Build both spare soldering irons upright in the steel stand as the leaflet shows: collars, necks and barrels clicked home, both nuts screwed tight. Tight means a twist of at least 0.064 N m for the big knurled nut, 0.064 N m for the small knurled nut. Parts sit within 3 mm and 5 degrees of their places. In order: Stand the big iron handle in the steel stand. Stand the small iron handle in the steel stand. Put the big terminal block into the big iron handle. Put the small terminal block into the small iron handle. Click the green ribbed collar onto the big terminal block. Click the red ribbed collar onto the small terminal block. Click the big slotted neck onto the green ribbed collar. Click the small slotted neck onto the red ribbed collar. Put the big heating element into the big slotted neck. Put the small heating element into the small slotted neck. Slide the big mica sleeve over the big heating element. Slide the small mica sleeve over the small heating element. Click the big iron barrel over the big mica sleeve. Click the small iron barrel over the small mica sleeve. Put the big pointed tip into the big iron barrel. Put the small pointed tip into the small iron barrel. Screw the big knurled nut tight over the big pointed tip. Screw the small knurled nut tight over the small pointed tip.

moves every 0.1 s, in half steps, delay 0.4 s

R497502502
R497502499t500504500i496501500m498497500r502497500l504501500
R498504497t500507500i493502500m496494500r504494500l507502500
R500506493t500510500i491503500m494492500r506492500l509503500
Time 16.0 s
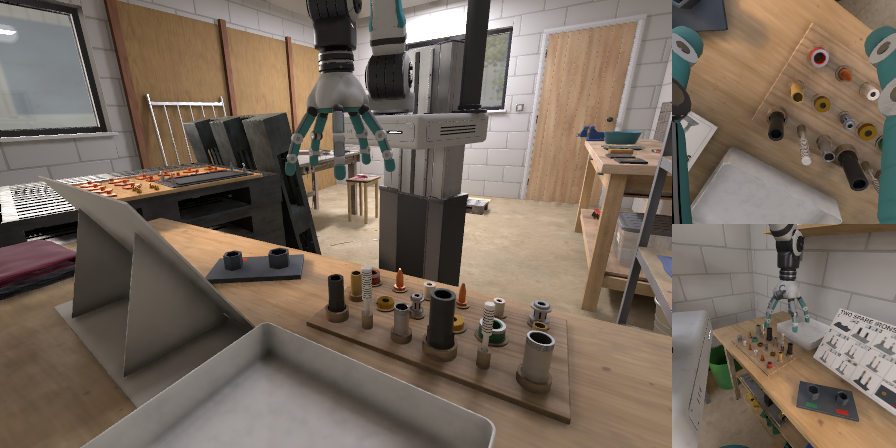C517 R506518400500600500558500418158t500410647i585472647m553573647r447573647l415472647e529389475

R503508491t500510500i491503500m494492500r506492500l509503500
R506512487t500508500i490503500m494492500r506492500l510503500
R510514482t500506500i490503500m494492500r506492500l510503500
R514516477500498500500t500505500i490504500m494491500r506491500l510504500
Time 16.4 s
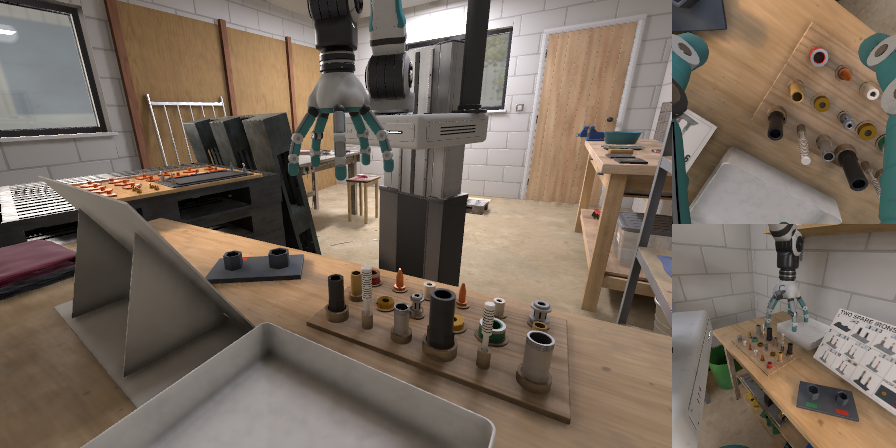C517 R506518399500600500558500418149t500418647i578474647m548567647r452567647l422474647e529390474

R516518473t500506500i490504500m494491500r506491500l510504500
R518520472499498498500t500507500i490504500m494491500r506491500l510504500
R516520470499498498500t500508500i489503500m493491500r507491500l511503500
R516520470500498500500t500508500i489503500m493491500r507491500l511503500
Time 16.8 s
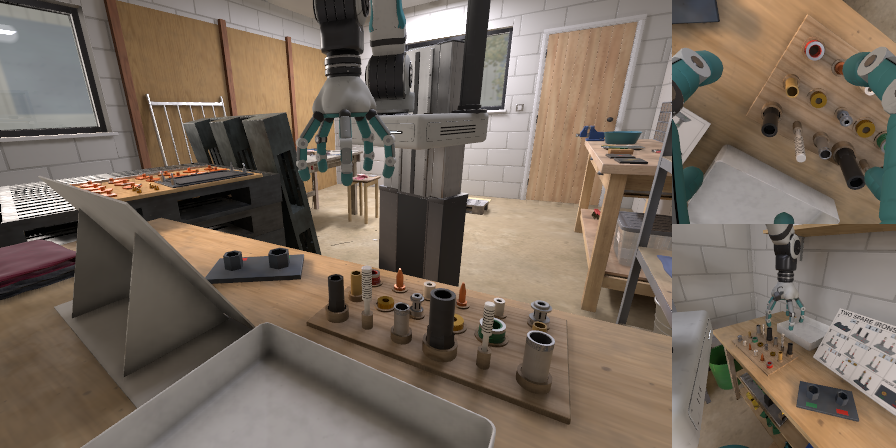C517 R509520395499600500558500419126t500427647i566478647m541556647r459556647l434478647e529391470

R516520470500496500500t500508500i489503500m493491500r507491500l511503500
R518520472499496498500t500508500i489504500m493491500r507491500l511504500
R519520471499496498500t500508500i489504500m493491500r507491500l511504500
R519518471500496500500t500509500i489504500m493491500r507491500l511504500
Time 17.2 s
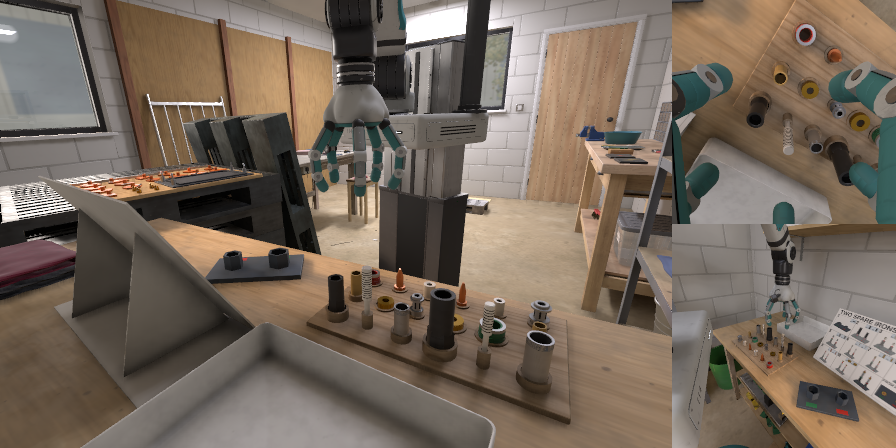C517 R514524388499600500559500420101t500437647i553483647m533545647r467545647l447483647e529394464

R516520470500496500500t500510500i489504500m493490500r507490500l511504500
R516520470499496498500t500511500i494502500m497495500r503495500l506502500
R516520470499496498500t500511499i494502499m497495499r503495499l506502499
R518518469500494500500t500511499i496501499m497496499r503496499l504501499
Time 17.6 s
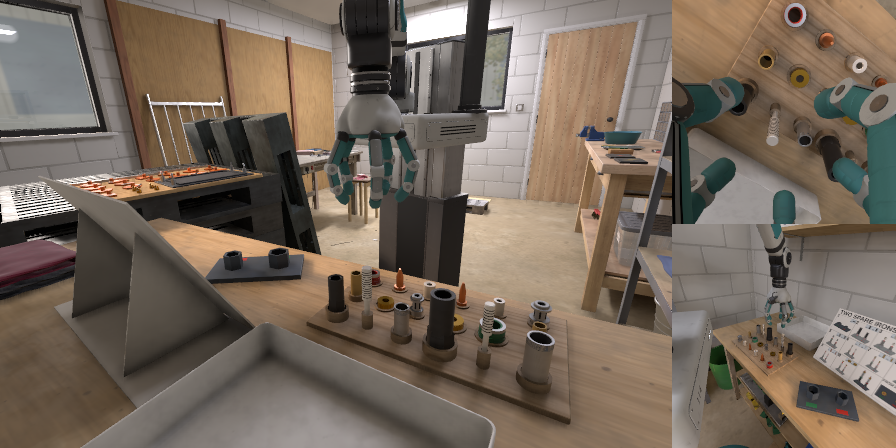C517 R519528381500600500562500421076t500447647i540487647m525535647r475535647l460487647e530398458

R519520471500494500500t500505500i499500500m499499500r501499500l501500500
R518520472499496498500t500508498i487504496m492489496r508489496l513504496
R516520470499496498500t500501500i499500500m499499500r501499500l501500500
R516520470500496500500t500503501
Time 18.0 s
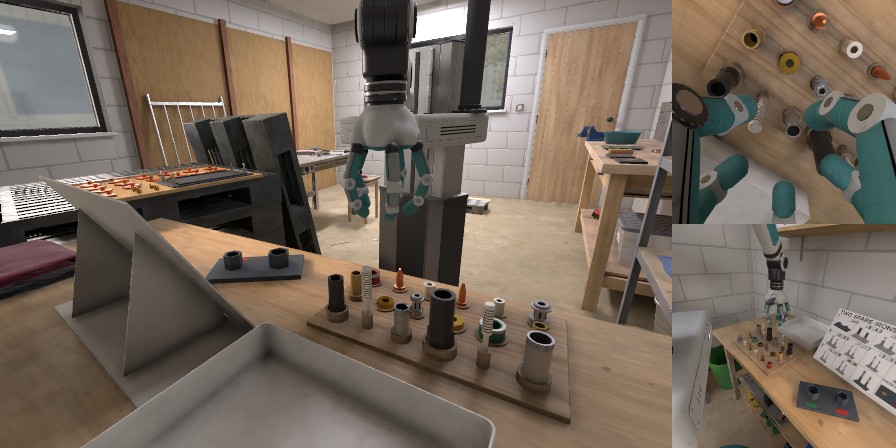C517 R524532374500600500565500424056t500461646i532490647m520528647r480528647l468490647e532402452

R518522472500496500500t500505499i494502498m496495498r504495498l506502498
R519520471497496499500t500515494i480506491m488483491r512483491l520506491
R516520470497496499500t500501500i501500501m501501501r499501501l499500501
R516522473i510497504m506508504r494508504l490497504
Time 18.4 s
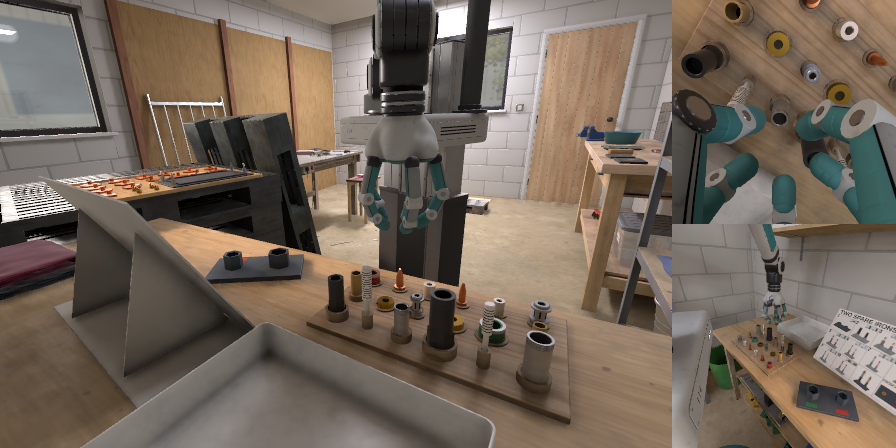C517 R528536368500600501567501426047t500466646i528491646m517524646r483524646l472491646e533407446

R516522473500498500500t500493503i513496505l487496505
R516520473
R514520477500498500500
R511518481
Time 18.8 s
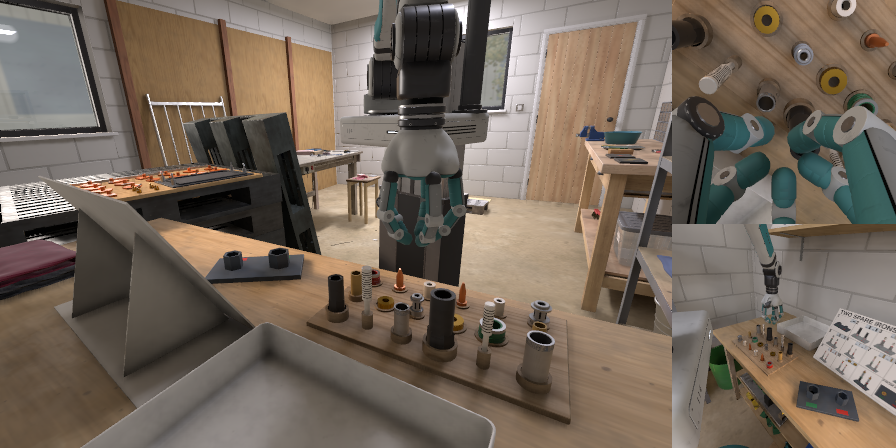C517 R533541361500600500569500428037t500471645i524492645m515520645r485520645l476492645e535412441

R509516485499498498500
R507516486
R505516490
R502512492
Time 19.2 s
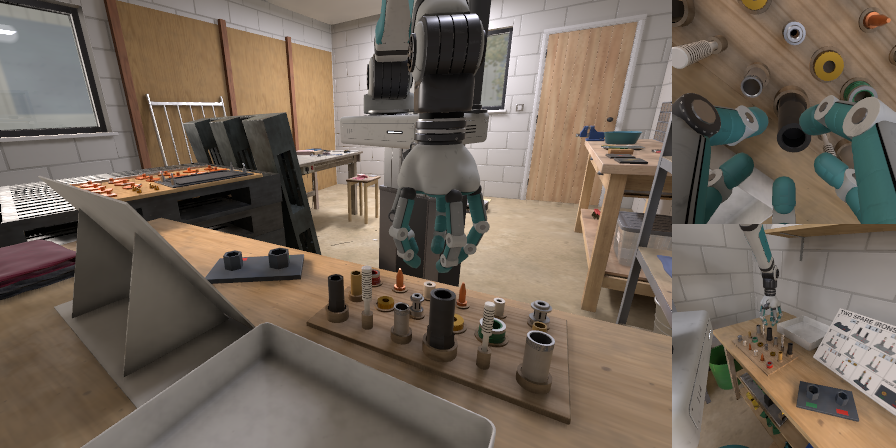C517 R537545356499600500570501429047t500468646i530490647m518525647r482525647l470490647e537417437

R500512496
R499508498
R499506498
hold
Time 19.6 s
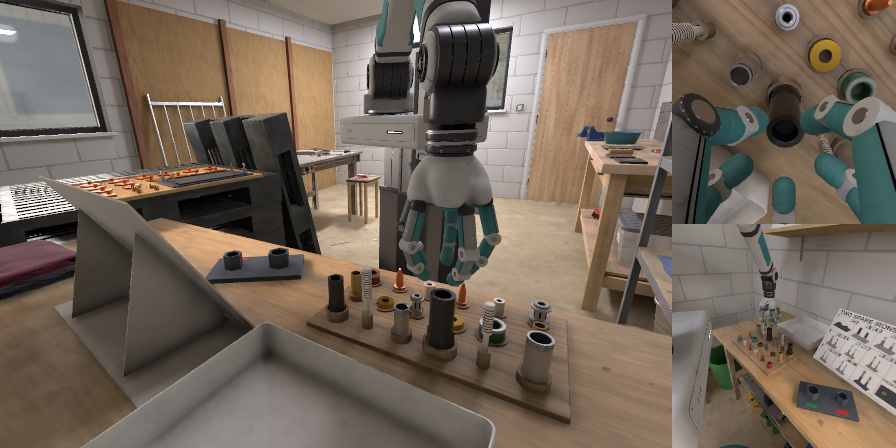C517 R539548353500600500571500429047t500468646i530490647m518525647r482525647l470490647e538420434

hold
hold
hold
R497504502
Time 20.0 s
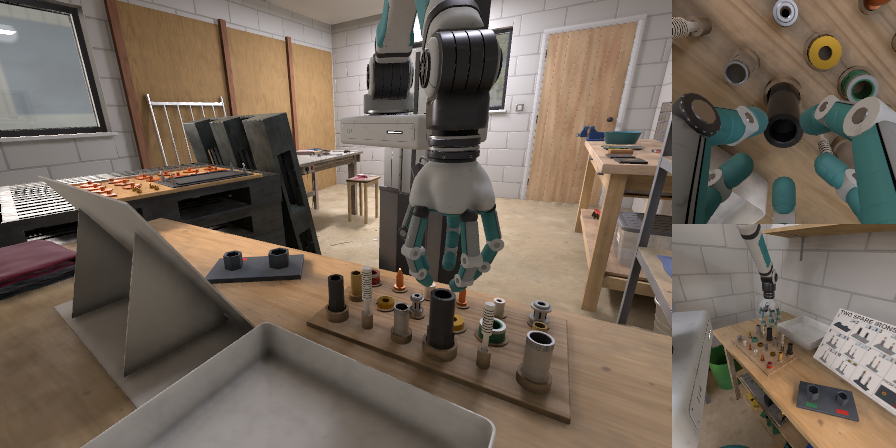C517 R539549352500600500571500429047t500468646i530490647m518525647r482525647l470490647e538421434

R495504503
hold
R494502502
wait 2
R497516499
R496532498
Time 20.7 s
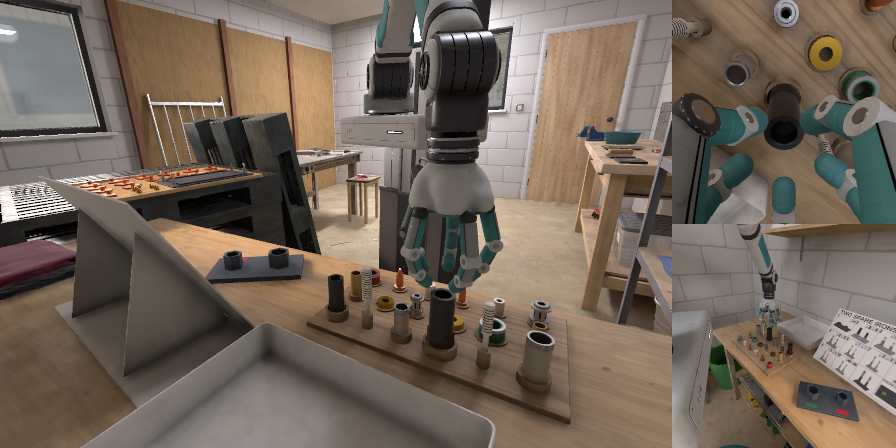C517 R539549352500600500571500429047t500468646i530490647m518525647r482525647l470490647e538421434

R496544498
R497546499
R498536501
R497520502
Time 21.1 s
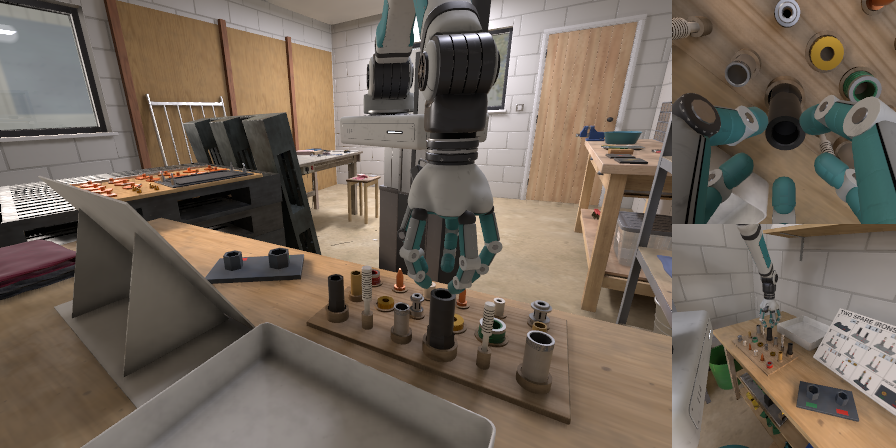C517 R539551352500600500571500429047t500468646i530490647m518525647r482525647l470490647e538424432

R497510502
hold
hold
hold
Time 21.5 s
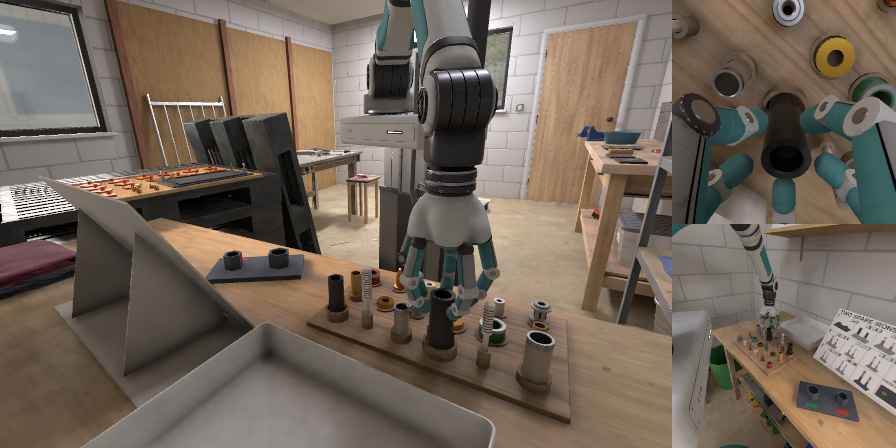C517 R539559352500600500571500429047t500468646i530490647m518525647r482525647l470490647e538428429

Rt500503501i497501500m498497500r502497500l503501500
Rt500504501i495501500m497495500r503495500l505501500
Rt500505500m497495500r503495500
Rt500506500i495502500m496495500r504495500l505502500
Rt500506500i495502500m496495500r504495500l505502500
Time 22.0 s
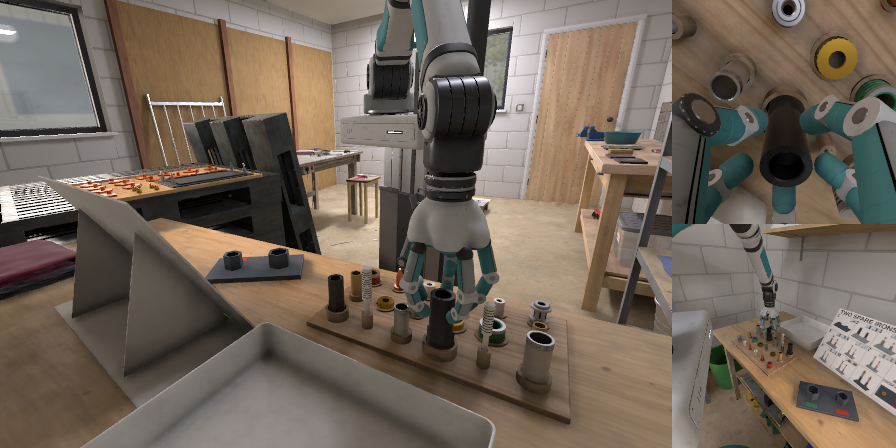C517 R539560352500600500571500429046t500469646i530490647m518525647r482525647l470490647e538428429

Rt500505500i495502500m496495500r504495500l505502500
Rt500501500i495502500m499499500r504495500l505502500
Rt500503499i498501499m498497498r502497498l502501499
Rt500507497i492503496m494492495r505493495l507502496
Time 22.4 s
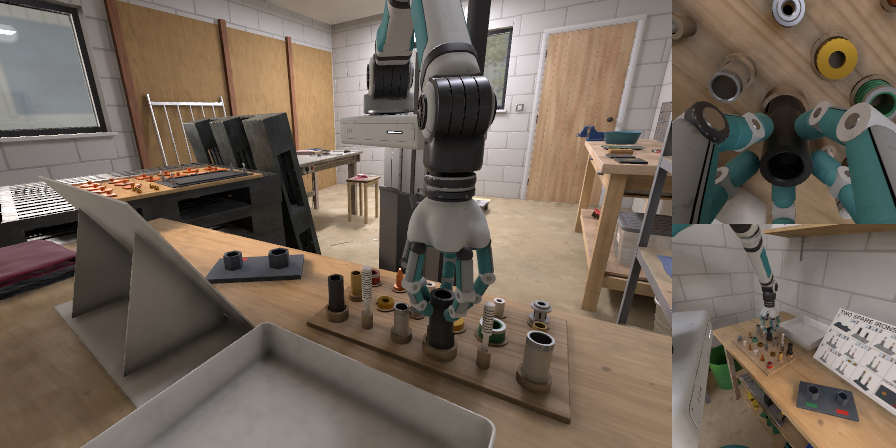C517 R539560352500600500571500429034t500475647i524492647m515520647r485520647l476492647e538428429

Rt500511495i486505492m490487492r509488492l512504493
Rt500511494r509488492l513504493
Rt500509496i489504494m493489494r508490494l510503495
R496492500
R496476500
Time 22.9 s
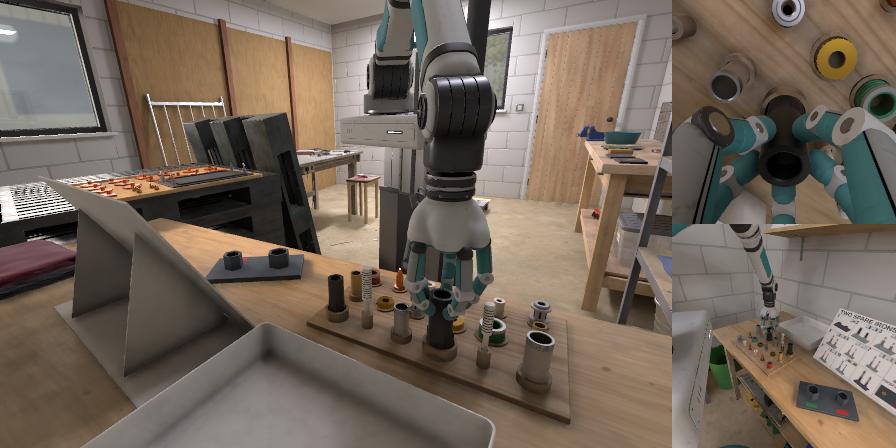C517 R539560352500600500571500429029t500477647i522493647m513518647r487517647l479493646e538428429

R495450503
R493422507
R482408516502498499500
R469408530t500510495i488504494m492488493r509489493l511503495
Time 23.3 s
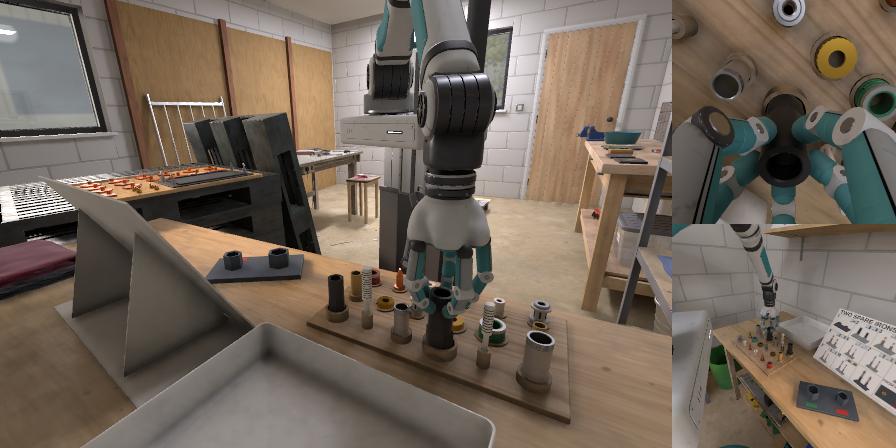C517 R539558352500600500571500429029t500477647i522493647m513518647r487517647l479493646e538427430

R456422545t500511495i486505493m491486492r510488492l513503494
R444440560t500512494i485505492m490485491r511487491l514504493
R436462570500498500500
R430480576
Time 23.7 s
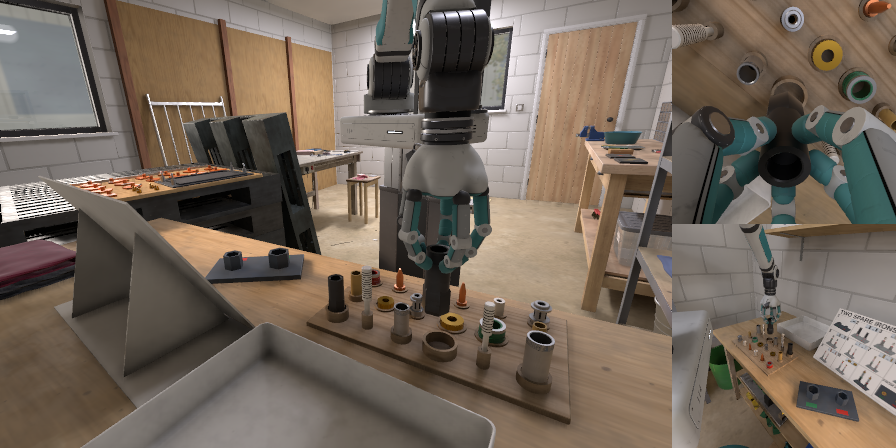C517 R535538355500600500571500430029t500478647i522493647m513518647r487517647l479493646e536414439

R428494580503496501500
R427504578
R427512578502498499500
R428518580500498500500
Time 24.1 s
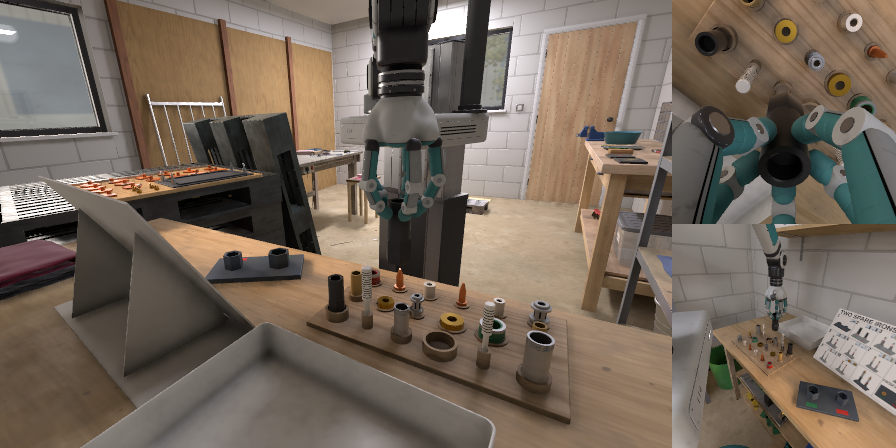C517 R522529370500600499572499430028t500478647i522493646m513518647r487517647l479494646e531403452

R430522579501496502500
R430526576
R429528577502498499500
R430528579502498499500
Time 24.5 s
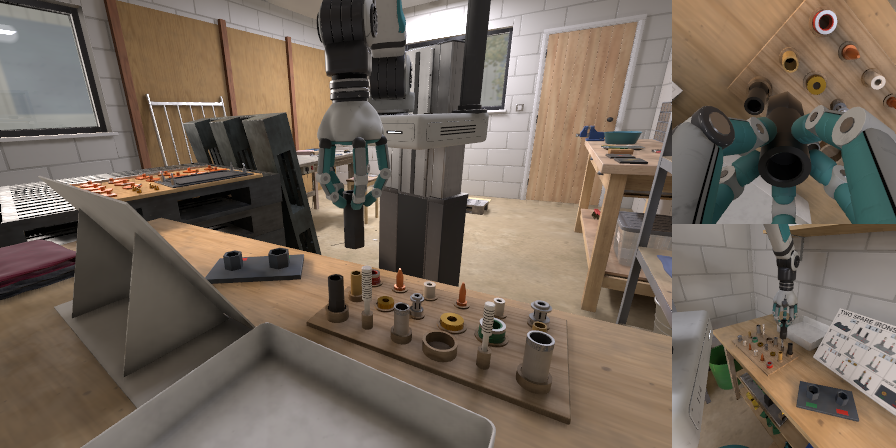C517 R506530387500600500573499432028t500478647i522493646m513518647r487517647l479494646e525398460

R430528579
R430530576501498502500
R430530576
R430532576
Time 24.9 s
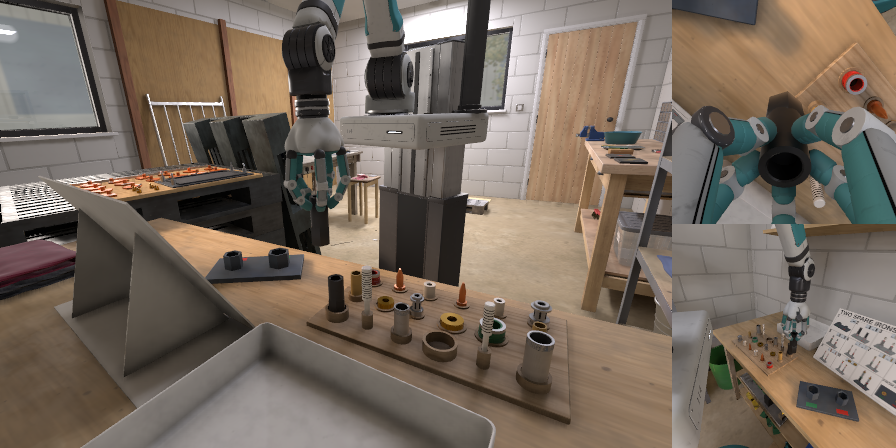C517 R491536405501600500575500434028t500478647i522493646m513518647r487517647l479494646e518396465

R438532569
R447530558500498500500i485506492l514502493
R461526542
R476522525
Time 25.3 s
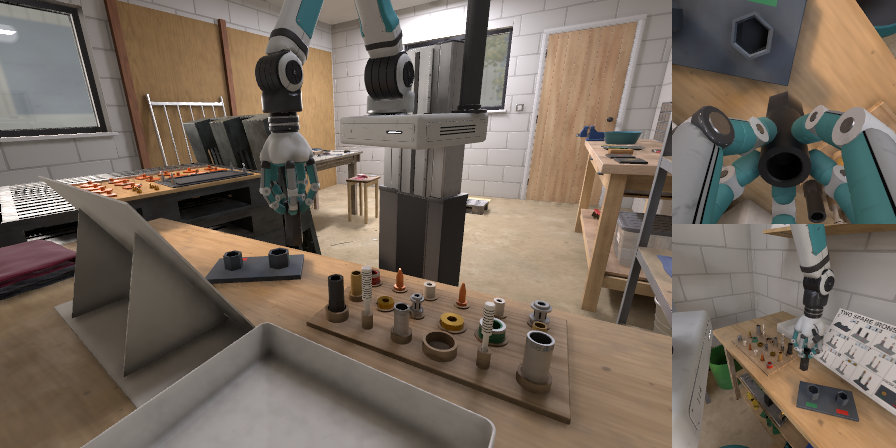C517 R476542421500600500575500434028t500478647i522493646m513518647r487517647l479494646e509397469

R486514511
hold
hold
hold
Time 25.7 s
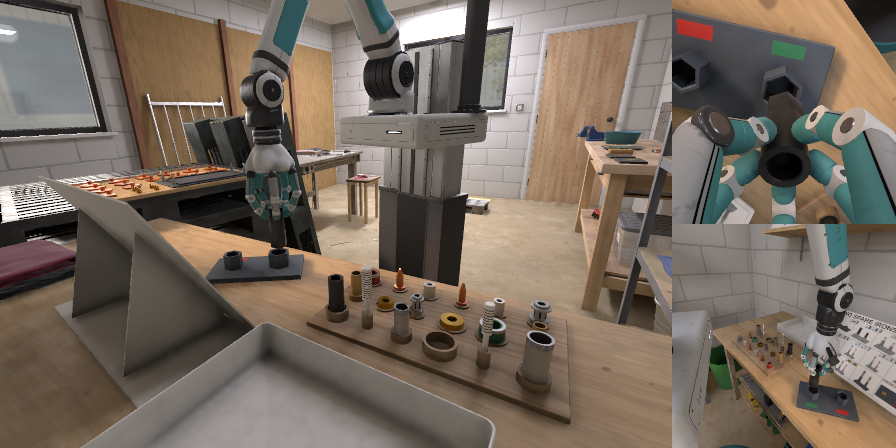C517 R467548431501600500576499435028t500478647i522493646m513518647r487517647l479493646e503400471

R497506502
R498510504
R498512504
R497512502
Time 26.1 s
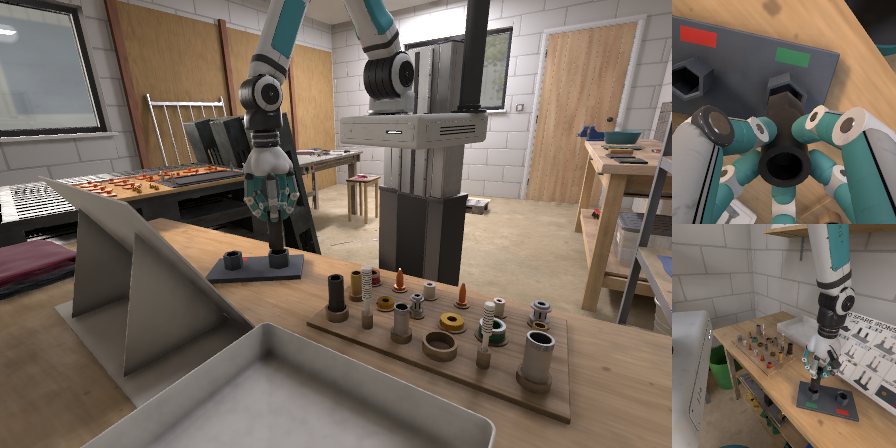C517 R467548431500600500576500435028t500478647i522493646m513518647r487517647l479493646e502400470

R496514500
R496514500
R497514499m491485491r511488492l514503493
R498512501
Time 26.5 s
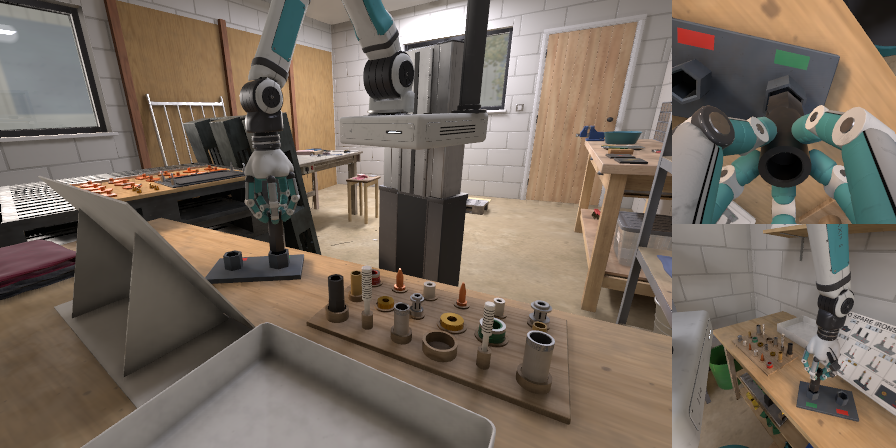C517 R467550432500600500576500435028t500478647i522493646m513518647r487517647l479493646e501401470

R497512502
R496514500
R496514500
R498514501
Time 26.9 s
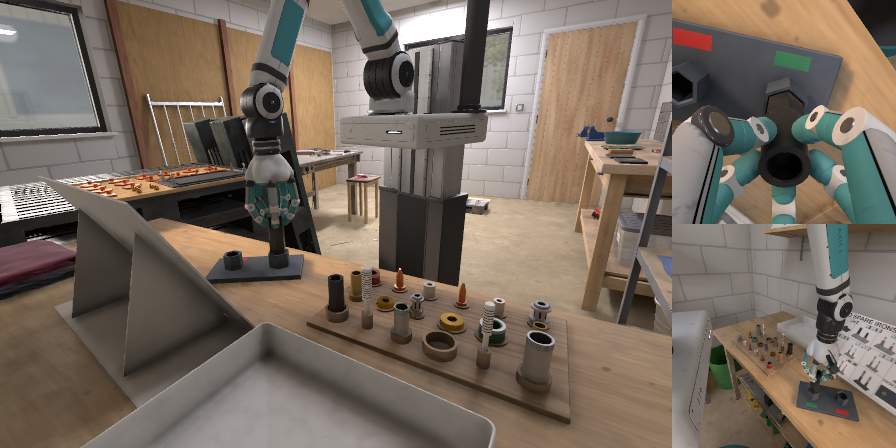C517 R467552432500600500576500435028t500478647i522493646m513518647r488517647l479493646e500402468

R497514502
R496512500
R496512500
R498514501
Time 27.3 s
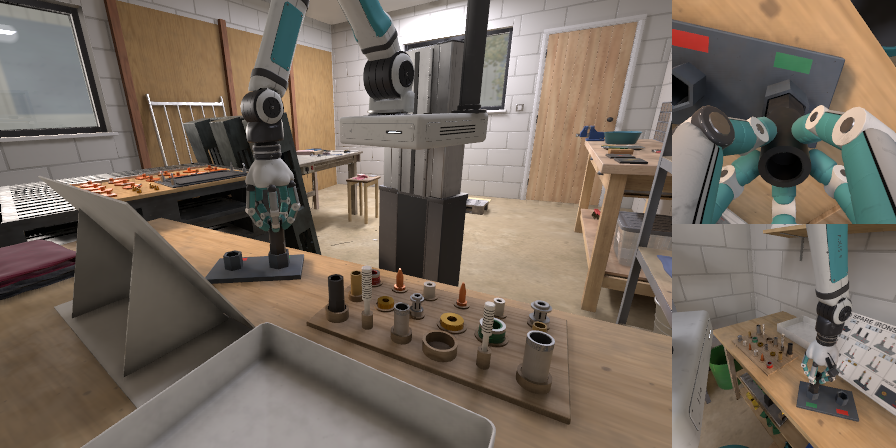C517 R467555432500600500576500435028t500478647i522493646m513518647r488517647l479493646e499404467

R498514501
R496514500
R496514500
R497512502
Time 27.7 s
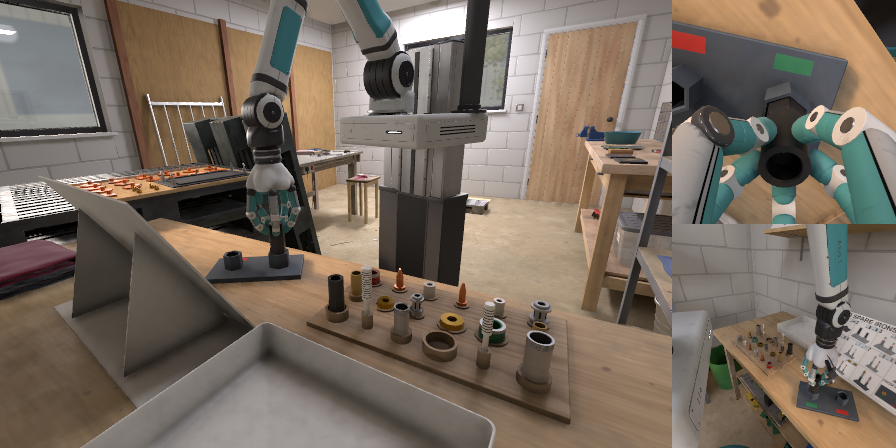C517 R467557432500600500576500435028t500478647i522493646m513518647r488517647l479493646e498405466

R497510502
hold
hold
R497504499t500506497i492503496m495492496r506494496l507501497
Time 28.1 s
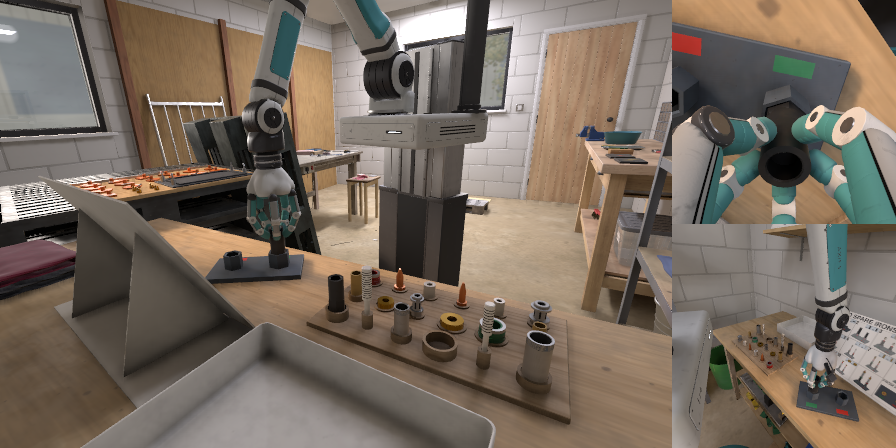C517 R467560432500600500576500435028t500478647i522493646m513518647r488517647l479493646e496407465

R497502499t500500501i499500500m500499500r500499500l501500500
R497502502t500499500i501500500m500501500r500501500l499500500
R497500502m500501500r500501500
Rt500500499i500500499m500500499r500501499l499500499
R497496499t500499499i501500499m501500499r499501499
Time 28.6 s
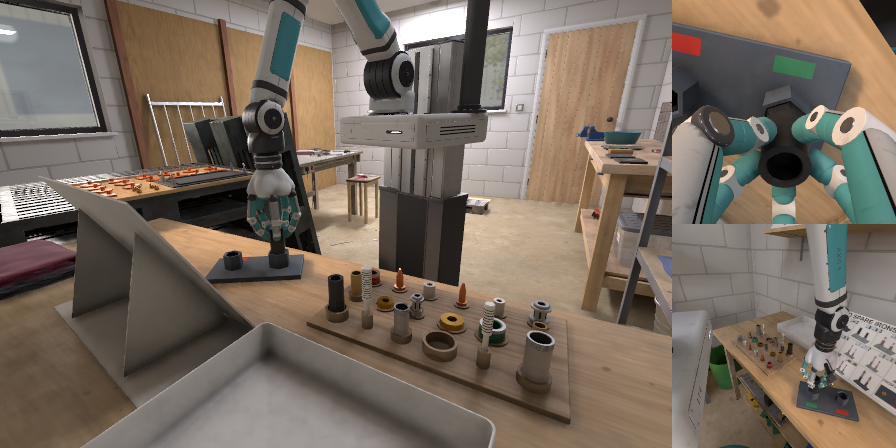C517 R467560432500600500576500435029t500477647i522493647m513518647r487517647l479493646e496407465

R497482499t500495499i504499499m503504499r497504499l496498499
R499468498t500492500i508498500m505507500r495507500l492497501
R510456482m504506500
R522452457t500497500i504499500
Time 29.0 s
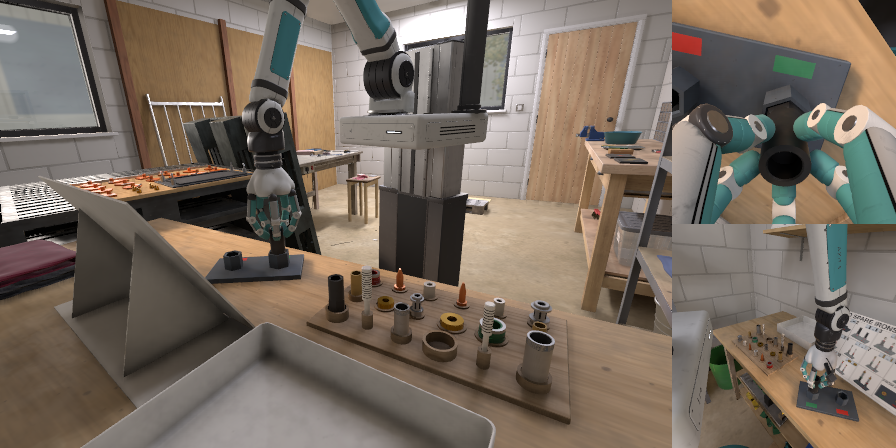C517 R467559432500600500576500435032t500476647i524492647m514520647r486519647l477493646e497406465

R535462432i501500500
R545476416
R553488409
R554494407i499500500
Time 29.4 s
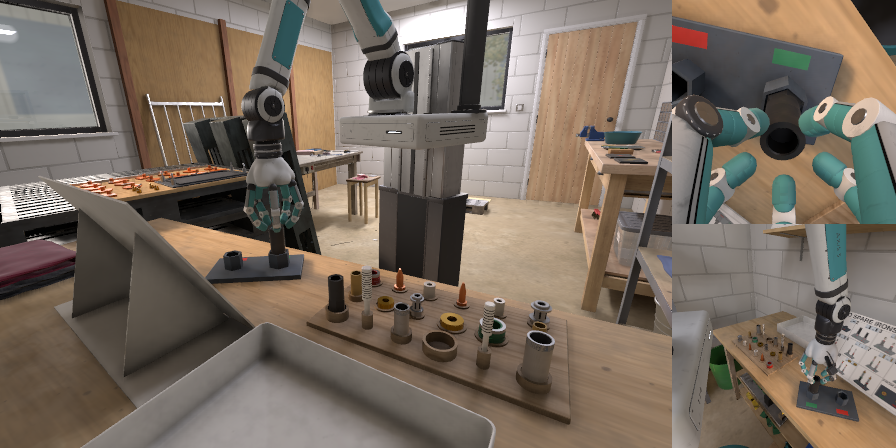C517 R468552430500600500576500435046t500469647i530491646m518525647r482524646l471491647e501402468

R552498407
R552502407
R552504407
R551506410
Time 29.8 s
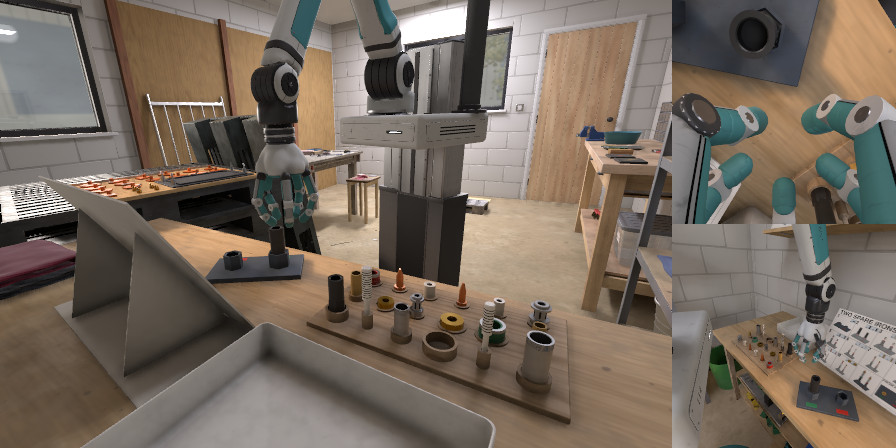C517 R480545410500600501576501435048t500468646i531490646m519526647r481526647l470490647e511401461

R544508421
R535512437
R523514459
R510516479
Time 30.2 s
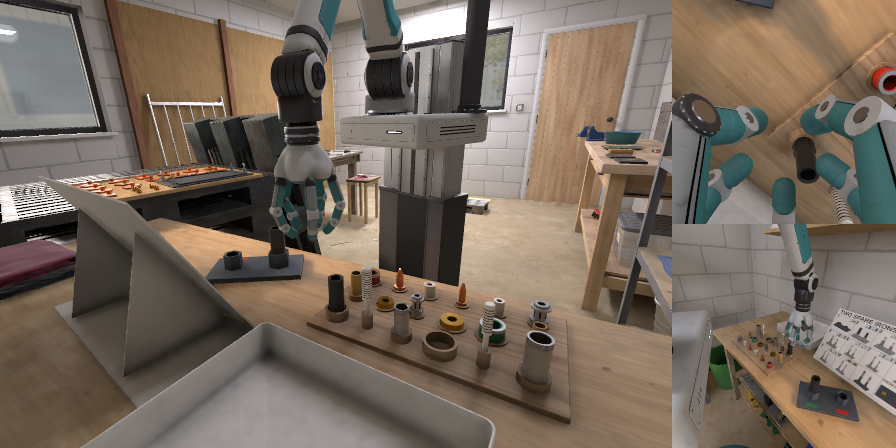C517 R492545392500600501576501435048t500468646i530490646m519526647r481526647l470490647e516405453

R502510492
hold
hold
hold
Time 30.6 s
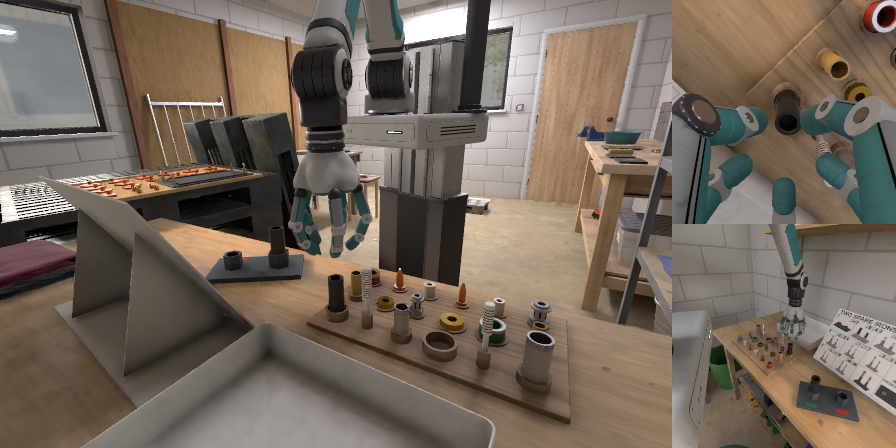C517 R501547377500600501576501435048t500468646i530490646m519526647r481526647l470490647e520411446

R496516500t500502500i498500500m498498500r501498500l502501500
R497530499t500503499i496501499m497496498r503496498l506502498
R497546499t500501500i500500501m499499500r501499500l502501500
R498558501t500501500i499501500m499498500r501498500l503501499
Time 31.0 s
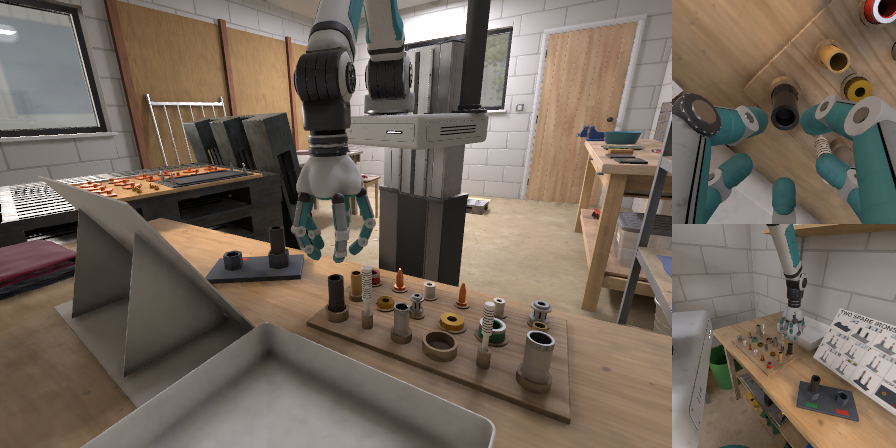C517 R501548376500600500576500435048t500468646i530490646m519526647r481526647l470490647e520411445

R498554501t500505499i493502498m496494498r504494498l507502498
R498544501498500501500t500501500i498500500m500499500r500499500l501500500
R497530502t500499501i501499501m501502501r499502501l497499501
R497518502
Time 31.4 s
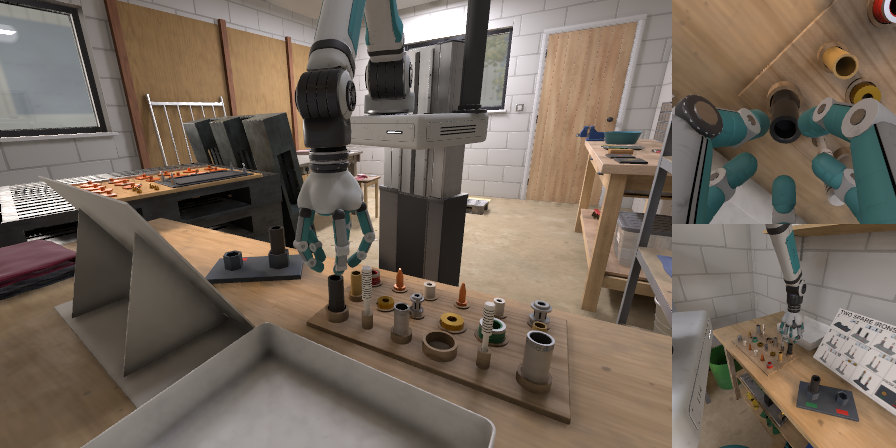C517 R501557376500600501576500435044t500470646i529491647m517524646r483524646l473491646e518417440

R496510500m501502501
Ri501500500
hold
hold
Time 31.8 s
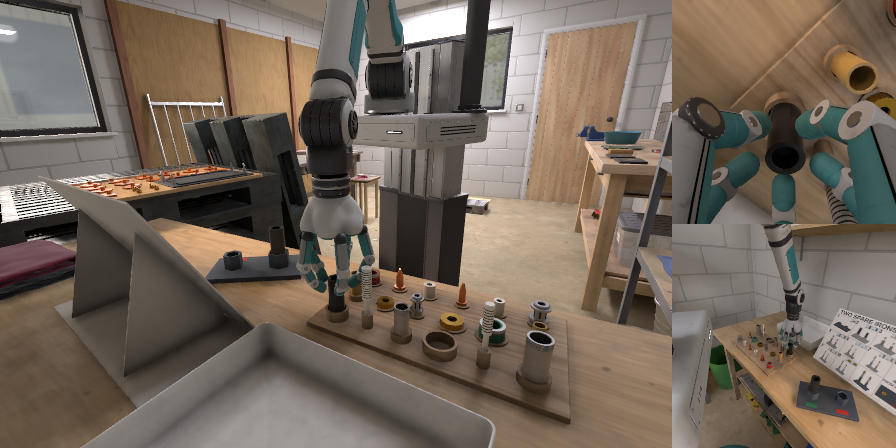C517 R501564376500600500576500435042t500471647i527491647m517523646r483523646l473491646e518421437

Rt500504500i496501500m498497500r502497500l503501500
Rt500506500i495502500m497496500r503496500l505502500
Ri495502500m497495500r503496500
Rt500506500i495502500m497495500r503496500l505502500
Rt500505500i495502500m497495500r503496500l505501500
Rt500505500i495502500m496495500r503496500l505501500
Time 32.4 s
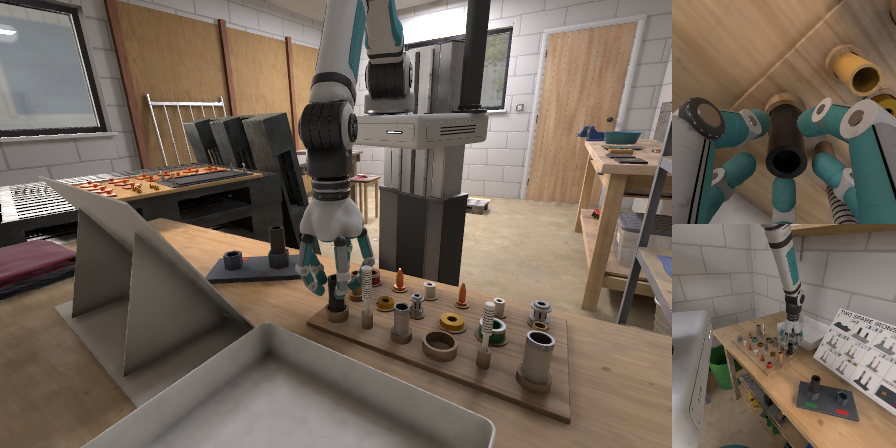C517 R501564376500600500576500435040t500473647i526491647m516523647r484523647l473491647e518421437

Rt500506500i494502500m496495500r503495500l505502500
Rt500501500i497501500m499499500r503495500l505502500
Rt500503499i497501499m498496498r502498499l502501499
Rt500507496i491503495m494491494r505493495l507502495
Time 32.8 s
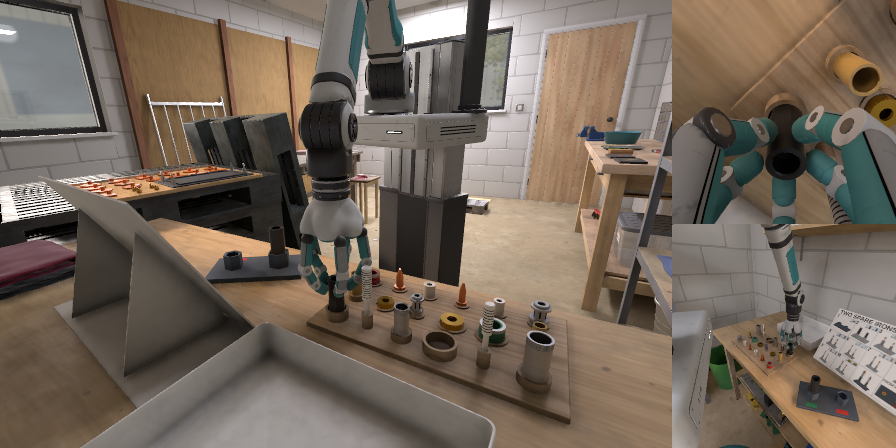C517 R501564376500600500576500435027t500480647i520493647m513517647r487518647l479493647e518421437

Rt500511494i486505492m491487492r508489492l512504493
Rt500510495i488504493m492489493r507491494l511503494
R498492501
R498476501
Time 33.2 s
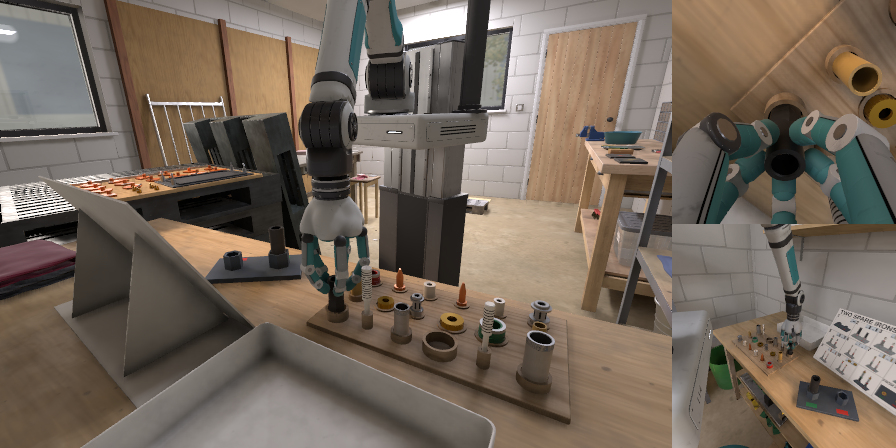C517 R501564376500600500576500435024t500481648i519494648m512516648r489516648l481494647e518421437

R490456507t500508496r507491494
R479436516
R461434532
R441450553
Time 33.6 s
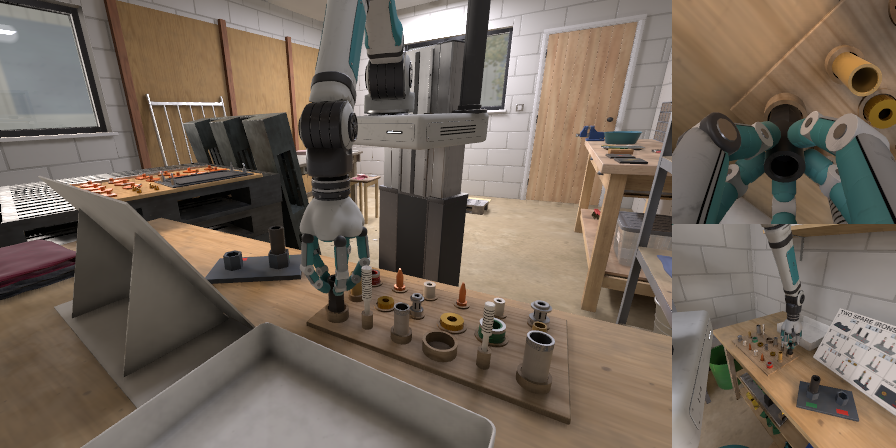C517 R501563376500600500576500435022t500482647i518494647m511516647r489516647l482494646e518420438

R425468565502498499500
R420484568502496499500t500509495m493488493r507490493
R420494571m494489494r507491494
R421502573500496500500
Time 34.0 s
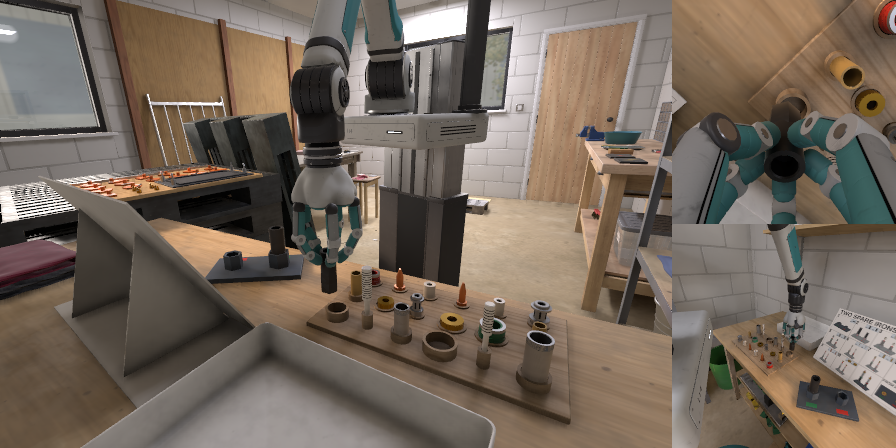C517 R496549381500600499576500435022t500482647i518494647m511516647r489515647l482494646e516409448

R420506571500496500500i488505493m493488493
R419510569502496499500t500509496i489505494m493489494r506491495l510503495
R420512571502496499500t500510495i488505493m492488493r507490494l511504494
R420514571501496502500t500509496i489505494m493489494r506491495l510503495
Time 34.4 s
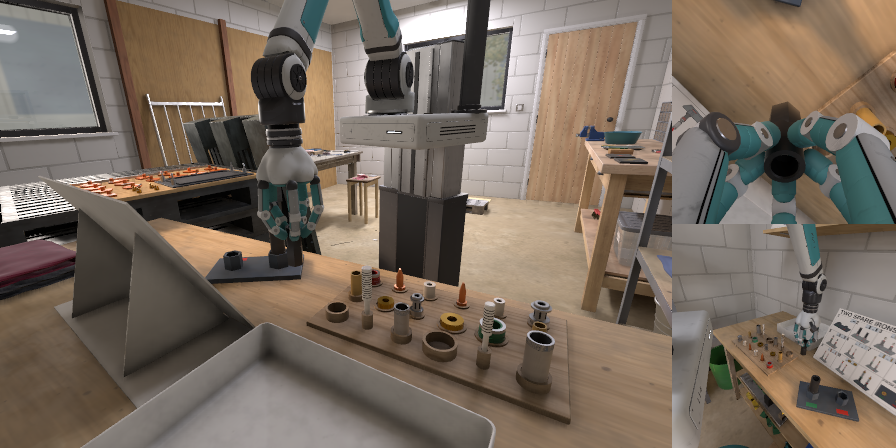C517 R478545396500600500577500437022t500482647i518494647m511516647r489515646l482494646e508406456

R421514573t500510495i488505493m493487493r507490494l511504494
R423516572500498500500t500511495i486505492m492486492r508488493l513504493
R427518564t500512494i485506491m491485491r509487492l514504492
R437520553t500510495i487505493m492487492r508489493l512503494
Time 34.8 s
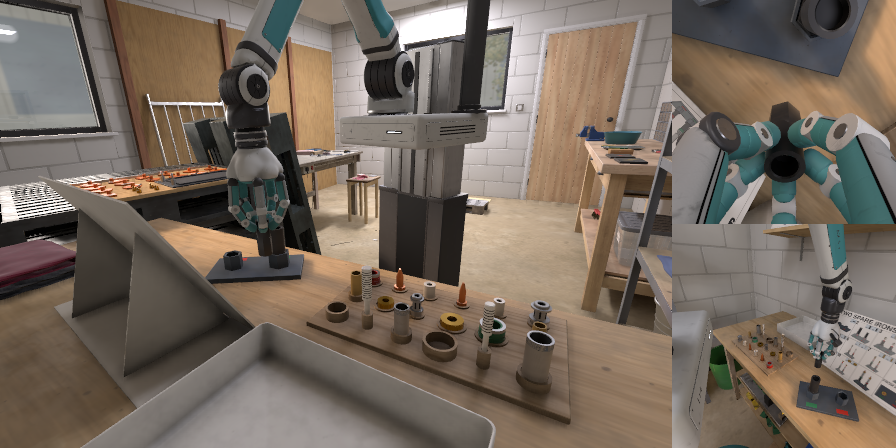C517 R461547412501600500580499439022t500482647i518494647m511516647r489515646l482494646e499406463

R454518539t500511494i485506492m491485491r509488492l513504493
R473518525t500508496i489505494m494489494r506491495l510503495
R486514511501498502500
hold
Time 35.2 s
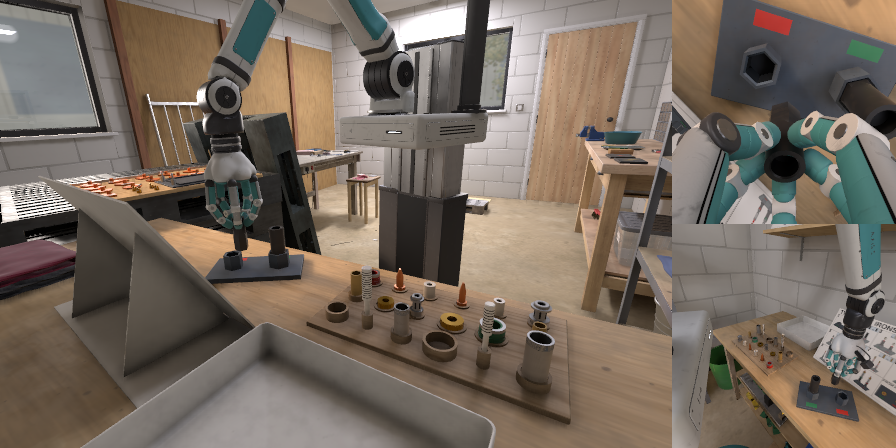C517 R446550425501600499580499440022t500482647i518494647m511516647r489515646l482494646e492408467

hold
hold
hold
hold
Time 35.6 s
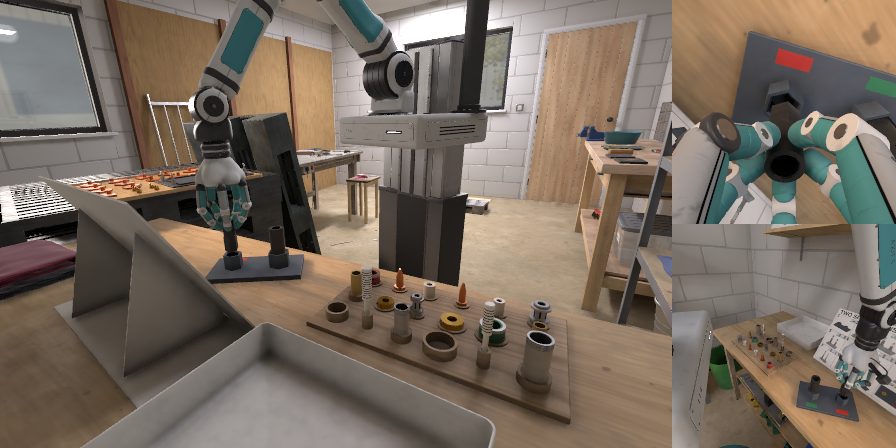C517 R439553431500600500581500441022t500482647i518494647m511516647r489515647l482494646e487411469

R496504498
hold
hold
hold
R497506502
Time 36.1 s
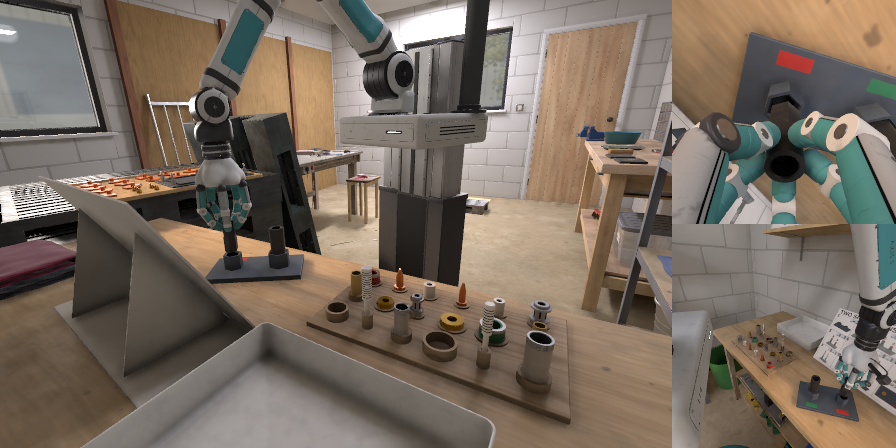C517 R439553431500600500581500441022t500482647i518494647m511516647r489515647l482494646e487411469

R496508505499500498500
R496510505
R497512502499500498500
R496514500
R496514500
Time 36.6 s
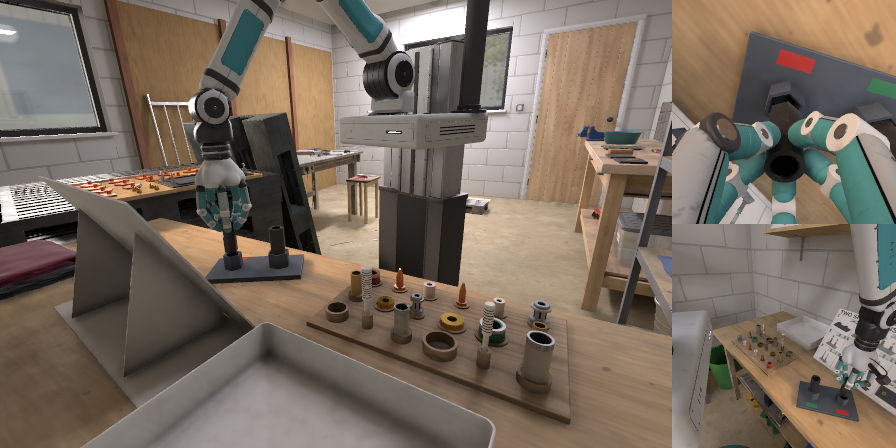C517 R439554431501600500581499441022t500482647i518494647m511516647r489515647l482494646e487411469

R498514501
R498514501
R498514501
R496512500
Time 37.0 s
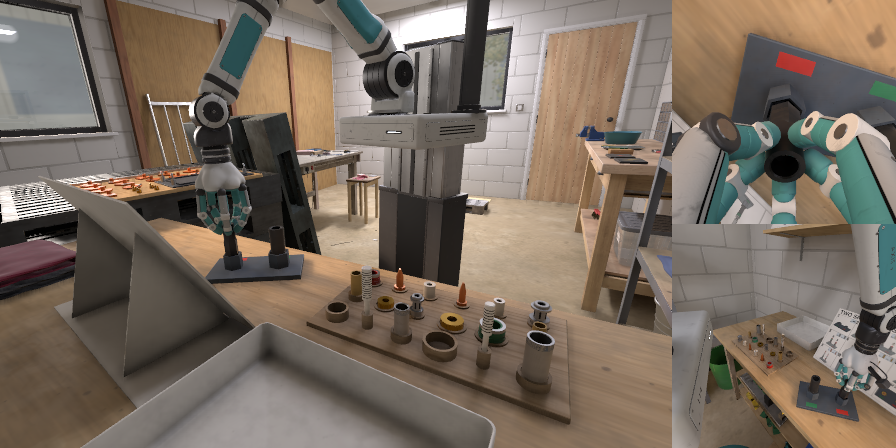C517 R439556431501600499581499441022t500482647i518494647m511516647r489515647l482494646e486413469

R496512500
R497514499
R497514499
R497514502
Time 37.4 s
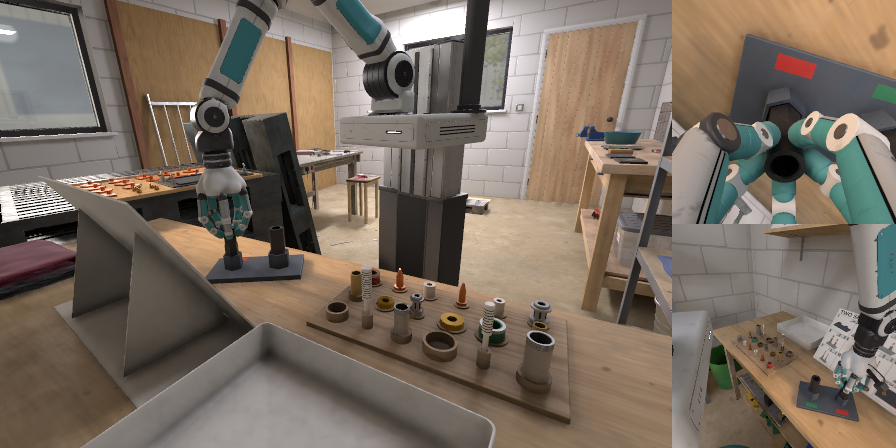C517 R439558431501600499581499441022t500482647i518494647m511516647r489515647l482494646e485414468

R497512502
R497512499
R497514499
R496514500
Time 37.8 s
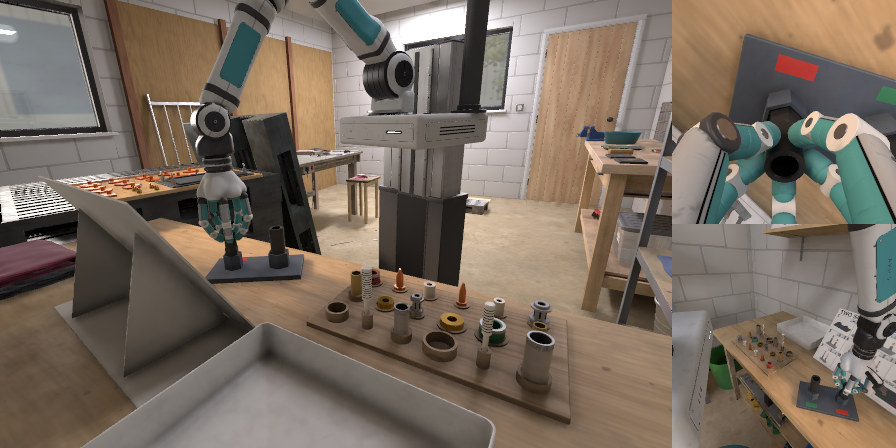C517 R439561431501600499581499441022t500482647i518494647m511516647r489515647l482494646e484416467

R497514502m495488494r507491495l509503496
R498514501
R497510499
Rt500509495i488505493m494487493r508491494l510503495
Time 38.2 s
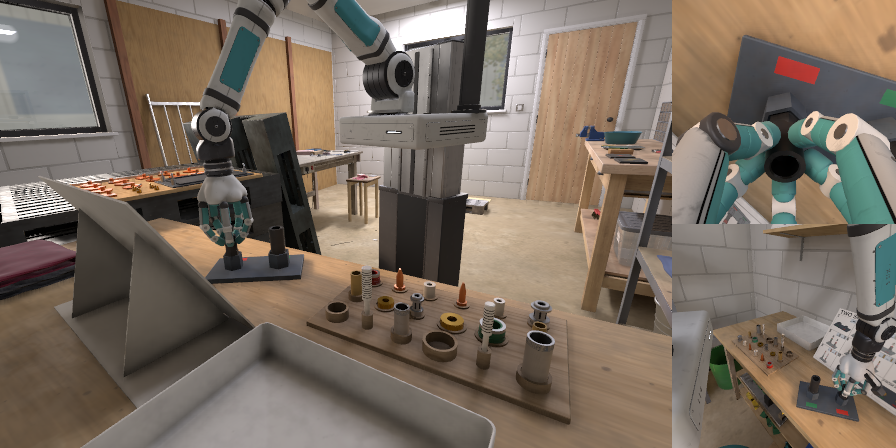C517 R439563431501600499581499441022t500482647i518494647m511516647r489515647l482494646e483417466

Rt500511495i486506492m493486492r508489493l512504494
Rt500512494i485506491m492485491r509488492l513504493
Ri484507491m491485491r509487492
Rt500506497i492503496m495492496r505494496l507502497
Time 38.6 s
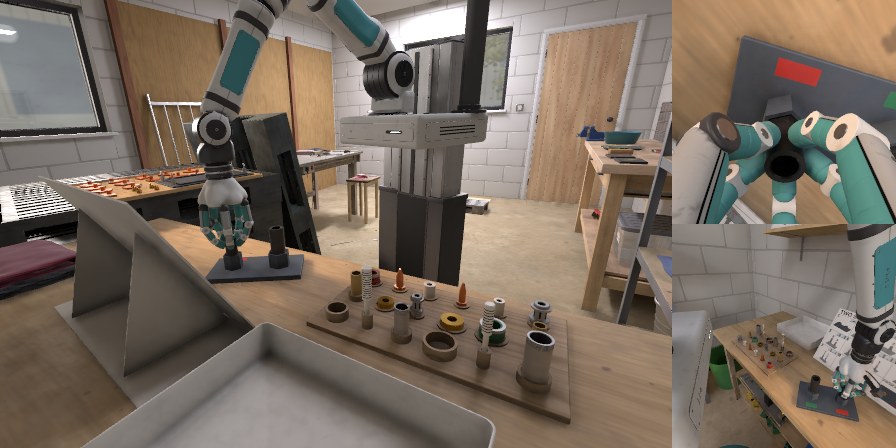C517 R439564431501600499581499441022t500482647i518494647m511516647r489515646l482494646e482418466

R498504501t500499500i500500501m500500501r500500501l500500501
R498502501i501500500m501500500r500501500l499500500
R498502501m501500500r500501500
R497500502t500500499i500500499m501500499r500501499l499500499
Rt500499499i501500499m501501499r499501499
R497490499t500495499i505499499m503504499r497504499l495498499
R497476499t500492500i508498500m505507499r495506500l492497500
R509462496i506498500m503505499
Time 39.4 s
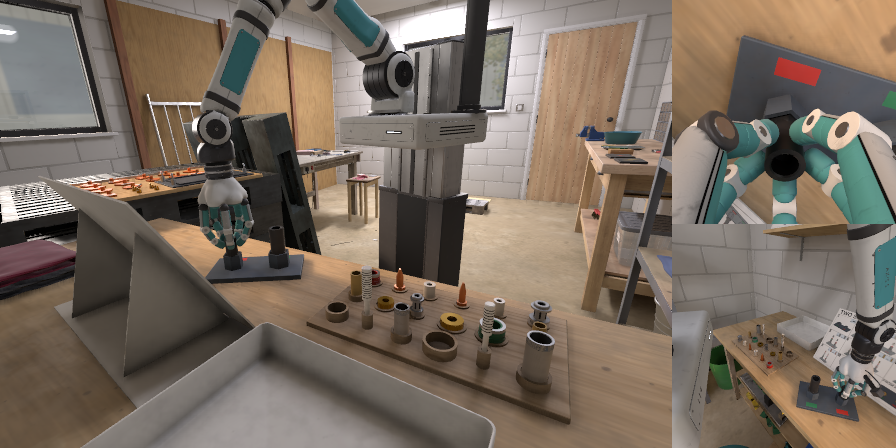C517 R439563431501600499581499441026t500480647i520493647m513517648r488517647l481494647e483417466

R533452485500502500500m502503500l496499501
R560458475500504500500r499501500
R583472466
R594488461501504497500
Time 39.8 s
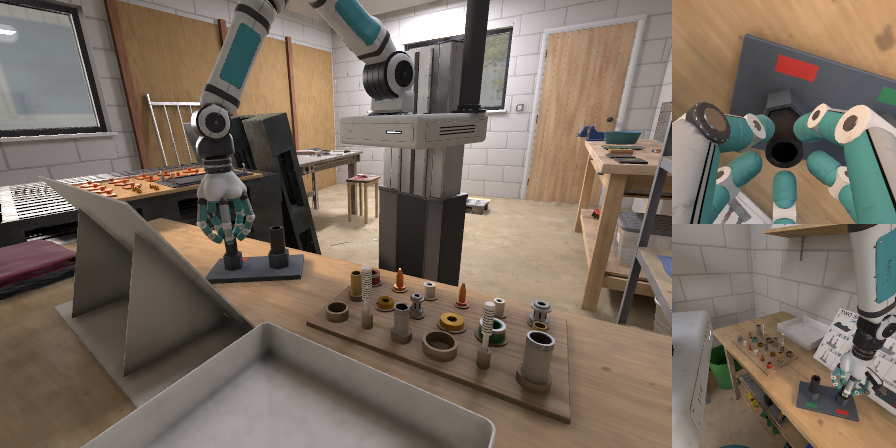C517 R440559431501600499581499441037t500474647i525492647m516522646r485521646l475492646e484415467

R597498458501506497500
R597502458500506500500
R599506457500508500500
R599508457499508498500
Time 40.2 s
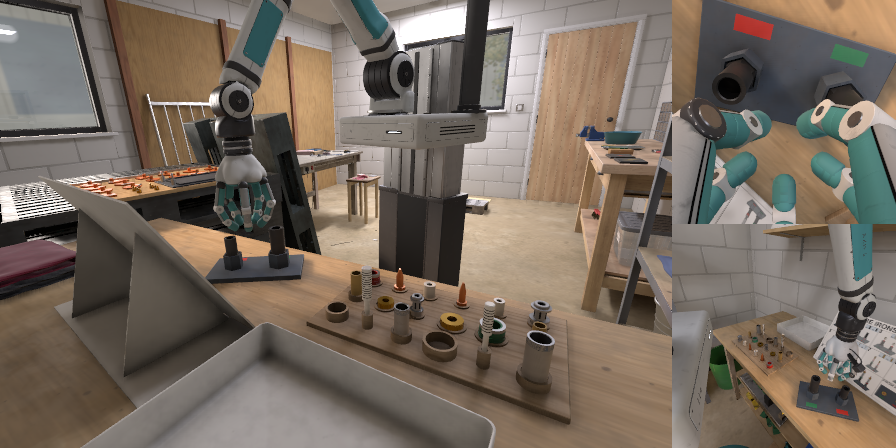C517 R455551425500600499580499440041t500472647i527491647m517523646r483523646l473491647e494407467

R597510458499508498500
R598512460501510497500
R597514458501510497500
R597514458499510498500
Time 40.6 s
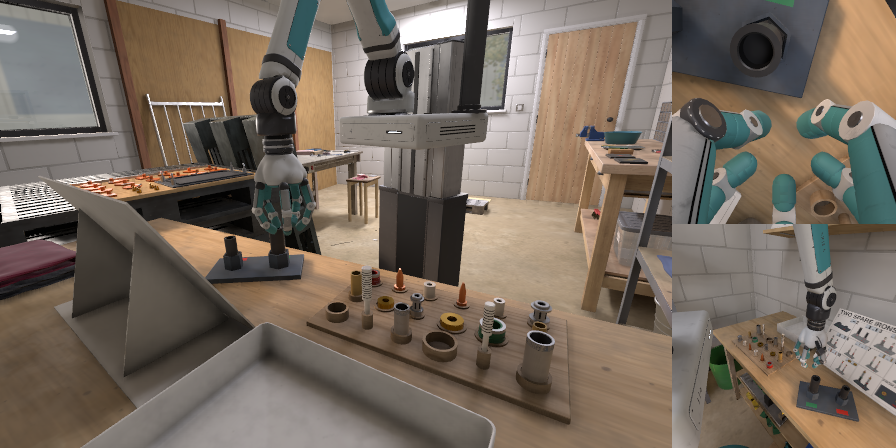C517 R481551415500600500576500435041t500472647i527491647m517523647r483523646l473491647e509402461

R597516458499510498500
R598516460499508498500
R597518458499506498500
R597520458499506498500
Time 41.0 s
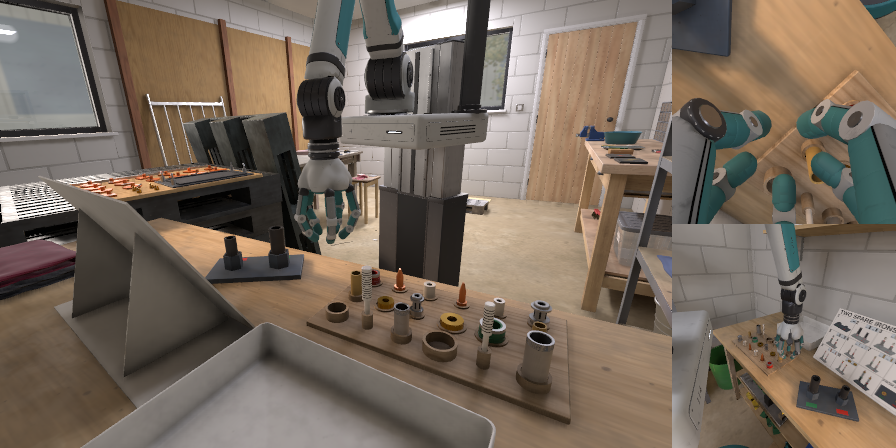C517 R504553406500600500570500429041t500472647i527491647m517523647r483523646l473491647e519403455

R595522460499506498500
R588524462
R574526467501502497500
R552526478
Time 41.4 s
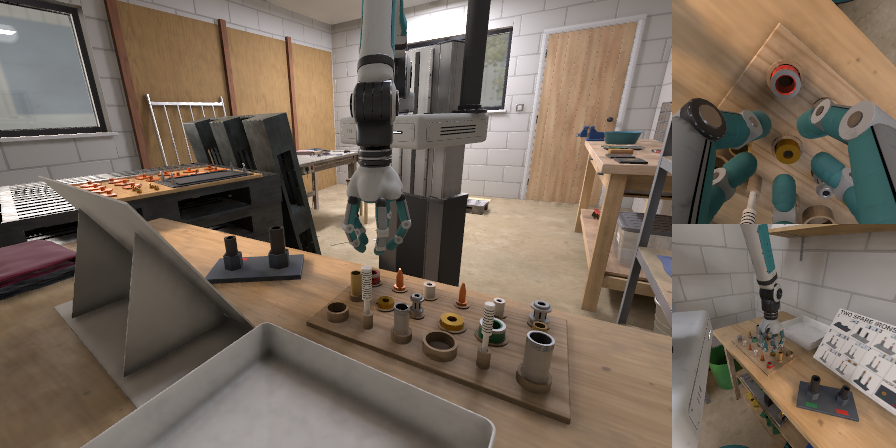C517 R527557397500600500566500425041t500472647i527491647m517523647r483523646l473491647e531405448

R528524489
R508516495
R499508498
hold
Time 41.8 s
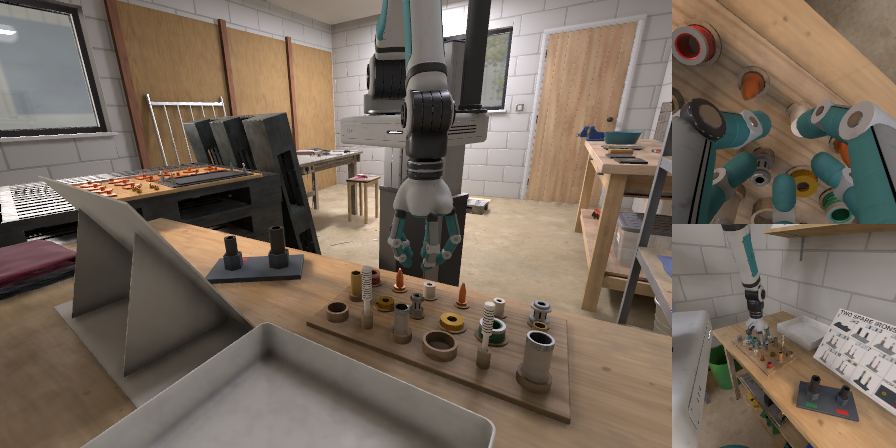C517 R544562390500600501564501424041t500472647i527491647m517523647r483523646l473491647e540411442

hold
R497502502500500500500
R498504501t500502500i498500500m499499500r501499500l502501500
R497516499t500502499l502501499
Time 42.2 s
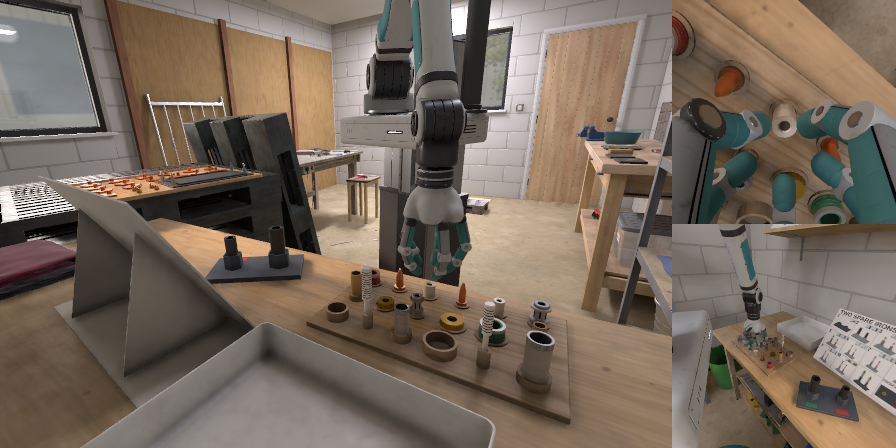C517 R546564389500600500564500424041t500472647i527491647m517523647r483523646l473491647e541412441

R496530500498500501500t500505498i493502497m496494497r504494497l507502497
R496540500t500501500i499501500m499498500r501498500l502500500
R498540501t500502500i497501499m498497499r502497499l504501499
R497532502t500505498i492503497m495494497r504494497l508503497
R496520500t500499500i500500501m500500501r500500501l500500501
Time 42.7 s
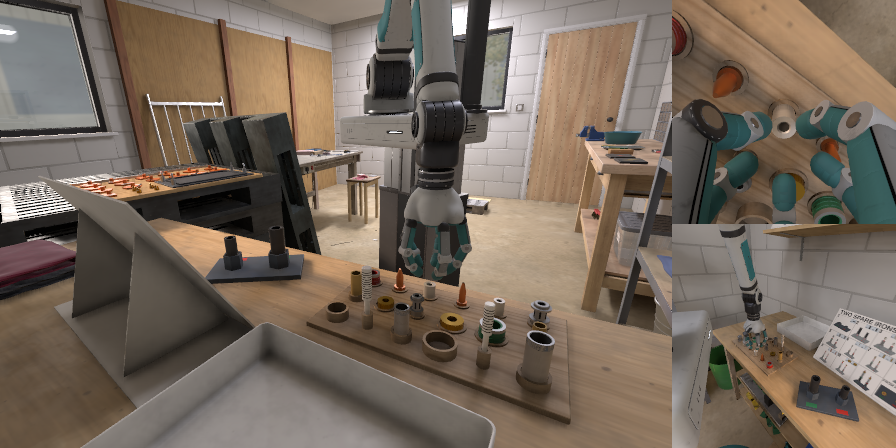C517 R546566389500600500564500424038t500474646i525491646m516522646r484522646l474492646e542414439

R496510500t500498501i504499502m502503502r498503502l496499502
hold
Ri503499501
hold
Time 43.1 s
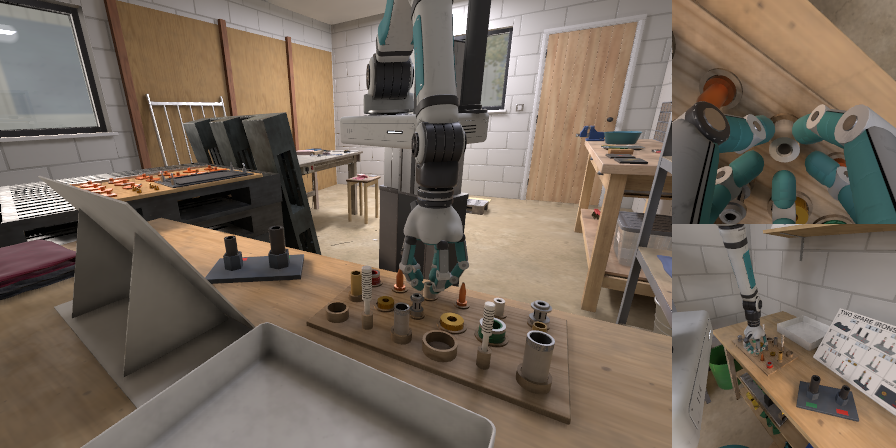C517 R546574389500600500564500424027t500478645i519494644m512517644r488517644l481494644e542419435

hold
hold
hold
R497500502
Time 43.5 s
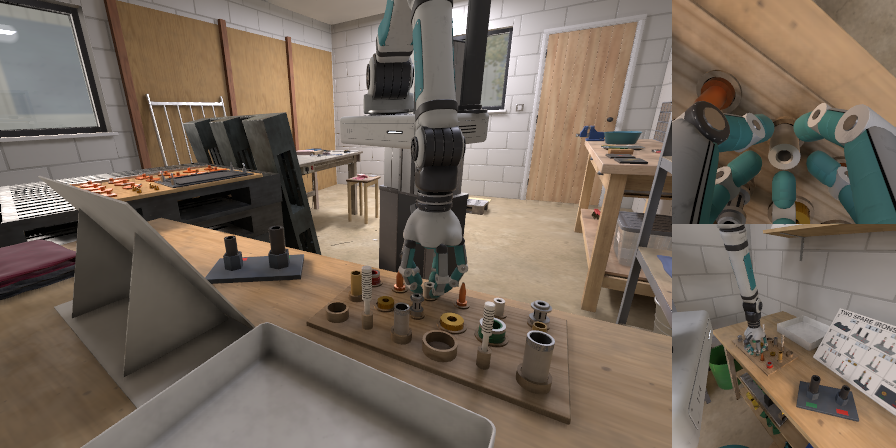C517 R546574389500600500564500423035t500475646i524492647m515521647r485521647l476492647e542419435

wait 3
Rt500503500i497501500m498497500r502497500l503501500
Rt500504500i495502500m497496500r503496500l505501500
Rt500504500m497496500r503496500l505502500
Rt500504500i495502500m497496500r503496500l505502500
Rt500504500i495501500m497496500r503496500l505502500
Rt500504500i495501500m497495500r503496500l505502500
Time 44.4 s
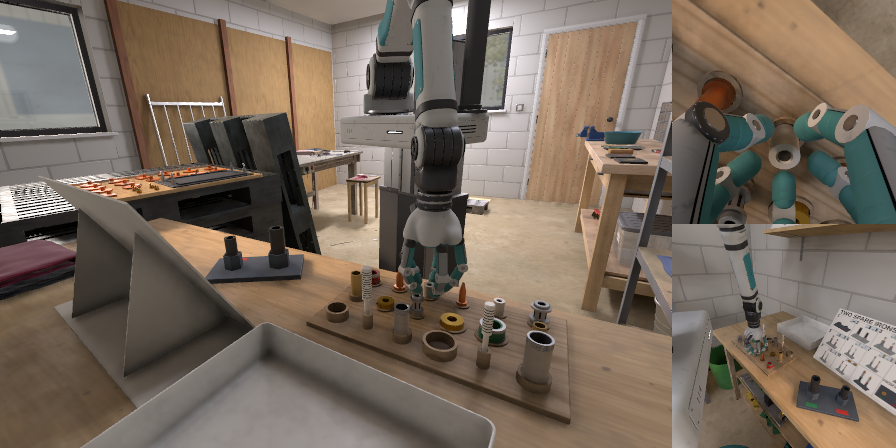C517 R546574389500600500564500423032t500476646i523493647m514520647r486519647l477493647e542419435

Rt500504501i494502500m497495500r503496500l506502500
Rt500501500i498501499m499499499r501499499l502500499
Rt500503498i493502496m496495496r503495497l506502496
Rt500506495i489504493m493491493r506491494l511503493
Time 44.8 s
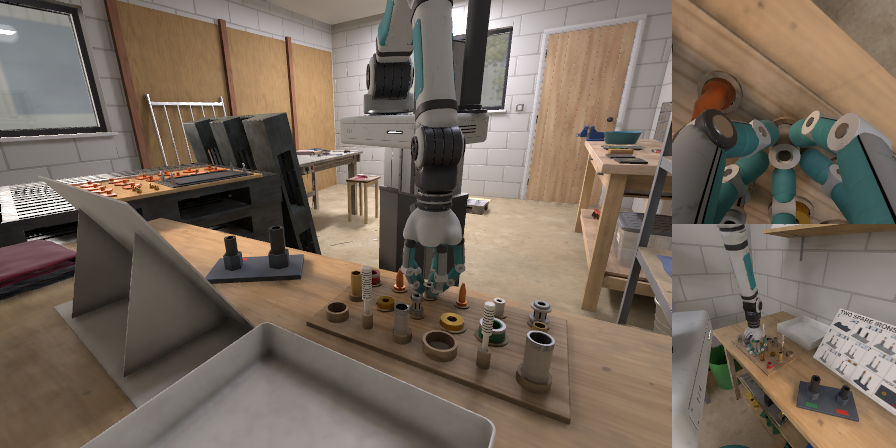C517 R546574389500600500564500423021t500482646i518494647m511515647r489515647l483495647e542419435

R497492499t500506496i489503494m494492495
R496474500r506492495
R484452508l509504495
R465430520
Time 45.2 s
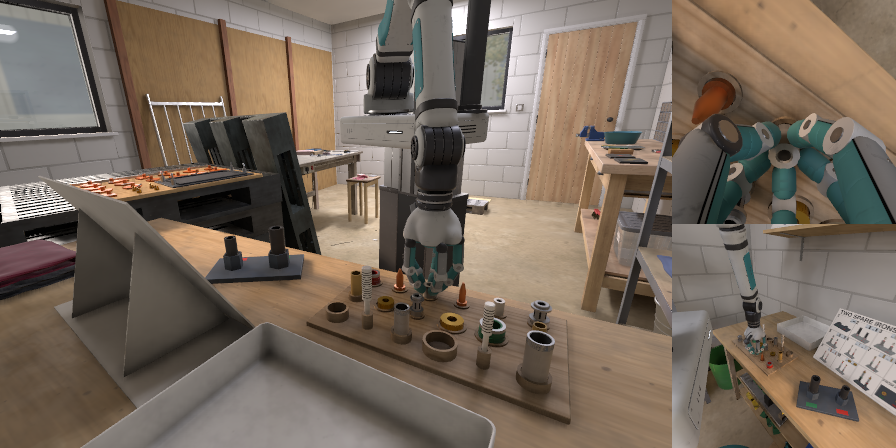C517 R546574389500600500564500423018t500483647i516495647m510514647r490514647l484495647e542419435

R444424531
R423436540
R411454546
R407468551
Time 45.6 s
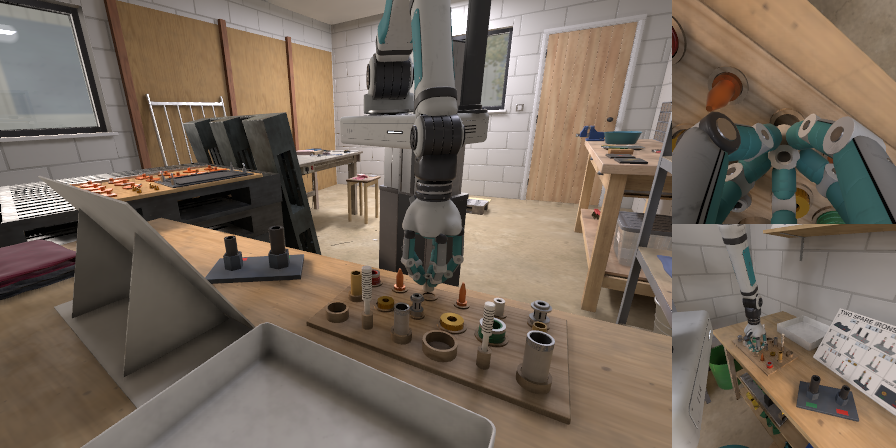C517 R543566390499600499564500423017t500483646i516495647m509513646r490513647l484495647e540411442

R403476553
R402482554
R401488553
R401492553503500501500
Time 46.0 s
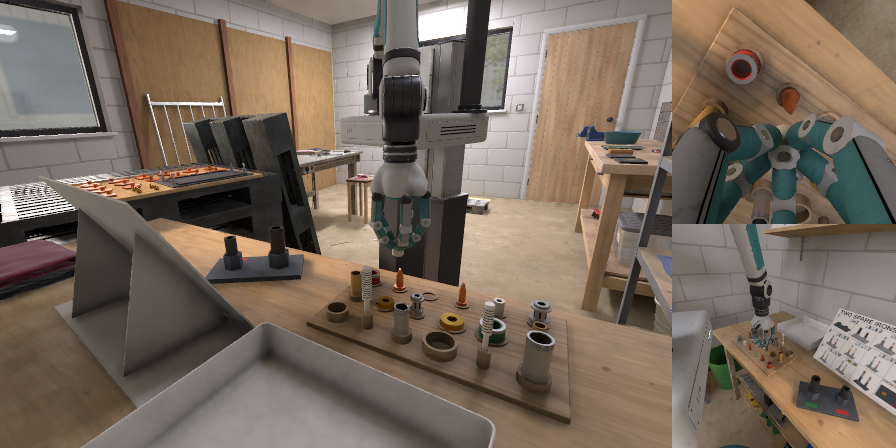C517 R527552399500600499564499424017t500483646i516495647m509513646r490513647l484495647e530401454

R400494555
R400494555
R400496555
R401498553
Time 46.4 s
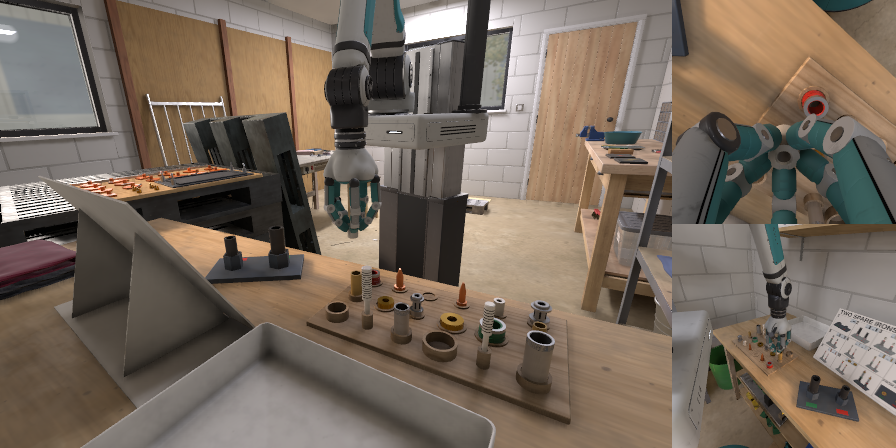C517 R505548411500600499564499423017t500483646i516495647m509513646r490513647l484495647e520398462

R407502548
R417506542
R438510533
R463512520t500505498m496492496r505492495
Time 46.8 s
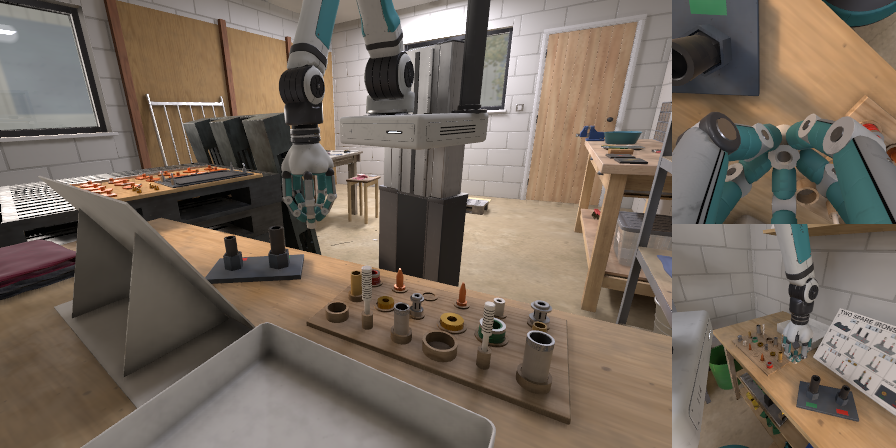C517 R484546423500600500564500424017t500483646i516495647m509513646r490513647l484495647e510397468

R480512510
hold
R496504500
hold
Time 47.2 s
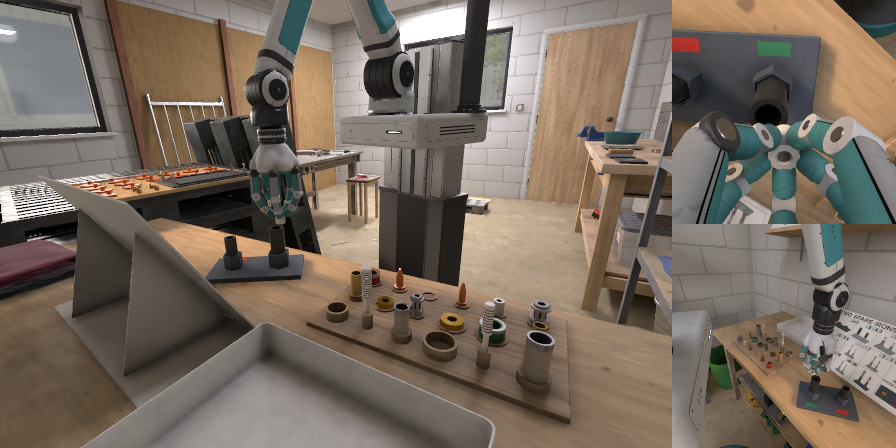C517 R468547431500600500564500424017t500483646i516495647m509513646r490513647l484495647e503399471

hold
hold
hold
hold
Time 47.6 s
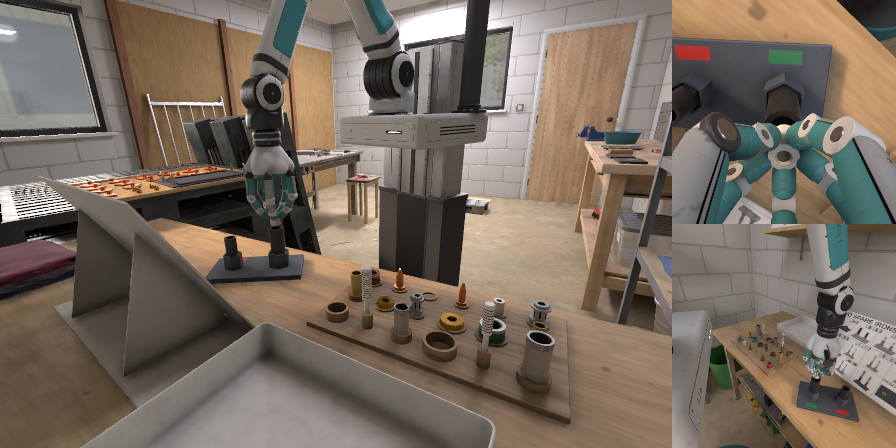C517 R467548432500600500564500424017t500483646i516494647m510513647r491513646l484495647e503400471

R496504500
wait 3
R497504502
R497508502
R497512502499500498500
R497514502
R496512500
R497512499i490504494m495493495r504492495
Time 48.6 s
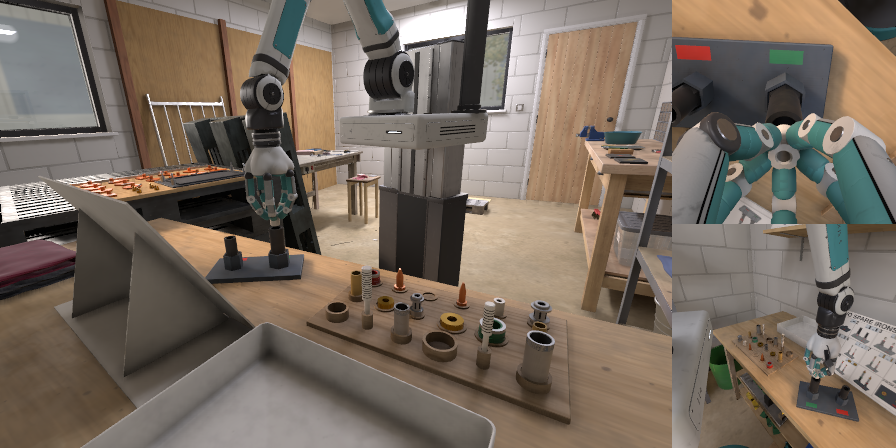C517 R467548432500600500564501424017t500483646i516494647m510513647r491513646l484495647e502400470

R497512499
R497512502
R497512502
R497514502
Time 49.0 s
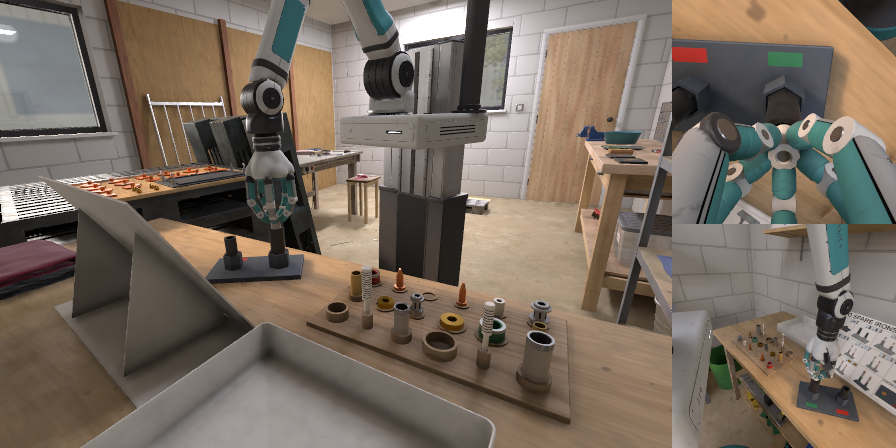C517 R467550432500600500564500424017t500483646i516494647m510513647r491513646l484495647e501401469

R497514499
R497512499
R496510500
hold
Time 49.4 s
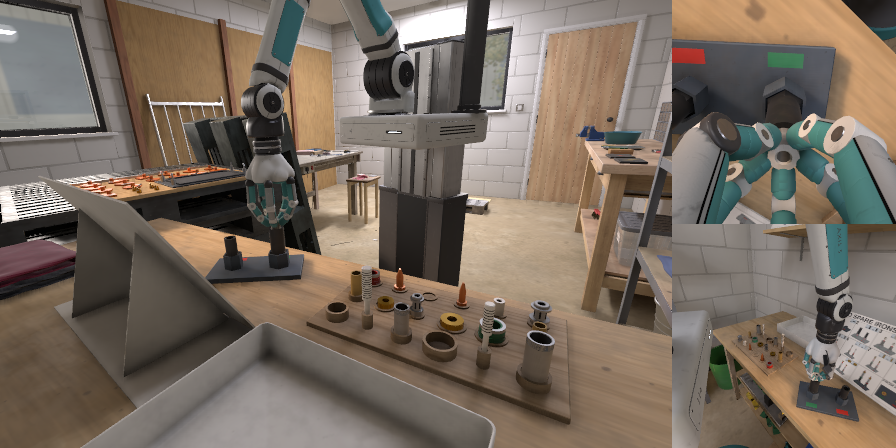C517 R467553432500600500564500424017t500483646i516495647m510513646r490513646l484495647e500402468

R498508501500500500500
R498508501
hold
Rt500503498i495502497m498496498r502496498l505502497
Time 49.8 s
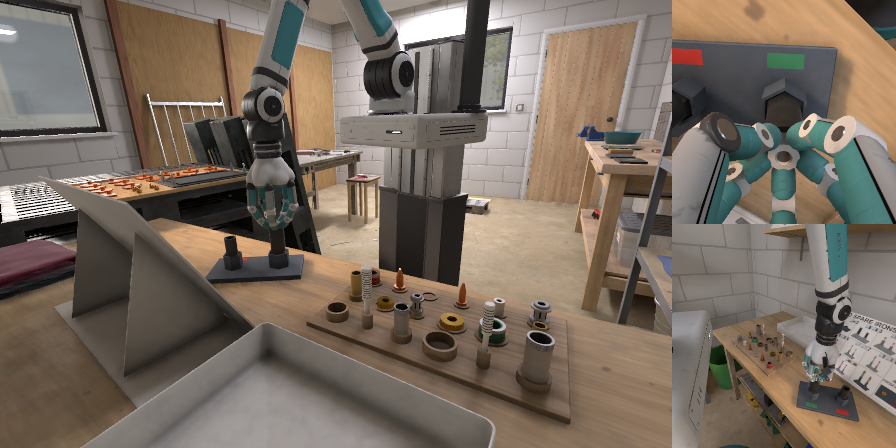C517 R467554432500600500564500423017t500483646i516495646m510513646r490513646l484495646e499403468

R497504502t500501500i500501500m500500501r500499500l501500500
R497502502t500499500i501500500m500501500r500501500l499500500
R498500501t500499500m500501500r500501500
R497500499i501500499m501501499r499501499l499500499
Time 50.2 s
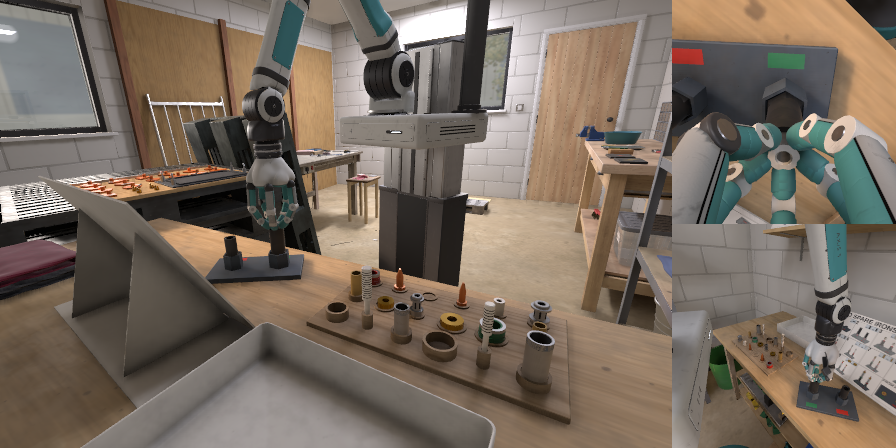C517 R467554432500600500564500423017t500483646i516495646m510513646r490513646l484495646e500403468

R496498500t500499500i501499500
R497492499t500495500i505498500m503504500r497504500l495498500
R500480500t500494500i505498500m503504500l494498500
R515472490r497504500
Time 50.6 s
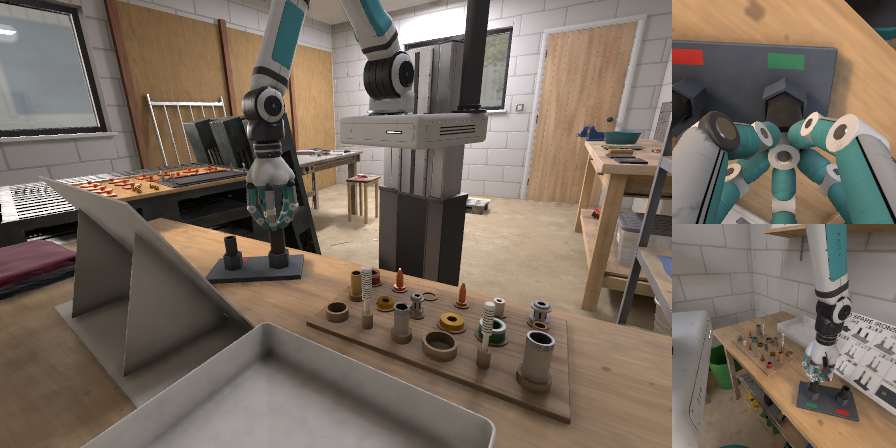C517 R467553432500600500564500423021t500482646i518495647m510515647r489515647l483494647e500403468

R541472476m502502500
R563480461500498500500r499502500
R577492453
R583504451499498498500
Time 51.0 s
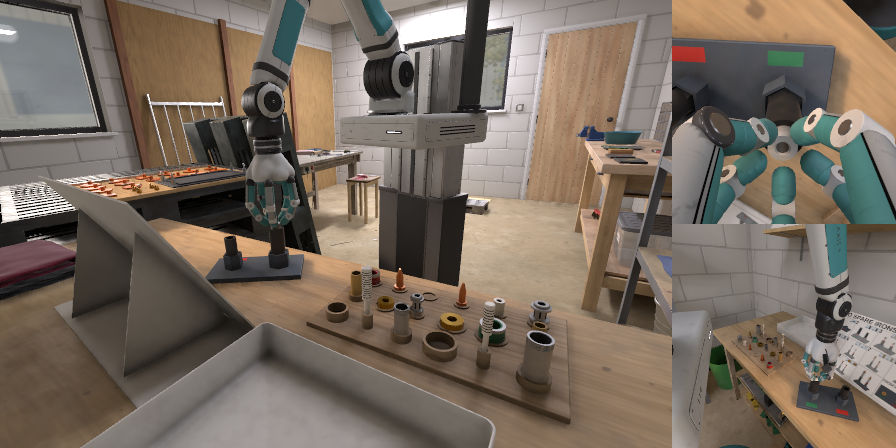C517 R468550431500600500564500423029t500477646i522493646m513518646r487518646l478493646e503400470

R582510449499498498500
R583514448499496498500
R584518450501496497500
R584518450501496497500
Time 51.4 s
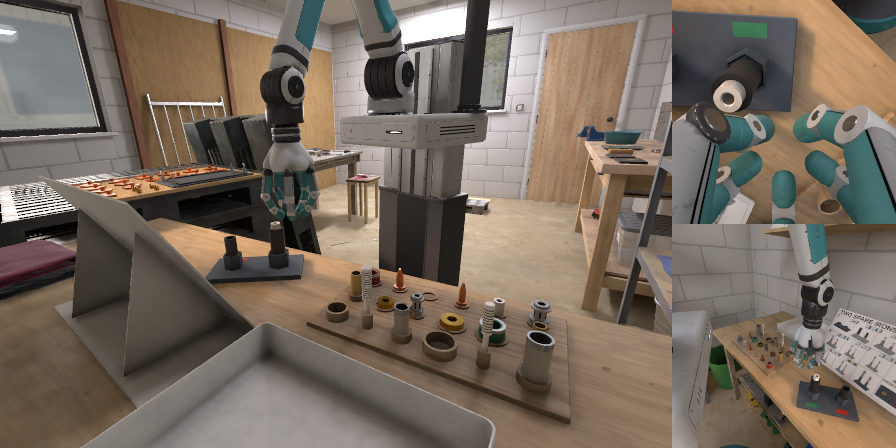C517 R483546422499600500565501424033t500476646i523493646m514519646r486520646l477492646e513397467

R584518450499494498500
R584518450
R584518450499496498500
R583516448499494498500
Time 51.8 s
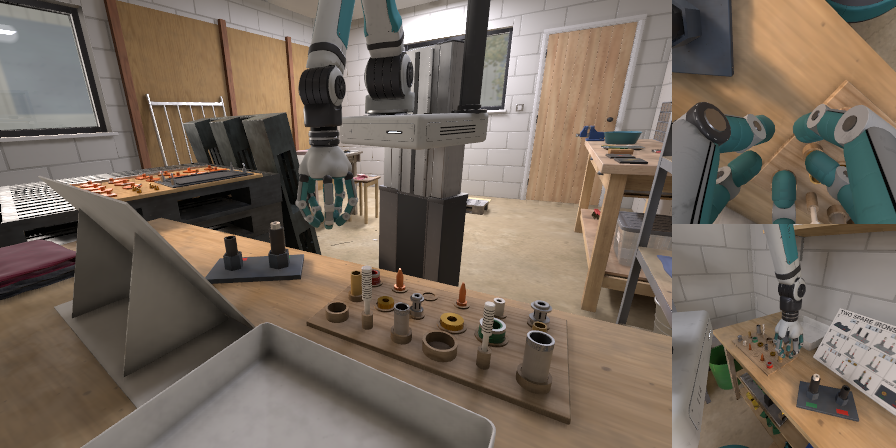C517 R503549411499600500567501426033t500476646i523493646m514519646r486520646l477492646e522399459

R582516449499494498500
R583518451499496498500
R584518450499496498500
R583518448499496498500
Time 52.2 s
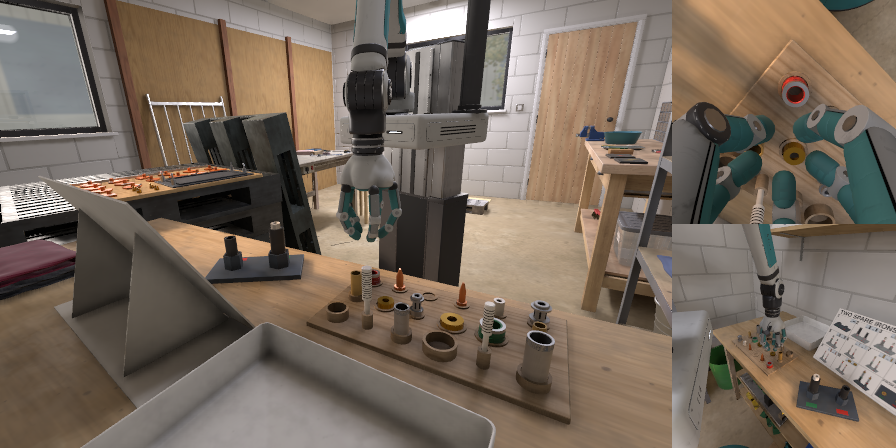C517 R523552400499600500570501428033t500476646i523493646m514519646r486520646l477492646e531402452

R582518449501496497500
R582520449
R583520451499498498500
R574522457
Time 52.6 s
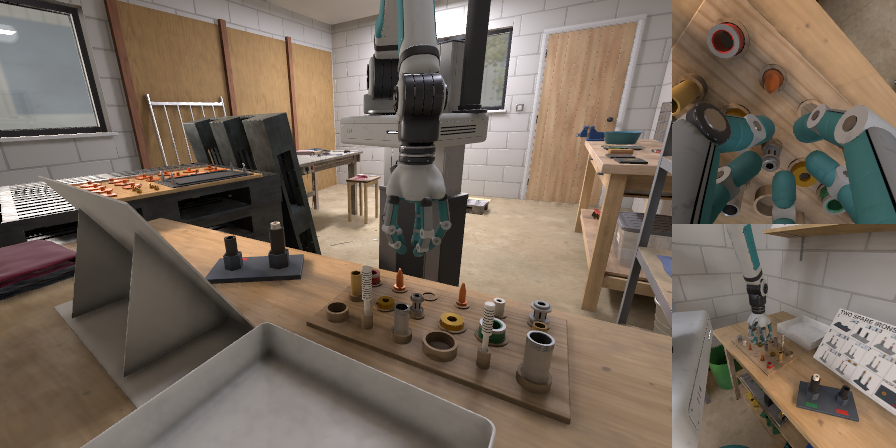C517 R543555389499600500572501431033t500476646i523493646m514519646r486520646l477492646e541408445

R560522464499498498500
R540522474
R522518486
R508512495
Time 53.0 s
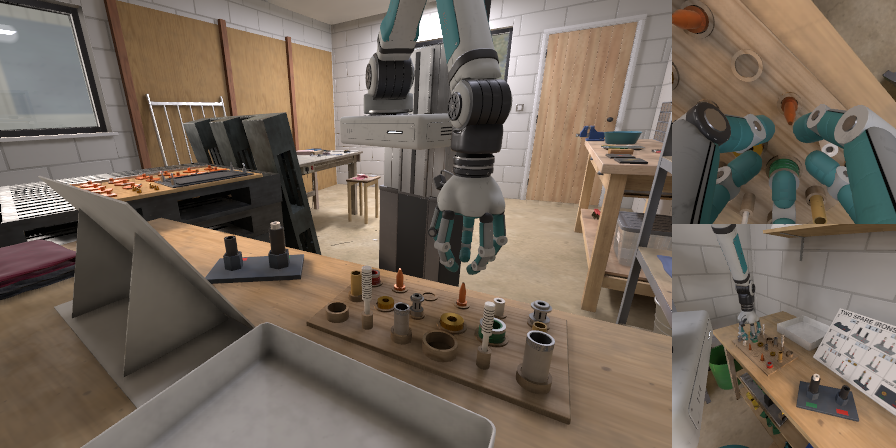C517 R560559379499600500574501432033t500476646i523493646m514519646r486520646l477492646e549413440

R502506499
hold
R496502500
hold
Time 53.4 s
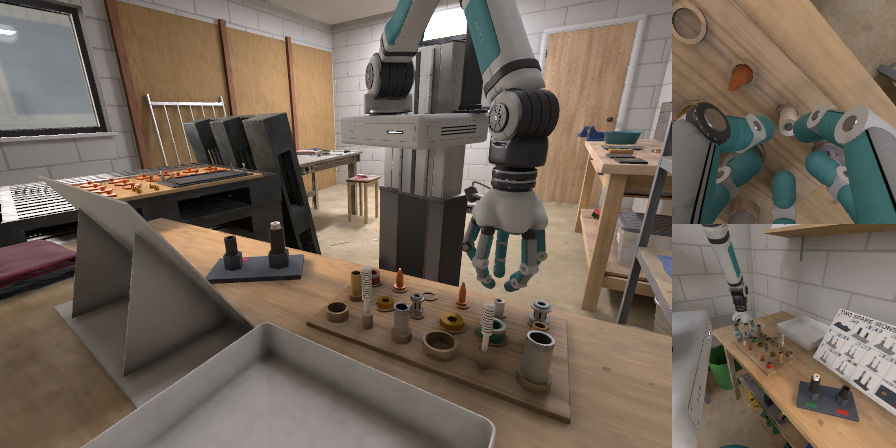C517 R571564373500600500574501433033t500476646i523493646m514519646r486520646l477492646e555420436

hold
hold
R497500502
hold
hold
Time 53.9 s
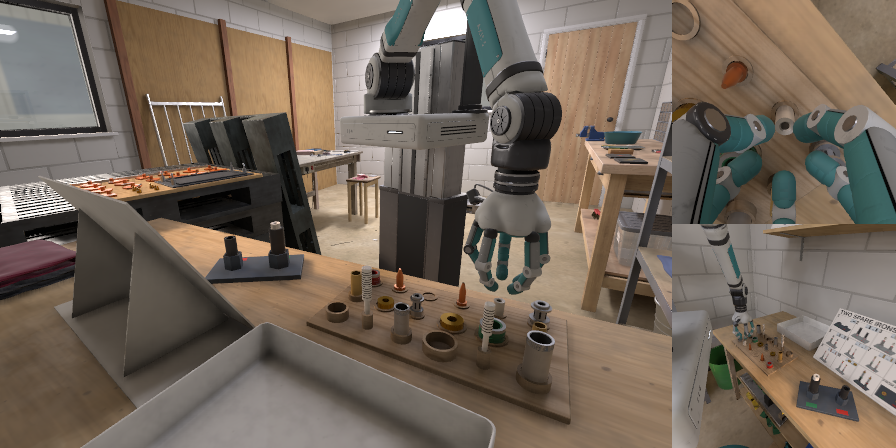C517 R571564373500600500574500433033t500476646i523493646m514519646r486520646l477492646e555420436

hold
R497514499
R497530499
R498540501499500498500
R498542501
R497532502
R497520502
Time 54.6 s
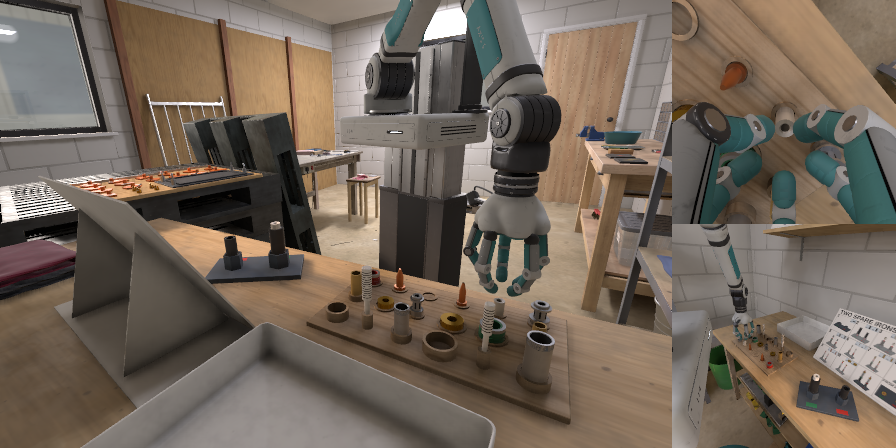C517 R571567373500600500574500433033t500476646i523493646m514519646r486520646l477492646e555422434

hold
hold
hold
R496502500t500503500i497501500m498498500r501498500l503501500
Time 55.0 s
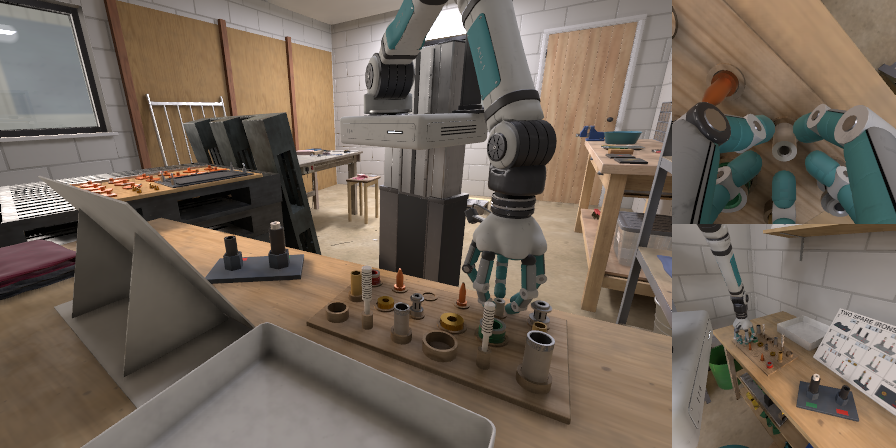C517 R571574373500600500574500433033t500476646i523493646m514519646r486520646l477492646e556426432

Rt500504500i496501500m497497500r502497500l504501500
Rt500504500i496501500
Rt500504500i496501500m498496500r503497500l504502500
Rt500504500i496502500m498496500r502497500l504502500
Rt500504500i495502500m498496500r502497500l504502500
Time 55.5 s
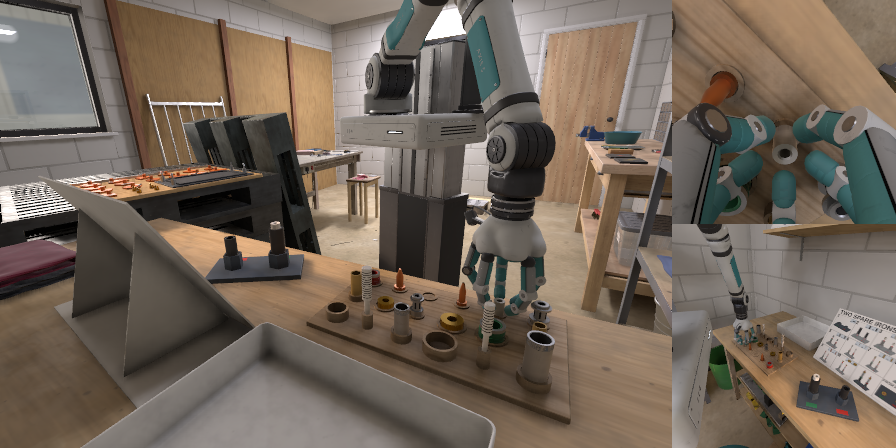C517 R571574373500600500574499433029t500478646i521493646m513518646r486519646l478493646e556427432

Rt500504500i495502500m497496500r502496500l505501500
Rt500504500i495501500m497496500r503496500l505501500
Rt500504500i495501500m497496500r503496500l505501500
Rt500499500i500500499m500500499r503496500l500500499
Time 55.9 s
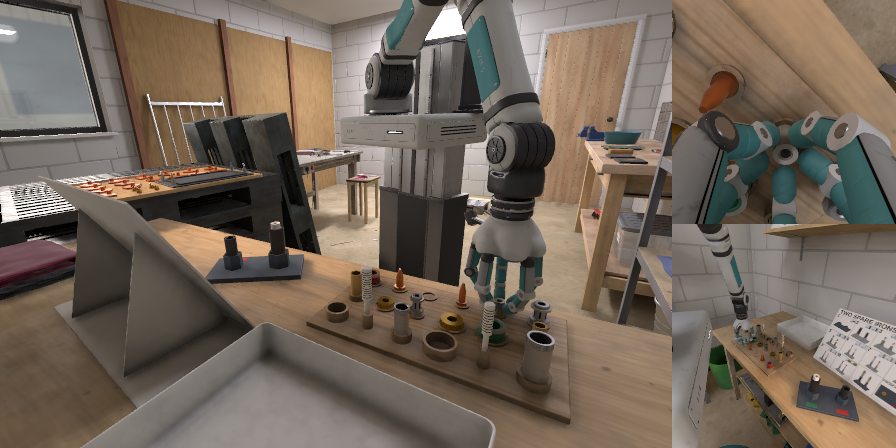C517 R571574373500600500574499433020t500483646i517495647m511514646r489515646l483495647e556427432

Rt500503498i494502497m496496497r502497498l505502497
Rt500507496i490503494m494492494r505493495l510503494
R498494501t500507497m494493496r504495496l509503496
R497476502t500505498i493502497m496494497l507502497
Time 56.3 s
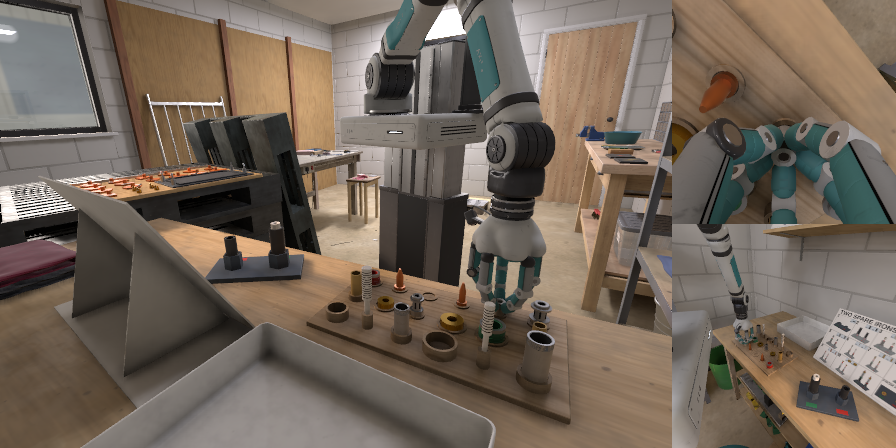C517 R571574373500600500574499433015t500485647i514495648m509512648r491512647l485495648e556427432

R485454507t500504498
R465432513i493502496l507502496
R444428524m496494496
R425440535
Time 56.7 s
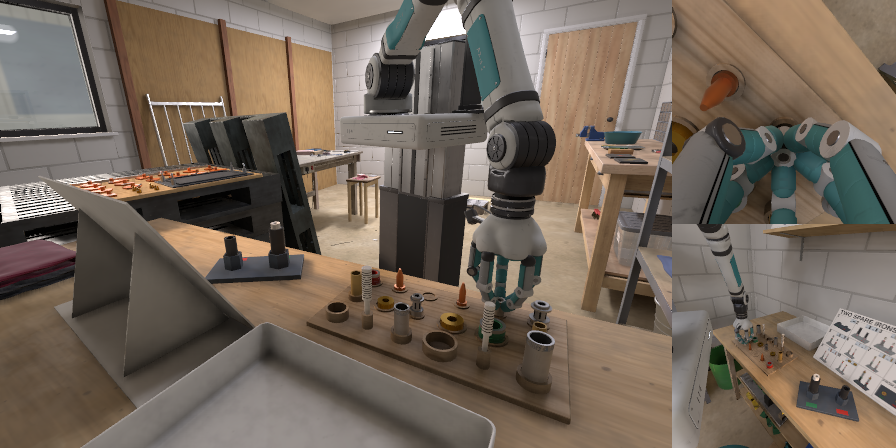C517 R571571373500600500574500433014t500486647i513496647m509512647r491512647l486495647e555425433

R412458538t500505497i492503496m495493496r504494496l508502496
R405472540t500506496i491504495m495492495r505493495l509502495
R402482544l510502495
R402488544
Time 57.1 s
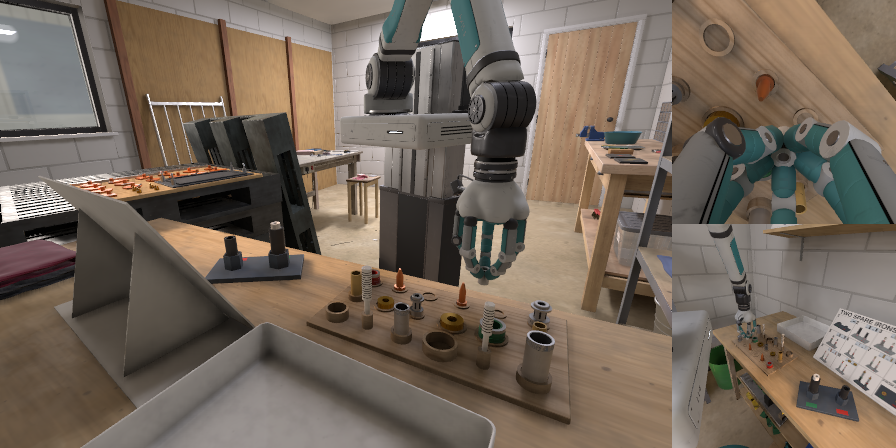C517 R560557378501600499574499433014t500486647i513495647m509512647r491512647l486495647e548412441

R402494544t500506497
R401496545l509503495
R401498545
R401500543
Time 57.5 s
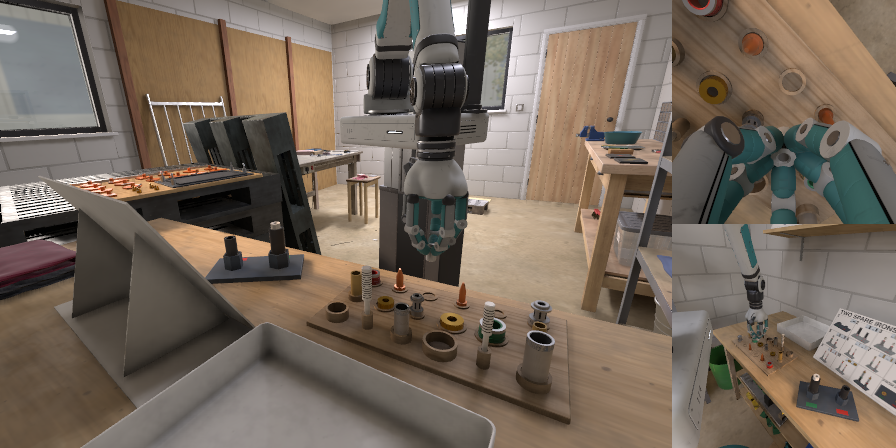C517 R542552386501600499574499433013t500486646i513496647m509511647r491512646l486495647e540406446

R402500544
R401500545
R401500545
R401500545
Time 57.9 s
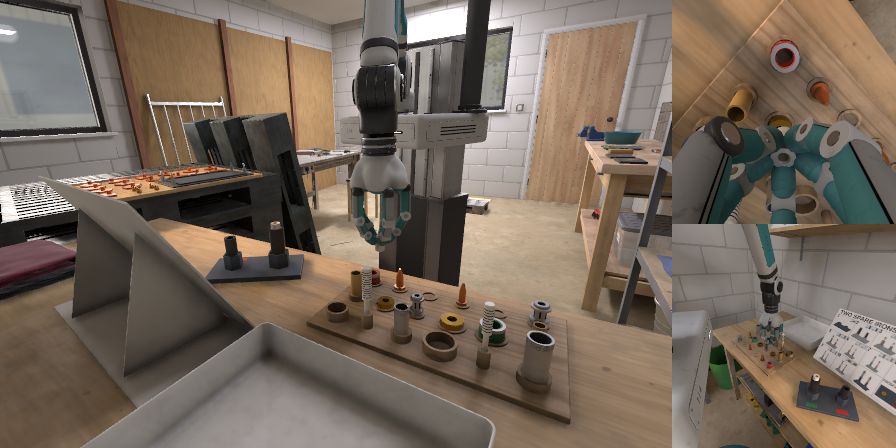C517 R520551395501600499574499433013t500486646i513496647m509511647r491511646l486495646e529403451

R402500544i490503494
R402500544
R401500545
R400500544
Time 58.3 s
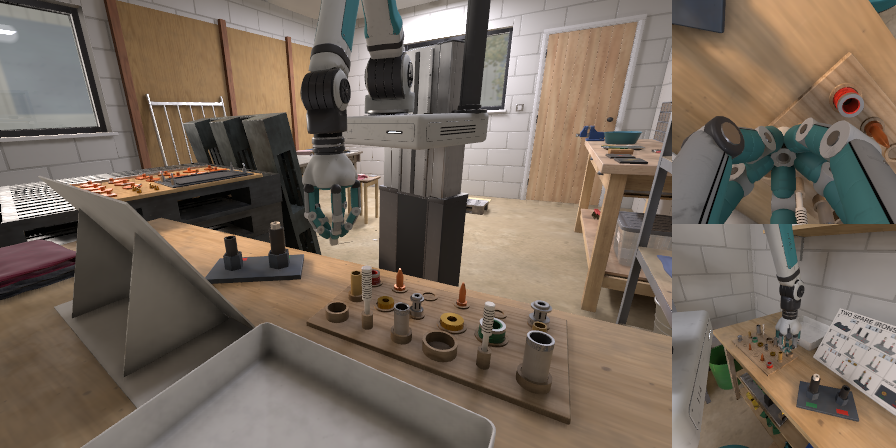C517 R496550406501600499574499433013t500486646i513496647m509511647r491512646l486495646e516402457

R401500543
R402502544503500501500
R401504545
R401504543501500502500
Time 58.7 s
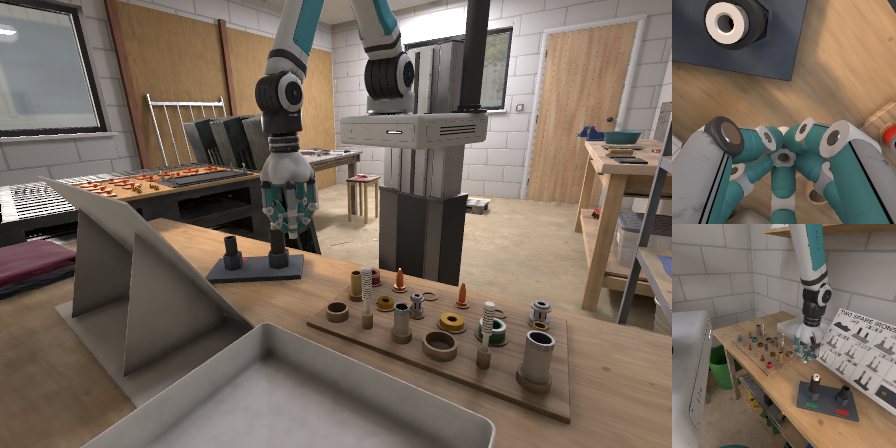C517 R474549415501600499574499433013t500486646i513496647m509511647r491512646l486495646e505403462

R411508539
R425510535
R443512525
R464514514
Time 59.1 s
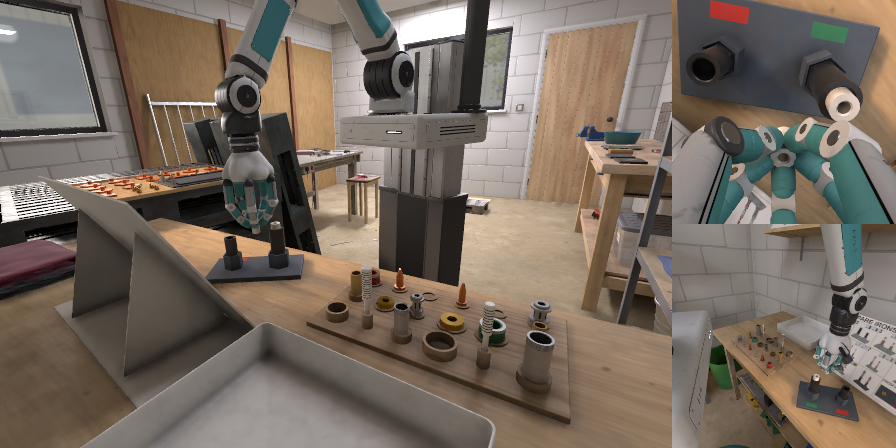C517 R455549424501600500574499433013t500486646i513496647m509511647r491512646l486495646e497405466

R481514508
hold
hold
hold
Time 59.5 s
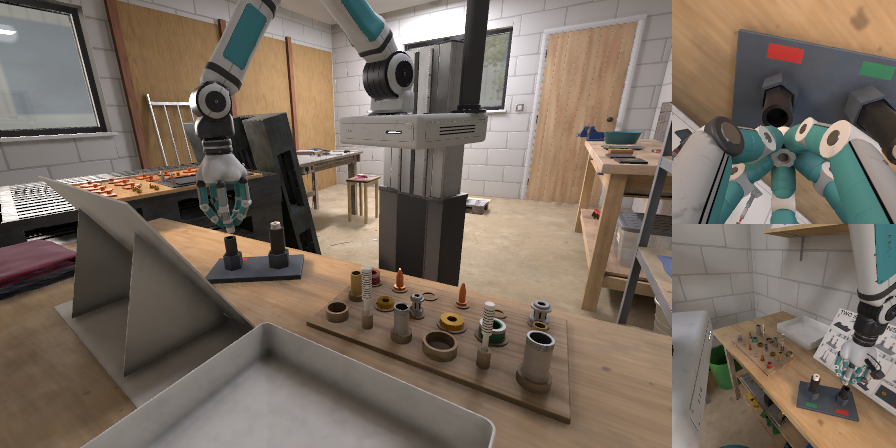C517 R440551430501600500574500433013t500486646i513496647m509511647r491512646l486495646e488410469

hold
Rl510502495
R498504501
hold
R497504499
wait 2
R497504502
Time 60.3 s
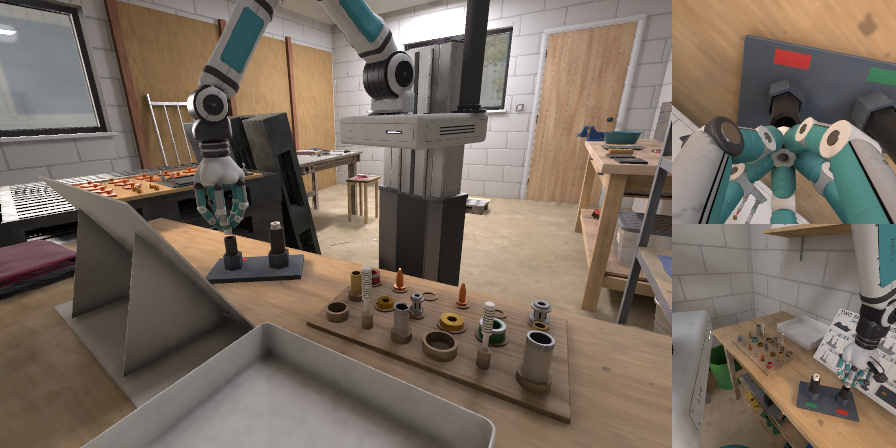C517 R439552431500600500574500433013t500486646i513496647m509511647r491512646l486495647e488411469

R498508504494500502500
R497512507488500500500
R497512507491500501500
R498512504
R498512501
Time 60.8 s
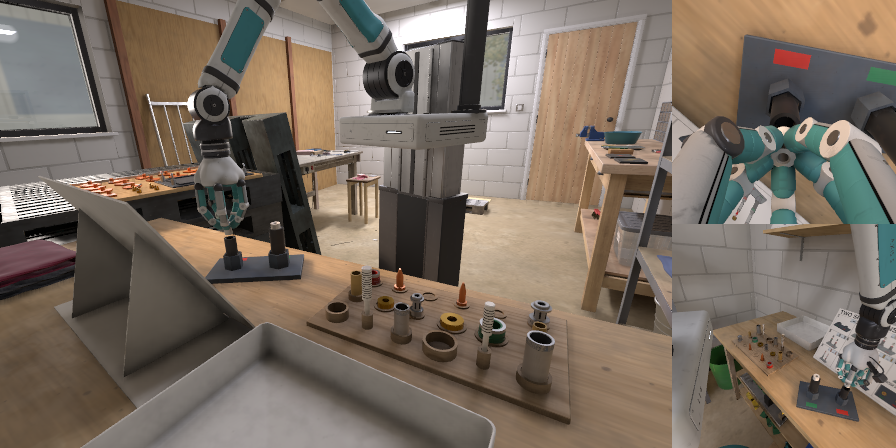C517 R439553431499600499574499433013t500486646i513496647m509511646r491512646l486495647e488411469

R496514500
R496514500
R496514500
R497514499
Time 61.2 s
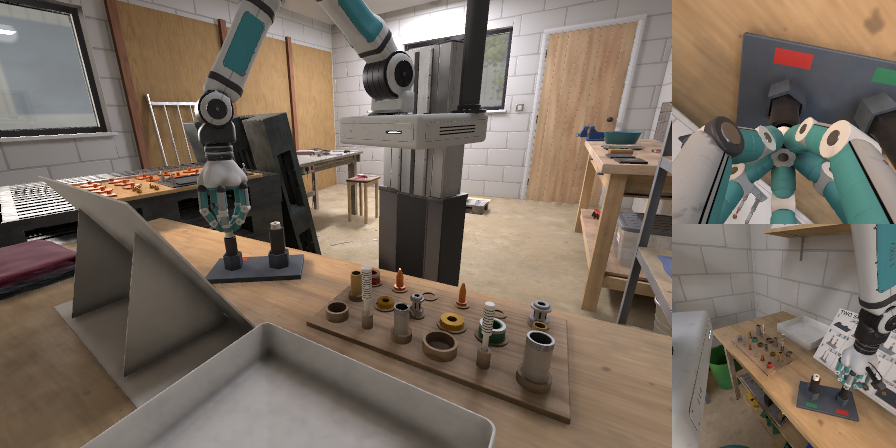C517 R440555431499600495574497433013t500486646i513496647m509511646r491512646l486495647e487411470

R498514501
R497512502
R497512502
R496510500
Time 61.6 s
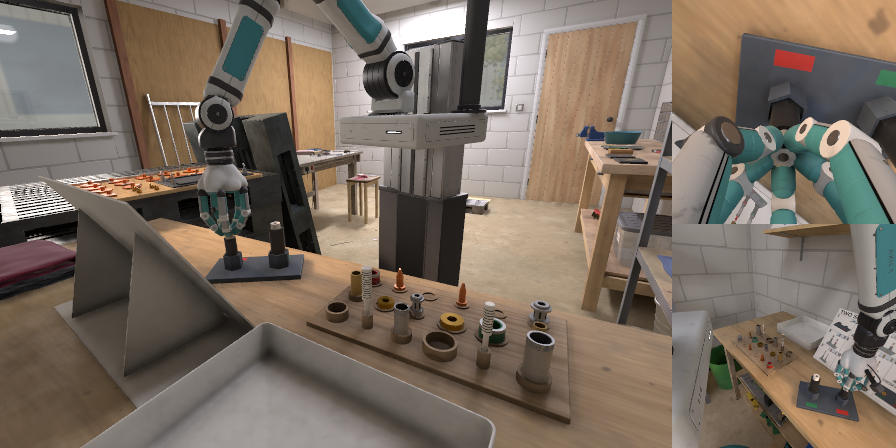C517 R439557431499600495574497433013t500486646i513496647m509511646r491512646l486495647e486412469

hold
Ri491502495
hold
Ri492502496m495493496r505494496l509502495
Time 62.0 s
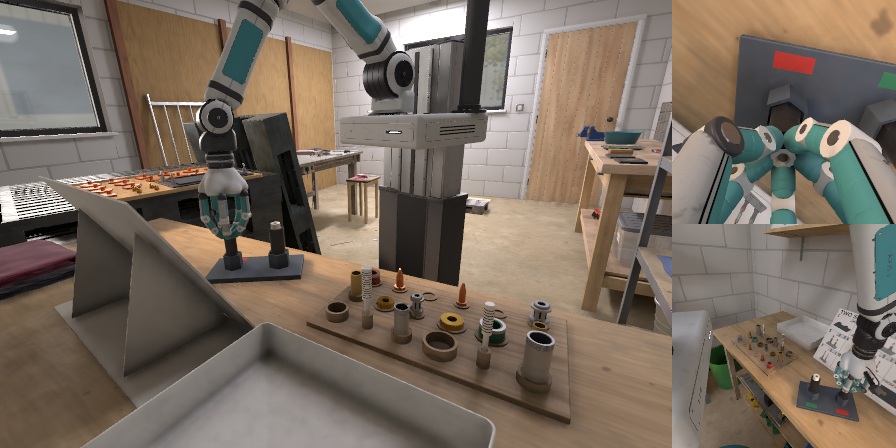C517 R439558431499600495574497433013t500486646i513496646m509511646r491512646l486495647e485413469

Rt500502499i496501498m498497498r502497498l504501498
R498504501t500499500i500501500m500501500r500501500l499500500
R498502501i501500500
R497500499t500499500m501500500r500501500
Ri501500500m501500500l500500499
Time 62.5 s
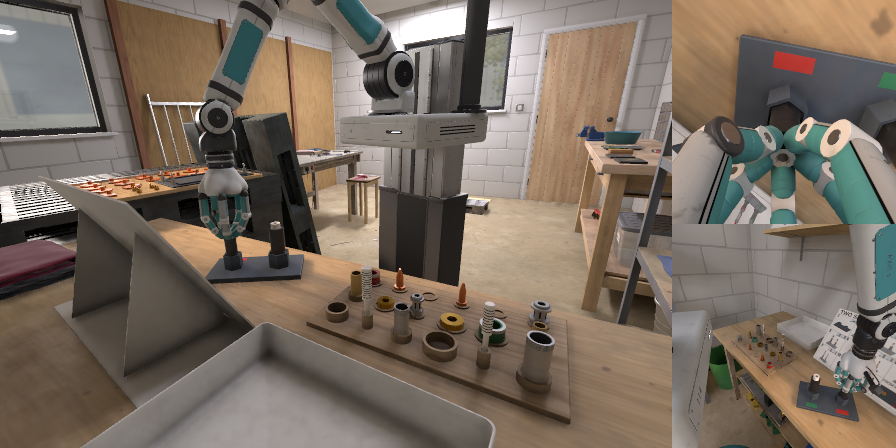C517 R439558431499600495574497433013t500485646i513496646m509511646r491512646l486495647e485413469

R497500502t500498500i502499500m501501500r499501500l498499500
R498490501t500495500i506498500m504506500r497504500l494498500
R503476498t500491500i509497500m505508500r495507500l491497500
R525470484t500489500i511496500m507510500r493510500l490497500
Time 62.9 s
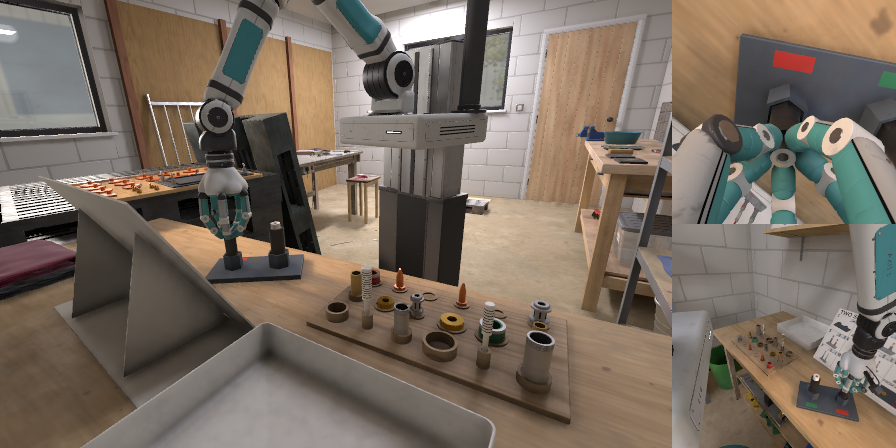C517 R439558431499600495574497433017t500484646i515495647m510513647r490513647l484495647e485413469

R552470466t500489500i511496500m506509500r493510500l490497500
R574476452
R584484446501502497500
R587490443
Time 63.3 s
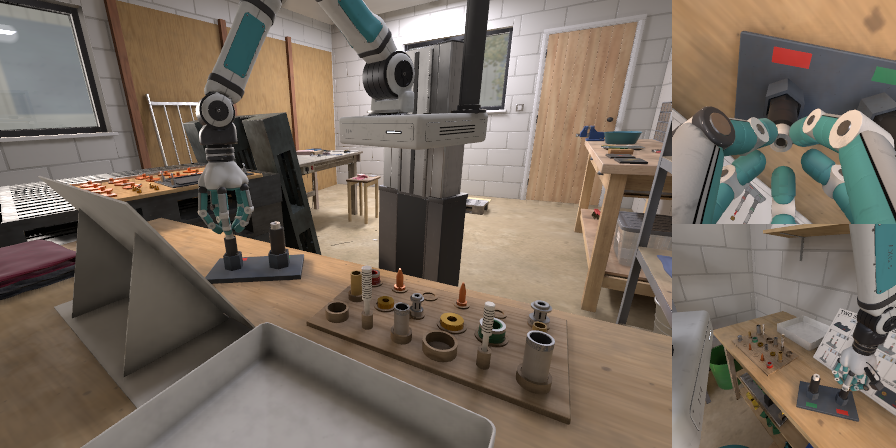C517 R442553430499600495574497433033t500475646i523492646m514520647r486519646l476492646e489409470

R587494443i501500500
R588496445502500499500
R588498445502502499500
R587498443
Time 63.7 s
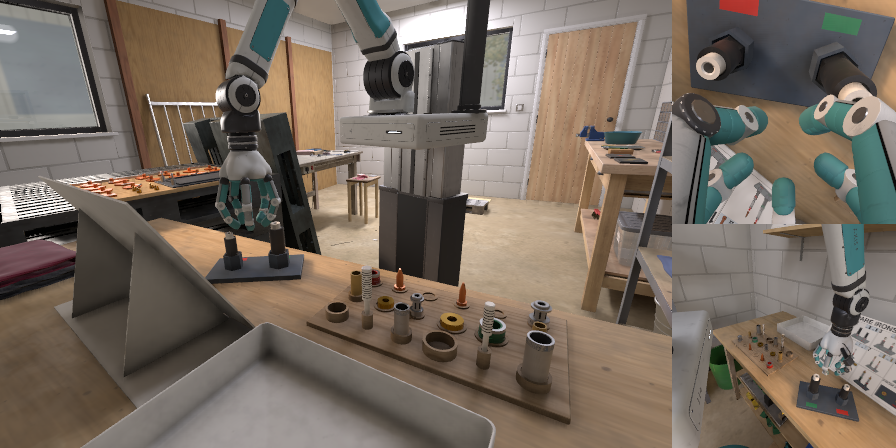C517 R461548418499600495573497432048t500468646i530490646m518525647r481526646l470490647e500404466

R587498443501502497500
R589500442501502497500
R589502442501502497500
R588502445501504497500
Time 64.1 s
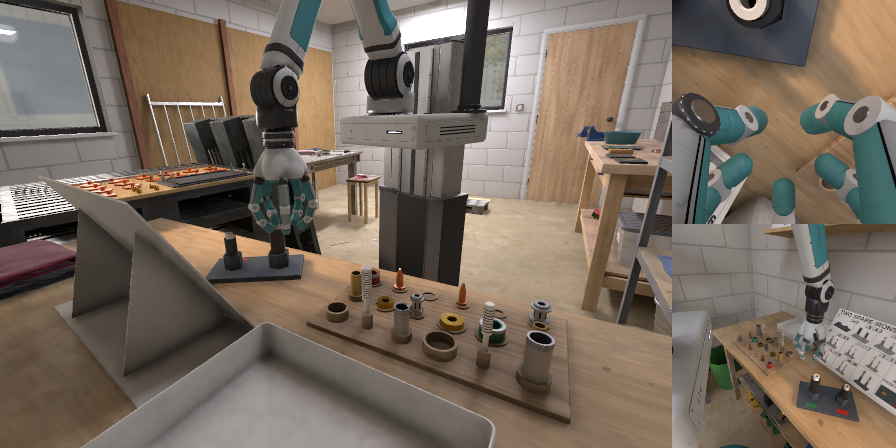C517 R482547406499600496573498431049t500468646i530490646m519526647r481526646l470490647e511402460

R588502445
R587502443501502497500
R587504443502502499500
R589504442502502499500
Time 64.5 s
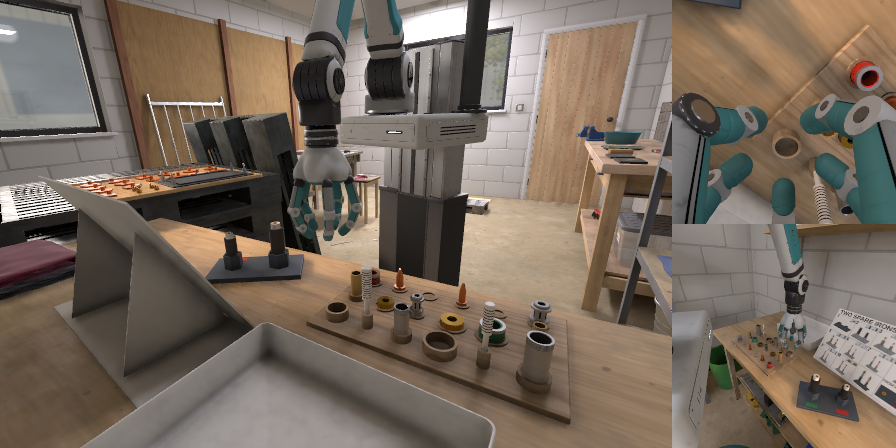C517 R503547394499600498571499430049t500468646i531490646m519526647r481526646l470490647e521403454

R590504444
R588504445499502498500
R587504443
R587506443501500497500
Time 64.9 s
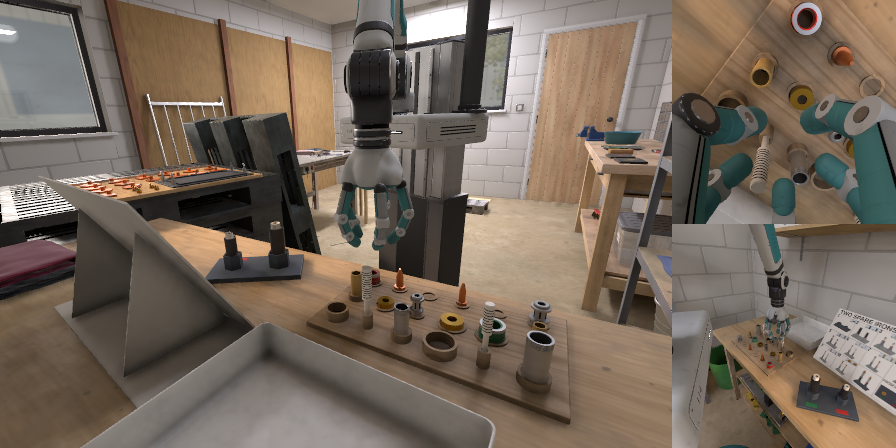C517 R524547381499600499570500428049t500468646i531490646m519526647r481526646l470490647e531406448

R587508446501500497500
R578508452
R565510458
R545512471499502498500
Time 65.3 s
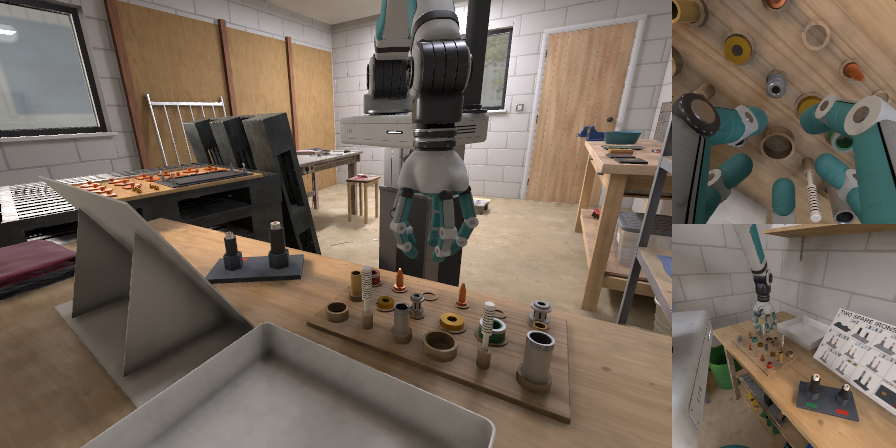C517 R544548369500600500569500428049t500468646i531490646m519526647r481526646l470490647e541411442

R525512484
R510508493
hold
R496502500
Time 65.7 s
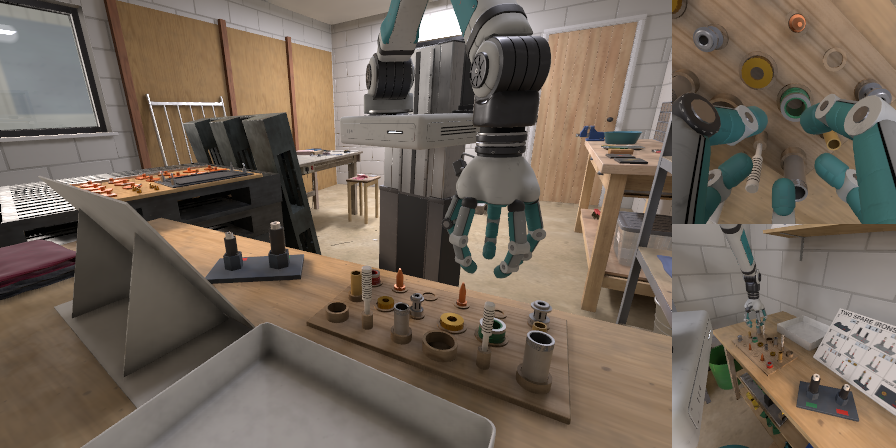C517 R560549359500600500568500427049t500468646i531490646m519526647r481526646l470490647e548417437

hold
hold
hold
hold
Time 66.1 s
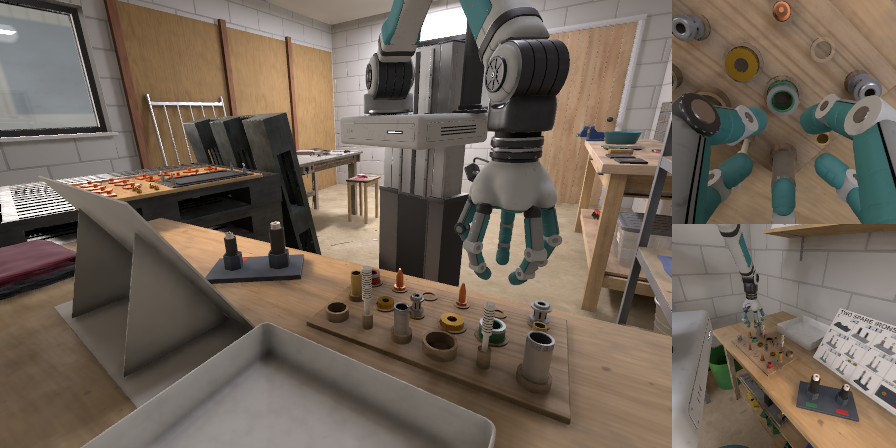C517 R562550358500600499568499427049t500468646i531490646m519526647r481526646l470490647e549419436

R495500503
hold
R496500500
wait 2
R497514502
R498532501
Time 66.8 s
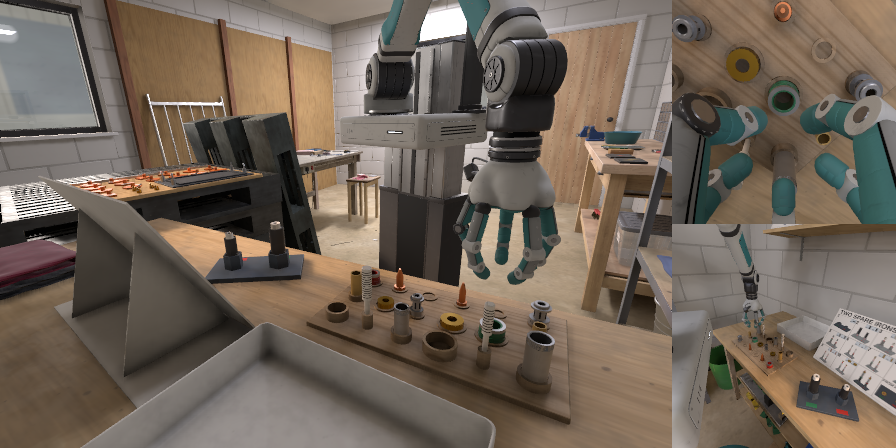C517 R561550358500600499568499427049t500468646i531490646m519526647r481526646l470490647e549418436

R497556499
R496574498503500501500
R496576500
R497570502
R497558502
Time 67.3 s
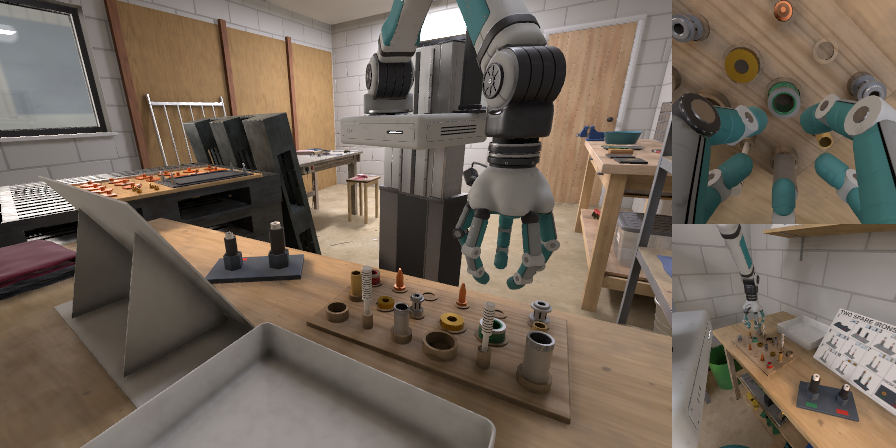C517 R562555358500600499568499427049t500468646i531490646m519526647r481526646l470490647e549423433

R497546502
R497530499
R497518502
R497508502
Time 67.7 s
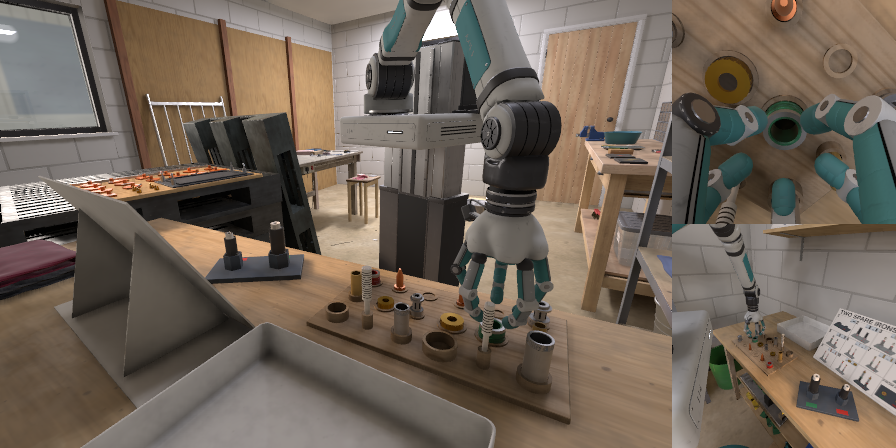C517 R561571358500600501568501427049t500468646i531490646m519526647r481526646l470490647e550433427

hold
hold
Rt500501500i499500500m499499500r501499500l502501500
Rt500505500i496501500m497496500r503497500l505502500
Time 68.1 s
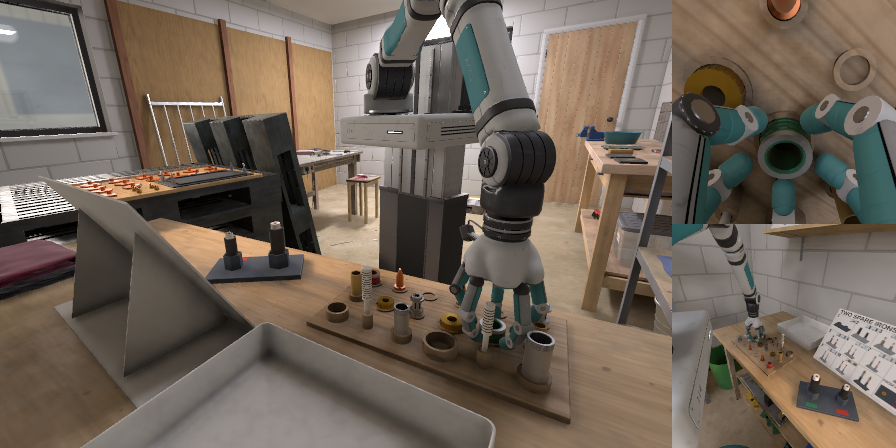C517 R561576358500600501568501427049t500468646i531490646m519526647r481526646l470490647e550436426

hold
Rt500505500i496502500m497496500r503496500l505502500
Rt500505500i496502500m497496500r503496500l505502500
Rt500504500i496502500m497496500r503496500l505502500
Rt500505500i496501500m497496500r503496500l505501500
Rt500499500i499500500m500499500r503496500l501500500
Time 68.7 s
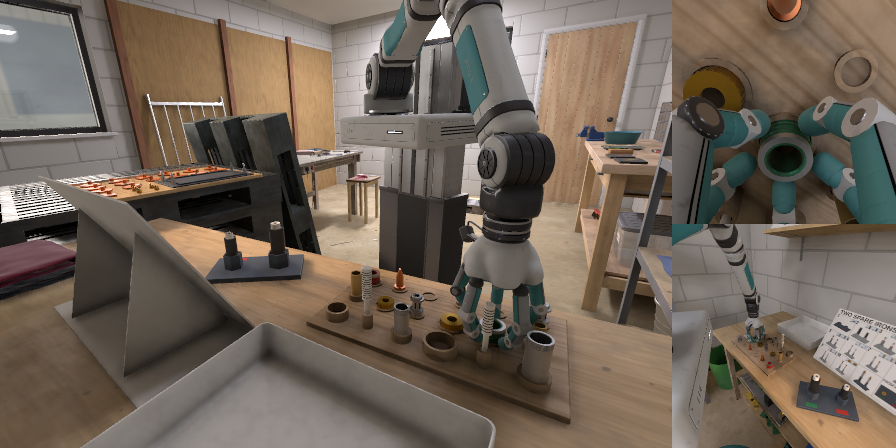C517 R561576358500600501568501427041t500472646i527491646m516522647r483524646l474492647e550436426

Rt500499500r503496500
Rt500505498i494502498m496494497r502496498l507502497
Rt500511495i487504494m491488493r506492494l513504493
Rt500515493i481506490m488484490r510487491l519506490
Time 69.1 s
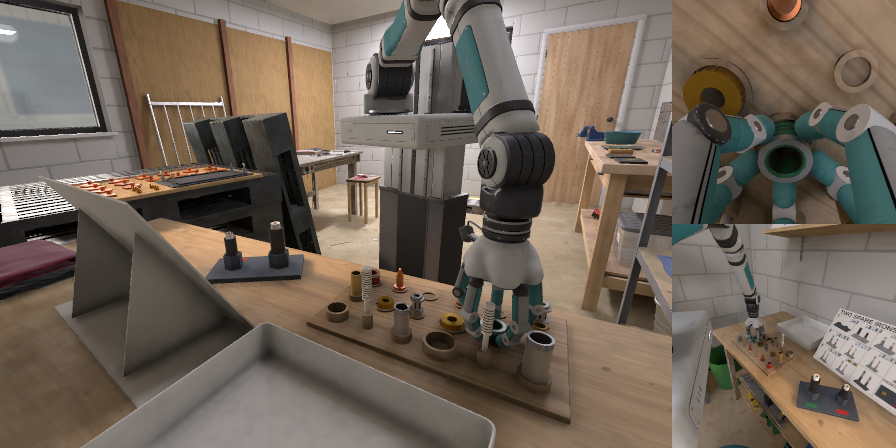C517 R561576358500600501568500427033t500475647i525492647m514520648r486519647l477493648e550436426

R497498502i481506490m488483489r510486490l519506489
R497486502m489483490r510486491l519506490
R492468505i482506491
R474448519
R454436535
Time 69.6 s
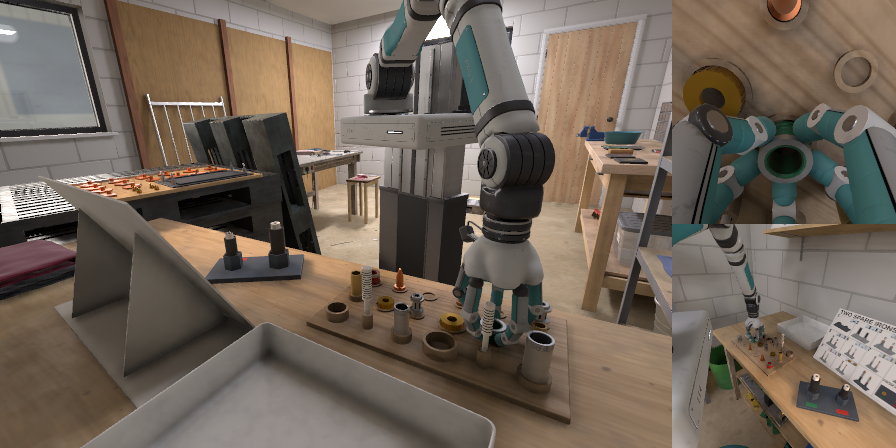C517 R561576358500600501568501427030t500477646i523492646m513519647r487518646l479493646e550436426

R436442549
R425454558
R420464561
R419470562
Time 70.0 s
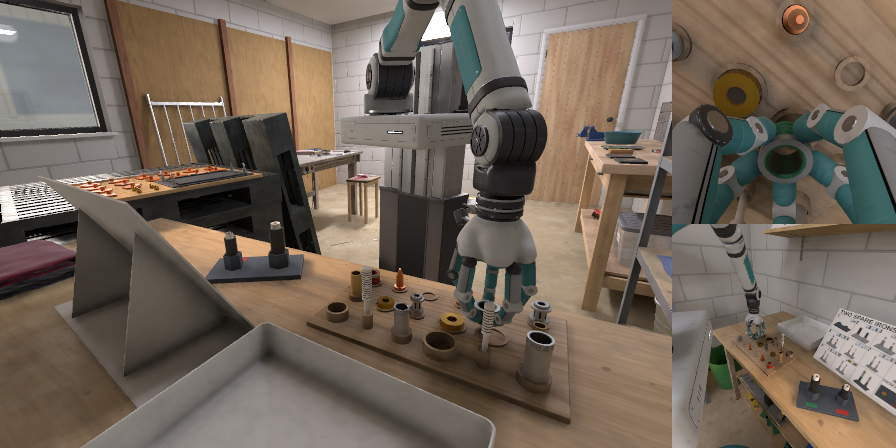C517 R556566362500600500568500427030t500477646i523492646m513519647r487518646l479494646e547426431

R420474564
R420478564
R417480563
R415482564500500500500
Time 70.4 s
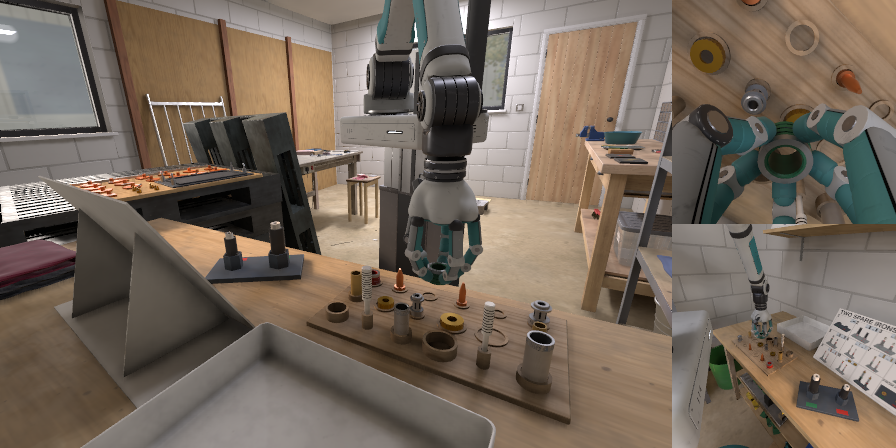C517 R541557373500600500568500427030t500477646i523492646m513519647r487518646l479494646e540416438

R417484566l519504491
R417486566
R415488564
R415490564
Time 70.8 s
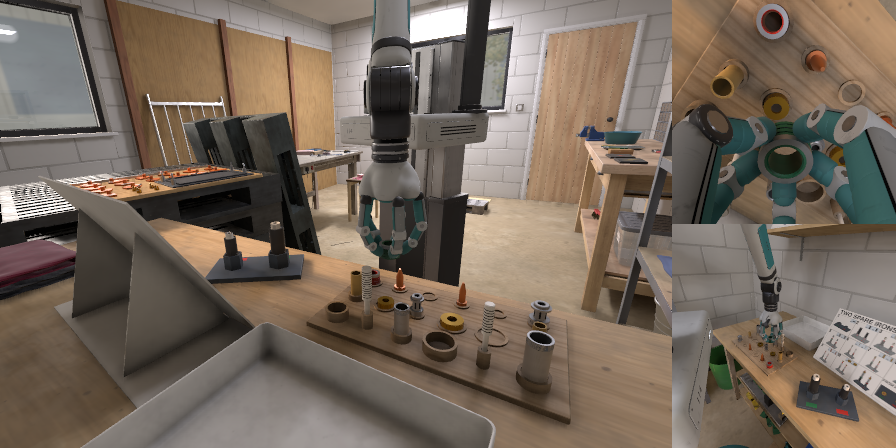C517 R521551389500600500568500427030t500477646i523492646m513519647r487518646l479494646e529405449

R415490564
R417490566
R417492566
R415492564
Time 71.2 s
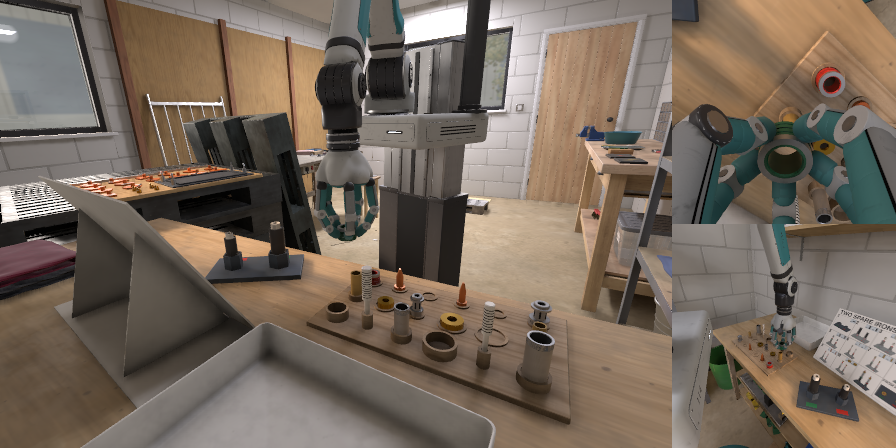C517 R505548401501600500568499427029t500477646i523492646m513519647r487518646l479493647e522401455

R415496564
R419500562m490483490
R429504556
R441510545
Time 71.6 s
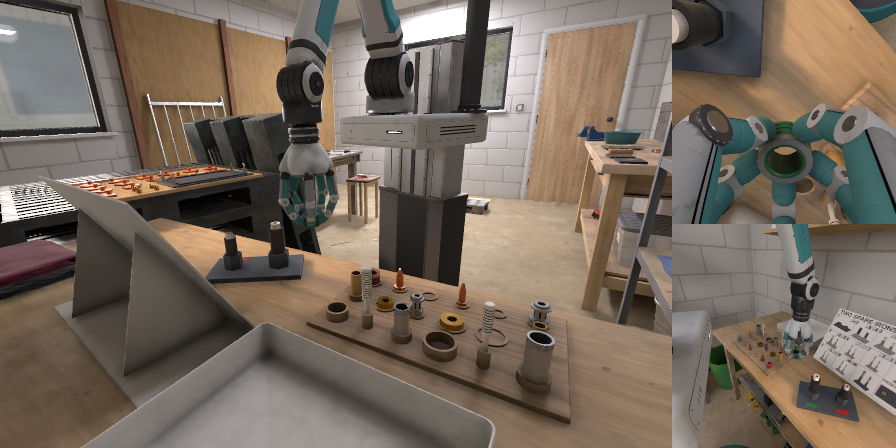C517 R484545418501600499568499427029t500477646i523492646m513519647r487518646l479493647e512398466

R461514528
R480516513m491483490l519506489
R492512505
hold
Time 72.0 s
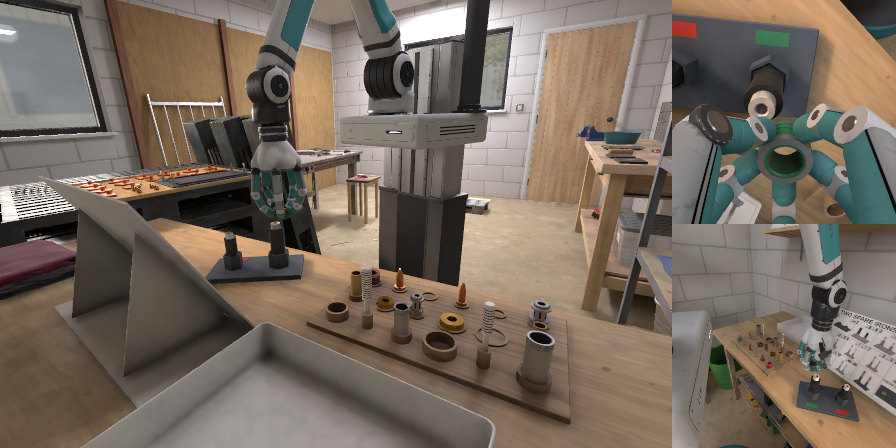C517 R469546430501600500568499427029t500477646i523492646m513519647r487518646l479493647e505398471

R496502500
R496502500i482507490m490483490r509486492l518504490
hold
R497506502
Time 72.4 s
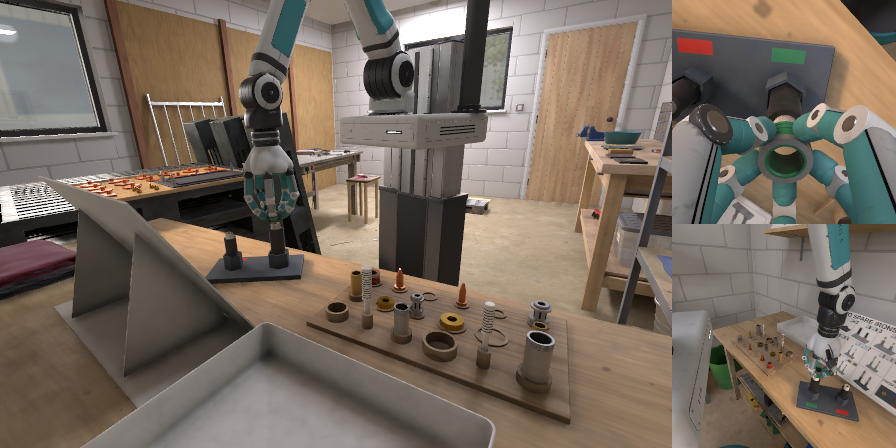C517 R467547431500600500568500427030t500477646i523492646m514519647r488518646l479494647e503400471

R497508502503500501500
R497510502
R497512499
R497514499
R496514500
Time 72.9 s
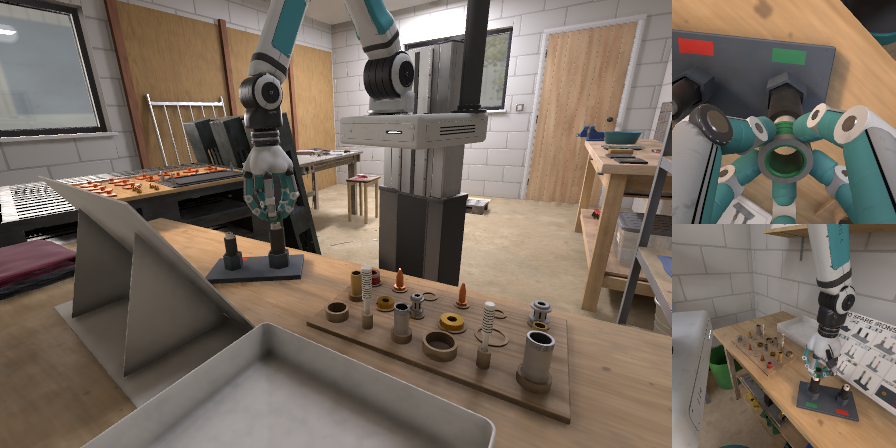C517 R467548432500600500568500427029t500477646i523492646m514519647r487518646l479493647e503400470

R496512500
R497512502
R498514501
R497514499
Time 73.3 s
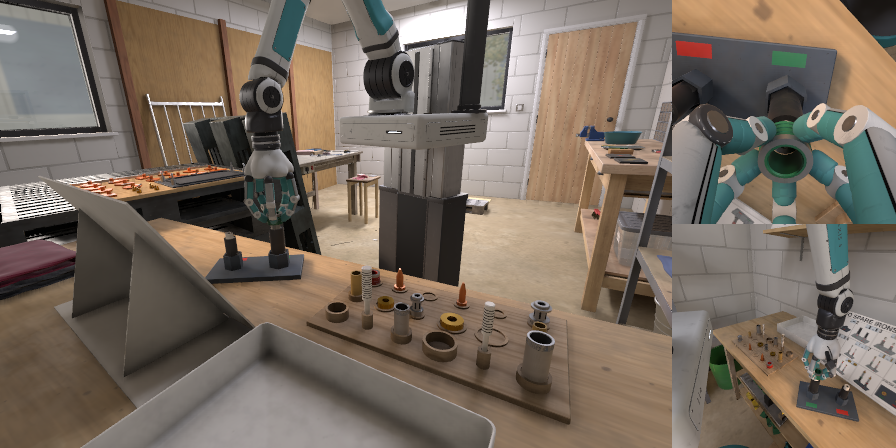C517 R467550431500600501568501427029t500477646i523492646m514519647r487518646l479493647e501401469

R496512500
R497516502
R498520501
R498522501
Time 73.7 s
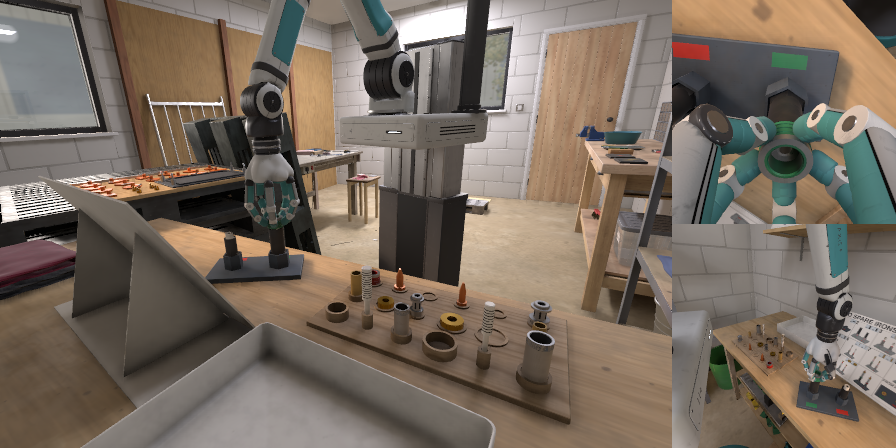C517 R467552432500600501568501427029t500477646i523492646m514519647r487518646l479493647e500402468

R497522502i482506491m488484490r510486491l518506490
hold
hold
R498514501t500510496i486505494m491488493r507489494l514504493
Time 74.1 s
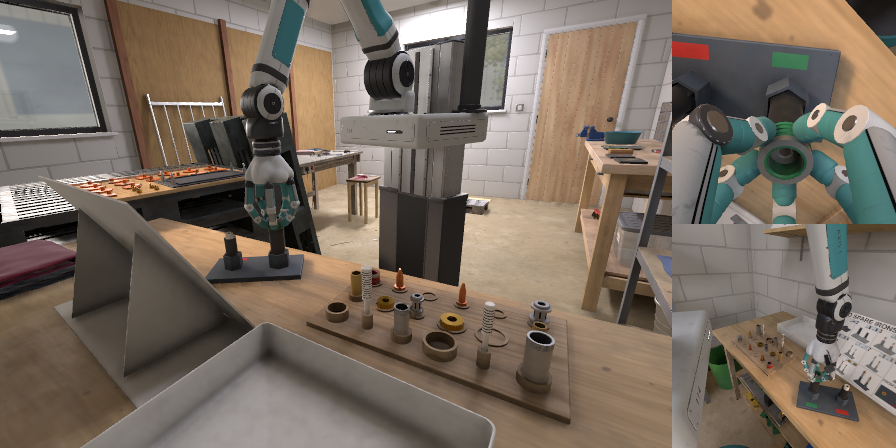C517 R467553431499600501568501427029t500477646i523492646m514519646r488518646l479493646e500403468

R498506501t500503499i495502498m497496498r502496498l505501498
R497502502t500499500i500501500m500500501r500501500l500499500
R497500502i501500500m500501500
Rr500500499l500500499
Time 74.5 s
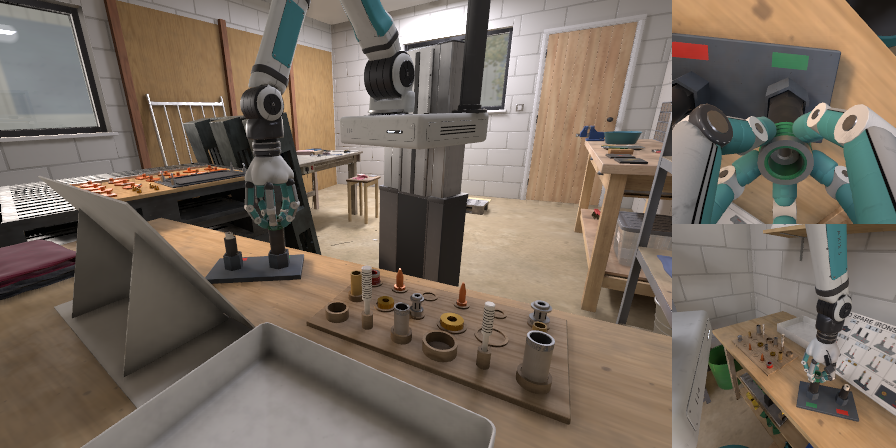C517 R467553431499600501568501427029t500477646i523492646m513519646r488518646l479494646e500403468

R497498502t500499499i500500499m500500499r500500499l500500499
R496482500t500497499i502499499m501502499r498502499l498499499
R499468498t500493499i507498499m504506499r495506500l492498499
R516462492t500494500i507498500r495506501l492497500
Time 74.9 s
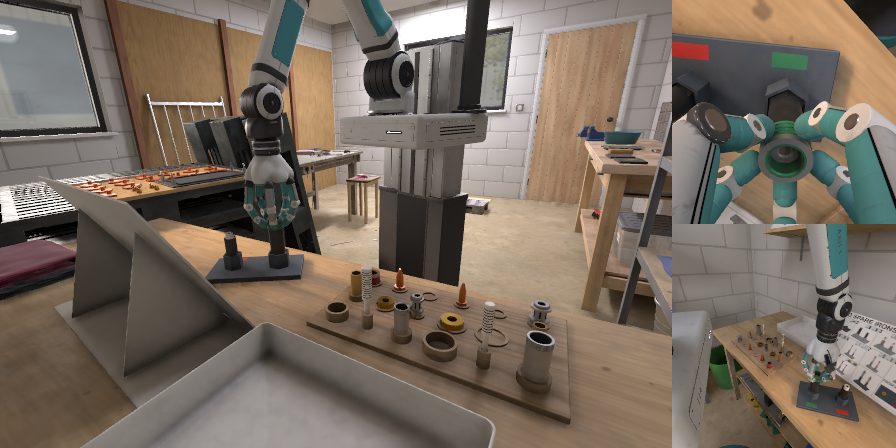C517 R467552431500600501568501427033t500475647i525492647m515520647r487519646l478493647e500402468

R537466480499498498500i504499501m503504500l494498501
R562486467t500499501i500500501m501501501l498499501
R581510459
R588526455499496498500
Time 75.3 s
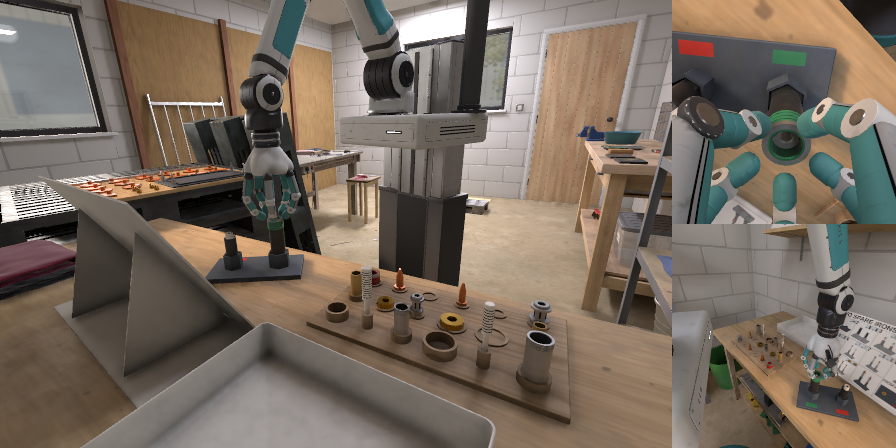C517 R468546431499600501568501427044t500469646i530490646m517525646r483524646l472491645e505398471

R588534455499494498500
R589536457499496498500
R589536457499496498500
R589536457499496498500
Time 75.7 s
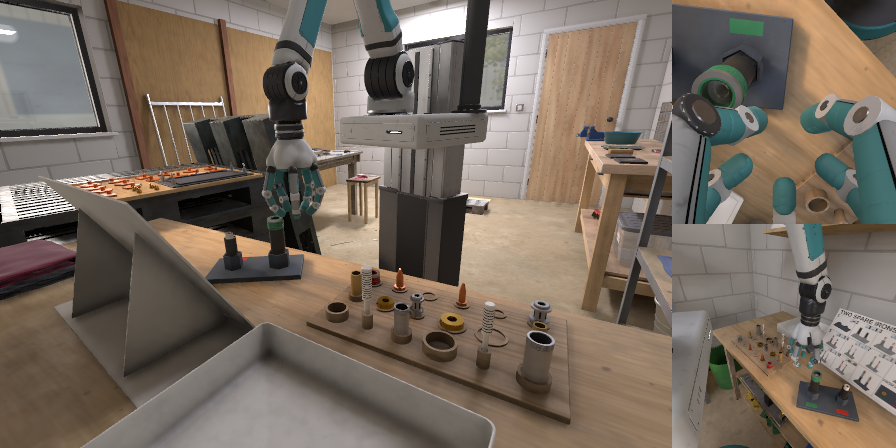C517 R486546422500600501570501428048t500468647i530490647m518526647r482526646l470490646e513397467

R584536457
R571538463498498497500
R557536470
R533530481
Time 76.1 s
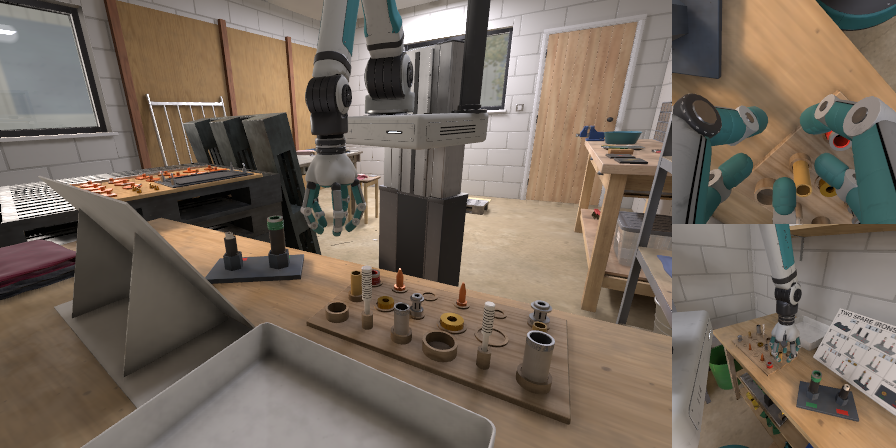C517 R506553413499600501572501431048t500468647i530490647m518526647r482526646l470490646e521400457

R513524491
R503514498
hold
hold
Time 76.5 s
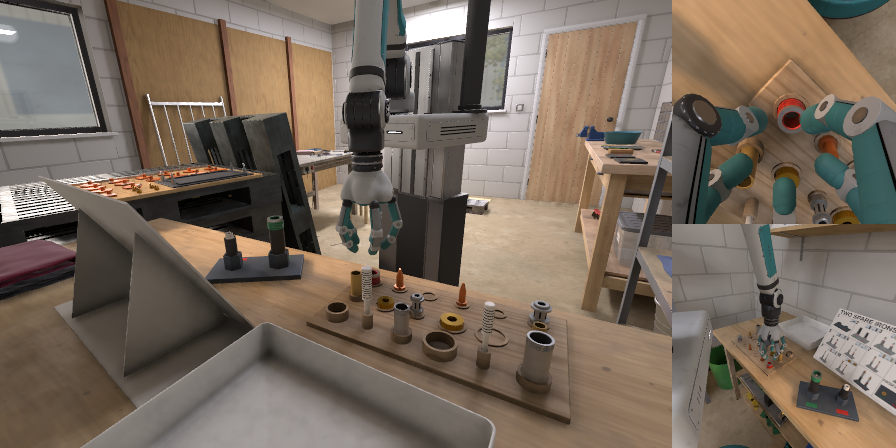C517 R520560406500600500573500431048t500468647i530490647m518526647r482526646l470490646e526405449

hold
R496514500t500501500i499500500m499499500
R496528500t500504499i494502498m496494498r503496499l505502499
R494544499500500500500t500502500i499501500m499498500r500499500l501500500
R496552498t500502499i497501499m498497499r501498499l503501499
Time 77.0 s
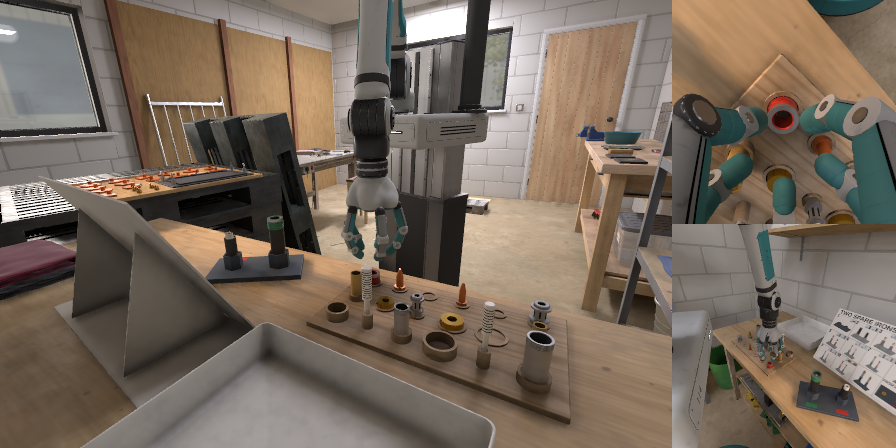C517 R521562406501600500573500431048t500468647i530490647m518526647r482526646l470490646e527406448

R497550499498500501500t500500501i501500501m501501501r500500501l500500501
R497540502r500500501
R498528504
R497516502m501501500
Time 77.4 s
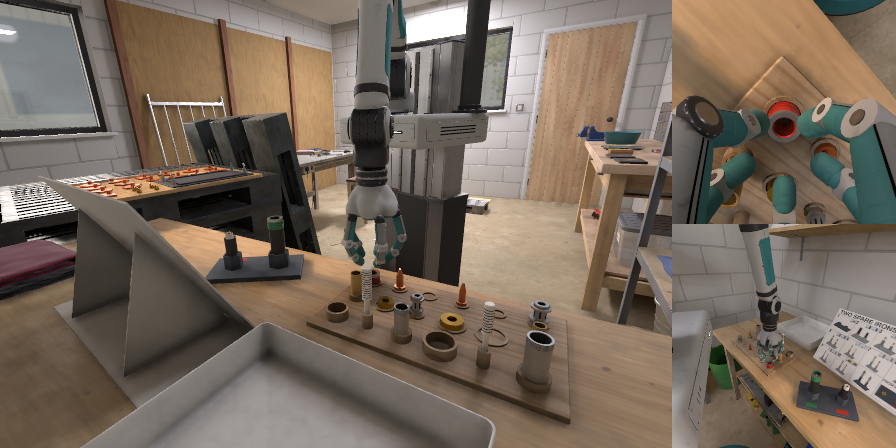C517 R520569405500600500573500431042t500471646i527491646m516523646r483524646l472491646e525412442

R496508500
hold
hold
hold
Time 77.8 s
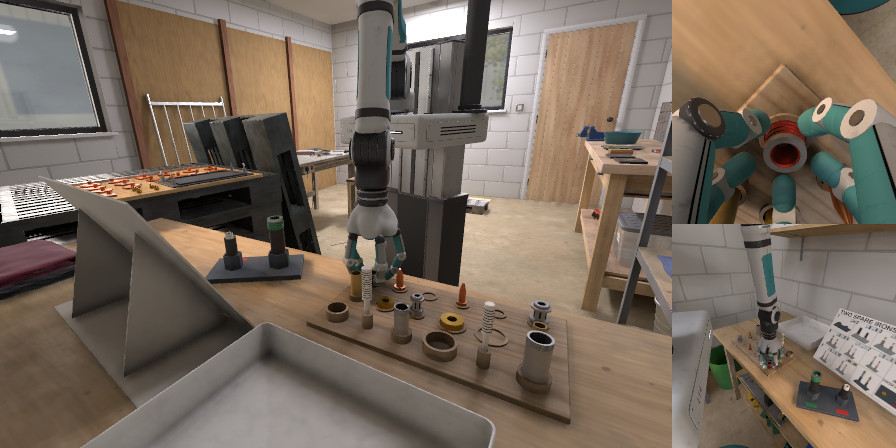C517 R521576405500600500573500431043t500471647i528491647m517523647r483524647l472491647e525416439

Rt500505500i496501500m498497500r502497500l504501500
Rt500506500i495502500m497496500r503496500l506502500
Rt500506500i495502500m497496500r503495500
Rt500506500i495502500m497495500r503495500l506502500
Rt500506500i494502500m497495500r503495500l506502500
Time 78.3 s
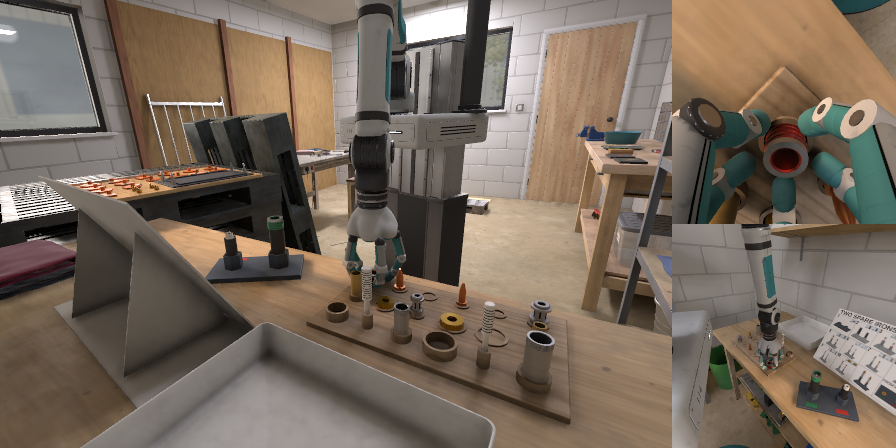C517 R520576405500600499573500431042t500472647i528491647m517523647r483523647l473491647e525417438

Rt500507500i494502500m497495500r504495500l506502500
Rt500502499i494502499m499499499r504495499l506502499
Rt500505497i495501497m497496497r503496497l505502497
Rt500510494i488503493m492489493r507491493l511504493
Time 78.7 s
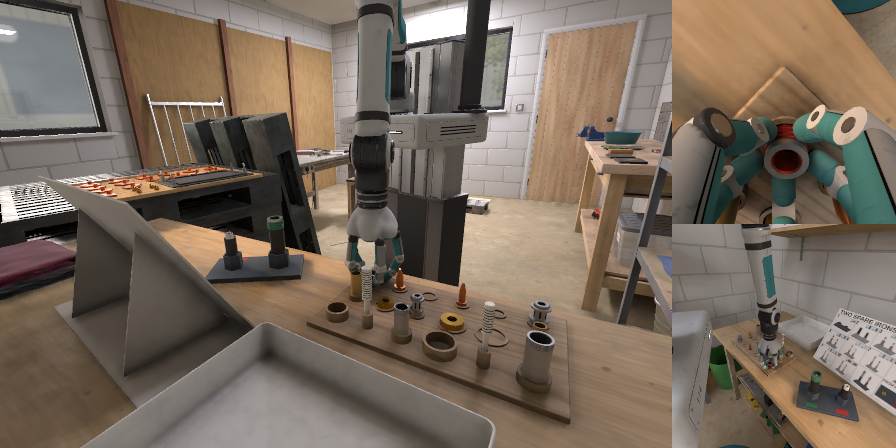C517 R520576405500600499573500431029t500479647i522493647m514519647r486518647l479493647e525417438

Rt500514493i483505490m489484491r510486490l516505490
R497494499t500511495i486505493m491487493r508488493l513504493
R497478499
R491452501
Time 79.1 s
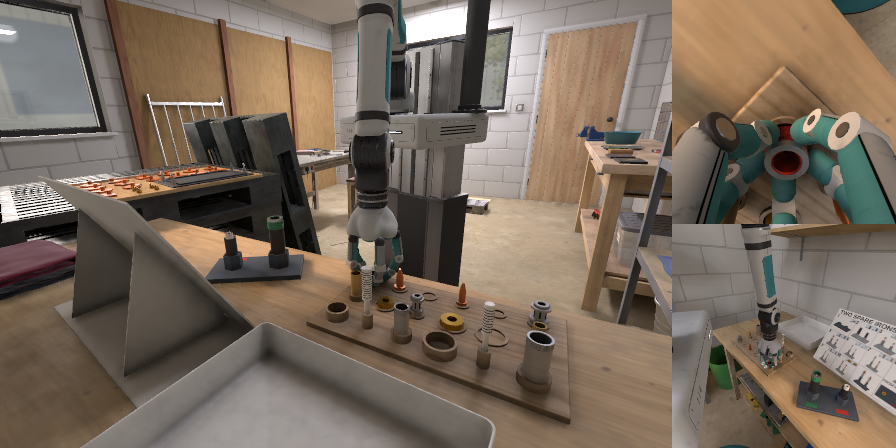C517 R520576405500600499573500431025t500481647i520494647m513518647r488517647l482494647e525417438

R481424508
R465412513
R447416518i486505492m491487492r508488492l513505493
R430428521t500512494i484506491m490485491r509486492l515505492
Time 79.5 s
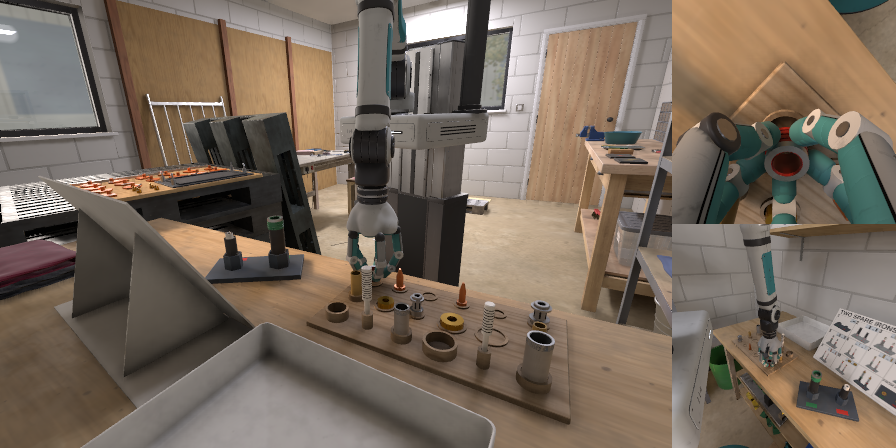C517 R520571405500600499573500431024t500482647i519494647m512518647r488516647l483494646e525413442

R418442524t500513493i482507490m489483490r510485490l516506491
R409456528t500514492i482507489m489483489r511484490l517506490
R401468531
R399478532503498501500
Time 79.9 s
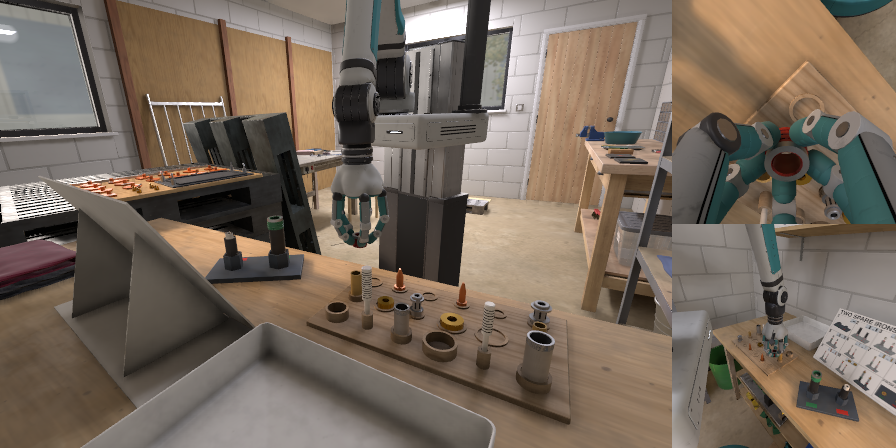C517 R510552409500600499573499431024t500482647i519494647m512518647r488516646l483494646e523400457

R398486533
R396494531
R398498533
R398500533
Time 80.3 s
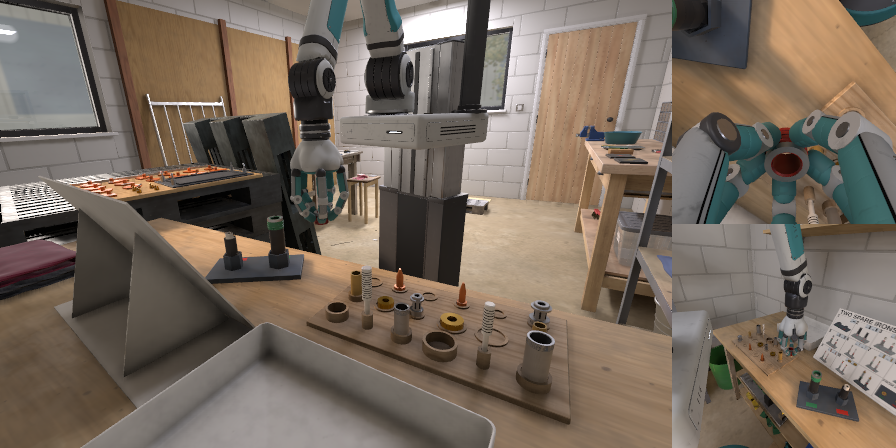C517 R489543415500600499573499432024t500482647i519494646m512518647r488516647l483494646e515397466

R395504533
R398512533
R399520532
R411530529
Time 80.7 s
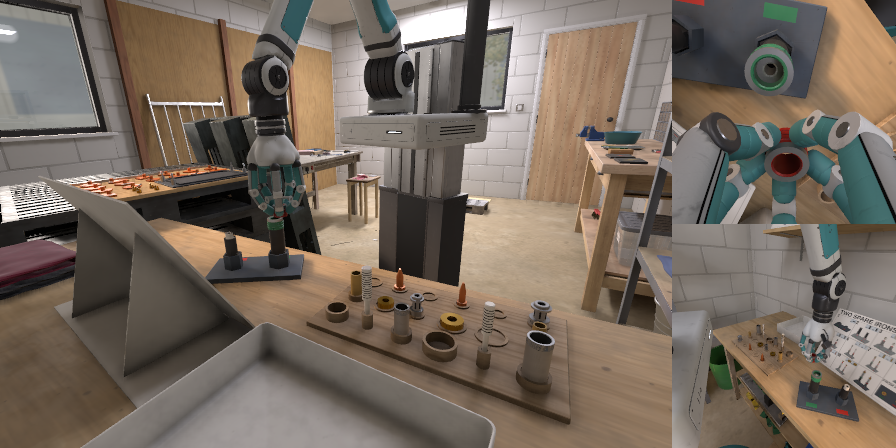C517 R466542422500600500573500432024t500482647i519494646m512518647r488516647l483494646e505399469

R430540521
R457540514
R478532507t500511495i485507492m492484491r509485491l514506492
R492520503t500510495i487506493m493486492r508487492l512506493
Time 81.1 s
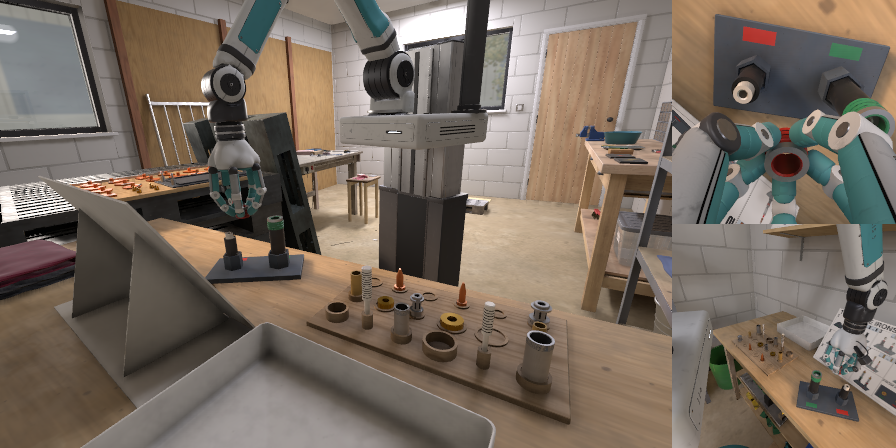C517 R447544428500600500573500432024t500482647i519494646m512518647r488516647l483494646e496403470

R496510500t500509495i488506493
Rt500510495r508488493l512505494
Ri487506493
hold
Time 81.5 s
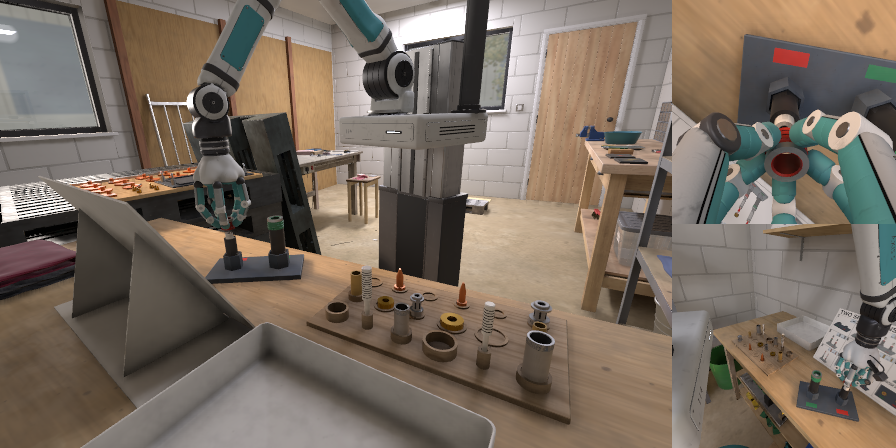C517 R439552430500600500573500432024t500482647i519494647m512517647r488516647l482495646e488410469

R498504501
hold
R498506501
hold
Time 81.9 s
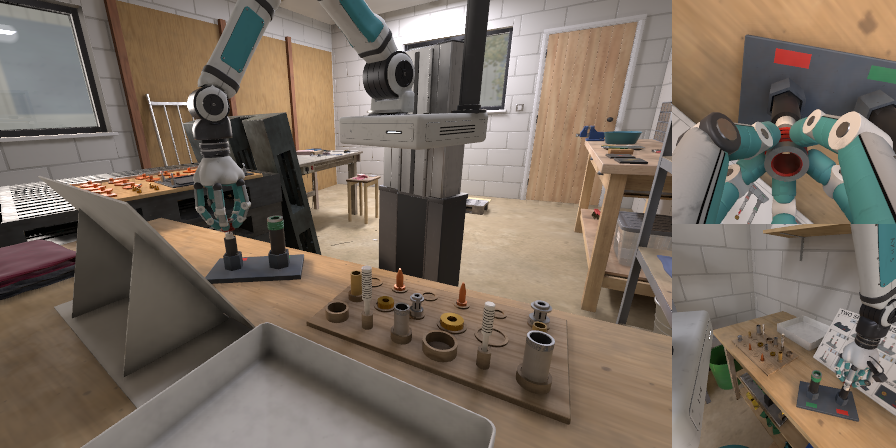C517 R439552430500600500573500432024t500482647i519494647m513517647r488516647l482495647e488411469

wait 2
R497504502499500498500
R494506506498500497500
R494508506
R495510503
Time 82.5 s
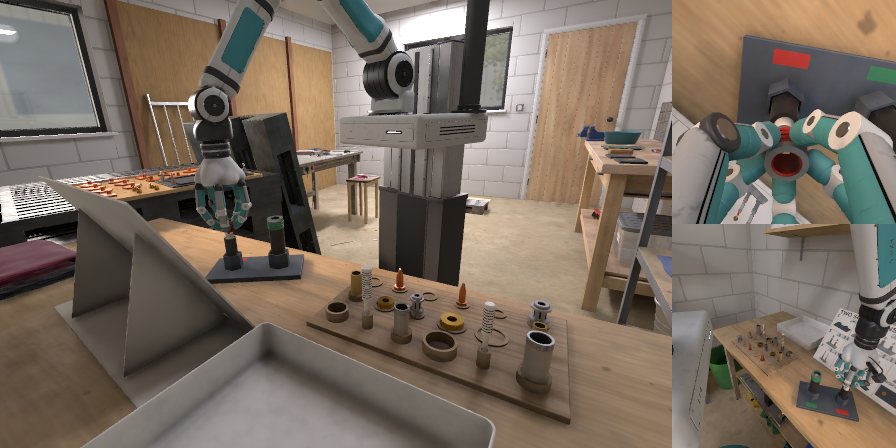C517 R439552430500600500573500432024t500482647i519494647m513517647r488516647l482495647e488411469

R496512500
R497514499
R497514499
R498512501
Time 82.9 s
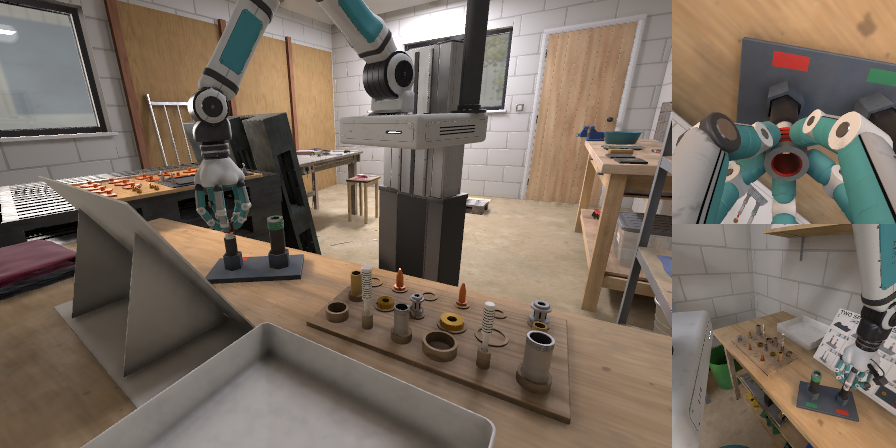C517 R439553431501600499573499432024t500482647i519494647m513517647r488516647l482495647e487411469

R498512501
R497514502
R496514500
R497514499
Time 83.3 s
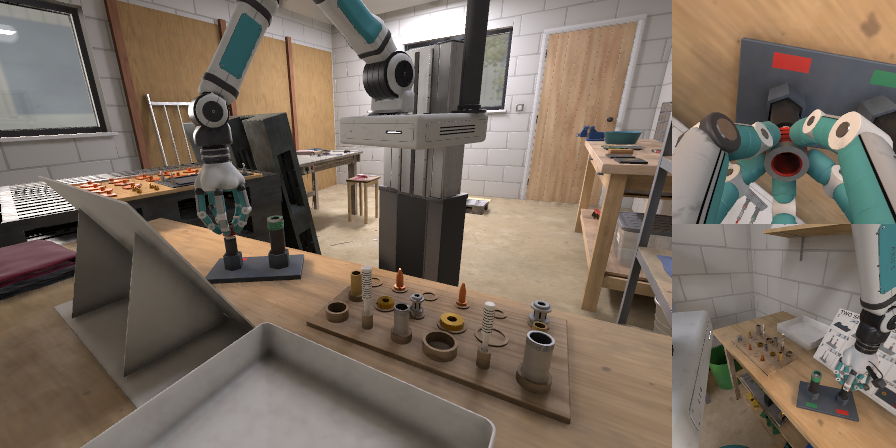C517 R439555431501600499573499432024t500482647i519494647m513517647r488516647l482495647e486413469

R498516501i486508491m492485491r508486491l514505492
R498520501t500512494i484508490m491483490r509485490l516505491
R497524499t500513493i483509489m490482489r510483489l517506490
R498526501t500514492i482506490m488484490r511485490l518506489
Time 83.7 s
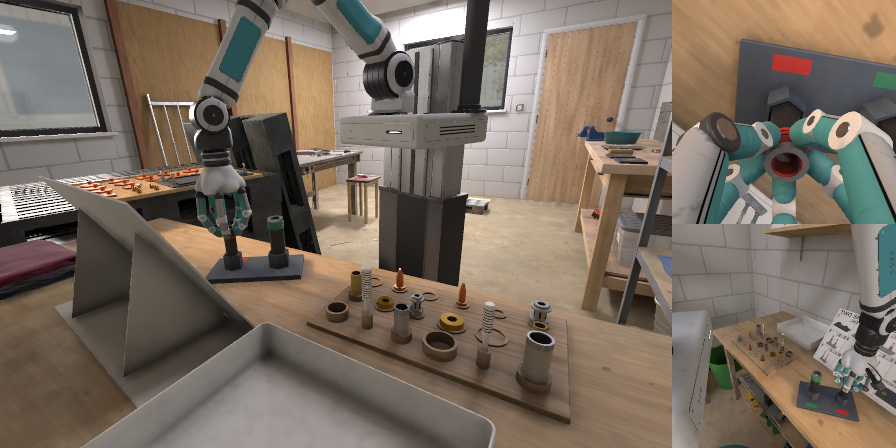C517 R439557431501600499573499432024t500482647i519494647m513517647r488516647l482495647e485414468

R498526501
Rl517506490
hold
hold
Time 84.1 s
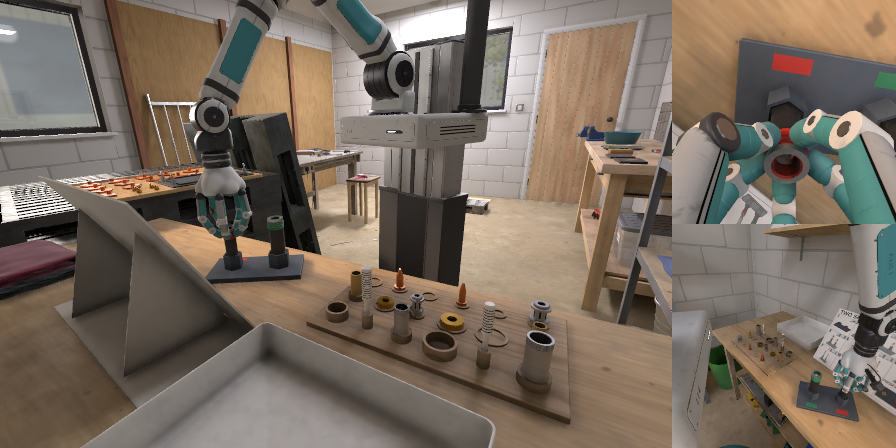C517 R439558431501600499573499432023t500482646i519494646m512517646r489516646l483494646e485414468

R499516503t500507497i490503496m494491496r506492496l509503496
R499508503t500500501i499500500m500499500r500499500l501500500
R498504501t500499500i501500500m500501500r500501500l499500500
R498502501
R498502501t500500499i500500499m500500499r500500499l500500499
R498498501t500499499i501500499m500500499r499500499l500500499
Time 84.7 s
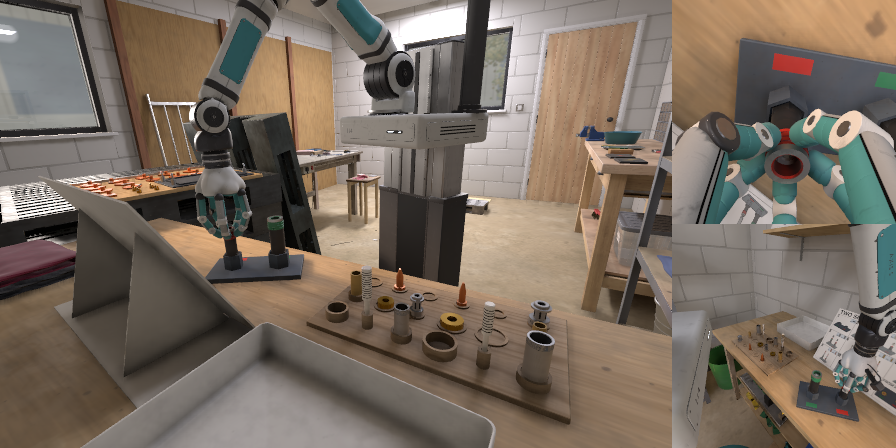C517 R439558431501600499573499432024t500482647i519494646m513518647r489517646l483494646e485414468

R497484502t500495499i504499499m503503499r497504499l496498499
R500468500t500490500i508497500m505506500r495507500l491497500
R518456491t500492500i506498500r496506500
R541452478i503499501m502502501r498502501l495499501
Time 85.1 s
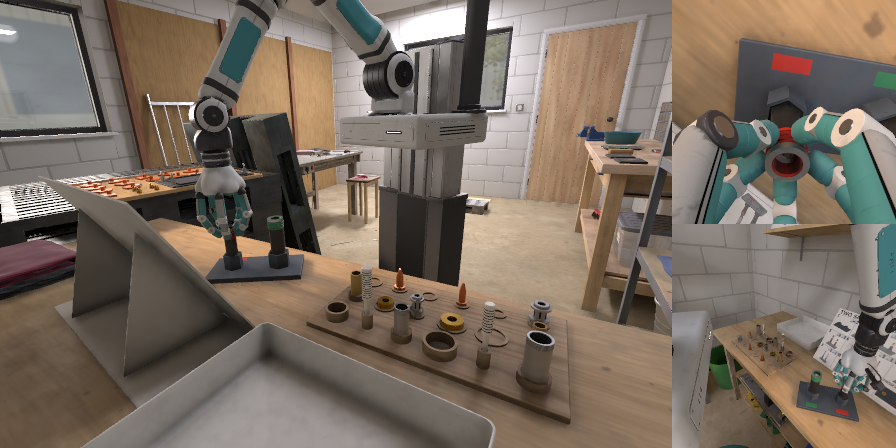C517 R439557431501600499573499432028t500480647i521493646m514519647r488518646l481494646e485414468

R566464466500502500500m499499501
R584482457t500500501m499499500
R592496455
R592502455
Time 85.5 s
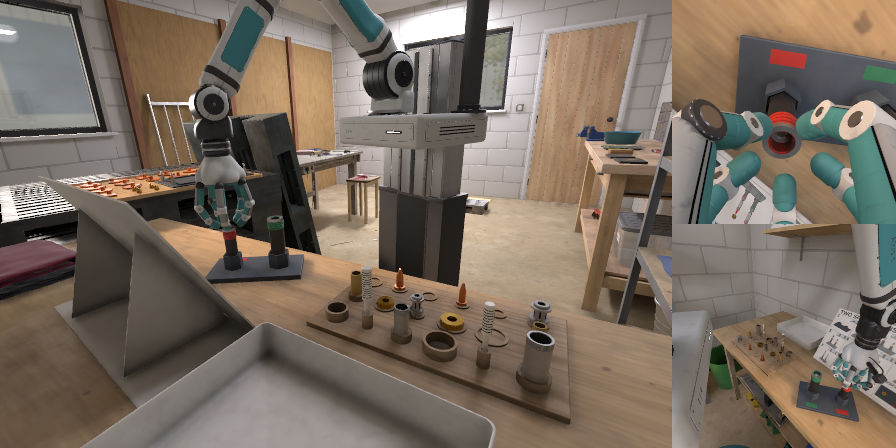C517 R442549430501600499573499432043t500471646i527491646m518524646r483524646l474491646e492407470

R592508455499502498500
R592512455
R592514455
R592514455501502497500
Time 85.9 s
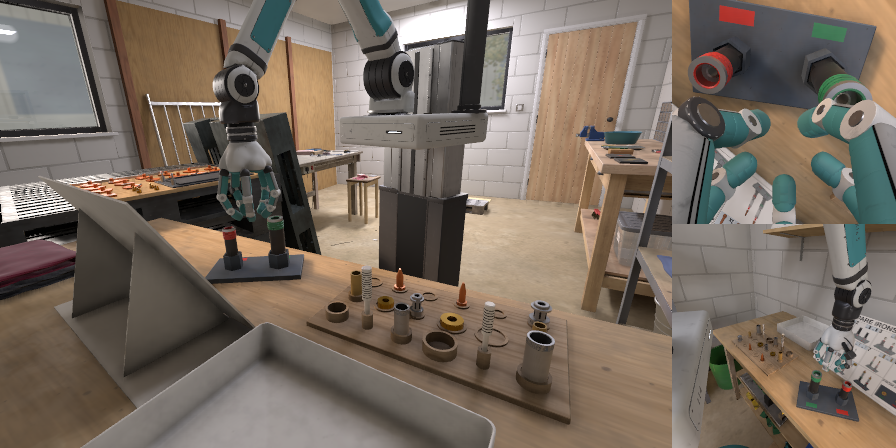C517 R462545421500600499573499431042t500471647i528491647m517523647r483523647l473491647e503401467

R591516453
R592516455499502498500
R592516455
R592516455499502498500
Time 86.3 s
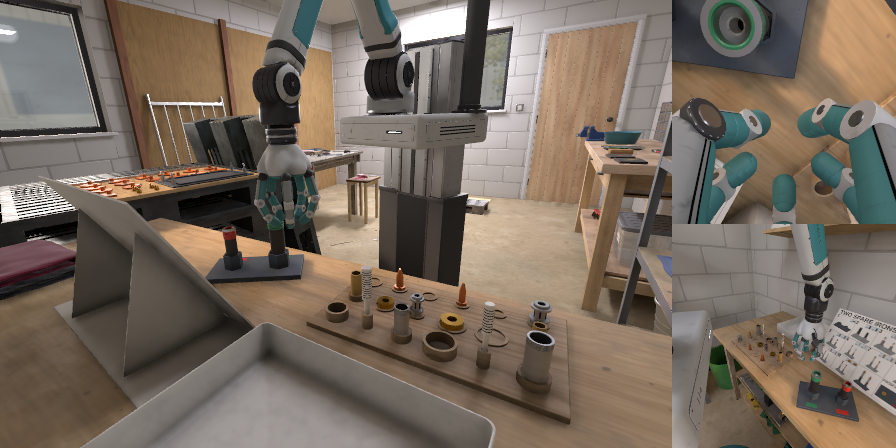C517 R484546411500600500572499431042t500471647i528491647m517523647r483523647l473491647e513401461

R592516455499504498500
R592516455
R592516455
R592516455500502500500
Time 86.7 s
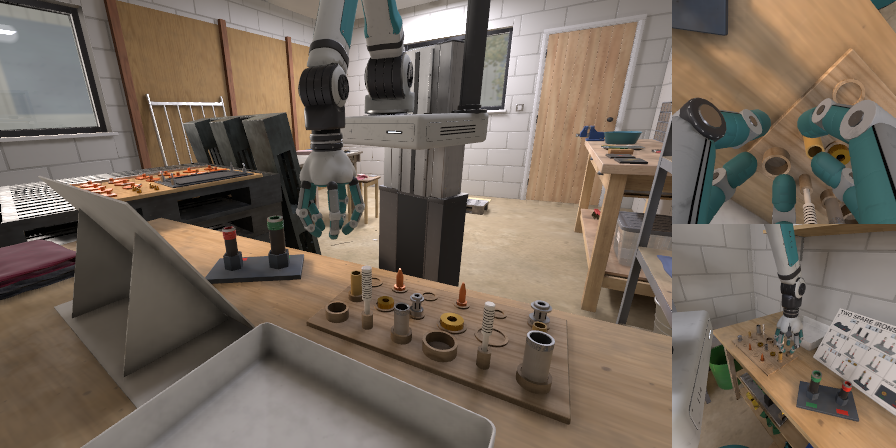C517 R505549400500600500571500429042t500471647i528491647m517523647r483523647l473491647e522402454

R593516452
R594516453501502497500
R592516455
R589516454
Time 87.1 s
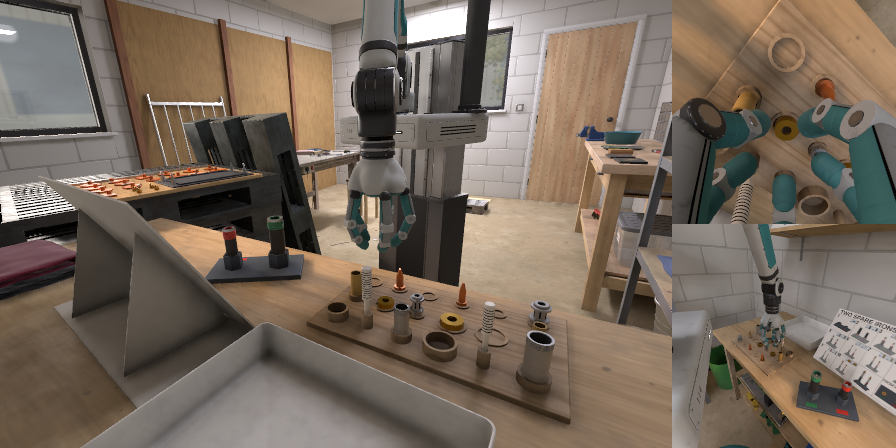C517 R527552390500600500569500428042t500471647i528491647m517523647r483523647l473491647e533406448

R590516456499502498500
R592518455
R592520455
R589520457
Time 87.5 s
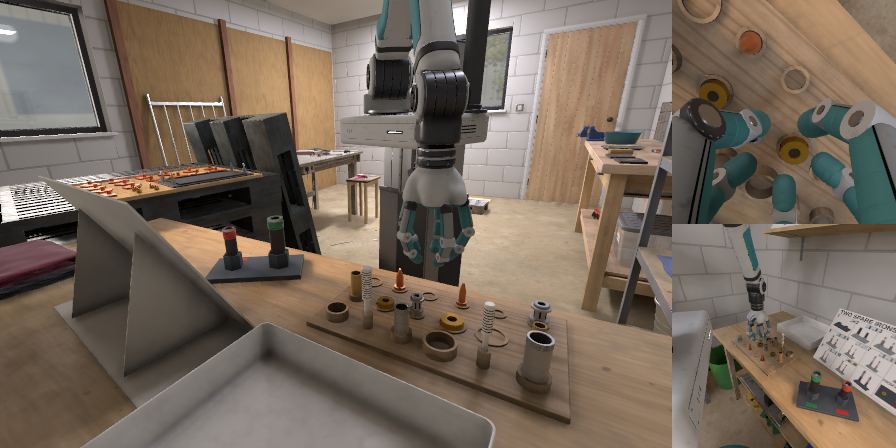C517 R546555381500600500568500427042t500471647i528491647m517523647r483523647l473491647e541410443

R576520463
R561520470
R539518482
R518516491
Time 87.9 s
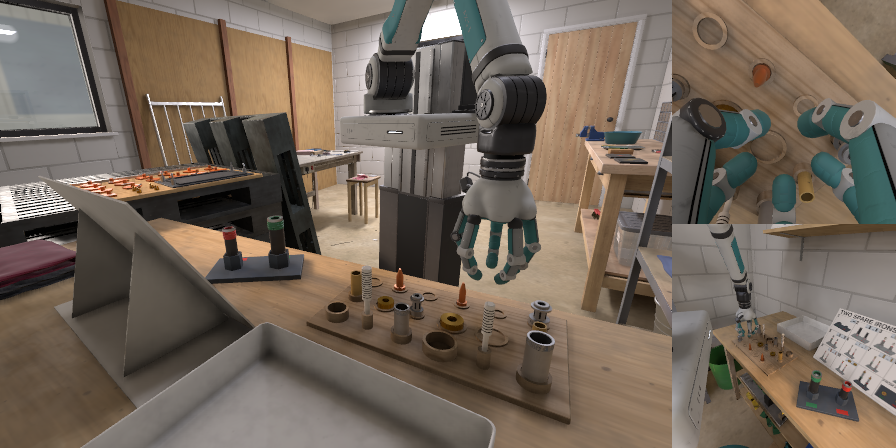C517 R570560370500600500568500426042t500471647i528491647m517523647r483523647l473491647e555420436

R505510497
hold
hold
hold
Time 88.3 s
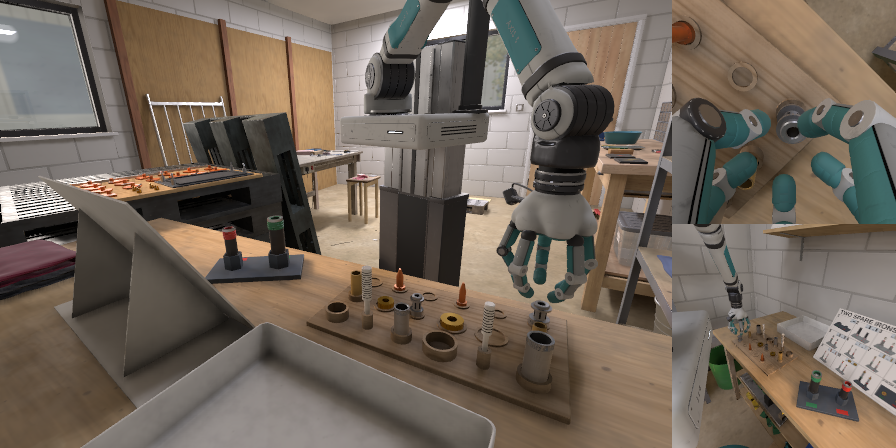C517 R583564365500600500568500426042t500471647i528491647m517523647r483523647l473491647e561426433

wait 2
R496498500
hold
R496500500
hold
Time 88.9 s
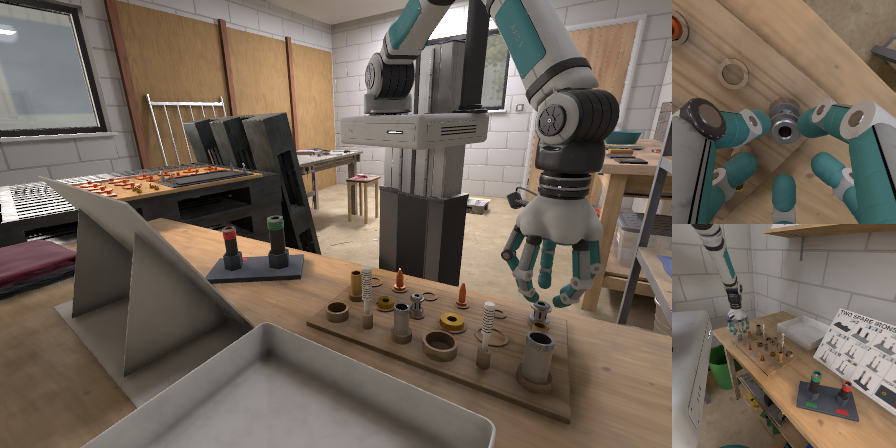C517 R583564364501600500568500426042t500471647i528491647m517523647r483523647l473491647e561426433

hold
R498516504
R499532506501500502500
R499544503
R498544501
R495536503
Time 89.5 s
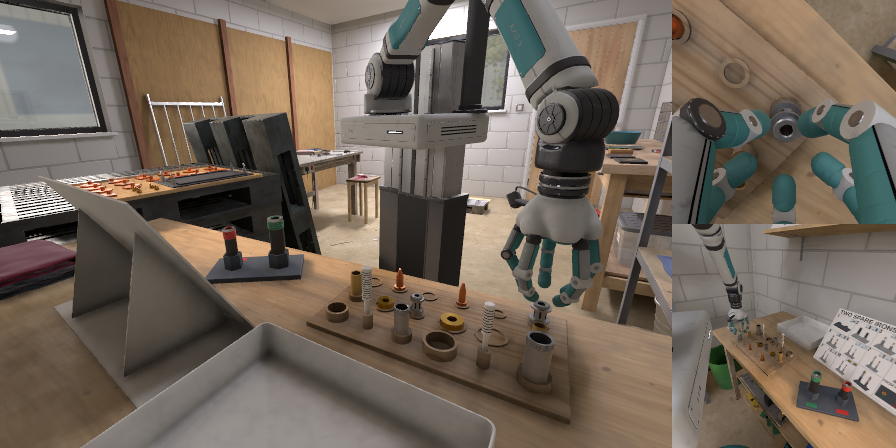C517 R583564364501600500568499426042t500471647i528491647m517523647r483523647l473491647e561427433

R497520502
R497508499
hold
R497502502
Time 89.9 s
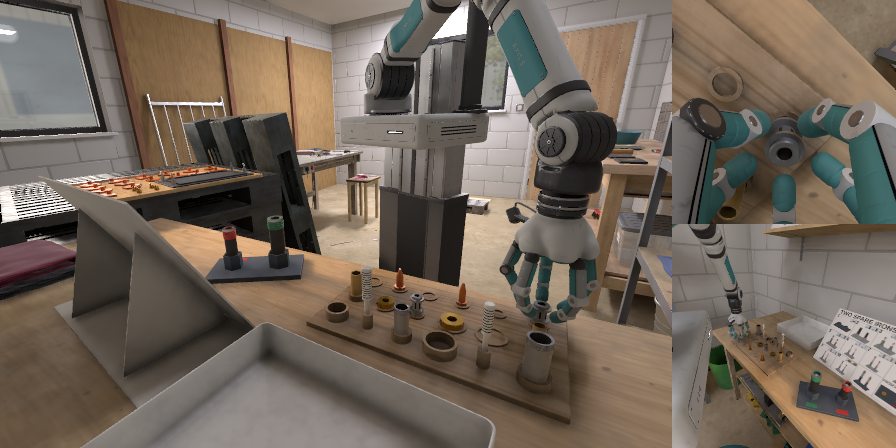C517 R583573365500600501568501426042t500471647i528491647m517523647r483523647l473491647e562433430

hold
hold
hold
Rt500505500i497501500m498497500r502497500l503501500
Rt500506500i495501500m497496500r503496500l505501500
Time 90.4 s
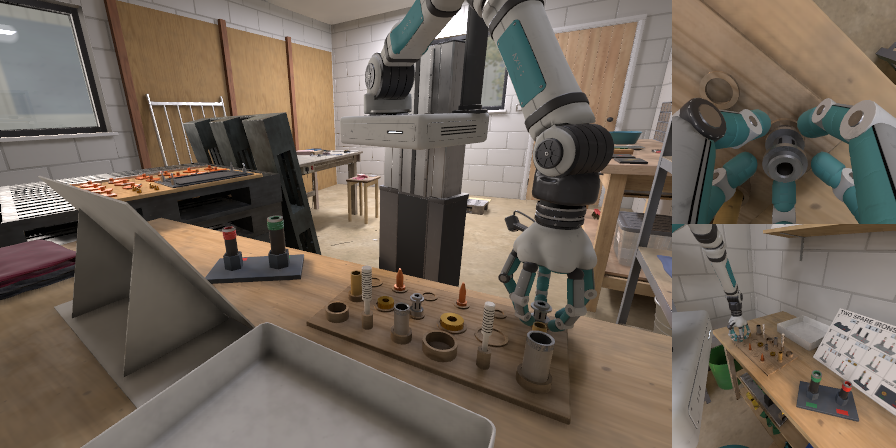C517 R583575365500600500568500426042t500471647i528491647m517523647r483523647l473491647e562433430

Rt500506499i495501500m497496500r503496500l505502500
Rt500506500i495502500m497496500r503496500l505502500
Rt500506500i495502500m497496500r503496500l505502500
Rt500505500i495502500m497496500r503496500l505502500
Rt500506500i495502500m497495500r503496500l505502500
Rt500506500i495502500m497495500r503496500l505502500
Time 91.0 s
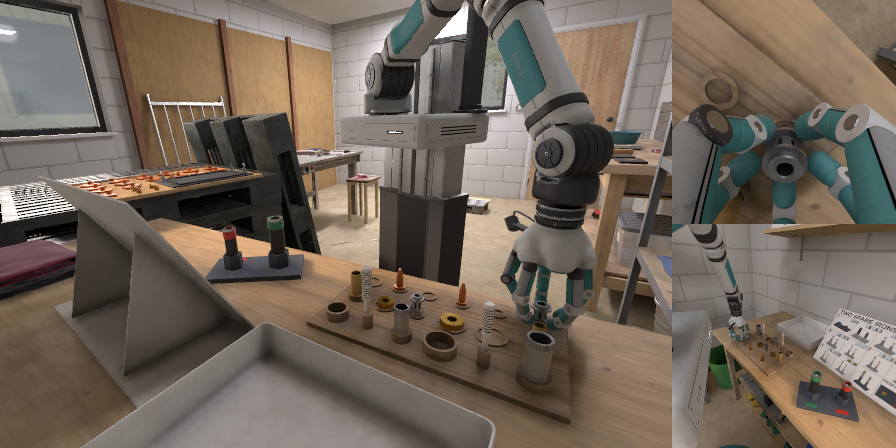C517 R583575365500600500568501426033t500477647i524492647m515520647r486520647l477492647e562433430

Rt500506500i494502500m497495500r503495500l505501500
Rt500501499i494502499m496495499r503495499l506501499
Ri498500499m498498499r503495500l506502500
Rt500505498i496501498m498497498r502498499l502501499
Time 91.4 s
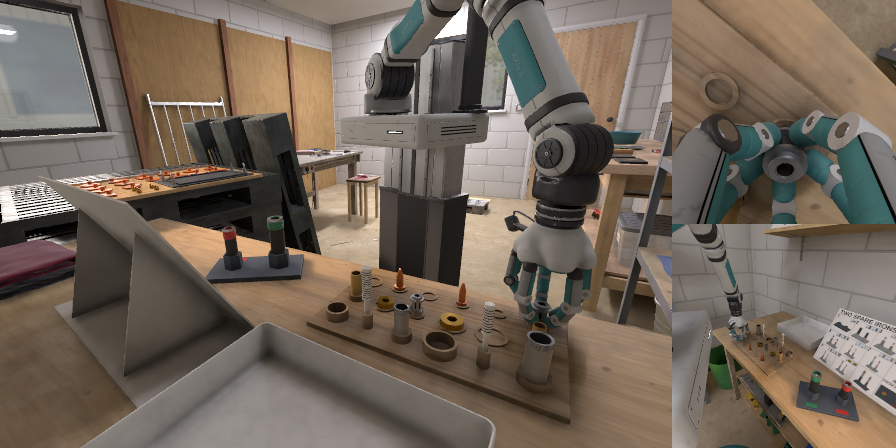C517 R583575365500600500568501426020t500484647i518495647m511515647r489515647l483495647e562433430

Rt500510496i489504495m494492495r506493495l508503495
Rt500515493i482506490m490486490r509488490l514506490
Rt500516491i478507486m487482487r512483487l519506487
Rt500516491i479507487r512483487
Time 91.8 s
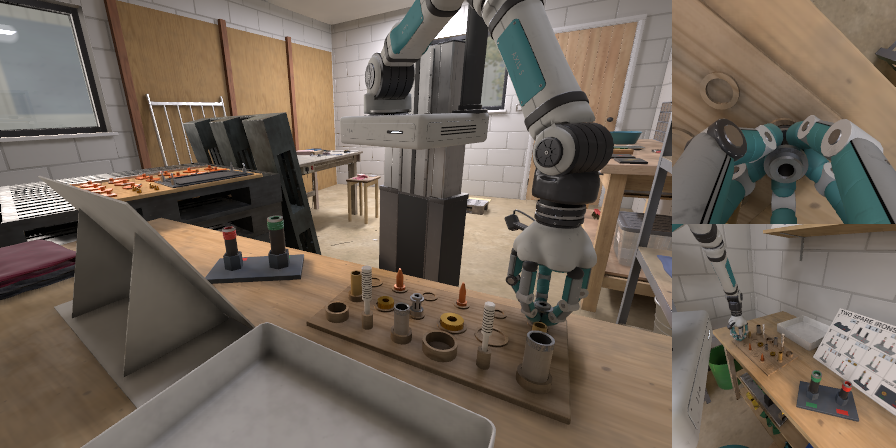C517 R584574365500600500568500426016t500484648i516495648m510513648r491512648l487495648e562433430

R496496500
R492480503
R477462512
R452448529
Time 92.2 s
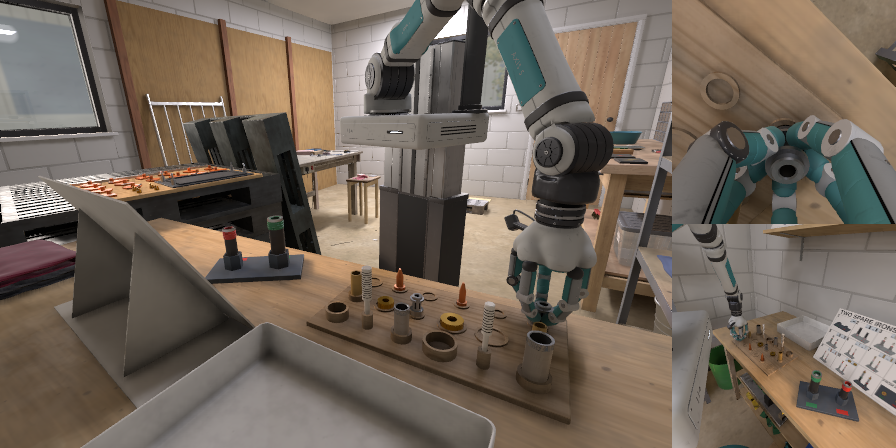C517 R583574365500600501568501426014t500487647i516495648m510514648r491513648l486496647e562433430

R430446543
R417454549500500500500
R414464551
R412470552500500500500
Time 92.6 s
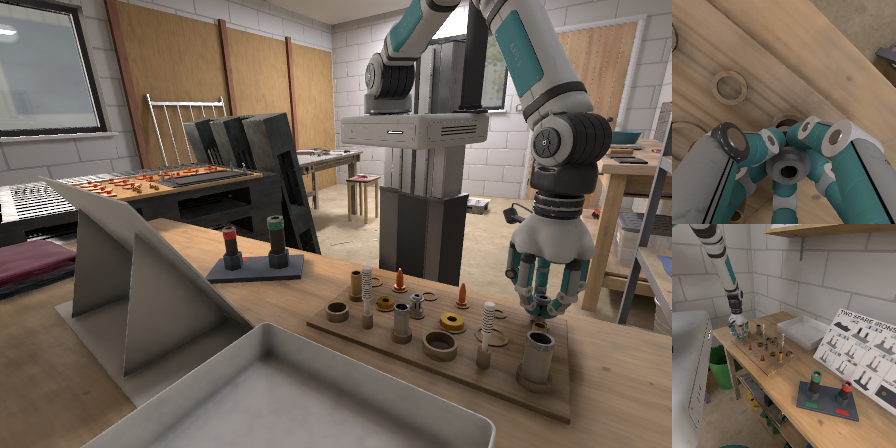C517 R582570366500600500568500426014t500488647i516496648m510514648r491513648l486496647e561429431

R411472553
R409474554
R409478554
R409480554
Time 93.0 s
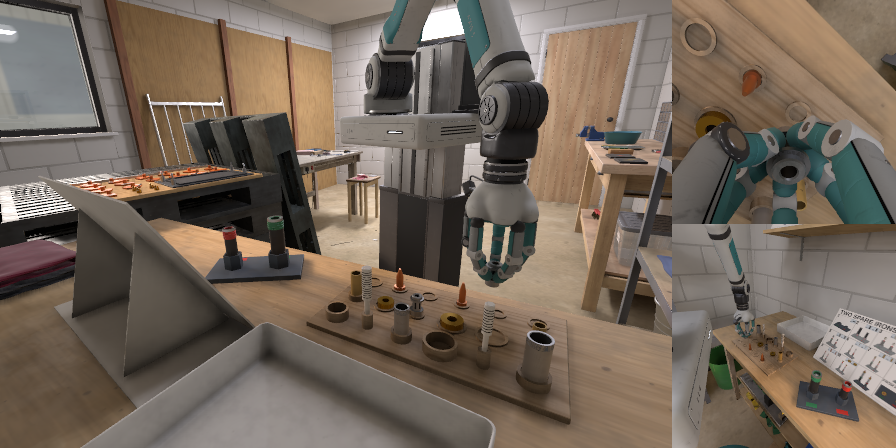C517 R562559377500600500568500426014t500488647i516496648m510514648r491513648l486497647e549413441

R408480553
R409482554
R409484554
R409484554
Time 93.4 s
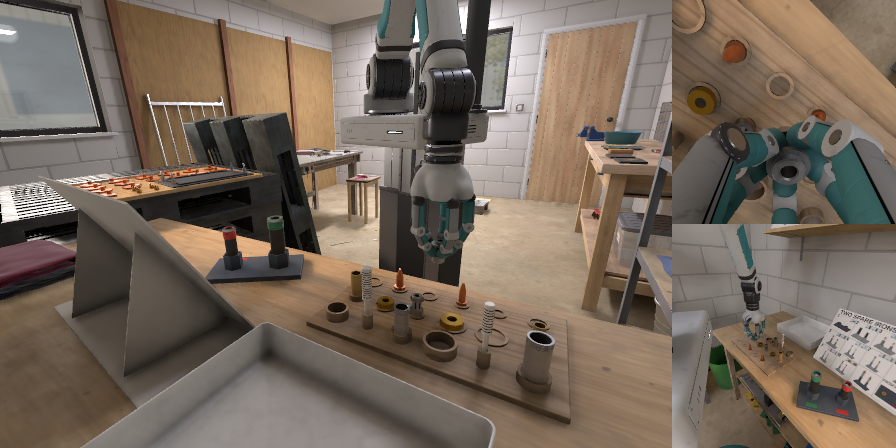C517 R542553389500600499568499426014t500488647i516496648m510514648r491513648l486497647e538404449

R407484555
R406484554
R406486554
R407486555
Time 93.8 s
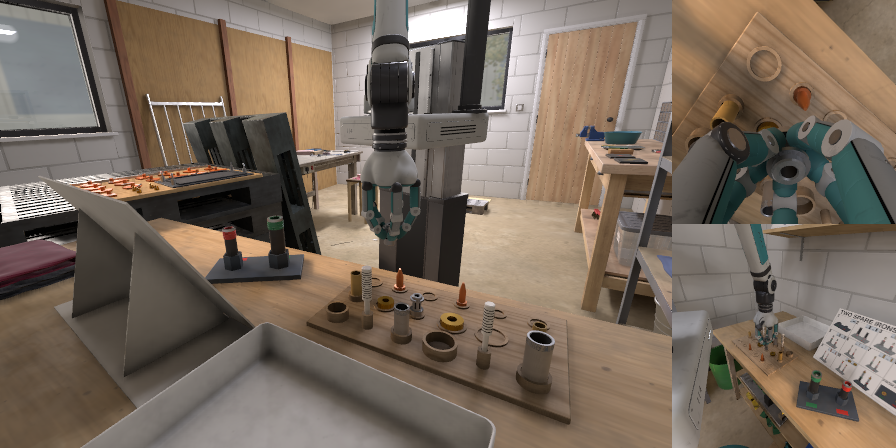C517 R522548400500600499568499426014t500488647i516496648m510514648r491513648l486497647e529399457

R409488554
R406488554
R406490554
R406494554
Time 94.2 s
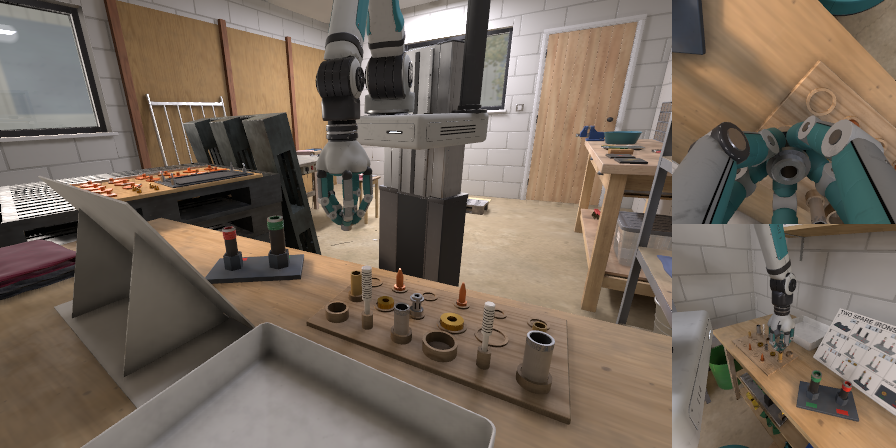C517 R502544412500600499568499426014t500488647i516496648m510514648r491513648l486497647e520396465

R415498548
R426504541
R446510530
R467514519500500500500
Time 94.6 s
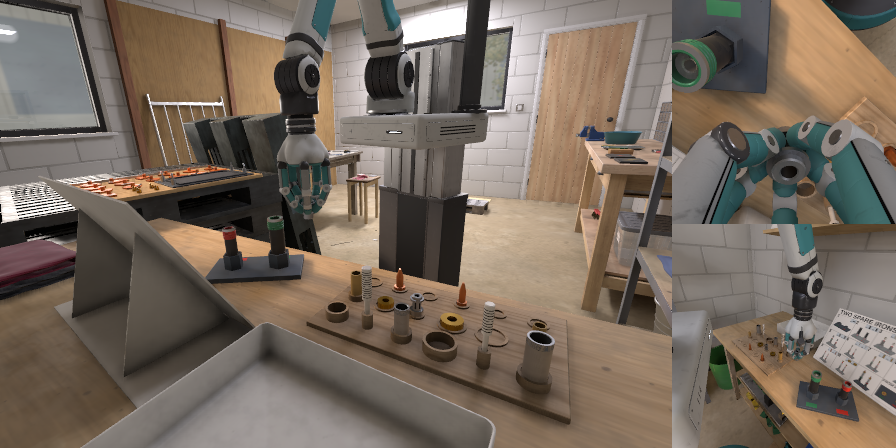C517 R482541424500600499568499426014t500488647i516496648m510514648r491513648l486497647e512395472

R481512508
hold
hold
hold
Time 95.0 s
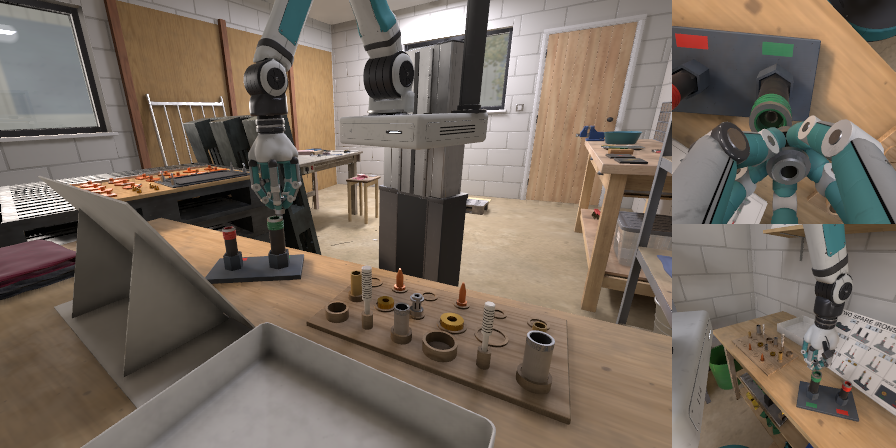C517 R468542432500600499568499426014t500488647i516496648m510514648r491513648l486497647e506396474

hold
hold
R497504502
hold
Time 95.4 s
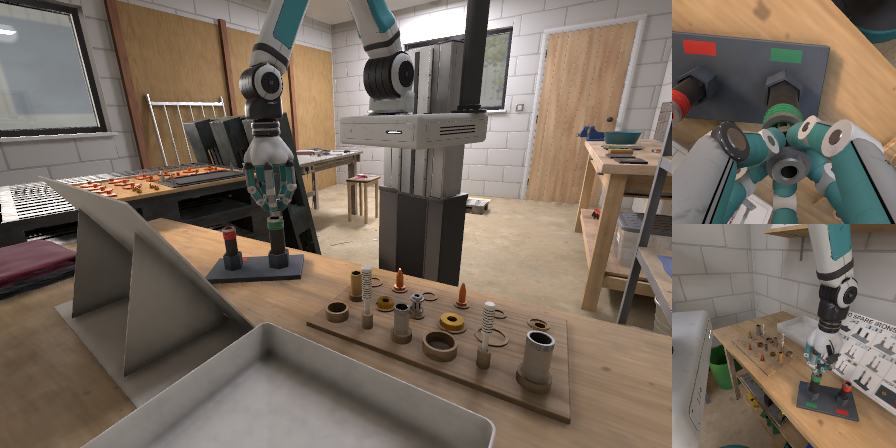C517 R467543432500600499568499426014t500488647i516496648m510514648r491513648l486497647e505397474

R497504499
R497504499
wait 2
R493502500498500494500
R489504498496500491500
R490508499497500492500
R494510499
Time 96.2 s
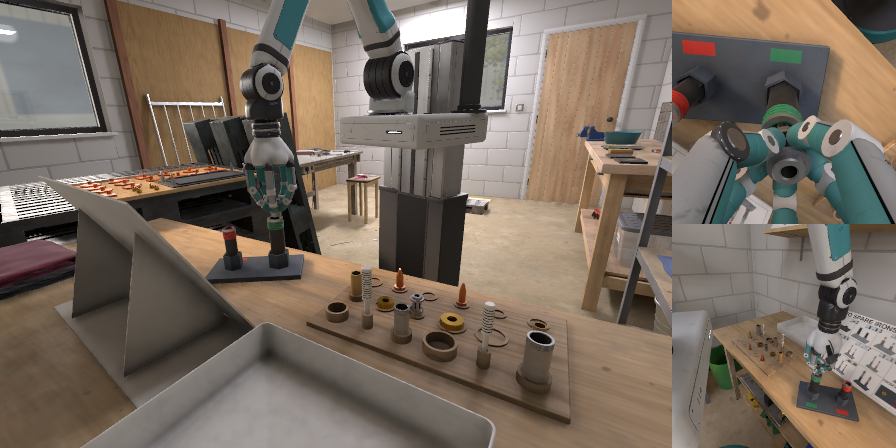C517 R467543432500600499568499426014t500488647i516496648m510514648r491513648l486497647e505397474

R497512499
R498514501
R497514502
R496512500
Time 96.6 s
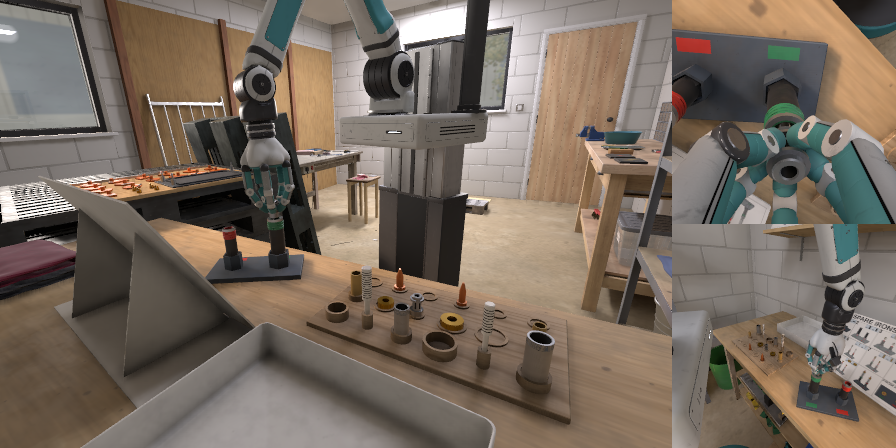C517 R466544432505600498568495426014t500488647i516496648m510514648r491513648l486497647e503398473

R496512500
R497512502
R497514502
R497518499
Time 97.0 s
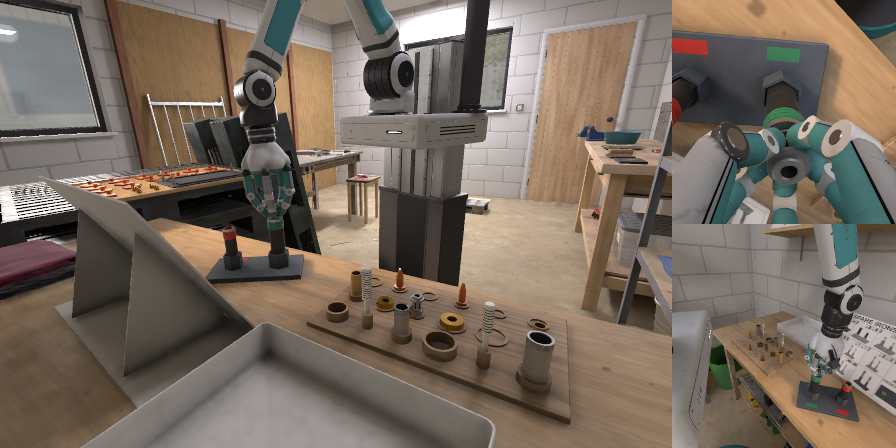C517 R466546432505600498568495426014t500488647i516496648m510514648r491513648l486497647e502400472

R498522501
R496524500
R497526499
R496504500
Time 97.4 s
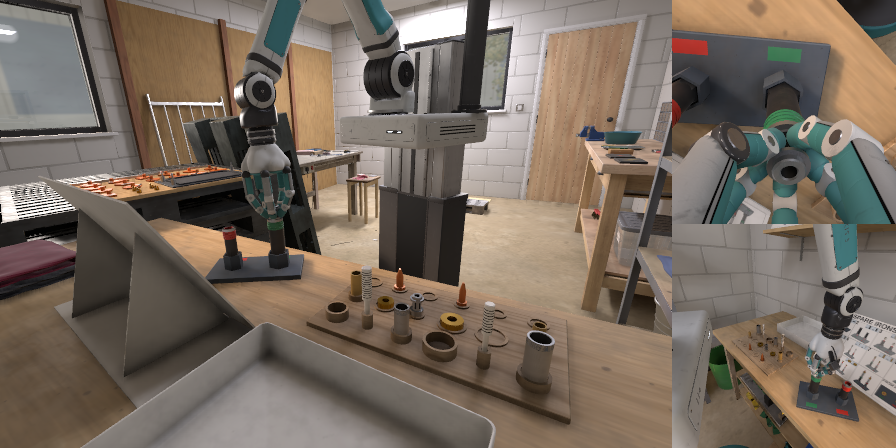C517 R466547432505600498568495426014t500488647i516496648m510514648r491513648l486497647e501400472

hold
hold
R498504501
hold
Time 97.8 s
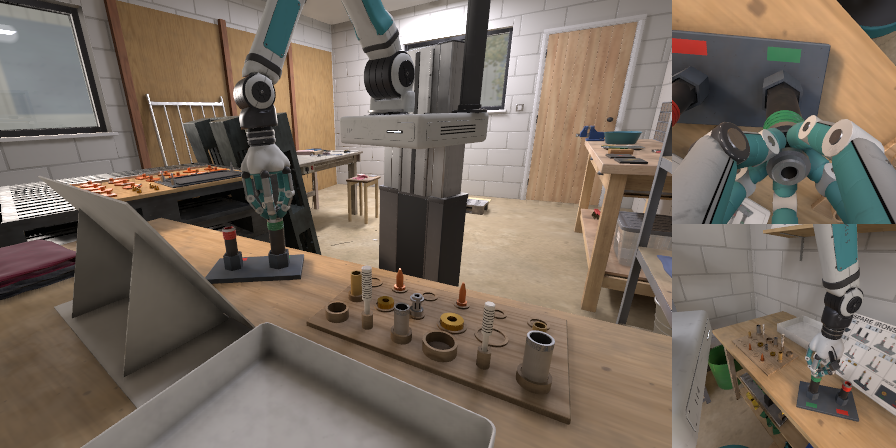C517 R466547432505600498568495426014t500488647i516496648m510514648r491513648l486497647e501400472

hold
Rt500514492i479506487
R498502501t500510493i483505489m490485489r509486489l514503490
R498500501t500498498i496501495m497496495r501497495l502499496
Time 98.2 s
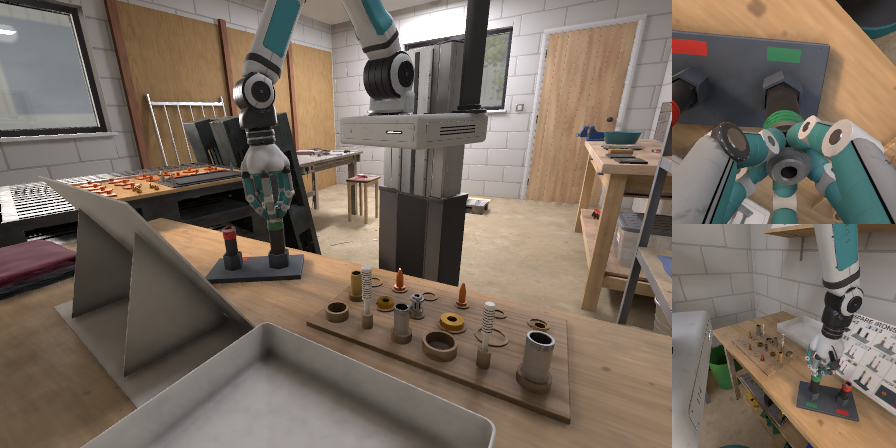C517 R466547432505600498568495426014t500488647i516496648m510514648r491513648l486497647e501400472

Rt500487499i508497498m505506498r494507498l490496499
R496498500t500485501i511496500m507509500r493510500l487495501
Rt500486501i512496501m508510500r492511501l487496501
R496500500t500494501i507498501m504505501r496506501l493498501
Ri502499500r499502500l498499500
R497500502t500501500
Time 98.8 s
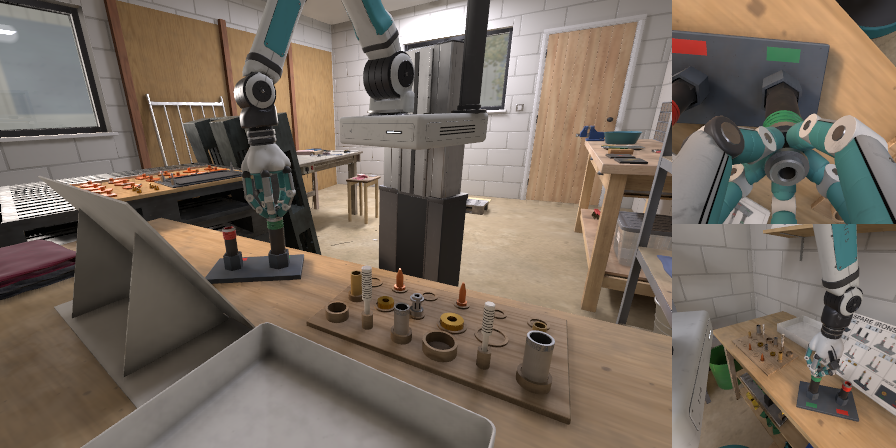C517 R466547432505600498568495426023t500480646i518494645m511516646r489515645l482494645e502400472

R498498501
R498486501
R499472498
R506460491500502500500
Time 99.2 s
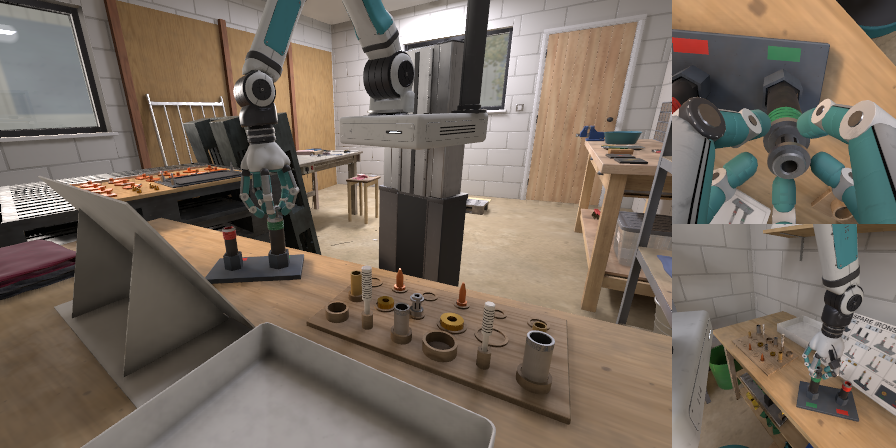C517 R466546432505600498568495426041t500471647i527491646m517523647r483523646l473491646e502399472

R520456480
R544470462500502500500
R564490444502504499500
R573506436502506499500
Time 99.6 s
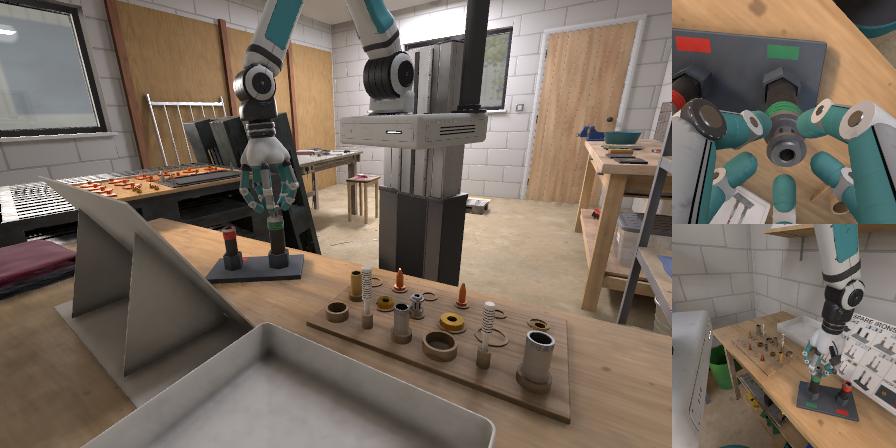C517 R467541431505600498567495426041t500472647i527491646m517523647r483523646l473491646e506396475

R572514434500506500500
R573518436500508500500
R573520436500510500500
R573520436498512501500
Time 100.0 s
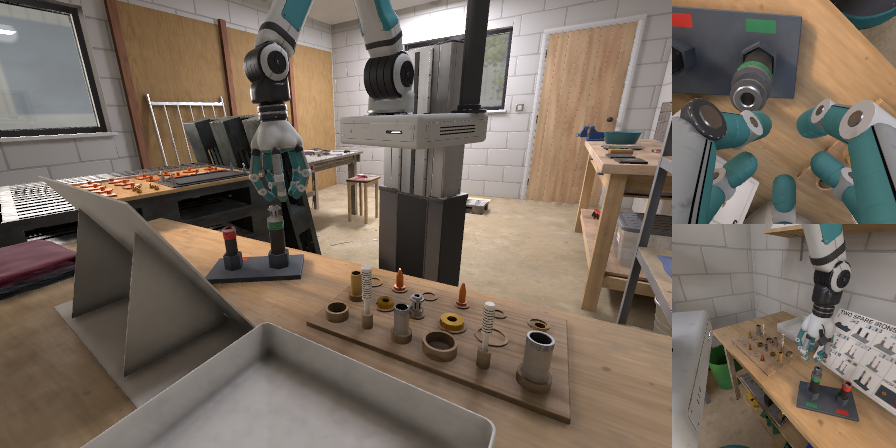C517 R479535422504600498565496424041t500472647i527491646m517523647r483523646l473491646e514394473

R575520435499512503500
R575520435501510502500
R573520436500510500500
R571522437500510500500
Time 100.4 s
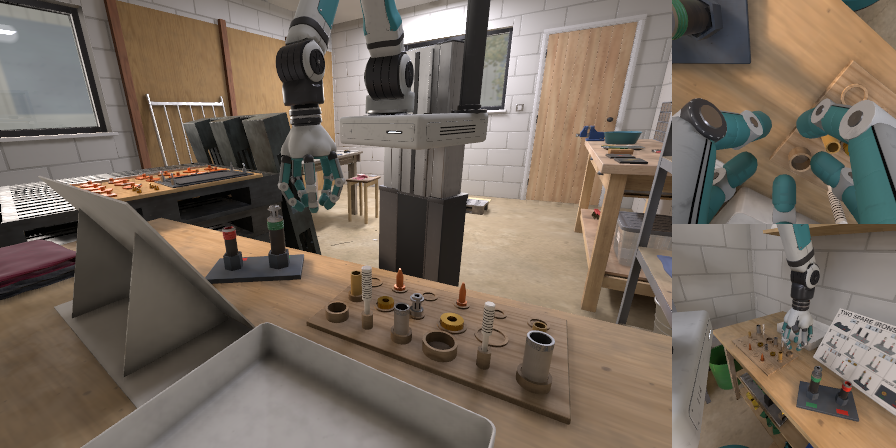C517 R496539407503600499560497420041t500472647i527491646m517523647r483523646l473491646e520396464

R573522436500508500500
R571522437500508500500
R568524439
R557526449499504498500
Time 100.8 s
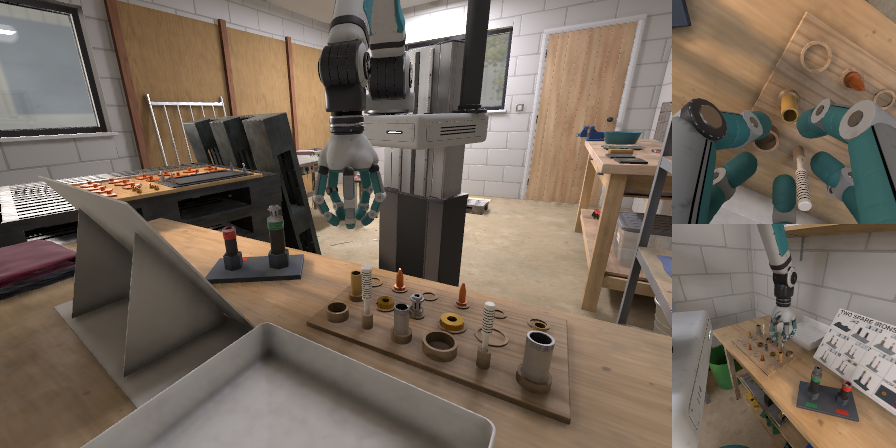C517 R511542395501600499554499416041t500472647i527491646m517523647r483523646l473491646e525399457

R545526459
R527522475
R511518488
R501510494
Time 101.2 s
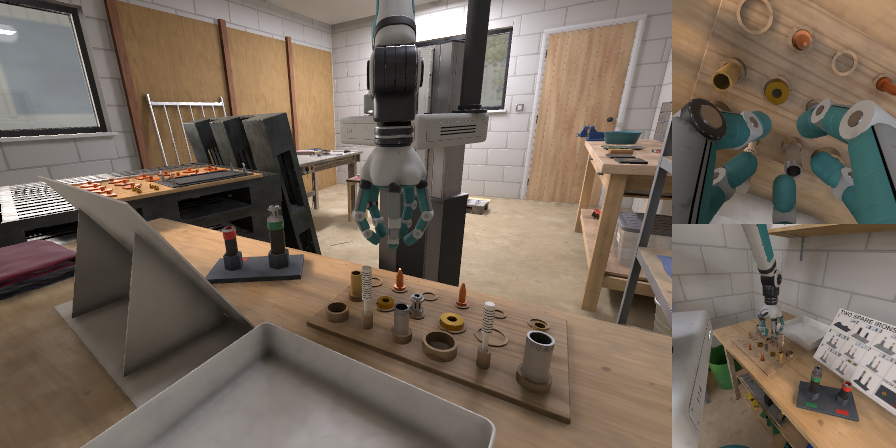C517 R530548379500600500549500413041t500472647i527491646m517523647r483523646l473491646e534407446

hold
hold
hold
R497520502t500502500i497501500m498498499r501498500l503501500
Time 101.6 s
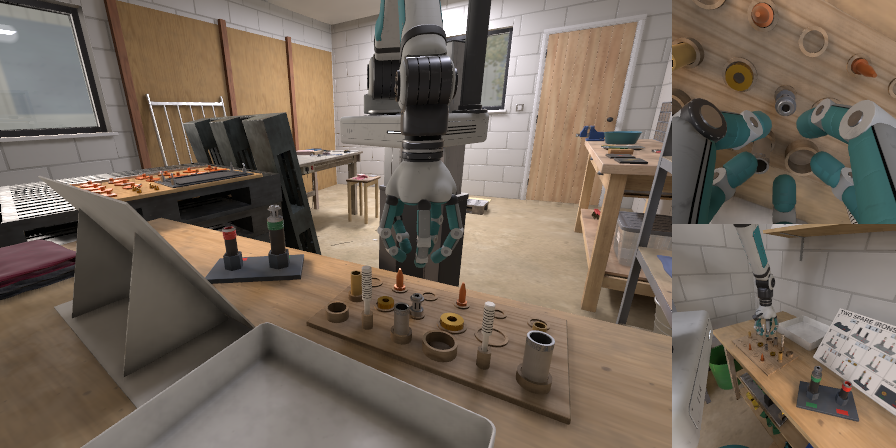C517 R536552374500600500548500412041t500472647i527491646m517523647r483523646l473491646e536411442

R497542502t500503499i497501499m497496498r501498499l503501499
R497566502t500507498i492503497m494492496r505493497l508503497
R497582502t500501500i499500500m500499500r501499500l501501500
R497578502t500502499i497501499m499498499r501498499l503501499
R497560502t500497501i503499502m502503502r499502502l497499502
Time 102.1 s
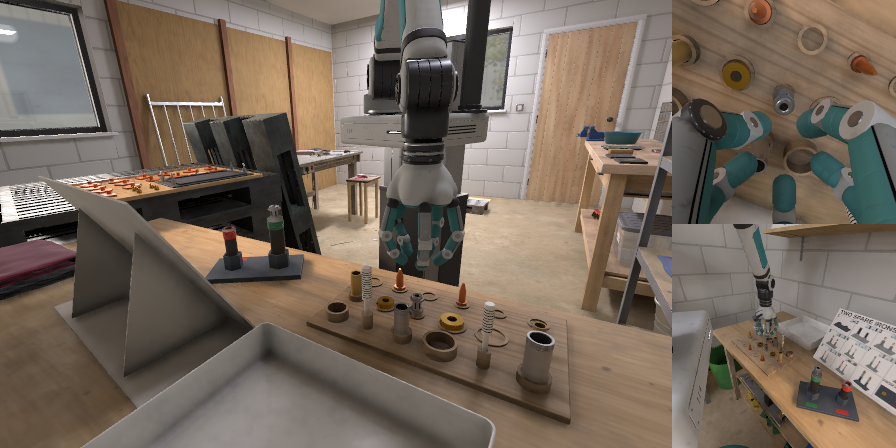C517 R536555374500600500548500412039t500473647i526492646m516522647r484522646l474491646e536413440

R497540502t500498501
R497524502
R497512502
hold
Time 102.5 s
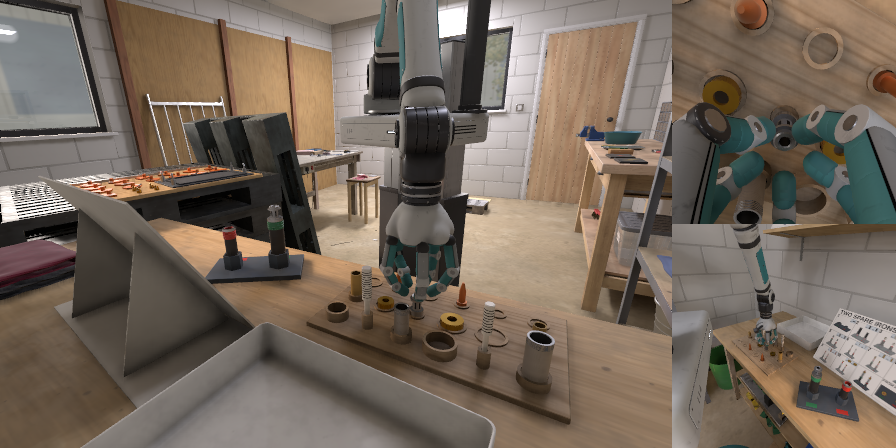C517 R536570375500600500548500412031t500477645i522493645m513518645r486519645l478493645e536423432

hold
hold
hold
hold
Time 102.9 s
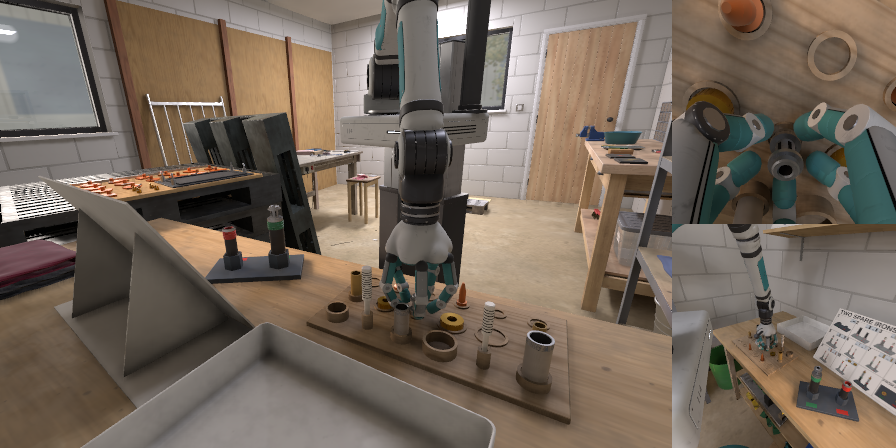C517 R536575375500600500548500412035t500474647i524492647m515520646r485521647l476492647e536426431

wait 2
Rt500504500i497501500m498498500r502497500l503501500
Rt500505500i495502500m498496500r503496500l505502500
Rt500505500i495502500m497496500r503496500
Rt500505500i495502500m497496500r503496500l505502500
Rt500505500i495502500m497496500r503496500l505501500
Rt500505500i495502500m497496500r503495500l505501500
Rt500505500i494502500m497496500r503495500l506502500
Rt500505500i494502500m497496500r503495500l506502500
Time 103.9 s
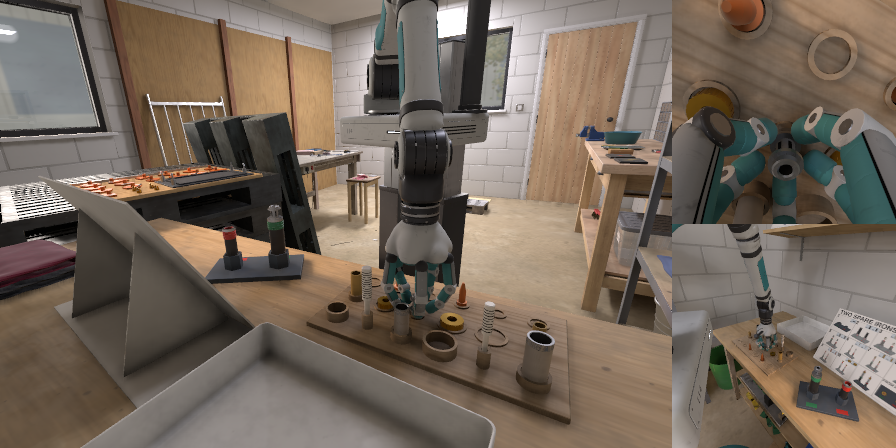C517 R536575375500600500548500412026t500480647i520494647m512517647r488517647l480494647e536425431

Rt500505500i494502500m497496500r503495500l506502500
Rt500500499i498500499m500499500l506502500
Rt500504497i493502496m497495497r504495496l506502496
Rt500510494i486504491m492490492r508490491l512504491
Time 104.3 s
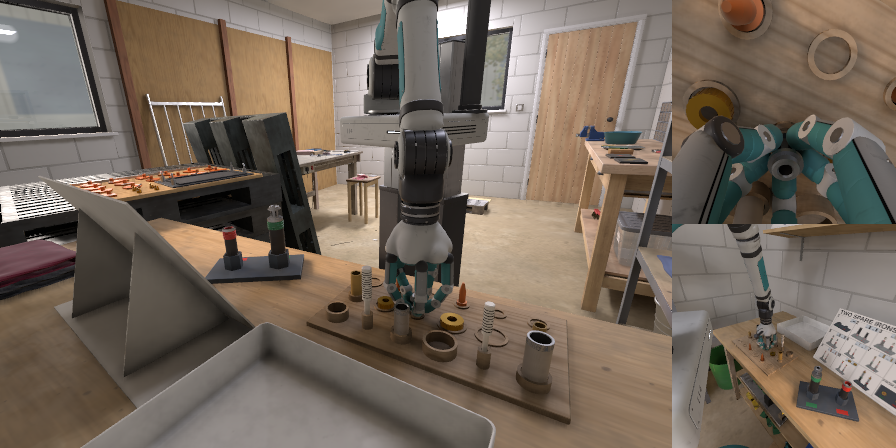C517 R536575375500600500548500412014t500486647i514496647m509512647r491512647l486495647e536425431

Rt500514492i480506487m488485488r511485488l518506487
Rt500512494i482505489m490487490r510487490l515505490
R497492502t500509495i485504491m492489492r509489492l513504492
R495476503
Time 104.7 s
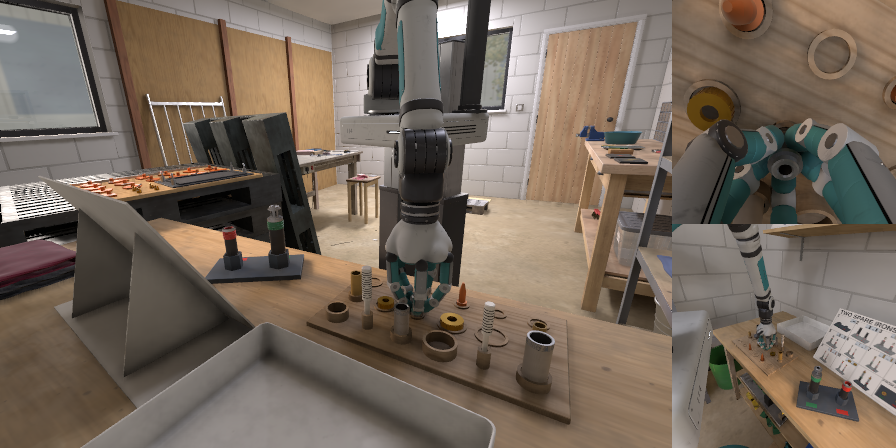C517 R536575375500600500548500412011t500487647i514496648m509511647r493510647l489496648e536425431

R480454510
R457436526
R436432537
R422442546i484504491m491488491r510488491l514504492
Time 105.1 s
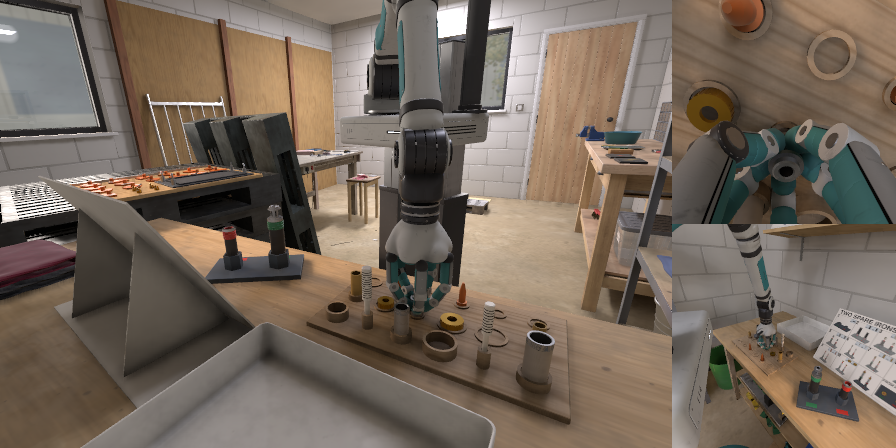C517 R536573375500600500548500412010t500488646i513497647m508511647r492510647l489496647e536423432

R414454551t500511494i482505489m490486490r511487490l515505490
R411462553t500512493i481505488m489485488r512486488l517506489
R409468554i480505487m489484488r513485488l518506488
R407472555501500502500
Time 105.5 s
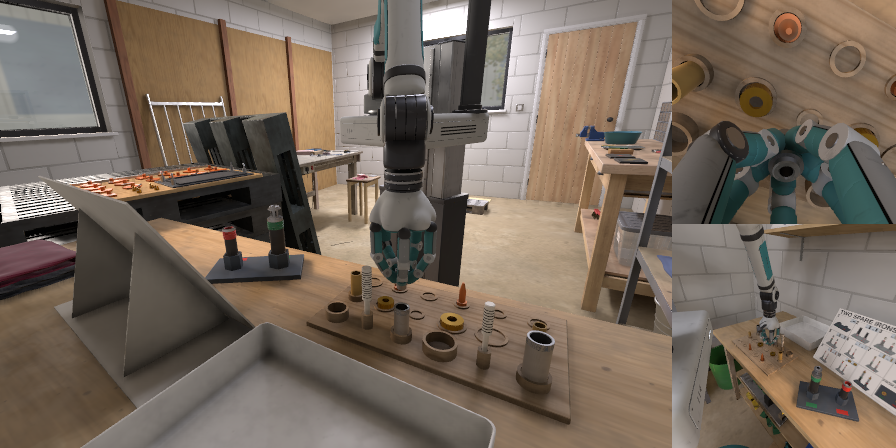C517 R526559381500600499548499412010t500488646i513497647m508511647r492510647l489496647e529412442

R406474557
R404476555
R404480555
R406482557
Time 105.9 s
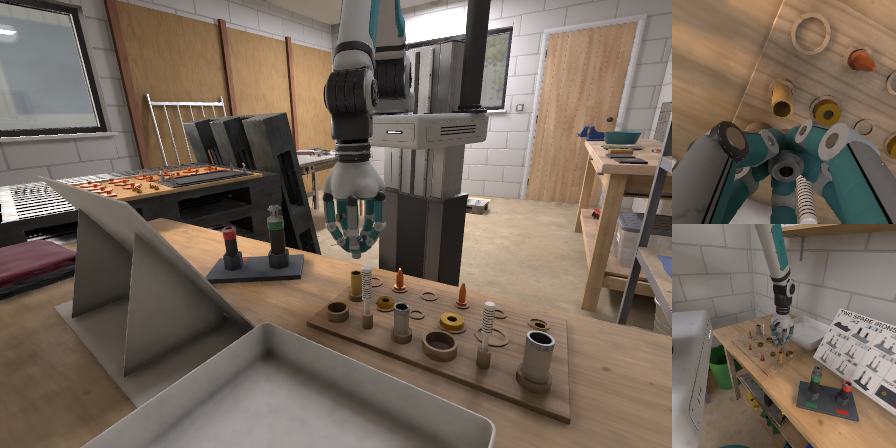C517 R506551392500600499548499412010t500488646i513497647m508511647r492510647l489496647e520404452

R406482557
R404484558
R404488558
R403490556
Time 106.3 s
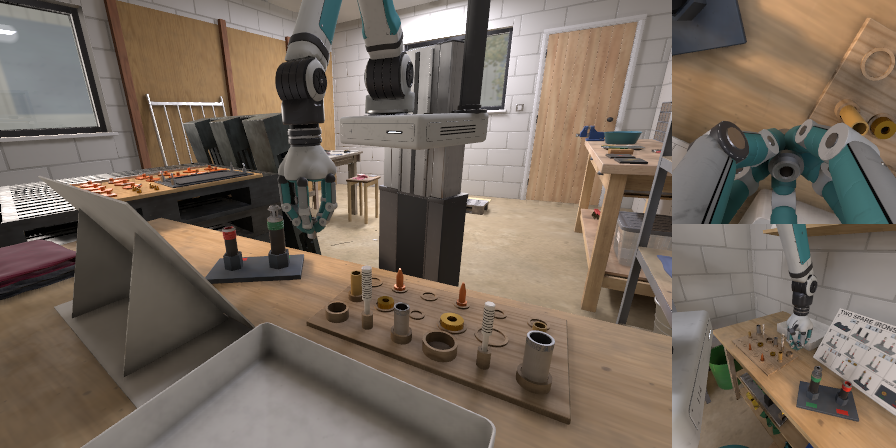C517 R488545403500600499548499412010t500488646i513496647m508511647r492510647l489496647e514402459

R403494556
R406502557503500501500
R414512551
R427524542
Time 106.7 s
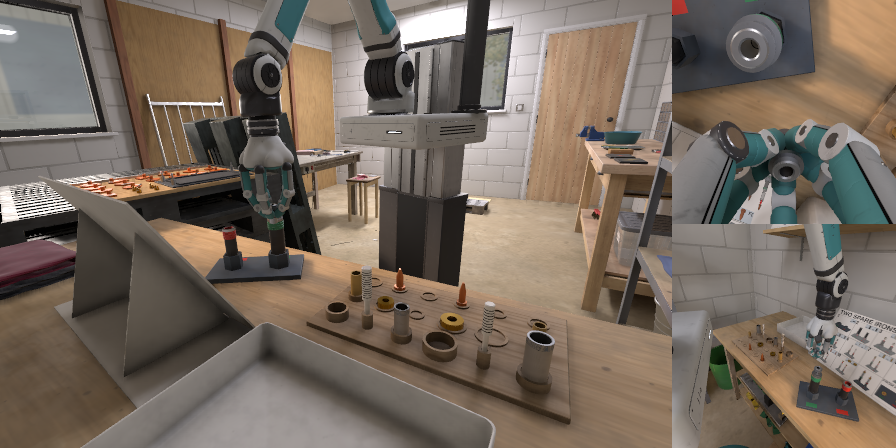C517 R464541417500600499548499412010t500488646i513496647m508511647r492510647l489496647e503401468

R447530529
R474530515m488484487
R489522505
hold
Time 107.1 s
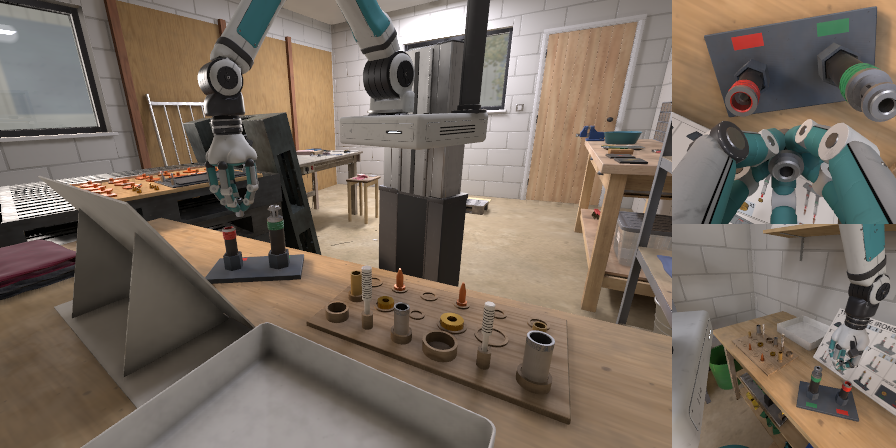C517 R445542428500600500548500412010t500488646i513496647m508511647r492510647l489496647e494405472

hold
hold
R497506502497500499500
R494510502496500498500
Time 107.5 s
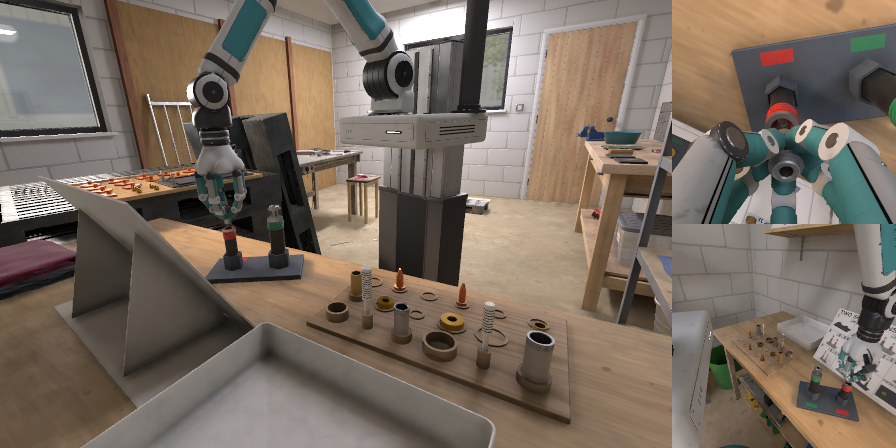C517 R440547431500600500548500412010t500488646i513496647m508511647r492510647l489496647e490407471

R492512503495500496500
R494512502
R496512500r514486487
R497514499
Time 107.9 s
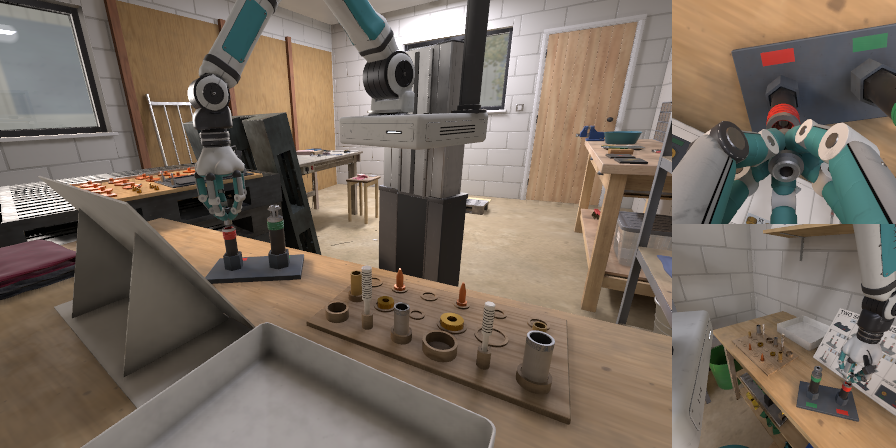C517 R439547431500600499548499412010t500488646i513496647m508511647r492510647l489496647e490408471

R498514501
R497514502
R496512500
R496512500
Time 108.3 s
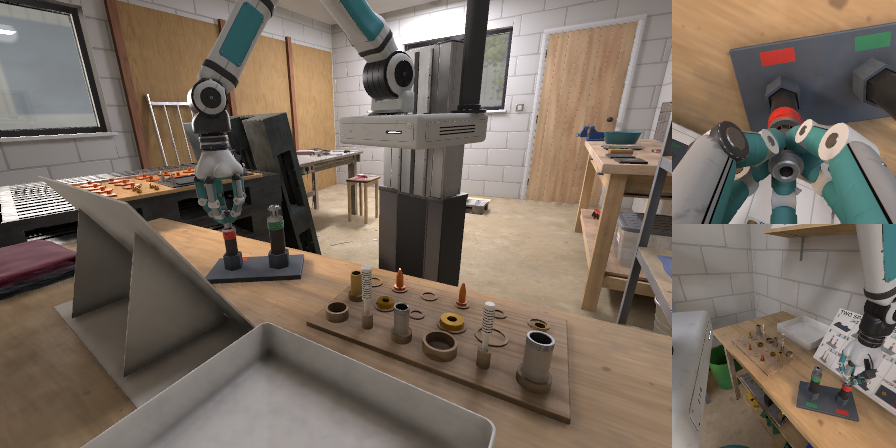C517 R439549431501600497548497412010t500488646i513496647m508511647r493510647l489496647e488409471

R497512499
R497514499
R497518502
R497522502
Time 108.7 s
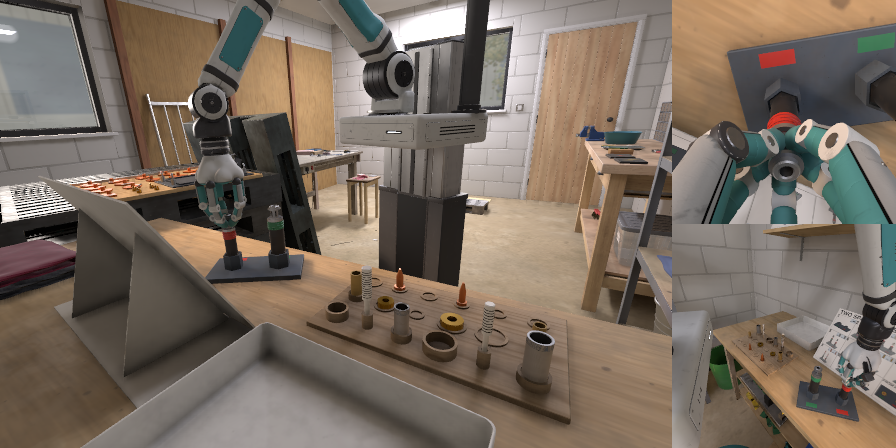C517 R439551431501600497548497412010t500488646i513496647m508511647r493510647l489496647e487410471

R497524499
R498528501t500513493i480506488m488484489r511484488
R498530501
R496504500
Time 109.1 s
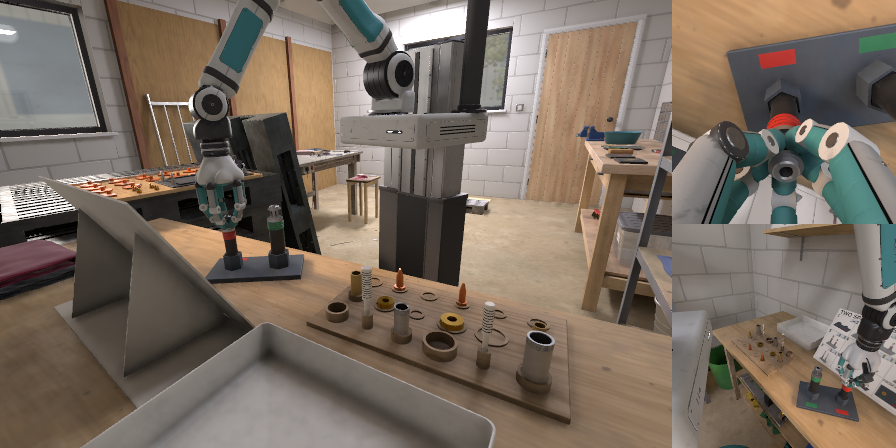C517 R439552431501600497548497412010t500488646i513496647m508511647r493510647l489497647e487411470

hold
hold
R499506503
hold
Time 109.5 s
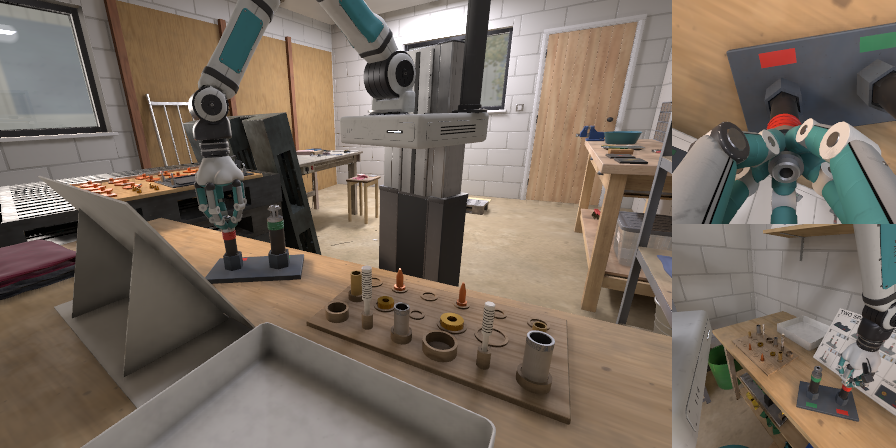C517 R439552431502600498548497412010t500489646i513497647m508511647r492510647l489497647e487411470

hold
R498504501t500510494i483504490m491487490r510487490l515505490
R498502501t500504498i493502497m496495497r504495497l506502497
R497500502t500499500i501500500m500501500r500501500l499500500
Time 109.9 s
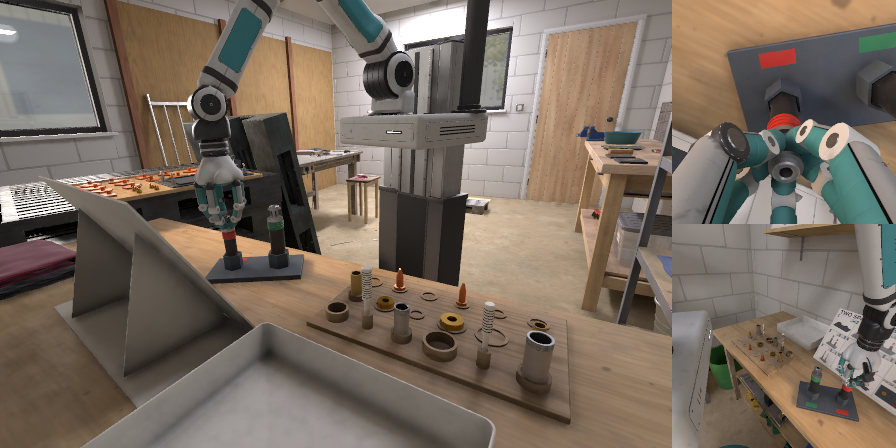C517 R439552431502600498548497412010t500489646i513497647m508511647r492510647l489497647e487411470

R496498500
Rt500499500m501501500r499501500l499500500
R497500499i501499499
R498500501t500498499i502499499m502502499r498502499l498499499
R497500502t500494499i505498499m503504499r497504499l494498499
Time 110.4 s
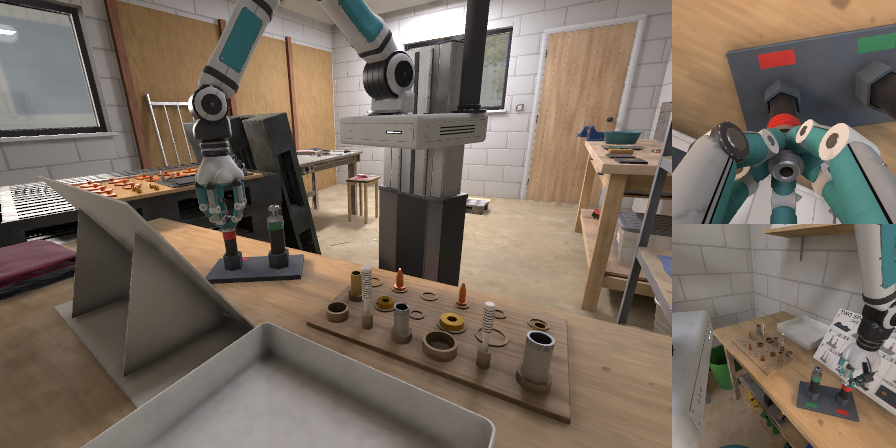C517 R439552431502600498548497412012t500487647i514497648m509512648r492511647l488496647e487410471

R496500500t500490500i508497500m504506500r495507500l491497500
R496498500t500491500i508497500m505506500r495507500l491497500
R497484499m503504500r497505500
R500470500
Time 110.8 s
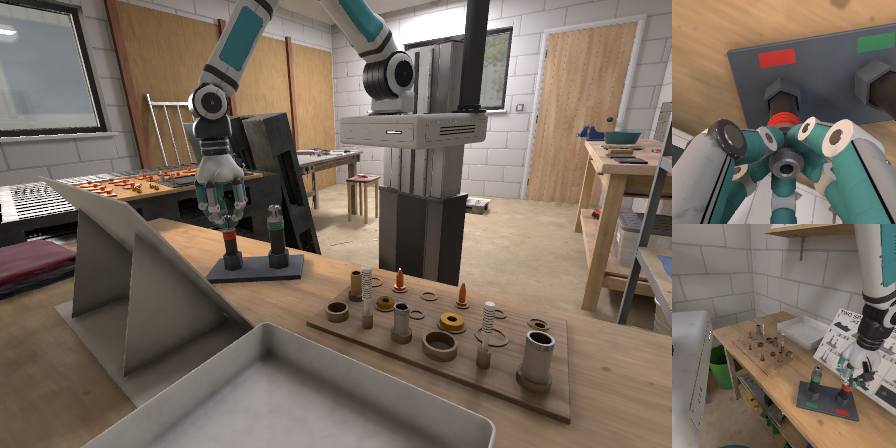C517 R439551431501600497548497412016t500485646i516496647m510514647r490513647l486496646e488410471

R514462489i501499500
R529462472
R552472452
R568486437
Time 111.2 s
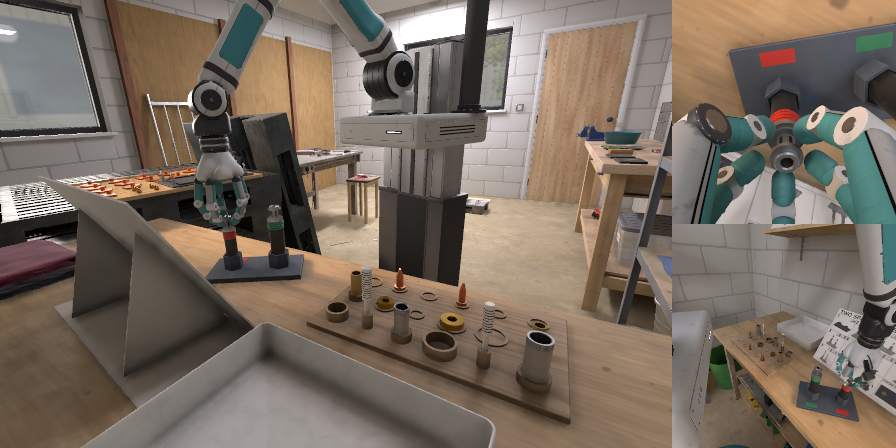C517 R439548431501600497548497412033t500475646i524493646m514520647r485520647l477493646e490407472

R577496431502502499500
R577500431
R577504431500500500500
R577508431
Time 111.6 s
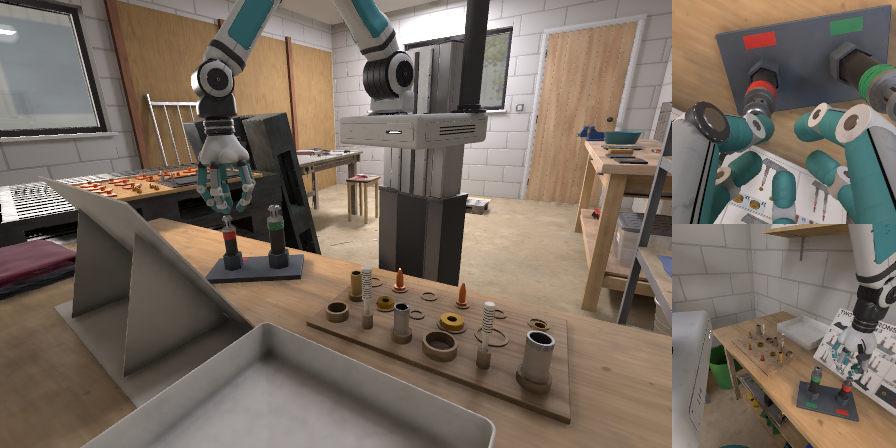C517 R449540423501600498548497412034t500475646i524492646m515520647r485520647l476493646e498402470

R577510431
R575512432500500500500
R575512432
R576512429502502499500
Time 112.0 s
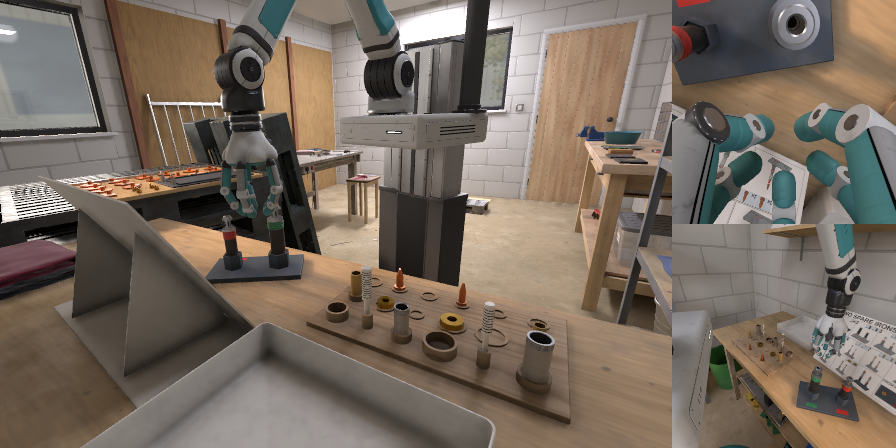C517 R467540408500600499547499412034t500475646i524492646m515520647r485520647l476493646e507402463

R577514431
R577514431
R575514432
R572516434
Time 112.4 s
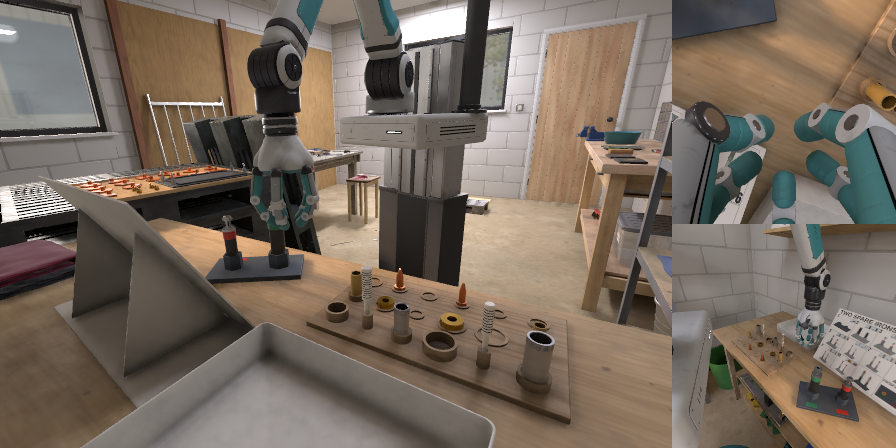C517 R485542393500600499547500412034t500475646i524492646m515520647r485520647l476493646e515404454

R563518443
R552518455
R531518470
R515516486
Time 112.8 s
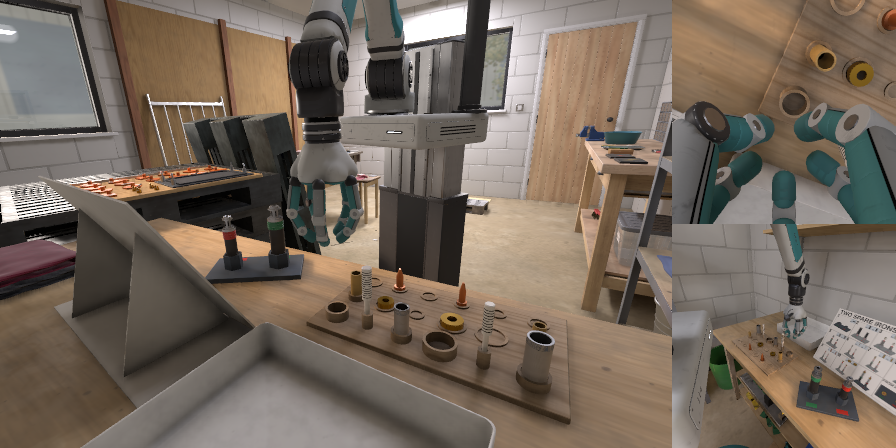C517 R503544377500600500546500411034t500475646i524492646m515520647r485520647l476493646e522409446

R504510495
R499504498500500500500
hold
hold
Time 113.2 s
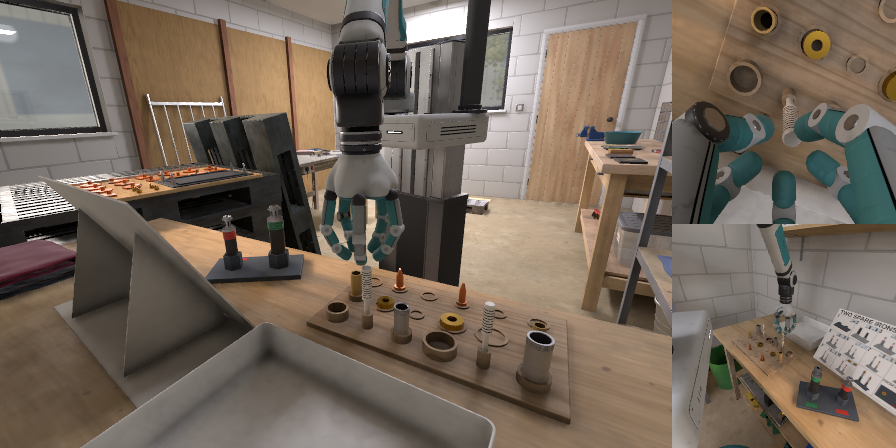C517 R513547369500600500546500411034t500475646i524492646m515520647r485520647l476493646e526413442

R496520500t500501500i499500500m499498500r501499500l501500500
R494540502499500498500i498501499m498497499r502498499l502500499
R496552500t500505498i492503497m494492496r505493497l508502497
R496552500t500499500i500500501m499499500r500499500l499500500
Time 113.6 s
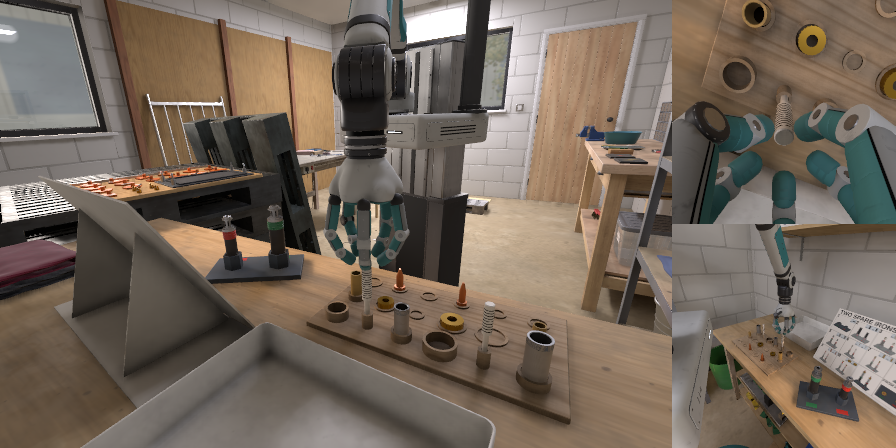C517 R514548368500600500546500411034t500475646i524492646m515520647r485520647l476493646e526414441

R497542502t500504499i495501498m497496498r503496498l505502498
R497526502t500499502i502499502m502504502r498502502l498499502
R498512501t500501500i497501499m499499499r501498499l502501500
Rt500498501i503499502m502503502r498503502l497499502
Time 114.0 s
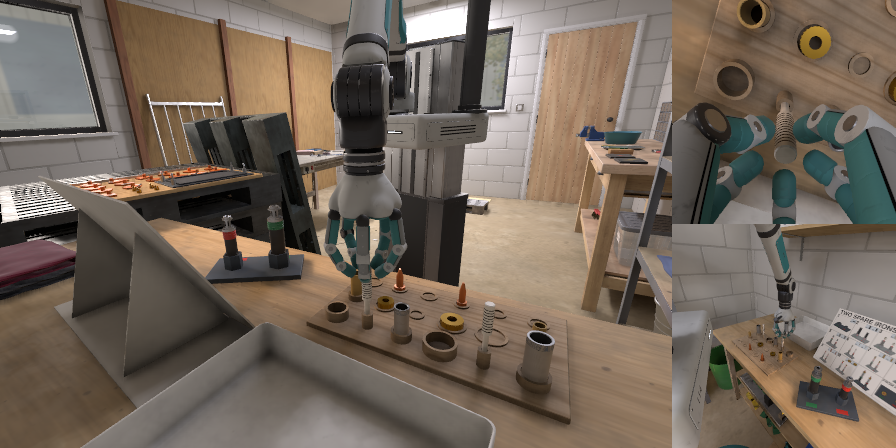C517 R514557368500600500546500411025t500478645i520494645m511515645r488517645l480493645e525419436

Rt500499500i502499501m502502501r499502501
R497502502
Rt500501500i499501500m499499500r501499500l501500500
Rt500505500i495502500m497496500r503496500l505501500
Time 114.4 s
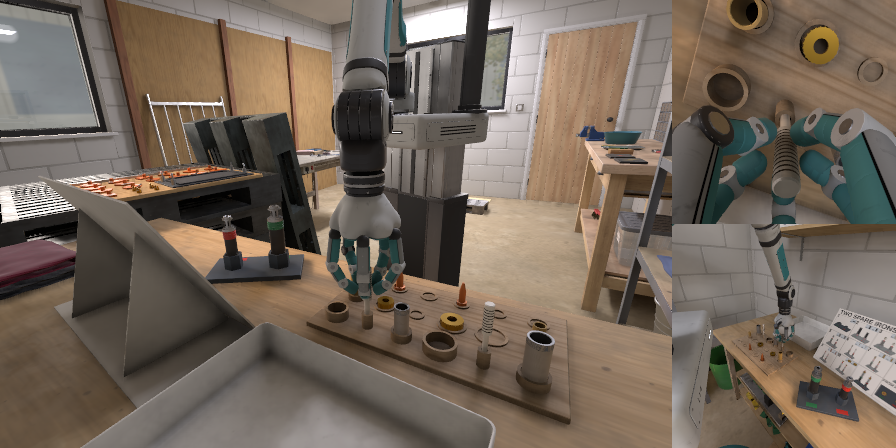C517 R514561368500600500546500411026t500478646i519494646m511516645r488516645l480494646e525421435

hold
Rt500505500i495502500m497496500r503496500l505502500
Rt500505500i495502500m497496500r503496500l505502500
Rt500505500i495502500m497496500r503496500l505502500
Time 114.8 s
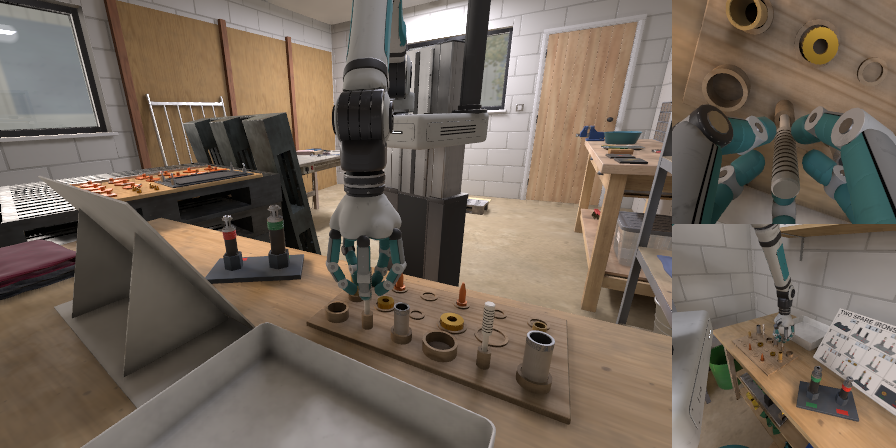C517 R514561368500600500546500411026t500479646i520494647m512517647r488517647l480493647e525421435

Rt500505500i494501500m497496500r503496500l505502500
Rt500501500i498500499m499499499r501499499l502501499
Rt500504498i493502496m496494496r504494496l507502496
Rt500508495i488504492m492489492r508489492l512504492
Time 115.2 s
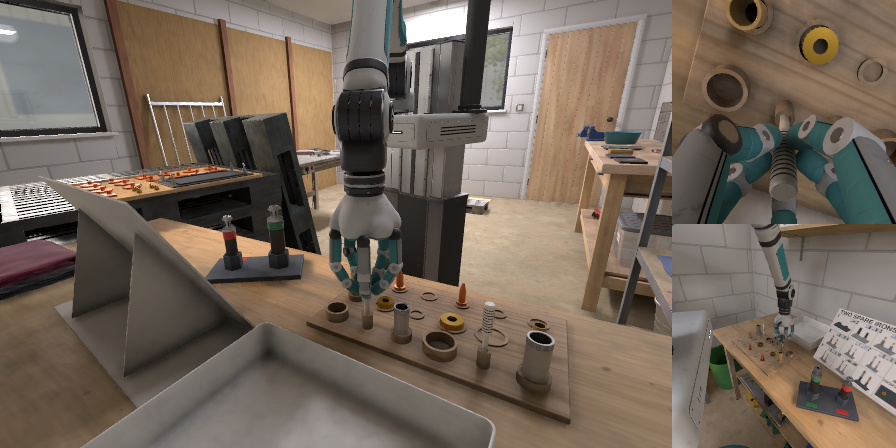C517 R514561368500600500546500411015t500485647i514496647m509512647r491512647l485495647e525421435

R496500500t500511493i484505490m490487490r510487490l516505490
R496488500l515505491
R497470502m491488491
R496442505r509488491
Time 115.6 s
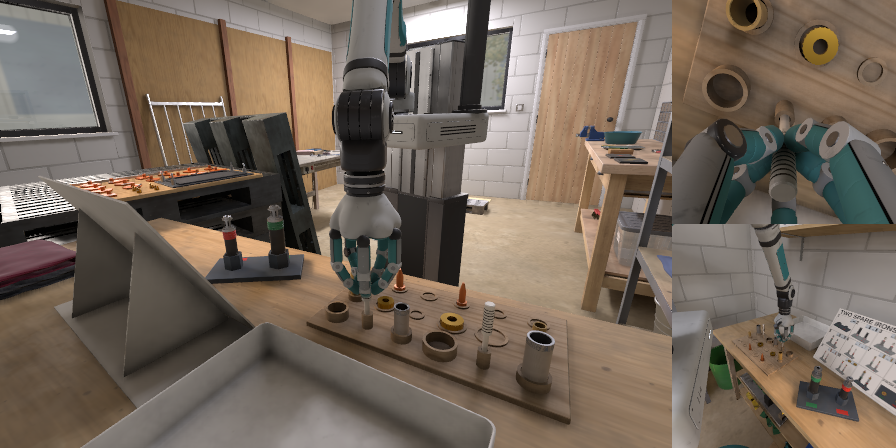C517 R514561368500600500546500411012t500486647i513496647m508511647r492511647l487496647e525421435

R491418508
R483410521
R472416537
R459428551
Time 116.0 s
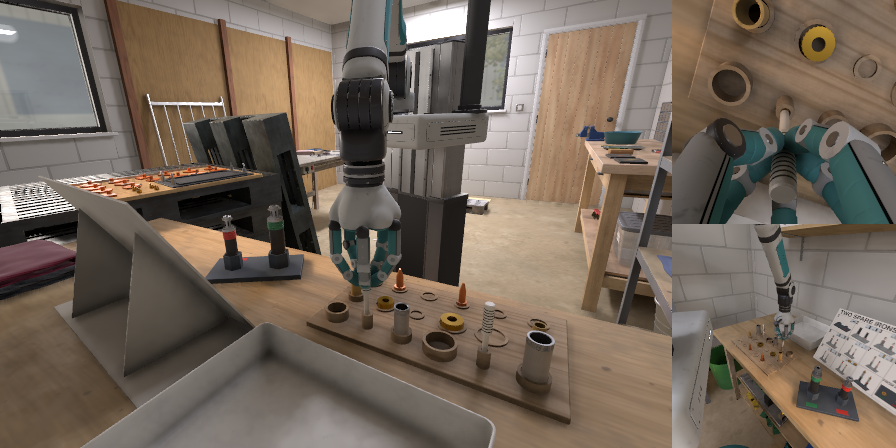C517 R514554368500600500546500411011t500487646i513496646m508511646r492511646l487496646e525417439

R452440562
R446452571
R442462576
R441474579
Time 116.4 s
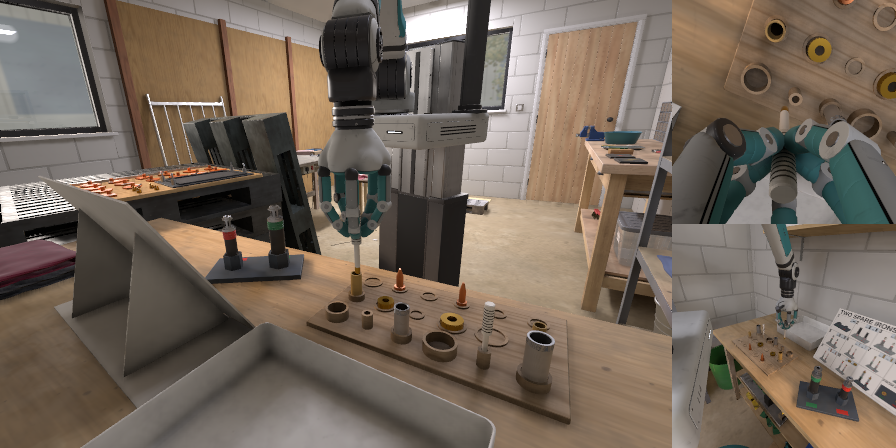C517 R510537374500600499547499411011t500487646i513496646m508511646r492511646l487496646e525407448

R440480580
R440484580
R438488581
R438490581
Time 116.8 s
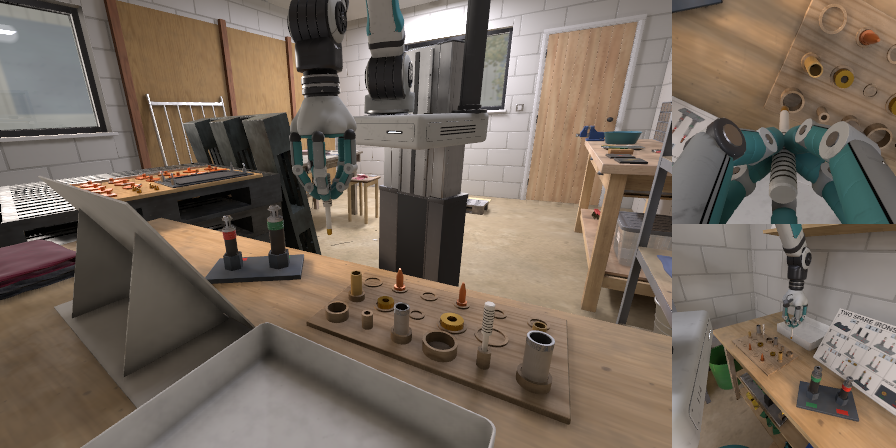C517 R496526392500600499546499411011t500487646i513496646m508511646r492511646l487496646e522395465

R439492582
R441494581
R440496577
R448500567
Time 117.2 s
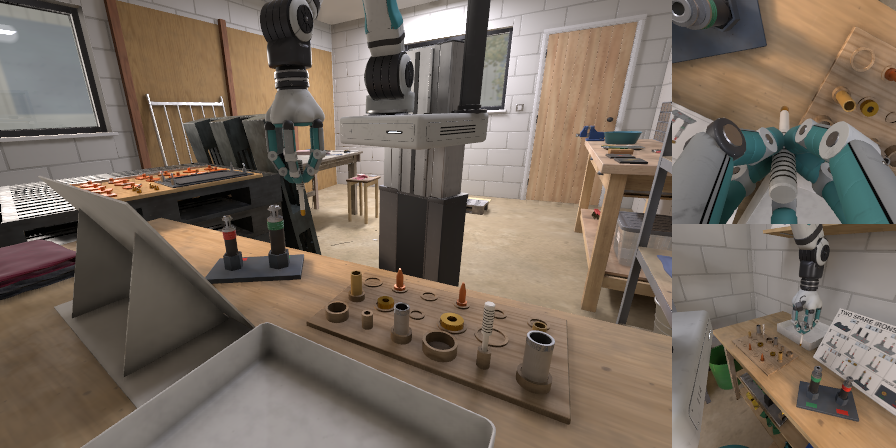C517 R483522410500600499547499411011t500487646i513496646m508511646r492511646l487496646e520391475

R459506555
R471510536
R481512519
hold
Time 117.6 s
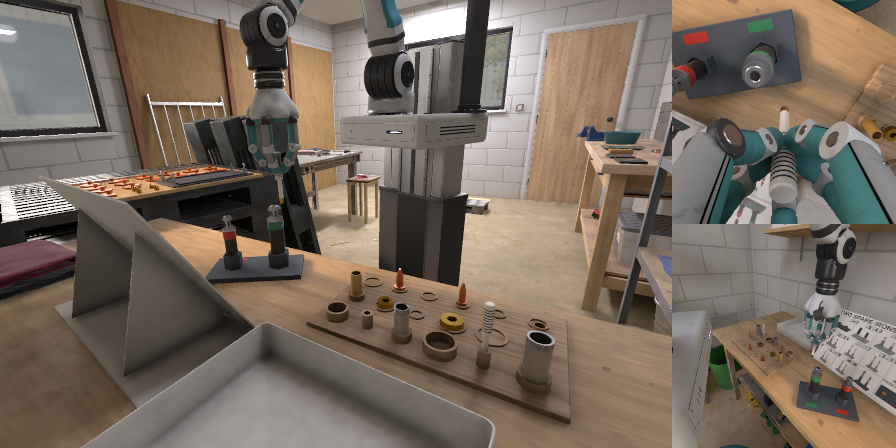C517 R471520427501600499547499411011t500487646i513496646m508511646r492511646l487496646e518389483

Ri486505491r508488492
hold
hold
R497506502
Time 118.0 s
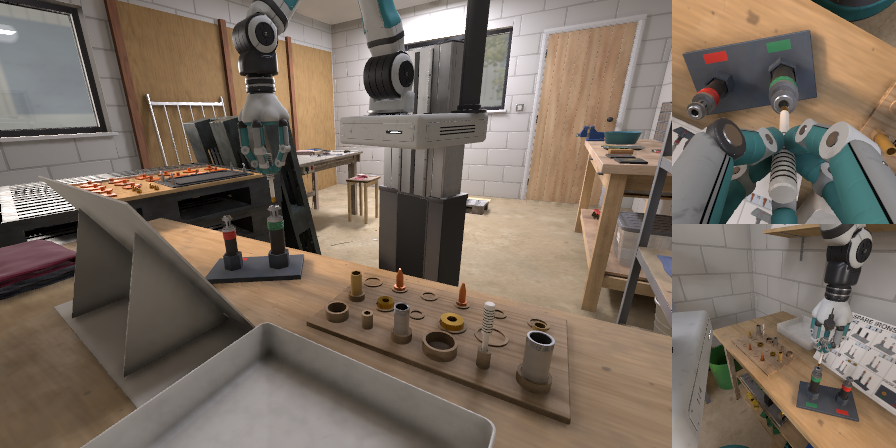C517 R467522432500600500547499411011t500487646i513496646m508511646r492511646l487496646e516389484

R497510502499500503500
R498512501498500504500
R498512501
R496514500
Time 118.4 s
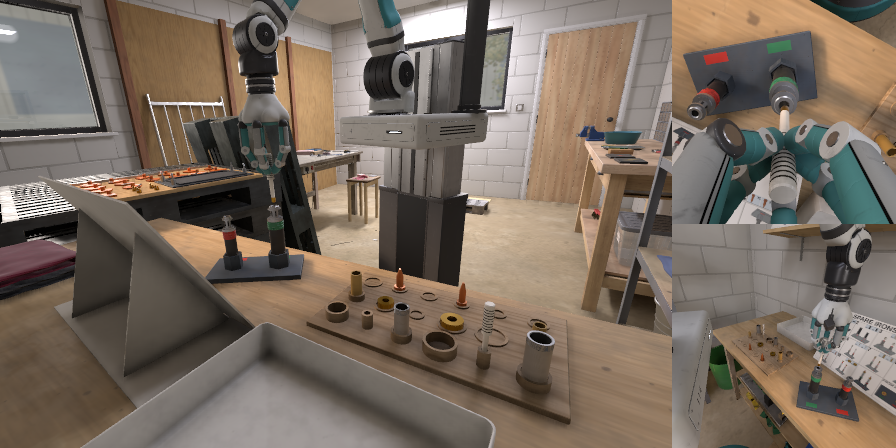C517 R467522432500600500546500411011t500487646i512496646m508511646r492511646l487496646e516389484

R496514500
R496514500
R496514500
R496514500
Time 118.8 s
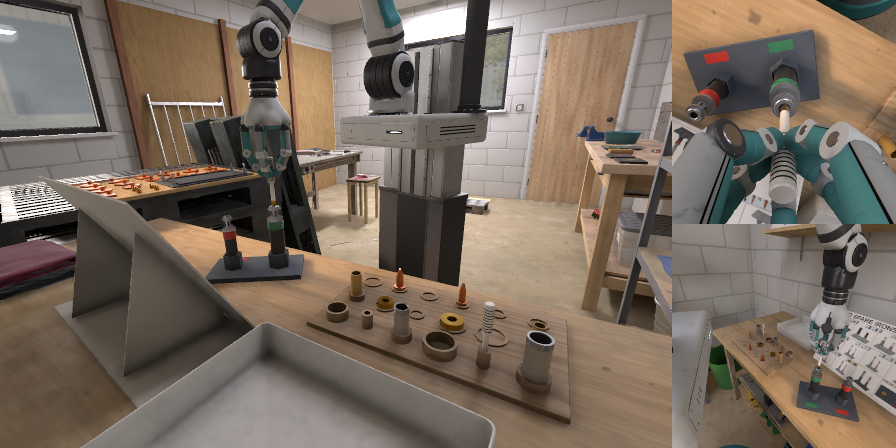C517 R467525432498600499546500411011t500487646i512496646m508511646r492511646l487496646e516390483

R496512500
R497514502
R498514501
R497514499
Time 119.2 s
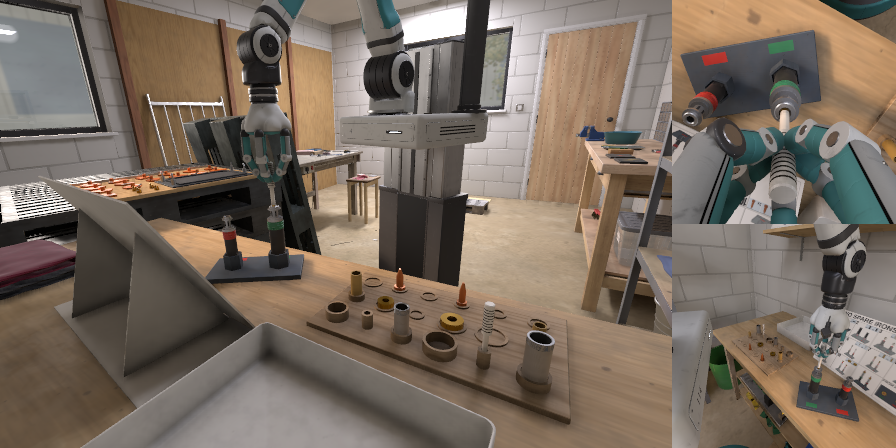C517 R467527432498600499546500411011t500487646i512496646m508511646r492511646l487496646e514390482

R496514500
R496514500
R497514502
R497512502
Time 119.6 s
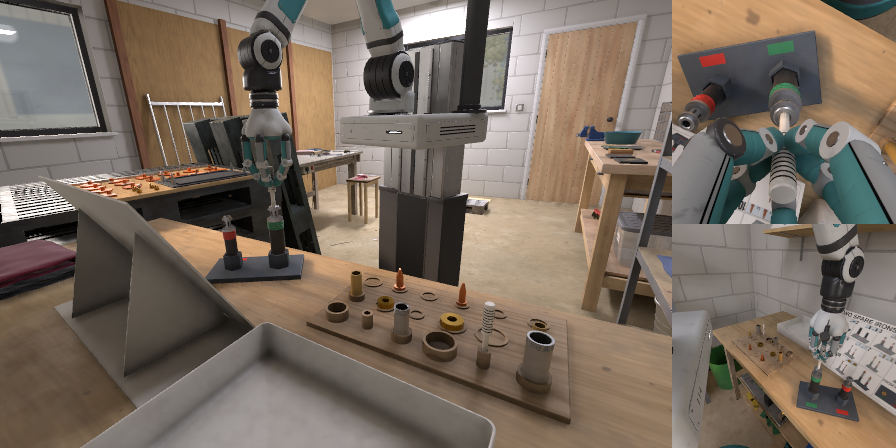C517 R467529432498600499546500411011t500487646i512496646m508511646r492511646l487496646e513391481

R496512500
R496514500
R496514500
R497514499
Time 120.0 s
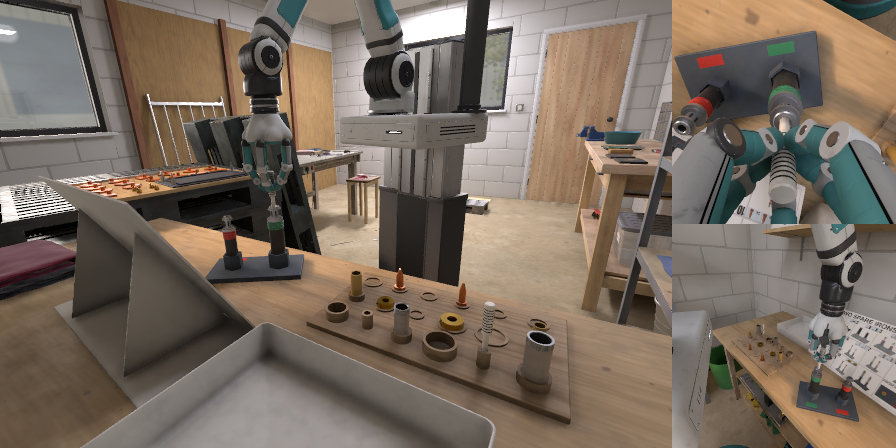C517 R467532432498600499546500411011t500487646i512496646m508511646r492511646l487496646e512392480

R498514501
R497514502
R496514500
R496514500
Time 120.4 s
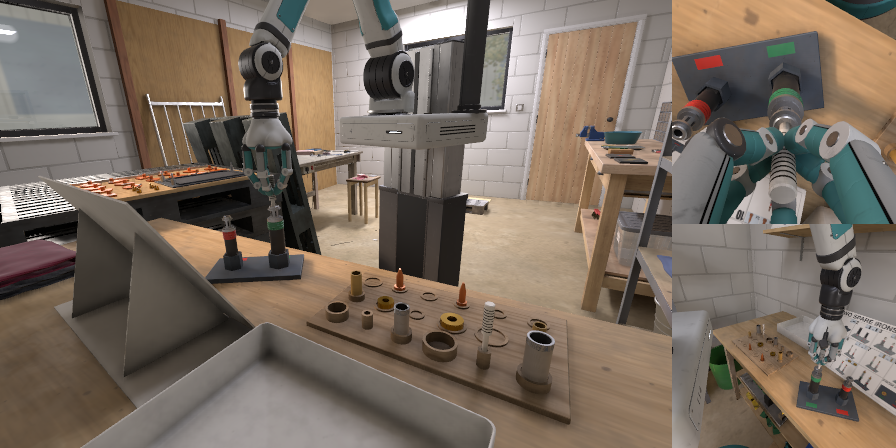C517 R467534432498600499546500411011t500487646i512496646m508511646r492511646l487496646e510393478

R496514500
R497510502
R498508501
hold
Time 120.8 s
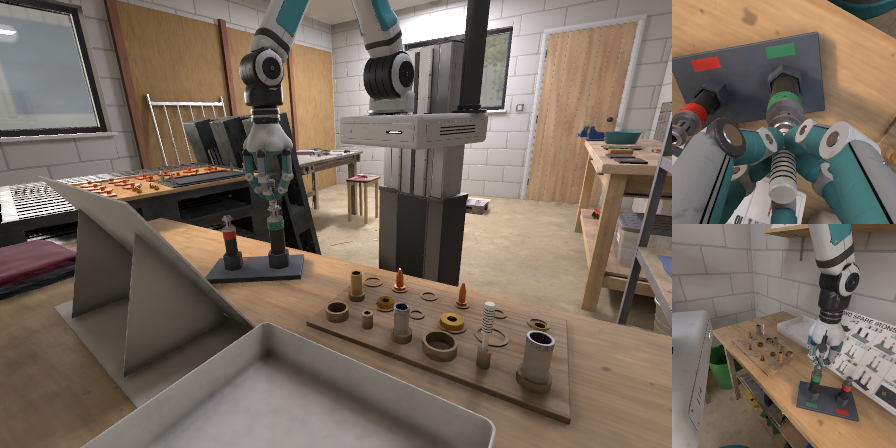C517 R467537432498600499546500411011t500487646i512496646m508511646r492511646l487496646e509394477

hold
R497506502t500507496i490504494m494491494r506491494l511504493
R497502502t500502499i496501498m498497498r502497498l504501498
R497500502t500499500i501500500m500501500r500501500l499500500
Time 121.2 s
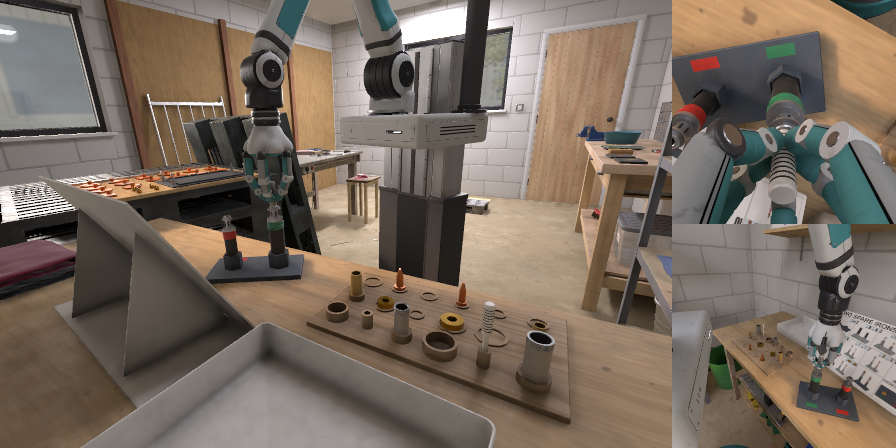C517 R467537432498600499546500411011t500487646i513496646m508511646r492511646l487496646e509394477

hold
R498500501m500500499r500500499
R497496499t500499499i500500499m500500499r499500499l499500499
R496484500t500497500i503499500m502502500r498502500l497499500
R496468500t500494500i507497500m504505500r496505500l493498500
R499446498l494498500
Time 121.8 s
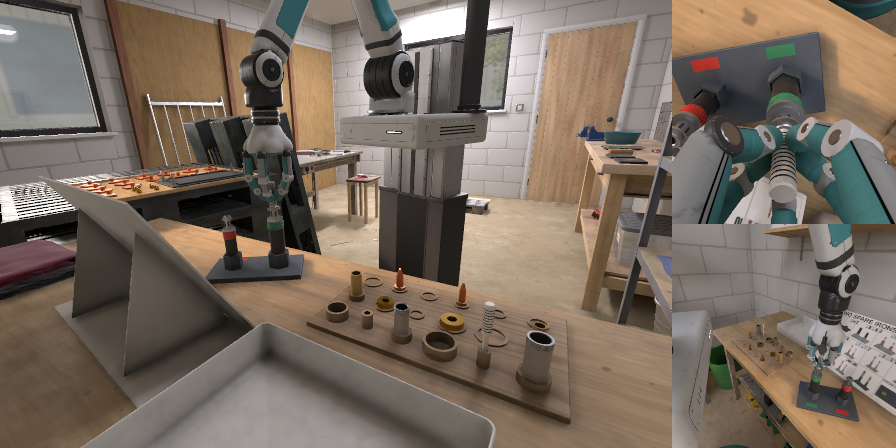C517 R467537432498600499546500411015t500485646i514496647m509512647r491512647l485495647e509394477

R505432492i504498500r498503500l497499500
R524444470
R543466448
R557490434
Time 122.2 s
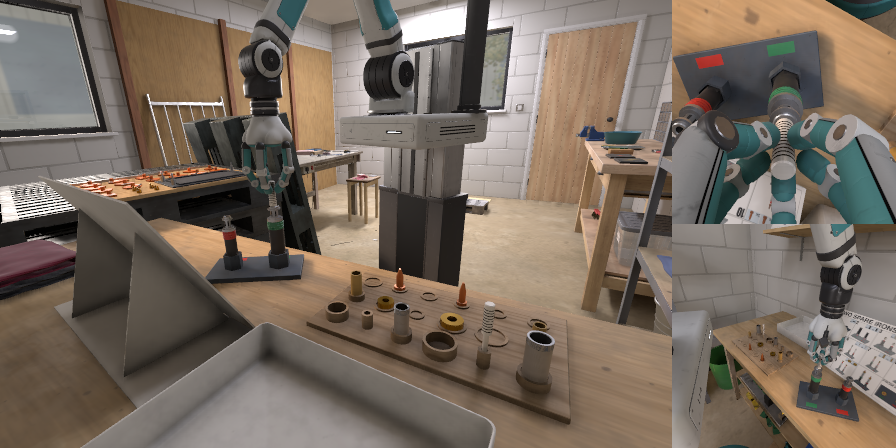C517 R467529432498600499546500411024t500480646i519494646m511516646r488516646l480494646e514391481

R566506426
R568518425
R568524425
R566528426
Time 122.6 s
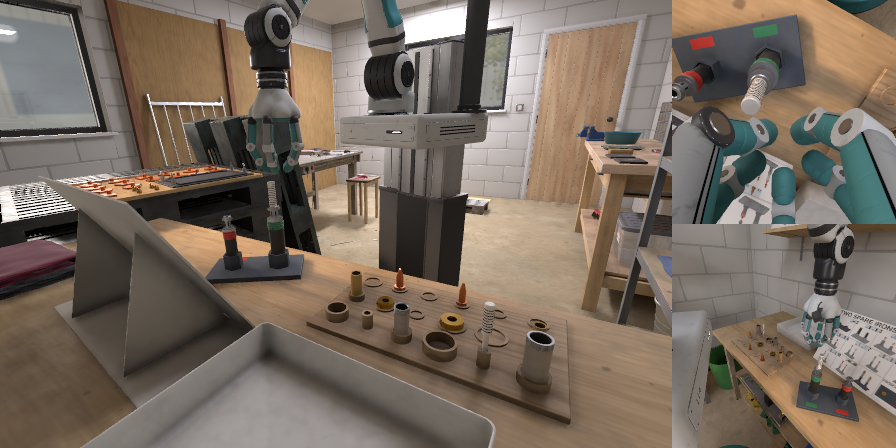C517 R477520422498600499547500411027t500479646i521493646m513517646r487517646l480493646e521388482

R566530426501500497500
R566530426
R565530424
R566530426
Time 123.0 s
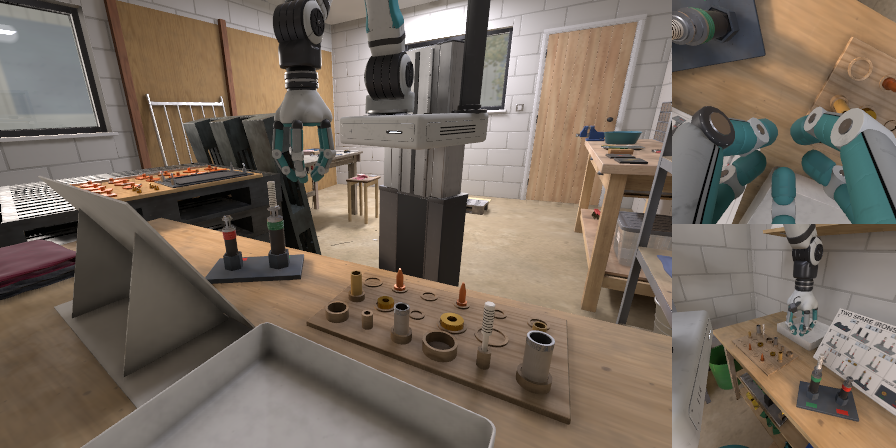C517 R493524405498600499546501411027t500479646i521493646m513517646r487517646l480493646e523391473

R566532426
R566530426498500497500
R565530427
R565530427
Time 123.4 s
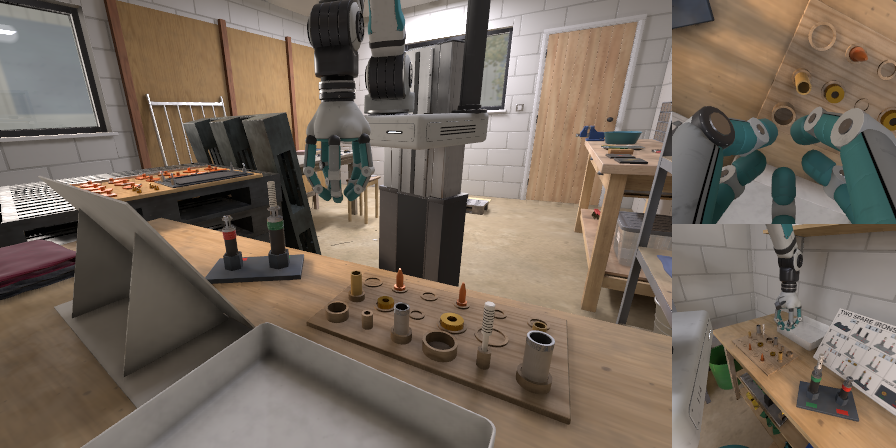C517 R507530390498600500546501411027t500479646i521493646m513517646r487517646l480493646e526395463

R566530426
R566530426499500498500
R566532429
R565534427
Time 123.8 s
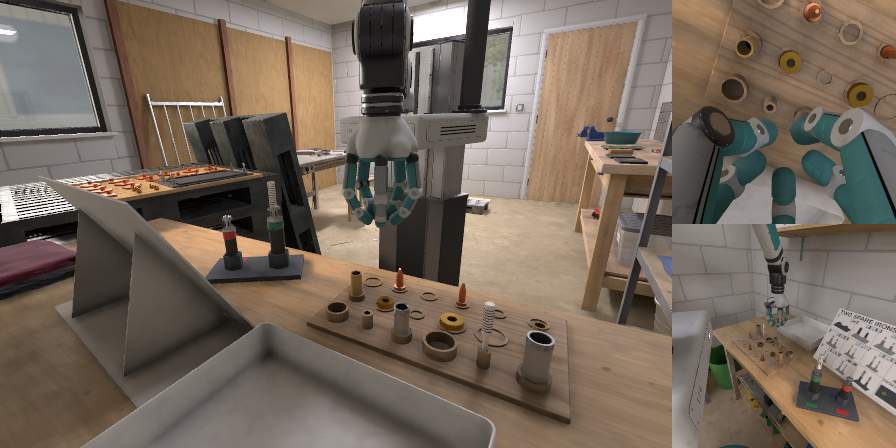C517 R523536374499600500546500411027t500479646i521493646m513517646r487517646l480493646e531403451

R562534431
R553532442
R542530454499500498500
R525526469
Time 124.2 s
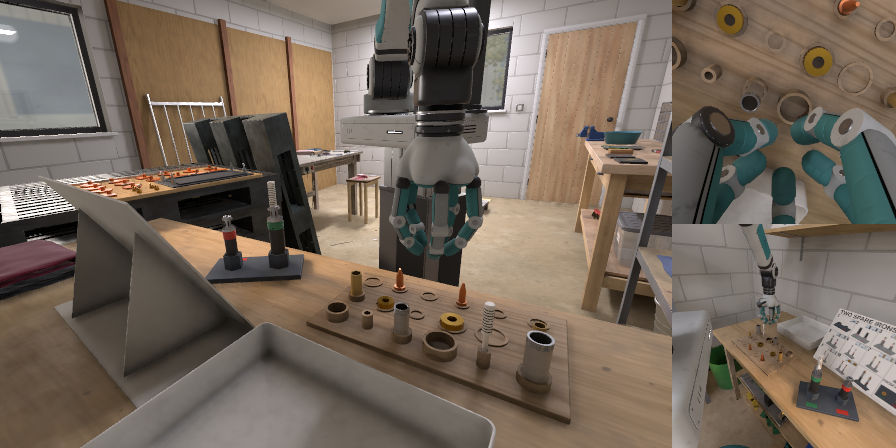C517 R541543355500600500546501411027t500479646i521493646m513517646r487517646l480493646e539417437

R512520485
R502510496
hold
hold
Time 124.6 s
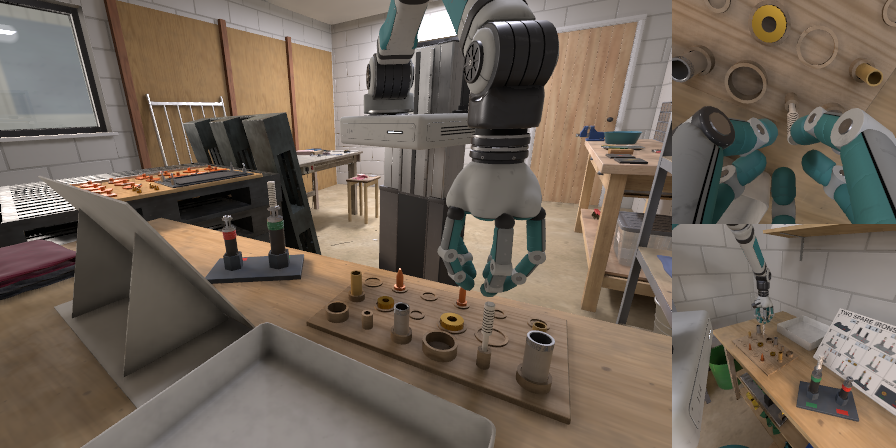C517 R551550345500600501546501411027t500479646i521493646m513517646r487517646l480493646e544428430

R496518500
R496536498
R496546498
R497546499
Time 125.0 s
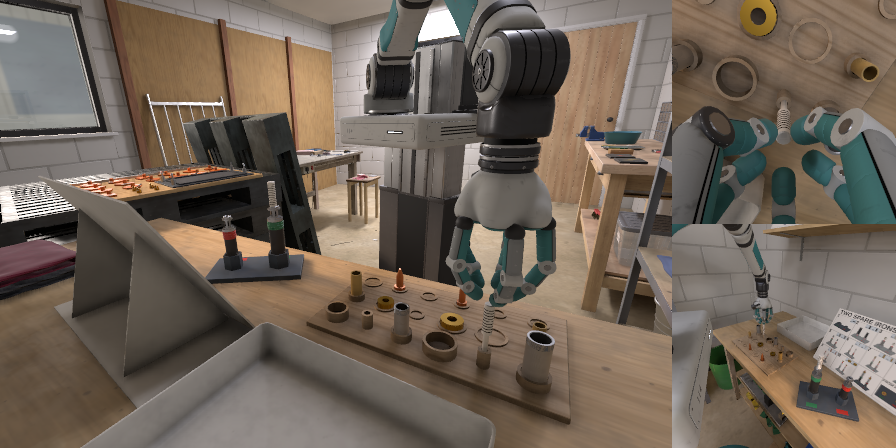C517 R552551344500600500546500411027t500479646i521493646m513517646r487517646l480493646e544429429

R497536502
R498522504
R497510502
hold
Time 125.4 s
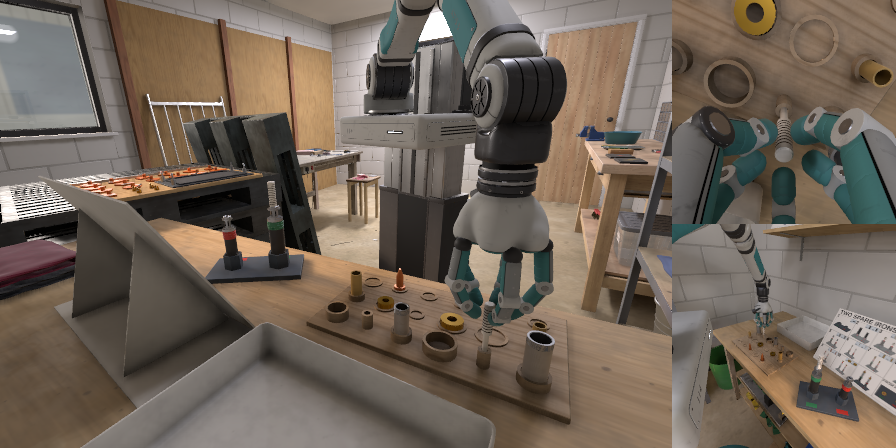C517 R552560343500600500546500411027t500479646i521493646m513517646r487517646l480493646e544434426

hold
hold
Rt500502500i497501500m499498500r502498500l503501500
Rt500504500i496502500m498497500r503497500l504501500
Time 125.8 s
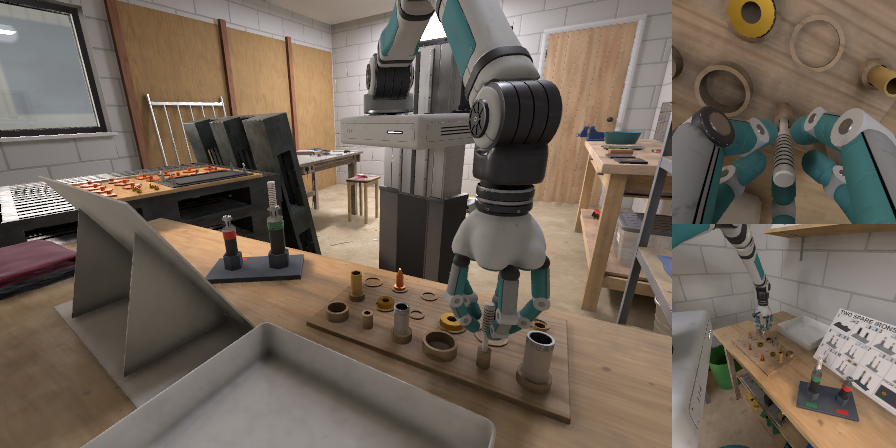C517 R552562343500600500546500411027t500479646i521493646m513517646r487517646l480493646e544436425

Ri496502500m498497500r503497500l505501500
Rt500504500i495502500m497497500r503496500l505502500
Rt500504500i495501500m497497500r502496500l505502500
Rt500504500i495501500m497496500r503496500l505502500
Rt500504500i495502500m498496500r503496500l505502500
Rt500504501i495502500m498496500r503496500l505502500
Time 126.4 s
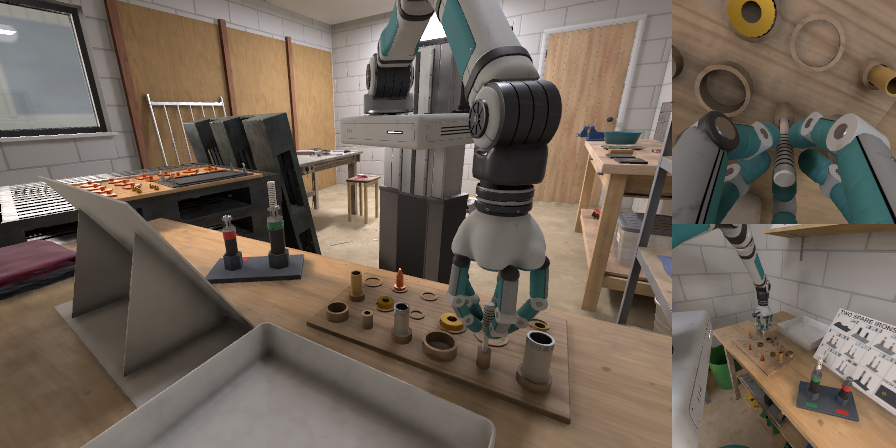C517 R552562343500600500546500411020t500483646i517495647m511515646r490514646l484494647e544436425

Rt500501500i499500499r500499500l501500499
Rt500503498i493502496m496495497r504494496l507502496
Rt500507495i487504492m493490493r507490492l513504492
Rt500510493i483505489m491488490r510487490l517505489
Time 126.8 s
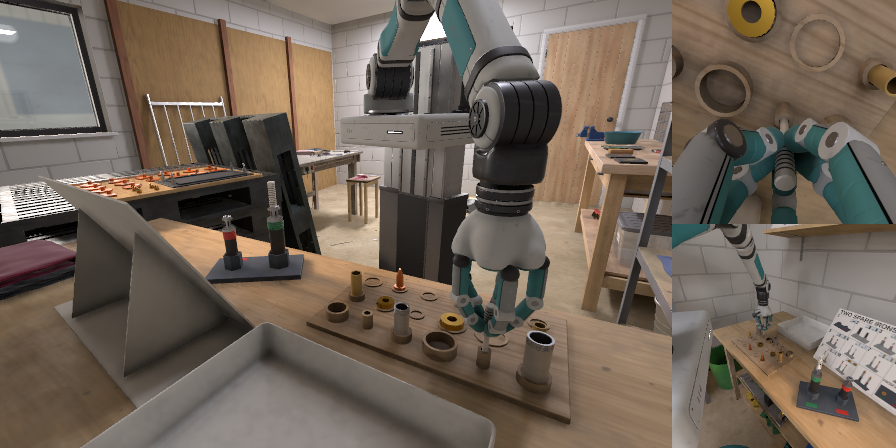C517 R552562343500600500546500411011t500487647i513496648m508511647r492511648l488496648e544436425

R497492502
R497476502r509488491
R495452503t500509495i485505490l515505490
R492426505
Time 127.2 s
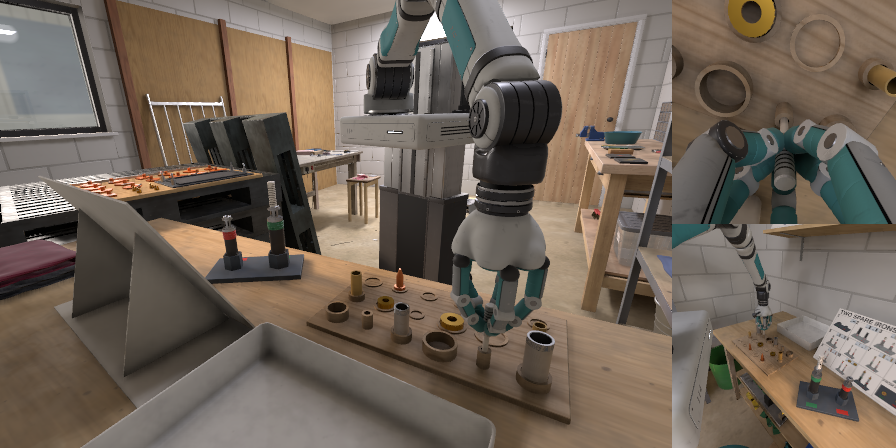C517 R552563343500600500546500411008t500488646i512496647m507510646r493509646l489496647e544436425

R481412515
R464412528
R448424541
R434440550
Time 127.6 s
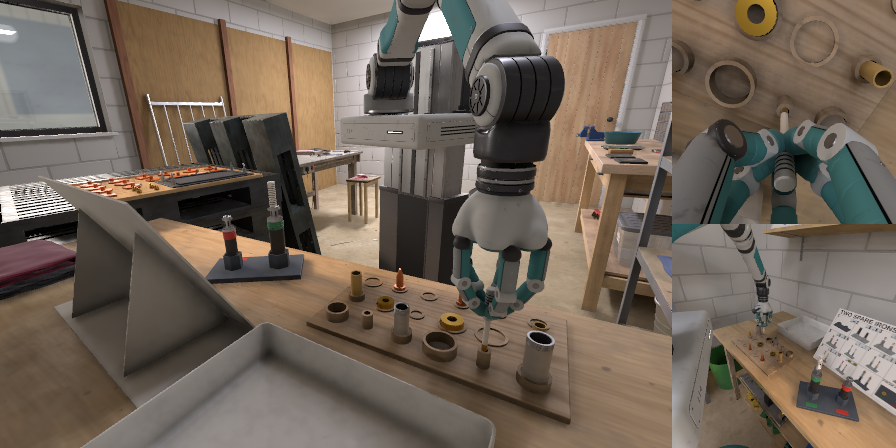C517 R551552344500600500546500411008t500488646i511496646m507510646r493509646l489497647e544429429

R425456558
R420468561
R419478562
R418486565
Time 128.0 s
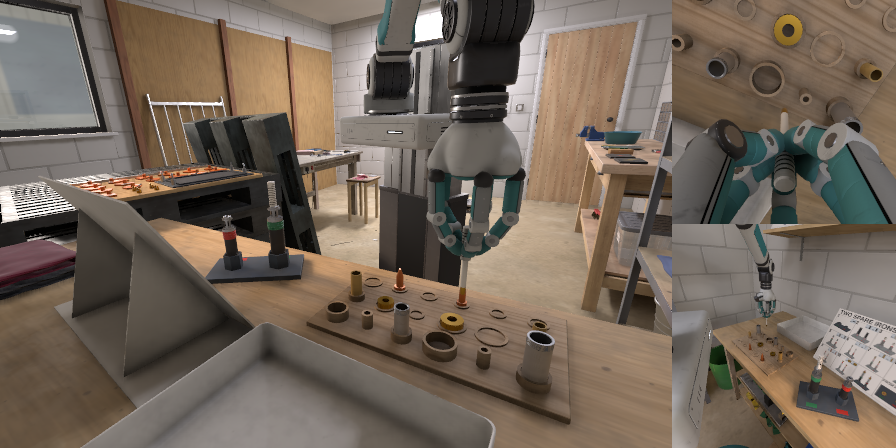C517 R541535352500600499546499411008t500488646i511496646m507510646r493509646l489497646e539414439

R417492566
R415496564
R417498566
R417498566
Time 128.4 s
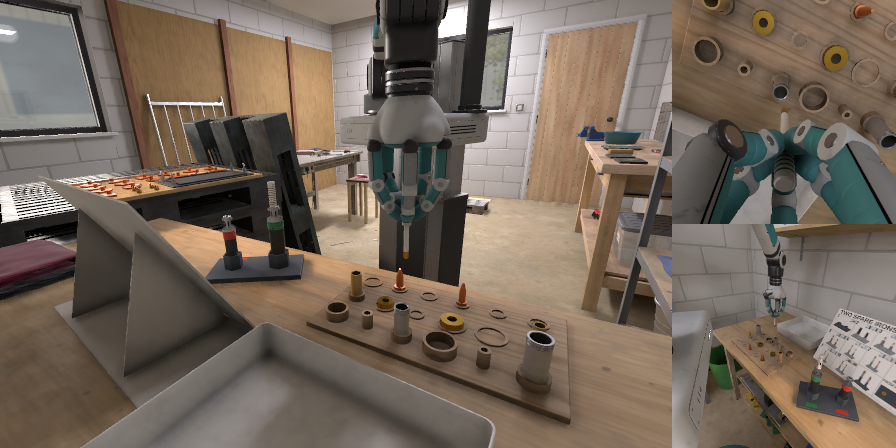C517 R523529366500600500546499411008t500488646i511496646m507510646r493509646l489497646e532405449

R417498566
R417498566
R417498566
R417498566
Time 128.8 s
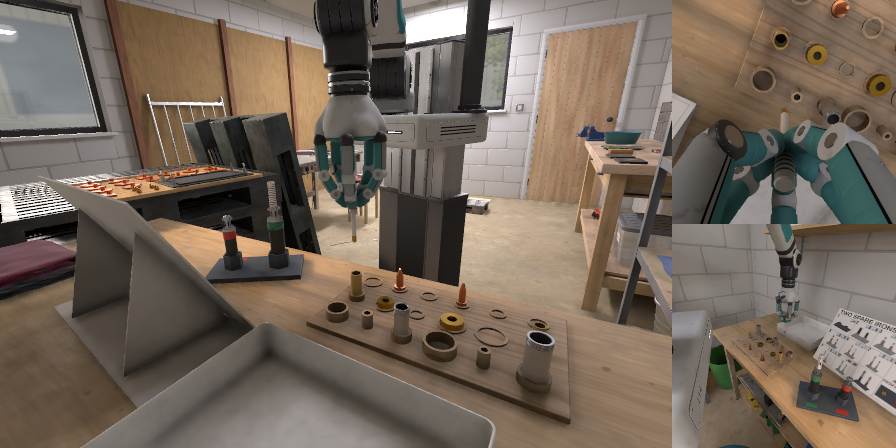C517 R505527380501600500546499411008t500488646i511496646m507510646r493509646l489497646e525400457

R415498564
R415500564
R418498565
R418498565
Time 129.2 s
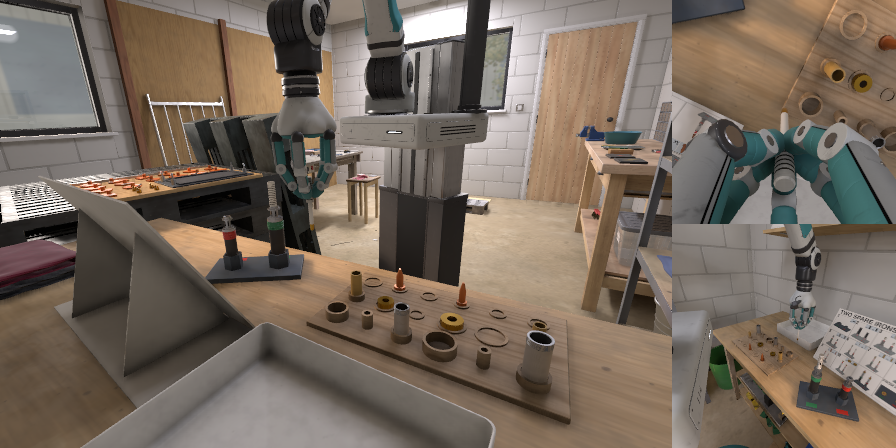C517 R487526394501600500546499411008t500488646i511496646m507510646r493509646l489497646e518397464

R417500566
R415500564
R415502564
R418504565
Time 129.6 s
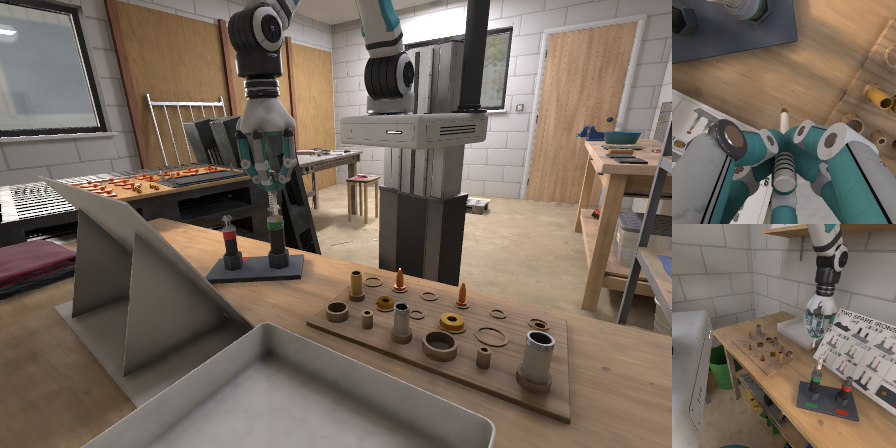C517 R469525408501600500546499411008t500488646i511496646m507510646r493509646l489497646e512396470

R424506559i485505491l515504491
R436510549
R452512536
R469514522
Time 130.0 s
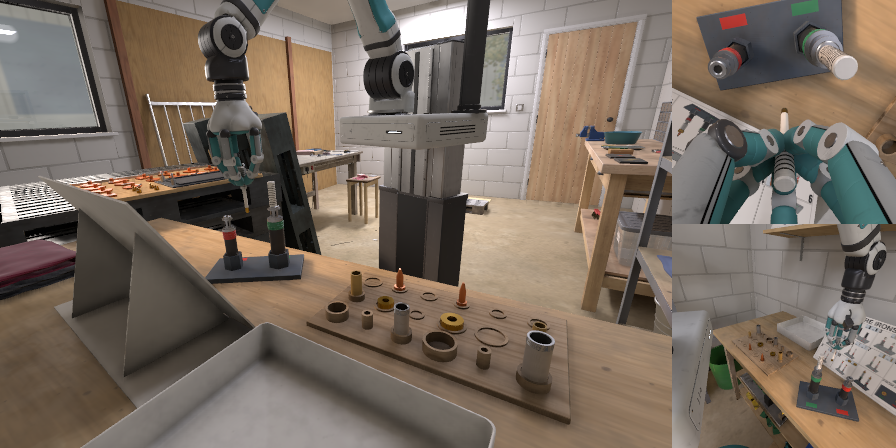C517 R450525423501600500546499411008t500488646i511496646m507510646r493509646l489497646e504397475

R486512511
R493506504
R496504500
hold
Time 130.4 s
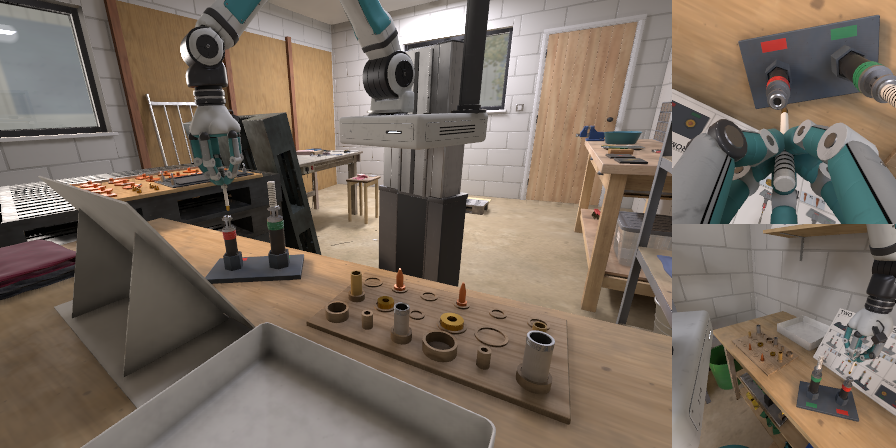C517 R440527431501600500546500411008t500488646i511496646m507510646r493509646l489496647e499399477

hold
hold
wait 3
R497506499498500501500
R497510499497500502500
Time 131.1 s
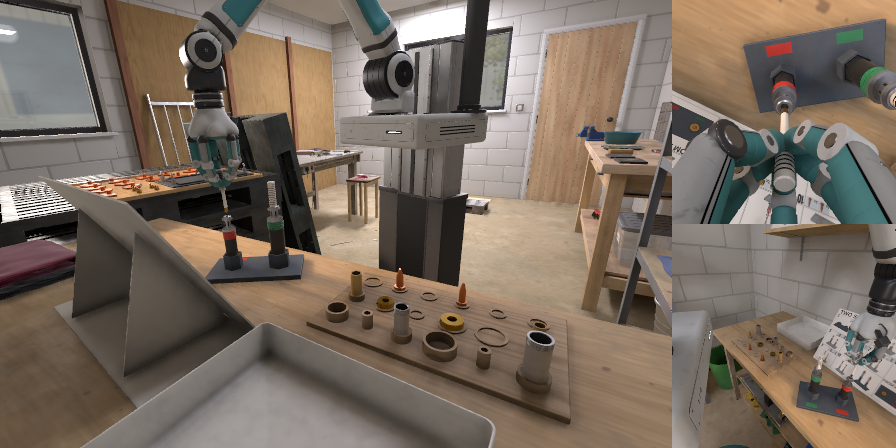C517 R439528431500600500546500411008t500488646i511496646m507510646r493509646l489496647e498399477

R497512499496500500500
R496512500
R496514500
R496514500
R497514499
R497514499
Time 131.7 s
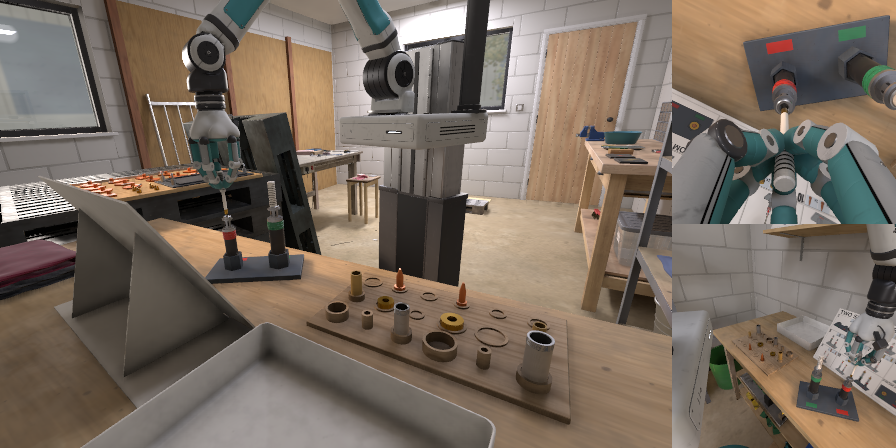C517 R439529431499600498546498411008t500488646i511496646m507510646r493509646l489496647e498399477

R497514502
R496512500
R496512500
R497514499
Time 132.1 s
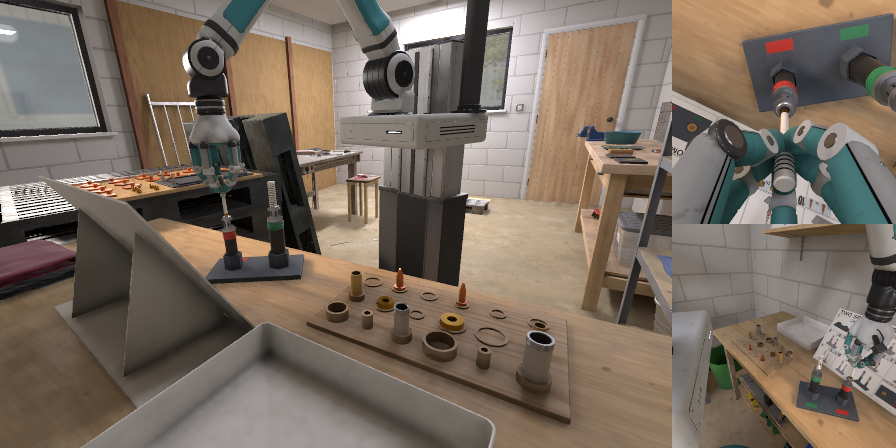C517 R439532431499600498546498411008t500488646i511496646m507510646r493509646l489496647e497400476

R498514501
R497514502
R496514500
R496514500
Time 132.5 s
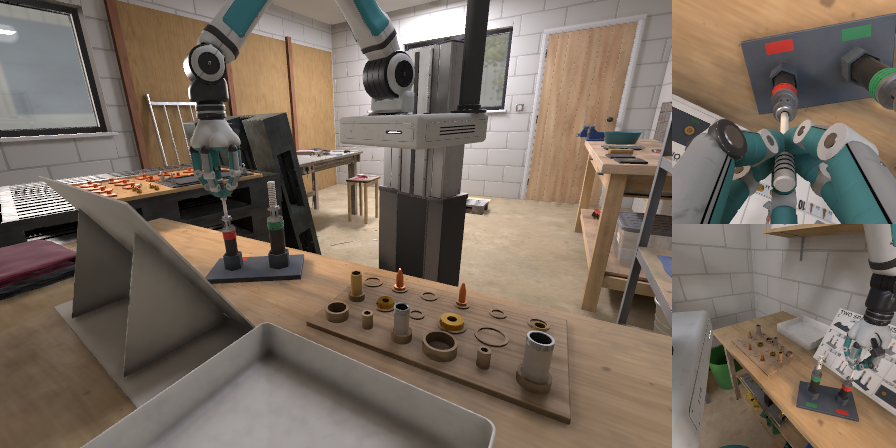C517 R439534431499600498546498411008t500488646i511496646m507510646r493509646l489496647e496401476

R497512499
R497512499
R496514500
R497514502
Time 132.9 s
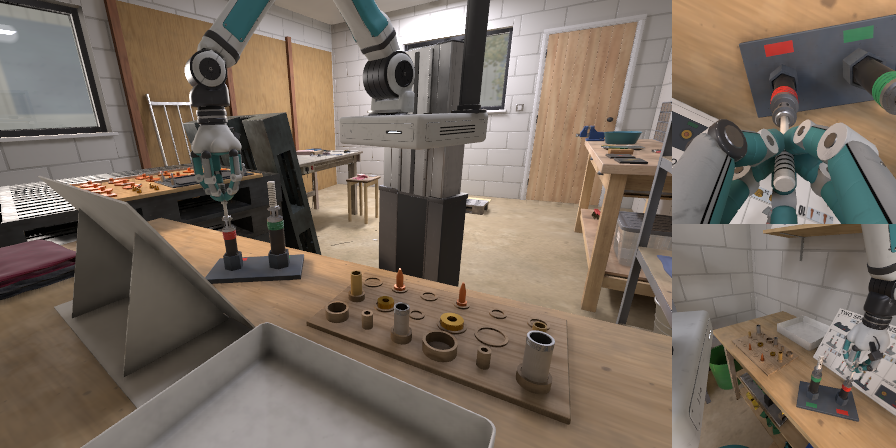C517 R439536431499600498546498411008t500488646i511496646m507510646r493509646l489496647e495402475

R497514502
R497514499
R497514499
R496512500
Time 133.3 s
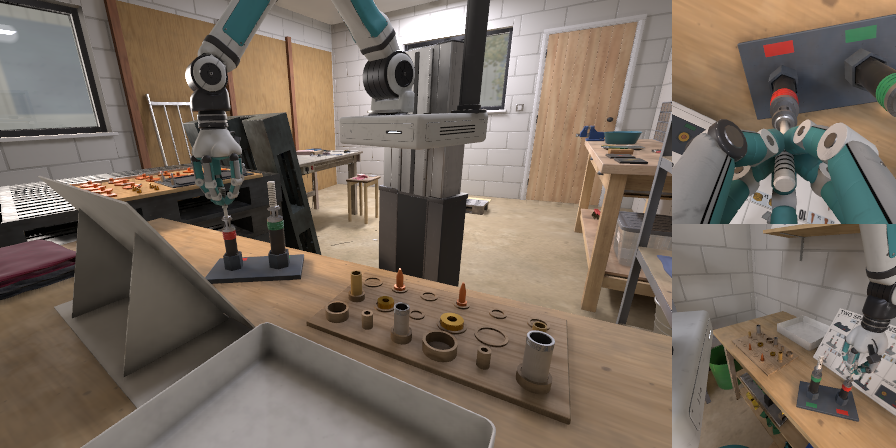C517 R439539431499600498546498411008t500488646i511496646m507510646r493509646l489496647e494403474

R496512500
R496514500
R498514501
R498514501
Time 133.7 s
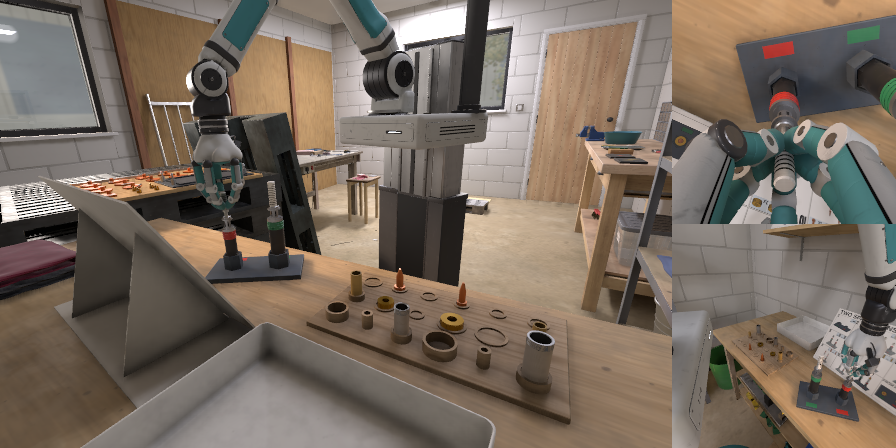C517 R439541431499600498546498411008t500488646i511496646m507510646r493509646l489496647e493404473

R498512501
hold
hold
R496506500t500505498i492503496m496495497r504494496l508502496
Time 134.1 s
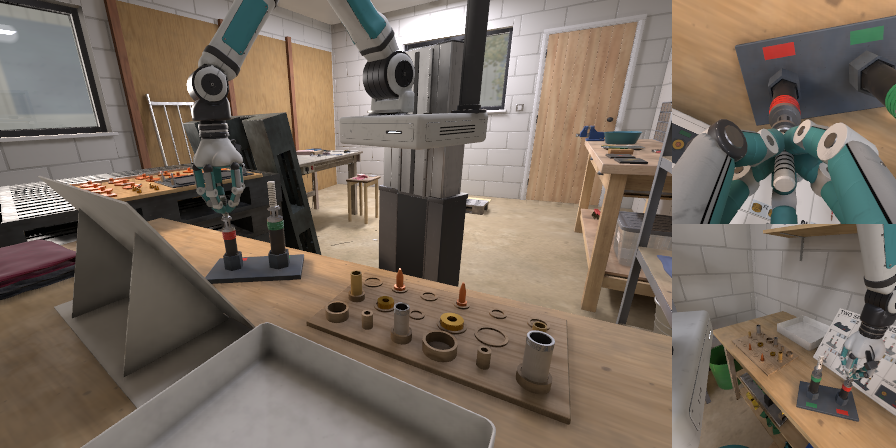C517 R439543431499600498546498411008t500488646i511496646m507510646r493509646l489496647e492405473

R496504500t500499500i499500500m500499500r500499500l501500500
R496502500i501500500m500501500r500501500l499500500
R498502501
R498500501t500500499i501500499m500501499r500501499l500500499
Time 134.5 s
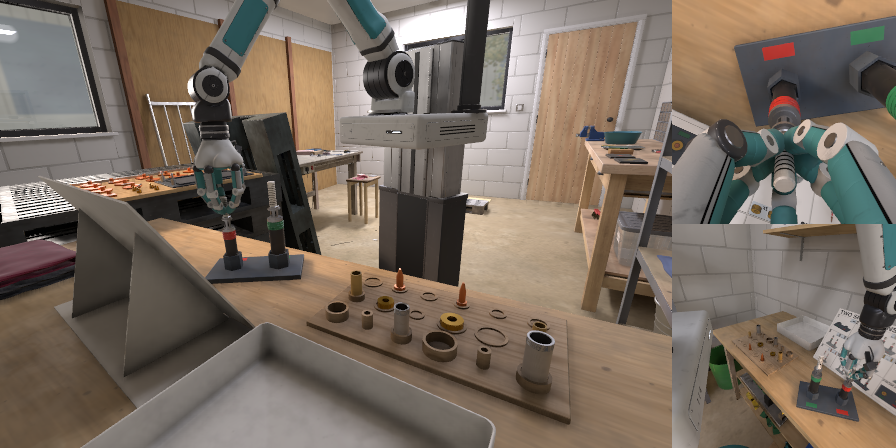C517 R439543431499600498546498411008t500488646i511496646m507510646r493509646l489496647e492405473

R497496502t500499499r499501499l499500499
R496484500t500495499i505498499m503504499r497504499l495498499
R497468499t500491500i509497499m505507500r494507500l489496499
R504446495t500490501i510497500m506508501r494509501l489496500
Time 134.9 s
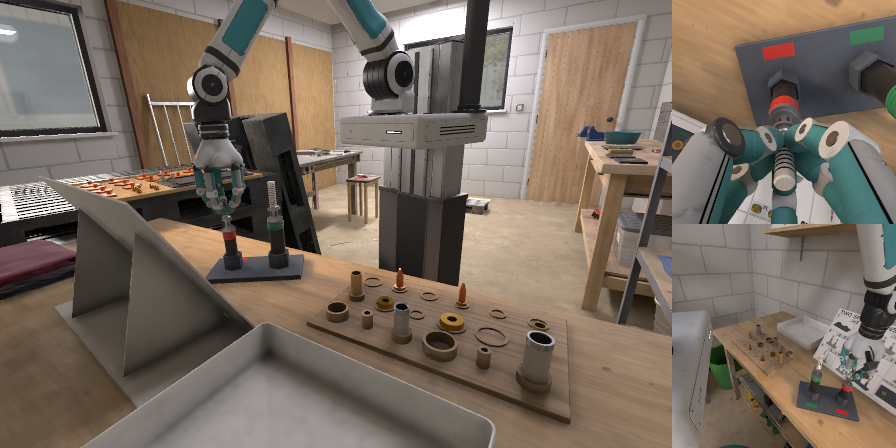C517 R439543431499600498546498411012t500486646i513495647m508511646r492511647l488496647e492405473

R517436489i507498501l492498501
R545448473t500497501
R571472459r499501500
R585492447
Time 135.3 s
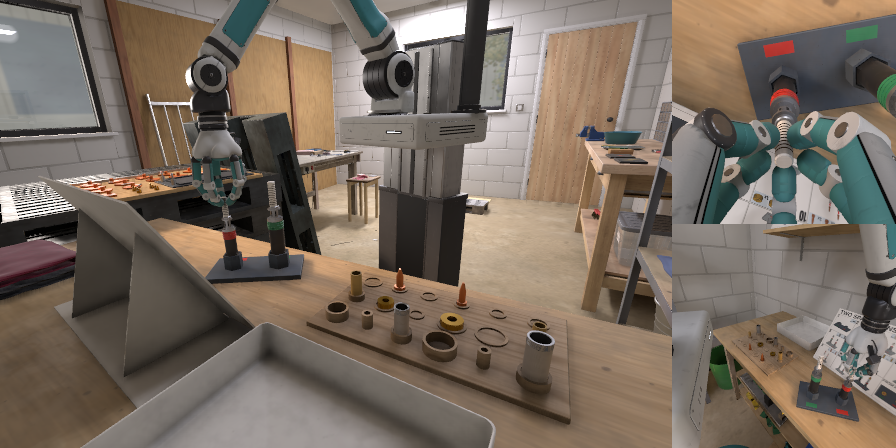C517 R440535430499600498546498411027t500478646i520493646m512517646r488517646l479493646e496401475

R589504447
R591512446502500499500
R589518447
R589522447501502497500
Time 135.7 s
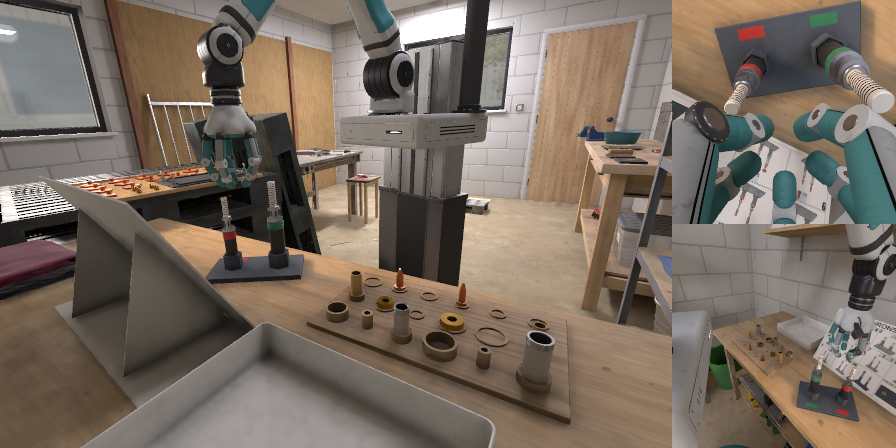C517 R455527422499600498546499411034t500475646i524492646m515520647r486520646l476492647e507395476

R589524447
R588530448
R586538449
R583548451501500497500
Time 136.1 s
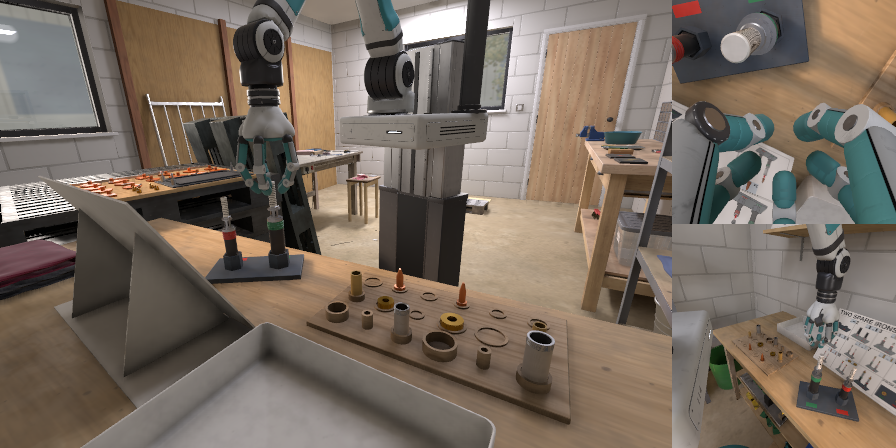C517 R476530410499600499546500411034t500475646i524492647m515520647r486520646l476492647e514395471

R578556454
R567570459
R555582467
R536582479
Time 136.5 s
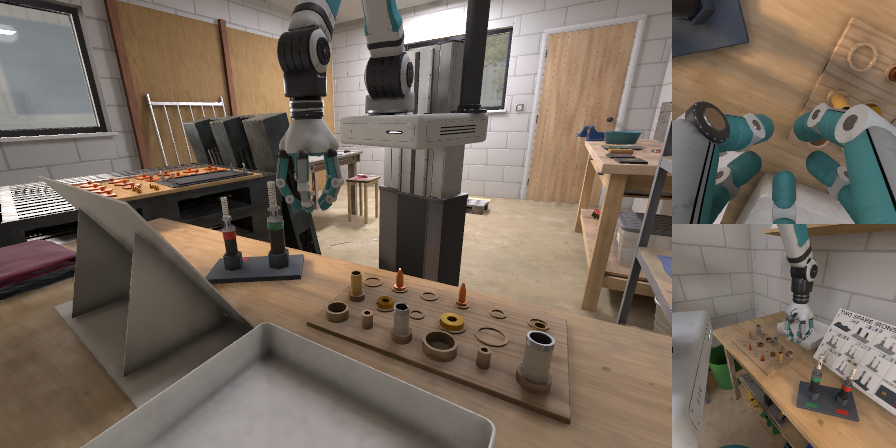C517 R496538399499600500545500411034t500475646i524492647m515520647r486520646l476492647e520398461

R520574490
R507554496
R499534498
R496516500
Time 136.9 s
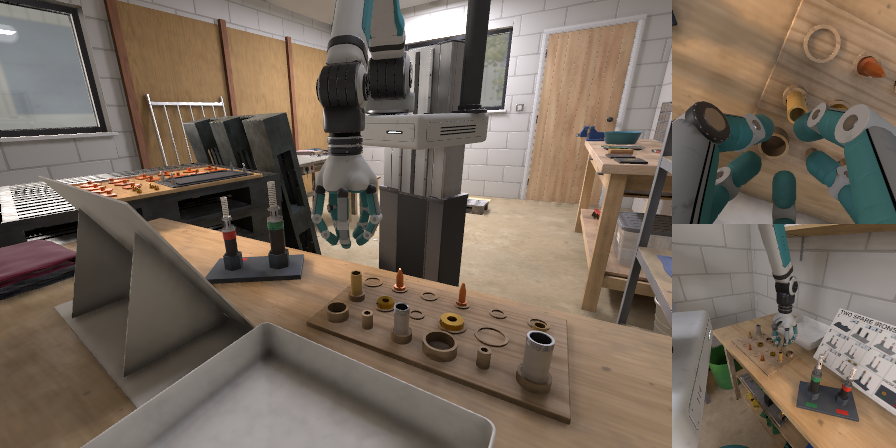C517 R510554392500600500545500411034t500475646i524492647m515520647r486520646l476492647e523407448

hold
hold
hold
R497512499
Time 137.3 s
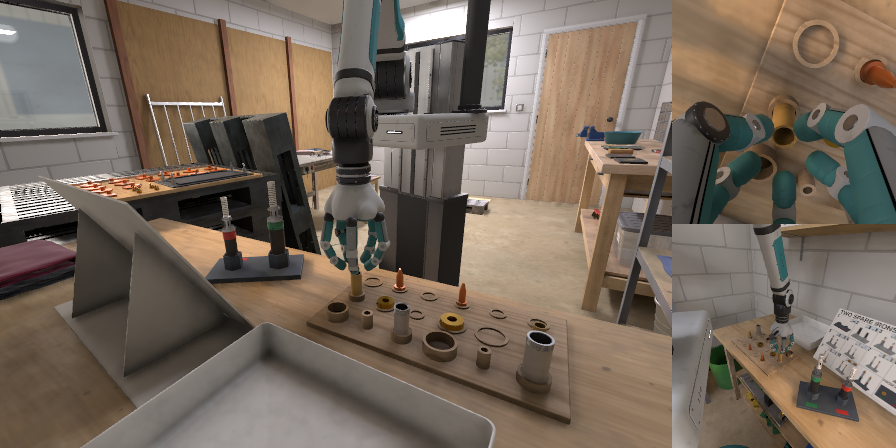C517 R511562391500600500545500411034t500475646i524492647m515520647r486520646l476492647e522412444

R497522499502500499500
R497530502
R497532502
R497524502
R496514500
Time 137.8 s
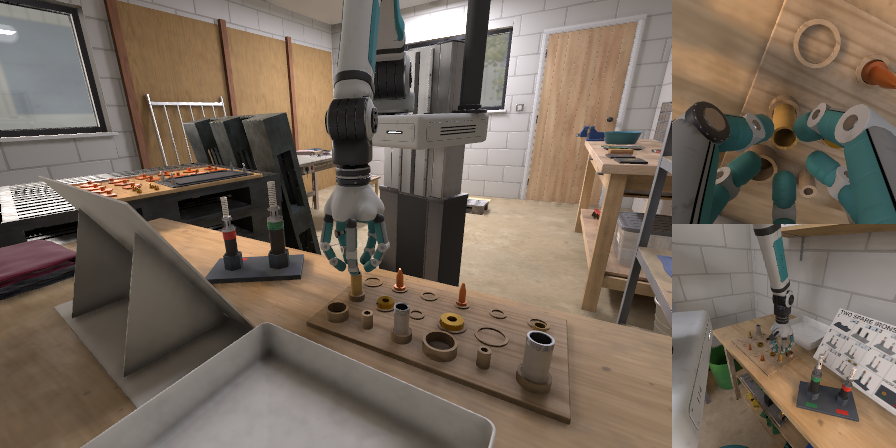C517 R511563391500600500545500411034t500475646i524492647m515520647r486520646l476492647e522414442

R497508499
hold
hold
R497502502
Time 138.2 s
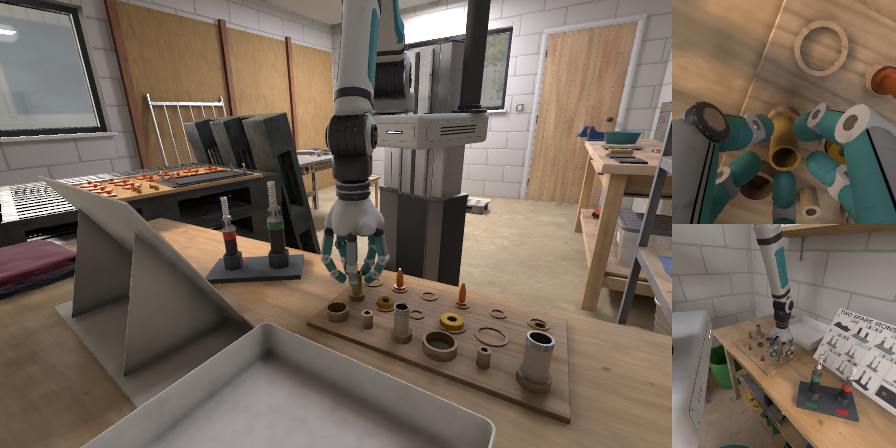C517 R511569391500600501545500411034t500475646i524492647m515520647r486520646l476492647e521417439

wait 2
Rt500503500i497501500m498497500r502498500l503501500
Rt500505500i496502500m497496500r502496500l505501500
Rt500505500i495502500m497496500r502496500
Rt500505500i495502500m497496500r503496500l505501500
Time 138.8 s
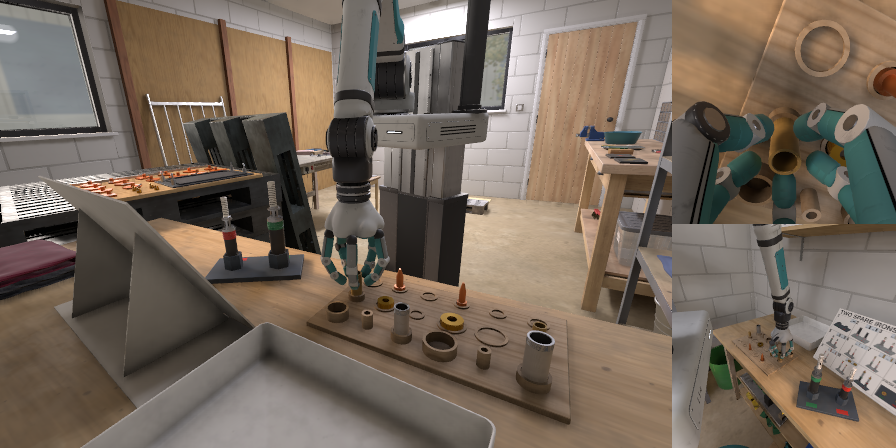C517 R511569391500600500545500411034t500475646i524492647m515520647r486520646l476492647e521417439

Rt500505500i495501500m497496500r503496500l505502500
Rt500505500i495502500m497496500r503496500l505502500
Rt500505500i495502500m497495500r503496500l505502500
Rt500499500i499500500m500499500r500500499
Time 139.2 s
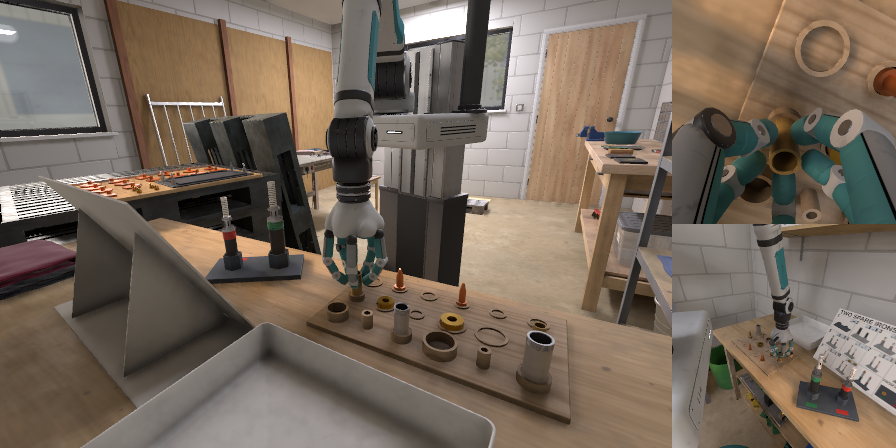C517 R511569391500600500545500411024t500481647i519494647m512516647r488516647l481493647e521417439

Rt500504497i493502496m495494496r504495496l506502496
Rt500509495i487504492m492489492r507490493l511504493
Rt500512493i484505489m489486489r510487491l515505490
Rt500511494i485505491m490487490
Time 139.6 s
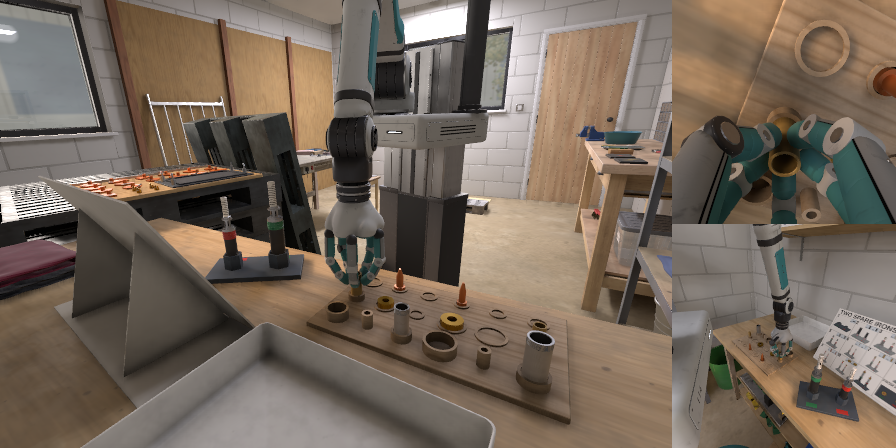C517 R511569391500600500545500411019t500483648i517495648m510514648r490514647l484495648e521417439

R496494500
R497480499i485504492
R497456502r510489492
R492428505
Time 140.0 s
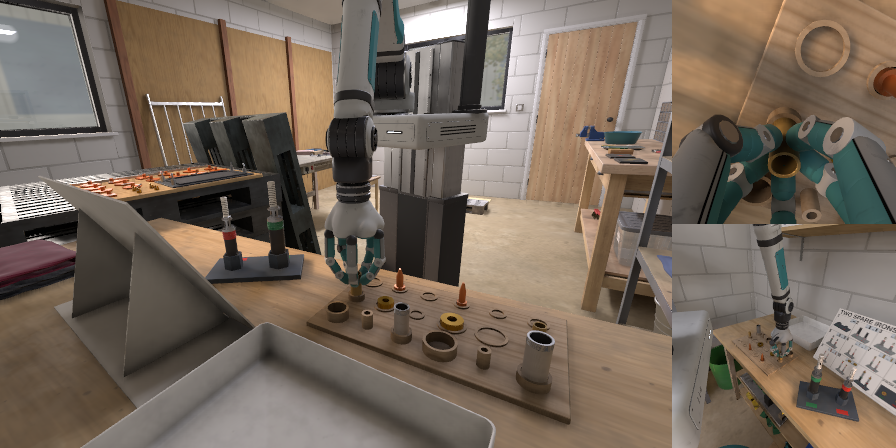C517 R511569391500600500545500411016t500484646i515496646m510513647r490513646l485495646e521417439

R486412511
R479408519
R470410527
R461416535
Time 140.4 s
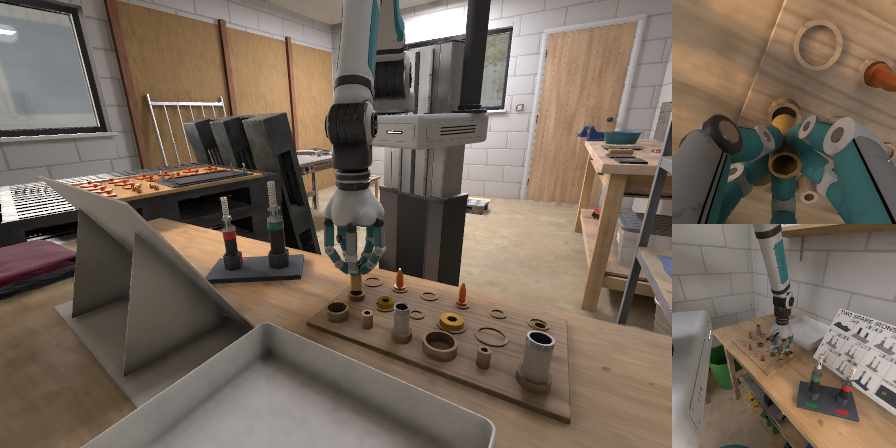C517 R511562391500600500545500411016t500484646i515495647m510513647r490513646l485495646e522413442

R450426544
R444434550
R439444556
R434452560
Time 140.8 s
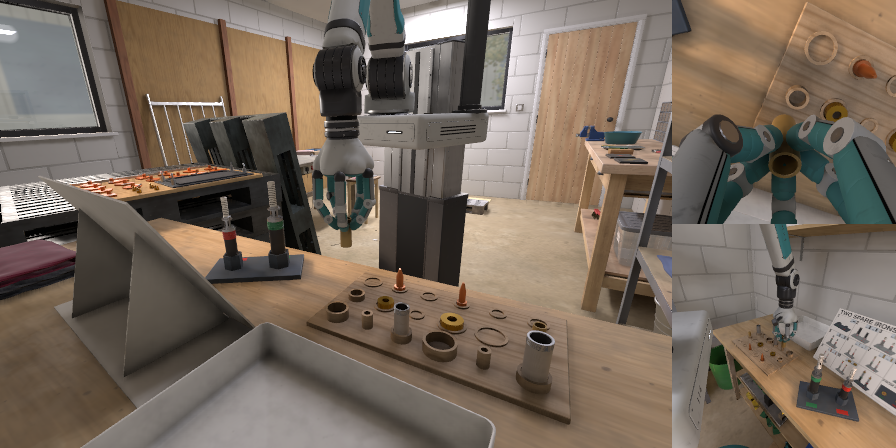C517 R505539397500600500545500411016t500484646i515495647m510513647r490513646l485495646e523398460

R432460563
R430464565501502502500
R430466565
R430468565
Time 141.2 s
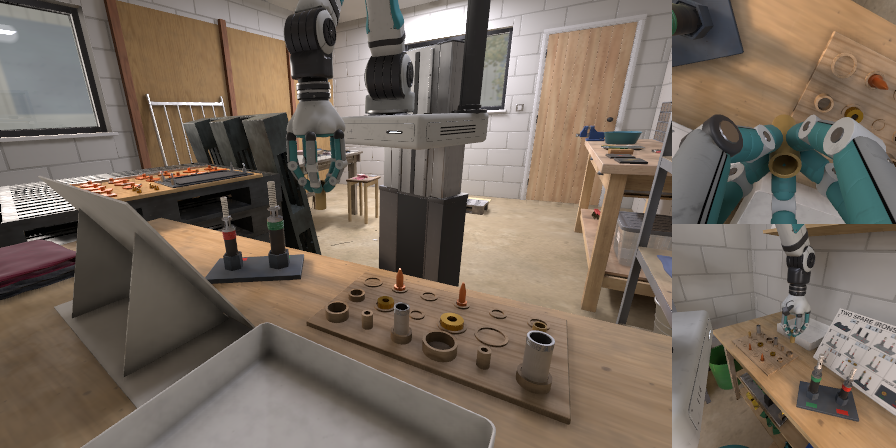C517 R492525409500600500545500411016t500484646i515495647m510513647r490513646l485495646e523391474

R434476560
R444484550
R456494536
R472504523i484503491l514504492
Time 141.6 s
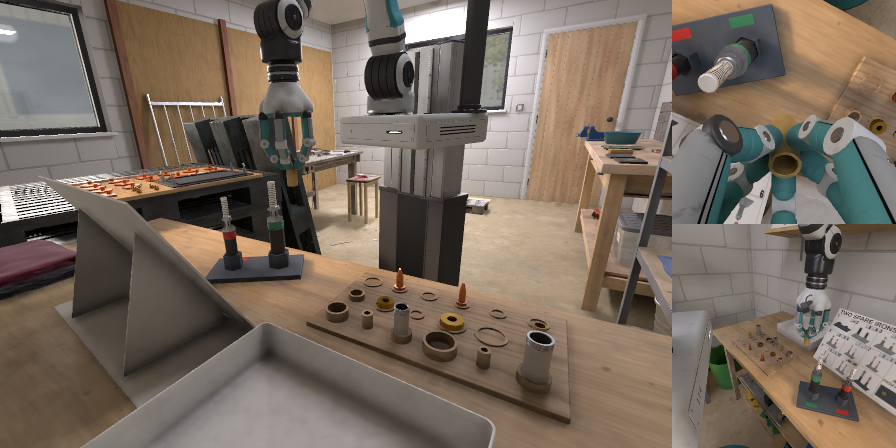C517 R477516423500600500545500410016t500484646i515495647m510513647r490513646l485495646e522388485

R484508513
hold
hold
hold
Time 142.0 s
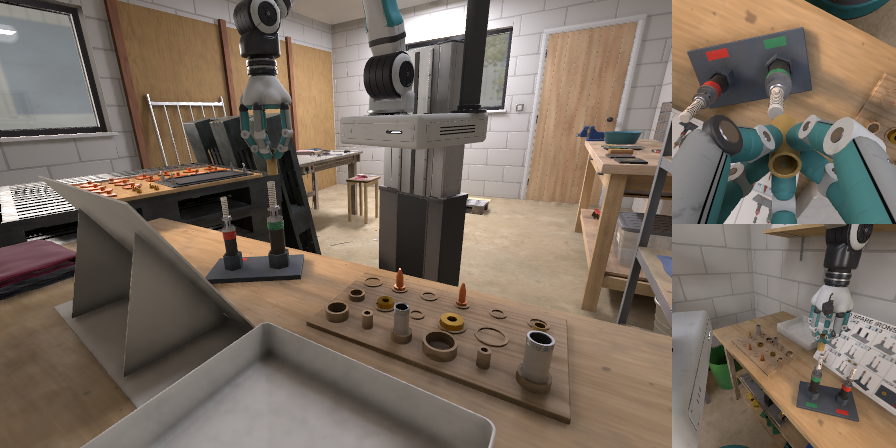C517 R468514432500600500544500410016t500484646i515495647m510513647r490513646l485495646e521387488

R496506500
R493510500499500498500
R493512500
R493512500499500498500
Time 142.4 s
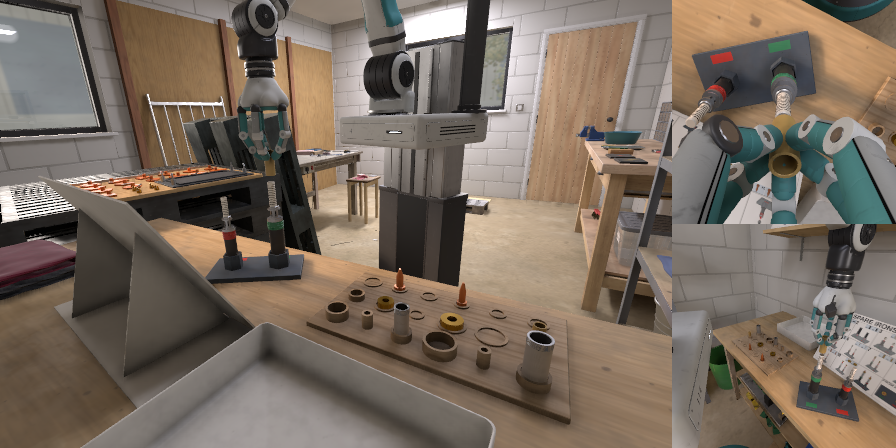C517 R467514432500600500545500410016t500484646i515495647m510513647r490513646l485495646e520387488

R496514500i484504491m489487491r510490493
R496514500
R497514499
R497514499
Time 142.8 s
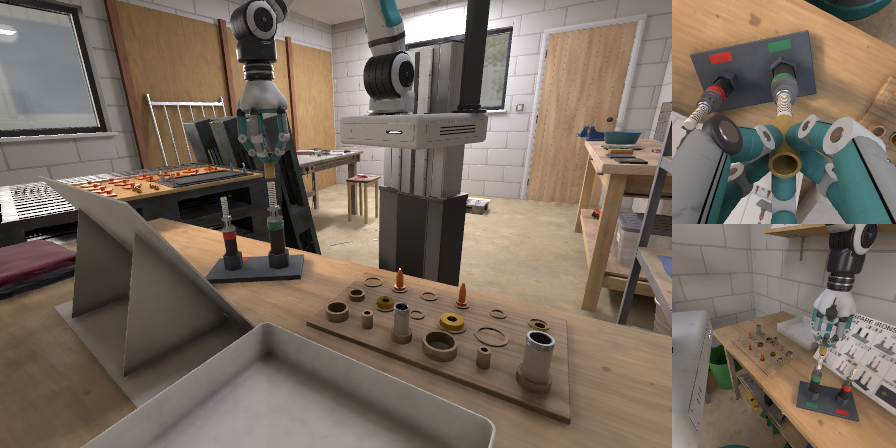C517 R467516432501600500545499411016t500484646i515495647m510513647r490513646l485495646e519388487

R497514502
R497512502
R496512500
R496514500
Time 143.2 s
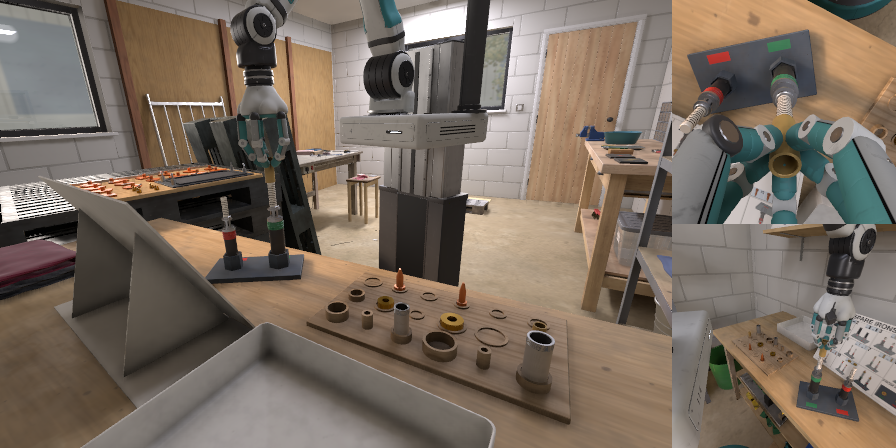C517 R467519432501600500545499411016t500484646i515495647m510513647r491513646l485495646e518388485

R496514500
R498514501
R498514501
R496514500
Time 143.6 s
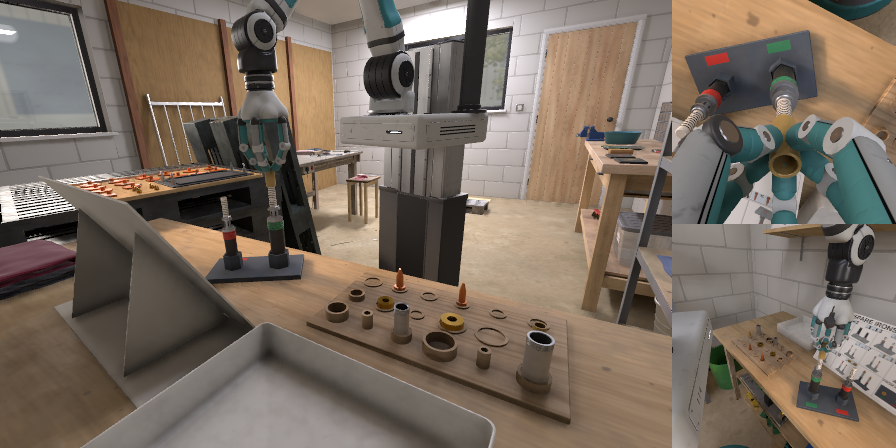C517 R466521432501600499545499411016t500484646i515495647m510513647r491513646l485495646e516389484

R496514500
R496514500
R498514501
R498514501
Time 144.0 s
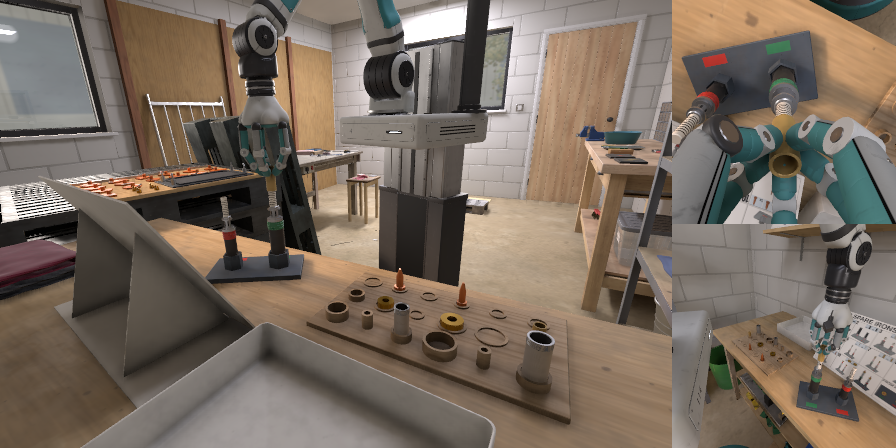C517 R467524432501600500545499411016t500484646i515495647m510513647r491513646l485495646e515390483

R497514502
R496514500
R496512500
R496512500
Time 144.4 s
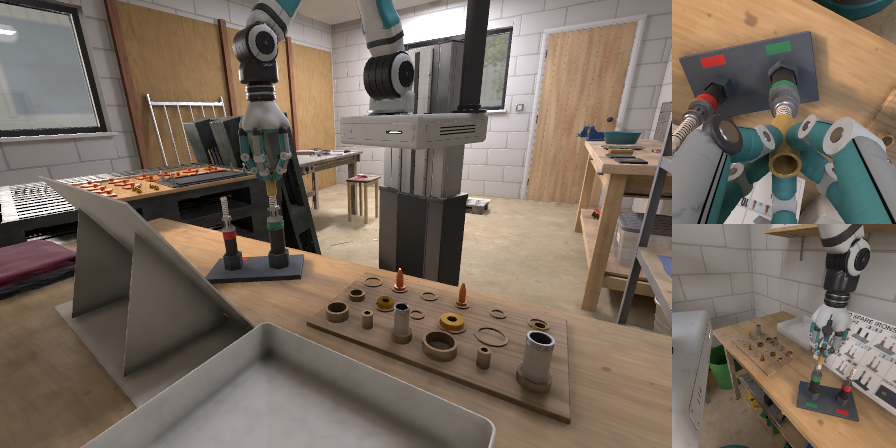C517 R467526432501600500545499411016t500484646i515495647m510513647r491513646l485495646e514390482

R497514502
R498514501
R497514499
R496514500i484505490m488487490r509489493l514503492
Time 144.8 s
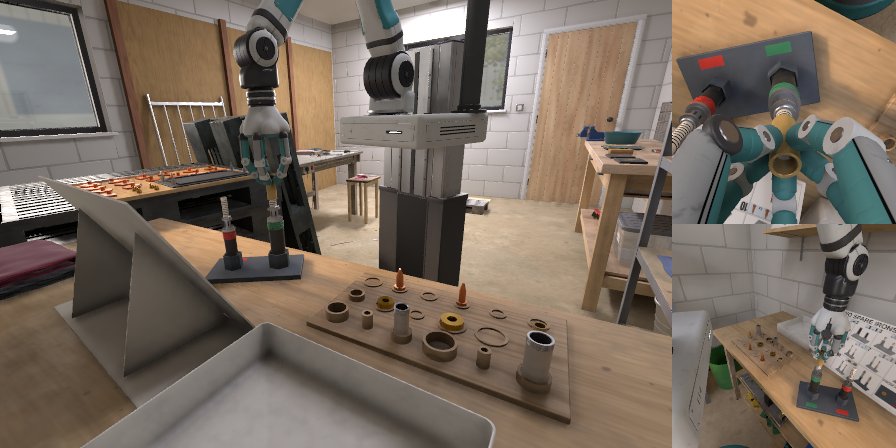C517 R467528432501600499545499411016t500484646i515495647m510513647r491513646l485495646e513391481

R496514500
R497514502
R497510502
hold
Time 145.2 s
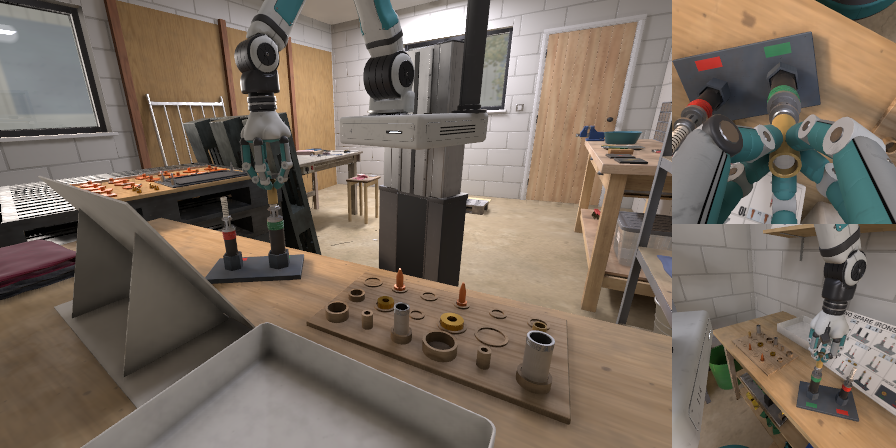C517 R467531432501600500545499411016t500484646i515495647m510513647r491513646l485495646e512392480

hold
R497504499t500505498i492502496m495493496r505495497l507502497
R497502499t500499500i499500500m500499500r500499500l501500500
R496502500i501500500m500501500r500501500l499500500
R497500502m500501500r500501500
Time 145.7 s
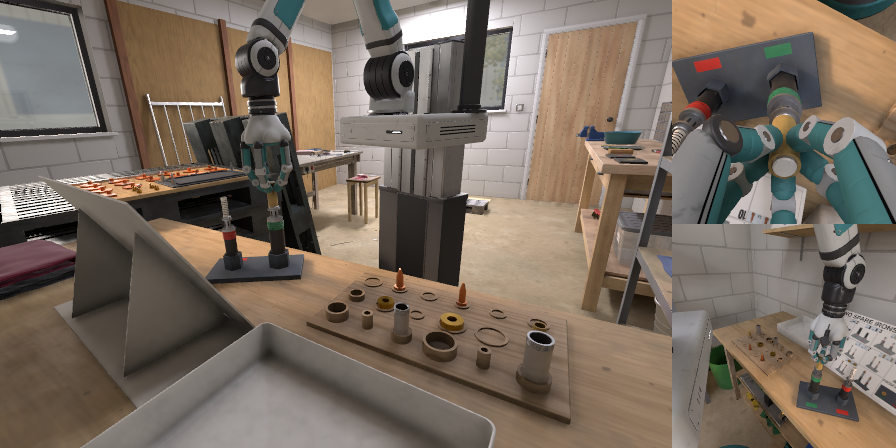C517 R467532432501600499545499411016t500484646i515496646m509514647r490513646l485495646e511392479

R497500502t500500499i500500499m500501499r500501499l499500499
R496498500t500499499i501500499r499501499
R496484500t500495499i505498499m503504499r497504499l495498499
R499466498t500493500i506497500m504505500r496506500l494498500
R516458485t500495501r497504501
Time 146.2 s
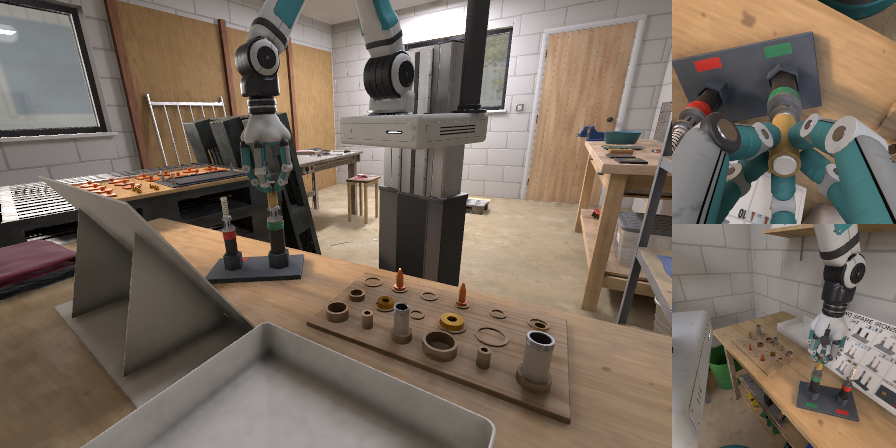C517 R467532432501600499545499411020t500483646i517495647m510515647r489515647l484494647e511392479

R537460469m502502500r499502501
R559478452502498499500
R575498439
R581514433499498498500
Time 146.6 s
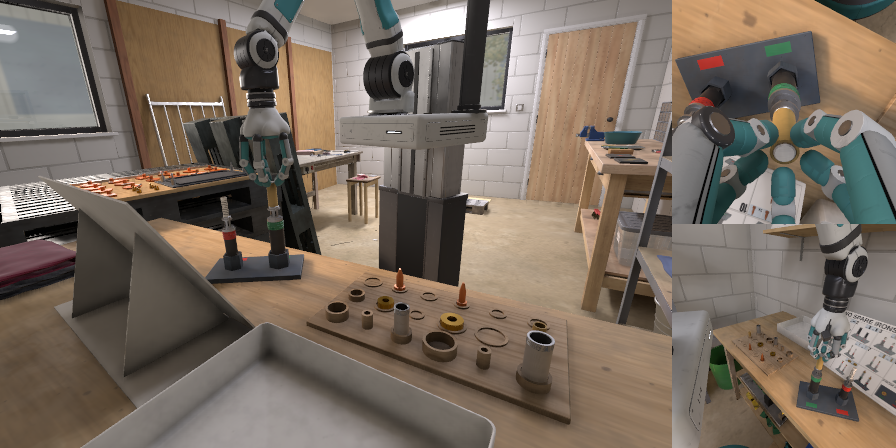C517 R467526431500600499545499410030t500477646i522493646m513519646r486519646l479493646e516390483

R581522433
R582528435499498498500
R582532435
R580532436499498498500
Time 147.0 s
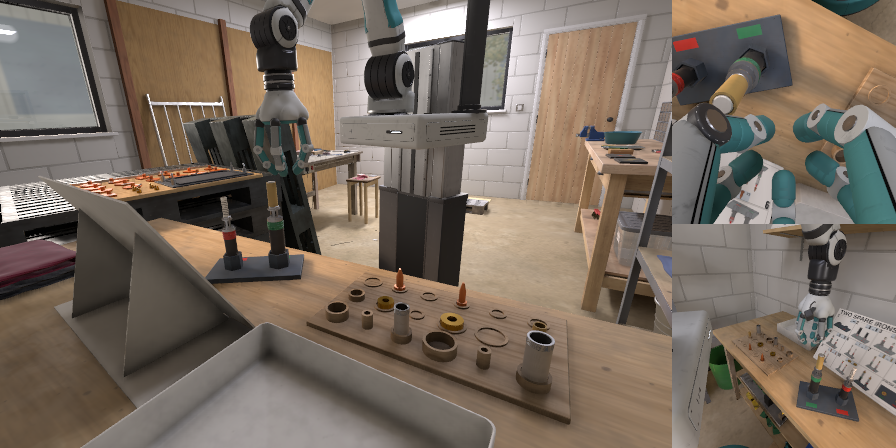C517 R483522420500600500545500411033t500476647i523492646m514520646r485520647l477492646e522389480

R579534434
R579534434499496498500
R579534434
R580534436499498498500
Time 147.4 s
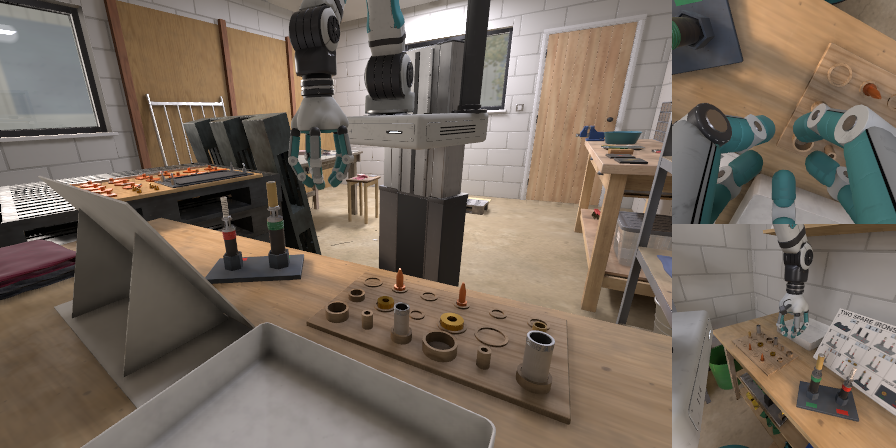C517 R502528406500600500547500411033t500476647i523492646m514520646r486520647l477492646e526392471

R582534435499498498500
R582534435499496498500
R580534436
R580534436499498498500
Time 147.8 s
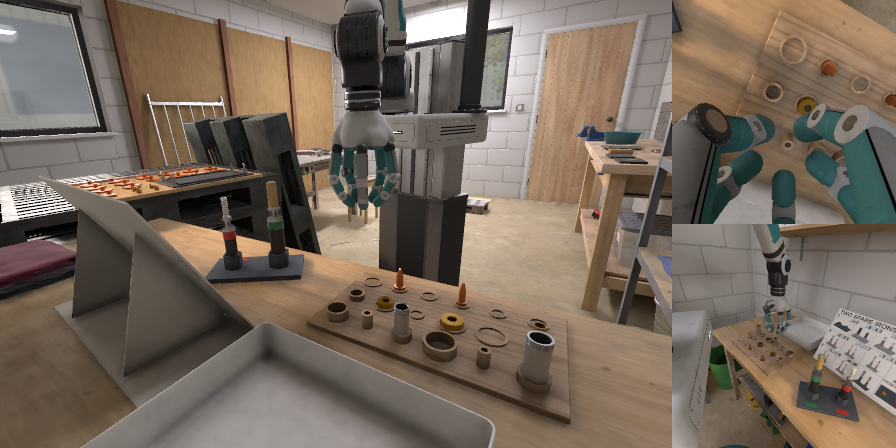C517 R520534391500600501548500413033t500476647i523492646m514520646r486520647l477492646e531397459

R579534434
R577534436497498499500
R578534437
R578536437499498498500
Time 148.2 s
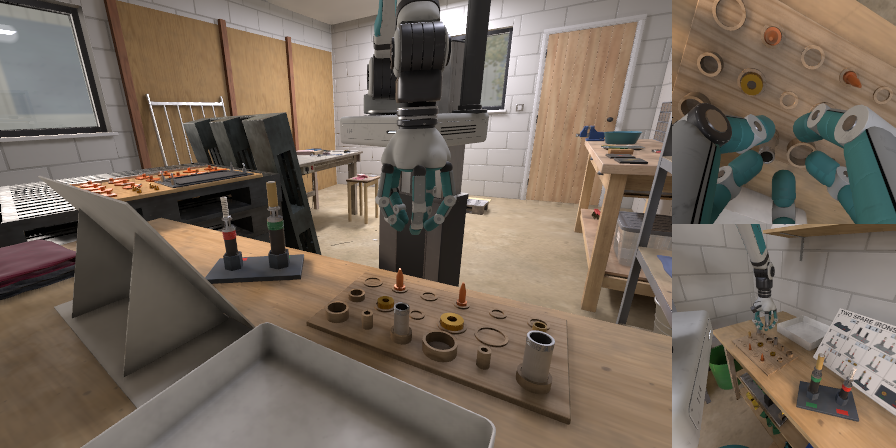C517 R537541379500600501550501413033t500476647i523492646m514520646r486520647l477492646e537403450

R577538438
R566538448
R552534459
R533526474
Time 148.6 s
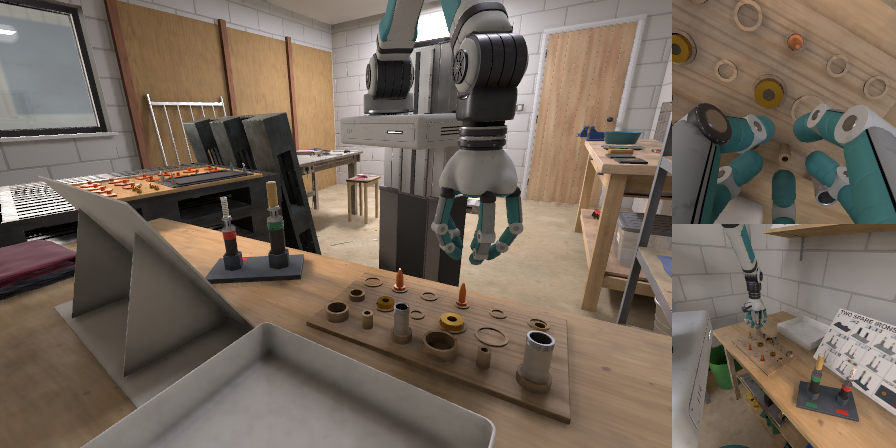C517 R558549363500600501551500414033t500476647i523492646m514520646r486520647l477492646e548417437

R516520487499498498500
R504510495
R497504499
hold
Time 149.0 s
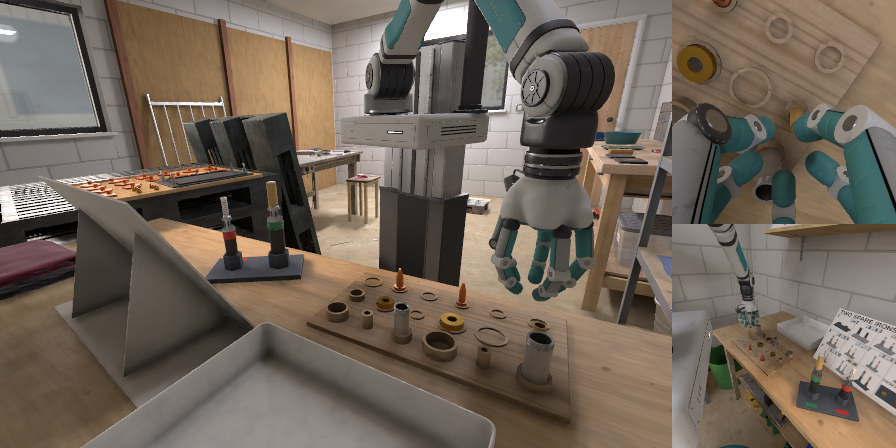C517 R573556352500600501552501414033t500476647i523492646m514520646r486520647l477492646e555429430

hold
hold
hold
R497500502
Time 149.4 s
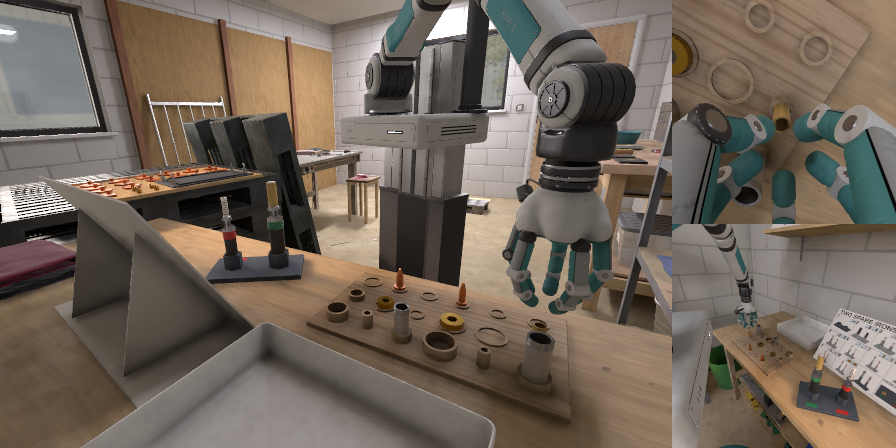C517 R574558351501600501552500415033t500476647i523492646m514520646r486520647l477492646e555430430

hold
R497500502
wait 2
R496522500i499500500m500499500
R494542499498500501500
R494554499
R494556499
R494544502
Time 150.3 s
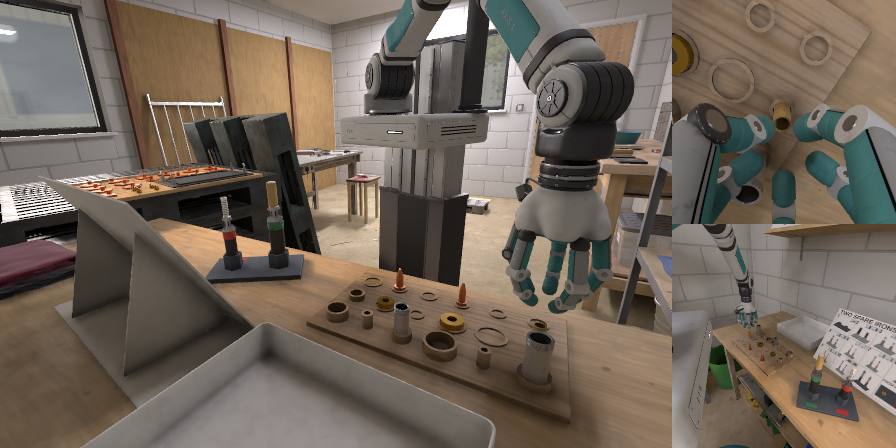C517 R574558351501600500552500415033t500476647i523492646m514520646r486520647l477492646e555431429

R496526500
R498512501
hold
R497502502
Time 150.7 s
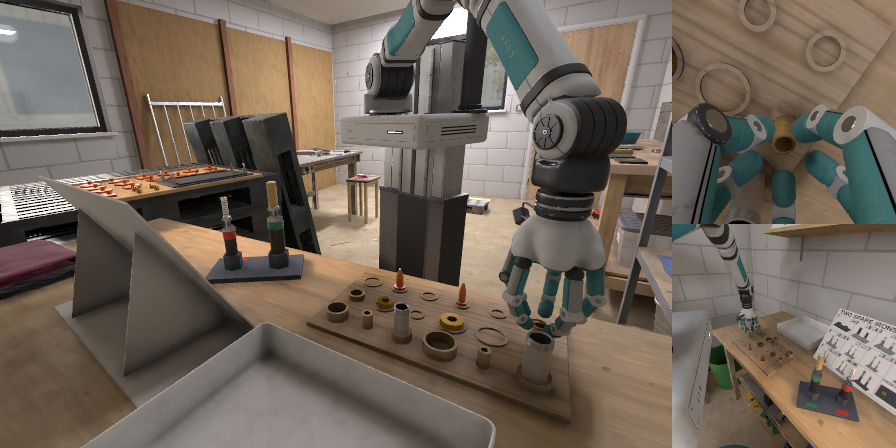C517 R574570350500600500552500415032t500476647i523492646m514519646r486520647l477492646e556438426

hold
Rt500502500i499501500m499499500r501498500l501501500
Rt500505500i496502500m497497500r503496500l504502500
Rt500505500r503496500
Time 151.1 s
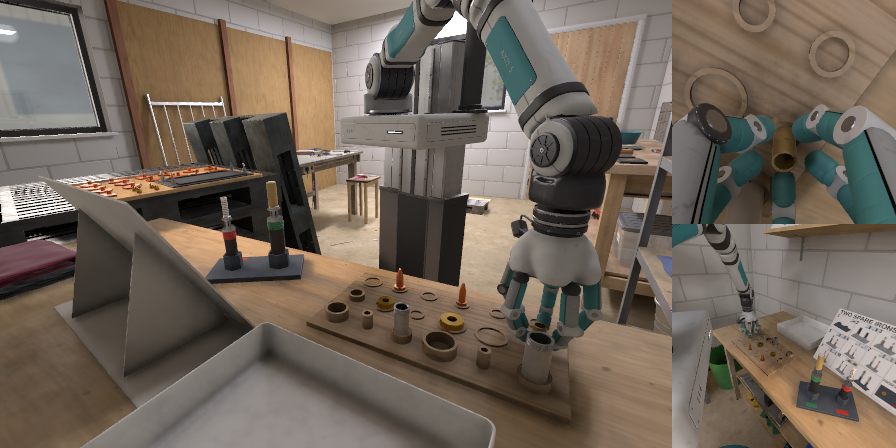C517 R574572350500600500552500415032t500476647i522492646m514519646r486520647l477492646e556439426

Rt500505500i495501500m497497500r504496500l505501500
Rt500505500i495501500m497496500r504496500l505501500
Rt500505500i495501500r503495500l505501500
Rt500505500i495502500m497496500r503495500l505502500
Rt500505500i495502500m497496500r503495499l505502500
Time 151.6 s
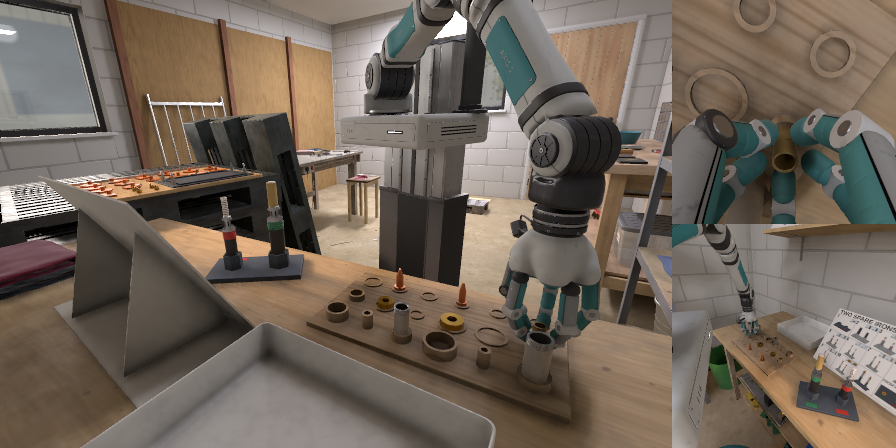C517 R574572350500600500552500415023t500481647i519494647m512516646r488516647l481494647e556439426

Rt500500499i499500500m499498500r501499499l505502500
Rt500503498i496501497m498497498r503496497l503501498
Rt500508496i490503494m495492495r507491494l508503495
Rt500512494i484505491m491488491r510487491l513504491
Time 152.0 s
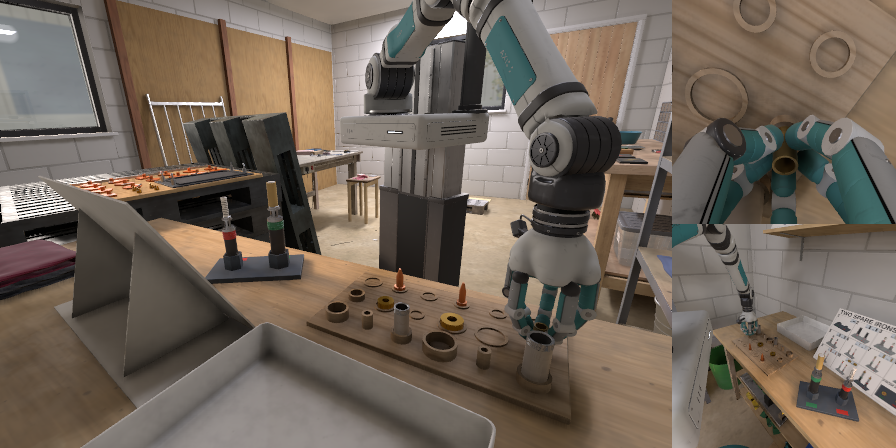C517 R574572350500600500552500415015t500486648i515495648m509513647r491512648l486495647e556439426

R497498502t500512493i483506490m490487490r511485490l515505490
R497484502l514504491
R492468505t500511494r511486490
R470456517
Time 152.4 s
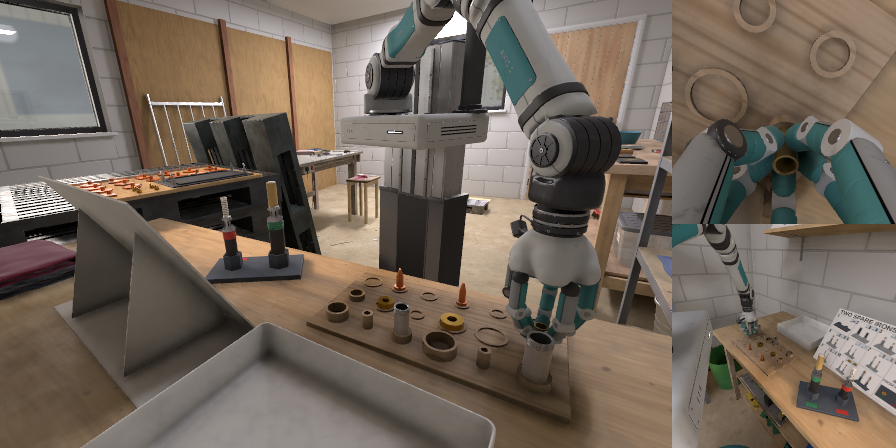C517 R574572350500600500552500415013t500487647i514495647m509512647r492511647l488496646e556439426

R447450532
R428452544
R418458551
R412464552
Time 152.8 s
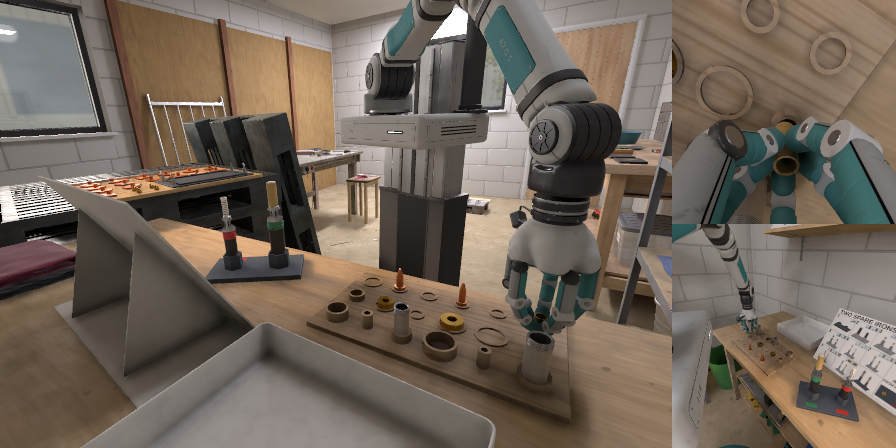C517 R571566352500600499552500415012t500487647i514496647m509512646r492511647l488496646e554433428

R411468553
R410470556
R410470556m490487491r512487490
R410472556
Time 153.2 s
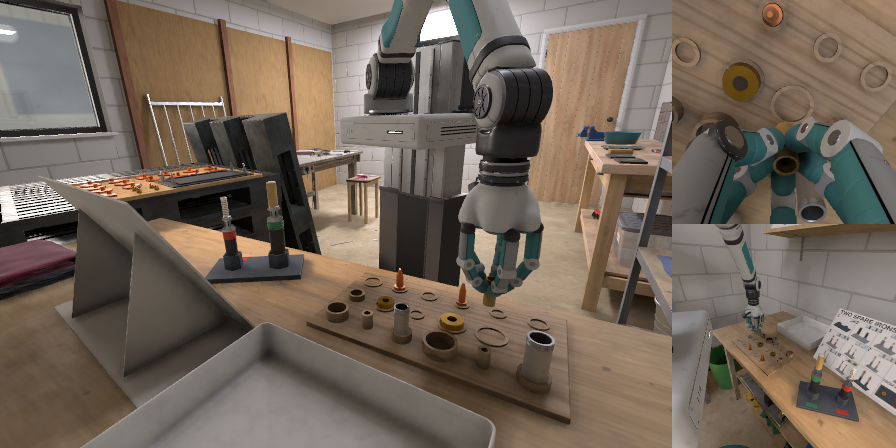C517 R554556362500600499552499415012t500487647i514496647m509512646r492511647l488496646e545419435

R410474556
R409474554
R409474554
R410474556
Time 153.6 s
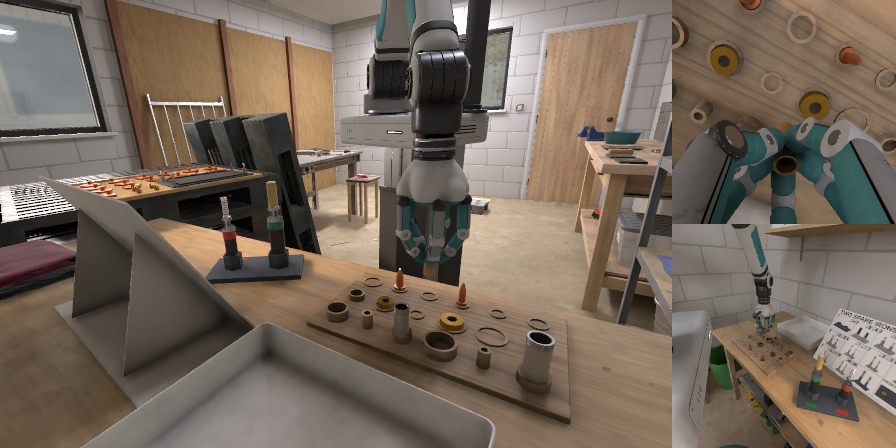C517 R535549374500600499552499415012t500487647i514496647m509512646r492511647l488496646e536409444

R410476556
R410478556
R409478554
R409476554
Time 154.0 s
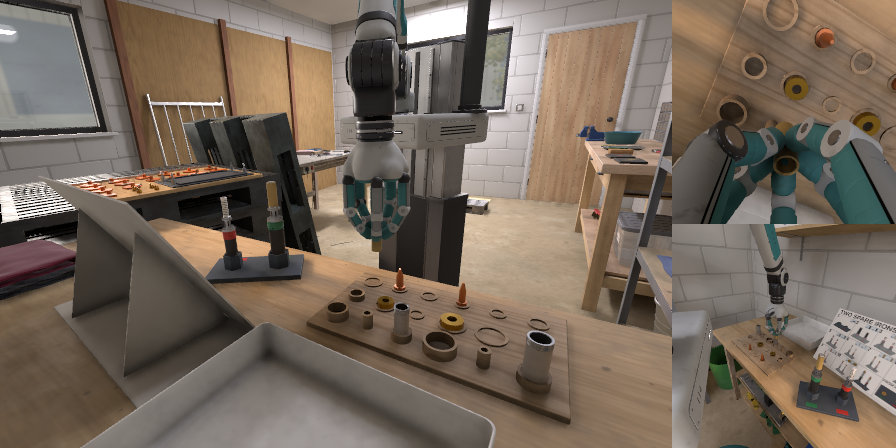C517 R517543384500600499552499415012t500487647i514496647m509512647r492511647l488496646e529404450

R408478557i483505490r512488490l513505492
R408478557
R409478554
R409478554
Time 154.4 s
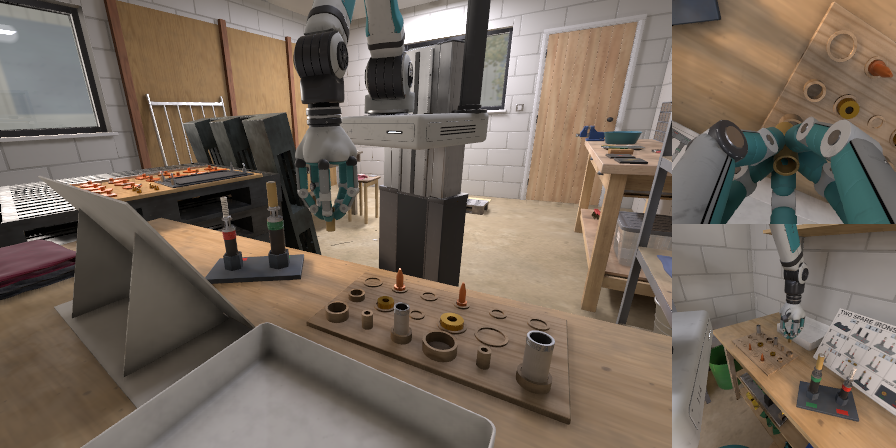C517 R495537398500600499552499415012t500487647i514496647m509512647r492511647l488496646e519398462

R407480555503500501500
R407480555
R410480556
R410482556
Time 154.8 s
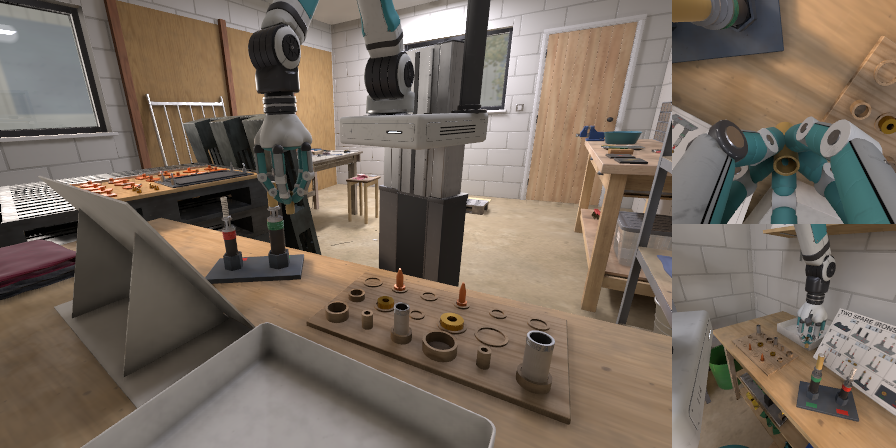C517 R475531410501600499552499415012t500487647i514495647m509512647r492511647l488496646e513396469

R411484553m489487490l513503492
R421490547
R435494540
R454500528501500502500
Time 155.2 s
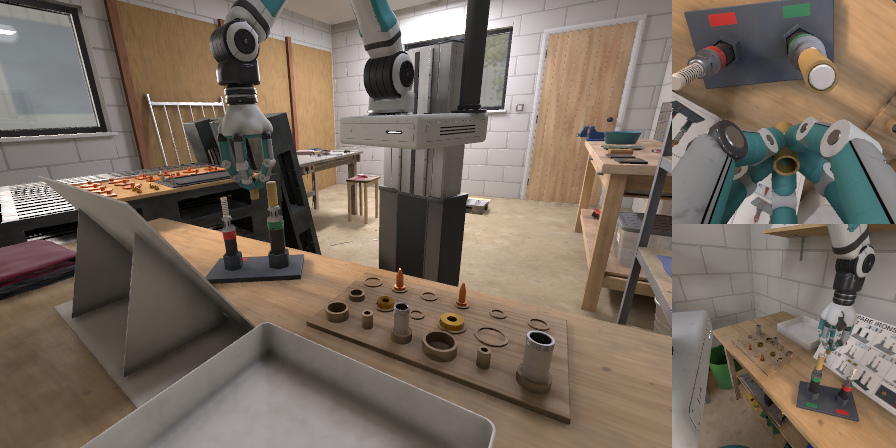C517 R455526422500600500552500415012t500487647i514495647m509512647r492511647l488496646e506396475

R472506516
R485506507
hold
hold
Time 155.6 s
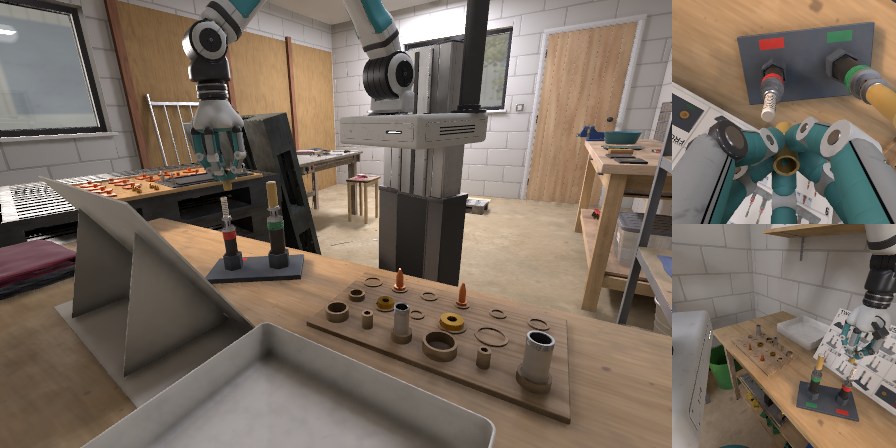C517 R441524431500600500552500415012t500487647i514495647m509512647r492511647l488496646e501397478

hold
hold
hold
R497506499
hold
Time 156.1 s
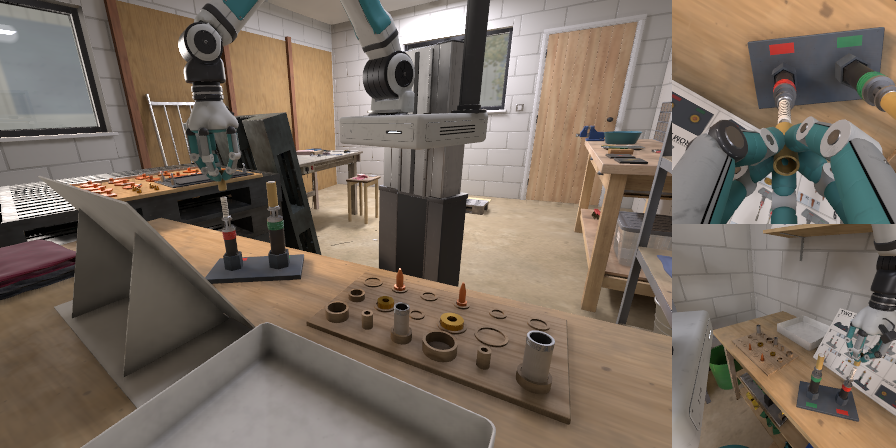C517 R439524431500600500552500415012t500487647i514495647m509512647r492511647l488496646e500398478

hold
Rt501511494m489486490l512504493
hold
R496504500
R494508499495500496500
R493512500492500495500
R494514502495500496500
R496514500
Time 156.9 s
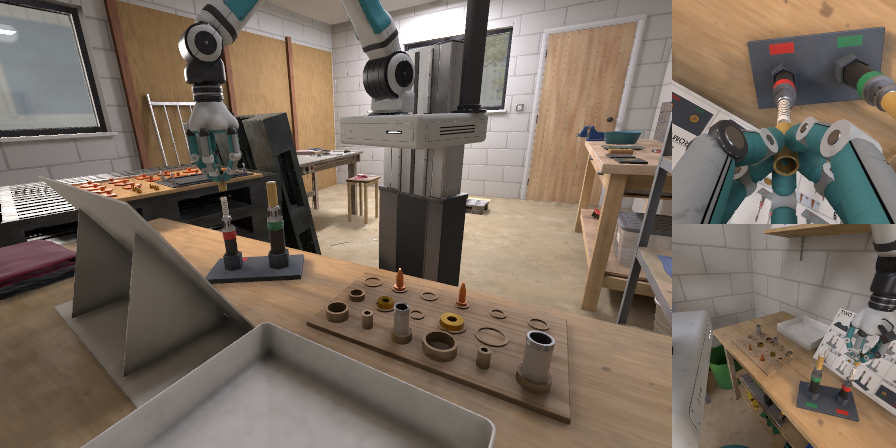C517 R439525431500600500552500415012t500487647i514495647m509512647r492511647l488496646e500398478

R496514500
R496512500
R496514500
R496514500
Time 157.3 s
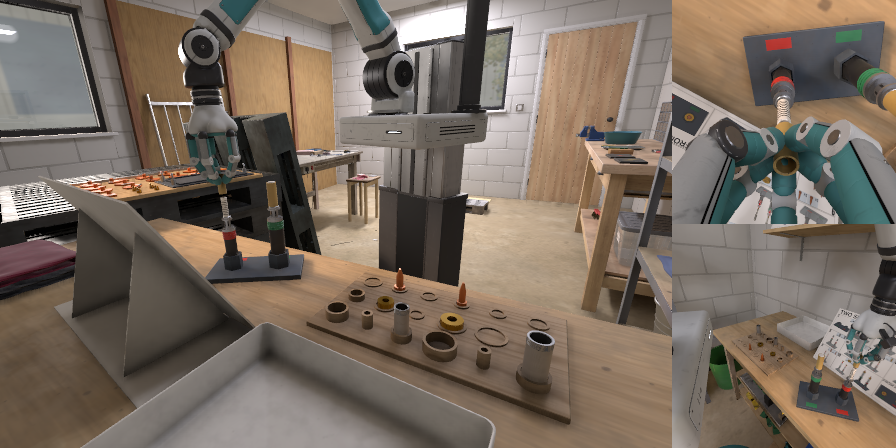C517 R439527431502600497552496415012t500487647i514495647m509512647r492511647l488496646e498399478

R498514501
R498514501
R497514499
R496514500
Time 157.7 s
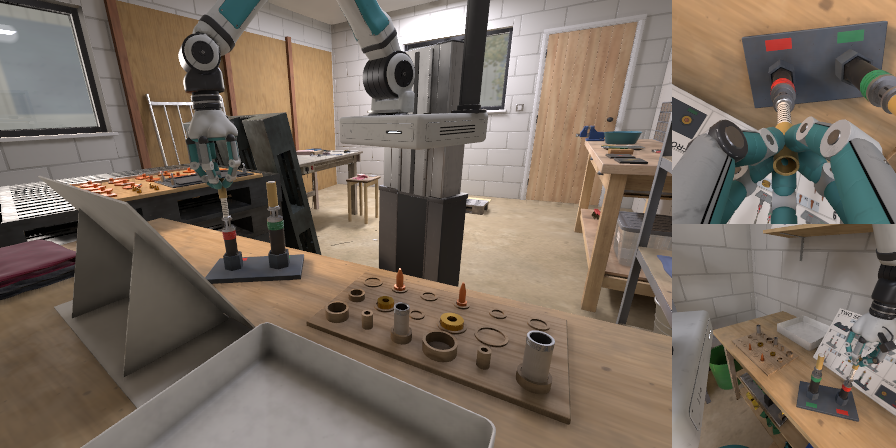C517 R439529431502600497552496415012t500487647i514495647m509512647r492511647l488496646e497400477

R496514500
R497514502
R497514502
R497514502t501511494i484507490m489486489r512488491l512503493
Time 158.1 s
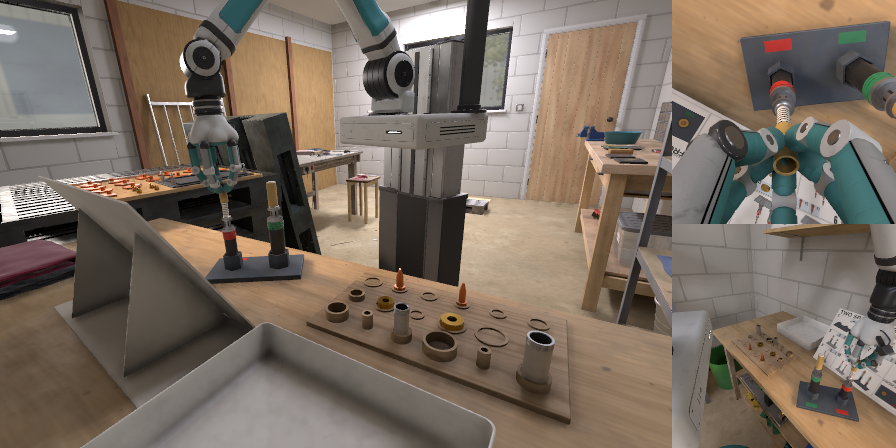C517 R439532431502600497552496415012t500487647i514495647m509512647r492511647l488496646e496401477

R497514499
R497514499
R497514499t501511494i483506489
R497514502t501511494
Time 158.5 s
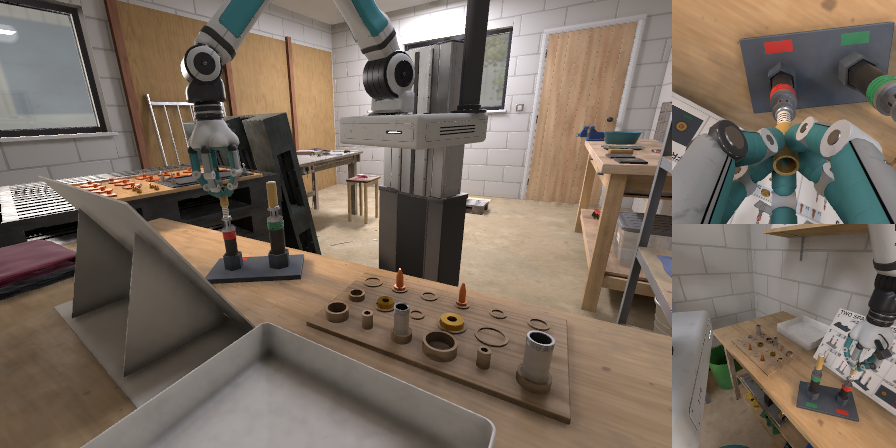C517 R439534431502600497552496415012t500487647i514496647m509512647r492511647l488496646e495402476

R497514502t501511494
R496514500t501511494i483505490
R497514499t501511494
R498514501t501511494
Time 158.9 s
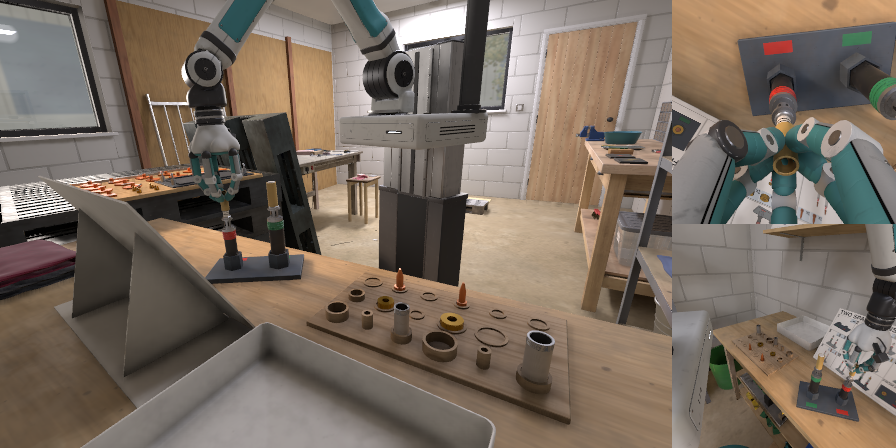C517 R439536431502600497552496415012t500487647i514496647m509512646r492511647l488496646e494403475

R497514502t501511494
R496512500t501511494
R496508500t501511494m488486489l511503493
Rt501511494
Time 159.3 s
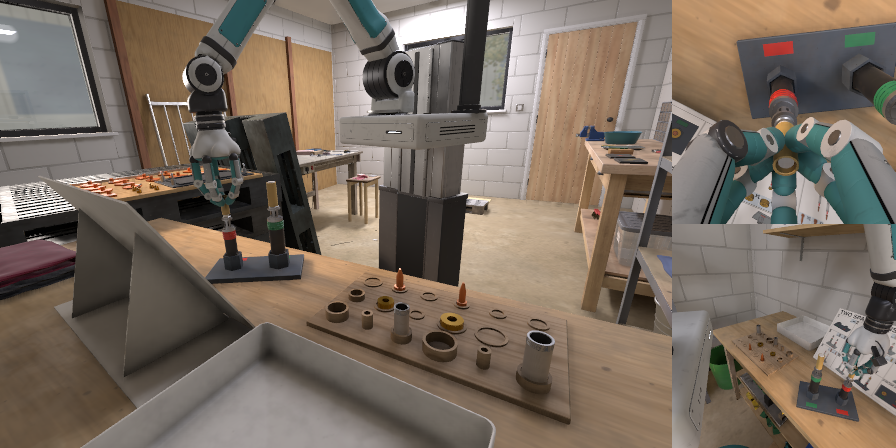C517 R439539431502600497552496415012t500487647i514496647m509512646r492511647l488496646e493404475

Rt501511494
Rt501511494
Rt501508496i487504493m491489493r509491493l509503496
R497504499t500503499i496501498m497496498r503497498l503501499
R497502499t500499500i501500500m500501500r500501500l499500500
R496502500
R496500500t500499499m500500499r500500499
Ri500500499m500500499r500501499l499500499
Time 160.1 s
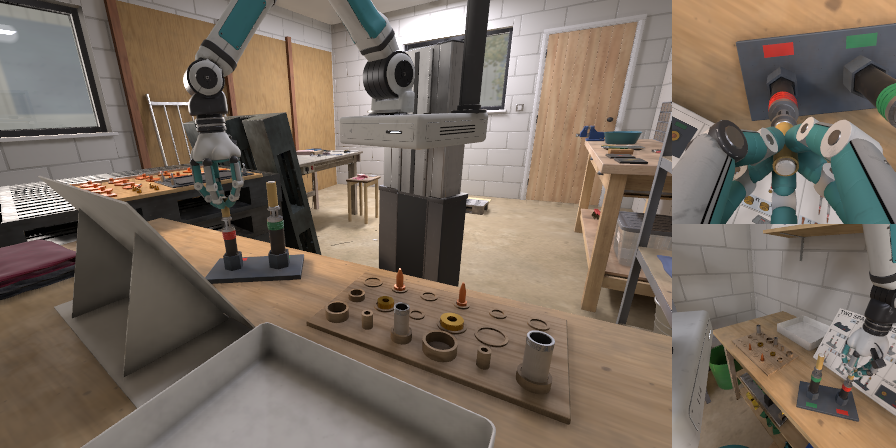C517 R439540431502600497552496415013t500487647i514496647m509512647r492511647l487496647e492404474

R498498501t500497499i502499499m501502499r498502499l497499499
R498484501t500493500i507498500m504506500r495506500l493497500
R499468498t500491500i510497500m506508500r494508500l490497501
R516462485t500490500i510496500m507509500r494509500l489496501
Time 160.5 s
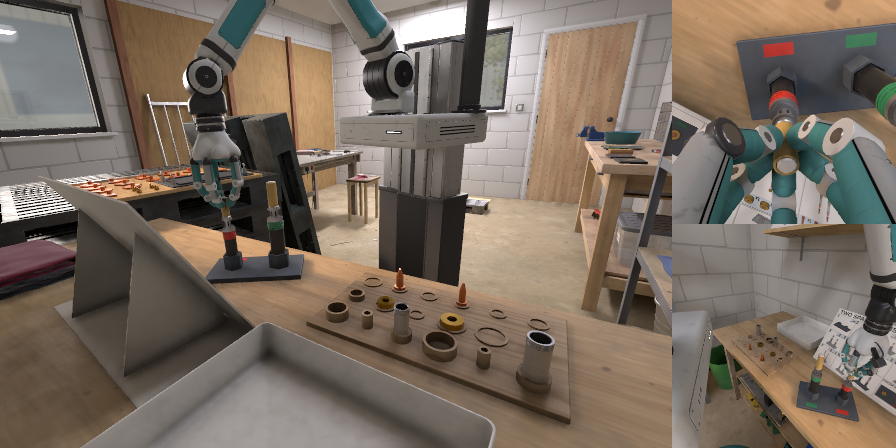C517 R439539431502600497552496415016t500485647i516495647m510514647r491513647l486495646e493404474

R537462469t500493500i506498500m504505500r496506500l493498501
R559474452
R574490438
R581502433l499500500
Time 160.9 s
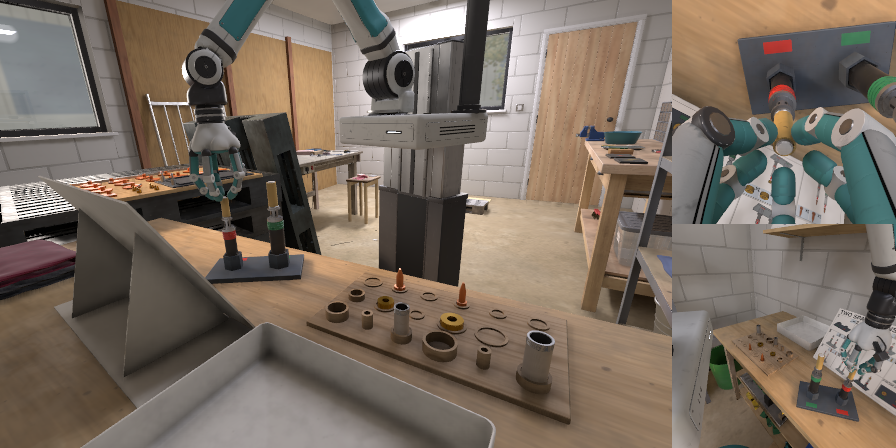C517 R441533430502600497552496415034t500476646i524492646m515521646r485520647l477492646e497401476

R581506433
R582510435
R579512434
R579514434500500500500
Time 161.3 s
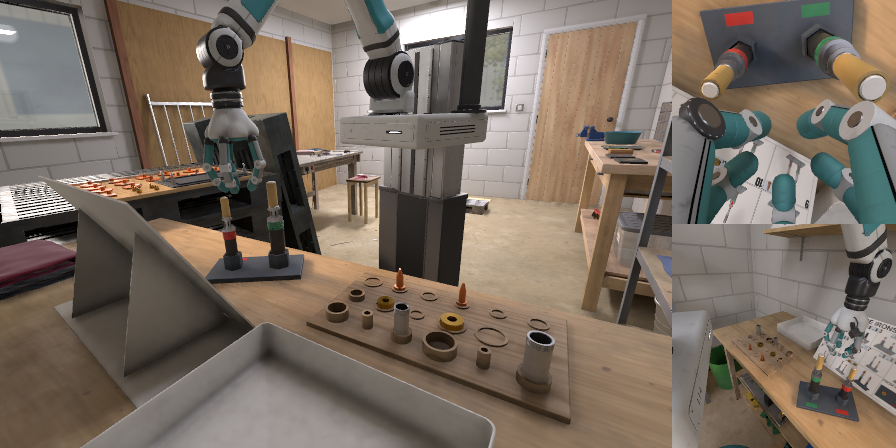C517 R457529417502600497552497415041t500472646i527492646m517523646r483523647l474491647e506397473

R581516433
R581518433
R579518434
R580520436502500499500
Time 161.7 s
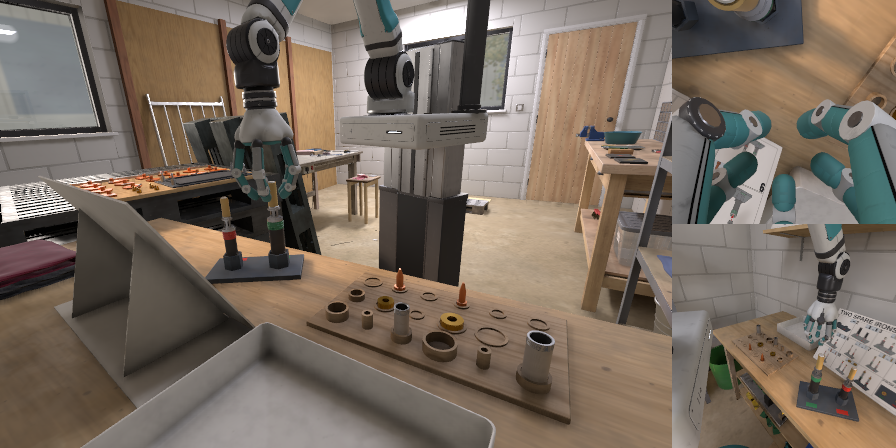C517 R476531403501600498552497415041t500472646i527492646m517523646r483523647l473491647e513397466

R579520434
R580522436
R580520436
R579520434500500500500
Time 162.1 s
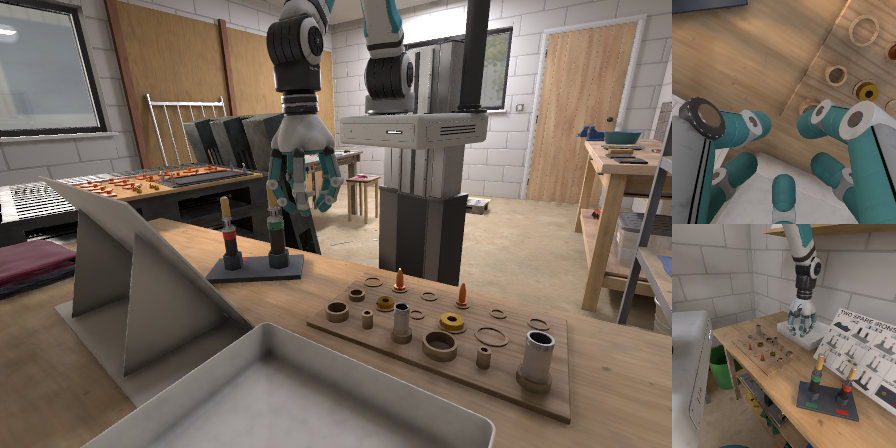C517 R495534388501600498552498415041t500472646i527492646m517523646r483523647l473491647e520400458

R579522434
R580524436
R580524436
R579524434
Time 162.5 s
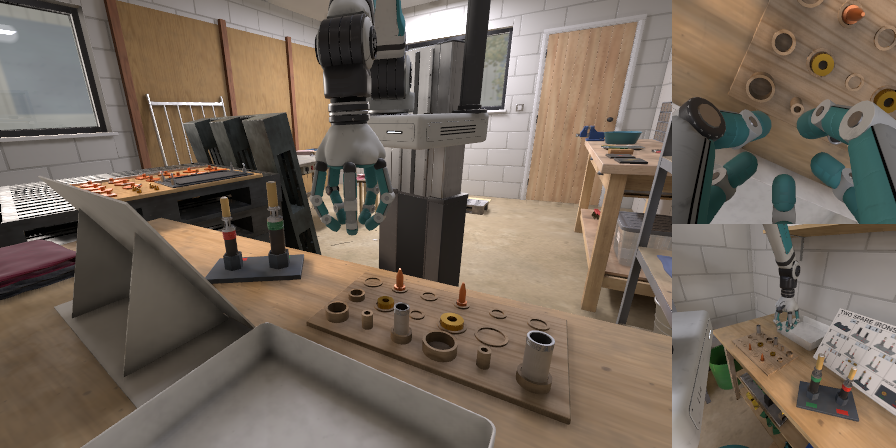C517 R514538373500600499552499415041t500472646i527492646m517523646r483523647l473491647e527406448

R577524436
R578526437500500500500
R578528437
R578532437
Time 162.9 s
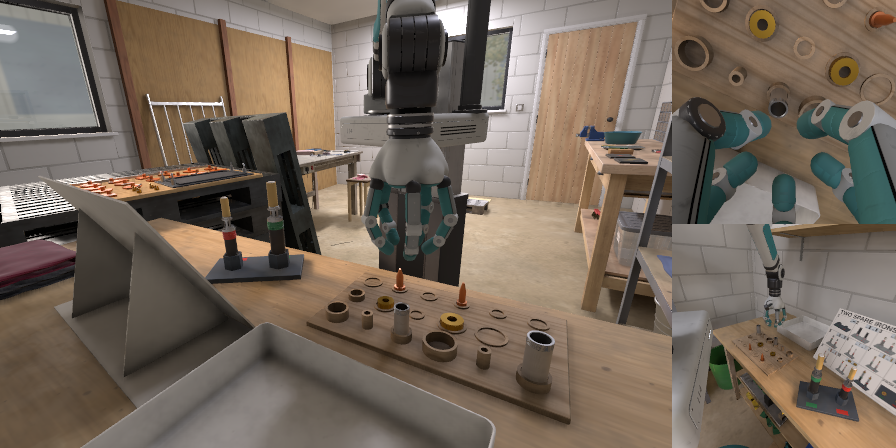C517 R533543359500600500552500415041t500472646i527492646m517523646r483523647l473491647e535414439

R575534439
R563536450
R547536462
R528530477
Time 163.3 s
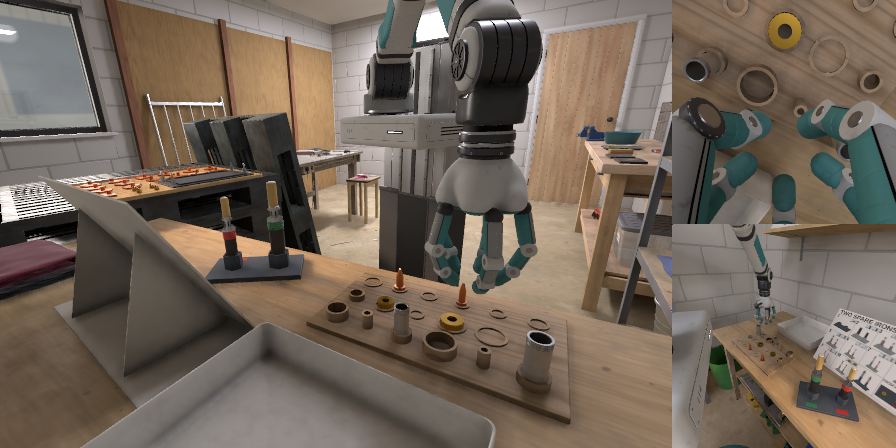C517 R552549345500600500552500415041t500472646i527492646m517523646r483523647l473491647e544427430

R512522490
R501512497
hold
hold
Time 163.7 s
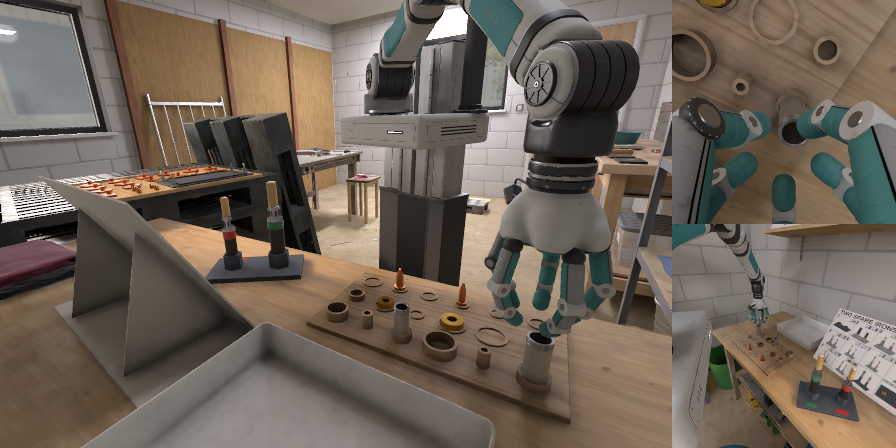C517 R564557336500600500552500415041t500472646i527492646m517523646r483523647l473491647e550440424

R497516502
R496528505
R496536505
R497536502
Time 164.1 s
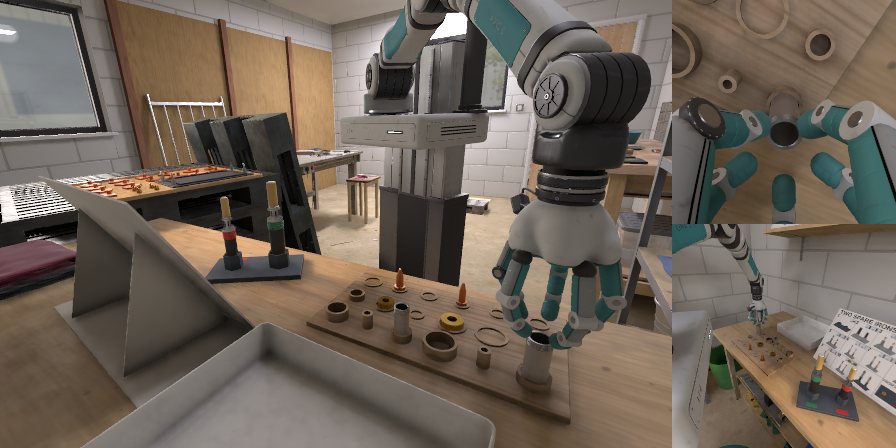C517 R564558335500600500552500415041t500472646i527492646m517523646r483523647l473491647e550441424

R497530502
R497518502
hold
R497504502
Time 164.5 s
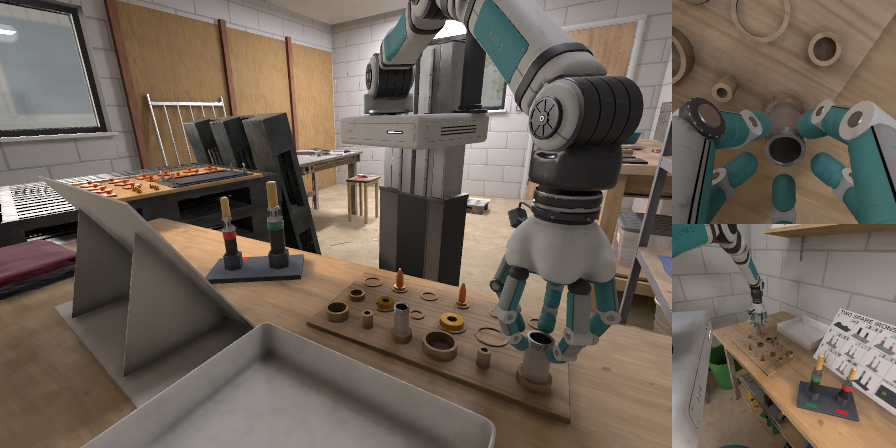C517 R564565335500600500552500415041t500472646i527492646m517523646r483523647l473491647e550446422

hold
hold
Rt500501500i499500500m500499500r501498500l502501500
Rt500504500i496501500m498497500r503496500l505502500
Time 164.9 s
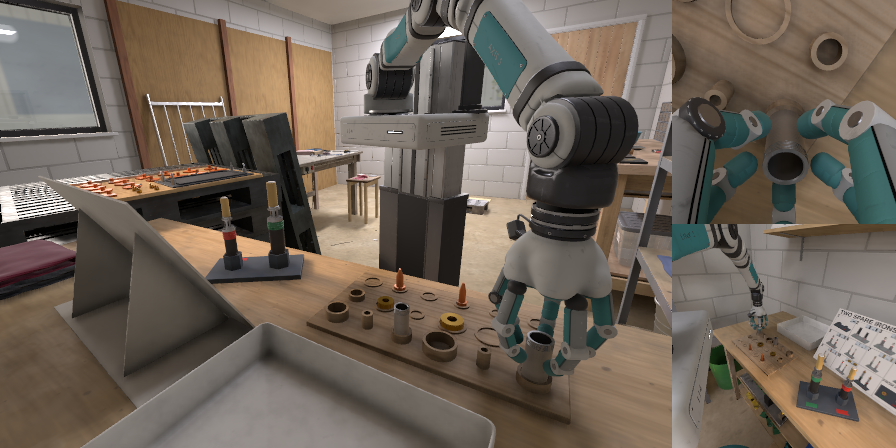C517 R564567335500600500552500415041t500472646i527492646m517523646r483523647l473491647e550447422

Rt500504500r503496500
Rt500504500i495501500m497497500r504495500l505502500
Rt500504500i495501500m497497500r504495500l505501500
Rt500504500i495502500m498497500r504495500l505501500
Rt500504501i499500500m498496501r504495500l506502500
Rt500499500m498496500r501499499l506502499
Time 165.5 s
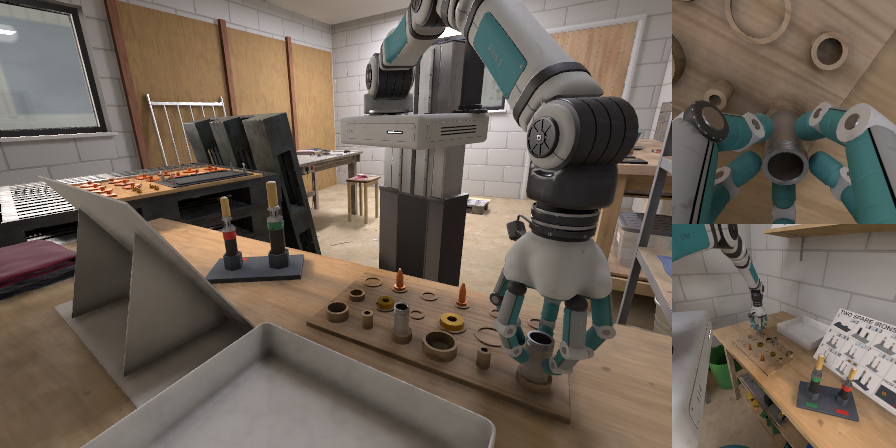C517 R564567335500600500552500415034t500475646i524492647m515521646r485520647l477493647e550447422

Ri500500499m497496500l501500499
Rt500507497i491503496m496495497r505492496l507502496
Rt500512495i484505492m492490492r509487492l514505491
Rt500513494i482506491m490487490r511485490l517506490
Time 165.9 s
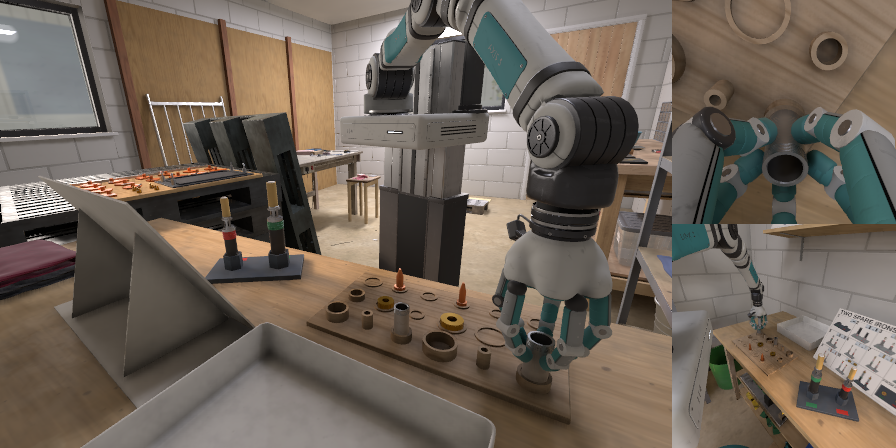C517 R564567335500600500552500415026t500479647i522493647m513517647r489516648l482494648e550447422

R498498504t500510495i486504493m492490493r509488492l514505492
R498484504i486504493l514505493
R495464503
R486436511r510488493
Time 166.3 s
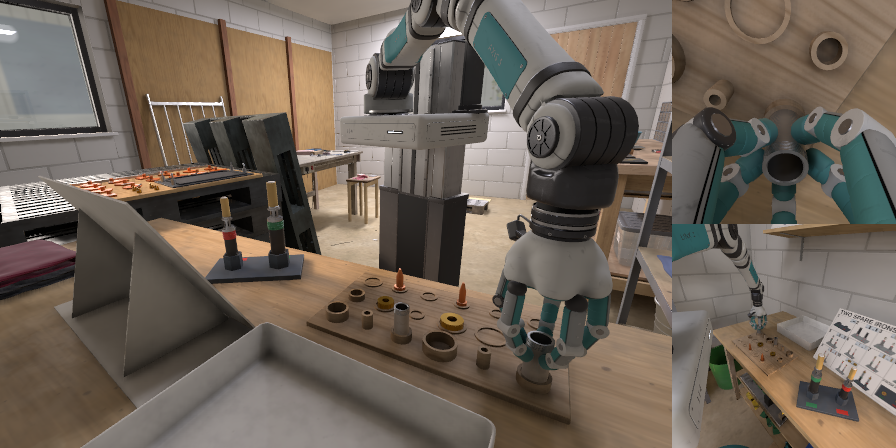C517 R564567335500600500552500415023t500480647i521494647m512516646r489514647l483494646e550447422

R476414522t500510495i485504493m492489493r510488492l514505492
R462412537t500512494i483505491m490488492r511486490l516506490
R447422551t500513494i481506490m489487491r512484489l518506490
R438434559t500514493i480506489m489486490r513484488l518506489
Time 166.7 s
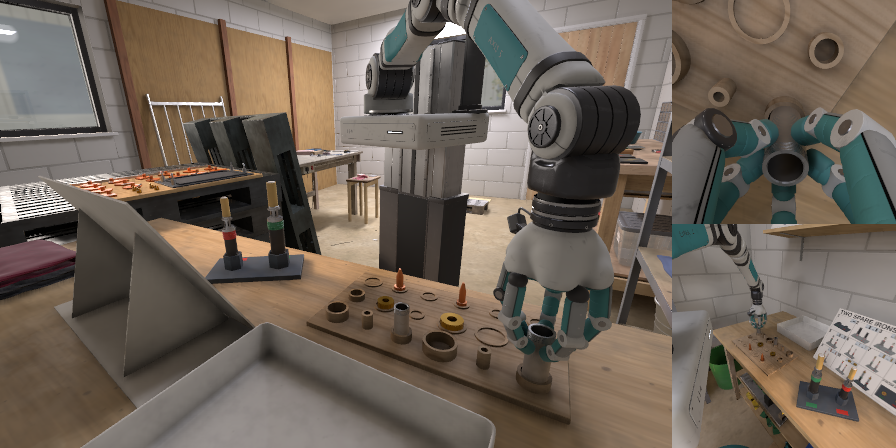C517 R564562336500600500552500415023t500480646i521494647m512516646r489514647l483494647e550440424

R433444565
R430452569t500513493
R429458570
R427462571503500501500
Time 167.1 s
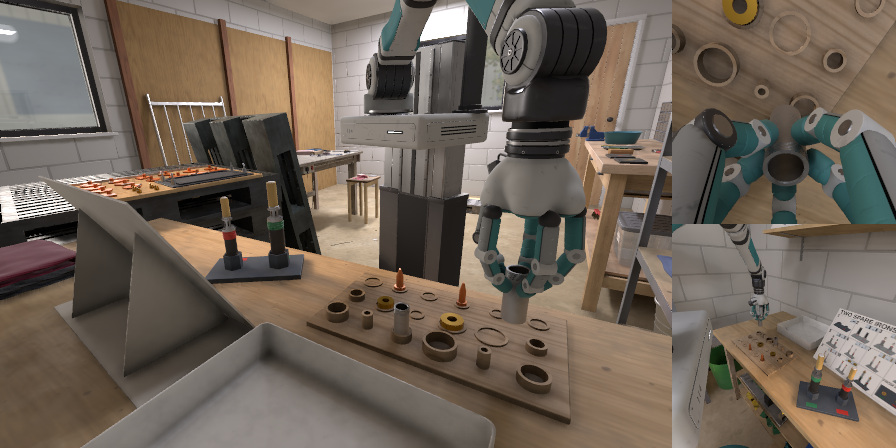C517 R555543345500600499552499415023t500480647i521494647m512516646r490514647l483494647e544421434

R425466572
R424470573
R422472574
R422474574
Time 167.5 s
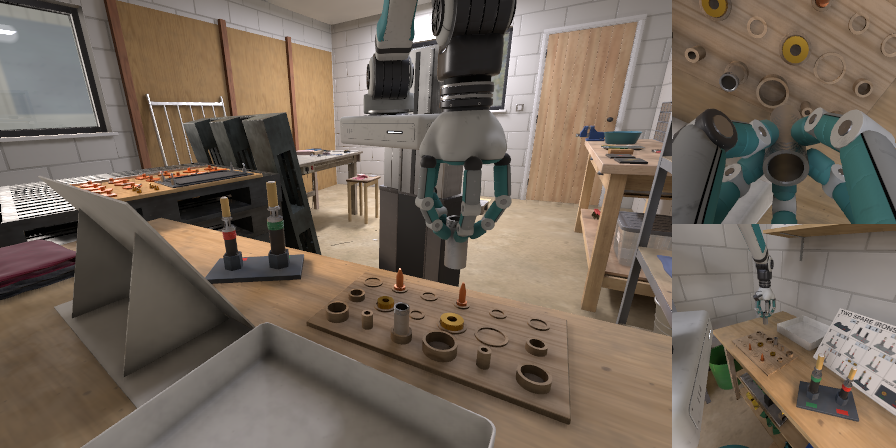C517 R540532360500600499552499415023t500480646i521494647m512516646r490514647l483495646e537407446

R422476574
R423478576m488487491
R425478575
R424478573
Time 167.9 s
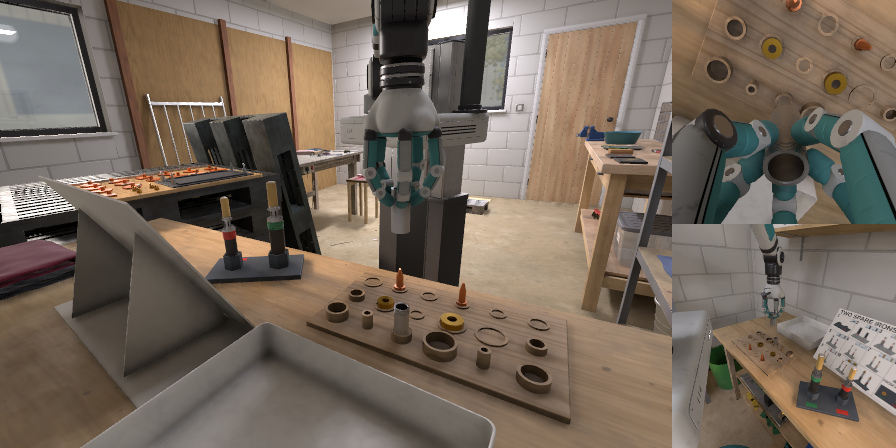C517 R523525376500600499552499415023t500480646i521494647m512516646r490514647l483495646e531398458

R422480574
R420482576
R420482576
R422482574m489487491r514484488l517507490
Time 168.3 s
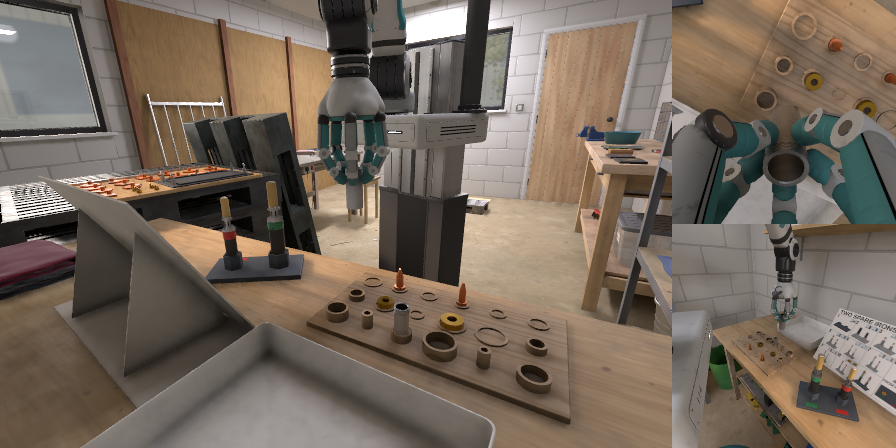C517 R507519392500600499552499415023t500480646i521494647m512516646r490514647l483495646e527392471

R423484576
R423486576
R424490573
R432496563
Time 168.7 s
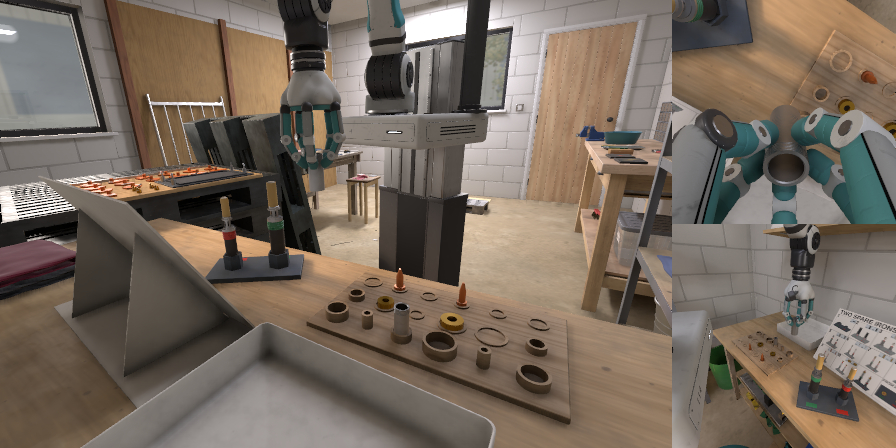C517 R490515409500600499552499415023t500480646i521494647m512516646r490514647l483495646e525388481

R443502551
R462508534
R479514519
R488510508
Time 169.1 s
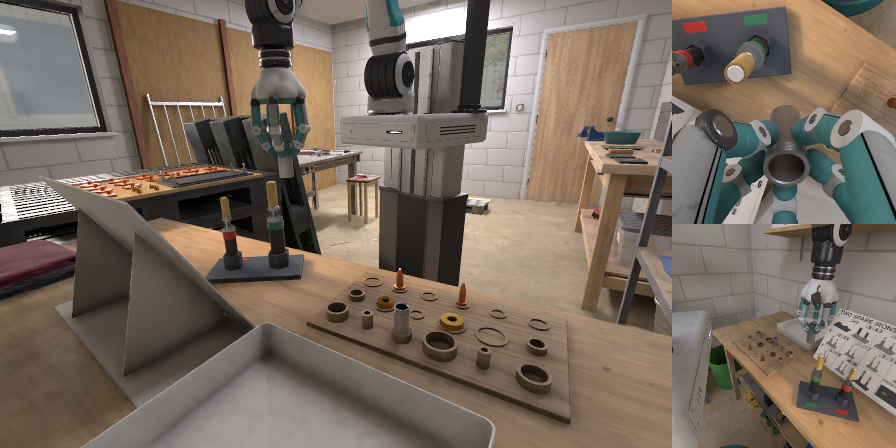C517 R473512425500600499552499415023t500480646i521494647m512516646r490515647l483495646e522387487

hold
hold
hold
R496506500
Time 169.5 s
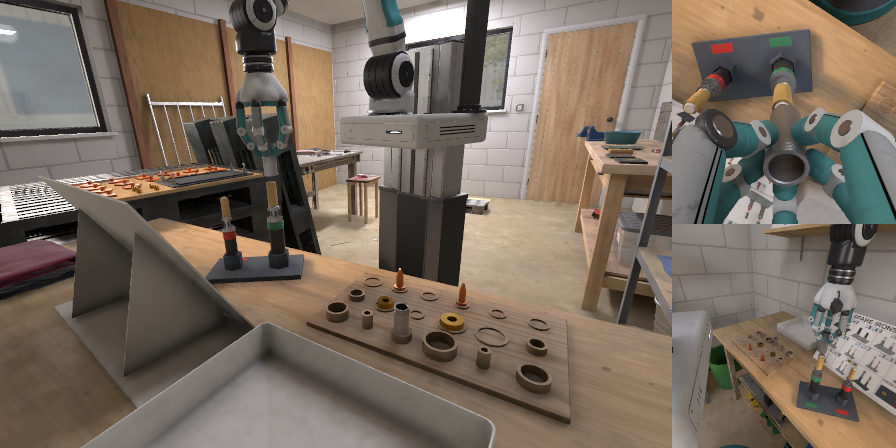C517 R467513431500600500552500415023t500480646i521494647m512516646r490515647l483495646e520387488

R496510500m488488491r515484487l517505490
R496512500
R496514500
R496514500
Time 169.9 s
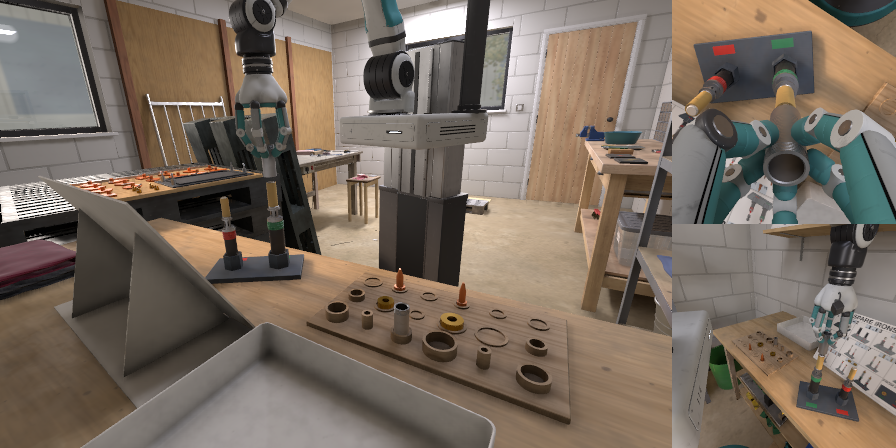C517 R466513431500600500552500415023t500480646i521494647m512516646r490515647l483495646e520387488

R497512502
R497512502
R496514500
R496514500
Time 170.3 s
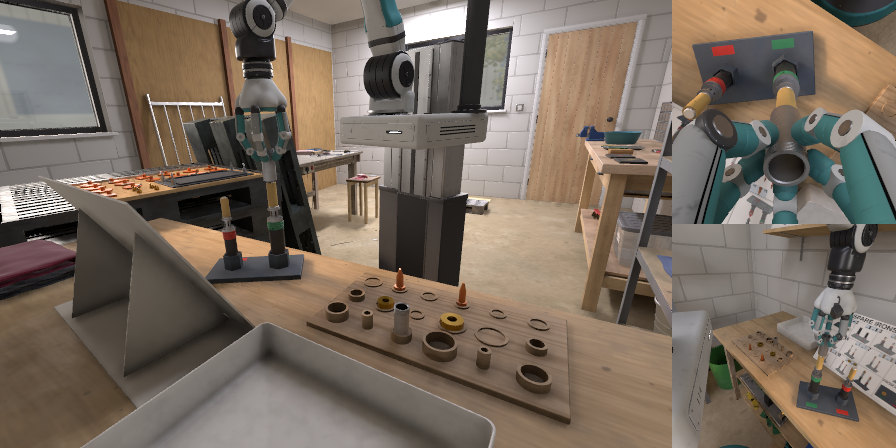C517 R466516431500600500552500415023t500480646i521494647m512516646r490515647l484495646e519388486

R497514499
R497514499
R496512500
R497512502
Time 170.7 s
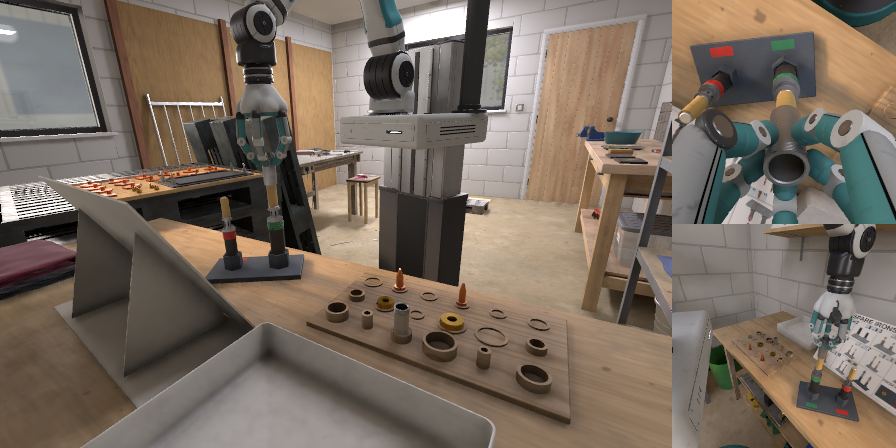C517 R466518431500600500552500415023t500480646i521494647m512516646r490515647l484495646e518388485

R497514502
R496514500
R496514500
R496514500
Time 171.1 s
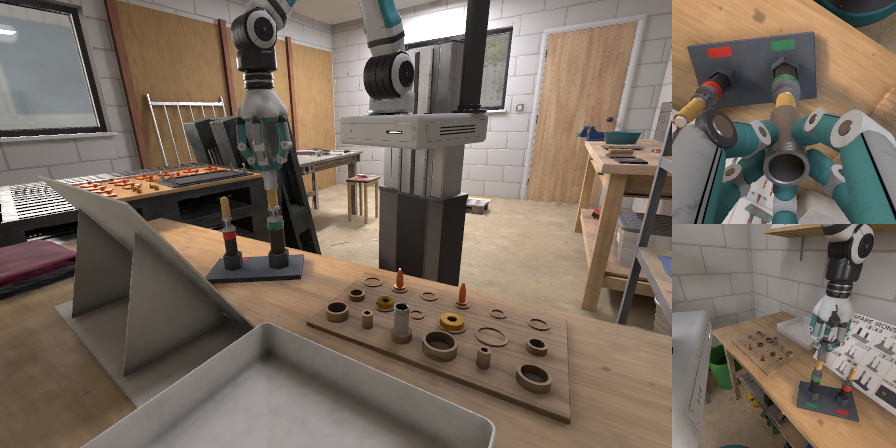C517 R466520431500600500552500415023t500480646i521494647m512516646r490515647l484495646e517389484

R497512502t501514493i480507489m489488492
R497512502
R497514499
R497514499
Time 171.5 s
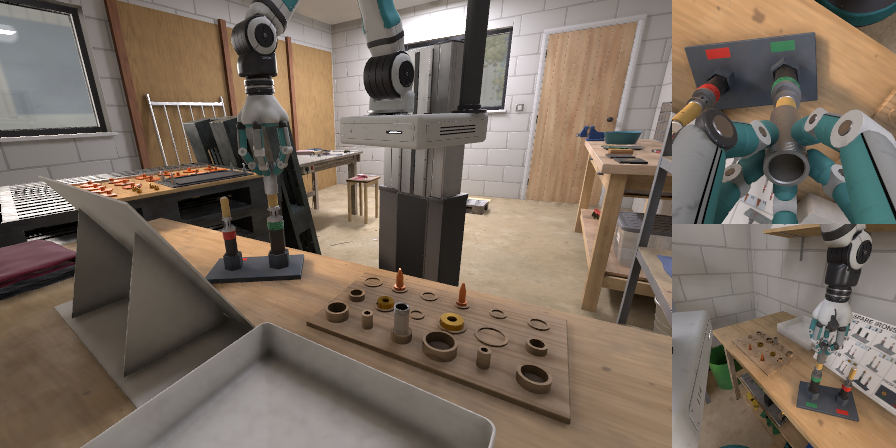C517 R466523431500600500552500415023t500480646i521494647m512516646r490515647l484495646e515390483

R496514500
R497514502
R497512502
R497512502t501513493m488488492r515483486l516506491
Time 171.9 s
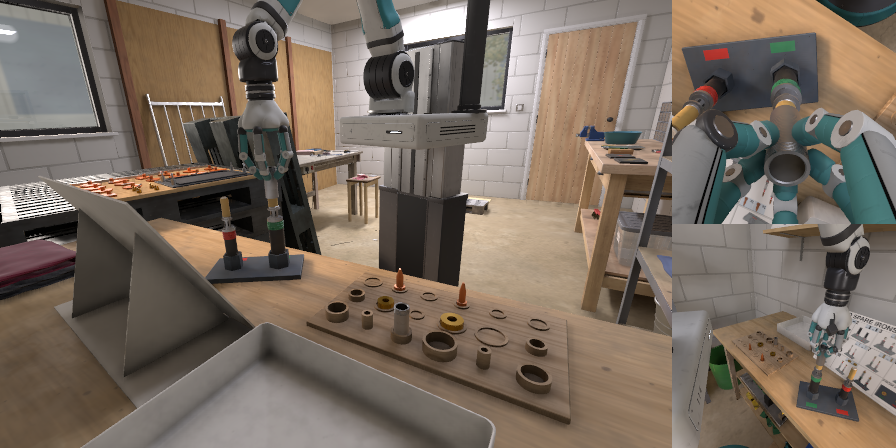C517 R466525431500600500552500415023t500481646i521494647m513517647r491515647l484495646e514390482

R496514500
R497514499
R497514499
R497514502
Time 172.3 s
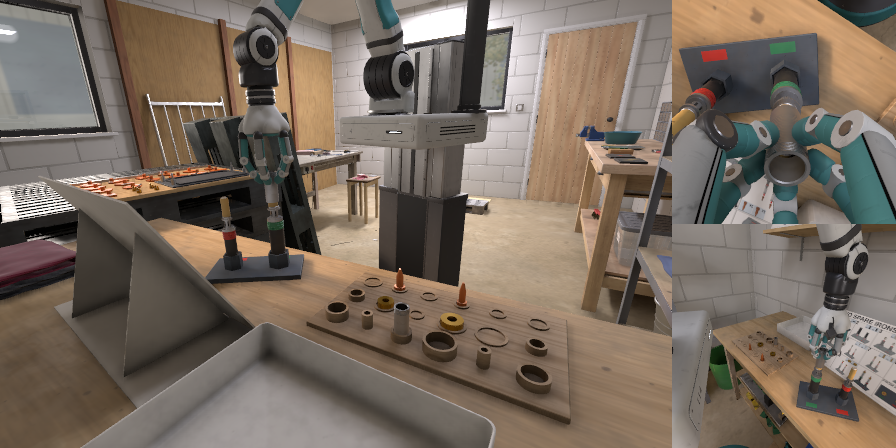C517 R466528432500600500552500415023t500481646i521494647m513517647r491515647l484495646e513391481

R497512502
R496512500
R496514500
R497518502
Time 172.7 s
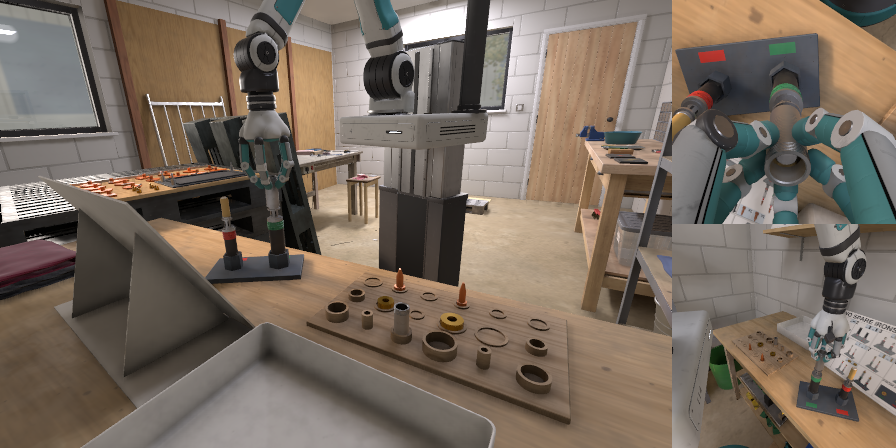C517 R466531431500600500552500415023t500481646i521494647m513517647r491515647l484496646e512392480

R497522502
R498524501
Ri480505489m489485489r511483489l518505489
hold
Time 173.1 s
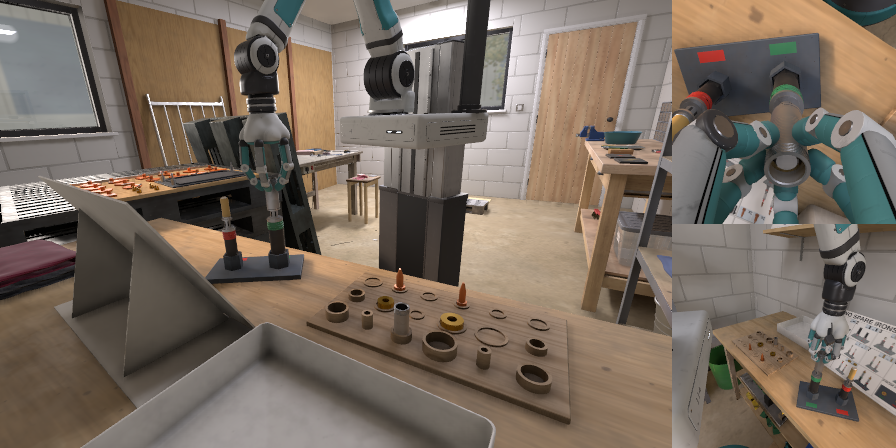C517 R466531431500600500552500415023t500481646i521494647m513517647r491515646l484496646e511392479

hold
R498514504t500506497i490503495m494493496r506491495l509503495
R498508504t500501500i500500501m500500501r501500500l500500501
R497504502t500499500m500501501r500501500l499500500
R498502501i501500500
R498502501t500499499m500500499r500500499l499500499
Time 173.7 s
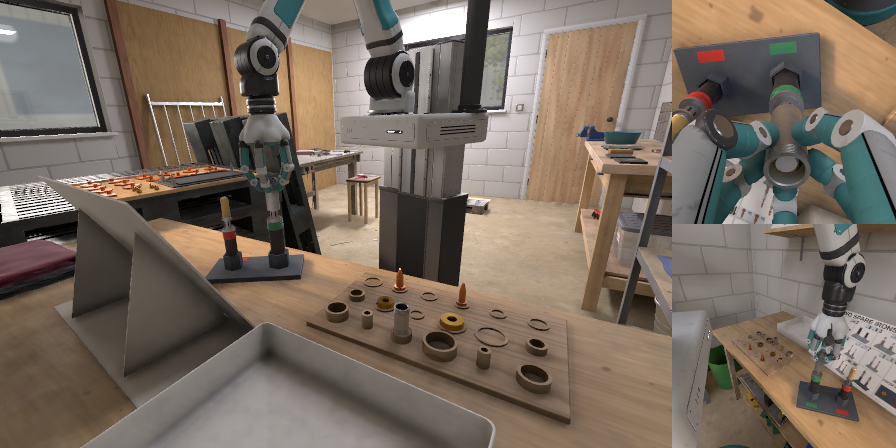C517 R466532431500600500552500415022t500481646i521494646m513516646r491515646l484495646e511393479

R497498502m500501499r499500499
R497486502t500496499i504499499m502504499r497504499l495499499
R497470499t500493500i506497499m504507500r494508500l492497500
R505458490t500494501m503505501r495506501
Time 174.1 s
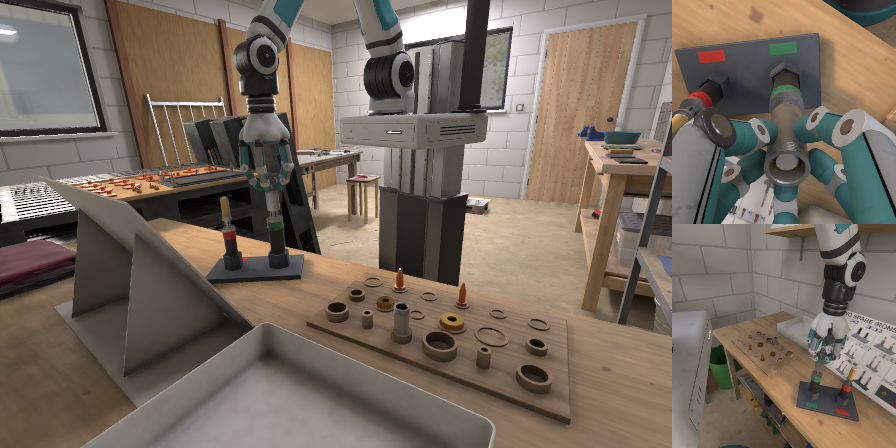C517 R466531431500600500552500415027t500479647i523493647m514518647r490516647l482495647e511392479

R516456477t500497501i502499501m501502501
R534472454i499500500
R550494434m499499500r499500500
R558514424502502499500
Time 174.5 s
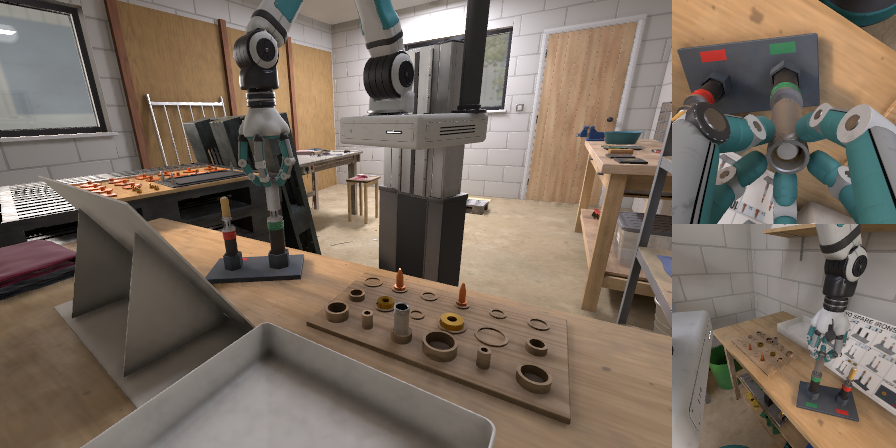C517 R467526431500600500552500415038t500473646i527492646m517522646r486521646l477493646e515390482

R560526423i499500500
R560532423499502498500
R559534426499504498500
R559538426
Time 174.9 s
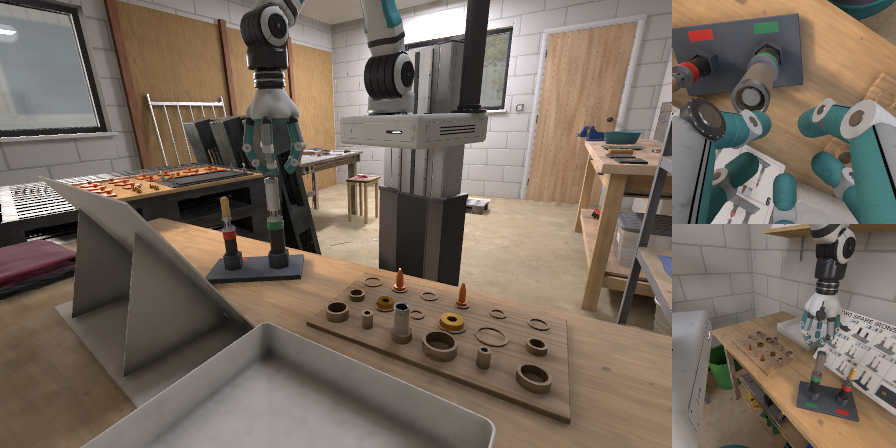C517 R476521420499600501552501414041t500472647i527491646m517523647r484523647l474492646e519390479

R559540426497504499500
R559540426497504499500
R557542427499504498500
R557544430499504498500
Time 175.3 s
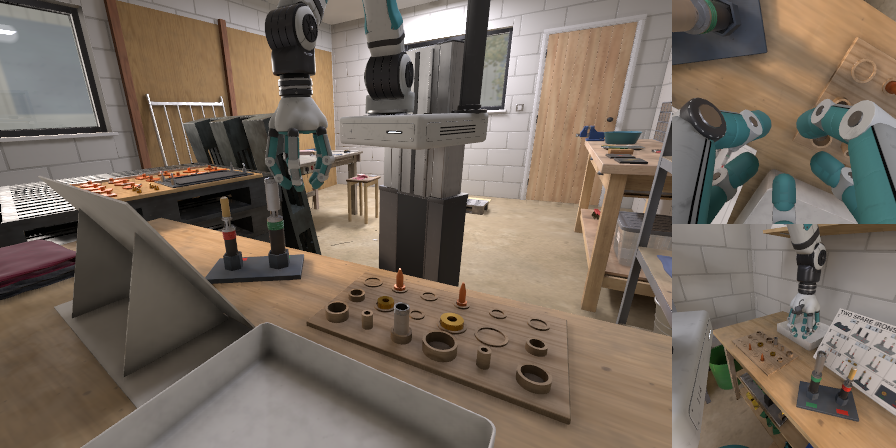C517 R491528403500600502550502413041t500472647i527491646m517523647r483523647l474492646e521395467

R557546430
R557550430499502498500
R555552431499504498500
R550556434
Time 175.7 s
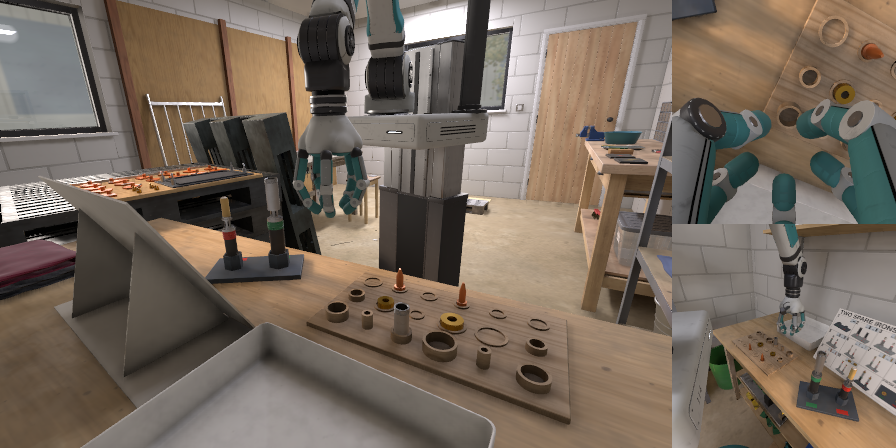C517 R505536386500600501547501412041t500472647i527491646m517523647r483523647l474492646e524402454

R546560439
R536562453
R524556468
R511542483497502499500
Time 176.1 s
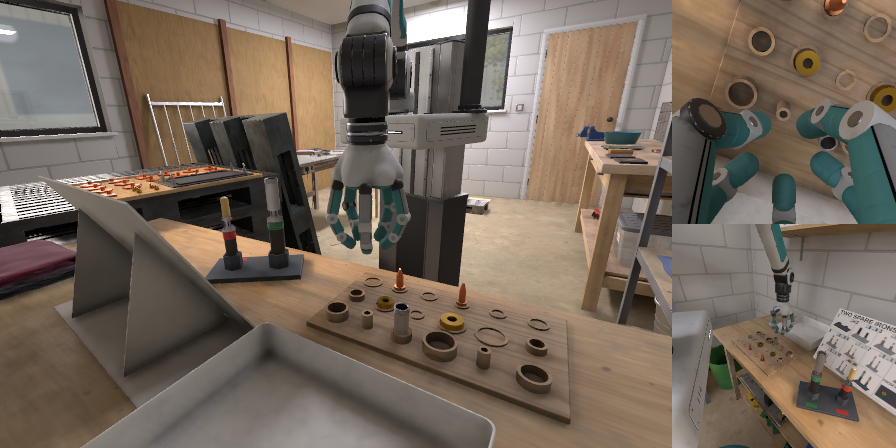C517 R519547371500600502545501411041t500472647i527491646m517523647r483523647l474492646e529413441

R502528496
R498514501
hold
hold
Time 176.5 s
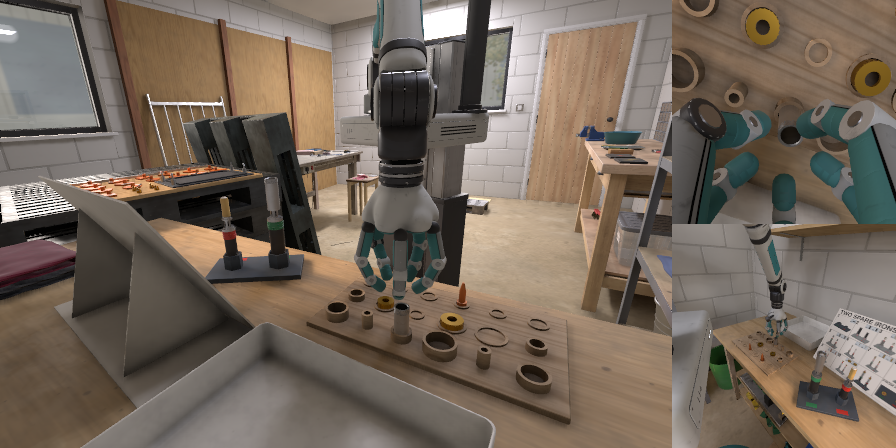C517 R527559361500600501545501411041t500472647i527491646m517523647r483523647l474492646e532424432

R497502499
hold
R496508500t500503500i498501500m498498500r502498500l502500500
R493516497t500504498i495502498m496495498r503495498l505501498
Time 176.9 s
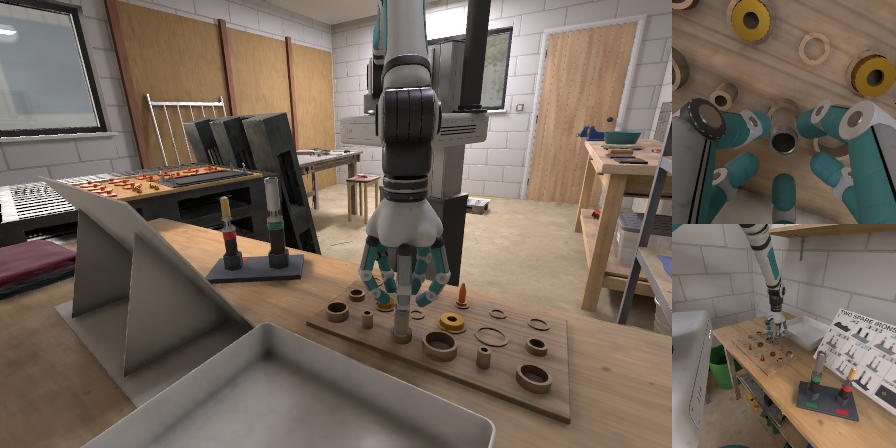C517 R527562361500600500544500410041t500472647i527491646m517523647r483523647l474492646e532425432

R495526496t500501500i499500500m499499500r501499500l501500500
R496534498t500502499i498501499m498498499r502498499l502501499
R497532499t500505498i493502497m495494497r505494497l507502497
R497522502t500500501i500500501m500499500r500499500l500500501
R497512502t500502499i496501499m497496498r503496498l504501499
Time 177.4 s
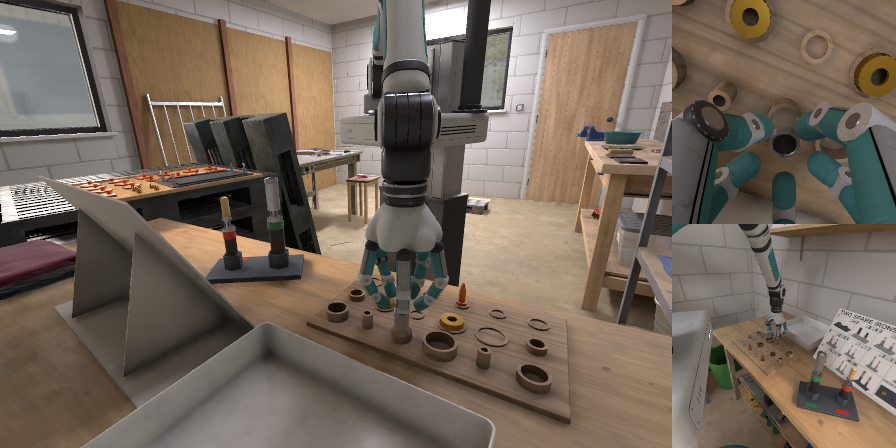C517 R527565360500600501544500410034t500475646i524492646m514520646r485520646l477492646e531427430

R497506502t500497502i504499502m503504502r497504502l496499502
Rt500498501
hold
hold
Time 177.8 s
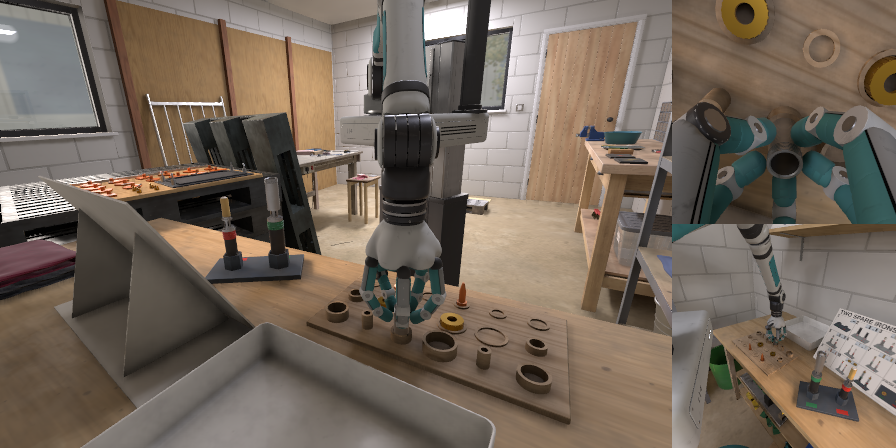C517 R527570360500600501544500410028t500476646i521493645m512517645r488517645l479493645e531430429

hold
hold
R498500501
hold
hold
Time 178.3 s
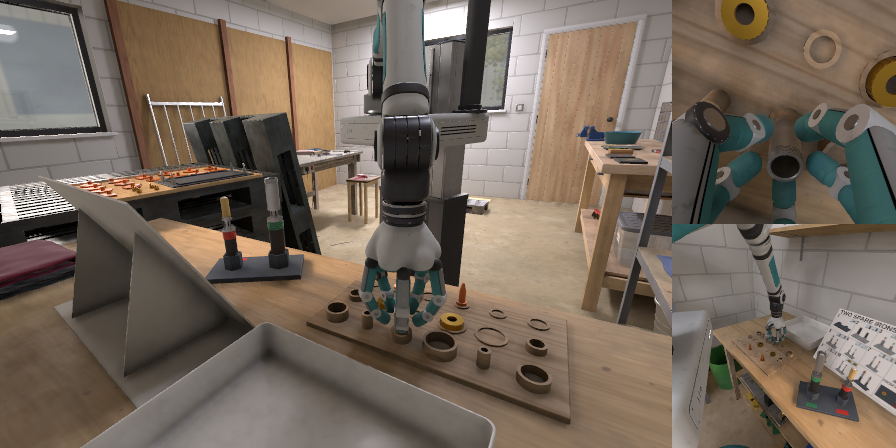C517 R526570360500600500544500410035t500475647i524492646m515520647r485521646l476492646e531430429

hold
Rt500504500i497501500m498497500r502498500l503501500
Rt500505500i496501500m497496500r503496500l504501500
Rt500505500i496501500m497496500l504501500
Rt500505500i496501500m497496500r503496500l504501500
Rt500505500i496501500m497496500r503496500l504501500
Rt500505500i495501500m497496500r503496500l504501500
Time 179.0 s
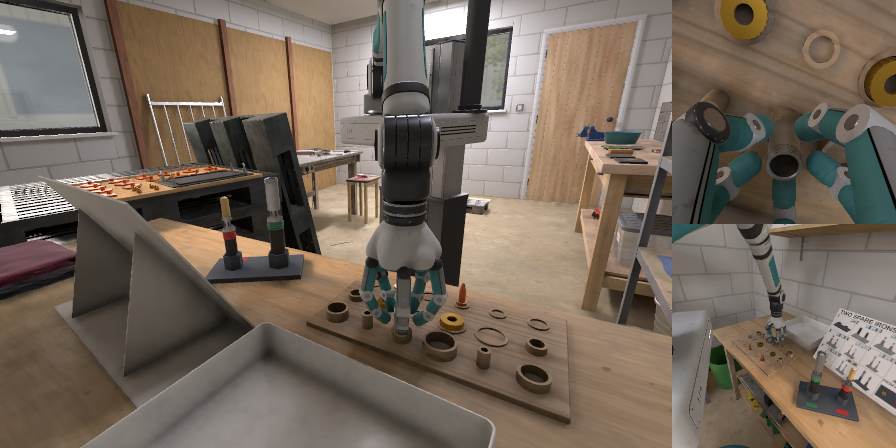C517 R527570360500600500544500410032t500477647i523493646m514519647r486520647l477493646e531430429

Rt500500499i495501500m500499500r503496500l505502500
Ri499500500r500499500l505502500
Rt500505498i496501498m497495497r502497498l503501498
Rt500510496i489504494m492490494r506491494l508503494
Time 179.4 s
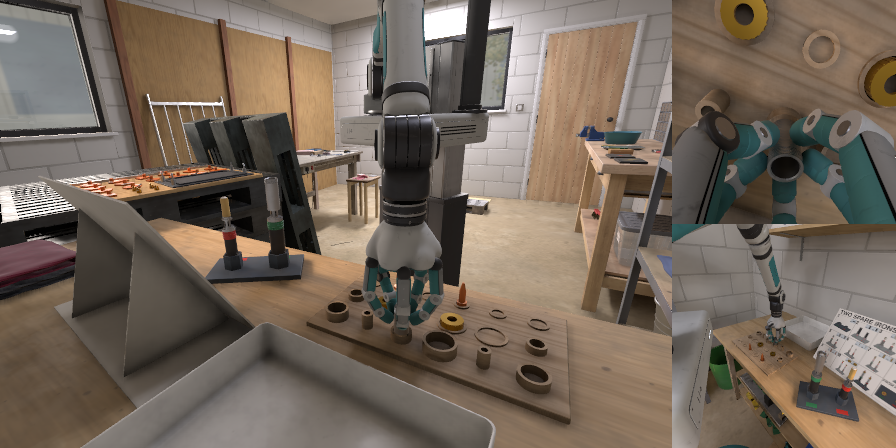C517 R527570360500600500544500410022t500482647i519494647m511516647r489516647l481494647e531430429

Rt500512495i485505492m490487492r508488492l512504492
hold
R497492502i487504493r509489493
R497476502r509490493
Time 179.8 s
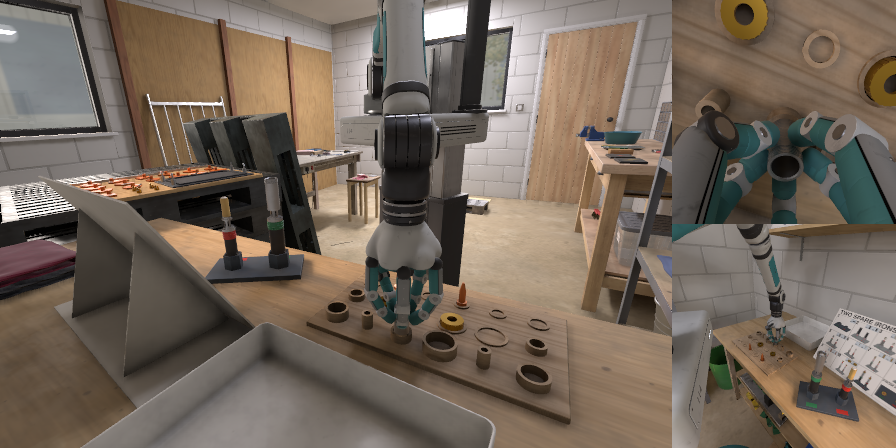C517 R527570360500600500544500410020t500482647i518494647m511515647r490514647l484495647e531430429

R490454507
R479430516
R464418528
R446426542i486503492m491487492r510489492l512504493
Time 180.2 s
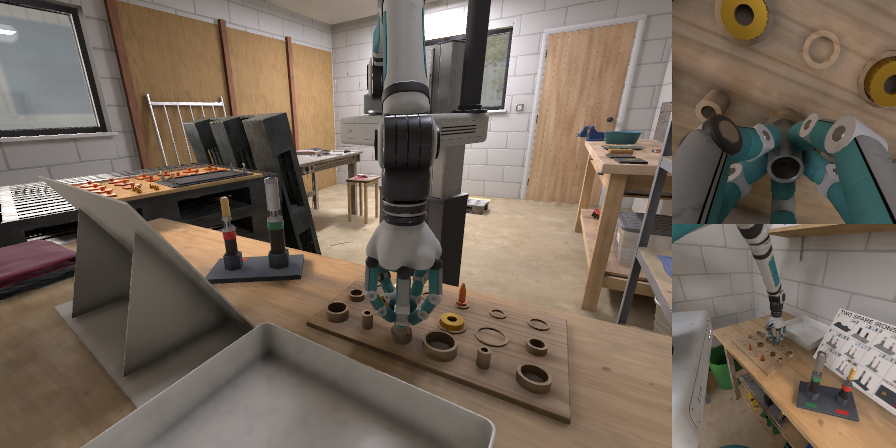C517 R527569360500600500544500410018t500483647i516495647m510514647r490513647l485495646e531430429

R434438552t500512494i484504491m490485490r511488491l514504492
R428448558t500513493i482504489m489484489r512487490l515505491
R425454561m488483488r513486489l516505490
R423460562
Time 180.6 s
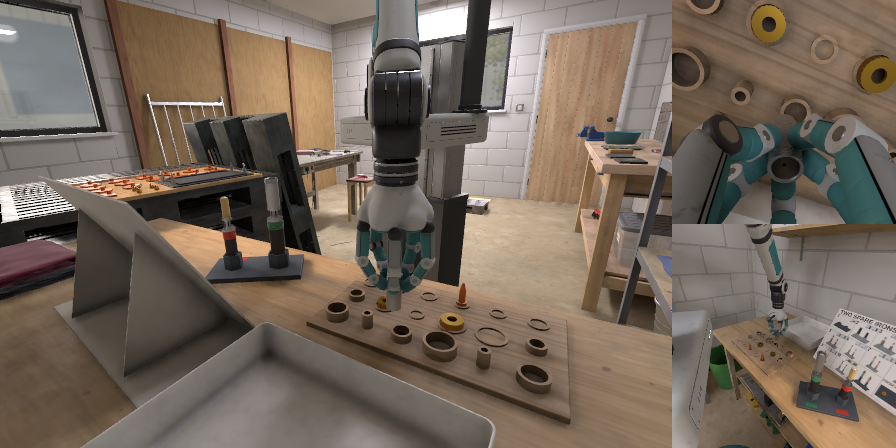C517 R521552365500600500544500410018t500484647i517495647m510515647r490513647l485495646e528415439

R422466563t500514493i482505489
R420470564
R418472565
R419474567
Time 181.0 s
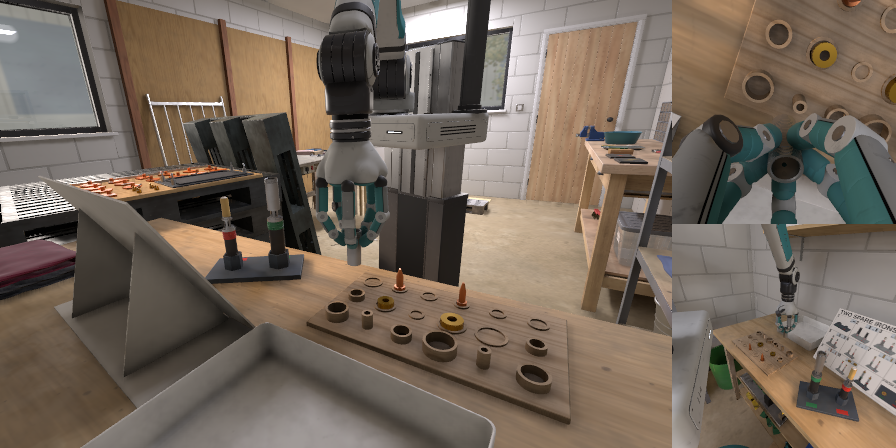C517 R505540377500600500544500410018t500484647i516495646m510514647r490513646l485495646e522405450

R419476567t500512494i484503491m490486491r511488491l513504493
R418478565t500513493i482504489m489484489r513487490l515505491
R418478565t500512493i484504490m490486490r512489491l513504492
R418480565500500500500t500513493i482504489m488484489r513487490l515505491
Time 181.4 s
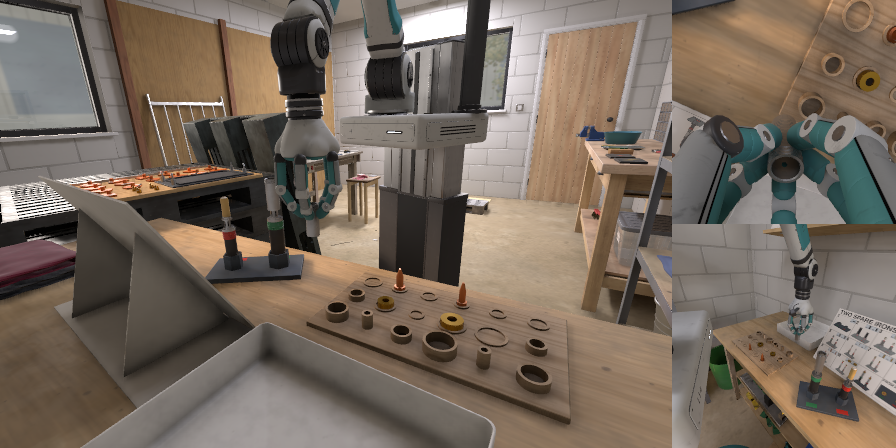C517 R488533391500600500544500410018t500484647i516495646m510514647r490513646l485495646e516400461

R418480565t500514492i481505489m488484488r513486489l516505491
R418482568
R418484568
R418486565l515504491
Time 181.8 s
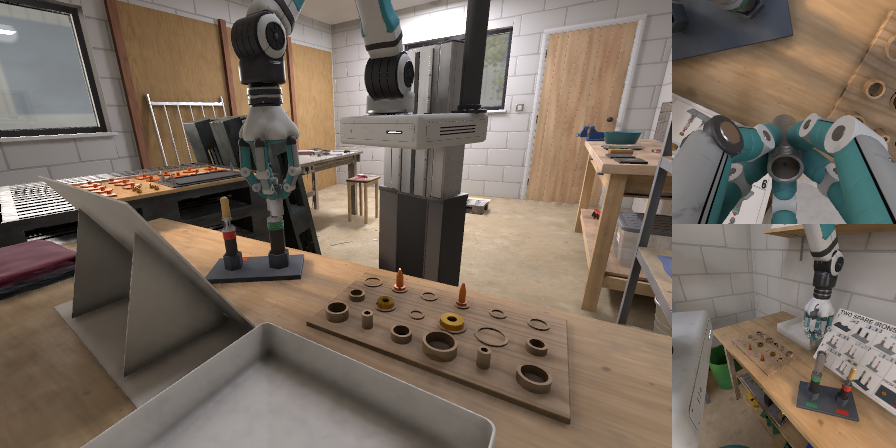C517 R470528406500600500544500410018t500484647i516495646m510514647r491514646l485495646e511397469

R425492561
R436500551
R450506537
R470512524
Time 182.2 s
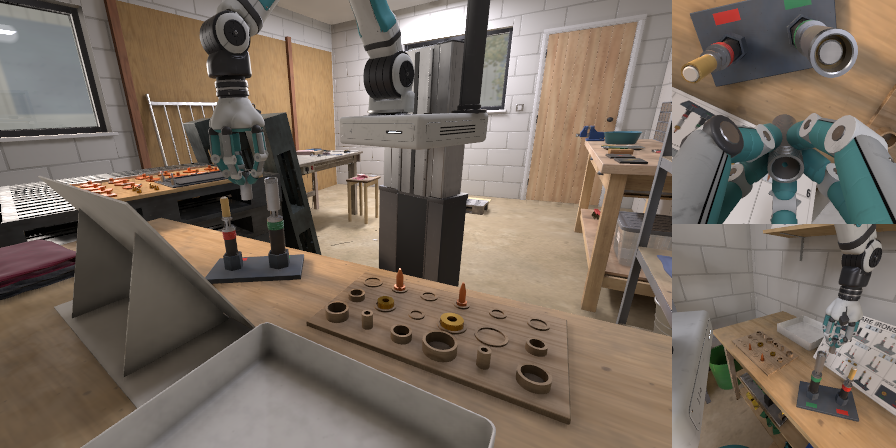C517 R452523420501600499544499410018t500484647i516495646m510514647r491514646l485495646e505396476

R486514511
hold
hold
R496502500
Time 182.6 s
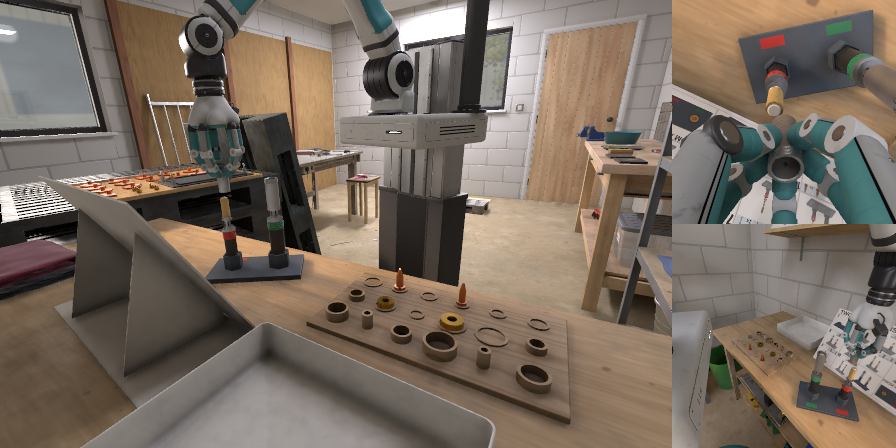C517 R440523430501600500544499410018t500484647i516495646m510514647r491513646l485495646e500397478

hold
hold
hold
R496504498
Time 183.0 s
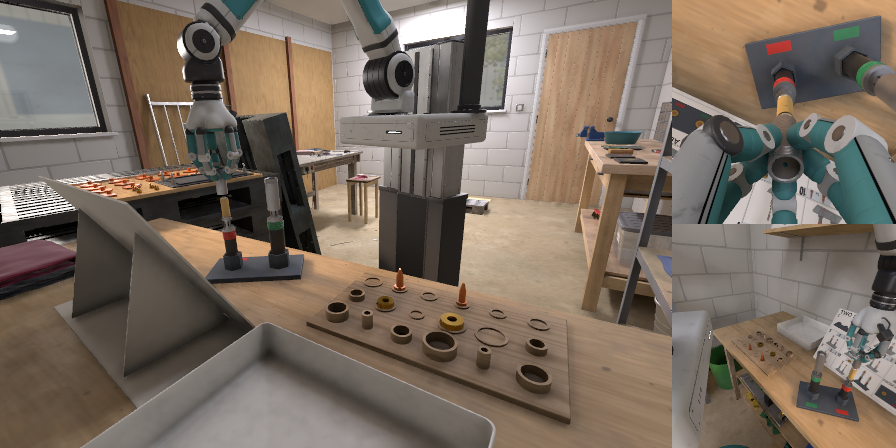C517 R439524431500600500544500410018t500484647i516495646m510514647r491513646l485495646e500398478

hold
R496504500
Ri481505488m487484489
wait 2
R498504501502500499500
R499506503502500496500t500509495i486503492m490489492r510491493l510502494
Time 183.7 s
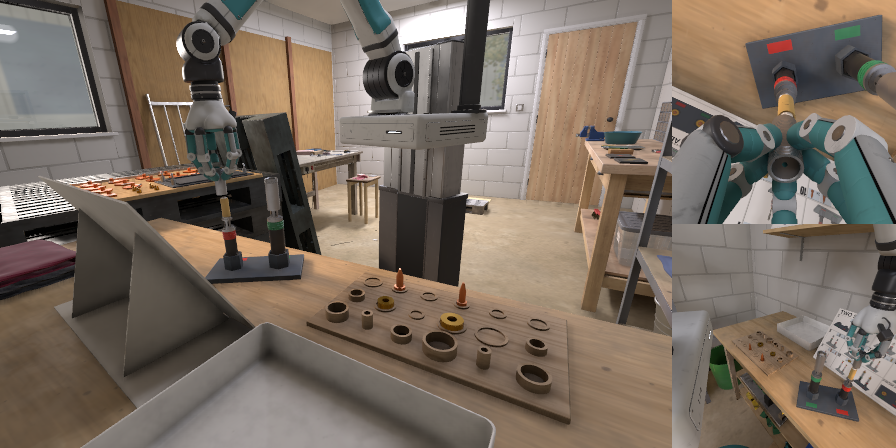C517 R439524431500600500544500410018t500484647i516495646m510514647r491513646l485495646e500398478

R498510501
R497514502m490488492
R497514502
R497514502
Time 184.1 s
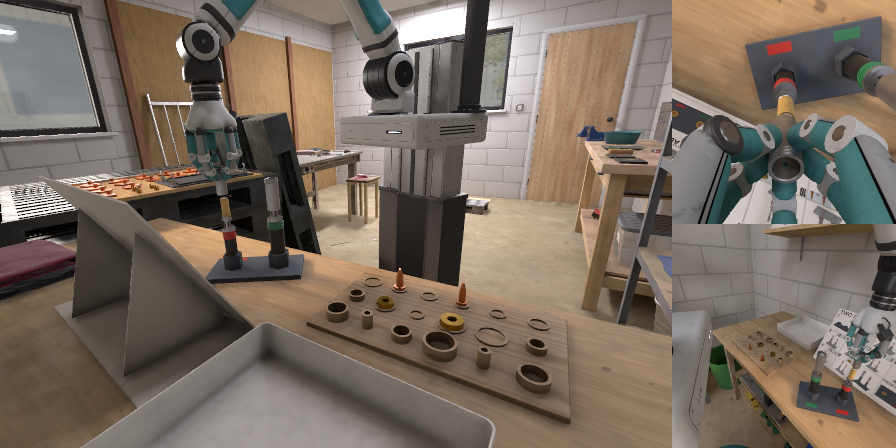C517 R439524431501600501544500410018t500484647i516495646m510514647r491514646l485495646e499398478

R497514499
R497514499
R496514500
R496514500
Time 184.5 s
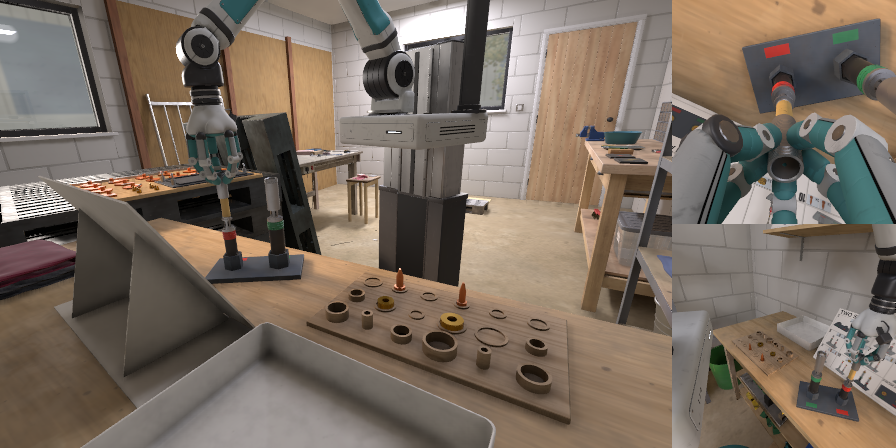C517 R439527431502600501544500410018t500483647i516495646m510514647r491514646l485495646e498399477

R496514500
R498514501
R498514501
R496514500
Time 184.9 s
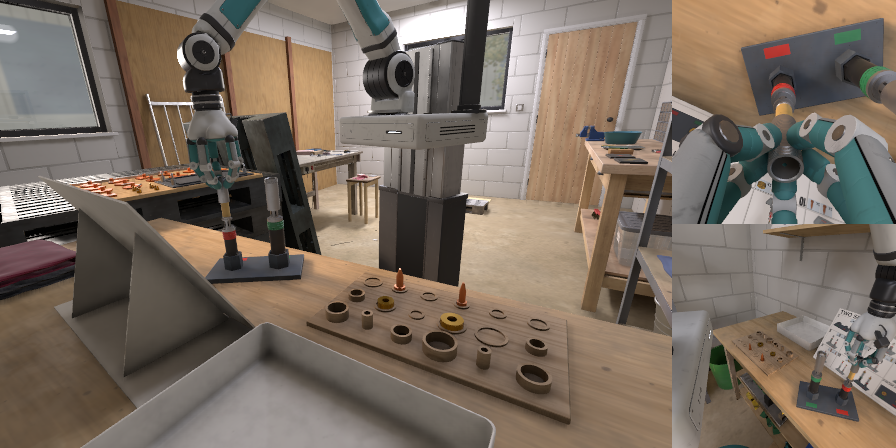C517 R439529431502600501544500410018t500483647i516495646m510514647r491514646l485495646e497400476

R496514500
R496512500
R497514499
R497514499
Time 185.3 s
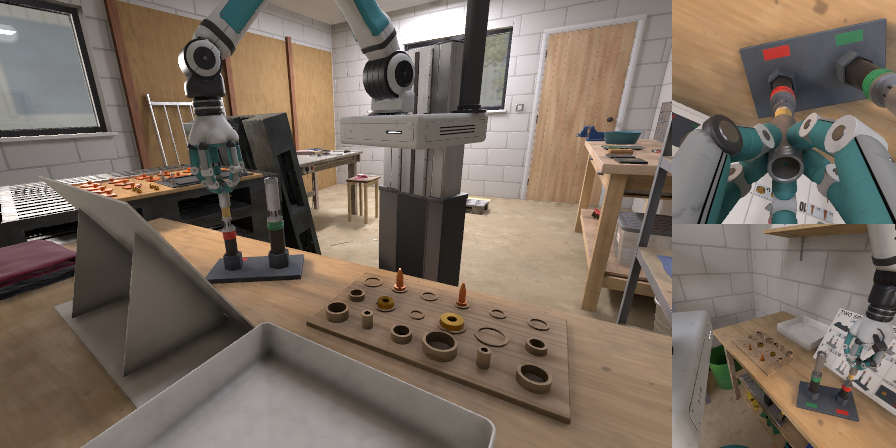C517 R439532431502600501544500410018t500483647i516495646m510514647r491514646l485495646e496401476

R496514500
R497514502
R497514502
R496514500t501510495m491487492l510503495
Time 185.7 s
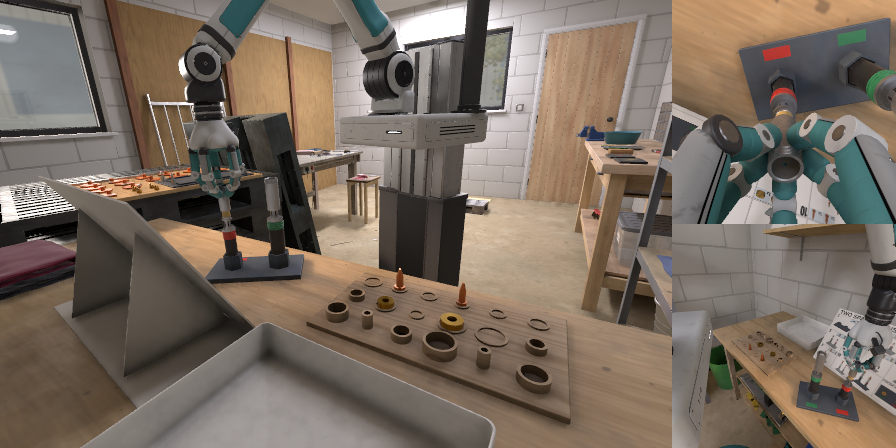C517 R439534431502600501544500410018t500483647i516495646m510514647r491514646l485495646e495402475

R496514500
R497514499
R498514501
R498514501
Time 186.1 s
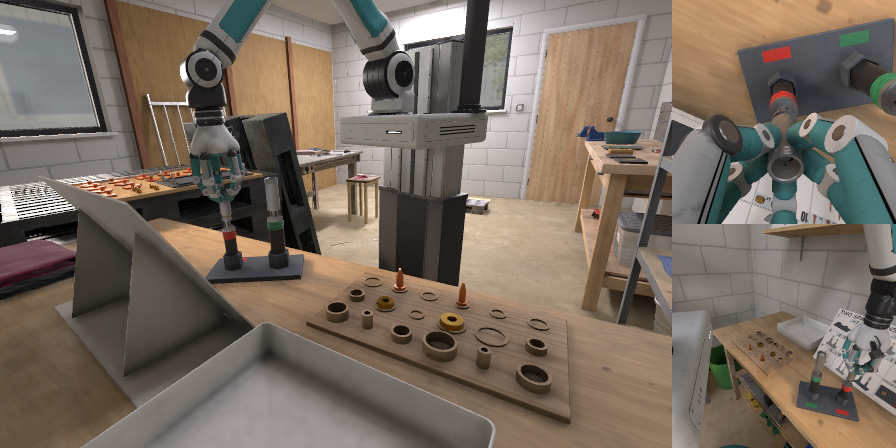C517 R439537431502600501544500410018t500483647i516495646m510514647r491514646l485495646e494403474

R497516502t501511495i484504491m489487491r511490492l512503494
R496520500t501512493i482505489m488485489r512488490l514504492
R497524499t501514492i481505488m487484488r513487489l515504491
R498526501t501514493r513487490
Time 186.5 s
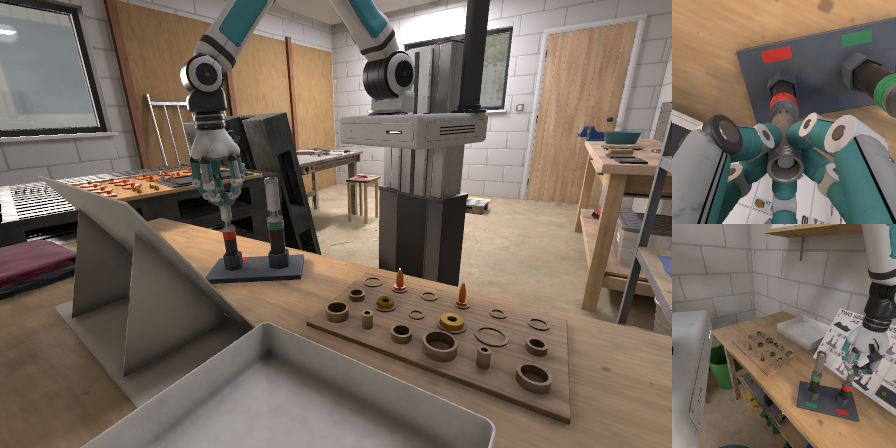C517 R439538431501600501544500410018t500483647i516495646m510514647r491514646l485495646e493404474

R499526503t500514493i483506490m488484489r511485490l516505491
hold
hold
R499516503t500507497i491503496m494492495r506492496l508503496
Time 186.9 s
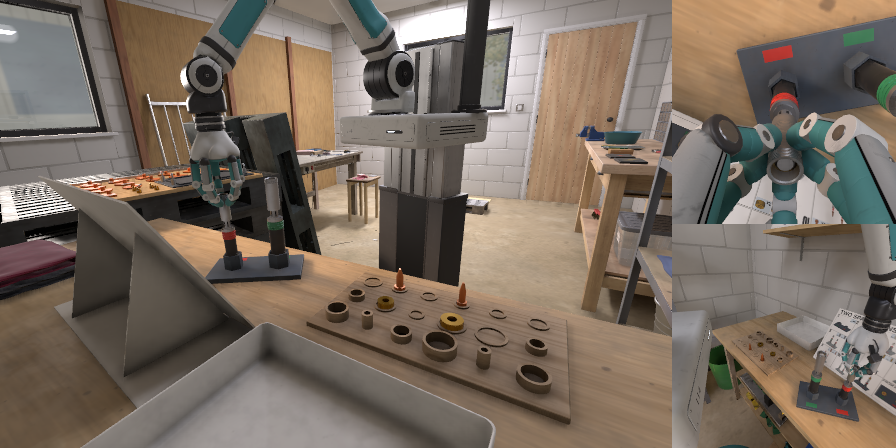C517 R439539431501600501544500410017t500484646i516495646m510514647r491513646l485495645e493404473

R499508503t500499500i499500500m499500500r501500500l501500500
R499506503i500499500m500501500r500501500l499500500
R499502503i500500499
Rt500500499i500500499m500500499r500500499l499500499
R498498501t500499499i501500499m500500499r500501499
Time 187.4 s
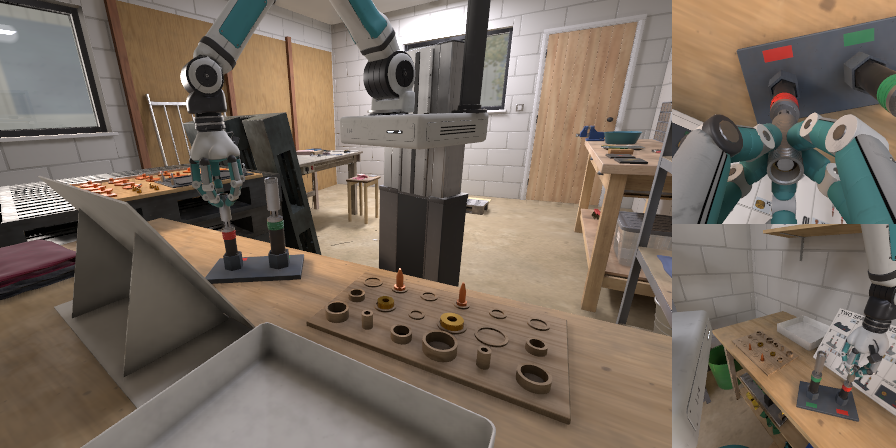C517 R439539431501600501544500410018t500483647i517495646m511514647r490513646l485495646e493404473

R496484500t500495499i504499499m503503499r497504499l496498499
R497466499t500492500i507498500m504506500r495506500l493497501
R508446497t500494500i506498501m503505500r496505501l494498501
R522432490i503499501m501503500
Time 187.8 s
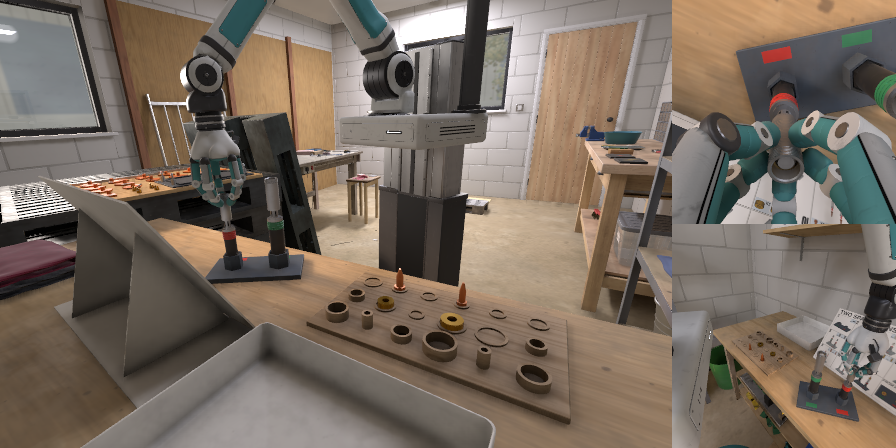C517 R439538431502600501544500410022t500482647i518494646m512516647r489515646l483495646e493404474

R549442480
R575462473t500501500i499500500
R588484467
R591500465
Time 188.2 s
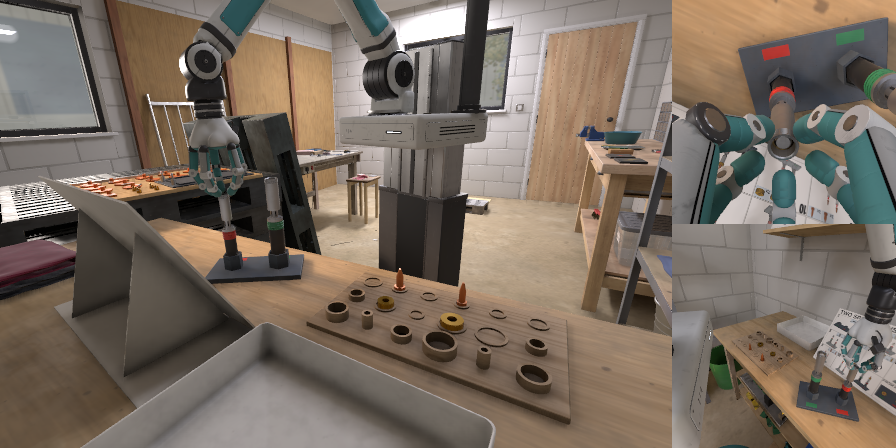C517 R441528431501600501544500410035t500474646i524492646m515520646r485520646l477492646e500398477

R593510463
R594516465
R593522466
R593526466
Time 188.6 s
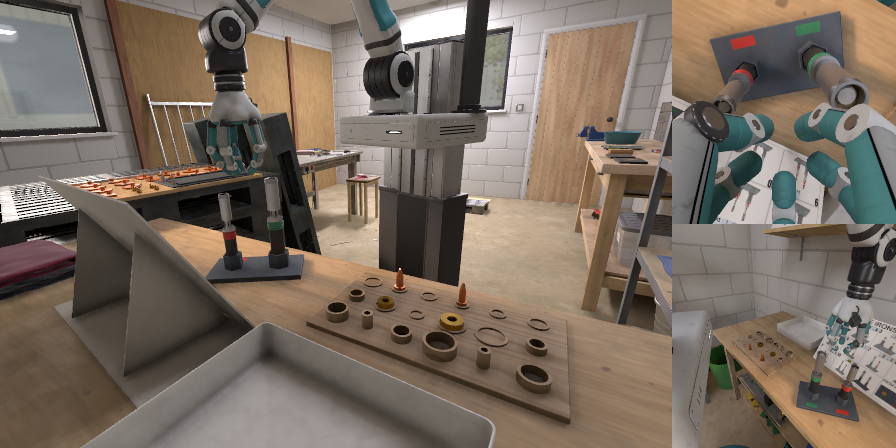C517 R459521424501600501544500410035t500475646i524492646m515521646r485520646l477492646e512392479

R593528466
R591530467497498499500
R590534466
R590538466
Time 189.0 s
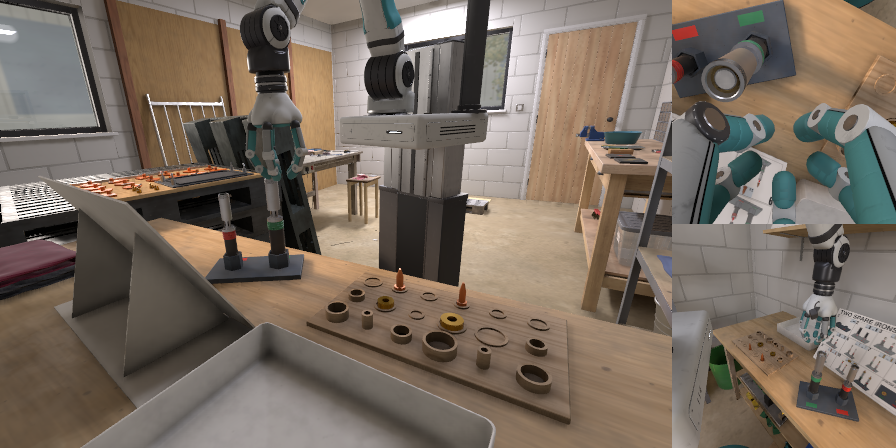C517 R480524417501600501544501410035t500475646i524492646m515521646r485520646l477492646e520391476

R586544468
R585548469
R580556469
R576562470500500500500
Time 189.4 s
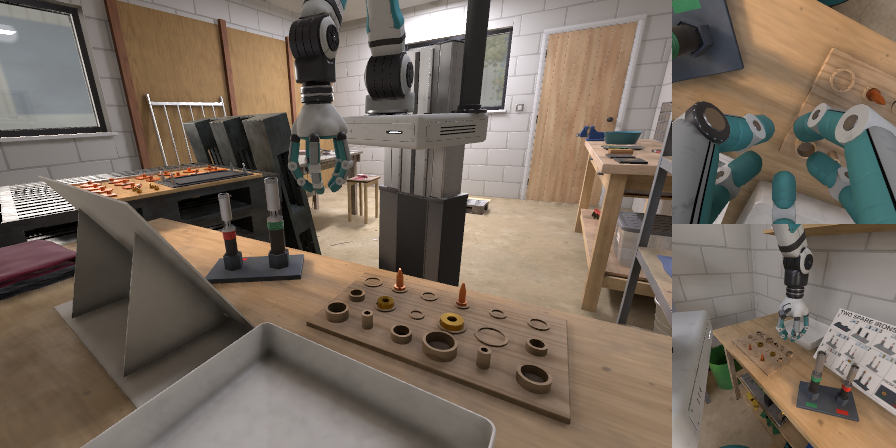C517 R502531409500600500545500411035t500475646i524492646m515521646r485520646l477492646e526392471

R566572474
R556580480
R537578488m500499500
R519568492
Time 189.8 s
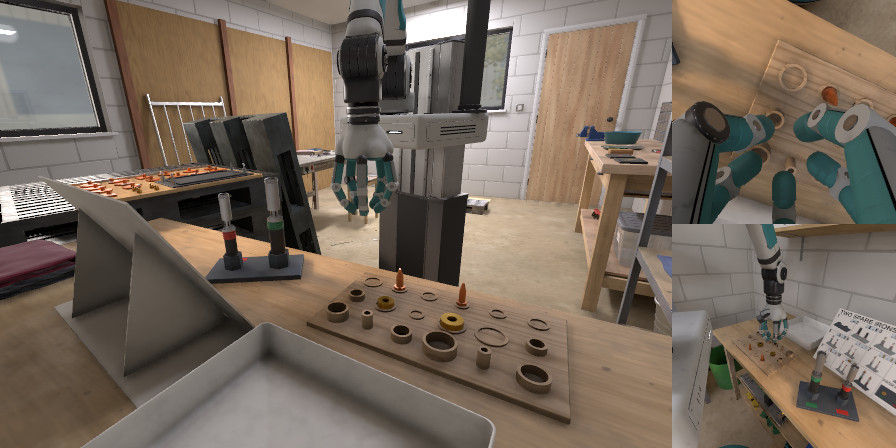C517 R521542402500600501545501411035t500475646i524492646m515521646r485520646l477492646e531397460

R506550498
R500530500
R497514499
R496506500
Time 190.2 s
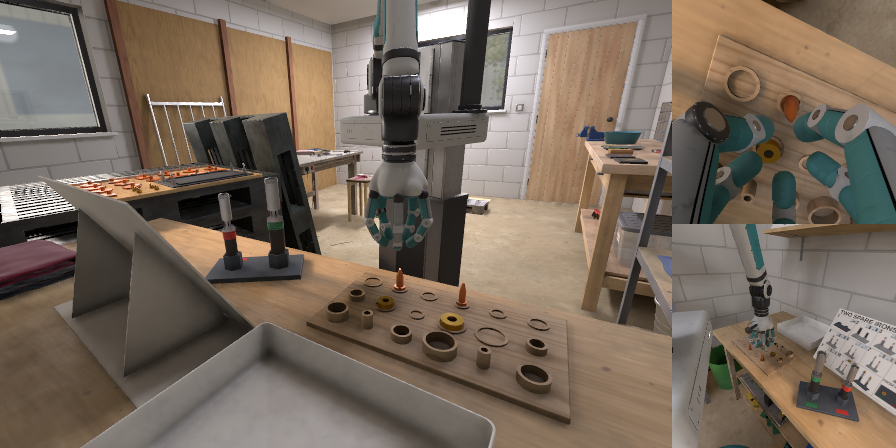C517 R533558399500600501545501411034t500475646i524492646m515521646r485521646l477492646e534407447

hold
hold
R494518499t500501500i499500500m499499500r501499500l501500500
R491536497497500499500t500500501
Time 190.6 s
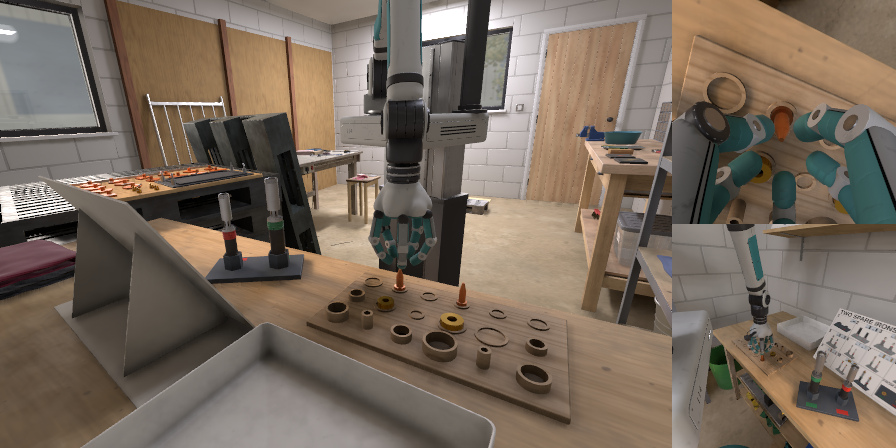C517 R534563398500600501545500411034t500475646i524492646m515520646r485521646l477492646e534409444

R492548495t500504499i494502498m497495498r504495498l505502498
R494550499t500501500i499500500m500499500r501499500l500500501
R497540502t500502500i499501500m499499500r501498500l501500500
R497526502t500505498i493502497m495494497r504494497l507502497
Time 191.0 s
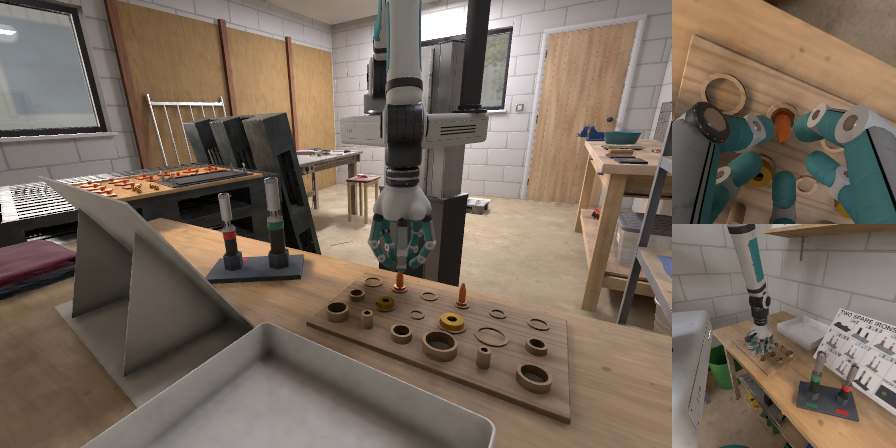C517 R533567398500600500545500411033t500476646i523492646m514519646r486520647l477492646e534412441

R498512501t500501500i500500501m500501500r500499500l501500500
Rt500504499i495502498m497496498r503495498l506502498
Rt500498501i503499502m502503502r498503502l497499502
hold
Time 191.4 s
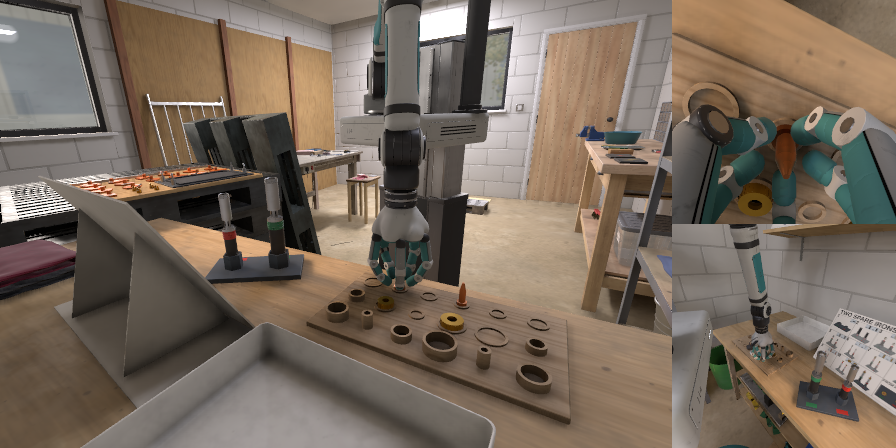C517 R533576397500600500545500411025t500479646i520494645m512516645r488516646l480493645e533418436

Rt500497501
hold
hold
R497500502i501500500
hold
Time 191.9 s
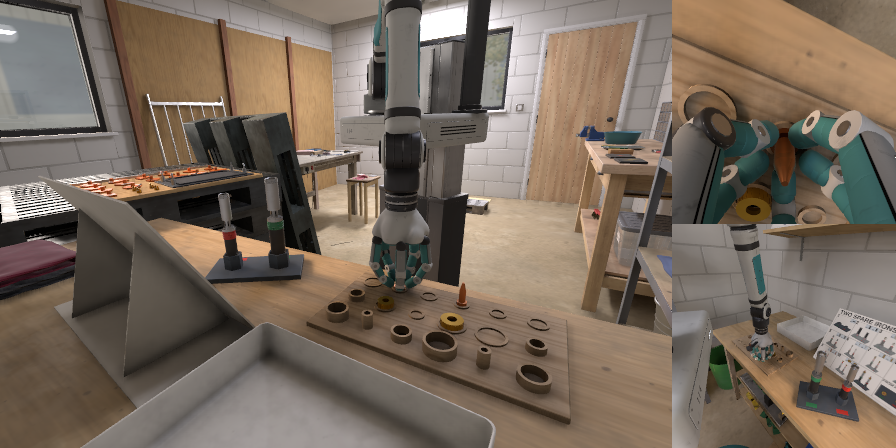C517 R533576397500600499545499411026t500479646i520494646m512517646r488517646l480493646e533418436

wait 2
Rt500503500i497501500m499498500r502497500l503501500
Rt500505500i495501500m498497500r503496500l504502500
Rm498496500r503496500l504502500
Rt500505500i495502500m497496500r503496500l505502500
Rt500505500i495502500m497496500r503496500l505501500
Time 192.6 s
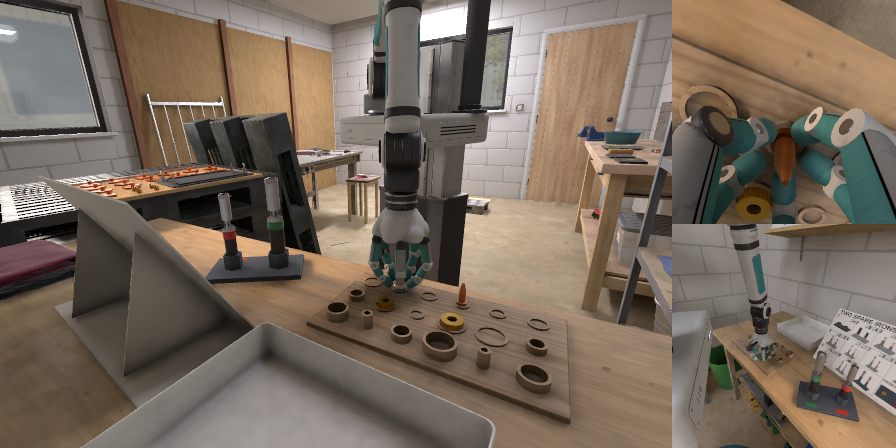C517 R533576398500600499545499411027t500479646i520493647m512517646r488517647l480493646e533418436

Rt500505500i495502500m497496500r503496500l505501500
Rt500505500i495502500m497496500r503496500l505501500
Rt500499500i499500500m499500500r501499500l505502500
Rt500503498i495502497m497496497r503496497l504502497
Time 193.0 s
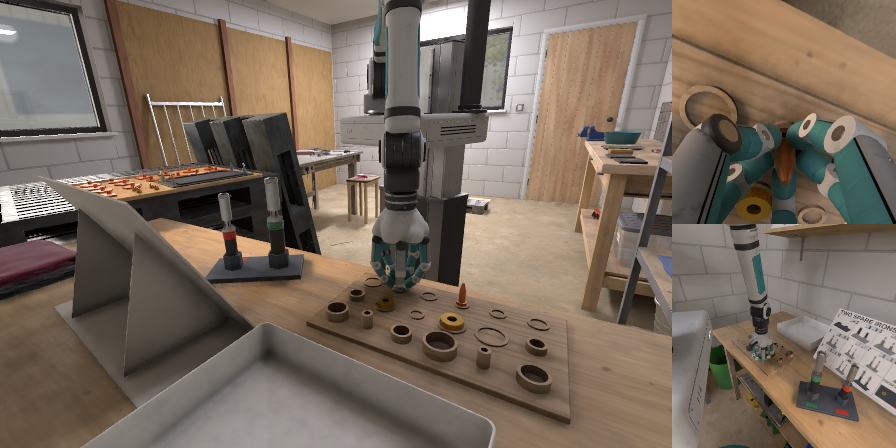C517 R533576398500600499545499411015t500485647i515495647m509513647r491512647l485495647e533418436

Rt500508495i489503493m494491493r507491493l509503493
Rt500509495i487504492m493490493r507490492l510503492
Ri488504493r507490493l510503494
R497494499r507491494
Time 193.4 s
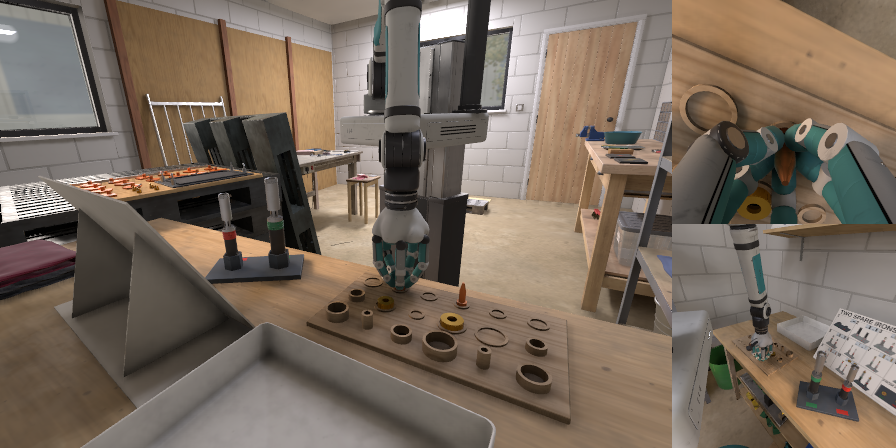C517 R533575398500600499545499411012t500486647i514496648m508512647r492511648l488496648e533418436

R496478500
R492454503
R488428508
R479412511r508490493l511503494
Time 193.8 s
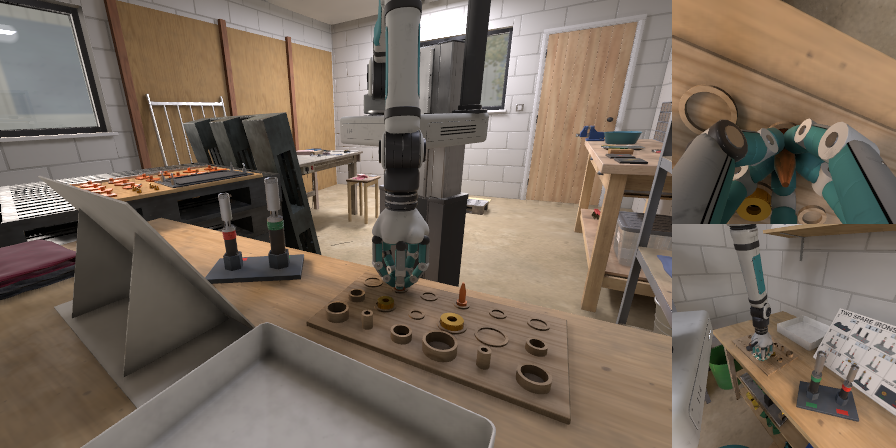C517 R533575398500600499545499411010t500487646i512496647m508511646r492510646l488496646e533417437

R466410517t500509495i487505492m492490493r509489492l513504493
R453416523t500510495i485505491m491488492r509488491l514504492
R440424529t500511494i484505490r510487490l514504491
R430436536m491488491
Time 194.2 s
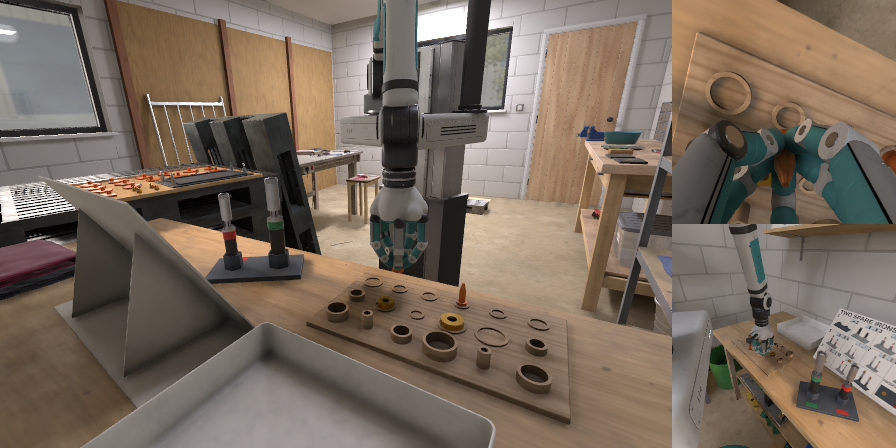C517 R531560399500600499545499411010t500487646i512496647m508511646r492510647l488496646e533406447

R422446538503500501500r509487491
R419454541
R416458543
R414460544
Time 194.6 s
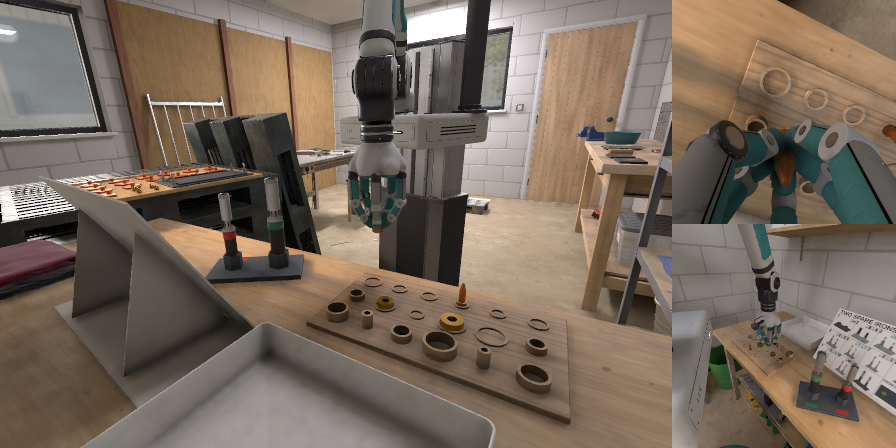C517 R519542405501600499545499411009t500488646i512496647m508511646r493510646l489496646e529395463

R414460544
R414460544
R414460544
R414462544
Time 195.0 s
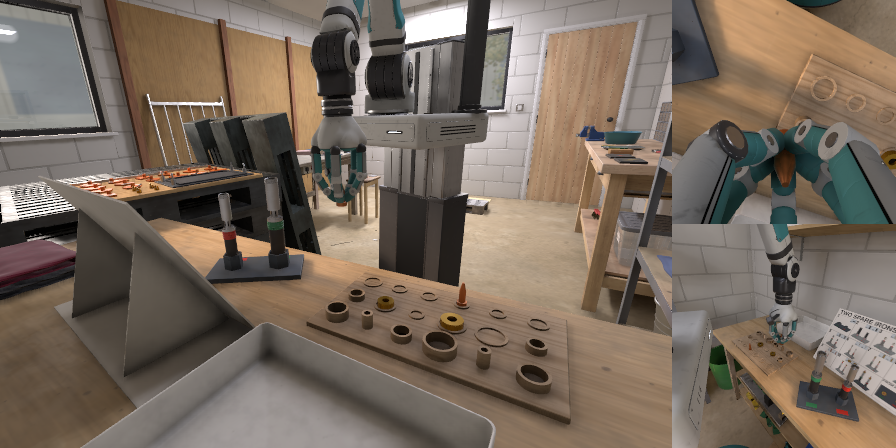C517 R501532414500600500545499411009t500488646i512496647m508510646r492510646l489496646e525390474

R413466542
R421476540
R431488533
R449500524
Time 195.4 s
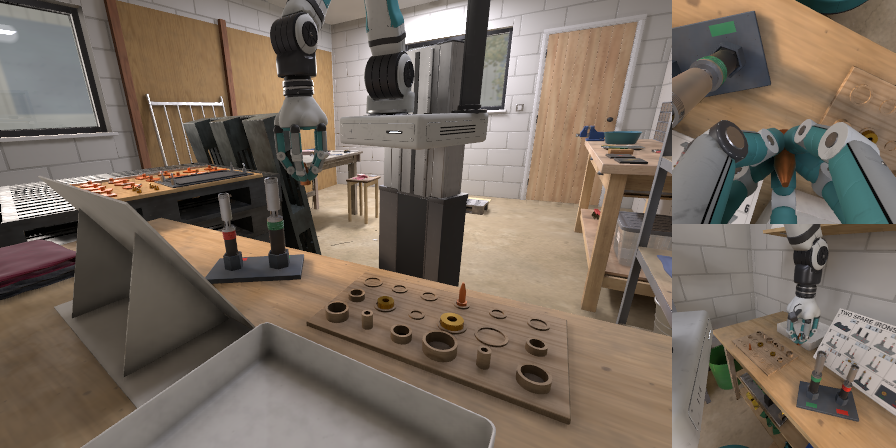C517 R483522424500600500545499411009t500488646i512496647m508510646r492510646l489496646e522388483

R471512514
R487516506
R494510502
hold
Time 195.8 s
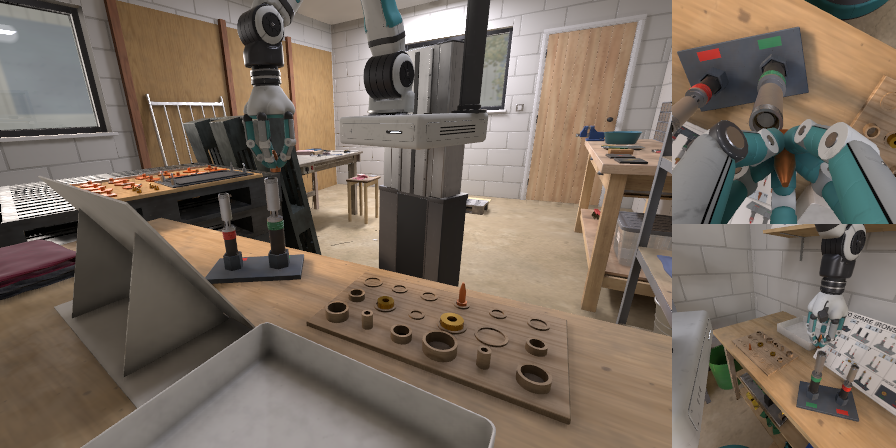C517 R468518431500600500545500411009t500488646i512496647m508510646r492510646l489496646e518388485

hold
R494504502
R494508502502500499500
R494512502503500498500
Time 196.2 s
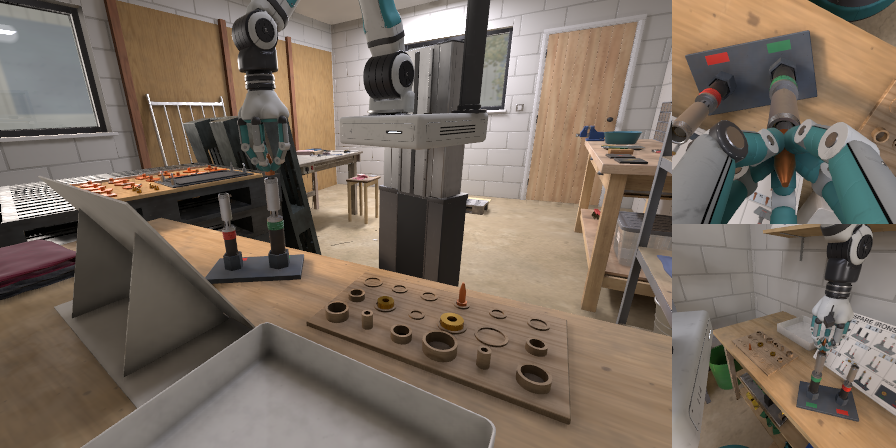C517 R467520432500600500545500411009t500488646i512496647m508510646r492510646l489496646e517389485

R496512500
R497512502
R497512502
R496514500
R497514499
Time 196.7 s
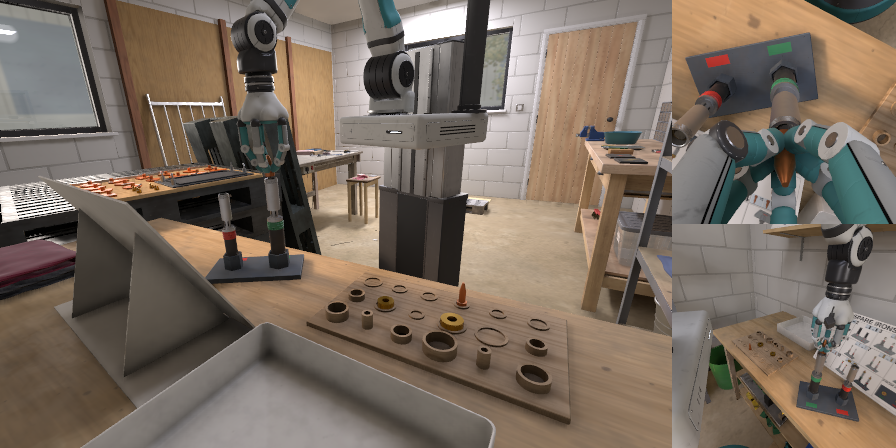C517 R466521432501600501545501411009t500488646i512496647m508510646r492510646l489496646e516389484

R497510499
R497506502
hold
Rm492488492r510488491
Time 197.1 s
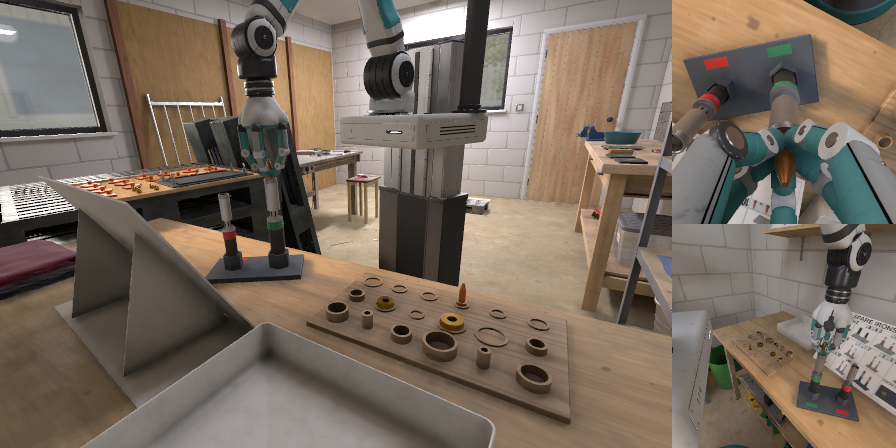C517 R466524432501600502545501411009t500488646i512496647m508510646r492510646l489496646e515390482

hold
Rt500505497i492503496m496494496r505494496l507502496
R496502500t500499500i499500500m499500500r500499500l500500501
Ri501500500m500501500r499500500l499500500
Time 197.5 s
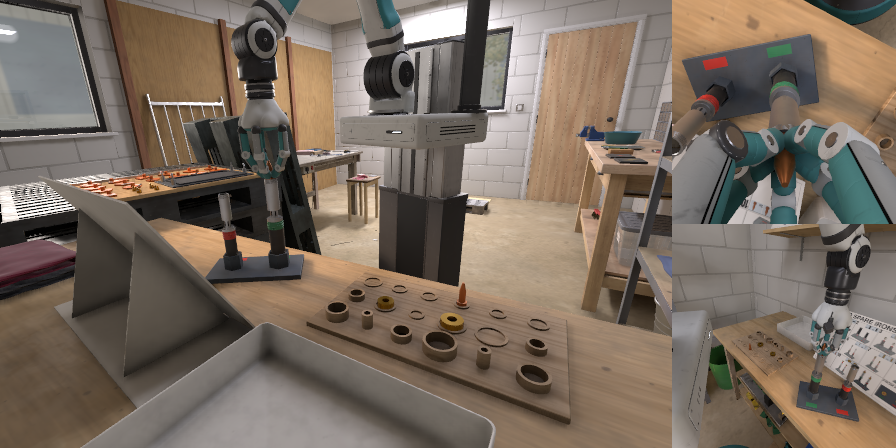C517 R467524432501600502545501411009t500488646i512496647m508510646r493510646l489496646e515390482

R496500500r500501500
Rt500500499i501500499m500500499r500501499l500500499
R498500501t500499499m501501499r500501499l499500499
R498490501t500495499i505498499m503504499r497504499l495498499
R496474500t500492500i507498500m505507500r495506500l492497500
R499458498m504505501l493498501
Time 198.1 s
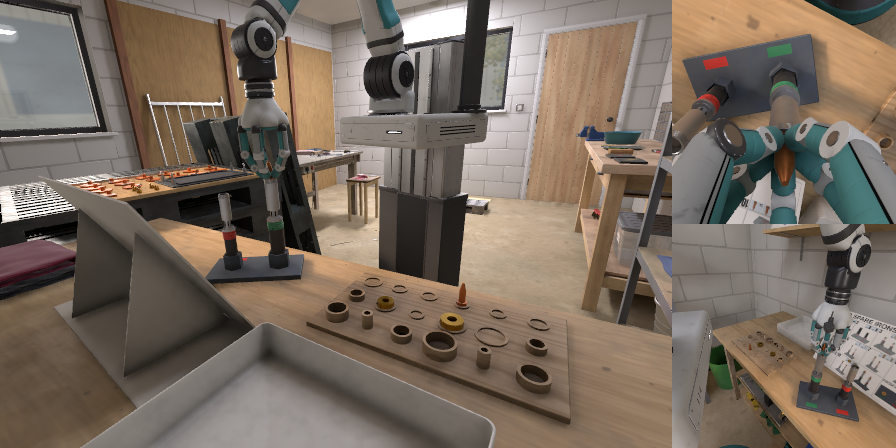C517 R466524432501600502545501411013t500486647i514496647m509512647r491512647l487496647e515390482

R508442495t500497501r498503501l496499501
R527450483
R550480470
R567512459
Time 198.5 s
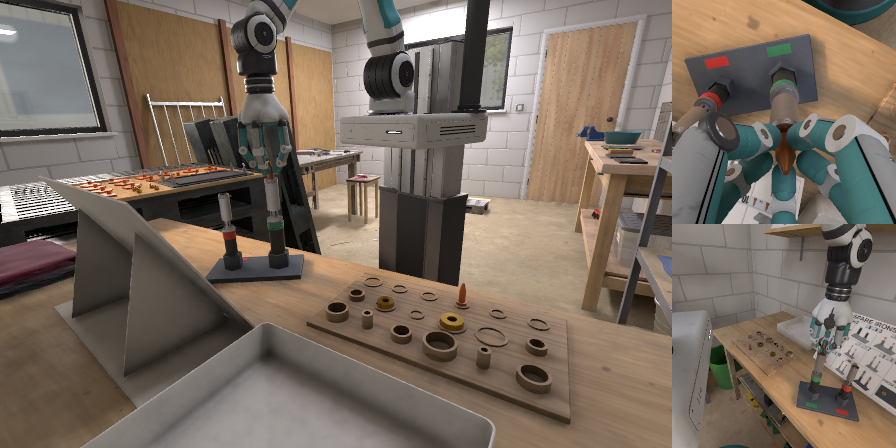C517 R467519432501600502545501411024t500480646i519494646m512517646r488516646l482494646e518388485

R575536454
R579550453499500498500
R579554453
R579552453
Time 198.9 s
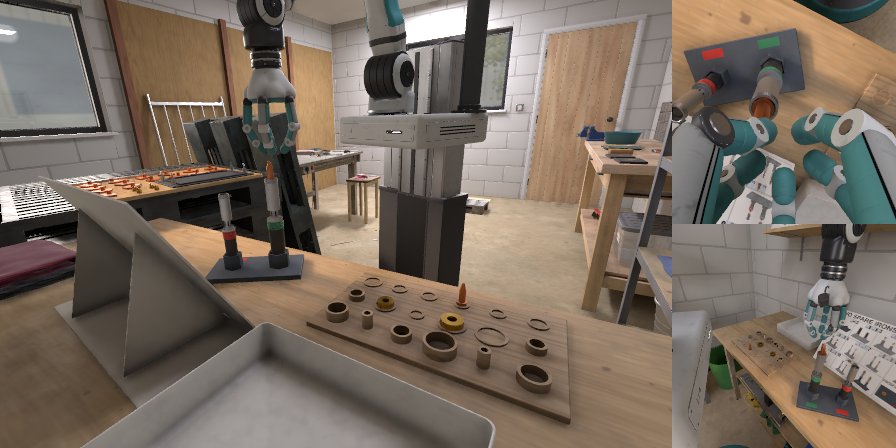C517 R474511428500600502545501411028t500478647i521493647m513518647r487518647l479493646e524386488

R579552453
R579554453
R579554453497500499500
R579552453
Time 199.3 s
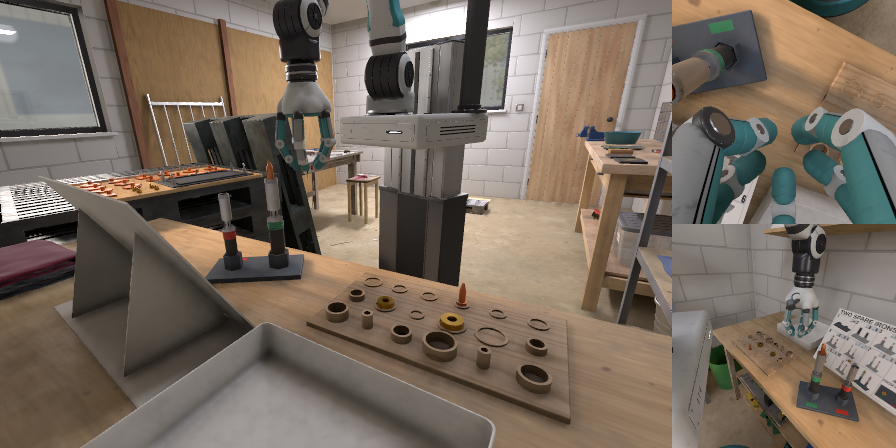C517 R494521417500600502545502411028t500478647i521493647m513518647r487518647l479493646e526388480

R579552453
R579552453
R579552453
R579552453
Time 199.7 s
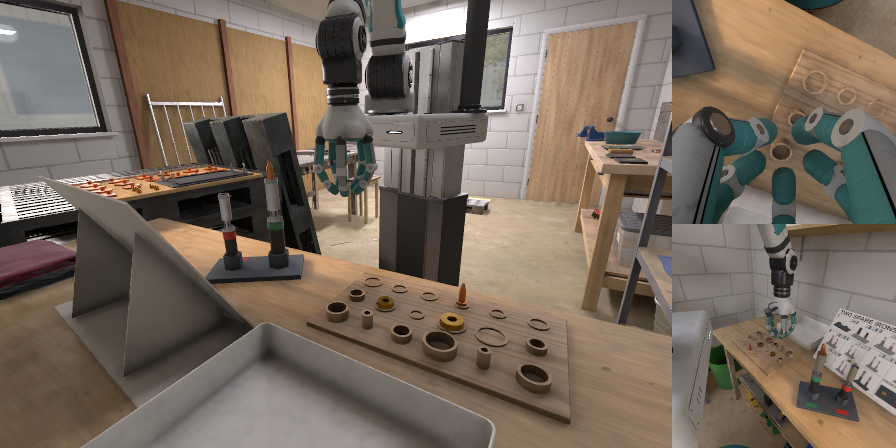C517 R513533406500600501545501411028t500478647i521493647m513518647r487518647l479493646e529392468

R579552453
R579554453497498499500
R579554453
R571552459
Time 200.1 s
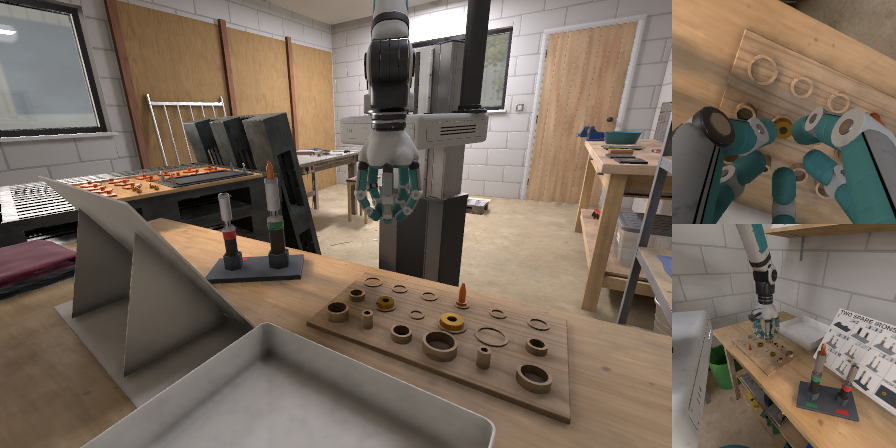C517 R532544396500600501545501411028t500478647i521493647m513518647r487518647l479493646e536400455

R556548466
R537542476
R518532488
R507518496
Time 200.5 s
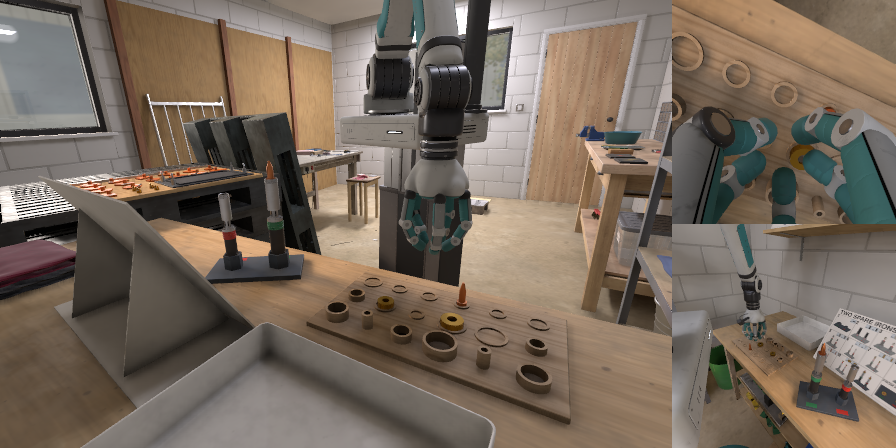C517 R550555386499600501546501411028t500478647i521493647m513518647r487518647l479493646e545409444

R499508498
R496504500499500498500
hold
hold
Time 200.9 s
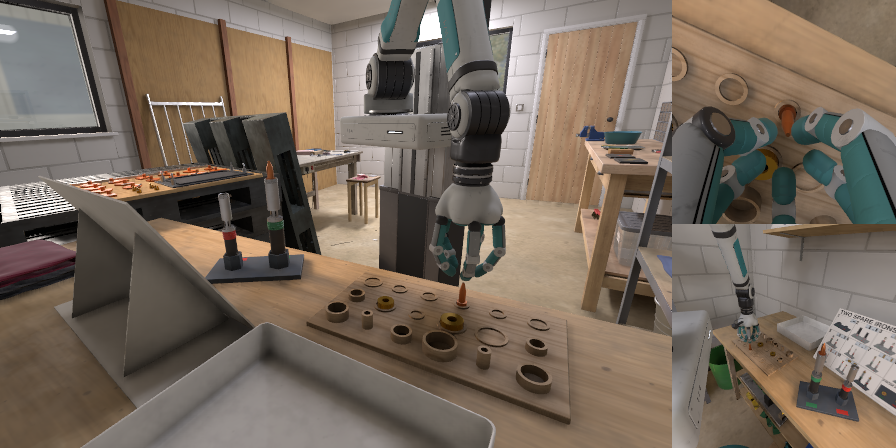C517 R558563381500600500546501411028t500478647i521493647m513518647r487518647l479493646e548415439

R496518500t500501500i499500500m499499500r501499500l501500500
R496536500
R496548500
R497548499
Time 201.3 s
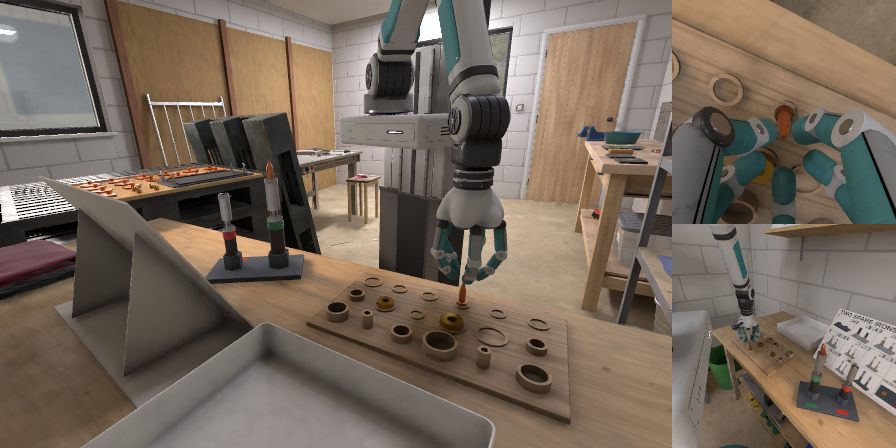C517 R558564381500600500546500411028t500478647i521493647m513518647r487518647l479493646e548415439

R497538502
R497524502
hold
R498504501
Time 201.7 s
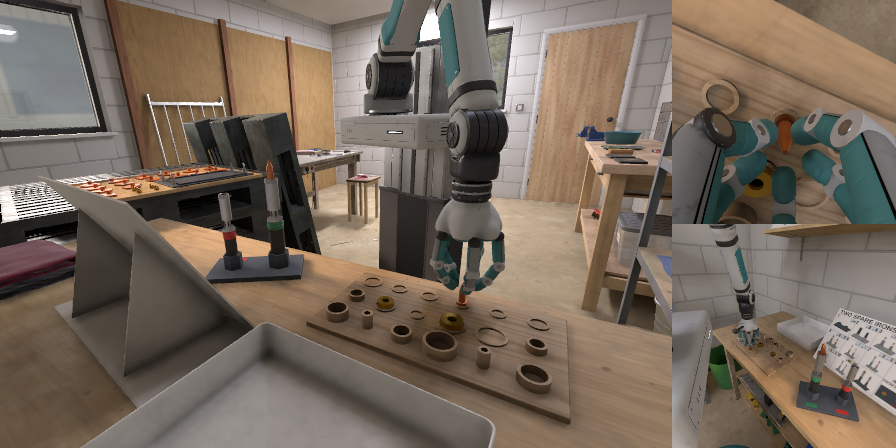C517 R558571381500600500546500411026t500479647i520493647m513517647r488517647l480493646e549422434

hold
hold
Rt500502500i498500500m499499500r501498500l501501500
Rt500505500i495501500m497496500r503495500l504502500
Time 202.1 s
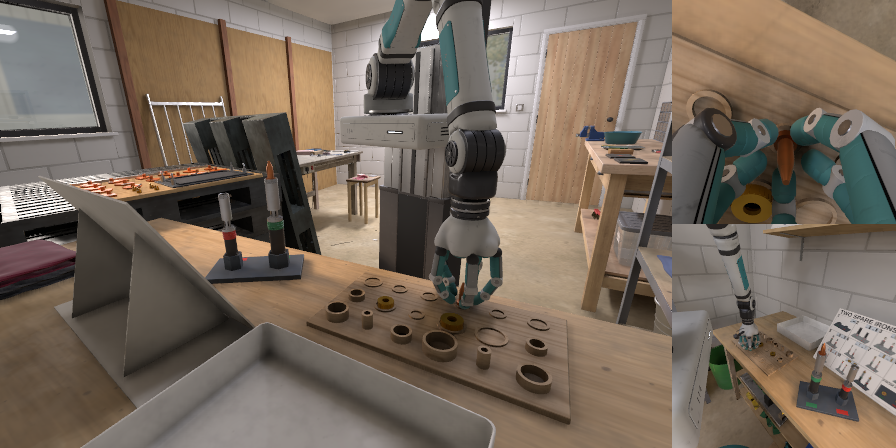C517 R558576381500600500546500411026t500479647i520493647m512517647r488517647l480493646e549424432

Rt500505500i495502500r503495500l504502500
Rt500505500i495502500m497496500r504495500l505501500
Rt500505500i495502500m497496500r504495500l505501500
Rt500505500i495502500m497496500r504495500l505501500
Rt500505500i494502500m497496500r504495499l505502500
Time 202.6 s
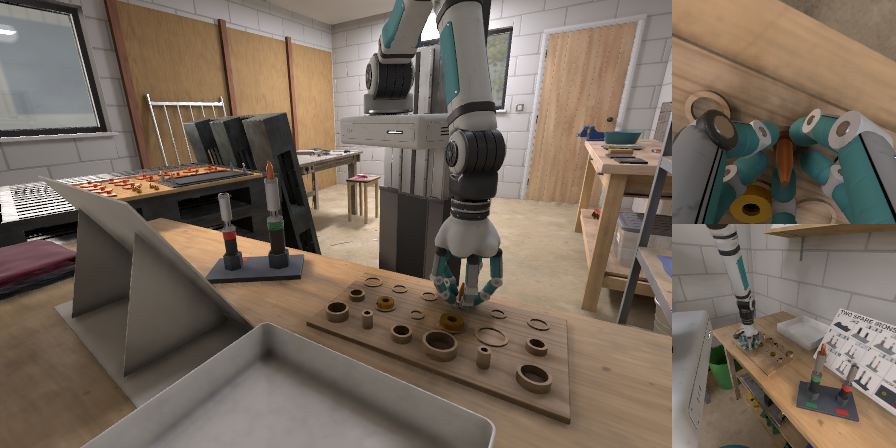C517 R558576381500600500546500411020t500483647i518494647m511515647r489514647l482494647e549424432

Rt500500499i499500500m496495500r501498499l505502500
Rt500500499m499499499l506502499
Ri499500498l508503501
Rt500505498i493503496m496494496r505495496l505502496
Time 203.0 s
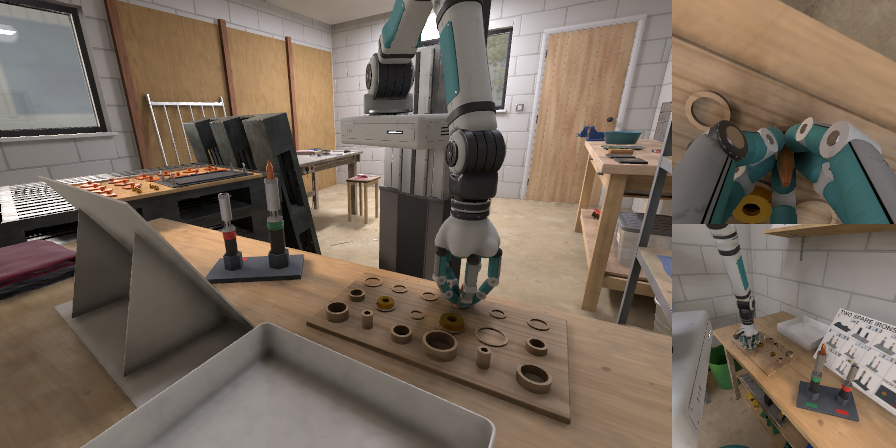C517 R558576381500600500546500411010t500488647i513496648m508511647r493510648l487496647e549424432

Rt500509496i487505494m492489494r508490494l511504492
R496498500t500509495i485505492m491488492r509488492l513504489
R492486503m491488492
R485470507
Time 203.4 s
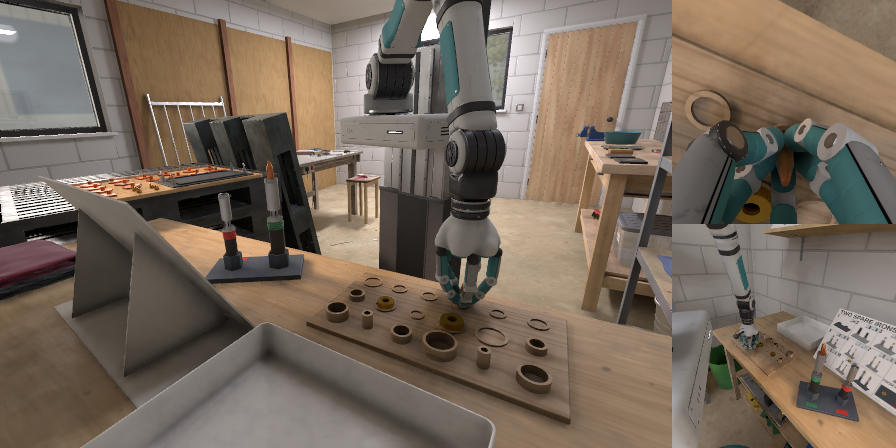C517 R558576381500600500546500411010t500487647i513496648m508511647r493509648l490497650e549424432

R462452515t500509496
R436442527
R420442535t500510495i485506491m491487491r509488491l514505491
R414446537t500510494m490486490r510487490l515506490
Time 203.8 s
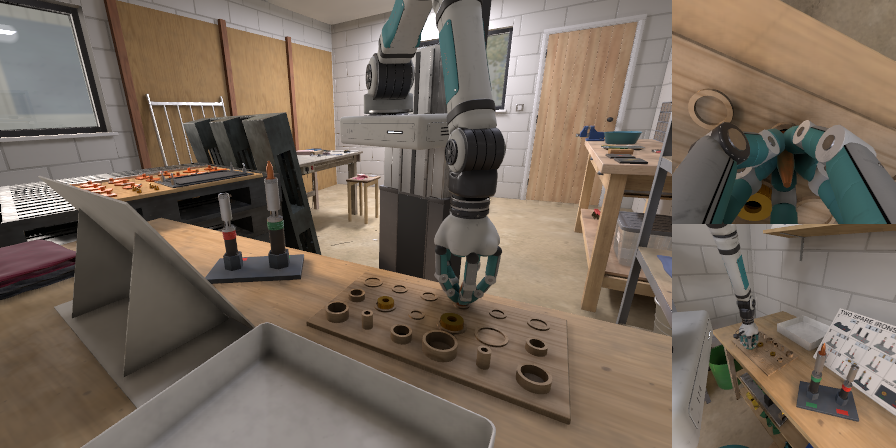C517 R557573381500600500546500411007t500489646i511496647m507509647r494508647l490496647e548421434

R412450538t500511493i483507489m489485489r511486489l517506489
R412452538r511486489
R412452538
R410454537
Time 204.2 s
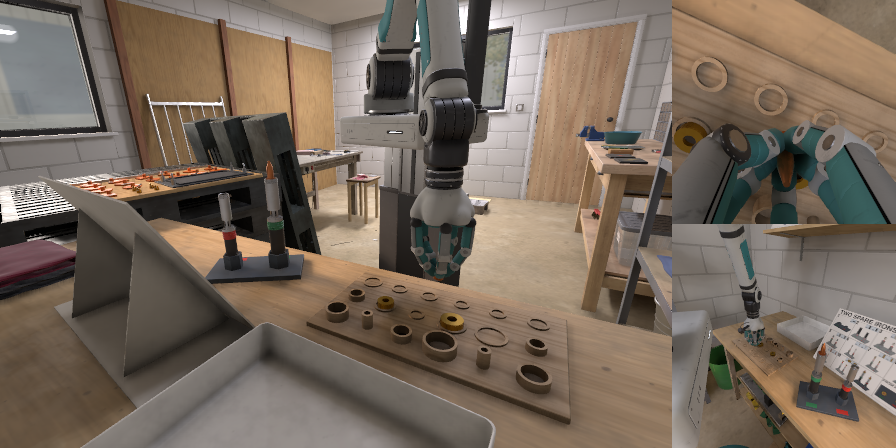C517 R543561387500600499546499411007t500489647i511496647m507509647r494509647l490496647e539409443

R409454540
R409454540
R410456537
R410456537
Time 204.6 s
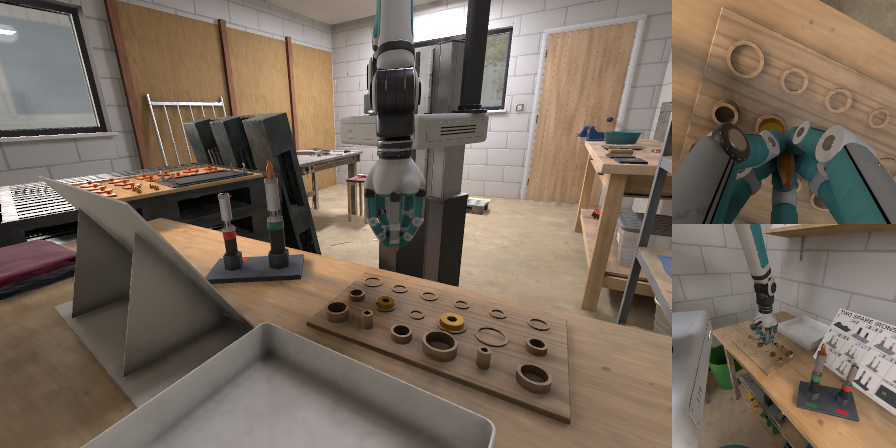C517 R524549395501600499546499411006t500489646i511496647m507509647r494508647l490497647e529401454

R409456540
R409454540
R410454537
R410456537
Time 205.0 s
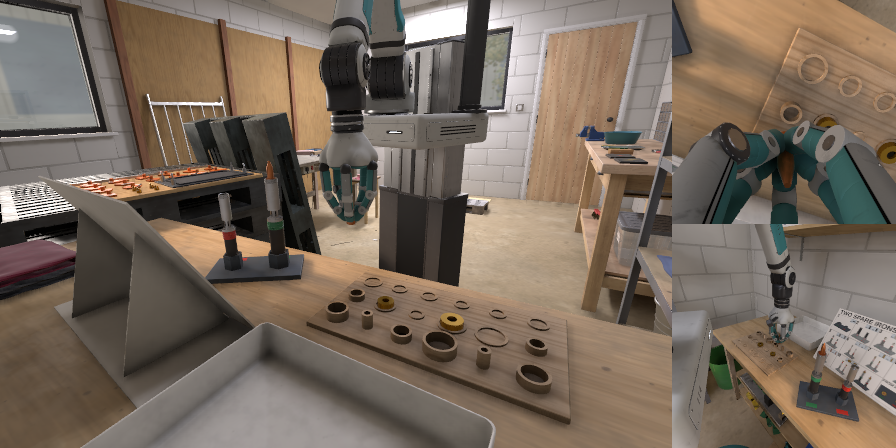C517 R505539404501600499546499411006t500489646i511496647m507509647r494508647l490497647e523395465

R410456537
R408456538
R408460538
R406464539
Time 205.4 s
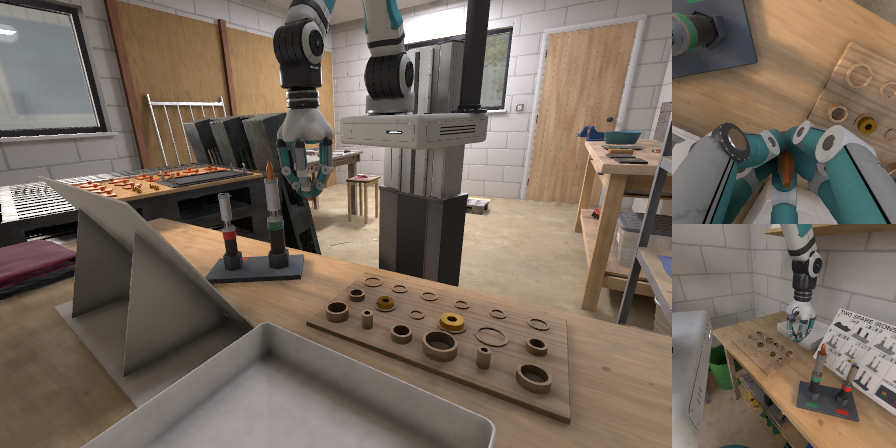C517 R485528412501600499546499411006t500489646i511496647m507509647r494508647l490497647e519392474

R405472540
R403484542
R408508538
R419532533
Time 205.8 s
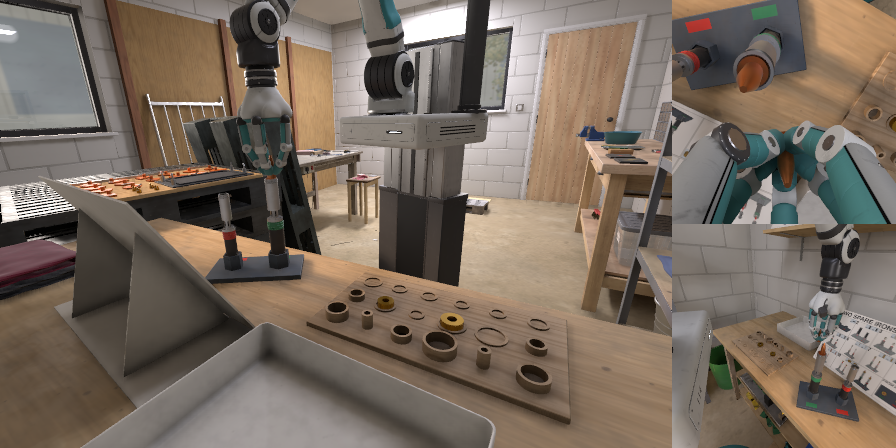C517 R465518420501600499546499411006t500489646i511496647m507509647r494508647l490497647e514391480

R443552523i484508490m490485490r510486490l516507489
R468560513
R485550507
R494532502
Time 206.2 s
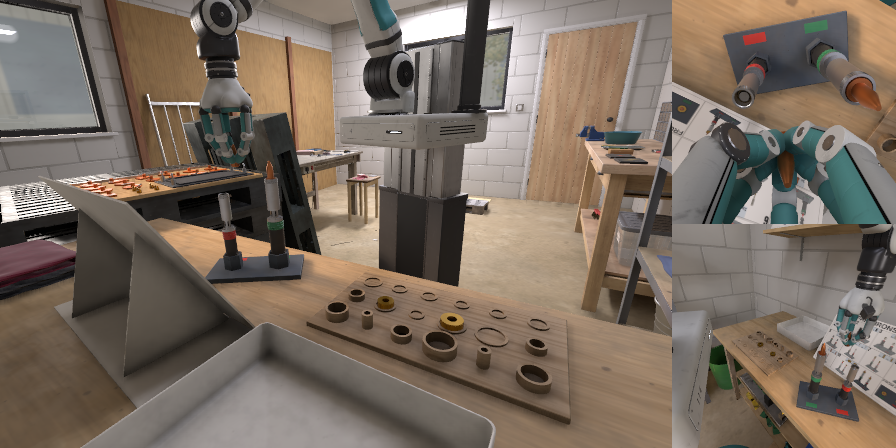C517 R445516429501600500546499411006t500489646i511496647m507509647r494508647l490497647e505395480

R497516499
hold
hold
R497504502
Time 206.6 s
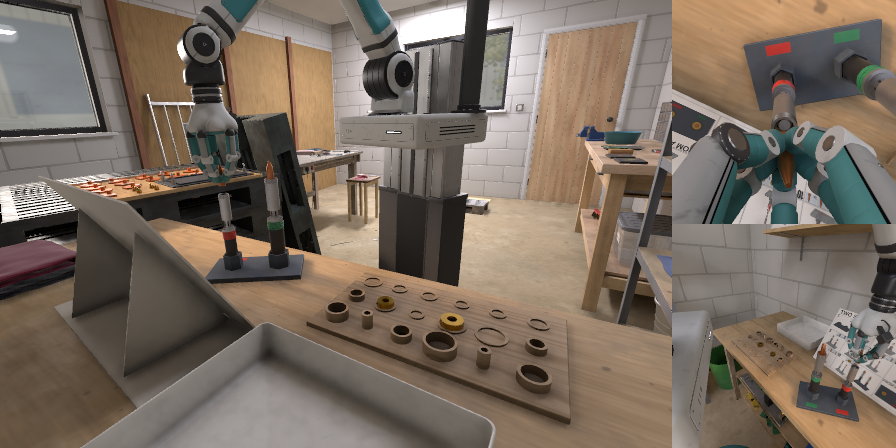C517 R439527431501600500546500411006t500489646i511497647m507509648r494509648l490497647e498399477

R496508500497500495500
R494512499495500492500
R494514499
R496514500
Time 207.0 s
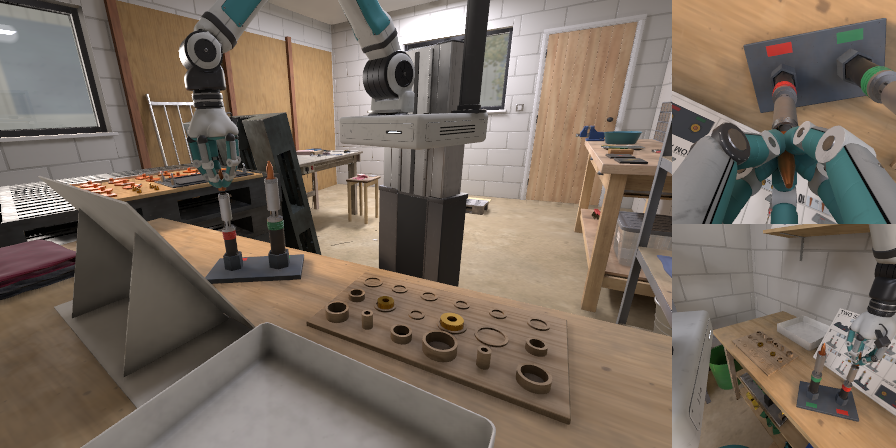C517 R439528431500600500546500411006t500489646i511497647m507510648r494509648l490497647e498399477

R498514501
R498514501
R496514500
R496514500501500497500
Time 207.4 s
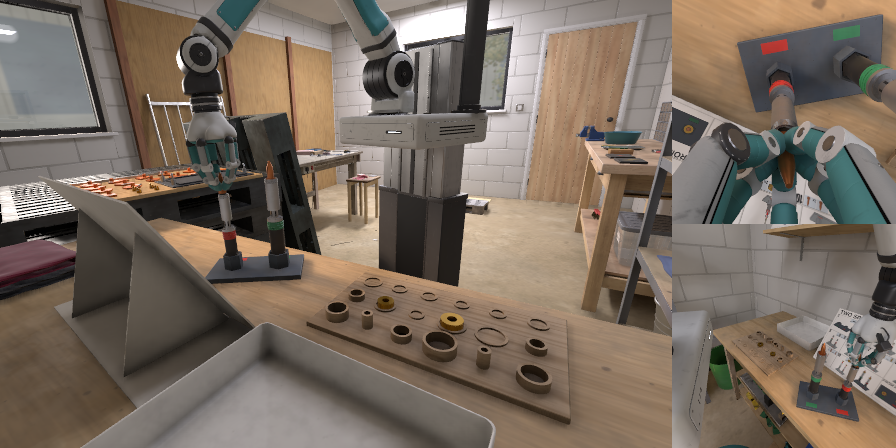C517 R439530431504600498546496411006t500489646i511497647m507510648r494509648l490497647e496401477

hold
hold
R497506502500500500500t500508495i488506492m492488492r507488492l513504492
R497504502t500503499i496502498m497496498r503496498l504502498
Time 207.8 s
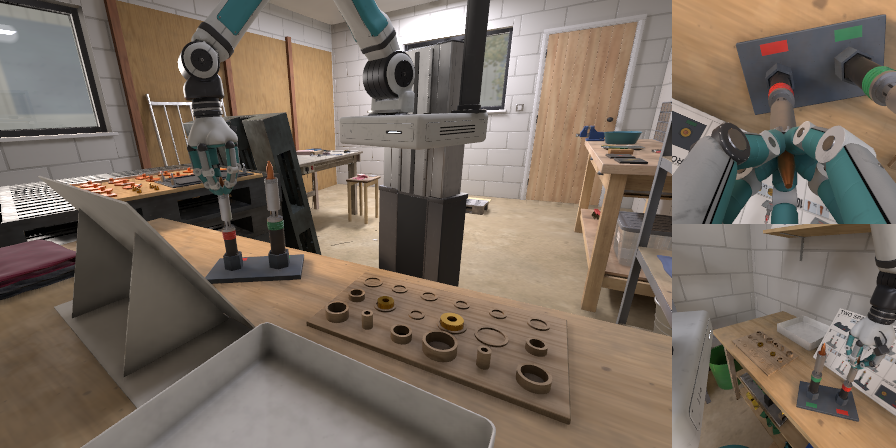C517 R439532431504600498546496411006t500489646i511497647m507510648r494509648l490497647e495402476

R497502502t500499500i501500500m500501500r500501500l499500500
R498500501
Rt500499499m500500499r500501499
R496498500i500500499m500500499r500500499l499500499
R496484500t500497499i503499499m502502499r498502499l497499499
R497466499t500494500i507498499m505506499r495506499l492497499
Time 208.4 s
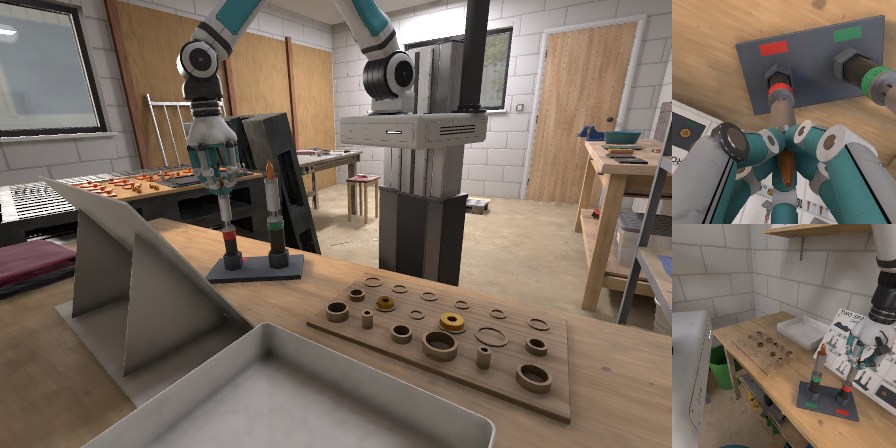C517 R439532431504600498546496411010t500487647i513496648m508511648r493510648l489497648e495401476

R507442496t500491500i509497499m506507499r494508499l490496499
R517428489500498500500t500489501i509497500m506508500r493509500l489496500
R540440474t500489501i510497500m506508500r493509500l490497501
R565466458500496500500t500489500i510497500m506508500r494508500l490497500
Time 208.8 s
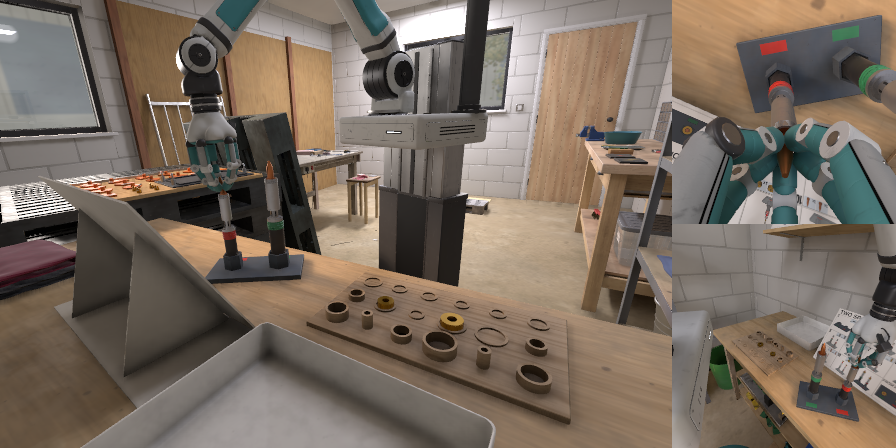C517 R439527431504600498546496411016t500484646i515495647m510513647r491512647l486496646e497400478

R579496449t500494500m504506500l493498500
R584516446502496499500
R584530446500494500500
R583536448499492498500
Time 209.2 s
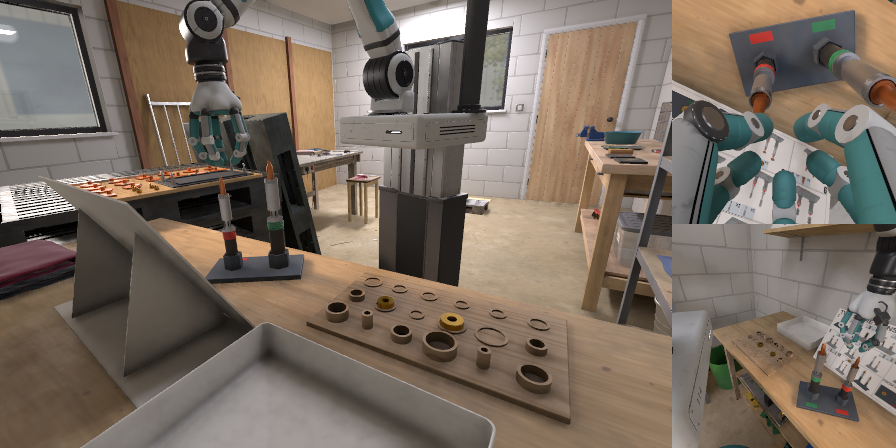C517 R449514425503600498547496412041t500471647i527492646m517522647r484523646l473492646e508393480

R582540449499490498500
R582544449500490500500
R582544449500490500500
R582544449498490501500
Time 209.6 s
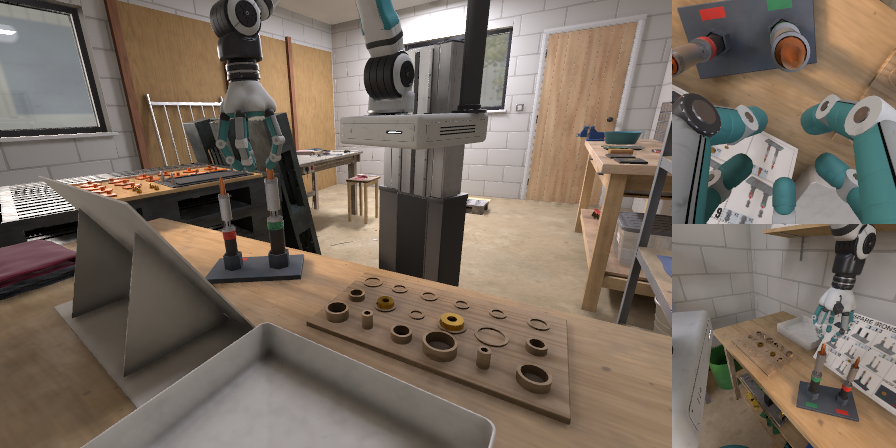C517 R469519414503600499551497414048t500468647i531490646m519526647r482526646l469490646e514392476

R580544451498490501500
R580542451500488500500
R581544448500488500500
R581544448498488501500
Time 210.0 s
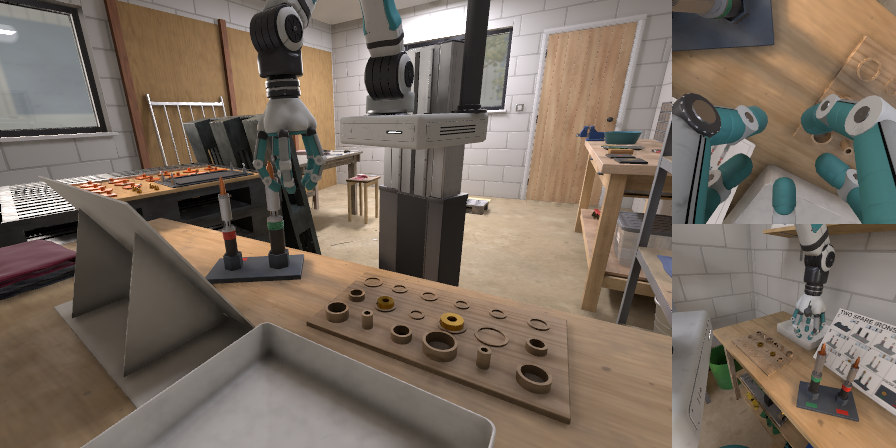C517 R488529402502600499558498418048t500468647i531490646m519526647r482526646l469490646e519395468

R582544449500490500500
R582542449499490498500
R580544451499490498500
R580546451500492500500
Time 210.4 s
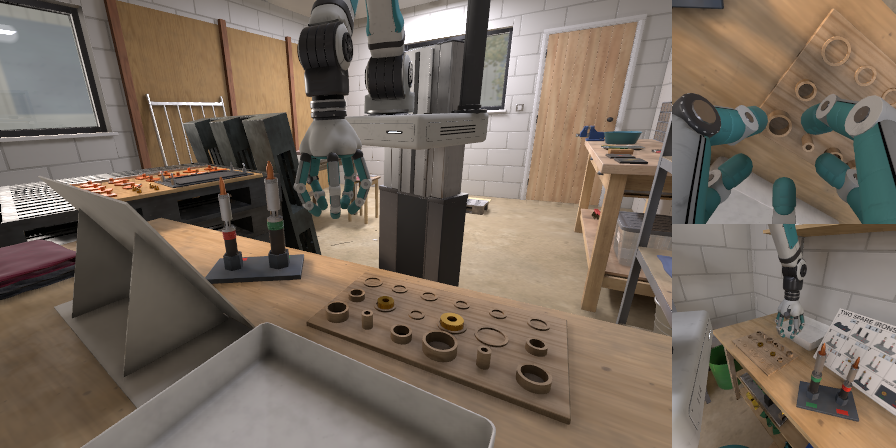C517 R507538391501600500565500424048t500468647i531490646m519526647r482526646l469490646e524399458

R578550452498494501500
R577554453497494499500
R573558455499494498500
R565564458
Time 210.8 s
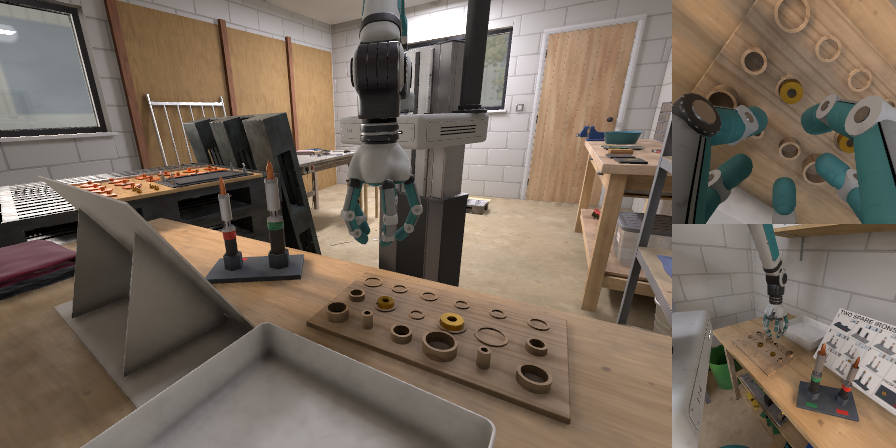C517 R526547380500600501570500429048t500468647i531490646m519526647r482526646l469490646e532407447

R550564467499496498500
R534560478
R517544489
R505530497
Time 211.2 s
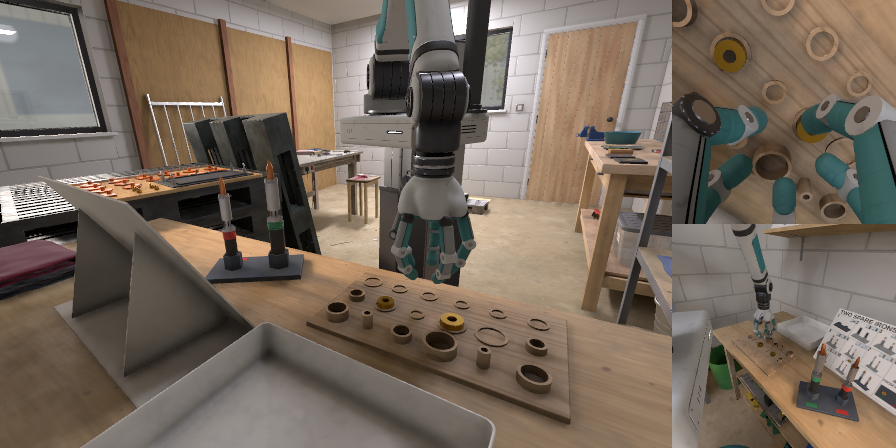C517 R543560370500600501573501431048t500468647i531490646m519526647r482526646l469490646e540418436

R498516501
hold
R496500500500500500500
hold
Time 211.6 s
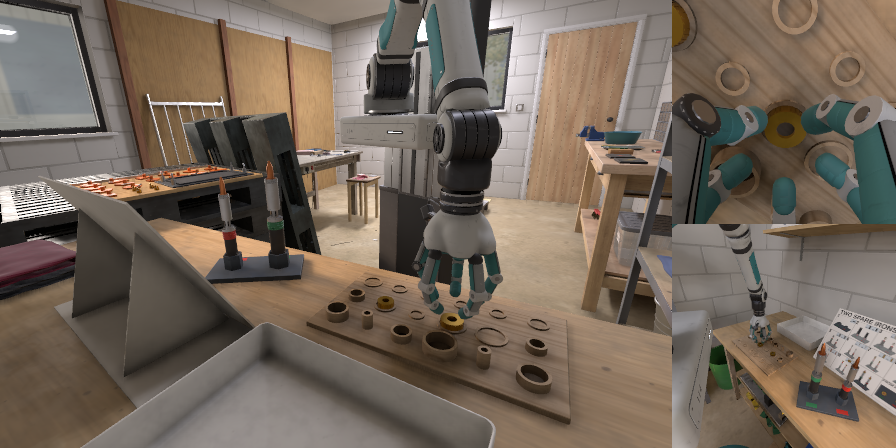C517 R549570367500600500574500432048t500468647i531490646m519526647r482526646l469490646e543426430

R498504501
R498512501
R496520500
R494528499
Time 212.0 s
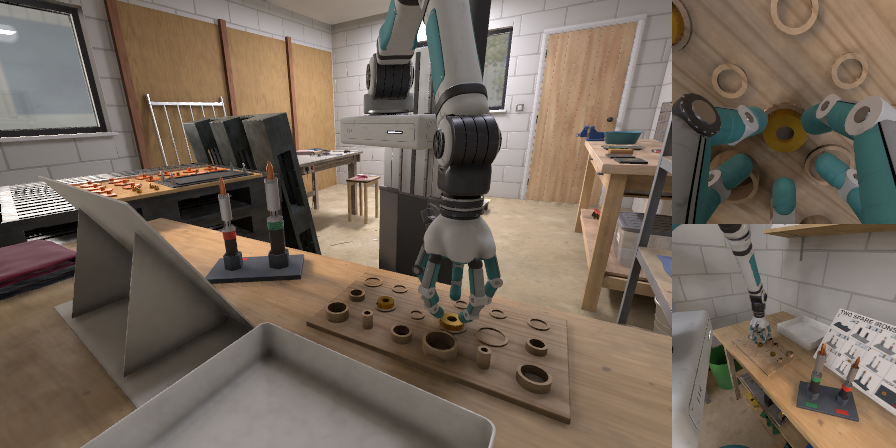C517 R549570367500600500574500432048t500468647i531490646m519526647r482526646l469490646e543426430

R497530499
R498524501
R498514501
hold
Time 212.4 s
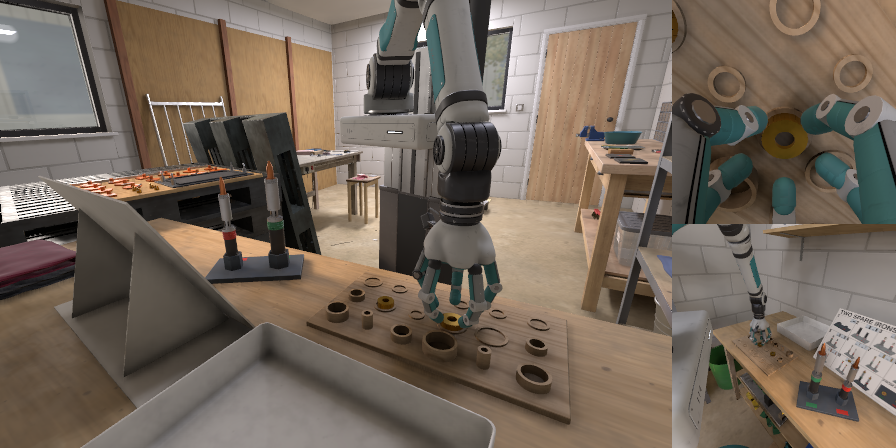C517 R549574366500600500574500432048t500468647i531490646m519526647r482526646l469490646e543429429

hold
hold
Rt500504500i497501500m498497500r502497500l503501500
Rt500505500i496501500m497496500r503496500l504501500
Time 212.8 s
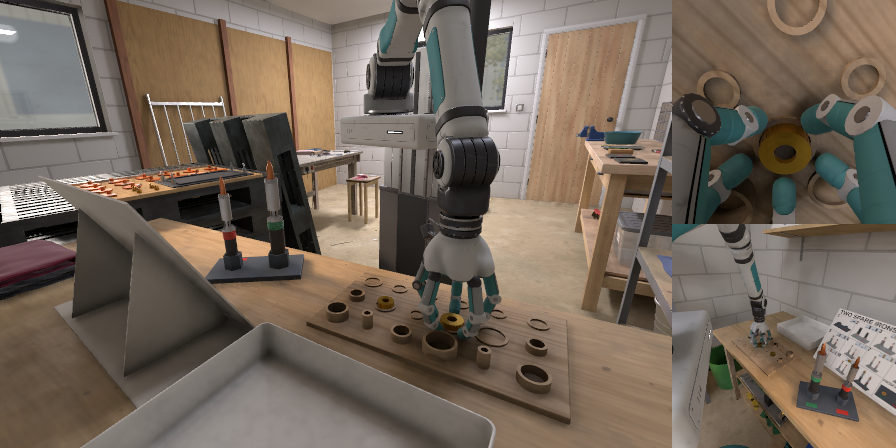C517 R549578366500600500574500432048t500468647i531490646m519526647r482526646l469490646e543432427

Rt500505500i496501500m497496500l504501500
Rt500505500i496501500m497496500r503496500l504501500
Rt500505500i496501500m497496500r503496500l504501500
Rt500505500i496501500m497495500r503496500l504501500
Rt500506500i496501500m496495499r503496500l504501500
Rt500500499i501500500m499499499r500499500l504502500
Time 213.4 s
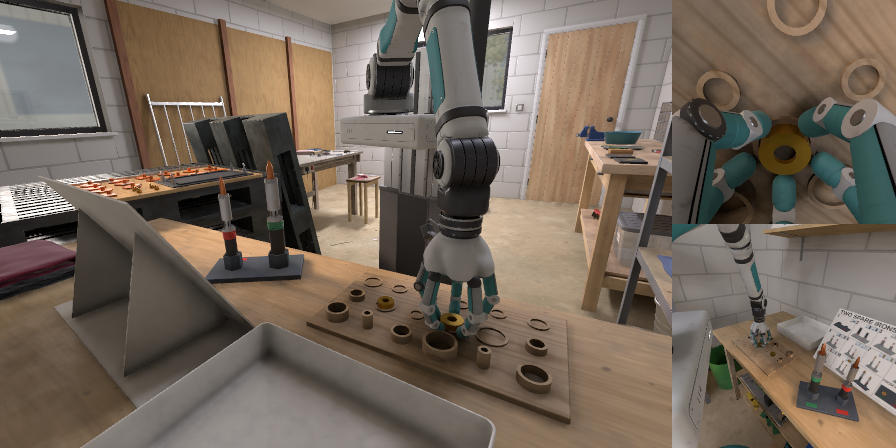C517 R549578366500600500574500432040t500472647i528491646m517523647r484523646l472491646e543432427

Rl505502500
Rt500505498i495502498m496494497r503496498l503501498
Rt500509497i490503496m493491496r506492496l507502496
R497504502t500510497i488504495m492489495r507491495l508503495
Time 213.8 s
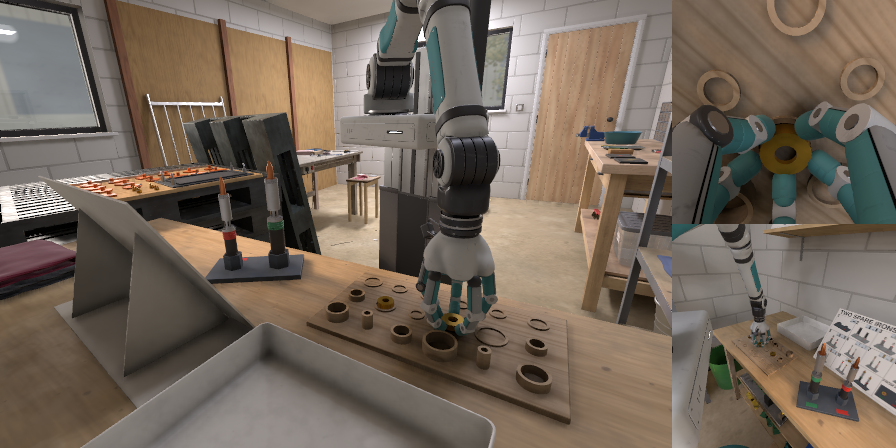C517 R549577366500600500574500432033t500476648i525492647m515520648r486519647l477492647e543431428

R497494502500498500500l510503495
R496478500
R490450507500496500500
R479422516500490500500
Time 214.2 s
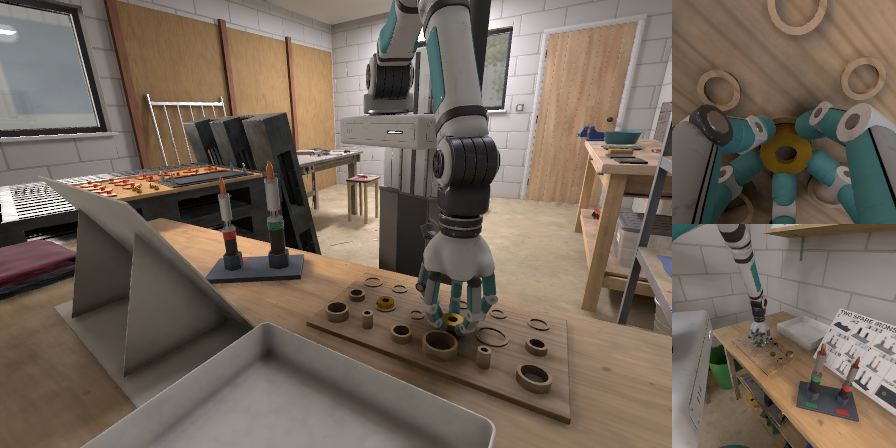C517 R549577366500600500574500432031t500477647i525492647m514520647r487519647l477493647e543431428

R467412526500486500500
R453416538500482500500
R441424545500478500500
R434432550502474499500
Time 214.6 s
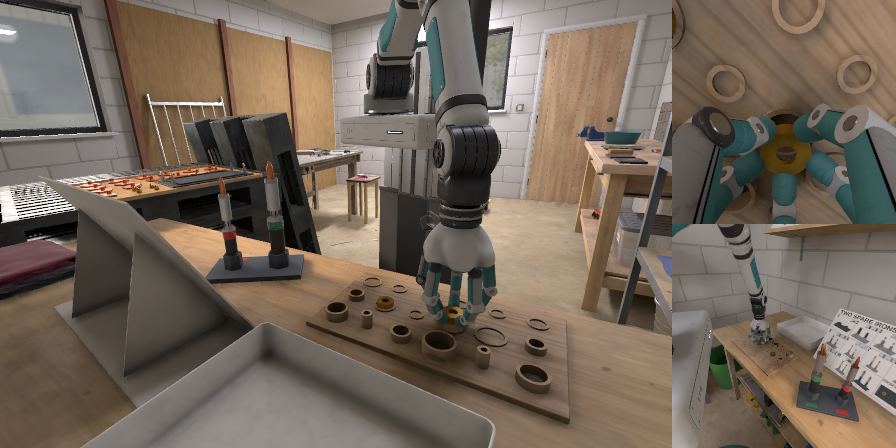C517 R548569367500600500576500435031t500477647i523493646m514520647r487519647l479493646e542423432

R432442554502470499500
R431450555503468501500
R432456554501466502500i491503496m494489494l508502496
R437462550500464500500
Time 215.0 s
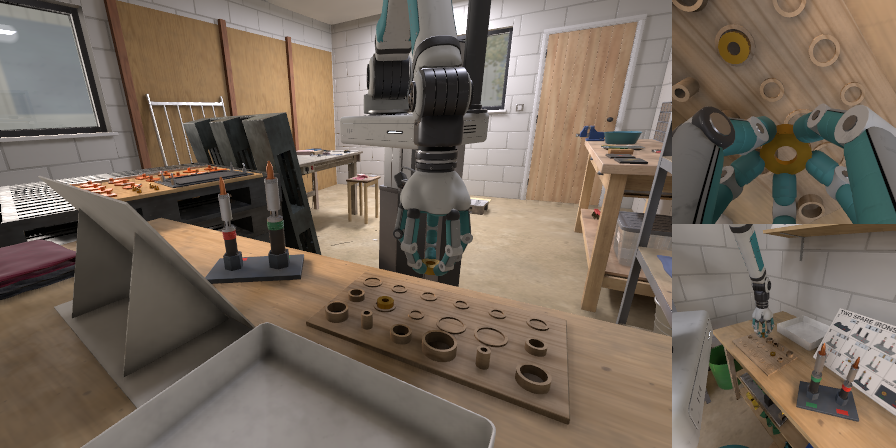C517 R537551376500600499585500447031t500477647i523493646m514520647r487519647l479493646e536408445

R439464549502464499500
R440466546503464501500
R441468545501464502500
R441468545500466500500
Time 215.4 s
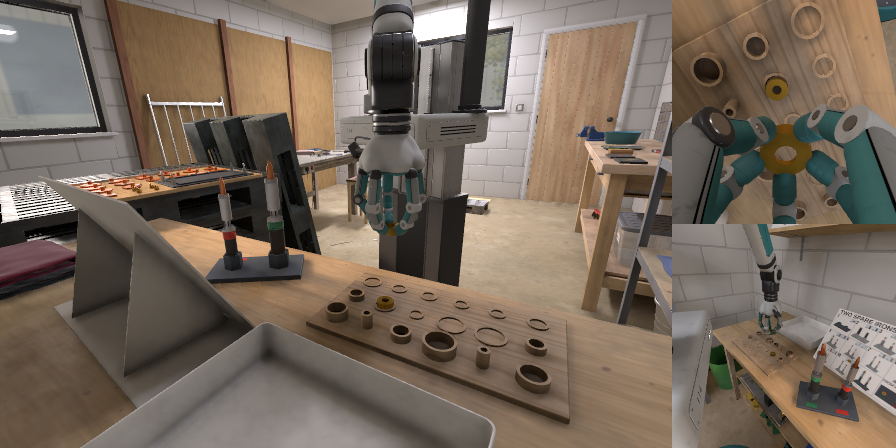C517 R522539387500600499596500470031t500477647i523492646m514520647r487518647l479493646e530399457

R440466546500466500500
R438466547501464502500
R436464551503464501500
R429460556502466499500
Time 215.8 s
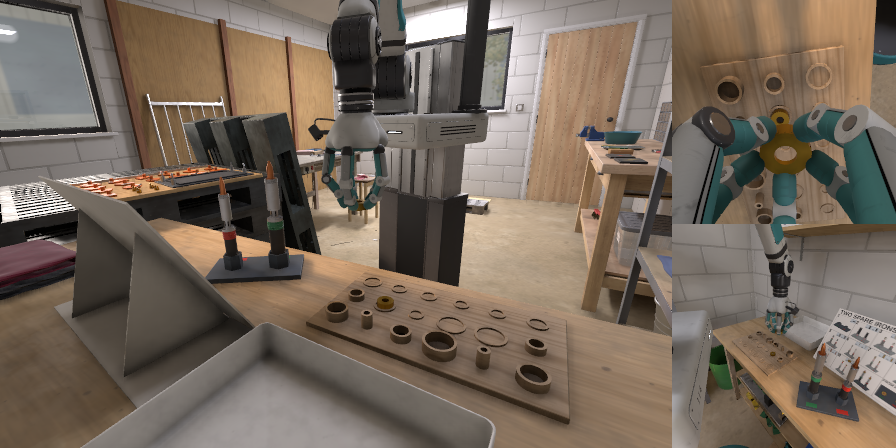C517 R510531398500600499600500498031t500477647i523492646m514520647r487518647l479493646e527393467

R425458561500468500500
R423458562501470502500
R422460560503474501500
R420464561502480499500
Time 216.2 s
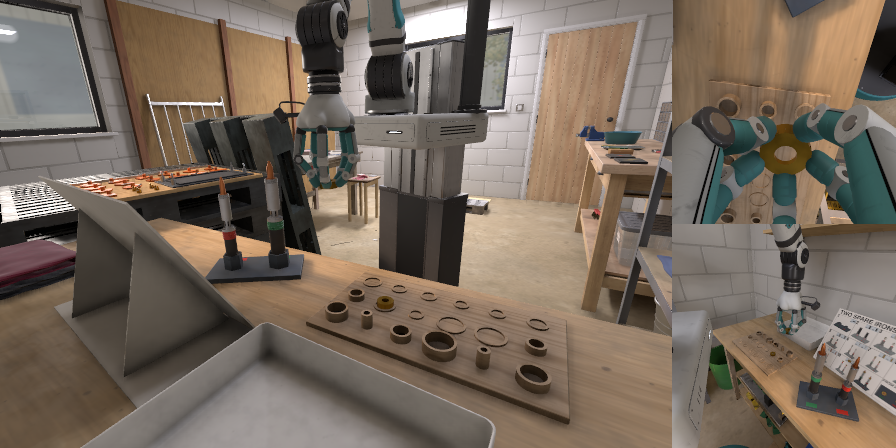C517 R496523408500600500597500525030t500477647i523492646m514519647r487518647l479493646e525389478

R424476559500484500500
R433492551501488502500
R452506536503492501500i492504496m494490495r505491495
R473518517
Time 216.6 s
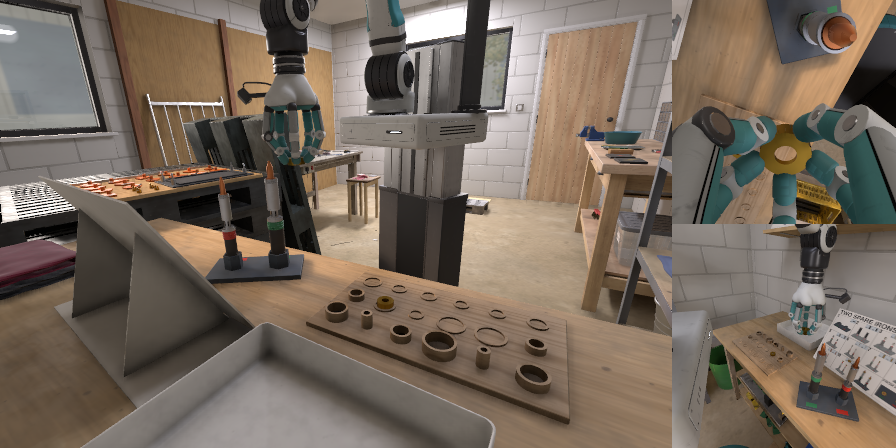C517 R479513422500600499589500545031t500477647i523492646m514519647r487518647l479493646e524387487

R488518508501498502500
R495510503
hold
hold
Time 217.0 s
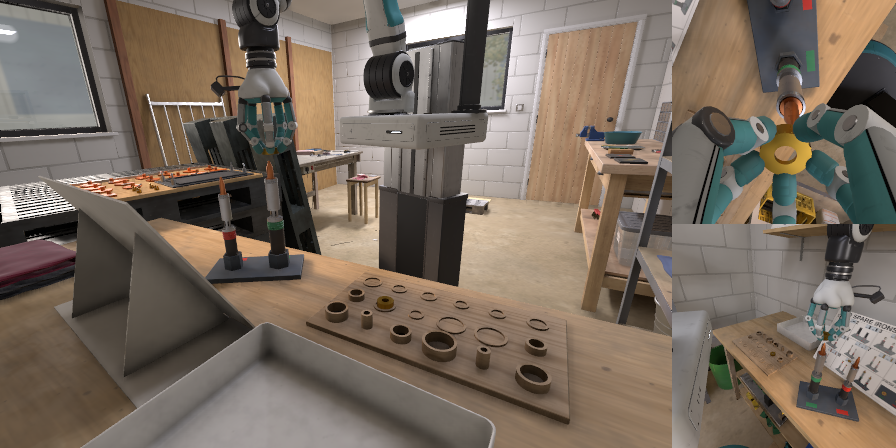C517 R467511431500600500585500552030t500477647i523492646m514520647r487518647l479493646e521387488

R497504499
R498504501499500498500
R498508501
R496510500
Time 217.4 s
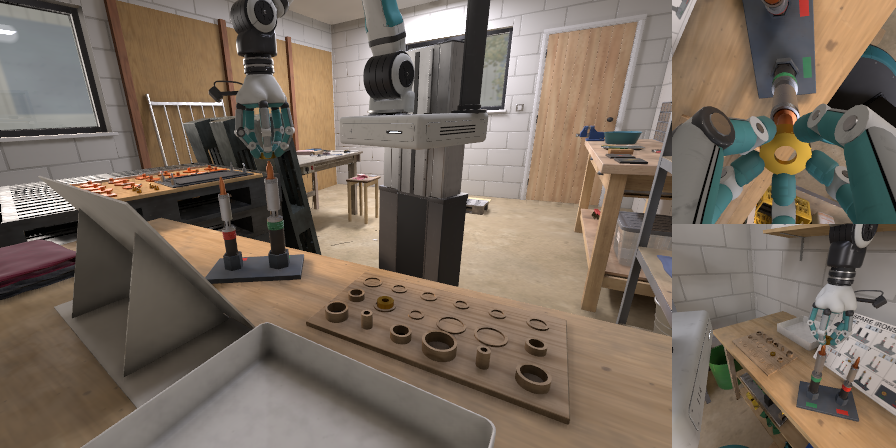C517 R467513432499600500585501552030t500477647i523493646m514520647r487518646l479493646e521387488

R496512500
R496514500
R498514501t500509496i491504496m495490495r506492496l508501497
R498514501
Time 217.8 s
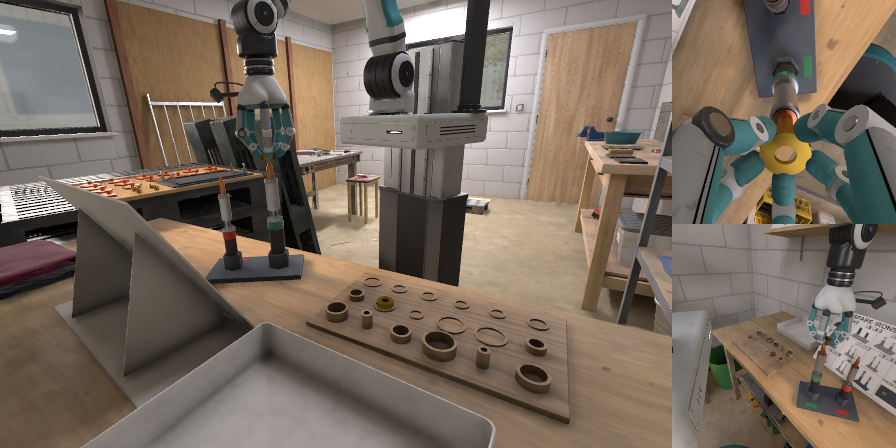C517 R467514432500600499585500552030t500477647i523493646m514520647r487518646l479493646e520387488

R496512500
R496512500
R496514500
R497514502
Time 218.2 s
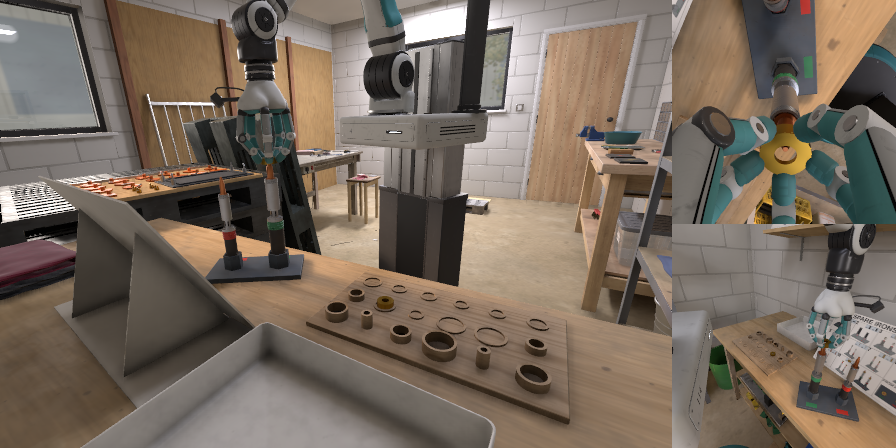C517 R467516432500600500585500552031t500477647i523493646m514520647r487518647l479492646e519388487

R497514502
R496514500
R496514500i491503496l508503496
R497512499
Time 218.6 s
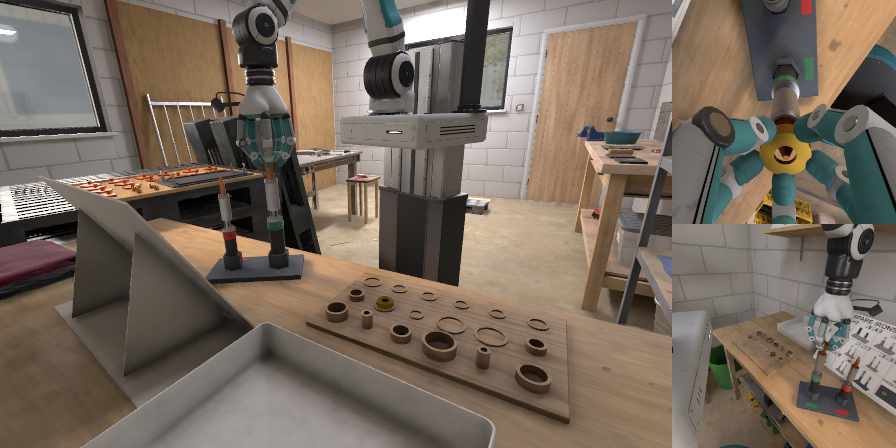C517 R467519432500600500585500552031t500477647i523493646m514520647r487518647l479492646e518388486

R498512501
R497514502
R497514502
R496514500
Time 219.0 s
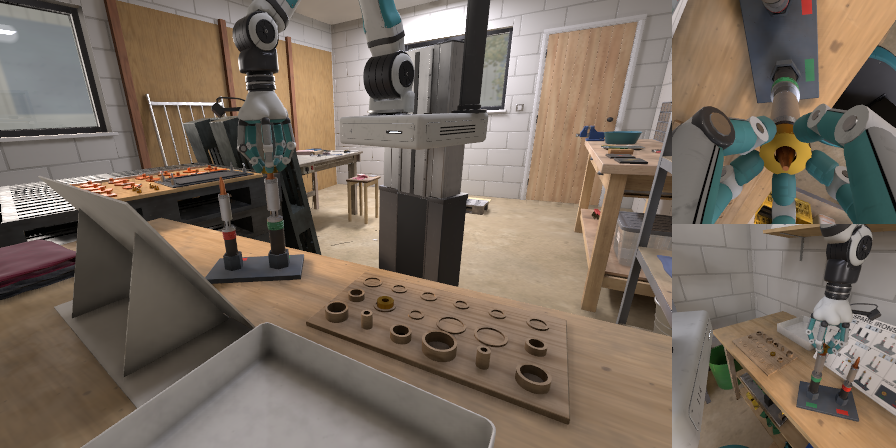C517 R467521432500600500585500552031t500477647i523492646m514520647r487518647l479493646e517389484

R496512500
R496512500
R497510502
hold
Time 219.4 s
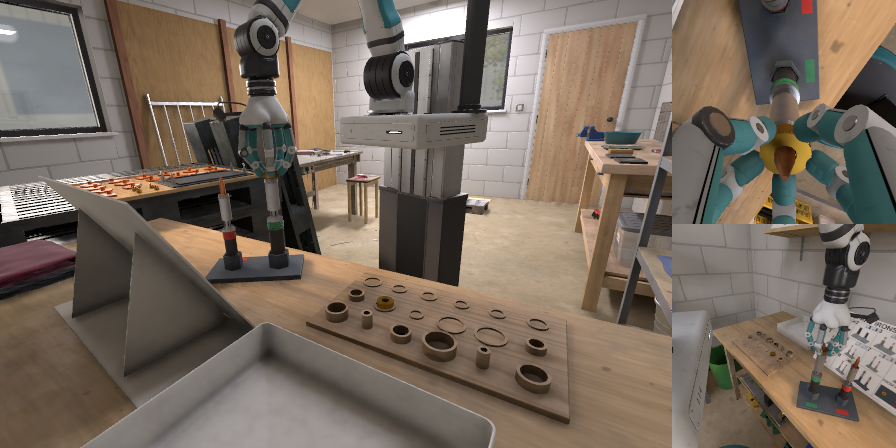C517 R467524432500600500585500552031t500477647i523492646m514519647r487518647l479493646e516390483

hold
R496506500
hold
R496504500502516499500
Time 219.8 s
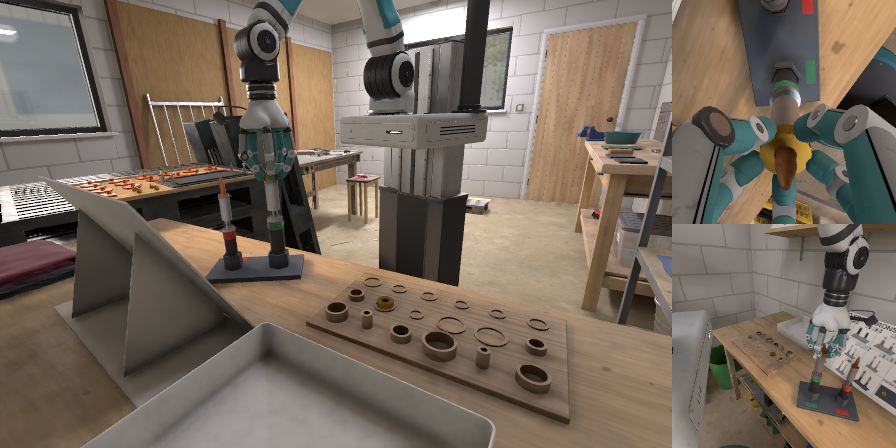C517 R467525432500600499585500552031t500477647i523492646m514519647r487518647l479493646e515390483

R496506500502544499500
R498506501500570500500
R498504501500588500500
R497506502499598498500
R496506500499602498500
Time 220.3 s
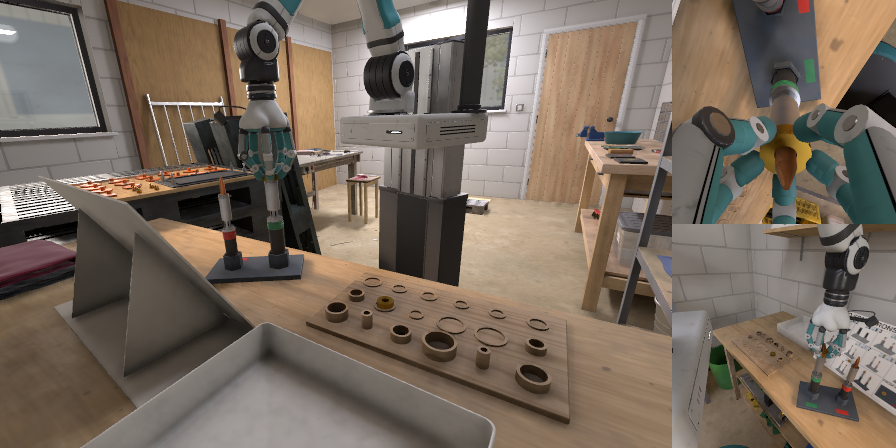C517 R467525432500600500590500544031t500477647i523492646m514519647r487518647l479493646e515390483

R496506500502602499500
R497506499502600499500t500509496i492505497r506492496l508501497
R498506501500600500500
R497506502500602500500
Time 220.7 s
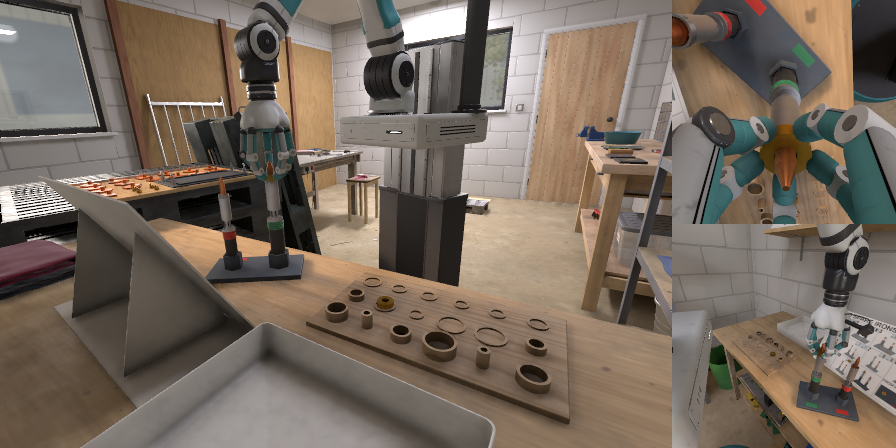C517 R467525432500600499595500468031t500477647i523492646m514519647r487518647l479493646e515390483

R497506502501602497500
R496506500501600497500
R497506499500600500500
R498506501500600500500
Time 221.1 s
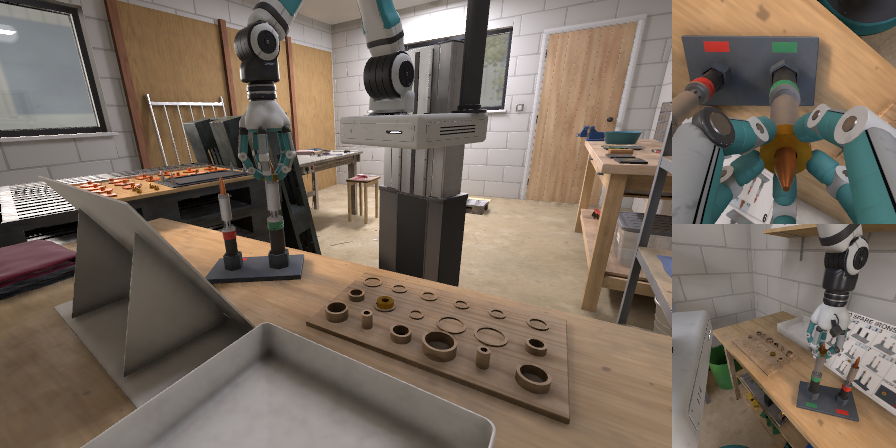C517 R467525432500600500545500411031t500477647i523493647m514520647r487519647l479493646e515390483

R498506501500602500500
R496506500500602500500
R496506500499600498500i491504496
R496506500499600498500
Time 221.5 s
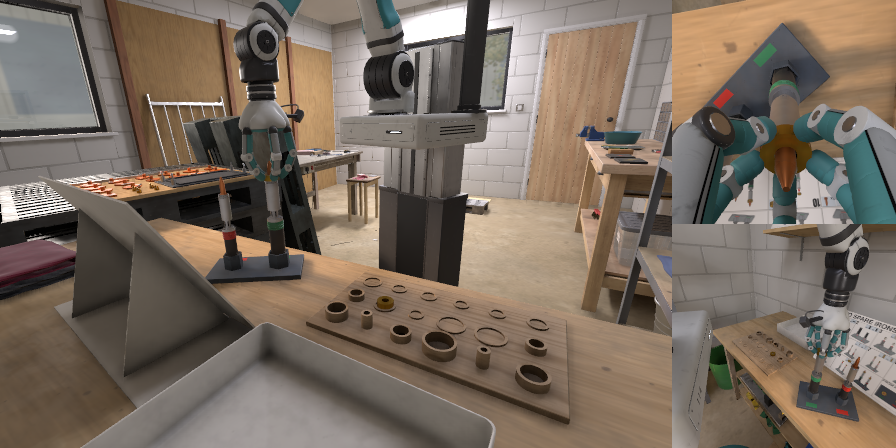C517 R467525432500600500470500405031t500477647i523493647m514520647r487519647l479493646e515390483

R497506502502602499500
R497506499502602499500
R497506499500600500500
R497506502500600500500
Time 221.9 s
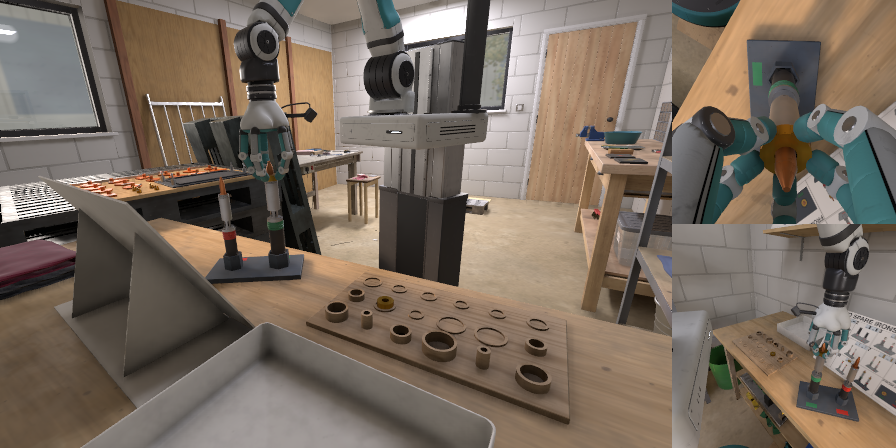C517 R467525432500600500412500453031t500477647i523493647m514520647r487519647l479493646e515390483

R497506502500602500500
R496506500500602500500
R497506499500600500500r505491496l508503497
R497506499500600500500
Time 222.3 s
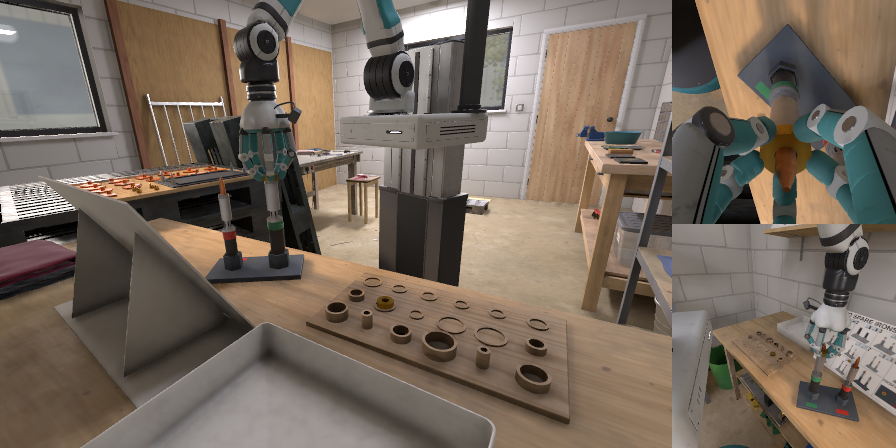C517 R467525432500600500402500519031t500477647i523493647m514520647r487519647l479493646e515390482

R497506502500600500500
R497506502500602500500
R496506500500602500500
R496506500500596500500
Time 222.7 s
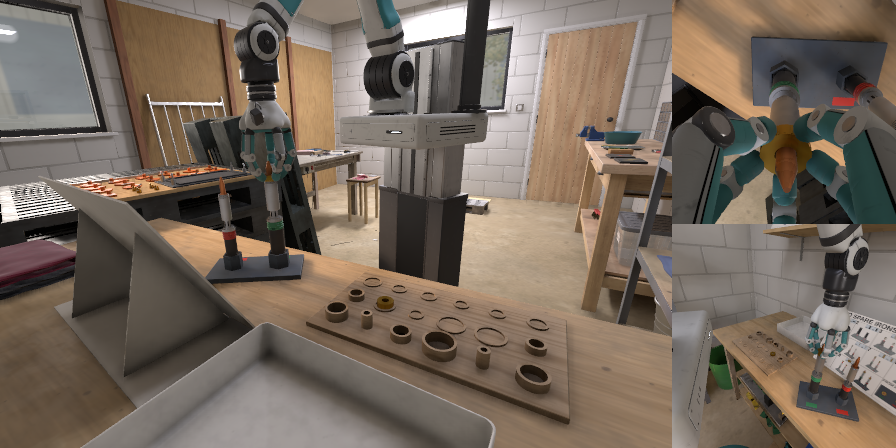C517 R467525432500600500452500588031t500477647i523493647m514520647r487518647l479493646e515390482

R496506500500584500500
R497506502499566498500
R497506502499534498500
Ri491504495m494491496l508501496
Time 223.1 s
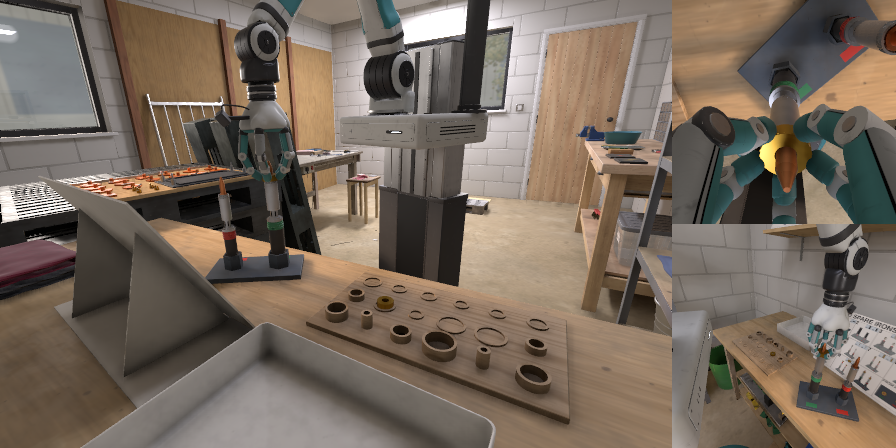C517 R467525432500600500526500597031t500477647i523493647m514520647r487518647l479493646e515390482

hold
R497506499502500499500
hold
hold
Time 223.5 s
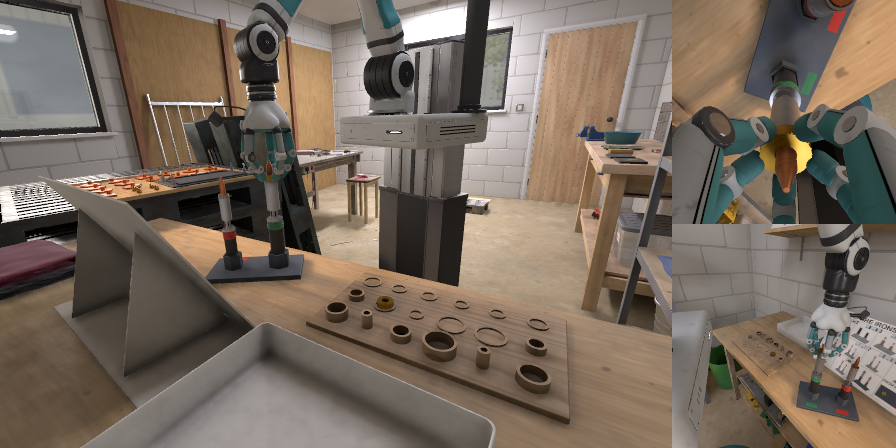C517 R467525432500600499554501584031t500477647i523493647m514520647r487518647l479493646e515390483

hold
R497504502t500506497i494502497m497494497r504495497l505502497
Rt500501499i499501499m499498499r501499499l501500499
R497502502t500499500i501500500m500501500r499500500l499500500
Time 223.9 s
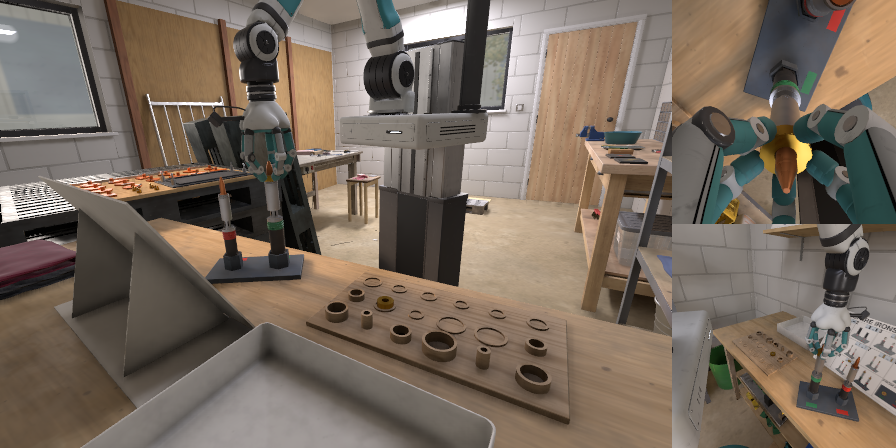C517 R467525432500600500554500584031t500477647i523493646m514520648r487519647l478493646e514390482

R496502500502494499500r499500500
R496502500500470500500t500499500m501501500r500501500l499500500
R496504500500444500500i501500500r500501500l499499500
R497504502500420500500t500496500i503499500m503503500r498503500l497499500
R496504500499404498500t500493499i505498500m503503499r496505499l495498500
R496504500499400498500t500495499m502502499r497504499l496499500
R496504500500398500500t500498499i502499500
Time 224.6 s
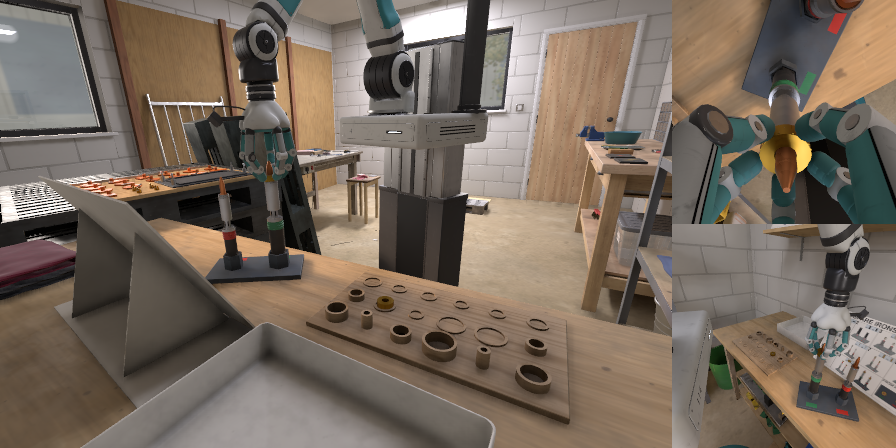C517 R467525432500600500540500592035t500475647i525493646m515522648r485520647l477492646e515390482

R498504501500396500500t500501500i499500500r500501500
R498504501499398498500i499500500r501500500
R496504500499398498500
R496504500499398498500
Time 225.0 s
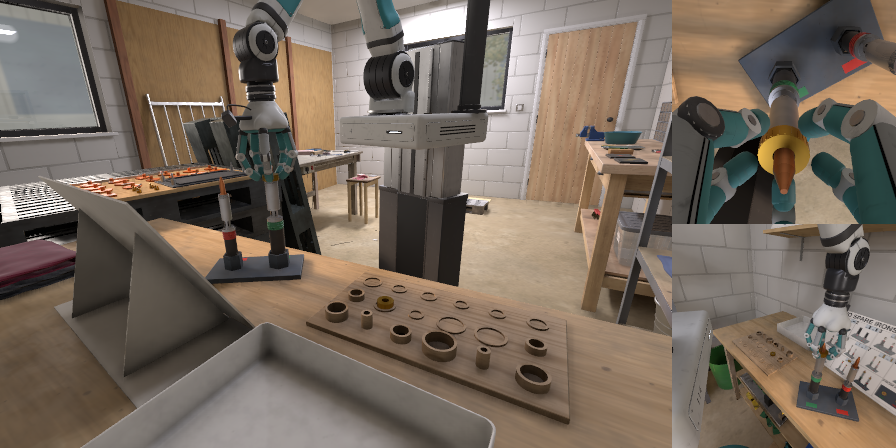C517 R467525432500600500469500595044t500469646i529491646m517524647r482524646l473491646e514390482

R496504500499398498500
R496504500500398500500
R496504500500398500500
R497504502499398498500
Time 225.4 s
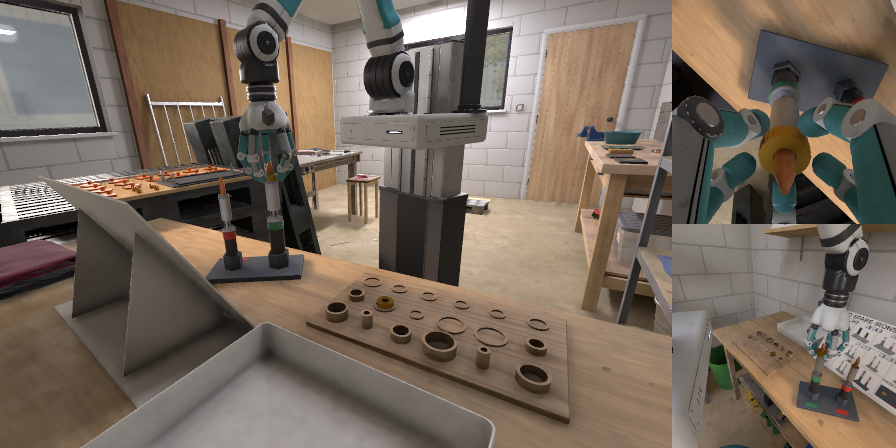C517 R467526432500600500411500545044t500471647i528491646m517524647r483524646l472491646e514390482

R496504500499398498500
R496504500500398500500
R497504499500396500500
R497502499499396498500
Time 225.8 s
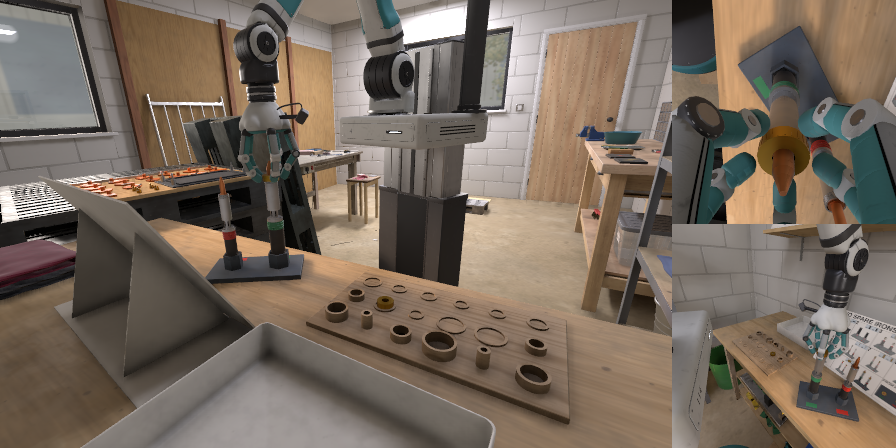C517 R467526432500600500405500468044t500471647i528491646m517524647r483524646l472491646e514390482

R496502500499398498500
R497504502500398500500
R497504502500398500500
R496504500499398498500
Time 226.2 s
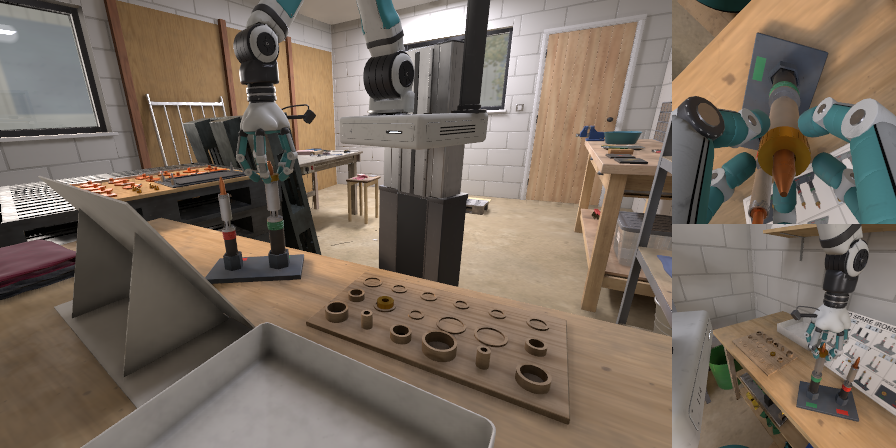C517 R467526432500600500456500410044t500471647i528491646m517524647r483524646l472491646e514390482

R496504500499398498500
R497504499500400500500
R497504499500414500500
R497504502500432500500
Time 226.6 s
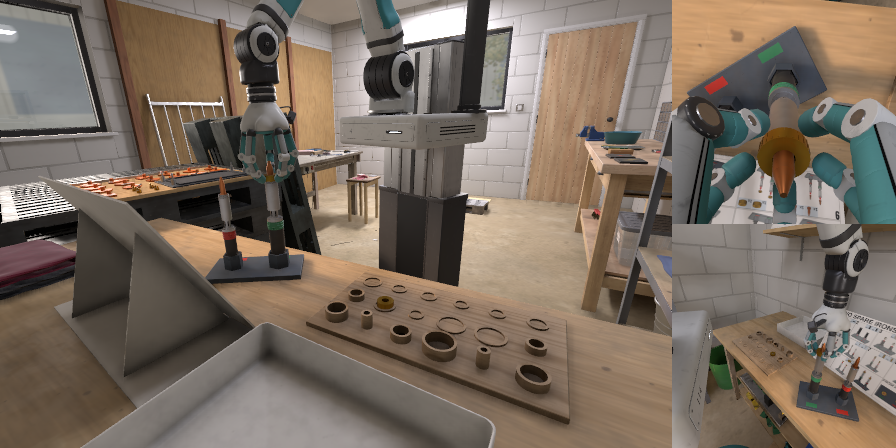C517 R467526432500600500533500405044t500471647i528491646m517524647r483524646l472491646e514390482

R497504502500460500500
hold
hold
R496502500t500502500i499500500m499498500r500499500l501500500
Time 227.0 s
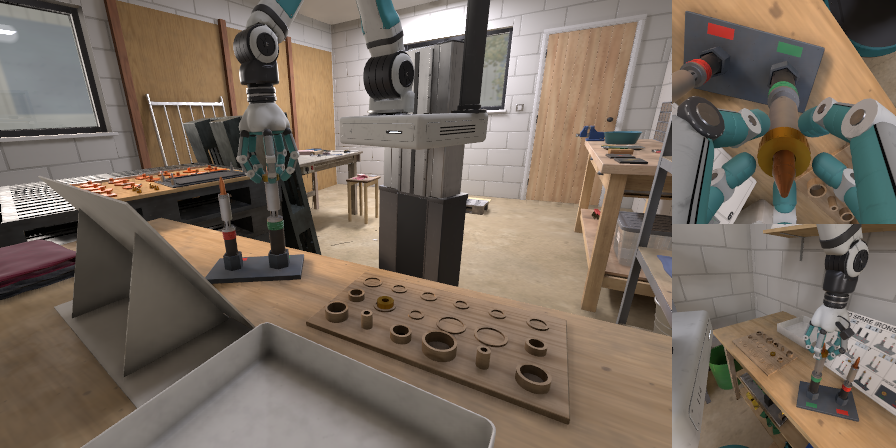C517 R467526432500600501586500449044t500471647i528491646m517524647r483524646l472491646e514391482

Rt500505500i496501500m497496500r502496500l504501500
Rt500505500m497496500
Rt500505500i496501500m497495500r503496500l504502500
Rt500505500i496501500m497495500r503496500l504502500
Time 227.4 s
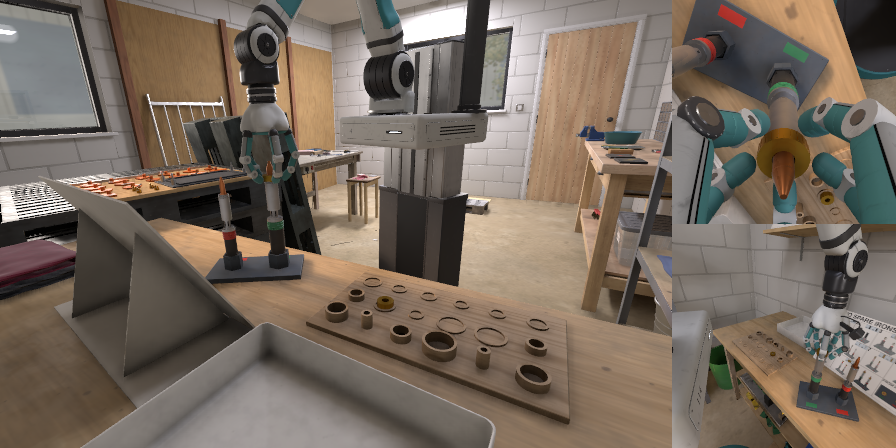C517 R467526432500600501591500459044t500471647i528491646m517524647r483524646l472491646e514391482

Rt500500499i496501500m500499500r503496500l504502500
Rt500499499i496502500r500500499l500499500
Rt500504499i498501499m497496498r502498499l503501499
Rt500507498i495502497m494492496r504495497l506502497
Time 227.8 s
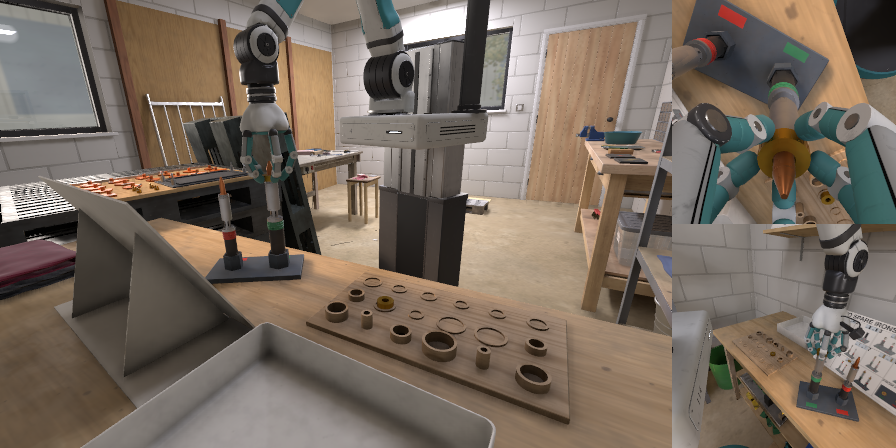C517 R467526432500600501591500459033t500476647i524492646m515520648r485520647l476492647e514390482

Ri494502497r505494497l507502497
R496504500499504498500
R496504500500528500500i495502498
R496504500500556500500r504494497
R498504501500580500500
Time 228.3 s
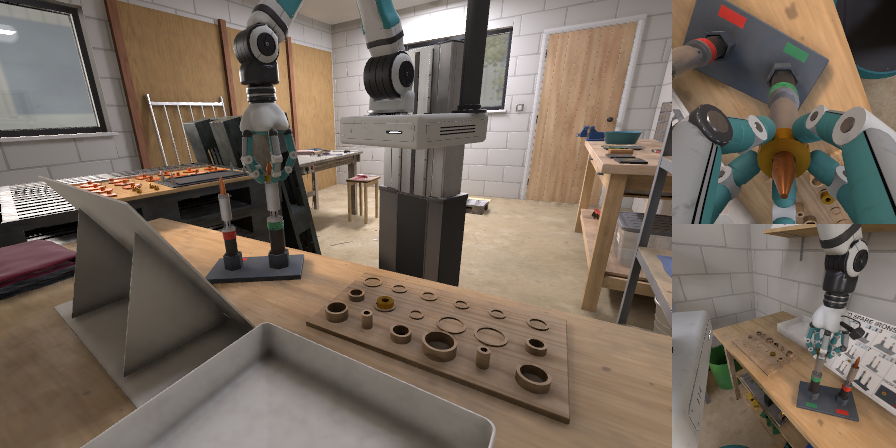C517 R467526432500600501591500459032t500477647i522493646m514520647r486520647l477493647e514391482

R498504501500596500500
R496504500500602500500
R496504500502602499500
R496504500502602499500
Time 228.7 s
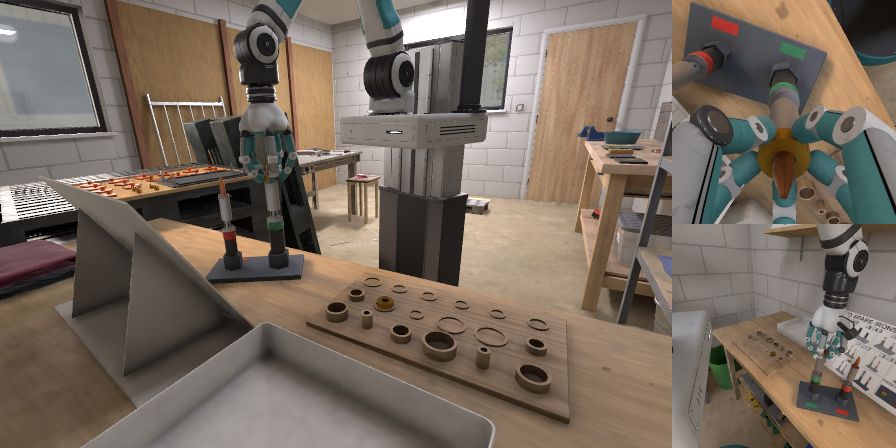C517 R467526432500600500575500434032t500477647i522492646m514519647r486519647l477493647e514390482

R496504500500602500500
R496504500500602500500
R496504500500602500500
R496504500500602500500
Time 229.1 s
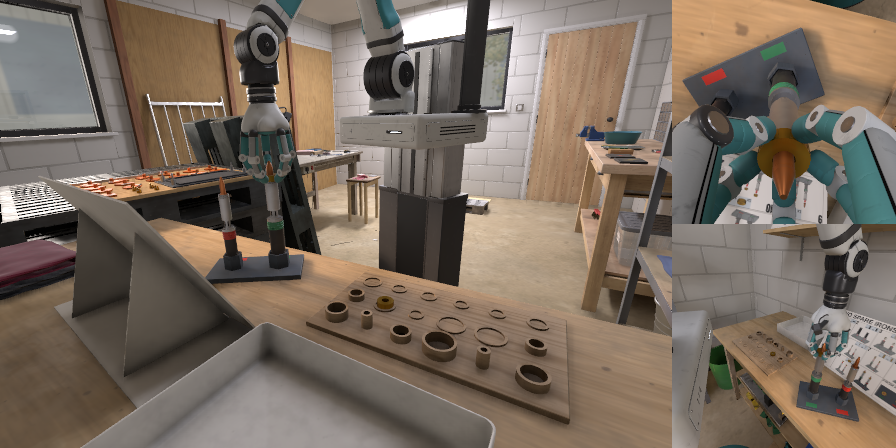C517 R467526432501600501507501400032t500477647i522492646m514519647r486519646l477493647e514391482

R498504501500602500500
R498504501500602500500
R496504500502604499500
R496504500502604499500
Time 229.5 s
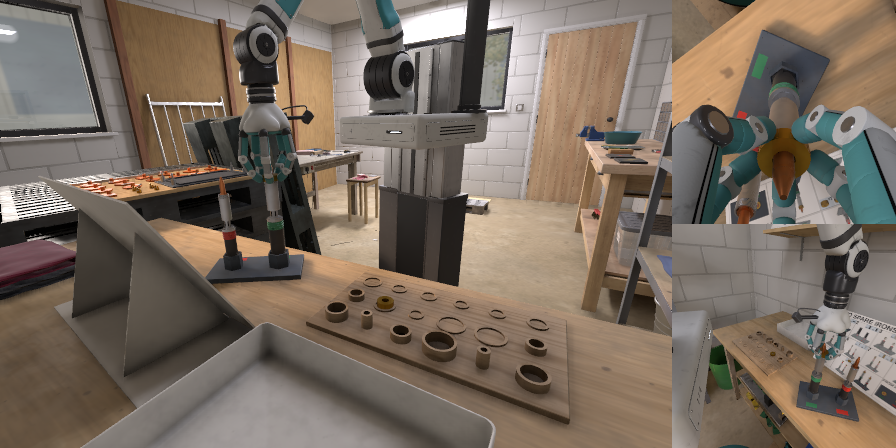C517 R467526432500600500434500425032t500477647i522492646m514519647r486519646l477493647e514391482

R496504500500602500500
R497504502501602502500
R497504502501602502500
R497504499500602500500t500506497i496503498
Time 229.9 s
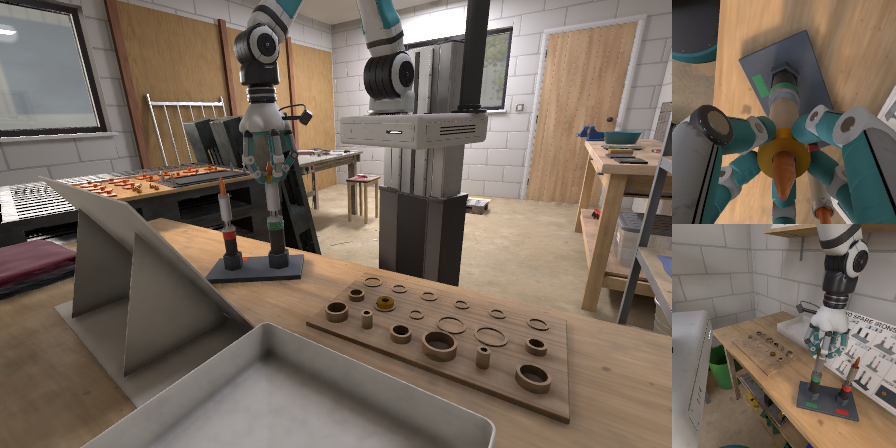C517 R467526432501600500400501494032t500477647i522492646m514519647r486519646l477493647e514391482

R496504500500602500500
R496504500502602499500
R497504502502602499500
R497504502500602500500
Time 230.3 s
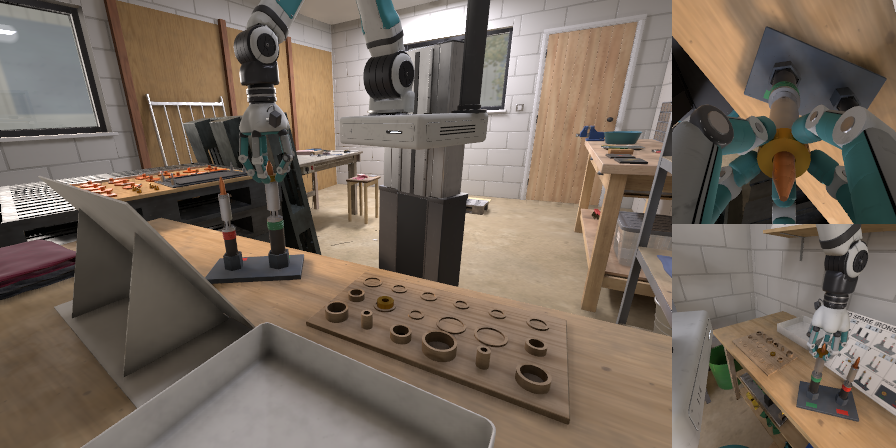C517 R467526432500600500425500567032t500477647i522493646m514519647r486519646l477493647e514391482

R497504499500600500500
R497504499500588500500
R496504500500570500500
R497504502500538500500
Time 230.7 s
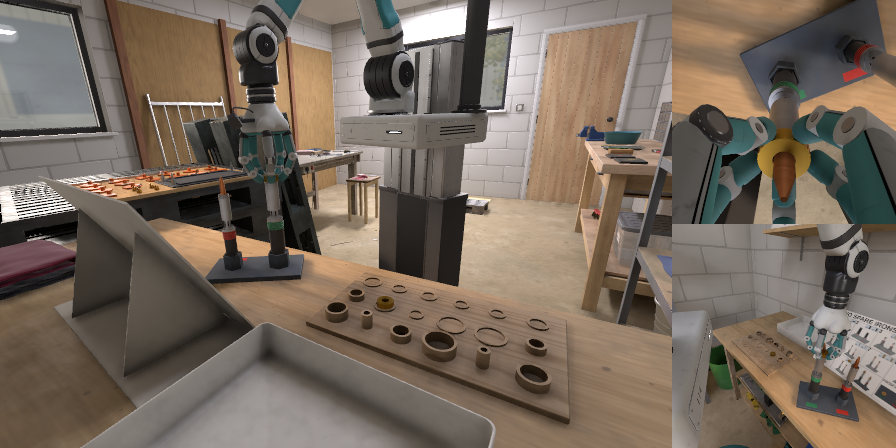C517 R467526432501600501495499600031t500477646i522493646m514519647r486519647l477493647e514391482

R497504502502512499500
hold
hold
R497502499t500505498i497501499m496495498r503496498l505501498
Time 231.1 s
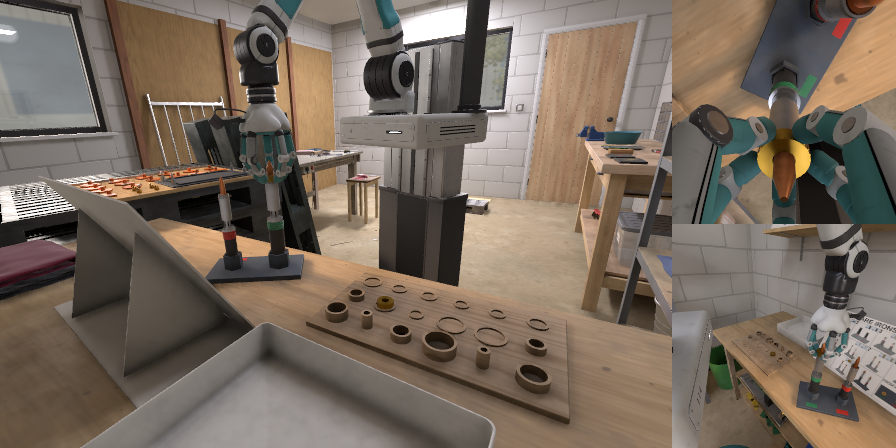C517 R467527432501600500552500585031t500477646i522493646m514519647r486519646l477493647e514391482

R497502499498500501500t500502499i499500499m499498499r501499499l502500499
R496500500t500499500i501500500m501500500r500501500l499500500
R496500500500494500500
R496500500500472500500t500499500i501500500m500501500r499500500l499500500
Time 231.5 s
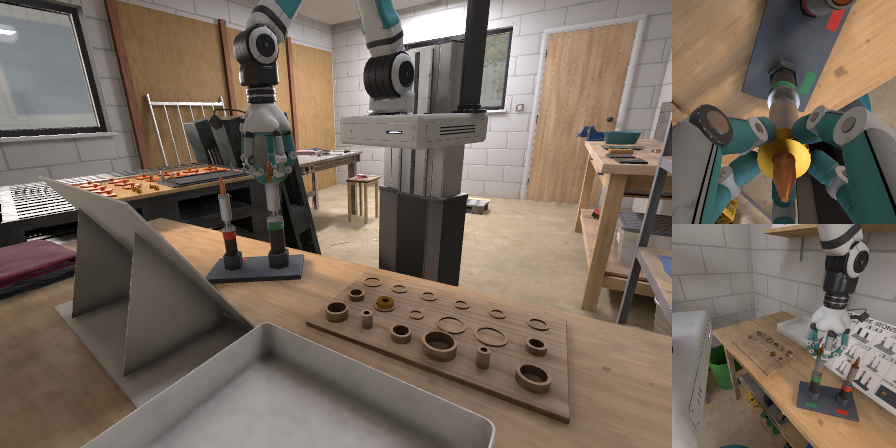C517 R467527432501600501554499584031t500477646i522493646m514519647r486519647l477493647e514391482

R496502500500444500500m500501500r499501500
R497504502499420498500t500497500i503499500m502503500r498503500l497499500
R497504502499404498500t500496500i504499500r498504500l496499500
R496504500500398500500i503499500m502503500r499502500l497499500
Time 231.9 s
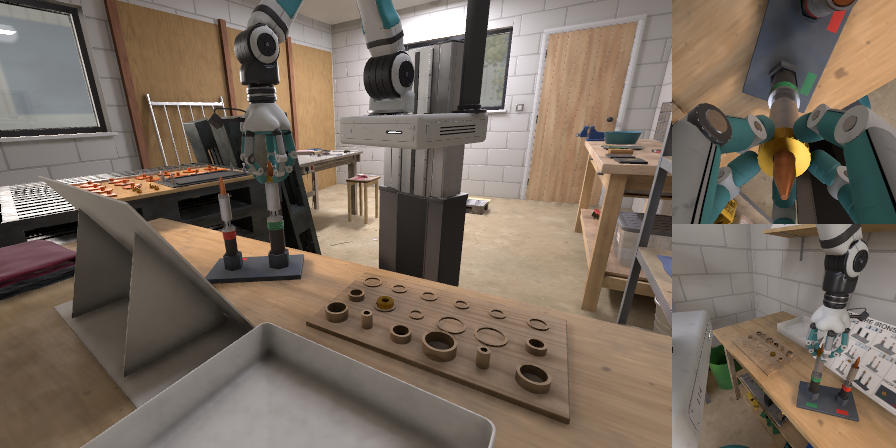C517 R467526432500600500550500587035t500475647i524493647m515521648r485521647l476492647e514390482

R497502499500398500500i502499500m501502499r499501500
R497502499500398500500m501501499
R496504500500398500500
R497504502499398498500
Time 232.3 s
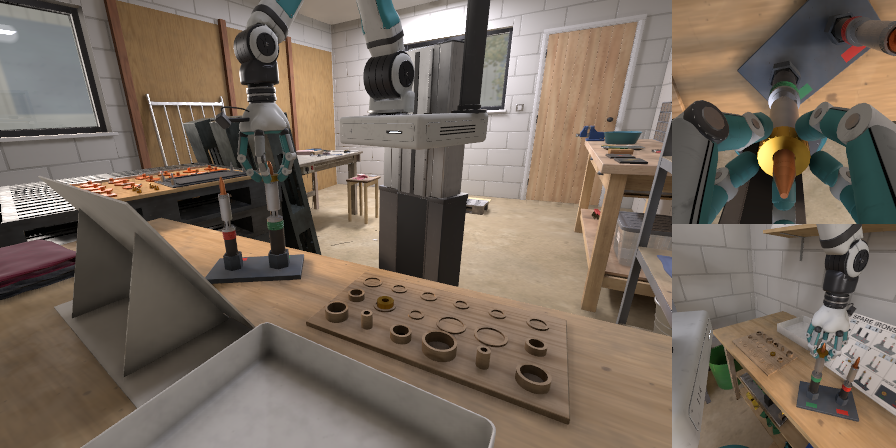C517 R467526432500600500488500599041t500472647i526492646m517523648r483523647l473492647e514390482

R496504500499398498500
R496504500500398500500
R496504500500398500500
R497502502499398498500
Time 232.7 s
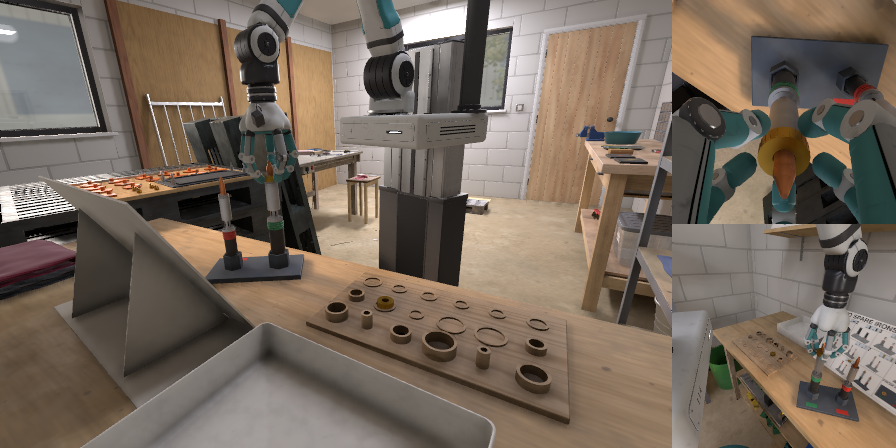C517 R467526432500600500421500562043t500471647i528491646m518524647r483524647l472491647e514390482

R497502502499398498500
R496504500500398500500
R497504499500398500500
R497504499500396500500
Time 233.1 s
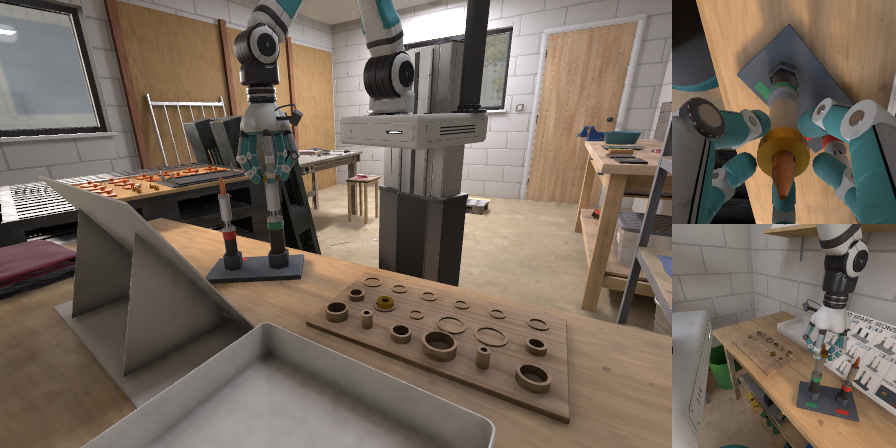C517 R467526432500600500401500488043t500471647i528491646m518524647r483524647l472491647e514390482

R496502500500396500500
R496502500500398500500
R496504500499398498500
R497504502499398498500
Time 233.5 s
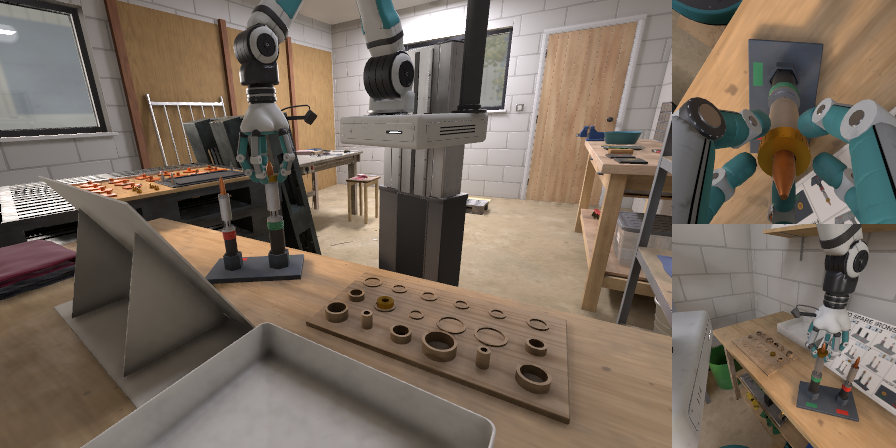C517 R467526432500600500439500421043t500471647i528491646m518524647r483524647l472491647e514390482

R497504502500398500500
R497502499498398501500
R497502499500400500500
R497504502500414500500
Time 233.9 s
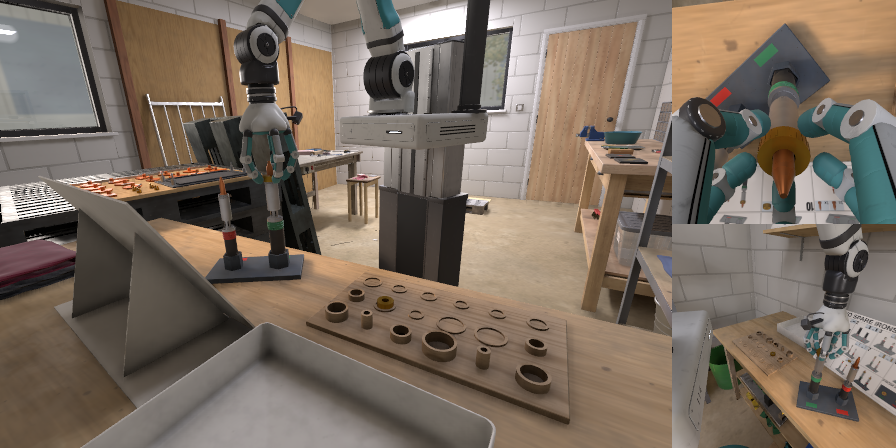C517 R467526432501600500514500401043t500471647i528491646m518524647r483524647l472491647e514391482

R496504500500432500500
R496504500500460500500
hold
hold
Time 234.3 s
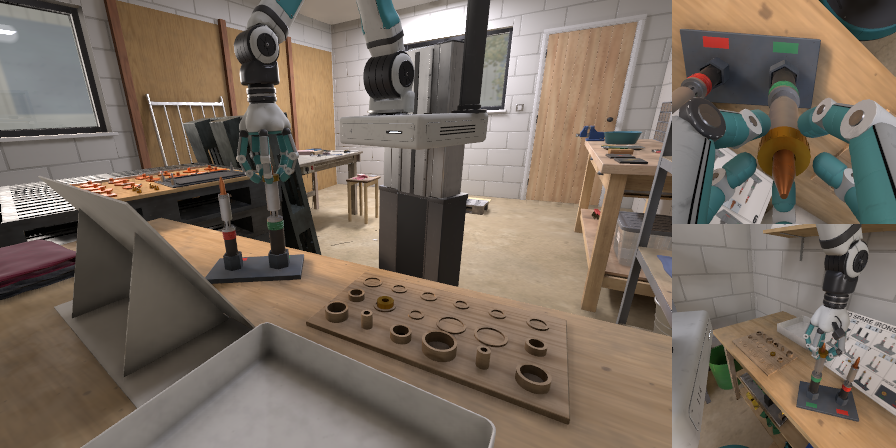C517 R467526432500600500578500438043t500471647i528491646m518524647r483524647l472491647e514390482

hold
Rt500504500i497501500m498497500r503497500l504501500
Rt500505500i495501500m497496500r503495500l505501500
Rt500505500m497496500r503495500l506501500
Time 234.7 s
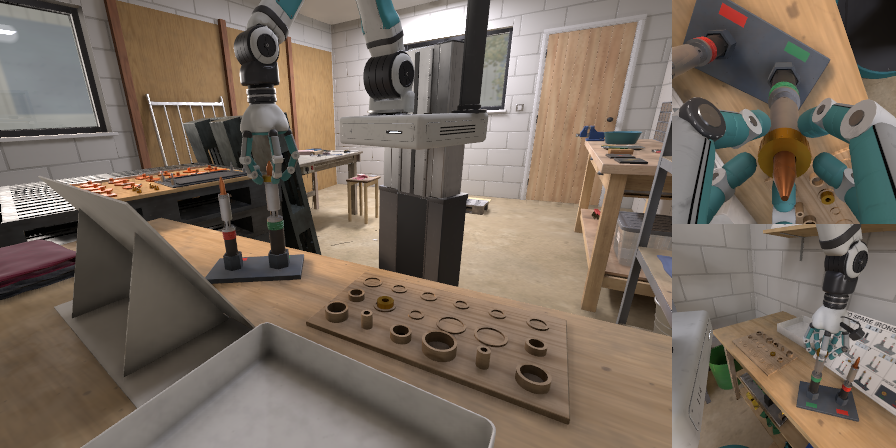C517 R467527432500600500591500459043t500471647i528491646m518524647r483524647l472491647e514391482

Rt500505500i495502500m497496500r503495500l506502500
Rt500501500i495502500m497496500r502497500l506502500
Rt500502499i498501499m498498499r502497499l503501499
Rt500505497i494502497m496494497r505494496l507502496
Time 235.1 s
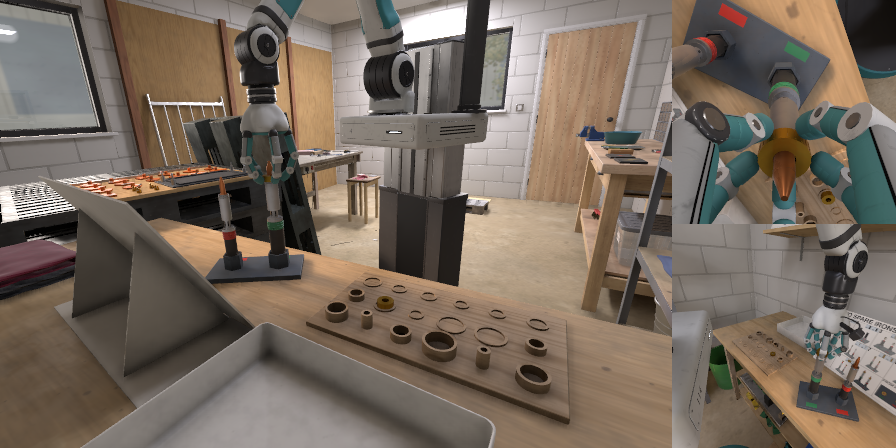C517 R467527432500600500591500459036t500475647i525492647m516522647r485521647l475492647e514391482

Rt500506497
R497502502500516500500m496495497
R497502502500542500500l505502497
R496502500500568500500
R496502500499590498500i494502497
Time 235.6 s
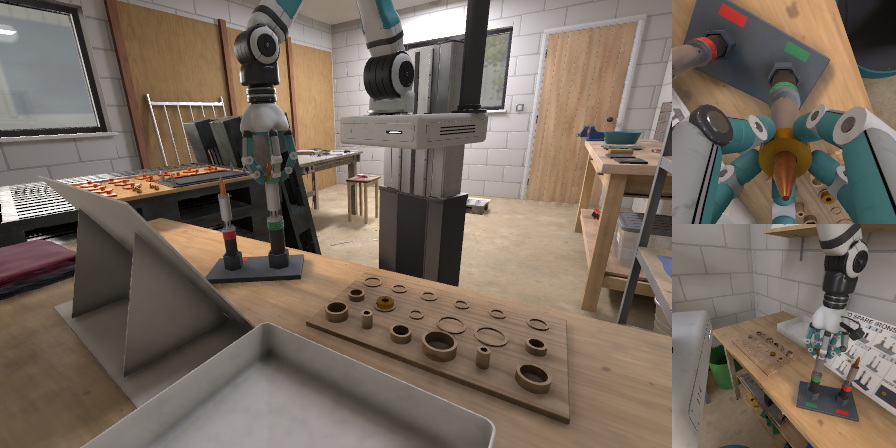C517 R467527432500600500591500459032t500477647i523493647m515520647r486519647l479493647e514391482

R497502499499600498500
R497502499502602499500
R496502500502602499500
R496502500500602500500
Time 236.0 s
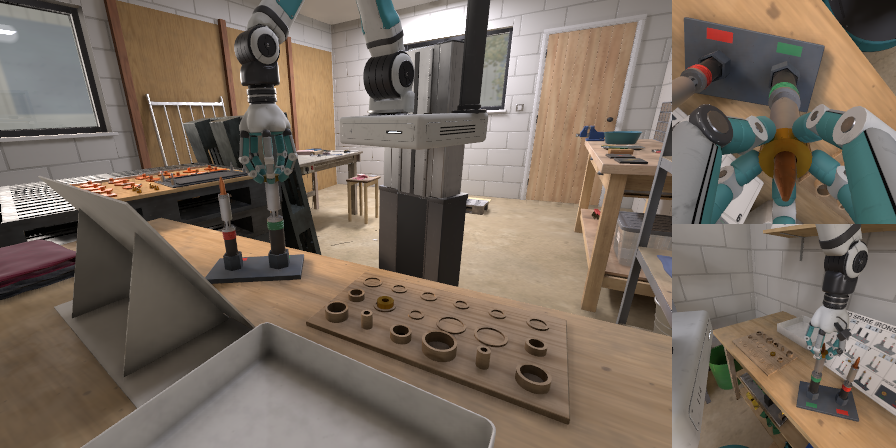C517 R467527432500600500561500421032t500477647i523492647m515520647r486519647l478493647e514390482

R496502500500602500500
R496502500500602500500
R496502500500602500500
R498502501500602500500
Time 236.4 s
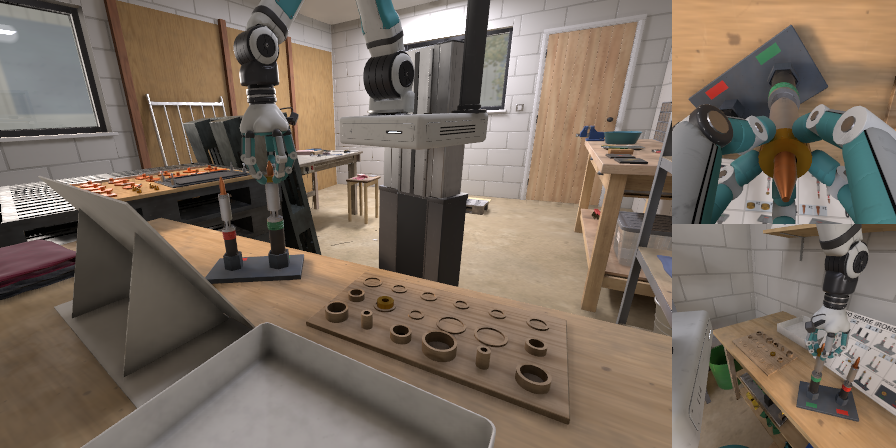C517 R467527432500600500487500401032t500477647i523492647m515520647r486519647l478493647e514391482

R498502501500602500500t500504498r504494497l506501497
R496502500501602497500
R496502500501602497500
R496502500500604500500
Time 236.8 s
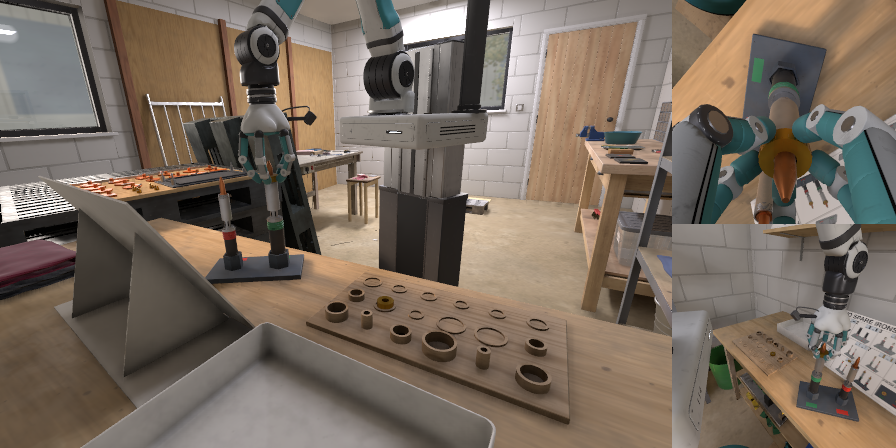C517 R467527432500600500421500439032t500477647i523492647m515520647r486519647l478493647e514390482

R496502500500604500500
R497502502500602500500
R497502502500602500500
R497502499500602500500
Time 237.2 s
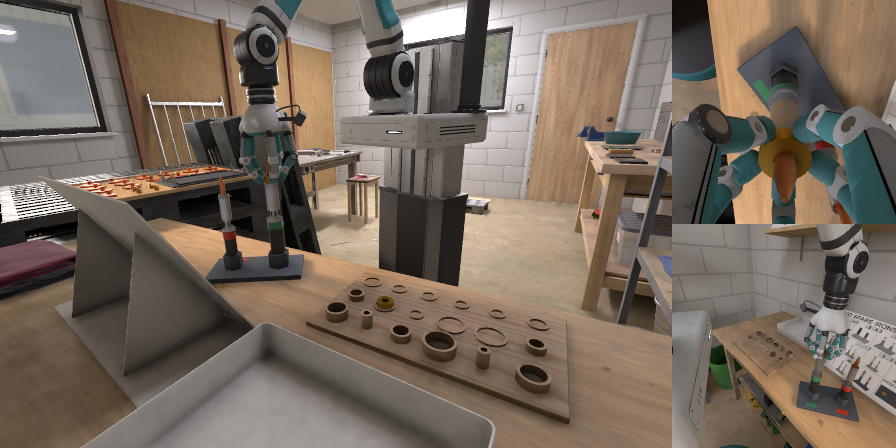C517 R467527432500600500401500514032t500476647i523492647m515520647r486519647l478493646e514391482

R496502500502602499500
R496502500502602499500
R496502500500602500500
R498502501500602500500
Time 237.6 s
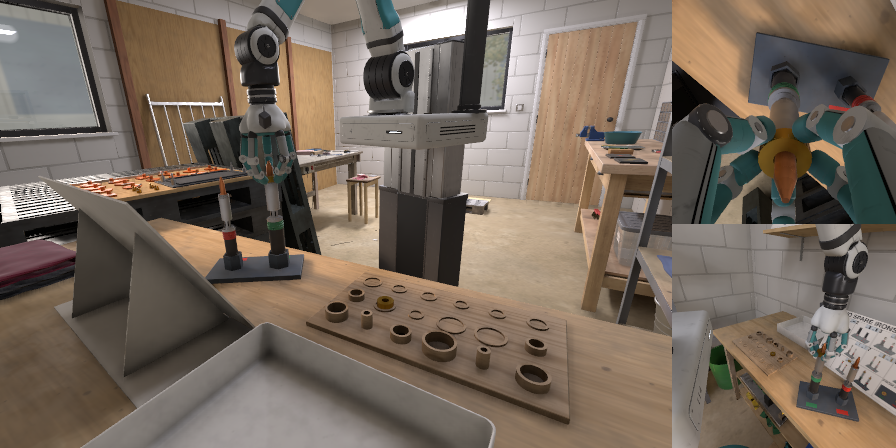C517 R467527432500600500440500580032t500476647i523492647m515520647r486519647l478493646e514391482

R497502502500594500500
R496502500500580500500
R496502500500554500500
R497502499500524500500
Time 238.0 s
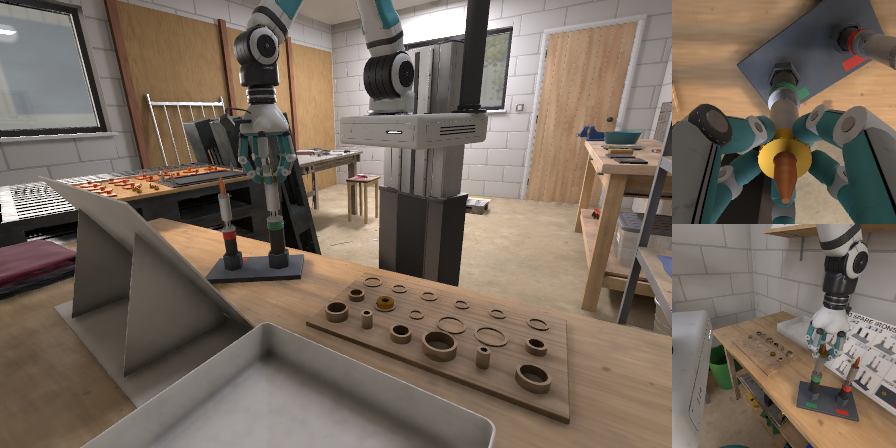C517 R467527432500600500514500599032t500476647i523492647m515520647r486519647l478493646e514391482

hold
hold
hold
R497500502t500502499i497501498m497498498r502497498l503500499
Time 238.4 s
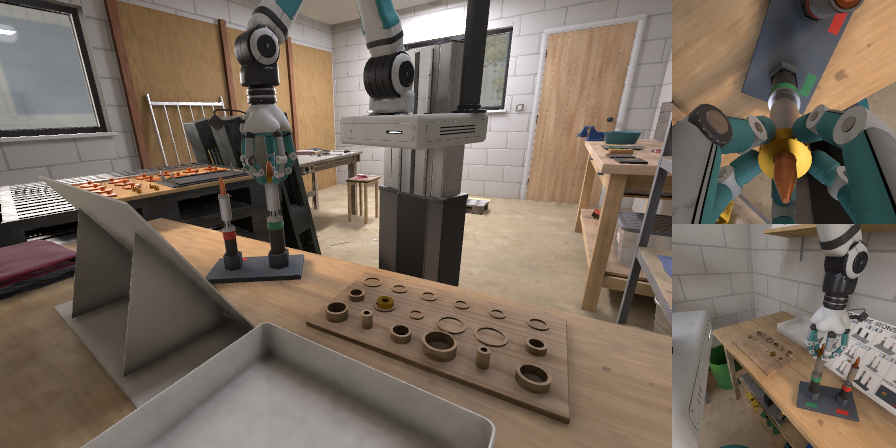C517 R467527432500600500554500584032t500476647i523492647m515520647r486519647l478493646e514391482

Rt500501500i499500500m500499500r501500500l501500500
R497500502t500499500i501500500m501500500r500501500l499500500
R496498500499496498500m501501500r500501500
R496500500499472498500t500499500i501500500r499501500l499500500
R497502502500444500500t500499500m501501500l499500500
R497504502500420500500t500496500i504498500m502503500r497504500l496499500
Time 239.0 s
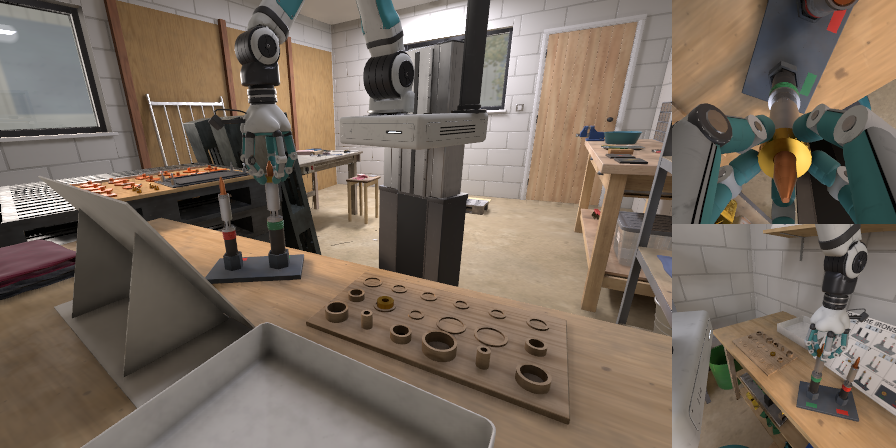C517 R467527432500600500553500585034t500475647i524492647m515520647r485520647l477492647e514390482

R497504499500404500500r498503500
R496504500500400500500i503499500r498503500
R496504500500398500500l498499500
R496504500500398500500
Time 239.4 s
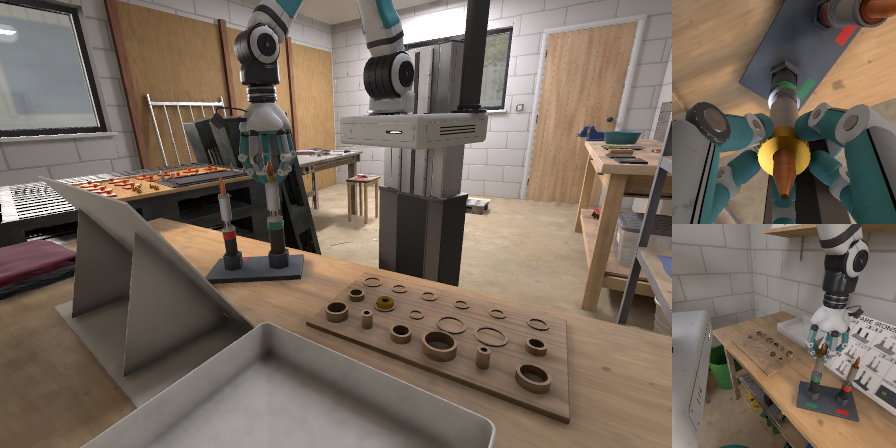C517 R467526432500600500517500599038t500473647i525492647m516522647r484521647l475492647e514390482

R496502500499398498500l499500500
R497502502499398498500
R497504502500398500500
R497504499500396500500
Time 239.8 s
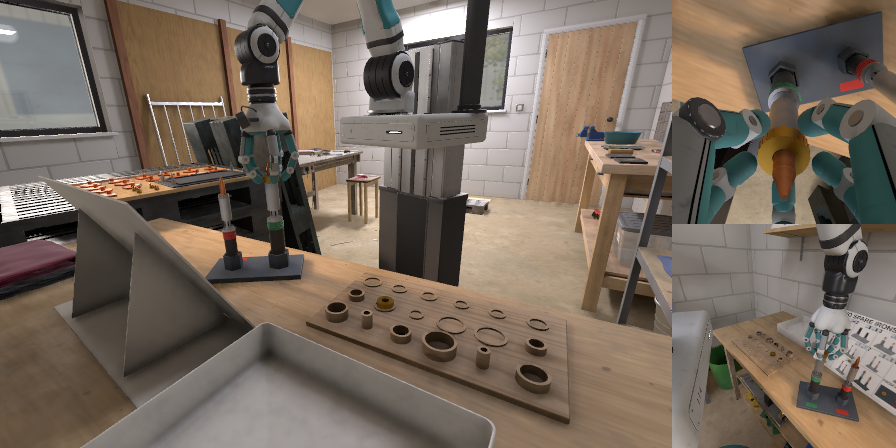C517 R467526432500600500443500582043t500471647i528491647m518524647r482524647l472491647e514390482

R497504499500396500500
R496504500500398500500
R497502502500398500500
R497502502499398498500
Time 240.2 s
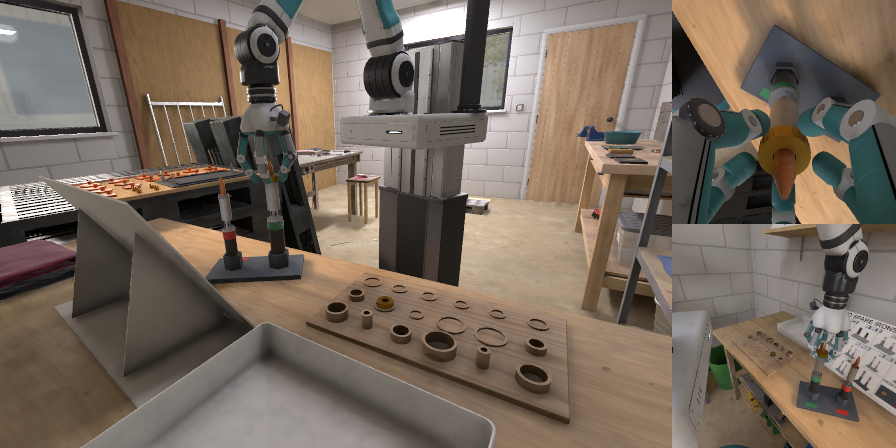C517 R467526432500600500401500517043t500471647i528491647m518524647r482524647l472491647e514390482

R496504500499398498500
R496504500500398500500
R497504499500398500500
R497504499500398500500
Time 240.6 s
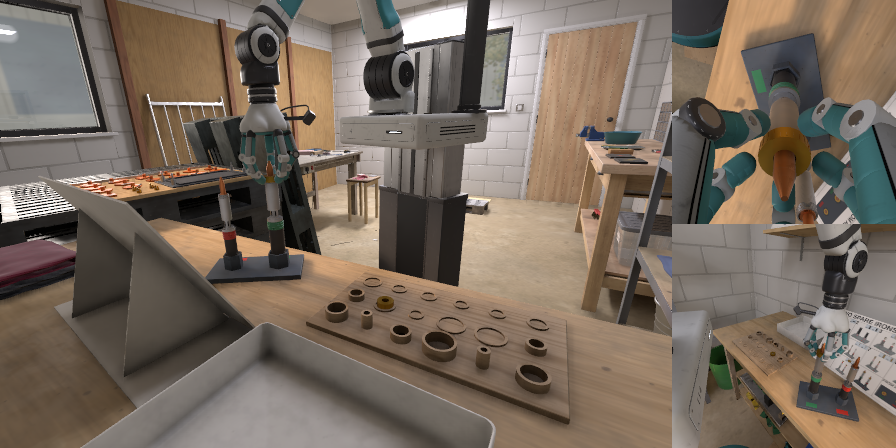C517 R467526432500600500419500442043t500471647i528491647m518524647r482524647l472491647e514390482

R496504500500398500500
R496502500500398500500
R497502502500398500500
R497502502500398500500
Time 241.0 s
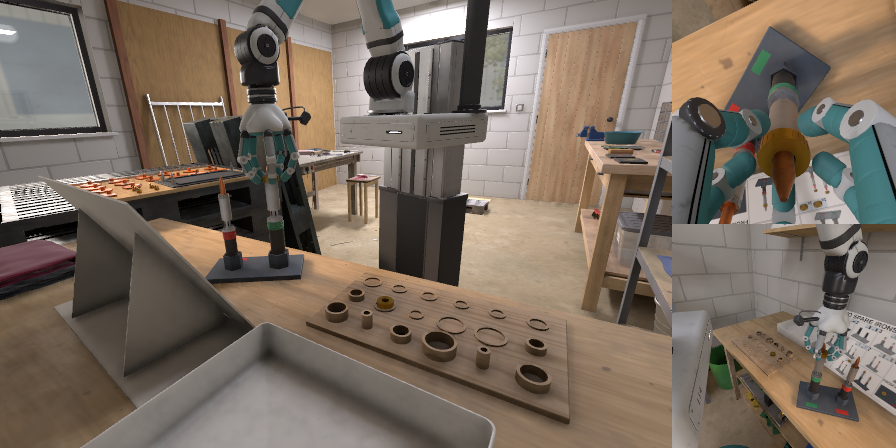C517 R467527432500600500474500403043t500471647i528491647m518524647r482524647l472491647e514390482

R496504500499400498500
R496504500499412498500
R496504500500432500500
R497502499500462500500
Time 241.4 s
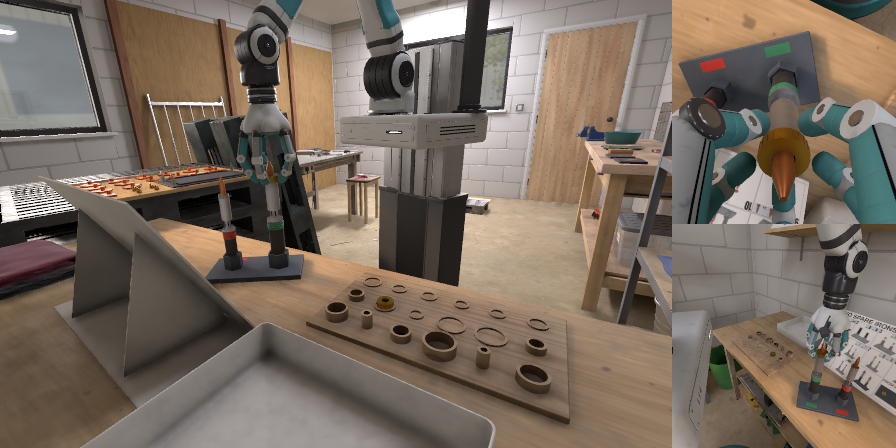C517 R467527432500600500559500419043t500471647i528491647m518524647r482524647l472491647e514390482

R498502501500486500500
hold
hold
Rt500503500i498501500m498498500r502497500l502501500
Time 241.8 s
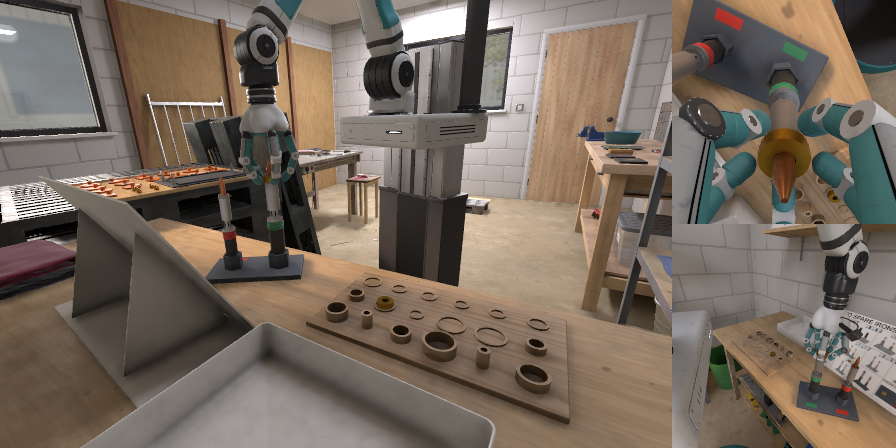C517 R467527432501600500591500458043t500471647i528491647m518524647r482524647l472491647e514391482

Rt500506500i495502500m496496500r504495500l505502500
Ri495502500m496496500r504495499l505502500
Rt500506500i494502500m497495500r504494499l506502500
Rt500501499i494502499m497495499r501498499l506502499
Rt500502499i498501499m499498499r502498499l502501499
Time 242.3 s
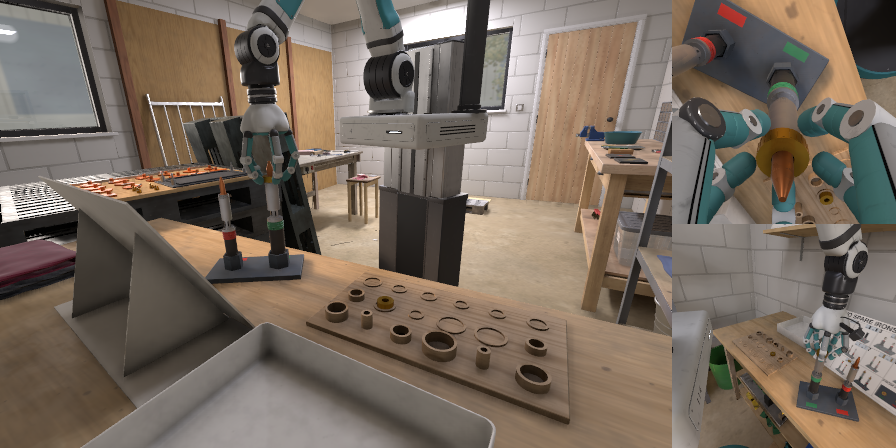C517 R467527432500600500591500460041t500472647i527491647m517523647r483523647l473491647e514391482

R496504500t500506498i494502497m496495497r505494497l506502497
Rt500507497r505493496l507502496
R496504500500506500500i494502497
R496504500500530500500m496494497
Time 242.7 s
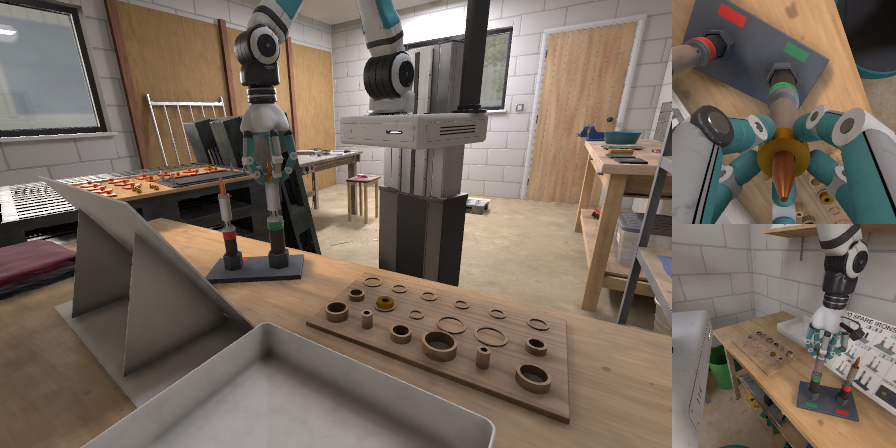C517 R467527432500600500591500459033t500476647i523493648m514519647r485520647l477493648e514390482

R497502499500556500500t500505498
R498502501500580500500
R497502502500594500500
R496502500500600500500
R496502500500602500500
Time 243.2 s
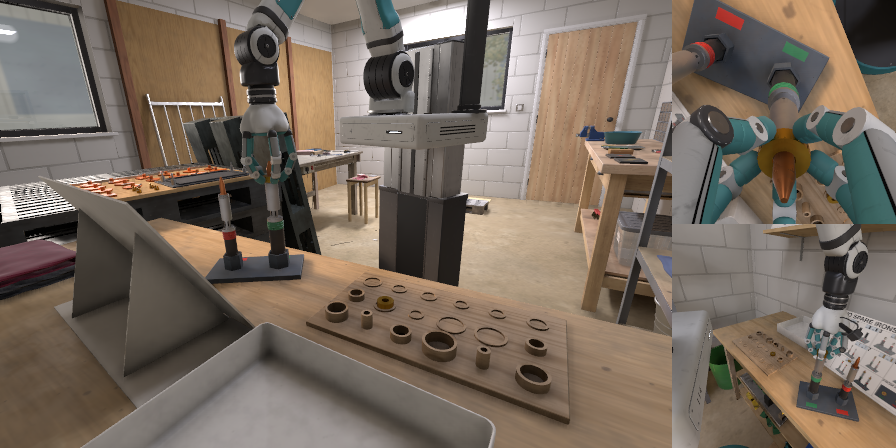C517 R467527432500600500584500445032t500477647i523493647m514519647r486520647l478493647e514391482

R496502500499602498500
R496502500499604498500
R496502500502604499500
R497502499502602499500
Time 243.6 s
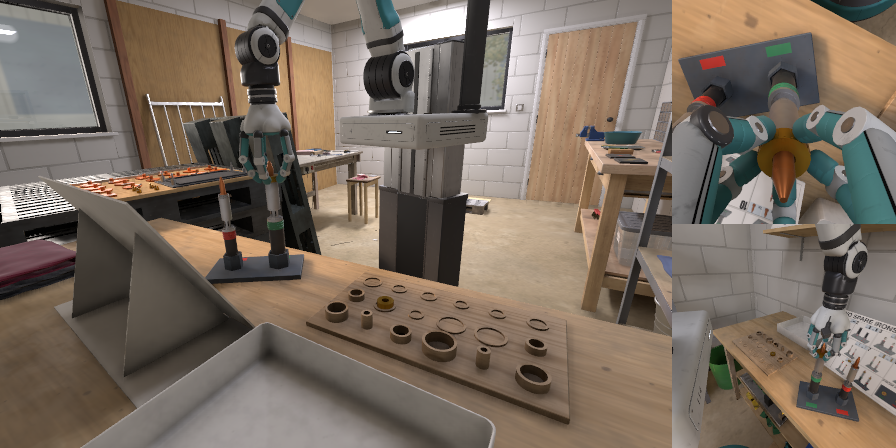C517 R467527432500600500527500404032t500477647i523493647m514519647r486520647l478493647e514391482

R497504499500602500500
R497502502500602500500
R497502502500602500500
R496504500500602500500i493501497m495495497r503494497l506502498
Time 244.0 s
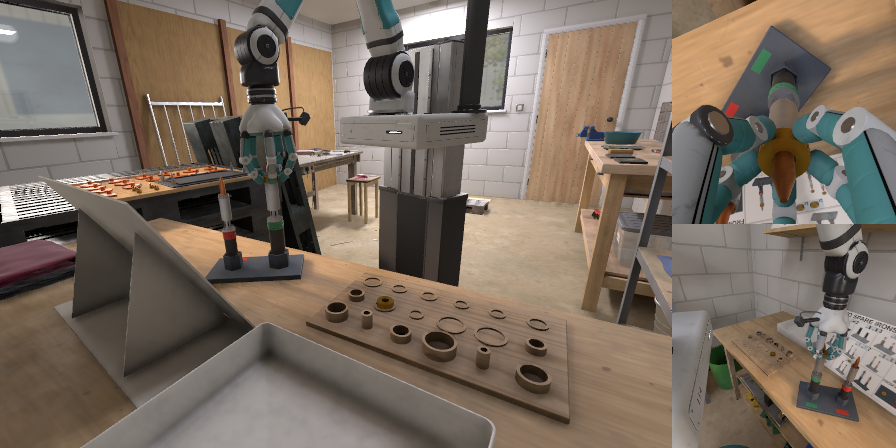C517 R467527432500600500450500413032t500477647i523493647m514519647r486520647l478493647e514391482

R496502500500602500500
R497502502500602500500
R497504502500602500500
R496502500501602497500
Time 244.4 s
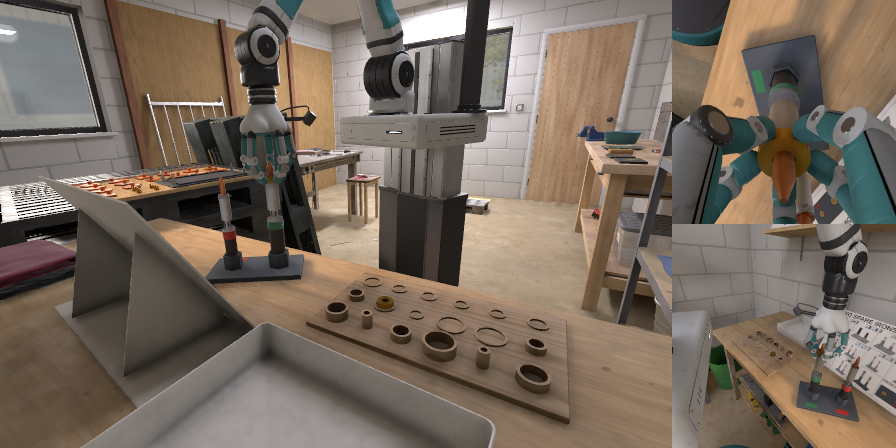C517 R467527432500600500403500474032t500477647i523493647m514519647r486520647l478493647e514391482

R496502500501604497500
R496504500500604500500t500505498i495503498m495497498r502494498l506500498
R498502501501602502500i496503498r501494498
R498502501500602500500i497505499m493499498l507497498
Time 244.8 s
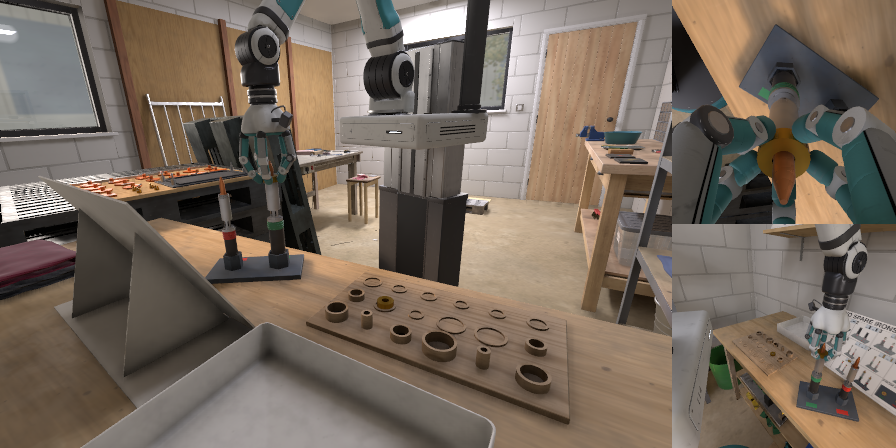C517 R467527432500600500414500550032t500477647i522492647m514519647r486520647l477493647e514391482

R496504500500604500500i497507498m493497497r501493498l508497497
R497504502502602499500i496507497m492496497r502492497
R497502502502588499500m493496497r502494498
R496502500500570500500i494505497r501492497
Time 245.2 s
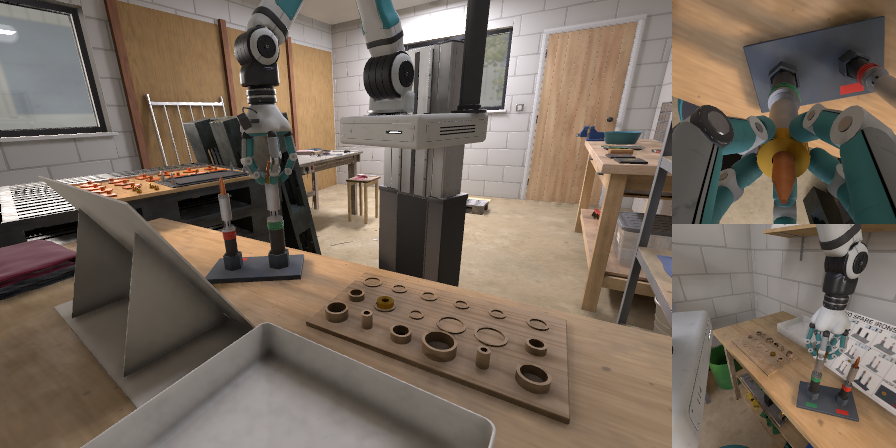C517 R467527432500600500475500597032t500477647i521490647m515519647r487520647l477494647e514391482

R496504500500540500500r502493497l506500497
Rl508498497
hold
hold
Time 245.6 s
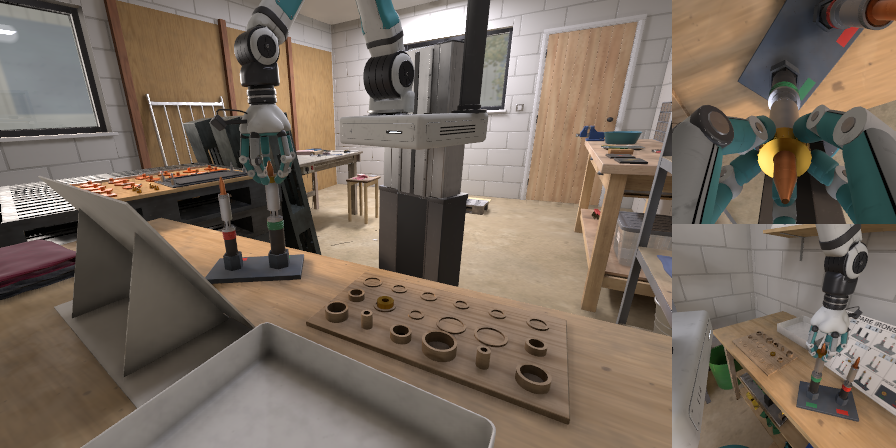C517 R467527432500600500543500590032t500477647i522493646m515519647r486519647l477493647e514391482

hold
hold
hold
hold
Rt500503499i497503499m497497498r501497499l504498499
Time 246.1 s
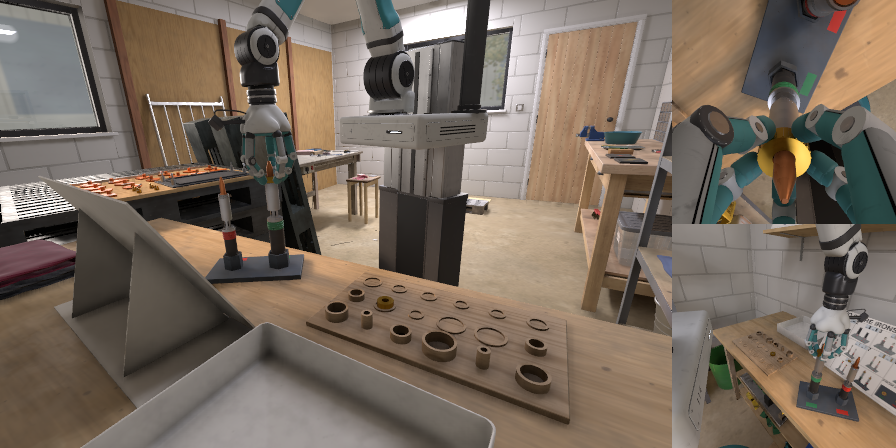C517 R467527432500600500553500585033t500476648i523491647m514520647r486519647l476495647e514391482

Rt500501500i499500500m500499500r500499500l501500500
Rt500499500i501500500m500501500r499500500l499500500
Rm500501500r499501500
Rt500499500i501500500m500501500l499499500
Rt500499500i502500500m501501500r499501500l499499500
Rt500495500i505499500m503504500r497504500l495497500
Rt500495499
Rt500497499l498498499
Ri501500500m501501500l500499500
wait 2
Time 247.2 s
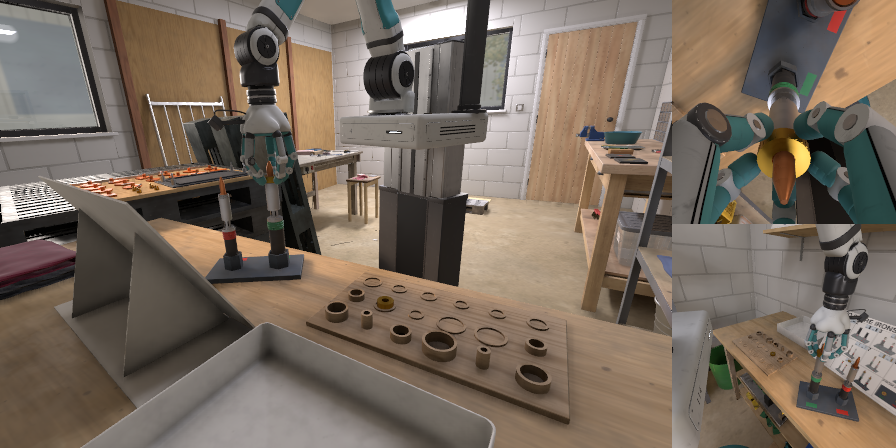C517 R467527432500600500553500585040t500472647i526491647m516523647r484522647l473493647e514391482

R496488500t500498500i502500500m502501500r499501500l498499500
R496468500m502501499
R498442501500496500500
R502428496500490500500
R514444484500482500500
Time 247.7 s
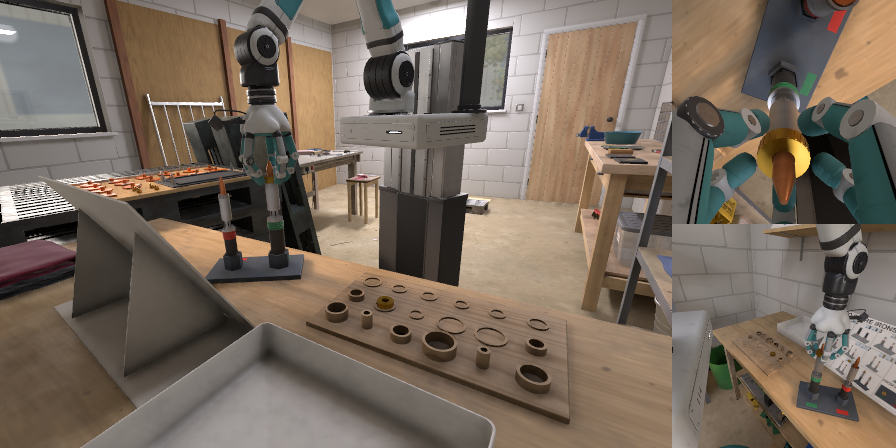C517 R467526432500600500553500585044t500470647i528490647m517525647r482524647l472491647e514390482

R528474473499476498500
R541512457499464498500
R553542446502448499500
R558558443500432500500
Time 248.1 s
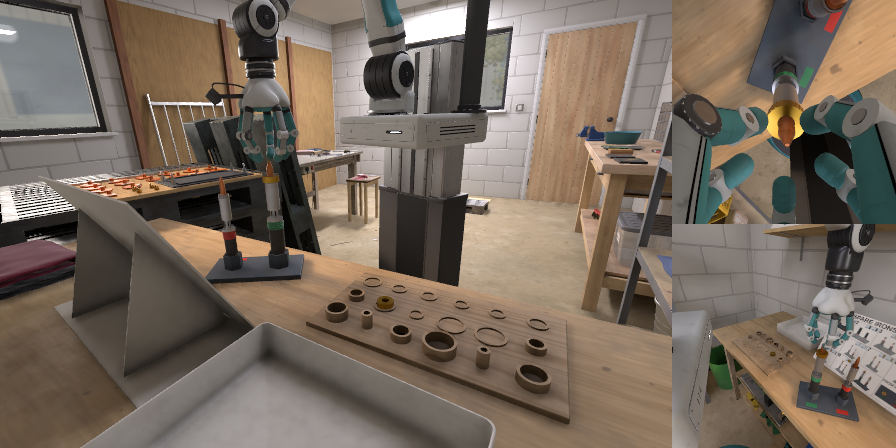C517 R469512431500600500546500589047t500468647i530490647m519525646r482525647l470491647e522387488

R558562446499418498500
R555560452499410498500
R550554456497406499500
R544550457497404499500
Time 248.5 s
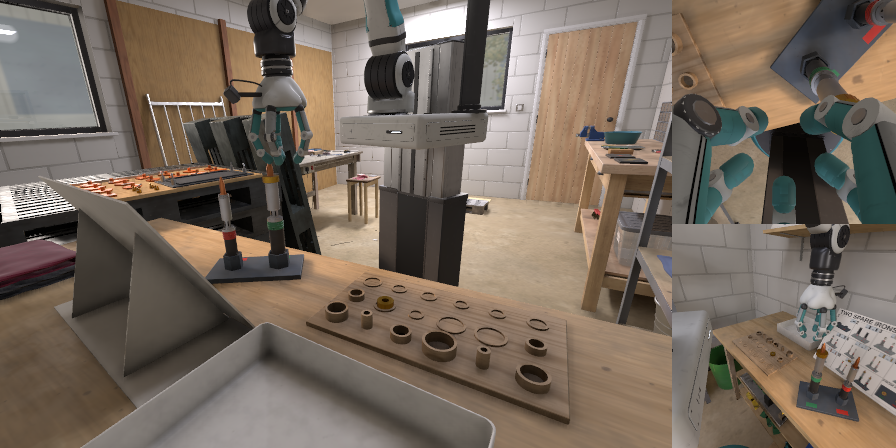C517 R479517421500600501517499599047t500468647i530490647m519525646r482525647l470491647e522387485

R542548458499406498500
R540548459499406498500
R543548460499404498500
R544550457499404498500
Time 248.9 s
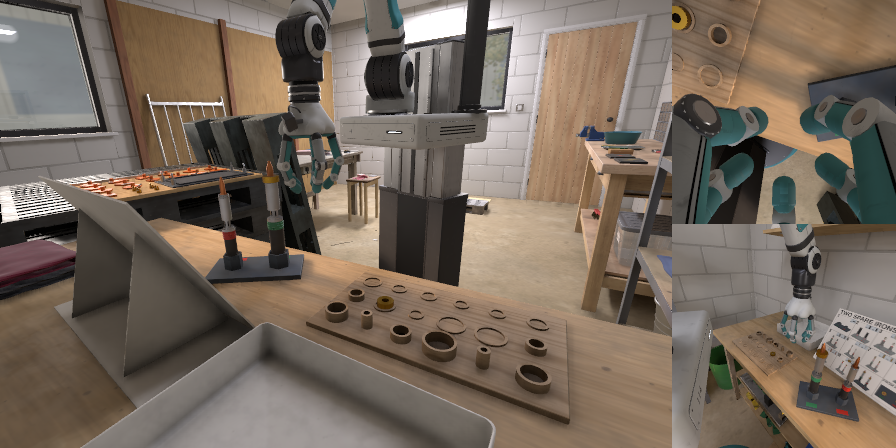C517 R493530409500600500441500581047t500468647i530490647m519525646r482525647l470491647e521392471

R547552455499406498500
R551558450497410499500
R557562449497414499500
R557566449499426498500
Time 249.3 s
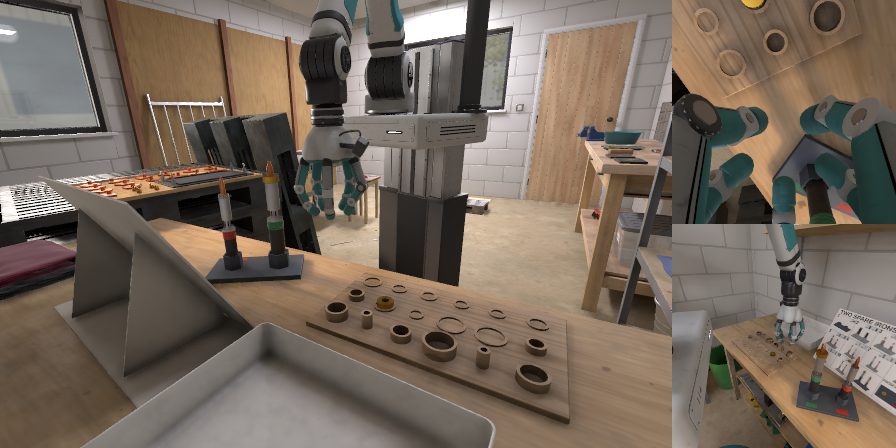C517 R504541400500600501402500521047t500468647i530490647m519525646r482525647l470491647e522398460

R552570452499442498500
R537570464499458498500
R522562479499472498500
R510546489497482499500
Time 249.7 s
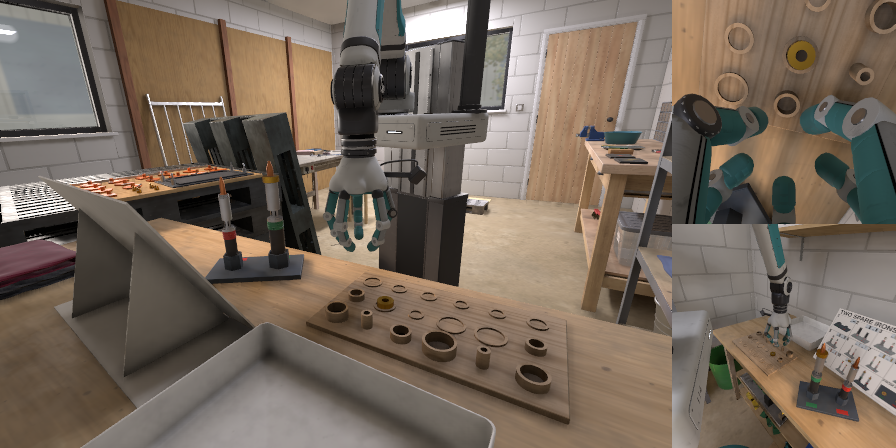C517 R517554389500600500410500457047t500468647i530490647m519525646r482525647l470491647e526408447

R501530497497490499500
R497516502
R497506502500500500500
hold
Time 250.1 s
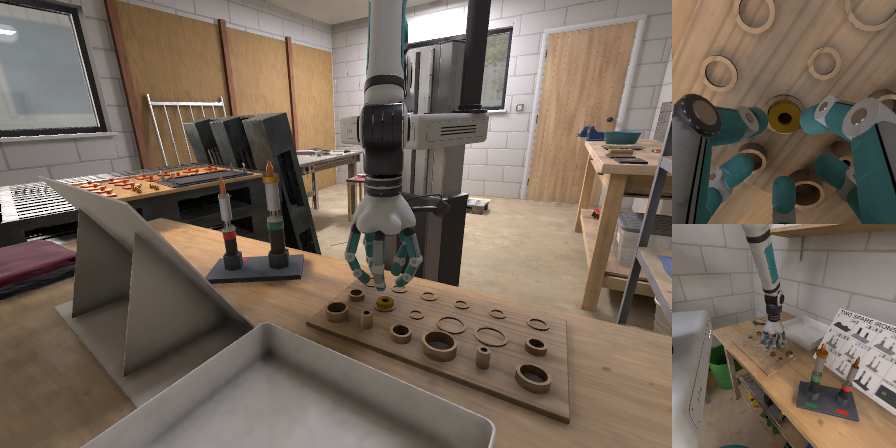C517 R523567383500600500423500436047t500468647i530490647m519525646r482525647l470491647e529418437

hold
hold
hold
R496500500
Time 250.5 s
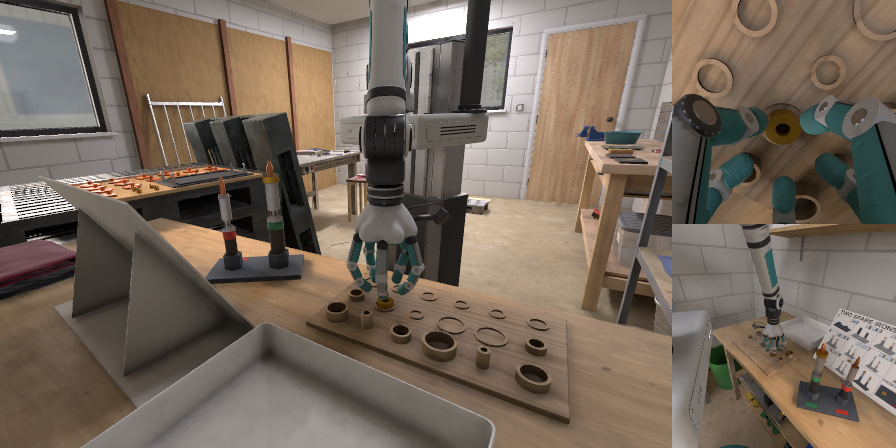C517 R524569383500600500424500435047t500468647i530490647m519525646r482525647l470491647e529419436

hold
R497500499
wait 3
R497514502i498500499r501499499l501500500
R498528504t500504499i494502498m497496499r504495498l506502498
R498538504t500501500i498501500m499500500r501499500l502500500
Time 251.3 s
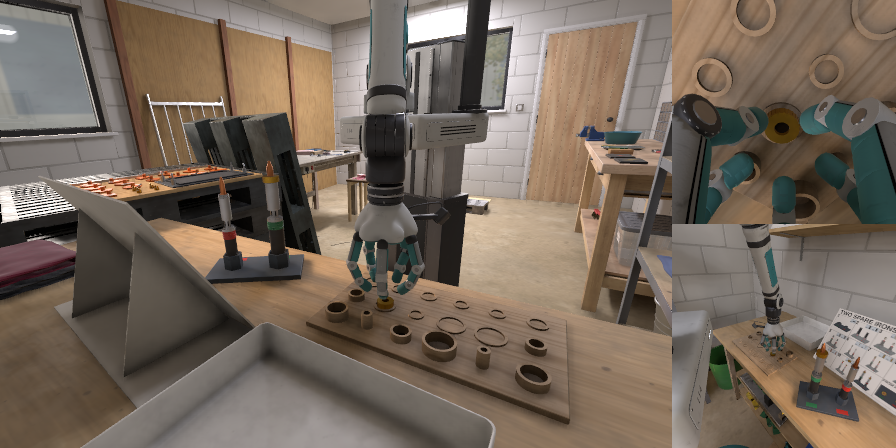C517 R524569383500600500424500435047t500468647i530490647m519525646r482525647l470491647e529419436

R497538502t500501500i498501500m499499500r501499500l502500500
R497530502i501500501r499501501l499499501
R497518502r499501500l499500500
R497510502
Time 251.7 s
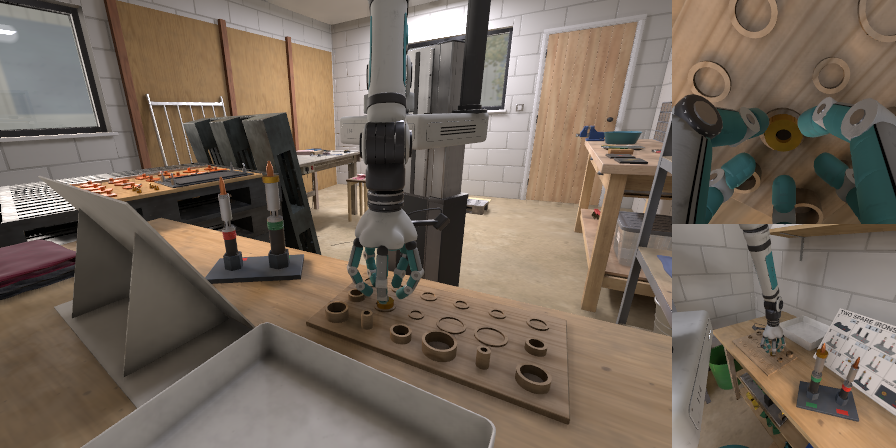C517 R524574383500600500424500435042t500471646i527491646m517524646r484522646l473492646e528422434

hold
hold
Rt500503500i496501500m499498500r502497500l503501500
Rt500504500i495502500m498497500r503496500l504501500
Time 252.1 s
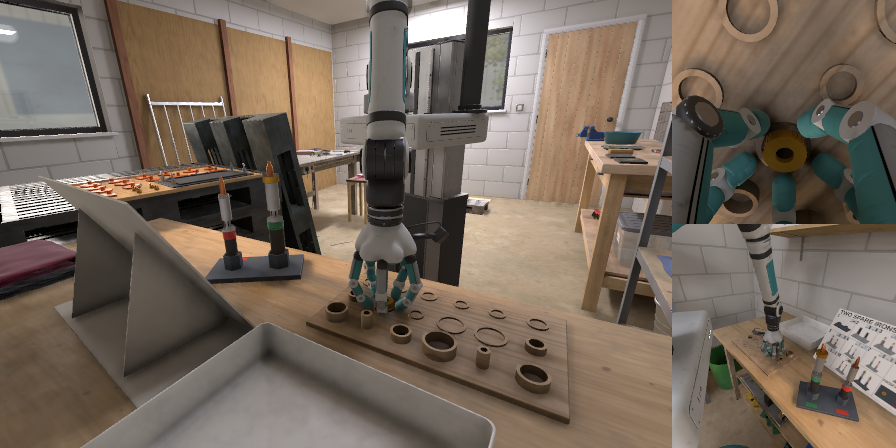C517 R523578383500600500424500435043t500470646i527491647m517524646r483523646l472491647e528425432

Rt500504500i495502499l505501500
Rt500504500i494502499m498497500r503496500l505501500
Rt500504500i499500500m498497500r503496500l505502500
Rt500504500m498497500r503496500l500501500
Rt500505500m497497500r500500499
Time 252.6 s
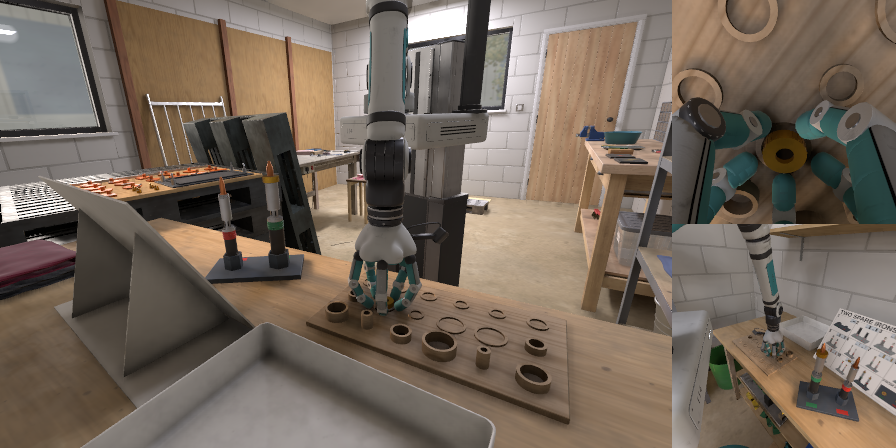C517 R523578383500600500424500435038t500473646i524492647m516522646r485521647l475492647e528425432

Rt500505500m497497500r499501499
Rt500503500m497496501
Rt500502499i496501499m499497499r502497500l503501499
Rt500505497i492503496m496493495r505493497l508502496
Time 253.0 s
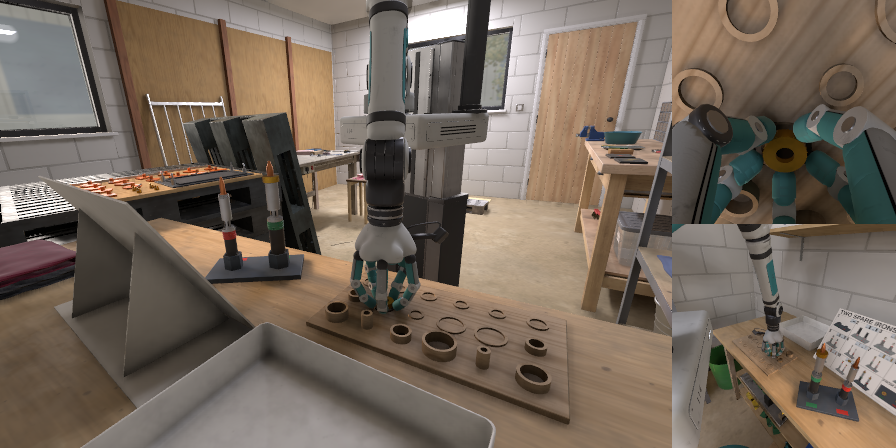C517 R523578383500600500424500435030t500478647i523493647m514519646r487519647l477493647e528425432

Rt500507496i490503495m495492494r506491496l510503496
R497496502502498499500r505493496
R497480502502496499500t500506497m495493496
R494450502499490498500
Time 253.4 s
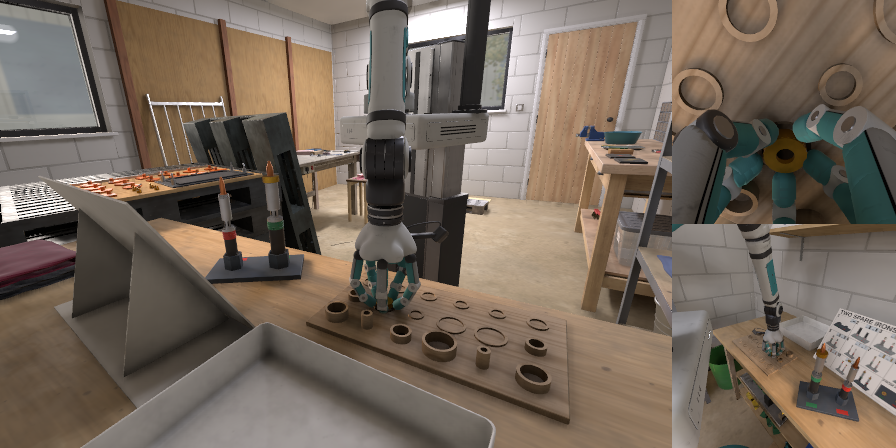C517 R523577383500600500424500435028t500479647i522493647m513518647r487518646l478493646e528425432

R487420506499480498500
R477406512500468500500i494502497m496493496l505502497
R465404520500460500500
R454410525500452500500
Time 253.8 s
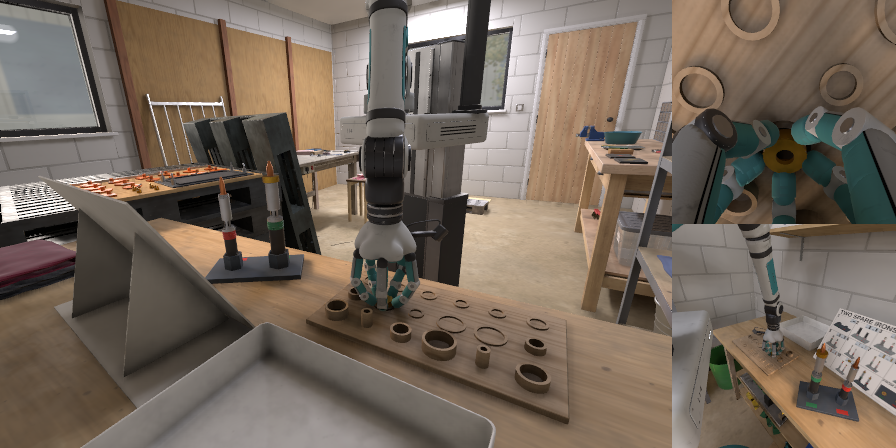C517 R523576383500600501425500434026t500480646i521493646m512518646r487517646l479493646e528423433

R443418530502440499500
R435426535502430499500
R430434539500422500500
R428444540500418500500
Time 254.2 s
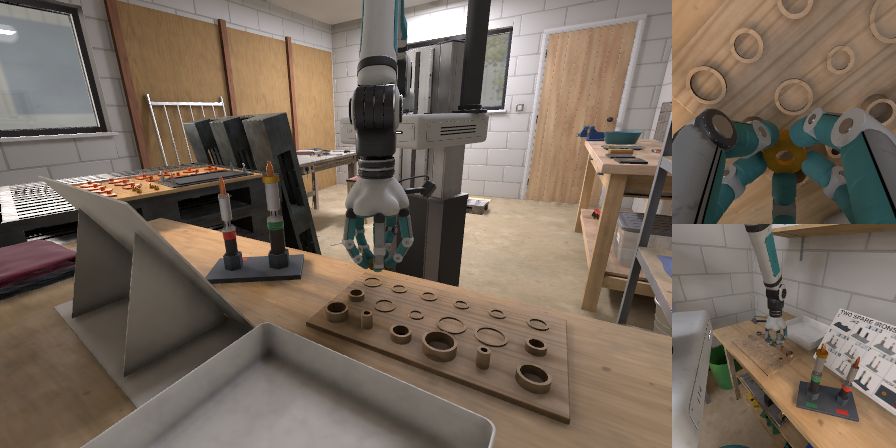C517 R518553386500600499446499416026t500480646i520493645m512518646r488517646l480494645e527406448

R431456540501416502500
R432462539501416502500i495503497m497492496r505493496l505503497
R431466537503416501500
R430470539502416499500
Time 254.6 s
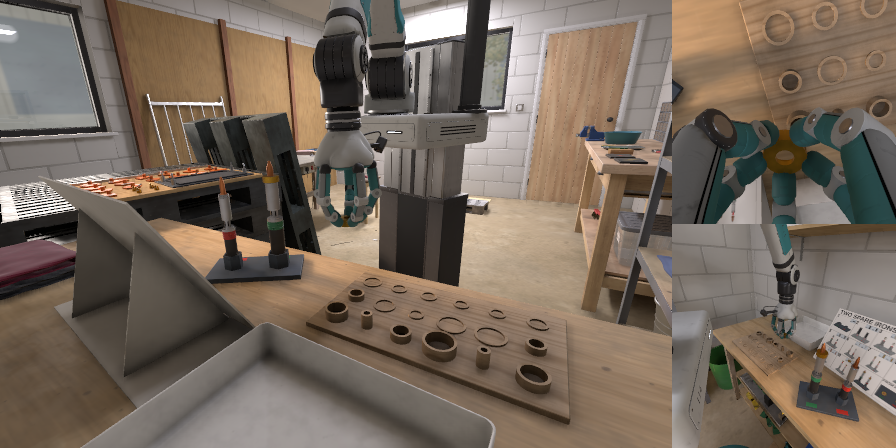C517 R504537394501600499498499400026t500480646i520493645m512518646r488517646l480494645e523397461

R428474540500416500500
R427476542500418500500
R426476543500420500500
R420476545500420500500
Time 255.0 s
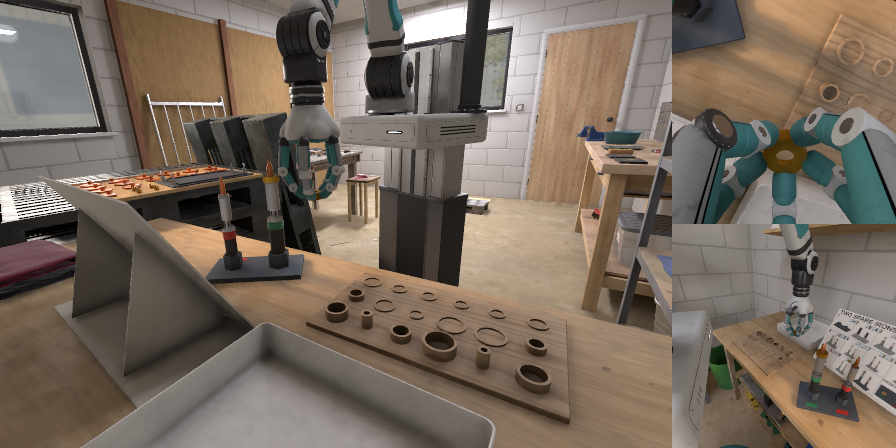C517 R491528401500600500552500415026t500480646i520493645m512517646r488517646l481494645e520394468

R413478549501424502500
R409480552501432502500
R408482553500440500500
R406488554500450500500
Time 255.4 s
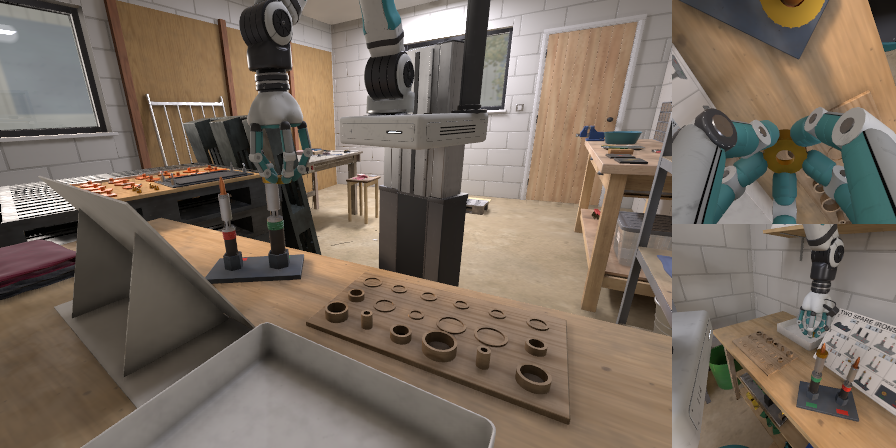C517 R473521412501600500595499469026t500480646i520493645m513517646r488517646l481494645e515392475

R413498549500462500500
R426514541500472500500i494503498l504502499
R447526529501480502500
R472528516501488502500
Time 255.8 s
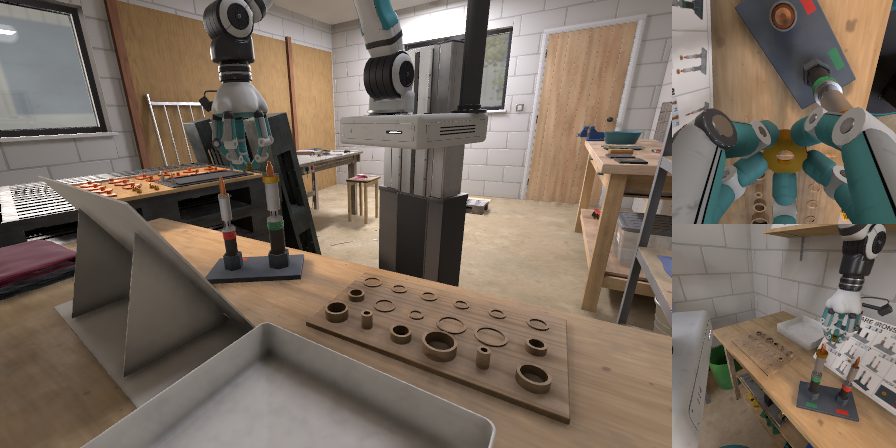C517 R453516423501600500598499518026t500480646i520493645m513517646r488517646l481494645e508393479

R487522506501494502500
hold
hold
hold
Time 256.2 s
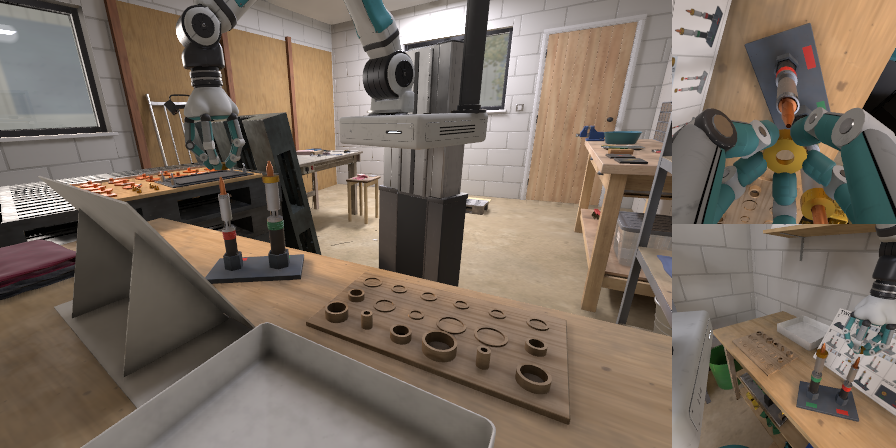C517 R439519431501600500593499537026t500480646i520493646m513517646r488517646l480494646e501397479

hold
hold
R497504499
R497506499
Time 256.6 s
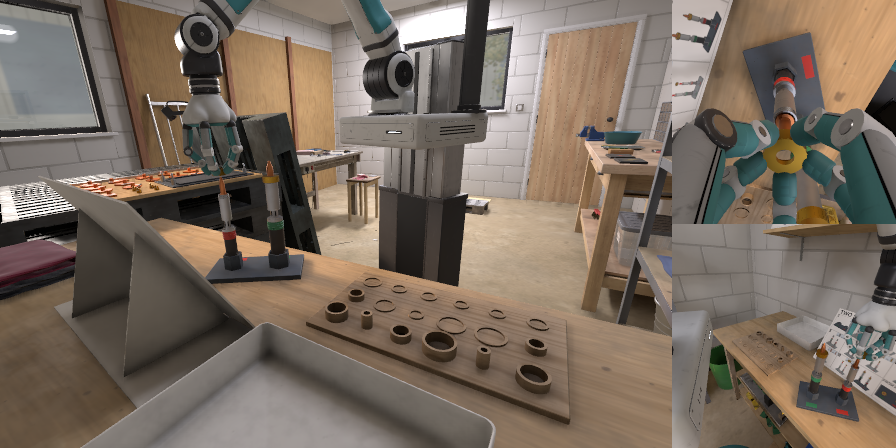C517 R439521431500600501592499539026t500480646i520493646m513517646r488517646l480494646e501397479

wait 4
R498502501497500499500t500507496i494504497m495493496r504494497l505502497
R499504503
R498508501
R497514499
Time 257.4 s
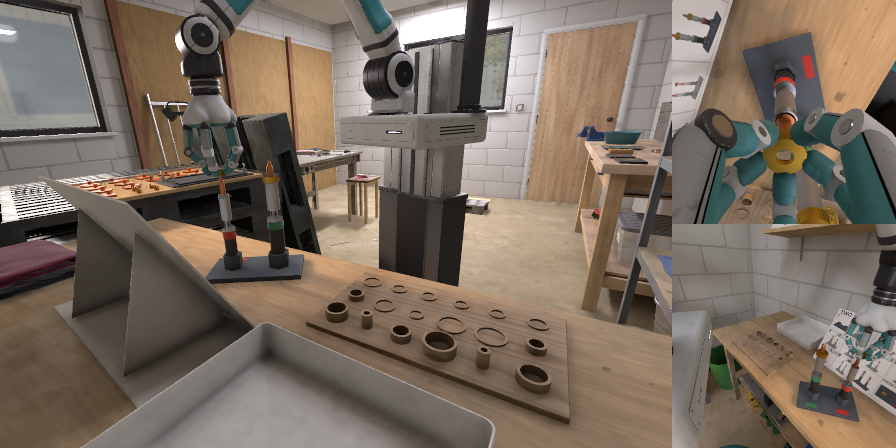C517 R439521431500600501592499539026t500480646i520493646m513517646r488517646l480494646e501397479

R497514499
R496514500
R496512500
R496512500
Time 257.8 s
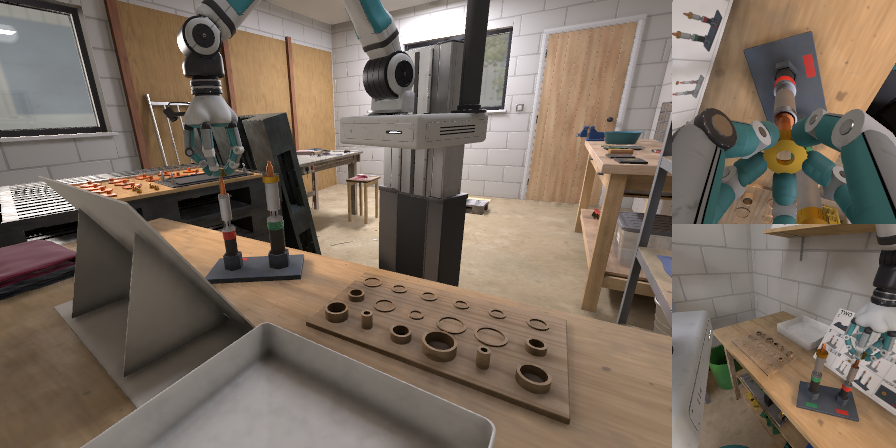C517 R439522431500600499592500539026t500481646i520494646m512518646r488517646l481494645e501397479

R498514501
R498514501
R497514499
R496514500t500506497i493502497m496492496r505493496l504503498
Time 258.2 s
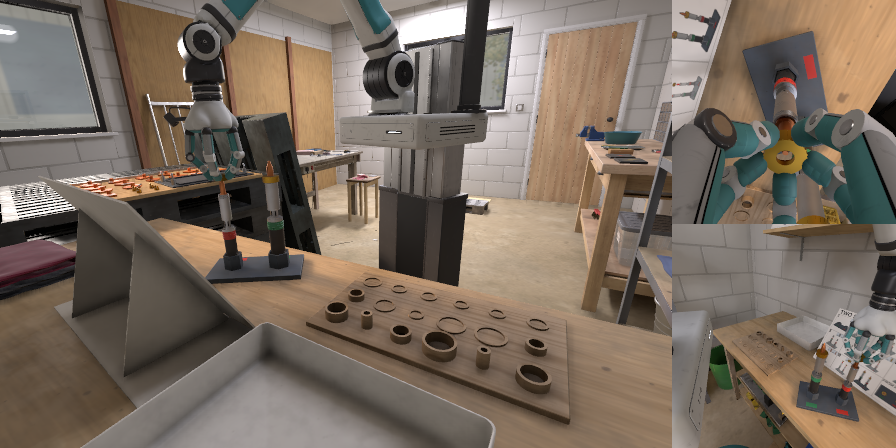C517 R439524431500600499592500539026t500481646i520494646m512518646r488517646l481494645e500398478

R496514500
R496512500
R498512501
R498514501
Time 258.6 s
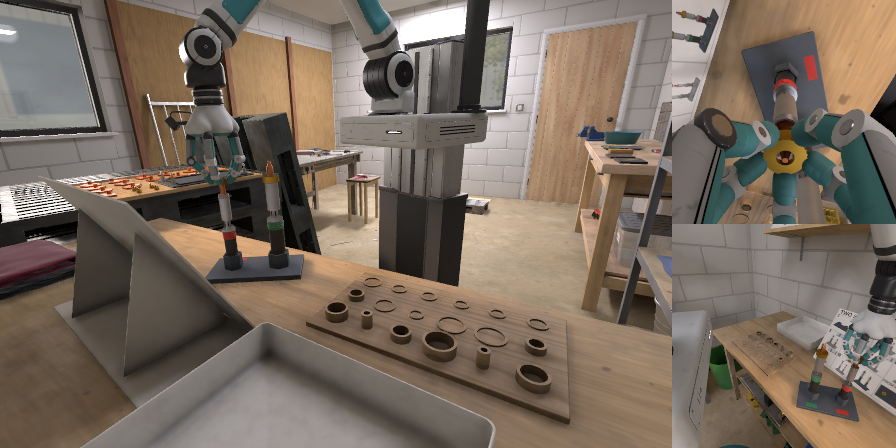C517 R440527431501600499592500539026t500481646i520494646m512518646r488517646l481494645e499399477

R497514502
R496514500
R496514500
R497514499
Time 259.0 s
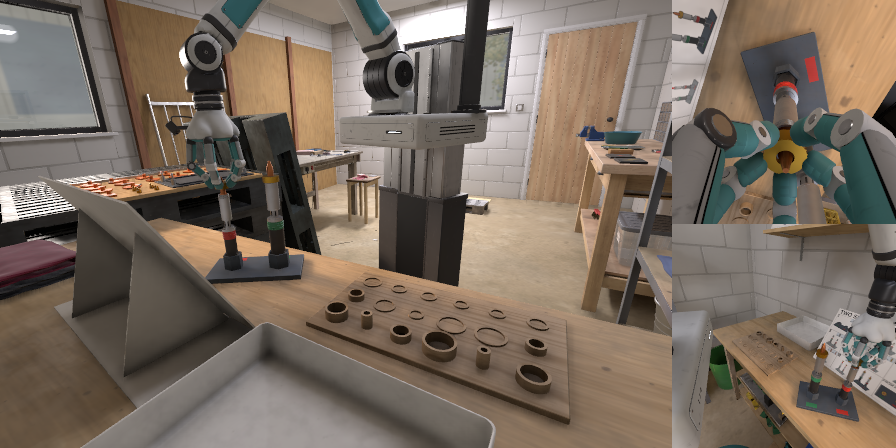C517 R440529431500600499592500539026t500481646i520494646m512518646r488517646l480494645e498400477

R498512501
R498510501
hold
R496506500
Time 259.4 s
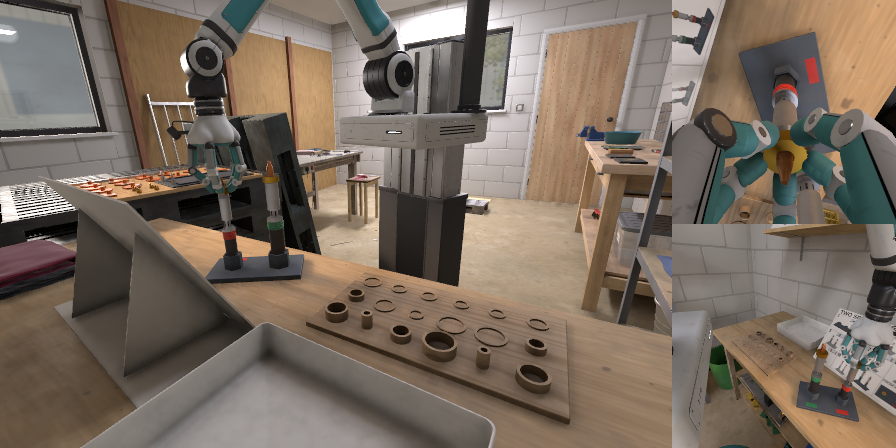C517 R439532431501600499592500539026t500481646i520494646m512518646r488517646l480494645e497401476

hold
hold
hold
R498506501500530500500i494504497m496491496l504502498
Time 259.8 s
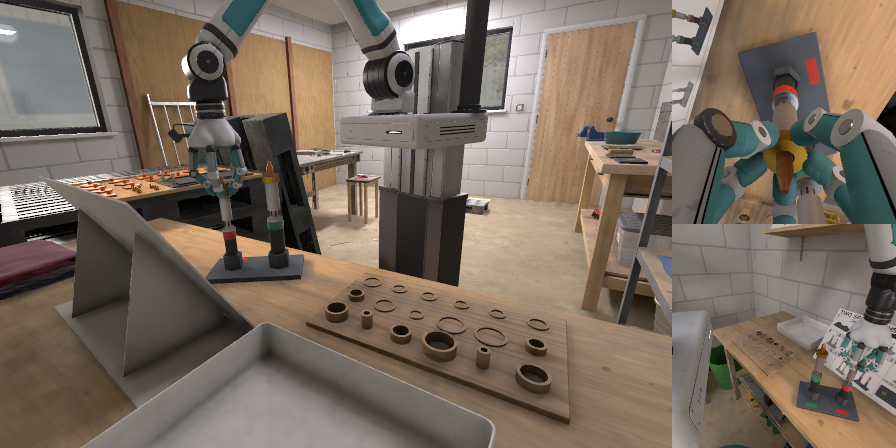C517 R439533431500600499592500539025t500481646i520493646m512518646r488517646l480494645e496401476

R498506501500560500500
R497504502500582500500
R496506500501596497500
R496506500501600497500
R497506499502600499500
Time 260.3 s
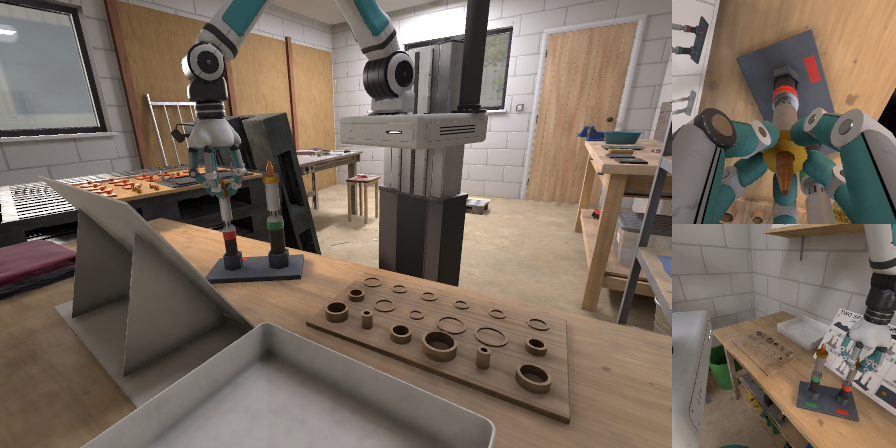C517 R440533431500600499597500524025t500481646i520494646m513517646r488517646l480494645e496401476

R498506501500602500500
R498506501500602500500
R497506502501602497500
R496506500501600497500
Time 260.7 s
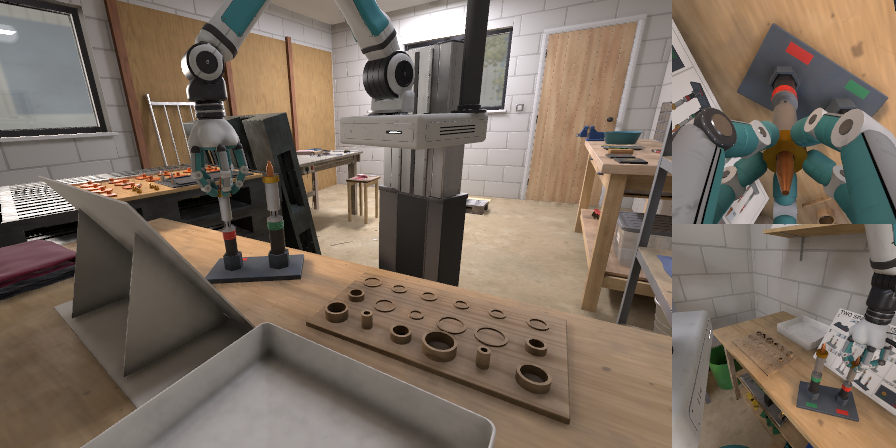C517 R439533431500600499584499446025t500481646i520494646m513517646r488517646l480494645e496401476

R497506499502600499500
R497506499502602499500
R498504501500602500500t501506497i493504496m495492495l504501498
R497506502500602500500
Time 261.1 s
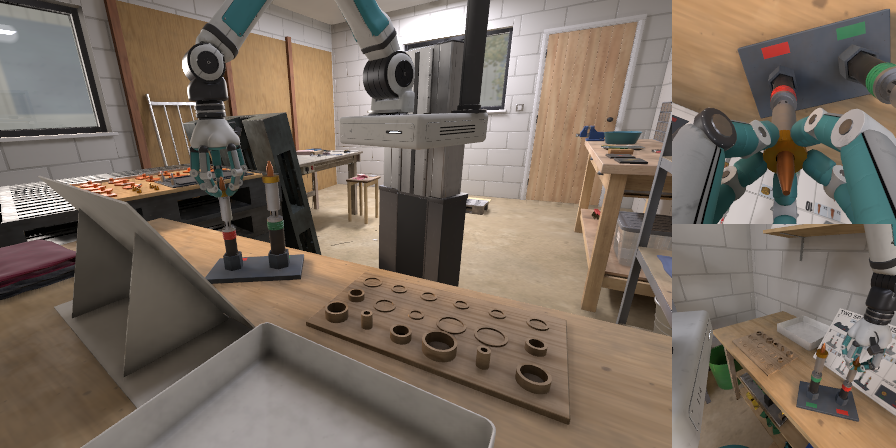C517 R439533431500600499522499402025t500481646i520494646m513517646r488517646l480494645e496401476

R496506500499600498500
R496504500499600498500
R497504499501602497500
R497506499501600497500
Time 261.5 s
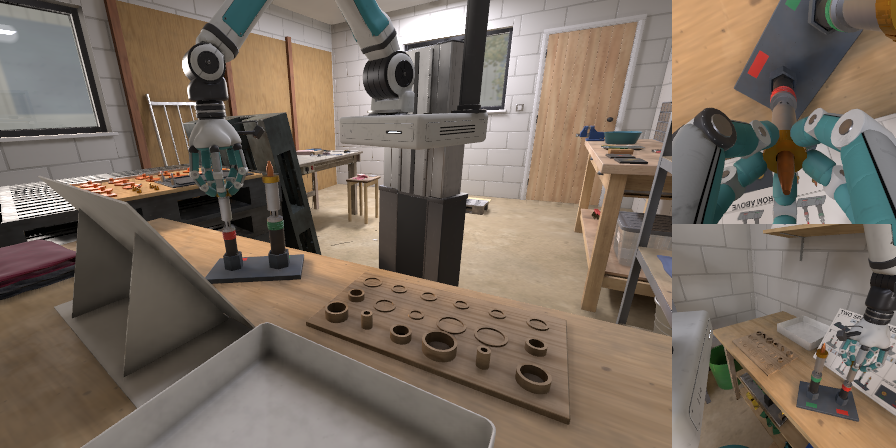C517 R440533431500600499447499415025t500480646i520494646m512517646r488517646l480494645e496401476

R496506500500600500500
R497504502500602500500
R498504501501600497500
R497506499501600497500
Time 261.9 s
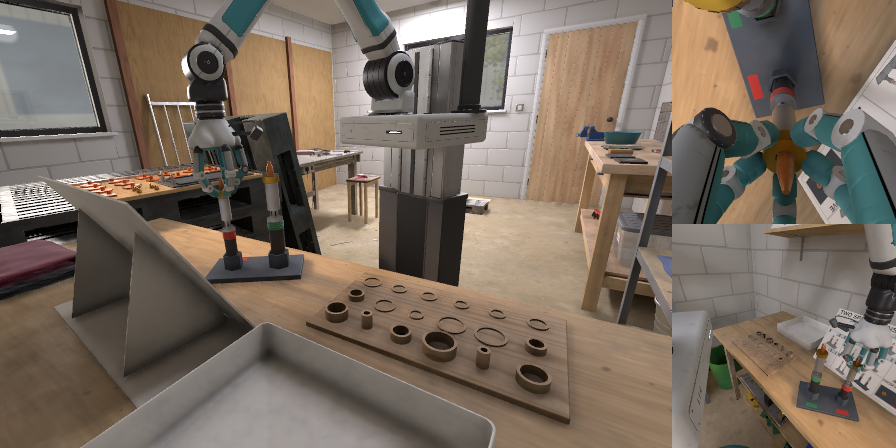C517 R440533431501600499403500476025t500480646i520494646m512517645r488517646l480494645e496401476

R496506500500602500500t501506497i493503497m495493496r504494497
R496504500500600500500
R498504501500600500500
R497506499502602499500
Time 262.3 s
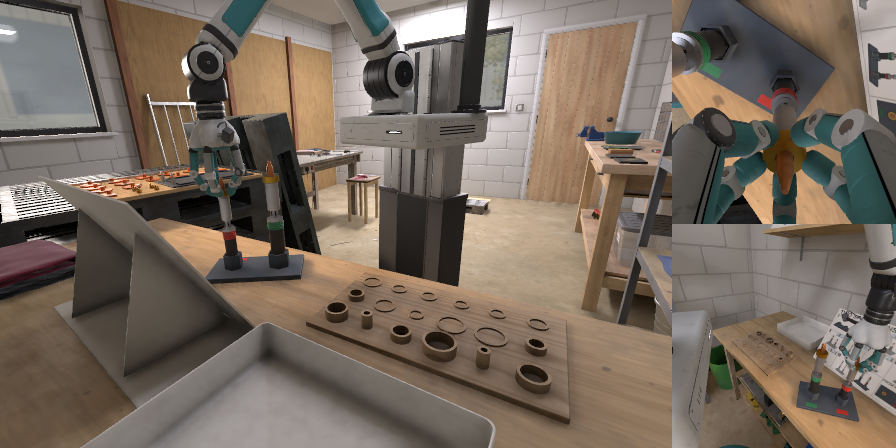C517 R440533431501600499414501551025t500480646i520494646m512517645r488517646l480494645e496401476

R496504500502600499500
R496504500500600500500
R497506502500600500500
R498506501500592500500
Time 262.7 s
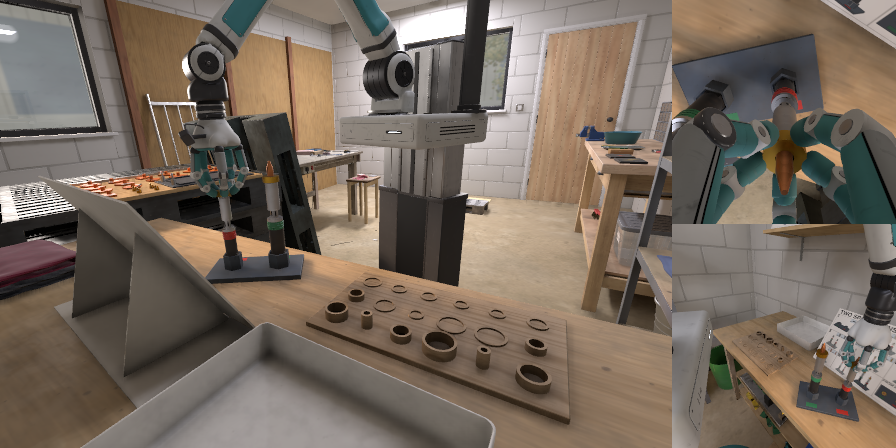C517 R440533431500600500475500597025t500480646i520494646m512517645r488517646l480494645e496401475

R497504499500578500500
R496504500499548498500
R496506500499518498500
hold
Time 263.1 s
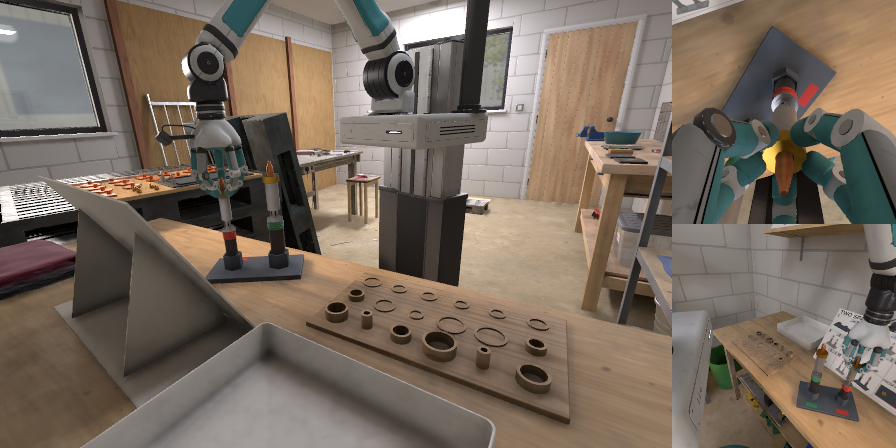C517 R440533431500600499548500588025t500480646i520494646m512517645r488517646l480494645e496401476

hold
R498504501503500501500t501504498i495502498m498495498r503496498l502502499
R498502501t500501500i499500500m499499500r501499500l501500500
Rt500499500i501500500m500501500r500501500l499500500
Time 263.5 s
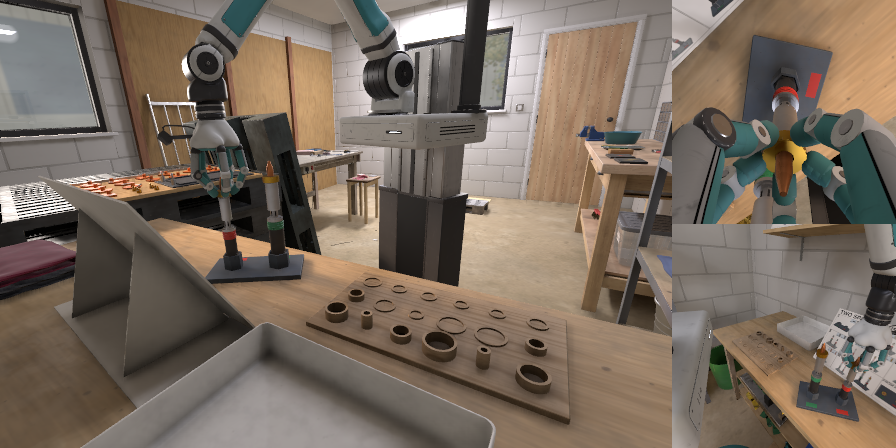C517 R439533431500600499566501575025t500480646i520494646m512517645r488517646l480494645e496401476

R496502500500494500500
R496502500500470500500t500499499i501500499m500500499r499501499
R496504500500444500500t500499500m501500500l499500500
R497504502500420500500t500497500i503499500m502502500r498502500l496499500
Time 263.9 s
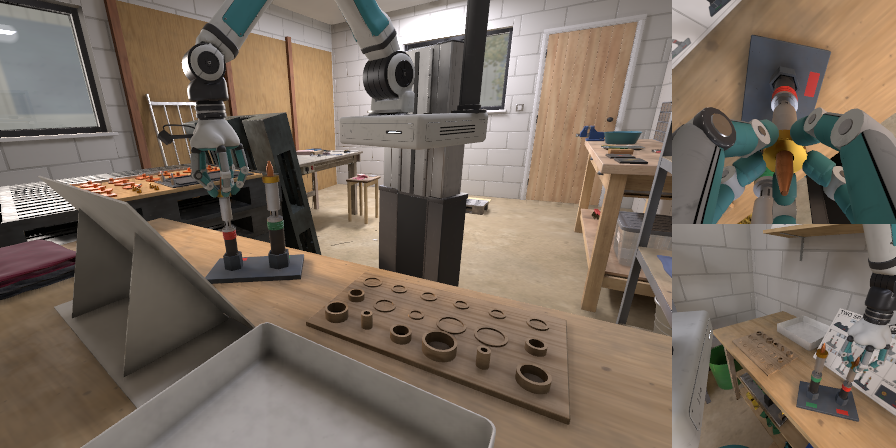C517 R440533431500600500566500575027t500479646i521493646m512518646r488518646l480493646e496401476

R498504501499404498500t500497500m502502500l497499500
R497504499499398498500t500497500
R496504500500398500500t500498500r499501500
R496504500500398500500i501499501m501501501r499501501l499499501
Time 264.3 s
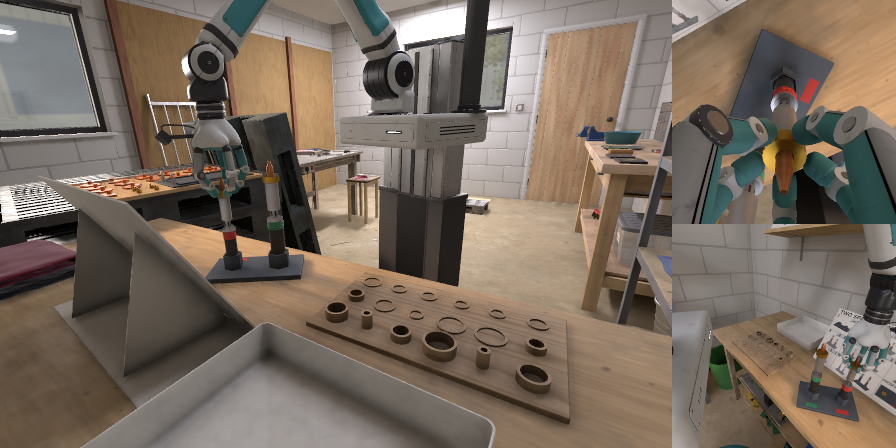C517 R440533431500600500532500595031t500477646i522493646m513519646r486519645l478493646e496401476

R496504500500398500500t500499501m501501501r499501501
R496504500500398500500
R497504502499398498500m501500500l499500500
R498504501499398498500
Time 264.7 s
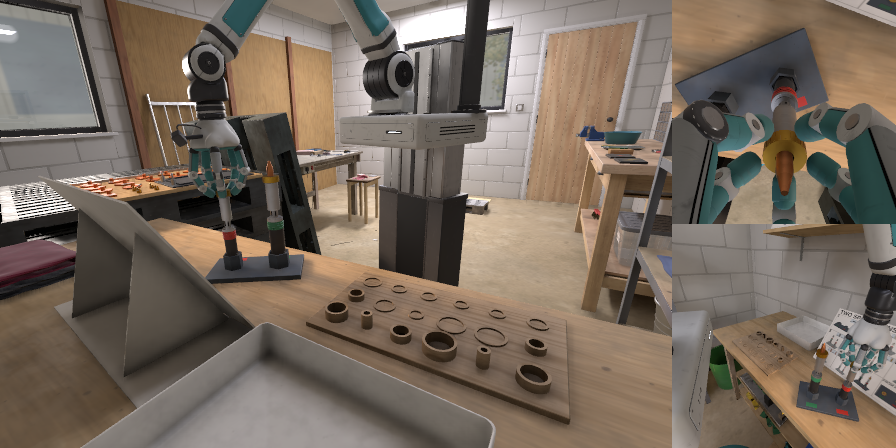C517 R440533431500600500455500589036t500474646i525492646m514521646r485521646l476492646e496401475

R496504500500398500500
R496504500500398500500
R497504499500398500500
R497504499500398500500
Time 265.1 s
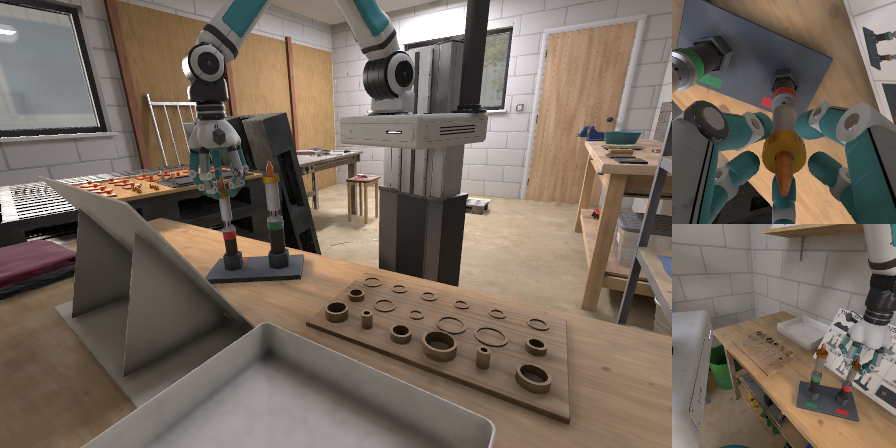C517 R440533431500600500405500531037t500474647i525491647m516522647r484521647l475492646e496401476

R496504500500396500500
R496504500500396500500
R496504500500398500500
R498504501502398499500
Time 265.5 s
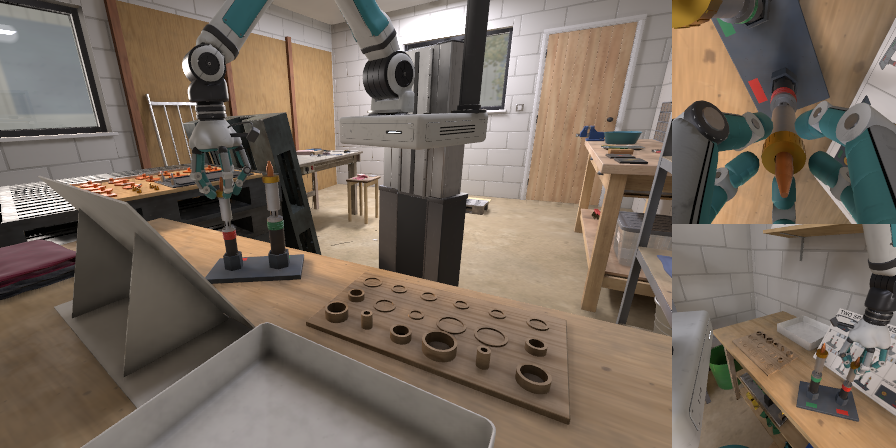C517 R440533431500600500411500455038t500474647i525491647m516522646r484521647l474492646e496401475

R498504501502398499500
R496504500500398500500
R496504500499398498500
R497504502499398498500
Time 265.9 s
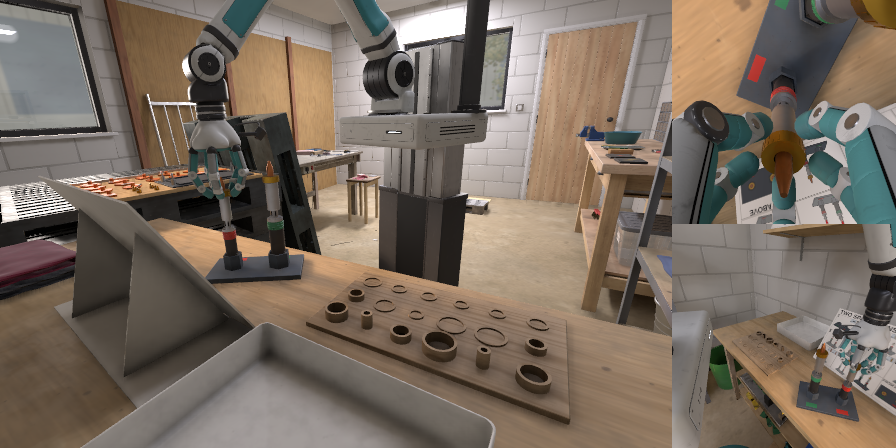C517 R440534431500600500470500405038t500474647i525491647m516522646r484521647l474492646e496401475

R496504500500400500500
R497504499500412500500
R497504499500432500500
R498502501500462500500
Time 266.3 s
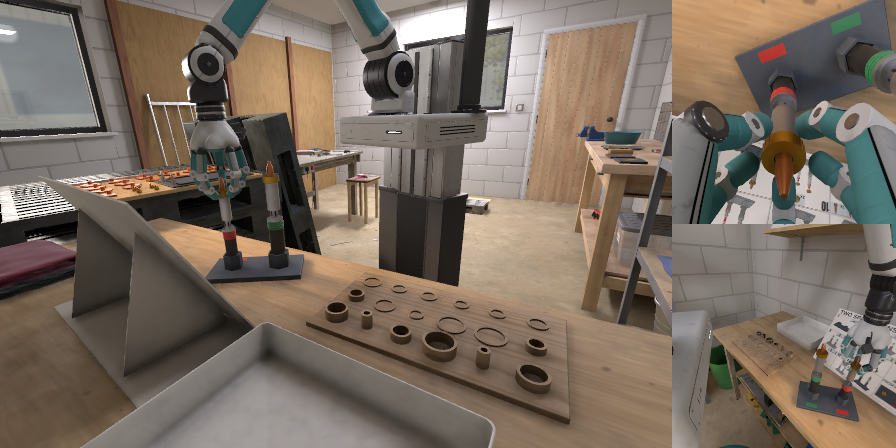C517 R440534431500600500546500411038t500474647i525491647m516522646r484521647l474492646e496401475

hold
R496504500500498500500
hold
hold
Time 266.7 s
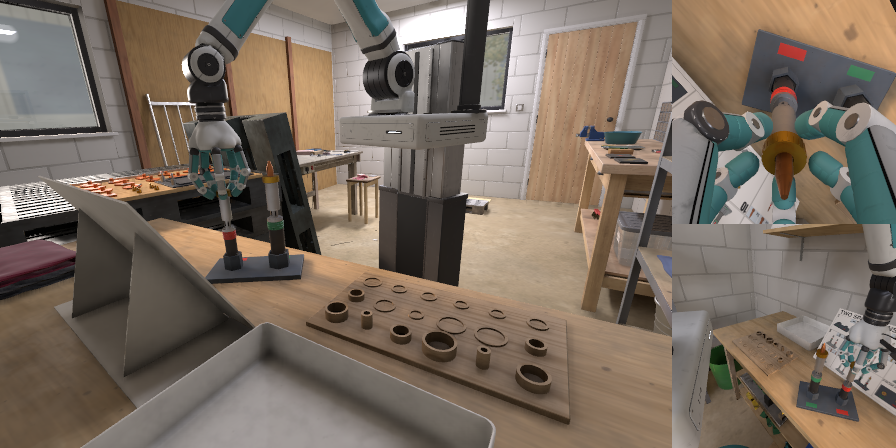C517 R440534431500600500584500445038t500474647i525491647m516522646r484521647l474492646e496401475

Rt500502500i498501500m499499500r501498500l501500500
Rt500506500i495502500m497496500r503496500l504501500
Ri495502500r503496500
Rt500506500i494502500m497496500r503496500l505502500
Rt500506500i494502500m497496500r503495500l505502500
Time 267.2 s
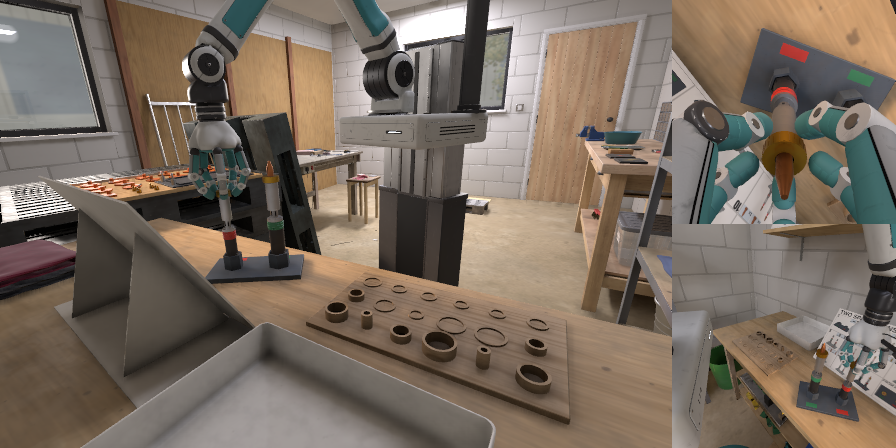C517 R440534431500600500584500446037t500474647i525492647m516521646r485521647l474492646e496401475

Rt500501499i499501499m500499500r501499499l505502500
Rt500503498i496501498m498497499r502497498l502500499
Rt500506497i492502496m496494497r505494496l505501497
R498504501500506500500i493502497m496495497r504495497l504501497
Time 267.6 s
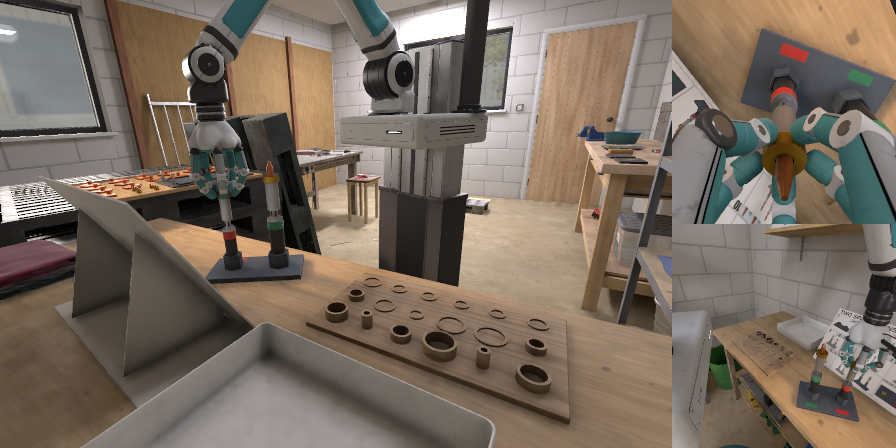C517 R440534431500600500584500446028t500479648i520493648m513518647r487518647l479493647e496401475

R498504501500528500500t500505498
R496502500500556500500
R496502500500580500500
R496504500500596500500
R497504499499602498500
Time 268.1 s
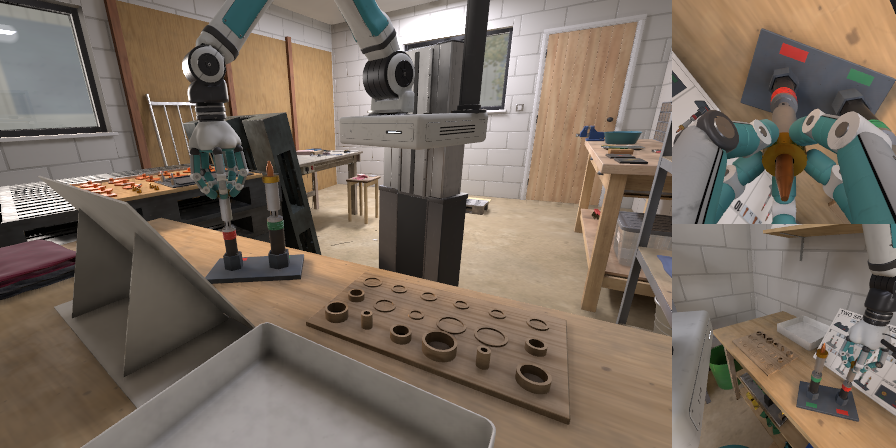C517 R440534431500600500581500442026t500480647i519493647m513518647r488517647l480494646e496401475

R497502499499602498500
R496502500500602500500
R496504500500602500500
R496504500500602500500
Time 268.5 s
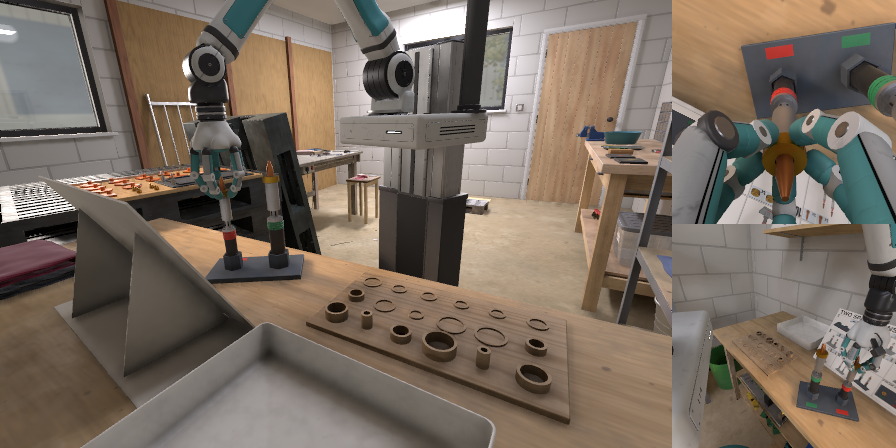C517 R440534431500600500540500408026t500480647i519493647m513518647r488517647l480494646e496401475

R497502502502602499500
R497502499500602500500
R497504499500602500500
R497502502500604500500
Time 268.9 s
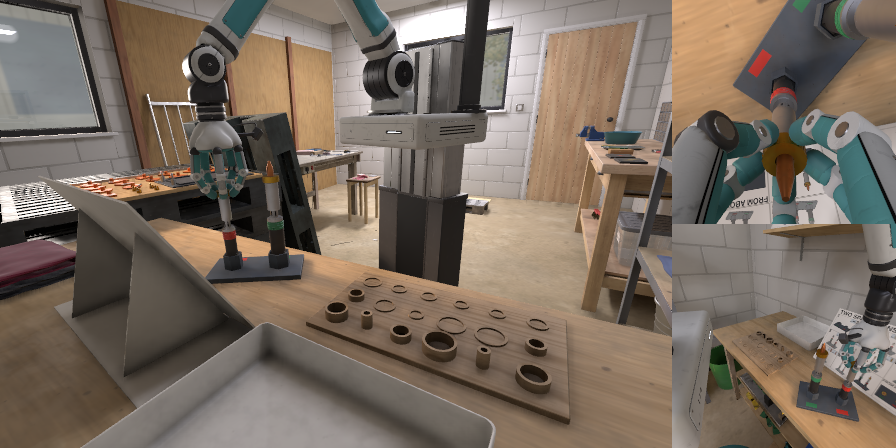C517 R440534431500600500454500411026t500480647i519493647m513518647r488517647l480494646e496401475

R496502500500604500500i494503497m497495497r503494498
R496504500500602500500
R496504500500602500500
R498502501500602500500
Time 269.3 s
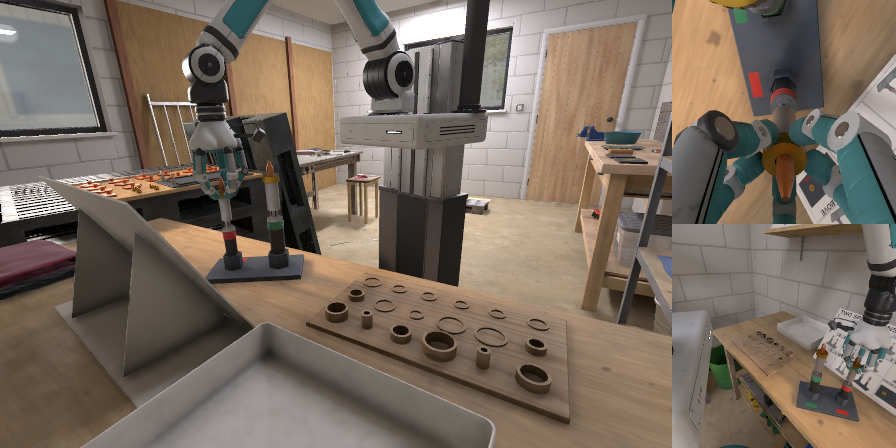C517 R440534431500600500405500470026t500480647i519493647m513518647r488517647l480494646e496401475

R498502501500602500500
R496504500500602500500
R496504500500602500500
R497502499500602500500
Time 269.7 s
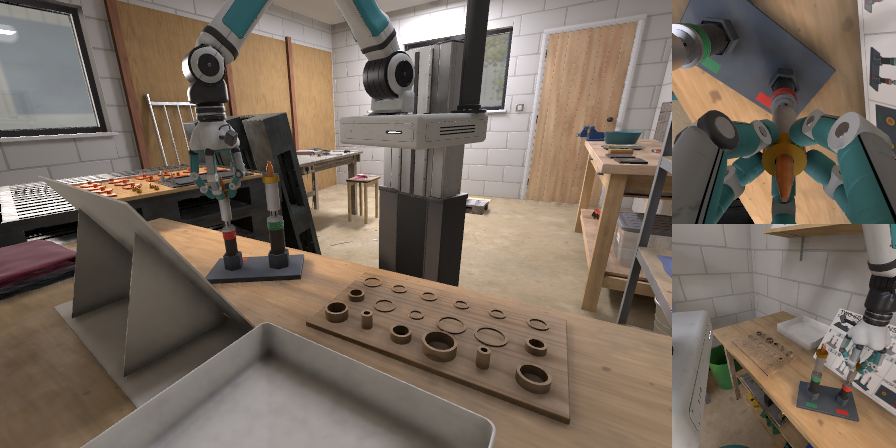C517 R439534431500600500412500547026t500480647i519494647m513518647r487517647l480494646e496401475

R498502501500602500500
R497504502500604500500
R496504500500600500500
R497502499500586500500
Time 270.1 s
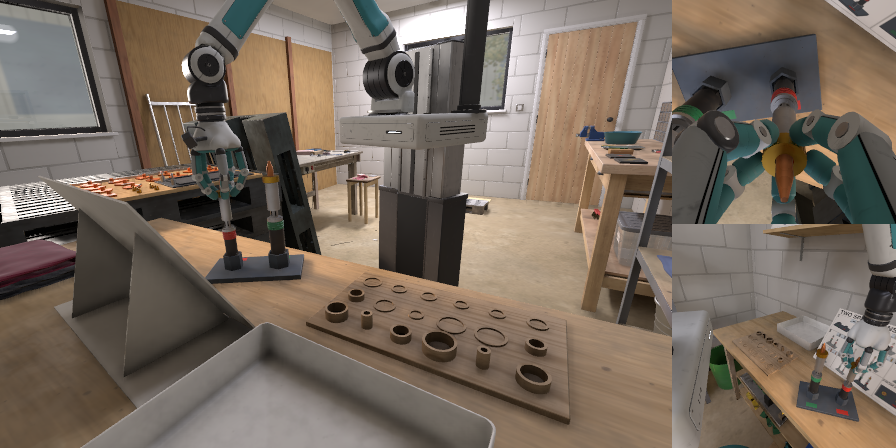C517 R440534431500600500470500596026t500480647i519494647m513518647r487517647l480494646e496401475

R497502499500570500500
R496504500500540500500
hold
hold
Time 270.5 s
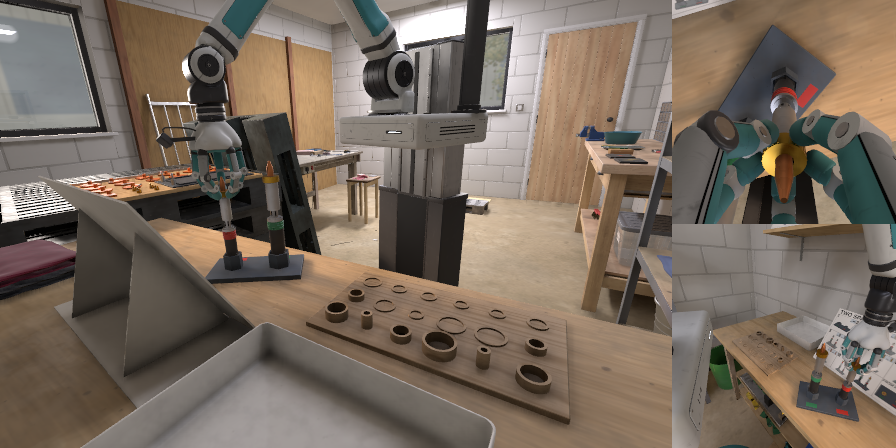C517 R440534431500600500545500589026t500480647i519494647m513518647r487517647l480494646e496401475

R498502501
Rt500504498i496502498m498496498r503496497l503501498
Rt500501499i498501499m499499499r501498499l501500499
R496500500t500499500i501500500m500501500r500501500l499500500
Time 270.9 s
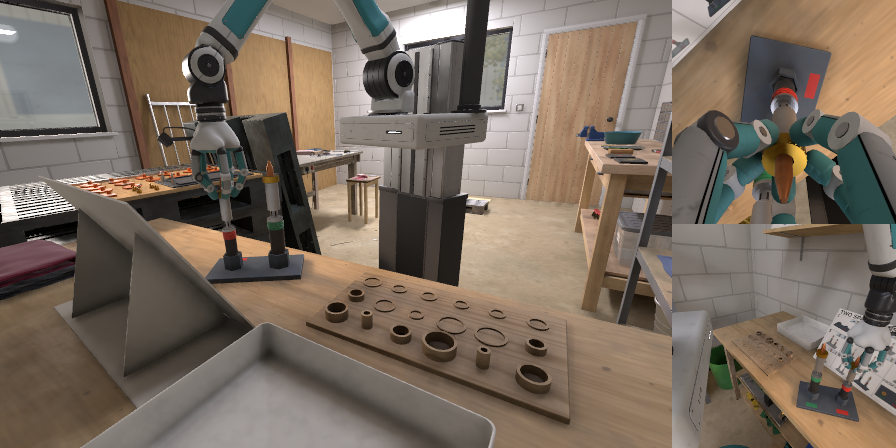C517 R439534431500600500566500575026t500480647i519494647m513518647r487517647l480494646e496402475

hold
R496500500500496500500t500499500i501500500m501501500r499501500l499500500
R496502500500472500500t500499500
R497502499499444498500t500497500i503499500m502502500r498502500l497499500
R497504499499420498500t500494500i505498500m503504500r497504500l494498500
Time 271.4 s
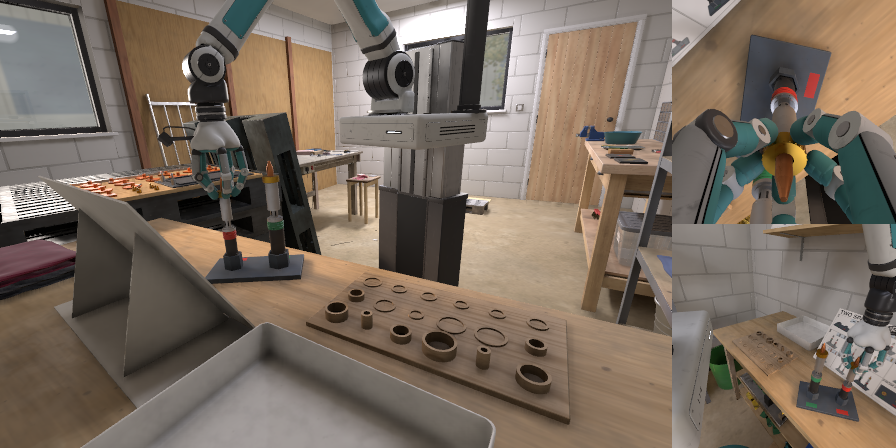C517 R440534431500600500565500576029t500479647i521493647m513519647r487518648l479493646e496401475

R497504502500404500500t500495499i504498499r498503499l496498500
R497504502500398500500m501501500l498499500
R497504499500398500500
R497504499500398500500
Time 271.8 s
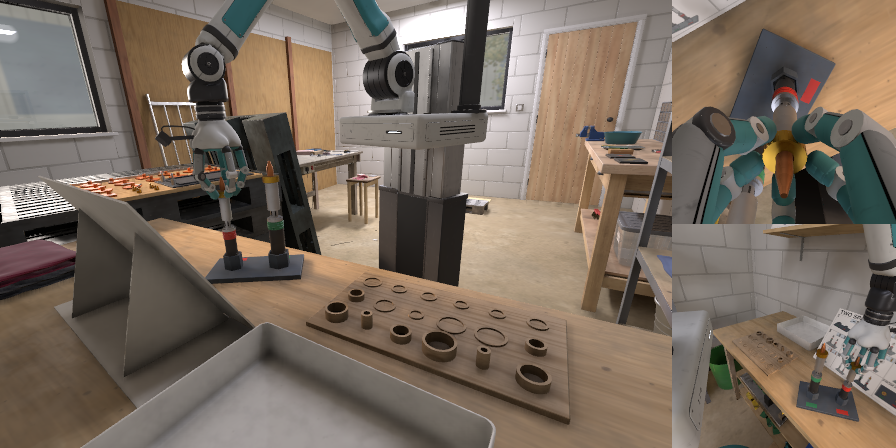C517 R440534431500600500531500595035t500475647i523493647m515521647r485520648l476492646e496401475

R496504500499398498500
R496504500499398498500
R497504502500398500500t500501500
R498504501500396500500
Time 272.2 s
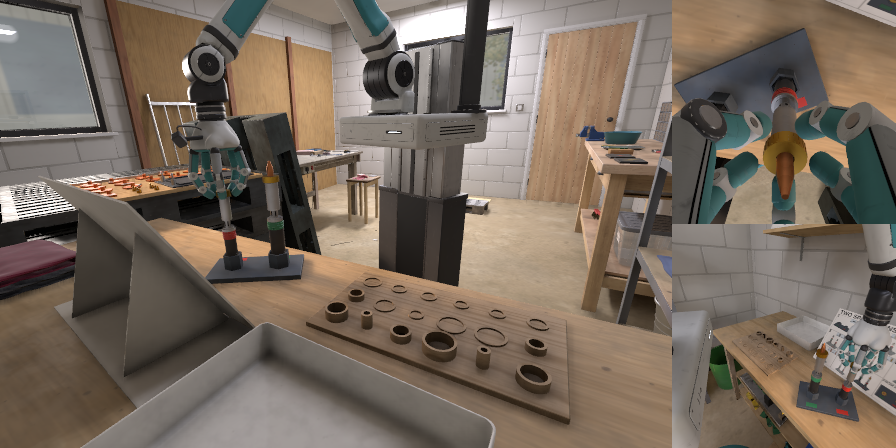C517 R440534431500600500455500589039t500472646i525491646m516522647r484522647l474491646e496401475

R497502499500396500500
R496504500500398500500
R496504500499398498500
R496504500499398498500
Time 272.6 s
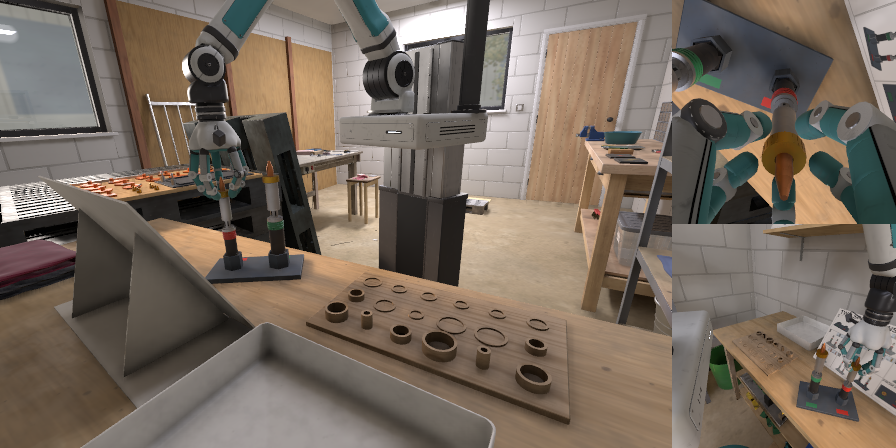C517 R440534431500600500405500531038t500473646i526491646m516522647r484522647l474491646e496401475

R496504500500398500500
R498504501500398500500
R498504501500398500500
R496502500500398500500
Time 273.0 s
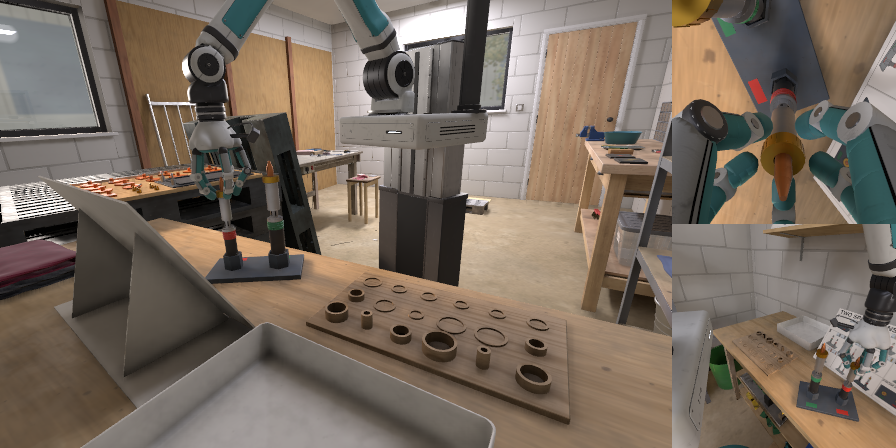C517 R439534431500600500411500454038t500473646i526491646m516522647r484522647l474491646e496401475

R496502500500396500500
R496504500500396500500
R497504499500398500500
R497504499500398500500
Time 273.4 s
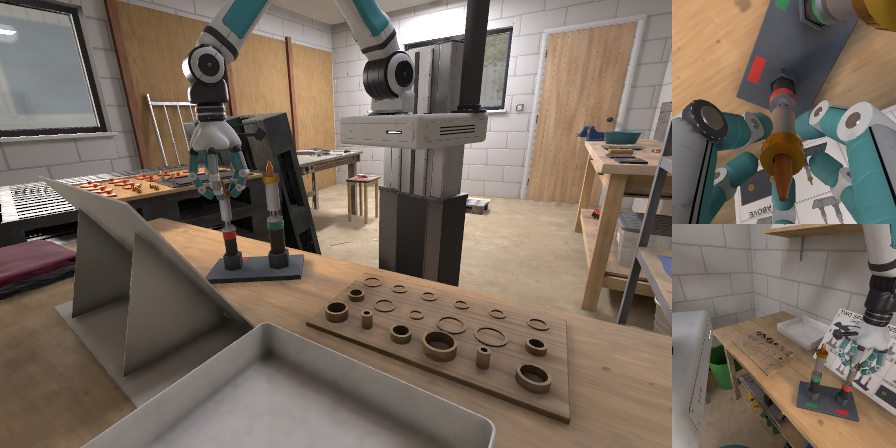C517 R440534431500600500470500405038t500473646i526491646m516522647r484522647l474491646e496401475

R497504502500400500500
R497504502500412500500
R496504500499432498500
R497504499499462498500
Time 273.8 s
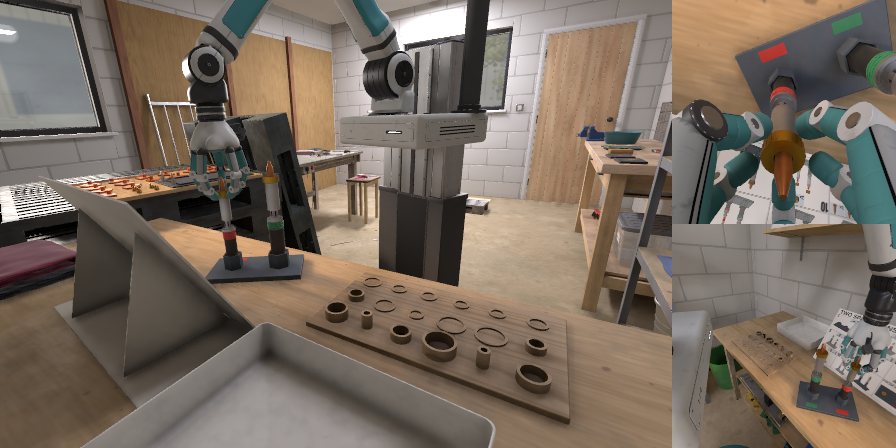C517 R440534431500600500538500408038t500473646i526491646m516522647r484522647l474491646e496401475

R497504499500488500500
hold
hold
R497502502t500501500i499501500m499498500r501499500l501500500
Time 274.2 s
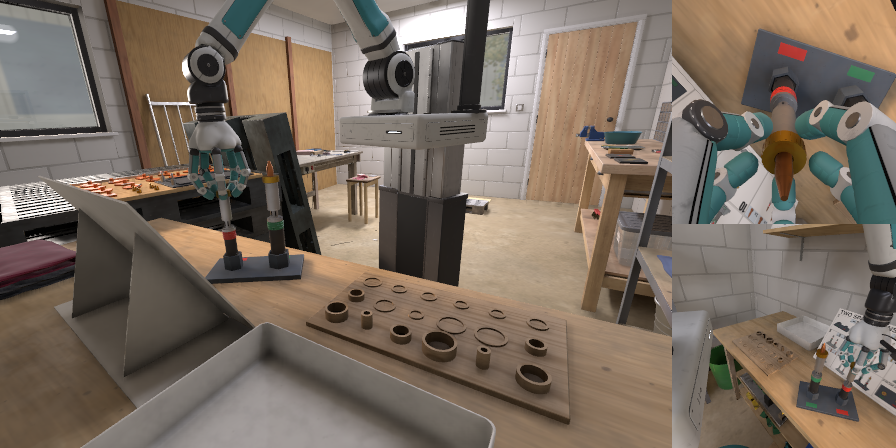C517 R440534431501600500584499446038t500473646i526491646m516522647r484522647l474491646e496402475

Rt500505500i496502500m497496500r503496500l504501500
Rm497496500
Rt500505500i495501500m497496500r503496500l504501500
Rt500505500i495501500m497495500r503496500l504502500
Rt500499500i495501500m497495500r503496500l504502500
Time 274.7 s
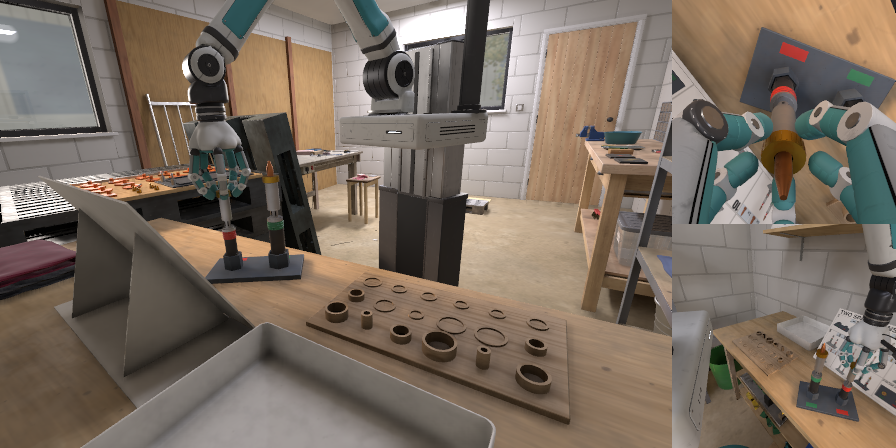C517 R440534431500600500585500447035t500475646i525492647m515521647r485521647l475492646e496401475

Rt500499500i497501500m500500499r501500500l504502500
Rt500503499i497501499m497497498r502498498l502500499
Rt500507497i494503496m495494496r504495496l505502497
Rt500506498
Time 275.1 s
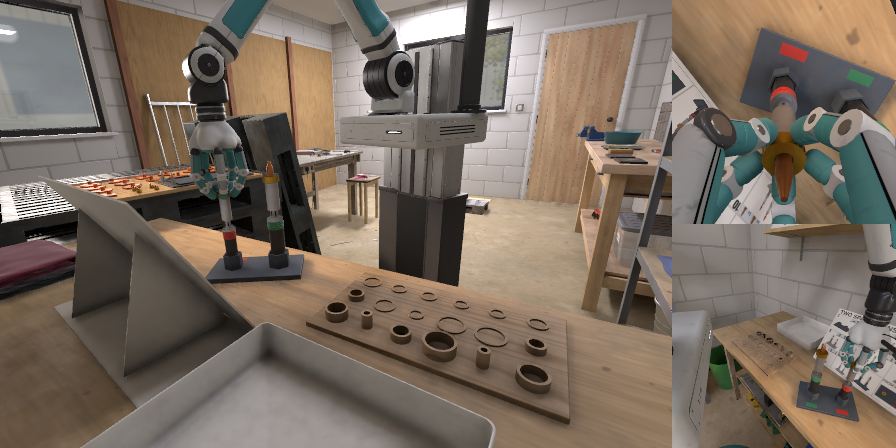C517 R440534431500600500585500447028t500478647i520493647m513517648r487517648l479493647e496401475

R496504500500504500500
R496504500500528500500i495502498r504495498
R497504499500556500500
R497504499500580500500
R496504500502594499500
R496504500501600497500
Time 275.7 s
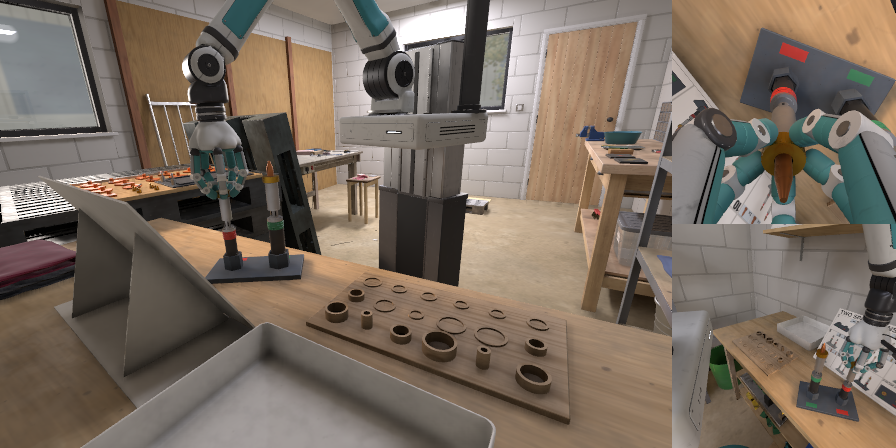C517 R440534431500600500582500443026t500479647i519494646m512517647r487517647l480494646e496401475

R496504500500602500500
R497504502500604500500
R498504501500604500500
R497504499500602500500
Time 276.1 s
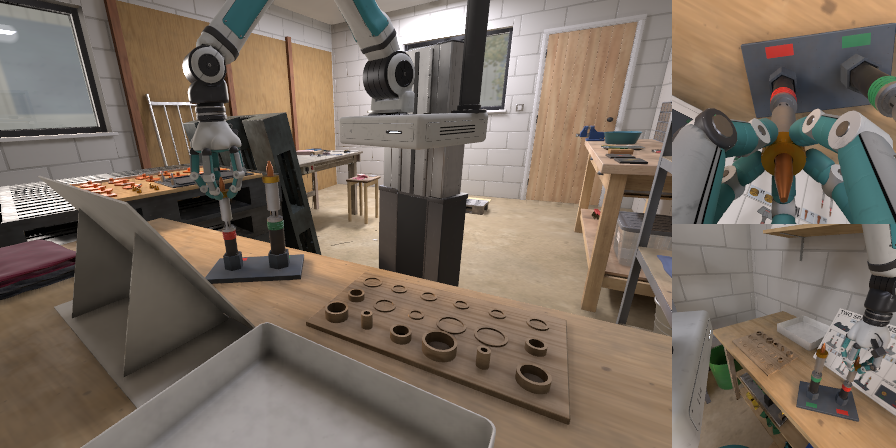C517 R439534431500600500532500405026t500479647i519494647m512517647r487517647l480494646e496402475

R497504499500602500500
R496504500500602500500
R496504500499602498500
R496504500499602498500
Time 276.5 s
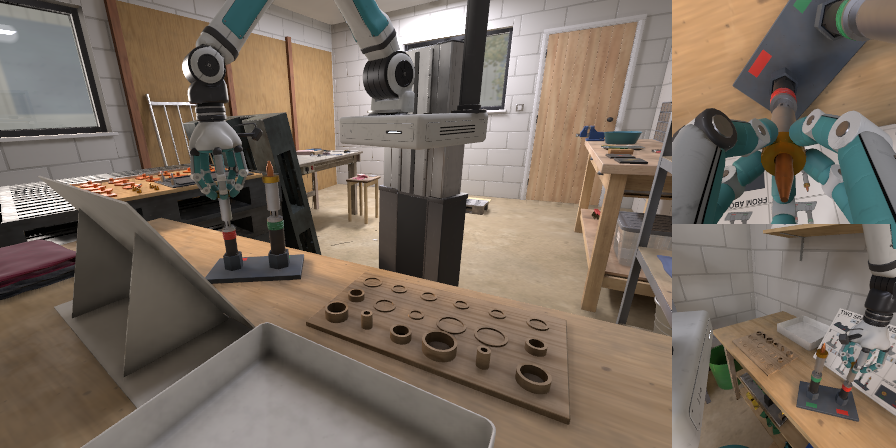C517 R440534431500600500455500411026t500479647i519494647m512517647r487517647l480494646e496401475

R497504502502602499500
R498504501502604499500
R497504499500604500500
R496504500500602500500
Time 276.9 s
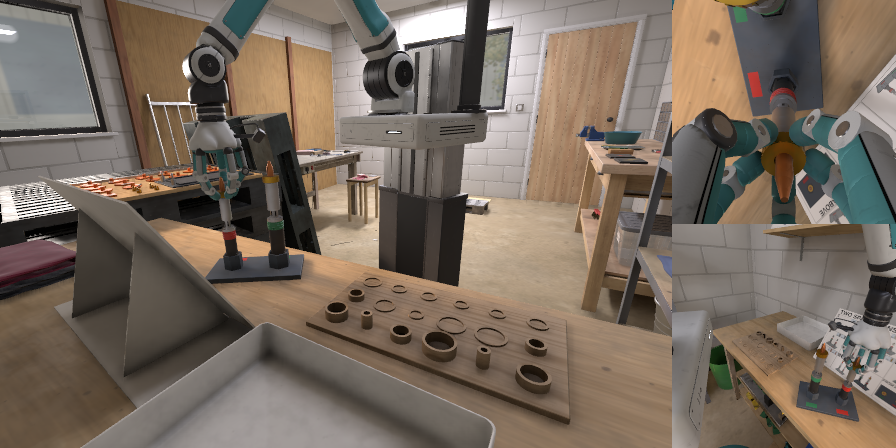C517 R440534431500600500409500459026t500479647i519494647m512517647r487517647l480494646e496401475

R496504500500602500500
R496504500500602500500
R498504501500602500500
R498504501500602500500m494494497l504500498
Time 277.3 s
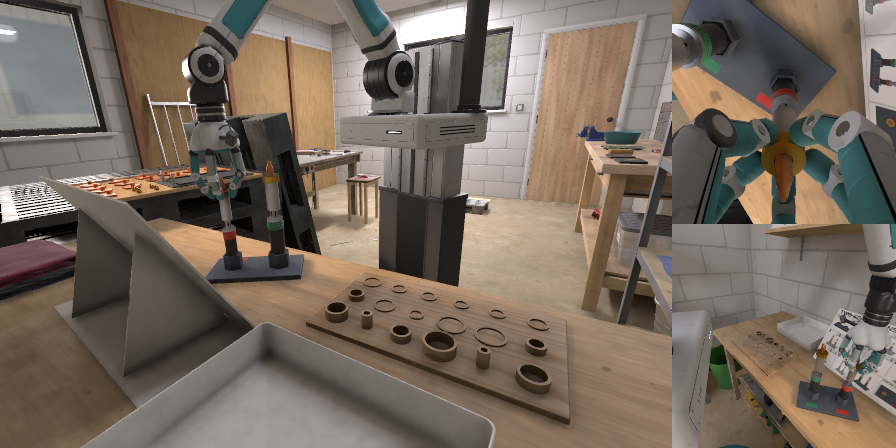C517 R440534431500600500411500546026t500479647i519494647m512517647r487517647l480494646e496402475

R497504499500602500500
R496504500500602500500
R496504500500600500500
R497504499500588500500
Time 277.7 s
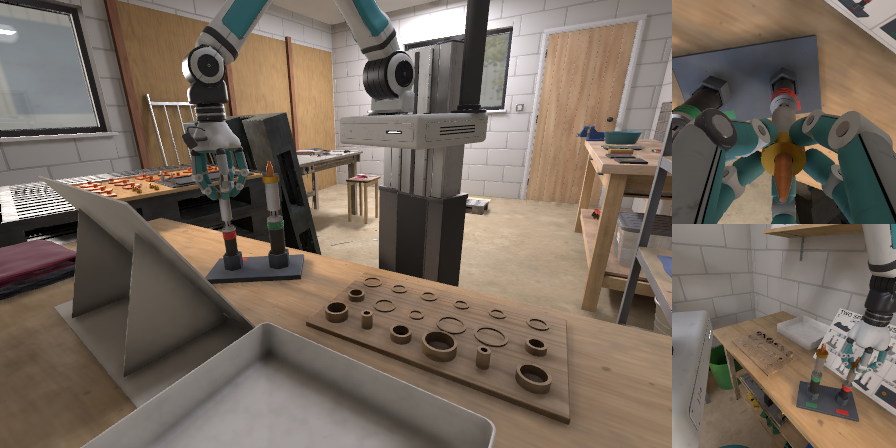C517 R440534431500600500460500592026t500479647i519494647m512517647r487517647l480494646e496402475

R497504499500570500500
R496504500499540498500
Rt500506497i496501498r505496497l504502498
hold
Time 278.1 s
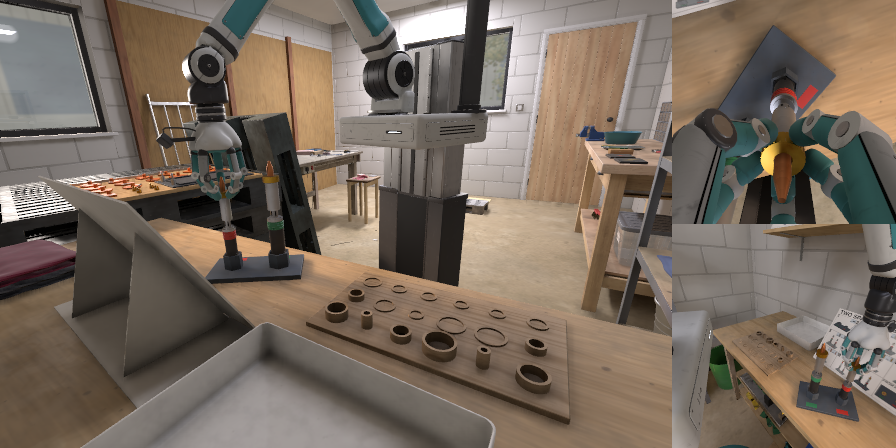C517 R439534431500600500544500590026t500479647i519494647m512517647r487517647l479493646e496402475

R498504501
Rt500504498i497501499m496495497r504496498l503501499
Rt500501499i499500499m499498499r501499499l501500499
R496502500501500502500t500499500i501500500m500501500r499500500l499500500
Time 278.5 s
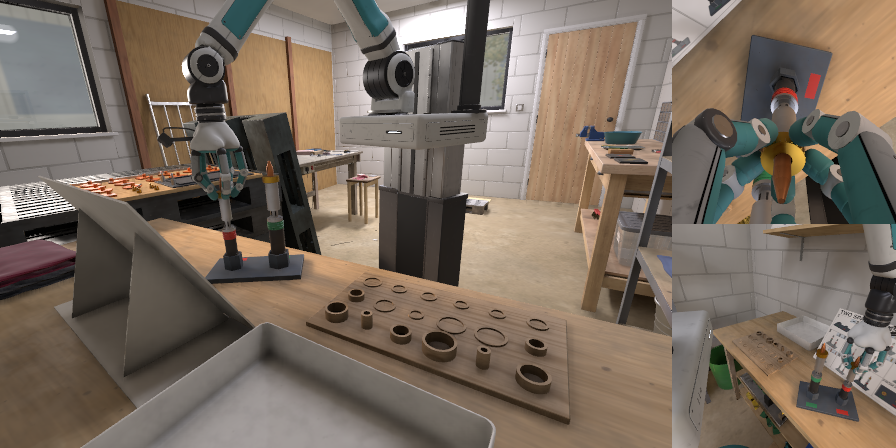C517 R439534431500600500565500576026t500479647i519493647m512517647r487517647l479493646e495402475

R496500500m500501500r500501500
R497500499500494500500t500499500i501500500m500501500r500501500l499500500
R496502500500472500500t500499500m501501500r500501500
R497502502500444500500t500497500i503499500m502502500r498502500l497499500
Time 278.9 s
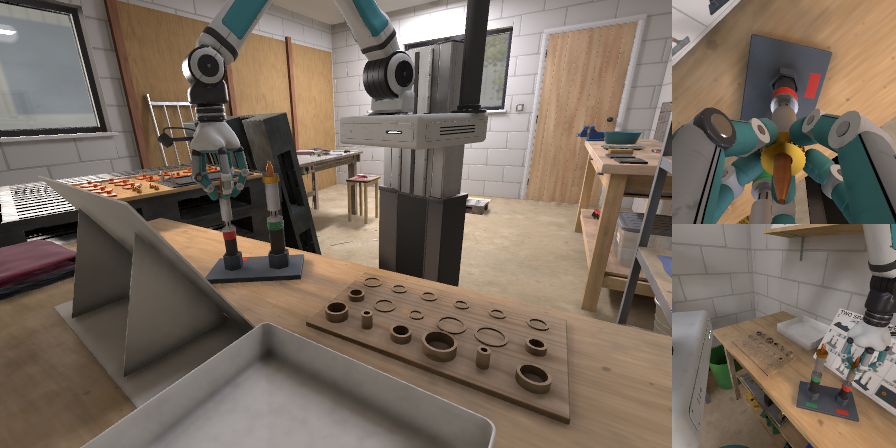C517 R439534431500600500565500576028t500478647i520493647m512517648r487517647l479493646e496401475

R497504502501420497500t500495500i505498500m504505499r497504500l495498500
R496504500501404497500t500496500m503504499r498503500l496498500
R496504500500398500500i503499500l499499501
R497504499500398500500m501500500l500500501
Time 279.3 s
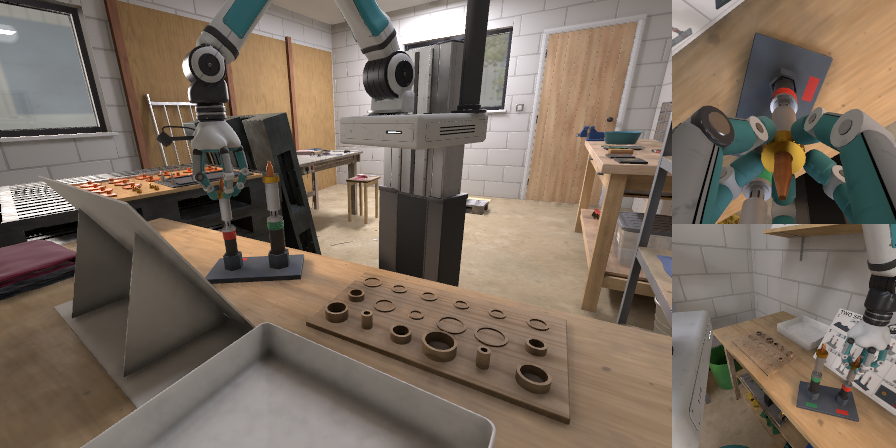C517 R440534431499600500546500589031t500476647i521493647m513519648r486519647l477493646e496401475

R497504499499398498500l501500500
R496504500499398498500
R497504502500398500500
R498502501500398500500
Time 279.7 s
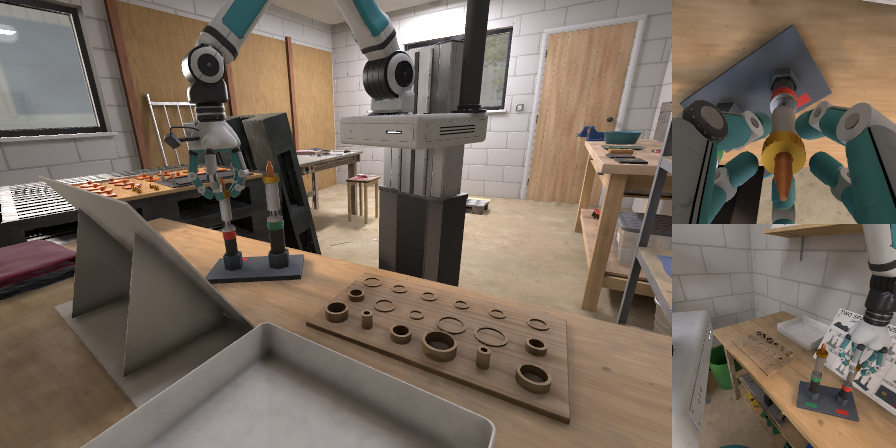C517 R439534431500600500482499598039t500473647i526491647m516522647r484522647l474491647e496401475

R497502499500398500500
R496504500499398498500
R496504500499398498500
R496504500500398500500
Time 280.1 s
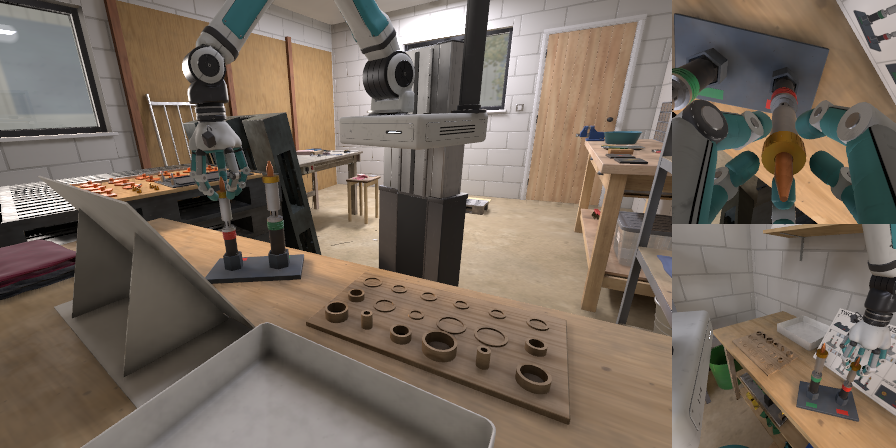C517 R440534431500600500413500548039t500473647i526491647m516522647r484522647l475492647e496401475

R497504502500398500500
R498504501500396500500
R497504499500396500500
R496504500502398499500
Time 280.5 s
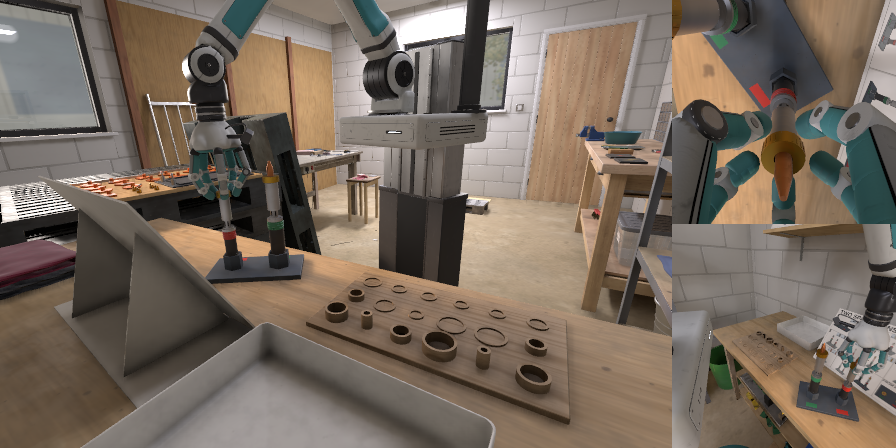C517 R439534431500600500404500472039t500473647i526491647m516522647r484522647l475492647e496401475

R496504500502398499500
R497504499500398500500
R497502499500398500500
R497502502500398500500
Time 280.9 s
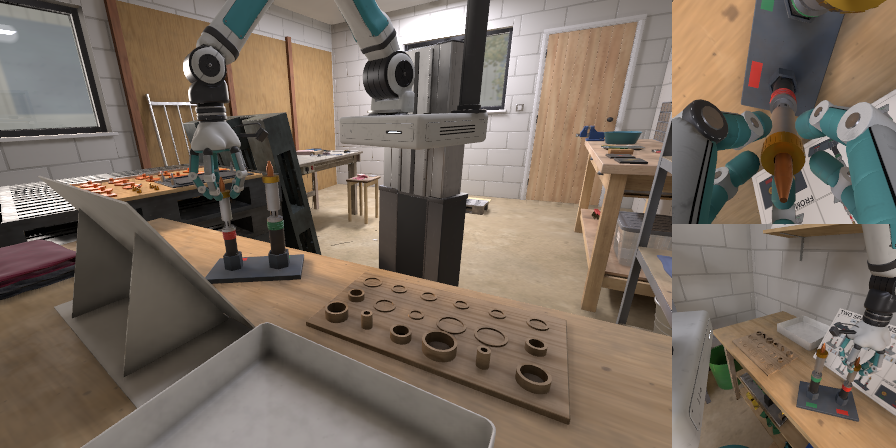C517 R440534431500600500453500412039t500473647i526491647m516522647r484522647l475492647e496402475

R496504500499398498500
R496504500499400498500
R496504500500412500500
R498504501500432500500
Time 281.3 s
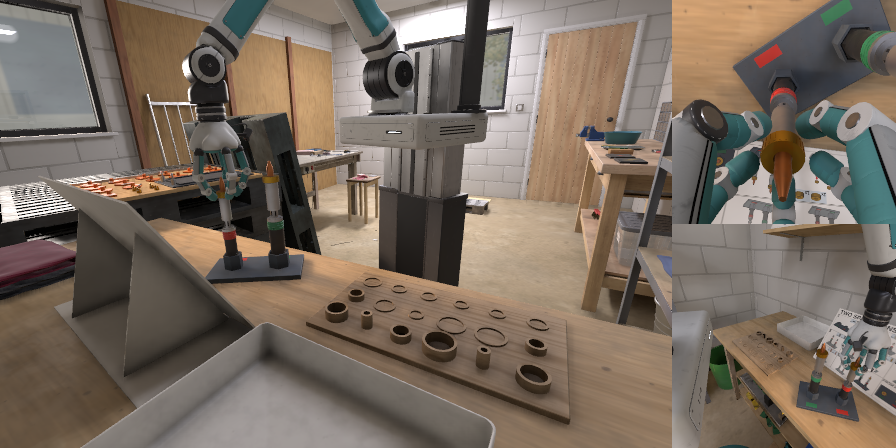C517 R440534431500600500529500404039t500473647i526491647m516522647r484522647l475492647e496401475

R498504501500462500500
R496502500500488500500
hold
hold
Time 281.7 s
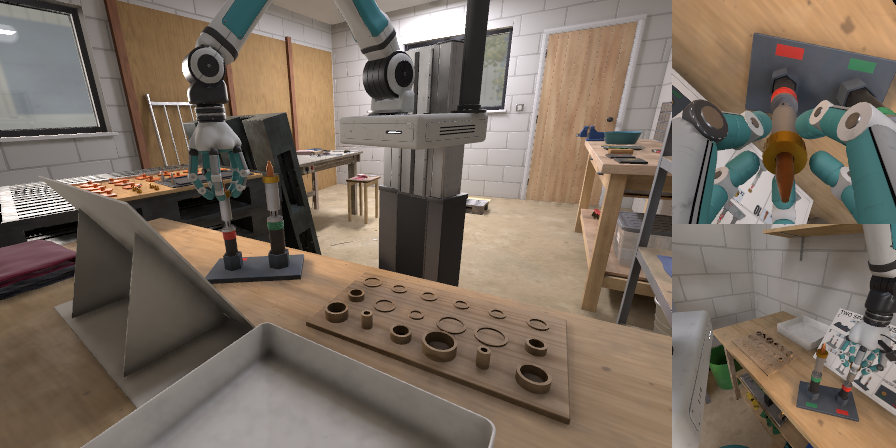C517 R440534431500600500582500442039t500473647i526491647m516522647r484522647l475492647e496402475

Rt500503500i498501500m498499500r502498500l502501500
Rt500506500i495502500m496496500r504495500l505502500
Rt500506500i495502500
Rt500506500i494502500m497495500r504495500l505502500
Rt500506500i494502500m497495500r504495500l505502500
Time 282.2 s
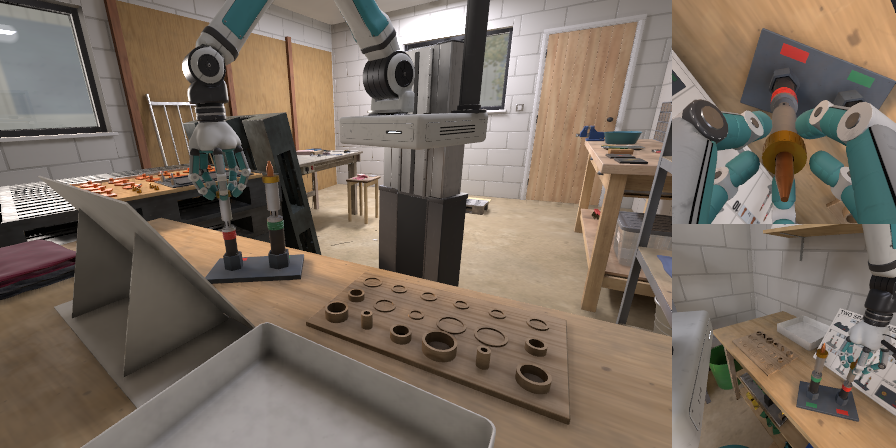C517 R439534431500600500585500447039t500473647i526491647m516522647r484522647l475492647e496401475

Rt500501500i499500500m499499500r501499499l505502500
Rt500504498i495501498m497496498r504495497l504501498
Rt500506496i493502496m496494496r505493495l505501496
R497506499500504500500r505493496
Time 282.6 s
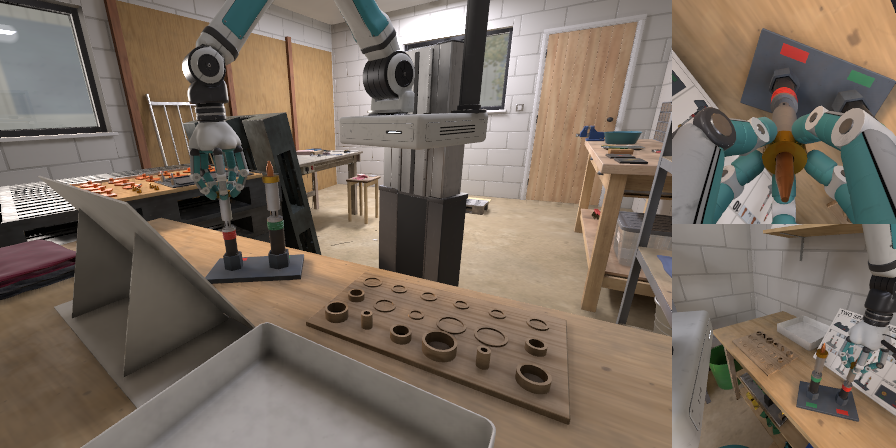C517 R439534431500600500585500447028t500479648i521493647m513518647r487518648l480493647e496401475

R498504501500528500500t500505498
R497504502500556500500t500505498m496495497l505502498
R496504500500580500500
R496504500500596500500
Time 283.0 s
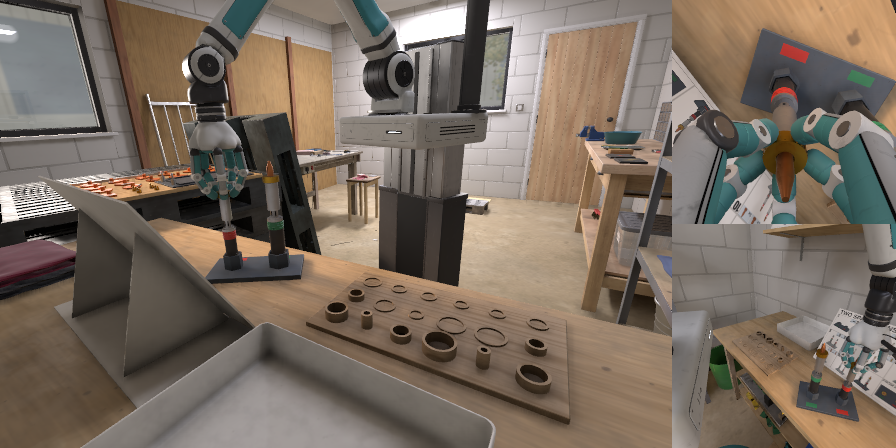C517 R439534431500600500584500446026t500480647i520494647m512517647r488517647l481494646e496402475

R497504499500602500500
R497504499500602500500
R496504500499602498500
R496504500499602498500
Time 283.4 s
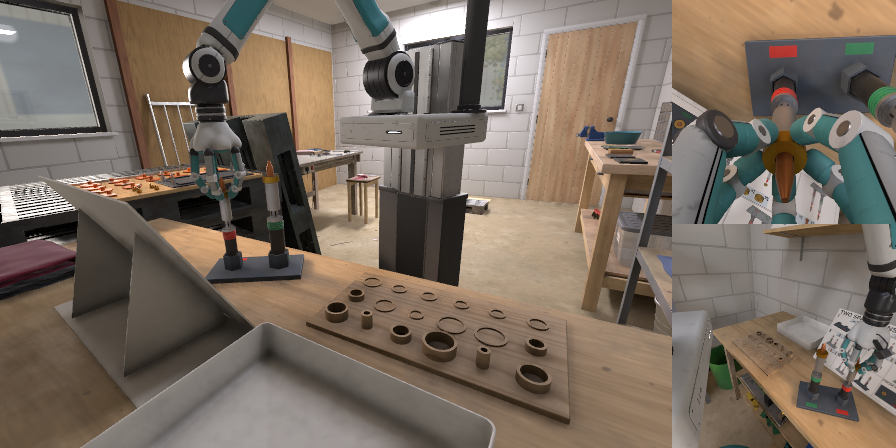C517 R439534431499600500541500409026t500479647i520493647m512517647r488517647l481494647e496401475

R497504502500602500500
R498504501500602500500
R497504499500602500500
R496504500500602500500
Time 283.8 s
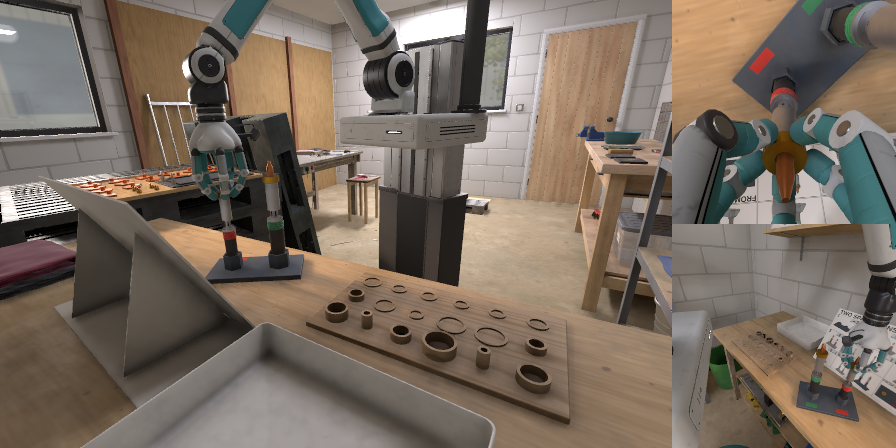C517 R439534431500600500464500407026t500479647i520493647m512517647r488517647l481494647e496402475

R496504500500602500500
R496504500500604500500
R497504499500604500500
R497504499499602498500
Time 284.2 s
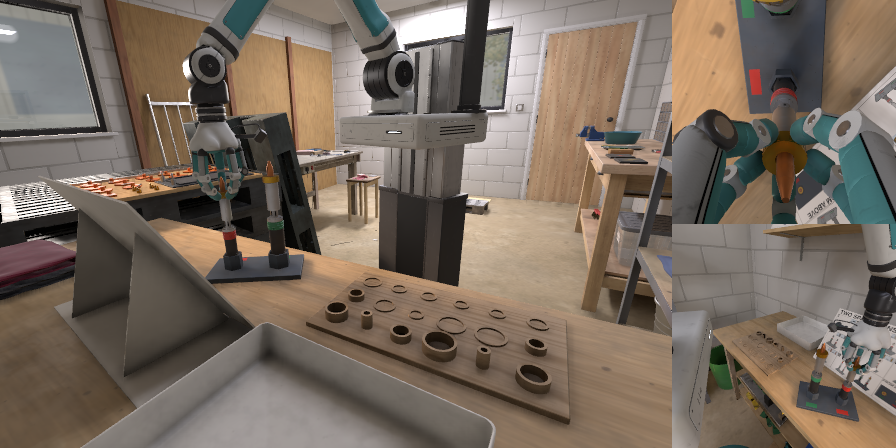C517 R440534431500600500409500459026t500479647i520493647m512517647r488517647l481494647e496402475

R497504502500602500500
R497504502500602500500m496496498r504494497l505500498
R497504499500602500500
R496504500500604500500
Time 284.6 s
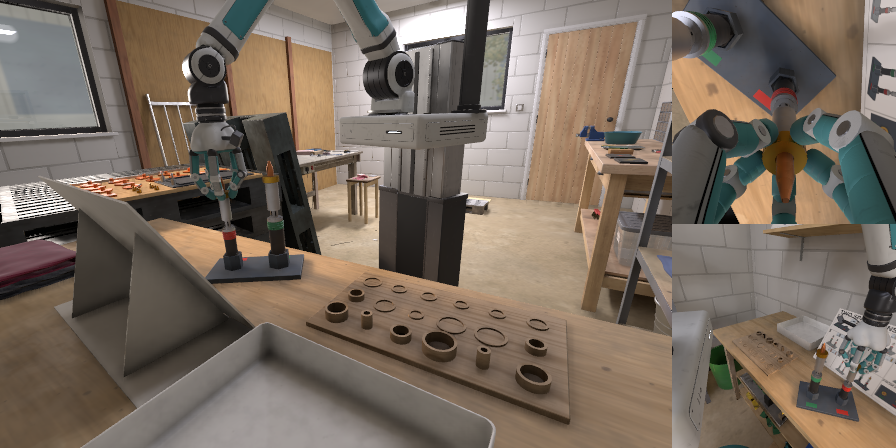C517 R440534431500600500407500537026t500479647i520493647m512517647r488517647l481494647e496402475

R496504500500604500500
R496504500500602500500i496506497m493498497r501492497l506497497
R496502500500602500500
R498502501500602500500
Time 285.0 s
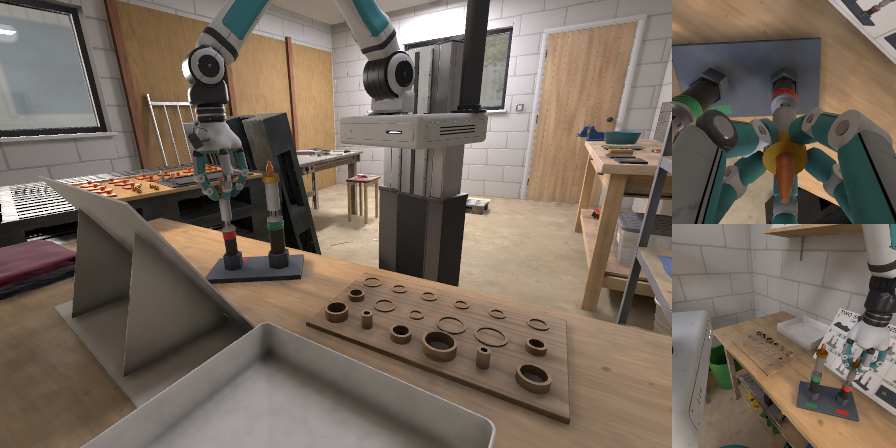C517 R440535431500600500460500592026t500479647i519492647m514516647r489518647l480495647e496402475

R498504501500588500500
R497504499500570500500
R496504500500540500500
hold
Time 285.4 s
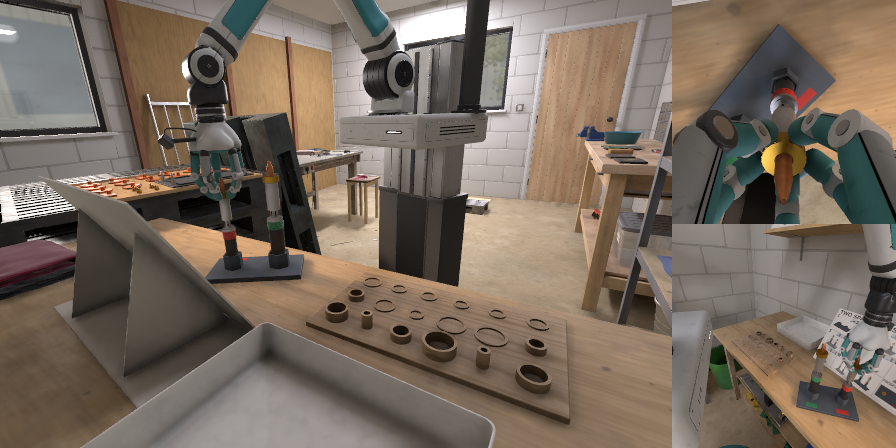C517 R439535431500600500537500593026t500479647i520493647m512517647r490518647l480493646e496402475

R498502501500502500500i496505498l505502498
hold
R496504500
Rt500504498i497504499m496497498r501493498l504501499
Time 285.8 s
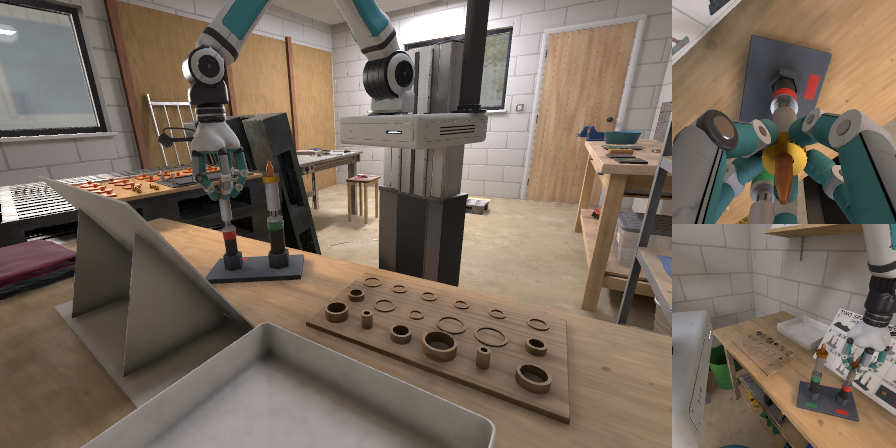C517 R439535431500600500564500576026t500480647i519493646m512517647r489518647l481492646e496402475

Rt500501499i499501499m499499499r500498499l501500499
Rt500499500i501500500m501500500r500500499l500499500
Rm500501500r500501500l499500500
Rt500499500i501500500m500501500r499500500l499500500
Rt500499500i501500500m500501500r499501500l499500500
Rt500497500i503499500m502503500r498502500l497499500
Rt500494500i505499500m503504500r496504500l494498500
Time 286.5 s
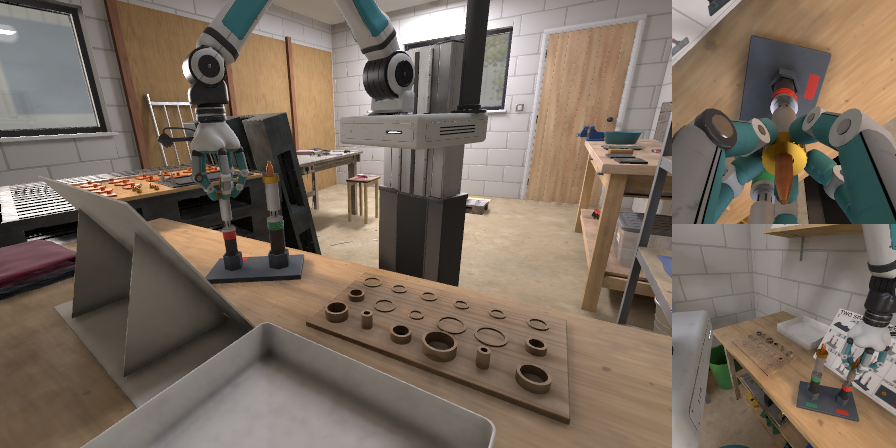C517 R439535431500600500565500576028t500479647i521492647m513518647r489519647l480492646e496402475

Rr496503499l495499500
Rt500498499m501501500l497500500
Ri501500500r499500499l500501500
hold
hold
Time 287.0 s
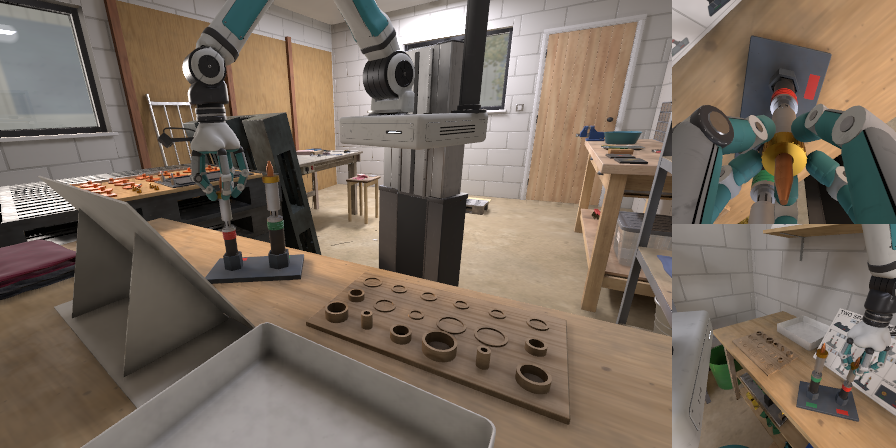C517 R439535431500600500565500576036t500474647i524491647m515521647r486522647l476491646e496402475

R497488499t500496500i503499500m502503500r498503500l496499500
R497470499t500493500i507498500m504506500r496505500l493498500
R497450502t500490500i510497500m506508500r494508500l490497500
R497434502t500489500i511497500m507509500r493509500l489497500
R493428500t500489500i511497500m507509500r493509500l489496500
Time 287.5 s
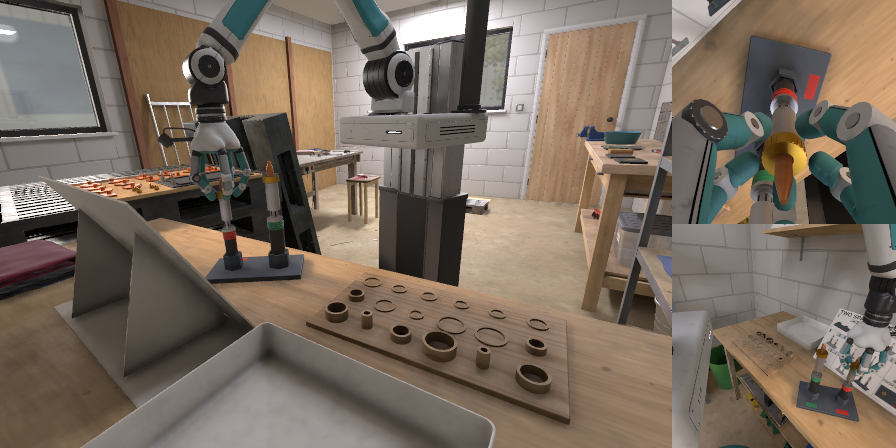C517 R439534431500600500565500576038t500473646i526491647m516522647r484522646l475492646e496401476

R489430498t500489500i511497500m507509500r493509500l489496500
R482432498m505507500
R473434496
R465442494
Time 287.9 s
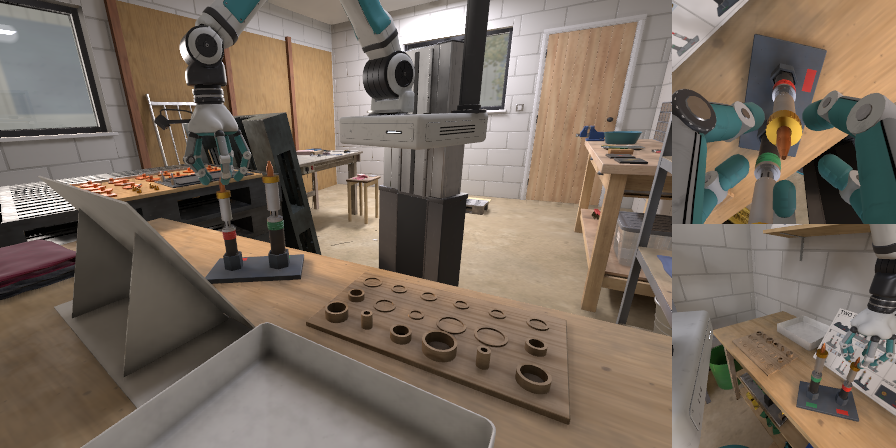C517 R440521431499600500565501576061t500461646i536488647m522531647r478531646l464488646e502396480

R461456492
R465474494
R475488495
R486496497
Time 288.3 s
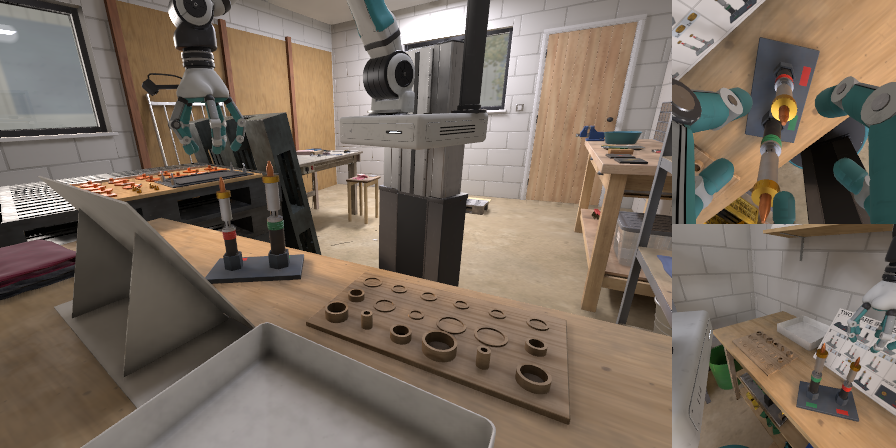C517 R436505430500600500565501576080t500452646i545485647m528539647r472538646l455485646e505394483

hold
hold
hold
R496504500
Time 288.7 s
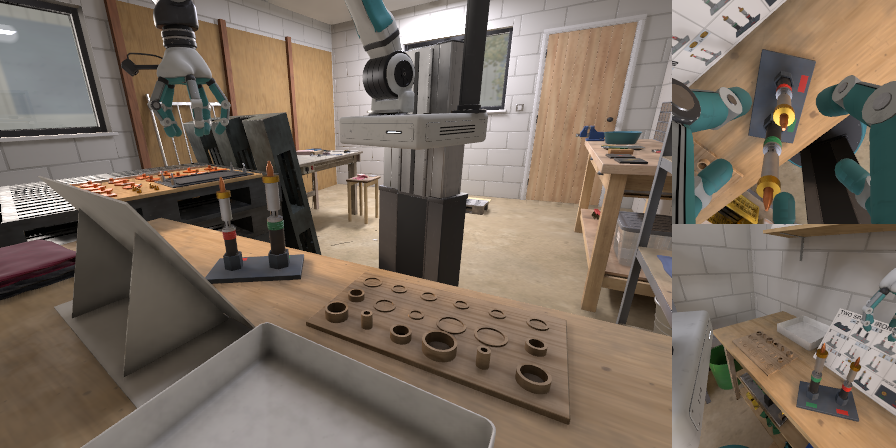C517 R430500429500600500565500576080t500452646i546485647m528539647r472538646l454485646e503395482

hold
hold
hold
hold
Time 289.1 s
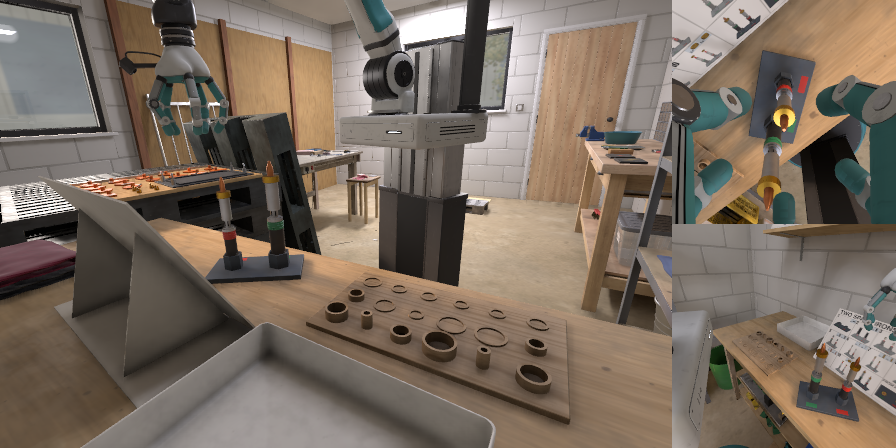C517 R430499429500600500565500576080t500452646i546485647m528539647r472538646l454485646e503395482

hold
hold
hold
hold
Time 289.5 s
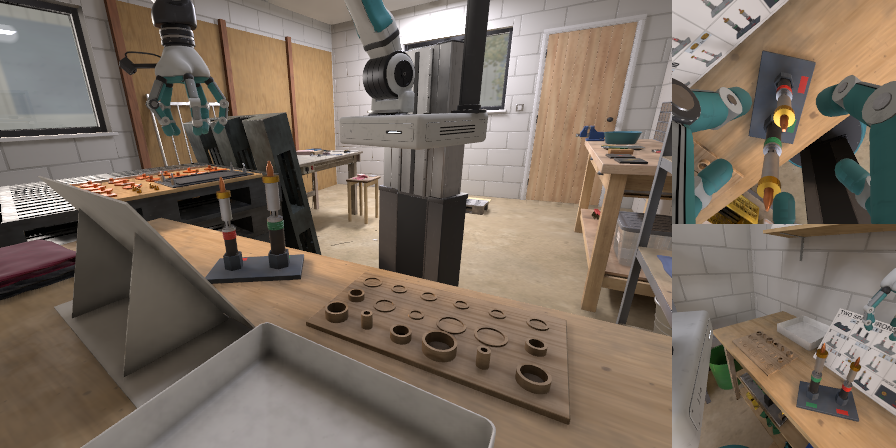C517 R430500429500600500565500576080t500452646i546485647m528539647r472538646l454485646e503395482

done
